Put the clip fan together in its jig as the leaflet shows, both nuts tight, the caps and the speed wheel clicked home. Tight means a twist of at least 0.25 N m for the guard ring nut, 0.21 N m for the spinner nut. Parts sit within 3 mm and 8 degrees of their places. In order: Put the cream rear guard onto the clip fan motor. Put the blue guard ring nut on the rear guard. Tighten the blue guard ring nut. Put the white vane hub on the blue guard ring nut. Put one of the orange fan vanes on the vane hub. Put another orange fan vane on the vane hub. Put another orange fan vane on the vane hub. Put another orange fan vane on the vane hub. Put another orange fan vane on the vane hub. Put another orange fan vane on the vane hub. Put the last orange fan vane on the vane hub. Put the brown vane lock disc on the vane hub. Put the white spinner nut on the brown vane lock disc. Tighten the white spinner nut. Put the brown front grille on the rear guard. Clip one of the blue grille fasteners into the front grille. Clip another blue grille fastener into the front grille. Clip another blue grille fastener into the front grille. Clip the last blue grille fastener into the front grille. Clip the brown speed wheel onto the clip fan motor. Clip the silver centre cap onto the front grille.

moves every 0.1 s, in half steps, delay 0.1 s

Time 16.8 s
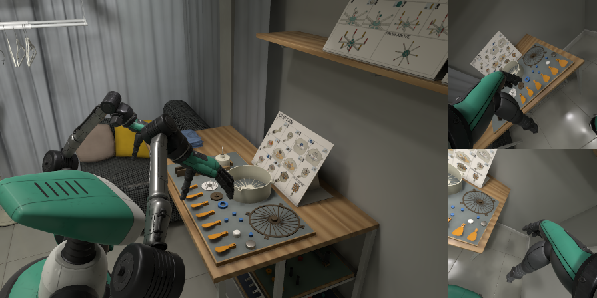C527 R488624433500600500598500521096t515488623i521606624m504606625r487607622l472604602e468608349 L437636506500600500402500479096t515512623i521394624m504394625r487393622l472396602e353646511

hold
R498496500 L498496500
R496486499e501492502 L496486499e501492504
R494474499500500498500e501482502 L496474499500500498500e502482509
R494462499e498468501 L496464499e498468510
R496456499e494462500 L496458499e498458510
R496446499e491456504 L496448499e501450511
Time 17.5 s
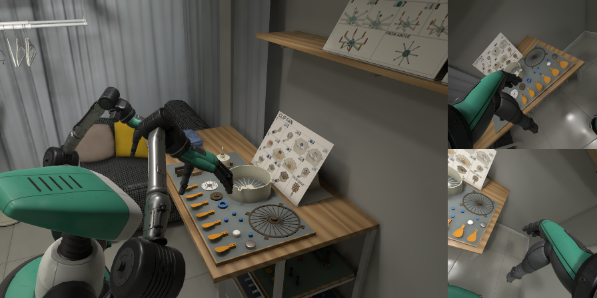C527 R487617433501600501598499521096t515488623i521606624m504606625r487607622l472604602e467602350 L436630506500600500402500479096t515512623i521394624m504394625r487393622l472396602e353640513

R498444500e489456503 L498444500e505448512
R500450500e489456501 L500450500e502450509
R502456500e490458500 L502456500e499454506
R500458500e490458500 L500458498e499456506
R500460500e492460498 L500458500e497458505
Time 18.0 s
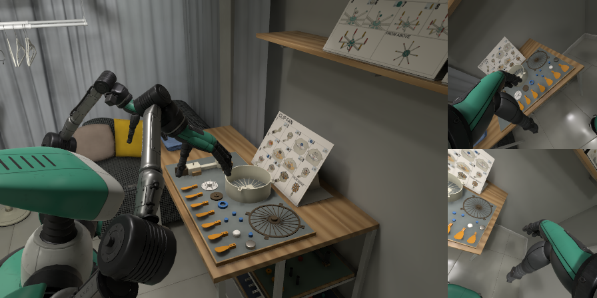C527 R487604433501600501598499521096t515488623i521606624m504606625r487607622l472604602e464591350 L435617506500600500402500479096t515512623i521394624m504394625r487393622l472396602e354627515

R500458500e490458498 L500456500e497456505
R500458500e490458498 L500458500e497456505
R500458500e490458500 L502458500e499456506
R502458500e492458498 L502458500e499456504
R502458500e492458498 L502456499e499456504
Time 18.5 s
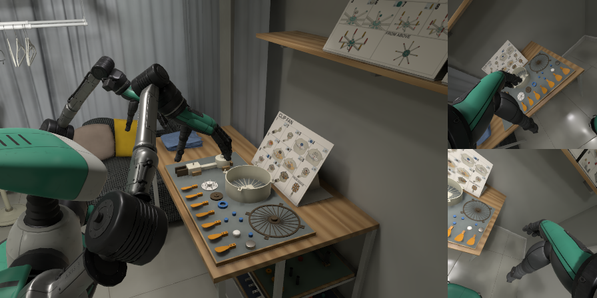C527 R486593433501600500598499521096t515488623i521606624m504606625r487607622l472604602e462580350 L436606506500600500402500479096t515512623i521394624m504394625r487393622l472396602e354616517

R502456500e490456500 L500456498e499456504
R500456500e492458500 L500456500e501456504
R500456500e492458500 L502456500e501456504
R502458500e492458498 L502456500e501456504
R502458500e494458500 L502458500e503458505
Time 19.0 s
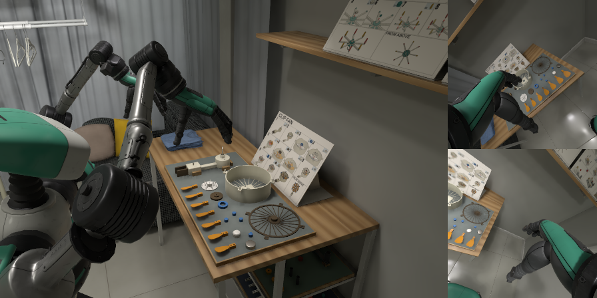C527 R487582433501600500598499521096t515488623i521606624m504606625r487607622l472604602e460569350 L436595506500600500402500479096t515512623i521394624m504394625r487393622l472396602e354604518

R502456499e494458500 L502454500e505456505
R502456499e494458500 L502454500e505456505
R502458500e494458500 L502458499e503456503
R502460500e496460501 L502460499500500500500e501458502
R502468500500500502500e498464500 L502466500e496460501
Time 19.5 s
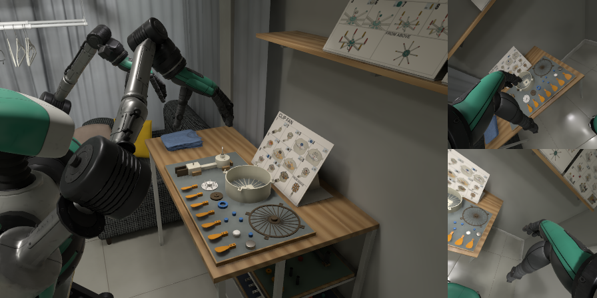C527 R487571433501600500598499521096t515488623i521606624m504606625r487607622l472604602e458558351 L436584506500600500402500479096t515512623i521394624m504394625r487393622l472396602e355593519

R502478500e500472498 L502476500e492466500
R502488500e502484499 L502488500500500502500e496480499
Le502492500
hold
hold
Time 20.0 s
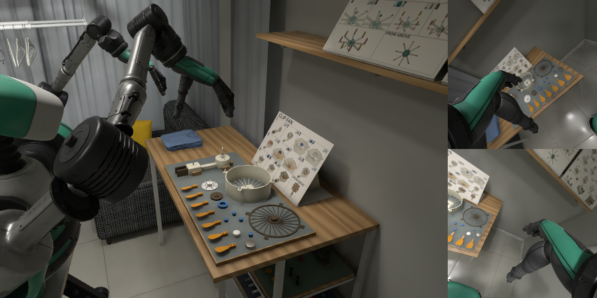C527 R488568433500600500598500521096t515488623i521606624m504606625r487607622l472604602e458555351 L437580506499600500402499479096t515512623i521394624m504394625r487393622l472396602e354589519

hold
hold
R498498500502500500500
R499502504503498503500
R497508514509496506500
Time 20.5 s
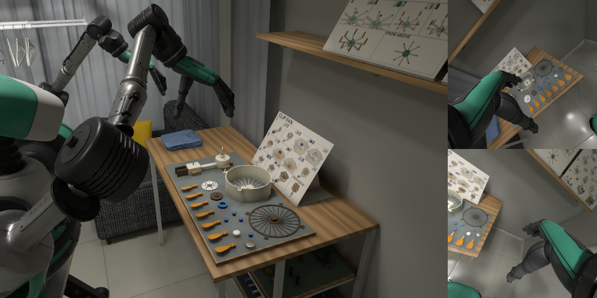C527 R488568434500600501598500521096t515488623i521606624m504606625r487607622l472604602e459555350 L437580506499600500402499479096t515512623i521394624m504394625r487393622l472396602e354589519

R492516525516494512500
R487520534524494518500
R484524541531492526500
R476522548537492534500
R469520552544492540500
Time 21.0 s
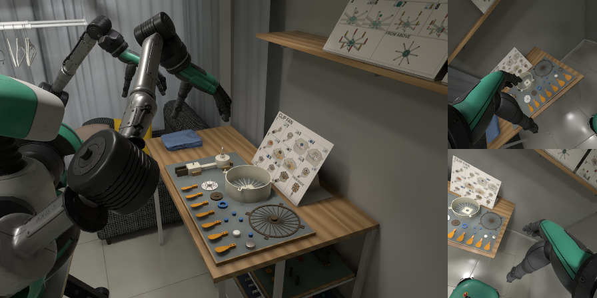C527 R484573442484597519596511528096t515488623i521606624m504606625r487607622l472604602e464562350 L437580506499600500402499479096t515512623i521394624m504394625r487393622l472396602e354589519

R464512555550494547500e533556483
R460500554556496557500e533564482
R459486548560498566500e534574480
R466468537564500576500e533586475
R478450523565504586500e529592474
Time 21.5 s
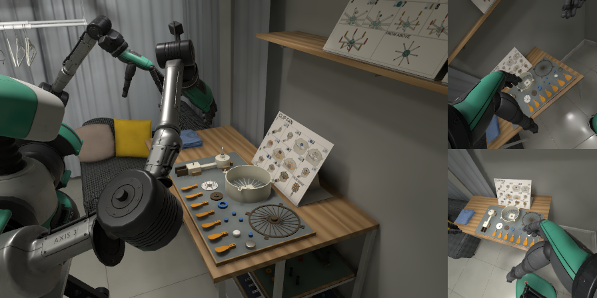C527 R473572457443560556582538543096t515488623i521606624m504606625r487607622l472604602e473579345 L437580506499600500402499479096t515512623i521394624m504394625r487393622l472396602e354589519

R496434507565508595500e523600475
R520422486565510603500e516604469
R548418463566512609500
R579422439566512615500
R608438415565512619500
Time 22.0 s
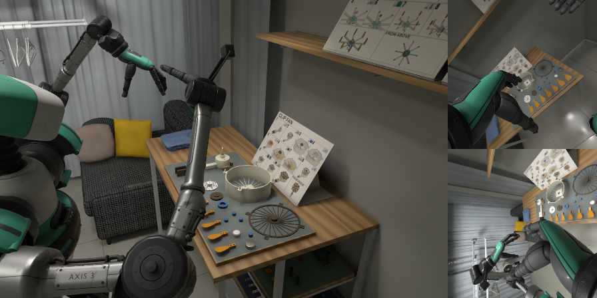C527 R477551456438464570541561568096t515488623i521606624m504606625r487607622l472604602e476605338 L437580506499600500402499479096t515512623i521394624m504394625r487393622l472396602e354588519

R636460394564512623500
R657490374564512623500
R668524356564512623500
R669562344565512621500
R660598338566512617500
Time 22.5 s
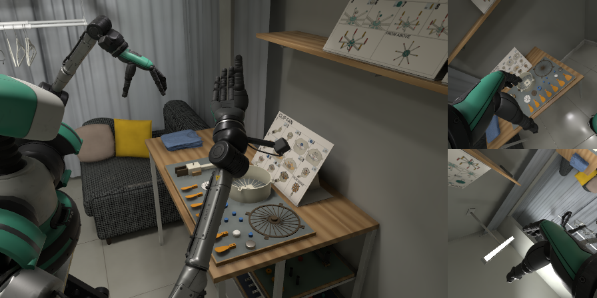C527 R517545424523408532495532595096t515488623i521606624m504606625r487607622l472604602e468631325 L437580506499600500402499479096t515512623i521394624m504394625r487393622l472396602e354588519

R644628334567514611500
R624650331568516608500
R601664327573518605500e431566456
R574670327578520600500e430556458
R546672330582522595500e430546460
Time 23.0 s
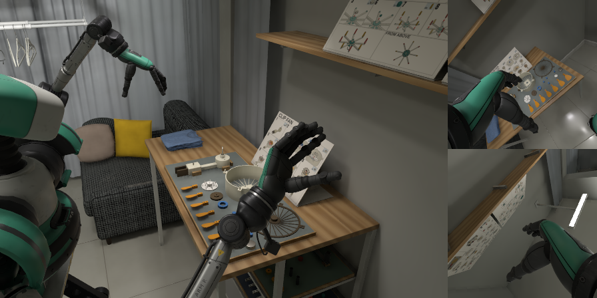C527 R551582380592465481507469595096t515488623i521606624m504606625r487607622l472604602e451649313 L437580506499600500402499479096t515512623i521394624m504394625r487393622l472396602e354589519

R519668342583524589500e431536462
R494658358579526579500e434528465
R475646378571528571500e438522468
R462630398563528563500e443516471
R453612414554528555500e451510473
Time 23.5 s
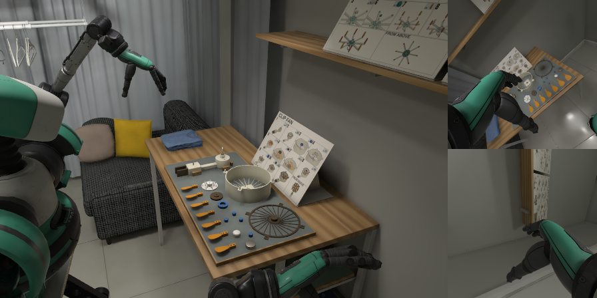C527 R552626343581550468559439553096t515488623i521606624m504606625r487607622l472604602e434655304 L437580506499600500402499479096t515512623i521394624m504394625r487393622l472396602e354589519

R449594430548528547500e456506477
R450576444539526541500e464502479
R455558456531522534500e471498483
R463544466522516526500e477498486
R471530476516512518500e482498489
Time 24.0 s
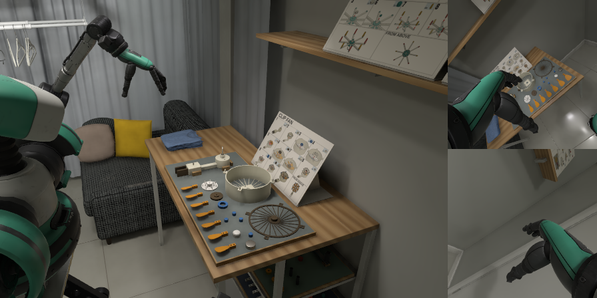C527 R539648328550584479586453517096t515488623i521606624m504606625r487607622l472604602e425656299 L437580506499600500402499479096t515512623i521394624m504394625r487393622l472396602e354589519

R481520487511508513500e489498493
R491510494
R499502498501502502500
R500500500
hold
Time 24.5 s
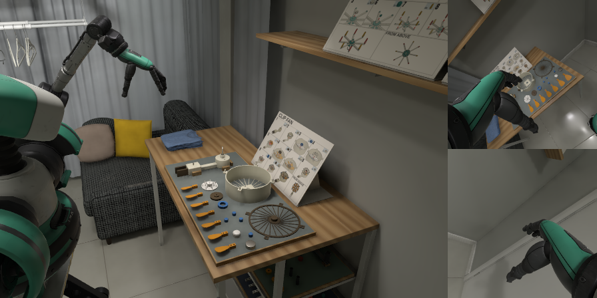C527 R535652325543589483590458509096t515488623i521606624m504606625r487607622l472604602e423656298 L437580506499600500402499479096t515512623i521394624m504394625r487393622l472396602e354589519

hold
B502503500
B506510500
B512519499
B518529498
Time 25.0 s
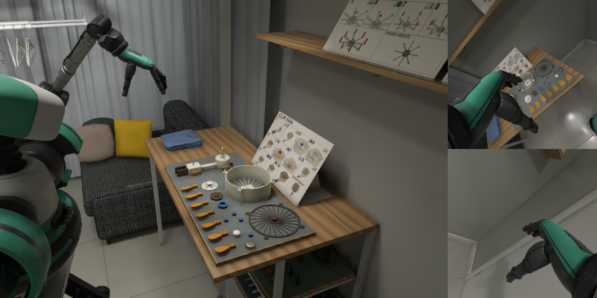C527 R536652328543589483590458509096t515488623i521606624m504606625r487607622l472604602e425656302 L437579509499600501402500479096t515512623i521394624m504394625r487393622l472396602e356589523

B524538498
B528546498
B532552498
B535557497
B537559497
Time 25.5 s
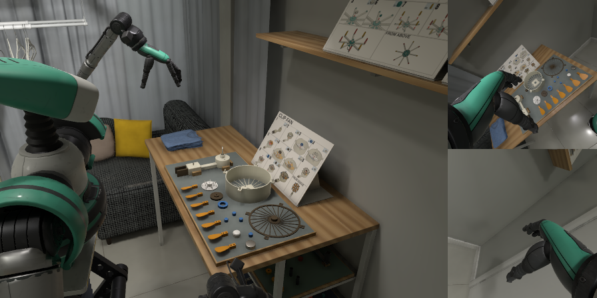C527 R545652354543589482590458509096t515488623i521606624m504606625r487607622l472604602e433656328 L448579536499600500402499480096t515512623i521394624m504394625r487393622l472396602e366589550

B537560497
B536559497
B534556497
B531551498
B528545498
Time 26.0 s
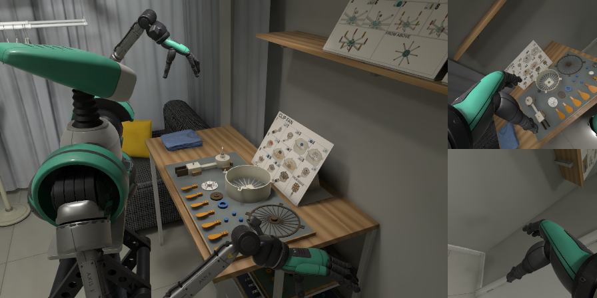C527 R556652386542589481591458508096t515488623i521606624m504606625r487607622l472604602e444656360 L461580569499600500402499481096t515512623i521394624m504394625r487393622l472396602e379589582

B523537498
B517528499
B511518499
hold
hold
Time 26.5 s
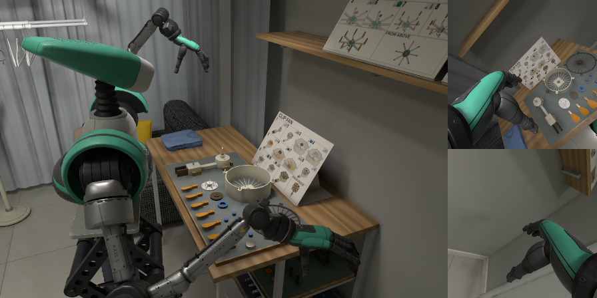C527 R561652399542589481591459507096t515488623i521606624m504606625r487607622l472604602e449656374 L467580583499600499402499481096t515512623i521394624m504394625r487393622l472396602e385589596

hold
hold
hold
hold
L503502503
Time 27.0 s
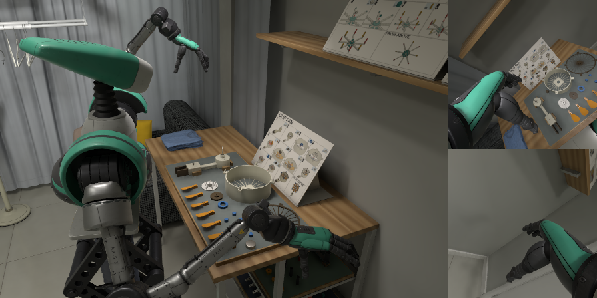C527 R561652398542589481591458507096t515488623i521606624m504606625r487607622l472604602e448656374 L467580582499600500402499481096t515512623i521394624m504394625r487393622l472396602e385589596

L508504500500504502500
L520512503498512501500
L538528512495522503500e532524514
L556544516495530505500e551534519
L574560516494536507500
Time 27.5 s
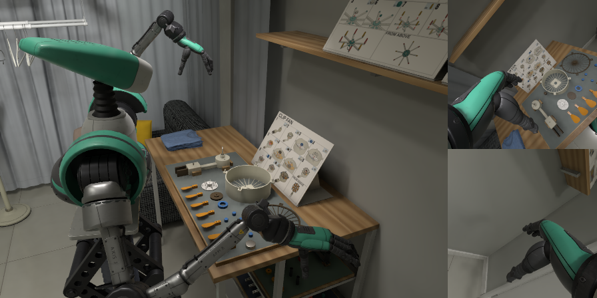C527 R561652398542589482591458507096t515488623i521606624m504606625r487607622l472604602e448656374 L474585583497600497400497495096t515512623i521394624m504394625r487393622l472396602e391593599

L591576508494544509500
L604592497496550509500
L612606480498556508500e604552505
L616620463500560506500e600550494
L615630444501564504500e603548484
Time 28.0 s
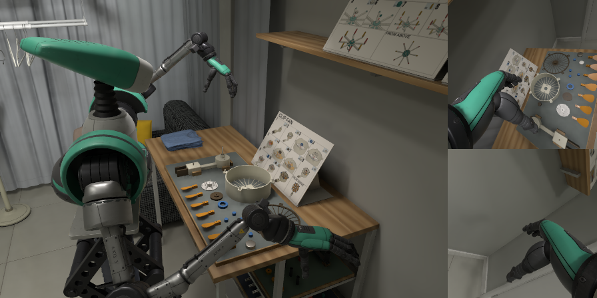C527 R561652398542589482591458507096t515488623i521606624m504606625r487607622l472604602e448656374 L499609581487599497409489540096t515512623i521394624m504394625r487393622l472396602e416605601

L611638427503564505500e608550473
L600638414507564504500e604546464
L586634404510564502500e597542456
L570626400510562500500e588538452
L555610402508556500500e577534449
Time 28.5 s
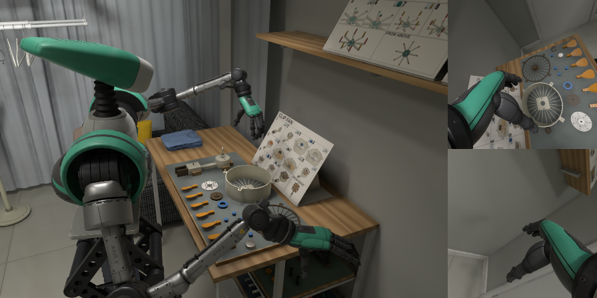C527 R561652398542589481591458507096t515488623i521606624m504606625r487607622l472604602e448656374 L523644560485598511445483582096t515512623i521394624m504394625r487393622l472396602e442617591

L541594411509550498500e563526452
L529576425507542498500e549518459
L518558443507532498500e537514468
L511538464505522497500e522510479
L507518481502512499500
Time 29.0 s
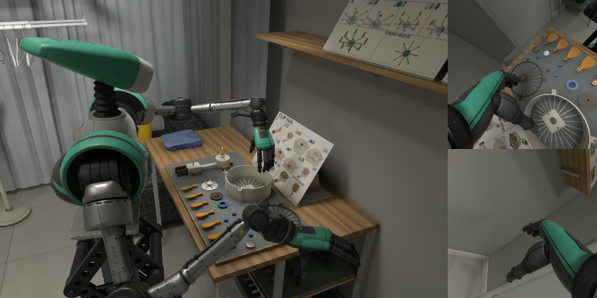C527 R561652398542589482591458507096t515488623i521606624m504606625r487607622l472604602e448656374 L531662543491597521476477594096t515512623i521394624m504394625r487393622l472396602e455622581

hold
hold
hold
hold
L503528497t500495501i500505501m500505500r500505500l500503502
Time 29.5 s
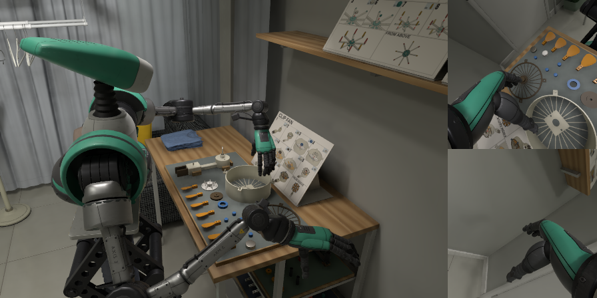C527 R561652398542589482591458507096t515488623i521606624m504606625r487607622l472604602e448656374 L531663542491597522477477595096t515512623i521394624m504394625r487393622l472396602e455622581

L508558494t500490501i500510501m500511500r500511500l500508504
L513586491t500489501i500512501m500512500r500512500l500509504
L515592491t500487500i500512500m500512500r500512500l501508504
L510586492t500488500i500511500m500512500r500512500l501506503
L507566496500502498500t500488500i500511500m500512500r500512500l500509503
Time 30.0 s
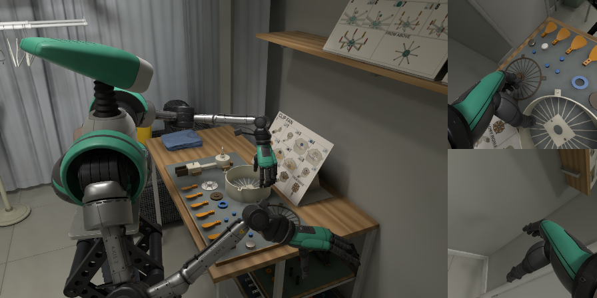C527 R561652398542589482591458507096t515488623i521606624m504606625r487607622l472604602e448656374 L534682540491597522477477595069t515495624i521411626m504410625r488410622l472406607e456629576

L505536497t500487500i500511500m500512500r500512500l500511502
Lt500488500i500512500m500512500r500512500l500512500
Lt500490500i500512500m500512500r500511500
Lt500492500i500505500m500505500r500505500
Lt500498500i500504500m500504500r500504500l499501499
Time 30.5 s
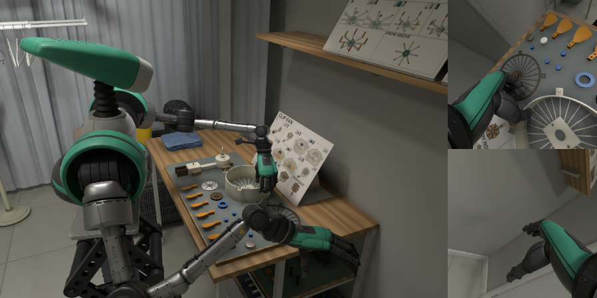C527 R561652398542589482591458507096t515488623i521606624m504606625r487607622l472604602e448656374 L534687540492597522478477595036t515479624i521428626m504428625r488427622l473422609e457631575

Lt500498500l500505500
L500508502t500492498i500507499m500504499
L497524505t500498500i500502500m500501500
L496538509i500499500
L496542509t500503501
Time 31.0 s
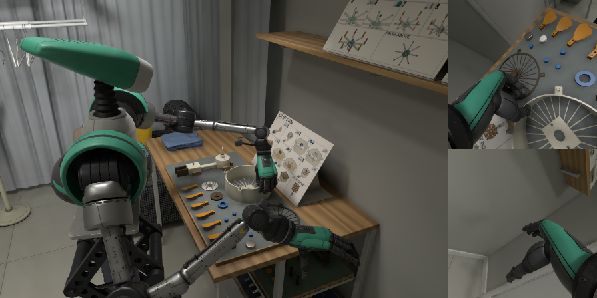C527 R561652398542589482591458507096t515488623i521606624m504606625r487607622l472604602e448656374 L534691541492597522478477595029t515475624i521432625m504430625r488429622l473427609e456632575

L496538507
L497530505
L497518503
L500506502
hold
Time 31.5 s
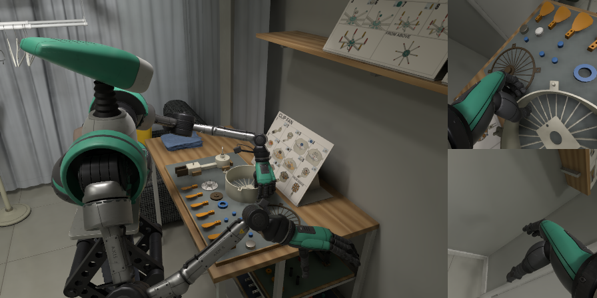C527 R561652398542589482591458507096t515488623i521606624m504606625r487607622l472604602e448656374 L533698542492597522478477595031t515476624i521430625m504430625r488429622l473427609e455634574

L500500500
Lt500495500i500505500m500505500r500505500l500505500
hold
Lt500495500i500505500m500505500r500505500l500505500
Lt500495500i500506500m500505500r500505500l500505500
Lt500496500i500505500m500505500r500505500l500505500
Lt500496500i500506500m500505500r500505500l500505500
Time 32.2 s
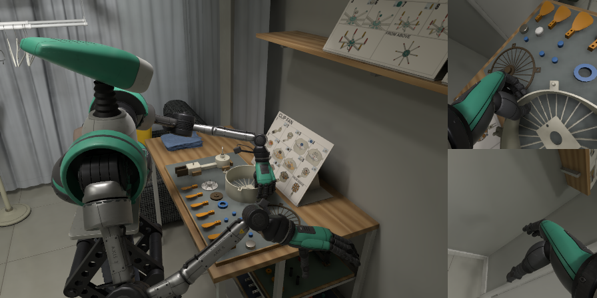C527 R561652398542589482591458507096t515488623i521606624m504606625r487607622l472604602e448656374 L533698542492597522478477595017t515470625i521437626m504437625r488436622l473434609e455634574

Lt500495500i500506500m500505500r500505500l500505500
Li500506500m500505500r500505500l500505500
Lt500495500i500506500m500505500r500505500l500505500
Lt500495500i500506500m500505500r500505500l500505500
Lt500495500m500505500r500505500l500505500
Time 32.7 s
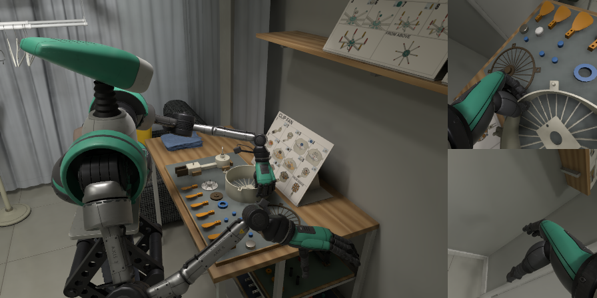C527 R561652398542589482591458507096t515488623i521606624m504606625r487607622l472604602e448656374 L533698542492597522478477595003t515463625i521445626m504445626r488444622l472442609e455634574

Li500501499m500504500r500505500l500505500
Lt501484493i499511495m500503497r500507500l500507500
Lt504468483i498519491m500507495
Lt506458473i498526486m501510493
Lt506460475
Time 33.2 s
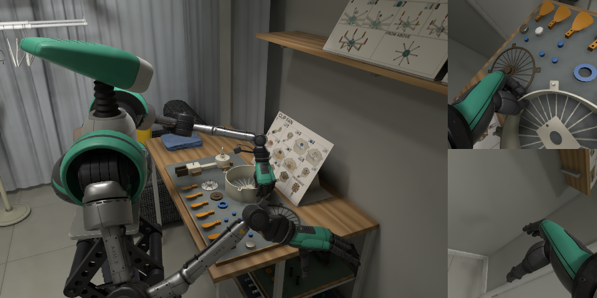C527 R561652398542589482591458507096t515488623i521606624m504606625r487607622l472604602e448656374 L533698542492597522478477595000t516459624i522447626m504448624r487452622l472450609e455634574

L500492500i496527486m501511494
L500480500r502507496e502486507
L500468500
L500460500
L498464500m502509495r500503498
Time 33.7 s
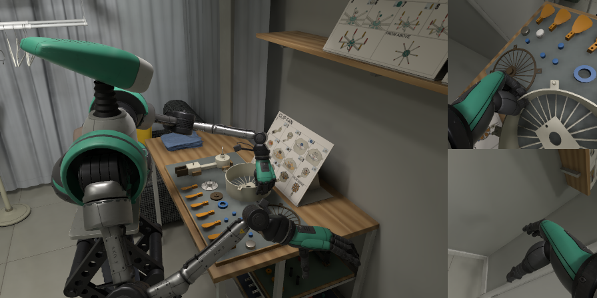C527 R561652398542589482591458507096t515488623i521606624m504606625r487607622l472604602e448656374 L533694542492597521478477595000t516459624i521447626m503449624r489455621l472451609e455632575

hold
L500494500
hold
hold
L490474514500500502500
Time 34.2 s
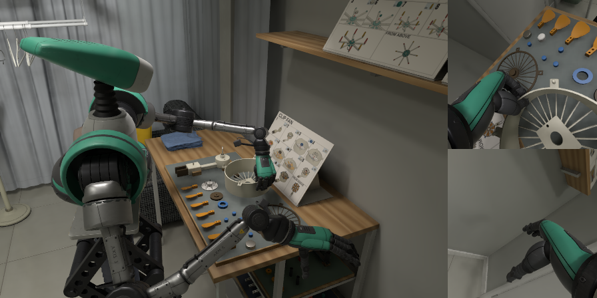C527 R561652398542589482591458507096t515488623i521606624m504606625r487607622l472604602e448656374 L533690542492597521478477595000t517459624i522447626m504449624r488455620l472451609e455631576

L482450533
L471430557
L464428569500500502500t504461475i497528485r501502499
L459432581
L456440586499502504500
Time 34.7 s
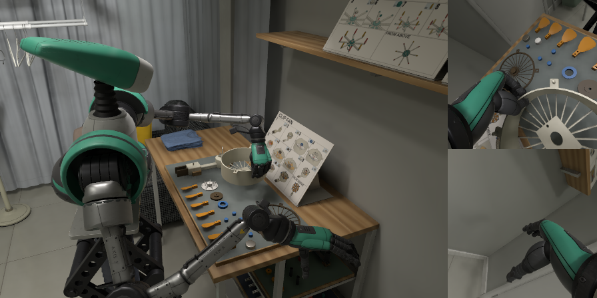C527 R561652398542589482591458507096t515488623i521606624m504606625r487607622l472604602e448656374 L527677554492598520478478595000t516459624i521447626m504449624r488455620l472451609e447626585

L455450592
L452456593499502504500e454470536
L449466597e451472533
L449472599499500504500e456478526
L449484599497500503500r500501499e460482521
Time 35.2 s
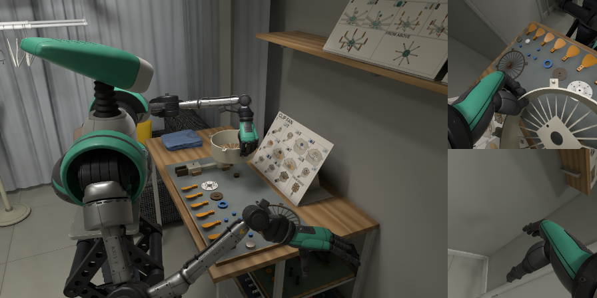C527 R561652398542589482591458507096t515488623i521606624m504606625r487607622l472604602e448656374 L515666577490598519480479596000t516459623i521447626m504449624r488455620l472451609e435619594

L452494593e463484518
L463508575500502502500e477492511
L474518553e486498505
L485516527
L494506509501500502500
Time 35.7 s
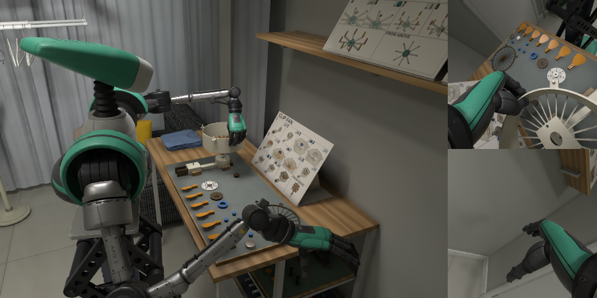C527 R561652398542589482591458507096t515488623i521606624m504606625r487607622l472604602e448656374 L505667597489598517480481596000t516459623i521447626m504448624r488454620l472451609e429617597

hold
hold
hold
hold
L502518500502498500500
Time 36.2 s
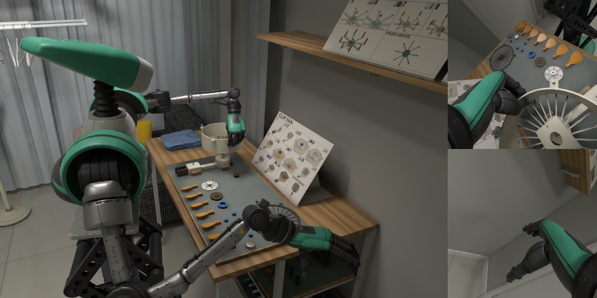C527 R561652398542589482591458507096t515488623i521606624m504606625r487607622l472604602e448656374 L505667597488598517481481596000t516459623i521447626m504448624r488454620l472451609e429617597

L504540501500496498500
L502550500
L500546500t504461476i497529484m500509495r500501500
L500534500
L498522500
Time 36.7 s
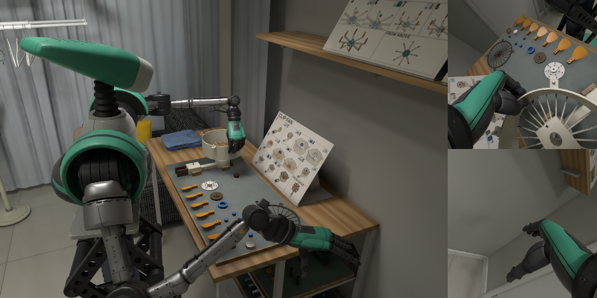C527 R561652398542589482591458507096t515488623i521606624m504606625r487607622l472604602e448656374 L505678597489598517479481596000t516459623i521447626m503449624r488453621l472451609e429621596

L500510500
hold
hold
hold
L499500498502498500500
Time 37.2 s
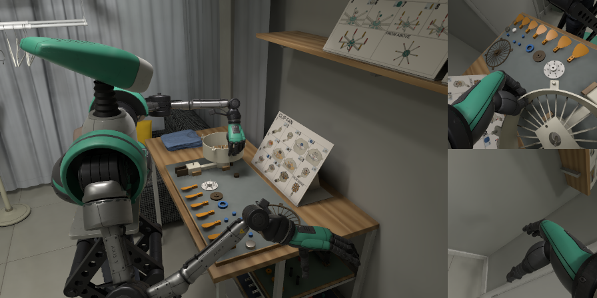C527 R561652398542589482591458507096t515488623i521606624m504606625r487607622l472604602e448656374 L506680597489598517479481596000t516459623i521447626m503449624r488453621l472451609e429621596

L497502497504496501500
hold
L498500500
hold
hold
L500500500
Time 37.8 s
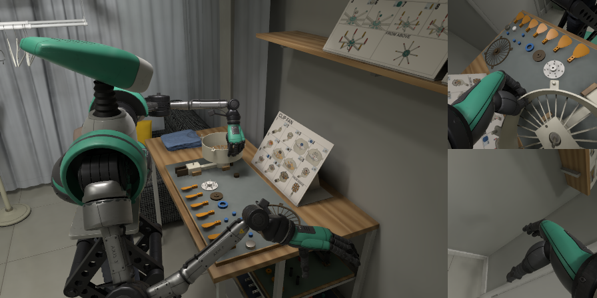C527 R561652398542589482591458507096t515488623i521606624m504606625r487607622l472604602e448656374 L505680597488598518477480595000t516459623i521447626m503449624r488453621l472451609e429621596

L500502500
L500504500
L500506500
L500508500
L500508498
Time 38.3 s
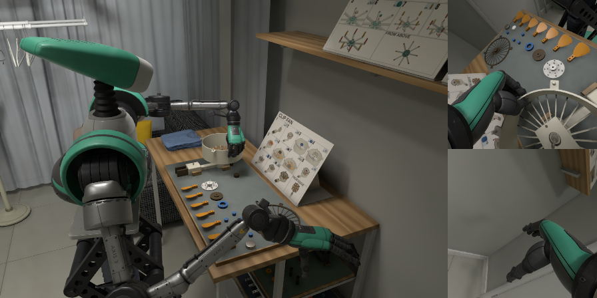C527 R561652398542589482591458507096t515488623i521606624m504606625r487607622l472604602e448656374 L505682597489598518477480595000t516459623i521447626m503449624r488453621l472451609e429622596

Lt504461476i497530483m502509496
L500500500
hold
hold
L500500500
L498502500
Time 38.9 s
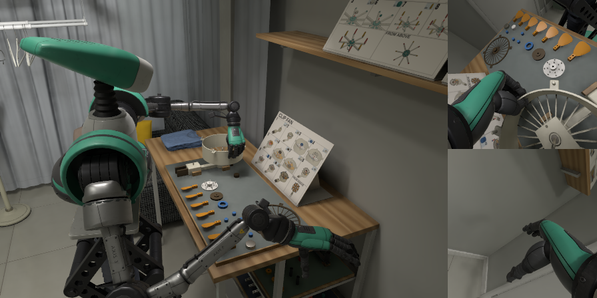C527 R561652398542589482591458507096t515488623i521606624m504606625r487607622l472604602e448656374 L505683597489598518477480595000t515459623i521447626m503449624r488453621l472451609e429622595

L498506500
L498508500500500500500
L500510500
L500508500
L500504500
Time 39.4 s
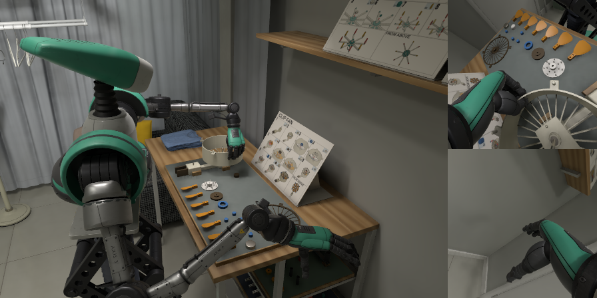C527 R561652398542589482591458507096t515488623i521606624m504606625r487607622l472604602e448656374 L505685597489598517477481595000t515459623i521447626m503449624r488453621l472451609e429623595

hold
hold
L500500500500500500500t502470484i498524488m501507497
Lt500489496i499508497m501502499r500501500
Lt500501500i500499500m500499500r500499500
Lt500501500i500499500r500498500l500498500
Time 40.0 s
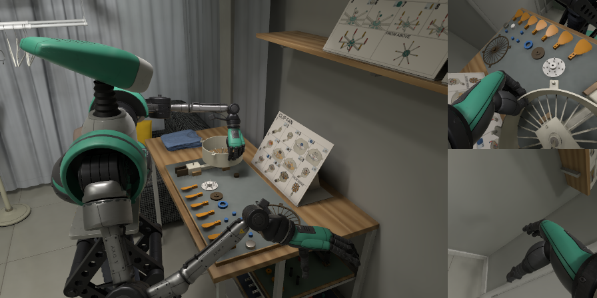C527 R561652398542589482591458507096t515488623i521606624m504606625r487607622l472604602e448656374 L505686597489598517477481596000t515460624i521447626m503448625r488453621l472451609e429623595

Lt500501500i500498500m499498500r500497500l500497500
Lt500501500i500498500m500497500r500497500l500496500
Lt500505500i500493500m500493500r500493500l500494500
Lt500512500i500487499m500488500r500487500l500483500
Li500489499m501488500r500483501l500485500
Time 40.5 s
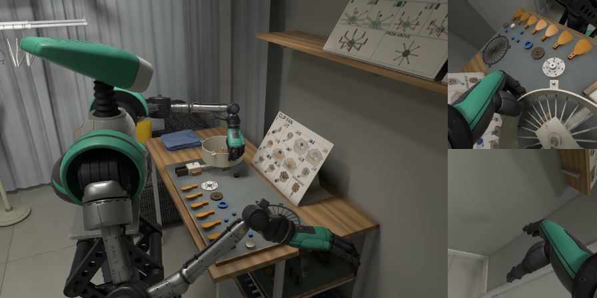C527 R561652398542589482591458507096t515488623i521606624m504606625r487607622l472604602e448656374 L505686597489598517477481595007t515464624i521441626m503443625r488447621l472445609e429623595

hold
Li500499500m501497501l500495500
Lm500499501r500498500
L500496500
L500486500
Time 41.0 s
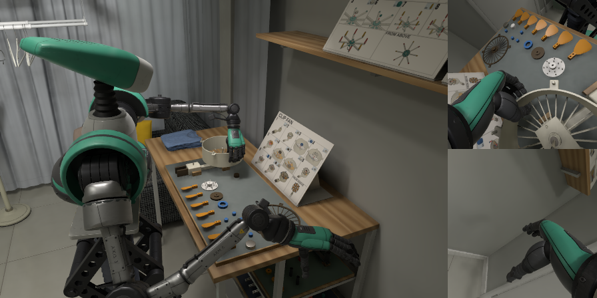C527 R561652398542589482591458507096t515488623i521606624m504606625r487607622l472604602e448656374 L505686597489598517477481595026t515474624i521433625m504433625r488432622l472431609e429623595

L500472500
L498460500
L498454500
L500454500
L500460500
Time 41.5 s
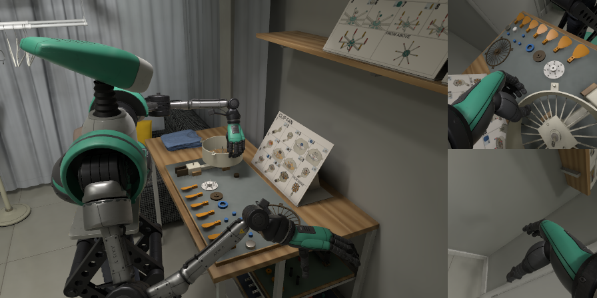C527 R561652398542589482591458507096t515488623i521606624m504606625r487607622l472604602e448656374 L505677597489598517477481595026t515474624i521433625m504433625r488432622l472430609e428620596

L500476500
hold
hold
hold
Lt500501501i500498501
Lt499509502i501488502m500494501r500505497l501501500
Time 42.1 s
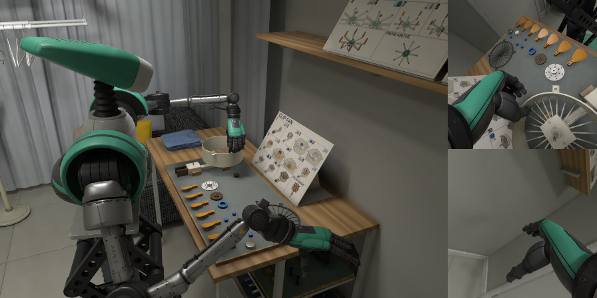C527 R561652398542589482591458507096t515488623i521606624m504606625r487607622l472604602e448656374 L505673597489598517477481595026t515474624i521432626m504433625r488432622l472430609e428619596

Lt499522502i502478502m501481502r501519485l504513495
Lt500532499i502469499m502469501r502529464l507527480
Lt501529497i502473497m502468499r502521454l506528462
Lr501508462l505515457
Lt500508498m501490498r500499480l501504472
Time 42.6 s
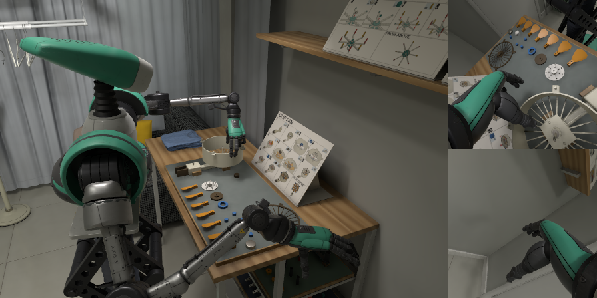C527 R561652398542589482591458507096t515488623i521606624m504606625r487607622l472604602e448656374 L505673597489598517477481595096t515509624i524396625m506396626r490461573l479461573e428619596

Lr500500496l501500489
Lr500500498l500500498
L499498489500494500500t500491501i500505501m500506500l500500498
L496496474498484500500t500489501i500511501m500511500r500499498
L494500457497476497500t500488501i500512501m500512500e466488512
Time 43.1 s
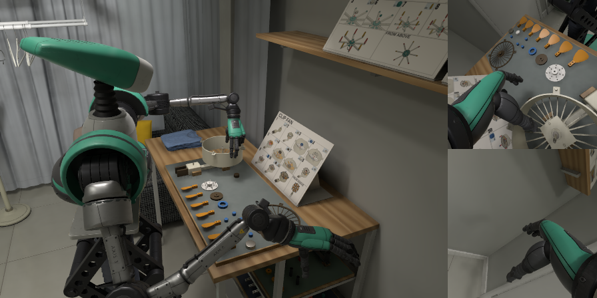C527 R561652398542589482591458507096t515488623i521606624m504606625r487607622l472604602e448656374 L505673595488598516473481594089t515505624i524401626m506399625r490460566l479461560e426619597

L493506447495468495500t500488500i500511500m500512500
L491512438495464495500t500488500i500510500m500512500
L491516436495462495500t500488500i500510500m500512500
L491520436495462495500t500494500i500508500m500505500
L491522438495462495500t500496500i500504500m500505500
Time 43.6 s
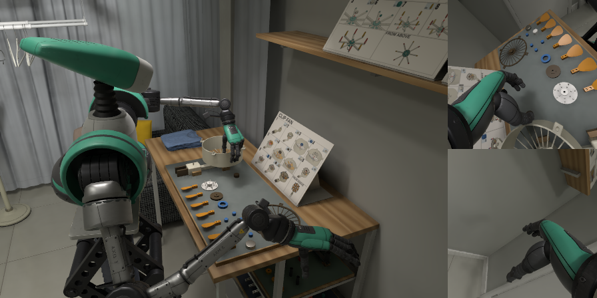C527 R561652398542589482591458507096t515488623i521606624m504606625r487607622l472604602e448656374 L503676579488599509445486582056t515488624i523417626m506417625r490460566l479461560e416616600

L491522436496464493500t500497500i500501500
L491524436498464493500t501484498i500507499m500509498r500500498l500500498
L491526436498462493500t500498500i500502500m500502500r501500500l500500499
L491526438498462493500t500503500m500499500r500500501
L491528436498462493500i500497500r500500501l500500501
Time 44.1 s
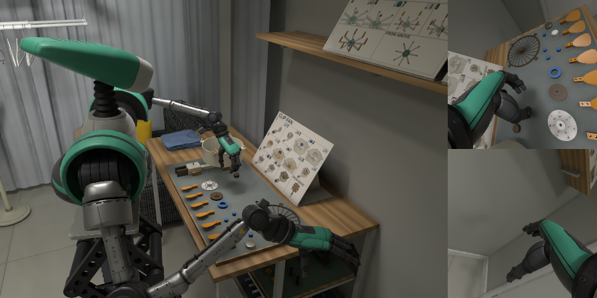C527 R561652398542589482591458507096t515488623i521606624m504606625r487607622l472604602e448656374 L500683562491600503420491560046t515482624i524421626m506421625r490460566l479461559e409613601

L491530436500462494500
L491532436500462492500
L491532436500462492500
L491536436500462492500
L491540436500464492500
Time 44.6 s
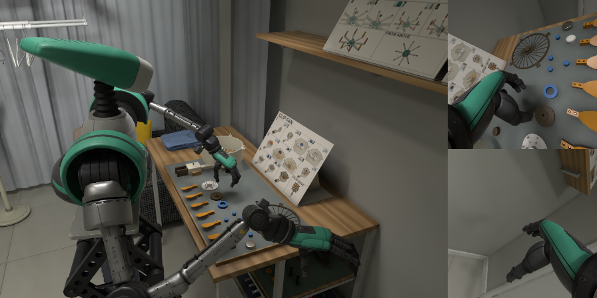C527 R561652398542589482591458507096t515488623i521606624m504606625r487607622l472604602e448656374 L498691546496600500405496531052t515486624i523420625m506420625r490460566l478461560e410618600

L495540445500468492500
L496542458500474494500
L498534475501482496500e513532489
L499518489
L500502498
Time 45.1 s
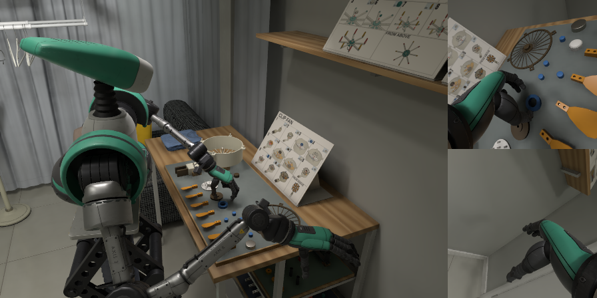C527 R561652398542589482591458507096t515488623i521606624m504606625r487607622l472604602e448656374 L497700536500600500401500512052t515486624i524420625m506420625r490460566l478461560e414628596

hold
hold
L494516499
L488532497
L490538498
L496528499
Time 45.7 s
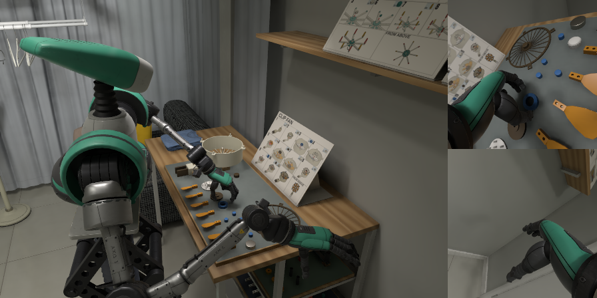C527 R561652398542589482591458507096t515488623i521606624m504606625r487607622l472604602e448656374 L496704536500600500401500512052t515486624i524420625m506420625r490460566l478461560e413630596

L499516498
hold
L500500500
Lt500496500i500503500m500502500
Lt500494500i500505500m500505500
hold
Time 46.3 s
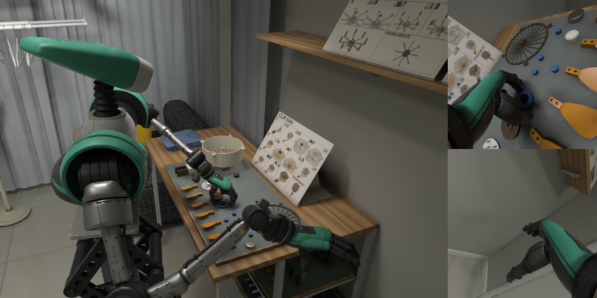C527 R561652398542589482591458507096t515488623i521606624m504606625r487607622l472604602e448656374 L495707536500600500401500512050t515486624i523421625m506420625r490460566l478461560e413631595

Lt500495500i500505500m500505500
Lt500496500i500505500m500504500
Lt500496500i500505500m500504500
Lt500495500i500505500m500504500
Lt500495500i500505500m500504500
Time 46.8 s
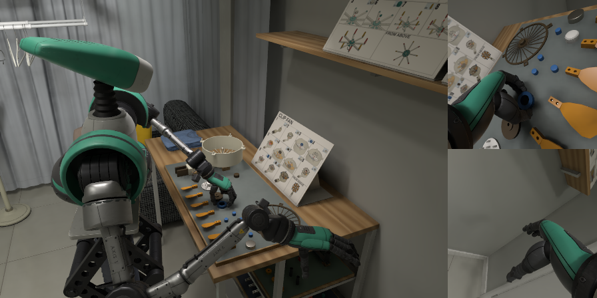C527 R561652398542589482591458507096t515488623i521606624m504606625r487607622l472604602e448656374 L495706536500600500401500512039t515482625i524429625m506428625r490460566l478461560e413631595

Lt500494500i500502500m500504500
Lt500499500i500499500m500504500
Lt500497499i500502500m501500500
Lt501489498i499506499m500503499r500500499l501500499
Lt501480496i499510498m500507498r500500497l501500497
Lt502476494i499512497m499510496
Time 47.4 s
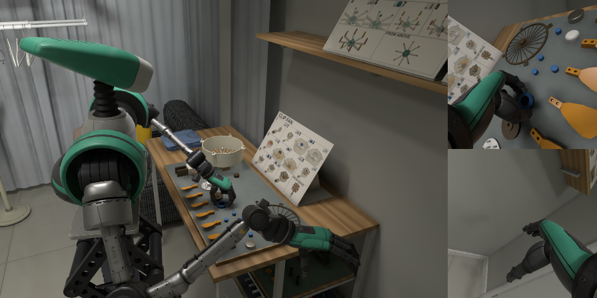C527 R561652398542589482591458507096t515488623i521606624m504606625r487607622l472604602e448656374 L495706536500600500401500512035t515481624i524431626m507431625r490460566l479461559e413631595

L500498500r500500497
L500488500t502477494m499511496r500500497l501499497
L500476500i498511497
L500464500r500500497
L500462500r500500497l500500498
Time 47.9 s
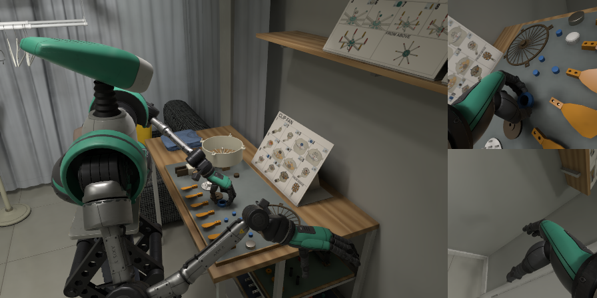C527 R561652398542589482591458507096t515488623i521606624m504606625r487607622l472604602e448656374 L495704536500600500401500512032t515478624i524432625m505431625r490460561l479460555e413629596

L500474500
L500488500r500499497l500500498
hold
hold
L501478521500494502500t501479495r499499499l500499499
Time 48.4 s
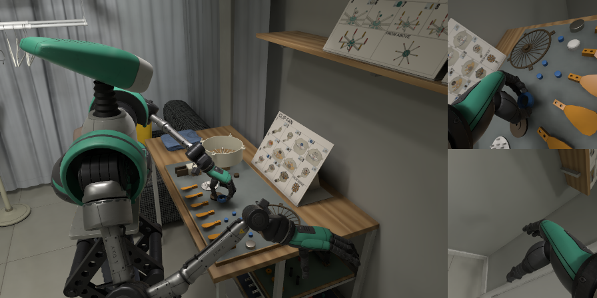C527 R561652398542589482591458507096t515488623i521606624m504606625r487607622l472604602e448656374 L495699536500600500401500512031t515478624i524433625m505431625r490459557l479460552e413628597

L501456546500484500500
L501442572500474498500
L501442589500468500500m501512496r500498499l500499499
L502444601500464500500
L503448606500464500500
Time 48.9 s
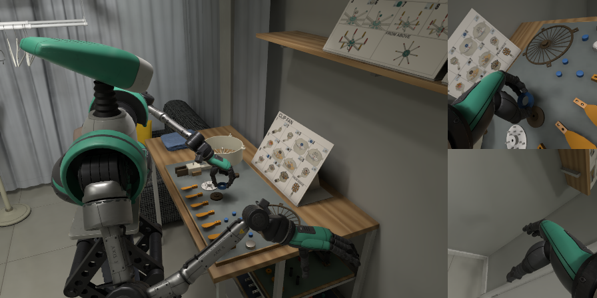C527 R561652398542589482591458507096t515488623i521606624m504606625r487607622l472604602e448656374 L496688551500600500400500493031t515478624i524433625m506431625r490458556l478459551e406614600

L503452606500462498500
L503454606500462498500
L500458607502462500500
L502462610502462500500
L502468610502460500500
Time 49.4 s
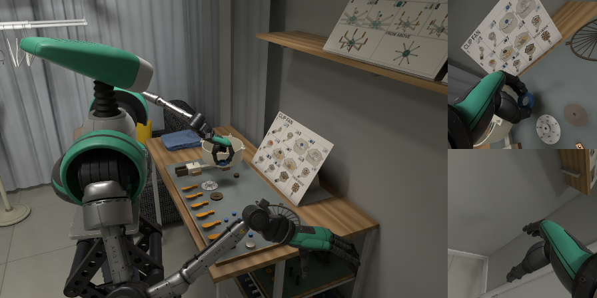C527 R561652398542589482591458507096t515488623i521606624m504606625r487607622l472604602e448656374 L496676579500600501408501460032t515479624i524433625m506431625r490457556l478458551e398600601

L501474612500460500500t500484497i498507498m500508497
L501482612500460500500
L501490612502460500500
L502508608502462500500t500482496
L502526599502464499500t501480496i499509498m500509497
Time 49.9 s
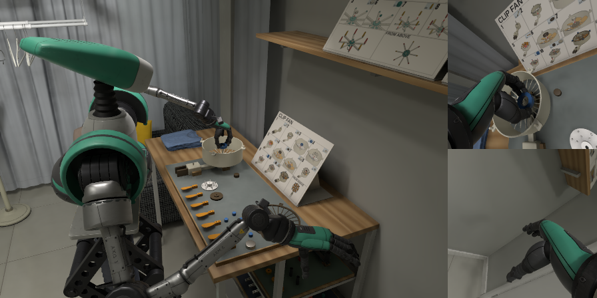C527 R561652398542589482591458507096t515488623i521606624m504606625r487607622l472604602e448656374 L497671607500600501428501431032t515480624i524432625m506431625r490457556l478458551e398599601

L501550570502474499500t501478495i499510498m500510497
L501564537502486500500t502477494m500511496
L501568513
L500560502i498510497
L500536498
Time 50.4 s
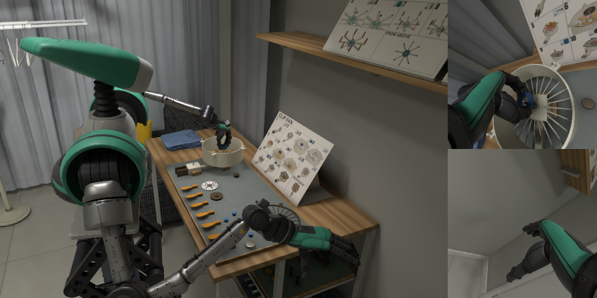C527 R561652398542589482591458507096t515488623i521606624m504606625r487607622l472604602e448656374 L497685620499600502440501420032t514479624i525432626m507431625r490457556l478458551e402607601

L500514498
hold
hold
L495508497
L493514494498498500500
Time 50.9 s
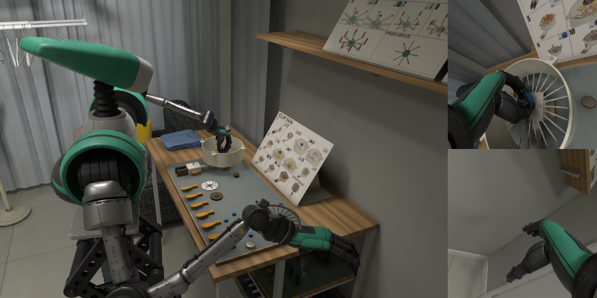C527 R561652398542589482591458507096t515488623i521606624m504606625r487607622l472604602e448656374 L497689620499600502439502420032t514479624i525433625m507431625r490457556l478458551e403608601

L495514495
L499510498
L500508502t503478495i498511497m499512496
L500506502
L500504500
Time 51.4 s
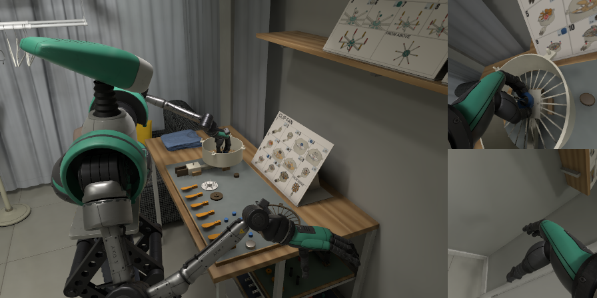C527 R561652398542589482591458507096t515488623i521606624m504606625r487607622l472604602e448656374 L496692620500600501440501420032t515479624i525433625m506432625r490457556l478458551e403609601

L500504500
hold
hold
hold
L500502502500508500500
L500502502500542500500
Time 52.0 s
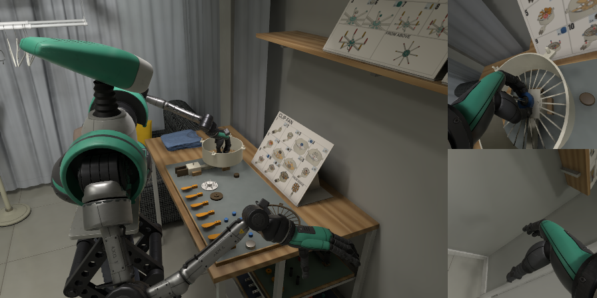C527 R561652398542589482591458507096t515488623i521606624m504606625r487607622l472604602e448656374 L496692619500600501440501420032t515479625i524433625m506432625r490457556l478458551e403610601

L498504501498576501500
L498504501498580501500
L498504501498568500500
L498504501498558500500t499477494m500510496
L498504501498554500500
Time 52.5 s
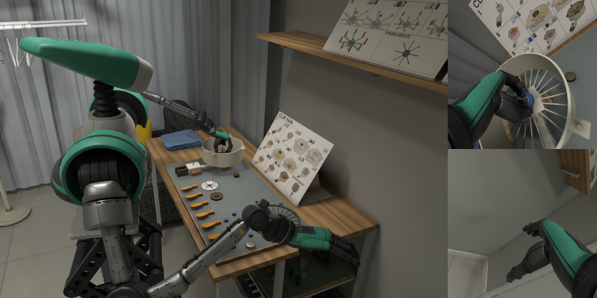C527 R561652398542589482591458507096t515488623i521606624m504606625r487607622l472604602e448656374 L496692620500600500405500468032t517479625i524433625m506432625r490457556l478458551e400604601

L498504501500554502500
L498504501500556502500
L498502501498558500500
L500502502498560500500
L500502500498574500500t498478494
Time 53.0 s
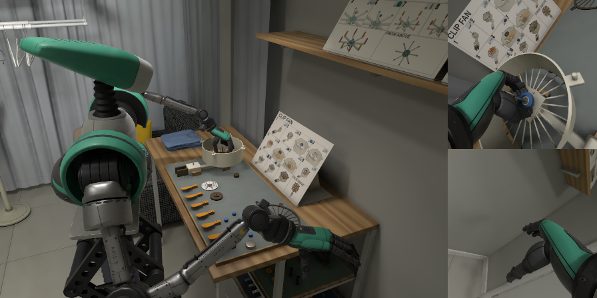C527 R561652398542589482591458507096t515488623i521606624m504606625r487607622l472604602e448656374 L496692620499600500401500516032t517479625i524432625m506432625r490457556l478458551e402608601

L500502500498592500500e555556495
L500502502498604500500
L500502500500608500500
L500504500500608500500
L500504500498604500500t498482496i498509498m500509497
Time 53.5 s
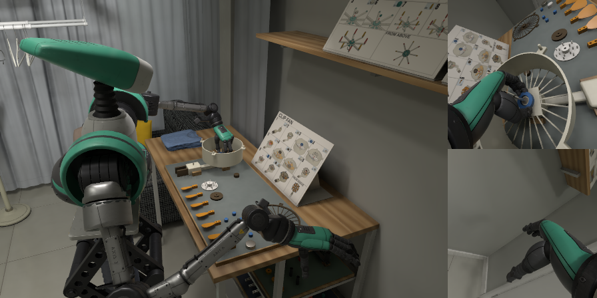C527 R561652398542589482591458507096t515488623i521606624m504606625r487607622l472604602e449656374 L496692620500600500448500586032t517478624i525432625m506431625r490457556l478458551e422623597

L500502498498570501500t499493499i499504499m500504499
Lt500501500i500499500m500499500
Lt500501500
Lt499501500i500498500m500498500
Lt499502500i500498500m500498500
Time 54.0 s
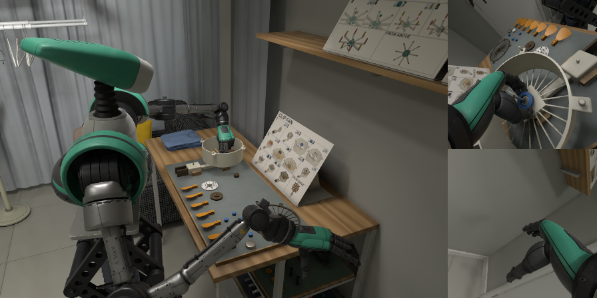C527 R561652398542589482591458507096t515488623i521606624m504606625r487607622l472604602e449656374 L496692620499600499476501597036t517481625i525430626m506430625r490457556l478458551e435624593

Lt499504500i500494500m500495500r500501501l500500501
Lt499505500i500493500m500494500r500502504l500501503
Lt499503500m500495500r500501503l501503504
Lt499500500i499497500r500502506l500501504
L500500502500476498500r500501504l500501502
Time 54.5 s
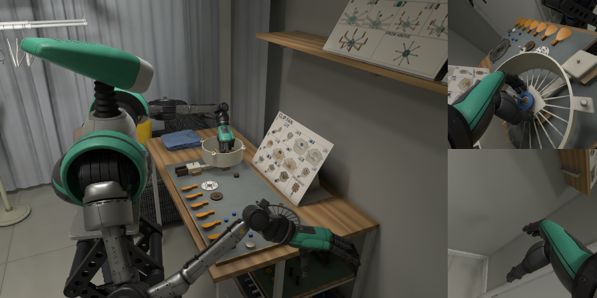C527 R561652398542589482591458507096t515488623i521606624m504606625r487607622l472604602e449656373 L497692620499600499477500597047t516485625i524423626m506423625r490459560l478461554e435624592

L499500504502438499500l500500502
L497498505502412499500r500500502
L497494503500402498500r500500502l501500502e384450535
L500494502500402498500r500500502
L500496500500400498500r500500502l500500502
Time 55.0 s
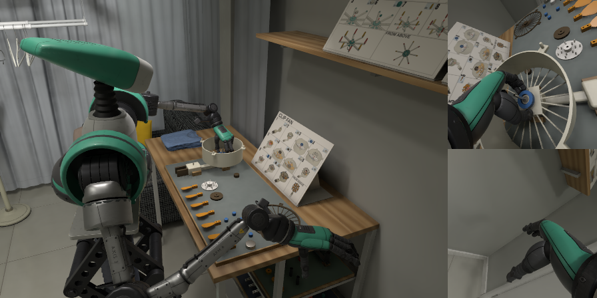C527 R561652398542589482591458507096t515488623i521606624m504606625r487607622l472604602e449656373 L496692621499600501425499566047t515484625i524422626m506423625r490460564l478461557e415620599

L500498500500408498500r500500502l500500502
L498498500500422498500
L498500500500432498500
L500500500500438498500
L500500500500442498500
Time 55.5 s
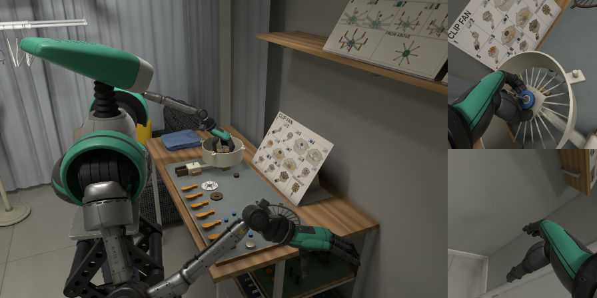C527 R561652398542589482591458507096t515488623i521606624m504606625r487607622l472604602e449656373 L496692620499600501400499500047t515484625i524422626m506423625r490460566l478461559e401606601

L502498500500444498500
L500498502500446498500
L501498502500464498500
L501498502502484500500
hold
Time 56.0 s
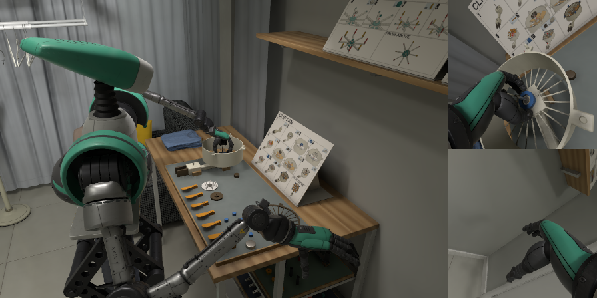C527 R561652398542589482591458507096t515488623i521606624m504606625r487607622l472604602e449656374 L496692620500600501408500461047t515484625i524422626m506423625r490460566l478461559e399604601

hold
L499500498498470500500
L499500498498438500500
L500498498500420498500
L502498500500406498500
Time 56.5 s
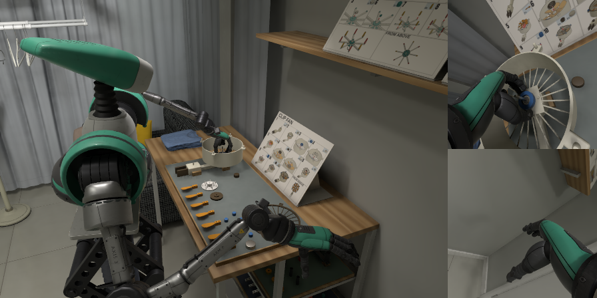C527 R561652398542589482591458507096t515488623i521606624m504606625r487607622l472604602e449656374 L496692620499600500426500432047t515484625i524422626m506423625r490460566l478461559e401606601

L500500498500392500500
L501500496500384500500
L501500496500382500500e579580481
L500500498500382502500
L499500496500390502500
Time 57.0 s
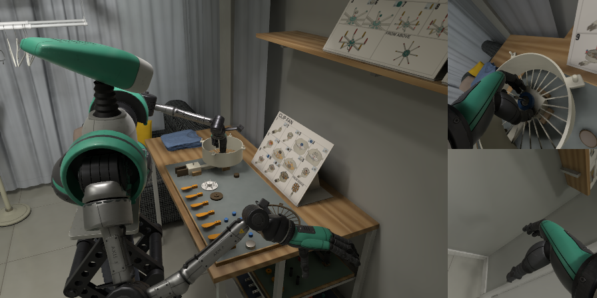C527 R561652398542589481591458507096t515488623i521606624m504606625r487607622l472604602e448656374 L496692620501600500516500401047t515484625i524422626m506423625r490460566l478461559e417624598

L498502493499428504500
hold
L498500500500494502500
hold
Lt500497500i500503500m500502501
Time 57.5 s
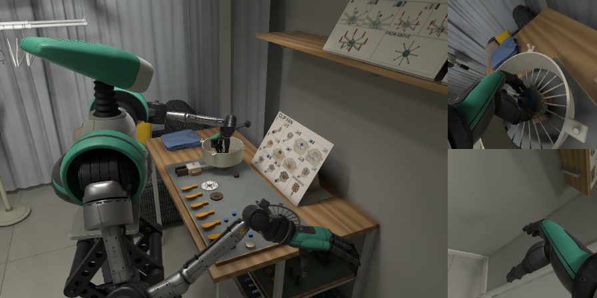C527 R561652398542589482591458507096t515488623i521606624m504606625r487607622l472604602e448656374 L496692620500600500546500411047t515484625i524422626m506423625r490460566l478461559e424629594

L500500500500502500500t500494500i500505500m500504501
L500498502i500505500m500505500
L498498501500502500500t499495500i500505500m500506500
L498498501500502500500t499495500i500505500m500505500
L498500500500504500500t500496499i500502499m500502499
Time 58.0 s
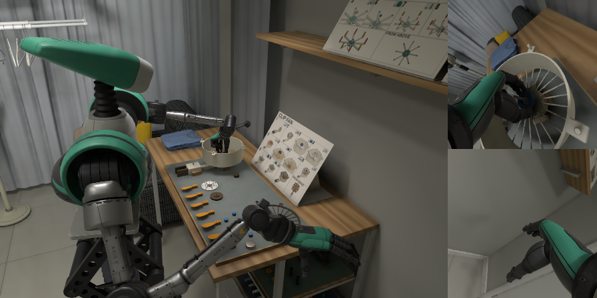C527 R561652398542589482591458507096t515488623i521606624m504606625r487607622l472604602e448656374 L496692620500600500545500411036t515480625i524429626m506428626r490460566l478461559e424629595

L500500500500512500500t500490498i500503499m500503498r500500498l501500499
L500500500500546500500t501485496i499505498m500505497r500500497l501500497
L501498502500582500500i499506499m500506498
L499498504500604498500t501485497i499507499m500507498r500500497
L499498504500610498500t500485497r500500497l500500498
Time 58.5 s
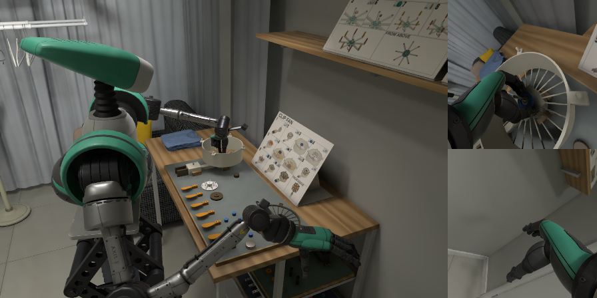C527 R561652398542589482591458507096t515488623i521606624m504606625r487607622l472604602e448656374 L496692620500600499498499400034t516478624i523429625m506429625r490460563l479461556e413621599

L501498504500610500500l500500498
L501498504500608500500r500500497l500499498
L501498504500600500500
L500500502500594500500m500505499r500499497l500499498
L500500502500582500500
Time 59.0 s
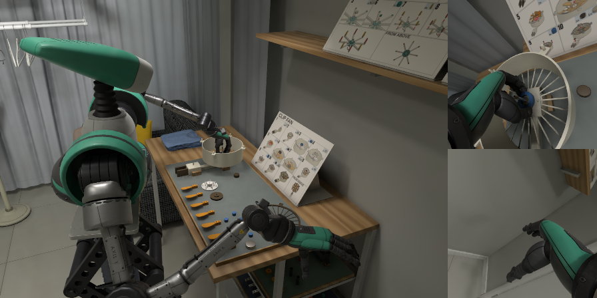C527 R561652398542589482591458507096t515488623i521606624m504606625r487607622l472604602e448656374 L496692620498600500420498440034t516478624i523430625m506430625r490460559l479460554e401606601

L499500504499570498500
L499500504499560498500t499485497r500499498l500499498
L500500502498556500500
L500500502500558500500
L500500502500560500500t498486497m500507498r499499499
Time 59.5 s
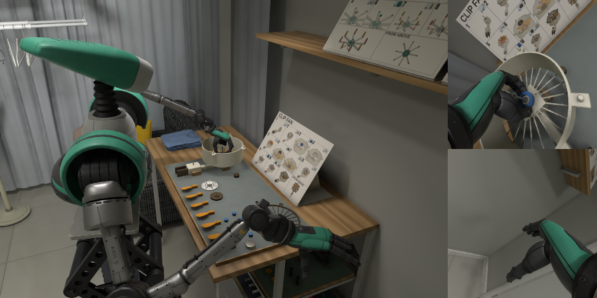C527 R561652398542589482591458507096t515488623i521606624m504606625r487607622l472604602e448656374 L496692620499600500400499491034t516478624i523429625m506429625r490458556l478458551e400605601

L500500502498560500500
L501500502498564500500
L501500502498580500500
L500500502498598500500e564562491
L500500500498608500500
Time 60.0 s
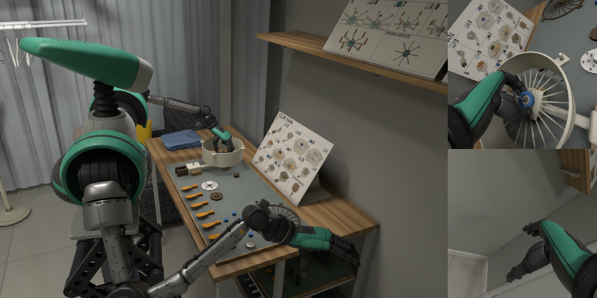C527 R561652398542589482591458507096t515488623i521606624m504606625r487607622l472604602e448656374 L496692620499600500415499553034t516477624i524428625m506429625r490458556l478458551e408615600

L500500500498610500500
L500502498498606500500
L500502498500598502500t499489497m500506498r500499500
L499500496500568502500t499495499i500503499m500503499
L499498496t500501500i500499500m500499500r500501500
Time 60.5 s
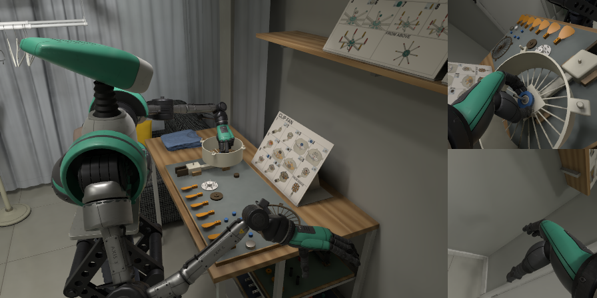C527 R561652398542589482591458507096t515488623i521606624m504606625r487607622l472604602e449656374 L496692621501600500482500598034t515478624i523429625m506429625r490457556l478458551e437624592

Li500498500r500501500
Lt500501500i500497500m500497500
Lt500501500i500497500m500497500
Lt500504500i500495500m500495500
Lt500504500r500502503l500501501
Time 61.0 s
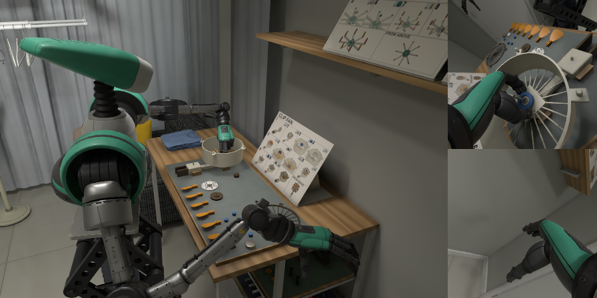C527 R561652398542589482591458507096t515488623i521606624m504606625r487607622l472604602e448656374 L496692620500600500485500599042t515481624i524425625m506425625r490458556l478458551e439624591

Li500498500m500498500r500501506l501502505
L500500502500486500500r500501505l500502504
L501502504502450500500r500500503
L499500504502418499500r500500502l501502503e378488544
L497496503500398498500r500500502l501501503
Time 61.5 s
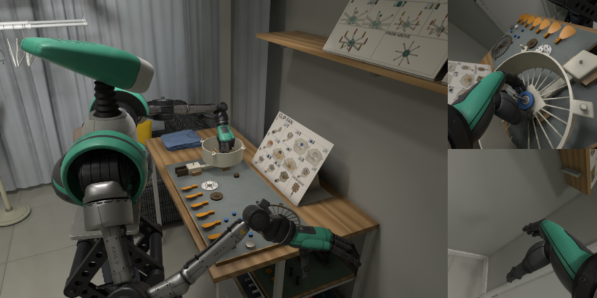C527 R561652398542589482591458507096t515488623i521606624m504606625r487607622l472604602e448656373 L497692621499600501464499593047t515484624i524423625m506422625r490460562l478461555e433625593

L498496501500390498500t500499500r500500502
L502496500500392498500r500500502
L502496499501398496500r500500502l500500501
L502498499501412496500r500500502l500500501
L500500500500428498500
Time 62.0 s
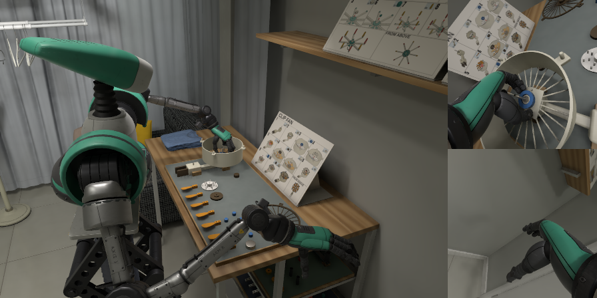C527 R561652398542589482591458507096t515488623i521606624m504606625r487607622l472604602e448656374 L496692621499600501403499522046t515484624i524423625m506422625r490460565l479462558e403609601

L500500500500440498500l500499501
L500500502500444498500
L500500500500444498500
L500498500500444498500
L502498500500444498500
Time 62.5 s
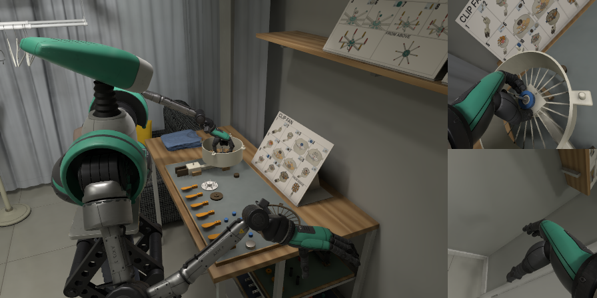C527 R561652398542589482591458507096t515488623i521606624m504606625r487607622l472604602e448656374 L496692620499600501404500473046t515484624i524423625m506422625r490460566l478461559e400604601

L501498502500444498500
L502498500500432498500
L501498502500412498500
L502498500500396498500
L500498500502388499500
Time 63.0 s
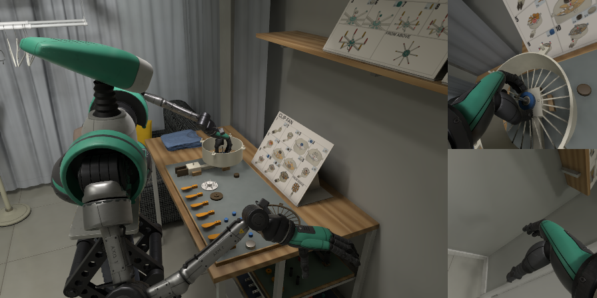C527 R561652398542589482591458507096t515488623i521606624m504606625r487607622l472604602e448656374 L496692620500600500442500419046t515484624i524423625m506422625r490460566l478461559e403610601

L500498498502386500500e563572489
L499500498500386500500
L501500496500386500500i500505500m500505500
L499504496498386501500
L500502494498406501500i500505500m500505500
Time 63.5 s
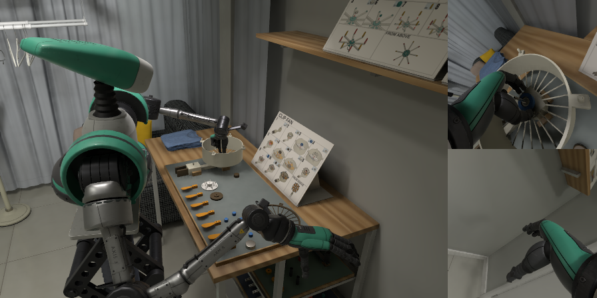C527 R561652398542589481591458507096t515488623i521606624m504606625r487607622l472604602e448656374 L496692621501600501537501407042t515484624i524426625m506426625r490460566l478461559e421627596

L497502495500450502500i500505500m500505500
L497502497500488502500i500502500m500502500
L498500500500504502500t500495500
L500500500500524502500t501490499i500502500m500503499r500500497l501500498
L502498500500564500500t501484497i499506499m500507498
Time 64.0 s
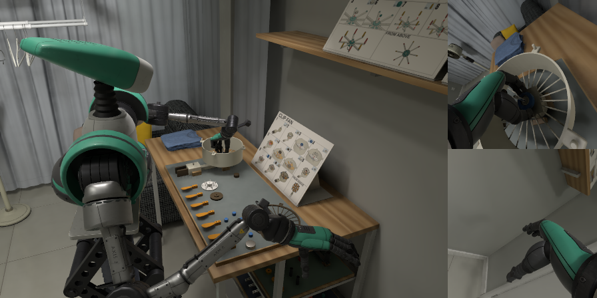C527 R561652398542589482591458507096t515488623i521606624m504606625r487607622l472604602e448656374 L496692620500600501551501414036t515481624i524429625m506429625r490460565l479461559e426630594

L500498502500596500500i499507498r500500497l501499497
L499498504500612502500t500486497i499507498m500508497r500500497
L499498504500614502500m500508498l501500498
L499498504500614500500t499485497m500507498r500500497l500500498
L499498504500612500500i500505499r500500497l500500498
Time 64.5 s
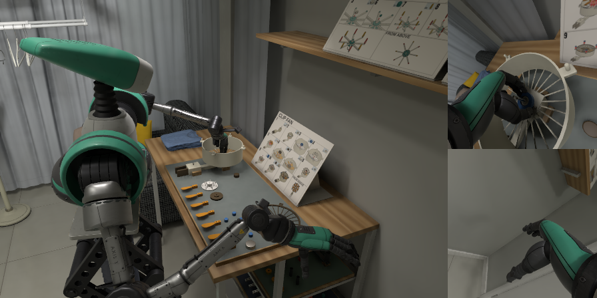C527 R561652398542589482591458507096t515488623i521606624m504606625r487607622l472604602e448656373 L496692620499600501462500408033t516480624i523432625m506432625r490460561l479460555e407615600

L499500504500608500500
L499500504500600500500r500499497l500499498
L499500506500582500500
L499500506500566500500
L499500504500556500500t498485497r500499499l500499498
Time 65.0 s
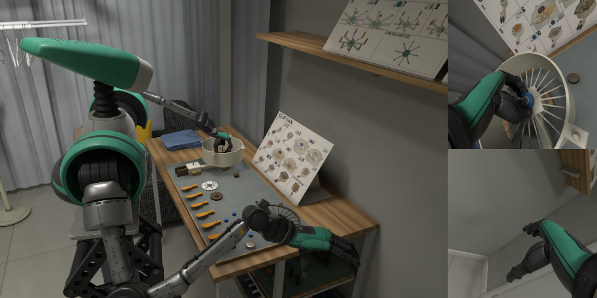C527 R561652398542589482591458507096t515488623i521606624m504606625r487607622l472604602e448656374 L496692620499600501407499462033t517480624i524432625m506431625r490459557l479459553e400604601

L499500506500554500500
L499500506500556500500
L499500504498558500500t497485497r499499499
L501500504498558500500
L501500504498562500500
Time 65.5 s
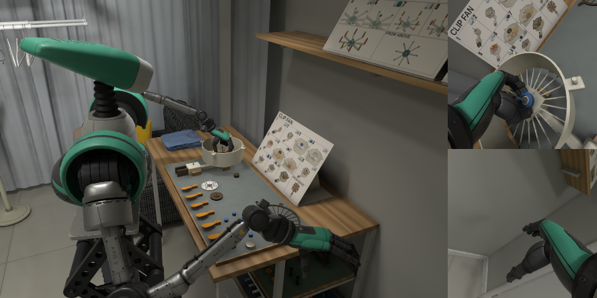C527 R561652398542589482591458507096t515488623i521606624m504606625r487607622l472604602e448656374 L496692620499600501400499510033t516480624i524432625m506431625r490458556l478458551e401607601

L501500504500578500500
L501500504500596500500e560564492
L501500504498608500500
L501500504500612500500
L501502502500610502500
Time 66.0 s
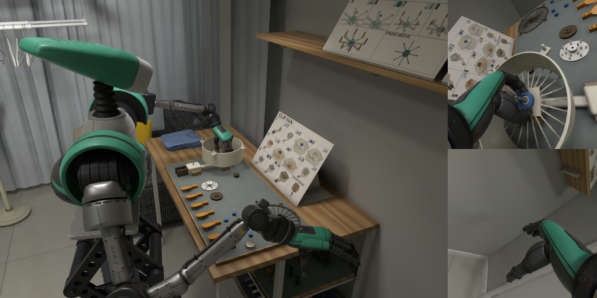C527 R561652398542589482591458507096t515488623i521606624m504606625r487607622l472604602e448656374 L496692620501600501440499580033t516479624i524431625m506430625r490457556l478458551e418622598

L502502500500602502500t497488498m500507498
L502500499500570502500t499496499i499503499m500503499
L502498499500532502500t500501500i500501500m500501500
Lt500501500i500499500m500499500
Lt500502500i500498500m500498500
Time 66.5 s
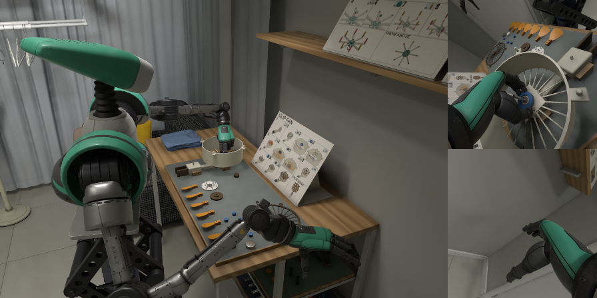C527 R561652398542589482591458507096t515488623i521606624m504606625r487607622l472604602e448656374 L496692621500600501486499599036t517481624i525430625m506429625r490457556l478458551e438625591

Lt499502500i500498500m500498500
Lt499504500i500495500m500495500
Li500495500m500495500r500502503l500501501
Lt499501500r500502506l501502505
L500500500500490500500t499500500i499498500r500501505l500502504
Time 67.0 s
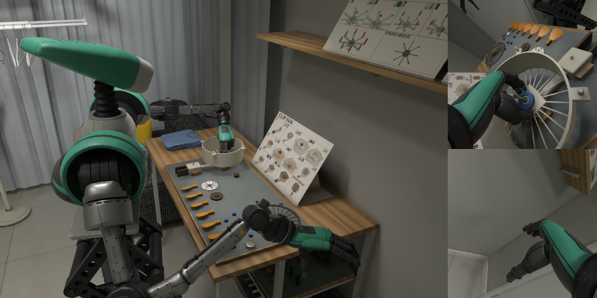C527 R561652398542589482591458507096t515488623i521606624m504606625r487607622l472604602e448656374 L497692621500600501486499599046t516484624i524424625m506423625r490459559l478459552e439624591

L500502502500456500500r500500503l501501506
L499500504502420500500r500500502e384492543
L497496503500398498500r500500502l501500504
L498496501499392496500r500500502l500500502
L500496500499388496500r500500502
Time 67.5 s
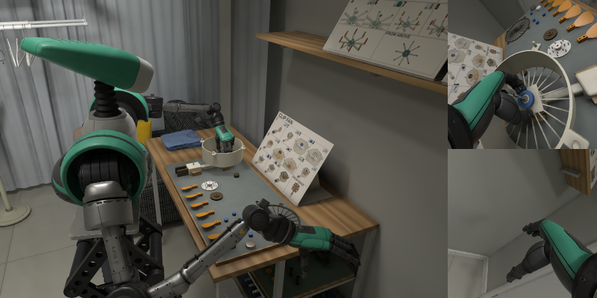C527 R561652398542589482591458507096t515488623i521606624m504606625r487607622l472604602e448656374 L496692621499600502428498570046t516484624i524423625m506423625r490459564l479461559e414620599

L500498500500390498500r500500502
L500498498500408498500
L500498500501428496500
L500500500500440498500
L500500502500444498500
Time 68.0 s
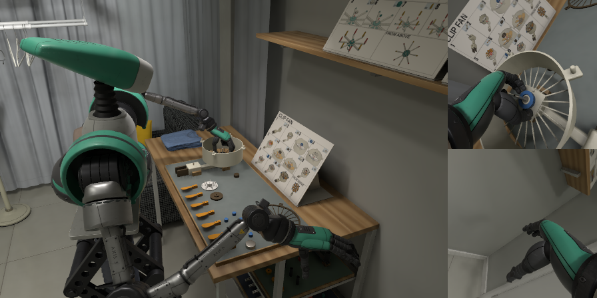C527 R561652398542589482591458507096t515488623i521606624m504606625r487607622l472604602e448656373 L496692621499600501400499501046t516484624i524423625m506423625r490459565l478461559e401606601

L500500500500444498500
L500498500500444498500
L502498500500444498500
L501498502500440498500
L502498500500426498500
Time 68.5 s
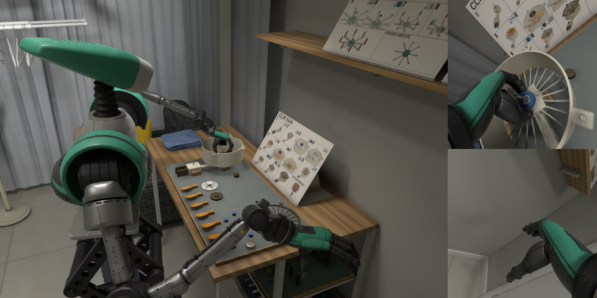C527 R561652398542589482591458507096t515488623i521606624m504606625r487607622l472604602e448656374 L496692620499600500411500454046t516484624i524423625m506423625r490459565l478461559e400604601

L502496500500410498500
L502498500500398498500
L500500500502392499500e549566494
L500500498502388499500
L500498498500388500500t500499500m500501500
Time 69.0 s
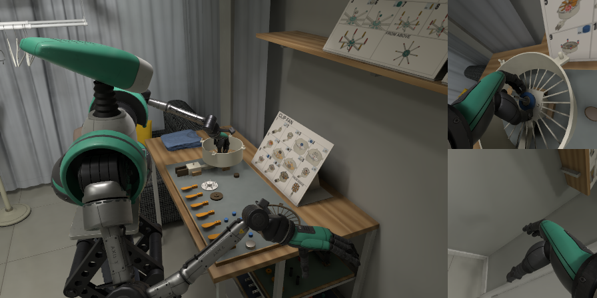C527 R561652398542589482591458507096t515488623i521606624m504606625r487607622l472604602e448656374 L496692621501600501478501402046t515484624i524423625m506423625r490459565l478461559e409617600

L497502497498388501500t500495500i500504500m500505500
L497502495498388501500t500499500
L500502494500420502500i500504500m500505500
Lt500501500i500504500m500505500
Li500504500
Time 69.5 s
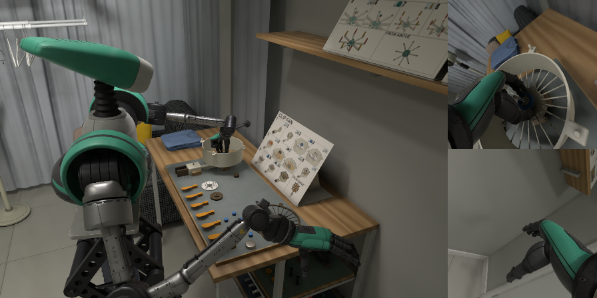C527 R561652398542589482591459507096t515488623i521606624m504606625r487607622l472604602e448656374 L497692620500600501550501413040t515483624i523428625m506428625r490459565l478461559e425631593

L498500500500504502500i500504500m500501500
L498500500500536500500t500495499i500501500m500502499
L500500500500576500500t501490498i500502499m500504498r500500498l501500498
L500500502500602502500t501485498i499504499m500506498r500500497
L500498502500610502500t500487498i499504499l501500497
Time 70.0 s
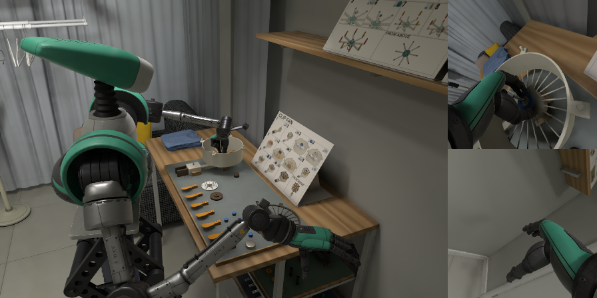C527 R561652398542589482591458507096t515488623i521606624m504606625r487607622l472604602e448656374 L496692620500600501518501402034t516480624i524431625m506431625r490459564l479461558e419627596

L499498504500612500500t499486498i499505499m500507498r500500497
L499498504500610500500i500505499r500500497l501500498
L499498504500606502500l500500498
L499500504500602502500t498487497r500499497l500500498
L499500504500592500500t497487497l500500498
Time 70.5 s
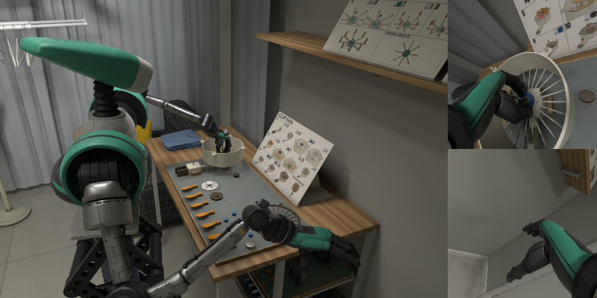C527 R561652398542589482591458507096t515488623i521606624m504606625r487607622l472604602e448656374 L496692620499600501424499435033t517479624i524431625m506431625r490459560l479460555e401607601

L499500506500574500500
L499500506500562500500r500499497l500499498
L499500506498556500500
L499500506498556500500
L499500506500556500500r500499499l500499499
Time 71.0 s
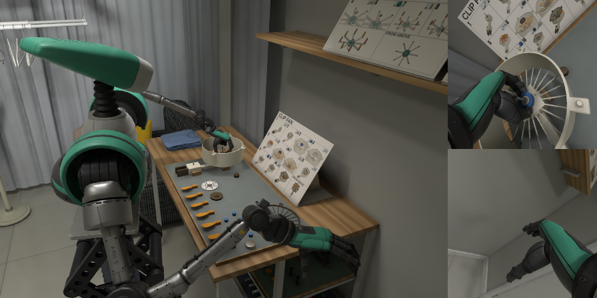C527 R561652398542589482591458507096t515488623i521606624m504606625r487607622l472604602e448656374 L496692620499600501401499486033t517479624i524431625m506431625r490458556l478459552e400605601

L499500504500558500500
L499500504498558500500
L499500504498568500500
L501500504500588500500t496487497e547560493
L501500504500604500500
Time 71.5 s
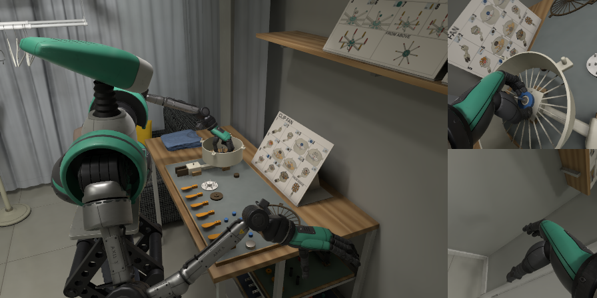C527 R561652398542589482591458507096t515488623i521606624m504606625r487607622l472604602e448656374 L496692620500600502410499543033t517479624i524431625m506431625r490457556l478459551e406614600

L501500504500610502500
L499502504500610502500
L500502502500606502500t496488498m500508498
L502500499499588504500t497493499i499504500m500505499
L502500499499548504500t500499500i500501500m500502500
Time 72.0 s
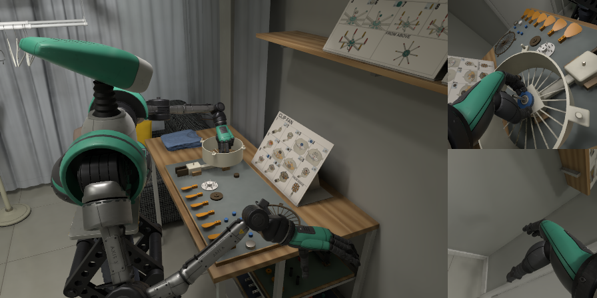C527 R561652398542589482591458507096t515488623i521606624m504606625r487607622l472604602e448656374 L496692621501600501479499598033t516478624i524430625m507430625r490457556l478459551e435625592

L502500499500516502500t501501500i500499500m500499500
L500500500t500501500i500498500
Lt500502500i500498500m500498500
Lt499503500i500497500m500497500
Lt499504500i500496500m500496500
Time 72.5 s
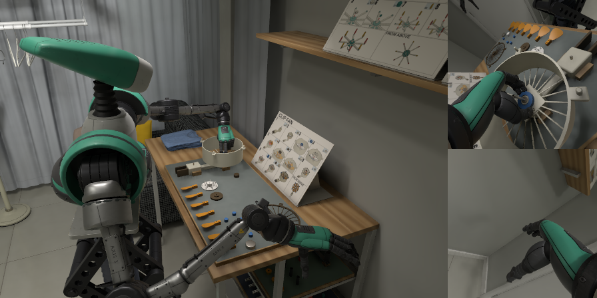C527 R561652398542589482591458507096t515488623i521606624m504606625r487607622l472604602e448656374 L496692621500600501485499599039t517481624i524428625m507427625r490457556l478459551e439625590

Li500496500m500496500r500501502l500500501
Lt499501500m500497500
L500500502500478500500
L499500504500442500500r500501504l500500501e411498536
L499498504500410498500i500499500l501502503
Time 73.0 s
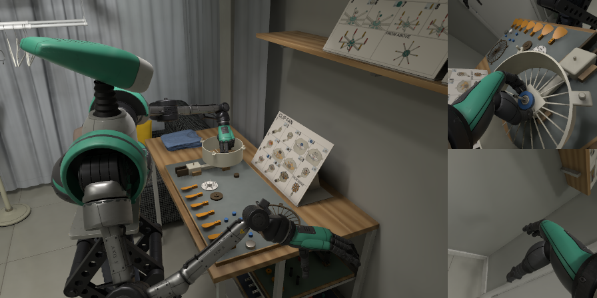C527 R561652398542589482591458507096t515488623i521606624m504606625r487607622l472604602e448656374 L497693621500600502469498595045t516484624i524424625m507423625r490459559l478459552e432625593

L498498501500394498500l501501503
L500494500501388496500r500500502
L500496498499392496500i499500500r500500502l500500502
L502498499499400496500
L502500499499414498500r500500502l500500502
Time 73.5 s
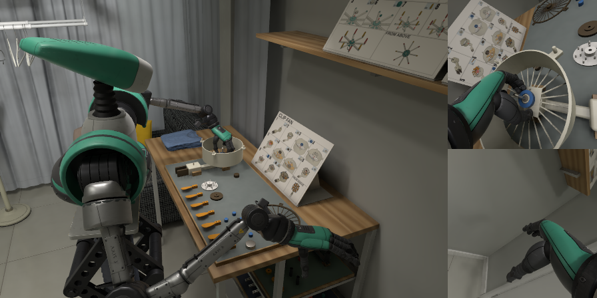C527 R561652398542589482591458507096t515488623i521606624m504606625r487607622l472604602e448656374 L496693621499600502405499533045t516484624i524423625m507423625r490459563l478460556e404612601

L502498500500430498500r500500502
L500498500500442498500l500500502
L498500500500444498500r500500502
L500500500500444498500
L502498500500444498500
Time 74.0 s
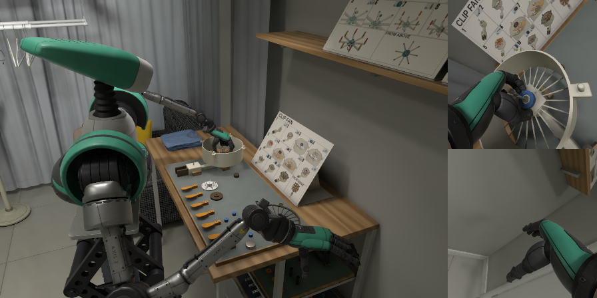C527 R561652398542589482591458507096t515488623i521606624m504606625r487607622l472604602e448656374 L496693621499600501402500479045t516484624i523423625m507423625r490459566l478460559e400604601

L502498500500442498500l501501501
L501498502500442498500
L502498500500430498500
L500498500500408498500
L500498500500390498500
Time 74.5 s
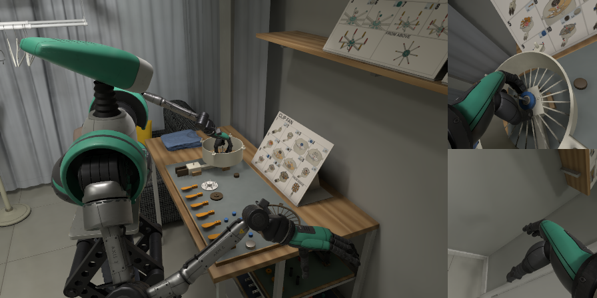C527 R561652398542589482591458507096t515488623i521606624m504606625r487607622l472604602e448656374 L496693620500600500431500427046t515484624i523423625m507423625r490459566l479461560e402608601

L500498500500384498500e556574491
L500500498500384500500
L501500496500384500500
L499502496500382502500i500504500m500505500
L499502496500382502500
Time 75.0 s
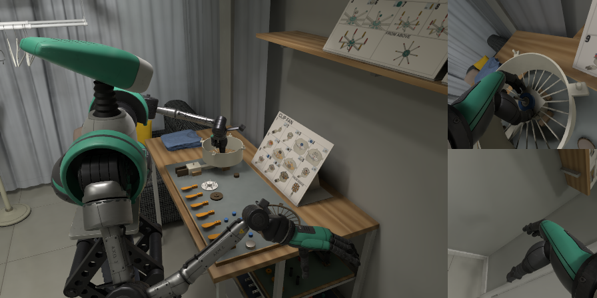C527 R561652398542589482591458507096t515488623i521606624m504606625r487607622l472604602e448656374 L496692621501600501516501401046t515484624i523423625m507423625r490459566l479461560e414623598

L500502494500410502500i500504500m500505500
L500502494500456502500i500504500m500505500
Li500504500m499500500
L498500500498502501500i500501500m500501500
L500500500498528500500t500495500m500502499r500500499
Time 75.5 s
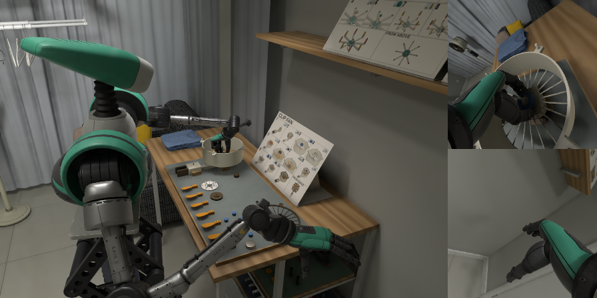C527 R561652398542589482591458507096t515488623i521606624m504606625r487607622l472604602e448656374 L496692620500600501561501421039t515484624i523430625m506428625r490459566l479461560e428633591

L501498502500570500500t500490499i500502500m500505499r500500497l500500498e443464531
L500498502502602500500t501485498i500506499m500508498l501500497
L500498502501614502500r500500497
L498498501500616502500t499486497i499506499m500508498r500500497l501500497
L499498504500616502500t498485497
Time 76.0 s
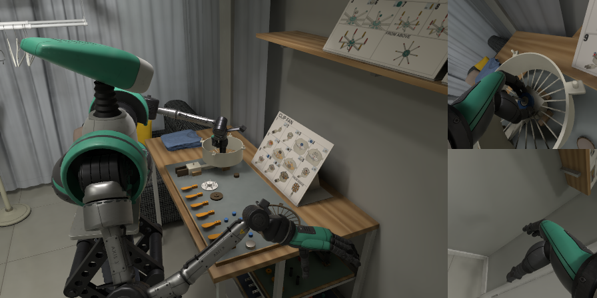C527 R561652398542589482591458507096t515488623i521606624m504606625r487607622l472604602e448656373 L497692620500600501484501401033t518479624i524432625m506431625r490459562l479461556e411620599

L499500504500614502500t497485497r500500497l500500498
L497500503500610502500t496486497r499500497l500500498
L497500503500600500500l500500498
L497500505500580500500i500505499r500499497l500499498
L497500505498564500500
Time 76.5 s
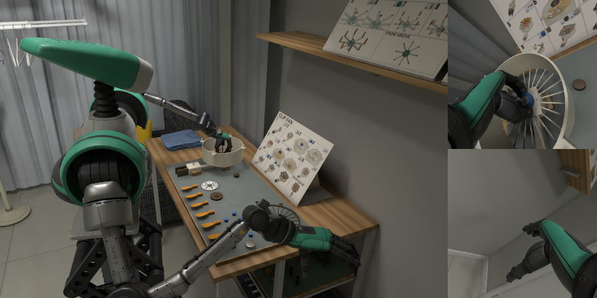C527 R561652398542589482591458507096t515488623i521606624m504606625r487607622l472604602e448656373 L496692620499600501413500450032t518479624i523432625m506431625r490459558l479461553e400605601

L497502505498556501500
L499502506500556500500t496486497r499499499l500499499
L499500506500556500500
L499500506500556500500
L499500506500554502500t495486497r500499499l500499499
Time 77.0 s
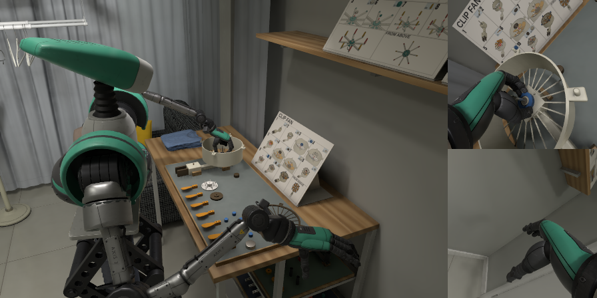C527 R561652398542589482591458507096t515488623i521606624m504606625r487607622l472604602e448656374 L496692620500600501400500497032t518479624i524432625m506431625r490458557l478459552e401606601

L499500506500558502500
L499500506498574500500
L500500506498594500500
L500500506498606500500e582576485
L500502506500612502500
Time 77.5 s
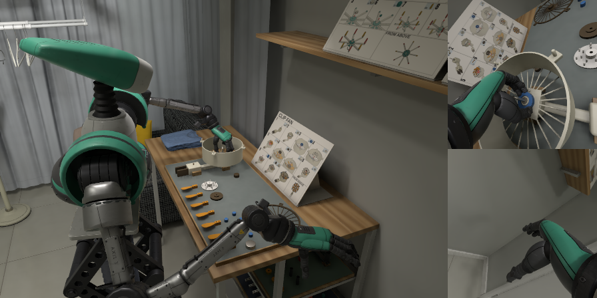C527 R561652398542589482591458507096t515488623i521606624m504606625r487607622l472604602e448656374 L496692620500600501422499562032t517478624i524431625m507431625r490457556l478458551e411619599

L501502504500610502500
L502504500500606502500t494488497m500509497
L502502499500580502500t497494499i499504499m500505499
L502500499499540504500t501500500i500501500m500501500
Lt501501500i500499500m500499500
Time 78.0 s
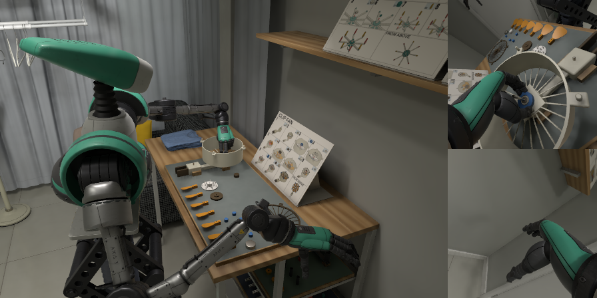C527 R561652398542589482591458507096t515488623i521606624m504606625r487607622l472604602e448656374 L496692621501600501485499599033t517478624i524430626m507429626r490457556l478458551e438625591

Lt500502500i500498500m500498500
Lt499502500i500498500m500498500
L502500499500500500500t499503500i500497500m500498500
Lt499505500i499494500m500495500r500500503l500501503
Lt498503500m499494500r500501504
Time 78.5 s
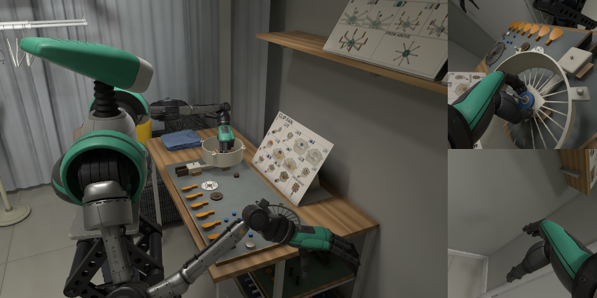C527 R561652398542589482591458507096t515488623i521606624m504606625r487607622l472604602e448656374 L497692621500600501485499599041t517482624i525425626m507427626r490457556l478458551e439625591

Li499497500m499494500r500502507l501502506
L498500500l500501503
L498502501500480500500m500500499r500500504l500500503
L499502504500442500500r500500502l500500502
L499500504500412498500m500501500r500500502e373488545
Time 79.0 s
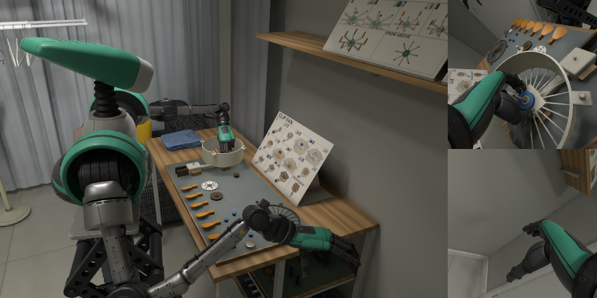C527 R561652398542589482591458507096t515488623i521606624m504606625r487607622l472604602e448656374 L497693621499600501469498595046t515484624i524422626m506422625r490459564l478460557e432626593

L498494501500398498500m500501500
L498494500500392498500r500500502l501500501
L500498498500390498500
L502498499499398496500
L500498498499416496500l500501501
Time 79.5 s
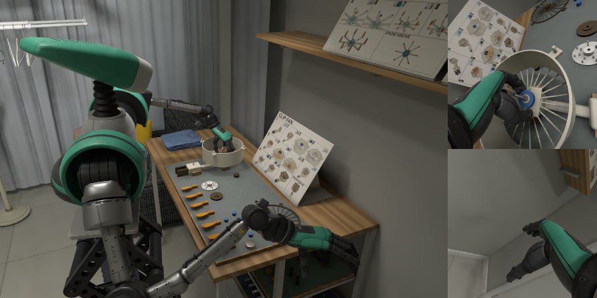C527 R561652398542589482591458507096t515488623i521606624m504606625r487607622l472604602e448656374 L496693621498600502406498534046t515484624i524422626m506422625r490459566l479460559e405612601

L500498500501432496500
L500500500500438498500
L500500500500442498500
L500498500500444498500
L500498500500444498500
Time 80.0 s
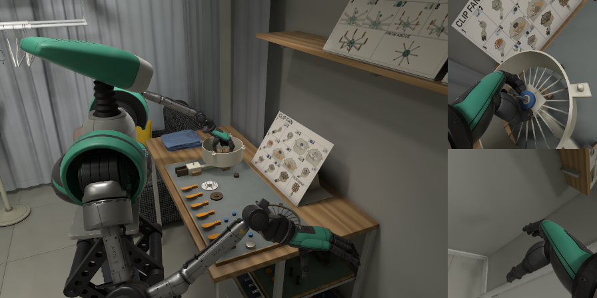C527 R561652398542589482591458507096t515488623i521606624m504606625r487607622l472604602e448656374 L496692620500600501402500480046t515484624i524422626m506423625r490459566l478461560e400604601

L501500502500444498500
L501500502500436498500
L502498500500422498500
L502496500500410498500
L500498500500400498500
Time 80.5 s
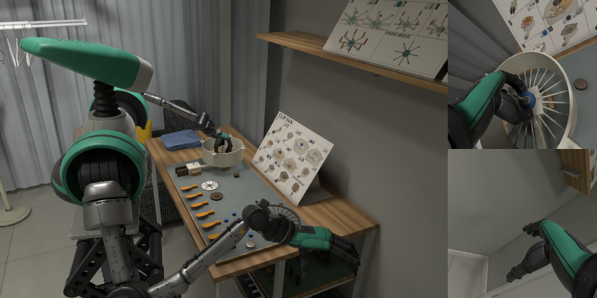C527 R561652398542589482591458507096t515488623i521606624m504606625r487607622l472604602e448656374 L496693620500600500432500427046t515484624i524422626m506423625r490459566l478461560e402608601

L500498500500394498500
L500500498500390500500e564580485
L499502498500390500500
L499500496500390502500
L499502496500390502500i500504500m500503500
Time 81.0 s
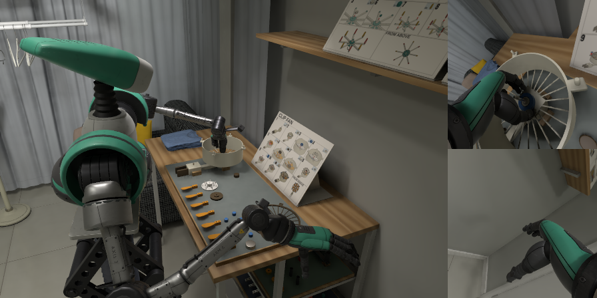C527 R561652398542589482591458507096t515488623i521606624m504606625r487607622l472604602e448656374 L496692621501600501519501402046t515484624i524422626m506423625r490459566l478461560e417626597

L500502494498392501500i500506500m500505500
L500502494498404501500i500506500
L500502494498444501500i500506500m500504500
L499500496500482502500m500504500
L498500500500502502500t500499500i500502499m501500500
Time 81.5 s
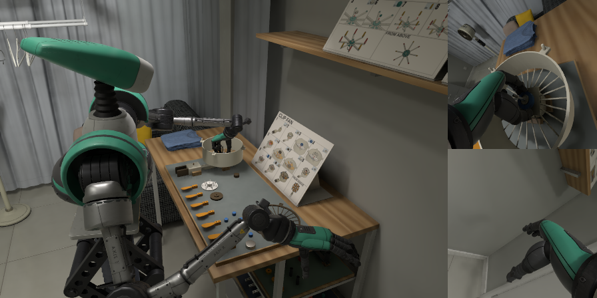C527 R561652398542589482591458507096t515488623i521606624m504606625r487607622l472604602e448656374 L497692620500600501573501432039t515484624i524429626m506429625r490459566l478461560e432635589

L498500500500518502500t500494500i499503499m500501500r500500499l501500499
L500500500500554500500t500489499i499505499m500503499r500500497l501500497e456478526
L500498502500588500500t501487498i499507499m500505499
L500498502500604500500t500492499i500505499m500503499r500500497l501500497
L499498504500608500500t500491498i500505499m500503499r500500497l501500497
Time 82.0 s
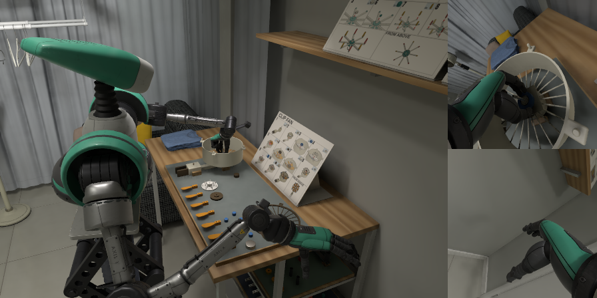C527 R561652398542589482591458507096t515488623i521606624m504606625r487607622l472604602e448656374 L496693620500600501529501404035t516480624i523431625m506430625r490459563l479461557e420629595

L499498504500608500500t500489498i499506499m500504499
L499498504501610502500t500488498r500500497l500500498
L501498504501610502500m500503499r500500497l500500498
L501498504500606500500t499487498
L499498504500598500500r500499497l500499498
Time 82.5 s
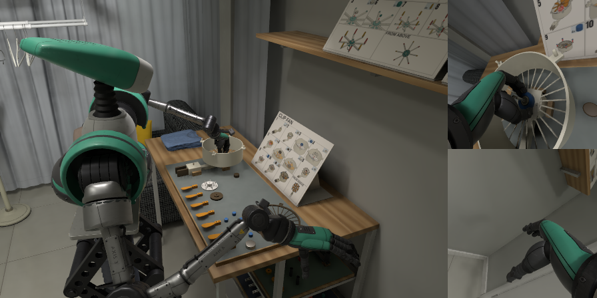C527 R561652398542589482591458507096t515488623i521606624m504606625r487607622l472604602e448656374 L496693620499600501447500415034t517481624i523432625m506431625r490460559l479461553e405614600

L499498504500590502500t498487497
L499498506500580502500i500506498
L499500506498566500500
L499498506498558500500r499499499l500499499
L500498506500556500500
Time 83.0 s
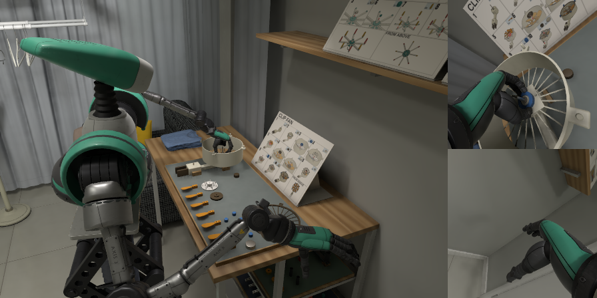C527 R561652398542589482591458507096t515488623i521606624m504606625r487607622l472604602e448656374 L496693620499600501403499475034t516480624i524431625m506430625r490459557l479460552e400604601

L501498504500558500500t497489498
L501498504498558500500
L501498504498560500500
L501498504499566498500
L501498502500584500500t498487498i499509499m500507499r500499499l500499500
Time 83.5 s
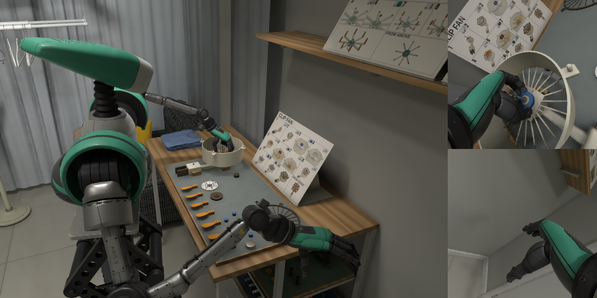C527 R561652398542589482591458507096t515488623i521606624m504606625r487607622l472604602e448656374 L496693620499600501404499526034t516480624i524431625m506430625r490458556l478459551e403610601

L501498502500600500500e569572488
L501498502498606500500
L500500502498606501500
L498504500499604504500i498511497m500506498
L499502498500596502500t500492498i498509498m500505498
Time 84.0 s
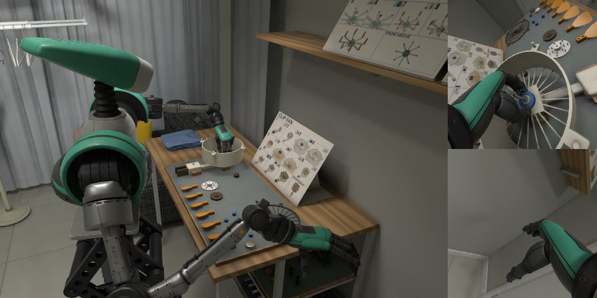C527 R561652398542589482591458507096t515488623i521606624m504606625r487607622l472604602e448656374 L497692621501600501460499592032t514478624i524430626m506431626r490457556l478458551e427625595

L499500496500560502500t500497499i500503499m500502499
Lt500501500i501499500m500499500
Li501498500m500497500
Lt499501500i500498500m500497500
Lt499502500i500498500m500497500
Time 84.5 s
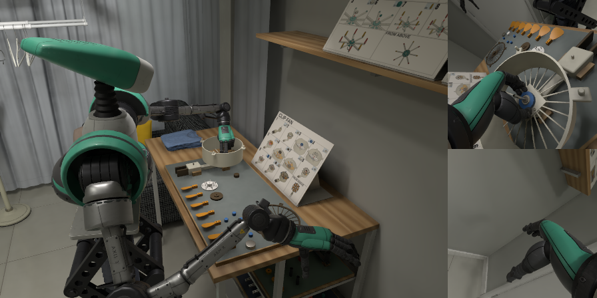C527 R561652398542589482591458507096t515488623i521606624m504606625r487607622l472604602e449656374 L497692621500600501485499599036t515480624i525428626m506429625r490457556l478458551e438625591

Lt500506500i500493500m500494500r500501501l500501501
Lm500493500r500501502
Lt501503500i499496499m500496500r500502506l501502505
L500500500500498500500t501500500r500501504l501501504
L500500502500468500500l501501506
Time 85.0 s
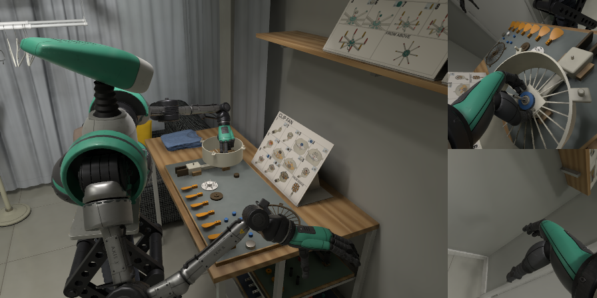C527 R561652398542589482591458507096t515488623i521606624m504606625r487607622l472604602e448656374 L497692620500600501485499599047t515485624i524422625m506422625r490459561l478460555e438625591

L499500504500430500500r500502503e398498538
L497498503500404498500r500502503l500501504
L496498499500394498500r500501503l500500502
L498496500500390498500
L502498499499388496500r500499501
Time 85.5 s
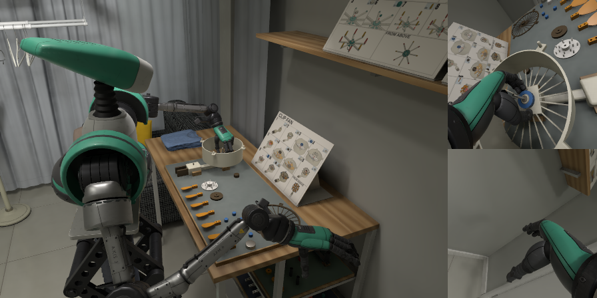C527 R561652398542589482591458507096t515488623i521606624m504606625r487607622l472604602e449656374 L496693621498600502420498560047t515484624i524422625m506422625r490461564l478461559e410619599

L502498499499402496500i500501500r500499501
L500500498500422498500r500499501
L502500500500436498500
L502500500500442498500r500500501
L500500500500444498500
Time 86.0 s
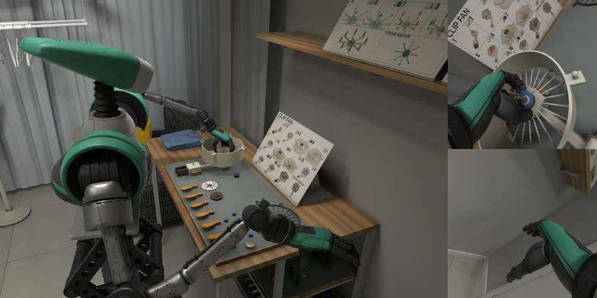C527 R561652398542589482591458507096t515488623i521606624m504606625r487607622l472604602e449656373 L496693620499600501400499495046t515484624i524423625m506422625r490460566l478461560e401606601

L500498500500444498500
L502500500500444498500
L501498502500442498500
L502500500500430498500
L501498502502414499500
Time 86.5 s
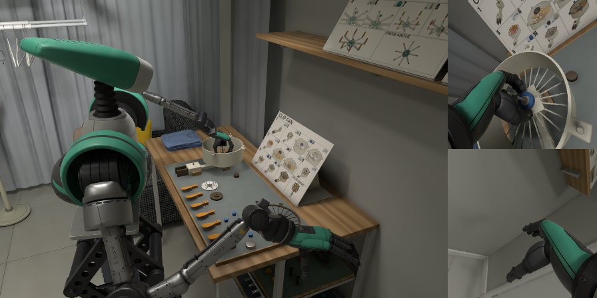C527 R561652398542589482591458507096t515488623i521606624m504606625r487607622l472604602e449656374 L496693620499600500416499446046t515484624i524423625m506422625r490460566l478461560e400606601

L503498503502400499500t500495500i500504500m500505500
L501498502500392498500
L500500498500414498500t500500501i500504500m500505500e546562491
L500500498502456500500t502501500i500504500m500505500
L502500500501490502500t501501500i500504500m500505500
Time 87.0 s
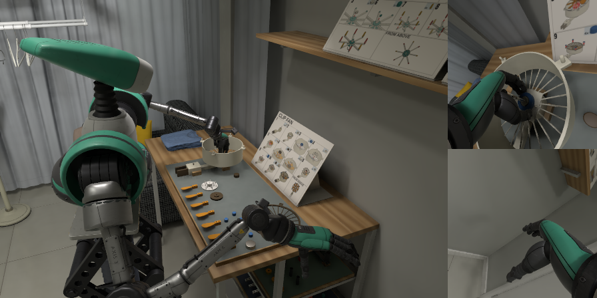C527 R561652398542589482591458507096t515488623i521606624m504606625r487607622l472604602e448656374 L497693620500600501472501404040t515484625i524428625m506428625r490460566l478461560e408618600

L500502500500502502500i500504500
L500500500500524500500t500495499i499500500m500501499
L498500500500560500500t501489499i499502500m500503499r500499498l501500499
L498498500500566502500t501483497i499505499m500506498r500500497l501500497
L498498501500540500500t499482497i500507499m500507498
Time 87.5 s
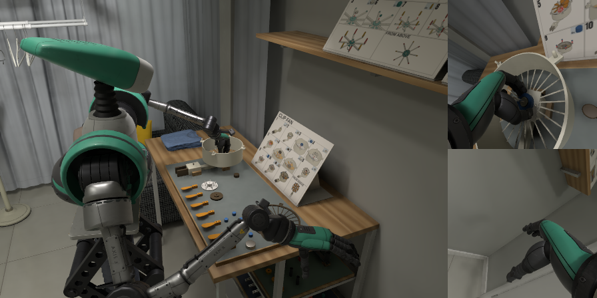C527 R561652398542589482591458507096t515488623i521606624m504606625r487607622l472604602e448656374 L497693620500600501445501417034t520481624i523432625m506431625r490460564l479461558e404612601

Lt495482496i500506498m500509497r500500497
Lr500500497l501500498
Lt493483496m500509497l501500498
L499498504500502500500t495472492i499510497m500514495r500500497l500500498
L499498504500504500500t497460485i498516495m499520492l500500498
L499500504500518500500i498517495r500499497l500500498
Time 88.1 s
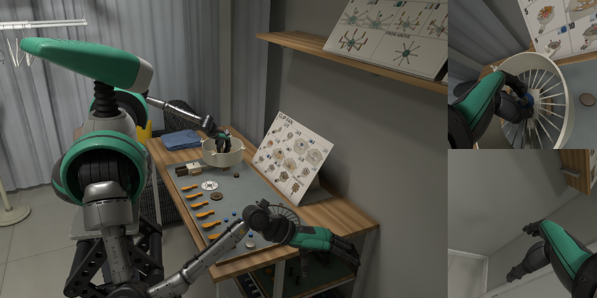C527 R561652398542589482591458507096t515488623i521606624m504606625r487607622l472604602e448656374 L497693620500600501440501420032t520480624i523433624m506432625r490460560l479460555e403611601

L499500504501540502500t496461485l500499498
L499500504501544502500t495463487i499515496m501518493l500499498
L499500504500528500500t492468489i499513496m501515494r500499498
Lt489473492i499510497m502512495l500499499
Lt487479494i499507498m501509496r499499499l500499499
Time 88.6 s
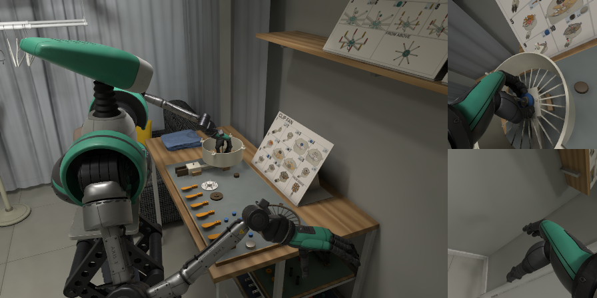C527 R561652398542589482591458507096t515488623i521606624m504606625r487607622l472604602e448656374 L497693620500600501423500436031t522479624i524433625m505433625r490459557l478459552e401607601

Lt487484496i500504499m501507498r499499499
L499500504500498500500t493491499i500502500m500504499r500499500
L499500504500488500500t500499500i500501500m500501500r501500500l500501501
L499502504502482500500t501500500i500499500m499500500
L497502503502482500500t500501500m500499500
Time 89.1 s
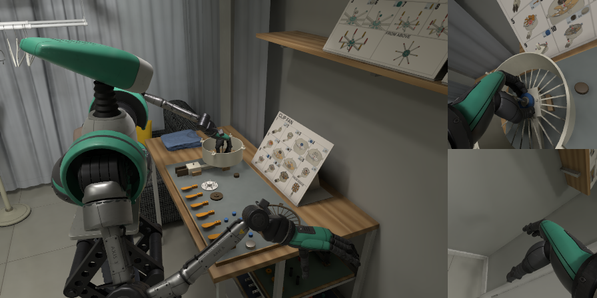C527 R561652398542589482591458507096t515488623i521606624m504606625r487607622l472604602e448656374 L497693620500600501427501432034t522482625i524433625m505432625r491458556l478459552e402608601

L497500503500488500500i500498500m500498500
L500500502500492500500t499502500i500497500m500497500
L500492502500496500500t496506499i500491500m500491500r499500503l501500502
L500480500t493506499i500491500m501491500r499501504l500500503
L500460500t493503499r500503505l500501503
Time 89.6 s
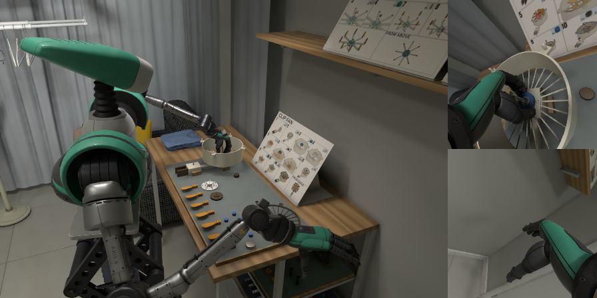C527 R561652398542589482591458507096t515488623i521606624m504606625r487607622l472604602e448656374 L496692621500600501433501426045t521486624i524426625m505426625r490458558l478460553e402608601

L500444498t496499500i500497500m501497500r500501506l501502503
L500438500l501502503
L498444500r500499503l501501503
L500458500r500500502
hold
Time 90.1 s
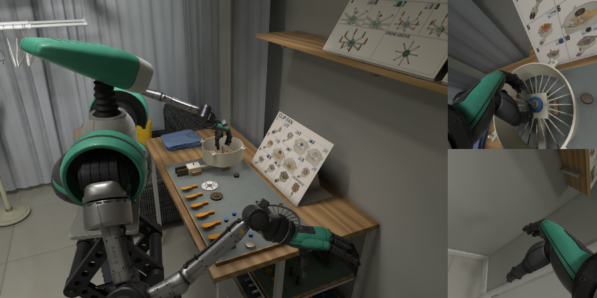C527 R561652398542589482591458507096t515488623i521606624m504606625r487607622l472604602e448656374 L496679620500600501433501426050t515486624i524421625m506421625r490460565l479462558e399601601

L500496500l500499501
hold
hold
L492482475500488500500t500494500i500505500m500505500l500500501
L484466447500478500500t500489500
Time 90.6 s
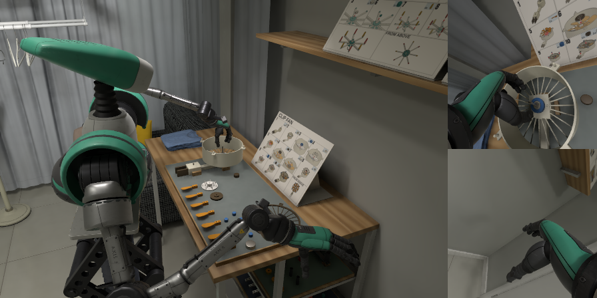C527 R561652398542589482591458507096t515488623i521606624m504606625r487607622l472604602e448656374 L496677619500600501435500424048t515485624i524422625m506422625r490460566l479461559e399600601

L477456420500468498500t500495500m500505500
L473460409500462500500t500496500i500504500m500505500
L471470402498460500500t500497500i500504500m500505500
L471484402498460500500i500504500
L469504402498458500500t500490498i499504499m500505498r500500499l500500499
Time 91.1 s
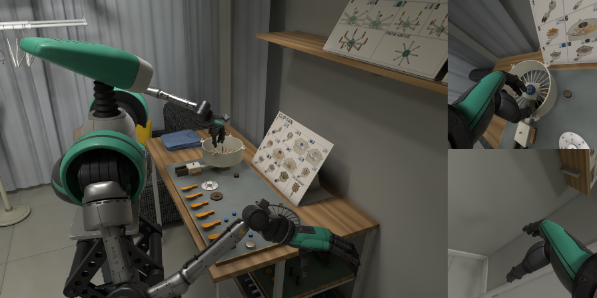C527 R561652398542589482591458507096t515488623i521606624m504606625r487607622l472604602e448656374 L489669596501600501462501407031t515476624i524430625m506430625r490460566l479461560e400602601

L471524402500458502500t499500500i500501500m500501500r500499500l501500500
L473552409500462502500t500492499i500503500m500504499r500500499l500500499
L478576422500468502500t501485496i499508499m500508498r500500497l500500498e548592483
L483598444500476502500t500503501i500499501m500498501r500500501l500500501
L491602463500484500500l500500501
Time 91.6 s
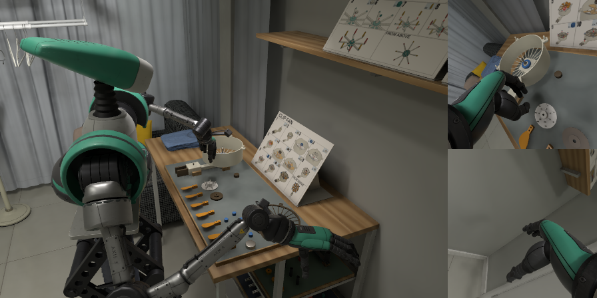C527 R561652398542589482591458507096t515488623i521606624m504606625r487607622l472604602e448656374 L483683576500600501492501400012t516464622i523436624m506437624r490460564l479461558e411624598

L493594480i501495501r500500502
L496570491m500498500
L499540498
hold
hold
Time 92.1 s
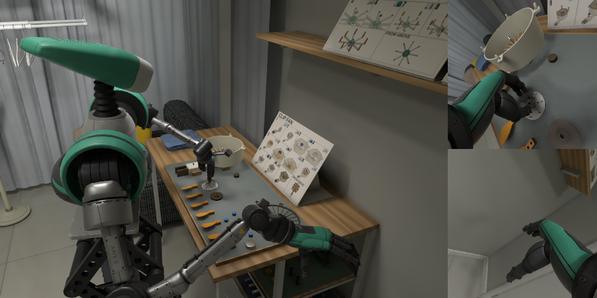C527 R561652398542589482591458507096t515488623i521606624m504606625r487607622l472604602e448656374 L482698573500600500495500400029t515476625i524431625m506431625r490460566l479461560e413632595

hold
hold
L497516495
L492532492
L491536494
L497528497500502500500
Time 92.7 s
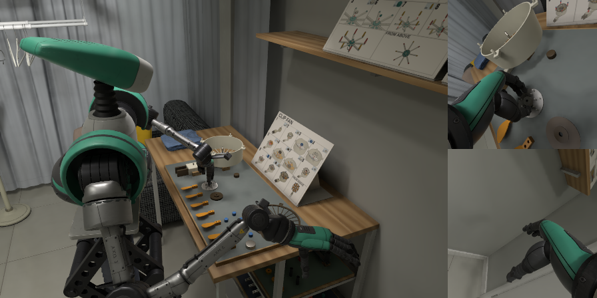C527 R561652398542589482591458507096t515488623i521606624m504606625r487607622l472604602e448656374 L481703572500600500495500400029t515476625i524431625m506431625r490460566l479461560e412634594

L500516500
hold
hold
Lt500495500i500503500m500502500
Lt500493500i500505500m500505500
Li500505500
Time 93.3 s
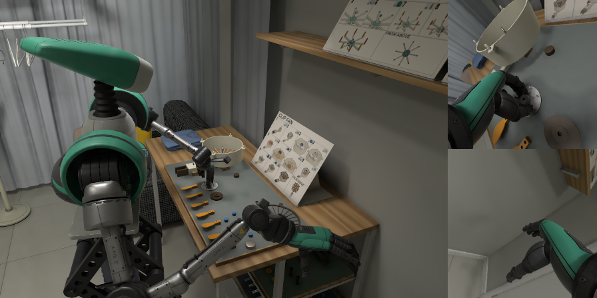C527 R561652398542589482591458507096t515488623i521606624m504606625r487607622l472604602e448656374 L481705572500600500494500400024t515473625i524433626m506433625r490460566l479461560e412634594

Lt500494500i500506500m500505500
Lt500494500i500501500m500499500
Lt500493499
Lt500492499i500499499
Lt500492499
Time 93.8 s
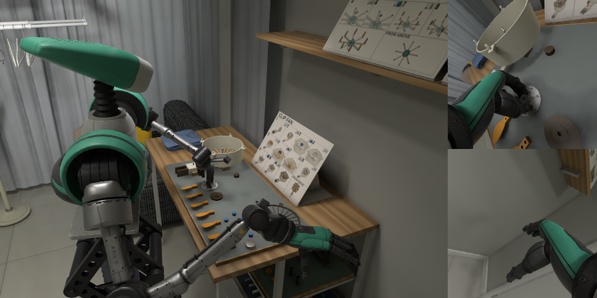C527 R561652398542589482591458507096t515488623i521606624m504606625r487607622l472604602e448656374 L481705572500600500494500400018t515467625i524435626m507432626r490460566l479461560e412634594

Lt500496499i499504499m500503499
Lt501493497i499507499m500505498r500500499l500500499
Lt501491496i499508498m499507497r500500497l501500497
Lt501491497i500505499m499505499
L500498500m499503499r500500497l501499497
L500488500r500500497l501500497
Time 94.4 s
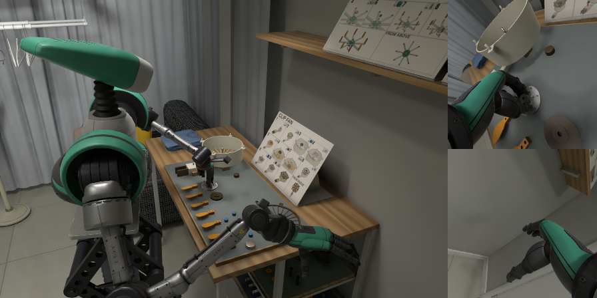C527 R561652398542589482591458507096t515488623i521606624m504606625r487607622l472604602e448656374 L481705572500600500494500400015t515466624i524436625m506434625r491460563l479461557e412634594

L500476500m500503499
L500464500r500500497l500500498
L500462500
L500472500t500492498r499499497l500499498
hold
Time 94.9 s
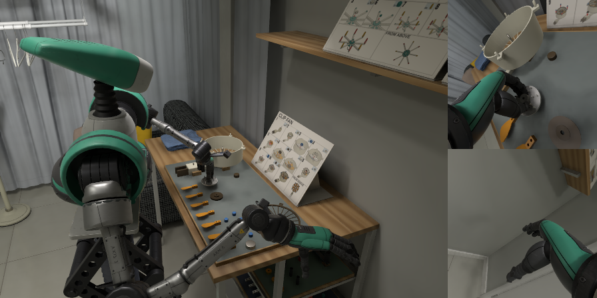C527 R561652398542589482591458507096t515488623i521606624m504606625r487607622l472604602e448656374 L481698572500600500494500400015t515466624i524436625m507434625r490460559l479460554e412632595

hold
Lr500499499l500499499
L500494500
L500468502
L501438504r500499499
L505410514e498454518
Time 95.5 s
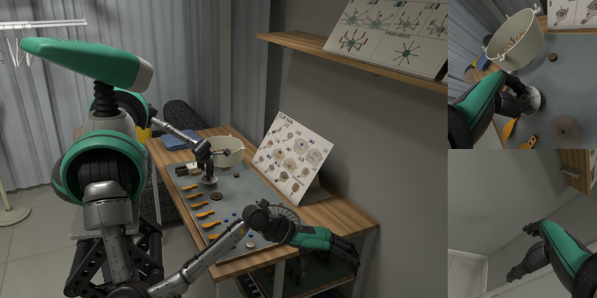C527 R561652398542589482591458507096t515488623i521606624m504606625r487607622l472604602e448656374 L481694573500600500494500400015t515466624i524436625m507434625r490459557l479459552e412629596

L510396527
L515396547500498500500t501490497i499505499m500504499r500499499l500499499
L519410563t501489496i499506498m500505498
L525432582t501492498i499505499m499503499
L530454596m499503499
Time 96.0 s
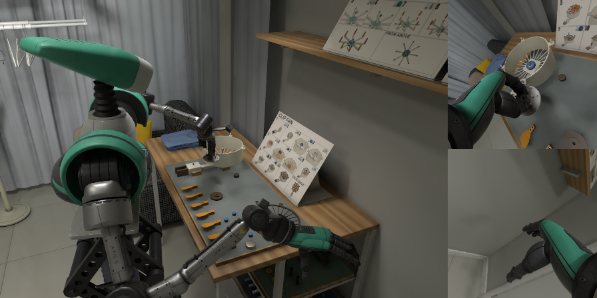C527 R561652398542589482591458507096t515488623i521606624m504606625r487607622l472604602e448656374 L485670583500600501495501400015t515465624i524436625m507435625r490457556l478458551e409615600

L534480605502498499500
L535502608t501491497
L536524606t501489497i500506498m500504499
L531538598t501488496
L524546576502500499500
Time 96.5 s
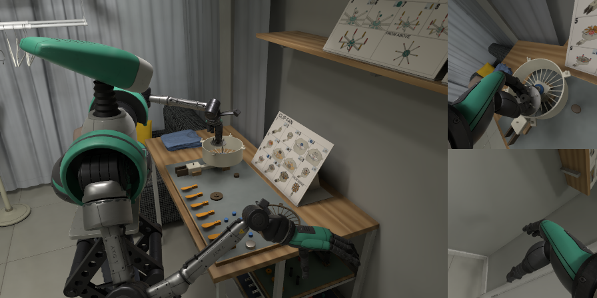C527 R561652398542589482591458507096t515488623i521606624m504606625r487607622l472604602e448656374 L493669610500600501495501400015t515465624i524437625m506435625r490457556l478458551e408614600

L516546551
L507532522
L500514506
L500502498t501491497
Lt501493498i499505499m499503499
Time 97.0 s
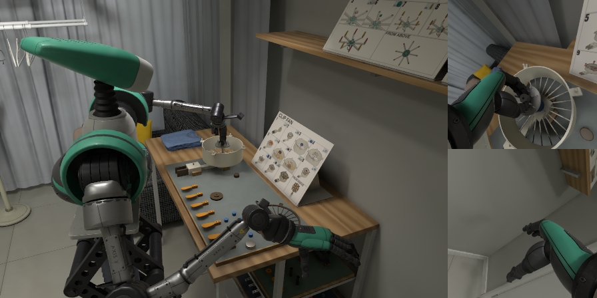C527 R561652398542589482591458507096t515488623i521606624m504606625r487607622l472604602e448656374 L496676619501600502495502400014t515465624i524437625m507435625r490457556l478458551e410617600

L500500498502498499500
L500504498
L501506496502498499500m500503499
L501506496
L500504498
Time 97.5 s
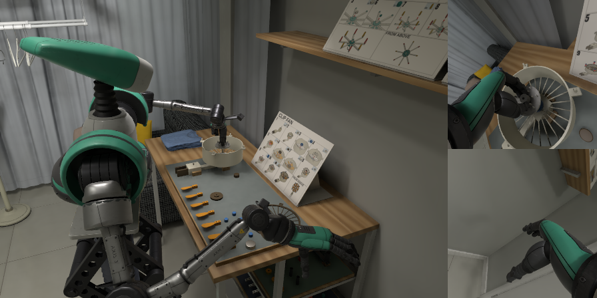C527 R561652398542589482591458507096t515488623i521606624m504606625r487607622l472604602e448656374 L496677619502600504497504400015t515466624i523437626m506435625r490457556l478458551e410618600

L498504500
L498504501
L500508502
L500510500
L500508498
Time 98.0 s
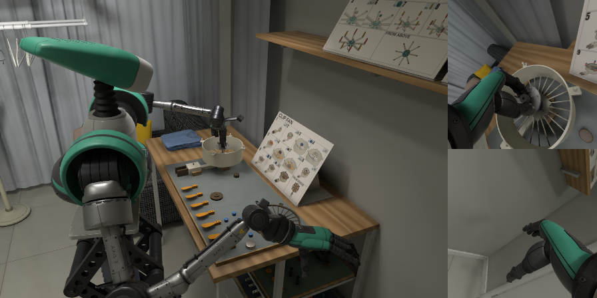C527 R561652398542589482591458507096t515488623i521606624m504606625r487607622l472604602e448656374 L496679619502600504497504400015t515466624i523437626m507435625r490457556l478458551e410618599

hold
hold
hold
L500508500
L500516500
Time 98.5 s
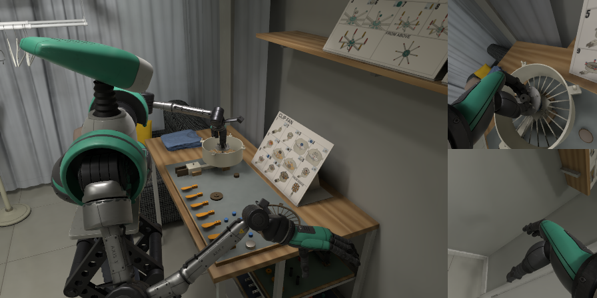C527 R561652398542589482591458507096t515488623i521606624m504606625r487607622l472604602e448656374 L496680619502600504497504400015t515466624i523437626m507435625r490457556l478458551e410619599

L500522500
L500522500
L500522500
L500520500500500498500
L500520500
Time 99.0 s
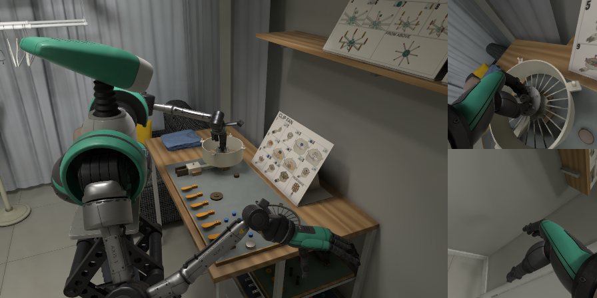C527 R561652398542589482591458507096t515488623i521606624m504606625r487607622l472604602e448656374 L496685619502600503497504400015t515466624i523437626m507435625r490457556l478458551e411621599

L500520500t501494499i500504499m500502499
Lt500498500i500501500m500501500
L500504502t500501500i500499500m500499500
Lt500501500i500498500m500498500
L497500503t500502500i500498500m500498500
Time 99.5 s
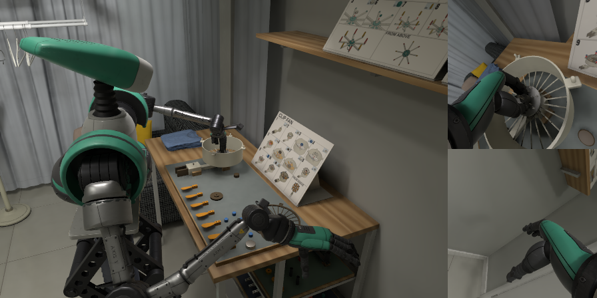C527 R561652398542589482591458507096t515488623i521606624m504606625r487607622l472604602e448656374 L496688619503600504497504400017t515467625i523436626m507434625r490457556l478458551e411622599

Lt500503500i500497500m500497500
Lt500508500i500494500m500494500r500501501l500501501
L500500502t500514499i500489499m500491500r500503503l500500503
Lt500515499i500489499r500502506l500501504
Lt500513499m500496500l501502506
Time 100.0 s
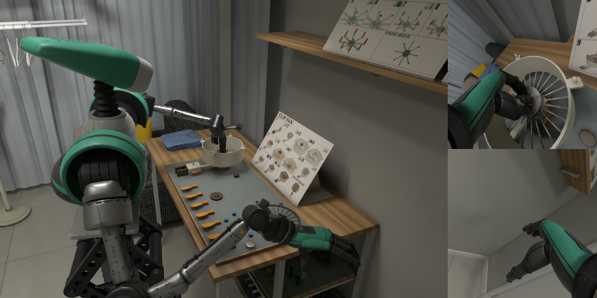C527 R561652398542589482591458507096t515488623i521606624m504606625r487607622l472604602e448656374 L496689619503600504497504400034t515476624i523427625m507426625r490460558l478458553e411621599

Lt500503500i500500501m499500500r500500503
L500496500t500498501i500499501r500500505l501502504
L500486500t500491500i500501500m500502499r500500503
L500474500t501488499i500503499m500504499r500499500l500500499
L500464500t501487498i500505499m500505499r500500497l501500497
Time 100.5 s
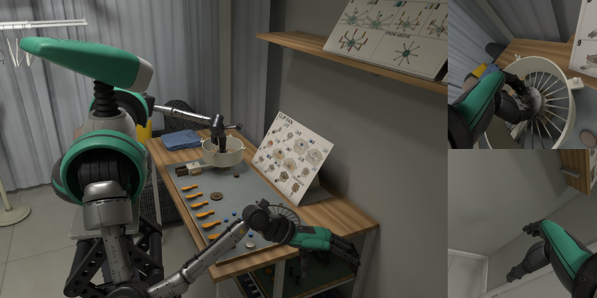C527 R561652398542589482591458507096t515488623i521606624m504606625r487607622l472604602e448656374 L496687619503600504497504400039t515479624i523424625m506425625r490460565l479461559e410620599

L500462500t500502501i500500501m500499501r500500502l500500501
L500474500t499507501i500501501m500499501r500500502l500500502
Lr500500502l500500502
Lr500500501l500500501
hold
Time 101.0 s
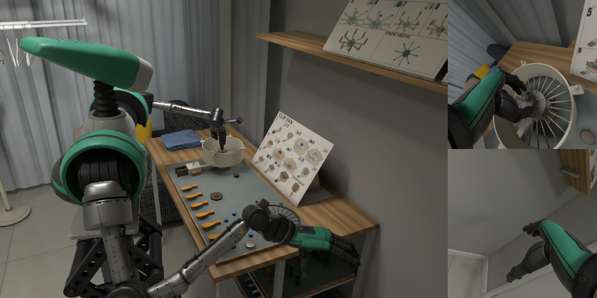C527 R561652398542589482591458507096t515488623i521606624m504606625r487607622l472604602e448656374 L496681620503600504497504400037t515479624i523427626m506427625r491460566l479461559e410618599

hold
Lt500504501i499495501m500504498
Lt500513502i497485502m499517487
Lt501522501i495475500m499529467
Lt501524499i494477498m500524458
Lt501518498i495486497m501512465
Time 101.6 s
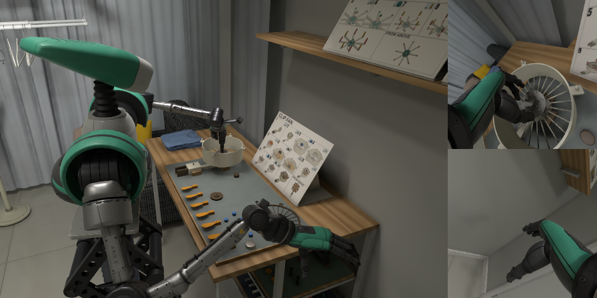C527 R561652398542589482591458507096t515488623i521606624m504606625r487607622l472604602e448656374 L496681620503600504497504400055t515499626i519403627m505455594r491460566l479461560e410618599

Lt500513497i497491497m501503485
Li498495498m501501494
Lm500500496
hold
Lm500499498
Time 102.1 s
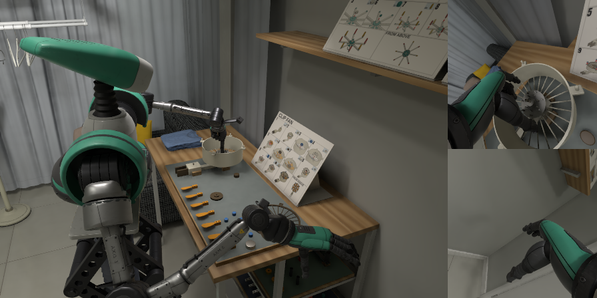C527 R561652398542589482591458507096t515488623i521606624m504606625r487607622l472604602e448656374 L496681620503600504497504400071t515512623i515395623m506457574r491460566l479461560e410618599

hold
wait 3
L496488493498512500500t500492502i500507502
L491474485498524500500t500487502i500514502
L486466480500532500500t500484501i500517501
L485468476500536500500t500488500i500513500
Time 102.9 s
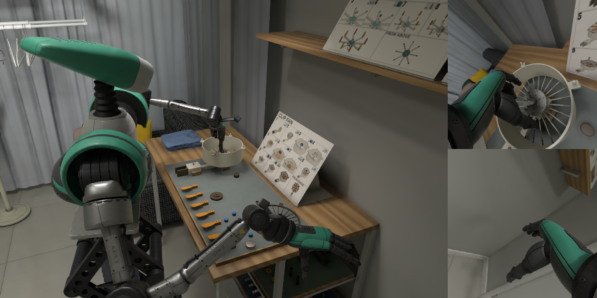C527 R561652398542589482591458507096t515488623i521606624m504606625r487607622l472604602e448656374 L494677617503600503483503401053t515500625i515408626m506456574r491460566l479461560e405612601

L483472475500540500500t500490500i500511500
L483476475500540502500t500489500i500513500
L485480476500540502500t500487500i500512500
L485482476500540500500t500489500i500512500e465440491
L483486475500540500500t500491500i500511500e470446488
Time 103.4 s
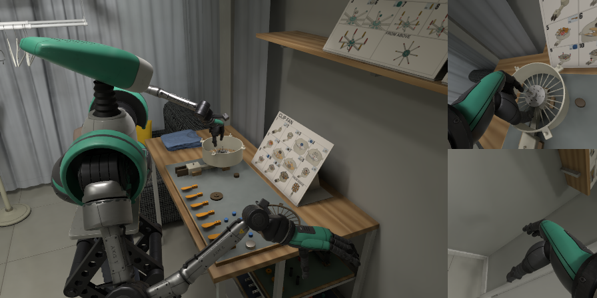C527 R561652398542589482591458507096t515488623i521606624m504606625r487607622l472604602e448656374 L490671611503600502450503413026t515483625i515426625m506456574r491460566l479461560e396595600

L483488475498540500500t500491500i500505500e475446485
L483494475498540501500t500491500i500505500
L485494476500540502500t500497499i500505499l500500499
L485496476500540502500t500499500i500502500l501500500
L483500477500538500500t500499500i500501500l501500500
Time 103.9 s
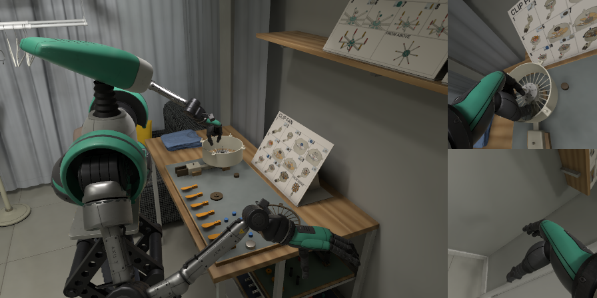C527 R561652398542589482591458507096t515488623i521606624m504606625r487607622l472604602e448656374 L486669604503600500423502436013t515474624i515435625m506456574r491460566l479461559e390582596

L483502475500538500500t500494499i500504499m500500499r500500499l500500499
L483502475500540502500t500499500i500501500m500500501r499500500l499500500
L485504476500540502500t500499500i500499500
L483506475500540500500m500500501r500500501l500500501
L484508473500540500500
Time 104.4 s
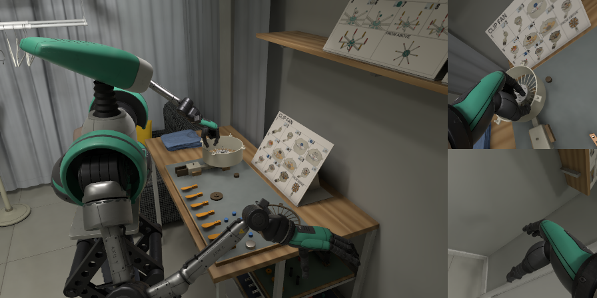C527 R561652398542589482591458507096t515488623i521606624m504606625r487607622l472604602e448656374 L482670598502600500406502466011t515472624i515435625m506457575r490460566l478461560e388574593

L483510475500540502500
L483510475500540502500
L485512476500540502500
L486514474500540500500
L486516472500540500500
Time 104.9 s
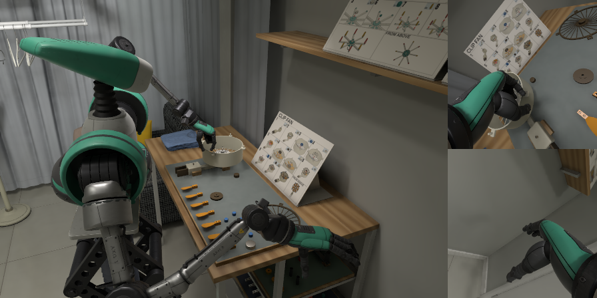C527 R561652398542589481591458507096t515488623i521606624m504606625r487607622l472604602e448656374 L478673592501600499400501501011t515472624i515435625m506456575r490460566l478461560e401560588

L484516471500540502500
L484518473500540502500
L483520475500538500500
L483520477500538500500
L483522475500540500500
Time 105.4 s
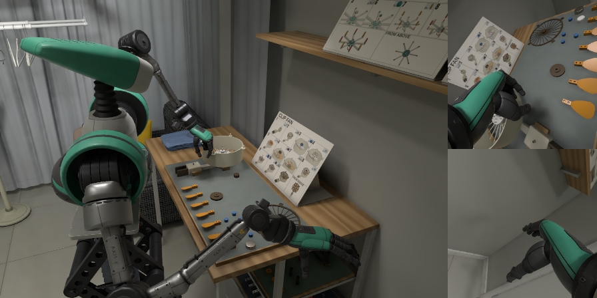C527 R561652398542589482591458507096t515488623i521606624m504606625r487607622l472604602e448656374 L474677585501600499405501532011t515472624i515435625m506456575r490460566l478461560e413556585

L485524476500540502500
L485526476500538502500
L483526475500538500500
L483528475500540500500
L483532475500540500500
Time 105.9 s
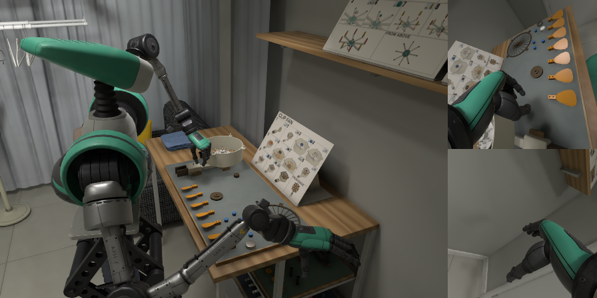C527 R561652398542589482591458507096t515488623i521606624m504606625r487607622l472604602e448656374 L470684578500600499424501565011t515472624i515435625m506456575r490460566l478461560e422560586

L485536476502540500500
L486538474502538500500
L486540474500538500500
L485544476500538500500
L486542480500532500500
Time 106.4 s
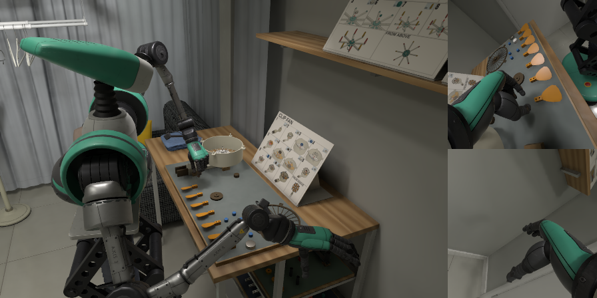C527 R561652398542589482591458507096t515488623i521606624m504606625r487607622l472604602e448656374 L466694572500600500451500587011t515472624i515435625m506456575r490460566l478461560e430568589

L489536485500524500500
L494520492
L499508498
hold
hold
L496514499500502498500
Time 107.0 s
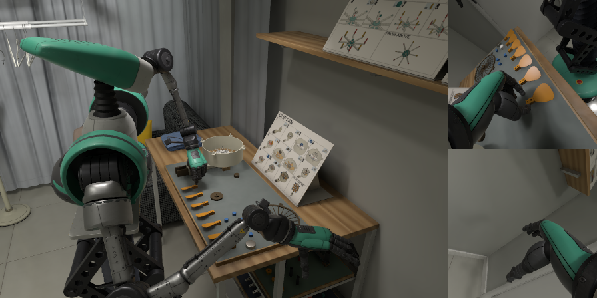C527 R561652398542589482591458507096t515488623i521606624m504606625r487607622l472604602e448656374 L464700570500600500461500592011t515472624i515435625m506456575r490460566l478461560e433572590

L493528496
L492532498502502500500
L496524501
L500512500
hold
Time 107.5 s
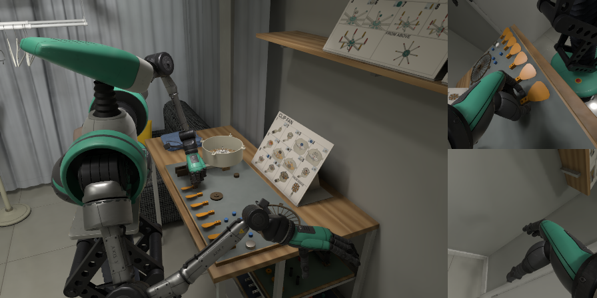C527 R561652398542589482591458507096t515488623i521606624m504606625r487607622l472604602e448656374 L463705570500600501462499593011t515472624i515435625m506456575r490460566l478461560e433578593

hold
Lt500497500i500502500
Lt500495500i500504500
Lt500495500
L500500500t500495500i500504500
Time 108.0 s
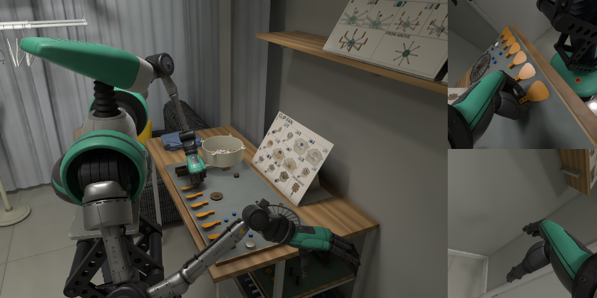C527 R561652398542589482591458507096t515488623i521606624m504606625r487607622l472604602e448656374 L463706569500600501462499593005t515468624i516438625m506457575r490460566l478461560e433578593

Lt499496500i500504500
Lt499496500i500504500
Lt500501500i501505500
Lt501496499i501503499m500500499r500500499
Lt501492497i501507497m500500497r500500497l501499498
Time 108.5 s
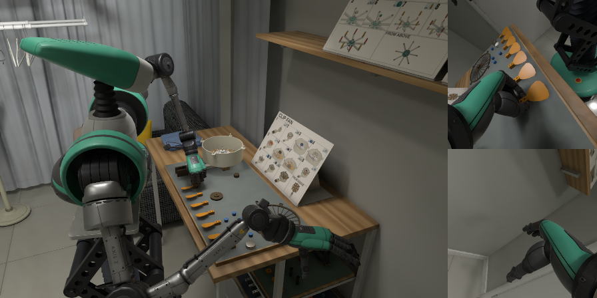C527 R561652398542589482591458507096t515488623i521606624m504606625r487607622l472604602e448656374 L463706569500600501462499593002t515466625i516441626m506456575r490460566l478461560e433578593

Lt501487496i501509496
L500498500m500500497r500500497l501500497
L500488500i502510497m500500497r500500497l500500497
L500476500m500500497
L498464500m500500497r500500497l500500498
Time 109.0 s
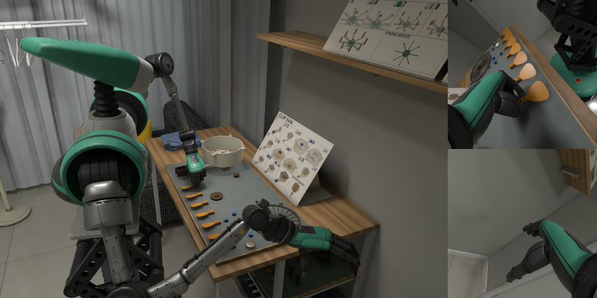C527 R561652398542589482591458507096t515488623i521606624m504606625r487607622l472604602e448656374 L463703570500600501462499593000t515464624i516441625m507456570r490460561l479460556e433576592

L498462500m500500497r500500497l501499498
L500474500
L500490500m500500497r500499497l500499498
hold
L500500500t502490497m500500497l500500498
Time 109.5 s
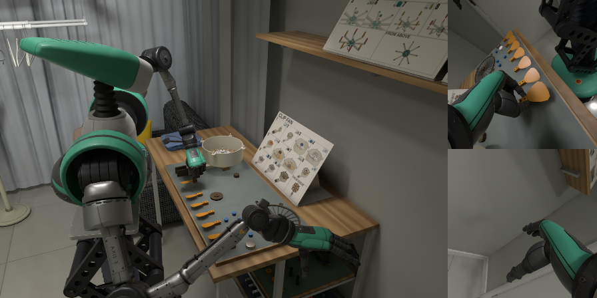C527 R561652398542589482591458507096t515488623i521606624m504606625r487607622l472604602e448656374 L463698569500600501462499593000t515463624i516441625m507456566r491459558l479459553e432571590

L500494500
L500470500m500499498r499499499l500499499
L500442500
L500416500e464434470
L500400498r500498499l500500499e442430469
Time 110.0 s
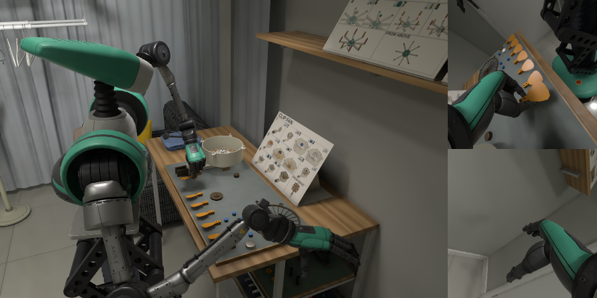C527 R561652398542589482591458507096t515488623i521606624m504606625r487607622l472604602e448656374 L463688570500600501462499593000t516464624i516441625m507455563r490458556l478458552e428562586

L499392498e431430464
L498390500e427436461
L498392500e425448463
L500396500e424460465
L500414500e435474471
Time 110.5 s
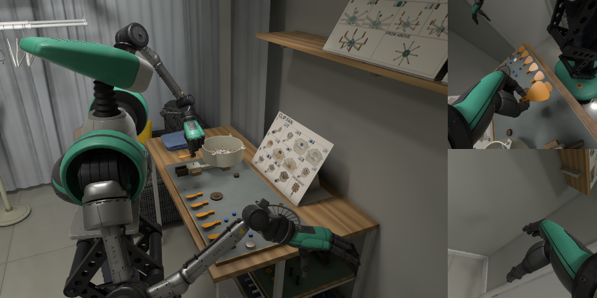C527 R561652398542589482591458507096t515488623i521606624m504606625r487607622l472604602e448656374 L463661569501600501462499593000t516464624i516441625m507455563r490457556l478459551e409547577

L500436500e451486480
L500464502
hold
hold
hold
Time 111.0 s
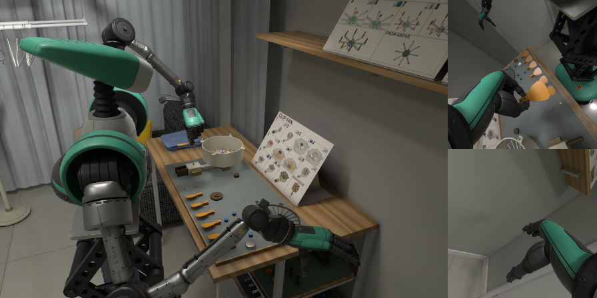C527 R561652398542589482591458507096t515488623i521606624m504606625r487607622l472604602e448656374 L463652570500600501462499593000t516464624i516441625m507455563r490457556l478459551e402545574

hold
L501498502
L506494510498502500500
L512488519498504500500e494514517
L519484532500506500500e487524526
L524480545500506500500e485532533
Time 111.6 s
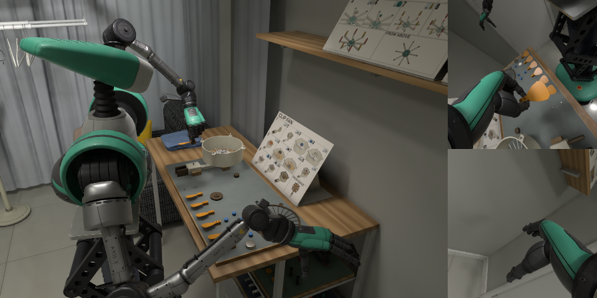C527 R561652398542589482591458507096t515488623i521606624m504606625r487607622l472604602e448656374 L465650572500600500464500593000t516464624i516441625m507455563r490457556l478459551e401547577

L525478556500508500500e485544542
L523478564500508500500e484554549
L520482567500506500500e483568553
L519488571500506502500e485578554
L518494568e487590552
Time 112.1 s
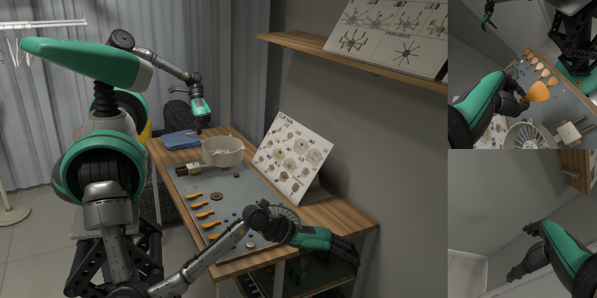C527 R561652398542589482591458507096t515488623i521606624m504606625r487607622l472604602e448656374 L470646587500600500470500595000t516464624i516441625m507455563r490457556l478459551e397563589

L515500565500504502500e490598549
L514504561e493606544
L515510557e500606535
L514514553500500500500e508606527
L515518549e519604521
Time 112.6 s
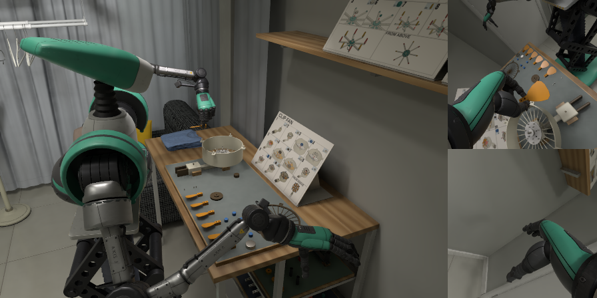C527 R561652398542589482591458507096t515488623i521606624m504606625r487607622l472604602e448656374 L474647604499600499473501596000t516464624i516441625m507455563r490457556l478459551e397589599

L516522543e527586515
L519522538500500500500
L520528536
L525528533e543544502
L528532528500500502500e548530499
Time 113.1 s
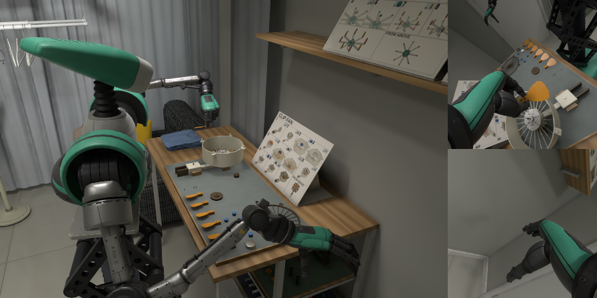C527 R561652398542589482591458507096t515488623i521606624m504606625r487607622l472604602e448656374 L479653614499600498472502596000t516464624i516441625m507455563r490457556l478459551e405607601

L534532521t503489497e547526495
L536534513
L533528506
L525518500
L515508498t500490496
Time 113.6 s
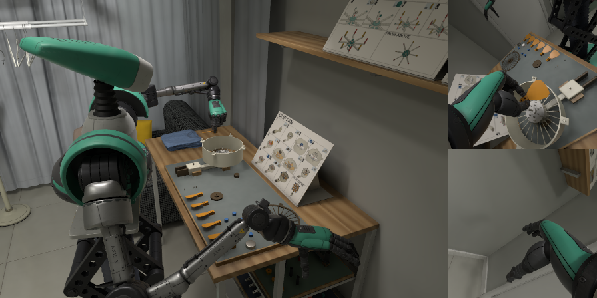C527 R561652398542589482591458507096t515488623i521606624m504606625r487607622l472604602e448656374 L487661618498600497472502596000t517463624i516441625m507455563r490457556l478459551e417613600

hold
hold
L500500500
hold
L500502500
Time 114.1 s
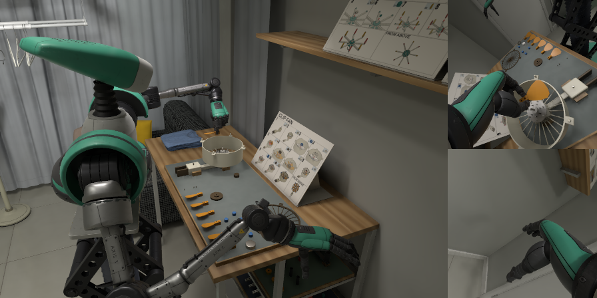C527 R561652398542589482591458507096t515488623i521606624m504606625r487607622l472604602e448656374 L488661618498600498472502596000t517463624i516441625m507455563r490457556l478459551e417614600

L500524500498502500500
L500550500498506500500
L500576500498508500500
L500586500498510500500
L500582500498510500500
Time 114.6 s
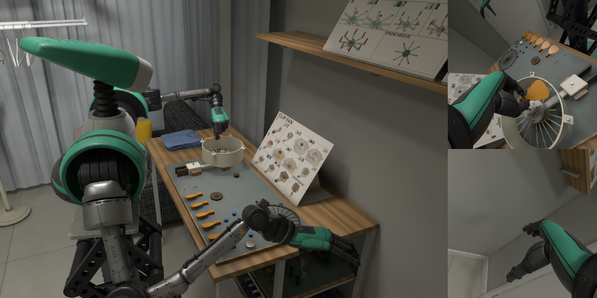C527 R561652398542589482591458507096t515488623i521606624m504606625r487607622l472604602e448656374 L489673618499600496476503597000t517463624i516441625m507455563r490457556l478459551e421618598

L500564500499508498500
L500536500
hold
hold
hold
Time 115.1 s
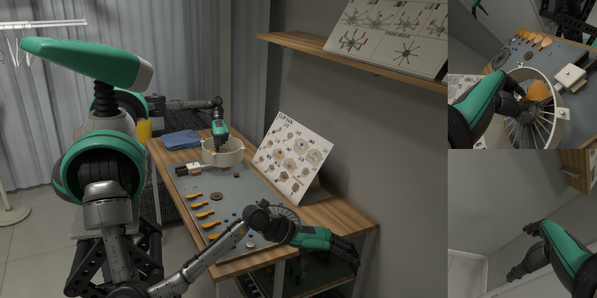C527 R561652398542589482591458507096t515488623i521606624m504606625r487607622l472604602e448656374 L489684618500600495481505598000t517463624i516441625m507455563r490457556l478459551e424622597

hold
L500502502500500502500
L499504504499500504500
L500508502499500504500
L500510500
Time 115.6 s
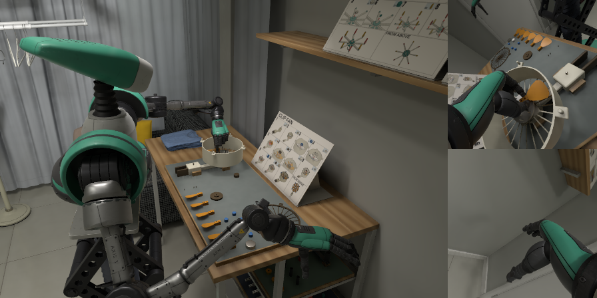C527 R561652398542589482591458507096t515488623i521606624m504606625r487607622l472604602e448656374 L488685619498600495481505598000t517463624i516441625m507455563r490457556l478459551e426622596

hold
hold
hold
L500504500
L500508500
L500510500500498500500
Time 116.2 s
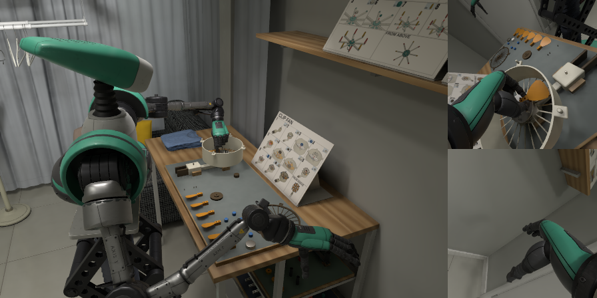C527 R561652398542589482591458507096t515488623i521606624m504606625r487607622l472604602e448656374 L488686619498600495481505598000t517463624i516441625m507455563r490457556l478459551e426623596

L500510500t500493498i501508497
Lt500498499i500503499
Lt500501500i500499500
Lt500501500
Lt500501500i500498500
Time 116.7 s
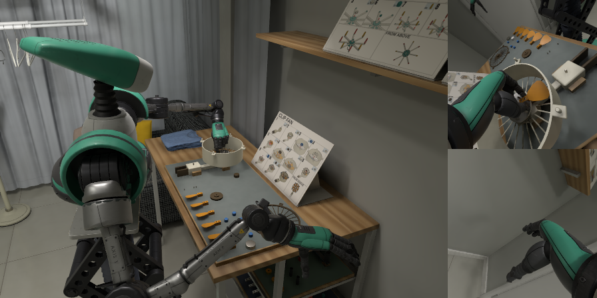C527 R561652398542589482591458507096t515488623i521606624m504606625r487607622l472604602e448656374 L488688619498600495480505598002t516465624i516440625m507455563r490457556l478459551e427624596

Lt500502500i500498500
hold
Lt500502500m500500501r500501501l500500501
Li499499500m500502504r500502504l500501503
Lt499502500m500502505l501503504
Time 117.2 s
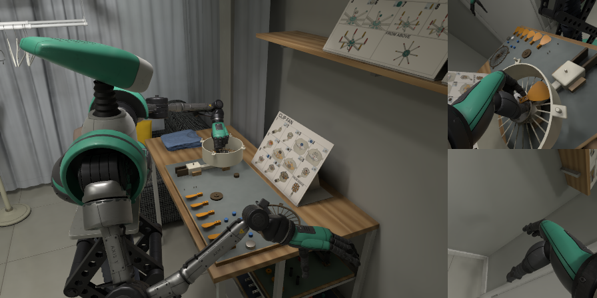C527 R561652398542589482591458507096t515488623i521606624m504606625r487607622l472604602e448656374 L488688619498600495480505598006t516467624i516438625m507455564r490457556l478459551e427624596

Lm500501507r500502506l501502505
Lr500501504l501501503
L500498500500498500500m499500504
L500498498500486500500r500500502l500500502
L501498494500472500500m500500502r500500502
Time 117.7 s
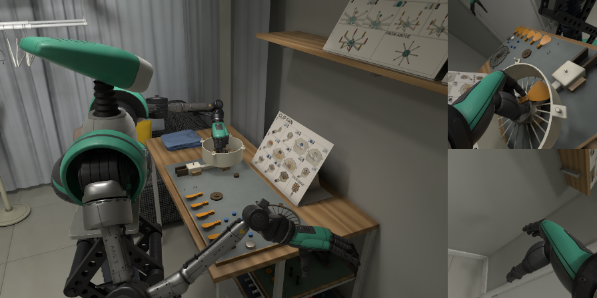C527 R561652398542589482591458507096t515488623i521606624m504606625r487607622l472604602e448656374 L489688619498600495479505598006t515469624i515437625m506457572r490460563l479461556e425623596

L500498492500464500500m500500502r500500502
L502498492498464500500m500499502r500500502l501500502
L504498493498464500500
L504498493500464498500
L504498493500464498500
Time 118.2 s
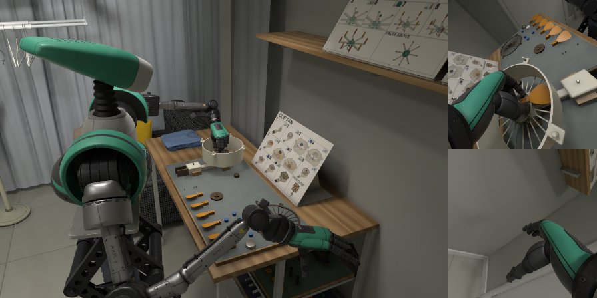C527 R561652398542589482591458507096t515488623i521606624m504606625r487607622l472604602e448656374 L489688616499600494450505587007t515469624i515437625m506457574r490460566l479461559e413619599

L506498493500464498500
L506500493500464500500
L505500495500464500500
L505498495499464498500
L507498496500466498500
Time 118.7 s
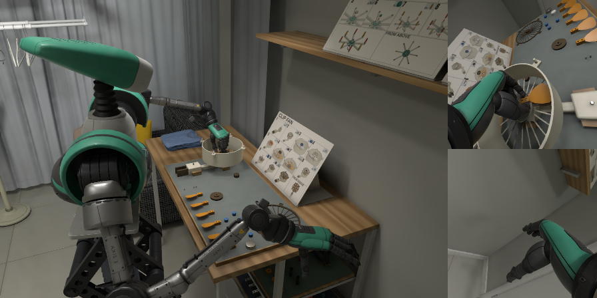C527 R561652398542589482591458507096t515488623i521606624m504606625r487607622l472604602e448656374 L491688615500600495425504566007t515469624i515437625m506456574r490460566l479461559e405612601

L505498497500478498500
hold
hold
hold
L500488500
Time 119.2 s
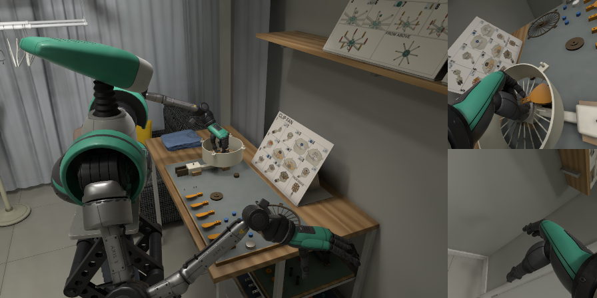C527 R561652398542589482591458507096t515488623i521606624m504606625r487607622l472604602e448656374 L492688614502600495417504556007t515469624i515437625m506456574r490460566l479461559e403609601

L500474500
L500462500
L498462500
L498474500
L500490500
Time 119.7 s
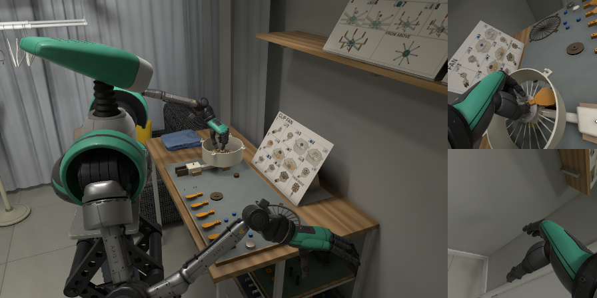C527 R561652398542589482591458507096t515488623i521606624m504606625r487607622l472604602e448656374 L491680614502600495417504556007t515469624i515437625m506456574r490460566l479461559e401605601

hold
hold
hold
L500498500
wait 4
L498500501
Le500500500
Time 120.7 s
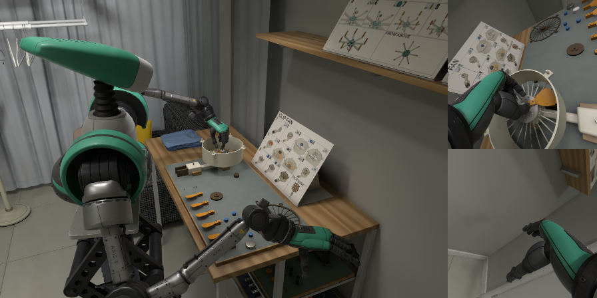C527 R561652398542589482591458507096t515488623i521606624m504606625r487607622l472604602e448656374 L491680614502600495417504556007t515469624i515437625m506456574r490460566l479461559e401605601

Le500500502
Le500502500
Le483560492
Le479590486
L490502506500496502500e470612478
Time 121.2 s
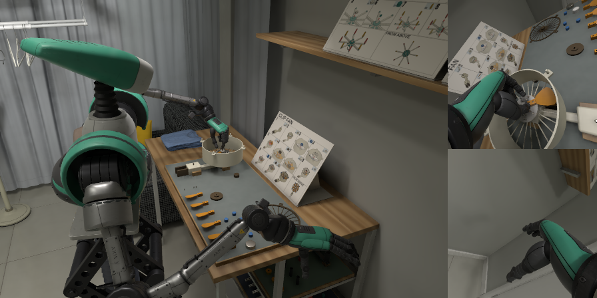C527 R561652398542589482591458507096t515488623i521606624m504606625r487607622l472604602e449656373 L493680613502600495419505558007t515469624i515437625m506456574r490460566l479461559e402609601

L480500522e470618472
L475504527e479614468
Le499590469
L502496499500500500500e517574471
L503498497e523570467
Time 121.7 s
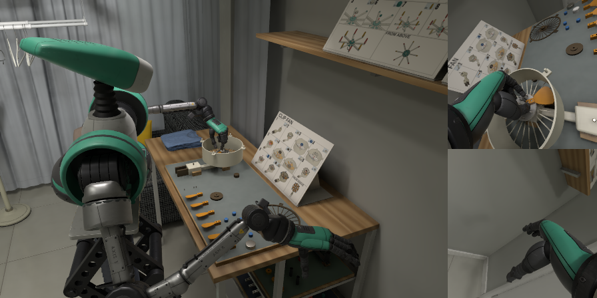C527 R561652398542589482591458507096t515488623i521606624m504606625r487607622l472604602e448656374 L491680614502600495417504556007t515469624i515437625m506456574r490460566l479461559e399634594

Le527562467
hold
hold
hold
hold
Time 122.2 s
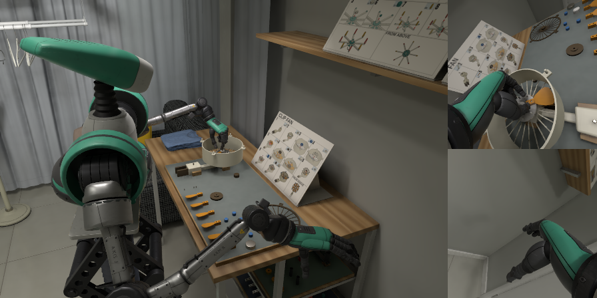C527 R561652398542589482591458507096t515488623i521606624m504606625r487607622l472604602e448656374 L491680614502600495417504556007t515469624i515437625m506456574r490460566l479461559e402642589

hold
L495480480500506500500t500503500i500498500
L485462459500512500500
L477452435502518500500e473506493
L471458417502522500500
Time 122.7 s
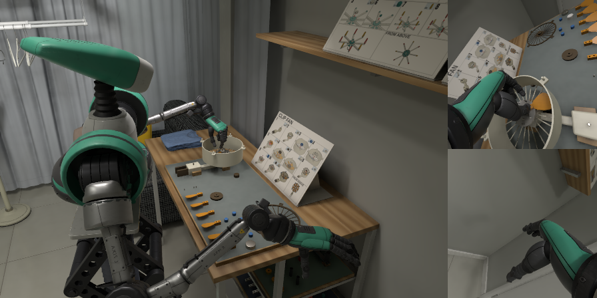C527 R561652398542589482591458507096t515488623i521606624m504606625r487607622l472604602e448656374 L489674607502600496422504562010t515472624i516436625m506456574r490460566l479461559e399642589

L466474403502526500500
L465490399501528502500
L465508399501528502500
L467522401501526502500
L466536403500526500500
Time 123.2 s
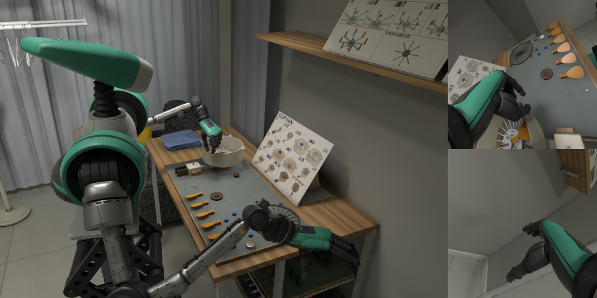C527 R561652398542589482591458507096t515488623i521606624m504606625r487607622l472604602e448656374 L480673582500600499438501578011t515472624i516435625m506456574r490460566l479461559e390646584

L467546407500526500500
L470558412500524500500
L475566420502522500500
L476574430502520500500
L480576441502516500500e484518473
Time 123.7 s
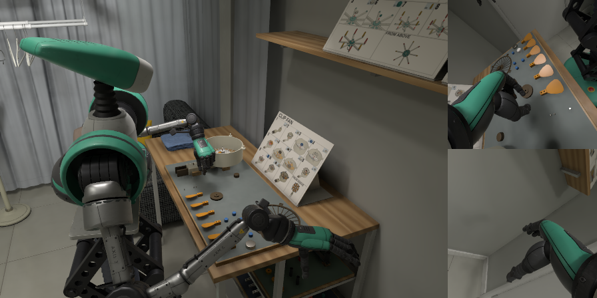C527 R561652398542589482591458507096t515488623i521606624m504606625r487607622l472604602e448656374 L473688561500600500455500589011t515472624i516435625m506456574r490460566l479461559e383650578

L484568455500512500500
L489554470500508500500
L495530486
L499512496
hold
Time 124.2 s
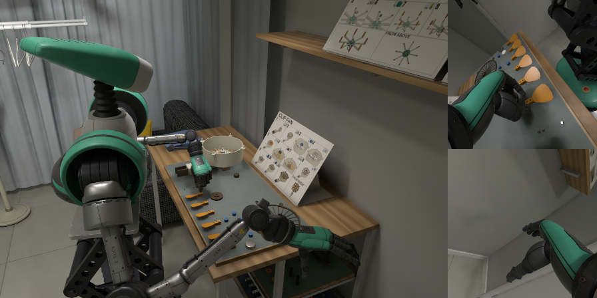C527 R561652398542589482591458507096t515488623i521606624m504606625r487607622l472604602e448656374 L470699554500600500461500592011t515472624i516435625m506456574r490460566l479461559e382653574

hold
L498514500500504500500
L497528497500508500500
L499532498
L500526500
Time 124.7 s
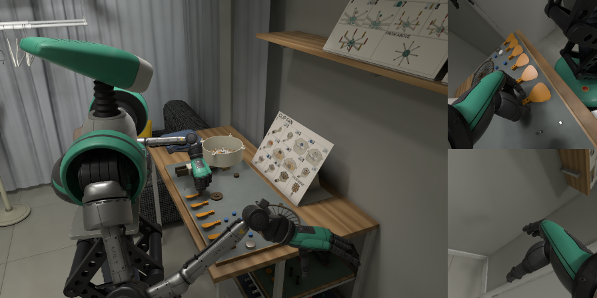C527 R561652398542589482591458507096t515488623i521606624m504606625r487607622l472604602e448656374 L470704553500600500464500593011t515472624i516435625m506456574r490460566l479461559e382653574

L500514500
hold
L498500500
Lt500498500i500503500
Lt500495500i500505500
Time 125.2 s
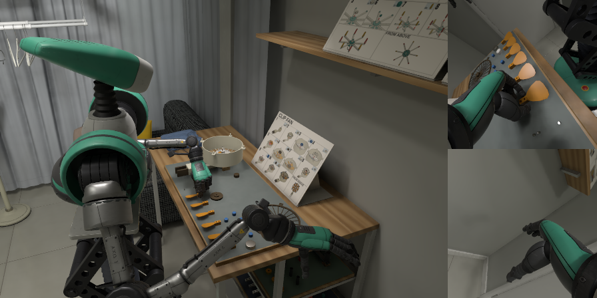C527 R561652398542589482591458507096t515488623i521606624m504606625r487607622l472604602e448656374 L470706553500600500464500593010t515472624i516436625m506456574r490460566l479461559e382653574

Li500505500
Li500505500
Lt500497500i501505500
Lt500497500i500501500
Lt500496500
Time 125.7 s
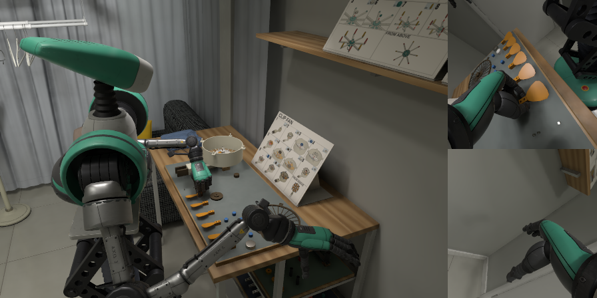C527 R561652398542589482591458507096t515488623i521606624m504606625r487607622l472604602e448656374 L470706553500600500464500593002t515466624i516441626m506456574r490460566l479461559e382653573

Lt499500500i500503499
Lt500497499i501508498m500500499
Lt500493497i502513496m500500497r500500497l500500498
L500498500t501490496i502514495
L500488502t501490497m500500497r500500497l501500497
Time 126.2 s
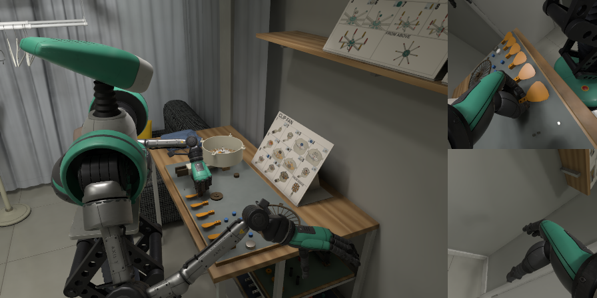C527 R561652398542589482591458507096t515488623i521606624m504606625r487607622l472604602e448656374 L470706553500600500464500593001t515465624i516443626m506456572r490460564l479461558e382653573

L500476502m500500497r500500497l501499497
L500464502i502512496m500500497
L500460502m500500497r500500497l500500498
L500472500m500500497r500500497l500500498
hold
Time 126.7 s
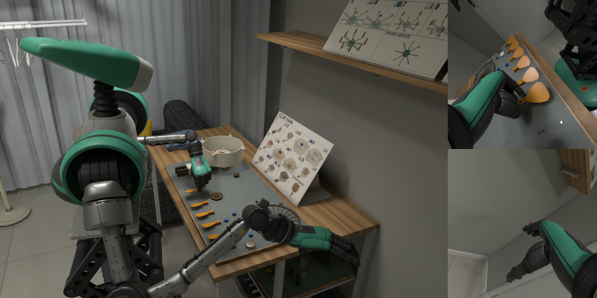C527 R561652398542589482591458507096t515488623i521606624m504606625r487607622l472604602e448656374 L470698554500600500464500593001t515466624i516443625m506456568r491460560l479461554e382652575

Lm500500497r500499497l500499498
hold
L500496502
L505472514498502500500m500499497r499499499l500499499
L509444531500504500500
L514424551500508500500
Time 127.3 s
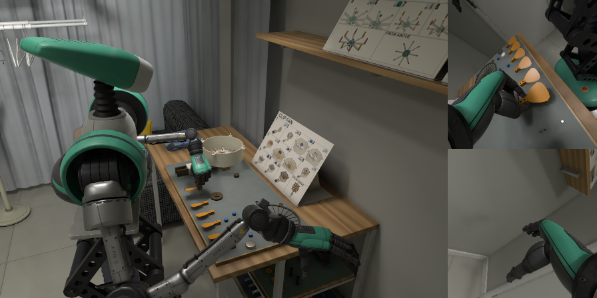C527 R561652398542589482591458507096t515488623i521606624m504606625r487607622l472604602e448656374 L471695555500600500465500594001t515466624i516443625m506455564r490459557l479459552e384651577

L517416566500510502500t502489496r500499499l500499499
L523420582500510502500e547472543
L525428591501512502500e551466544
L525440597502514500500e553460542
L526450601502514500500e553448544
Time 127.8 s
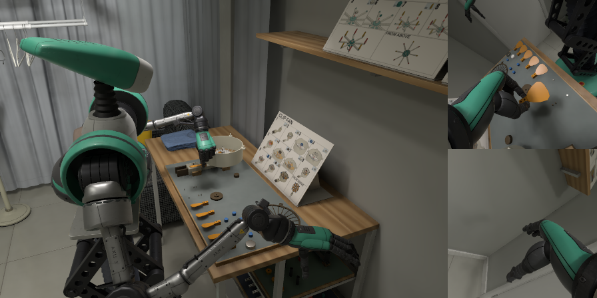C527 R561652398542589482591458507096t515488623i521606624m504606625r487607622l472604602e448656374 L476675575499600501474499596001t516465624i516443625m506455563r490458556l478458551e395642588

L529466606503514503500e552428548
L531480609503514503500e557426543
L530494613504514501500e565440530
L530512611502514500500e576472511
L528538602504514501500e582490500
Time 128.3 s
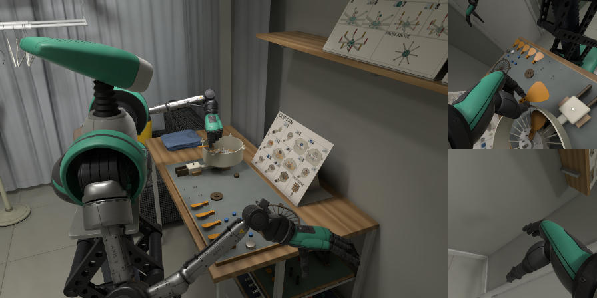C527 R561652398542589482591458507096t515488623i521606624m504606625r487607622l472604602e448656374 L483669603498600502486498599001t516465624i516443625m506455563r490458556l478458551e411628597

L524560584504514501500e585502490
L515568555e564510485
L510560527504506501500
L504540507
hold
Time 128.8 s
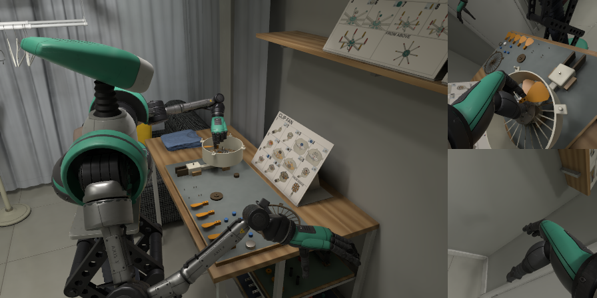C527 R561652398542589481591458507096t515488623i521606624m504606625r487607622l472604602e448656374 L487683619497600503494497600001t516465624i516443625m506455563r490458556l478458551e426629594

hold
hold
L501502502496502499500
L503502503494506499500
L503504503494506499500
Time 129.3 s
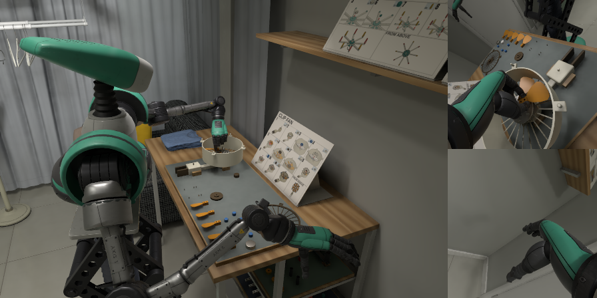C527 R561652398542589482591458507096t515488623i521606624m504606625r487607622l472604602e448656374 L487684619498600502495498600001t516465624i516443625m506455563r490458556l478458551e427629593

L502504500
L500506500
L500508500
hold
L500502500
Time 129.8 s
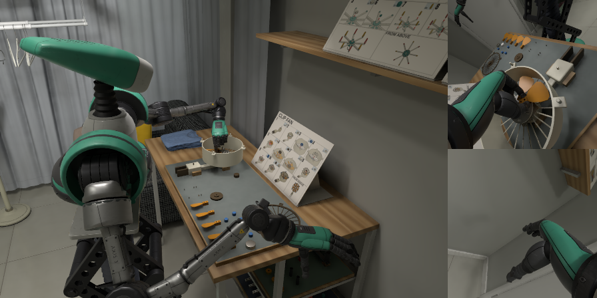C527 R561652398542589482591458507096t515488623i521606624m504606625r487607622l472604602e448656374 L488685619498600500497500600001t516465624i516443626m506455563r490458556l478458551e429630593

hold
hold
L500504500498500500500
L500508500499500498500
L500510500499500498500
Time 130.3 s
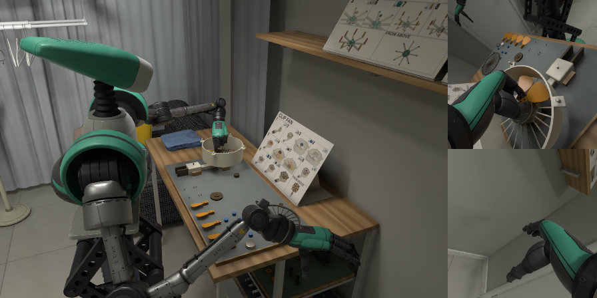C527 R561652398542589482591458507096t515488623i521606624m504606625r487607622l472604602e448656374 L488686619499600499497500600001t516465624i516443626m506455563r490458556l478458551e430630592

L500510502499500498500t500492498i501508497
Lt500497499i500503499
Lt500501500i500499500
Lt500501500i500499500
Lt500502500i500498500
Lt500502500i499498500
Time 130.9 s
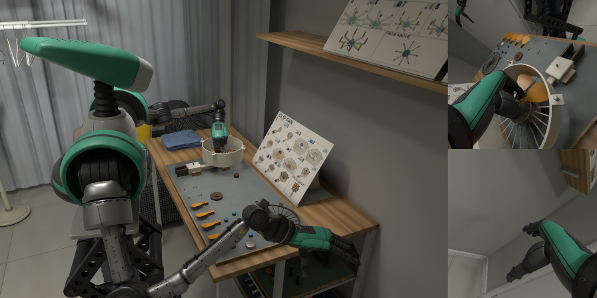C527 R561652398542589482591458507096t515488623i521606624m504606625r487607622l472604602e448656374 L488688620500600499497501600004t515467624i516442626m506455563r490458556l478458551e430630592

Lt500502500i499498500
Li499496500m500500502r500501502l500501501
Lt500499500m500501505r500500503l500502504
Lt500499500r500500503
Li500499500m500502503r500500503l501501503
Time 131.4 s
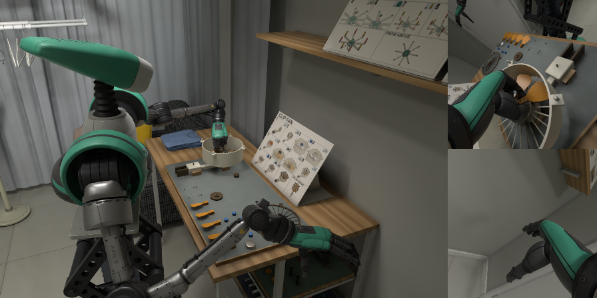C527 R561652398542589482591458507096t515488623i521606624m504606625r487607622l472604602e448656374 L488688620500600499497501600007t515469624i515437626m506455566r490458558l478460553e430630592

L500498502m500500502
L500498502500498500500
L500500498500484500500m500500502r500501503l500500502
L500500492500470500500t500501501m500500502r500502503
L500498492500462500500m500500502r500502503
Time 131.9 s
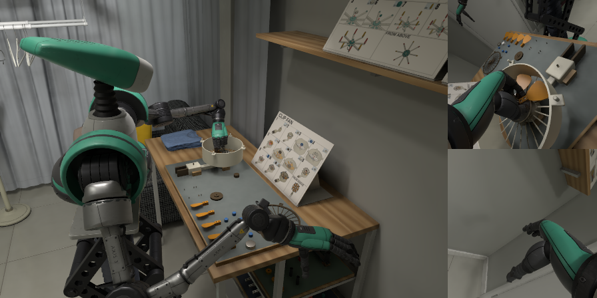C527 R561652398542589482591458507096t515488623i521606624m504606625r487607622l472604602e448656374 L488688619500600499490501599006t515468624i515437626m507456569r490459562l478460556e426631593

L500498492498460500500t500501500m500500502r500500502l500500502
L502498492498460500500m500500502r500500502
L502498490500460498500m500500502r500500502
L504498491500460498500m500500502l501500501
L504498491500460498500m500500502
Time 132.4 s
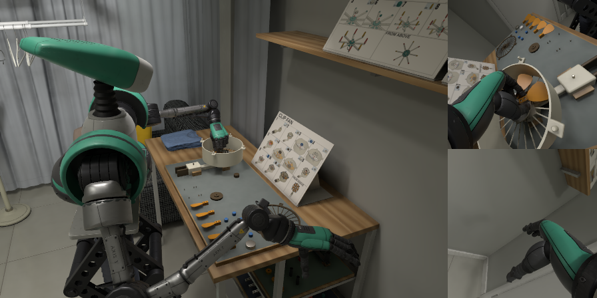C527 R561652398542589482591458507096t515488623i521606624m504606625r487607622l472604602e448656374 L489688617500600500456500590007t515469624i515437626m507456572r490460565l478460558e412631595

L506498491498460500500
L506498493500460500500m499500501l500501501e456496502
L506500493500462498500
L506500493500462498500m500500501
L508498494500460498500
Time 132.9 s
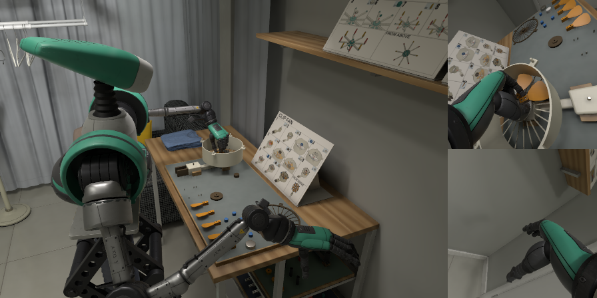C527 R561652398542589482591458507096t515488623i521606624m504606625r487607622l472604602e448656374 L490688614501600500428500569007t515469624i515437626m506457574r490460566l479461560e401630596

L507498496500462500500
L505500497500476500500
hold
hold
hold
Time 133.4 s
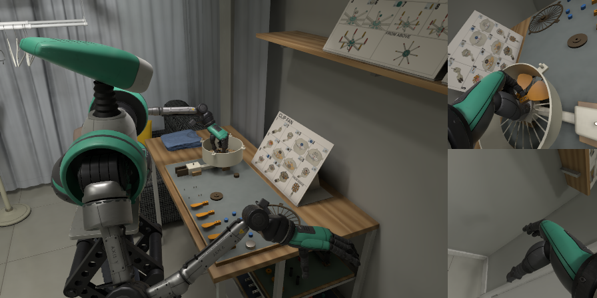C527 R561652398542589482591458507096t515488623i521606624m504606625r487607622l472604602e448656374 L492688613500600500415500552007t515469624i515437626m507457574r490460566l479461560e397628596

hold
L500486500
L500472500
L500462500
L498464500
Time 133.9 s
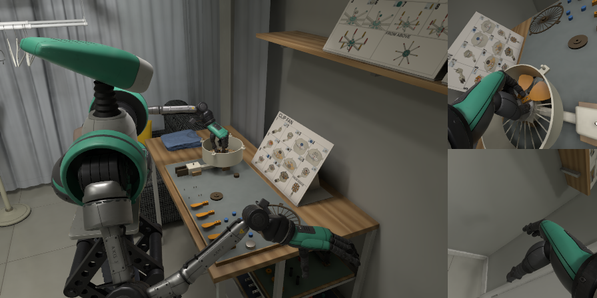C527 R561652398542589482591458507096t515488623i521606624m504606625r487607622l472604602e448656374 L492684614501600501415500553007t515469624i515437626m507457574r490460566l479461560e397626596

L498476500
hold
hold
hold
L496478483500504500500t500502501i500498500
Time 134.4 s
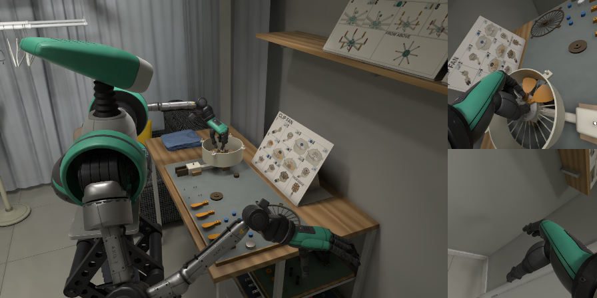C527 R561652398542589482591458507096t515488623i521606624m504606625r487607622l472604602e448656374 L491680614500600500415500553007t515469624i515437626m507457574r490460566l479461560e396625597

L493456461500510500500
L488448433500516500500t500502500
L484454414500520500500
L481470403500522500500
L480488396498524501500
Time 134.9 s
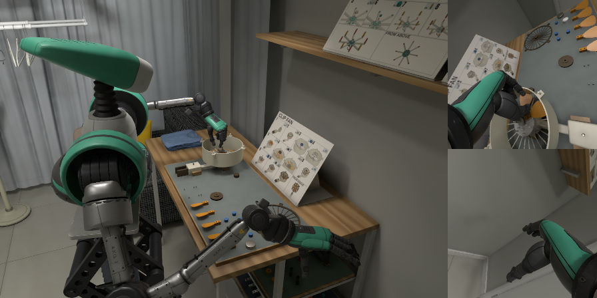C527 R561652398542589482591458507096t515488623i521606624m504606625r487607622l472604602e448656374 L488670596501600501423500564010t515472624i515435626m507456574r490460566l479461560e390626595

L481506394498524501500
L480518396500524502500
L480530398500524500500
L482538399498524500500
L483542401498524500500
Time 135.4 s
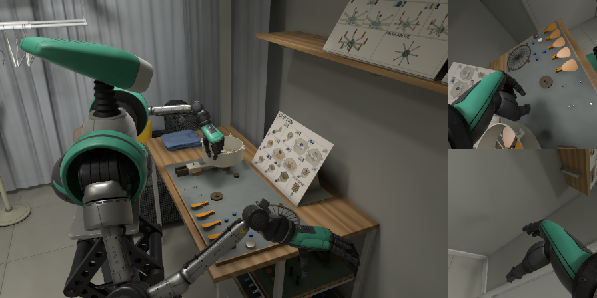C527 R561652398542589482591458507096t515488623i521606624m504606625r487607622l472604602e448656374 L483675570501600501438500579011t515472624i515435626m507456574r490460566l479461560e388629593

L482548405500522502500
L484554407500522500500
L485558412498520500500
L486562416498520500500e523520498
L486564422500518500500e521540489
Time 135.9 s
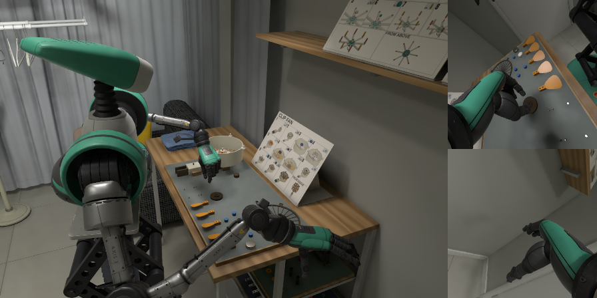C527 R561652398542589481591458507096t515488623i521606624m504606625r487607622l472604602e448656374 L479689547499600500454499589011t515472624i515435626m507456574r490460566l479461560e392629594

L491558438500514500500
L494548459498508500500
L497528481498504500500
L498512493
hold
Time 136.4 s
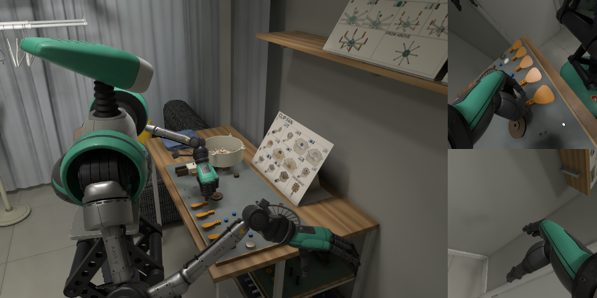C527 R561652398542589482591458507096t515488623i521606624m504606625r487607622l472604602e448656374 L477699537500600500461500592011t515472624i515435626m507456574r490460566l479461560e395637591

hold
L498516501500504498500
L493532502500506498500
L493536502
L498528501500502500500
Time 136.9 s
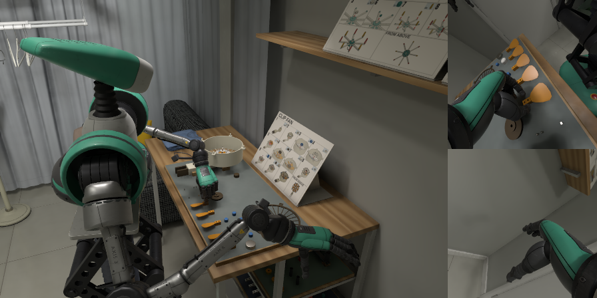C527 R561652398542589482591458507096t515488623i521606624m504606625r487607622l472604602e448656374 L476704538500600500463500593011t515472624i515435626m507456574r490460566l479461560e394639590

L500514500
hold
L500500500
Lt500495500i500506500
hold
Lt500495500i500506500
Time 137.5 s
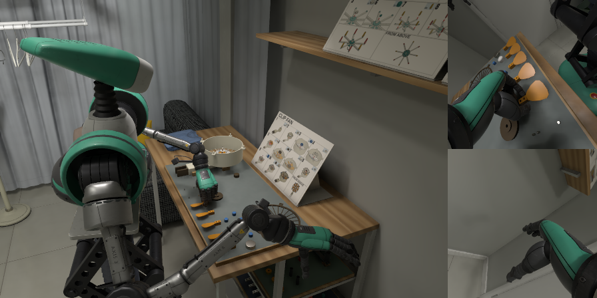C527 R561652398542589482591458507096t515488623i521606624m504606625r487607622l472604602e448656374 L476706538500600500464500593005t515468624i515439626m507456574r490460566l479461560e394640589

Lt500496500i501506500
Lt500496500i500501499
Lt500496500i500501499
Lt500499499i501506498
Lt501495498i502511498m500500498r500499499l500500499
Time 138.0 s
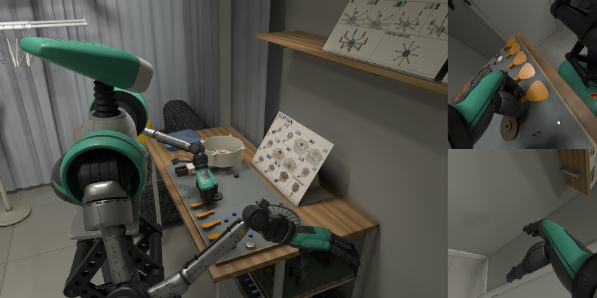C527 R561652398542589482591458507096t515488623i521606624m504606625r487607622l472604602e448656374 L476706538500600500464500593001t515465625i516440626m507456574r490460566l479461560e394640589

Lt501491497i502515496m500500497r500500497l501500497
Lt501490497i502515495m500500497
L500494502m500500497r500500497l501499497
L500482502m500500497r500500497l501500497
L500470502t501489496m500500497r500500497
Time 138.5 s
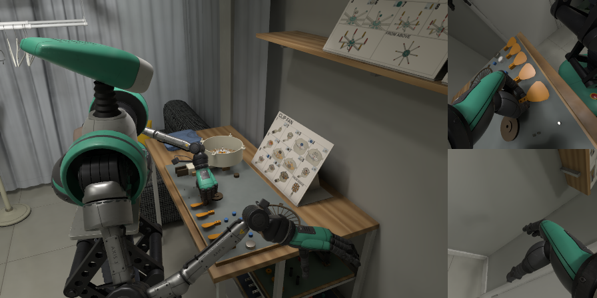C527 R561652398542589482591458507096t515488623i521606624m504606625r487607622l472604602e448656374 L476705538500600500464500593000t515465624i516443626m507456570r490460562l479461556e394639590

L500460502m500500497r500500497l500500498
L500464500
Lt501489497i502512496m500500497r500499497l500499498
hold
Lm500500497l500499498
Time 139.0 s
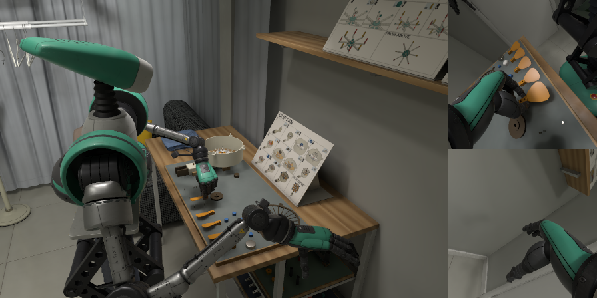C527 R561652398542589482591458507096t515488623i521606624m504606625r487607622l472604602e448656374 L476699538500600500464500593001t515466624i516444626m507456566r491460558l479460553e394636592

hold
L501486513t501488496m500499498r499499499l500499499
L504466532500502500500
L508446558500504500500
L512436577501506502500m500500499r500498499l500499499
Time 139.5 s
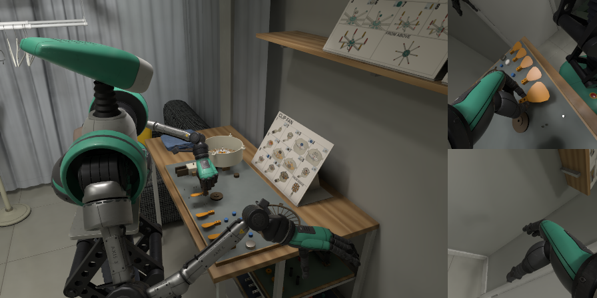C527 R561652398542589482591458507096t515488623i521606624m504606625r487607622l472604602e448656374 L477693544500600500465500594001t515465624i516443626m507455564r490459556l479459551e394631594

L513432590501506502500
L513436596500508502500e501472511
L512442600500508502500
L513448604501508502500
L517452607501508502500
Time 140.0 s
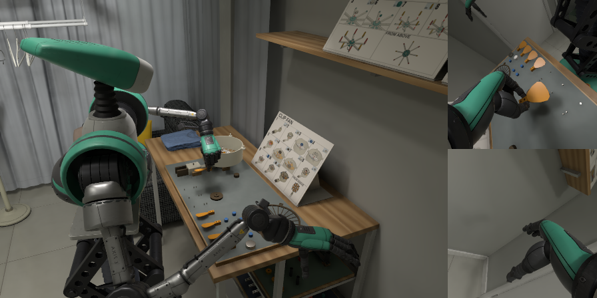C527 R561652398542589482591458507096t515488623i521606624m504606625r487607622l472604602e449656373 L481677568499600500471500596001t515465624i516443626m507455563r490457556l478458550e395623597

L516458609501508502500
L516466611501508502500e539478510
L516474611501508502500e545506503
L518486612501508502500e555532495
L517500613501508502500e568542490
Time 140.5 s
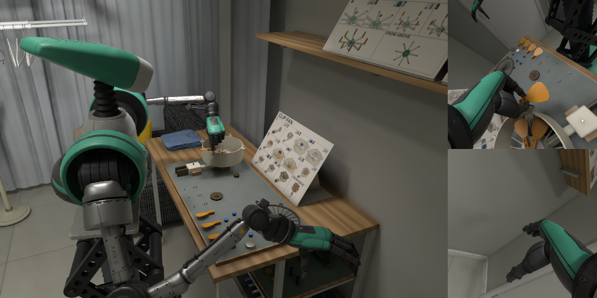C527 R561652398542589482591458507096t515488623i521606624m504606625r487607622l472604602e448656374 L485669597498600500478500597001t515465624i516443626m507455563r490457556l478458550e405621599

L517522605501508502500e578542484
L514550592503508503500
L511568565503506503500
L505568536503504503500
L503552513
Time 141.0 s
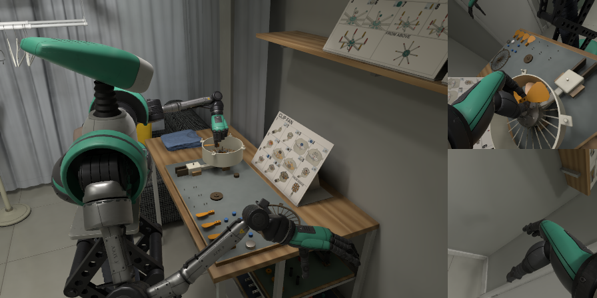C527 R561652398542589481591458507096t515488623i521606624m504606625r487607622l472604602e448656374 L488680617497600500483500598001t515465624i516443626m507455563r490457556l478458550e422628595

L501526502
Lt502489497
L500500500
hold
L500502502
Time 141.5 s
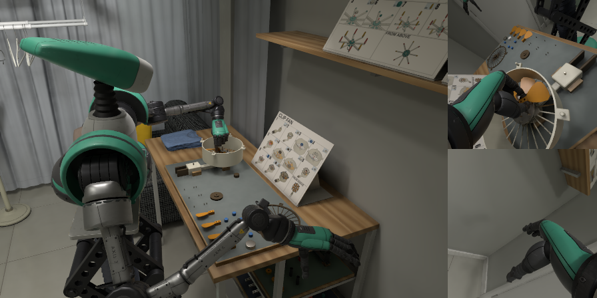C527 R561652398542589482591458507096t515488623i521606624m504606625r487607622l472604602e448656374 L488683618497600501483498599001t515465624i516443626m507455563r490457556l478458550e423629594

L499504504498500500500
L499508504
L499510504
L500510502
hold
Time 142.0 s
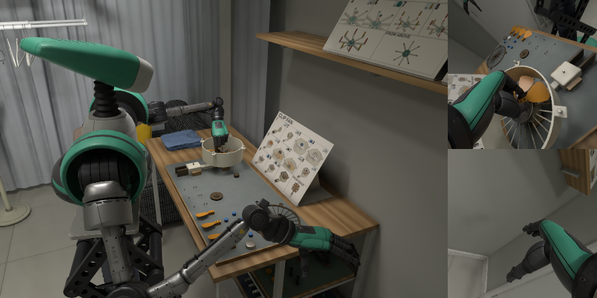C527 R561652398542589482591458507096t515488623i521606624m504606625r487607622l472604602e448656374 L488685619497600500483499599001t515465624i516443626m507455563r490457556l478458550e425630594

hold
Lt502488496
hold
L500502500
L500506500500504500500
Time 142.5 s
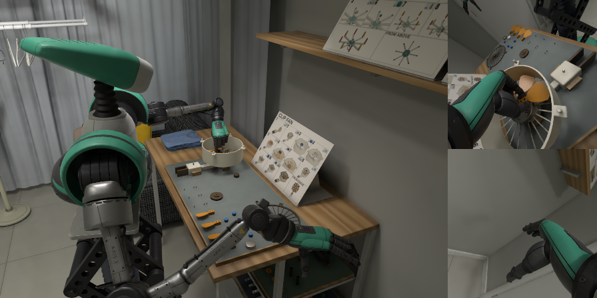C527 R561652398542589482591458507096t515488623i521606624m504606625r487607622l472604602e448656374 L488686619497600500483499599001t516465624i516443626m507455563r490457556l478458550e425630594

L500510500500508500500
L500510500502508500500
L500508500502506500500t501494498i501506498
L500504500t499500500i500501500
Lt500501500i500499500
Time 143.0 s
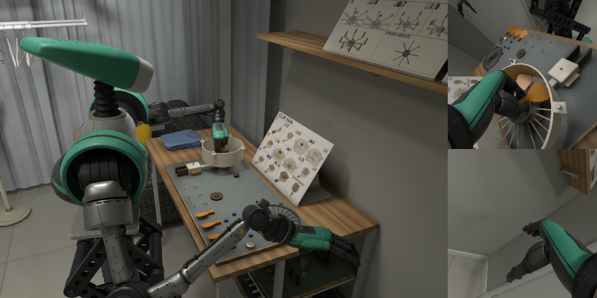C527 R561652398542589482591458507096t515488623i521606624m504606625r487607622l472604602e448656374 L488688619497600501488499599002t515466624i516443626m507455563r490457556l478458550e427630593

Lt500501500i500498500
Lt501502500i500498500
Lt500503500i499497500
Lt500504500i499497500
Lt500502500i500496499m500501504r500502504l500502503
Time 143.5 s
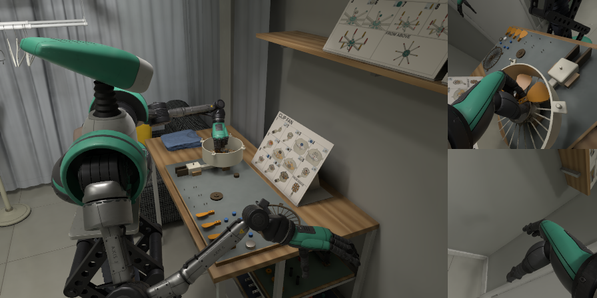C527 R561652398542589482591458507096t515488623i521606624m504606625r487607622l472604602e448656374 L488688619497600501488499599007t515470624i515439626m507455563r490457556l478458550e427630593

Lt500499500m500501505
Li500498500r500501504l500501503
L500500502t500499500
Lr500500501l501500501
L500498502m500500501r500500501l501500501
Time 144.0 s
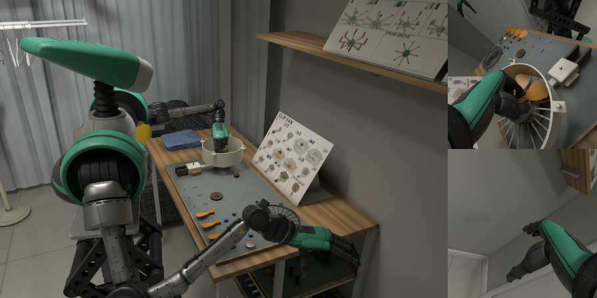C527 R561652398542589482591458507096t515488623i521606624m504606625r487607622l472604602e448656374 L488688619497600501488499599008t516469624i515436626m507456568r490459560l478460554e427630593

Lm500500502r500500502l500500502
L500498500500492500500m500501503l500501502
L501500496500478500500m500501503r500501503l501501503
L502500492500466500500m499501503r500501503l501501503
L500498492500464500500r500501503l500500502
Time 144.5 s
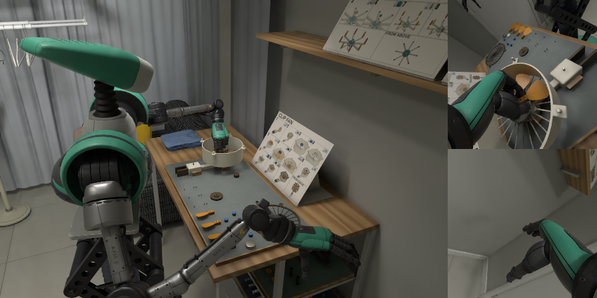C527 R561652398542589482591458507096t515488623i521606624m504606625r487607622l472604602e448656374 L488688618497600501475498597007t515469624i515436626m507457571r490459564l479461558e423631594

L502498492500464500500m500499502
L502498492500462498500l500500501
L504500493500462498500m500499502
L504500493500464500500
L506498493500464500500
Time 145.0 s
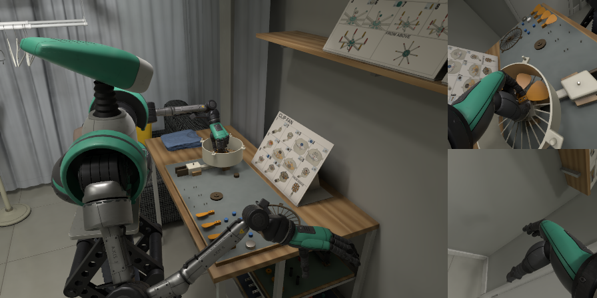C527 R561652398542589482591458507096t515488623i521606624m504606625r487607622l472604602e448656374 L489688616496600500446498584007t515469624i515436626m506457574r490460565l479461559e411629596

L506498493500464498500r500500501e460490504
L506498493500464498500
L506500493500462498500
L507498496500462498500
L508500494498464500500
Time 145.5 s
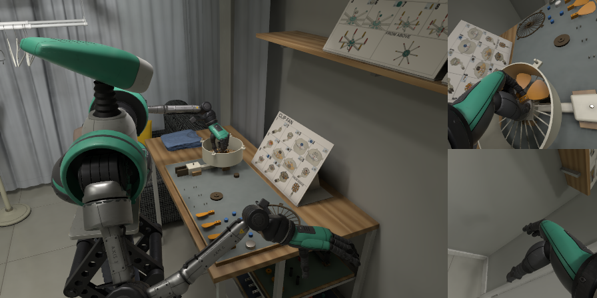C527 R561652398542589482591458507096t515488623i521606624m504606625r487607622l472604602e448656374 L491688614497600500421497561007t516469624i515436626m506457574r490460566l479461559e401625597

L507498496498472500500
hold
hold
hold
Li500501500
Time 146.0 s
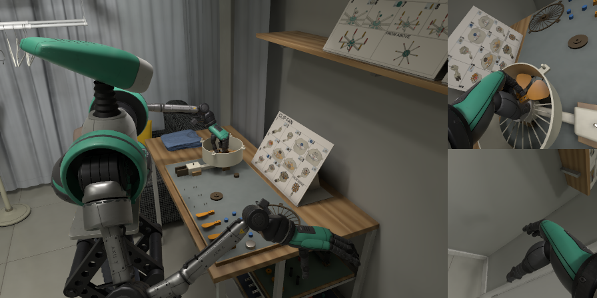C527 R561652398542589482591458507096t515488623i521606624m504606625r487607622l472604602e448656374 L492688613497600499414498551007t516469624i515437626m506457574r490460566l479461559e399623598

L500492500
L500480500
L498468500
L498462500
L500468498
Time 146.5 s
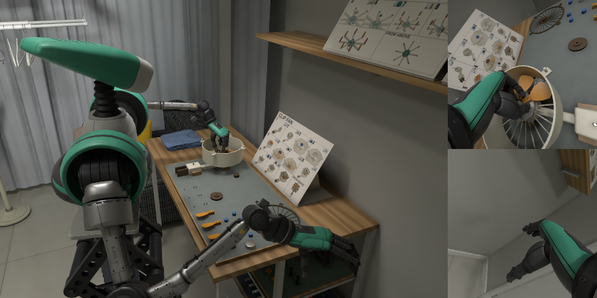C527 R561652398542589482591458507096t515488623i521606624m504606625r487607622l472604602e448656374 L492684614497600499414498551007t516469624i516437626m506457574r490460566l479461559e398621598

L500482500
hold
L500500500
hold
Le498522493
L498500500e499546487
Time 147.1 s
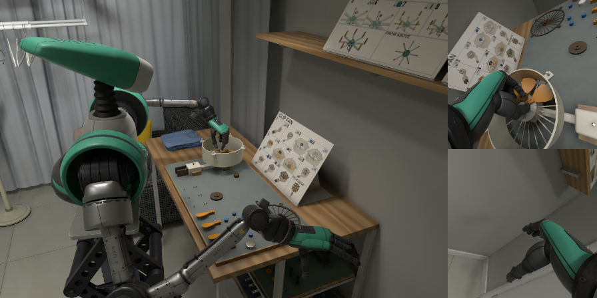C527 R561652398542589482591458507096t515488623i521606624m504606625r487607622l472604602e448656374 L492680613497600499414498551007t516469624i516437626m506457574r490460566l479461559e398620598

Le501568478
Le507576473
L500500500e514576468
L498502500e521574466
Le528570462
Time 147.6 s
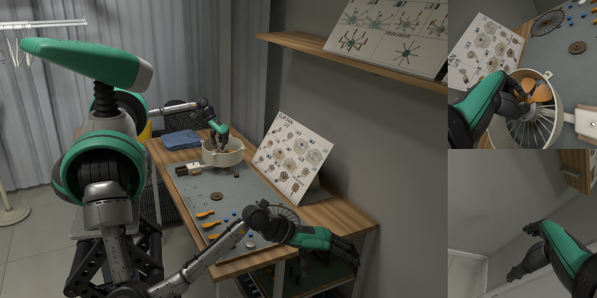C527 R561652398542589482591458507096t515488623i521606624m504606625r487607622l472604602e449656374 L492680613497600499414498551007t516469624i516437626m506457574r490460566l479461559e400638591

L500502498e535566459
Le539558458
L500502498e532542469
Le516518483
hold
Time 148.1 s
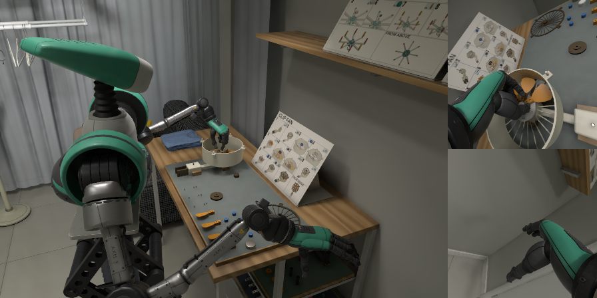C527 R561652398542589482591458507096t515488623i521606624m504606625r487607622l472604602e448656374 L492681613497600499414498551007t516469624i516437626m506457574r490460566l479461559e408651583

hold
L498500500
L499496498t499502500i499498499
L499480481500502500500t499503500i499497499
L498462460500506500500
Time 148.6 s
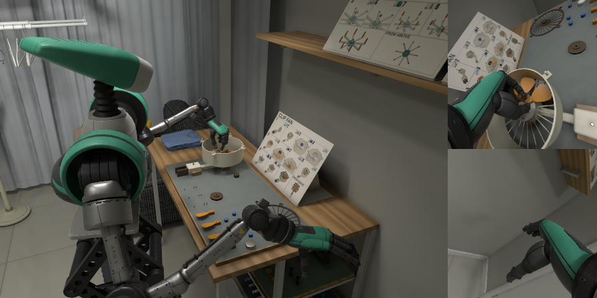C527 R561652398542589482591458507096t515488623i521606624m504606625r487607622l472604602e448656374 L492680613497600500414498552008t515470624i515437625m506456574r490460566l479461559e407651583

L494452433500514500500t500501500
L493454414500518500500
L490466399498520500500
L490480392498520500500e487524478
L490496390498522500500e488526474
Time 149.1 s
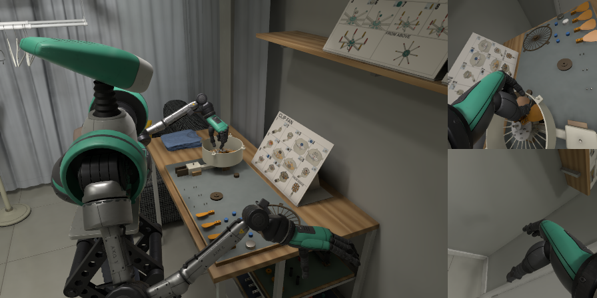C527 R561652398542589482591458507096t515488623i521606624m504606625r487607622l472604602e448656374 L490670593498600500422498562011t515472624i515435625m506456574r490460566l479461559e403653580

L492508391498522500500e488524472
L492518391498522500500e486522474
L492526393498522500500e486522474
L489532394498522500500e486522472
L491534397500520498500
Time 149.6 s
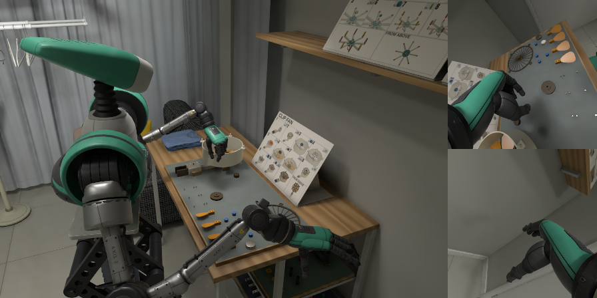C527 R561652398542589482591458507096t515488623i521606624m504606625r487607622l472604602e448656374 L487674565498600501435498576011t515472624i515435625m506456574r490460566l479461559e400659574

L493540397500520498500
L492546399498520500500
L492550401498520500500
L491552403499520498500
L492556407499518498500
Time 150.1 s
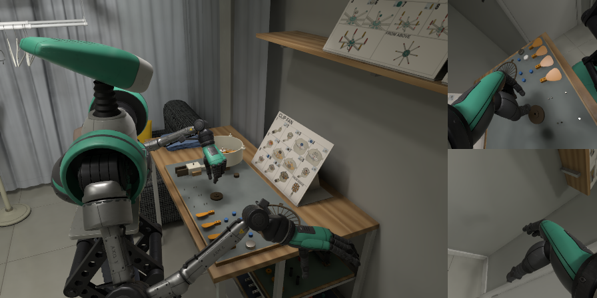C527 R561652398542589482591458507096t515488623i521606624m504606625r487607622l472604602e448656374 L485685539499600501450499587011t515472624i515435625m506456574r490460566l479461559e398663567

L492560416498516500500
L494556433500514500500
L495548453500510498500
L498528475
L498512491
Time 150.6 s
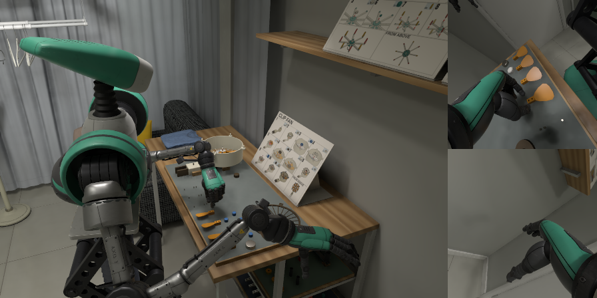C527 R561652398542589482591458507096t515488623i521606624m504606625r487607622l472604602e448656374 L484699522500600501461499592011t515472624i515435625m506456574r490460566l479461559e398666562

hold
hold
hold
hold
L500514502500504502500
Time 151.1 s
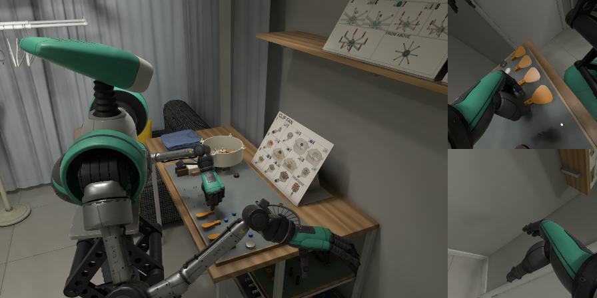C527 R561652398542589482591458507096t515488623i521606624m504606625r487607622l472604602e448656374 L484699522500600500461500592011t515472624i515435625m506456574r490460566l479461559e397666562

L499530504500508502500e503504495
L501534502
L500526500
L500514500
hold
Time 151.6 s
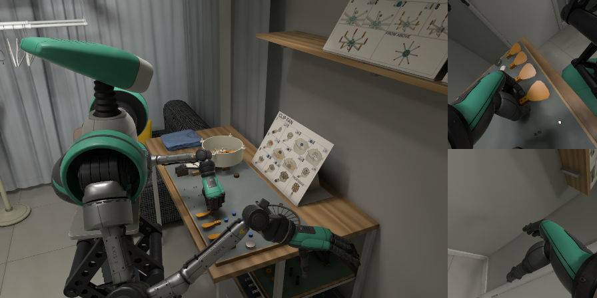C527 R561652398542589482591458507096t515488623i521606624m504606625r487607622l472604602e448656374 L483706522499600500464500593011t515472624i515435625m506456574r490460566l479461559e397667561

L500500500
Lt500497500i500501500
Lt500495500i500503501
Lt500495500
Lt500495500i500504500
L500500500500502500500t500496500i501507500
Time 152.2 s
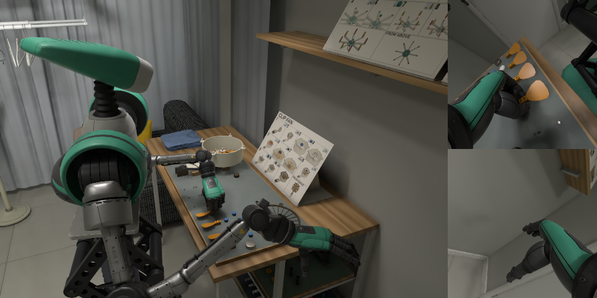C527 R561652398542589482591458507096t515488623i521606624m504606625r487607622l472604602e448656374 L484706522500600500464500593004t515466624i515438626m506456574r490460566l479461559e397667561

Lt500496500i501507500
Lt500496500i501504500
Lt501496499i501505498r500500499
Lt501492497i501509496m500500497r500500497l500500498
Lt501488495i502512495l501500497
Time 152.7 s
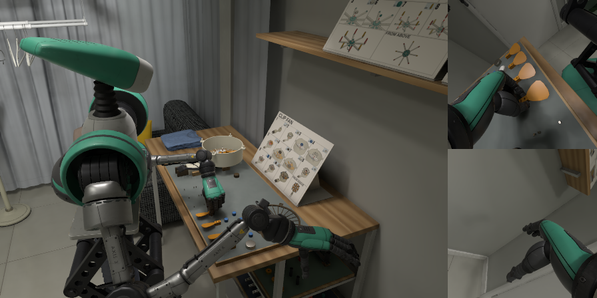C527 R561652398542589482591458507096t515488623i521606624m504606625r487607622l472604602e448656374 L484706522500600500465500594001t515464625i516441626m506456574r490460565l479461559e398667561

L500498500m500500497r500500497
L500488500i502512496m500500497r500500497l501499497
L500476500t501489497m500500497r500500497
L500464500m500500497r500500497l500500498
L500460500m500500497r500500497l500500498
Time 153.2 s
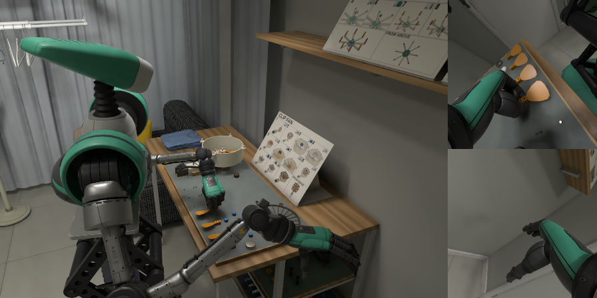C527 R561652398542589482591458507096t515488623i521606624m504606625r487607622l472604602e448656374 L484703522500600500465500594000t515464624i516442625m506456569r490460561l479460555e398667561

L500472500
Lm500500497r500499497l500499498
hold
Lm500500497l500499498
L499496504r499499499
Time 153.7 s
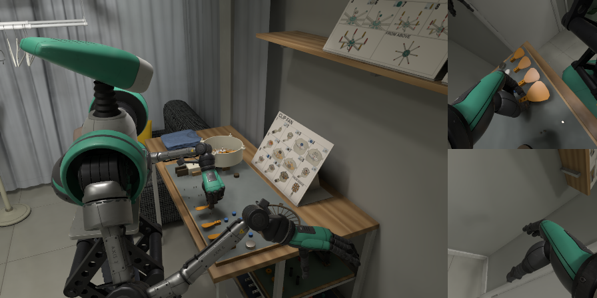C527 R561652398542589482591458507096t515488623i521606624m504606625r487607622l472604602e448656374 L484698522500600500465500594000t515464624i516442625m506456565r491459557l479459552e399666562

L501478523
L503458546500502500500i502511496m500499498r499498499l500499500
L505442571500504502500
L504436590500504502500
L504438600500504502500e518476537
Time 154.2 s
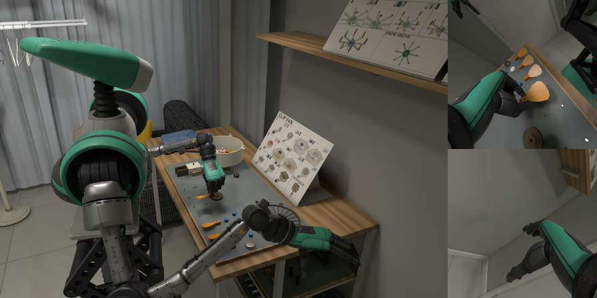C527 R561652398542589482591458507096t515488623i521606624m504606625r487607622l472604602e448656374 L484688535499600500467500594001t515464624i516442625m506455562r490457556l478458551e401663569

L505442604500506502500e520476536
L504450606500506502500e518460552
L506454609501506502500e513446563
L505460611501506502500e511436565
L505464613501506502500e510432560
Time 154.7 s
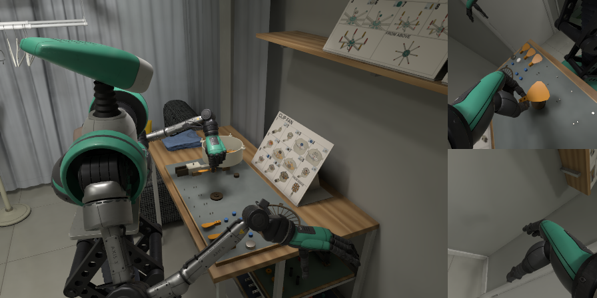C527 R561652398542589482591458507096t515488623i521606624m504606625r487607622l472604602e448656374 L485675563498600500472499596001t515464624i516442625m506455562r490457556l478458551e405652582

L507470613501504502500t502488496e508426558
L507476613501504502500e515432549
L506482615501506502500e518434542
L506490615501506502500e528444530
L506500617502506500500e535450523
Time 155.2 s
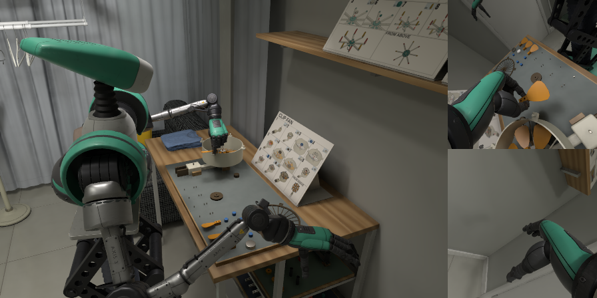C527 R561652398542589482591458507096t515488623i521606624m504606625r487607622l472604602e448656374 L487670592496600500476499597000t515464624i516442625m506455562r490457556l478458551e409635594

L504512614502506500500e547466512
L504536606501506502500
L504554590501506502500
L504564559
L503560530504502501500
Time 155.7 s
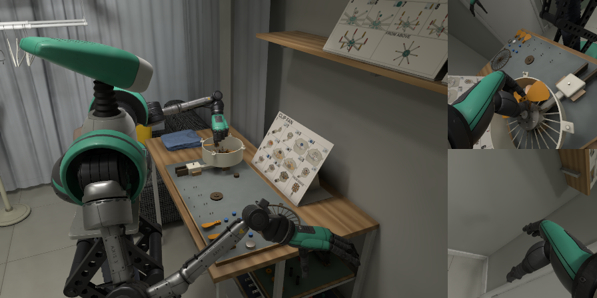C527 R561652398542589482591458507096t515488623i521606624m504606625r487607622l472604602e448656374 L488679617495600500480499598000t515464624i516442625m506455562r490457556l478458551e423630594

L502540507
L500516500
hold
hold
L504502501501502502500
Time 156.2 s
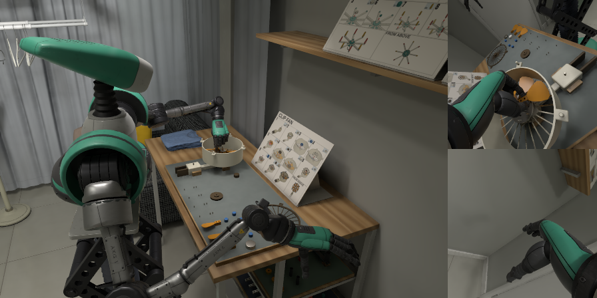C527 R561652398542589482591458507096t515488623i521606624m504606625r487607622l472604602e448656374 L488684618495600501480498598000t515464624i516442625m506455562r490457556l478458551e425631593

L505506503
L505510503500502502500
L501510502
L500506500
hold
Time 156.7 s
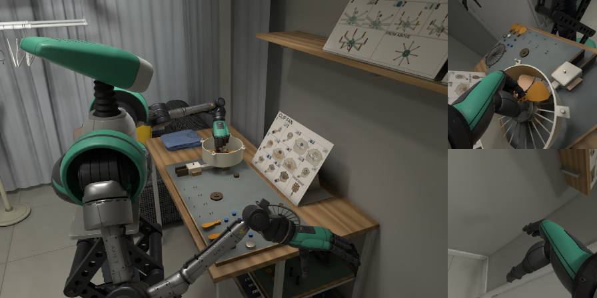C527 R561652398542589482591458507096t515488623i521606624m504606625r487607622l472604602e448656374 L489686619493600501482498598000t515464624i516442625m506455562r490457556l478458551e428631592

hold
L500500500
hold
L500504500
L500508500
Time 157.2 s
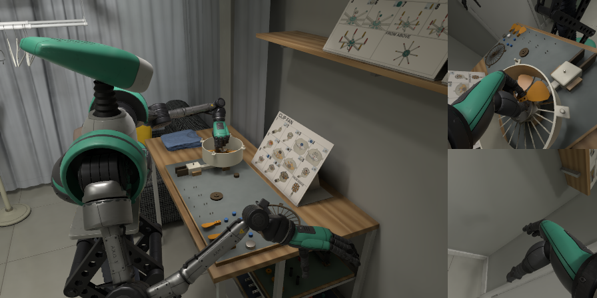C527 R561652398542589482591458507096t515488623i521606624m504606625r487607622l472604602e448656374 L489686619493600501482497598000t515464624i516442625m506455562r490457556l478458551e428631592

L498510500500500498500
L498508500t502491497i501508497
Lt500497499i500503499
Lt500501500i500499500
L500500500t500502500i500499500
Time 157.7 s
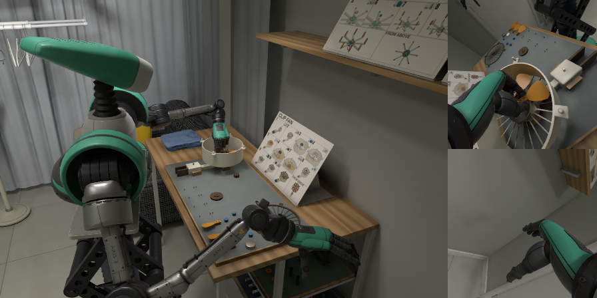C527 R561652398542589482591458507096t515488623i521606624m504606625r487607622l472604602e448656374 L489688619494600502482497598002t515465624i516441625m506455562r490457556l478458551e427632592

Lt500502500i500498500
Lt500502500i500498500
Lt500503500i500497500
Lt500502500
hold
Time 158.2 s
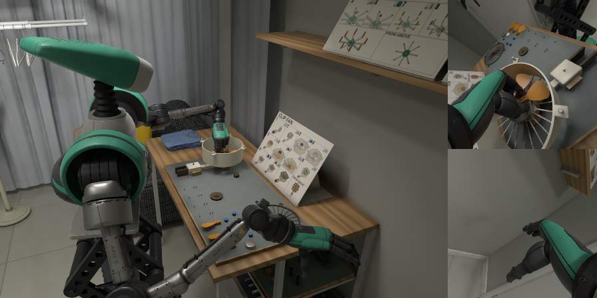C527 R561652398542589482591458507096t515488623i521606624m504606625r487607622l472604602e448656374 L489688619494600502482497598007t515468624i516437625m506455562r490457556l478458551e427632592

hold
hold
hold
L500498500500498500500
L500498498500484500500
L501498494500470500500t500501500i500501500m500500501r500500501l500500501
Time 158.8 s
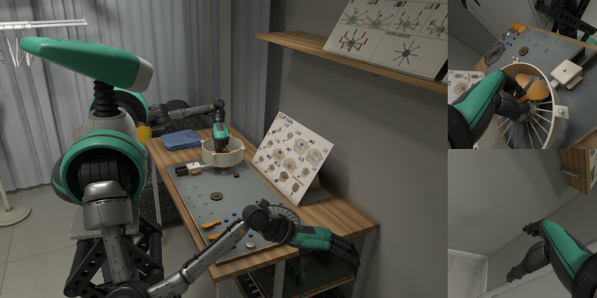C527 R561652398542589482591458507096t515488623i521606624m504606625r487607622l472604602e448656374 L489688619494600501478497597007t515468624i516437625m506455562r490457556l478458551e426632592

L502500492500462500500
L502498492500460500500
L504498493500460500500m500500502r500501501l500501501
L506498493500460498500m500501503r500500502l501502502e454508503
L506500493499460498500m500501505r500500502l501502503e454508501
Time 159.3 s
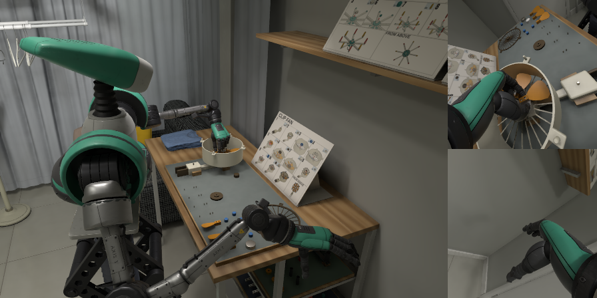C527 R561652398542589482591458507096t515488623i521606624m504606625r487607622l472604602e448656374 L490688616494600500446497584007t515469624i516438625m507455565r490458558l478459553e414634594

L504500493499460498500i499500500m500502503r500500502e456504502
L505498495500460500500m500500502e459500500
L505498495500460500500m500500501r500501501
L507500496500460498500r500501501
L507500496500464498500
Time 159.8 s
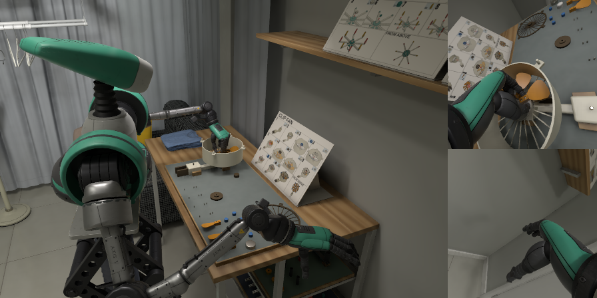C527 R561652398542589482591458507096t515488623i521606624m504606625r487607622l472604602e448656374 L491688614494600498420497560006t516469624i515438625m507456568r490459560l478460555e404634594

L505500497500476500500
Li500499500
hold
hold
L500486500
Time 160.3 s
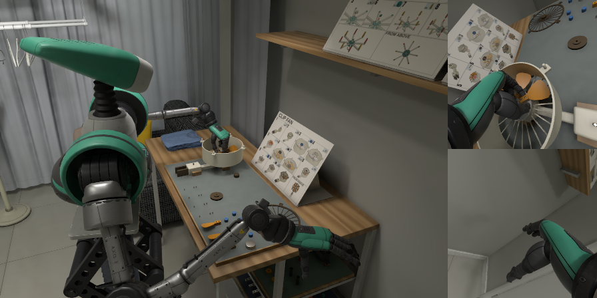C527 R561652398542589482591458507096t515488623i521606624m504606625r487607622l472604602e448656374 L492688614495600497414497551007t516469624i516438625m507456568r490459561l478460555e401634594

L500474500
L500462500r500500501l500500501
L500464500m500500502r500500502l500500502
L500474500m500501503l501501502
Lm500501503r500500502l501501502
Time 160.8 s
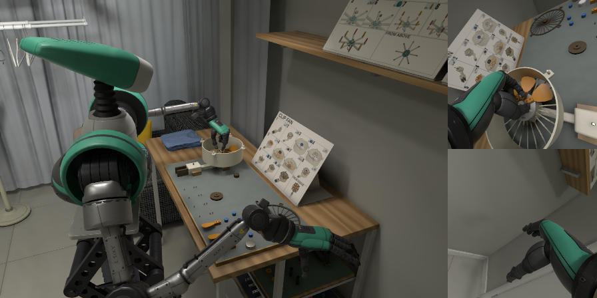C527 R561652398542589482591458507096t515488623i521606624m504606625r487607622l472604602e448656374 L492681614495600498414496551007t515469624i516437625m507457570r490459562l478461557e400631595

Lm500500502r500500502l500500502
Lm500500502r500500502l500500502
L499498496t500503500i500498500m500500502r500500502
L499480477500504498500
L499462452500508498500m499499502r500501501
L498452425500512498500
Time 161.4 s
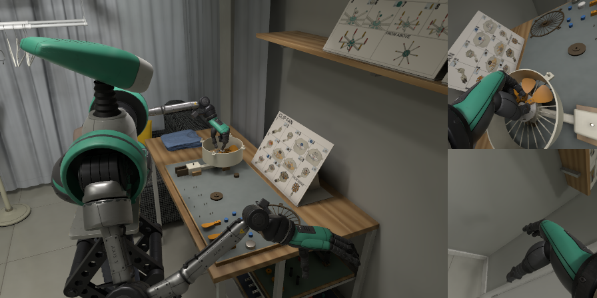C527 R561652398542589482591458507096t515488623i521606624m504606625r487607622l472604602e448656374 L492678611495600498415497553010t515471624i516435625m507457573r490459565l478461559e399630595

L499456405500516500500e483504496
L498468392500518500500e487510495
L499480388500520498500
L499494388499520498500
L499502386498520500500
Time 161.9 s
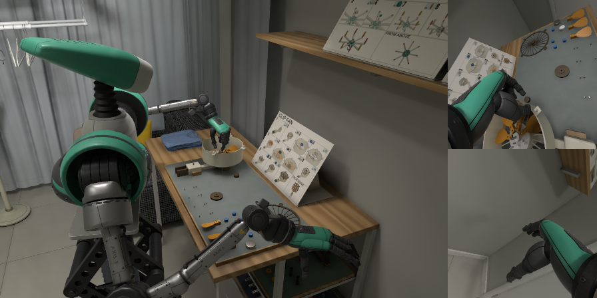C527 R561652398542589482591458507096t515488623i521606624m504606625r487607622l472604602e449656373 L492670586496600500424497565011t515472624i516435626m506456574r490460566l478461559e395631594

L497510386498518500500
L499516386500518498500
L499522388499518498500
L500528391499520498500e524520494
L500532391499518498500e528534486
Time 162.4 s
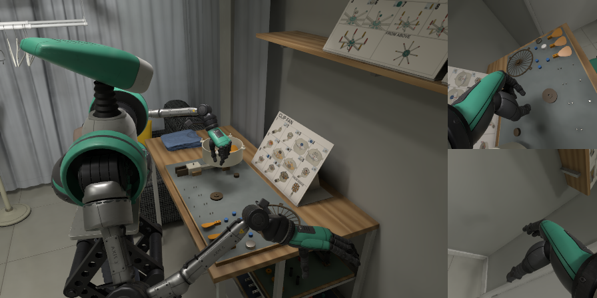C527 R561652398542589481591458507096t515488623i521606624m504606625r487607622l472604602e449656374 L491674557497600500435498576011t515472624i516435626m506456574r490460566l478461559e399633594

L500534391499518498500e534544480
L498540390499518498500e535552474
L500544393499518498500e537558468
L499546395499518498500e536560462
L498548399499516498500
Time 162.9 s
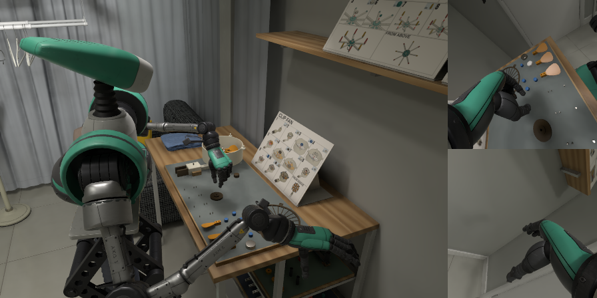C527 R561652398542589482591458507096t515488623i521606624m504606625r487607622l472604602e448656374 L491684530498600500449499586011t515472624i516435626m506456574r490460566l478461559e408646587

L497552403500516498500
L498556409500516498500
L497552427499512498500
L498546450499508498500
L498526475
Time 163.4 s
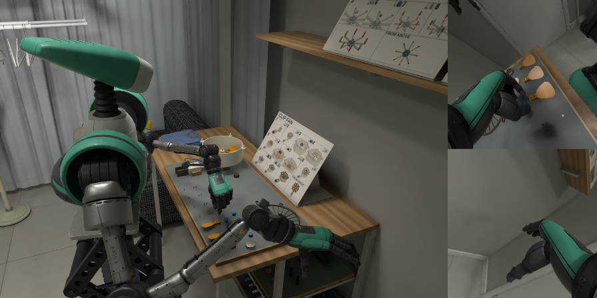C527 R561652398542589482591458507096t515488623i521606624m504606625r487607622l472604602e449656374 L490697508499600500460500592011t515472624i516435626m506456574r490460566l479461559e415657576

hold
L500500500
hold
L500504500
L497516503500504500500
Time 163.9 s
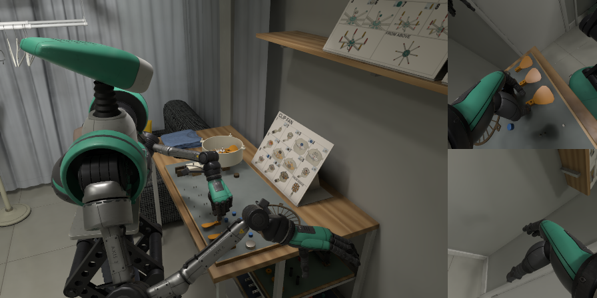C527 R561652398542589482591458507096t515488623i521606624m504606625r487607622l472604602e448656374 L490699506500600500461500592011t515472624i516435626m506456574r490460566l479461559e415658575

L497532505500508500500
L497536505
L500528502
L500514500
hold
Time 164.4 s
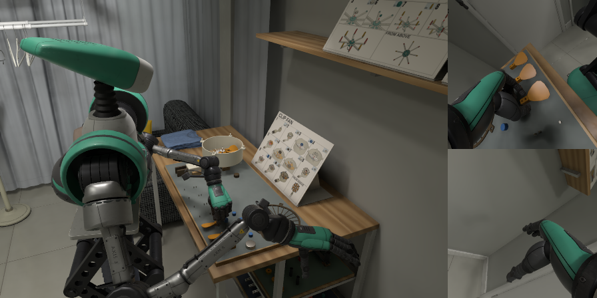C527 R561652398542589482591458507096t515488623i521606624m504606625r487607622l472604602e448656374 L490706507500600500464500593011t515472624i516435626m506456574r490460566l479461559e414659575

L500500500
Lt500497500i500503500
Lt500495500i500505500
Li500505500
Lt500496500i500506500
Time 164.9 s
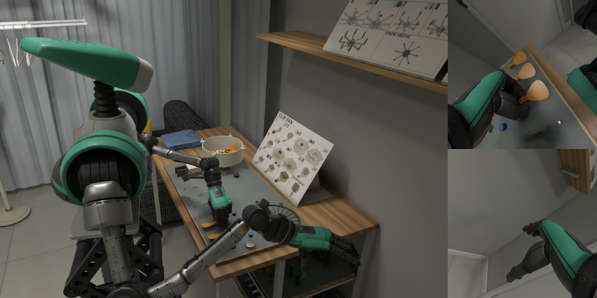C527 R561652398542589482591458507096t515488623i521606624m504606625r487607622l472604602e448656374 L490706507500600500464500593005t515468624i516439626m506456574r490460566l479461559e414659575

Lt499496500i500506500
Lt500496500i501506500
Lt500496500i500501499
Lt500497499i501506498m500500499
Lt501493497i502510496m500500497r500500498l500500498
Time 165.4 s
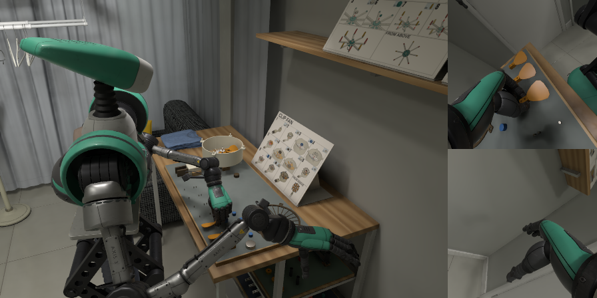C527 R561652398542589482591458507096t515488623i521606624m504606625r487607622l472604602e448656374 L490706506500600500464500593001t515465625i516441626m506456574r490460566l479461559e414659575

Lt501489496i502515495r500500497l501500497
L500498500m501500497
L500488500t501490497i502513496m501500497r500500497l501499497
L500476502m500500497r500500497
L500464502m500500497l501499498
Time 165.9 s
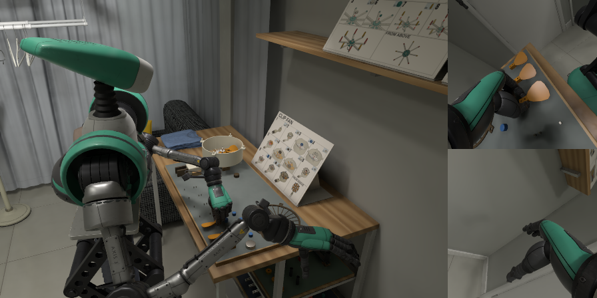C527 R561652398542589482591458507096t515488623i521606624m504606625r487607622l472604602e448656374 L490704506500600500464500593000t515465624i516443626m507456570r490460561l479460555e414658575

L498460500m500500497r500500497l500500498
L498472500
L500490500m500500497r500499497l500500498
hold
Lm500500497l500499498
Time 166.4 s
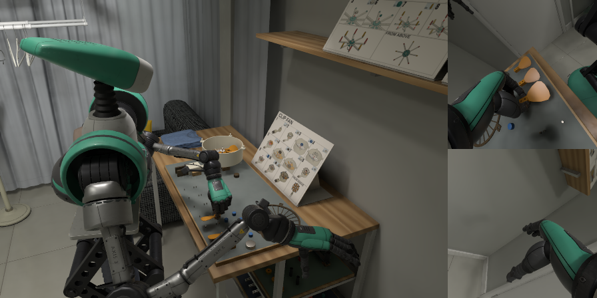C527 R561652398542589482591458507096t515488623i521606624m504606625r487607622l472604602e448656374 L490699507500600500464500593000t515465624i516443626m507456566r490459558l479460552e415657576

L499496504
L500480527500502500500m500499498r500499499l500499499
L499464553
L501450581500504502500
L498446598500504502500r499499499l500499500
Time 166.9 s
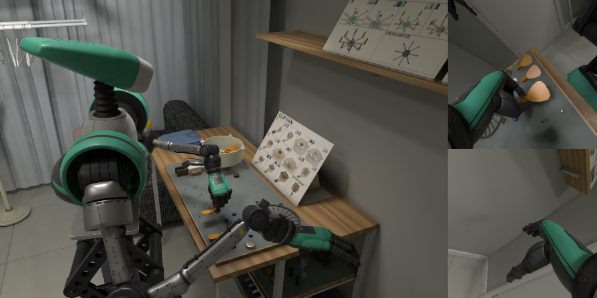C527 R561652398542589482591458507096t515488623i521606624m504606625r487607622l472604602e448656374 L490693516500600500466500594001t515465624i516443626m507455563r490458557l478459551e413652582

L500446607500504502500
L498450609500506502500
L499454611500506502500
L499456613500506502500
L499460613501504504500
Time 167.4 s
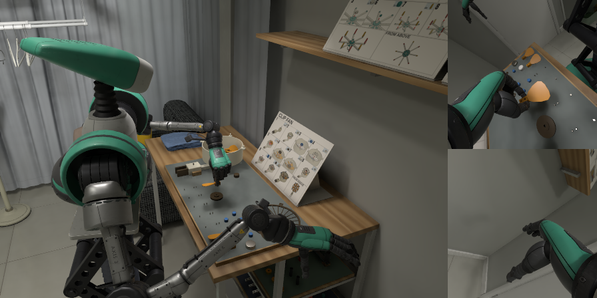C527 R561652398542589482591458507096t515488623i521606624m504606625r487607622l472604602e448656374 L490681541499600499469501595001t515465624i516443626m507455563r490458556l478458551e408640591

L498464615501504504500
L498468615501506502500e495470513
L498472617500506502500
L498474615500506502500
L498478617501506502500
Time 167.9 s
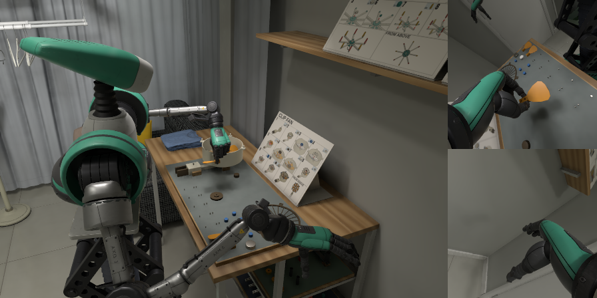C527 R561652398542589482591458507096t515488623i521606624m504606625r487607622l472604602e448656374 L489672573498600498474501597001t515465624i516443626m507455563r490458556l478458551e405629596

L498484617501506504500
L499492619501506504500t502489497r500499500
L499504619
L500516617501506502500
L498536607503506503500
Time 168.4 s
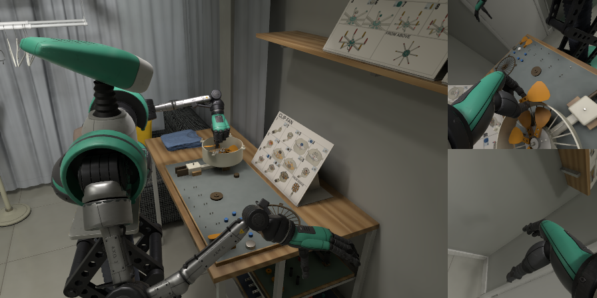C527 R561652398542589482591458507096t515488623i521606624m504606625r487607622l472604602e448656374 L489670604496600498479501598001t516465624i516443626m507455563r490457556l478458551e414627597

L500554593503506503500
L499564562
L501560531503502503500
L500540510
hold
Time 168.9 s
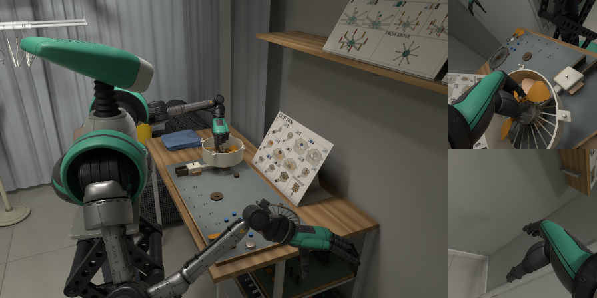C527 R561652398542589482591458507096t515488623i521606624m504606625r487607622l472604602e448656374 L489683618495600498481501598001t516465624i516443626m507455563r490457556l478458551e425629594

hold
hold
L501504502501502502500
L503508503501504502500
L502510500
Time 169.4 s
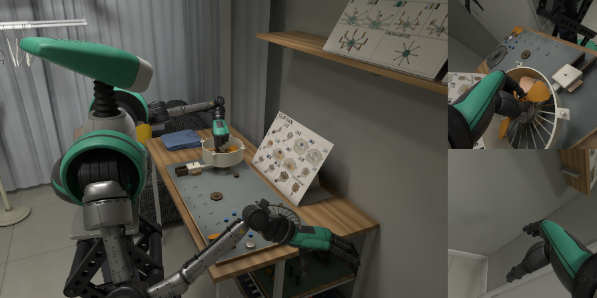C527 R561652398542589482591458507096t515488623i521606624m504606625r487607622l472604602e448656374 L489684618494600500482499598001t516465624i516443626m507455563r490457556l478458551e427630593

L500510500
L500508500
L500504500
hold
hold
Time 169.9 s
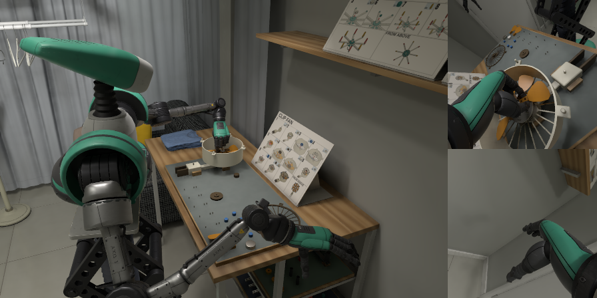C527 R561652398542589482591458507096t515488623i521606624m504606625r487607622l472604602e448656374 L489686618494600500483499599001t516465624i516443626m507455563r490457556l478458551e428630593

hold
hold
L500506500498500500500
L498512501t502491497i501508497
Lt500497499i500503499
L500504502t500501500i500499500
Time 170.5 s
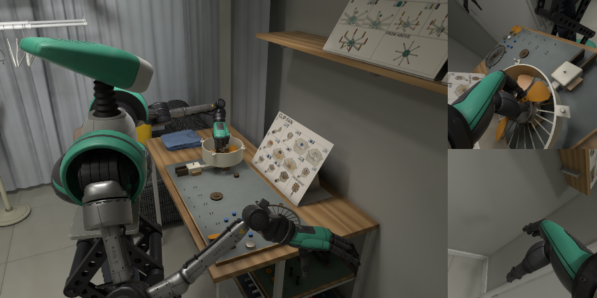C527 R561652398542589482591458507096t515488623i521606624m504606625r487607622l472604602e448656374 L489687619494600499483500598001t516465624i516443626m507455563r490457556l478458551e429630593

Lt500502500i500499500
Lt500502500i500498500
L500498500t500502500i500498500
Lt500504500i500496500
Lt500503500
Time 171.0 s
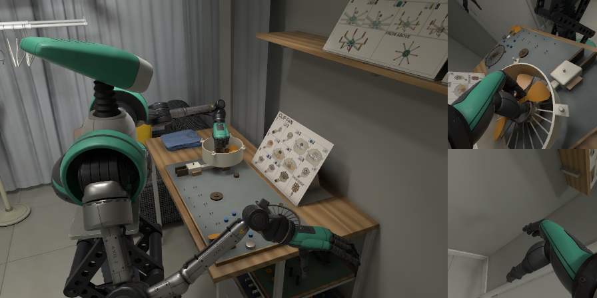C527 R561652398542589482591458507096t515488623i521606624m504606625r487607622l472604602e448656374 L489688619494600499483500599005t516468624i516440626m507455563r490457556l478458551e429630592

Lt500501500i499497500m500500502r500501501l500501501
hold
hold
hold
hold
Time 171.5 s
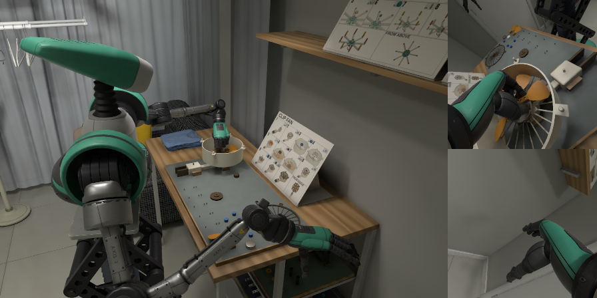C527 R561652398542589482591458507096t515488623i521606624m504606625r487607622l472604602e448656374 L489688619494600499483500599009t516470624i515437626m507455565r490458557l478459552e429630592

hold
L500498502500498500500
L500498498500484500500
L501498494500470500500
L502500492500462500500e451514506
L502500492500460498500
L504500493500460498500m500501500r500500501l501500501
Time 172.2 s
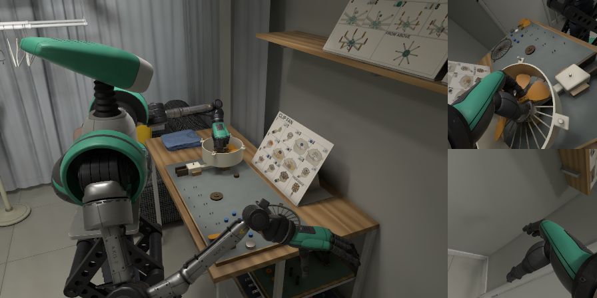C527 R561652398542589482591458507096t515488623i521606624m504606625r487607622l472604602e448656374 L489687618494600498463500593009t516470624i515437626m507455565r490458557l478459552e420632594

L506498493500460500500m500501501
L506498493498460500500r500500501
L505498495499460498500m500500501r500500501l500500501
L505498495500460498500t499500500
L505498495500460500500
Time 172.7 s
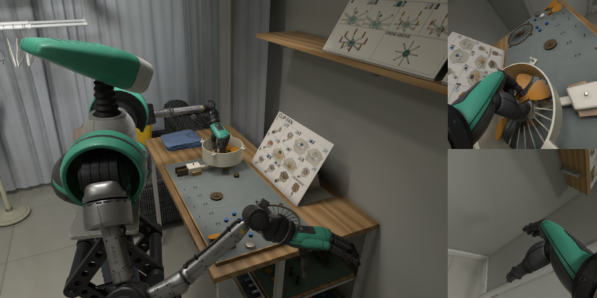C527 R561652398542589482591458507096t515488623i521606624m504606625r487607622l472604602e448656374 L490687615495600496433500574008t516469624i515437626m507456566r490458559l478459553e408631596

L507498496500460500500
L507500496500464498500i500499499
L505500497500478498500
L502500500
L501500502500498500500t499501500
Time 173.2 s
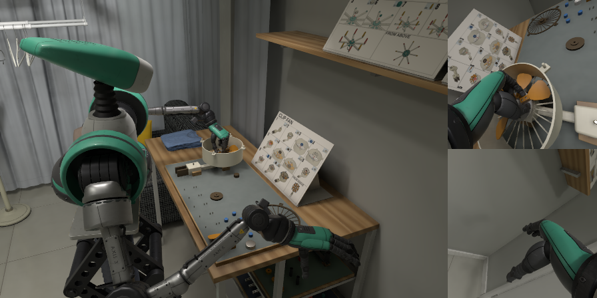C527 R561652398542589482591458507096t515488623i521606624m504606625r487607622l472604602e448656374 L492687614496600496415499553007t516469624i516437625m507456566r490458559l478459554e401628596

hold
Lt498501500i500498501
L500498502
L500488502e498502500
L500474500i499498501
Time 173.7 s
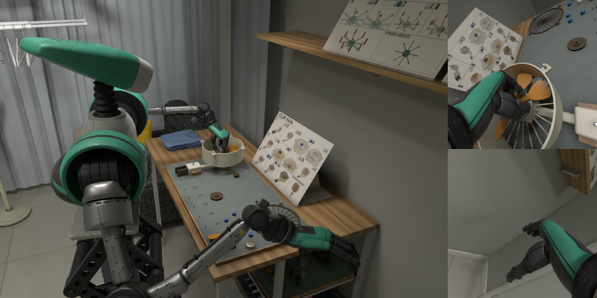C527 R561652398542589482591458507096t515488623i521606624m504606625r487607622l472604602e448656374 L492687614496600496415499552008t516469624i516437625m507456566r490458559l478459554e400628596

L502464500t498501500
L500462500i499500500m500500502r500500502l500500501
L498476500t501500500i500502499r500502503l501502503
L498490500t501499500r500502504l500501503
Lm500500502r500501505
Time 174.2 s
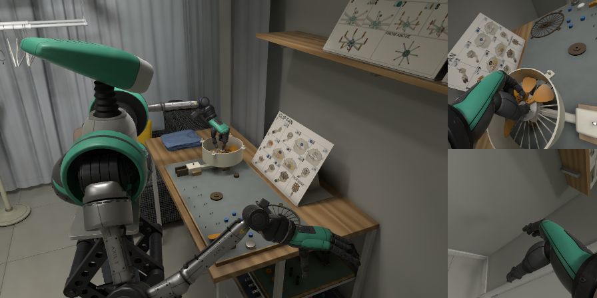C527 R561652398542589482591458507096t515488623i521606624m504606625r487607622l472604602e449656374 L492680614496600496415499552009t515470624i515436625m507456567r490459561l478460555e400625597

Lr500500502l500500502
L501496496t500502500i500498500m499500502r500500502
L502482474500504500500m499500502r500500501l501500502
L503466447500508500500m500500502
L501458420500512498500t500501500m500500502r500500501
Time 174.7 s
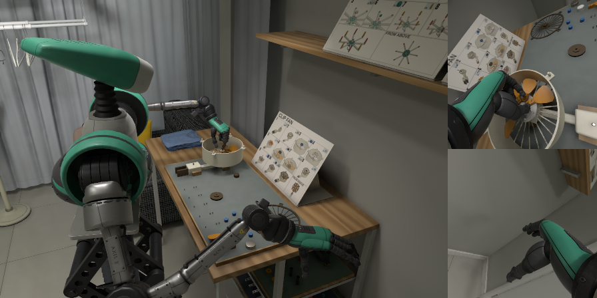C527 R561652398542589481591458507096t515488623i521606624m504606625r487607622l472604602e449656374 L492678611496600496416499554010t515471624i516435625m506456570r490460565l478460558e398624597

L502460400500514498500m500500502l500501501
L505470390500516500500m500500502
L506480386500516500500m500500502
L506490384500516500500m500500502
L505498382500516498500e508496502
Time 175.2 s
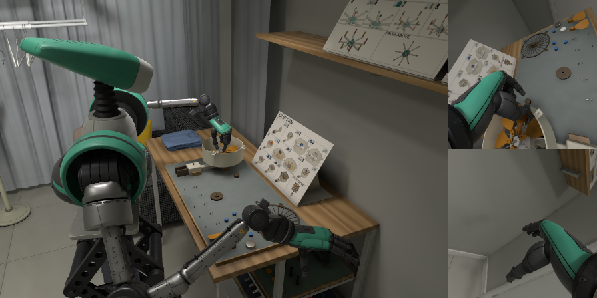C527 R561652398542589482591458507096t515488623i521606624m504606625r487607622l472604602e449656373 L493670585496600498423499564011t515471624i515434625m506456573r490460566l478461560e395622598

L506504384499518498500e517492504
L506508384499518498500e523492506
L506514384499516498500e533514500
L506520384499516498500e538548489
L506524384499516498500e543572478
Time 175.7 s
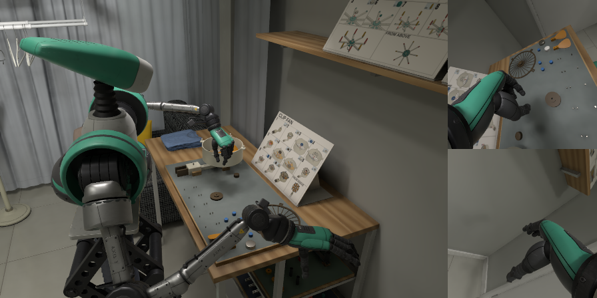C527 R561652398542589481591458507096t515488623i521606624m504606625r487607622l472604602e448656374 L494672555497600499434499575011t515471624i515434625m506456574r490460566l478461560e402625598

L506526384500516498500
L506528384500516498500
L506530386500516498500
L505536388500516498500
L505538390499516498500
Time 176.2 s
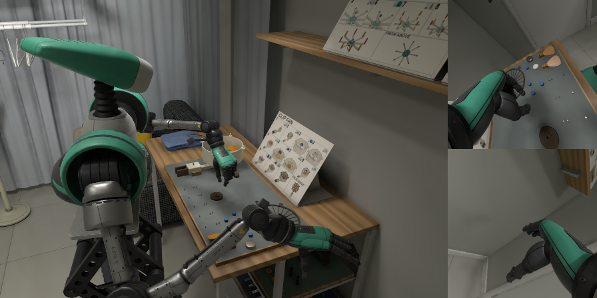C527 R561652398542589481591458507096t515488623i521606624m504606625r487607622l472604602e448656374 L496680526498600500445499584011t515471624i515434625m506456574r490460566l478461560e415643588

L504542392499516498500
L504546394500514498500
L503550398500514498500
L501552403500514498500
L502552424500510498500
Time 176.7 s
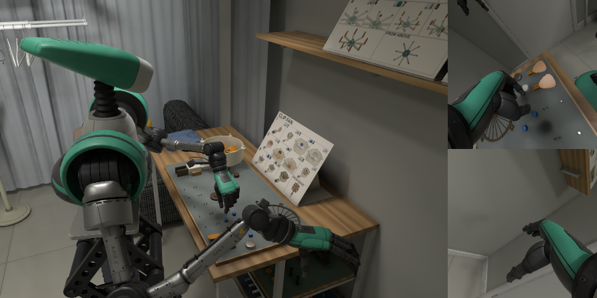C527 R561652398542589481591458507096t515488623i521606624m504606625r487607622l472604602e448656374 L497692499499600500457499590011t515471624i515434625m506456574r490460566l478461560e427657573

L500546449500506498500
L499528477
L500510494498502500500
hold
hold
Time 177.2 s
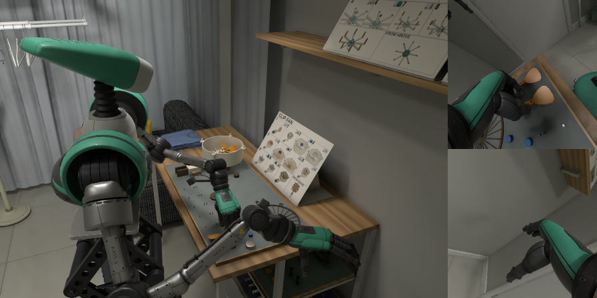C527 R561652398542589482591458507096t515488623i521606624m504606625r487607622l472604602e448656374 L497699490500600500461500592011t515471624i515434625m506456574r490460566l478461560e428660568

hold
hold
L497516503500504500500
L497532505500506498500
L497536503
L498528501500502500500
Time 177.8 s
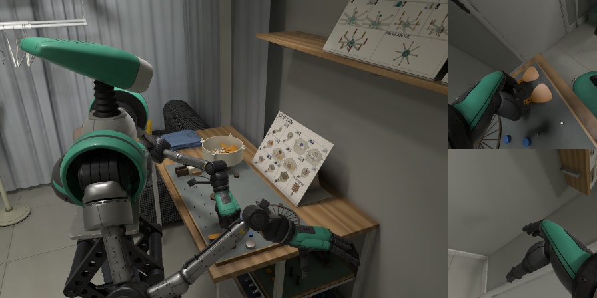C527 R561652398542589482591458507096t515488623i521606624m504606625r487607622l472604602e448656374 L497703491500600500464500593011t515471624i515434625m506456574r490460566l478461560e427660568

L498516500
L500506500
hold
Lt500498500i500502500
Lt500495500i500504500
hold
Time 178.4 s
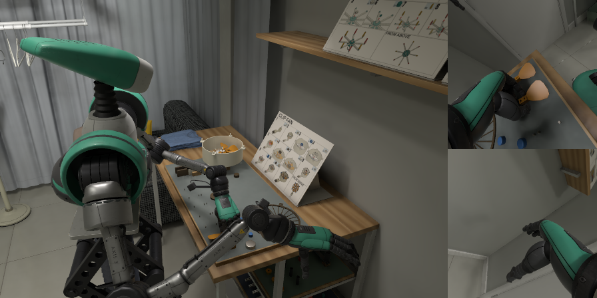C527 R561652398542589482591458507096t515488623i521606624m504606625r487607622l472604602e448656374 L497706491500600500464500593010t515470624i516435625m506456574r490460566l478461560e427661568

Lt500496500i500504500
Lt500496500i500504500
Lt500496500i500504500
Lt500496500i501505500
Lt500498499i500503499
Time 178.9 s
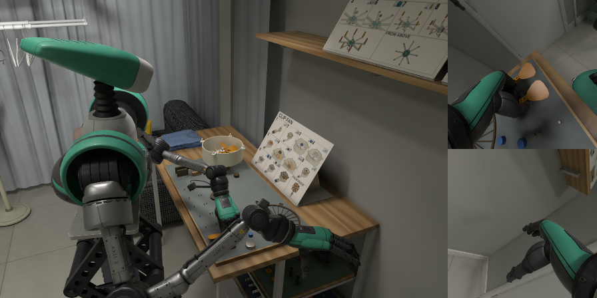C527 R561652398542589482591458507096t515488623i521606624m504606625r487607622l472604602e448656374 L497706491500600500464500593001t515465625i516440626m506456574r490460566l478461560e427661568

Lt500494498i501506498m500500498r500500498l501500499
Lt501490496i502510496m500500497r500500497l501500497
L500498500t501489496i502511496
L500488500i502511496m500500497r500500497l501499497
L500474500m500500497r500500497l501499497
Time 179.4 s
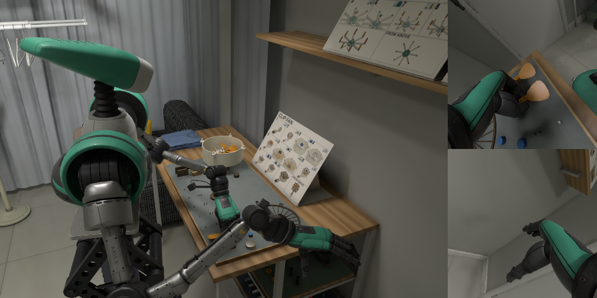C527 R561652398542589482591458507096t515488623i521606624m504606625r487607622l472604602e448656374 L497706491500600500464500593000t515464624i516441625m506456571r490460563l479461557e427661568

L500464500m500500497
L500462500m500500497r500500497l500500498
L500474500
L500488500m500500497r500499497l500500498
hold
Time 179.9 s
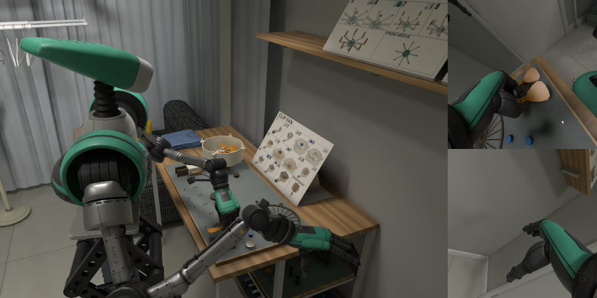C527 R561652398542589482591458507096t515488623i521606624m504606625r487607622l472604602e448656374 L497699491500600500464500593000t515464624i516442625m506456567r490460559l479460554e428660569

Lt502489497m500500497r500499498l500499498
L499498504
L498486526
L497472553498502500500m500499498r499499499l500499499
L497460580498504501500
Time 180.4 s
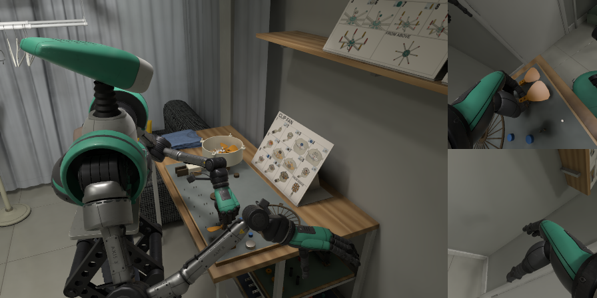C527 R561652398542589482591458507096t515488623i521606624m504606625r487607622l472604602e448656374 L496697494500600500464500593000t515464624i516442625m507456564r490459557l478459552e426658572

L495456596500504502500
L493456603500504502500r500498499
L493458603500504502500
L494460606500504502500
L494462606500504502500
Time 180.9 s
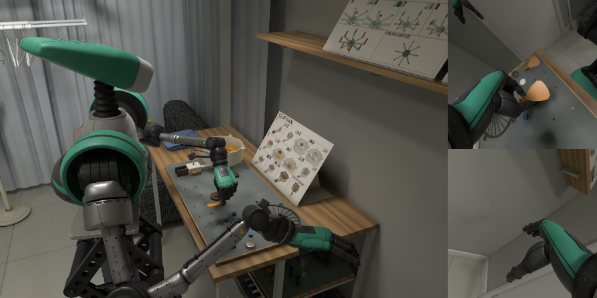C527 R561652398542589482591458507096t515488623i521606624m504606625r487607622l472604602e448656374 L495686518500600499467501595000t516464624i516442625m507455562r490457556l478458551e418645586

L494466608500504502500
L494468608499504504500
L493468610499504504500
L494470608500504502500
L493474610501504502500
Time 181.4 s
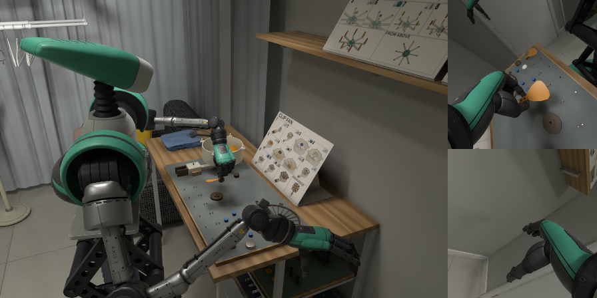C527 R561652398542589482591458507096t515488623i521606624m504606625r487607622l472604602e448656374 L493678546498600498471502596000t516464624i516442625m507455562r490457556l478458551e410632595

L493476610501506502500
L493478610
L493480610500504502500
L491484611499504504500
L493486612501504504500
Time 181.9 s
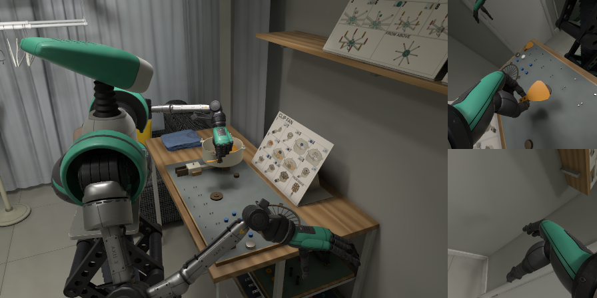C527 R561652398542589482591458507096t515488623i521606624m504606625r487607622l472604602e448656374 L491672574497600497475502597000t516464624i516442625m507455562r490457556l478458551e408625598

L493492610501504502500
L493498610501506502500
L493506612
L494518608501504504500
L494536599501504504500
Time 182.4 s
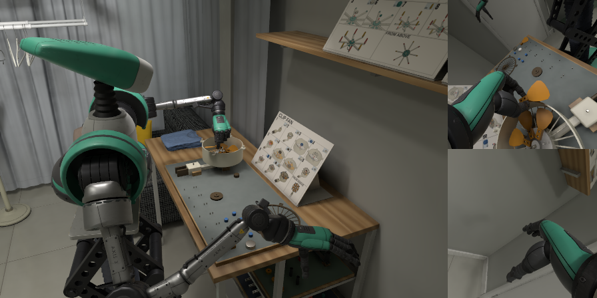C527 R561652398542589482591458507096t515488623i521606624m504606625r487607622l472604602e448656374 L490671603496600496478503597000t516464624i516442625m507455562r490457556l478458551e416626597

L495552585501504502500
L496558557501504502500
L497556528
L500536508
hold
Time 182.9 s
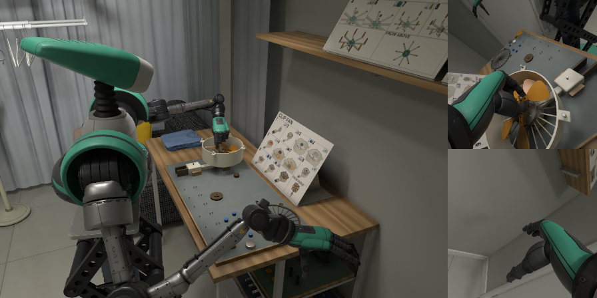C527 R561652398542589482591458507096t515488623i521606624m504606625r487607622l472604602e448656374 L488683619494600495480504598000t516464624i516442625m507455562r490457556l478458551e428628594

hold
L500500500
L500502500502500500500
L501504502504504501500
L503504505506506501500
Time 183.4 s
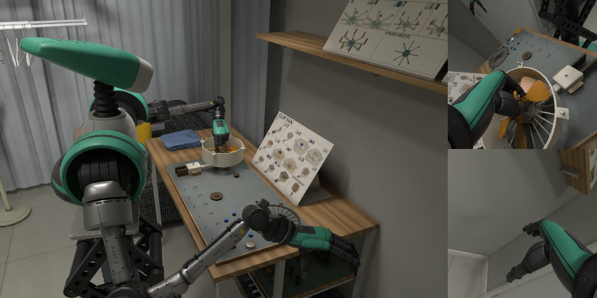C527 R561652398542589482591458507096t515488623i521606624m504606625r487607622l472604602e448656374 L489684619494600497481502598000t516464624i516442625m507455562r490457556l478458551e428628594

L501508502
L500510500
L500510500
hold
L500500500
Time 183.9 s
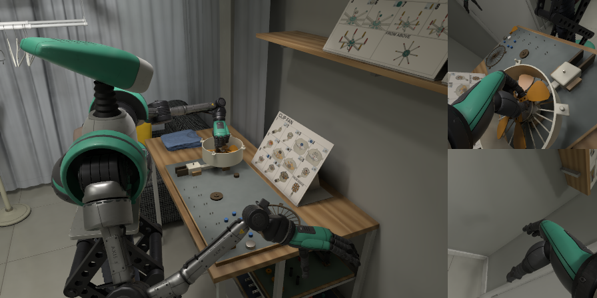C527 R561652398542589482591458507096t515488623i521606624m504606625r487607622l472604602e448656374 L489686619493600499483500599000t516464624i516442625m507455562r490457556l478458551e429628593

hold
hold
L498504500499500498500
L498510500500502494500t502492498i501508498
L498510501t501497499i500503499
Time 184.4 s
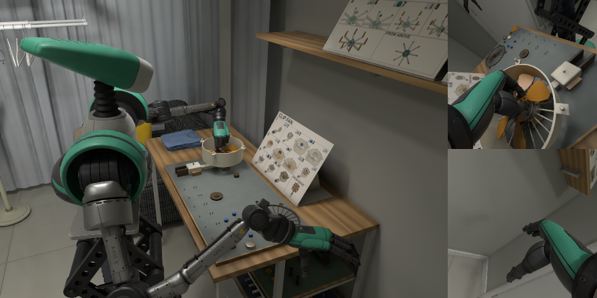C527 R561652398542589482591458507096t515488623i521606624m504606625r487607622l472604602e448656374 L489687619494600499483500599001t516464624i516442625m507455562r490457556l478458551e428629593

Lt500501500i500499500
hold
Lt500502500i500498500
Lt500502500i500498500
hold
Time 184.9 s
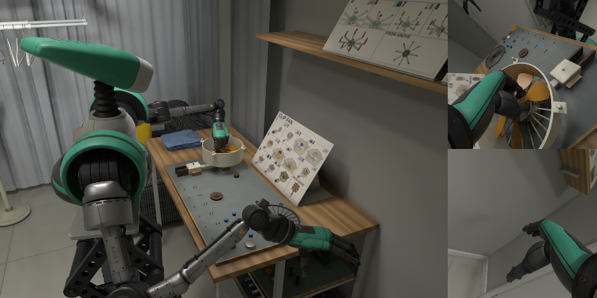C527 R561652398542589482591458507096t515488623i521606624m504606625r487607622l472604602e448656374 L489688619496600499484501599004t516466624i516439625m507455562r490457556l478458551e428629593

hold
hold
Lt500501500m500500501r500501501l500500501
hold
Lr500500501
L500498498498498500500
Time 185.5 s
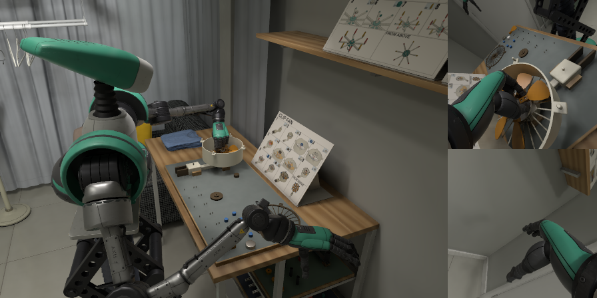C527 R561652398542589482591458507096t515488623i521606624m504606625r487607622l472604602e448656374 L489687619496600499484500599006t516468624i516438625m507455563r490458557l478458552e428629593

L501498496498484500500
L501498494500468500500
L500498492500460500500m500500502r500501501l500501501
L500498492500460500500t500501500r500500502
L502498492500460500500i499500500m500503504r500500502l500500501
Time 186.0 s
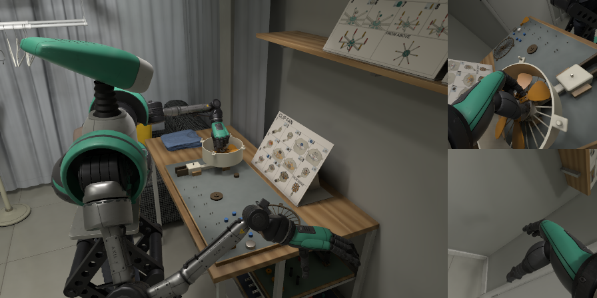C527 R561652398542589482591458507096t515488623i521606624m504606625r487607622l472604602e448656374 L489687618496600498460500592006t516468624i516438625m507455565r490458558l478459552e418629595

L504498493500458498500m500502504r500500502l501500502e447496507
L506498491500458498500m500500503l502502503e451492508
L506498493500460498500m500500502r500503504l501502503
L506500493500460498500m500500502l501502503
L505498495500460498500m500500502r500502503l500500502
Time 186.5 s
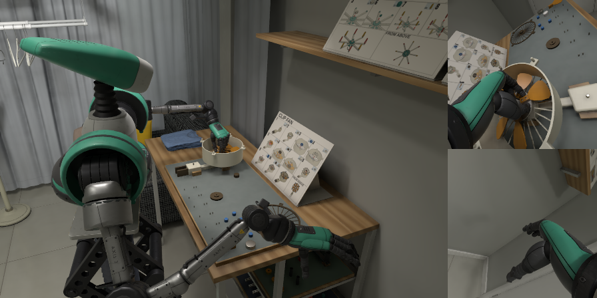C527 R561652398542589482591458507096t515488623i521606624m504606625r487607622l472604602e448656374 L490687615497600498430500571006t516469624i516438625m507457569r490460562l479461556e406626597

L507498496498460500500m500500502r500500502
L507498496498462500500m500500502l500500501
L505498497500476498500i500499500m500500502r500499501l500500501
L502500499500490498500t499500500
hold
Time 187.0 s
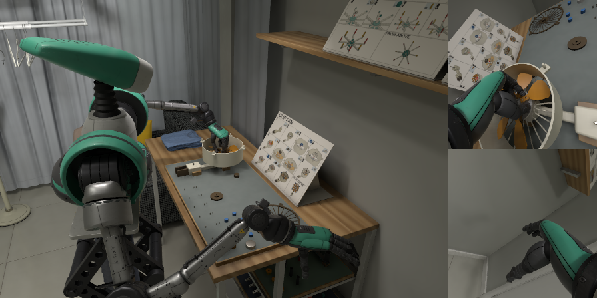C527 R561652398542589482591458507096t515488623i521606624m504606625r487607622l472604602e448656374 L492687614498600497414500552006t516469624i516437625m507457572r490460564l479461558e399619599

L500500500500500500500
hold
hold
L500486502
L500472502i499500500
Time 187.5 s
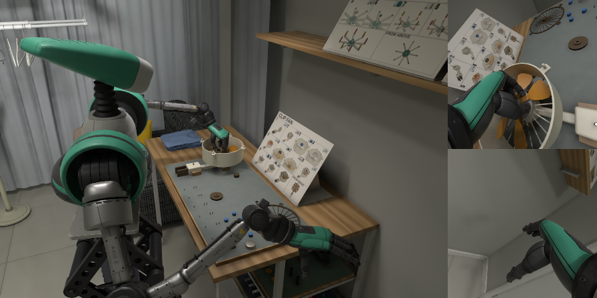C527 R561652398542589482591458507096t515488623i521606624m504606625r487607622l472604602e448656374 L492687614498600497414500551007t516469624i516437625m507457572r490460564l479461558e399619599

L500462500
L500464498m499500501r500500501l500500501
L500476500m499500502
Lr500500501
hold
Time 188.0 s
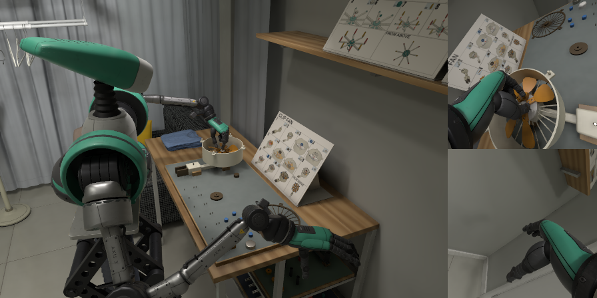C527 R561652398542589482591458507096t515488623i521606624m504606625r487607622l472604602e448656374 L492680614498600497414500551007t515469624i515437625m506457573r490460565l478461559e399614600

hold
Le495522495
Le495550488
L498500500e496570483
L498500500e501576478
Le509578473
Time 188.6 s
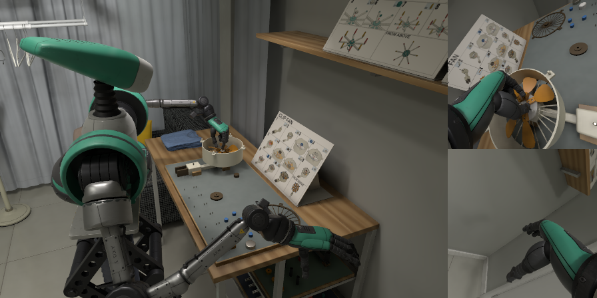C527 R561652398542589482591458507096t515488623i521606624m504606625r487607622l472604602e448656374 L492680614498600497414500552007t515469624i515437625m506457574r490460566l478461559e398626597

Ll501500501e516576469
L500502498e523574467
L499502498500500502500e530570464
Le537566460
Le536554464
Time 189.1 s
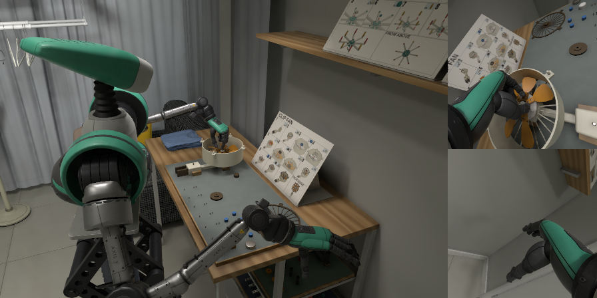C527 R561652398542589482591458507096t515488623i521606624m504606625r487607622l472604602e448656374 L492680614498600497414500551007t515469624i515437625m506457574r490460566l479461560e404645588

hold
hold
hold
L500500500
hold
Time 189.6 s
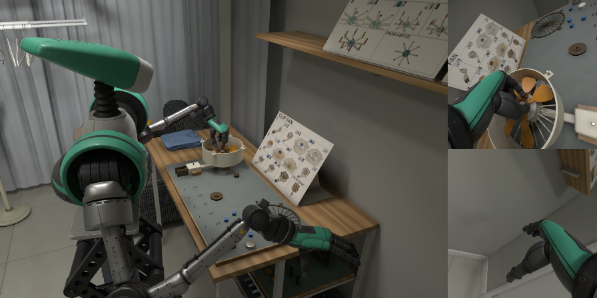C527 R561652398542589482591458507096t515488623i521606624m504606625r487607622l472604602e449656374 L492680614498600497414500552007t515469624i515437625m506457574r490460566l479461560e407648585

L501492486500502500500t500503500i500498500
L504476460500504500500
L505464429500508500500i500498500e491512487
L507460405500512500500e492516484
L509466391500514498500e494518484
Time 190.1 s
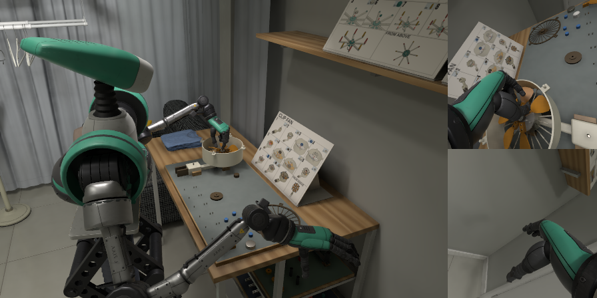C527 R561652398542589481591458507096t515488623i521606624m504606625r487607622l472604602e448656374 L493674602498600498417500556010t515472624i515435625m506457574r490460566l479461560e405650583

L510476385500516500500e496518484
L511484383498516500500
L511492381498516500500
L511500381498516500500
L511506381500516500500
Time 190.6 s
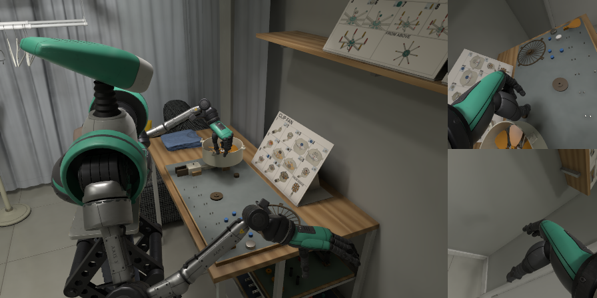C527 R561652398542589481591458507096t515488623i521606624m504606625r487607622l472604602e448656374 L495670572498600499426499567011t515472624i515435625m506457574r490460566l479461560e405654579

L511508383500514498500
L511512383499514498500e518524476
L511516383498516500500e526526471
L511520383498516500500
L510522385500514498500
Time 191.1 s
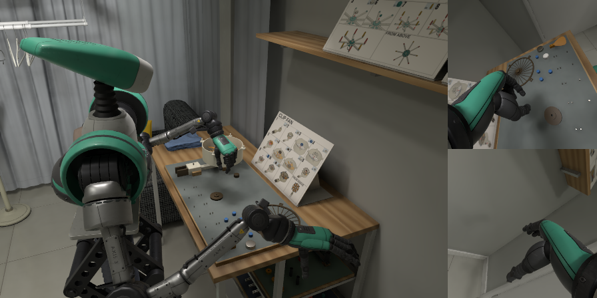C527 R561652398542589481591458507096t515488623i521606624m504606625r487607622l472604602e448656374 L498674542498600499435499576011t515472624i515435625m506457574r490460566l479461560e410659574

L510526385500514498500
L510528385500516498500
L510530385498516500500
L510534387498514500500
L510536387499514498500
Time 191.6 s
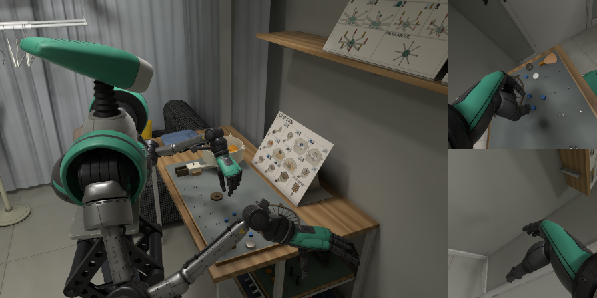C527 R561652398542589481591458507096t515488623i521606624m504606625r487607622l472604602e448656374 L500682513498600500446499584011t515472624i515435625m506457574r490460566l479461560e420665564

L509538389500514498500
L509540389500514498500
L511542391500514498500
L508548395499514498500
L506548409499512498500
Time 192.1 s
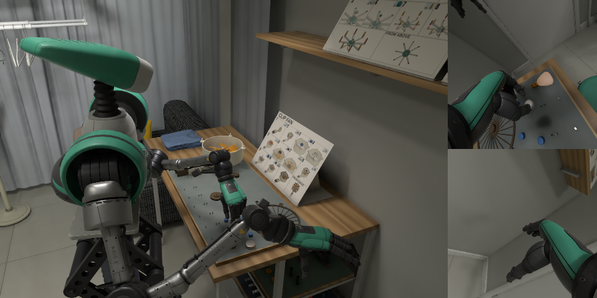C527 R561652398542589481591458507096t515488623i521606624m504606625r487607622l472604602e448656374 L503692485500600500457499590011t515472624i515435625m506457574r490460566l479461560e428669550

L505546431500508500500
L504534458500504500500
L502518482
hold
hold
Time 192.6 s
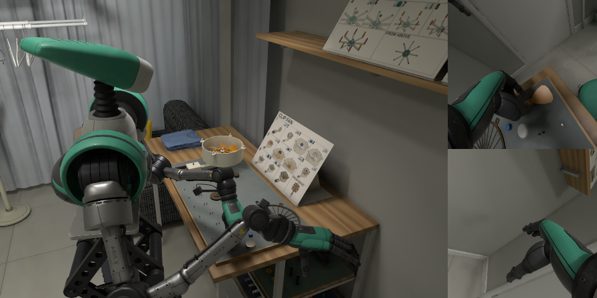C527 R561652398542589482591458507096t515488623i521606624m504606625r487607622l472604602e448656374 L504699474500600501461499592011t515472624i515435625m506457574r490460566l479461560e431670544

hold
L500508502498506500500
L499518504499510498500
L499524504
L500526502500502500500
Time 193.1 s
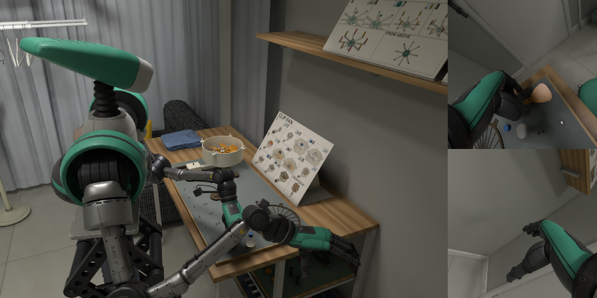C527 R561652398542589482591458507096t515488623i521606624m504606625r487607622l472604602e448656374 L503702475501600500465501594011t515472624i515435625m506457574r490460566l479461560e430670545

L500522500
L500518500
hold
hold
hold
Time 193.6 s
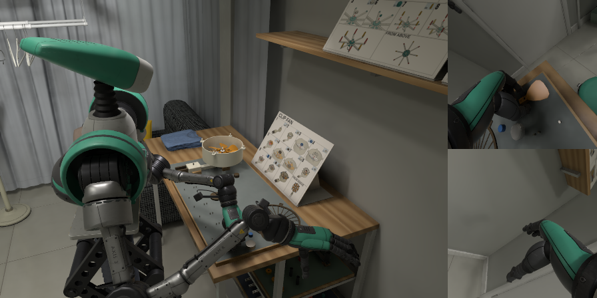C527 R561652398542589482591458507096t515488623i521606624m504606625r487607622l472604602e448656374 L504706475500600500465500594011t515472624i515435625m506457574r490460566l479461560e429670545

Lt500494500i500505500
L500500500
Li500505500
Lt500495500i501506500
Lt500496500i501506500
Lt500496500i500501500
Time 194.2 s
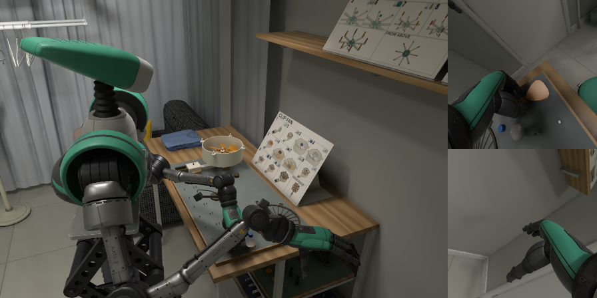C527 R561652398542589482591458507096t515488623i521606624m504606625r487607622l472604602e448656374 L504706475500600500465501594001t515465625i516441626m506457574r490460566l479461560e429670544

Lt500497499i500505498l500500499
Lt501492497i501510496m500500498r500500498l500500498
Lt501489496i502513495m500500497r500500497l500500497
Ll501500497
L500492502m500500497r500500497
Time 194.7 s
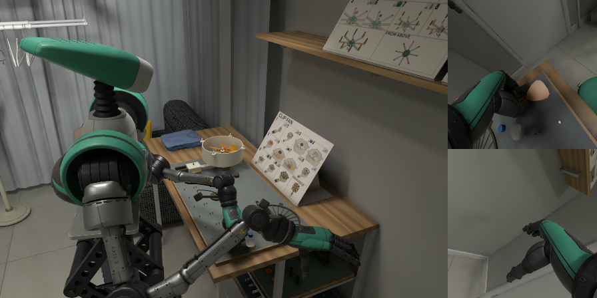C527 R561652398542589482591458507096t515488623i521606624m504606625r487607622l472604602e448656374 L504706475500600500465500594000t515464624i516442625m506456572r490460563l479461557e429670544

L500482502m500500497r500500497l501499497
L500470500
L500460500m500500497r500500497l500500498
L498464500m500500497l500500498
Lr500499497l500500498
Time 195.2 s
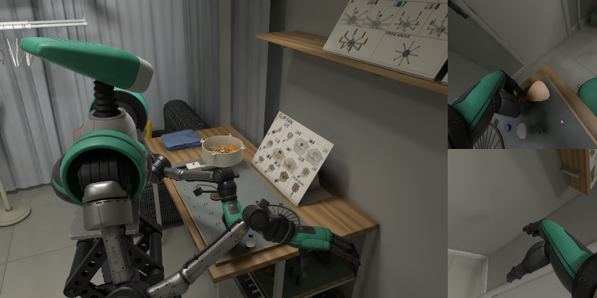C527 R561652398542589482591458507096t515488623i521606624m504606625r487607622l472604602e448656374 L504699475501600500465501594000t515464624i516442625m506456568r490460559l479461554e431670545

L500496500m500500497l500499498
hold
L500498500m500500497r499499499l500499499
L499492514
L496480542500502500500
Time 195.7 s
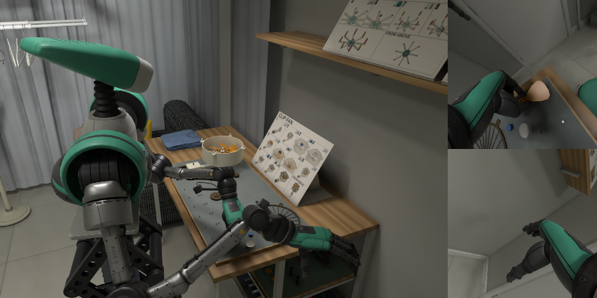C527 R561652398542589482591458507096t515488623i521606624m504606625r487607622l472604602e448656374 L503698476500600500465500594000t515464624i516442625m506456564r490458557l479459551e431670545

L492470572500504500500m500499499r500499499l500499499
L489464594498504501500
L488462606498504501500
L489462611500504502500
L489464611500504502500
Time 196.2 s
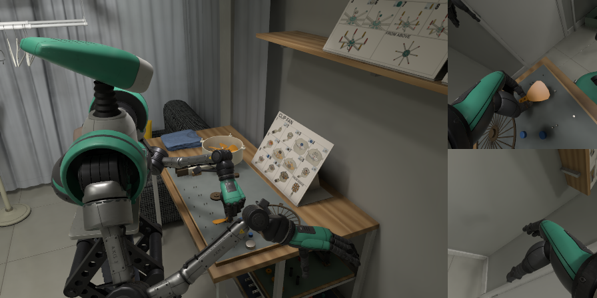C527 R561652398542589482591458507096t515488623i521606624m504606625r487607622l472604602e448656374 L501690499500600499468501595001t515464624i516442625m506455563r490458556l478458551e426666560

L489466609500504502500e475478551
L489468611500504502500e476476548
L489468611501506502500e478474546
L488470613501506502500
L488470613500504502500
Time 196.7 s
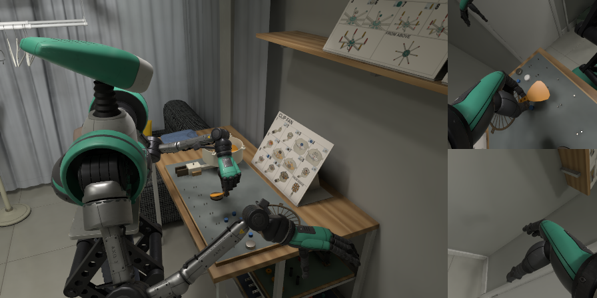C527 R561652398542589482591458507096t515488623i521606624m504606625r487607622l472604602e448656374 L498681527499600498472501596001t515464624i516442625m506455563r490458556l478458551e419659572

L488472613500504502500
L488474613500504502500
L488474613500504502500e488472532
L487476612500504502500e491472529
L487478610501506502500e494466532
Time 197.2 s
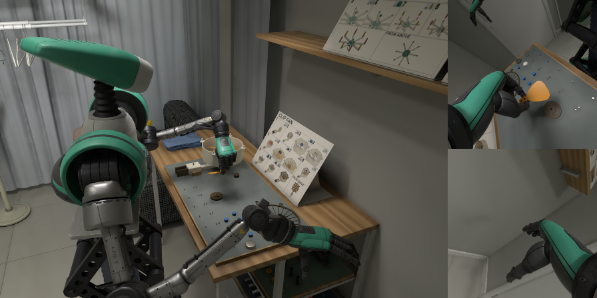C527 R561652398542589482591458507096t515488623i521606624m504606625r487607622l472604602e448656374 L495674555498600497475503597001t515464624i516442625m506455563r490458556l478458551e414652582

L488480613501506502500e491448543
L488482613e493444544
L488486614500504502500e494440542
L488490613500506500500e501438537
L488494614e507444531
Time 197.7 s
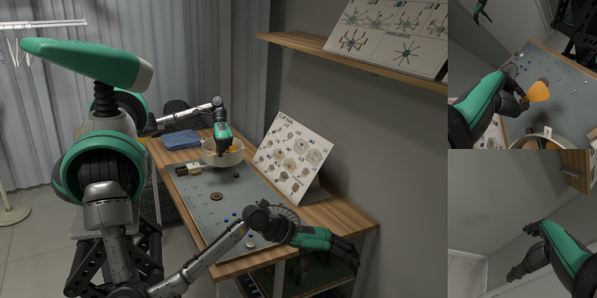C527 R561652398542589482591458507096t515488623i521606624m504606625r487607622l472604602e448656374 L492670584497600496480503598001t515464624i516442625m506455563r490458556l478458551e413638592

L488500613501504502500e517450523
L488510613501504502500e530462514
L489524609501504502500
L490544598502504500500t502489496i502511496r500499500
L492558574502504500500
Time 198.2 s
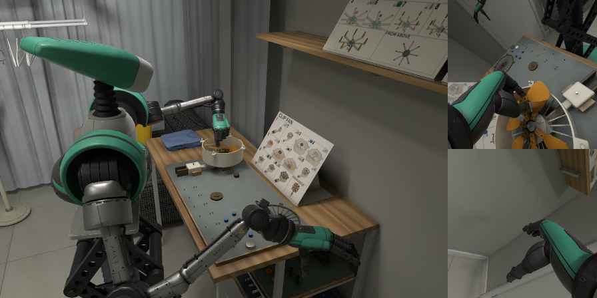C527 R561652398542589482591458507096t515488623i521606624m504606625r487607622l472604602e448656374 L489675612496600496482504598001t515464624i516443625m506455563r490457556l478458551e422630595

L496562542
L498548516501502502500
L501524504
hold
L500500500
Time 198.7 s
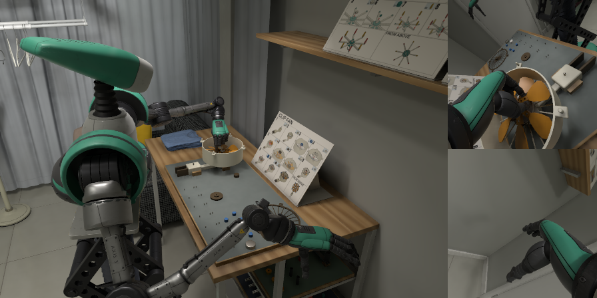C527 R561652398542589482591458507096t515488623i521606624m504606625r487607622l472604602e448656374 L488684619496600496484503599001t515464624i516443625m506455563r490457556l478458551e428630593

hold
L502502500502500499500
L504502501504498499500
L503506503
L501510502
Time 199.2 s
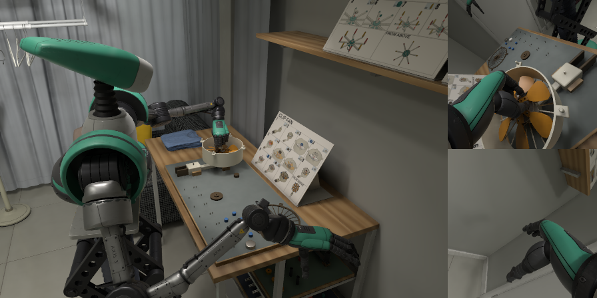C527 R561652398542589482591458507096t515488623i521606624m504606625r487607622l472604602e448656374 L489685619496600498483501598001t515464624i516443625m506455563r490457556l478458551e428630593

L500510500
hold
hold
hold
L500508500
L500514500498498500500
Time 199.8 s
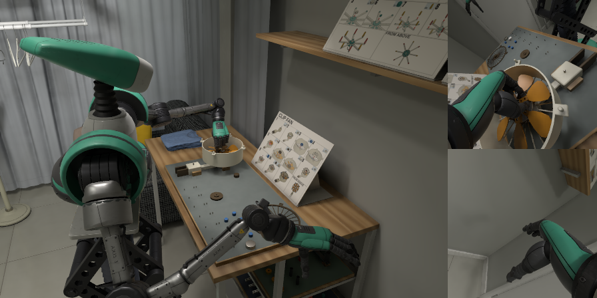C527 R561652398542589482591458507096t515488623i521606624m504606625r487607622l472604602e448656374 L489686619496600498483501598001t515464624i516443625m506455563r490457556l478458551e428631592

L500512498498494500500
L502504499500490500500
L500500498500492500500
L500498498500496500500
hold
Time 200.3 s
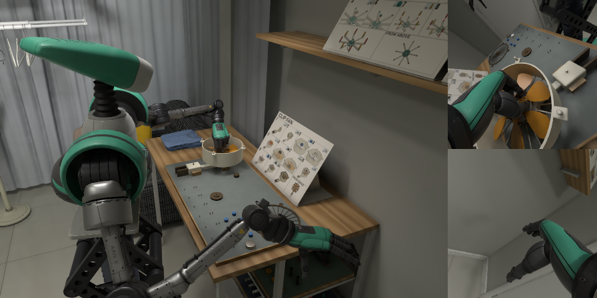C527 R561652398542589482591458507096t515488623i521606624m504606625r487607622l472604602e448656374 L489688619496600497477502597001t515465624i516443625m506455563r490457556l478458551e427632592

L500500500
hold
hold
Lt501492498i501507498
Lt500498499i500502499
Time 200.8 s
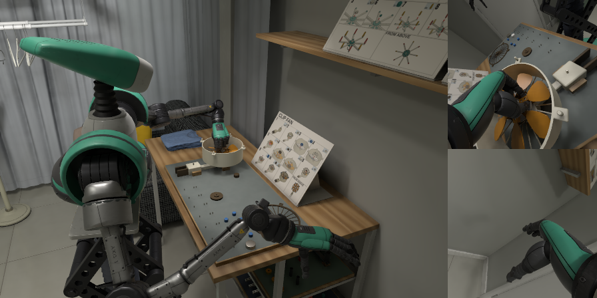C527 R561652398542589482591458507096t515488623i521606624m504606625r487607622l472604602e448656374 L489688619496600497477502597001t515465624i516443625m506455563r490457556l478458551e427632592

L500498500t500501500i500499500
Lt500501500i500499500
Lt500502500i500498500
hold
hold
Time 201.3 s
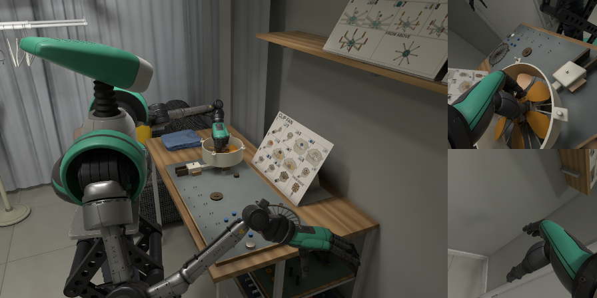C527 R561652398542589482591458507096t515488623i521606624m504606625r487607622l472604602e448656374 L489688619496600497477502597004t516467624i516441625m506455563r490457556l478458551e427632592

hold
hold
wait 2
Li499498500
Lt499501500
hold
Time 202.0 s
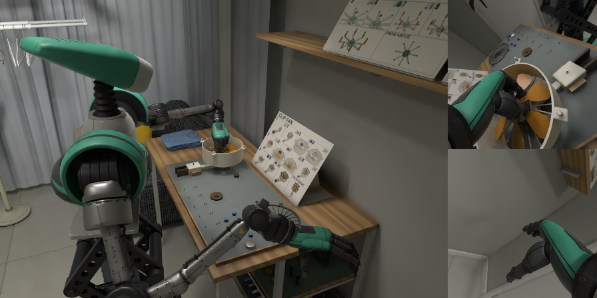C527 R561652398542589482591458507096t515488623i521606624m504606625r487607622l472604602e448656374 L489688619496600497477502597004t516467624i516440625m506455563r490457556l478458551e427632592

Lt499502500
hold
L500494498
L500482500
L500470500
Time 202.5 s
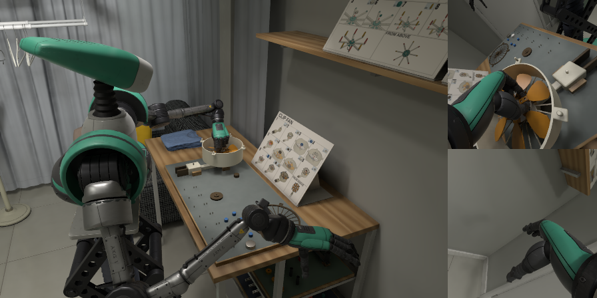C527 R561652398542589482591458507096t515488623i521606624m504606625r487607622l472604602e448656374 L489687618496600497477502597005t515468624i516440625m506455563r490457556l478458551e426631593

L500462500i500499501
L500466498t500500501m500502503r500502503l500501503
L498480500m500501504r500501503
Lm500501508r500502506l501502506
Ll500501503
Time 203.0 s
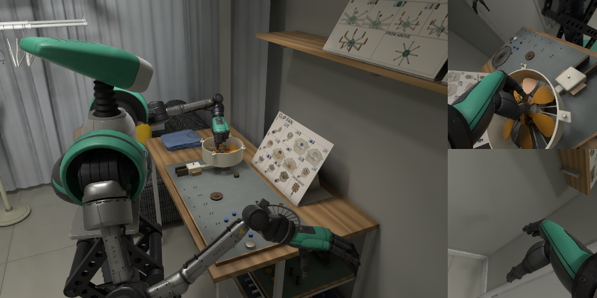C527 R561652398542589482591458507096t515488623i521606624m504606625r487607622l472604602e448656374 L489680618496600497477502597006t515468625i516438626m506456566r490458559l478459553e425629594

Lm500500503
L500488500m500500502r500500502l500500502
L500462498m500500502r500500502
L500436492500494500500r500500502
L499424477500488498500m500500502r500500502l500500502e456476518
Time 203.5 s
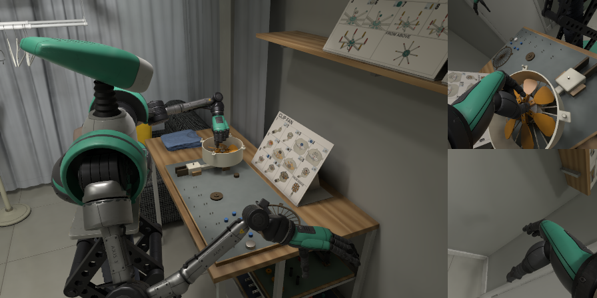C527 R561652398542589482591458507096t515488623i521606624m504606625r487607622l472604602e448656374 L489675618496600497477502597005t515468625i516438626m506457572r490459564l478460557e423628595

L497428464500484500500m500500502e446472519
L496444458498482500500
L497462464498484500500r500501501l501500501
L499482479498490500500
hold
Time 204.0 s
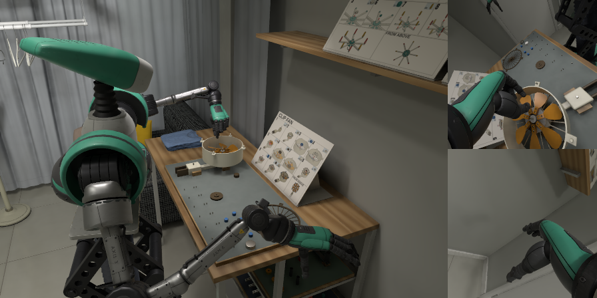C527 R561652398542589482591458507096t515488623i521606624m504606625r487607622l472604602e448656374 L488661610497600498464501593005t515468625i516439626m506457574r490460566l479461559e412622599

hold
hold
hold
L500498498499498498500
L506496493498496493500e487490503
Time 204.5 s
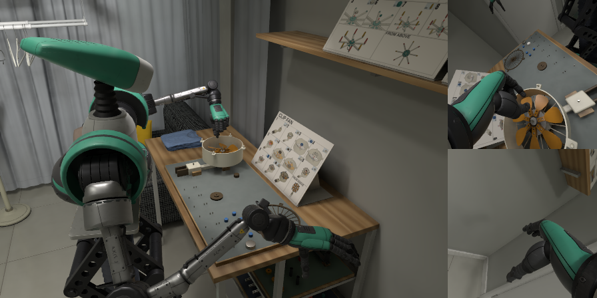C527 R561652398542589482591458507096t515488623i521606624m504606625r487607622l472604602e448656374 L488661609497600497464502593005t515468625i516439626m506457574r490460566l479460560e411622599

L510492486496492491500e476476506
L514488477495490488500e469460509
L519486466491484485500e463450509
L524484454489480485500e463436509
L527488443484476488500e468428506
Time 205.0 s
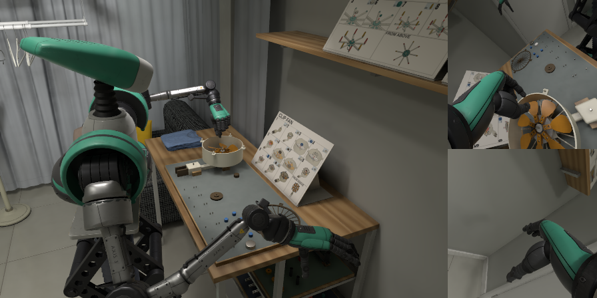C527 R561652398542589482591458507096t515488623i521606624m504606625r487607622l472604602e448656374 L492659603507599492455510589005t515468625i516439626m506457574r490460566l479460560e404612601

L529492433481470493500
L530502427478464499500
L527518426478460505500e503408495
L519534431479454511500e523404489
L509550438483450518500e537406484
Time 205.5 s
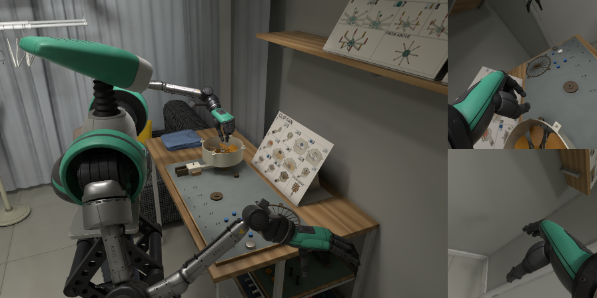C527 R561652398542589482591458507096t515488623i521606624m504606625r487607622l472604602e448656374 L499660585512597479431523569005t515468625i516439626m506457574r490460566l479460560e403589600

L498562448488448524500e544424482
L485568459493450527500e548438481
L472572472499454531500e548450481
L466566481501462527500e544462482
L466554487504470524500
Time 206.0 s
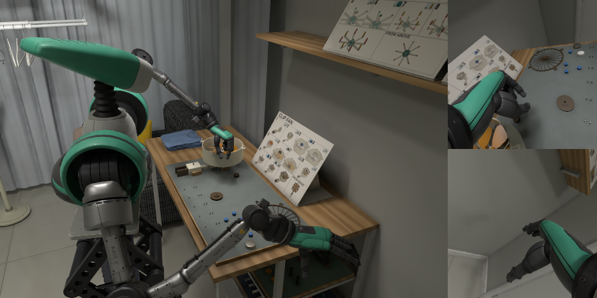C527 R561652398542589481591458507096t515488623i521606624m504606625r487607622l472604602e448656374 L495676574499597475406507532005t515468625i516439626m506457574r490460566l479460560e415574595

L473538493504480517500
L484518498504490509500
L494506499501496502500
hold
hold
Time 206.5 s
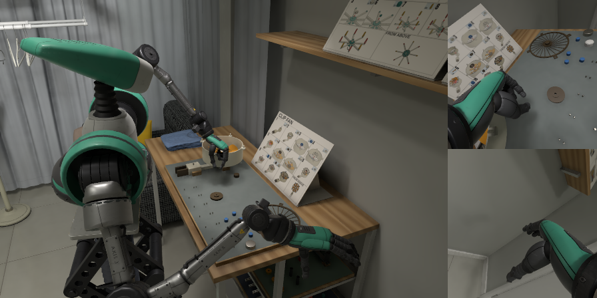C527 R561652398542589482591458507096t515488623i521606624m504606625r487607622l472604602e449656374 L490683573492597477402496520005t515468625i516439626m506457574r490460566l479460560e418572594

hold
hold
L502502499500500498500
L505506495501500494500
L509510490502498490500
L514512485503496486500
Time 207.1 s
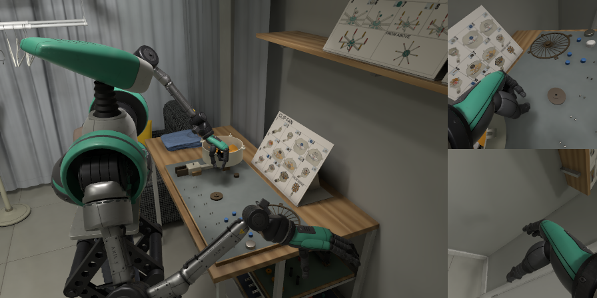C527 R561652398542589482591458507096t515488623i521606624m504606625r487607622l472604602e448656374 L492684572495597478402500519005t515468625i516439626m506457574r490460566l479460560e417574595

L519514480504492483500
L522516479505490479500
L522518479507488479500e457580522
L520516478511486482500e452588519
L514516477512484486500e452596513
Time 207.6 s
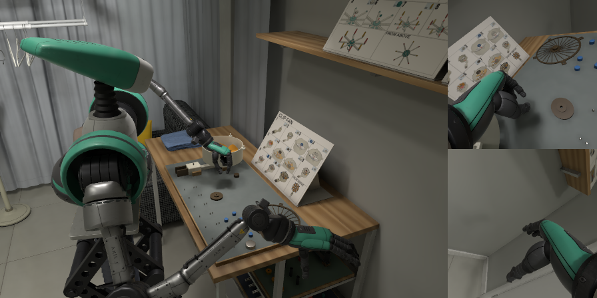C527 R561652398542589482591458507096t515488623i521606624m504606625r487607622l472604602e449656374 L498689567513598484402515511005t515468625i516439626m506457574r490460566l479460560e408591600

L510512478513482489500e450602504
L502514476512482495500e450608496
L496512476510484500500e450610486
L487510476511486507500e452608476
L481508477510488511500e456602469
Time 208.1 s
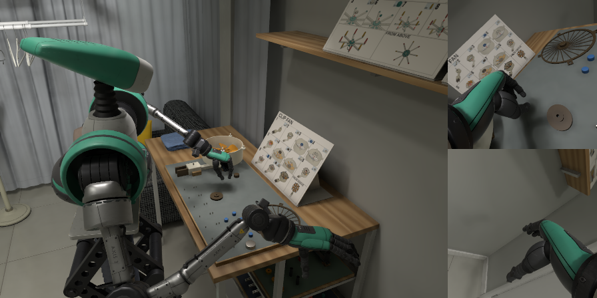C527 R561652398542589482591458507096t515488623i521606624m504606625r487607622l472604602e448656374 L498692561517598496401517499005t515468625i516439626m506457574r490460566l479460560e395618599

L477506476507490512500e462594462
L473508475504494516500e467586459
L473504475502498515500e473574458
L473502477501500515500e479562460
L476502480499500514500e484550465
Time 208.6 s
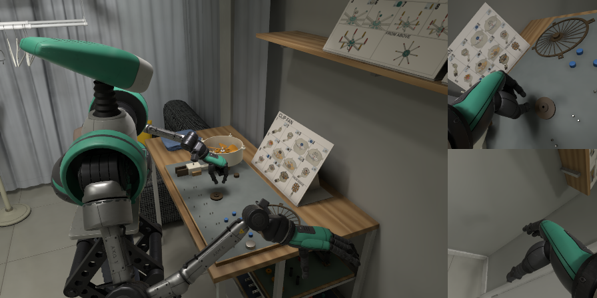C527 R561652398542589482591458507096t515488623i521606624m504606625r487607622l472604602e448656374 L492693555506600500400506495005t515468625i516439626m506457574r490460566l479460560e387638588

L482498483500502510500e489538470
L486498488500502508500e493526480
L491500494e497514489
hold
hold
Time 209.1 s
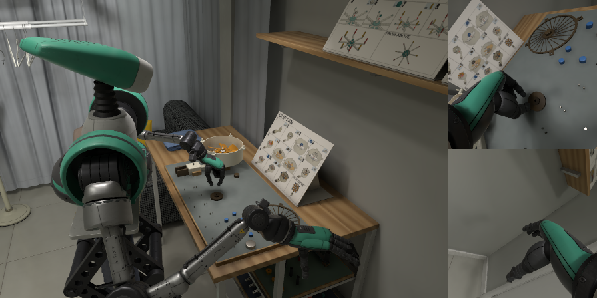C527 R561652398542589482591458507096t515488623i521606624m504606625r487607622l472604602e448656374 L489693552500600500400500496005t515468625i516439626m506457574r490460566l479460560e385644584

hold
Lt500502500i499496500
Lt500513502i499484502
Lt500529502i499469501
Lt500538499i499463498
Lt500532496i500472496
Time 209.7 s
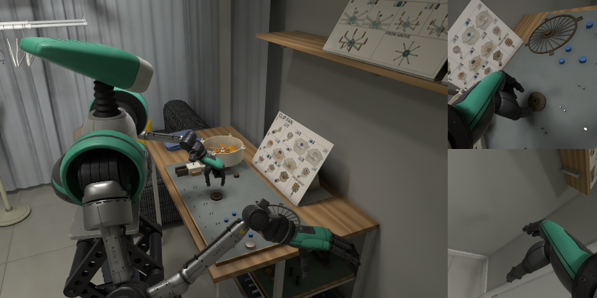C527 R561652398542589482591458507096t515488623i521606624m504606625r487607622l472604602e448656374 L489693552500600500400500496046t515494627i514409627m506457574r490460566l479460560e385644584

Li501485496
hold
hold
L500502500500510500500t500499500i500501500
L500508500500520500500t501494501i500506500
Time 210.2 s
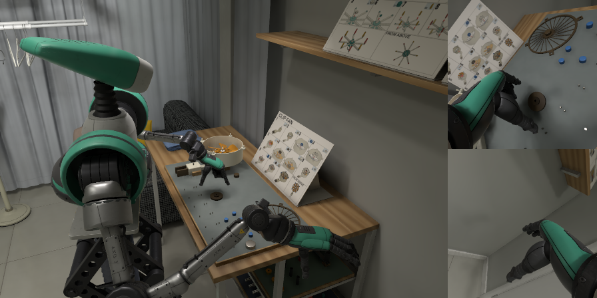C527 R561652398542589482591458507096t515488623i521606624m504606625r487607622l472604602e448656374 L489693552500600500400500498069t515512623i515399625m506457574r490460566l479460560e386643584

L500512500500530500500t501488501i500510500
L500512500500536500500t500486500
L502512500500538500500t500487495i500510491
L502514500500536500500t500490492i500505494
L502514499498536500500t500495493i500504492
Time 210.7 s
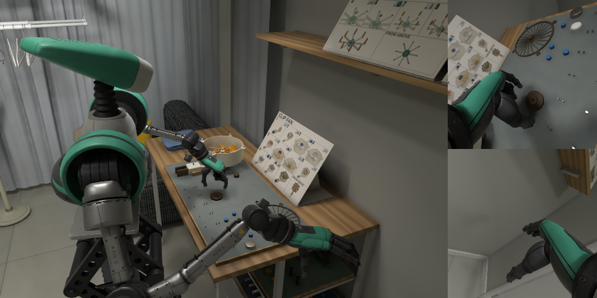C527 R561652398542589482591458507096t515488623i521606624m504606625r487607622l472604602e448656374 L489696552500600501404500528042t516493620i515415620m506457574r490460566l479460560e388635591

L500514498498536500500t500497495i500501496
L500512500500538500500t500496499i500504499m500500499r500500499l500500499
L500514500500538502500t499500499i499501499m500499500r500499500l500501500
L500514500500536502500t498500499m500499500
L500514500498536500500t500501499i500499499m500500501
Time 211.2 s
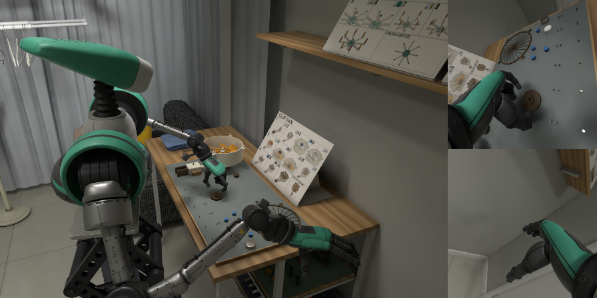C527 R561652398542589482591458507096t515488623i521606624m504606625r487607622l472604602e448656374 L489700552499600501418499557038t515490615i515417616m506456574r490460566l479461560e395629595

L500512500498536500500
L500512498498536500500
L500510498500532500500
L500508498500524500500
L500506500500514500500
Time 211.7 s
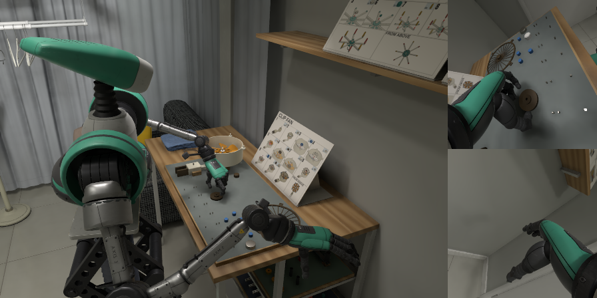C527 R561652398542589482591458507096t515488623i521606624m504606625r487607622l472604602e448656374 L489703552500600500437500578038t515490615i515416616m506456575r490459566l479461560e398633594

L500502500
hold
hold
L502512499500498500500
L507524496
L507526498
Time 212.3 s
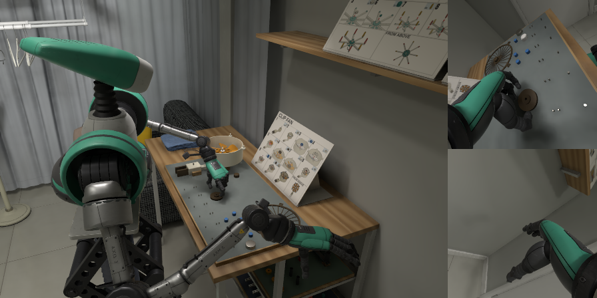C527 R561652398542589482591458507096t515488623i521606624m504606625r487607622l472604602e448656374 L489705552500600500438500579038t515490615i515416616m506456575r490459566l479461560e399636593

L502522499t500498496i500502496
L500516500t500497500i500503500m500500499r500500499l500499499
L498512500t500499497i500502497r500501500l500499500
L500508500t501496494i501504494
L500512502
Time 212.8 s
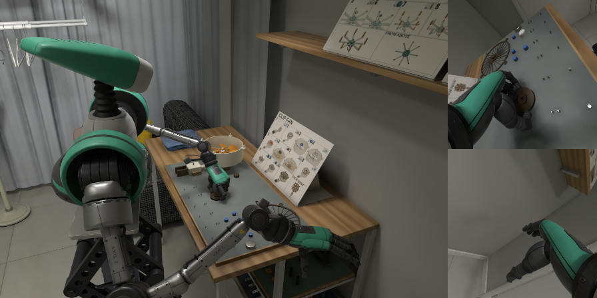C527 R561652398542589482591458507096t515488623i521606624m504606625r487607622l472604602e448656374 L490709552500600500438500579035t515488612i515419613m506456574r490460566l479461559e399638591

Lt501495496i501504496
Lt499500502i499501501
Lt499499503i500503502m500500498r500499498l500500498
L498498500i500503501m500500497r500500497
L500490500t500497499i501504498m500500497l501500497
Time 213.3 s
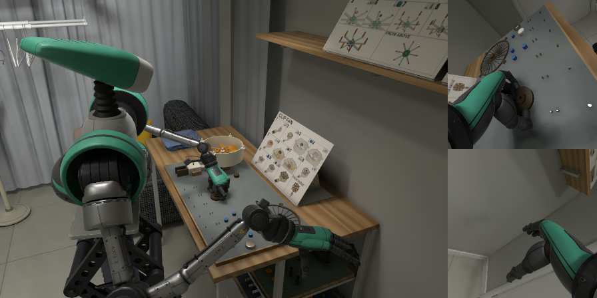C527 R561652398542589482591458507096t515488623i521606624m504606625r487607622l472604602e448656374 L490710552500600500438500579031t516485609i515421610m506456573r490460565l478460559e400639591

L500478502m500500497r500500497
L500464502m500500497r500500497l501500498
L498460500m500500497l500500498
L500470498m500500497r500499498l500500498
hold
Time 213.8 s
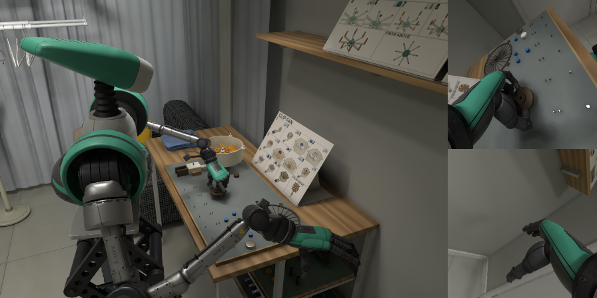C527 R561652398542589482591458507096t515488623i521606624m504606625r487607622l472604602e448656374 L490703552500600500438500579031t516485609i516422608m506456568r491460561l479460555e399634593

hold
Lr499499499l500499499
L499496504
L500474516500498500500
L502448532500496500500
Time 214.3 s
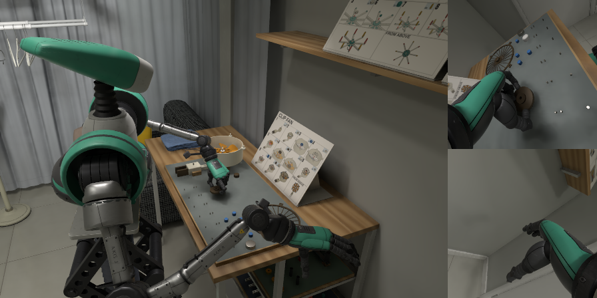C527 R561652398542589482591458507096t515488623i521606624m504606625r487607622l472604602e448656374 L490701553500600500438500578031t516485609i516422608m506456567r490459559l478459554e399633594

L506426551500494500500
L506420567500492502500
L507420580500492502500
L505428586501492502500
L506436592501490502500
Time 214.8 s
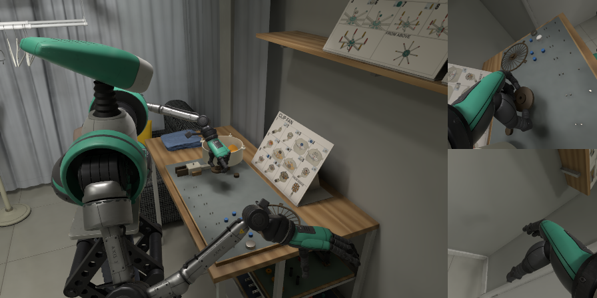C527 R561652398542589482591458507096t515488623i521606624m504606625r487607622l472604602e448656374 L492682570499600501433499574031t516485609i516422608m506456567r490459559l478459554e397615599

L507446597500488502500
L507458603500488502500
L509470605501490504500
L509484595501490504500
L508494582501492502500
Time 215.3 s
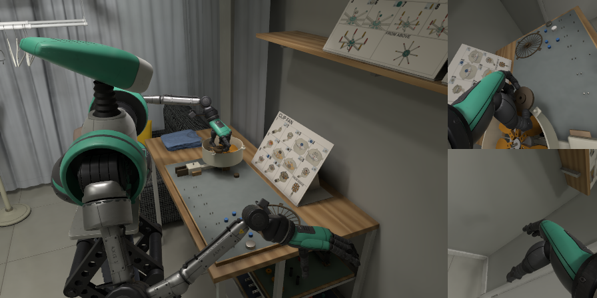C527 R561652398542589482591458507096t515488623i521606624m504606625r487607622l472604602e448656374 L494672596497600500426498567031t516485609i516422608m506456566r490459559l478459554e398612600

L505504578502492500500e522500503
L507516588502490500500e522554493
L507534588500490502500e534578488
L507544572500492502500
L507544547
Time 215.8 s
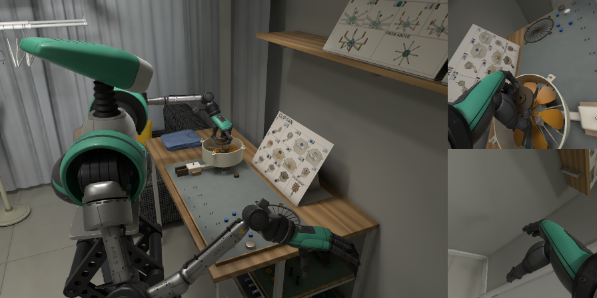C527 R561652398542589482591458507096t515488623i521606624m504606625r487607622l472604602e448656374 L495678617497600500421497561031t516485609i516422608m506456566r490459559l478459554e406621599

L503528521501498502500
L500510506502498500500
hold
hold
L502504500502500499500
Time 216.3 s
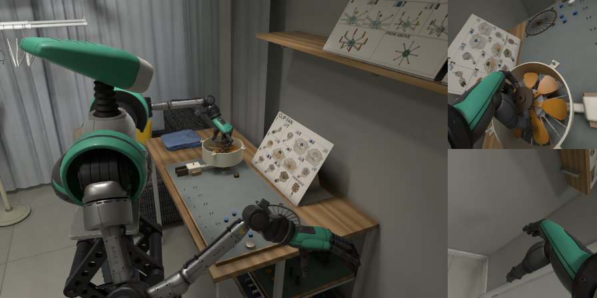C527 R561652398542589482591458507096t515488623i521606624m504606625r487607622l472604602e448656374 L496681620496600501420497560031t516485609i516422608m506456566r490459559l478459554e408624598

L503508503
L504510501502500499500
hold
L500504498
L502504500
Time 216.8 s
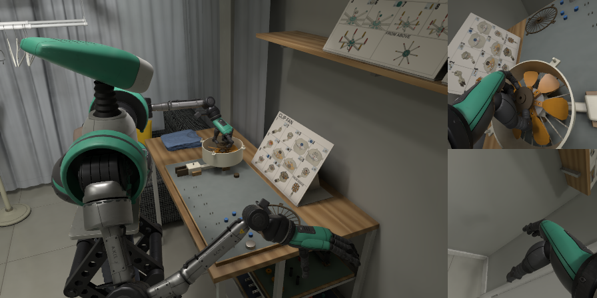C527 R561652398542589482591458507096t515488623i521606624m504606625r487607622l472604602e448656374 L497683620497600502420496560031t516485609i516422608m506456566r490459559l478459554e408625598

L502510500
L500512500
hold
hold
hold
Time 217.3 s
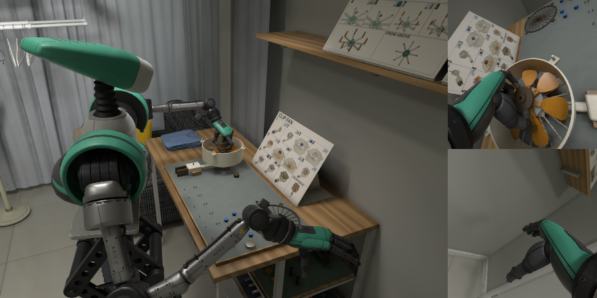C527 R561652398542589482591458507096t515488623i521606624m504606625r487607622l472604602e448656374 L497685620497600502420496560031t516485609i516422608m506456566r490459559l478459554e408626597

hold
L500506500498500500500
L500512500
L500516500
L500514500t500498500i500502500
L500506500t500499500i500501500
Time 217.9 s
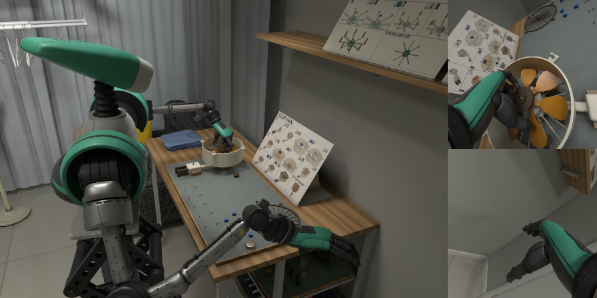C527 R561652398542589482591458507096t515488623i521606624m504606625r487607622l472604602e448656374 L497688620497600501420497560031t516485609i516422608m506456566r490459559l478459554e409628597

L500496500t500501501i500500501
L500488500t500501502i500499502
L500488500t500502503i500498504
Lt499503505i499497505
Lt500504506i500495507m500500502r500500502l500500502
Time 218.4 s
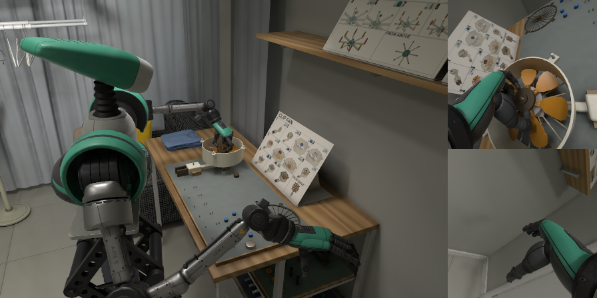C527 R561652398542589482591458507096t515488623i521606624m504606625r487607622l472604602e448656374 L497686620497600501420497560035t515488612i516419613m506456566r490459559l478459554e409627597

Lm500500505r500501504l500501504
Li500497503m500500506r500501505
Lt500501501m500500505r500501503l501501503
Lr500500502l501501502
L500496500m500500502r500500502
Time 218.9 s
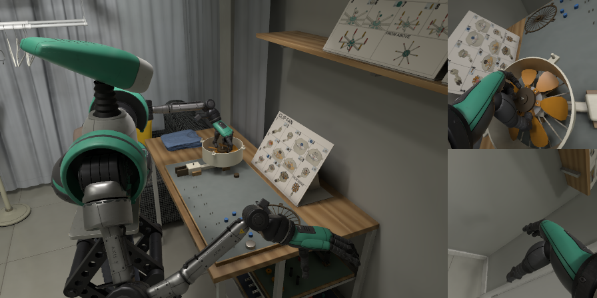C527 R561652398542589482591458507096t515488623i521606624m504606625r487607622l472604602e448656374 L497686620497600501420497560040t515491617i515415618m506456573r490460564l479461558e409627597

L500482500l500500501
L500466500
L498452500
L498450500
L500466500
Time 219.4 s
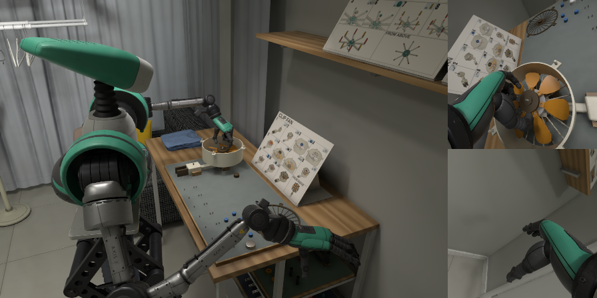C527 R561652398542589482591458507096t515488623i521606624m504606625r487607622l472604602e448656374 L497678620497600502420497560041t515492617i515415618m506456574r490460566l478461559e408623598

hold
hold
hold
hold
Lt500502502i500497503m500500504
Lt501508505i503490506m499497521
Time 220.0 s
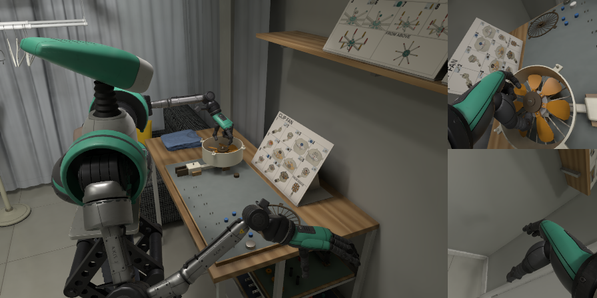C527 R561652398542589482591458507096t515488623i521606624m504606625r487607622l472604602e448656374 L497676620497600501420497560041t515492617i515415618m506456574r490460566l478461559e408623598

Lt500514506i505486506m498475542
Lt498515504i506485503m500451544
Lt500511502i506492502m501442529
Lt502506501m502463509
Lt501504499i502498500m501481500
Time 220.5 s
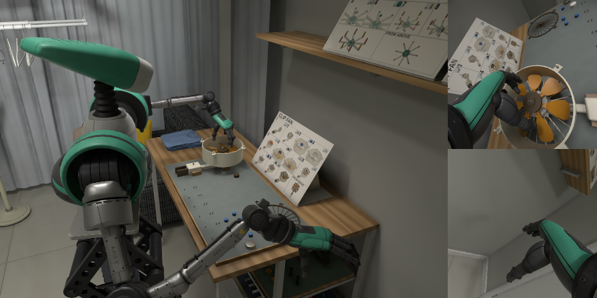C527 R561652398542589482591458507096t515488623i521606624m504606625r487607622l472604602e448656374 L497676620497600501420497560094t515510624i523396624m506405626r490460566l478461559e408623598

Lm500493499
Lt499502500m500496500
hold
hold
hold
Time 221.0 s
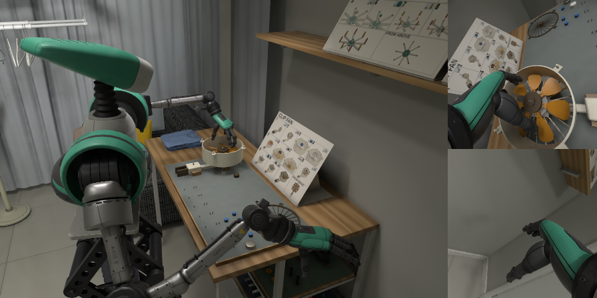C527 R561652398542589482591458507096t515488623i521606624m504606625r487607622l472604602e448656374 L497676620497600501420497560096t515513623i524394624m506394625r490460566l478461559e408623598

Le503518495
Le506546483
Le514562477
L498502500e519564472
Le527562467
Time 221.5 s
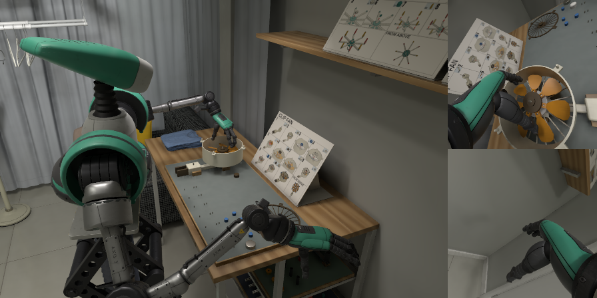C527 R561652398542589482591458507096t515488623i521606624m504606625r487607622l472604602e448656374 L497676620498600501420497560096t515512623i524394624m506394625r490460566l478461559e410634594

Le533560465
L499500498500500502500e540556463
Le545550460
L500500498e549542459
Le541528469
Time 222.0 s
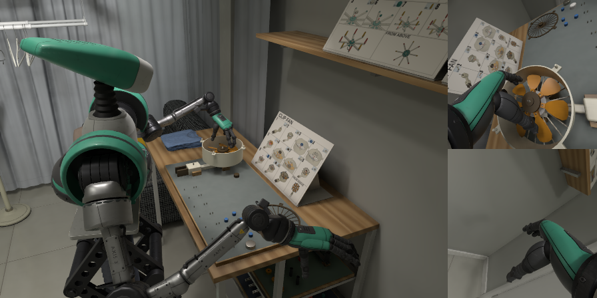C527 R561652398542589482591458507096t515488623i521606624m504606625r487607622l472604602e448656374 L496676620498600501420498560096t515512623i524394624m506394625r490460566l478461559e418645587

hold
hold
L500498500500500500500
hold
L501498496t500496501i500502501m500502500
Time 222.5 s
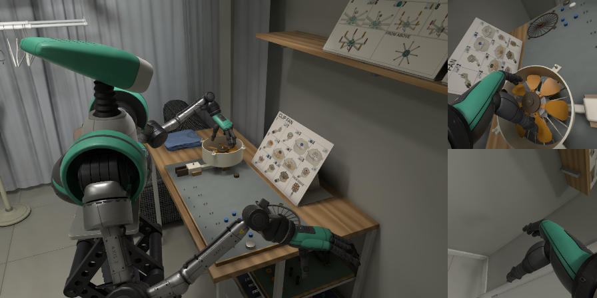C527 R561652398542589482591458507096t515488623i521606624m504606625r487607622l472604602e448656374 L497676620497600501420497560096t515512623i524394624m506394625r490460566l478461559e423649583

L504488476500494500500t500490501i500508501m500508500
L504476451500486500500t500486501i500512501m500512500
L506472425500478500500t500487501i500512500m500512500
L507472407500472500500i500511500m500512500
L510480395500468500500i500512500m500512500e481552446
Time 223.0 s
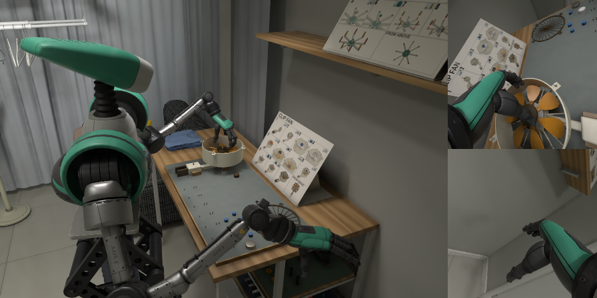C527 R561652398542589482591458507096t515488623i521606624m504606625r487607622l472604602e448656374 L498671606498600501412498548072t515496626i523409625m506408625r490460566l478461559e418656576

L511488391500468500500t500499498i500512500m500512500e484550440
L511496391500468500500t500493499i500512500m500512500
L511502391500468500500t500490500i500506500m500510500
L511508391498468500500t500489500i500505500m500505500
L511512391498470500500t500494500i500501500m500501500
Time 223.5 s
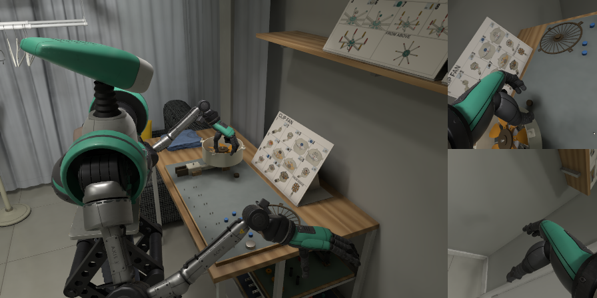C527 R561652398542589481591458507096t515488623i521606624m504606625r487607622l472604602e449656374 L501670578498600500402498521047t515487625i523424625m506425625r490460566l478461559e414667561

L511514391500470500500i500504500m500503500r500500499l501500499
L510518393500468500500i500502500m500502500r500500501l501500500e489524435
L510520393500468500500t500496500r500500501e492522434
L510522393500470500500t500495499i500502499m500502499r500500499e492518440
L510526393502470500500t500498500i501500500m500499500r500500499e490510467
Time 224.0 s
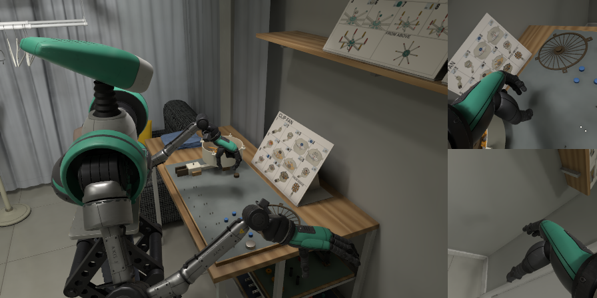C527 R561652398542589481591458507096t515488623i521606624m504606625r487607622l472604602e448656374 L503675550499600500400499494039t516481624i523427625m506427625r490460566l479461559e411673546

L512526394502470500500t499498500m500499500r500500499e495504488
L512530396500470498500i500499500r500500501e504502491
L512532396500470498500e515504483
L510534395500470498500e527500490
L512532396500470500500e538498489
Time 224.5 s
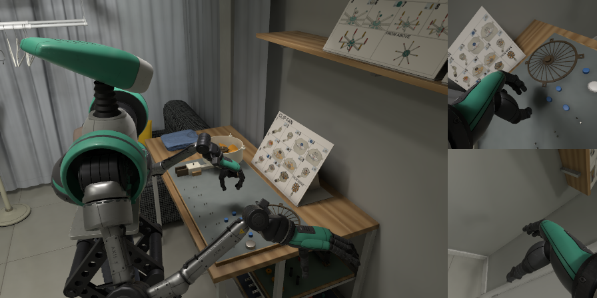C527 R561652398542589482591458507096t515488623i521606624m504606625r487607622l472604602e448656374 L506683523500600500405500468038t515479624i524427625m506426625r490460566l479461559e413674542

L511538400500470500500e546498482
L511540400500470500500e541500459
L508544401500470498500e532502438
L508544403500472498500
L505544423500480500500
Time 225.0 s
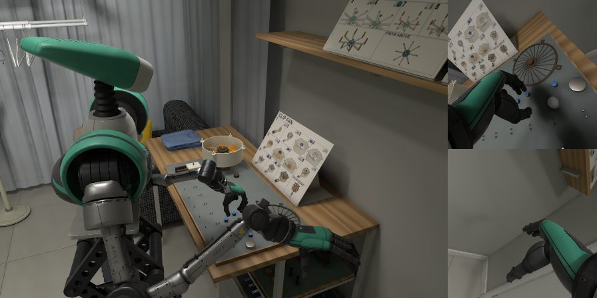C527 R561652398542589481591458507096t515488623i521606624m504606625r487607622l472604602e448656374 L508694498500600500417500444038t515479624i524427625m506426625r490460566l479461559e422674531

L503538445500486500500
L503526472500492500500
hold
hold
hold
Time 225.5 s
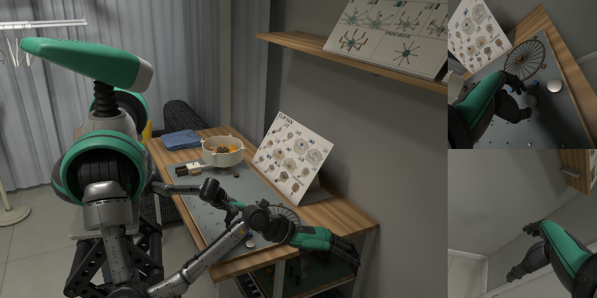C527 R561652398542589482591458507096t515488623i521606624m504606625r487607622l472604602e448656374 L509699490500600500421500438038t515479624i524427625m506426625r490460566l479461559e423674524

L500516500498500500500
L502530500
L502534500
L502524500
L500514500
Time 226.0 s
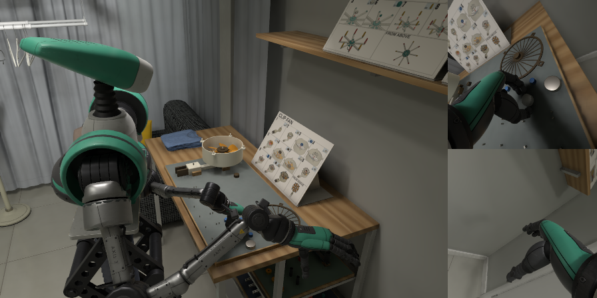C527 R561652398542589482591458507096t515488623i521606624m504606625r487607622l472604602e448656374 L509705490500600500421500438038t515479624i524427625m506426625r490460566l479461559e422674525

hold
hold
Lt500497500i500502500m500503500
Lt500495500i500504500m500505500
hold
Lt500496500i500504500m500505500
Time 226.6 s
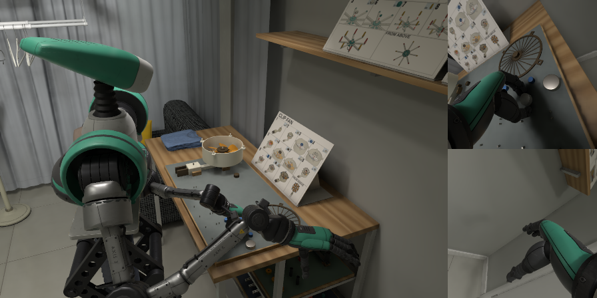C527 R561652398542589482591458507096t515488623i521606624m504606625r487607622l472604602e448656374 L509706490500600500421500438030t515475624i524430625m506431625r490460566l479461559e422674525

Lt500496500i500503500m500505500
Lt500496500i500504500m500505500
Lt500496500m500505500
Lt500501500i500504501m501500500
Lt500497499i499500500m500502499
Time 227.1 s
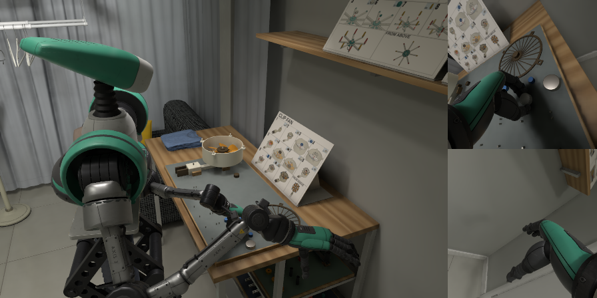C527 R561652398542589482591458507096t515488623i521606624m504606625r487607622l472604602e448656374 L509706490500600500421500438023t515473625i524434625m506435626r490460566l479461559e422674525

Lt501490497i499503499m500504498r500500498l500500499
Lt502483495i499505498m499507497r500500497l500500497
Lt501488497i500505499m500506498
L500496500r500500497
L500486500t500489497i499505498r500500497l501499498
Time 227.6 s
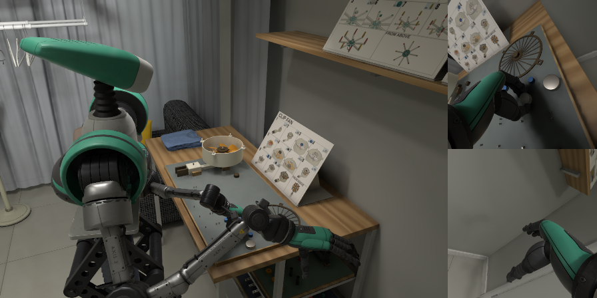C527 R561652398542589482591458507096t515488623i521606624m504606625r487607622l472604602e448656374 L509706490500600500421500438021t515471624i524434625m506435625r490460563l479461557e422674525

L500476500m500507497l501499498
L500466500t501488497i499505498r500500497l501499498
L500462500l500500498
L500472500t501487497i500506499r500499497l500500498
Ll500500498
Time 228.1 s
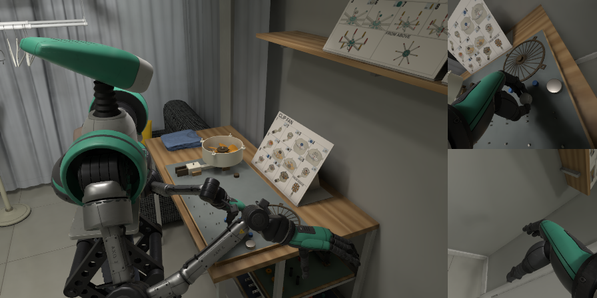C527 R561652398542589482591458507096t515488623i521606624m504606625r487607622l472604602e448656374 L509698490500600500421500438020t515471624i524434625m507436625r490460559l479460553e423674524

Li499506499m499507498r500499498l500499498
Lt501486496r500499498
L499498504m499508497
L497484528500494500500t501485496i499507498r499499499l500499499
L494470556500486500500r499499499e498502524
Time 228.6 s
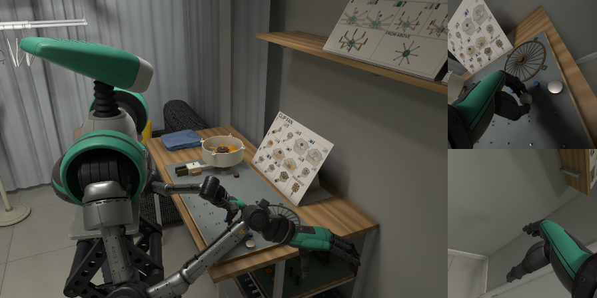C527 R561652398542589482591458507096t515488623i521606624m504606625r487607622l472604602e448656374 L509697492500600500422500437020t515470624i524434625m506436625r490458557l478459551e423674524

L491462584500480500500
L489460602500476500500t500484495r500499499
L487462610500474502500
L488464613500474502500
L488468613502474500500
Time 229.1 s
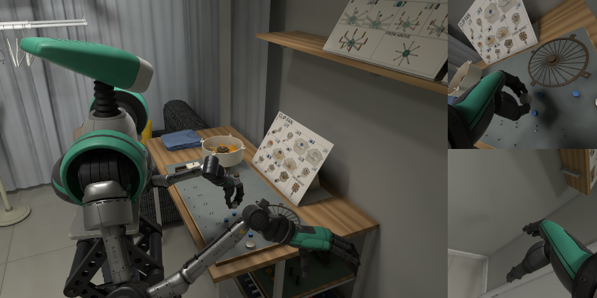C527 R561652398542589482591458507096t515488623i521606624m504606625r487607622l472604602e448656374 L507687517500600499436499423020t515470624i524435625m506436625r490457556l478458551e421674533

L488470613502474500500e497496538
L488470613502474500500e501496539
L488470614500474500500e503494536
L488474614500474502500e504494532
L488474613502474500500e506492532
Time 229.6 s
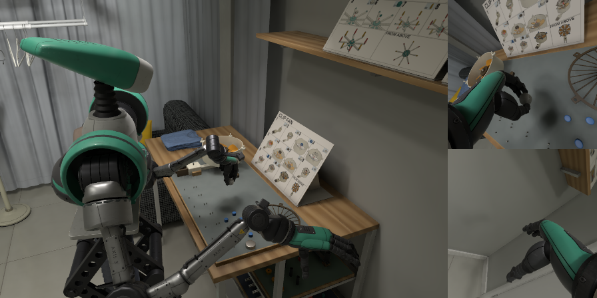C527 R561652398542589482591458507096t515488623i521606624m504606625r487607622l472604602e448656374 L504680546500600499456499410020t515470624i524435625m506436625r490457556l478458551e420673542

L488476613502472500500e508490533
L488476614500472500500
L488478616500472500500
L488482614502474500500
L488486614502474500500
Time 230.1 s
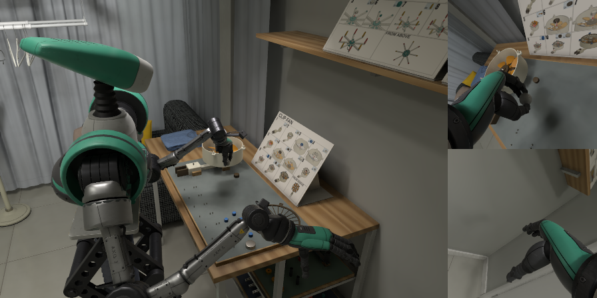C527 R561652398542589482591458507096t515488623i521606624m504606625r487607622l472604602e448656374 L501674576500600499478499402020t514470624i524435625m506436625r490457556l478458551e423671550

L488488614502474500500
L488492616502472500500e515482539
L488496614500472500500e517480541
L488504614500472500500
L489512609502474500500
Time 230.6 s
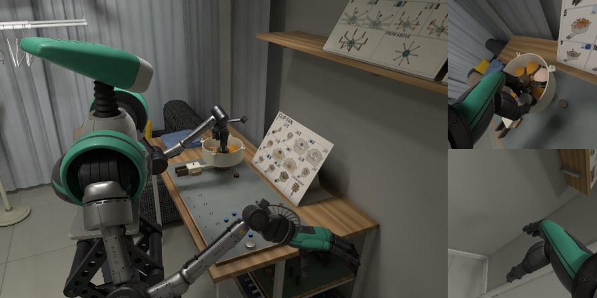C527 R561652398542589482591458507096t515488623i521606624m504606625r487607622l472604602e448656374 L498673606500600498503498400020t514470624i524435625m506436625r490457556l478458551e428666559

L490522588502480500500
L492524564502486500500
L496516534502492499500
L499506512
Lt502485496i499508498
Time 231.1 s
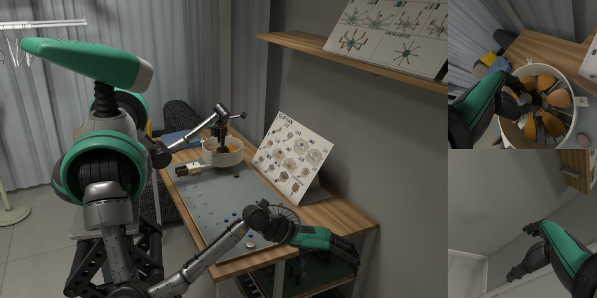C527 R561652398542589482591458507096t515488623i521606624m504606625r487607622l472604602e448656374 L496677621500600499514499401020t514470624i524435625m506436625r490457556l478458551e429663562

hold
hold
L502500499
L503502497
L503504497
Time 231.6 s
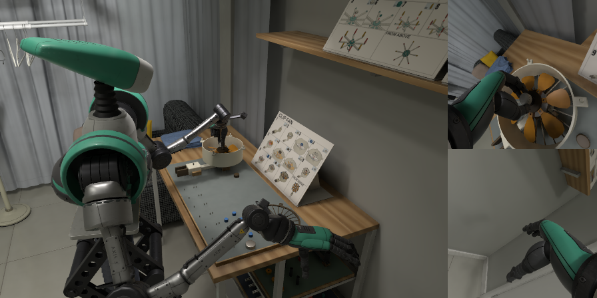C527 R561652398542589482591458507096t515488623i521606624m504606625r487607622l472604602e448656374 L497677620500600500514500401020t515470624i524435625m506436625r490457556l478458551e429664562

hold
L500504500
L498504501498500501500
L498506501
L500506500500500500500
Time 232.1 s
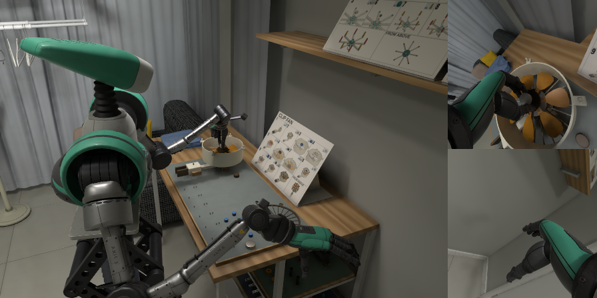C527 R561652398542589482591458507096t515488623i521606624m504606625r487607622l472604602e448656374 L497679620500600499514499401020t515470624i524435625m506436625r490457556l478458551e429664562

hold
hold
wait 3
L500498500498500501500
L500500500495508503500
L500500502498544501500
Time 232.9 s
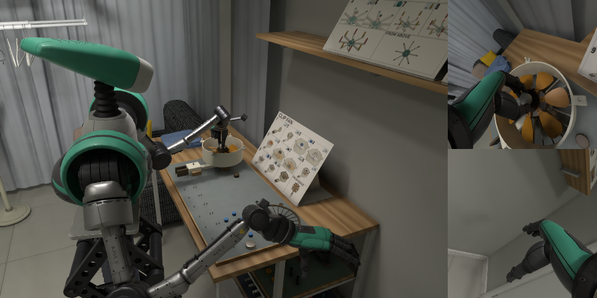C527 R561652398542589482591458507096t515488623i521606624m504606625r487607622l472604602e449656374 L497679620499600498514498401020t515470624i524435625m506436625r490457556l478458551e429664562

L497500503500586498500
L497500505503610497500e403504527
L497500505503614497500
L497500505501614494500
L499500506500616494500t499484495m501506498
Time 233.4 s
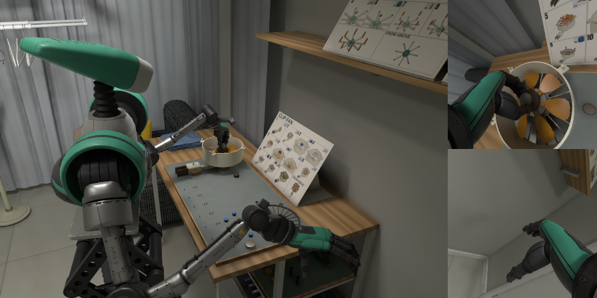C527 R561652398542589482591458507096t515488623i521606624m504606625r487607622l472604602e448656374 L497680620498600501439499421020t516471625i524435625m506437625r490457556l478458551e410663568

L499498506499616496500
L500498506500614498500
L500498506500614498500
L501498504499616498500e536448552
L503496503499616498500
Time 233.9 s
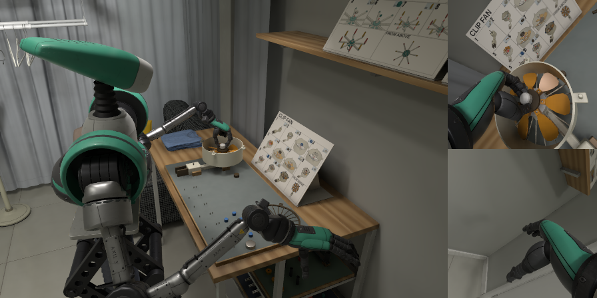C527 R561652398542589482591458507096t515488623i521606624m504606625r487607622l472604602e448656374 L497680621500600502400499509020t516470624i524434625m507436625r490457556l478458551e408652582

L503496503498616500500
L503496503498616500500
L504496501498614500500
L504496499500612500500
L504496499500606500500t498488496i499507498m499506498
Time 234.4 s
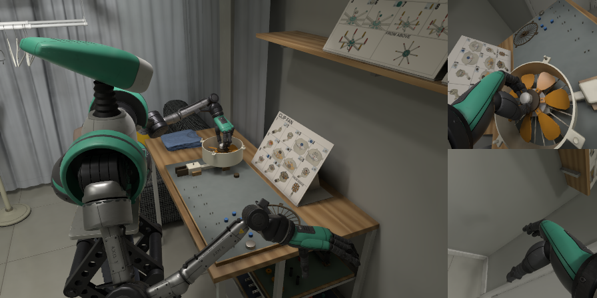C527 R561652398542589481591458507096t515488623i521606624m504606625r487607622l472604602e448656374 L497680621501600501455499589020t517470624i524434625m507436625r490457556l478458551e432635589

L502494500500572500500t499496499i499503499m500502499
L502492500t500501500i499500500m500499500
Lt501502500i500499500
Lt501503500i500499500m500498500
Lt500503500i500499500m500498500
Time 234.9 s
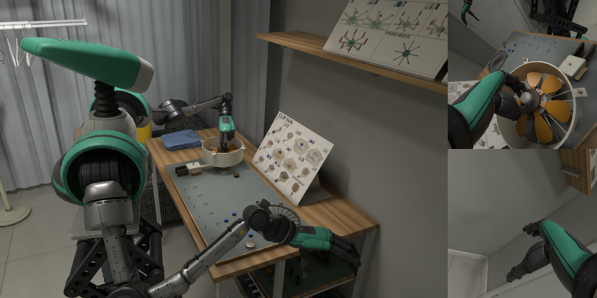C527 R561652398542589482591458507096t515488623i521606624m504606625r487607622l472604602e448656374 L498680622501600501494499600023t516471624i524432626m507435625r490457556l478458551e442627588

Lt500505500i500497499m500495499r500500501l500500501
Lt499504500i500496499r500501504l500502504
Li500497500m500497500r500503505l500501503
L498500500500496500500i500500501r500502506l500501504
L498502500500478500500i500502500r500500504
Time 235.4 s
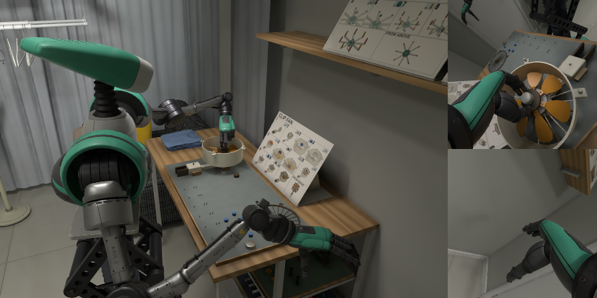C527 R561652398542589482591458507096t515488623i521606624m504606625r487607622l472604602e448656374 L498679622501600502494499600033t516476624i524427625m507429625r490459560l478459554e442627588

L498502501500456500500r500500504l501502504
L495500503500444500500r500500502
L495500503500442500500r500500502l501501503
L496500501500442500500r500500502
L496500501498442500500
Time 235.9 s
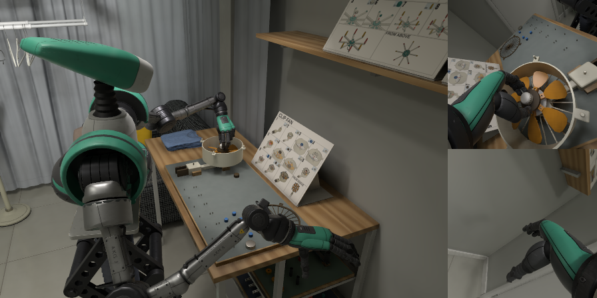C527 R561652398542589482591458507096t515488623i521606624m504606625r487607622l472604602e448656374 L497680622500600502455498589032t516477624i524430625m507429625r490460565l479461559e427637590

L496500501498442500500
L496500501500442500500
L496500499500442500500e447538483
L496500499500442498500
L498502500500442500500
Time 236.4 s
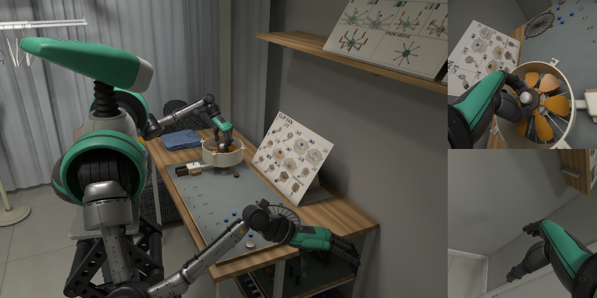C527 R561652398542589482591458507096t515488623i521606624m504606625r487607622l472604602e448656374 L496679621500600501417499555032t516477624i524429625m507429625r490460566l479461559e413646587

L498502500500438500500
L498502500500420500500
L496502499502398500500i499500500
L497500497502386500500e471546452
L499500496502384500500
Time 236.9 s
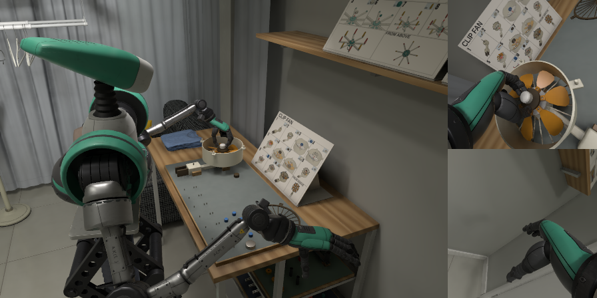C527 R561652398542589482591458507096t515488623i521606624m504606625r487607622l472604602e448656374 L496680621500600501401500487033t516477624i524429625m507429625r490460566l479461559e402656578

L501500496500382500500
L503502497500382500500i500501500
L503502497502384500500
L503500495502384500500
L506500493501384502500
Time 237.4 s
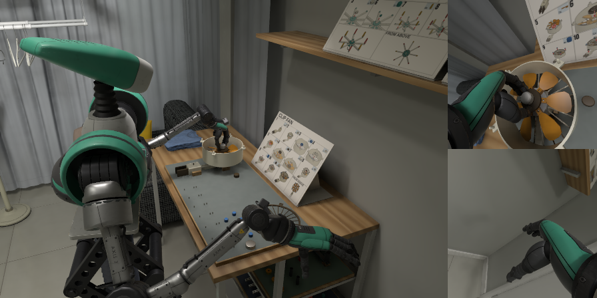C527 R561652398542589481591458507096t515488623i521606624m504606625r487607622l472604602e448656374 L496680621501600501459501409032t516477624i523429625m507429625r490460566l479461559e413663568

L506500493500384502500t499498500i500502500m500503500
L505500495500384502500t499496500i500507500m500505500
L505500495499390504500i500504500
L505498495501430504500t500496500i500504500m500505500
L503498495501476504500t500496500i500504500m500505500
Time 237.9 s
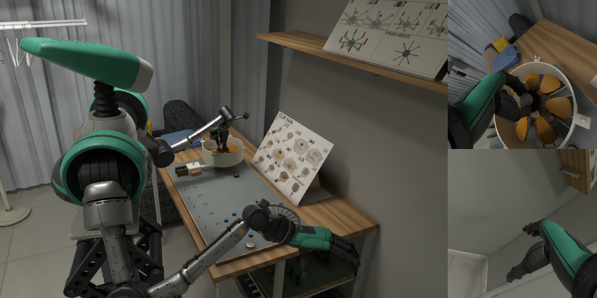C527 R561652398542589481591458507096t515488623i521606624m504606625r487607622l472604602e448656374 L497680620501600501553500415024t515474624i523434625m507434625r490460566l479461559e438660562

L500500498500500502500t500496500i501500500
L498498500498512501500t500501500i500501500m500501500
L498500500498548500500t500495499i499504499m499502499r500500499
L498500501500588500500t501490497i499507498m499504498r500500497l500500498
L497500503500612500500i499506498l501500497
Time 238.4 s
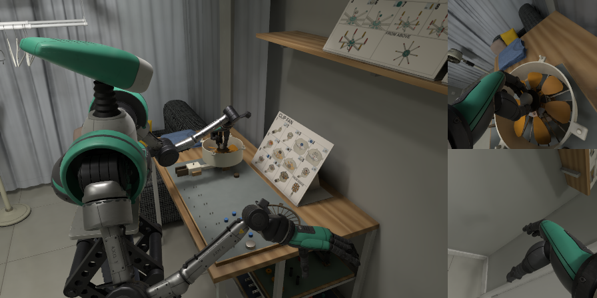C527 R561652398542589482591458507096t515488623i521606624m504606625r487607622l472604602e448656374 L497680620500600501537501407021t515471624i524434626m506437625r490460566l479461559e430663563

L495500503500616500500t501490497i499507498m500504498r500500497
L497500503500616500500t501489497m500504498r500500497l501499497
L497500503500616500500t500488496i499508498m500505498r500500497
L497500503498616500500t500488497m500504499r500500497l500500498
L497500505498616500500i499509498r500500497l500500498
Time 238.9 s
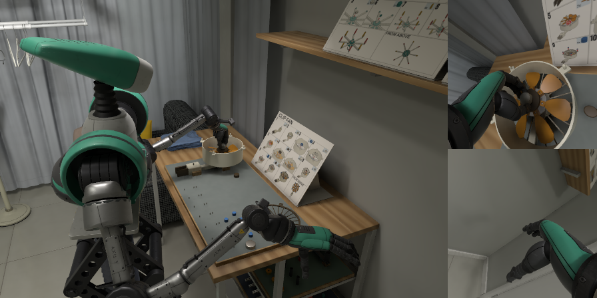C527 R561652398542589482591458507096t515488623i521606624m504606625r487607622l472604602e448656374 L496680620499600502440501420018t516470624i524434625m506438624r490460561l479460555e407662570

L497500503498616500500t499489497l500500498
L497500503498616500500r500499497l500499498
L499500504498616500500
L500500502498616500500
L500498502498616500500t500490497m500505498r499499499l500499499e563446547
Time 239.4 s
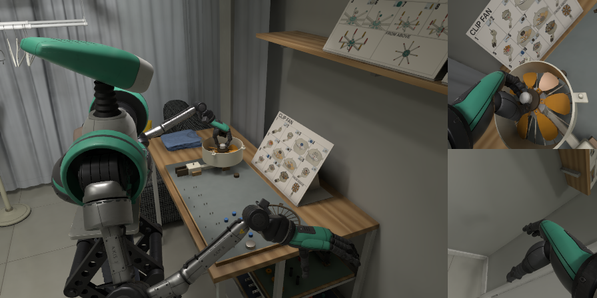C527 R561652398542589482591458507096t515488623i521606624m504606625r487607622l472604602e448656374 L497680621500600502400499508018t515469624i524433626m506438625r490459557l479460552e405650583

L500498502496616501500
L500498500498618501500
L500498500498618501500r500498499
L500498498498616501500
L500496498498608501500t501492498i499507498m500504499r500499500
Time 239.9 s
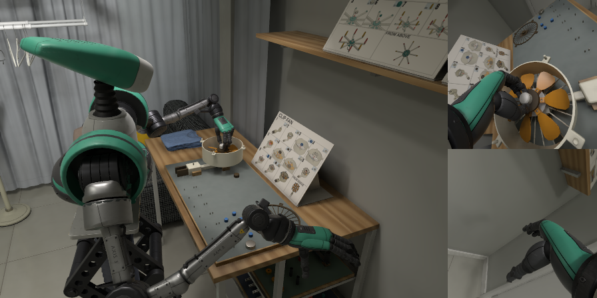C527 R561652398542589481591458507096t515488623i521606624m504606625r487607622l472604602e448656374 L497681621500600501455499589018t514469624i524434626m506438625r490457556l478459551e432634590

L498496500500570500500t500497499i500502499m500501499r500501500
L498494500t501500500i500499500m500499500
Lt500501500i500498500m500498500r500501500
Lt500501500i500498500m500498500
Lt500502500i500498500m500498500
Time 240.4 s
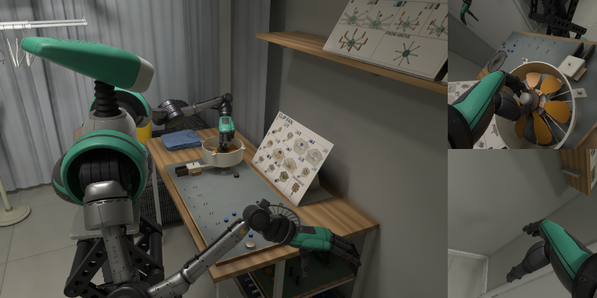C527 R561652398542589482591458507096t515488623i521606624m504606625r487607622l472604602e448656374 L497680621500600501494499600022t514471624i524432626m506436625r490458556l478459551e441627588

L500500500t500505500i500496500m500495500r500501502l500501501
Lt501505500i500497500m500494500l501502503
Li499499500r500501506l501502505
L500500500500482500500m500498500r500501504
L498502501500442500500
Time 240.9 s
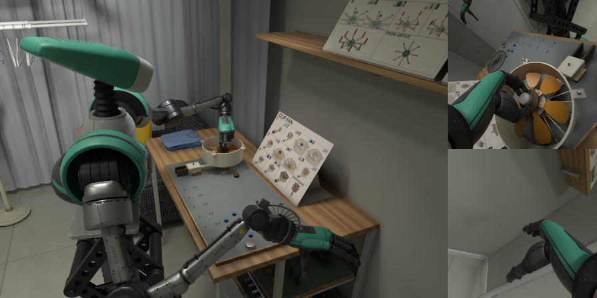C527 R561652398542589482591458507096t515488623i521606624m504606625r487607622l472604602e448656374 L497680621500600502493499600032t515477624i524429626m506429625r490460560l479461555e440628589

L495502503500404500500r500500502l500500502
L493500504500386498500r500500502
L493498502500384498500r500500502l500500502e375568489
L494496500500384498500r500500502l500500502
L496498499500384498500r500500502
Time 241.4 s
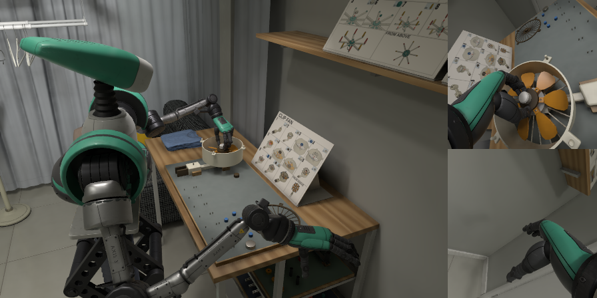C527 R561652398542589482591458507096t515488623i521606624m504606625r487607622l472604602e448656374 L496681621499600502420498560033t515477624i523429626m506429625r490460564l479461558e412645588

L498498500500384498500r500500502e426550457
L498502500500384498500
L498500500500384498500
L499500496500384500500e498544456
L501500496502384500500
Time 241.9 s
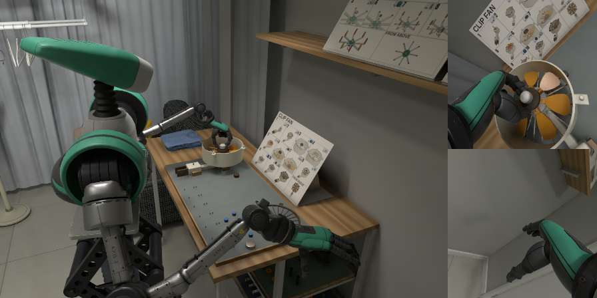C527 R561652398542589482591458507096t515488623i521606624m504606625r487607622l472604602e448656374 L496680621500600501407501464033t515477624i524429626m506429625r490460566l478461559e400656577

L503502495502384500500
L503500495502384500500
L503500495500384500500
L505500495500384502500
L506500493500386502500t500497500i500505499m500504500
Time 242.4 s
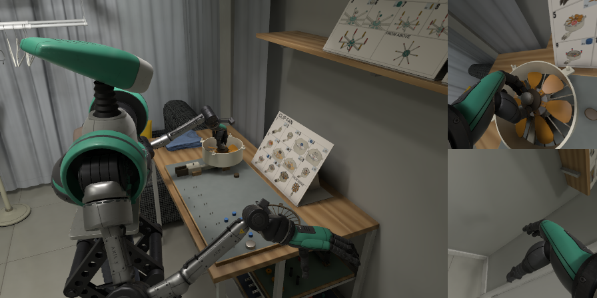C527 R561652398542589481591458507096t515488623i521606624m504606625r487607622l472604602e449656374 L496680620502600501482501402033t515477624i523429626m506429625r490460566l478461559e418663568

L506500493499386504500t500491500i500506499m500510500
L506500493499402504500i500505500m500505500
L505498495499446504500t500500501i500503500m500505500e564482481
Lt502500500i500501500m500501500
L500500498500502502500t503494499i499503499m500504499r500500499l501500499
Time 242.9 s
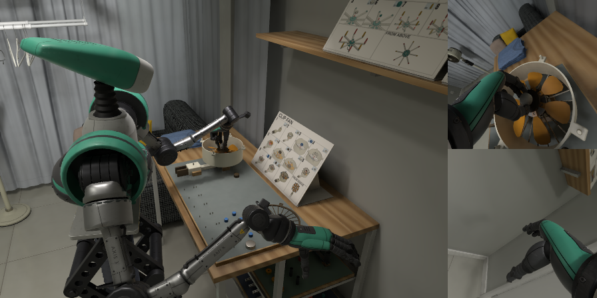C527 R561652398542589482591458507096t515488623i521606624m504606625r487607622l472604602e448656374 L496680620501600501553501415023t513472625i524434626m506436626r490460566l478461559e437660563

L500500498500522502500t502490497i499504499m500504498r500500497l501500497
L500500500500562502500
L498500501500596500500t501490497i500506498m500505498r500500497
L497500503500612500500i500507498m500506498r500500497l501499498
L497500505500614500500t500489497l501499498e393502531
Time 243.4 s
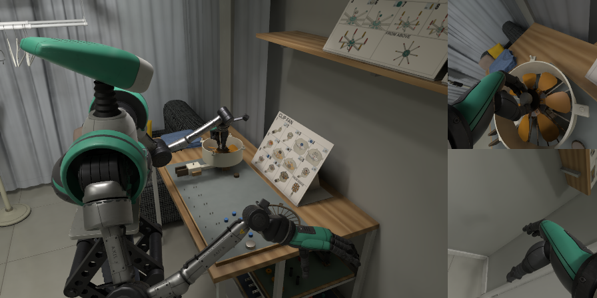C527 R561652398542589482591458507096t515488623i521606624m504606625r487607622l472604602e448656374 L496680620500600501508501400019t515470624i524434625m506437625r490460563l479461556e421663566

L497500505500614500500t500488497i499508498m500506498r500500497l500500498
L497500503498614500500t500487497r500500497l500500498
L500500502498614500500l500500498
L500500502498614500500r500499498l500499498
L498500501498614500500
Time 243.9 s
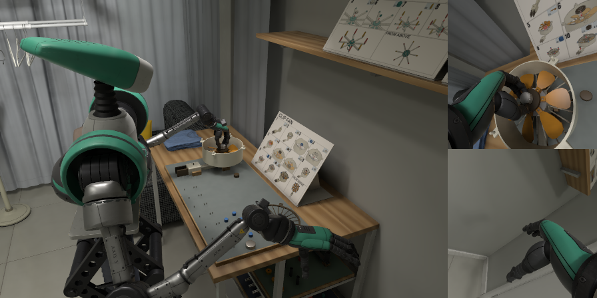C527 R561652398542589482591458507096t515488623i521606624m504606625r487607622l472604602e448656374 L496680620499600502420501440018t515469624i524434625m506438625r490460559l479460553e402658575

L498500501498614500500
L500500502496614499500t499490497i498510498r499499499l500499499
L500500500496614501500e552452546
L500498500498614501500
L500498500498616501500i499510497r500499499
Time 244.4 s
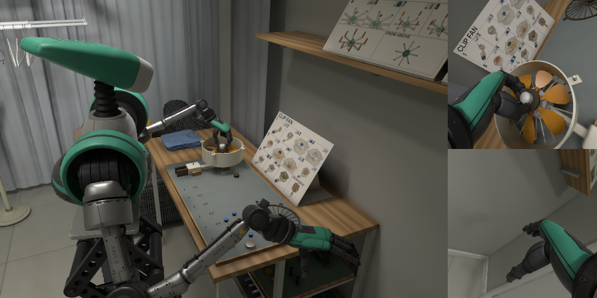C527 R561652398542589481591458507096t515488623i521606624m504606625r487607622l472604602e448656374 L497681621500600502406499535018t515469624i523434626m506438625r490459557l478459551e409645587

L500498500498616501500
L500500500498616501500
L500498498498614501500
L499496498500598502500t500493498i499505499m500503499
L498496500500556502500t500499500i500501500m500501500
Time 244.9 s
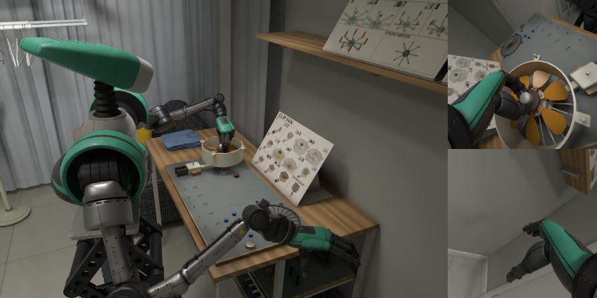C527 R561652398542589481591458507096t515488623i521606624m504606625r487607622l472604602e448656374 L497681621500600501479499598018t514470624i524435625m506438625r490458556l478459551e438629589

Lt500501500i500499500m500499500
Lt500501500i500498500m500498500
Lt500502500i500498500m500498500
Lt501502500i500497500m500498500
L500498500t501505500i500496500m500494500r500501502l500501501
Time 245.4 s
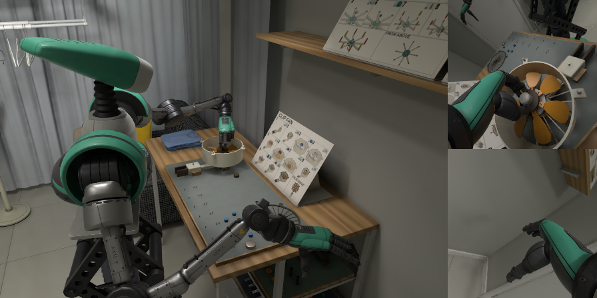C527 R561652398542589482591458507096t515488623i521606624m504606625r487607622l472604602e448656374 L497681621500600501494499600023t514472624i524432626m506435626r490458556l478459551e442627588

Li500498500m500494499r500501504l500501503
Ll501503504
L500500500500482498500m501499500r500501506l501501505
L498502501500442498500t500501500
L495502503500408500500r500500504l500500503
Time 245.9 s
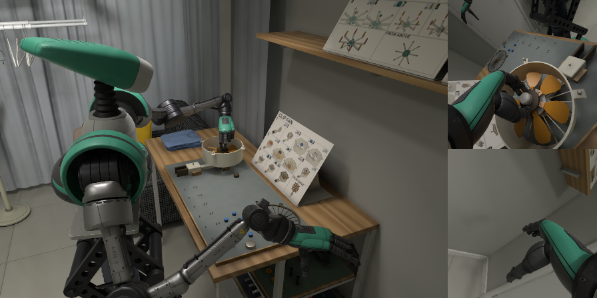C527 R561652398542589482591458507096t515488623i521606624m504606625r487607622l472604602e448656374 L497680621500600502485498599032t515476624i524429626m506429625r490460562l479461556e435631590

L493500504500390500500r500500502
L493498502500386498500r500500502l500500502e366546502
L494498499500384498500
L497498497500382498500
L498498500500382498500e413540468
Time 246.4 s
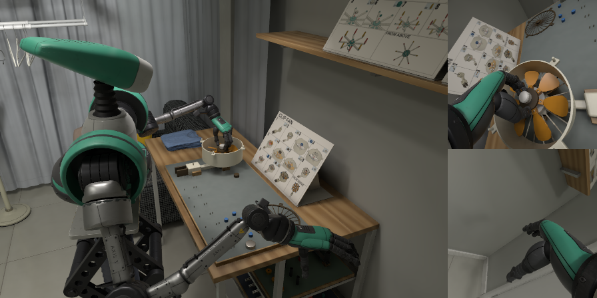C527 R561652398542589482591458507096t515488623i521606624m504606625r487607622l472604602e448656374 L496681621499600501410498545032t515477624i524429626m507429625r490460566l479461559e404643589

L498498500501382496500
L498500500502382499500
L499500498502382499500e493540463
L500500498502382499500
L503500497500382498500
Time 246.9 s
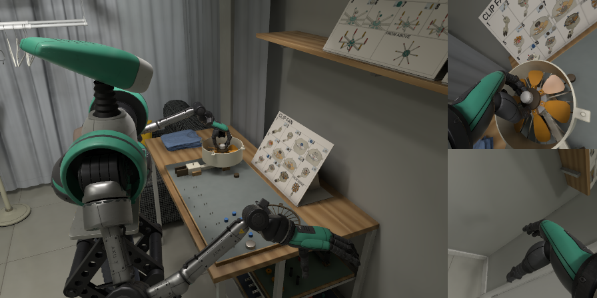C527 R561652398542589482591458507096t515488623i521606624m504606625r487607622l472604602e448656374 L495681620500600501416500446032t515477624i524429626m507429625r490460566l479461559e397653580

L503500495500382500500
L503500495502382500500
L505498495501382502500
L505498495501386502500t500497500i500504500m500503500
L506498493500408502500t500496500i500506500m500505500
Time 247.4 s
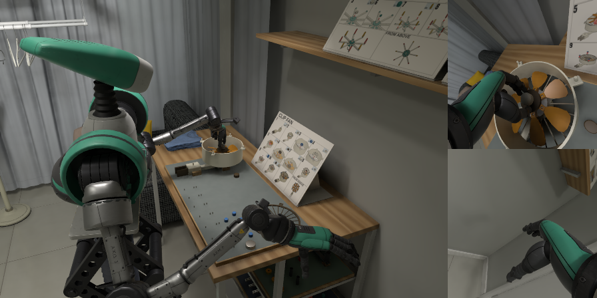C527 R561652398542589481591458507096t515488623i521606624m504606625r487607622l472604602e448656374 L496680620501600501503501400032t515477624i524429626m507429625r490460566l479461559e420659573

L503500495500428502500t500496500m500505500
L503500497500440502500t500496500i500506500m500505500e590506444
L501500496500448502500t500496500i500501500m500505500e596510419
L502502492497470503500t501498499i500502499m500501499
L501502494499492504500t501494498i499505498m499502498r500500498l500500499
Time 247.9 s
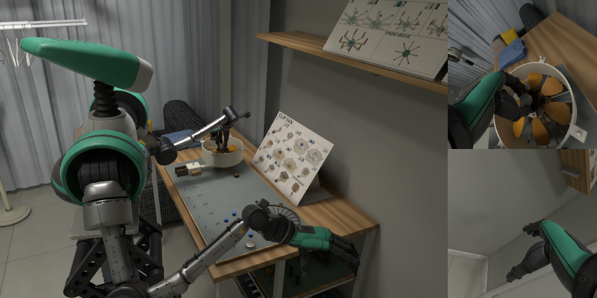C527 R561652398542589481591458507096t515488623i521606624m504606625r487607622l472604602e448656374 L496680620501600501558500419022t514472624i524434626m507437625r490460566l479461559e440660560

L500502498501504502500t501489497i498509497m499504497r500500497l501500497
L498500500500516500500t501490498
L498500501500554500500t501490498i498509498m500504499r500500497
L498500501500592500500r500500497l501500498
L496500501500612500500t501492498i499508498m500502500l500500498
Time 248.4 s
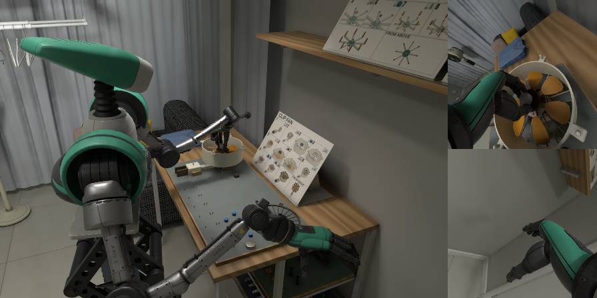C527 R561652398542589482591458507096t515488623i521606624m504606625r487607622l472604602e448656374 L496680620500600502538501407019t515470624i523435625m506438624r490460562l479461556e431663561

L495502503498616500500t501491497i499509497m500503499r500500497l500500498
L495502503498618500500i499510497l500500498
L497502503500618500500t499490497r500499497l500499498
L497500503500618500500l500499498
L497500503498618500500
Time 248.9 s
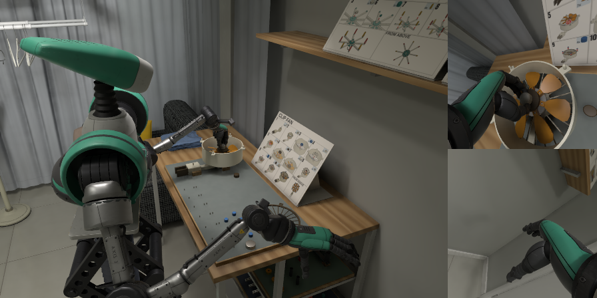C527 R561652398542589482591458507096t515488623i521606624m504606625r487607622l472604602e448656374 L496680620500600502441501419019t515470623i524435625m506438624r490460558l479460553e408663568

L495500503498618500500r500499498l500499499
L495500503498616500500
L497500503498616500500
L500500502498618500500t500492498r499499499l500499499e538448555
L500498502498618500500
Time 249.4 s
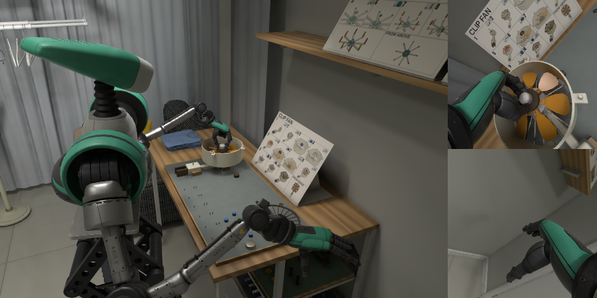C527 R561652398542589482591458507096t515488623i521606624m504606625r487607622l472604602e448656374 L496681620499600502400499508019t514469623i524434625m506437624r490458556l478459552e406652582

L500498502498618500500
L500498502498618500500
L502498500498618500500
L502498500498618501500
L502496499498608501500t501494498i499507498m500502499r500499500
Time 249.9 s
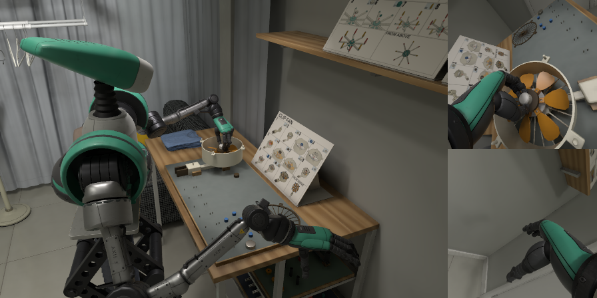C527 R561652398542589482591458507096t515488623i521606624m504606625r487607622l472604602e448656374 L497681621500600502456498590019t514470623i524435625m506437624r490458556l478458551e431635590

L500496500500566502500t500498500i500502500m500501500r500499500
Lt500501500i500499500m500499500r500501500
L498496501i500498500m500498500r500501500
Lt499502500i500498500m500497500
Lt500502500i500498500m500497500
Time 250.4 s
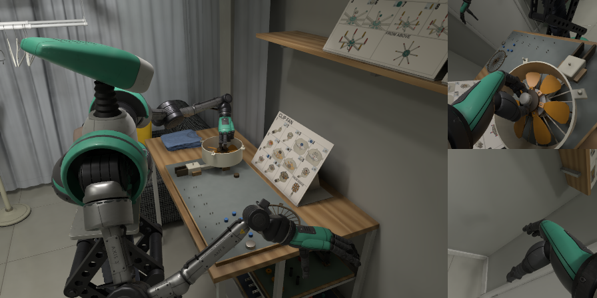C527 R561652398542589482591458507096t515488623i521606624m504606625r487607622l472604602e448656374 L497681621500600502494498600022t514472624i524433626m506435624r490458556l478458551e441628588

Lt500503500i500497500m500497500
Lt500502500
Lt501502500m500497500r500501502l500502504
L498500500500474500500t501502501m500498501r500501506l500501503
L498502501500432500500i499500500m500498501l501502506
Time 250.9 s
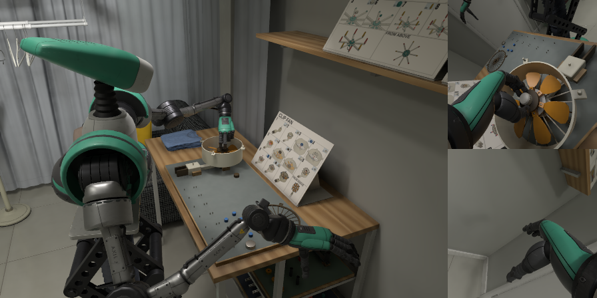C527 R561652398542589482591458507096t515488623i521606624m504606625r487607622l472604602e448656374 L497681621500600502492498600029t514475624i524430626m506431624r490459557l478459553e439630589

L493502504500402498500l501500503
L493500504500392498500t501501500r500500502l500500503e381570497
L494498500500390498500r500500502l500500502
L496500499500390498500r500500502
L496500499500390498500r500500502e415556462
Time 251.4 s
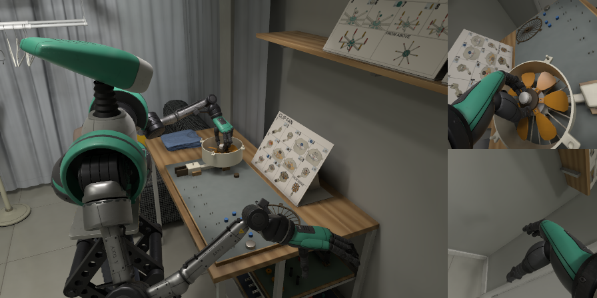C527 R561652398542589482591458507096t515488623i521606624m504606625r487607622l472604602e448656374 L496681621499600502419498559032t515477624i523430626m506430625r490459563l478460558e411646587

L496500499500390498500r500500502l501500501
L498500500500390498500
L498500500500392498500l500501501e472542454
L499500498500392500500r500500501l500501501
L501500496500390500500
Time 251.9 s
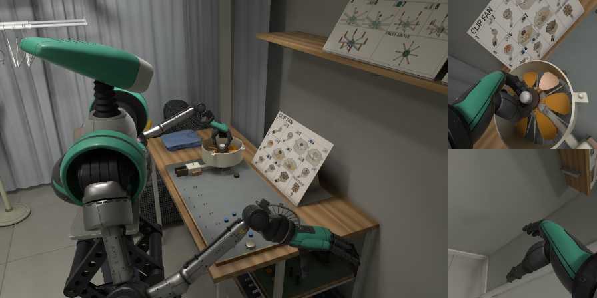C527 R561652398542589482591458507096t515488623i521606624m504606625r487607622l472604602e448656374 L495680621500600501405501468032t515477624i523429626m506430625r490459565l479461559e401657576

L501502494502390500500
L503502495502392500500
L503500495500392502500
L505500495500390502500
L505500495501390502500
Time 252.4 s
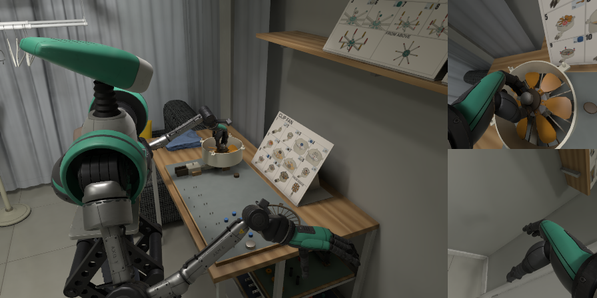C527 R561652398542589482591458507096t515488623i521606624m504606625r487607622l472604602e448656374 L495680620501600501471501404032t515477624i523429626m506430625r490460566l479461560e415664567

L506500493501392502500i500502500
L506498493500394502500t500495500i500506500m500505500
L505498495500398502500e620474458
L505500495499420504500i500506500m500505500e613474442
L504502491497460503500t500501500i500505500m500505500e572484452
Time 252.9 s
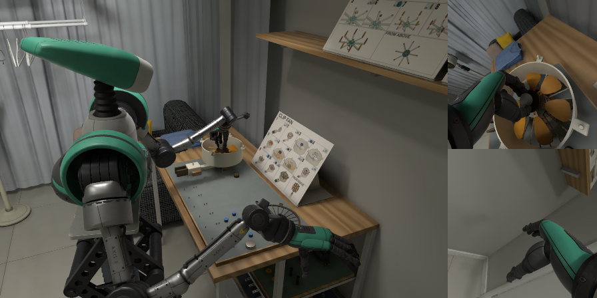C527 R561652398542589481591458507096t515488623i521606624m504606625r487607622l472604602e448656374 L496680620502600502560501420024t515474624i523434626m506434625r490460566l479461560e443660557

Lt500496499i500503499m500501499e530494472
L501500496500504502500t501491498i499506498m500503499r500500497l501500498
L501502496500524502500t501486496i499508497m500504497e490512489
L500500498498562501500t501488497m500504498r500500497l501500497
L499500498498594501500t500488497i498511497m500505498r500500497l501500497
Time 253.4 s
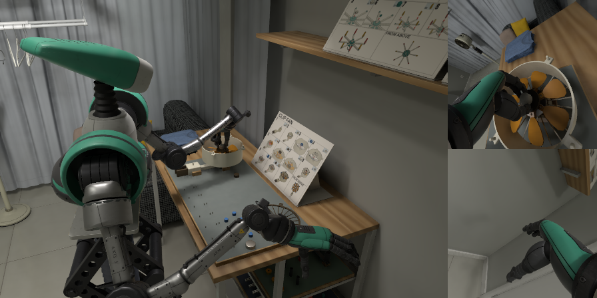C527 R561652398542589481591458507096t515488623i521606624m504606625r487607622l472604602e448656374 L496680620501600502559501419019t516470624i524434626m506437624r490460564l479461558e442662553

L498500500500608502500
L496500501500610500500r500500497l500500498
L496502501500610500500r500500497l500500498e405518524
L496502501500610500500
L498500501498608501500r500499497l500499498e413490551
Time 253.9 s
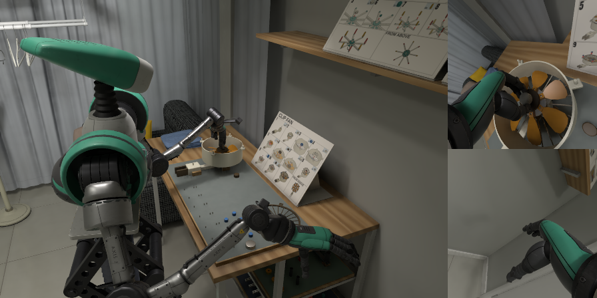C527 R561652398542589482591458507096t515488623i521606624m504606625r487607622l472604602e448656374 L496680620500600502471502404019t516470624i524434626m506438624r490460559l479461554e420668557

L497500503498608501500
L497500503498610500500
L495500503498610500500i499512497r500499499l500499499
L498500501498610500500
L498500501498610500500
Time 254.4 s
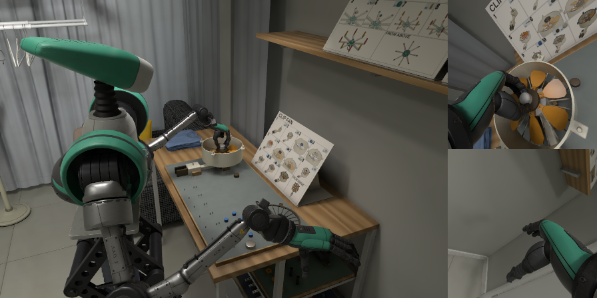C527 R561652398542589482591458507096t515488623i521606624m504606625r487607622l472604602e448656374 L496681620499600502405500468019t516470624i524434626m506438624r490459557l478460552e408661572

L500500502496610499500r499499499l500499499e529450559
L500500502496610499500
L500498500498610500500
L500498500498610500500
L502498500498610501500
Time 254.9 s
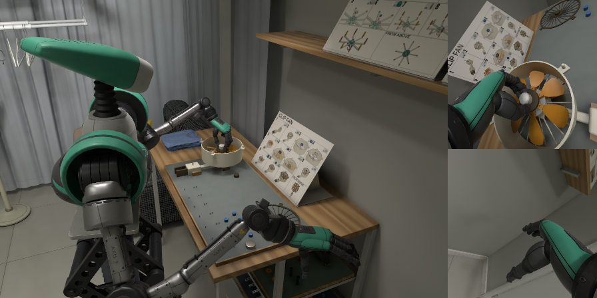C527 R561652398542589482591458507096t515488623i521606624m504606625r487607622l472604602e448656374 L496681621500600502419499559019t514470624i525435626m506438624r490458556l478458551e419646585

L502498500498608501500
L502498499500608500500
L502496500500588500500t501493498i499506498m500502499
L500494500498548501500t500499500i500501500m500501500
Lt499501500i500499500m500499500
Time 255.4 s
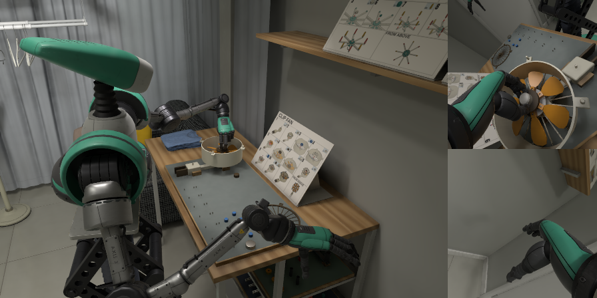C527 R561652398542589482591458507096t515488623i521606624m504606625r487607622l472604602e448656374 L497681621500600502492499600019t515471624i525435626m506438624r490458556l478458551e441629588

Lt499502500i500499500m500498500
Lt499502500i500498500m500497500
L500498500t500503500i500498500m500497500
Lt500504500i499495499m500495500r500502502l500501501
Li499497499r500502506l500500503
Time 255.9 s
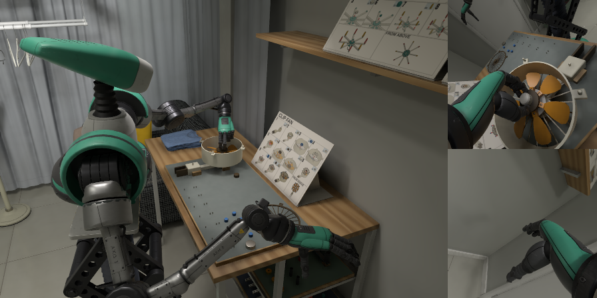C527 R561652398542589482591458507096t515488623i521606624m504606625r487607622l472604602e448656374 L496681621500600501494499600026t514474624i525432626m506434624r490458556l478458551e442628588

Lt501502500m500496500l500501503
L498502501502472499500m500498501l501502506
L497502503502430499500r500500502
L493500504500400500500r500500502e395580501
L491498504500390500500r500500502l500500502
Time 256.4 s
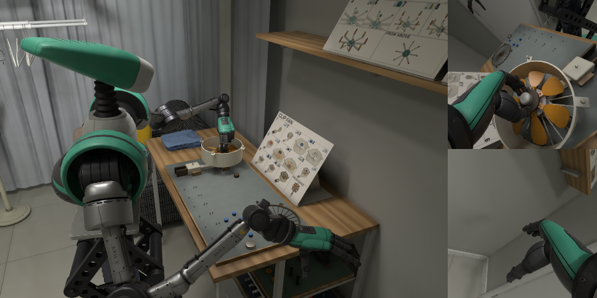C527 R561652398542589482591458507096t515488623i521606624m504606625r487607622l472604602e448656374 L497681621500600502464498593032t515476624i524429625m506429625r490460563l478461558e429638588

L492500500500388498500r500500502
L494500499500390498500r500500502e409570461
L496500499500390498500l501500501
L496500501500390498500r500500501
L496502499500388500500e461554443
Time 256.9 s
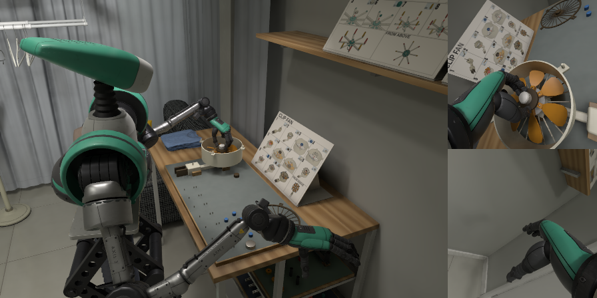C527 R561652398542589482591458507096t515488623i521606624m504606625r487607622l472604602e448656374 L495681621500600502403499523032t515477624i524429625m506430625r490460565l479461559e408655579

L499502498500388500500
L501500496502390500500i499501500
L501500496502390500500
L503500495502390500500e546532450
L503500495502390500500i500501500
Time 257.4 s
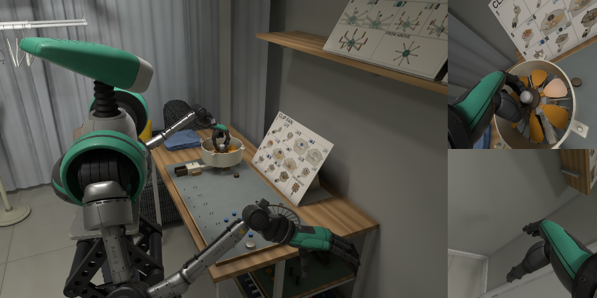C527 R561652398542589482591458507096t515488623i521606624m504606625r487607622l472604602e448656374 L495681620500600501426501432032t515477624i523429625m506430625r490460566l479461560e409665565

L505500495502390500500
L505500495500390502500
L506500493500390502500
L508500494500390502500m500501500
L508500494501390504500t500496500i500505500m500505500
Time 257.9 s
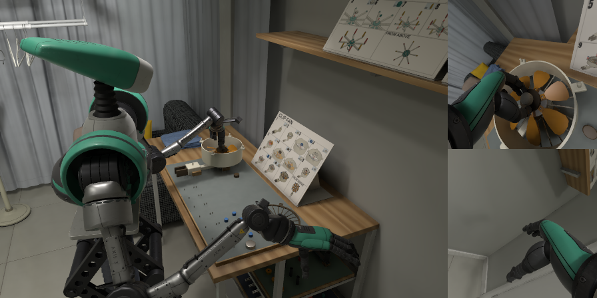C527 R561652398542589481591458507096t515488623i521606624m504606625r487607622l472604602e448656374 L495681620502600501514501401032t515477624i524430625m506430625r490460566l479461560e431666557

L508498494499392504500e617450478
L508498494499420504500t500496500i500505500m500505500
L506498493500462502500t500501500i500505500m500505500
L501498496500494502500t500498499i500503499m500501499
Lt500492498i499505498m500503498r500500498l500500498
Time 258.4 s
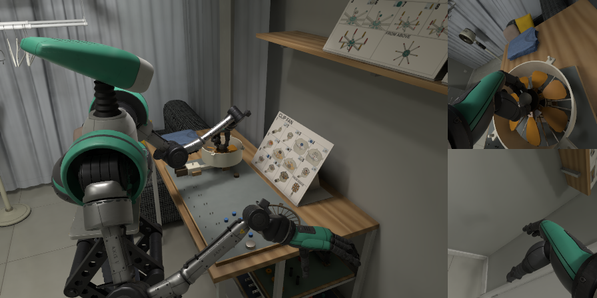C527 R561652398542589482591458507096t515488623i521606624m504606625r487607622l472604602e448656374 L496681620501600502572501430023t515473624i524434626m506436626r490460566l479461560e447658554

L500500500500532502500t501487497i499507498m500504498r500500497
L500500500500570502500m500505498l501500497
L496500501500600500500t500492498m500504499r500500497l501499497
L496500501498608500500t500494499r500500497
L495500503498608500500t500493498l500500498e403528517
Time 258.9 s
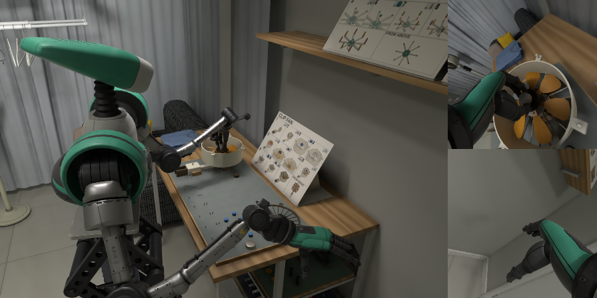C527 R561652398542589482591458507096t515488623i521606624m504606625r487607622l472604602e448656374 L496681620500600502527502404020t516470624i524434626m506437624r490460562l479460556e433666554

L497500503500608500500t500491497i498509497m500504498r500500497l500500498
L495500503500610500500t500490497m500505498l500500498
L495500503498610500500r500499497l500499498e412492546
L495500503498610500500m500504499l500499498
L497500503498610500500
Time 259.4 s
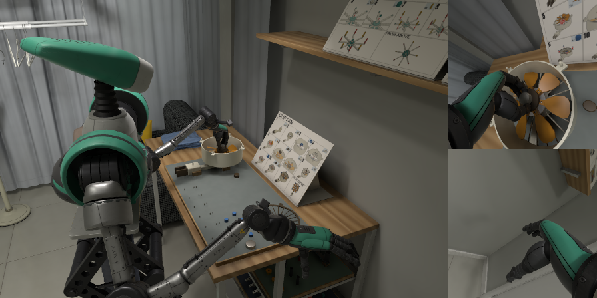C527 R561652398542589482591458507096t515488623i521606624m504606625r487607622l472604602e448656374 L496681620499600502436501423019t516470623i524434625m506437624r490459558l478460553e411666564

L497500503498610500500
L497500503498608500500r500499499l500499499
L497498503496608499500
L499498504496610499500
L499498504496610499500t499491498m500505498r500499499
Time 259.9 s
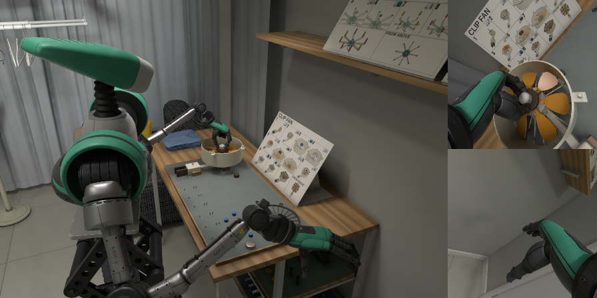C527 R561652398542589482591458507096t515488623i521606624m504606625r487607622l472604602e448656374 L496681620499600502400499508019t516470623i524433625m506437625r490458557l478458551e409655579

L500498502498610500500e568438550
L500498502498610500500
L502496500498610501500
L502496500498610501500
L502496500500608502500i499508498
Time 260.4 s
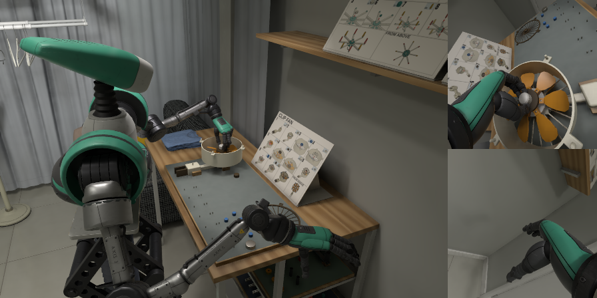C527 R561652398542589481591458507096t515488623i521606624m504606625r487607622l472604602e448656374 L496681621500600502450498587019t515470624i524434625m506437624r490458556l478458551e430637588

L500494500500582500500t500495499i500504499m500502499
Lt500501500i499500500m500499500
Li500499500
Lt500502500i500499500m500498500
Lt500502500i500498500m500498500
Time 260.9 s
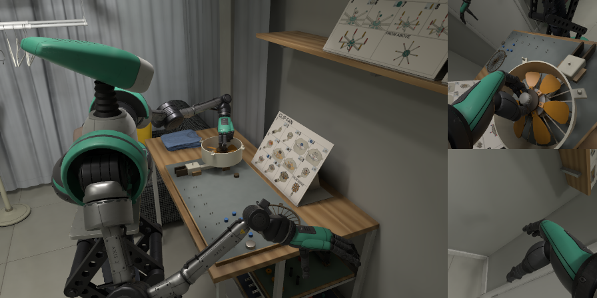C527 R561652398542589482591458507096t515488623i521606624m504606625r487607622l472604602e448656374 L496681621500600502494498600023t515472624i524432626m506436625r490458556l478458551e440629588

Lt500504500i500497500m500497500
Lt500503500
L500500500500496500500i500499500
L500502500500464500500t500501500m500498500r500500503l501502502
L498502501500424500500t500501500m500498500r500501504l500501503
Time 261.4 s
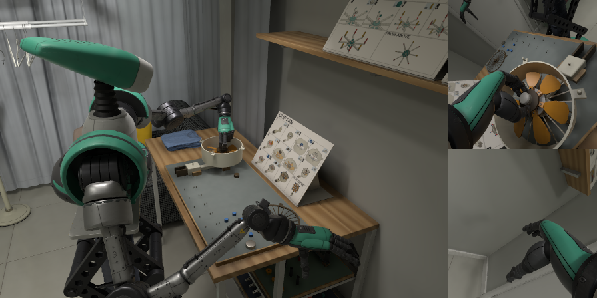C527 R561652398542589482591458507096t515488623i521606624m504606625r487607622l472604602e448656374 L496681621500600502490498600029t515475624i524429626m506432625r490458556l478458551e438631588

L493500504500398500500m501498500r500503504l501502506
L491498504500392498500t500501501r500501505e392574488
L494500500500392498500l500500503e402572473
L496502499500392498500t500501500r500500504l500500502
L496500499500392498500l500500502
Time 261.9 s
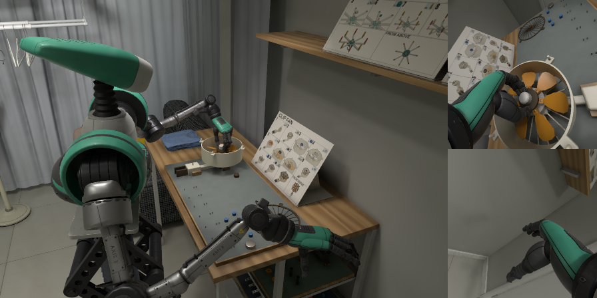C527 R561652398542589482591458507096t515488623i521606624m504606625r487607622l472604602e448656374 L496681621500600502417499556032t515476625i524429626m507430625r490459563l478460557e413649584

L496500499500394498500r500500502e445554449
L496500499500394500500r500500502
L498502500500394500500
L500502498502394500500e500542449
L501502496502394500500
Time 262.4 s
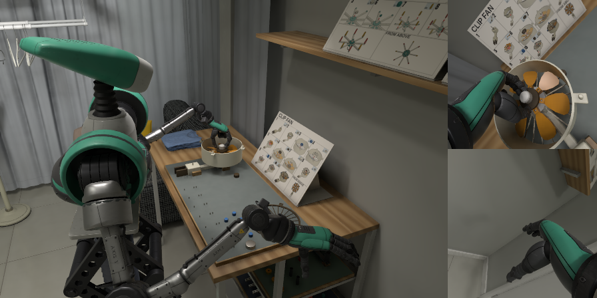C527 R561652398542589482591458507096t515488623i521606624m504606625r487607622l472604602e448656374 L495681621500600501406500467032t515477624i524429626m507430625r490460566l478461559e404661571

L503500495500392500500
L503498495502392500500
L503500495501394502500
L503500495501394502500
L505500495500394502500
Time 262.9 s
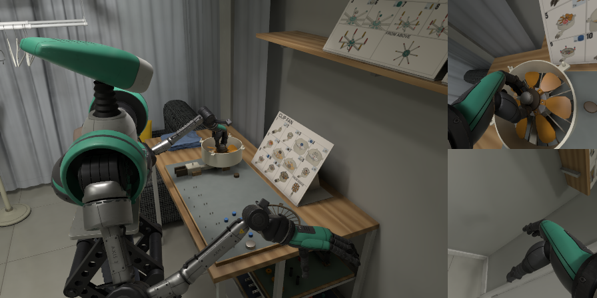C527 R561652398542589482591458507096t515488623i521606624m504606625r487607622l472604602e448656374 L495681620501600501471501404032t515477624i524429626m507430625r490460566l478461559e419667561

L508500494500394502500t500498500i500503500m500501500
L508500494500394502500t500496500i500506500m500504500
L506498493501400504500t500496500e610464474
L505498495499434504500t500496500i500506499m500504500e575470481
Lt500496500m500504500
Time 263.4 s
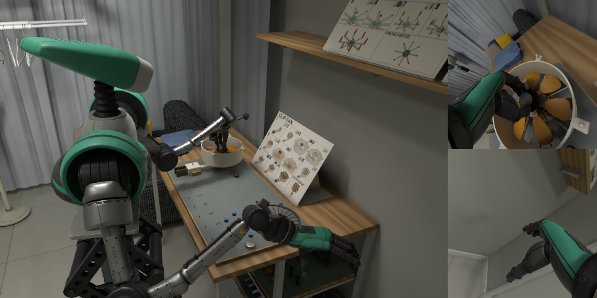C527 R561652398542589481591458507096t515488623i521606624m504606625r487607622l472604602e448656374 L496681620501600502557501418025t515474624i524434626m507433625r490460566l478461559e442661555

L500498498500498502500i499502499m500504500
L500498498500510502500t501499500i499502500m500501500
L500500500500546500500t501493498i499505499m500502499r500500498l500500499e457520508
L498500500500586500500t501491497i499507498m499503498r500500497l501500497
L496500501500612500500
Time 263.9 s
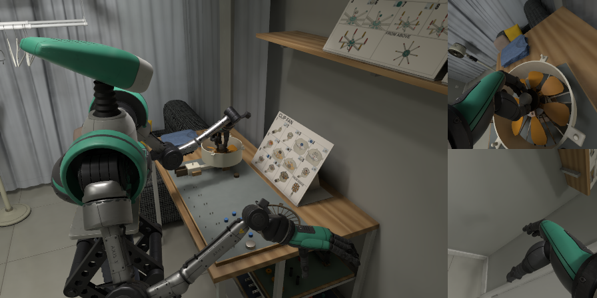C527 R561652398542589482591458507096t515488623i521606624m504606625r487607622l472604602e448656374 L496681620500600501544501410021t516471624i524435626m507435625r490460565l478460559e435664557

L495500503500618500500t500491497i499507498m500504498r500500497
L495500503500618500500t499490497i499508498r500500497l500500498e398510530
L495500503498616500500t499488497m500504499l500500498
L497500505498618500500i499509498r500500497l500500498
L497500505498618500500t499490498r500500497l500499498
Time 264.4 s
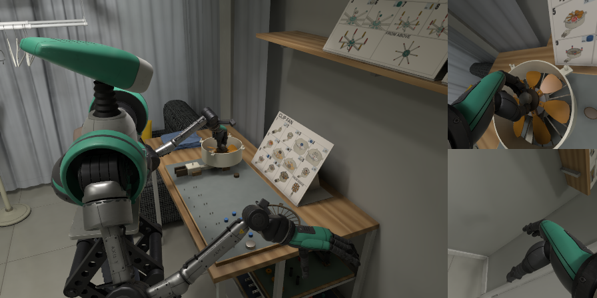C527 R561652398542589482591458507096t515488623i521606624m504606625r487607622l472604602e448656374 L496681620499600501446501416019t515470623i524434625m506436624r491460561l479460555e411666564

L497500503498618500500l500499498
L497500503498618500500m500504498r500499497l500499498
L499500504498618500500
L499498504496618499500e528448561
L500498502496618499500i498510497r499499499l500499499
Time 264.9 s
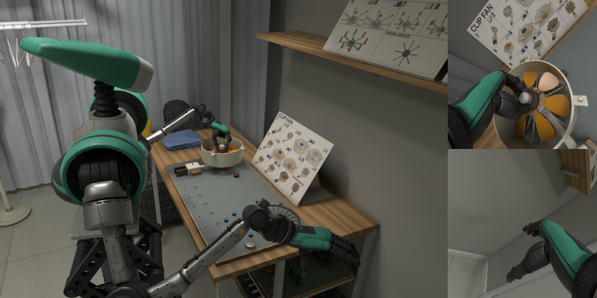C527 R561652398542589482591458507096t515488623i521606624m504606625r487607622l472604602e448656374 L496681620499600502400499504019t514469624i525434626m506436624r491459557l478459552e408655579

L500498502498618500500
L500498500498618500500
L502498500498618501500t502490497r500498499
L502496500498618501500
L502496499498612500500t502492497i499507498m500503499
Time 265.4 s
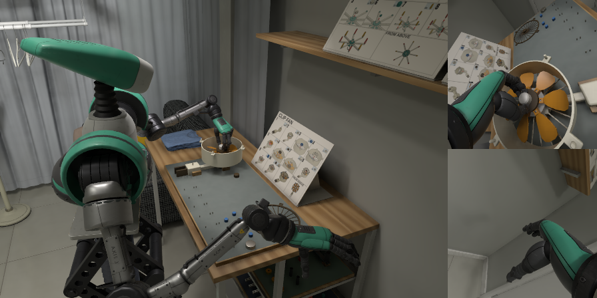C527 R561652398542589481591458507096t515488623i521606624m504606625r487607622l472604602e449656374 L496682621500600502453498588019t514470624i524435625m506436624r490458556l478458551e430637589

L500494498498574500500t500497500i500503500m500501500r500501500
Lt499500500i500499500m500499500
Lt499500500m500498500
Lt499501500i500498500m500497500
Lt500502500i500498500m500497500
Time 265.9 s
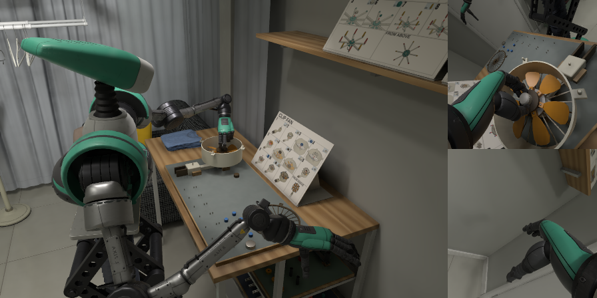C527 R561652398542589482591458507096t515488623i521606624m504606625r487607622l472604602e449656374 L496681621500600501493499600022t514472624i524434626m506435624r490458556l478458551e440629588

Lt500504500i500496500m500496500
Lm500498500
Lt501503500r500501504l500500502
L498500501500482500500m500499501l501502505
L498502501502442500500t501501500r500501507l500501503
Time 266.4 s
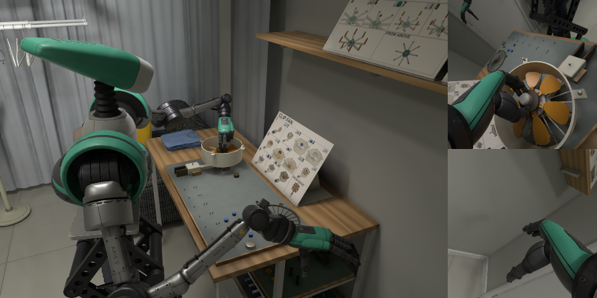C527 R561652398542589482591458507096t515488623i521606624m504606625r487607622l472604602e449656374 L496681621500600501492499600030t514476624i524430626m506431624r490459558l478458552e439630588

L495502503502408500500m500499501l501502505
L493500502500394498500m500499500r500500504l500501504e388574493
L493498502500390498500r500500502
L496500501500390498500r500500502
L496500499500390498500
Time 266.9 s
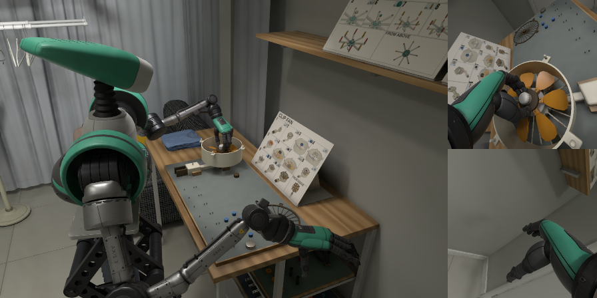C527 R561652398542589482591458507096t515488623i521606624m504606625r487607622l472604602e448656374 L496681621499600502422498562032t514476624i524429626m506430625r490460565l478461559e414647586

L496500499500392498500l501500501e434558451
L496500499500392498500r500500501
L498502500500392500500
L500502498500390500500e492542449
L501502496502390500500
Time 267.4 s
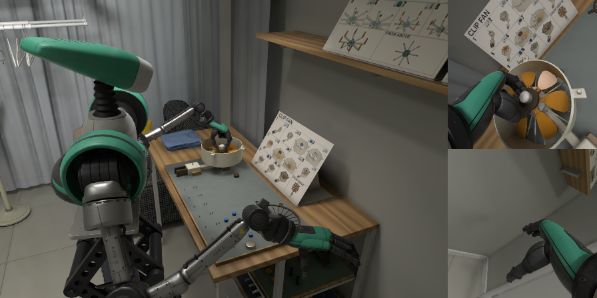C527 R561652398542589482591458507096t515488623i521606624m504606625r487607622l472604602e448656374 L495681620500600501404500473032t514476624i524429626m506429625r490460566l479461560e403659573

L501500496502392500500
L503500495502392500500
L503500495502392500500
L505500495501392502500
L505500495500392502500
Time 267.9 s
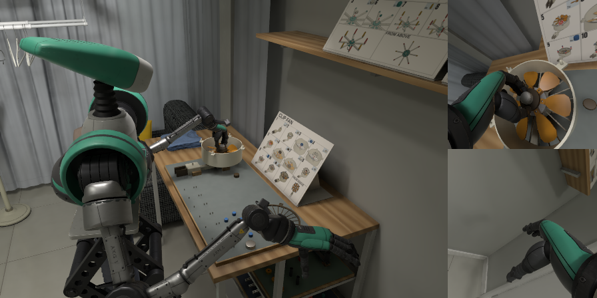C527 R561652398542589482591458507096t515488623i521606624m504606625r487607622l472604602e448656374 L495681620501600501467502406032t514476624i524429626m506429625r490460566l479461560e416666563

L506500493500392502500
L506500493500392502500t501496500i500506500m500505500
L507498496499392504500e622466464
L507498496499412504500i500506500m500505500e612464458
L506498491499454504500t500501500i499505500m500505500
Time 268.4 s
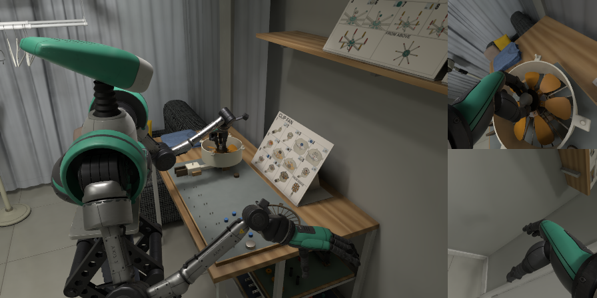C527 R561652398542589481591458507096t515488623i521606624m504606625r487607622l472604602e448656374 L496681620502600501557500418025t515474624i524434626m506434625r490460566l479461560e443661555

L503500495499490504500t500499500i499502499m500501500
L501500496500504502500t500495499i499505498m500502499r500500499l500500499
L500500498500524500500t501488498i499507498m500503498r500500497l500500497
L499500498500562500500t501487497i499508498m500505498
L498500500500592502500t501489497i499509498r500500497
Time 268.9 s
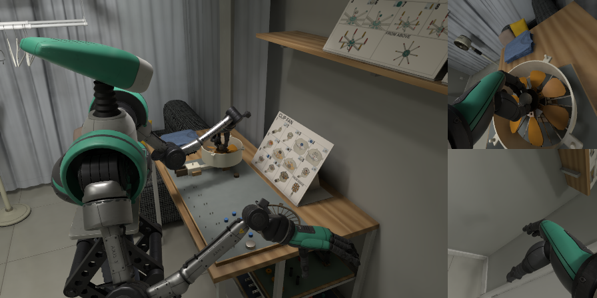C527 R561652398542589482591458507096t515488623i521606624m504606625r487607622l472604602e448656374 L496681620501600502558501418020t515470624i524434626m506437624r490460564l479461558e441662554

L496500501498606501500t500491497i499511497r500500497l501500498
L495500503498608500500t500490497i498511497m500505498l501499498
L495500503498608500500r500500497l501499498
L497500503500608500500r500500497l500500498e411504534
L497500503500608500500l500500498e411488550
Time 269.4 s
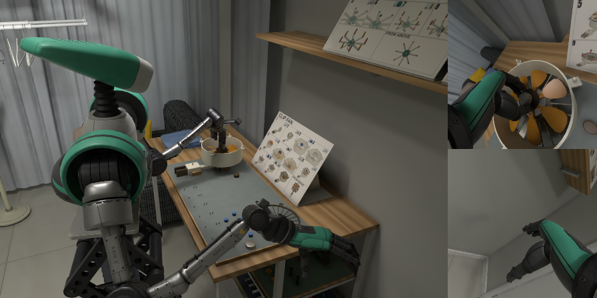C527 R561652398542589482591458507096t515488623i521606624m504606625r487607622l472604602e448656374 L496681620499600501469501405019t516470624i524435626m506437624r490460560l479460555e419668558

L495500503498608500500r500499497l500500498
L495500503498608500500
L497500503498608500500l500499498
L497498503498608500500
L497498503496608499500r499499499
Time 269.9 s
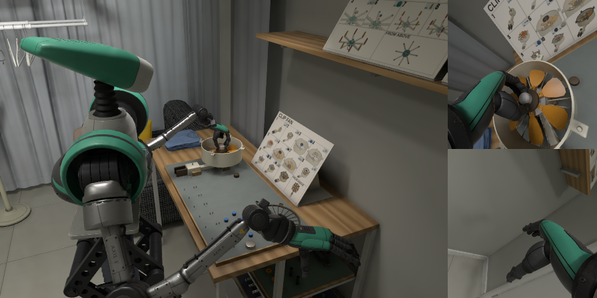C527 R561652398542589482591458507096t515488623i521606624m504606625r487607622l472604602e448656374 L496681620499600502405500470019t515470624i524435626m506437624r491459557l479459552e406660572

L499498504496608499500
L499498504498608500500e548446555
L500496502498608500500
L501496502498608500500
L501496502498608500500
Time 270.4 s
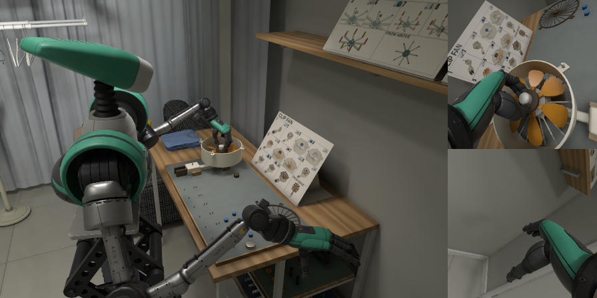C527 R561652398542589482591458507096t515488623i521606624m504606625r487607622l472604602e448656374 L496682620500600502419499559019t515470624i524435626m506437624r490458556l479459551e418646586

L501496502498608500500
L502496500498608501500
L502494500500588502500t500494499i499506499m500502500
L500494500500548500500t500499500i500501500m500501500
L500494502t500501500i500499500m500499500
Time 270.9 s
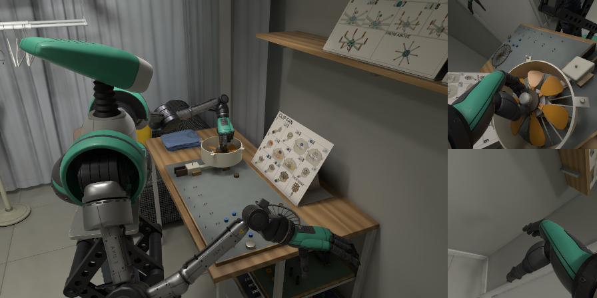C527 R561652398542589482591458507096t515488623i521606624m504606625r487607622l472604602e448656374 L496682621500600501491499600019t516470624i524434626m506437625r490458556l479459551e440630588

Lt499502500i500499500m500498500
Li500499499m500498499
L498498500500500502500t500503500i500498500m500497500
Lt500503500i499497500m500496500
Li499497500m500497500
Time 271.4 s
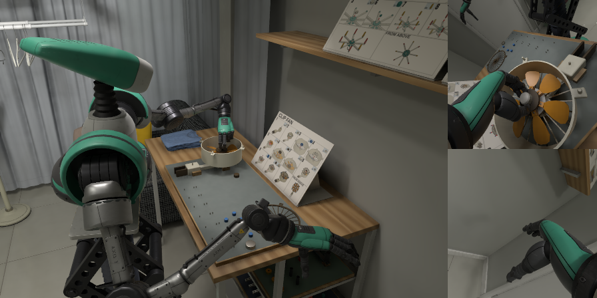C527 R561652398542589482591458507096t515488623i521606624m504606625r487607622l472604602e448656374 L496681621500600501494499600026t515473624i524431626m506434624r490458556l479459551e441629588

L500500500500498500500t500502500m500498500r500501503l500500502
L500500502500468500500t500502500i500500499m500498500l500501503
L498502501500424500500m500498501r500503504l501503504
L493502504500394500500r500501506l501501505
L489498503500384498500e380582485
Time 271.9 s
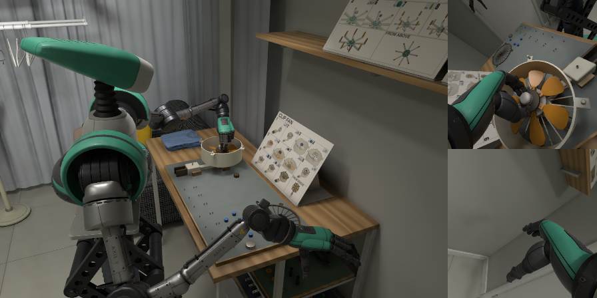C527 R561652398542589482591459507096t515488623i521606624m504606625r487607622l472604602e448656374 L496682621499600501461498592031t515476624i523430625m506430625r490460560l479461555e428639589

L491498502500384498500l500500503e392578469
L494500500500384498500r500500502l500500502e405572458
L496500499500384500500r500500502
L496500499502384500500e442556444
L496500499502384499500
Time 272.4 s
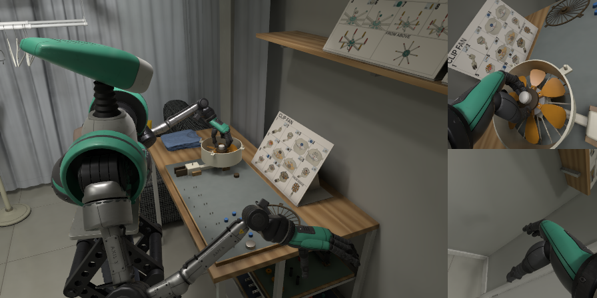C527 R561652398542589482591458507096t515488623i521606624m504606625r487607622l472604602e449656374 L495681621499600501401499516032t515476624i523429625m506430625r490460566l479461559e406656578

L499500498502384499500
L501500496500386500500e514542446
L501500496500386500500
L503500495502386500500
L503500495501384502500
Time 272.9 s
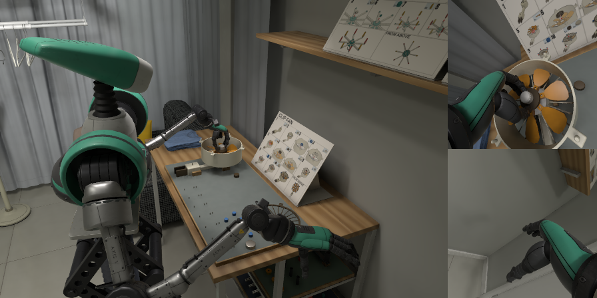C527 R561652398542589482591458507096t515488623i521606624m504606625r487607622l472604602e448656374 L494681620501600501434501425032t515476624i523429625m506430625r490460566l479461559e409666565

L505500495501384502500
L506500493501386502500m500501500
L506500493501386502500t500496500i500505500m500505500
L506500493500386502500i500509500m500505500
L505498495500420502500i500504500m500505500
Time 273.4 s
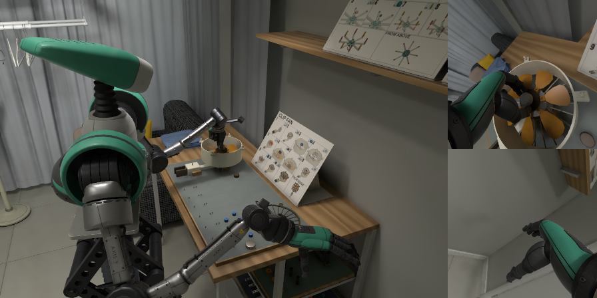C527 R561652398542589481591458507096t515488623i521606624m504606625r487607622l472604602e448656374 L495681620502600502529501404028t515475624i523432625m506432625r490460566l479461559e434664557

L505498495499466504500t500497500i500504500m500505500e544484490
Li500502499m500502499
L500500498500506502500t501492498i499504499m500503498r500500497l500500498
L498500500500536500500t501487497i499507498m500505497
L498500501500578500500t501491497i499506498m500504498r500500497l501500497
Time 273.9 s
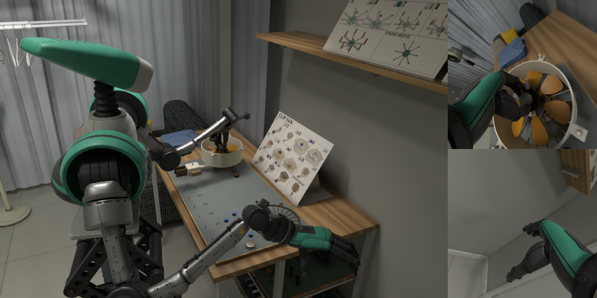C527 R561652398542589482591458507096t515488623i521606624m504606625r487607622l472604602e448656374 L496681620500600502549501413021t515471624i524434625m506436625r490460565l479461558e437663556

L497500503500604502500t500494499i499505499m500503499r500500497
L495500503500612502500t500494498r500500497l501499498e399518524
L497500503498614500500t500492498i499506499m500504499r500500497l501499498
L497500503498616500500t500490497i499507498r500500497l500500498
L499500504498616500500i499508498l500500498
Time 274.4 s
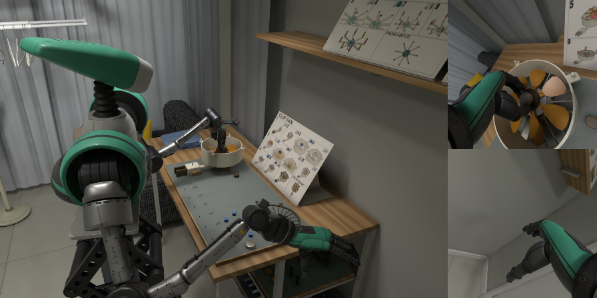C527 R561652398542589482591458507096t515488623i521606624m504606625r487607622l472604602e448656374 L495681620499600501461501408019t515470623i523434625m506438624r490460560l479460555e414667562

L500500502498614500500r500499497l500500498
L500498502499614498500t500490498i499510498m500504499l500499498
L498498501499614498500
L498498501496616499500i499511497r500499499l500499499
L500498500496616501500m499505498r500499499l500499499
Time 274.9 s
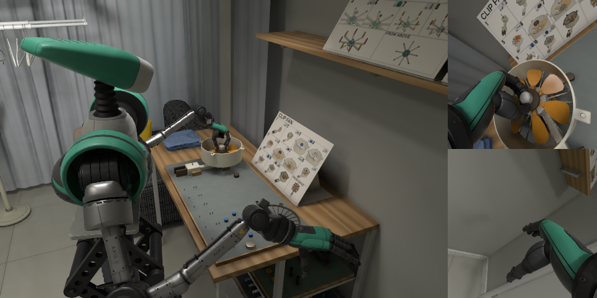C527 R561652398542589482591458507096t515488623i521606624m504606625r487607622l472604602e448656374 L495681620500600502401500484018t516469624i523433626m507437625r490459557l479459552e405658576

L500498500498616500500
L500498500498614500500t500491497r499499499e568440550
L500498500498614500500
L500498500498616501500
L500498500498616501500
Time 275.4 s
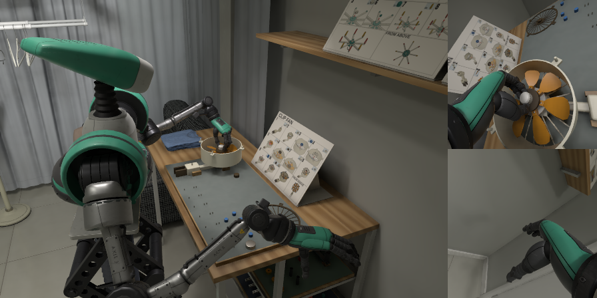C527 R561652398542589481591458507096t515488623i521606624m504606625r487607622l472604602e448656374 L496682621500600502433498575018t515469624i523434625m506438624r490458556l478458551e423642588

L500496498498612501500i499509497m500503499r500499500
L500494500498580501500t500496499i500504499m500501500
L498494501500538502500t499500500i500499500m500499500r500501500
Lt499501500i500499500m500498500r500501500
Lt499502500i500499500m500498500
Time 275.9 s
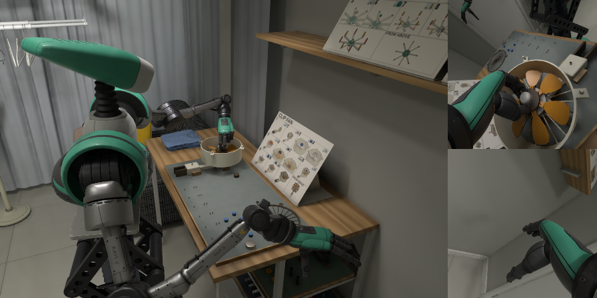C527 R561652398542589482591459507096t515488623i521606624m504606625r487607622l472604602e449656374 L496682621500600501494499600020t515470624i524432626m505438625r490458556l478458551e440629588

Lt500503500i500499500m500498500
Lt500504500i500497500m500497500
Li500497500m500497500
hold
L500500500500496498500i500500499
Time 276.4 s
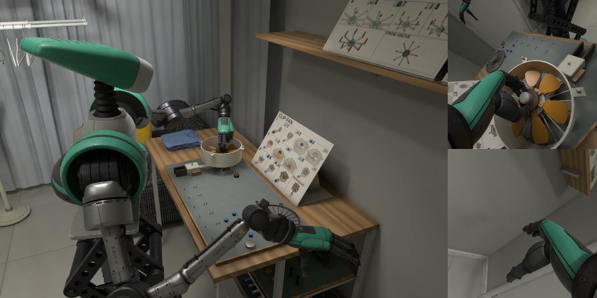C527 R561652398542589482591458507096t515488623i521606624m504606625r487607622l472604602e448656374 L496681621500600502494498600028t515474624i524429626m505433625r490459556l478458551e440629588

L500500500500480498500t500501501i500501500m500498500r500501504l500502504
L498500500500458500500t500502501i500501500m501498500r500501503l500501503
L496500501500446500500m501498500r500501507l501502506
L496500501500444500500l501501504
L496500499500444498500l500500503
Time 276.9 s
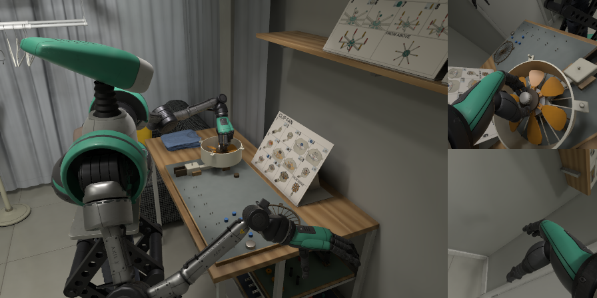C527 R561652398542589482591458507096t515488623i521606624m504606625r487607622l472604602e448656374 L496682621500600502470498595031t514476625i524429626m506431625r490460560l478460555e432635589

L496500499500444498500m500499500r500500502l500500502
L496500499498442500500r500500502
L498500500498442500500r500500502
L496500499500444500500l501500501
L496500499500444498500
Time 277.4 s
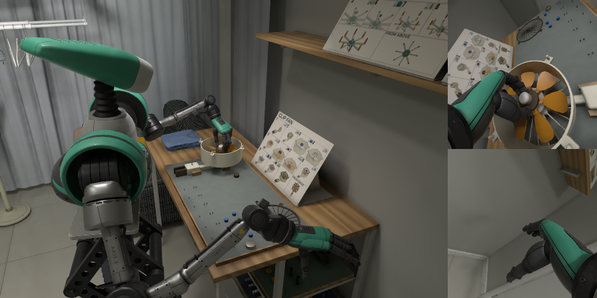C527 R561652398542589482591458507096t515488623i521606624m504606625r487607622l472604602e448656374 L495681620500600501424499565032t514476625i524429626m506429625r490460566l478461559e414646587

L496500499500444498500e459536473
L498502500500442500500
L498502500501424502500
L499502498502402500500
L499500498500388500500e470550445
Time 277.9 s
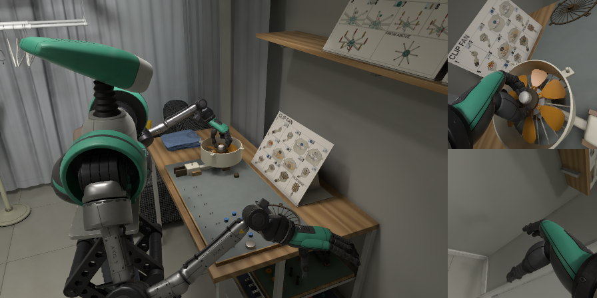C527 R561652398542589482591458507096t515488623i521606624m504606625r487607622l472604602e448656374 L494682620499600502401499513032t514477625i524429626m506429625r490460566l479461559e403655579

L499500498500386498500
L503500497500386500500
L503502497502386500500t501497500i500501500m500502501
L505500497502386500500t501494500m500507501
L503500495502392500500m500505500
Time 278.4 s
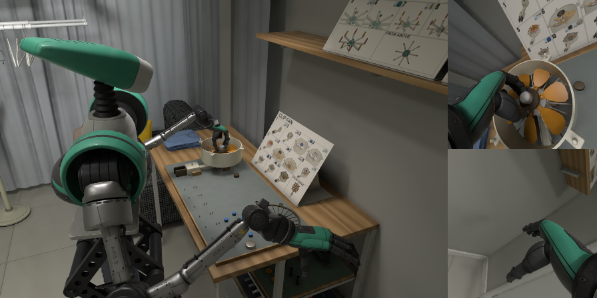C527 R561652398542589482591458507096t515488623i521606624m504606625r487607622l472604602e448656374 L494681620501600501436501423030t515475625i524430626m506430626r490460566l479461559e408665566

L503498495501428502500t500495500m500506500
Lt500499499i500502499m500502499
L502500500500498502500t501494498i500504499m500504498r500500499l500500499
L500502500500510502500t502487496i499507498m500506497r500500497l500500497
L500502502500542502500t502486496i499507499
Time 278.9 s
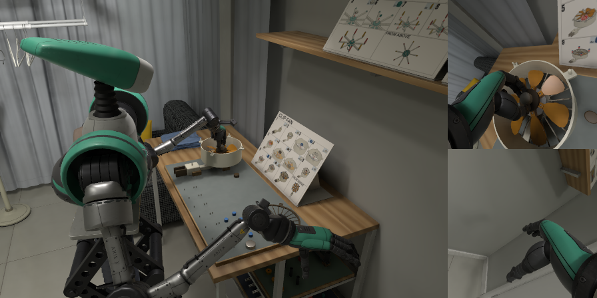C527 R561652398542589482591458507096t515488623i521606624m504606625r487607622l472604602e448656374 L495681619500600501471502404022t515471624i524432625m506436625r490460565l479461559e415666564

L500500502500578502500t501489497i499504499m500504499r500500497
L500500502498600500500r500500497l501499498
L500500502498600500500i500505499l501499498
L500498502499568498500t499491498i500506499r500500497l501499498
Lt498492498r500499497l500500498
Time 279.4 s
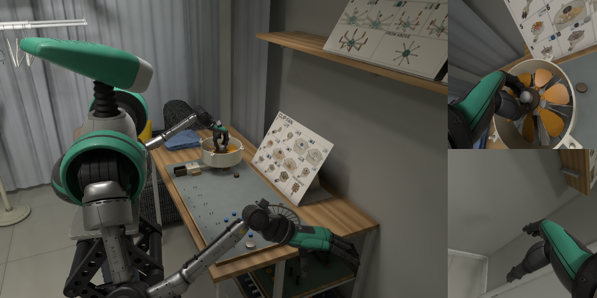C527 R561652398542589482591458507096t515488623i521606624m504606625r487607622l472604602e448656374 L494682620499600502417500445018t517468623i523432625m506439624r490460561l479460555e403661571

Ll500500498
L503498497500500500500t497490497i499508498r500499497l500500498
Lt497488496i499509498m500503499l500499498
Lt497487496r500499498
L500500500t498483494i499511497m500505498r500499499
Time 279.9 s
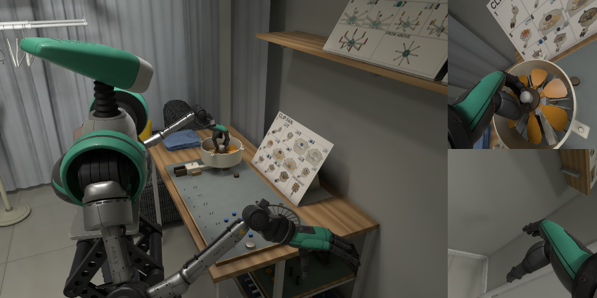C527 R561652398542589482591458507096t515488623i521606624m504606625r487607622l472604602e448656374 L494681620500600501414501449017t517468624i523432625m506439624r490459557l478459552e403661571

L500500500500504500500t500470487i498518494m499511495
L500500498500508500500t502462480i498522491m499515492r499499500
L500498498500516500500t502462480i498523491m499515492
L500496500500526500500t503461480i497524491m500516492
L500496502500532500500r500499499
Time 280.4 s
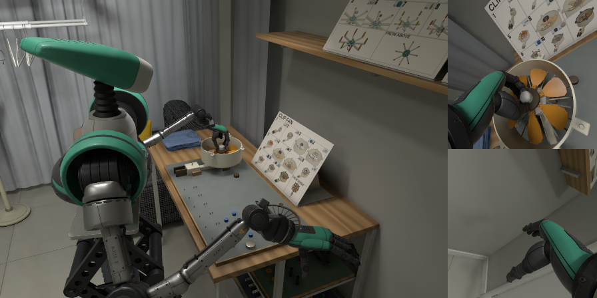C527 R561652398542589482591458507096t515488623i521606624m504606625r487607622l472604602e448656374 L494681619500600501410501456014t516466623i525433625m505441624r490458557l478459551e402660572

L500494500500530500500t502462480
L500494500500520500500t501464481m499515493
Lt499466483i498524491m498513493
Lt505473487i498525491m498512494
Lt510480491i498519495
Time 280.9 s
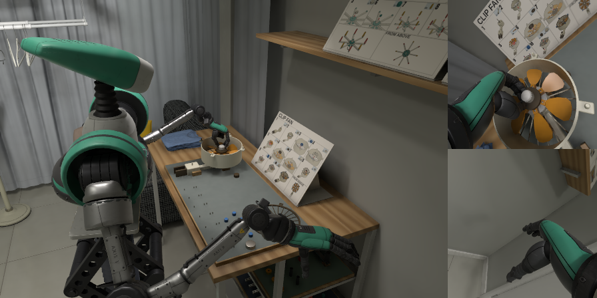C527 R561652399542589481591458507096t515488623i521606624m504606625r487607622l472604602e448656374 L495681620500600502404501472000t508454619i524434625m506445622r490457556l478459551e402658575

Lt510484493i497516495m500509496
Lt509492498i497511497m500504499r500501502l500500501
L495498495500498502500t507509503i499502499m500493501r500501504l501502505
Lt506521505i500496500m500486502r500503507
L498500493500492500500t507513505i500505500m500495502r500502507l501502506
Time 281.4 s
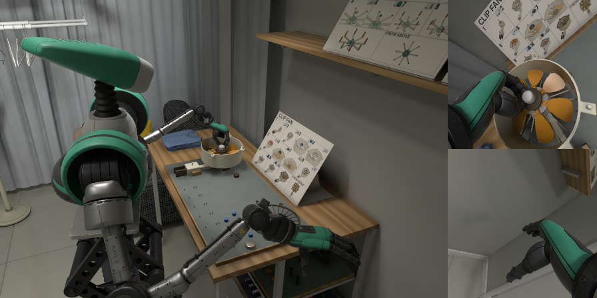C527 R561652399542589481591458507096t515488623i521606624m504606625r487607622l472604602e448656374 L495681621500600502404501472004t509457620i524433626m506442623r490458559l479460554e402658575

L498500493500464500500t506505503i500503499m500499501r500501506l500501505
L499498496500438500500t503490499i499505499m500505500r500500502l500500502
L499500498500450500500t501485496i499506498m500505498r500499498l500499498
L500500500500480500500t501482494i499508498m500508497r500500497l501500497
L500500500500500500500t503481494i499508498m499509497r500500497l501499497
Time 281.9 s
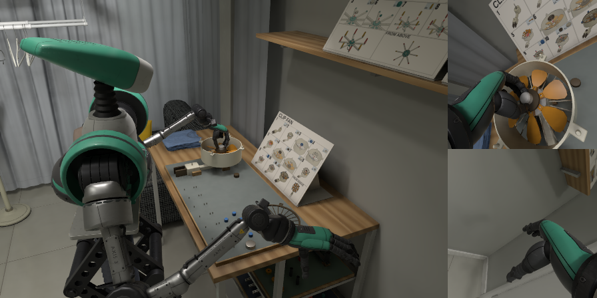C527 R561652398542589482591458507096t515488623i521606624m504606625r487607622l472604602e448656374 L495681619500600501417501444018t513468624i524433626m507436625r490459564l479461558e403662571

L500498500500504500500t503486496i499506499m499506498r500500497l501499498
Ll501499498
Lr500500497l500500498
Lt503487496r500499497l500500498
hold
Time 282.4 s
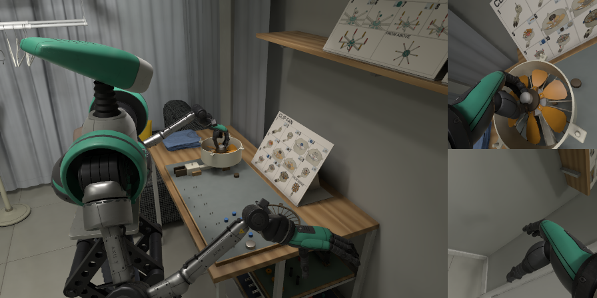C527 R561652398542589482591458507096t515488623i521606624m504606625r487607622l472604602e448656374 L495681619500600501416501446017t513468624i524433626m506437625r490460560l479460554e403661571

Lt503486496r500499498l500499498
L500500500500502500500t503481493i498509497m500508496r500499498
L500500500500508500500t503480493m500509496
L500500500500528502500l500499499
L500498500500546502500t503477492i499511497m500509497r499499499
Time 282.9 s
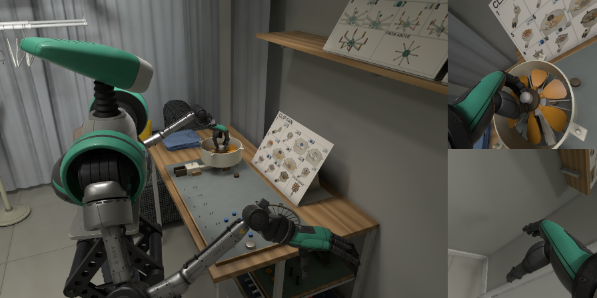C527 R561652398542589482591458507096t515488623i521606624m504606625r487607622l472604602e448656374 L494681620500600501412501453017t513467624i524433625m506437625r490458557l478459552e402660572

L500498500500536500500t503475491i499513497m500510496
L500500500500516498500t501473489i498515496m500511496
Lt500470487i498516495m500511495
Lt499469486i498518495m500512495
Lt499476490i498514496m500509496
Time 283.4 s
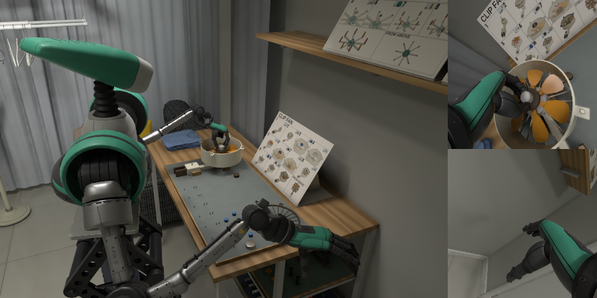C527 R561652398542589482591458507096t515488623i521606624m504606625r487607622l472604602e448656374 L494681620501600502406501467016t516467624i524432626m506438625r490457556l478458551e401659574

Lt499492498i499505499m500503499
Lt500501500i499499500m499500500
L500500498500498502500t500501500i500498500m500499500
L500500498500494502500t499496499i500503499m500501500r501502510l501503508
L500500498500474500500t500489497i500507498m500504498r501502508l501503507
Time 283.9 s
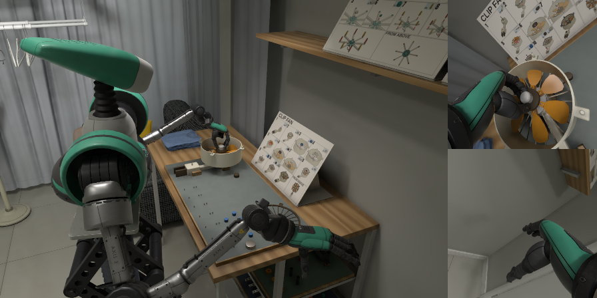C527 R561652398542589482591458507096t515488623i521606624m504606625r487607622l472604602e448656374 L494681620500600502406500465020t516469625i524430626m506437625r490458558l478459552e401659574

L500498498500456500500t501483495i499510498m500507497r500501504l501501503
L500498498500466500500t502481494i499510498m500509497r500500497l500499498
L500498498500488500500m500509497r500500497
L500498500500502500500t504484495i499507498m500508497r500500497l500500498
L500498500500504500500t505482494i498508498m500509496r500500497l500499498
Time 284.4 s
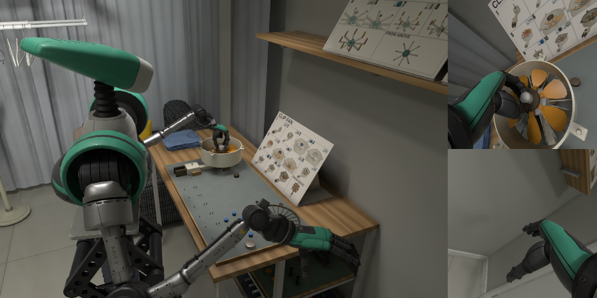C527 R561652398542589482591458507096t515488623i521606624m504606625r487607622l472604602e448656374 L495681620500600501414501448017t513467624i524433625m506438625r490459560l479460555e402661572

Lt505484495i498507498m500508497
Lt505487496i499506498m500506497r500499497l500499498
Lt505485495i499507498m499507497l500499498
Lt505483495i499508498m499508497
Lt505478492i498511498m499511496r499499499
L500498500500502500500t507467485i497516495m499516493
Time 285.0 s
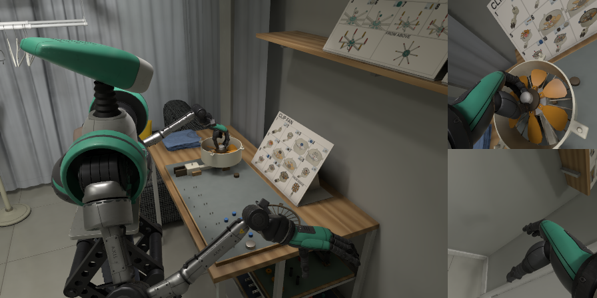C527 R561652398542589482591458507096t515488623i521606624m504606625r487607622l472604602e448656374 L494681620500600501414501449017t514467624i524433625m506438625r490458557l478458551e402661572

L500498498500508500500t507465484i497518494m500517492
L500498500500528500500t507467485i498517495m500515493r500499500
L500498500500546500500t507468486i498516495m500514493
L500500500500536500500t504472488i498514495m499512494r500499499l500500499
Lt501480493i498511497m500507497
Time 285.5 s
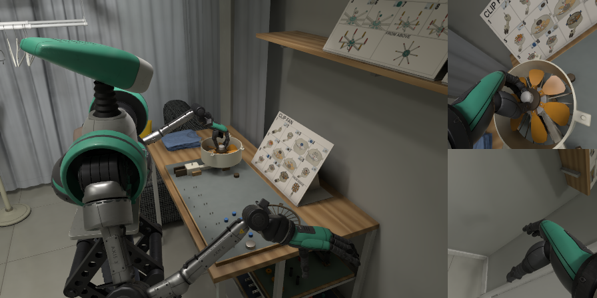C527 R561652398542589482591458507096t515488623i521606624m504606625r487607622l472604602e448656374 L494681620500600502405501469016t519467624i524432626m506440625r490457556l478458551e401658575

hold
Lt500477491i498514496m500508496
Lt500481493i499511497m500507497
Lt500494498i500504499m500502499
Lt500501500i500499500m500499500
L500500500500498500500t500501500i500499500m500499500
L500500498500492500500t496497499i500503499r500503511l501503509
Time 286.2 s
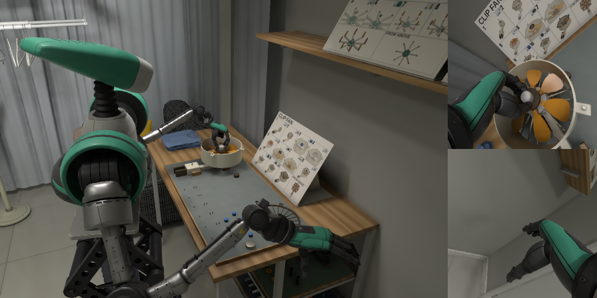C527 R561652398542589482591458507096t515488623i521606624m504606625r487607622l472604602e448656374 L494681620500600502404501471019t519469625i524430626m506439625r490457555l478458550e401658575

L500500498500466500500t497490497i499506499m500504499r500503509l501502508
L500498498500444500500t499484495i499509498m500507498r500501504l501501504
L500498498500456500500t502482494i499509498m500509497r500500497l501499498
L500498498500484500500r500500497
L500498498500500500500t505485496i499506499m499508497r500500497l501499498
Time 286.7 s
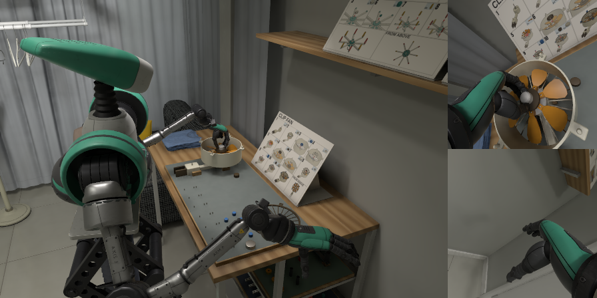C527 R561652398542589482591458507096t515488623i521606624m504606625r487607622l472604602e448656374 L495681620500600501416501446017t514468624i524433625m506438625r490460561l479460556e402661572

L500498500500504500500t506483495i499507498m499509496r500499497l500500498
Lt506482494l500500498
Lt506482494r500499497l500500498
Lt506482494l500499498
hold
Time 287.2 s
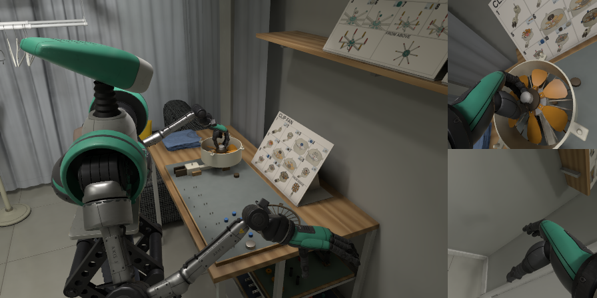C527 R561652398542589482591458507096t515488623i521606624m504606625r487607622l472604602e448656374 L494681620500600501415501447017t515467624i524433625m506438625r490459557l479460553e402661572

Lt507478492i498510497m500511495r500499499l500499499
L500498498500502500500t508468485i497515495m499516492
L500498498500508500500t509464482i497517494m499517491
L500498500500528500500i497518494
L501498502500546500500i497522493m501507497r499499500
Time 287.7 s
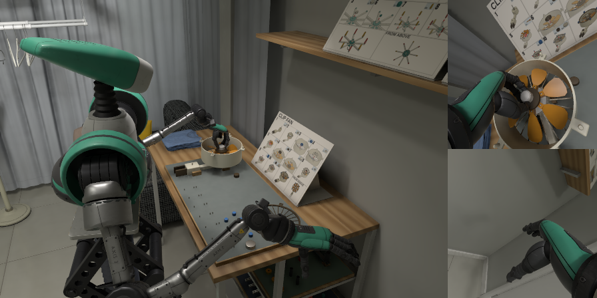C527 R561652398542589482591458507096t515488623i521606624m504606625r487607622l472604602e448656374 L494681619500600501411501455009t518464623i525430625m504449620r490458556l478458551e401660573

L501498502500536500500i496524492m501501500
Lt504470485i496525492m501495504
Lt502473487i497521494m501493504
Lt501476489i498519495m501491505r500500499
Lt500483493i498514497m500493504
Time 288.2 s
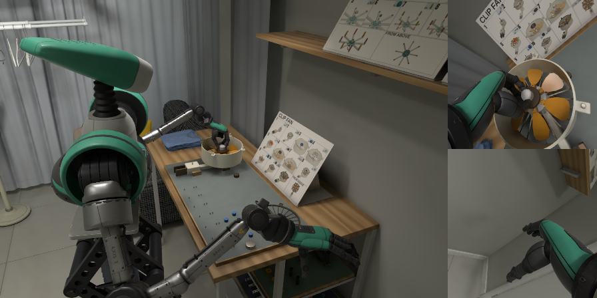C527 R561652398542589482591458507096t515488623i521606624m504606625r487607622l472604602e448656374 L494681620500600501405501469008t521463623i524428626m505452619r490457556l478458551e401658575

Lt500494498i499505499m500498501r500500499
Lt500501500i499500500m500500499r500500501
L504500499500498500500t500501500i500499500m500499500
L502500499500494500500t493503501i500509500m501488506r500502507l501502506
L502500499500474500500t494496499i500505499m501490507r500502509l501503508
L502500499500456500500t496489497i499507498m501494505r500501506l501502505e512518478
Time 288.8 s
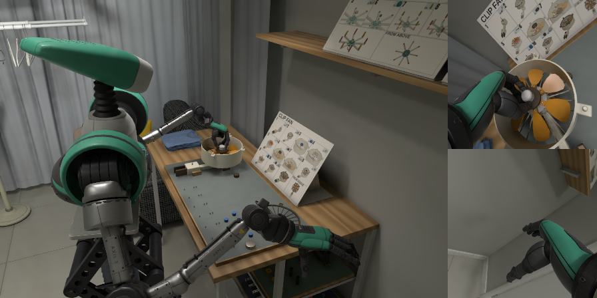C527 R561652398542589482591458507096t515488623i521606624m504606625r487607622l472604602e448656374 L494681620501600501407501462015t517468624i524431626m506445623r490459562l479461556e401659574

L500500498500464500500t502484495m500505498r500499499l500499499
L501500496500486500500t504486496i499503499m500507496r500500497l501499497
L502500499500500502500r500500497
L502500500500504502500t505488497r500500497l501499498
L502500500500504500500i499504499l500500498
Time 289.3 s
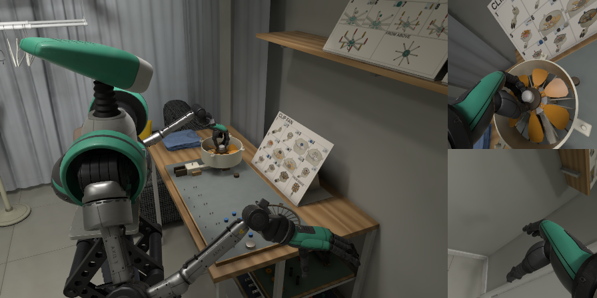C527 R561652398542589482591458507096t515488623i521606624m504606625r487607622l472604602e448656374 L494681620500600501413500450012t516466624i523431625m506448622r490459560l479460555e402660572

Lt505487496r500499497l500500498
Lt505488496r500499497l500500498
Lm499502499
Lt505487496i500505499m499503498r500499498l500499499
L504500499500500500500t506480493i499509498m499506497r500499499
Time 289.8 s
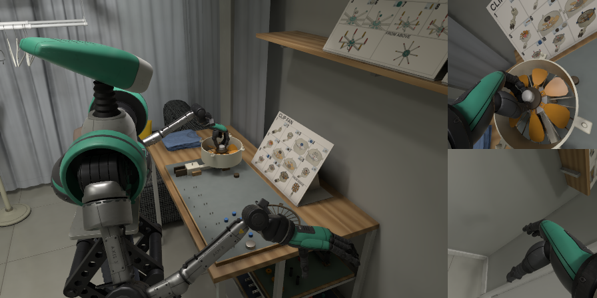C527 R561652398542589482591458507096t515488623i521606624m504606625r487607622l472604602e448656374 L494681620500600501413501451010t517466624i524430625m505450621r490458557l479459552e402660572

L504500499500506500500t506477490i499512497m500507496
L502500499500528500500t506477490m500504497l500499499
L502498500500546500500t506478491m500501500
L504498501500536500500t505480492i498513497m500495504
L504498499500516500500t504481493
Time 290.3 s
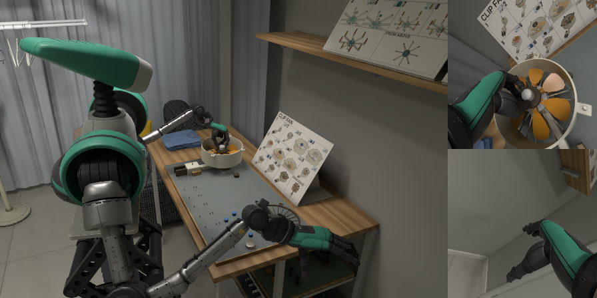C527 R561652398542589482591458507096t515488623i521606624m504606625r487607622l472604602e448656374 L494681620500600501404500471007t521464624i523429625m505455618r490457556l478458551e401658575

Lt502482493m500496503
Lt502483494i499512498
Lt501487496i500509499
Lt501496499i500503500
L503500497498498500500t501500500i500499500m500500499
Lt500501499i500498499m500499499
L500500498500492500500t501498499i500500499m500501499
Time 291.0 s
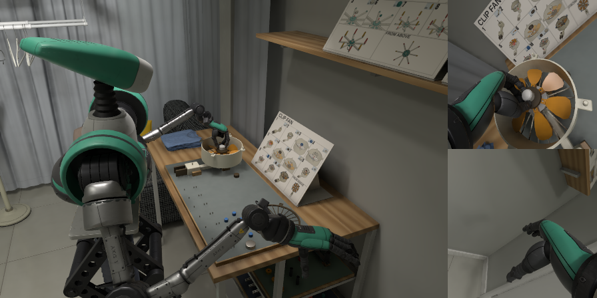C527 R561652398542589481591458507096t515488623i521606624m504606625r487607622l472604602e448656374 L494680620500600501404500472012t520466625i523428626m505451621r490457556l478458551e401658575

L500500498500466500500t501497499
L501500496500442500500t495501500i501506500m501488505r500503510l501503509
L503498497500454500500i501511500m501487505
L502498499502482500500t497497499i501499500m501495503
L502500500502500500500t501490497i500499499m500507498r500499500l500500501
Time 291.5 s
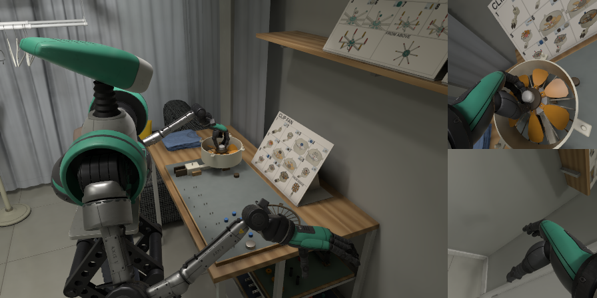C527 R561652398542589482591458507096t515488623i521606624m504606625r487607622l472604602e448656374 L495680620500600501416501446017t515469624i524432626m506441625r490460565l479461559e402660572

L500500500500504500500t503484495i499500498m499513495r500500497l501500497
Lt501486496i499503499m500506498
L500498498500502500500t501486496i499504500m500503499r500500497
Lt501486495i499506499r500500497l501500497
Lt501485495i499507499m500502499
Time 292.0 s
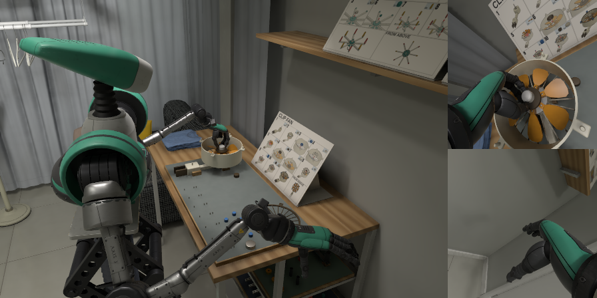C527 R561652398542589482591458507096t515488623i521606624m504606625r487607622l472604602e448656374 L494681619500600501414501448011t516465624i523430625m506448623r490460562l479461556e402660572

Lt501482494i499509498m500504498r500500497
L502498500500502500500t502474489i499513497m499508496r500499497l500499498
L504498501500508500500
L504498501500528500500i499514496l500499498
L504498501500546500500t502477491m501501500r499499498l500499499
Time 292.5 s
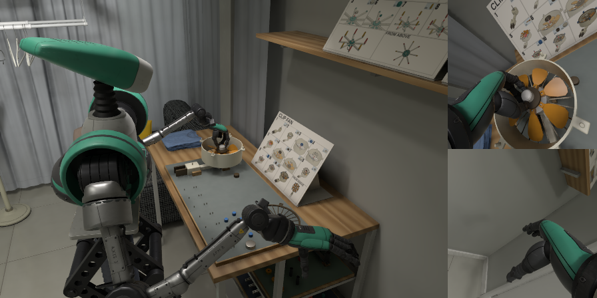C527 R561652398542589482591458507096t515488623i521606624m504606625r487607622l472604602e448656374 L494681620500600501411500455006t515463623i524429625m505454620r491459558l479460553e401659573

L502498500500538500500t502479492i498513496m501497502
Lt503485495i499510498m500500501l500499499
Lt502490496i499508498m500500501r500499499l500499499
Lt502493498i500507499m500499501
Lt502495498i500505499
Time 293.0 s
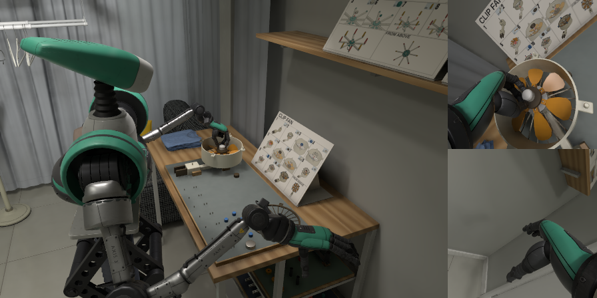C527 R561652398542589481591458507096t515488623i521606624m504606625r487607622l472604602e448656374 L494680620500600502405500470005t514461623i523429625m506452622r490458556l478458551e401658576

L503500497498498500500t501498500i500502500m500499500
L501500494500496500500t500499500i500499500r500501500
L502500492500492500500t500500499m500499500
L502500492500490500500t500501499i500498500m500498500
L503500495500488500500t501502500i500498500m500497500
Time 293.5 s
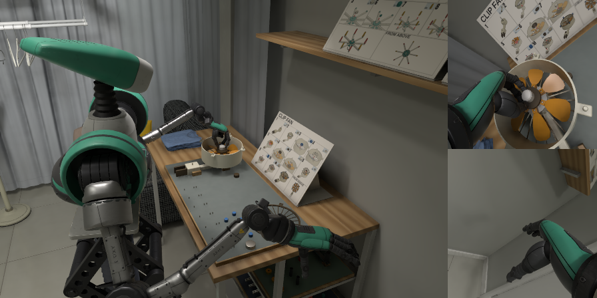C527 R561652398542589482591458507096t515488623i521606624m504606625r487607622l472604602e448656374 L494680620500600502406501465009t513464623i523428625m505451622r490459556l478458551e401658575

L503500495500488500500t501507500i500494500m500491501r500500502l500501501
L504498493500486500500t502515501i500491500m500478503r500502503l500502504
L504498493500488500500t503517501i500494500m500473503r500501506l500501503
L503500495500492500500t501509501i500498500m501475502l501501505
Lt500502500i500502500m501488501r500500503
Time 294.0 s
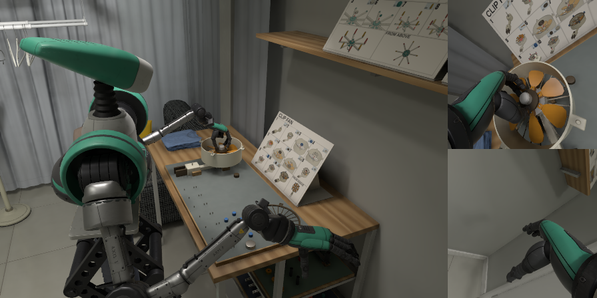C527 R561652398542589482591458507096t515488623i521606624m504606625r487607622l472604602e448656374 L495680618500600502410501456043t515480624i523420625m506425624r490460561l478460555e401659573

L500500500i500504500m501501501r500500502l500500503
Li500504500m500507501r500500502l500500502
Li500504500r500500502l500500502
Li500504500m500504500r500500502
Li500504500r500500502
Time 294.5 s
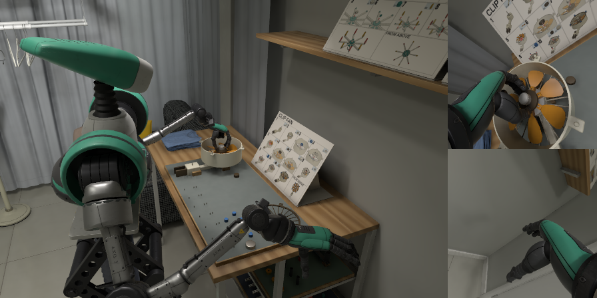C527 R561652398542589482591458507096t515488623i521606624m504606625r487607622l472604602e448656374 L495680618500600502410501456037t515479624i523425625m506427625r490460565l479461559e401659573

L500500500t500498500i500504500m500502500
L501502502498500500500t500497500i500501500m500502500
L503502503t500500501i500501500m500502500
Lt500495500i500506500m500505500
L500500500500502500500t500491500i500511500m500505500
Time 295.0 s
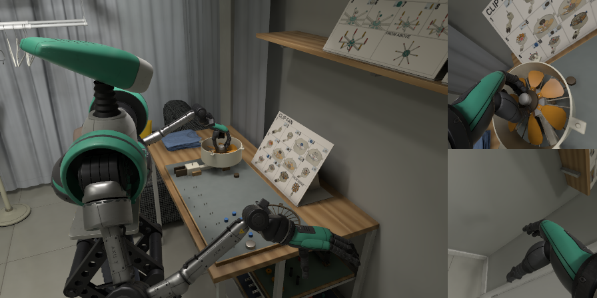C527 R561652398542589482591458507096t515488623i521606624m504606625r487607622l472604602e448656374 L496681619500600501410500456031t515477624i523429625m506431625r490460566l479460559e402659574

Lt500495500i500505500m500505500
L498500500500504500500t500496500i500502500m500505500
L498500500500504500500t500498499i500503499m500502499
L500500500500504500500t501491497i499507498m500505498r500499498l500500498
Lt501486495i499510497m500507496r500500497
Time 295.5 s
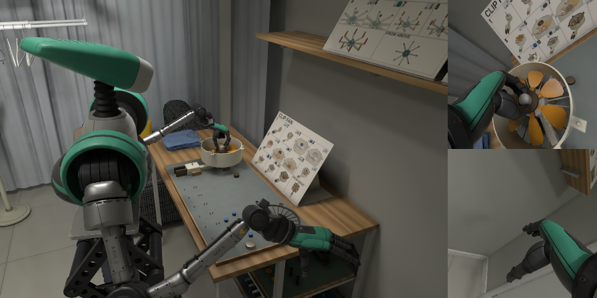C527 R561652398542589482591458507096t515488623i521606624m504606625r487607622l472604602e448656374 L496681619500600501409501459021t515471624i524435626m506434625r490460566l479460559e402659574

Lt501487496m500507497l501500497
Lt501490497i499506498m500505498r500500497
Lt501491498r500500497l501499498
Lr500500497l500500498
Lr500500497l500500498
L499496498
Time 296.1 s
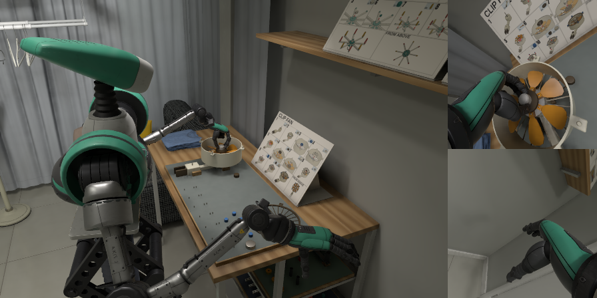C527 R561652398542589482591458507096t515488623i521606624m504606625r487607622l472604602e448656374 L496681619500600501409501459020t515471624i524435625m506435625r490460561l479460555e402659574

Li499506499r500499497l500499498
Lt501489497l500499498
Lt501488497i499508498m500506498
Lt501491497i499507498m500505498r499499499l500499499
Lt501488497i499508498m500506498
L498498500500502500500t502477492i498513496m499511495r499498500
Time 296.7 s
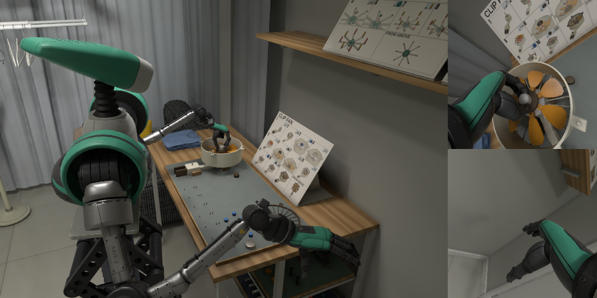C527 R561652398542589482591458507096t515488623i521606624m504606625r487607622l472604602e448656374 L496681619500600501409501459020t515470624i524435625m506435625r490459557l478459552e402659574

L498498500500508500500t504466485i497519493m499517492
L498498500500528500500t503471488i497516494m499514494r500499499
L498498500500546500500t503471488i497517494m500516494r500499499
L500498500500538500500
Lt501468486i497520493m500517493
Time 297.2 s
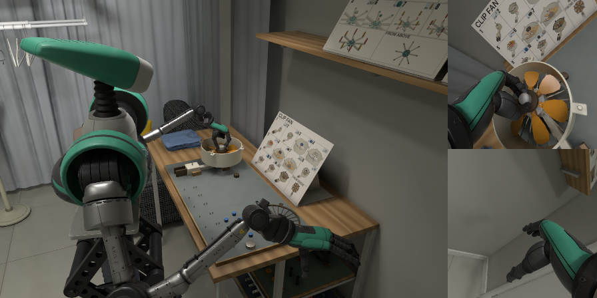C527 R561652398542589482591458507096t515488623i521606624m504606625r487607622l472604602e448656374 L495681619500600501402501481017t519469624i524436625m506437625r490457556l478458551e401656577

Lt500463482i496522492m500518491
L499498498t500460479i496523490m499519490
L499498498500504500500t499462481i496522491m500519491
L498498500500526500500t499464482m500518491
L498498501500546500500t499465483i497520492
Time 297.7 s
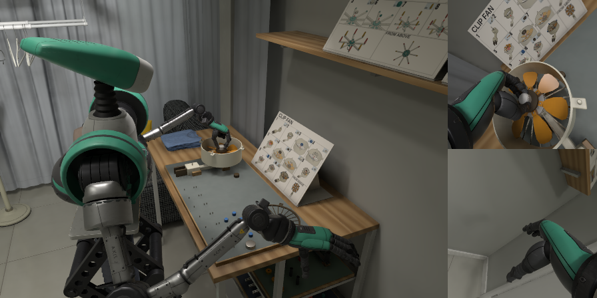C527 R561652398542589482591458507096t515488623i521606624m504606625r487607622l472604602e448656374 L495681619501600501401501488017t519468624i524436625m506436625r490457556l478458551e401656578

L498498500500538500500t498466484m500517492l500500499
Lt497467485i497519493
Lt496468485m500516492
Lt496469486i496518493m500515493
L498498500498506501500t495470486
L498498500500526502500
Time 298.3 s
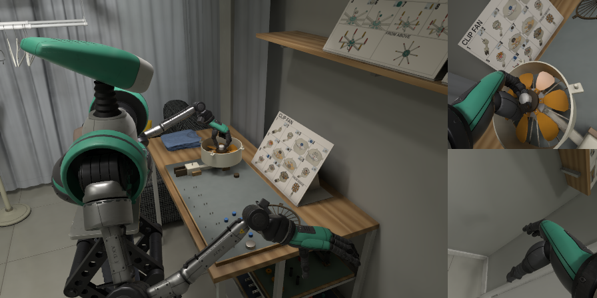C527 R561652398542589482591458507096t515488623i521606624m504606625r487607622l472604602e448656374 L495681619501600501400501504017t519468624i524436625m506436625r490457556l478458551e403654580

L498498500500546500500
L496498499500538500500t494469486
hold
hold
Lt493468485i498519493m500516492
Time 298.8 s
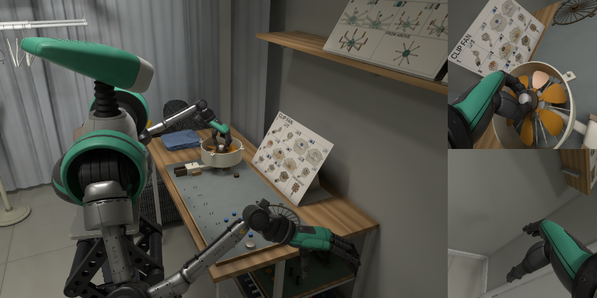C527 R561652398542589482591458507096t515488623i521606624m504606625r487607622l472604602e448656374 L495681619501600501404500526017t519468624i523436625m506436625r490457556l478458550e405651583

L498498501500506500500
L498498501500526500500
L498496500500542500500
L498496500500534500500t492468485
L498496501500516500500
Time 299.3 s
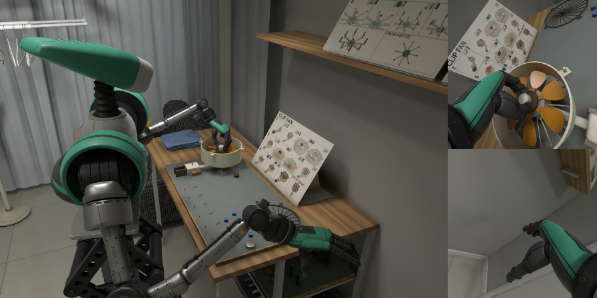C527 R561652398542589482591458507096t515488623i521606624m504606625r487607622l472604602e448656374 L495681619501600501410501543016t519468624i523437625m506436625r490457556l478458550e408648585

hold
Lt491469485i498517493m500516493
L498498500500506502500
L498498500500526502500
L498496500500544500500t490469485i497516494
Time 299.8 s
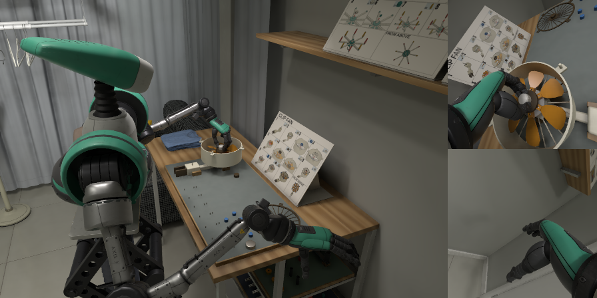C527 R561652398542589482591458507096t515488623i521606624m504606625r487607622l472604602e448656374 L495681619501600501412500548016t519468624i524438625m507436625r490457556l478458550e410647586

L498496501500536500500
hold
hold
hold
L500498500500492500500t495484495i499508498m499508497
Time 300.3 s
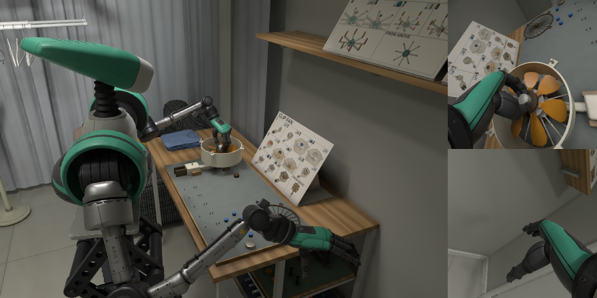C527 R561652398542589482591458507096t515488623i521606624m504606625r487607622l472604602e448656374 L495681619501600500423500563016t518468624i524438625m507436625r490457556l478458550e413645588

L500498500500484500500t501500500i500501500m500501500
L500496502502482500500t500501500i500499500m500499500
L500498502501484502500t500501500i500498500m501499500
L500498502500488502500t499502499i500498499m500498499
L500496500t499502500i500498500m500498500
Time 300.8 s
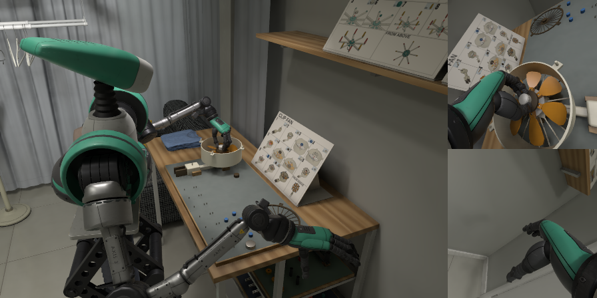C527 R561652398542589482591458507096t515488623i521606624m504606625r487607622l472604602e448656374 L495681619500600501415500553021t519471624i525435625m507433626r490457556l478458550e410646587

L500486500500498500500t497509500i499492500m500493499r500502503l500501503
L500474500t497507501i499491500m500494500r500501503
L500464500i499494500m500497500r500502507l501502506
L500462500t498502500i500499500l501501503
L500474500i500502500r500500504
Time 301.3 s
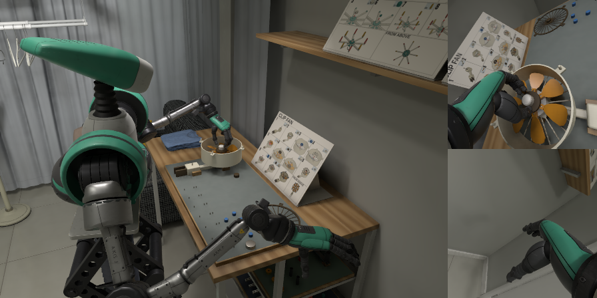C527 R561652398542589482591458507096t515488623i521606624m504606625r487607622l472604602e448656374 L495675619500600501414500551037t516479624i524426625m507427625r490459561l478460555e410645588

Lt499500500r500500502l500500502
Lr500500502
hold
Ll501500502
Lm499500500r500501501
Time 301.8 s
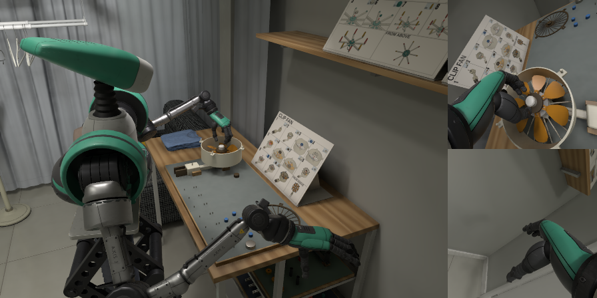C527 R561652398542589482591458507096t515488623i521606624m504606625r487607622l472604602e448656374 L495673619500600501414500551036t515479624i524428625m507428625r490459565l478461558e410644588

L506496485t500501500i500499500m499499500
L518488459
L534486430500502500500m500499500
L545488408
L550494397500504500500
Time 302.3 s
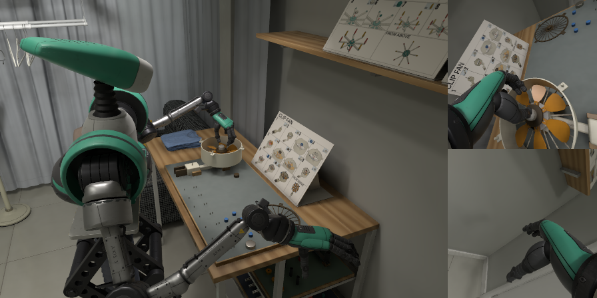C527 R561652398542589481591458507096t515488623i521606624m504606625r487607622l472604602e448656374 L501671607500600501415500552038t515480624i524427625m506427625r490460566l479461559e412647586

L551500393
L551506393
L551512393498502500500
L551516395498504500500e536526470
L551518395
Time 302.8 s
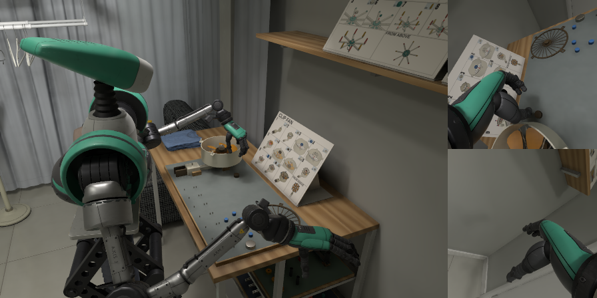C527 R561652398542589481591458507096t515488623i521606624m504606625r487607622l472604602e448656374 L514673580500600501416499554038t515480624i524427625m506427625r490460566l479461559e419652581

L551522395500504498500
L551524395
L549526395500504500500
L548528397
L548530397
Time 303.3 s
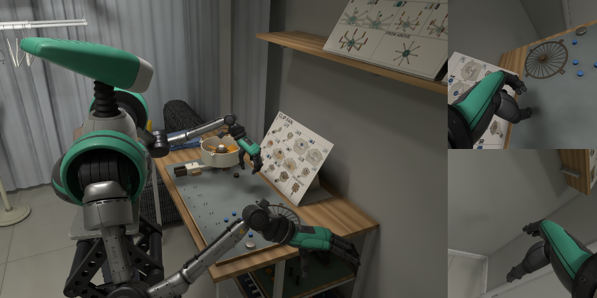C527 R561652398542589481591458507096t515488623i521606624m504606625r487607622l472604602e448656374 L527680553499600501418499557038t515480624i524427625m506427625r490460566l479461559e430657571

L548532397499502498500
L548534399499504498500
L547538401500504500500
L547542401e545510437
L545544402500502500500
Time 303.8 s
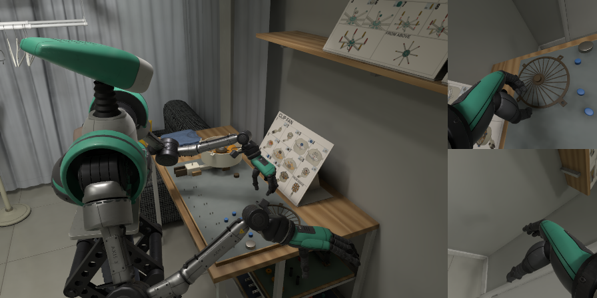C527 R561652398542589481591458507096t515488623i521606624m504606625r487607622l472604602e448656374 L539689527499600500419499559038t515480624i524427625m506427625r490460566l479461559e442660558

L540546415499502498500
L530544435
L518534461500502498500
L506518483
hold
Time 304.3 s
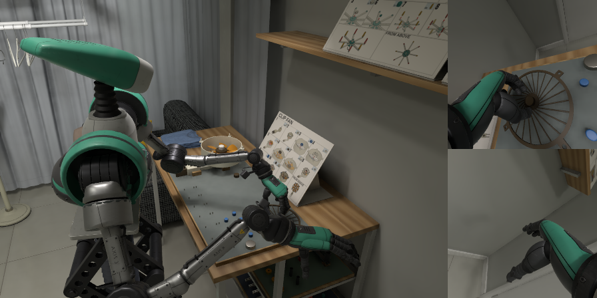C527 R561652398542589482591458507096t515488623i521606624m504606625r487607622l472604602e449656374 L546698512500600500420499560038t515480624i524427625m506427625r490460566l479461559e448660548

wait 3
L500500502
hold
L500500502
hold
hold
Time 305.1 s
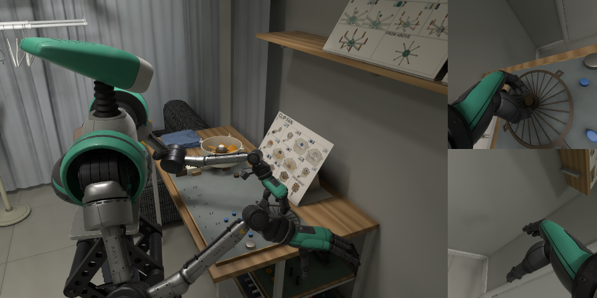C527 R561652398542589482591458507096t515488623i521606624m504606625r487607622l472604602e448656374 L546698512500600500420500560038t515480624i524427625m506427625r490460566l479461559e448660548

L504516501
L508532502499500498500e501498502
L506534501e500496508
L501524502500500498500e500496510
L500512500e500498506
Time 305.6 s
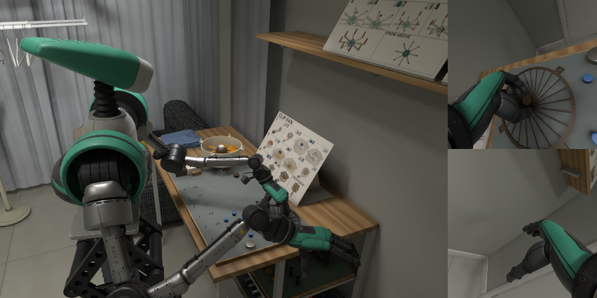C527 R561652398542589482591458507096t515488623i521606624m504606625r487607622l472604602e448656374 L547704513501600500420501560038t515480624i524427625m506427625r490460566l479461559e448660549

hold
L500500500
Lt500497500i500502500m500503500
Lt500495500i500504500m500505500
Lt500495500i500504500m500505500
Lt500495500i500504500m500505500
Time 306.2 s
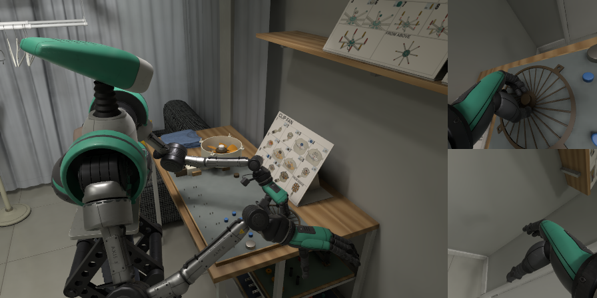C527 R561652398542589482591458507096t515488623i521606624m504606625r487607622l472604602e448656374 L547705513501600500420501560030t515476624i524430625m506431625r490460566l479461559e448660549

Lt500496500i500504500m500505500
Lt500496500i500504500m500505500
Lt500496500i500504500m500505500
Lt499500500i500504500m500505500
Lt500499500i500501500m500501500
Lt500492498i499503499m500503498r500500499l500500499
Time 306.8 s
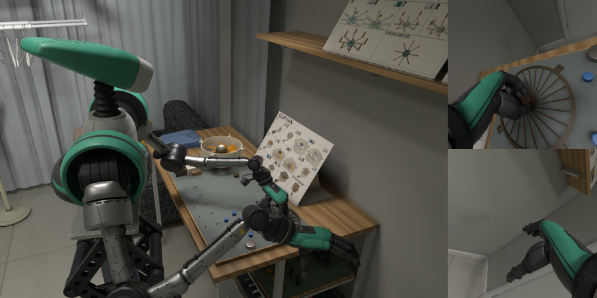C527 R561652398542589482591458507096t515488623i521606624m504606625r487607622l472604602e448656374 L547705513501600500420501560020t515471625i523435625m506437625r490460566l479461559e448660549

Lt501485495i499504498m500505497r500500497l500500497
Lt501486496
L500498500i499506499m500506498r500500497
L500486500t501489497r500500497l501499498
L500474500l501499498
L500464500r500500497l501499498
L500462500r500499497l500500498
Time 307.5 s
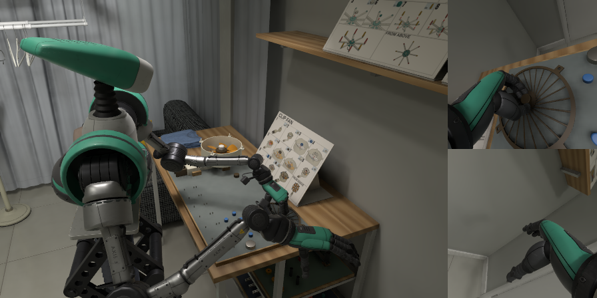C527 R561652398542589482591458507096t515488623i521606624m504606625r487607622l472604602e448656374 L547702513501600500420501560019t515470624i523435626m506437625r490460561l479460555e448659550

L500472500
Lr500499497l500500498
hold
hold
L490484522r500499499l500499499
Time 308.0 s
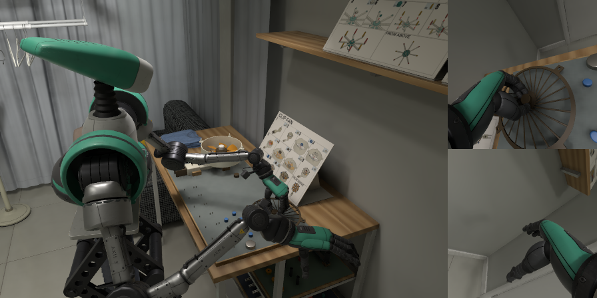C527 R561652398542589482591458507096t515488623i521606624m504606625r487607622l472604602e448656374 L547697513501600500420501560019t515470624i523435626m506437625r490459557l479459552e449659551

L478466546
L466454570t501488497i499507498m500507497
L461450581t501486496r499498499
L457450588t501485496i499508498m499508497
L456454592498500501500t501483495i499509497
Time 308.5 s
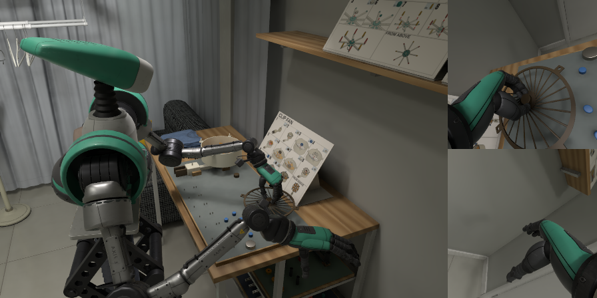C527 R561652398542589482591458507096t515488623i521606624m504606625r487607622l472604602e448656374 L540688527502600500420501560018t515470624i523435625m507438625r490457556l478458551e441658562

L454458594
L454460594
L454462594
L454464596
L453468598
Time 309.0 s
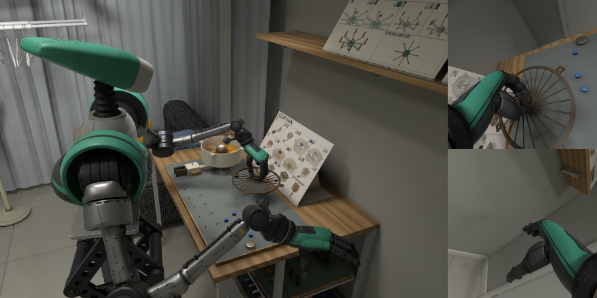C527 R561652398542589482591458507096t515488623i521606624m504606625r487607622l472604602e448656374 L529678551501600499420502560018t515470624i524436625m505438625r490457556l478458551e430654575

L453468598
L454470596498500501500
L454472596
L453474598
L453476598500500500500
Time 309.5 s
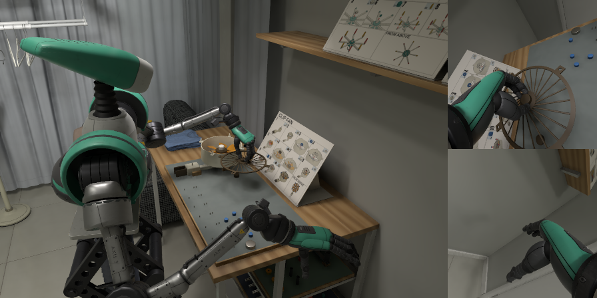C527 R561652398542589482591458507096t515488623i521606624m504606625r487607622l472604602e448656374 L517670575501600498420502560018t515470624i524436625m505438625r490457556l478458551e420648584

L453478598
L452478595
L452480595
L451484597500500502500t503484495
L454488596
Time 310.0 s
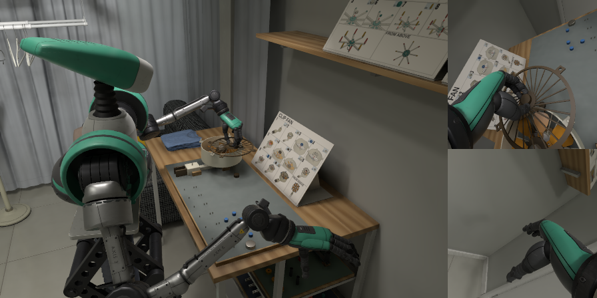C527 R561652398542589482591458507096t515488623i521606624m504606625r487607622l472604602e448656374 L505665600502600498420502560018t515470624i524436625m505438625r490457556l478458551e413641590

L456494592498500500500
L463504575
L472510555
L485508529
hold
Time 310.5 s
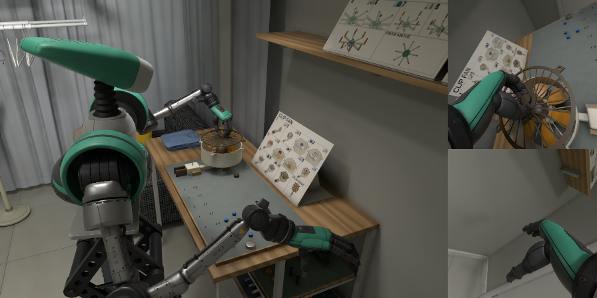C527 R561652398542589482591458507096t515488623i521606624m504606625r487607622l472604602e448656374 L495665620502600497420503560018t516470624i524436625m505439625r490457556l478458551e411637592

hold
hold
hold
L500510500501498502500
L502518500
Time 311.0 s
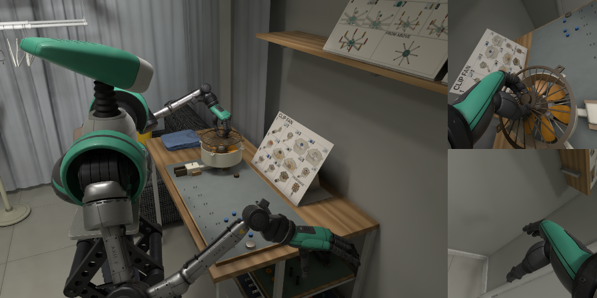C527 R561652398542589482591458507096t515488623i521606624m504606625r487607622l472604602e448656374 L495665620501600497420503560018t516470624i524436625m505439625r490457556l478458551e411637592

L502522500502498500500
L502520500502498500500
L500518500502498500500
L500512500
L500510500
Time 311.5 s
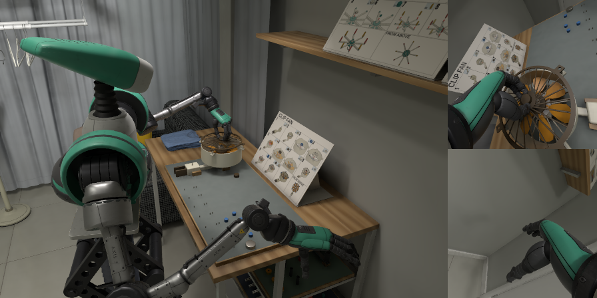C527 R561652398542589482591458507096t515488623i521606624m504606625r487607622l472604602e448656374 L496671620500600499419501558018t516470624i524436625m505439625r490457556l478458551e411639591

L500510500
L500508498
hold
L500500500
Lt501484495i498509497
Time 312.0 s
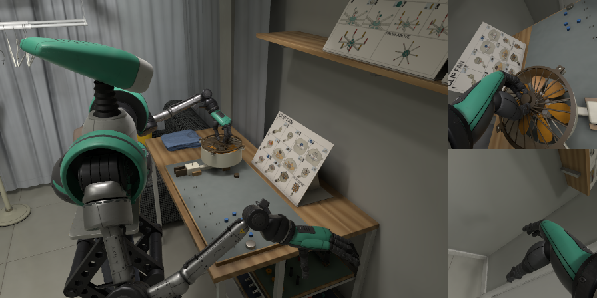C527 R561652398542589482591458507096t515488623i521606624m504606625r487607622l472604602e448656374 L496673620500600499419501558017t516470624i524436625m505439625r490457556l478458551e411639591

hold
L500506500500498502500
L500514500499498504500t501488497i499507498m501505498
L500512500t500496499i500502499m500502499
Lt500501500i500499500m500499500
Lt500501500i500499500
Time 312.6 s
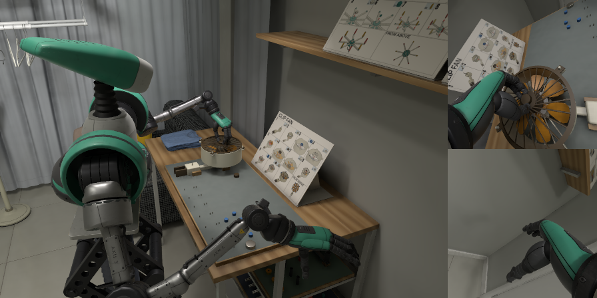C527 R561652398542589482591458507096t515488623i521606624m504606625r487607622l472604602e448656374 L496675620499600498418500558019t515471624i524435625m506438625r490457556l478458551e412640591

Lt500502500i500498500m500498500
Lt500502500i500498500m500497500
Lt500505500i500494500m500492500r500501501l500501501
Lt500506500m500492500r500501502l500502504
Lr500502506l500501503
Lm501497500r500501504l501501505
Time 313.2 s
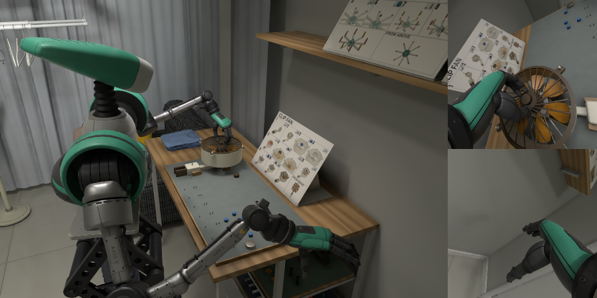C527 R561652398542589482591458507096t515488623i521606624m504606625r487607622l472604602e448656374 L496674620499600498418500557033t515477624i524428625m506429625r490458558l478460553e412640591

Lr501503504l501501504
L500500498r501502504l501501504
Lr500501503
Ll500500502
Lr500499501
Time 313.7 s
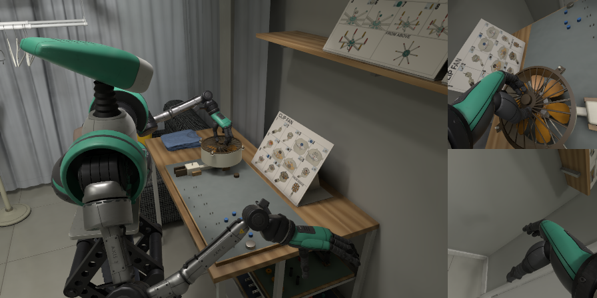C527 R561652398542589482591458507096t515488623i521606624m504606625r487607622l472604602e448656374 L496675620499600499418500557036t515479624i524428625m506428625r490461564l479461559e411640591

Lr500499501
Lr500499501
Lr500500501
hold
L500496500
L500486500
L500474500
L500464500
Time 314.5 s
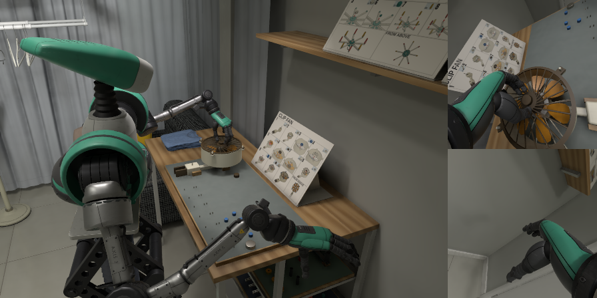C527 R561652398542589482591458507096t515488623i521606624m504606625r487607622l472604602e448656374 L496672620499600499418500557036t515479624i524428625m506428625r490460566l478461560e412639591

L498462500
L498474500
hold
hold
hold
L505500472500496500500t500495500i500504500m500505500
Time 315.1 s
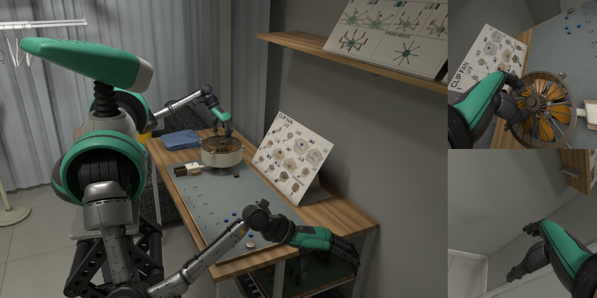C527 R561652398542589482591458507096t515488623i521606624m504606625r487607622l472604602e448656374 L496667620499600498418500557036t515479624i524428625m506428625r490460566l478461560e412637592

L509500440500490500500
L510508412500486500500i500504500m500505500
L511516400500486500500i500501500m500501500
L512524394500484500500t501492499i500504500m500503499r500499498l501500498
L514526392500484500500t500499500i500501500m500501500r500499500l501500500
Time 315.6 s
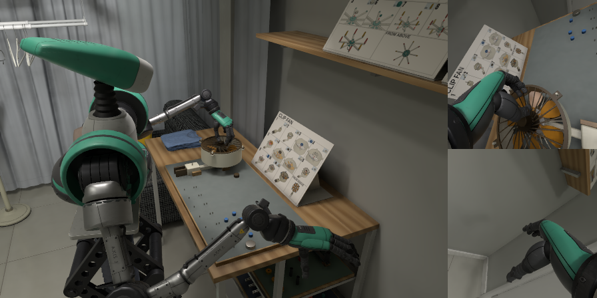C527 R561652398542589482591458507096t515488623i521606624m504606625r487607622l472604602e448656374 L498669601499600499413500550026t515474624i524432625m506433625r490460566l478461560e404646587

L514528392500484500500t500493498i500504499m500504499r500500499l500500499e482540467
L514528392500484498500t499503500i500499500m500499500r500500501l500500501
L514530392500484498500
L514530392500484500500m500498501
L514530392500486500500t500502501
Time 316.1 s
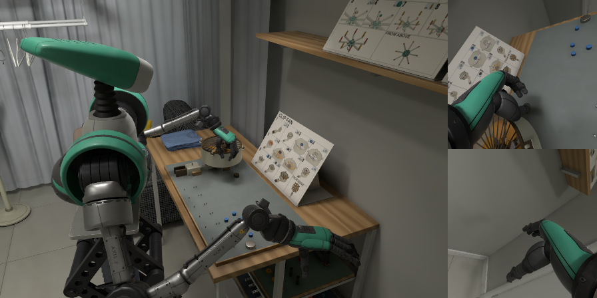C527 R561652398542589482591458507096t515488623i521606624m504606625r487607622l472604602e448656374 L501676576500600499407500538022t515471624i524434625m506434625r490460565l479461559e401653581

L514532394502486500500
L514534394502484500500e510536459
L514536394500484498500e514540452
L512538394500486498500e517540447
L512542396500486500500
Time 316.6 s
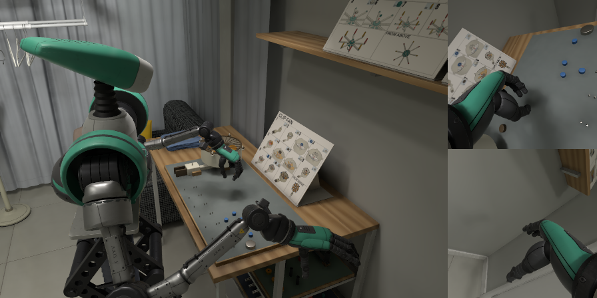C527 R561652398542589481591458507096t515488623i521606624m504606625r487607622l472604602e448656374 L505685546500600500403500524025t515473624i524433625m506433625r490459566l479461560e404663569

L513542398500486500500
L513546404500486500500
L508546426502490499500
L504540450502494499500
L502524474500496500500
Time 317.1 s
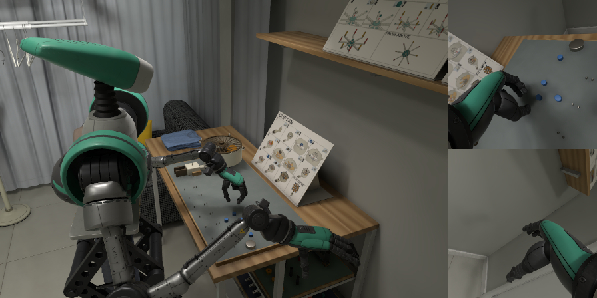C527 R561652398542589482591458507096t515488623i521606624m504606625r487607622l472604602e449656374 L508697523500600500401500513025t515473624i524433625m506433625r490459566l479461560e408670556

L500510492
hold
hold
L500516500500502498500
L500532498
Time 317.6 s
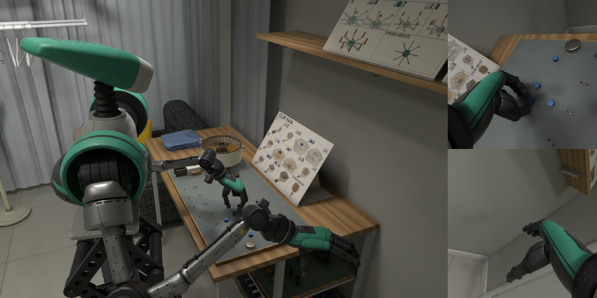C527 R561652398542589482591458507096t515488623i521606624m504606625r487607622l472604602e449656374 L508699521500600500401500512025t515473624i524433625m506433625r490459566l479461560e408671555

L499536498
L500526500
L500514500
hold
hold
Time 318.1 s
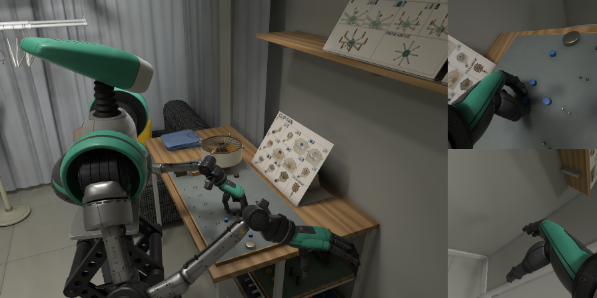C527 R561652398542589482591458507096t515488623i521606624m504606625r487607622l472604602e448656374 L508705521500600500401500512025t515473624i524433625m506433625r490459566l479461560e406671554

Lt500497500i500502500m500503500
Lt500494500i500504500m500505500
Li500504500m500505500
Lt500495500i500504500m500505500
Lt500495500i500504500m500505500
Lt500495500i500505500m500506500
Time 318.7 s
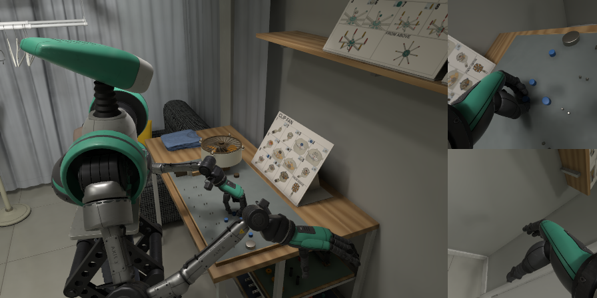C527 R561652398542589482591458507096t515488623i521606624m504606625r487607622l472604602e449656374 L508705521500600500401500512013t515467625i524438625m506440626r490459566l479461560e406671554

Lt500497500i500505500m500506500
Lt500497499i500501500m500502499
Lt501492497i499502499m500502498r500500499l500500499
Lt501487495i499503498m499503497r500500497l501500497
L500498500i499505498m499505497
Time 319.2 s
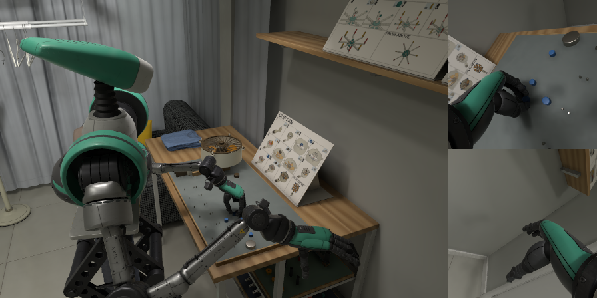C527 R561652398542589482591458507096t515488623i521606624m504606625r487607622l472604602e449656374 L508705521500600500401500512009t515465624i524439626m507442626r490459565l479461559e406671554

L500488500i499507498r500500497
L500476500t501491497i498509497r500500497l501500497
L500464500m500503499
L500460500r500500497
L500474502r499500497l500500498
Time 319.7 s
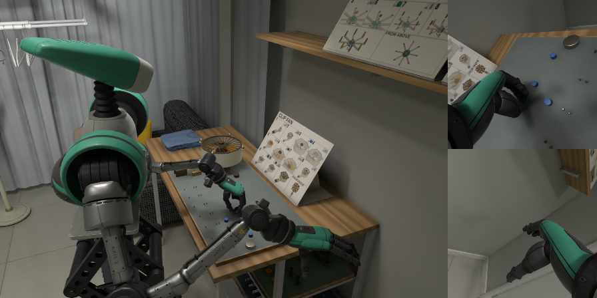C527 R561652398542589482591458507096t515488623i521606624m504606625r487607622l472604602e449656374 L508701521500600500401500512006t515463623i524439626m506445624r491460561l480461555e407671555

L500490500
hold
Lr500499498l500499498
L501498504500498500500
L503484528500490500500
L507470555500482500500
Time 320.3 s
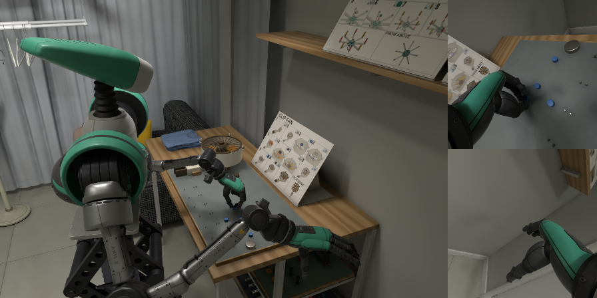C527 R561652398542589482591458507096t515488623i521606624m504606625r487607622l472604602e449656374 L508698521500600500401500511006t515463624i524439625m506445624r490459557l479460552e408670555

L509460581500474500500r500498499l500499499
L511456596500468500500
L514456602500464500500
L513456604500464500500
L513458604500464500500m501501500l500499500
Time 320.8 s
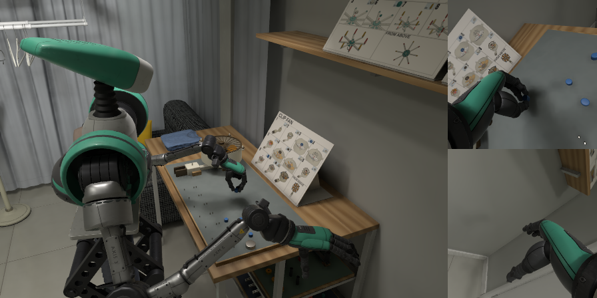C527 R561652398542589482591458507096t515488623i521606624m504606625r487607622l472604602e448656374 L511687544500600500401500485006t515463624i524439625m506445624r490457556l478459551e410669559

L513458604500464500500
L513460604500464500500
L513460604502464500500
L515460605502464500500
L515462605500464500500
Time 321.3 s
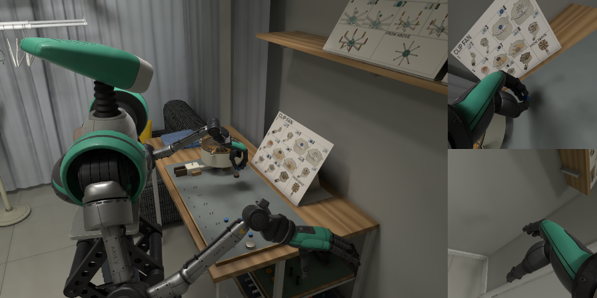C527 R561652398542589482591458507096t515488623i521606624m504606625r487607622l472604602e448656374 L515677571501600500411500455006t515463624i524439625m507444625r490457556l478458551e417666564

L513464606500462500500
L513466606502462499500
L513468604502464499500
L514474600502466500500
L512486585500470500500
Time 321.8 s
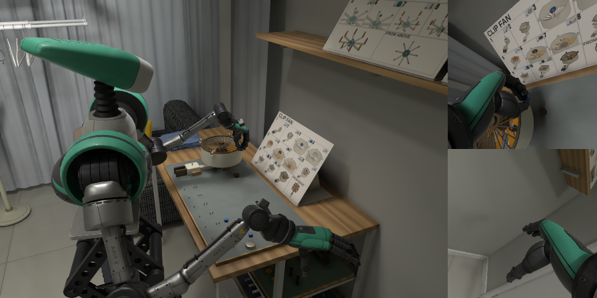C527 R561652398542589482591458507096t515488623i521606624m504606625r487607622l472604602e448656374 L518669595501600500428501431006t515463624i524439625m507444625r490457556l478458551e425661568

L509498564502478500500
L504502534502488499500
hold
Lt500491498i498509497
hold
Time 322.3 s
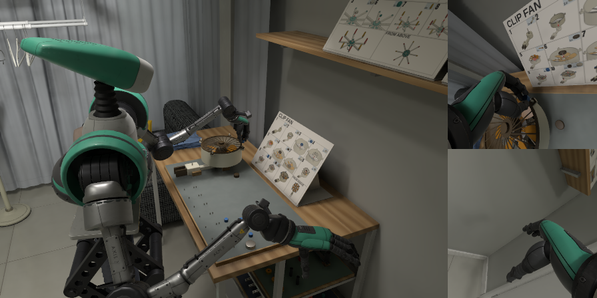C527 R561652398542589482591458507096t515488623i521606624m504606625r487607622l472604602e449656374 L520668609501600500440501420006t515463624i524439625m507444625r490457556l478458551e431657571

L500500500
hold
L500506500
L500514498500500498500
L500518498
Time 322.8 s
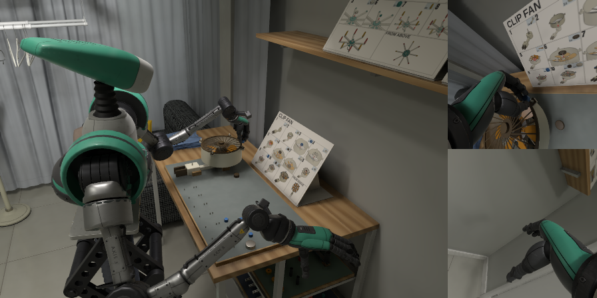C527 R561652398542589482591458507096t515488623i521606624m504606625r487607622l472604602e449656374 L520668609501600501440501420007t515463624i523439625m507444625r490457556l478458551e430658570

L500514500502500499500
L500512500
L500512500
L498510500
L498506500
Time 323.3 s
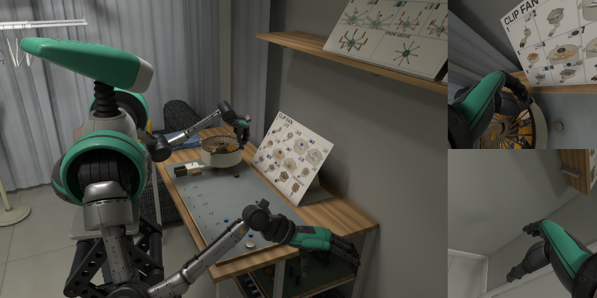C527 R561652398542589482591458507096t515488623i521606624m504606625r487607622l472604602e449656374 L520672609502600502440503420007t515463624i523439625m507444625r490457556l478458551e428659570

hold
hold
hold
L502502500498500501500t502484494i498512496m499505498
L502504500t501485494i499511496
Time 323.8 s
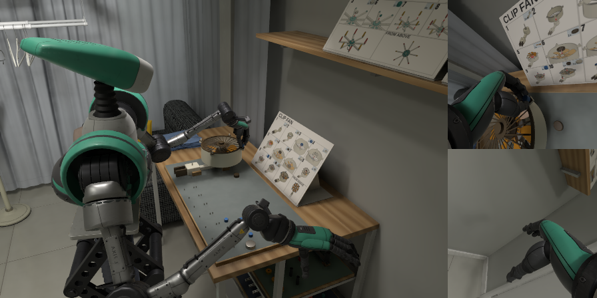C527 R561652398542589482591458507096t515488623i521606624m504606625r487607622l472604602e449656374 L520673609502600501440502420006t515463624i523439625m506444625r490457556l478458551e429659569

Lt500495499i500503499m500501500
Lt500501500i500499500m501498500
Lt501502500i499498500m501497500
Lt500502500i499498500m500497500
Lt500502500i499497500m500497500
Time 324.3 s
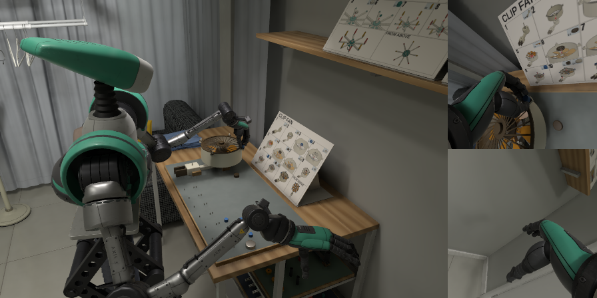C527 R561652398542589482591458507096t515488623i521606624m504606625r487607622l472604602e449656374 L520673609502600501440502420011t514466624i524437625m507442625r490457556l478458551e429659569

Lt500504500i500496500m500496500
Li500498500
Li500501500m500497500r500503503l500501501
Lt501501500i500503500r500502506l501502505
Lr500501505l500502504
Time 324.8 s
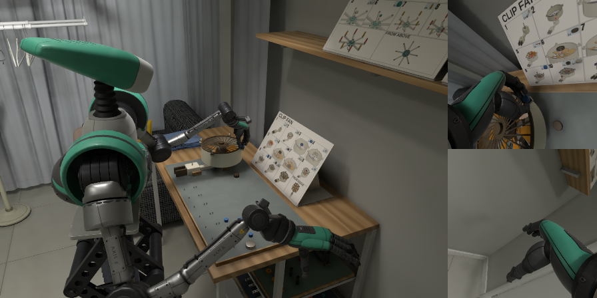C527 R561652398542589482591458507096t515488623i521606624m504606625r487607622l472604602e449656374 L520673609502600501440502420017t514469624i523436625m506438625r490460559l478459552e429659569

Lr500500503l501502506
L500498500r500500502
L500492500500500502500r500500502l501501504
L500486500499500504500t500497500i500503500m500502501r500500504
Lt500495500i500505500m500504501
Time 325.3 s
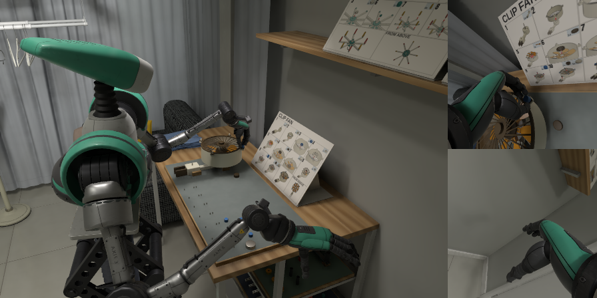C527 R561652398542589482591458507096t515488623i521606624m504606625r487607622l472604602e449656374 L520672609501600500440501420017t515469624i523437625m506437625r490459563l479461559e429659570

Li500505500m500504500
Lt500495500i500505500m500506500
Lt500496500i500501500m500506500
Lt500496500m500505500
Lt500499500m500506500
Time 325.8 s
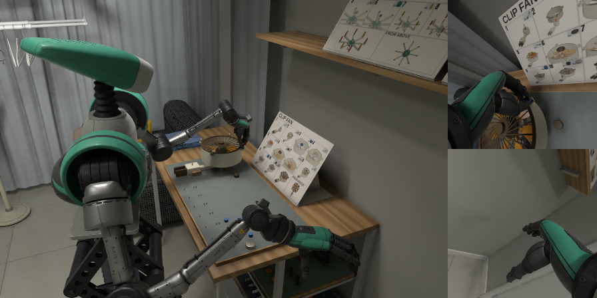C527 R561652398542589482591458507096t515488623i521606624m504606625r487607622l472604602e449656374 L520672609500600500440500420004t515463625i524442626m506445626r490460566l479461559e430658570

Lt500493498i499506499m500503498r500500499l500499499
Lr500500498l500499498
L500504500498500500500t500492498i499507499m499503498r500500497
L500508502496500499500i500505498l500500498
L497514503494500500500t501494498i500505498m500503499r500500497l500500498
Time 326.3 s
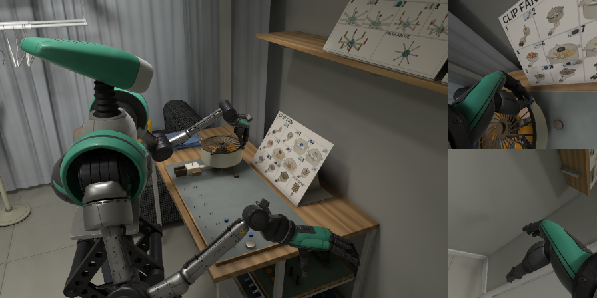C527 R561652398542589482591458507096t515488623i521606624m504606625r487607622l472604602e449656374 L520672609501600499440500420000t515458624i523446626m506448625r490459563l479461557e430658570

L497520505491500502500t501493497i499505498m500503498l500499498
L497524505487500501500t501492497m500503498r499499498l500499498
L496526507487500501500i498505498m500504498
L493526504495500495500t501490496i498506498r500499499
L489524503507498489500t501489496m499504498l501500499
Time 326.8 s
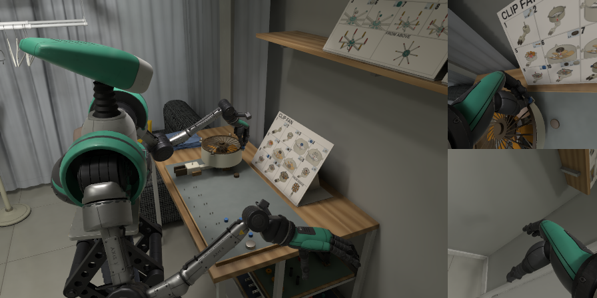C527 R561652398542589482591458507096t515488623i521606624m504606625r487607622l472604602e448656373 L521673610504600492440496420000t516457623i524446625m507450624r490459560l478460555e430658570

L490524500516498492500t501488495i498507497r500500499
L492524498522498501500t501488495i498508497m499505497r500500498l500500499
L498524500517500516500t501487494i498509496l500500499
L501524504506500526500
L500524508492500525500t501486494i497511496m500506497r500499499l500499499
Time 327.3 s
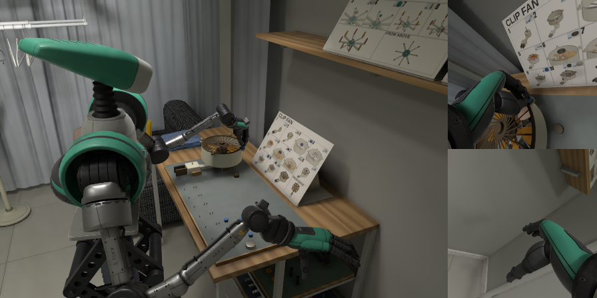C527 R561652398542589482591458507096t515488623i521606624m504606625r487607622l472604602e448656374 L521673609502600505440505420000t516456623i524445625m506451623r490459558l478460553e429659569

L496522507484500515500t501484493i497511496l500499499
L492514506489498503500
L491506502497498495500t501482492i498511496r499499499l500500499
L494498500501500496500t501489495i498507497m500501499r500500501l501501501
L499494498t500502499i499498499m500492501r500502505l501501504
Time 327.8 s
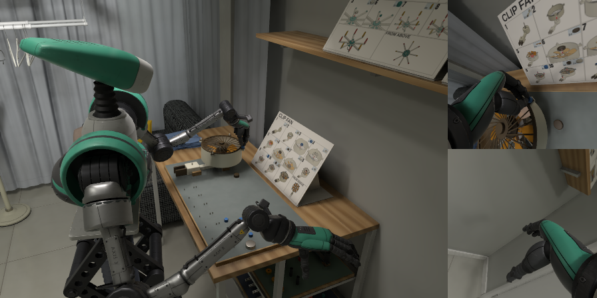C527 R561652398542589482591458507096t515488623i521606624m504606625r487607622l472604602e449656374 L520672610500600500440500420000t516457623i524446625m506452623r490457558l478459552e430659569

Lt499512501i500492500m500486502r500504505l500501504
Lt499514502i500491500m500487502r500501506l500501503
L500504498t499511502r500500504l500500502
L499506498i500497501r500499503
L498508500l500500502
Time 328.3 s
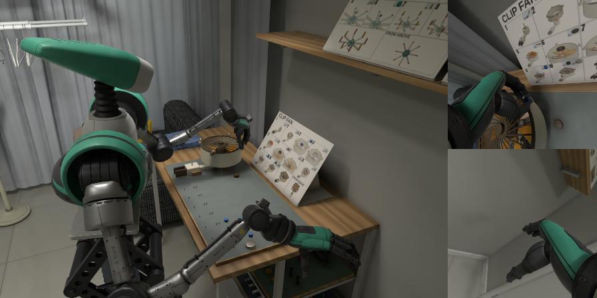C527 R561652398542589482591458507096t515488623i521606624m504606625r487607622l472604602e449656374 L520672609500600500440499420018t515469624i523436625m506437625r490460565l478460557e430659569

L500508500
hold
hold
L500500500l501501501
Lt500496500i500507499m500505500
hold
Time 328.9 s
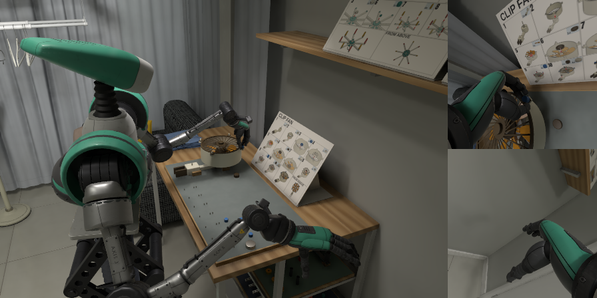C527 R561652398542589482591458507096t515488623i521606624m504606625r487607622l472604602e449656374 L520674609500600500440499420018t515470624i524436626m506437625r490460566l479461559e430659569

Lt500496500i500506500m500505500
Lt500496500i500499500
Lt500501500i500501500m500501500
Lt501492498i499506498m500504498r500500499l500500499
Lt501485494i498511496m500508496r500500497l500500497
Lt502484494l501500497
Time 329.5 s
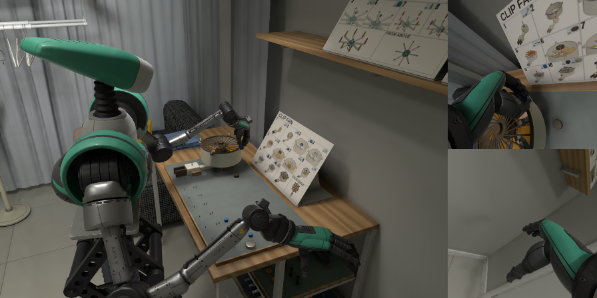C527 R561652398542589482591458507096t515488623i521606624m504606625r487607622l472604602e449656374 L520674609500600500440499420007t515464624i524442625m506442625r490460564l479461558e430659569

L500498500m499508497r500500497
L500494500i498509497r500500497l501499497
Lt501485495
Lr500500497
L498496500t502483494i498510497m500509496r500500497l500500498
Lt502481493i498511496m500510495l500500498
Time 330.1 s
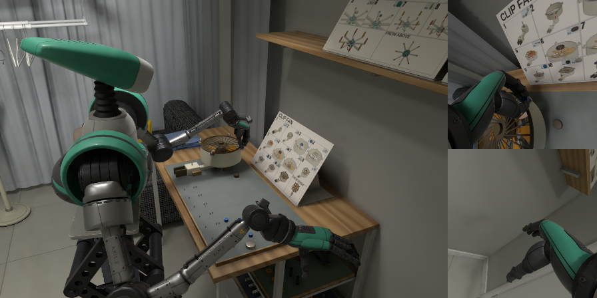C527 R561652398542589482591458507096t515488623i521606624m504606625r487607622l472604602e449656374 L520673609499600499440499420007t515464624i524442625m505442625r490460560l479460554e430659569

Lt502479491i497513495m500511494r500499497
L500498500t501489497i498507498m500506498r500500499
L500500500t500501500i499500500m499500500r500500501l500500501
L500502500t500501500i500499500m500499500
Lt500501500i500498500m500498500
L498496500t500501500i500498500m500498500
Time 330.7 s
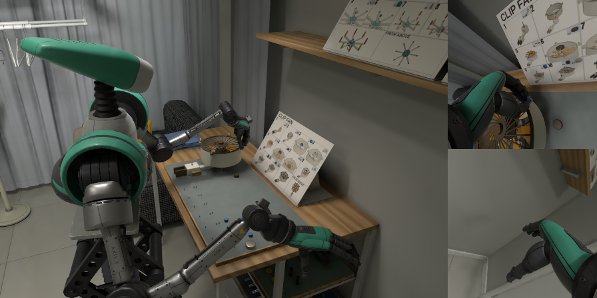C527 R561652398542589482591458507096t515488623i521606624m504606625r487607622l472604602e448656374 L520673609500600500440500420010t515466624i524440626m505441626r490460559l479460553e430659569

L498482500t500502500i500497500m500497500
L500470500t500507500i500493499m500493500r500500502l500500502
L500462500t500506500
L500470500i500496500m501496500
L500482500t500502500i500499500r500500502l500500502
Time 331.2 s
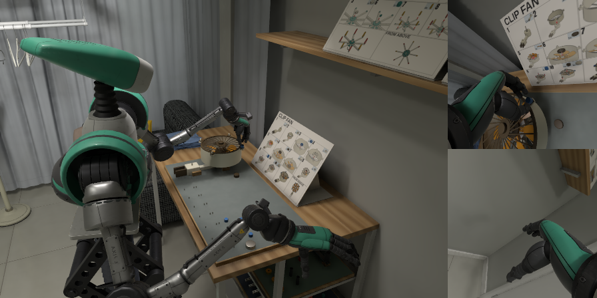C527 R561652398542589482591458507096t515488623i521606624m504606625r487607622l472604602e449656374 L520667609500600500440500420023t515472624i524433625m505434626r491460561l478460555e432657570

hold
Lr500500502
Lr500500502l500500502
L499502485500502500500
L496506458500510500500r500500502
L496512427500516500500r500500502l501500501
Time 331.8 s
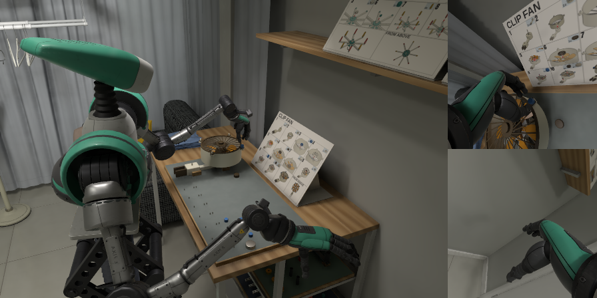C527 R561652398542589482591458507096t515488623i521606624m504606625r487607622l472604602e449656374 L520667607500600500439499421024t515473624i524433625m506434626r491460564l478460558e431658569

L495520406500522500500l501501501
L495524398500524500500
L493528395500524500500e469524476
L493528395500524500500e470520478
L493530395500524500500
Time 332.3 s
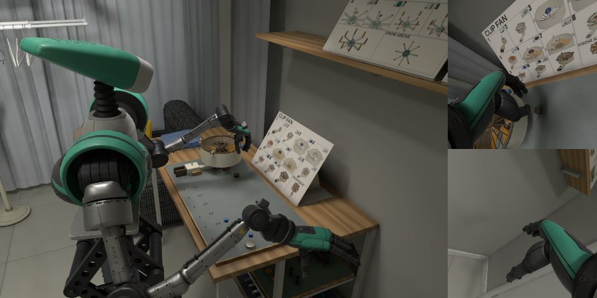C527 R561652398542589482591458507096t515488623i521606624m504606625r487607622l472604602e448656374 L519672583500600500425500434024t515473624i524433625m506434626r491460566l479461559e424664563

L495530396498526500500
L495530396498526500500
L495532396500524502500
L493532395500524502500
L495534396500524500500
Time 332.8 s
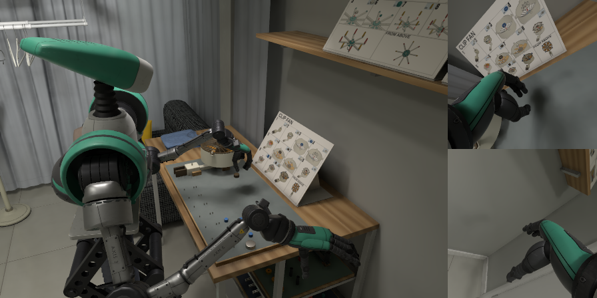C527 R561652398542589482591458507096t515488623i521606624m504606625r487607622l472604602e448656374 L517680555500600501412500452024t515473624i524433625m506434626r491460566l479461559e420669556

L495534396498524500500
L493536397500524500500
L493536397500524500500
L494538400500524500500
L496540400498524500500
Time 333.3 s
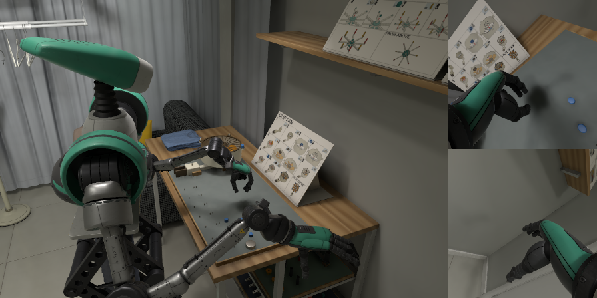C527 R561652398542589482591458507096t515488623i521606624m504606625r487607622l472604602e448656374 L515689529500600501404500472024t515473624i524433625m506434626r491460566l479461559e417672549

L497542415498520500500
L496540435498516500500
L498530460500510500500
L498514483
hold
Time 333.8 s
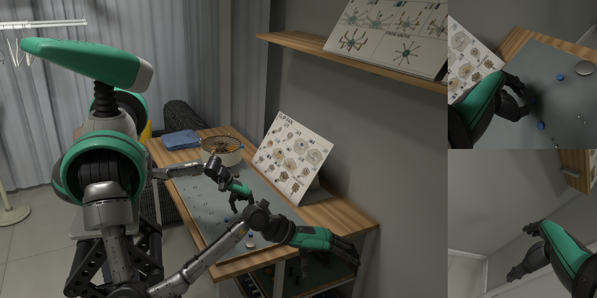C527 R561652398542589482591458507096t515488623i521606624m504606625r487607622l472604602e448656374 L514699512500600501401500486024t515473624i524433625m506434626r491460566l479461559e417673544

hold
hold
L500516500498500500500
L500532498
L500536498
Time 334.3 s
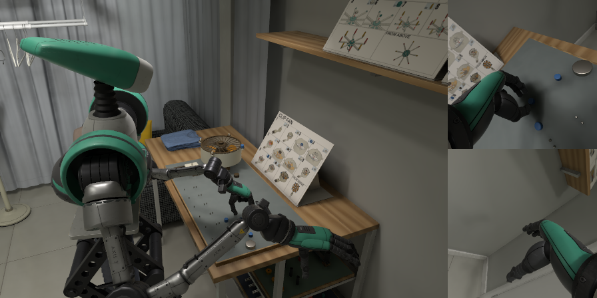C527 R561652398542589482591458507096t515488623i521606624m504606625r487607622l472604602e448656374 L514701511500600500401500486024t515473624i524433625m506434626r491460566l479461559e416673544

L500526500
L500512500
hold
hold
Lt500498500i500502500m500504499
Lt500496500i500505500m500506499
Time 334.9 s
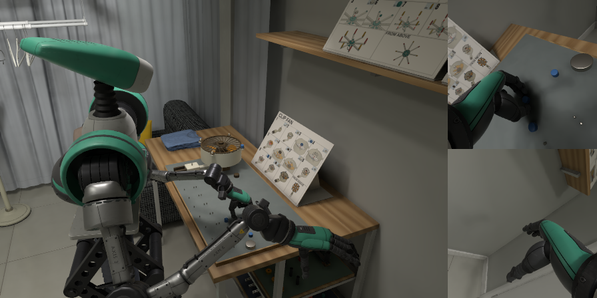C527 R561652398542589482591458507096t515488623i521606624m504606625r487607622l472604602e448656374 L514705511500600500401500486024t515473624i524433625m506434626r491460566l479461559e415673544

L500500500m500505500
Lt500497500i500505500m500504500
Lt500497500i500505500m500504500
Lt500497500i500505500m500505500
Lt500497500i500505500m500505500
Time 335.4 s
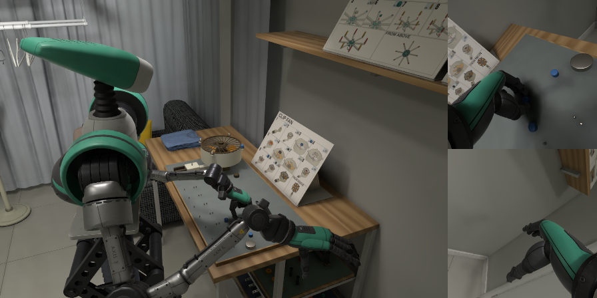C527 R561652398542589482591458507096t515488623i521606624m504606625r487607622l472604602e448656374 L514705511500600500401500486012t515468624i524440625m506441625r491460566l479461559e415673544

Lt500501500m500505500
Lt501497499i499502499m500501499
Lt501492498i499502499m500501499r499500498l500499499
Lt501486496i499503498m500502498r500500497l500500497
Lt501488497i499505498m500504498l501500497
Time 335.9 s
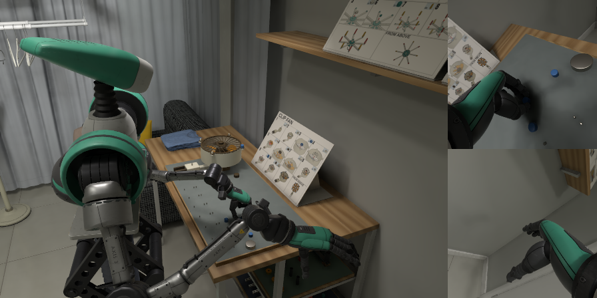C527 R561652398542589482591458507096t515488623i521606624m504606625r487607622l472604602e448656374 L514705511500600500401500486010t515468624i524443625m506444625r490460566l479461559e415673544

L500498500i499507498m499505498r500500497l501500497
L500488500r500500497
L500474500l500500498
L500464500r500500497l500500498e513496507
L500462500t501493498i499504498m500503498l500500498
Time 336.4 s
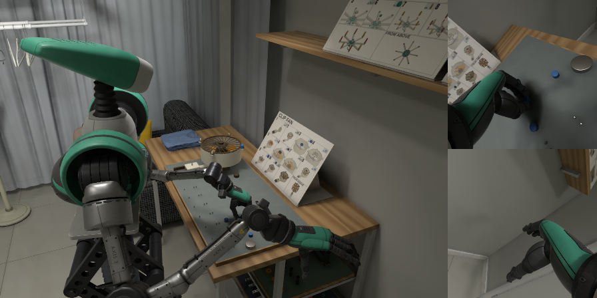C527 R561652398542589482591458507096t515488623i521606624m504606625r487607622l472604602e448656374 L514702511500600500401500486007t515466624i524443626m506444625r491460561l479461555e416673545

L500474500r500499497l500499498
hold
Lt500493498m500503499l500499499
Lr499499499l500499499
L499496504
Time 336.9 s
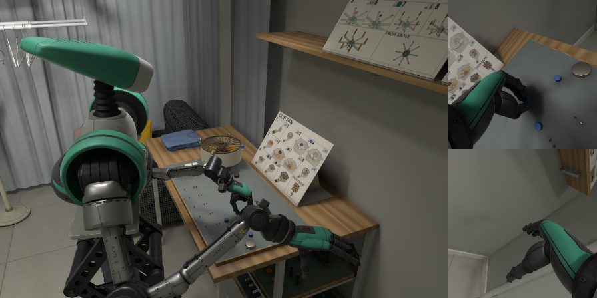C527 R561652398542589482591458507096t515488623i521606624m504606625r487607622l472604602e448656374 L514698511500600500401500486008t515466624i524442625m506444625r491459557l479460552e417673545

L498484526500502500500
L495470552500504500500r500498499
L495460577500504500500
L493454593500504500500
L493454601500506500500
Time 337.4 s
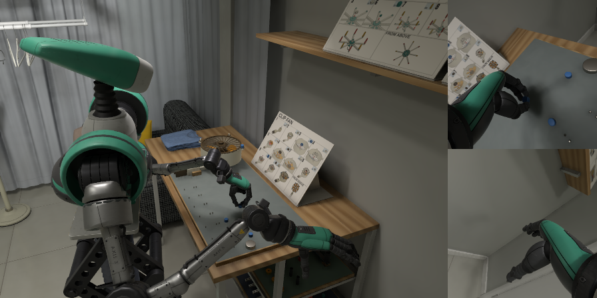C527 R561652398542589482591458507096t515488623i521606624m504606625r487607622l472604602e448656374 L514692523500600500401500488008t515466624i524442625m506444625r490457556l478459552e415670553

L492456605500506500500
L492460605500506502500t501492498i498505499m500504498l500499500
L492464605500506502500t501491497
L492466607500506500500t501490497i498507498m500505498
L492468607500506500500
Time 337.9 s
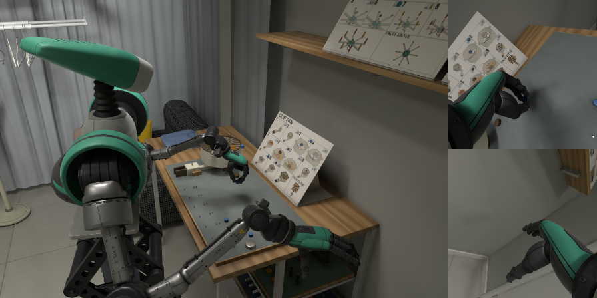C527 R561652398542589482591458507096t515488623i521606624m504606625r487607622l472604602e448656374 L512681550500600500400500494008t515466624i523442626m506444625r490457556l478458551e411664567

L492468607502506500500
L491470609502506500500l500500499
L491472609500506500500
L492474607500506500500
L492476607500506500500
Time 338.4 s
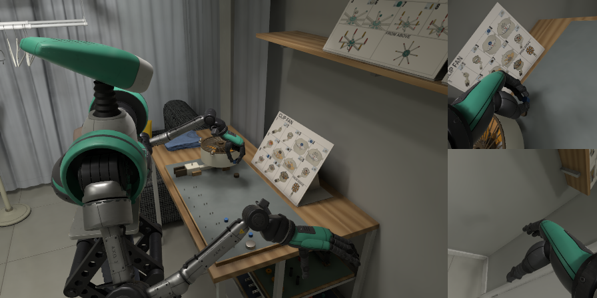C527 R561652398542589482591458507096t515488623i521606624m504606625r487607622l472604602e448656374 L510674577500600500400500499007t515466624i523442626m506444625r490457556l478458551e408656577

L491476609500506500500
L491478609500506500500
L491480609502506499500
L491482609502506499500
L492482607500506500500
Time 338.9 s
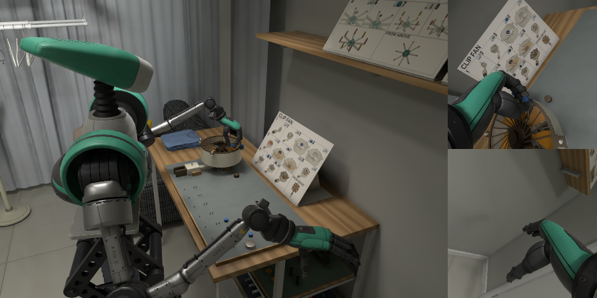C527 R561652398542589482591458507096t515488623i521606624m504606625r487607622l472604602e448656374 L508668606500600501400500505007t515466624i523442626m506444625r490457556l478458551e410649585

L492484607500506500500
L491488609502506500500
L494492608502506499500
L493494603502506499500
L494504583
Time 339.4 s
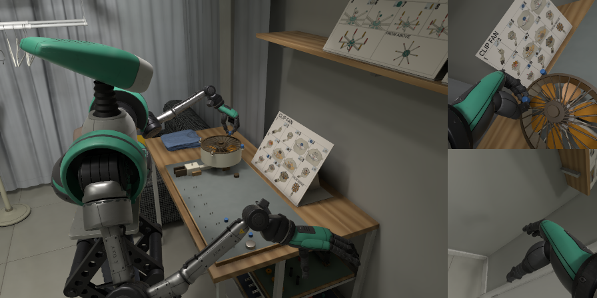C527 R561652398542589482591458507096t515488623i521606624m504606625r487607622l472604602e448656374 L506665634500600501401500510007t515466624i523442626m506444625r490457556l478458551e419638591

L497510561500502500500
L500512533500502500500
hold
hold
hold
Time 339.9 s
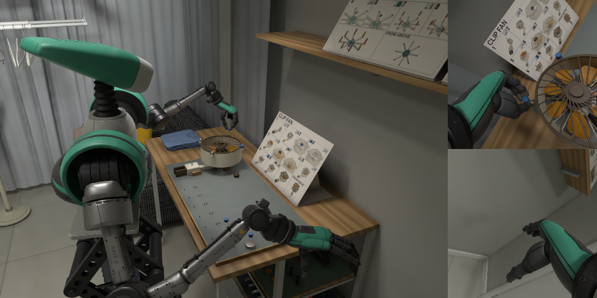C527 R561652398542589482591458507096t515488623i521606624m504606625r487607622l472604602e448656374 L505667645500600501401500512007t515466624i523442626m506444625r490457556l478458551e424633592

hold
hold
L500510500
L498520501498500500500
L498522501
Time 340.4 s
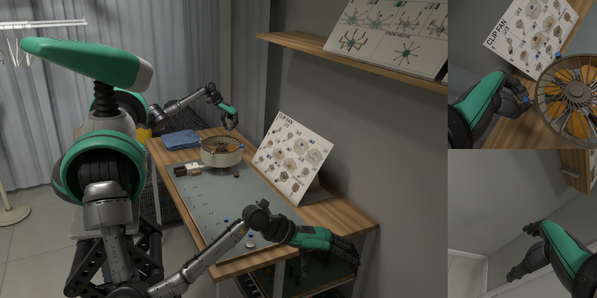C527 R561652398542589482591458507096t515488623i521606624m504606625r487607622l472604602e448656374 L505669645500600501401500512007t515466624i523442626m506444625r490457556l478458551e424634592

L500518502498500500500
L500516502
L500514500
L500508500
hold
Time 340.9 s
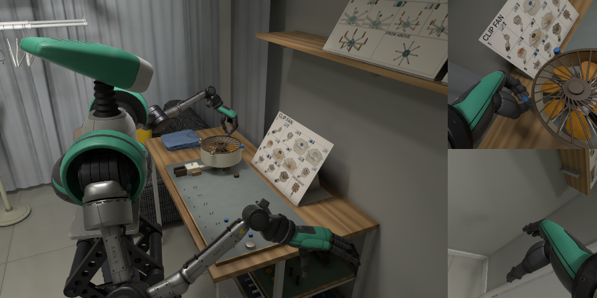C527 R561652398542589482591458507096t515488623i521606624m504606625r487607622l472604602e448656374 L505673646500600500401500512007t515466624i523442626m506444625r490457556l478458551e425635592

hold
hold
L498502500499500498500t501484495i498510497m500507497l501500501
L498506501497500497500t501485495i499509497
Lt500495499i500503499m500502499l500501500
L500502500t500501500i500499500m500499500l500500499
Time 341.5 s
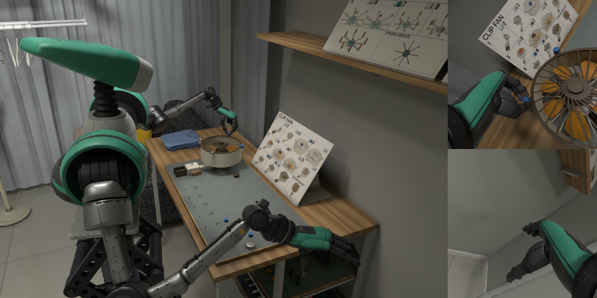C527 R561652398542589482591458507096t515488623i521606624m504606625r487607622l472604602e448656374 L505674646502600499401502512007t514466624i524443626m506444625r490457556l478458551e425635591

Lt500502500i499498500m500498500
Lt500502500i499497500m500498500
Lt500502500i500497500m500497500
Lt501503500i500497500m500497500
Lt501502500l500500501
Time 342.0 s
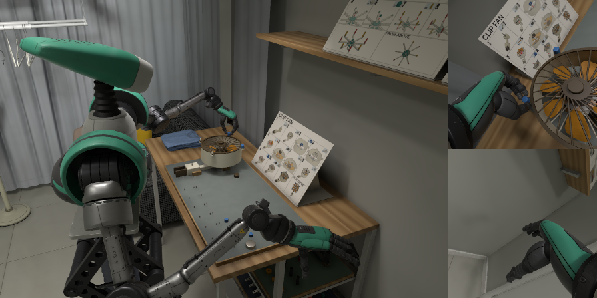C527 R561652398542589482591458507096t515488623i521606624m504606625r487607622l472604602e448656374 L505674646502600499401502512015t514469624i524439626m506440625r490457556l478458550e425635591

Lt501500500i500498500m500497500r500500503l500501501
Lr500502506l500501504
Lm500498500r500501504l501502506
Lr500502505l501502506
L500498500r500501504l500500503
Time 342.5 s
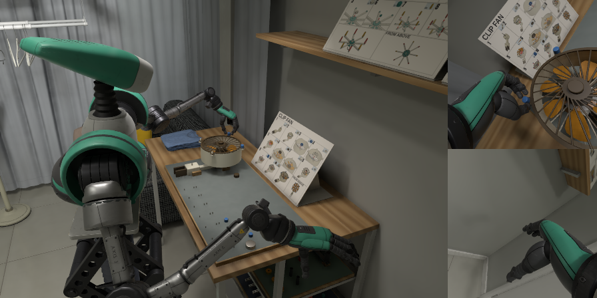C527 R561652398542589482591458507096t515488623i521606624m504606625r487607622l472604602e448656374 L505674646502600499401502512017t515469624i524437626m506437625r490458561l478460556e425635591

L500492500501500502500r500502503l500500502
L500486500503500505500t500498500i500504499m500503500r500501503l501500502
L500488500t500496500i500507499m500505500r500500502
Li500506500m500505500
Lt500496500i500504500m500505500
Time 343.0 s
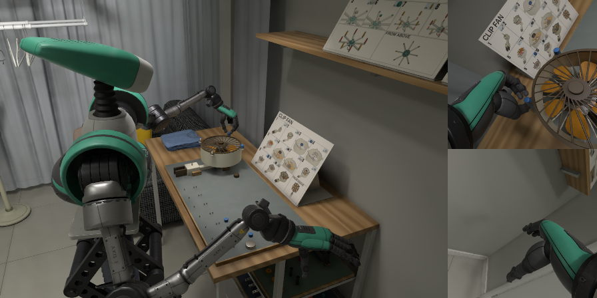C527 R561652398542589482591458507096t515488623i521606624m504606625r487607622l472604602e448656374 L505672646500600500401500512009t515466624i524442625m506441625r490460566l479461559e425634592

Lt500497500i500505500m500505500
Lt500497500i500505500m500505500
Lt500496500i500502500m500503500
L500500500t500496499i499502499m500503499
Lt501492497i499503498m500504497r500500498l500500499
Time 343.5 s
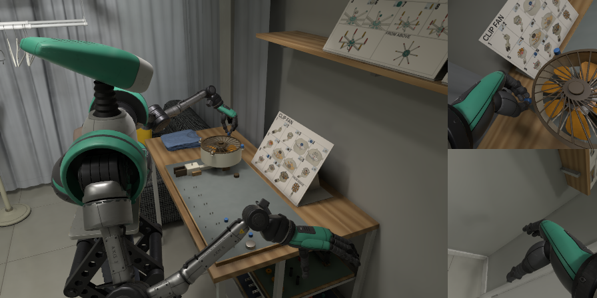C527 R561652398542589482591458507096t515488623i521606624m504606625r487607622l472604602e448656374 L505672646500600500401500512003t515463625i524446626m506445626r490460566l479461559e425634592

L500504500t501492497i499504498m500505497r500500497l500500497
L500510498498500501500t501492497
L501516496497500505500i499503499m499505497r500500497
L501520496496500509500t501492497i499504499m499506497r500500497l500499498
L503524497493500511500t501491497
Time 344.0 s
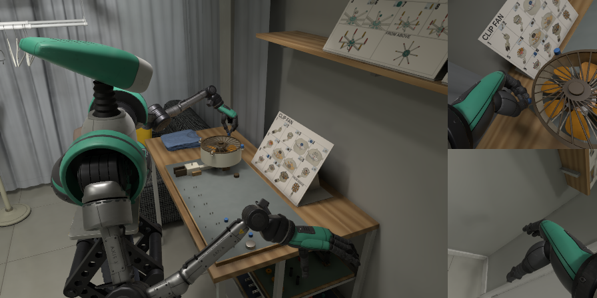C527 R561652398542589482591458507096t515488623i521606624m504606625r487607622l472604602e448656374 L505672646497600499401498511000t515460623i523448624m506445625r490460562l479460556e427633592

L503528497491502512500t502490496i499504498m500507497r500499498l500499498
L499526496489502501500t502488496i499504498r500499498
L495526495488500489500t502487495i499505498m500508496l500500498
L493528494497500481500
L491528494508500483500t502485494i499506497m500509495r499499498
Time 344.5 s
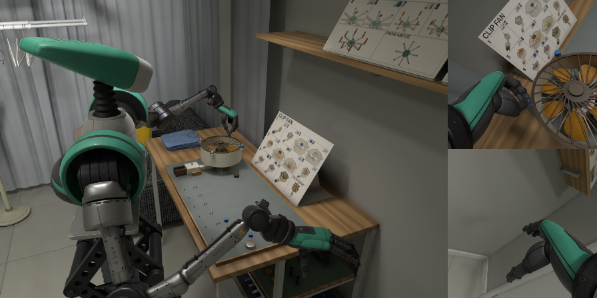C527 R561652398542589482591458507096t515488623i521606624m504606625r487607622l472604602e448656374 L505673646503600494401503511000t515459623i523448625m506445625r490459559l478459553e428633592

L494528490517500496500
L501526488518500509500t503484493i498508496m499511494l500499499
L505526489510502517500t503484493m499512494r500499498
L504524493498502518500
L501518496491500510500
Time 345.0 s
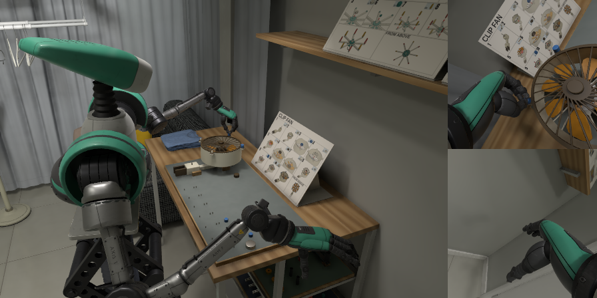C527 R561652398542589482591458507096t515488623i521606624m504606625r487607622l472604602e448656374 L505673645499600505401499512000t514459622i523448624m506444625r490458557l478459552e424635591

L498510500490500500500t503483493l500500499
L496502501493502496500t503489496i499504498m500507496r500500501l501501501
L498496501t501501500i500496500m500499499r500501504l501502503
L500496500498500500500t500510502i501490501m500493500r500501506l500501505
Lt500512502i501489501m500493500r500501504l500501504
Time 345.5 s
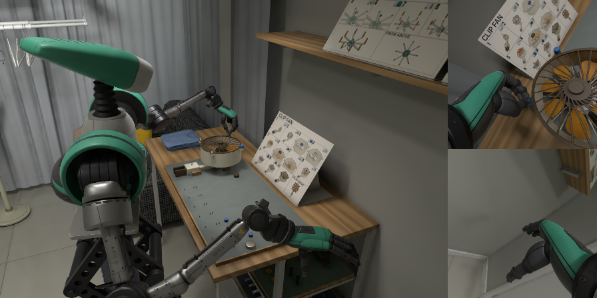C527 R561652398542589482591458507096t515488623i521606624m504606625r487607622l472604602e448656373 L505672645500600500401500512001t515460622i524444624m506443624r490458560l478460554e425634592

L500504500t500512502i500491501
L500506500t500505501i499497501r500500502l500500502
L500508500t500501500
L500508500r500500502l501500502
L500506500r500500502
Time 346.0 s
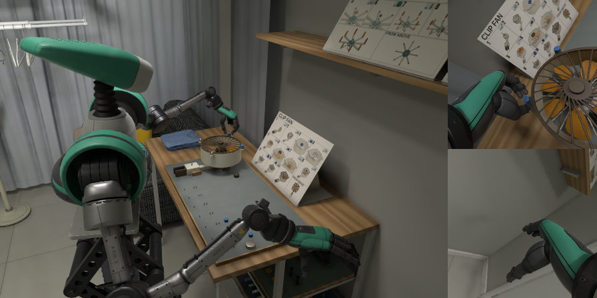C527 R561652398542589482591458507096t515488623i521606624m504606625r487607622l472604602e448656374 L505674646500600500401500512018t515470624i524436626m507437625r490459564l478460558e425635591

hold
Lr500501501l500500501
Lt500496500i500506499m500505500r500501501
hold
Lt500496500i500506500m500505500
Lt500499500i500499500m500505500
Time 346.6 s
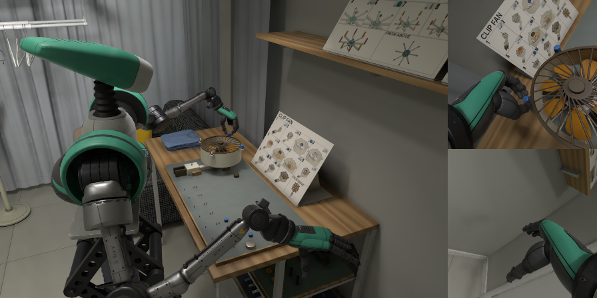C527 R561652398542589482591458507096t515488623i521606624m504606625r487607622l472604602e448656374 L505674646500600500401500512012t515467624i524440625m507441625r490460566l478461559e425635591

Lt500501500i500499500m500505500
Lm500505500
Lt500495499i500504499m499502499
Lt501489497i499507498m499504497r500500498l501500498
Lt501488497i499507498m499504497r500500497
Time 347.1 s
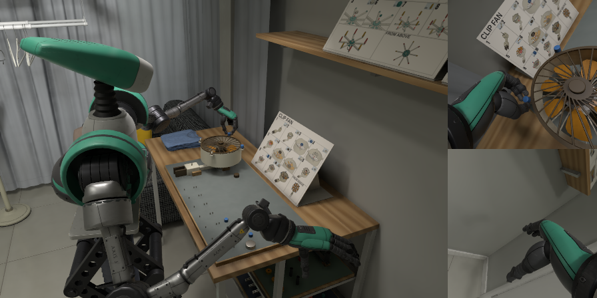C527 R561652398542589482591458507096t515488623i521606624m504606625r487607622l472604602e448656374 L505674646500600500401500512008t515466624i524441625m506445625r490460565l479461559e425635591

Lt501487496i498507498m500505497l501500497
L500498500t502485495i498509497m500505497r500500497
L500494500t502485495m500506497r500500497l501500498
Li498510497l500500498
L500494500t502485495r500500497l500500498
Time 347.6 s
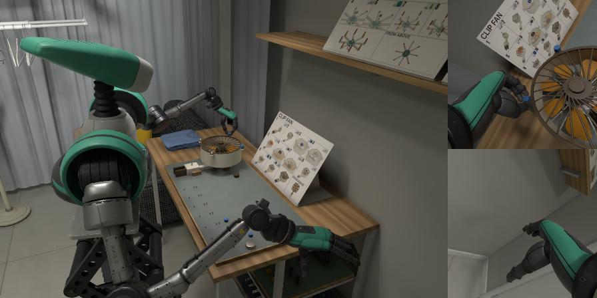C527 R561652398542589482591458507096t515488623i521606624m504606625r487607622l472604602e448656374 L505674646500600500401500512006t515465624i524441626m506447624r490460561l479460555e425635592

Lt503482494i498512496l500500498
Lt503480493i498513495m499505498r500499497l500499498
Lt503478491i498515494m499506497l500499498
L500498500t501489496i498508497m500503499r500500499l500500499
L500500500t500501500i499500500m501497501r500501501l500501501
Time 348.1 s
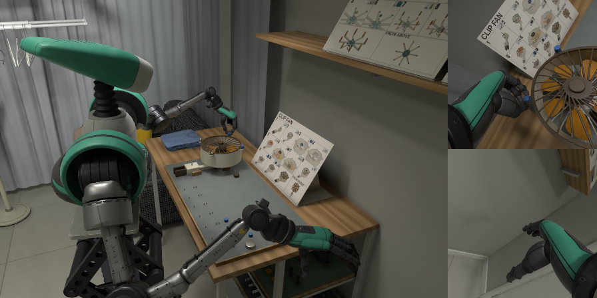C527 R561652398542589482591458507096t515488623i521606624m504606625r487607622l472604602e448656374 L505674646500600500401500512002t515463624i525440626m505451622r490459558l479460552e425635592

L500502500t500502500i499499500
Lt500502500i499499500m500495501
L500496498t500502500i499499500m500494502
L501484496t500503500i499498500m500493502
L500470498t500507500i500494499m501485502r500500502l501500502
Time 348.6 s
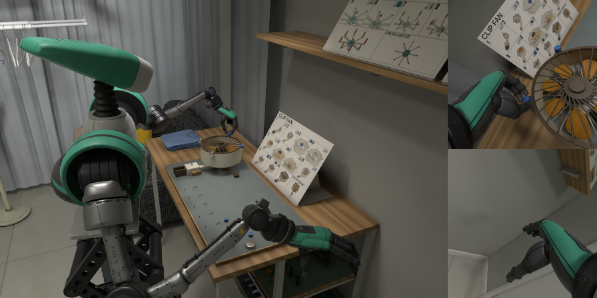C527 R561652398542589482591458507096t515488623i521606624m504606625r487607622l472604602e448656374 L505672646500600500401500512011t515467624i523437626m506445624r490460559l478461554e425634592

L498462500i500495499
L500468500m500492501r500499504l500500502
L500484500r500499504l500500502
hold
Li500501500l500500502
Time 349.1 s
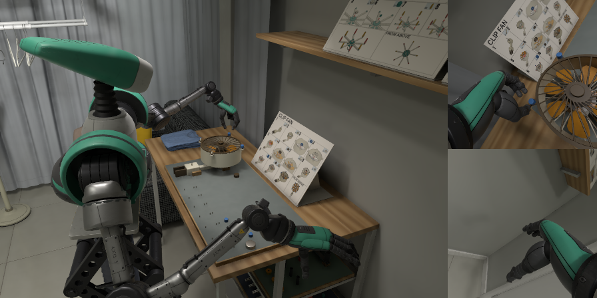C527 R561652398542589482591458507096t515488623i521606624m504606625r487607622l472604602e448656374 L505667646500600500401500512025t514473624i523433625m506433625r490460564l479461557e425633593

Lr500500502l500500502
L502498484500496500500
L505494456500490500500l500500502
L507496423500484500500
L509502399500480500500
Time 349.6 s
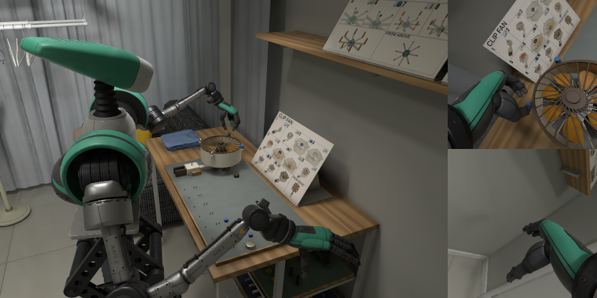C527 R561652398542589482591458507096t515488623i521606624m504606625r487607622l472604602e448656374 L506666637500600500400500506024t514473624i523433625m506434625r490460566l478461560e419638591

L512510387500478500500
L512514386500478502500
L514516384500478502500
L514518384500478500500
L514518384500478500500
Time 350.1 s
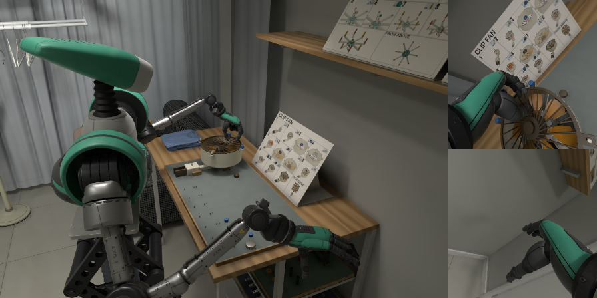C527 R561652398542589482591458507096t515488623i521606624m504606625r487607622l472604602e448656374 L509670608500600501401500486024t514473624i523433625m506434625r490460566l478461560e409649584

L514518384498476500500
L514520384498476500500
L512522384500478502500
L514522384500478502500e523538458
L514522384500478500500
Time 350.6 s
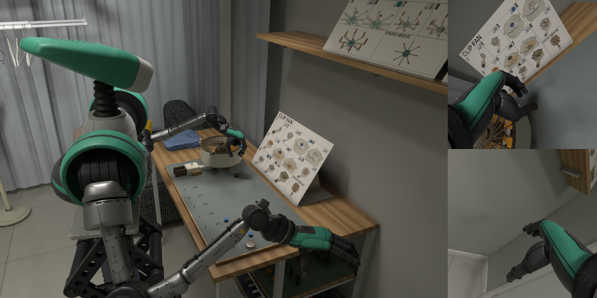C527 R561652398542589481591458507096t515488623i521606624m504606625r487607622l472604602e448656374 L512675578500600500406500467024t514473624i523433625m506434625r490460566l478461560e411658576

L515524382500478500500
L514524384500478500500
L514524384500478500500
L512524384500478500500
L512524384500478500500
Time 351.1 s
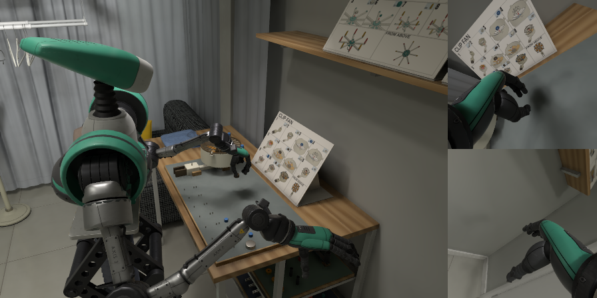C527 R561652398542589481591458507096t515488623i521606624m504606625r487607622l472604602e448656374 L516681548500600500414500449024t514473624i523433625m506434625r490460566l478461560e420666561

L512526384500478500500
L512528384500478502500
L514528384501478502500
L514528384502478500500
L512530384500480500500
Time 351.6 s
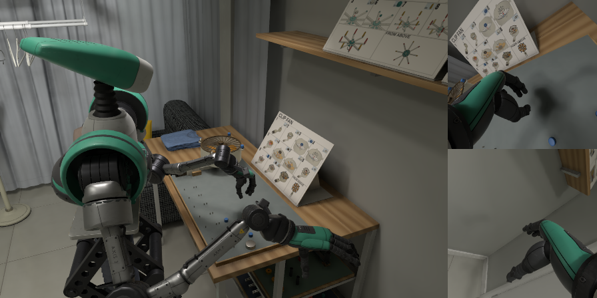C527 R561652398542589481591458507096t515488623i521606624m504606625r487607622l472604602e448656374 L519688518500600500426500432024t514473624i523433625m506434625r490460566l478461560e432670540

L512532386500480500500e535496418
L512534387500480500500e542486430
L511532400500482498500e547480454
L509532424500486500500e546478474
L505526454500490500500e532482487
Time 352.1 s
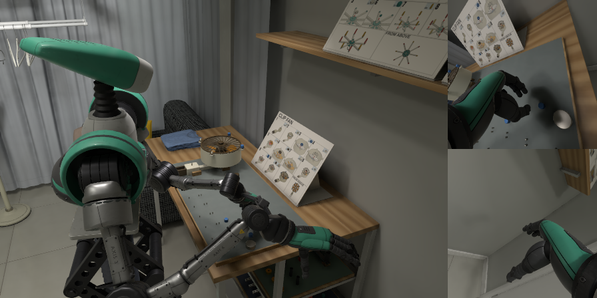C527 R561652398542589482591458507096t515488623i521606624m504606625r487607622l472604602e448656374 L522697492500600501438501421024t514473624i523434625m506434625r490460566l478461560e442667525

L503512480e516490496
hold
hold
hold
L498518501498500500500e499500512
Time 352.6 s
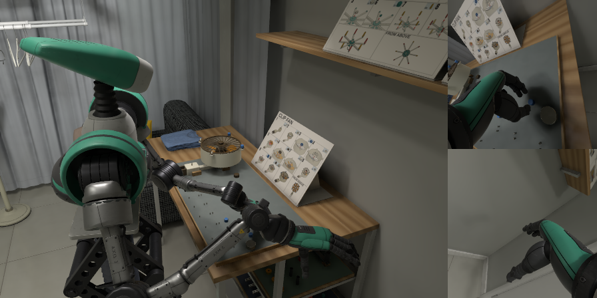C527 R561652398542589482591458507096t515488623i521606624m504606625r487607622l472604602e448656374 L523699489500600501440500420024t514473624i523433625m506434625r490460566l478461560e445666525

L498536501e501500521
L498538501498500500500e500502516
L500526500
L498514500
hold
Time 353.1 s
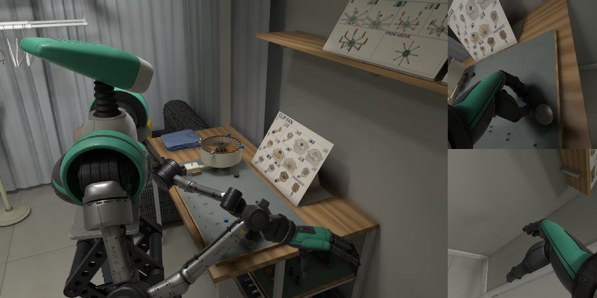C527 R561652398542589482591458507096t515488623i521606624m504606625r487607622l472604602e448656374 L522706490500600499440499420024t514473624i523433625m506434625r490460566l478461560e444666527

L500500500
Lt501499500i500502500m500502500
Lt501497500i500504500m500505500
Li500504500
Lt500497500i500505500m500505500
Lt500497500i500505500m500505500
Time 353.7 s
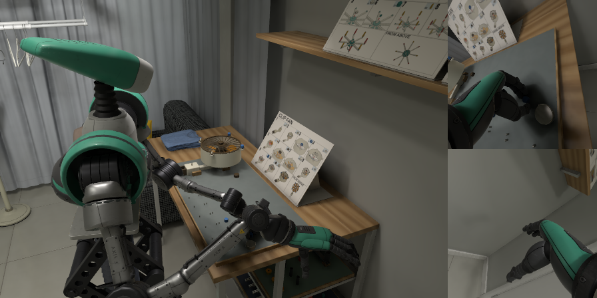C527 R561652398542589482591458507096t515488623i521606624m504606625r487607622l472604602e448656374 L522706490500600499440499420017t515470624i523438625m506439625r490460566l478461560e444666527

Li500505500m500505500
Lt500497501i500505500m500505500
Lt500497501i500505500m500505500
Lt500501500i500502500m500501500
Lt500496498i500502499m500502499l501500499
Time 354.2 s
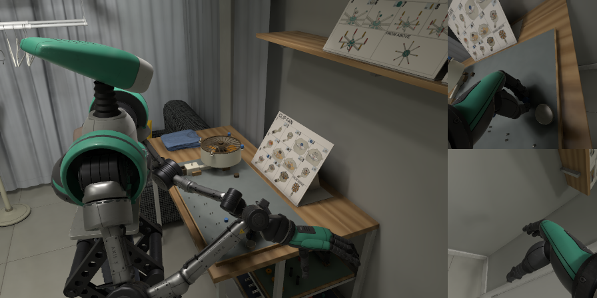C527 R561652398542589482591458507096t515488623i521606624m504606625r487607622l472604602e448656374 L522706490500600499440499420010t515469625i524443626m506444626r490460566l478461560e444666527

Lt501491497i499503498m500503498r500500497l501500497
Lt501487496i499504498m500504497
L500498500t501489497
L500488500i499506498m500505498r500500497l501500498
L500474500l501500498
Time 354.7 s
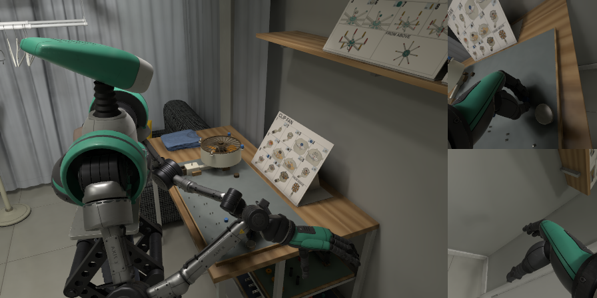C527 R561652398542589482591458507096t515488623i521606624m504606625r487607622l472604602e448656374 L522705489500600499440499420008t516467624i524443625m506444625r491460563l479461557e444666527

L500464500r499500497l500500498
L500462500r499500497l500500498
L500474500
Lr500499497l500499498
L500498500
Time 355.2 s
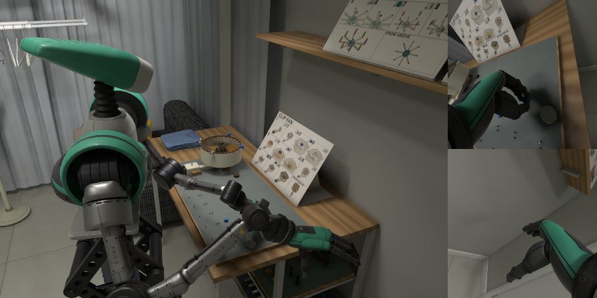C527 R561652398542589482591458507096t515488623i521606624m504606625r487607622l472604602e448656374 L522698489500600499440499420008t516467624i524443625m506444625r490460559l479460553e446665527

hold
L499496504t501490497r500499499l500499498
L489486526500498500500
L481472553500494500500
L470462577500492500500r500499499
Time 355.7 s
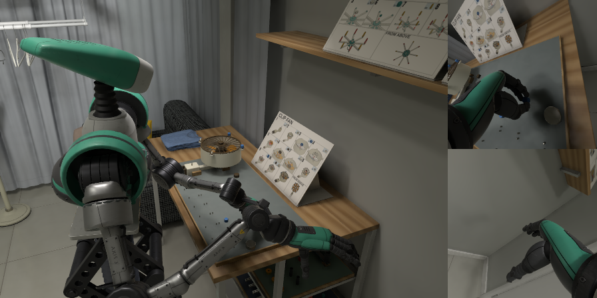C527 R561652398542589482591458507096t515488623i521606624m504606625r487607622l472604602e448656374 L520696494500600499441500419008t516467624i524443625m506444625r490458557l478459551e444666531

L465456592502490500500
L463458600502490500500e456514545
L463460600502488500500e441524514
L460466601501488502500e433526498
L458468603501488502500e439522497
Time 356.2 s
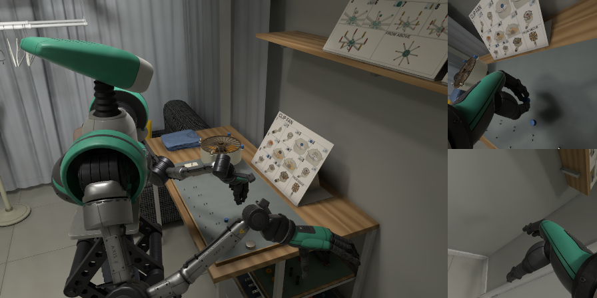C527 R561652398542589482591458507096t515488623i521606624m504606625r487607622l472604602e448656374 L511685519500600499449500414008t516467624i524443625m506445625r490458556l478459551e432671539

L459468605502488500500e447514507
L459472605502488500500e455510516
L461472608502488500500e462506521
L461474606502488500500e467502527
L461474606502488500500e468498527
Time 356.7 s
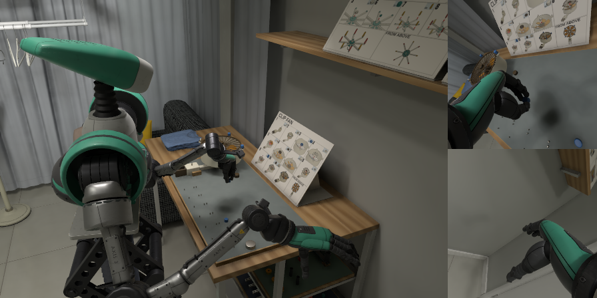C527 R561652398542589482591458507096t515488623i521606624m504606625r487607622l472604602e448656374 L501677546501600500458500409008t516467624i524443625m506445625r490458556l478459551e420673543

L459476605502488500500e470500511
L459476605501488502500e473502510
L459480605501488502500
L459478605502488500500
L459480605502488500500
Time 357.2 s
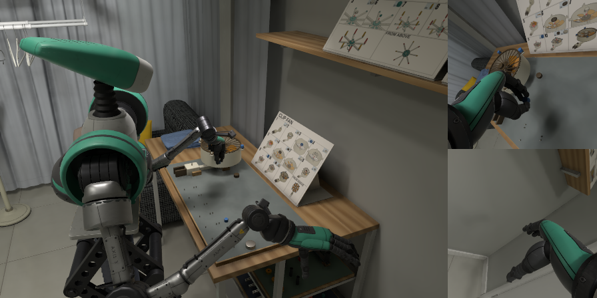C527 R561652398542589482591458507096t515488623i521606624m504606625r487607622l472604602e448656374 L491671573500600501468501405008t516467624i524443625m506444625r490458556l478459551e414673548

L459480605502490500500
L461482606502490500500
L459484607502488500500
L459486607502488500500e489488534
L459486605502488500500e489486536
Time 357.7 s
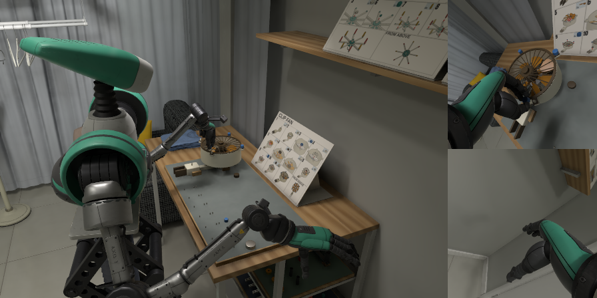C527 R561652398542589482591458507096t515488623i521606624m504606625r487607622l472604602e448656374 L481667601499600501477501403008t516467624i524443625m506444625r490458556l478459551e411670555

L459488605502488500500e491486535
L459492605502488499500e494486532
L462498602502488499500e495486530
L469506583502490500500
L477510560502494500500
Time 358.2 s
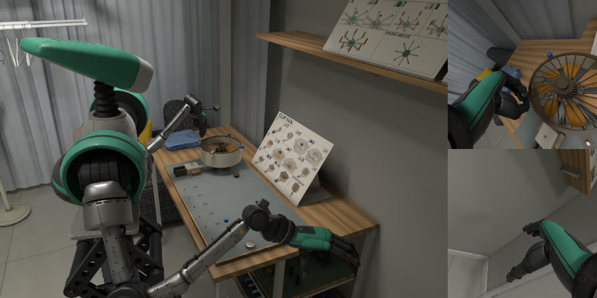C527 R561652398542589482591458507096t515488623i521606624m504606625r487607622l472604602e448656374 L471666626499600502487502401008t516467624i524443625m506444625r490458556l478459551e409666563

L485510533502496500500
hold
L500500500
hold
hold
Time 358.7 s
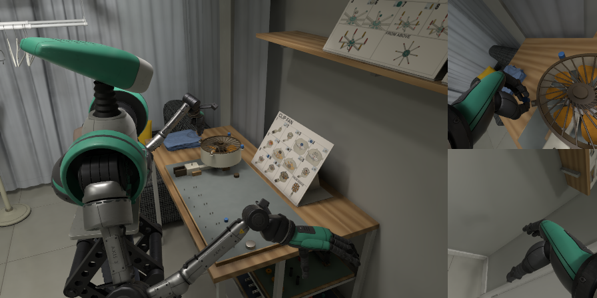C527 R561652398542589482591458507096t515488623i521606624m504606625r487607622l472604602e448656374 L469667631499600503488502401008t516467624i524443625m507444625r490458556l478459551e409666564

hold
L500510498
L501518496500500498500
L501520494
L501514496
L500514498
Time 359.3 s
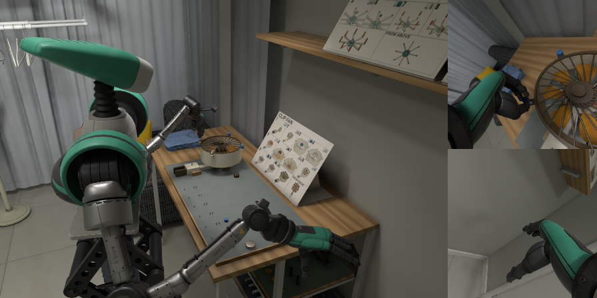C527 R561652398542589482591458507096t515488623i521606624m504606625r487607622l472604602e448656374 L470670630500600503488503401008t516467624i524443625m507444625r490458556l478459551e408667562

L500514500
L500510500
hold
hold
hold
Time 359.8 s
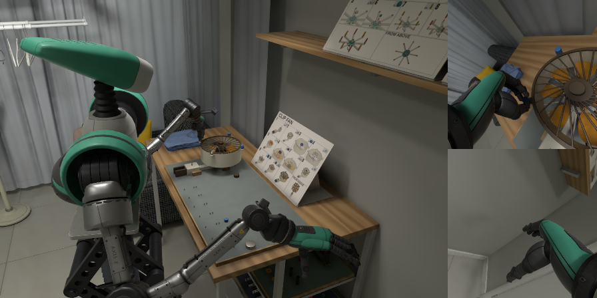C527 R561652398542589482591458507096t515488623i521606624m504606625r487607622l472604602e448656374 L470672630500600503488503401008t516467624i524443625m507445625r490458556l478459551e407668561

L500502500t502483495i498509497m499508496
L500506500t502484495i498508497
Lt501495499i499503499m500502499
Lt500501500i500499500m501499500
Lt500502500i500499500m501498500
Lt500502500i500498500m500498500
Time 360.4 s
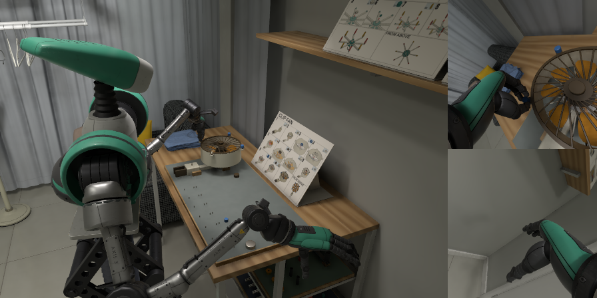C527 R561652398542589482591458507096t515488623i521606624m504606625r487607622l472604602e448656374 L470673630500600503488503401010t516468624i524442625m507444625r490458556l478459551e407668560

Lt500502500i500497500m500497500
Lt500503500m500497500
Lt500502500i500497500m500497500r500500501l500500501
Lt499500500i500497500m500496500r500500503l500501503
Lt499498500r500501504
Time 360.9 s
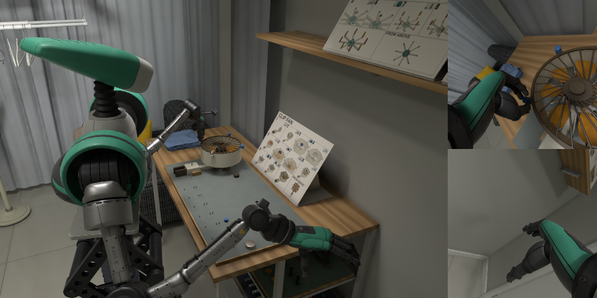C527 R561652398542589482591458507096t515488623i521606624m504606625r487607622l472604602e448656374 L470673630500600503488503401017t516471624i524439625m507440625r490458557l478459551e407668560

Lr500502507l501502506
Lt500499500l500500504
L500498502r500500504l500500503
L500492502498500500500r500500502l500500502
L500486502494500500500r500500502l501501502
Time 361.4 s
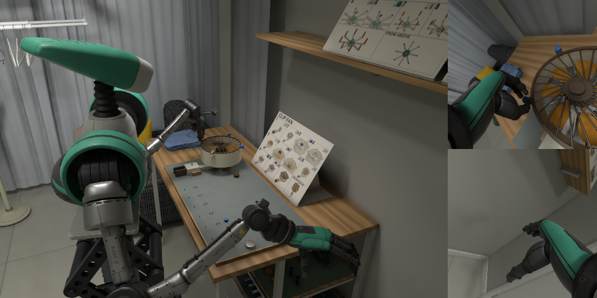C527 R561652398542589482591458507096t515488623i521606624m504606625r487607622l472604602e448656374 L470673630500600503488503401017t515469624i524437625m507437625r490459564l478460557e407668561

L500488500l501501502
hold
hold
Lt500498500i500503500m500503500
Lt500496500i500505500m500505500
Lt500496500i500506500
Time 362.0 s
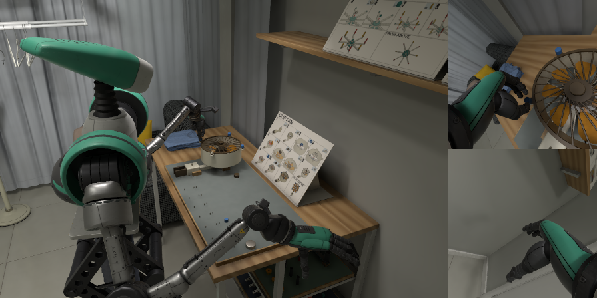C527 R561652398542589482591458507096t515488623i521606624m504606625r487607622l472604602e448656374 L470671630500600500488500401013t515468624i524439626m507439625r490460566l479461559e408667562

Lt500496500i499506500m500505500
Lt500496500i499506500m500505500
Lt500496500i500506500m500505500
Lt500501500i500501500m500505500
Lt500495499i499503499m499502499
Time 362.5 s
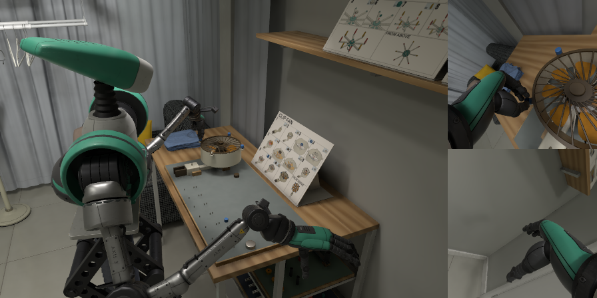C527 R561652398542589482591458507096t515488623i521606624m504606625r487607622l472604602e448656374 L470671630500600500488500401003t515464625i524446626m507446626r490460566l479461559e408667562

Lt501492497i499504498m499503498r500500498l500499498
L500504500498500500500t501490497i499505498r500500497l500500497
L500508500497500497500t501491497i499505498m500503498
L500514498495500497500i499504498r500500497l500500498
L502518499493500496500t501492497m500504498r500500497l501499498
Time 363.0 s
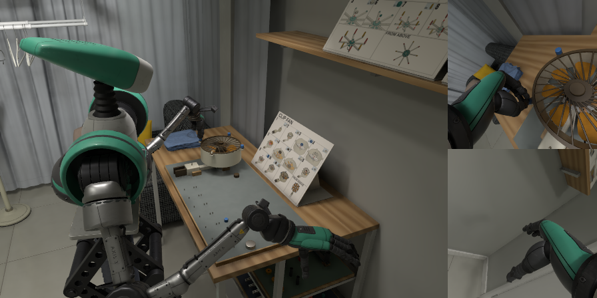C527 R561652398542589482591458507096t515488623i521606624m504606625r487607622l472604602e448656374 L470671630502600499489499401000t515460623i523448625m506447624r490460563l479461556e409667562

L502522499489500495500t501491497i499505498
L502524499489502493500t501490496m500505497r499499498l500499498
L501524496498502491500t501489496i498506498
L502526492510500492500t501487495m499506497r500499498l500499498
L504524491518500500500t501487495i498507497m499507497r500499498
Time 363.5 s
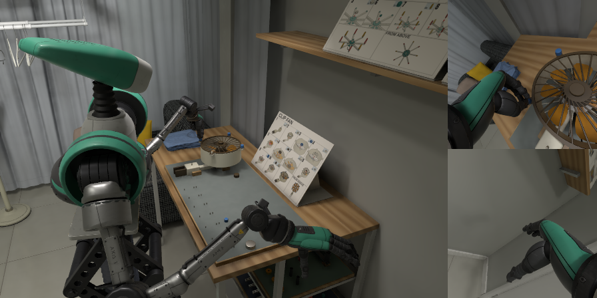C527 R560652398542589482591458507096t515488623i521606624m504606625r487607622l472604602e448656374 L469672630509600499488500401000t515459623i524448625m506446624r490459560l478459554e408669559

L506524491517500513500t502486494i498508496
L511524497505500522500t502486494i498510496m500509496r500499498l500500499
L513524499492500525500
L510524502482500514500t502485494m500510495
L506522501479500501500t502483492i497511495m500510494l500499499
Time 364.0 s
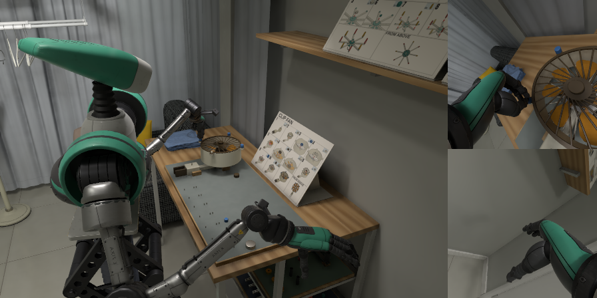C527 R560652398542589482591458507096t515488623i521606624m504606625r487607622l472604602e448656374 L470672630496600503489502401000t515458622i524447625m506446625r490458557l478459552e409667562

L502516499489502495500
L500510498500502494500t502483493r499499499
L502504499t501489496i498505498m500505497r500500501l501501501
L502498500502500499500t500502500i499497500m500497499r500500504l501502505
Lt499511501i500491500m500491500r500502508l501502507
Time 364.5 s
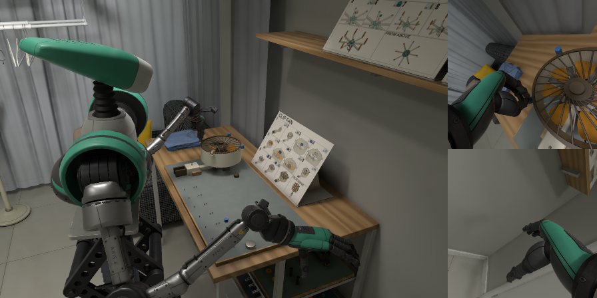C527 R561652398542589482591458507096t515488623i521606624m504606625r487607622l472604602e448656374 L470672630500600500488500401000t515458623i524447625m506446624r490458558l479459553e409668561

Lt500512502i501489501m500490501r500501504
L500504502t500511502i500491501r500500502l500501504
L498506501t500504501r500500502
L498508500i499499500
L500508500
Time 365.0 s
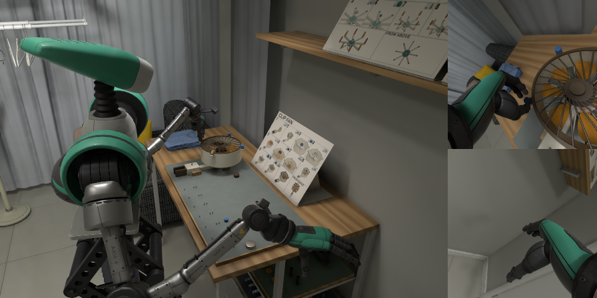C527 R561652398542589482591458507096t515488623i521606624m504606625r487607622l472604602e448656374 L470673630500600500488500401019t515470624i524436626m506436625r490459565l479461560e409668560

Lr500501501
Lr500501501
hold
Lt500495500i500505500m500505500
hold
Lt500499500i500505500m500505500
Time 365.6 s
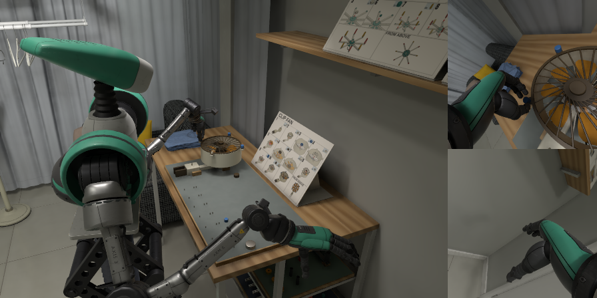C527 R561652398542589482591458507096t515488623i521606624m504606625r487607622l472604602e448656374 L470673630500600500488500401015t515469625i524439626m506438626r490460566l479461560e409668560

Lt500501500i500506500m500506500
Li500506500m500505500
Li500501500m500506500
Lt500496499i500503499m500501499
Lt501487497i499506498m500504498r500500499l500500499
Lt502480494i498510497m499506496r500500497l501500497
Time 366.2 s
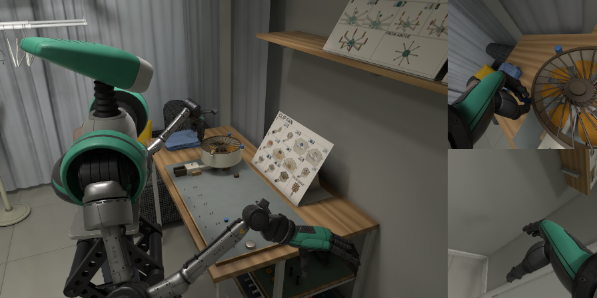C527 R561652398542589482591458507096t515488623i521606624m504606625r487607622l472604602e448656374 L470673630500600500488500401009t515469625i524443626m506446625r490460566l479461560e409668560

Li498510496m499507496
Lt502481494i497511496m499508496r500500497
L500496500i497512495m500506497r500500497l501500497
L500494500t503482494m500505498
Lr500500497
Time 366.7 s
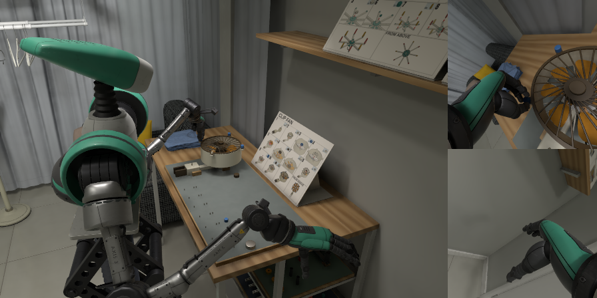C527 R561652398542589482591458507096t515488623i521606624m504606625r487607622l472604602e448656374 L470673630500600500488500401006t514467625i524444626m506448624r490460561l479461556e409668560

Lt503479493i497513495m499506497r500500497l500500498
Lt503477491i497514494m499508496l500500498
Lt504475490i496515494r500499498l500499498
L500498500t502487496i498508497m500504498r500499500l501500500
L500500502t500501500i499500500m501499500r500500501l500500501
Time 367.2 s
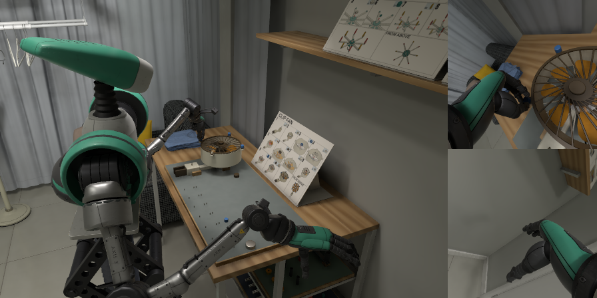C527 R561652398542589482591458507096t515488623i521606624m504606625r487607622l472604602e448656374 L470673630500600500488500401004t514466624i524444626m505449624r491460558l479460553e409668560

L500502502t500502500i500499499m501498500
L500504500t500502500i500498500m500497500
L500496500t500501500i500498500m500497501
L500482500t500502500i500497500m500496501
L502470500t500507500i499491500m500487501r500500502l500500502
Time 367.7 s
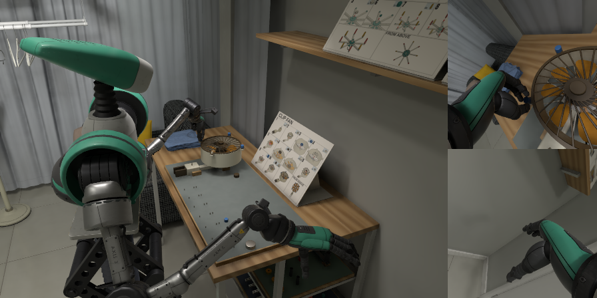C527 R561652398542589482591458507096t515488623i521606624m504606625r487607622l472604602e448656374 L470672630500600500488500401011t514470625i525441626m506445625r491460559l479461554e409668561

L500464500t501506500
L500470500t501502500i499494500r499499504
L500484500r499499504l500500502
hold
Lr500500502l500500502
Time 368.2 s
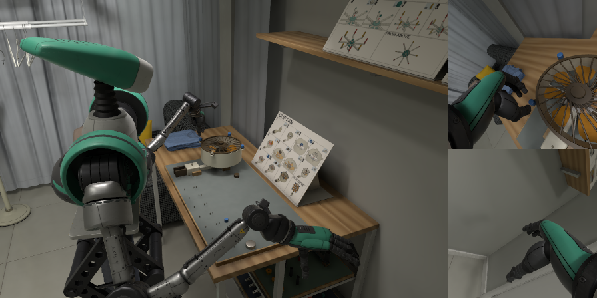C527 R561652398542589482591458507096t515488623i521606624m504606625r487607622l472604602e448656374 L470666630500600500488500401025t515474625i523433626m506433625r490459564l478461557e411666563

Lr500500502
L503496488500506500500m501500500l501500502e491498502
L508492469500516500500
L513490450500526500500
L514492434498534500500l500500501
L518496426498538500500
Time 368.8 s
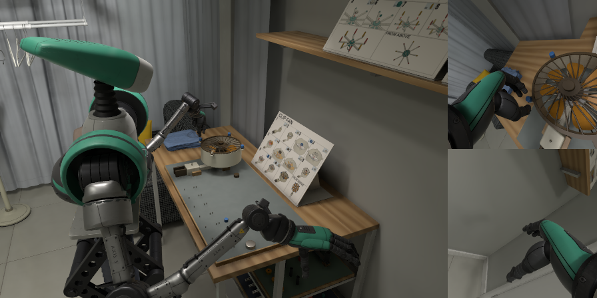C527 R561652398542589482591458507096t515488623i521606624m504606625r487607622l472604602e448656374 L472665623500600501476500403025t515473625i523433626m507433625r490459566l479461559e408668561

L519500422500538500500
L521504425500538500500
L519506424498538500500
L519508424498540500500
L519510424498540500500
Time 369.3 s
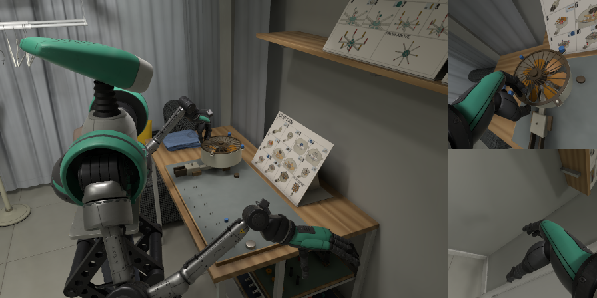C527 R561652398542589482591458507096t515488623i521606624m504606625r487607622l472604602e448656374 L477666603500600500445500417025t515474625i523433626m507433625r490459566l478461560e402670554

L521514425500538500500e473504485
L521514425500538500500
L519516424498540500500
L519516424498540500500
L519518424498538500500
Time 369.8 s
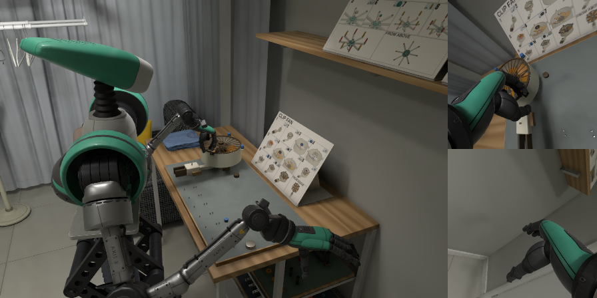C527 R561652398542589482591458507096t515488623i521606624m504606625r487607622l472604602e448656374 L482669583500600500419500441025t515473625i523433626m507433625r490459566l478461560e396671550

L521518425498538500500
L521522425498538500500
L520522427500538500500
L519522424500540500500
L519524424498540500500
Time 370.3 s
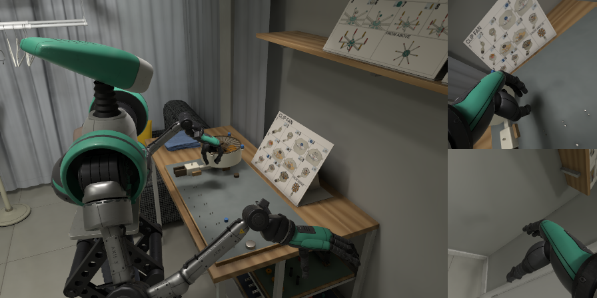C527 R561652398542589482591458507096t515488623i521606624m504606625r487607622l472604602e448656374 L487675564499600501404499471025t515473625i523433626m507433625r490459566l478461560e393671549

L521524425499538498500
L521526425498538500500
L519526424500538500500
L521526425500540500500
L521528425498540500500
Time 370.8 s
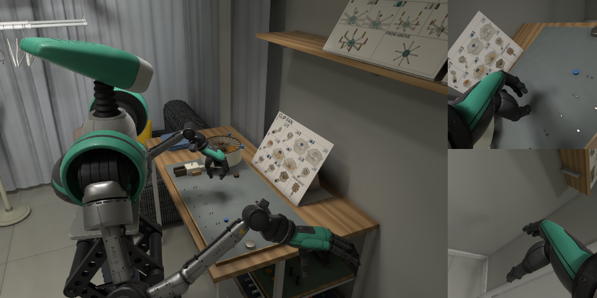C527 R561652398542589482591458507096t515488623i521606624m504606625r487607622l472604602e448656374 L492681544499600501400499505025t515474625i523433626m507433625r490459566l478461560e394671550

L521530425498538500500
L519532424498538500500
L519532424498538500500
L521534425498538500500
L521538425499538498500e531506491
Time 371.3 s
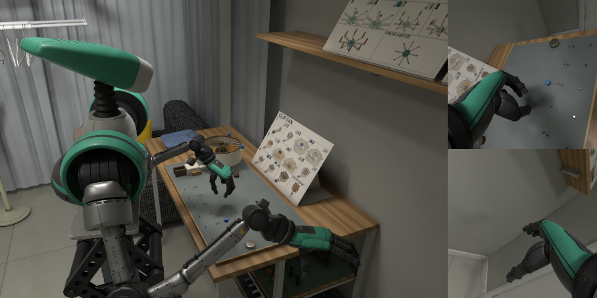C527 R561652398542589482591458507096t515488623i521606624m504606625r487607622l472604602e448656374 L496689526499600500407499536025t515473625i523433626m507433625r490459566l478461560e398671551

L519540433499534498500e528506488
L514538446498528500500e521504491
L508528467500518500500
L503514486
L500504498
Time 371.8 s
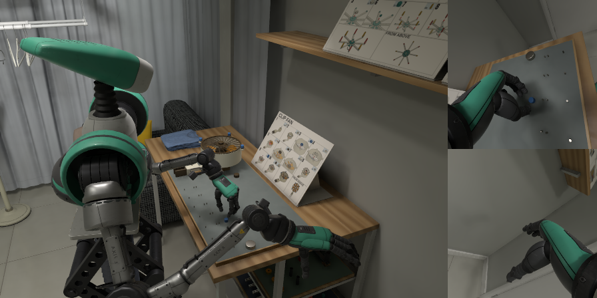C527 R561652398542589482591458507096t515488623i521606624m504606625r487607622l472604602e448656374 L500698511500600501420499560025t515473625i523433626m507433625r490459566l478461560e405672549

L500500500498500500500
hold
hold
L500518500
L502534500
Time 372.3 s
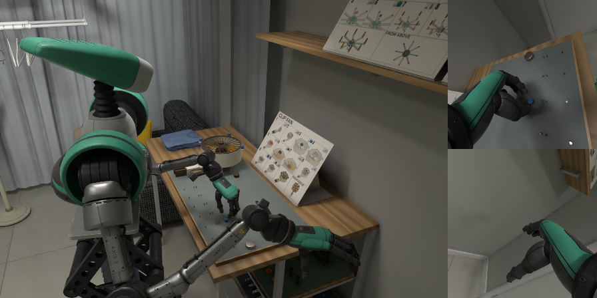C527 R561652398542589482591458507096t515488623i521606624m504606625r487607622l472604602e448656374 L500699511500600500420500560025t515473625i523433626m507433625r490459566l478461560e405672549

L502538500
L500528500
hold
L500504500
hold
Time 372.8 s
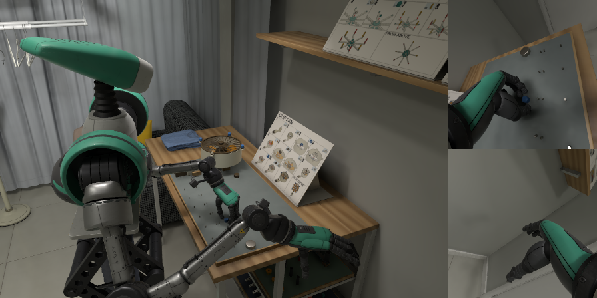C527 R561652398542589482591458507096t515488623i521606624m504606625r487607622l472604602e448656374 L500706511500600500420500560025t515474625i523433626m507433625r490459566l478461560e404672549

Lt500494500i500506500m500505500
hold
Lt500494500i500507500m500505500
Lt500495500i500507499m500505500
Lt500495500i500507499m500505500
Lt500495500i500507500m500505500
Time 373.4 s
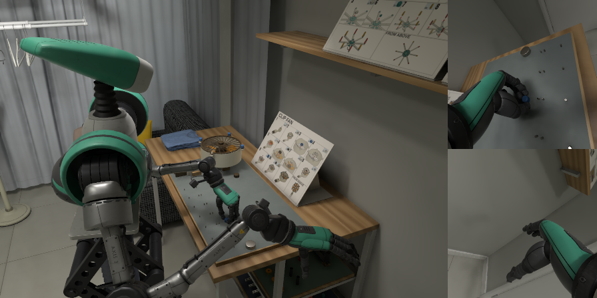C527 R561652398542589482591458507096t515488623i521606624m504606625r487607622l472604602e448656374 L501706511500600500420500560011t515467625i524441626m507440625r490459566l478461560e404672549

Lt500497499i500502500m499501500
Lt501493497i499503498m499502498r500500499l500500499
Lt501488495i499504497m499504497r500500497l501500497
L500500500500502500500t502487495i498506497
L500494500t501489497r500500497l501499497
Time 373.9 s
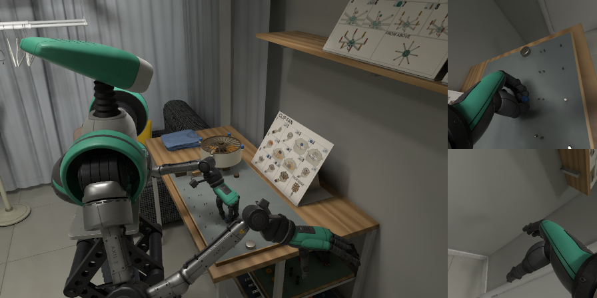C527 R561652398542589482591458507096t515488623i521606624m504606625r487607622l472604602e448656374 L500706511500600500420500560007t515464624i524442625m506442625r490459564l479461558e404672549

L500482500r500500497l501499497
L500470500
L500460500t502490497i499507498r500500497l500500498
L500466500
L500482500r500499497l500500498
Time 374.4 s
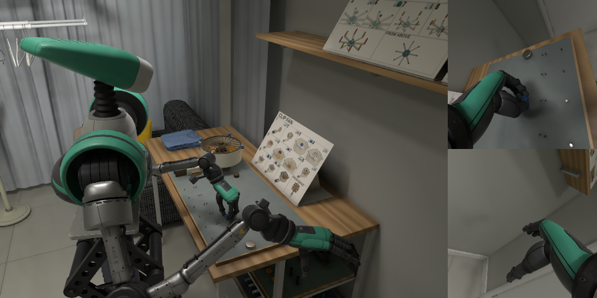C527 R561652398542589482591458507096t515488623i521606624m504606625r487607622l472604602e448656374 L500699511500600500420500560007t515464624i524442625m506442625r490459560l479460554e405672550

hold
hold
L494484525r500499498l500499499
L489468551
L485458577e484486533
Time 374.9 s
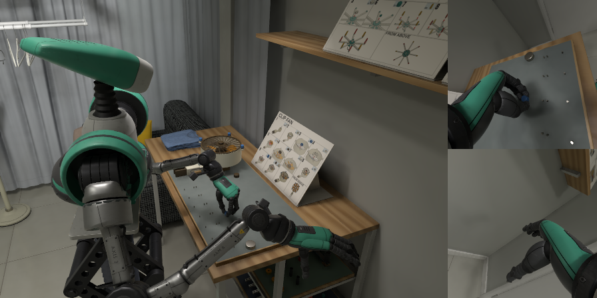C527 R561652398542589482591458507096t515488623i521606624m504606625r487607622l472604602e448656374 L500696514500600500420500560007t515464624i524442626m506442625r490458557l478459552e405671553

L482456590e481484536
L480456598
L480456598
L480456598i498508497r499499499l500499499
L479456600500498500500
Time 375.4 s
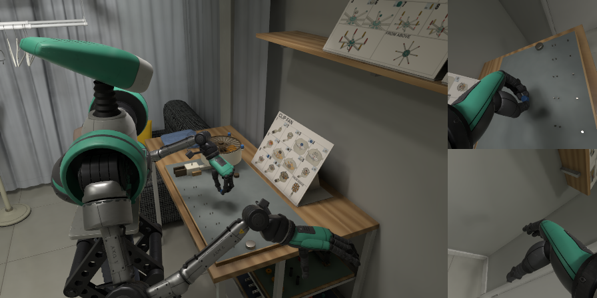C527 R561652398542589482591458507096t515488623i521606624m504606625r487607622l472604602e448656374 L495685537500600500420500561007t515464624i524442626m506442625r490458557l478459552e400666563

L479458600e488480530
L479460600e493482527
L479462600
L479460600
L479462600
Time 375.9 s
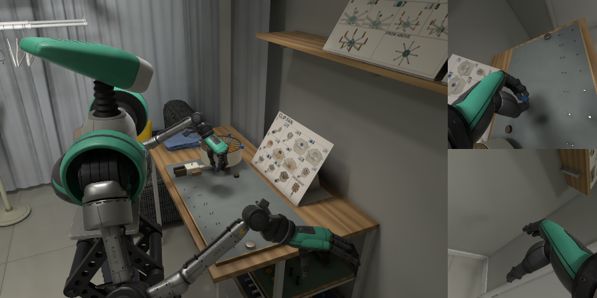C527 R561652398542589482591458507096t515488623i521606624m504606625r487607622l472604602e448656374 L490675563501600500420501560007t515464624i524442625m506442625r489457556l478458551e397661571

L479464600
L479468600
L480472596
L482484580
L487498559
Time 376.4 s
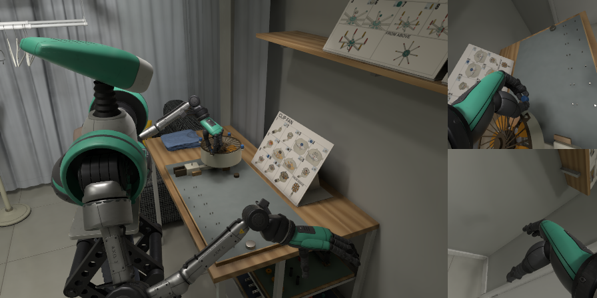C527 R561652398542589482591458507096t515488623i521606624m504606625r487607622l472604602e448656374 L485667588501600500420500560007t515464624i524442625m506442625r489457556l478458551e398654578

L492504531
L497502512500500500500
hold
hold
hold
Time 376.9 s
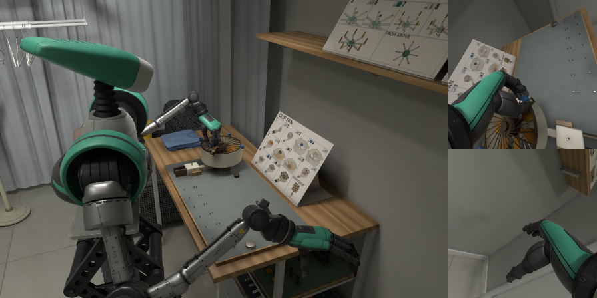C527 R561652398542589482591458507096t515488623i521606624m504606625r487607622l472604602e448656374 L484667594500600500420500560007t515464624i524442625m506442625r489457556l478458551e398654579

hold
L502510499
L504520499502500500500
L504524499
L502518499
L502516499
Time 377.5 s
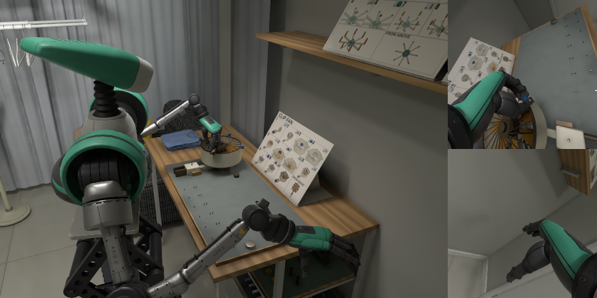C527 R561652398542589482591458507096t515488623i521606624m504606625r487607622l472604602e448656374 L484671594500600501420499560007t515464624i524442625m506442625r489457556l478458551e398654578

L500514498
L500510500
hold
L500500500
hold
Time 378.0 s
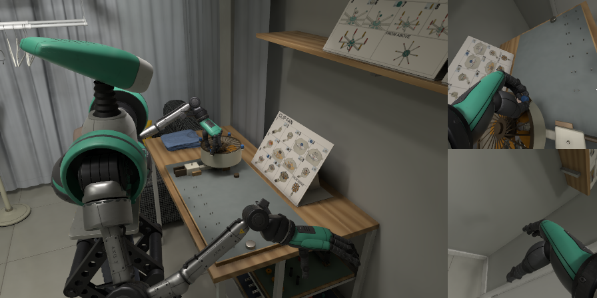C527 R561652398542589482591458507096t515488623i521606624m504606625r487607622l472604602e448656374 L484673594500600501420500560007t515464624i524442625m506442625r489457556l478458551e397655578

Lt502487496i498510497
L500502500500500498500t502480492i497513495m500508497l501500501
L500506500t502483494i498511496m500506498
L500506500500500498500t501495498i499503498m500502499l500501500
Lt501501500i500499500m500499500l500500499
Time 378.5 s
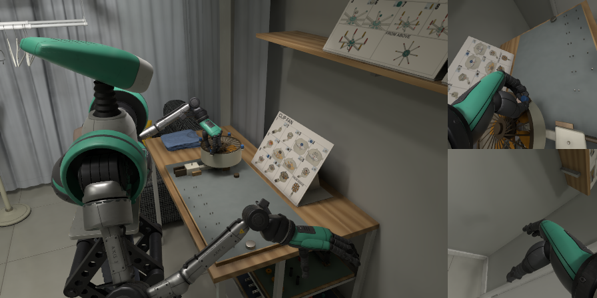C527 R561652398542589482591458507096t515488623i521606624m504606625r487607622l472604602e448656374 L484674594501600501420500560006t514464624i523442625m506442625r489457556l478458551e397655577

Lt501502500i500498500m500499500
Lt501502500i500498500m500498500
Lt500503500i500498500m500497500
Lt500503500i500497500m500496500
hold
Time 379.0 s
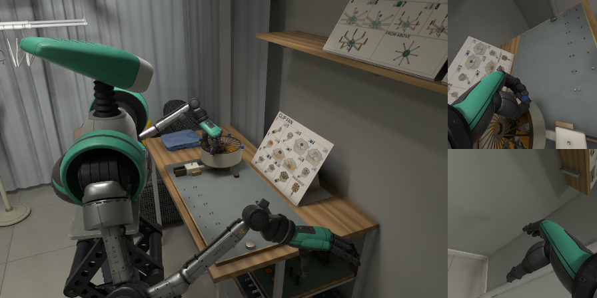C527 R561652398542589482591458507096t515488623i521606624m504606625r487607622l472604602e448656374 L485674594501600501420500560013t515467624i524439625m506439625r489457556l478458550e397656577

Lm500499500r500502504l500501501
L498498500r500501504l501502505
Lr501502507l501503505
L500492500498500501500l501501506
L502486500497500503500m500499500r500500504
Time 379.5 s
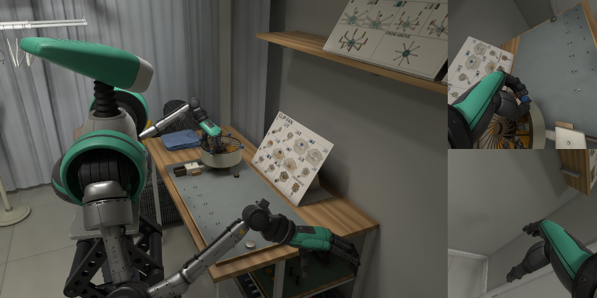C527 R561652398542589482591458507096t515488623i521606624m504606625r487607622l472604602e448656374 L484674594501600501420500560017t514469624i524437625m506437625r490459560l478460554e397656577

Lt501496500i500505500m500504500r500500504l500500504
L500494500
Li500506500
Lt500497500i500506499m501504500
Lt500497501i500506500m501504501
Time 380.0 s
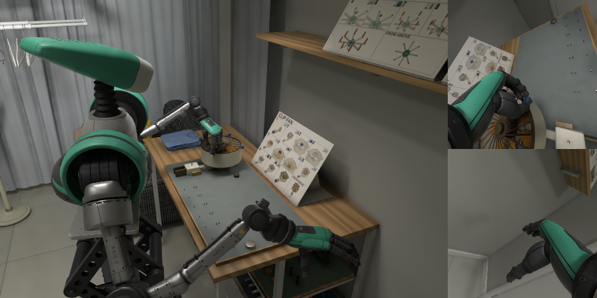C527 R561652398542589482591458507096t515488623i521606624m504606625r487607622l472604602e448656374 L484672594500600500420500560008t515465624i524443626m506441625r490459566l478461560e398655578

Lt500497500i500505500m500502500
Lt500496500i500505500m500499499
Lt500495500
Lt500495499i499503499m500504499
Lt501492497i498505498m499507499r500500498l501500498
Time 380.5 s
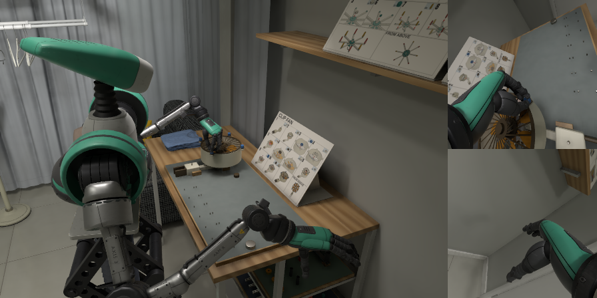C527 R561652398542589482591458507096t515488623i521606624m504606625r487607622l472604602e448656374 L484672594500600500420500560001t515461625i524448626m507441625r490459566l478461560e398655578

L500504500t501491496i498505498m499508498r500500497
L500508502500500502500t501492497i499505498m500508497l501500497
L499512504499500504500t501492497i499505498m500507497r500500497
L501516504500500508500t501490497i498506498m500508497r500500497l500500498
L501522504499500512500t501489496l500499498
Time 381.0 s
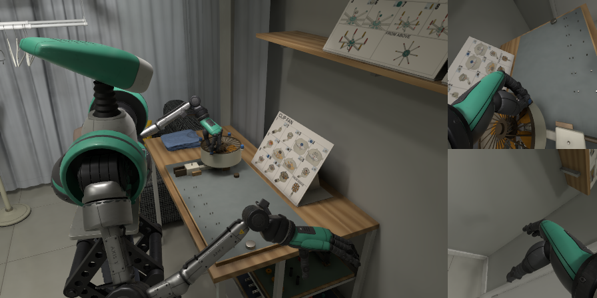C527 R561652398542589482591458507096t515488623i521606624m504606625r487607622l472604602e448656374 L485672594499600500420499560000t515458623i524450625m506444626r490460563l479461557e399654579

L500524506501500515500t501488496i498507497m499509496r500499498
L500524508496500509500t501487495r500499498l500499498
L497526512485500501500
L495524511484500490500t502485494i497508496m500510495r499499498l500499498
L492524508492498482500
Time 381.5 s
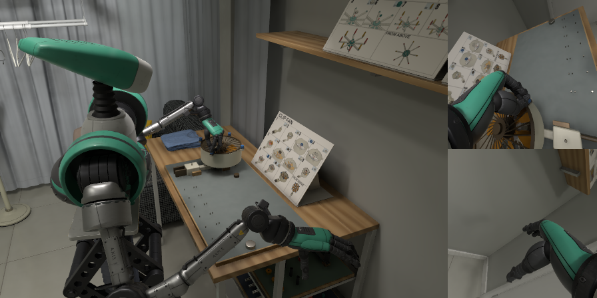C527 R561652397542589482591458507096t515488623i521606624m504606625r487607622l472604602e448656374 L485673594495600494420499560000t516457623i525449626m506444626r490459560l479460554e400654580

L492524506507498481500t501485493i496511495m499512494r500499498
L493524502519500490500t501484493l500500499
L498522501522500503500e486506490
L503522505515500514500t502483492i496514494m500514492r500499499
L502518507504500516500
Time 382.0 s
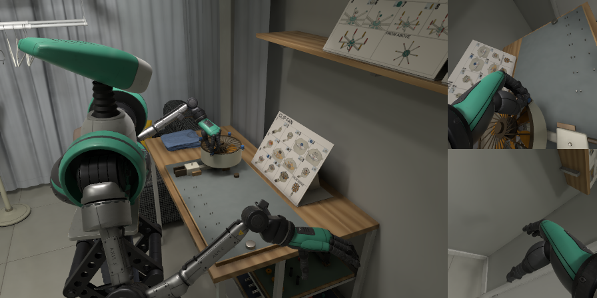C527 R560652397542589482591458507096t515488623i521606624m504606625r487607622l472604602e448656374 L484673593504600503420501560000t515455622i525447626m505443626r490458557l478459552e397656577

L500512508494500507500
L497504505490500500500t501485493i495511495m499513493
L497498503t500496498i497503498m499506496r500501502l500500502
L498496500t499509501i499493500m500497498r500502506l501502506
Lt500514502i499487501m501494499r500503508l500501504
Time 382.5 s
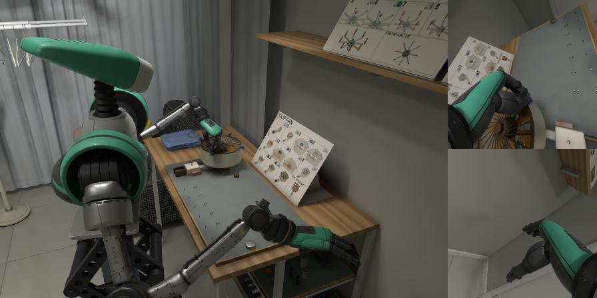C527 R561652398542589482591458507096t515488623i521606624m504606625r487607622l472604602e448656374 L484672594500600500420500560000t515456623i525448625m506443626r490458558l478459553e398655578

L500500498t500516502i499488500m501493499
L500504498m500496501l500500502
L500508500t500503501i500499500r500500502
L500510500t500499500
L500508502i500501500l500500501
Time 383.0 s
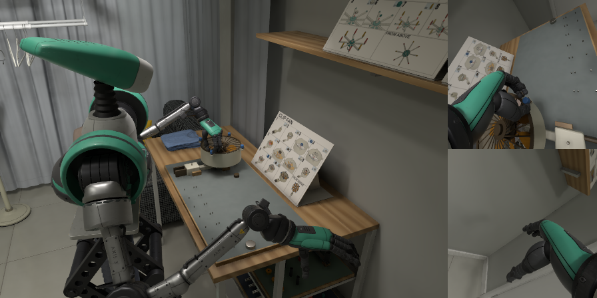C527 R561652398542589482591458507096t515488623i521606624m504606625r487607622l472604602e448656374 L484673594500600500420500560020t515471625i524436625m506436625r490460566l478461558e398655577

Ll500500501
hold
Lt500497500i500503500m500503500l501500501
Lt500495500i500504500m500505500
L500500500i500505500m500506500
Lt500496500i500505500m500506500
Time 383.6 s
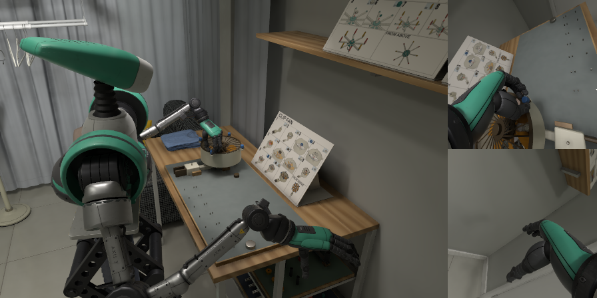C527 R561652398542589482591458507096t515488623i521606624m504606625r487607622l472604602e448656374 L484674594500600500420500560012t515467624i524440625m506440626r490460566l479461560e398656577

Lt500501500i500505500m500501500
Lt500499500i500502500m500502499
Lt501489497i499503498m500506497r500500498l500500499
Lt502480493i498506497m499510495r500500497l500500497
Li498507497m499509496
L500496500m499509496r500500497l501500497
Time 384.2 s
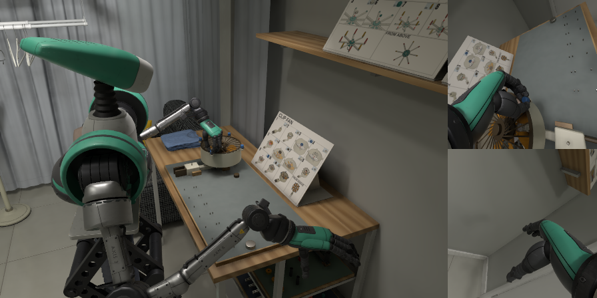C527 R561652398542589482591458507096t515488623i521606624m504606625r487607622l472604602e448656374 L484674594500600500420500560008t515465624i524443625m506442626r490460565l479461558e398656577

L500494500t501484494i499508497r500500497l501500498
Lr500500497l501500498
Lt501482493i498509497m500511495r500500497l500500498
L500496498t501479492i498510497m500512495r500500497l500500498
Lt502477491i498511496m500512494l500500498
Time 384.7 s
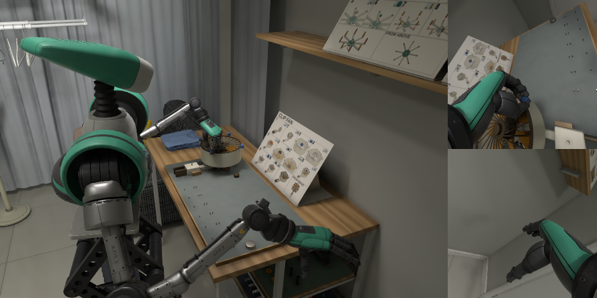C527 R561652398542589482591458507096t515488623i521606624m504606625r487607622l472604602e448656374 L484674594500600500420500560007t515464624i524443625m506442625r491460560l479460554e398655577

Lt501482494i498508497m500509496
L500498498t500494498i499502499m500503498r500500501l500500501
L499500498t500501500i500499500m499499500
L498502500t500501500i500498500m499499500
L498500500t500501500i500498500m500498500
L500490500t500502500i500497500m500498500
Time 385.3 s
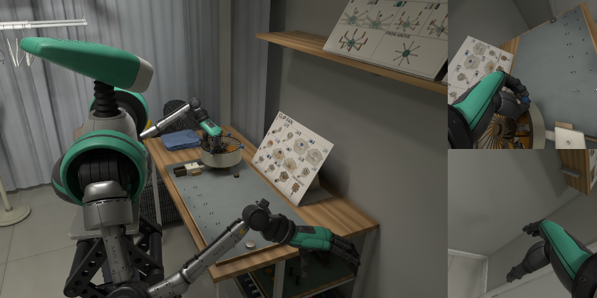C527 R561652398542589482591458507096t515488623i521606624m504606625r487607622l472604602e448656374 L484674594500600500420500560010t515466624i524441625m506440626r491460560l479460554e398656577

L500476500t500506500i500494500m500493500r500500501l500500501
L500464500t500507500i500493500m500493499r500500503l500500502
L500464500t500505500r499499503l500501504
L500476500t500502500m501498500r499499503
L500490500r500500503
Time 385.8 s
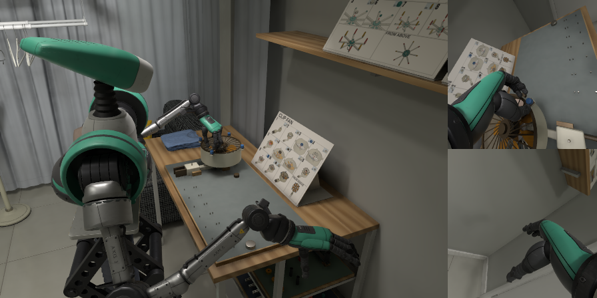C527 R561652398542589482591458507096t515488623i521606624m504606625r487607622l472604602e448656374 L484667594500600500420500560025t515473624i524434625m506433625r490460563l479461557e399654579

Lr500500502l500500502
Lr500500502
hold
Lt500504501i499494502m499504497
Lt500516502i498481503m498516486
Lt500529501i497469501m499522469
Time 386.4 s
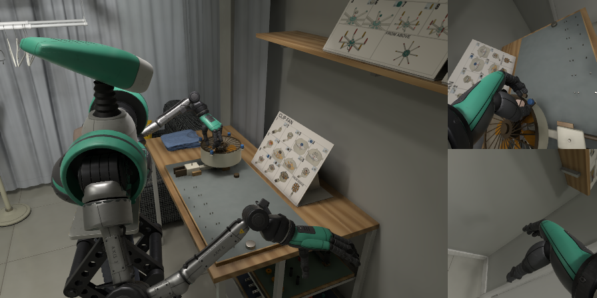C527 R561652398542589482591458507096t515488623i521606624m504606625r487607622l472604602e448656374 L484667594500600500420500560028t515475625i523430627m506435624r490460566l478461560e399654579

Lt501533498i494469497m500518459
Lt500524496i494480495m501508465
Li495491497m501502483
Lm501501494
Lm500500497
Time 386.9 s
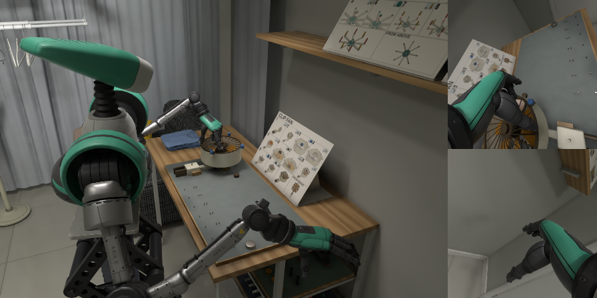C527 R561652398542589482591458507096t515488623i521606624m504606625r487607622l472604602e448656374 L484667594500600500420500560069t515511623i516397625m506457577r490460566l478461560e399654579

hold
hold
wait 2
L510492494507494496500t500489502i499505502
L521488489515486491500t500483502i499511502
L529490483520482486500t501484501i500511501
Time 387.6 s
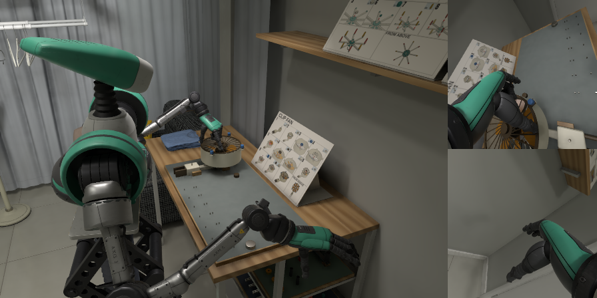C527 R561652398542589482591458507096t515488623i521606624m504606625r487607622l472604602e448656374 L486666593502600503418500558065t515507624i515397625m506457575r490460566l478461560e399654579

L534496480524478485500t500488500i500512500
L538502479526478486500t500490500i500510500
L538506481528478486500t500487500i500512500
L538514481528478486500t500487500i500512500
L538520479528476486500i500511500
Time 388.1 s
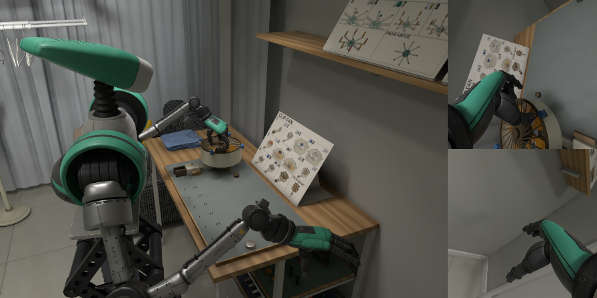C527 R561652398542589482591458507096t515488623i521606624m504606625r487607622l472604602e448656374 L495666589511596526409499541033t515485625i515417626m506457575r490460566l478461560e397658575

L540528479530478489500t500498500i500505500
L540536479529478491500t500499500i500505500
L540550479529478491500t500499499i500505499m500500499e514526468
L538564479531478493500t501490498i501512498m500500497r500500498l501499498e515532456
L536584480528480495500t500498500i500503500m500499500r500499500l501500500
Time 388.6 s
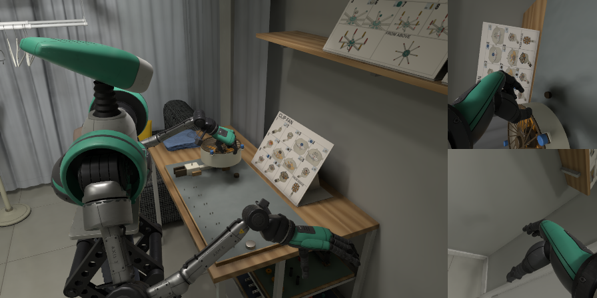C527 R561652398542589482591458507096t515488623i521606624m504606625r487607622l472604602e448656374 L505675585511585551403500522022t515479624i515427625m506457574r490460566l478461560e400663568

L531594485524484496500t501491499i501509499m500500499r500500499l501500499
L519592499515490498500t499504501i499496501m500500502r500500501l500500501
L511576515509494498500
L505562528t499506501i499494501
L502548532
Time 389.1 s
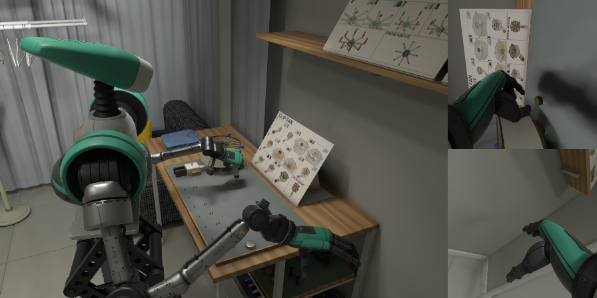C527 R561652398542589482591458507096t515488623i521606624m504606625r487607622l472604602e448656374 L511695585507577564401500511018t515477624i515429625m506457574r490460566l479461559e401668560

L501528523
hold
hold
hold
hold
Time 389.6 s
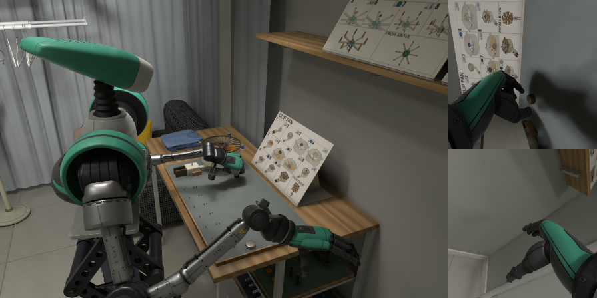C527 R561652398542589482591458507096t515488623i521606624m504606625r487607622l472604602e448656374 L512700589508577564401500511021t515478625i515428626m506457574r490460566l479461559e400667561

L506508508
L513516514500502502500
L512522517
L508520518
L502516515
L501512513
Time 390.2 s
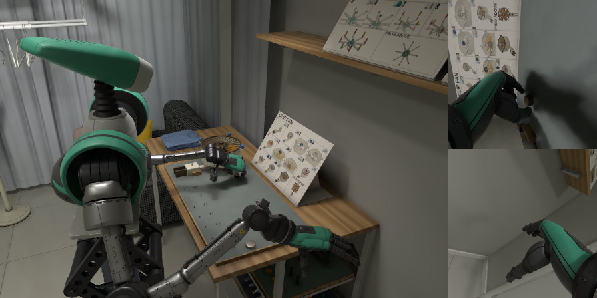C527 R561652398542589482591458507096t515488623i521606624m504606625r487607622l472604602e448656374 L514705592507577564401499512021t515478625i515428626m506457574r490460566l479461559e403667562

hold
L500502502
hold
Lt500494500i500506500
hold
Lt500494500i500506500
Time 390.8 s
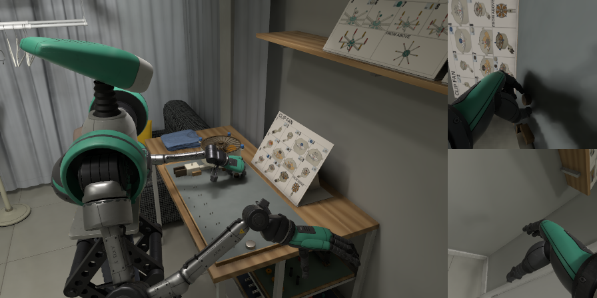C527 R561652398542589482591458507096t515488623i521606624m504606625r487607622l472604602e448656374 L514706593507577564401499512020t515478625i515429626m506457574r490460566l479461559e403667562

Lt500495500i500506500
Lt500495500i500506500
Lt500499499i500503499
Lt501494498i501507498m500500499r500500499l500500499
Lt502488496i502512496m500500497r500500497l500500497
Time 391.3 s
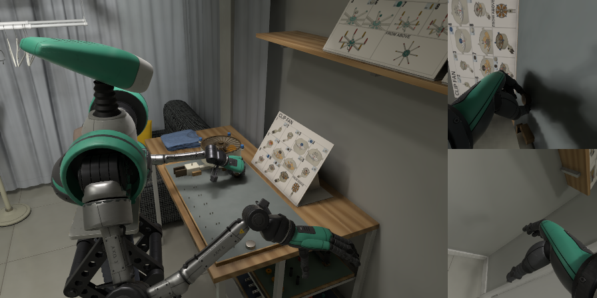C527 R561652398542589482591458507096t515488623i521606624m504606625r487607622l472604602e448656374 L514706593507577564401499512011t515472625i515436626m506457574r490460566l479461559e403667562

Lt502484496i502514496l501500497
Lt501486496m500500497r500500497
L499494498t501486496m500500497r500500497l501499498
L500484494i502514495m500500497l501500498
L499474485m500500497r500500497l500500498
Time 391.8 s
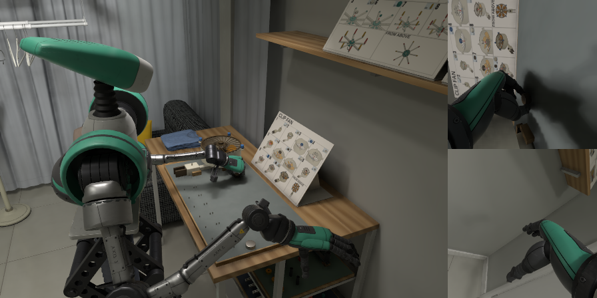C527 R561652398542589482591458507096t515488623i521606624m504606625r487607622l472604602e448656374 L514705593508577564401499512009t515470624i515437625m506456570r490460562l479460556e403667562

L497470479m500500497r500500497l500500498
L497474479
Li502513496m500500497r500499497l500499498
hold
L500500500m500500497l500499498
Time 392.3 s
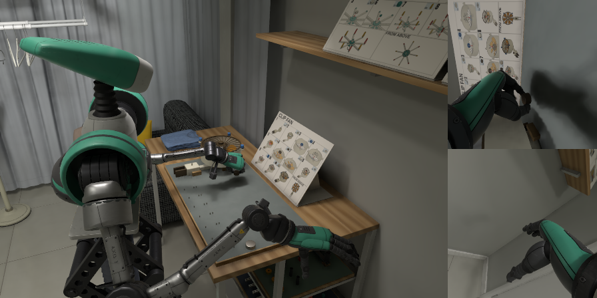C527 R561652398542589482591458507096t515488623i521606624m504606625r487607622l472604602e448656374 L513700589507577564401499512009t515471624i515437625m506456565r490459557l479459552e402667561

hold
L498488491m500499498r499499499l500499499
L498468475
L491450469500502500500
L485438476502506500500
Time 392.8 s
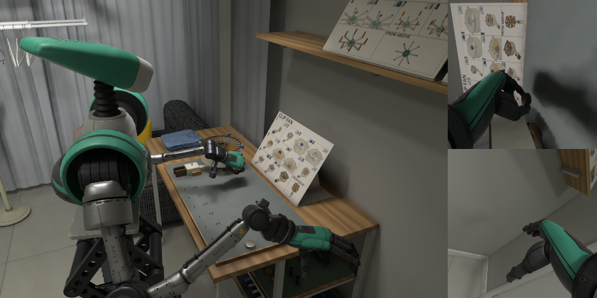C527 R561652398542589482591458507096t515488623i521606624m504606625r487607622l472604602e448656374 L513694585508577563401500513009t515471624i515437625m506455563r490458556l478458551e402667561

L470426495502514500500
L456414512500522500500
L440412524500532502500
L431420530500536502500
L428434532500540502500
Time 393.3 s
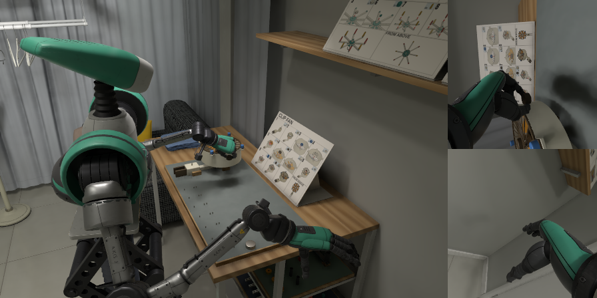C527 R561652398542589482591458507096t515488623i521606624m504606625r487607622l472604602e448656374 L501674587521576561406499534009t515471624i515437625m506455563r490458556l478458551e388657573

L426450531500540502500e408436520
L426466531500540502500e413446501
L426480533500540502500e421454487
L428492534500540502500e433462479
L427502535501540502500e445472474
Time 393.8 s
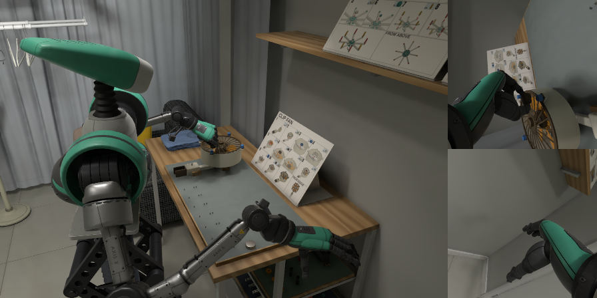C527 R561652398542589482591458507096t515488623i521606624m504606625r487607622l472604602e448656374 L483666594540577550424498564009t515471624i515437625m506455563r490458556l478458551e367643573

L425518535501540502500
L425530535500540502500
L428546534500540500500
L430562534500538500500
L439572528500532500500
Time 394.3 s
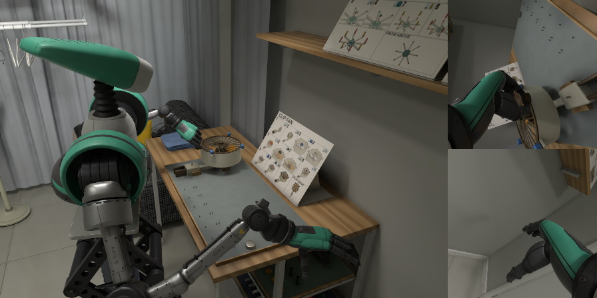C527 R561652398542589482591458507096t515488623i521606624m504606625r487607622l472604602e448656374 L466675602555576535450496587009t515471624i515437625m506455563r490458556l478458551e359642565

L458566520500524502500
L476548513500514502500
L490522506
L496506501
hold
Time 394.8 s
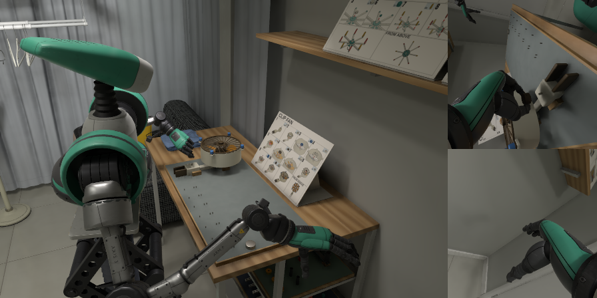C527 R561652398542589482591458507096t515488623i521606624m504606625r487607622l472604602e448656374 L460685605558576528461496592009t515471624i515437625m506455563r490458556l478458551e360644564

hold
hold
L502512499
L503522497
L501528496500500498500
L501526496
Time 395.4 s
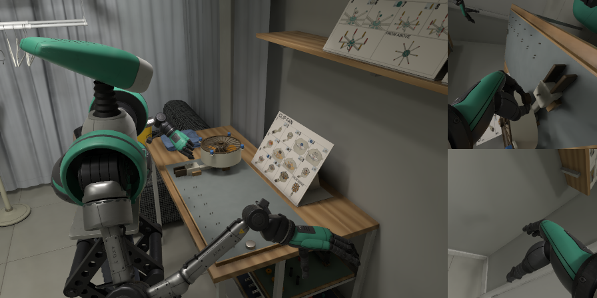C527 R561652398542589482591458507096t515488623i521606624m504606625r487607622l472604602e448656374 L460688604558577528460496592009t515471624i515437625m506455563r490458556l478458551e360645564

L501522496
L502518499
L500516500t500486496r500499500
L500516500498500500500
hold
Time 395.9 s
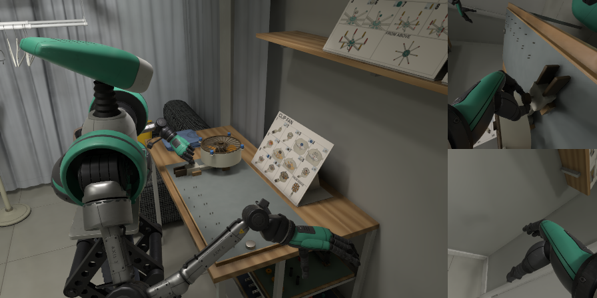C527 R561652398542589482591458507096t515488623i521606624m504606625r487607622l472604602e448656374 L460694604559576528460496592009t515471624i515437625m506455563r490458556l478458551e361646563

hold
hold
L500504500
L500502500
L500492500t504486496
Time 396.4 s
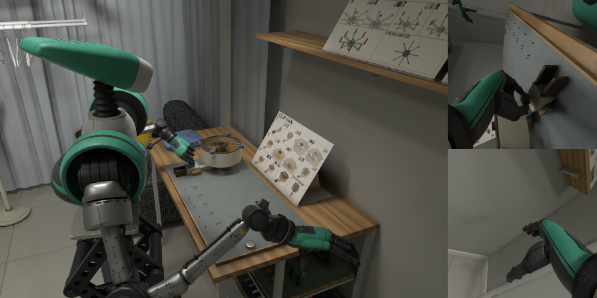C527 R561652398542589482591458507096t515488623i521606624m504606625r487607622l472604602e448656374 L460694604559576528460497592009t512470624i515437625m506455563r490457556l478458551e361647563

L500480500e494488507
L500472500
L500470500
L500472500
L500472500
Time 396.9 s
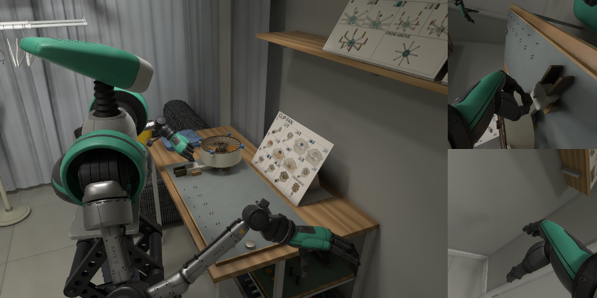C527 R561652398542589482591458507096t515488623i521606624m504606625r487607622l472604602e448656374 L460689604559576528460497592009t514471624i515437625m506455563r490457556l478458551e360644564

L500482500
hold
hold
hold
L500510500500500498500
L500522500499500498500
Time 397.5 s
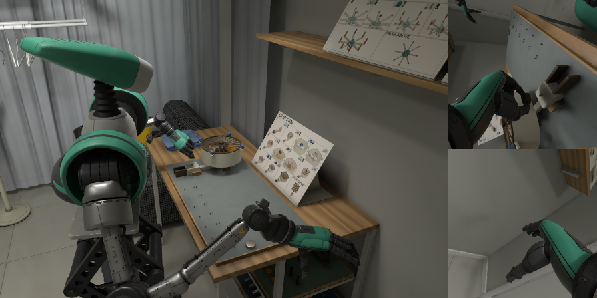C527 R561652398542589482591458507096t515488623i521606624m504606625r487607622l472604602e448656374 L460686604559576528460497592009t514471624i515437625m506455563r490457556l478458551e360644564

L500528500497500497500
L500528500
L500522500499500498500
L498518500499500498500
L498516500
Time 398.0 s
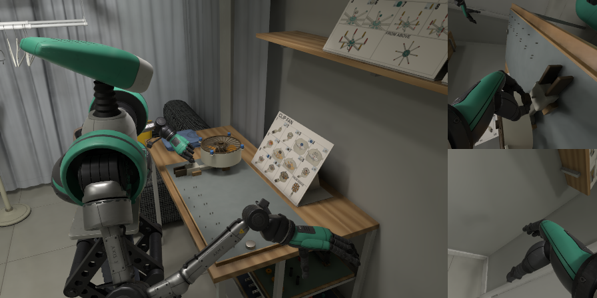C527 R561652398542589482591458507096t515488623i521606624m504606625r487607622l472604602e448656374 L460692604560575526460500592009t514471624i515437625m506455563r490457556l478458551e361647562

L500514500
L500508500
hold
L500500500
hold
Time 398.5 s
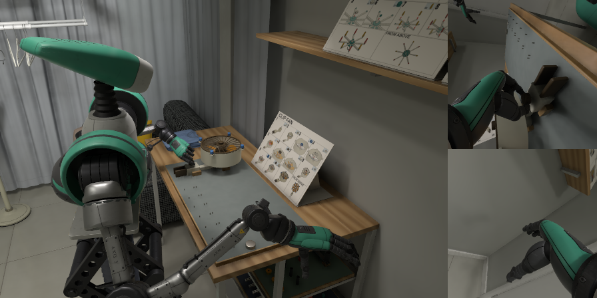C527 R561652398542589482591458507096t515488623i521606624m504606625r487607622l472604602e448656374 L460695604561575526460500592009t514471624i515437625m506455563r490457556l478458551e361647562

L500500500
L500504500499500504500
L500506502498500510500t502489497i501510497
L500506502t501496499i501503499
Lt500501500i500499500
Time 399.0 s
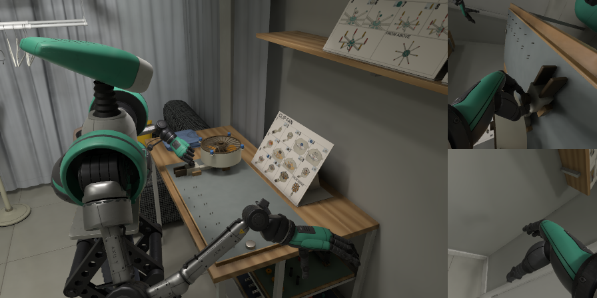C527 R561652398542589482591458507096t515488623i521606624m504606625r487607622l472604602e448656374 L460695604558578525461499592009t514471624i515436625m506455563r490457556l478458551e362646564

Lt500502500
L500498500498500500500t500502500i500499500
Lt500503500i500499500
Lt500503500i500497500
hold
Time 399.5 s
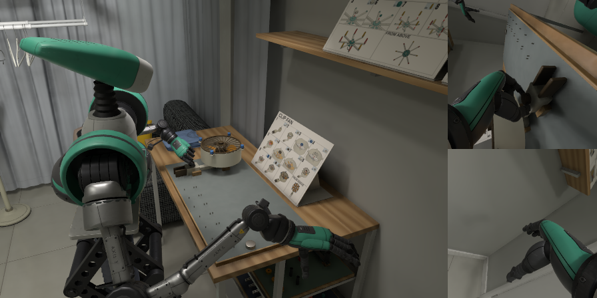C527 R561652398542589482591458507096t515488623i521606624m504606625r487607622l472604602e448656374 L460696604558578525460500592014t514474624i515434625m506455563r490457556l478458551e362647564

Lm500501503r500501502l500501502
Li500499500m500501507r500501504l500501503
Lt501501500i500499500m500502507r500503505l501502506
Lr500501506
Lm500501503l500500503
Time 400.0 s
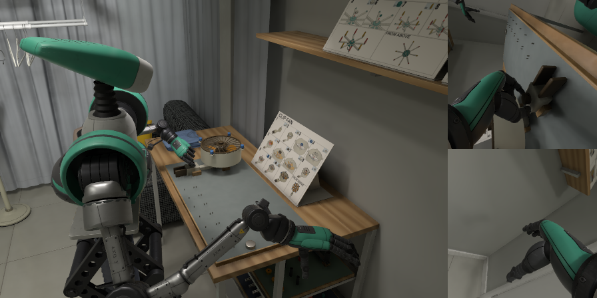C527 R561652398542589482591458507096t515488623i521606624m504606625r487607622l472604602e448656374 L460696604558578525460500592016t515476624i515431625m506457569r490460561l478460555e362647564

Lm500500502r500499503l500500502
L498498500m500500502r500500502l500500502
L490488498m500500502r500500502l501501502
L485480494m500499502
L483476492
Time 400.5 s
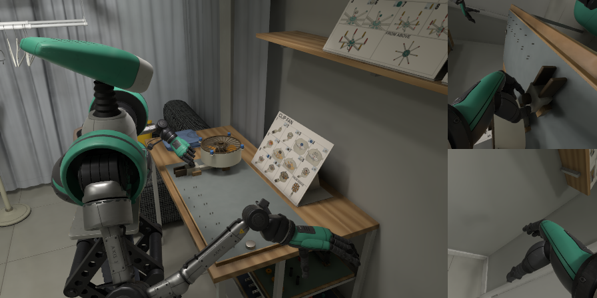C527 R561652398542589482591458507096t515488623i521606624m504606625r487607622l472604602e448656374 L459694604558578525461500592016t515476624i515430625m506458572r490460565l479461559e361646563

L483478492m500499501e483486494
L489486495m500499501
hold
hold
hold
Lt500501500i500498500m500500501
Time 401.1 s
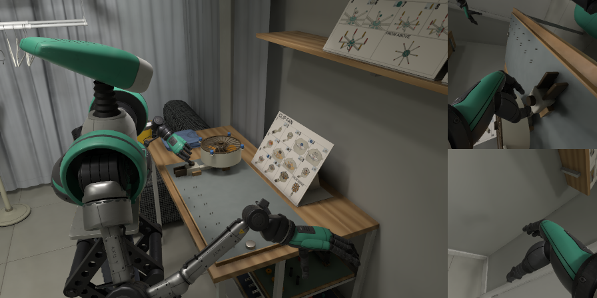C527 R561652398542589482591458507096t515488623i521606624m504606625r487607622l472604602e448656374 L456691603558578525460500592017t515476624i515430625m506457574r490460566l479461559e358644562

Lt500509502i501489502m499499512
Lt500521502i501478502m498487534
Lt500530500i505471499m498458547
Lt500528497i504477497m500446538
Li507485497m502451517
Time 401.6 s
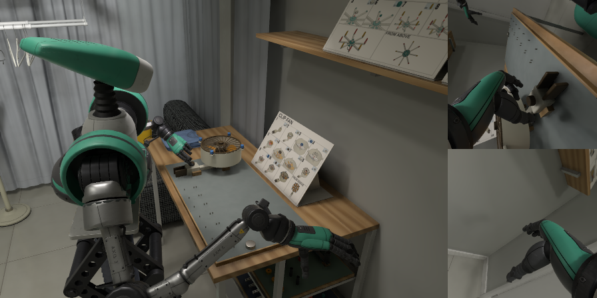C527 R561652398542589482591458507096t515488623i521606624m504606625r487607622l472604602e448656374 L457691603558578524460500592078t515505625i519401626m504422623r490460566l479461559e359644562

Lm502473502
Lm501488499
hold
hold
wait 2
L501496502498508508500t500490502i500505501m500505500
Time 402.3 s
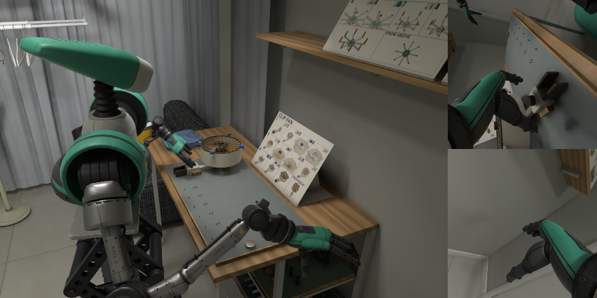C527 R561652398542589482591458507096t515488623i521606624m504606625r487607622l472604602e448656374 L457691603558578524461500592096t515512623i524395625m506394625r490460566l479461559e358644562

L505492503496518516500t500485502i500511501m500511500
L507492506493526521500t500484501i500511500m500512500
L509494506492528523500t500489500m500512500
L509494506494530525500t500490500i500507499m500512500
L509494504496530526500t500488500i500511500m500512500
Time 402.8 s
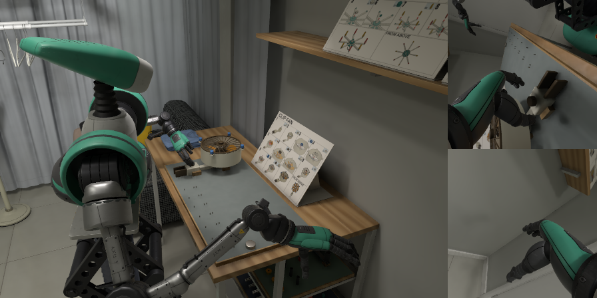C527 R561652398542589482591458507096t515488623i521606624m504606625r487607622l472604602e448656374 L457690603548587511478500598071t515495625i523408625m506408625r490460566l479461559e366638577

L509492504498530526500t500487500i500512500m500512500
L507494504498530526500t500490500i500512500m500512500
L509496504500530527500t500502500i500501500m500501500
L510498502502530525500t500497500i500503500m500502500r500500499l500500499
L510496502502530525500t500500499i500502500m500502500r500500501l500500501e562444548
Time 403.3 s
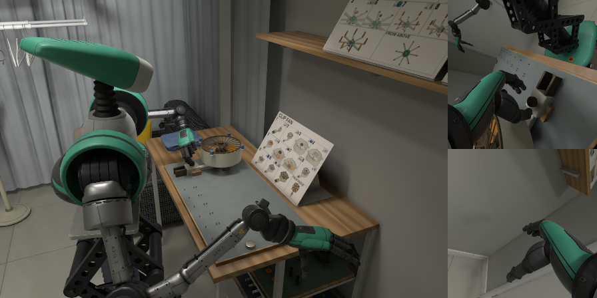C527 R561652398542589482591458507096t515488623i521606624m504606625r487607622l472604602e448656374 L459690604528596499505500600046t515483625i523422626m506422625r490460566l479461559e381628591

L510496500504530526500t500496500i500505500m500505500l500500501
L510498500506530526500t500500499i500502500m500501500r500500501
L513498499506530524500t500494499i500502499m500502499r500500499l500500499e582406535
L508500502505524520500t500499500i500502500m500502500r500500499l500500499e596374528
L505500505507518514500t500497500i500502500m500502500e593382515
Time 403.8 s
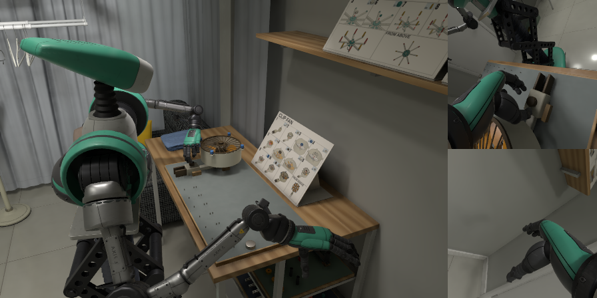C527 R561652398542589481591458507096t515488623i521606624m504606625r487607622l472604602e448656373 L460689604506600498532500595037t515478624i523426625m506426625r490460566l478461560e401605601

L502504500504510509500t501494499i500504499m500504499r500500498l501500498
L503502497t500501500i500501500m500501500r500500501l501500500
Lr500500501
Ll500500501
hold
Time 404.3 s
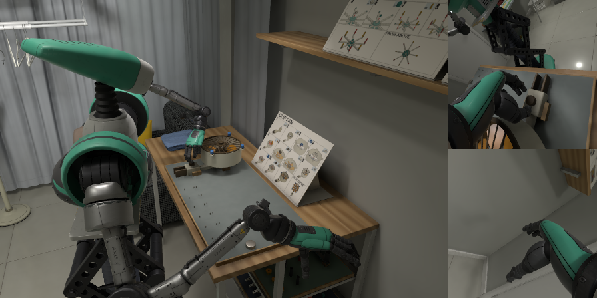C527 R561652398542589482591458507096t515488623i521606624m504606625r487607622l472604602e449656373 L460690604500600501537500593035t515478624i523428625m506428625r490460566l479461559e408597601

L498508500499502498500m500499500
L496514499499502496500t500498500i500502500m500502500
L496512499t500492500i500508500m500508500
Lt500489500i500512500m500511500
Lt500489500i500512500m500511500
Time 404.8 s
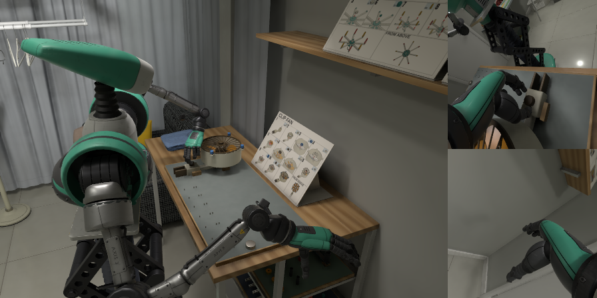C527 R561652398542589482591458507096t515488623i521606624m504606625r487607622l472604602e449656373 L460692604502600500538499593031t515477624i523430625m506431625r490460566l479461559e408598601

Lt500491500i500505500m500505500
Lt500498500i500505500m500505500
Lt500498500
Lt500498499i500503499m500502499
Lt502484495i499508497m500507497r500500498l500500498
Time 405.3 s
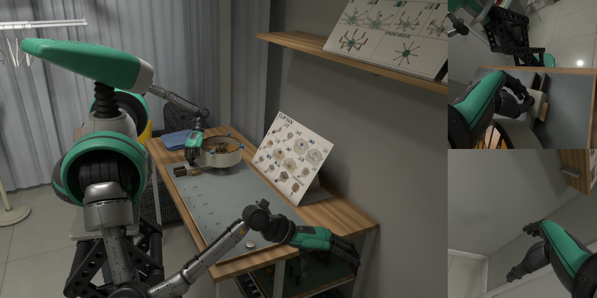C527 R561652398542589482591458507096t515488623i521606624m504606625r487607622l472604602e449656373 L460692604502600500538499593008t515466624i524443626m506443625r490460566l479461559e408598601

Lt500499500i500501500m501500500r500501500l500500501
Lt501492498i499504499m500504499r500500499l500500499
Lt499506503i500497502m500497502r500500501l500500501
L500500500i501497501
L500504500i501497501
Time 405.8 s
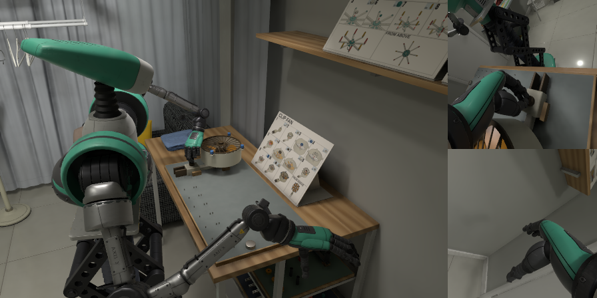C527 R561652398542589482591458507096t515488623i521606624m504606625r487607622l472604602e449656373 L459692604502600500538499593002t515462624i523445626m506444625r490460566l478461559e408598601

L500508500
L500512500
L500516500
L500522502
L499526504i500499500
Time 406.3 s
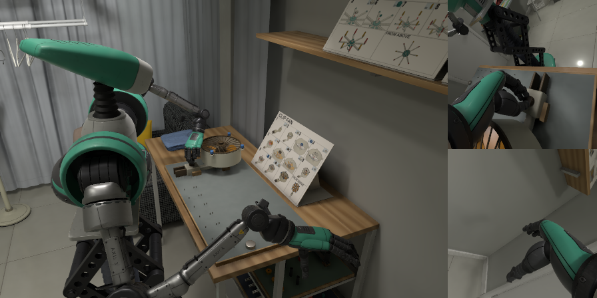C527 R561652398542589482591458507096t515488623i521606624m504606625r487607622l472604602e449656373 L459693604502600500538500593005t515464625i524445625m506444625r490460566l478461559e410597601

L499528504t500499499
hold
Li500497501
L500528506m500498501
Lt501498500
L500528506500500498500t501495499i500499501m500501500
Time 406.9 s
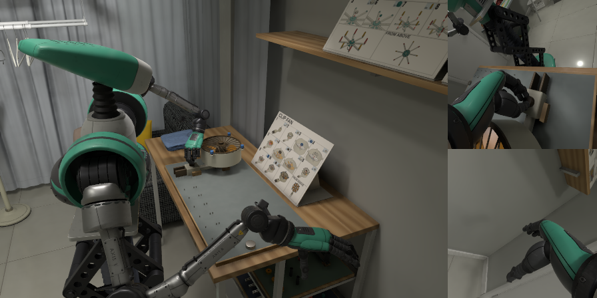C527 R560652397542589482591458507096t515488623i521606624m504606625r487607622l472604602e449656373 L459693603501600500538500593005t515464624i524444624m506444625r490460566l478461559e411597601

Lt501490497i499502500m500504499r500499498l501499498
L499526504t502484494i499505498m500506497r500500497
L499518504l501500497
L499508504t502486495i499505499m500502499r500500498l500500498
L499500504t501492497i499501500m500496501r500500499l500500499
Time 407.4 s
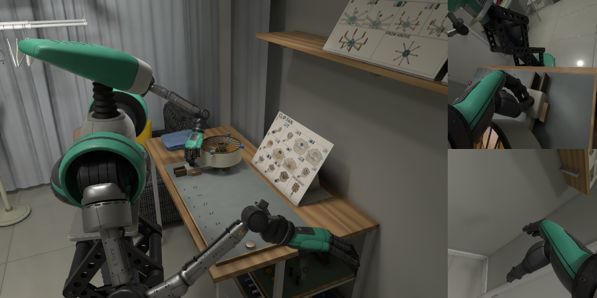C527 R561652398542589482591458507096t515488623i521606624m504606625r487607622l472604602e449657373 L460693604502600500538500592001t515462624i524443624m506450622r490460563l479461557e410598601

L498494501t500506500i500494500m500487503r500500502l500500502
L500492502t499519503i501487501m500482503l500501503
L498496500t499519503i500487501m500485502
L500506500r500500502
L500516500
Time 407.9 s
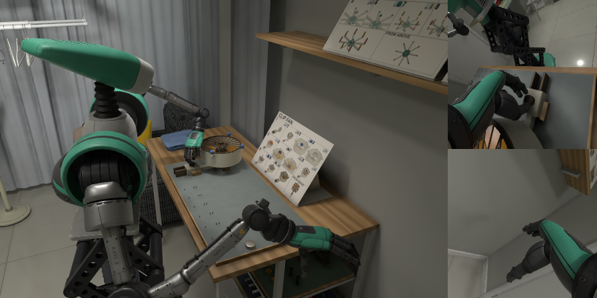C527 R561652398542589482591458507096t515488623i521606624m504606625r487607622l472604602e449656373 L459692604502600500538499592027t515474624i524432625m506431625r490460565l479461559e408599601

L502520500i500499500
L502518500
L502512500
hold
hold
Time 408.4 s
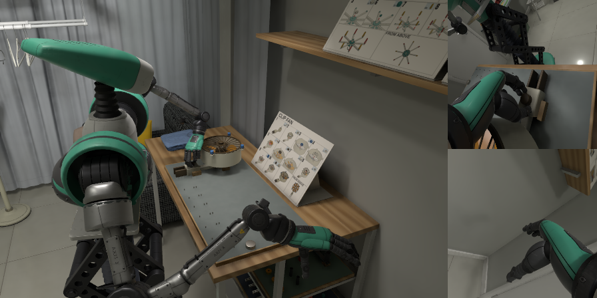C527 R561652398542589482591458507096t515488623i521606624m504606625r487607622l472604602e449656373 L460696604502600500538499592031t515477625i524430625m506430625r490460566l479461559e412598601

Lt500496500i500503500m500503500
Lt500494500i500505500m500505500
Lt500494500i500505500m500505500
Lt500495500i500505500m500505500
Lt500495500i500501500m500505500
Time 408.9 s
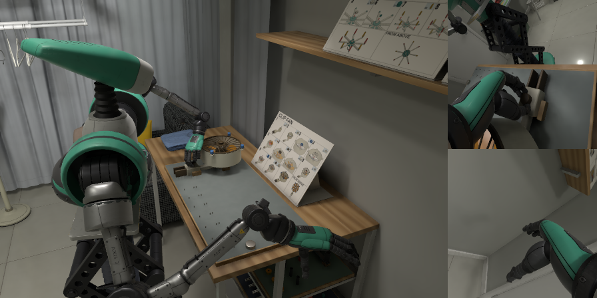C527 R561652398542589482591458507096t515488623i521606624m504606625r487607622l472604602e449656373 L460696604502600500538499593021t515471625i524434626m506436626r490460566l479461559e412598601

Lt500500499m500505500
Lt500495498i499504499m500502499
Lt501489496i499507498m500504497r500500498l500499498
Lt501486496i499508498m500505497r500500497l501500497
L500498500l501499497
L500494500r500500497l501499497
L500492500r500500497
L500492500t502486497i499508498m499506498r500500497l500500498
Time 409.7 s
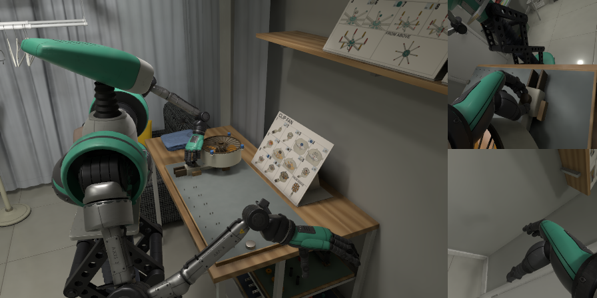C527 R561652398542589482591458507096t515488623i521606624m504606625r487607622l472604602e449656373 L460696604502600500538499593018t515470624i524435625m506437625r490460562l479460555e411598601

Lt502484496r500500497l500500498
Lt502483495i498509497m500507497l500500498
Lm500507497r500499497l500499498
Ll500499498
Lt503480493i498511497m500509496
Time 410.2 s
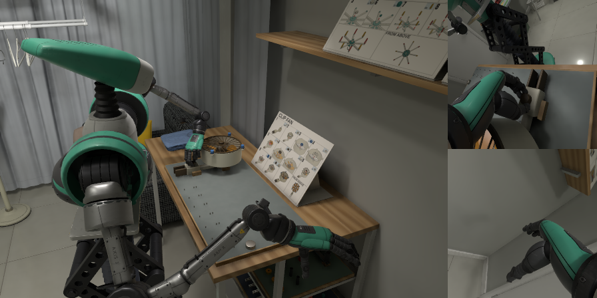C527 R561652398542589482591458507096t515488623i521606624m504606625r487607622l472604602e449656373 L460696604502600500538499593018t514469624i524436625m506437625r491459558l479459552e411598601

L500502498t504473490i498514496m500512495r499499499l500499499
L500506500t504472489i498515495
L506506501m499513494r499499499
L511500505r500499499
L515500506
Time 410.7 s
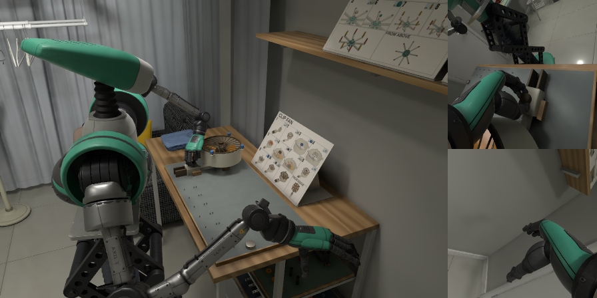C527 R561652398542589482591458507096t515488623i521606624m504606625r487607622l472604602e449656373 L460697604501600500538500593016t515467624i525435626m506438625r490458556l478458551e414597601

L517500506i497517494r500499499
L513500505
hold
L502500500
L499500498
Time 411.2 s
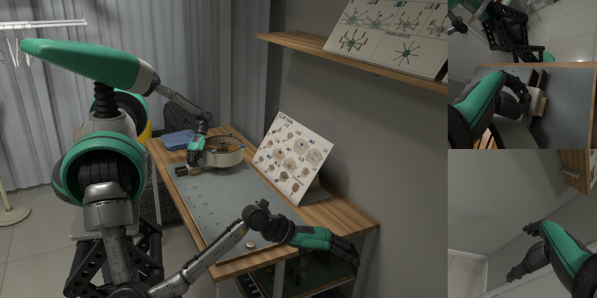C527 R561652398542589482591458507096t515488623i521606624m504606625r487607622l472604602e449656373 L462697605502600500538500592015t516467624i525435626m506438625r490457556l478458551e416597601

L499500498
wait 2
Lt502480493i497513496m500509496
Lt501493498i499504499m500503499
Lt500501500i500499500m500499500
Lt500501500
Lt500501500i500498500m500498500
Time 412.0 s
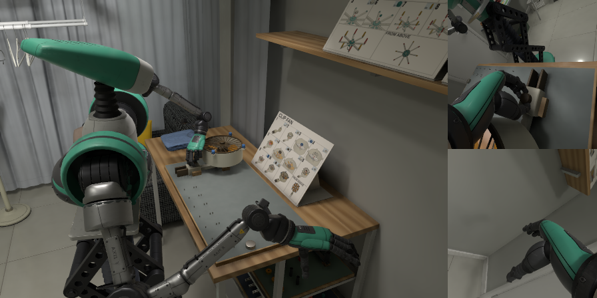C527 R561652398542589482591458507096t515488623i521606624m504606625r487607622l472604602e449656373 L462697605502600500538499592021t515471624i525433625m506436625r490457556l478458551e415597601

Lt500501500i500498500m500498500
Lt500506500i500494500m500494500r500501501l500501501
Lt500510500i499491500m500492500r500503503l500500503
Lt500507500i499491500r500502506l500501503
Li498493500l501502506
Lr500500503
Lr500500502l500500503
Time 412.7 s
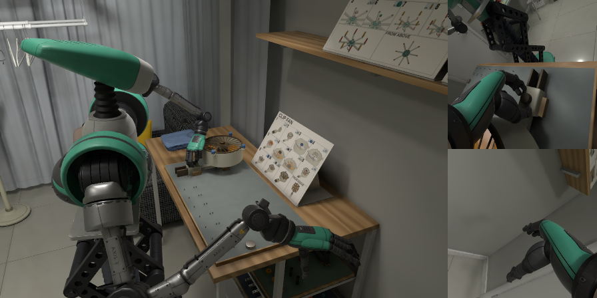C527 R561652398542589482591458507096t515488623i521606624m504606625r487607622l472604602e449656373 L462697605502600500538499592038t515479624i524424625m506428625r490460561l478460555e415597601

L500498500i499500500r500500502l500500502
L500488500r500500502
L498478500i500503500r500500502
L498470500i501505500m501500500r500500502l501500501e477494501
L498468500r500500502
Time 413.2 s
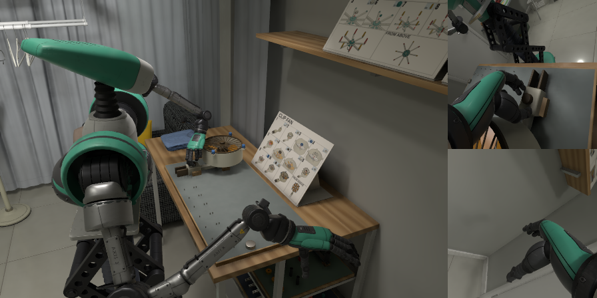C527 R561652398542589482591458507096t515488623i521606624m504606625r487607622l472604602e449656373 L462694605502600500538499592038t515479624i523424625m506428625r490460564l478461559e412597601

L500478500
hold
hold
hold
L501476496500496500500t500503500i500497500m500496500
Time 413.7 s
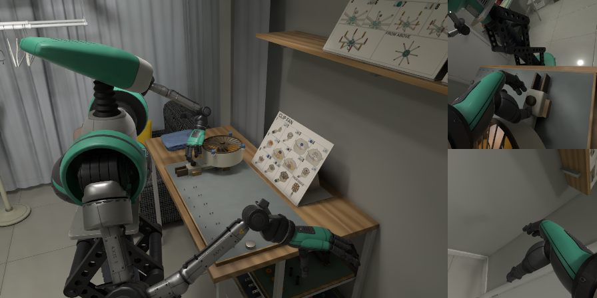C527 R561652398542589482591458507096t515488623i521606624m504606625r487607622l472604602e448656374 L462690605502600500538499592036t515479624i524427625m507428625r490460566l479461560e410597601

L505452487500492500500t500505500i500495500m500495500
L515444463500482502500
L525448442499472504500i500498500
L530450431499466504500
L529450435501466502500
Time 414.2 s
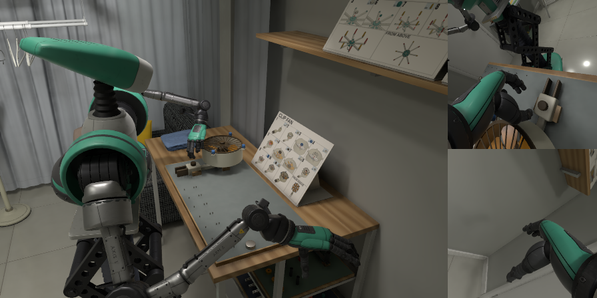C527 R561652398542589482591458507096t515488623i521606624m504606625r487607622l472604602e448656374 L466679596501600500524500597045t515484624i524423625m507423625r490460566l479461560e397613600

L526456447501470502500
L519466457500478502500
L510482476498488500500
L504494491498496500500
L500500500
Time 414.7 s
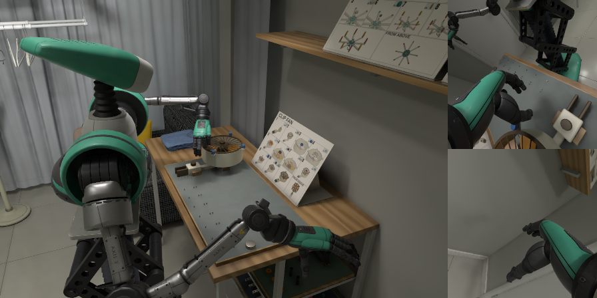C527 R561652398542589482591458507096t515488623i521606624m504606625r487607622l472604602e448656374 L470671586500600501505499600046t515484624i524423625m507423625r490460566l479461560e394617598

hold
hold
L500502500500498500500
L502506499500496500500
L505514495498492501500e500510498
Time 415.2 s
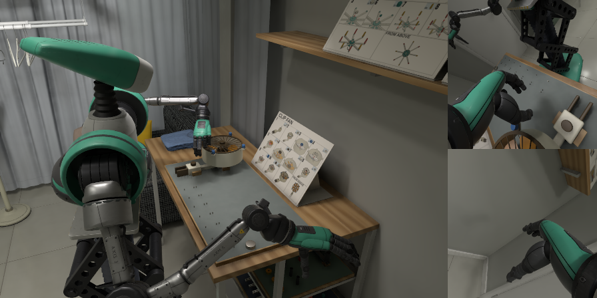C527 R561652398542589482591458507096t515488623i521606624m504606625r487607622l472604602e448656374 L471671585500600500504500600046t515484624i524423625m507423625r490460566l479461560e394618598

L509522490497486503500e501518496
L512530484497482505500e500526494
L518536478495480505500e504534491
L524544469495476505500e509544488
L531548458492474506500e514546487
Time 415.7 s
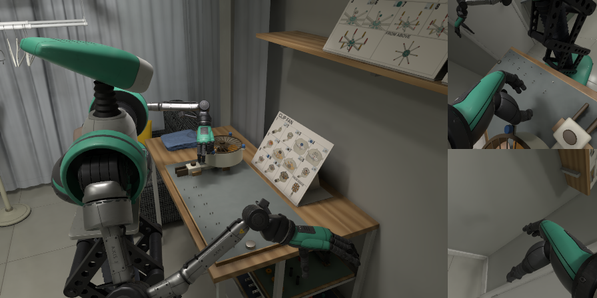C527 R561652398542589482591458507096t515488623i521606624m504606625r487607622l472604602e448656374 L474679581496600496488504599046t515484624i524423625m507423625r490460566l479461560e396625597

L540550446492474506500e520550484
L550550432490474506500e529552483
L560548416490476508500e540554479
L568544401490478508500e551552478
L573536388490482506500e560548476
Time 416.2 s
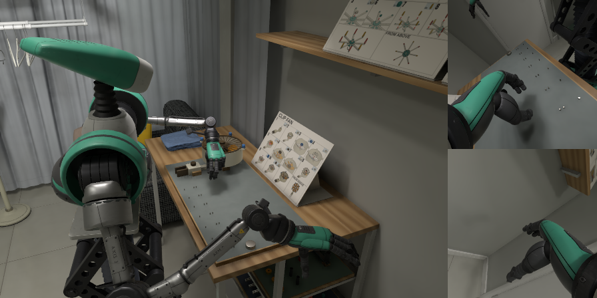C527 R561652398542589481591458507096t515488623i521606624m504606625r487607622l472604602e448656374 L487692562490599486466509594046t515484624i524423625m507423625r490460566l479461560e405638592

L577528375493484504500e569542472
L577518363493488504500e578534470
L577506356495490503500e586524468
L572498353e591514467
L563490353500496498500e591502467
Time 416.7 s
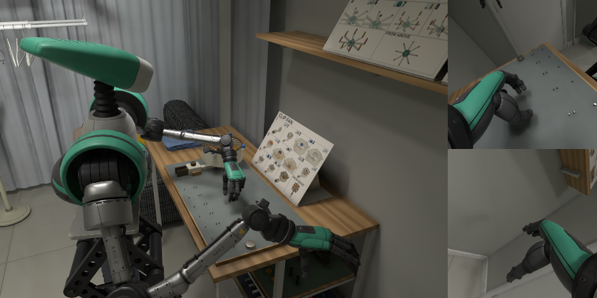C527 R561652398542589481591458507096t515488623i521606624m504606625r487607622l472604602e448656374 L506696527486597481457512589046t515484624i524423625m507423625r490460566l479461560e426646584

L554484357503498497500e591492465
L546482365505500495500e589482464
L537482377508502494500e587472466
L528484389510502492500e580466468
L522486404511502490500e572462468
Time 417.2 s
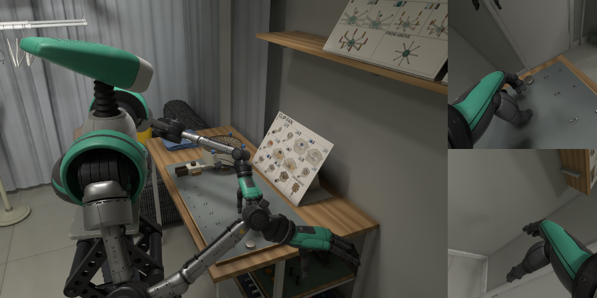C527 R561652398542589481591458507096t515488623i521606624m504606625r487607622l472604602e448656374 L517693495489598487458508590046t515484624i524423625m507423625r490460566l479461560e449641575

L516488419511502488500e561460470
L512490435511502488500e552458472
L509494449511502490500e545462476
L508498461510502492500e536466478
L507500473508502492500e529472483
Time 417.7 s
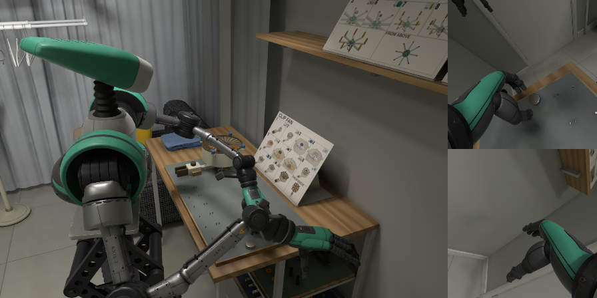C527 R561652398542589482591458507096t515488623i521606624m504606625r487607622l472604602e448656374 L521691479497600497460502592046t515484624i524423625m507423625r490460566l479461560e463631568

L505498481506502493500e519474488
L503500488e512484493
L501498494502500499500
hold
hold
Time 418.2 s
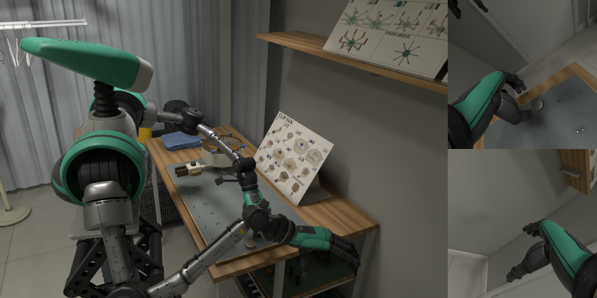C527 R561652398542589482591458507096t515488623i521606624m504606625r487607622l472604602e448656374 L522691476500600500461500592046t515484624i524423625m507423625r490460566l479461560e466627566

hold
L500516502
L500530500
L498538500
L500530500
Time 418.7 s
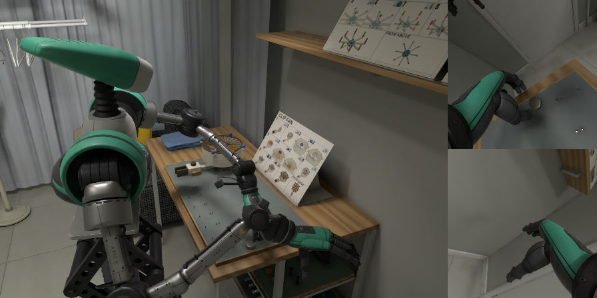C527 R561652398542589482591458507096t515488623i521606624m504606625r487607622l472604602e448656374 L522695477500600500461500592046t515484624i524423625m507423625r490460566l479461560e465629565

L500520500
hold
hold
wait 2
L497518503
L495534505
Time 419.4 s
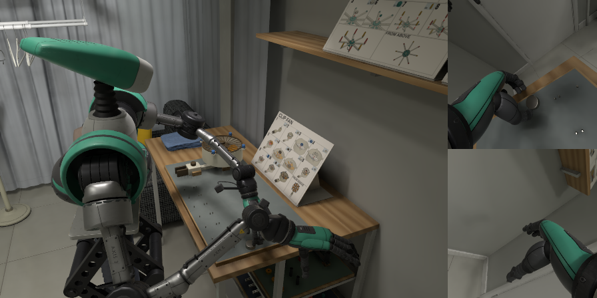C527 R561652398542589482591458507096t515488623i521606624m504606625r487607622l472604602e448656374 L522699476500600500461500592046t515484624i524423625m507423625r490460566l479461560e465631564

L493540504
L496530501
hold
L500506500
hold
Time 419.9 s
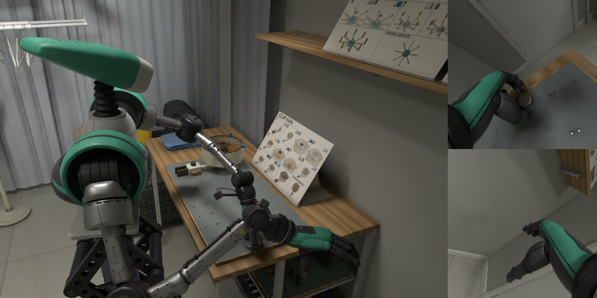C527 R561652398542589482591458507096t515488623i521606624m504606625r487607622l472604602e448656374 L521706477500600500461500592046t515484624i524423625m507423625r490460566l479461560e464634563

Lt500494500i500505500m500505500
hold
Li500505500
Lt500496500i500505500m500505500
Lt500496500i500505500
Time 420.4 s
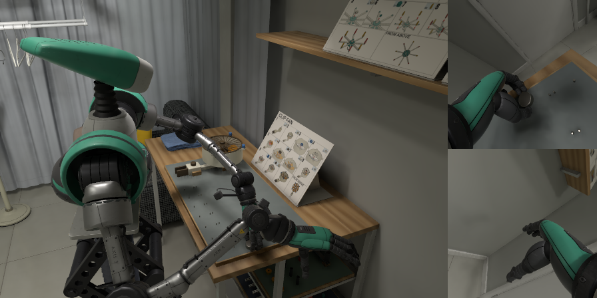C527 R561652398542589482591458507096t515488623i521606624m504606625r487607622l472604602e448656374 L521706477500600500461500592034t515478624i524429625m507428625r490460566l479461560e464634563

Lt500496500i500505500m500505500
Lt500499500i500501500m499500500
Lt500494498i500502499m499502499r500500499l500500499
Lt501488497i499505498m500504498r500500497l500500497
Lt501485496i499507498m500506498
L500492500m500506498r500500497
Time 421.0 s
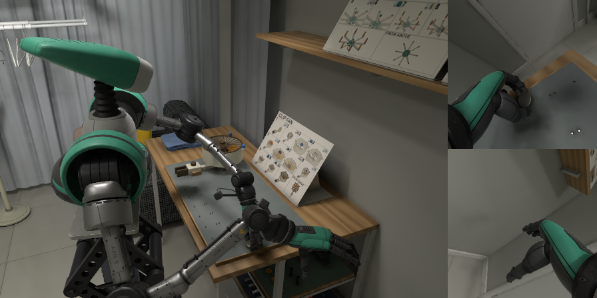C527 R561652398542589482591458507096t515488623i521606624m504606625r487607622l472604602e448656374 L521706477500600500461500592030t515476624i524431625m506431625r490460564l479460558e464634563

L500480500t501487497r500500497l501500498
L500468500i499507499m500507498l501499498
L500462500r500500497l501499498
L500466500r500500497l500500498
L500482500
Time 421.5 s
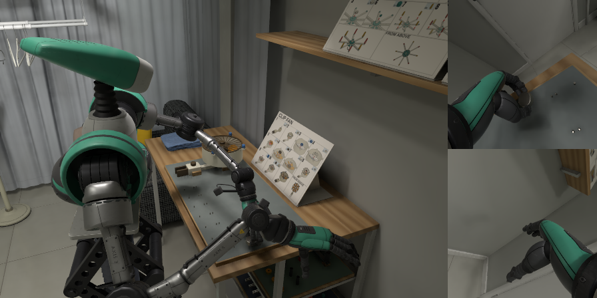C527 R561652398542589482591458507096t515488623i521606624m504606625r487607622l472604602e448656374 L521700477500600500461500592029t515475624i524431625m506431625r490460560l479460555e464631565

Lm500506498r500499497l500500498
hold
hold
L494488532r500499499l500499499e489486526
L488476563e472476553
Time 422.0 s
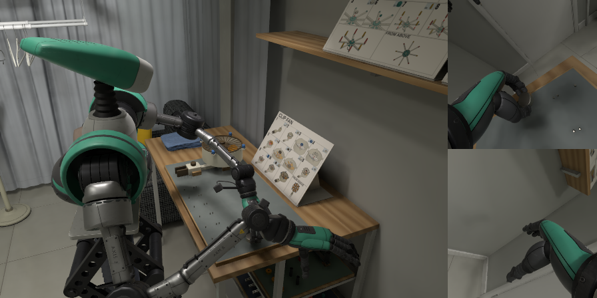C527 R561652398542589482591458507096t515488623i521606624m504606625r487607622l472604602e448656374 L520698479500600500461500592029t515475624i524431625m506431625r490459557l479459552e464630567

L485468593e455472571
L482468607r499498499l500499499e444474575
L480470614500500500500e437474573
L480470614e434474566
L482470615e432472559
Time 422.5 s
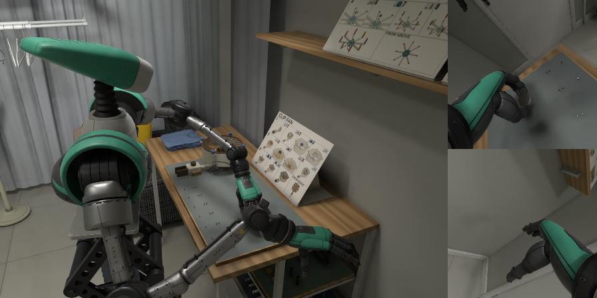C527 R561652398542589482591458507096t515488623i521606624m504606625r487607622l472604602e448656374 L516690505501600500461500592029t515475624i524431625m506431625r490457556l478458551e450623585

L480472614e431472553
L480470614
L480472614
L481472617
L479472616
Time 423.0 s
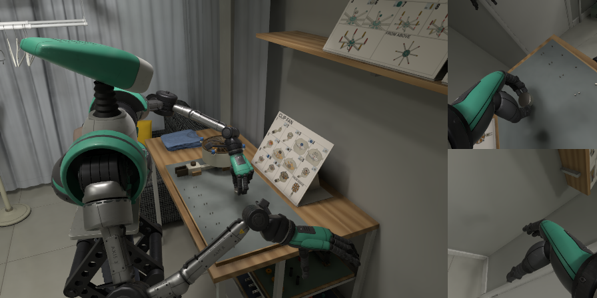C527 R561652398542589482591458507096t515488623i521606624m504606625r487607622l472604602e448656374 L511683534501600500460500592029t515475624i524431625m506431625r490457556l478458551e432617596

L480472614
L480474614500502500500
L482476615
L480476614
L480476614500500502500
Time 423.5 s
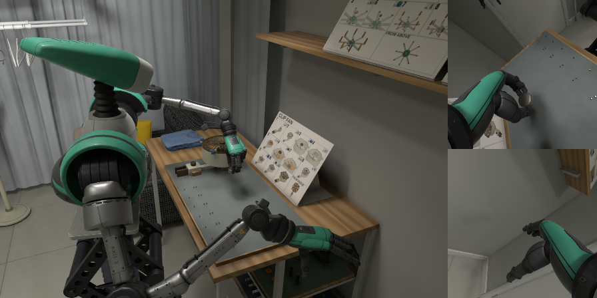C527 R561652398542589482591458507096t515488623i521606624m504606625r487607622l472604602e448656374 L506676564501600500461501592029t515475624i524431625m506431625r490457556l478458551e419612600

L480476614e474478506
L480476613
L482476615
L480480614500500500500
L480484614
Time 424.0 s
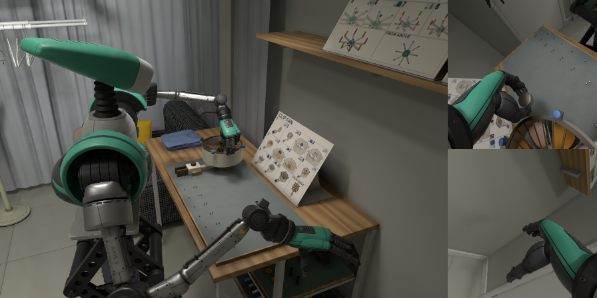C527 R561652398542589482591458507096t515488623i521606624m504606625r487607622l472604602e449656374 L501671593502600499461501592029t515475624i524431625m506431625r490457556l478458551e414609601

L478486612
L481490609
L486500591
L490510565
L494512533
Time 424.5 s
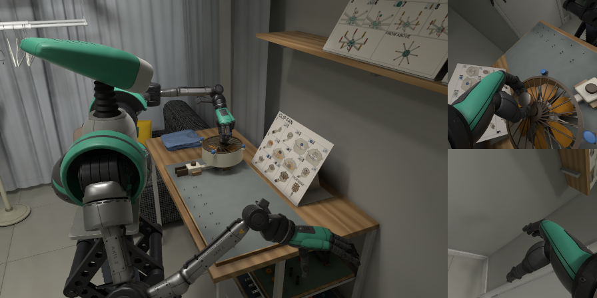C527 R561652398542589482591458507096t515488623i521606624m504606625r487607622l472604602e449656373 L496669618502600499461501592029t515475624i524431625m506431625r490457556l478458551e420610600

L497506512
L500500500
hold
hold
hold
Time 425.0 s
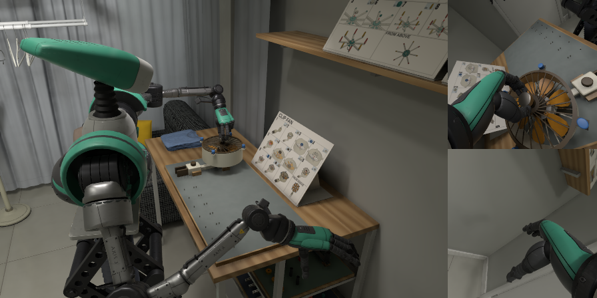C527 R561652398542589482591458507096t515488623i521606624m504606625r487607622l472604602e449656374 L496670619501600500461501592029t515475624i524431625m506431625r490457556l478458551e421611600

L499506504502500500500
L499512506
L499514506502500500500
L501510502
L502508500
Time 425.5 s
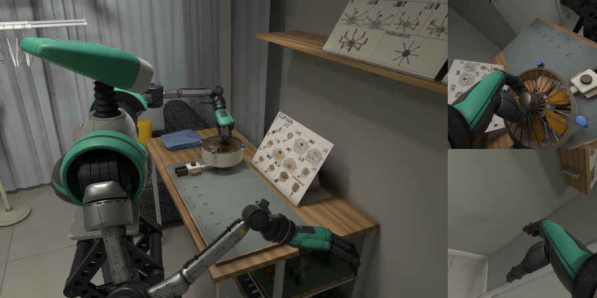C527 R561652398542589482591458507096t515488623i521606624m504606625r487607622l472604602e449656374 L496673621501600501461499592029t515475624i524431625m506431625r490457556l478458551e422611600

L500508500
L500506500
hold
L500500500
hold
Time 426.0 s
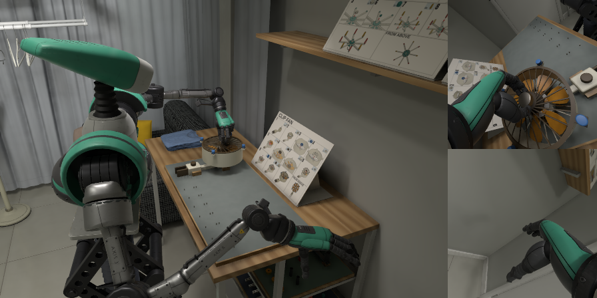C527 R561652398542589482591458507096t515488623i521606624m504606625r487607622l472604602e449656374 L496674621501600501461499592029t515475624i524431625m506431625r490457556l478458551e422612599

Lt501483496i499510497m500508497
L500504500t503469490i498517495m499515495r500500501l501501501
L498508500502500500500t503471490i498515495m499514495
Lt501490498i499505499m500504499r500501500l500500501
Lt500501500i500499500m501499500r500500499l500499499
L500500500t500502500i500498500m501498500
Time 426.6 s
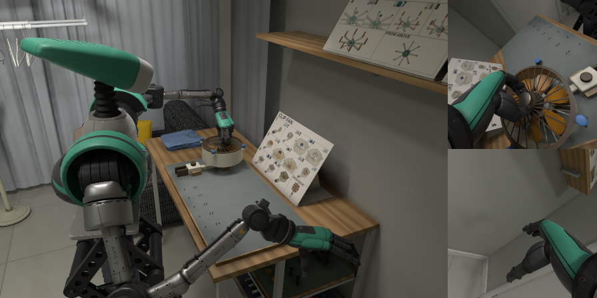C527 R561652398542589482591458507096t515488623i521606624m504606625r487607622l472604602e449656374 L496675620501600502461498592029t515475624i524432625m506431625r490458557l478458552e422612599

Lt500502500i500497500m500497500
Lt500502500i500497500m500497500
Lt500503500i500497500m500497500
Li500497500r500501502l500501501
Lm500498500r500501504l501502505
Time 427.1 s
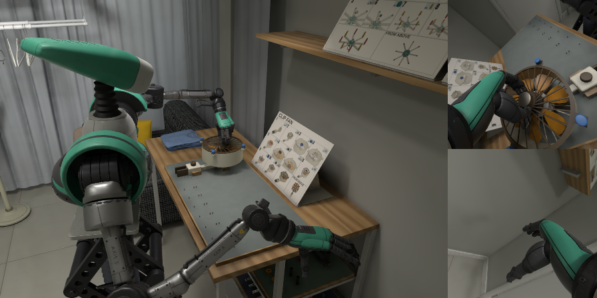C527 R561652398542589482591458507096t515488623i521606624m504606625r487607622l472604602e449656374 L496675621501600502461498592037t515479624i524427625m507427625r490457556l478458551e422612599

Lr500503505l500502503
Lt500501500r500501506l501502505
Ll500501504
Lr500500504l501501504
hold
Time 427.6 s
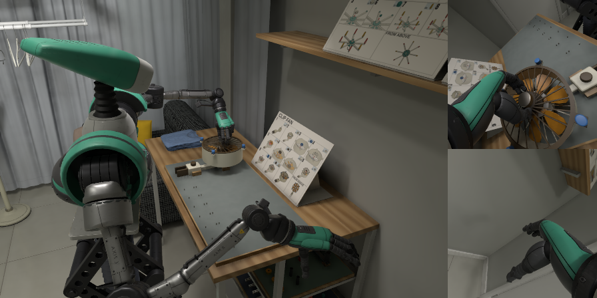C527 R561652398542589482591458507096t515488623i521606624m504606625r487607622l472604602e449656374 L496675621501600502461498592040t515481624i524426625m507425625r490460563l478461557e422612599

L500498500r500500502l501500502
L500496500498500501500l500500501
L500496500497500503500t500497500i499502500m500502500r500500501
Lt500495500i499505500m500504500
Lm500504500
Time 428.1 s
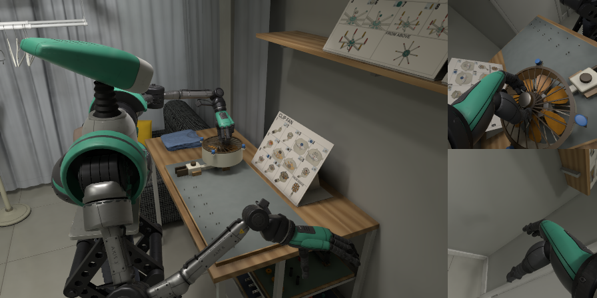C527 R561652398542589482591458507096t515488623i521606624m504606625r487607622l472604602e449656374 L496674620500600501461499592038t515480624i524427625m507426625r490460566l479461559e423612599

Lt500496500i500504500m500504500
Lt500501500i501500500m500504500
Li500499500m500504500
Lt501491498i499504499m500503499
Lt503473492i498513497m499510496r500500498l501499498
Lt503470491i499514497m499511496r500500497
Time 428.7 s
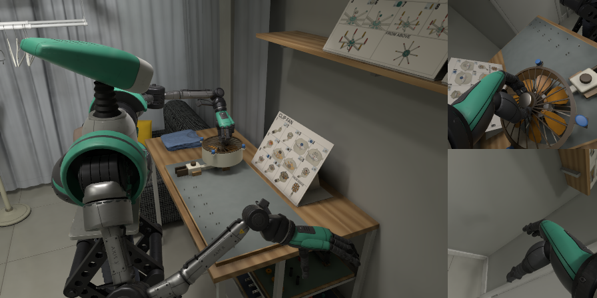C527 R561652398542589482591458507096t515488623i521606624m504606625r487607622l472604602e449656374 L496674620499600501461499592030t515476624i523431625m507431625r490460566l479461559e423612599

L500502500t503471490i499514496m499513495l501500497
L500504500t503470489i498516495m500514494r500500497l500500497
L500508500t503468488i497519495m500516494r500500497
L500512500r500500497l500500498
L500516500t503463485i497521494m500518493r500500497l501499498
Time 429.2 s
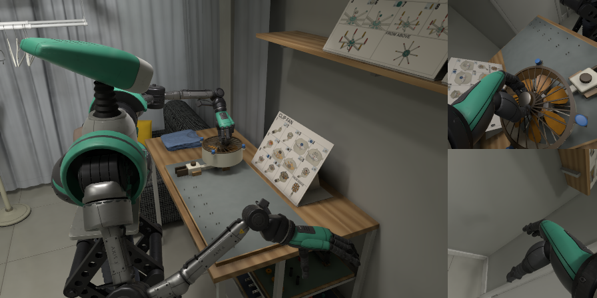C527 R561652398542589482591458507096t515488623i521606624m504606625r487607622l472604602e449656374 L496675620500600501461499592027t515474624i524431625m506432624r490460561l479460555e423612599

L500520502t504459481i497522492m499520492l501499498
L500520502500500502500t505457479i497523491m499520491r500499497l500499498
L500520502500500502500i497523492l500500498
Li497522492l500499498
Lr500499499l500499499
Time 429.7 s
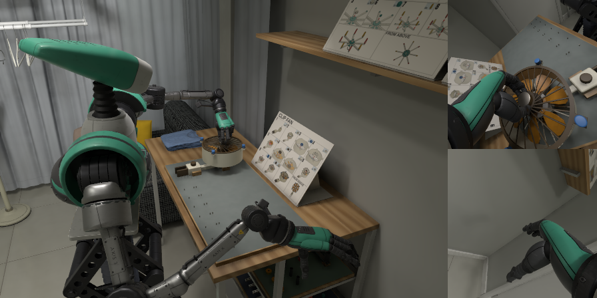C527 R560652398542589482591458507096t515488623i521606624m504606625r487607622l472604602e449656374 L496676620500600500461500592026t515474624i523432625m505433624r490459557l479459551e424613599

L501514502
L501506502
L502500500r499499499
L500494500
L500490500
L500490500
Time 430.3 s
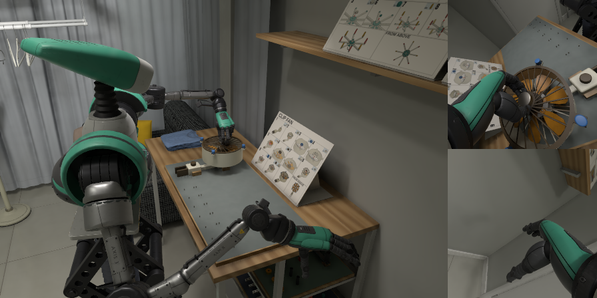C527 R561652398542589481591458507096t515488623i521606624m504606625r487607622l472604602e449656374 L496675621499600501461499592026t515474624i523432625m505432624r490458556l478458551e423612599

L500490500
hold
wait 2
L500494498t504467487i498518495m501516494r500499500
L500496498t501488497i499506498m500506498
Lt500501500i500499500m499500500r500501500
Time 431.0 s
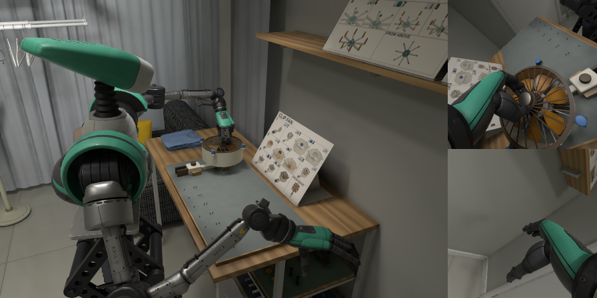C527 R561652398542589481591458507096t515488623i521606624m504606625r487607622l472604602e449656373 L496675621499600501461499592027t515474624i524431626m505432625r490458556l478458551e423612599

Lt500501500m499499500r500501500
L498486500t500501500i500499500m500499500
L498476501t500501500i500498500m500498500
L498466501t500506500i500495500m500495500r500500501l500501501e495482503
L500466500t500509500i500492500m501492500r500501502l500502504
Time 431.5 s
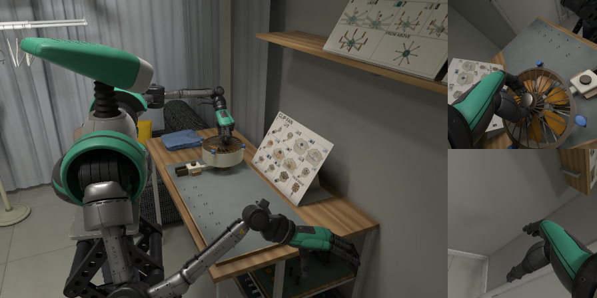C527 R561652398542589482591458507096t515488623i521606624m504606625r487607622l472604602e449656373 L496672621499600501461499592031t515476624i524429625m504430625r490458556l478458551e423612599

L500476498t500507500i500495500m501494500r500501506l500501503
Lm502497500l501502503
Ll501501505
Lt501500500r500500502
L499496498t501502500i500498500m500498500r500500502
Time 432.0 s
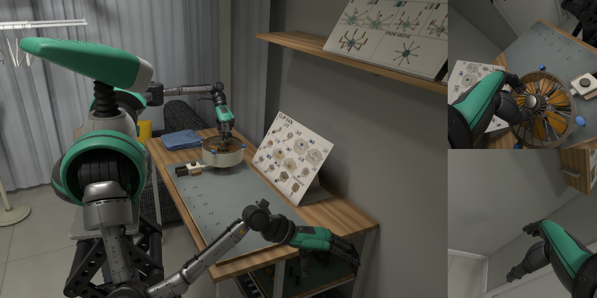C527 R561652398542589482591458507096t515488623i521606624m504606625r487607622l472604602e448656374 L496667621499600501461499592046t514484624i524422626m506423625r490460562l479461557e422609600

L495474486t500506500i500493500m500493500r500500502
L490450473r500500502l500500501
L483440444r500500502
L476444422
L476456422500500500500
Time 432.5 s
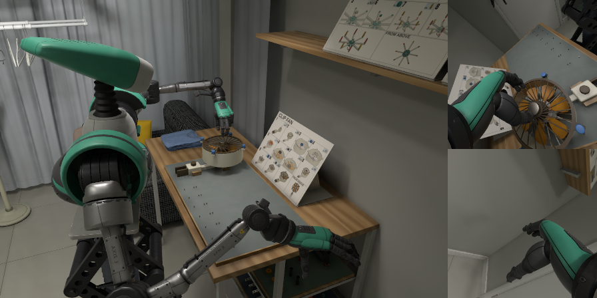C527 R561652398542589482591458507096t515488623i521606624m504606625r487607622l472604602e448656374 L494658612499600501461499592059t515490624i524416626m506416625r490460566l478461560e412605601

L480466439
L490482467
L497494487
hold
hold
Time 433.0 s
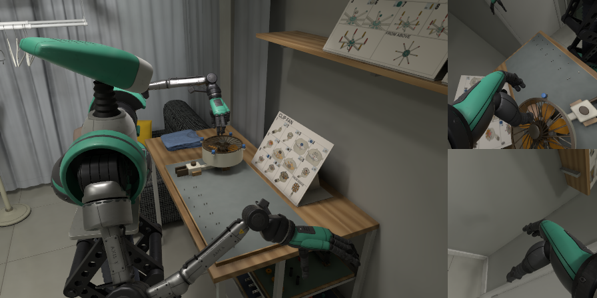C527 R561652398542589482591458507096t515488623i521606624m504606625r487607622l472604602e448656374 L490652602499600501461499592059t514490624i524416626m506416625r490460566l478461560e406603601

hold
hold
hold
hold
hold
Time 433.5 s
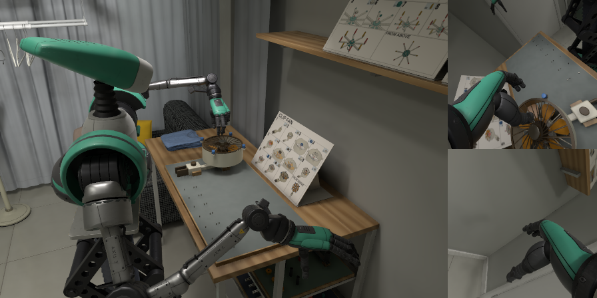C527 R561652398542589482591458507096t515488623i521606624m504606625r487607622l472604602e448656374 L490652602499600500461499592059t514490624i524416626m506416625r490460566l478461560e406603601

hold
hold
hold
hold
hold
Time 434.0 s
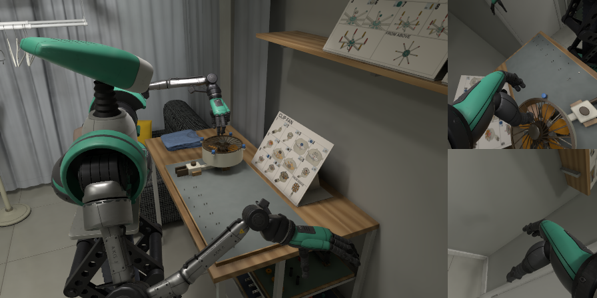C527 R561652398542589482591458507096t515488623i521606624m504606625r487607622l472604602e448656374 L490652602499600500461499592059t514490624i524416626m506416625r490460566l478461560e406603601

done
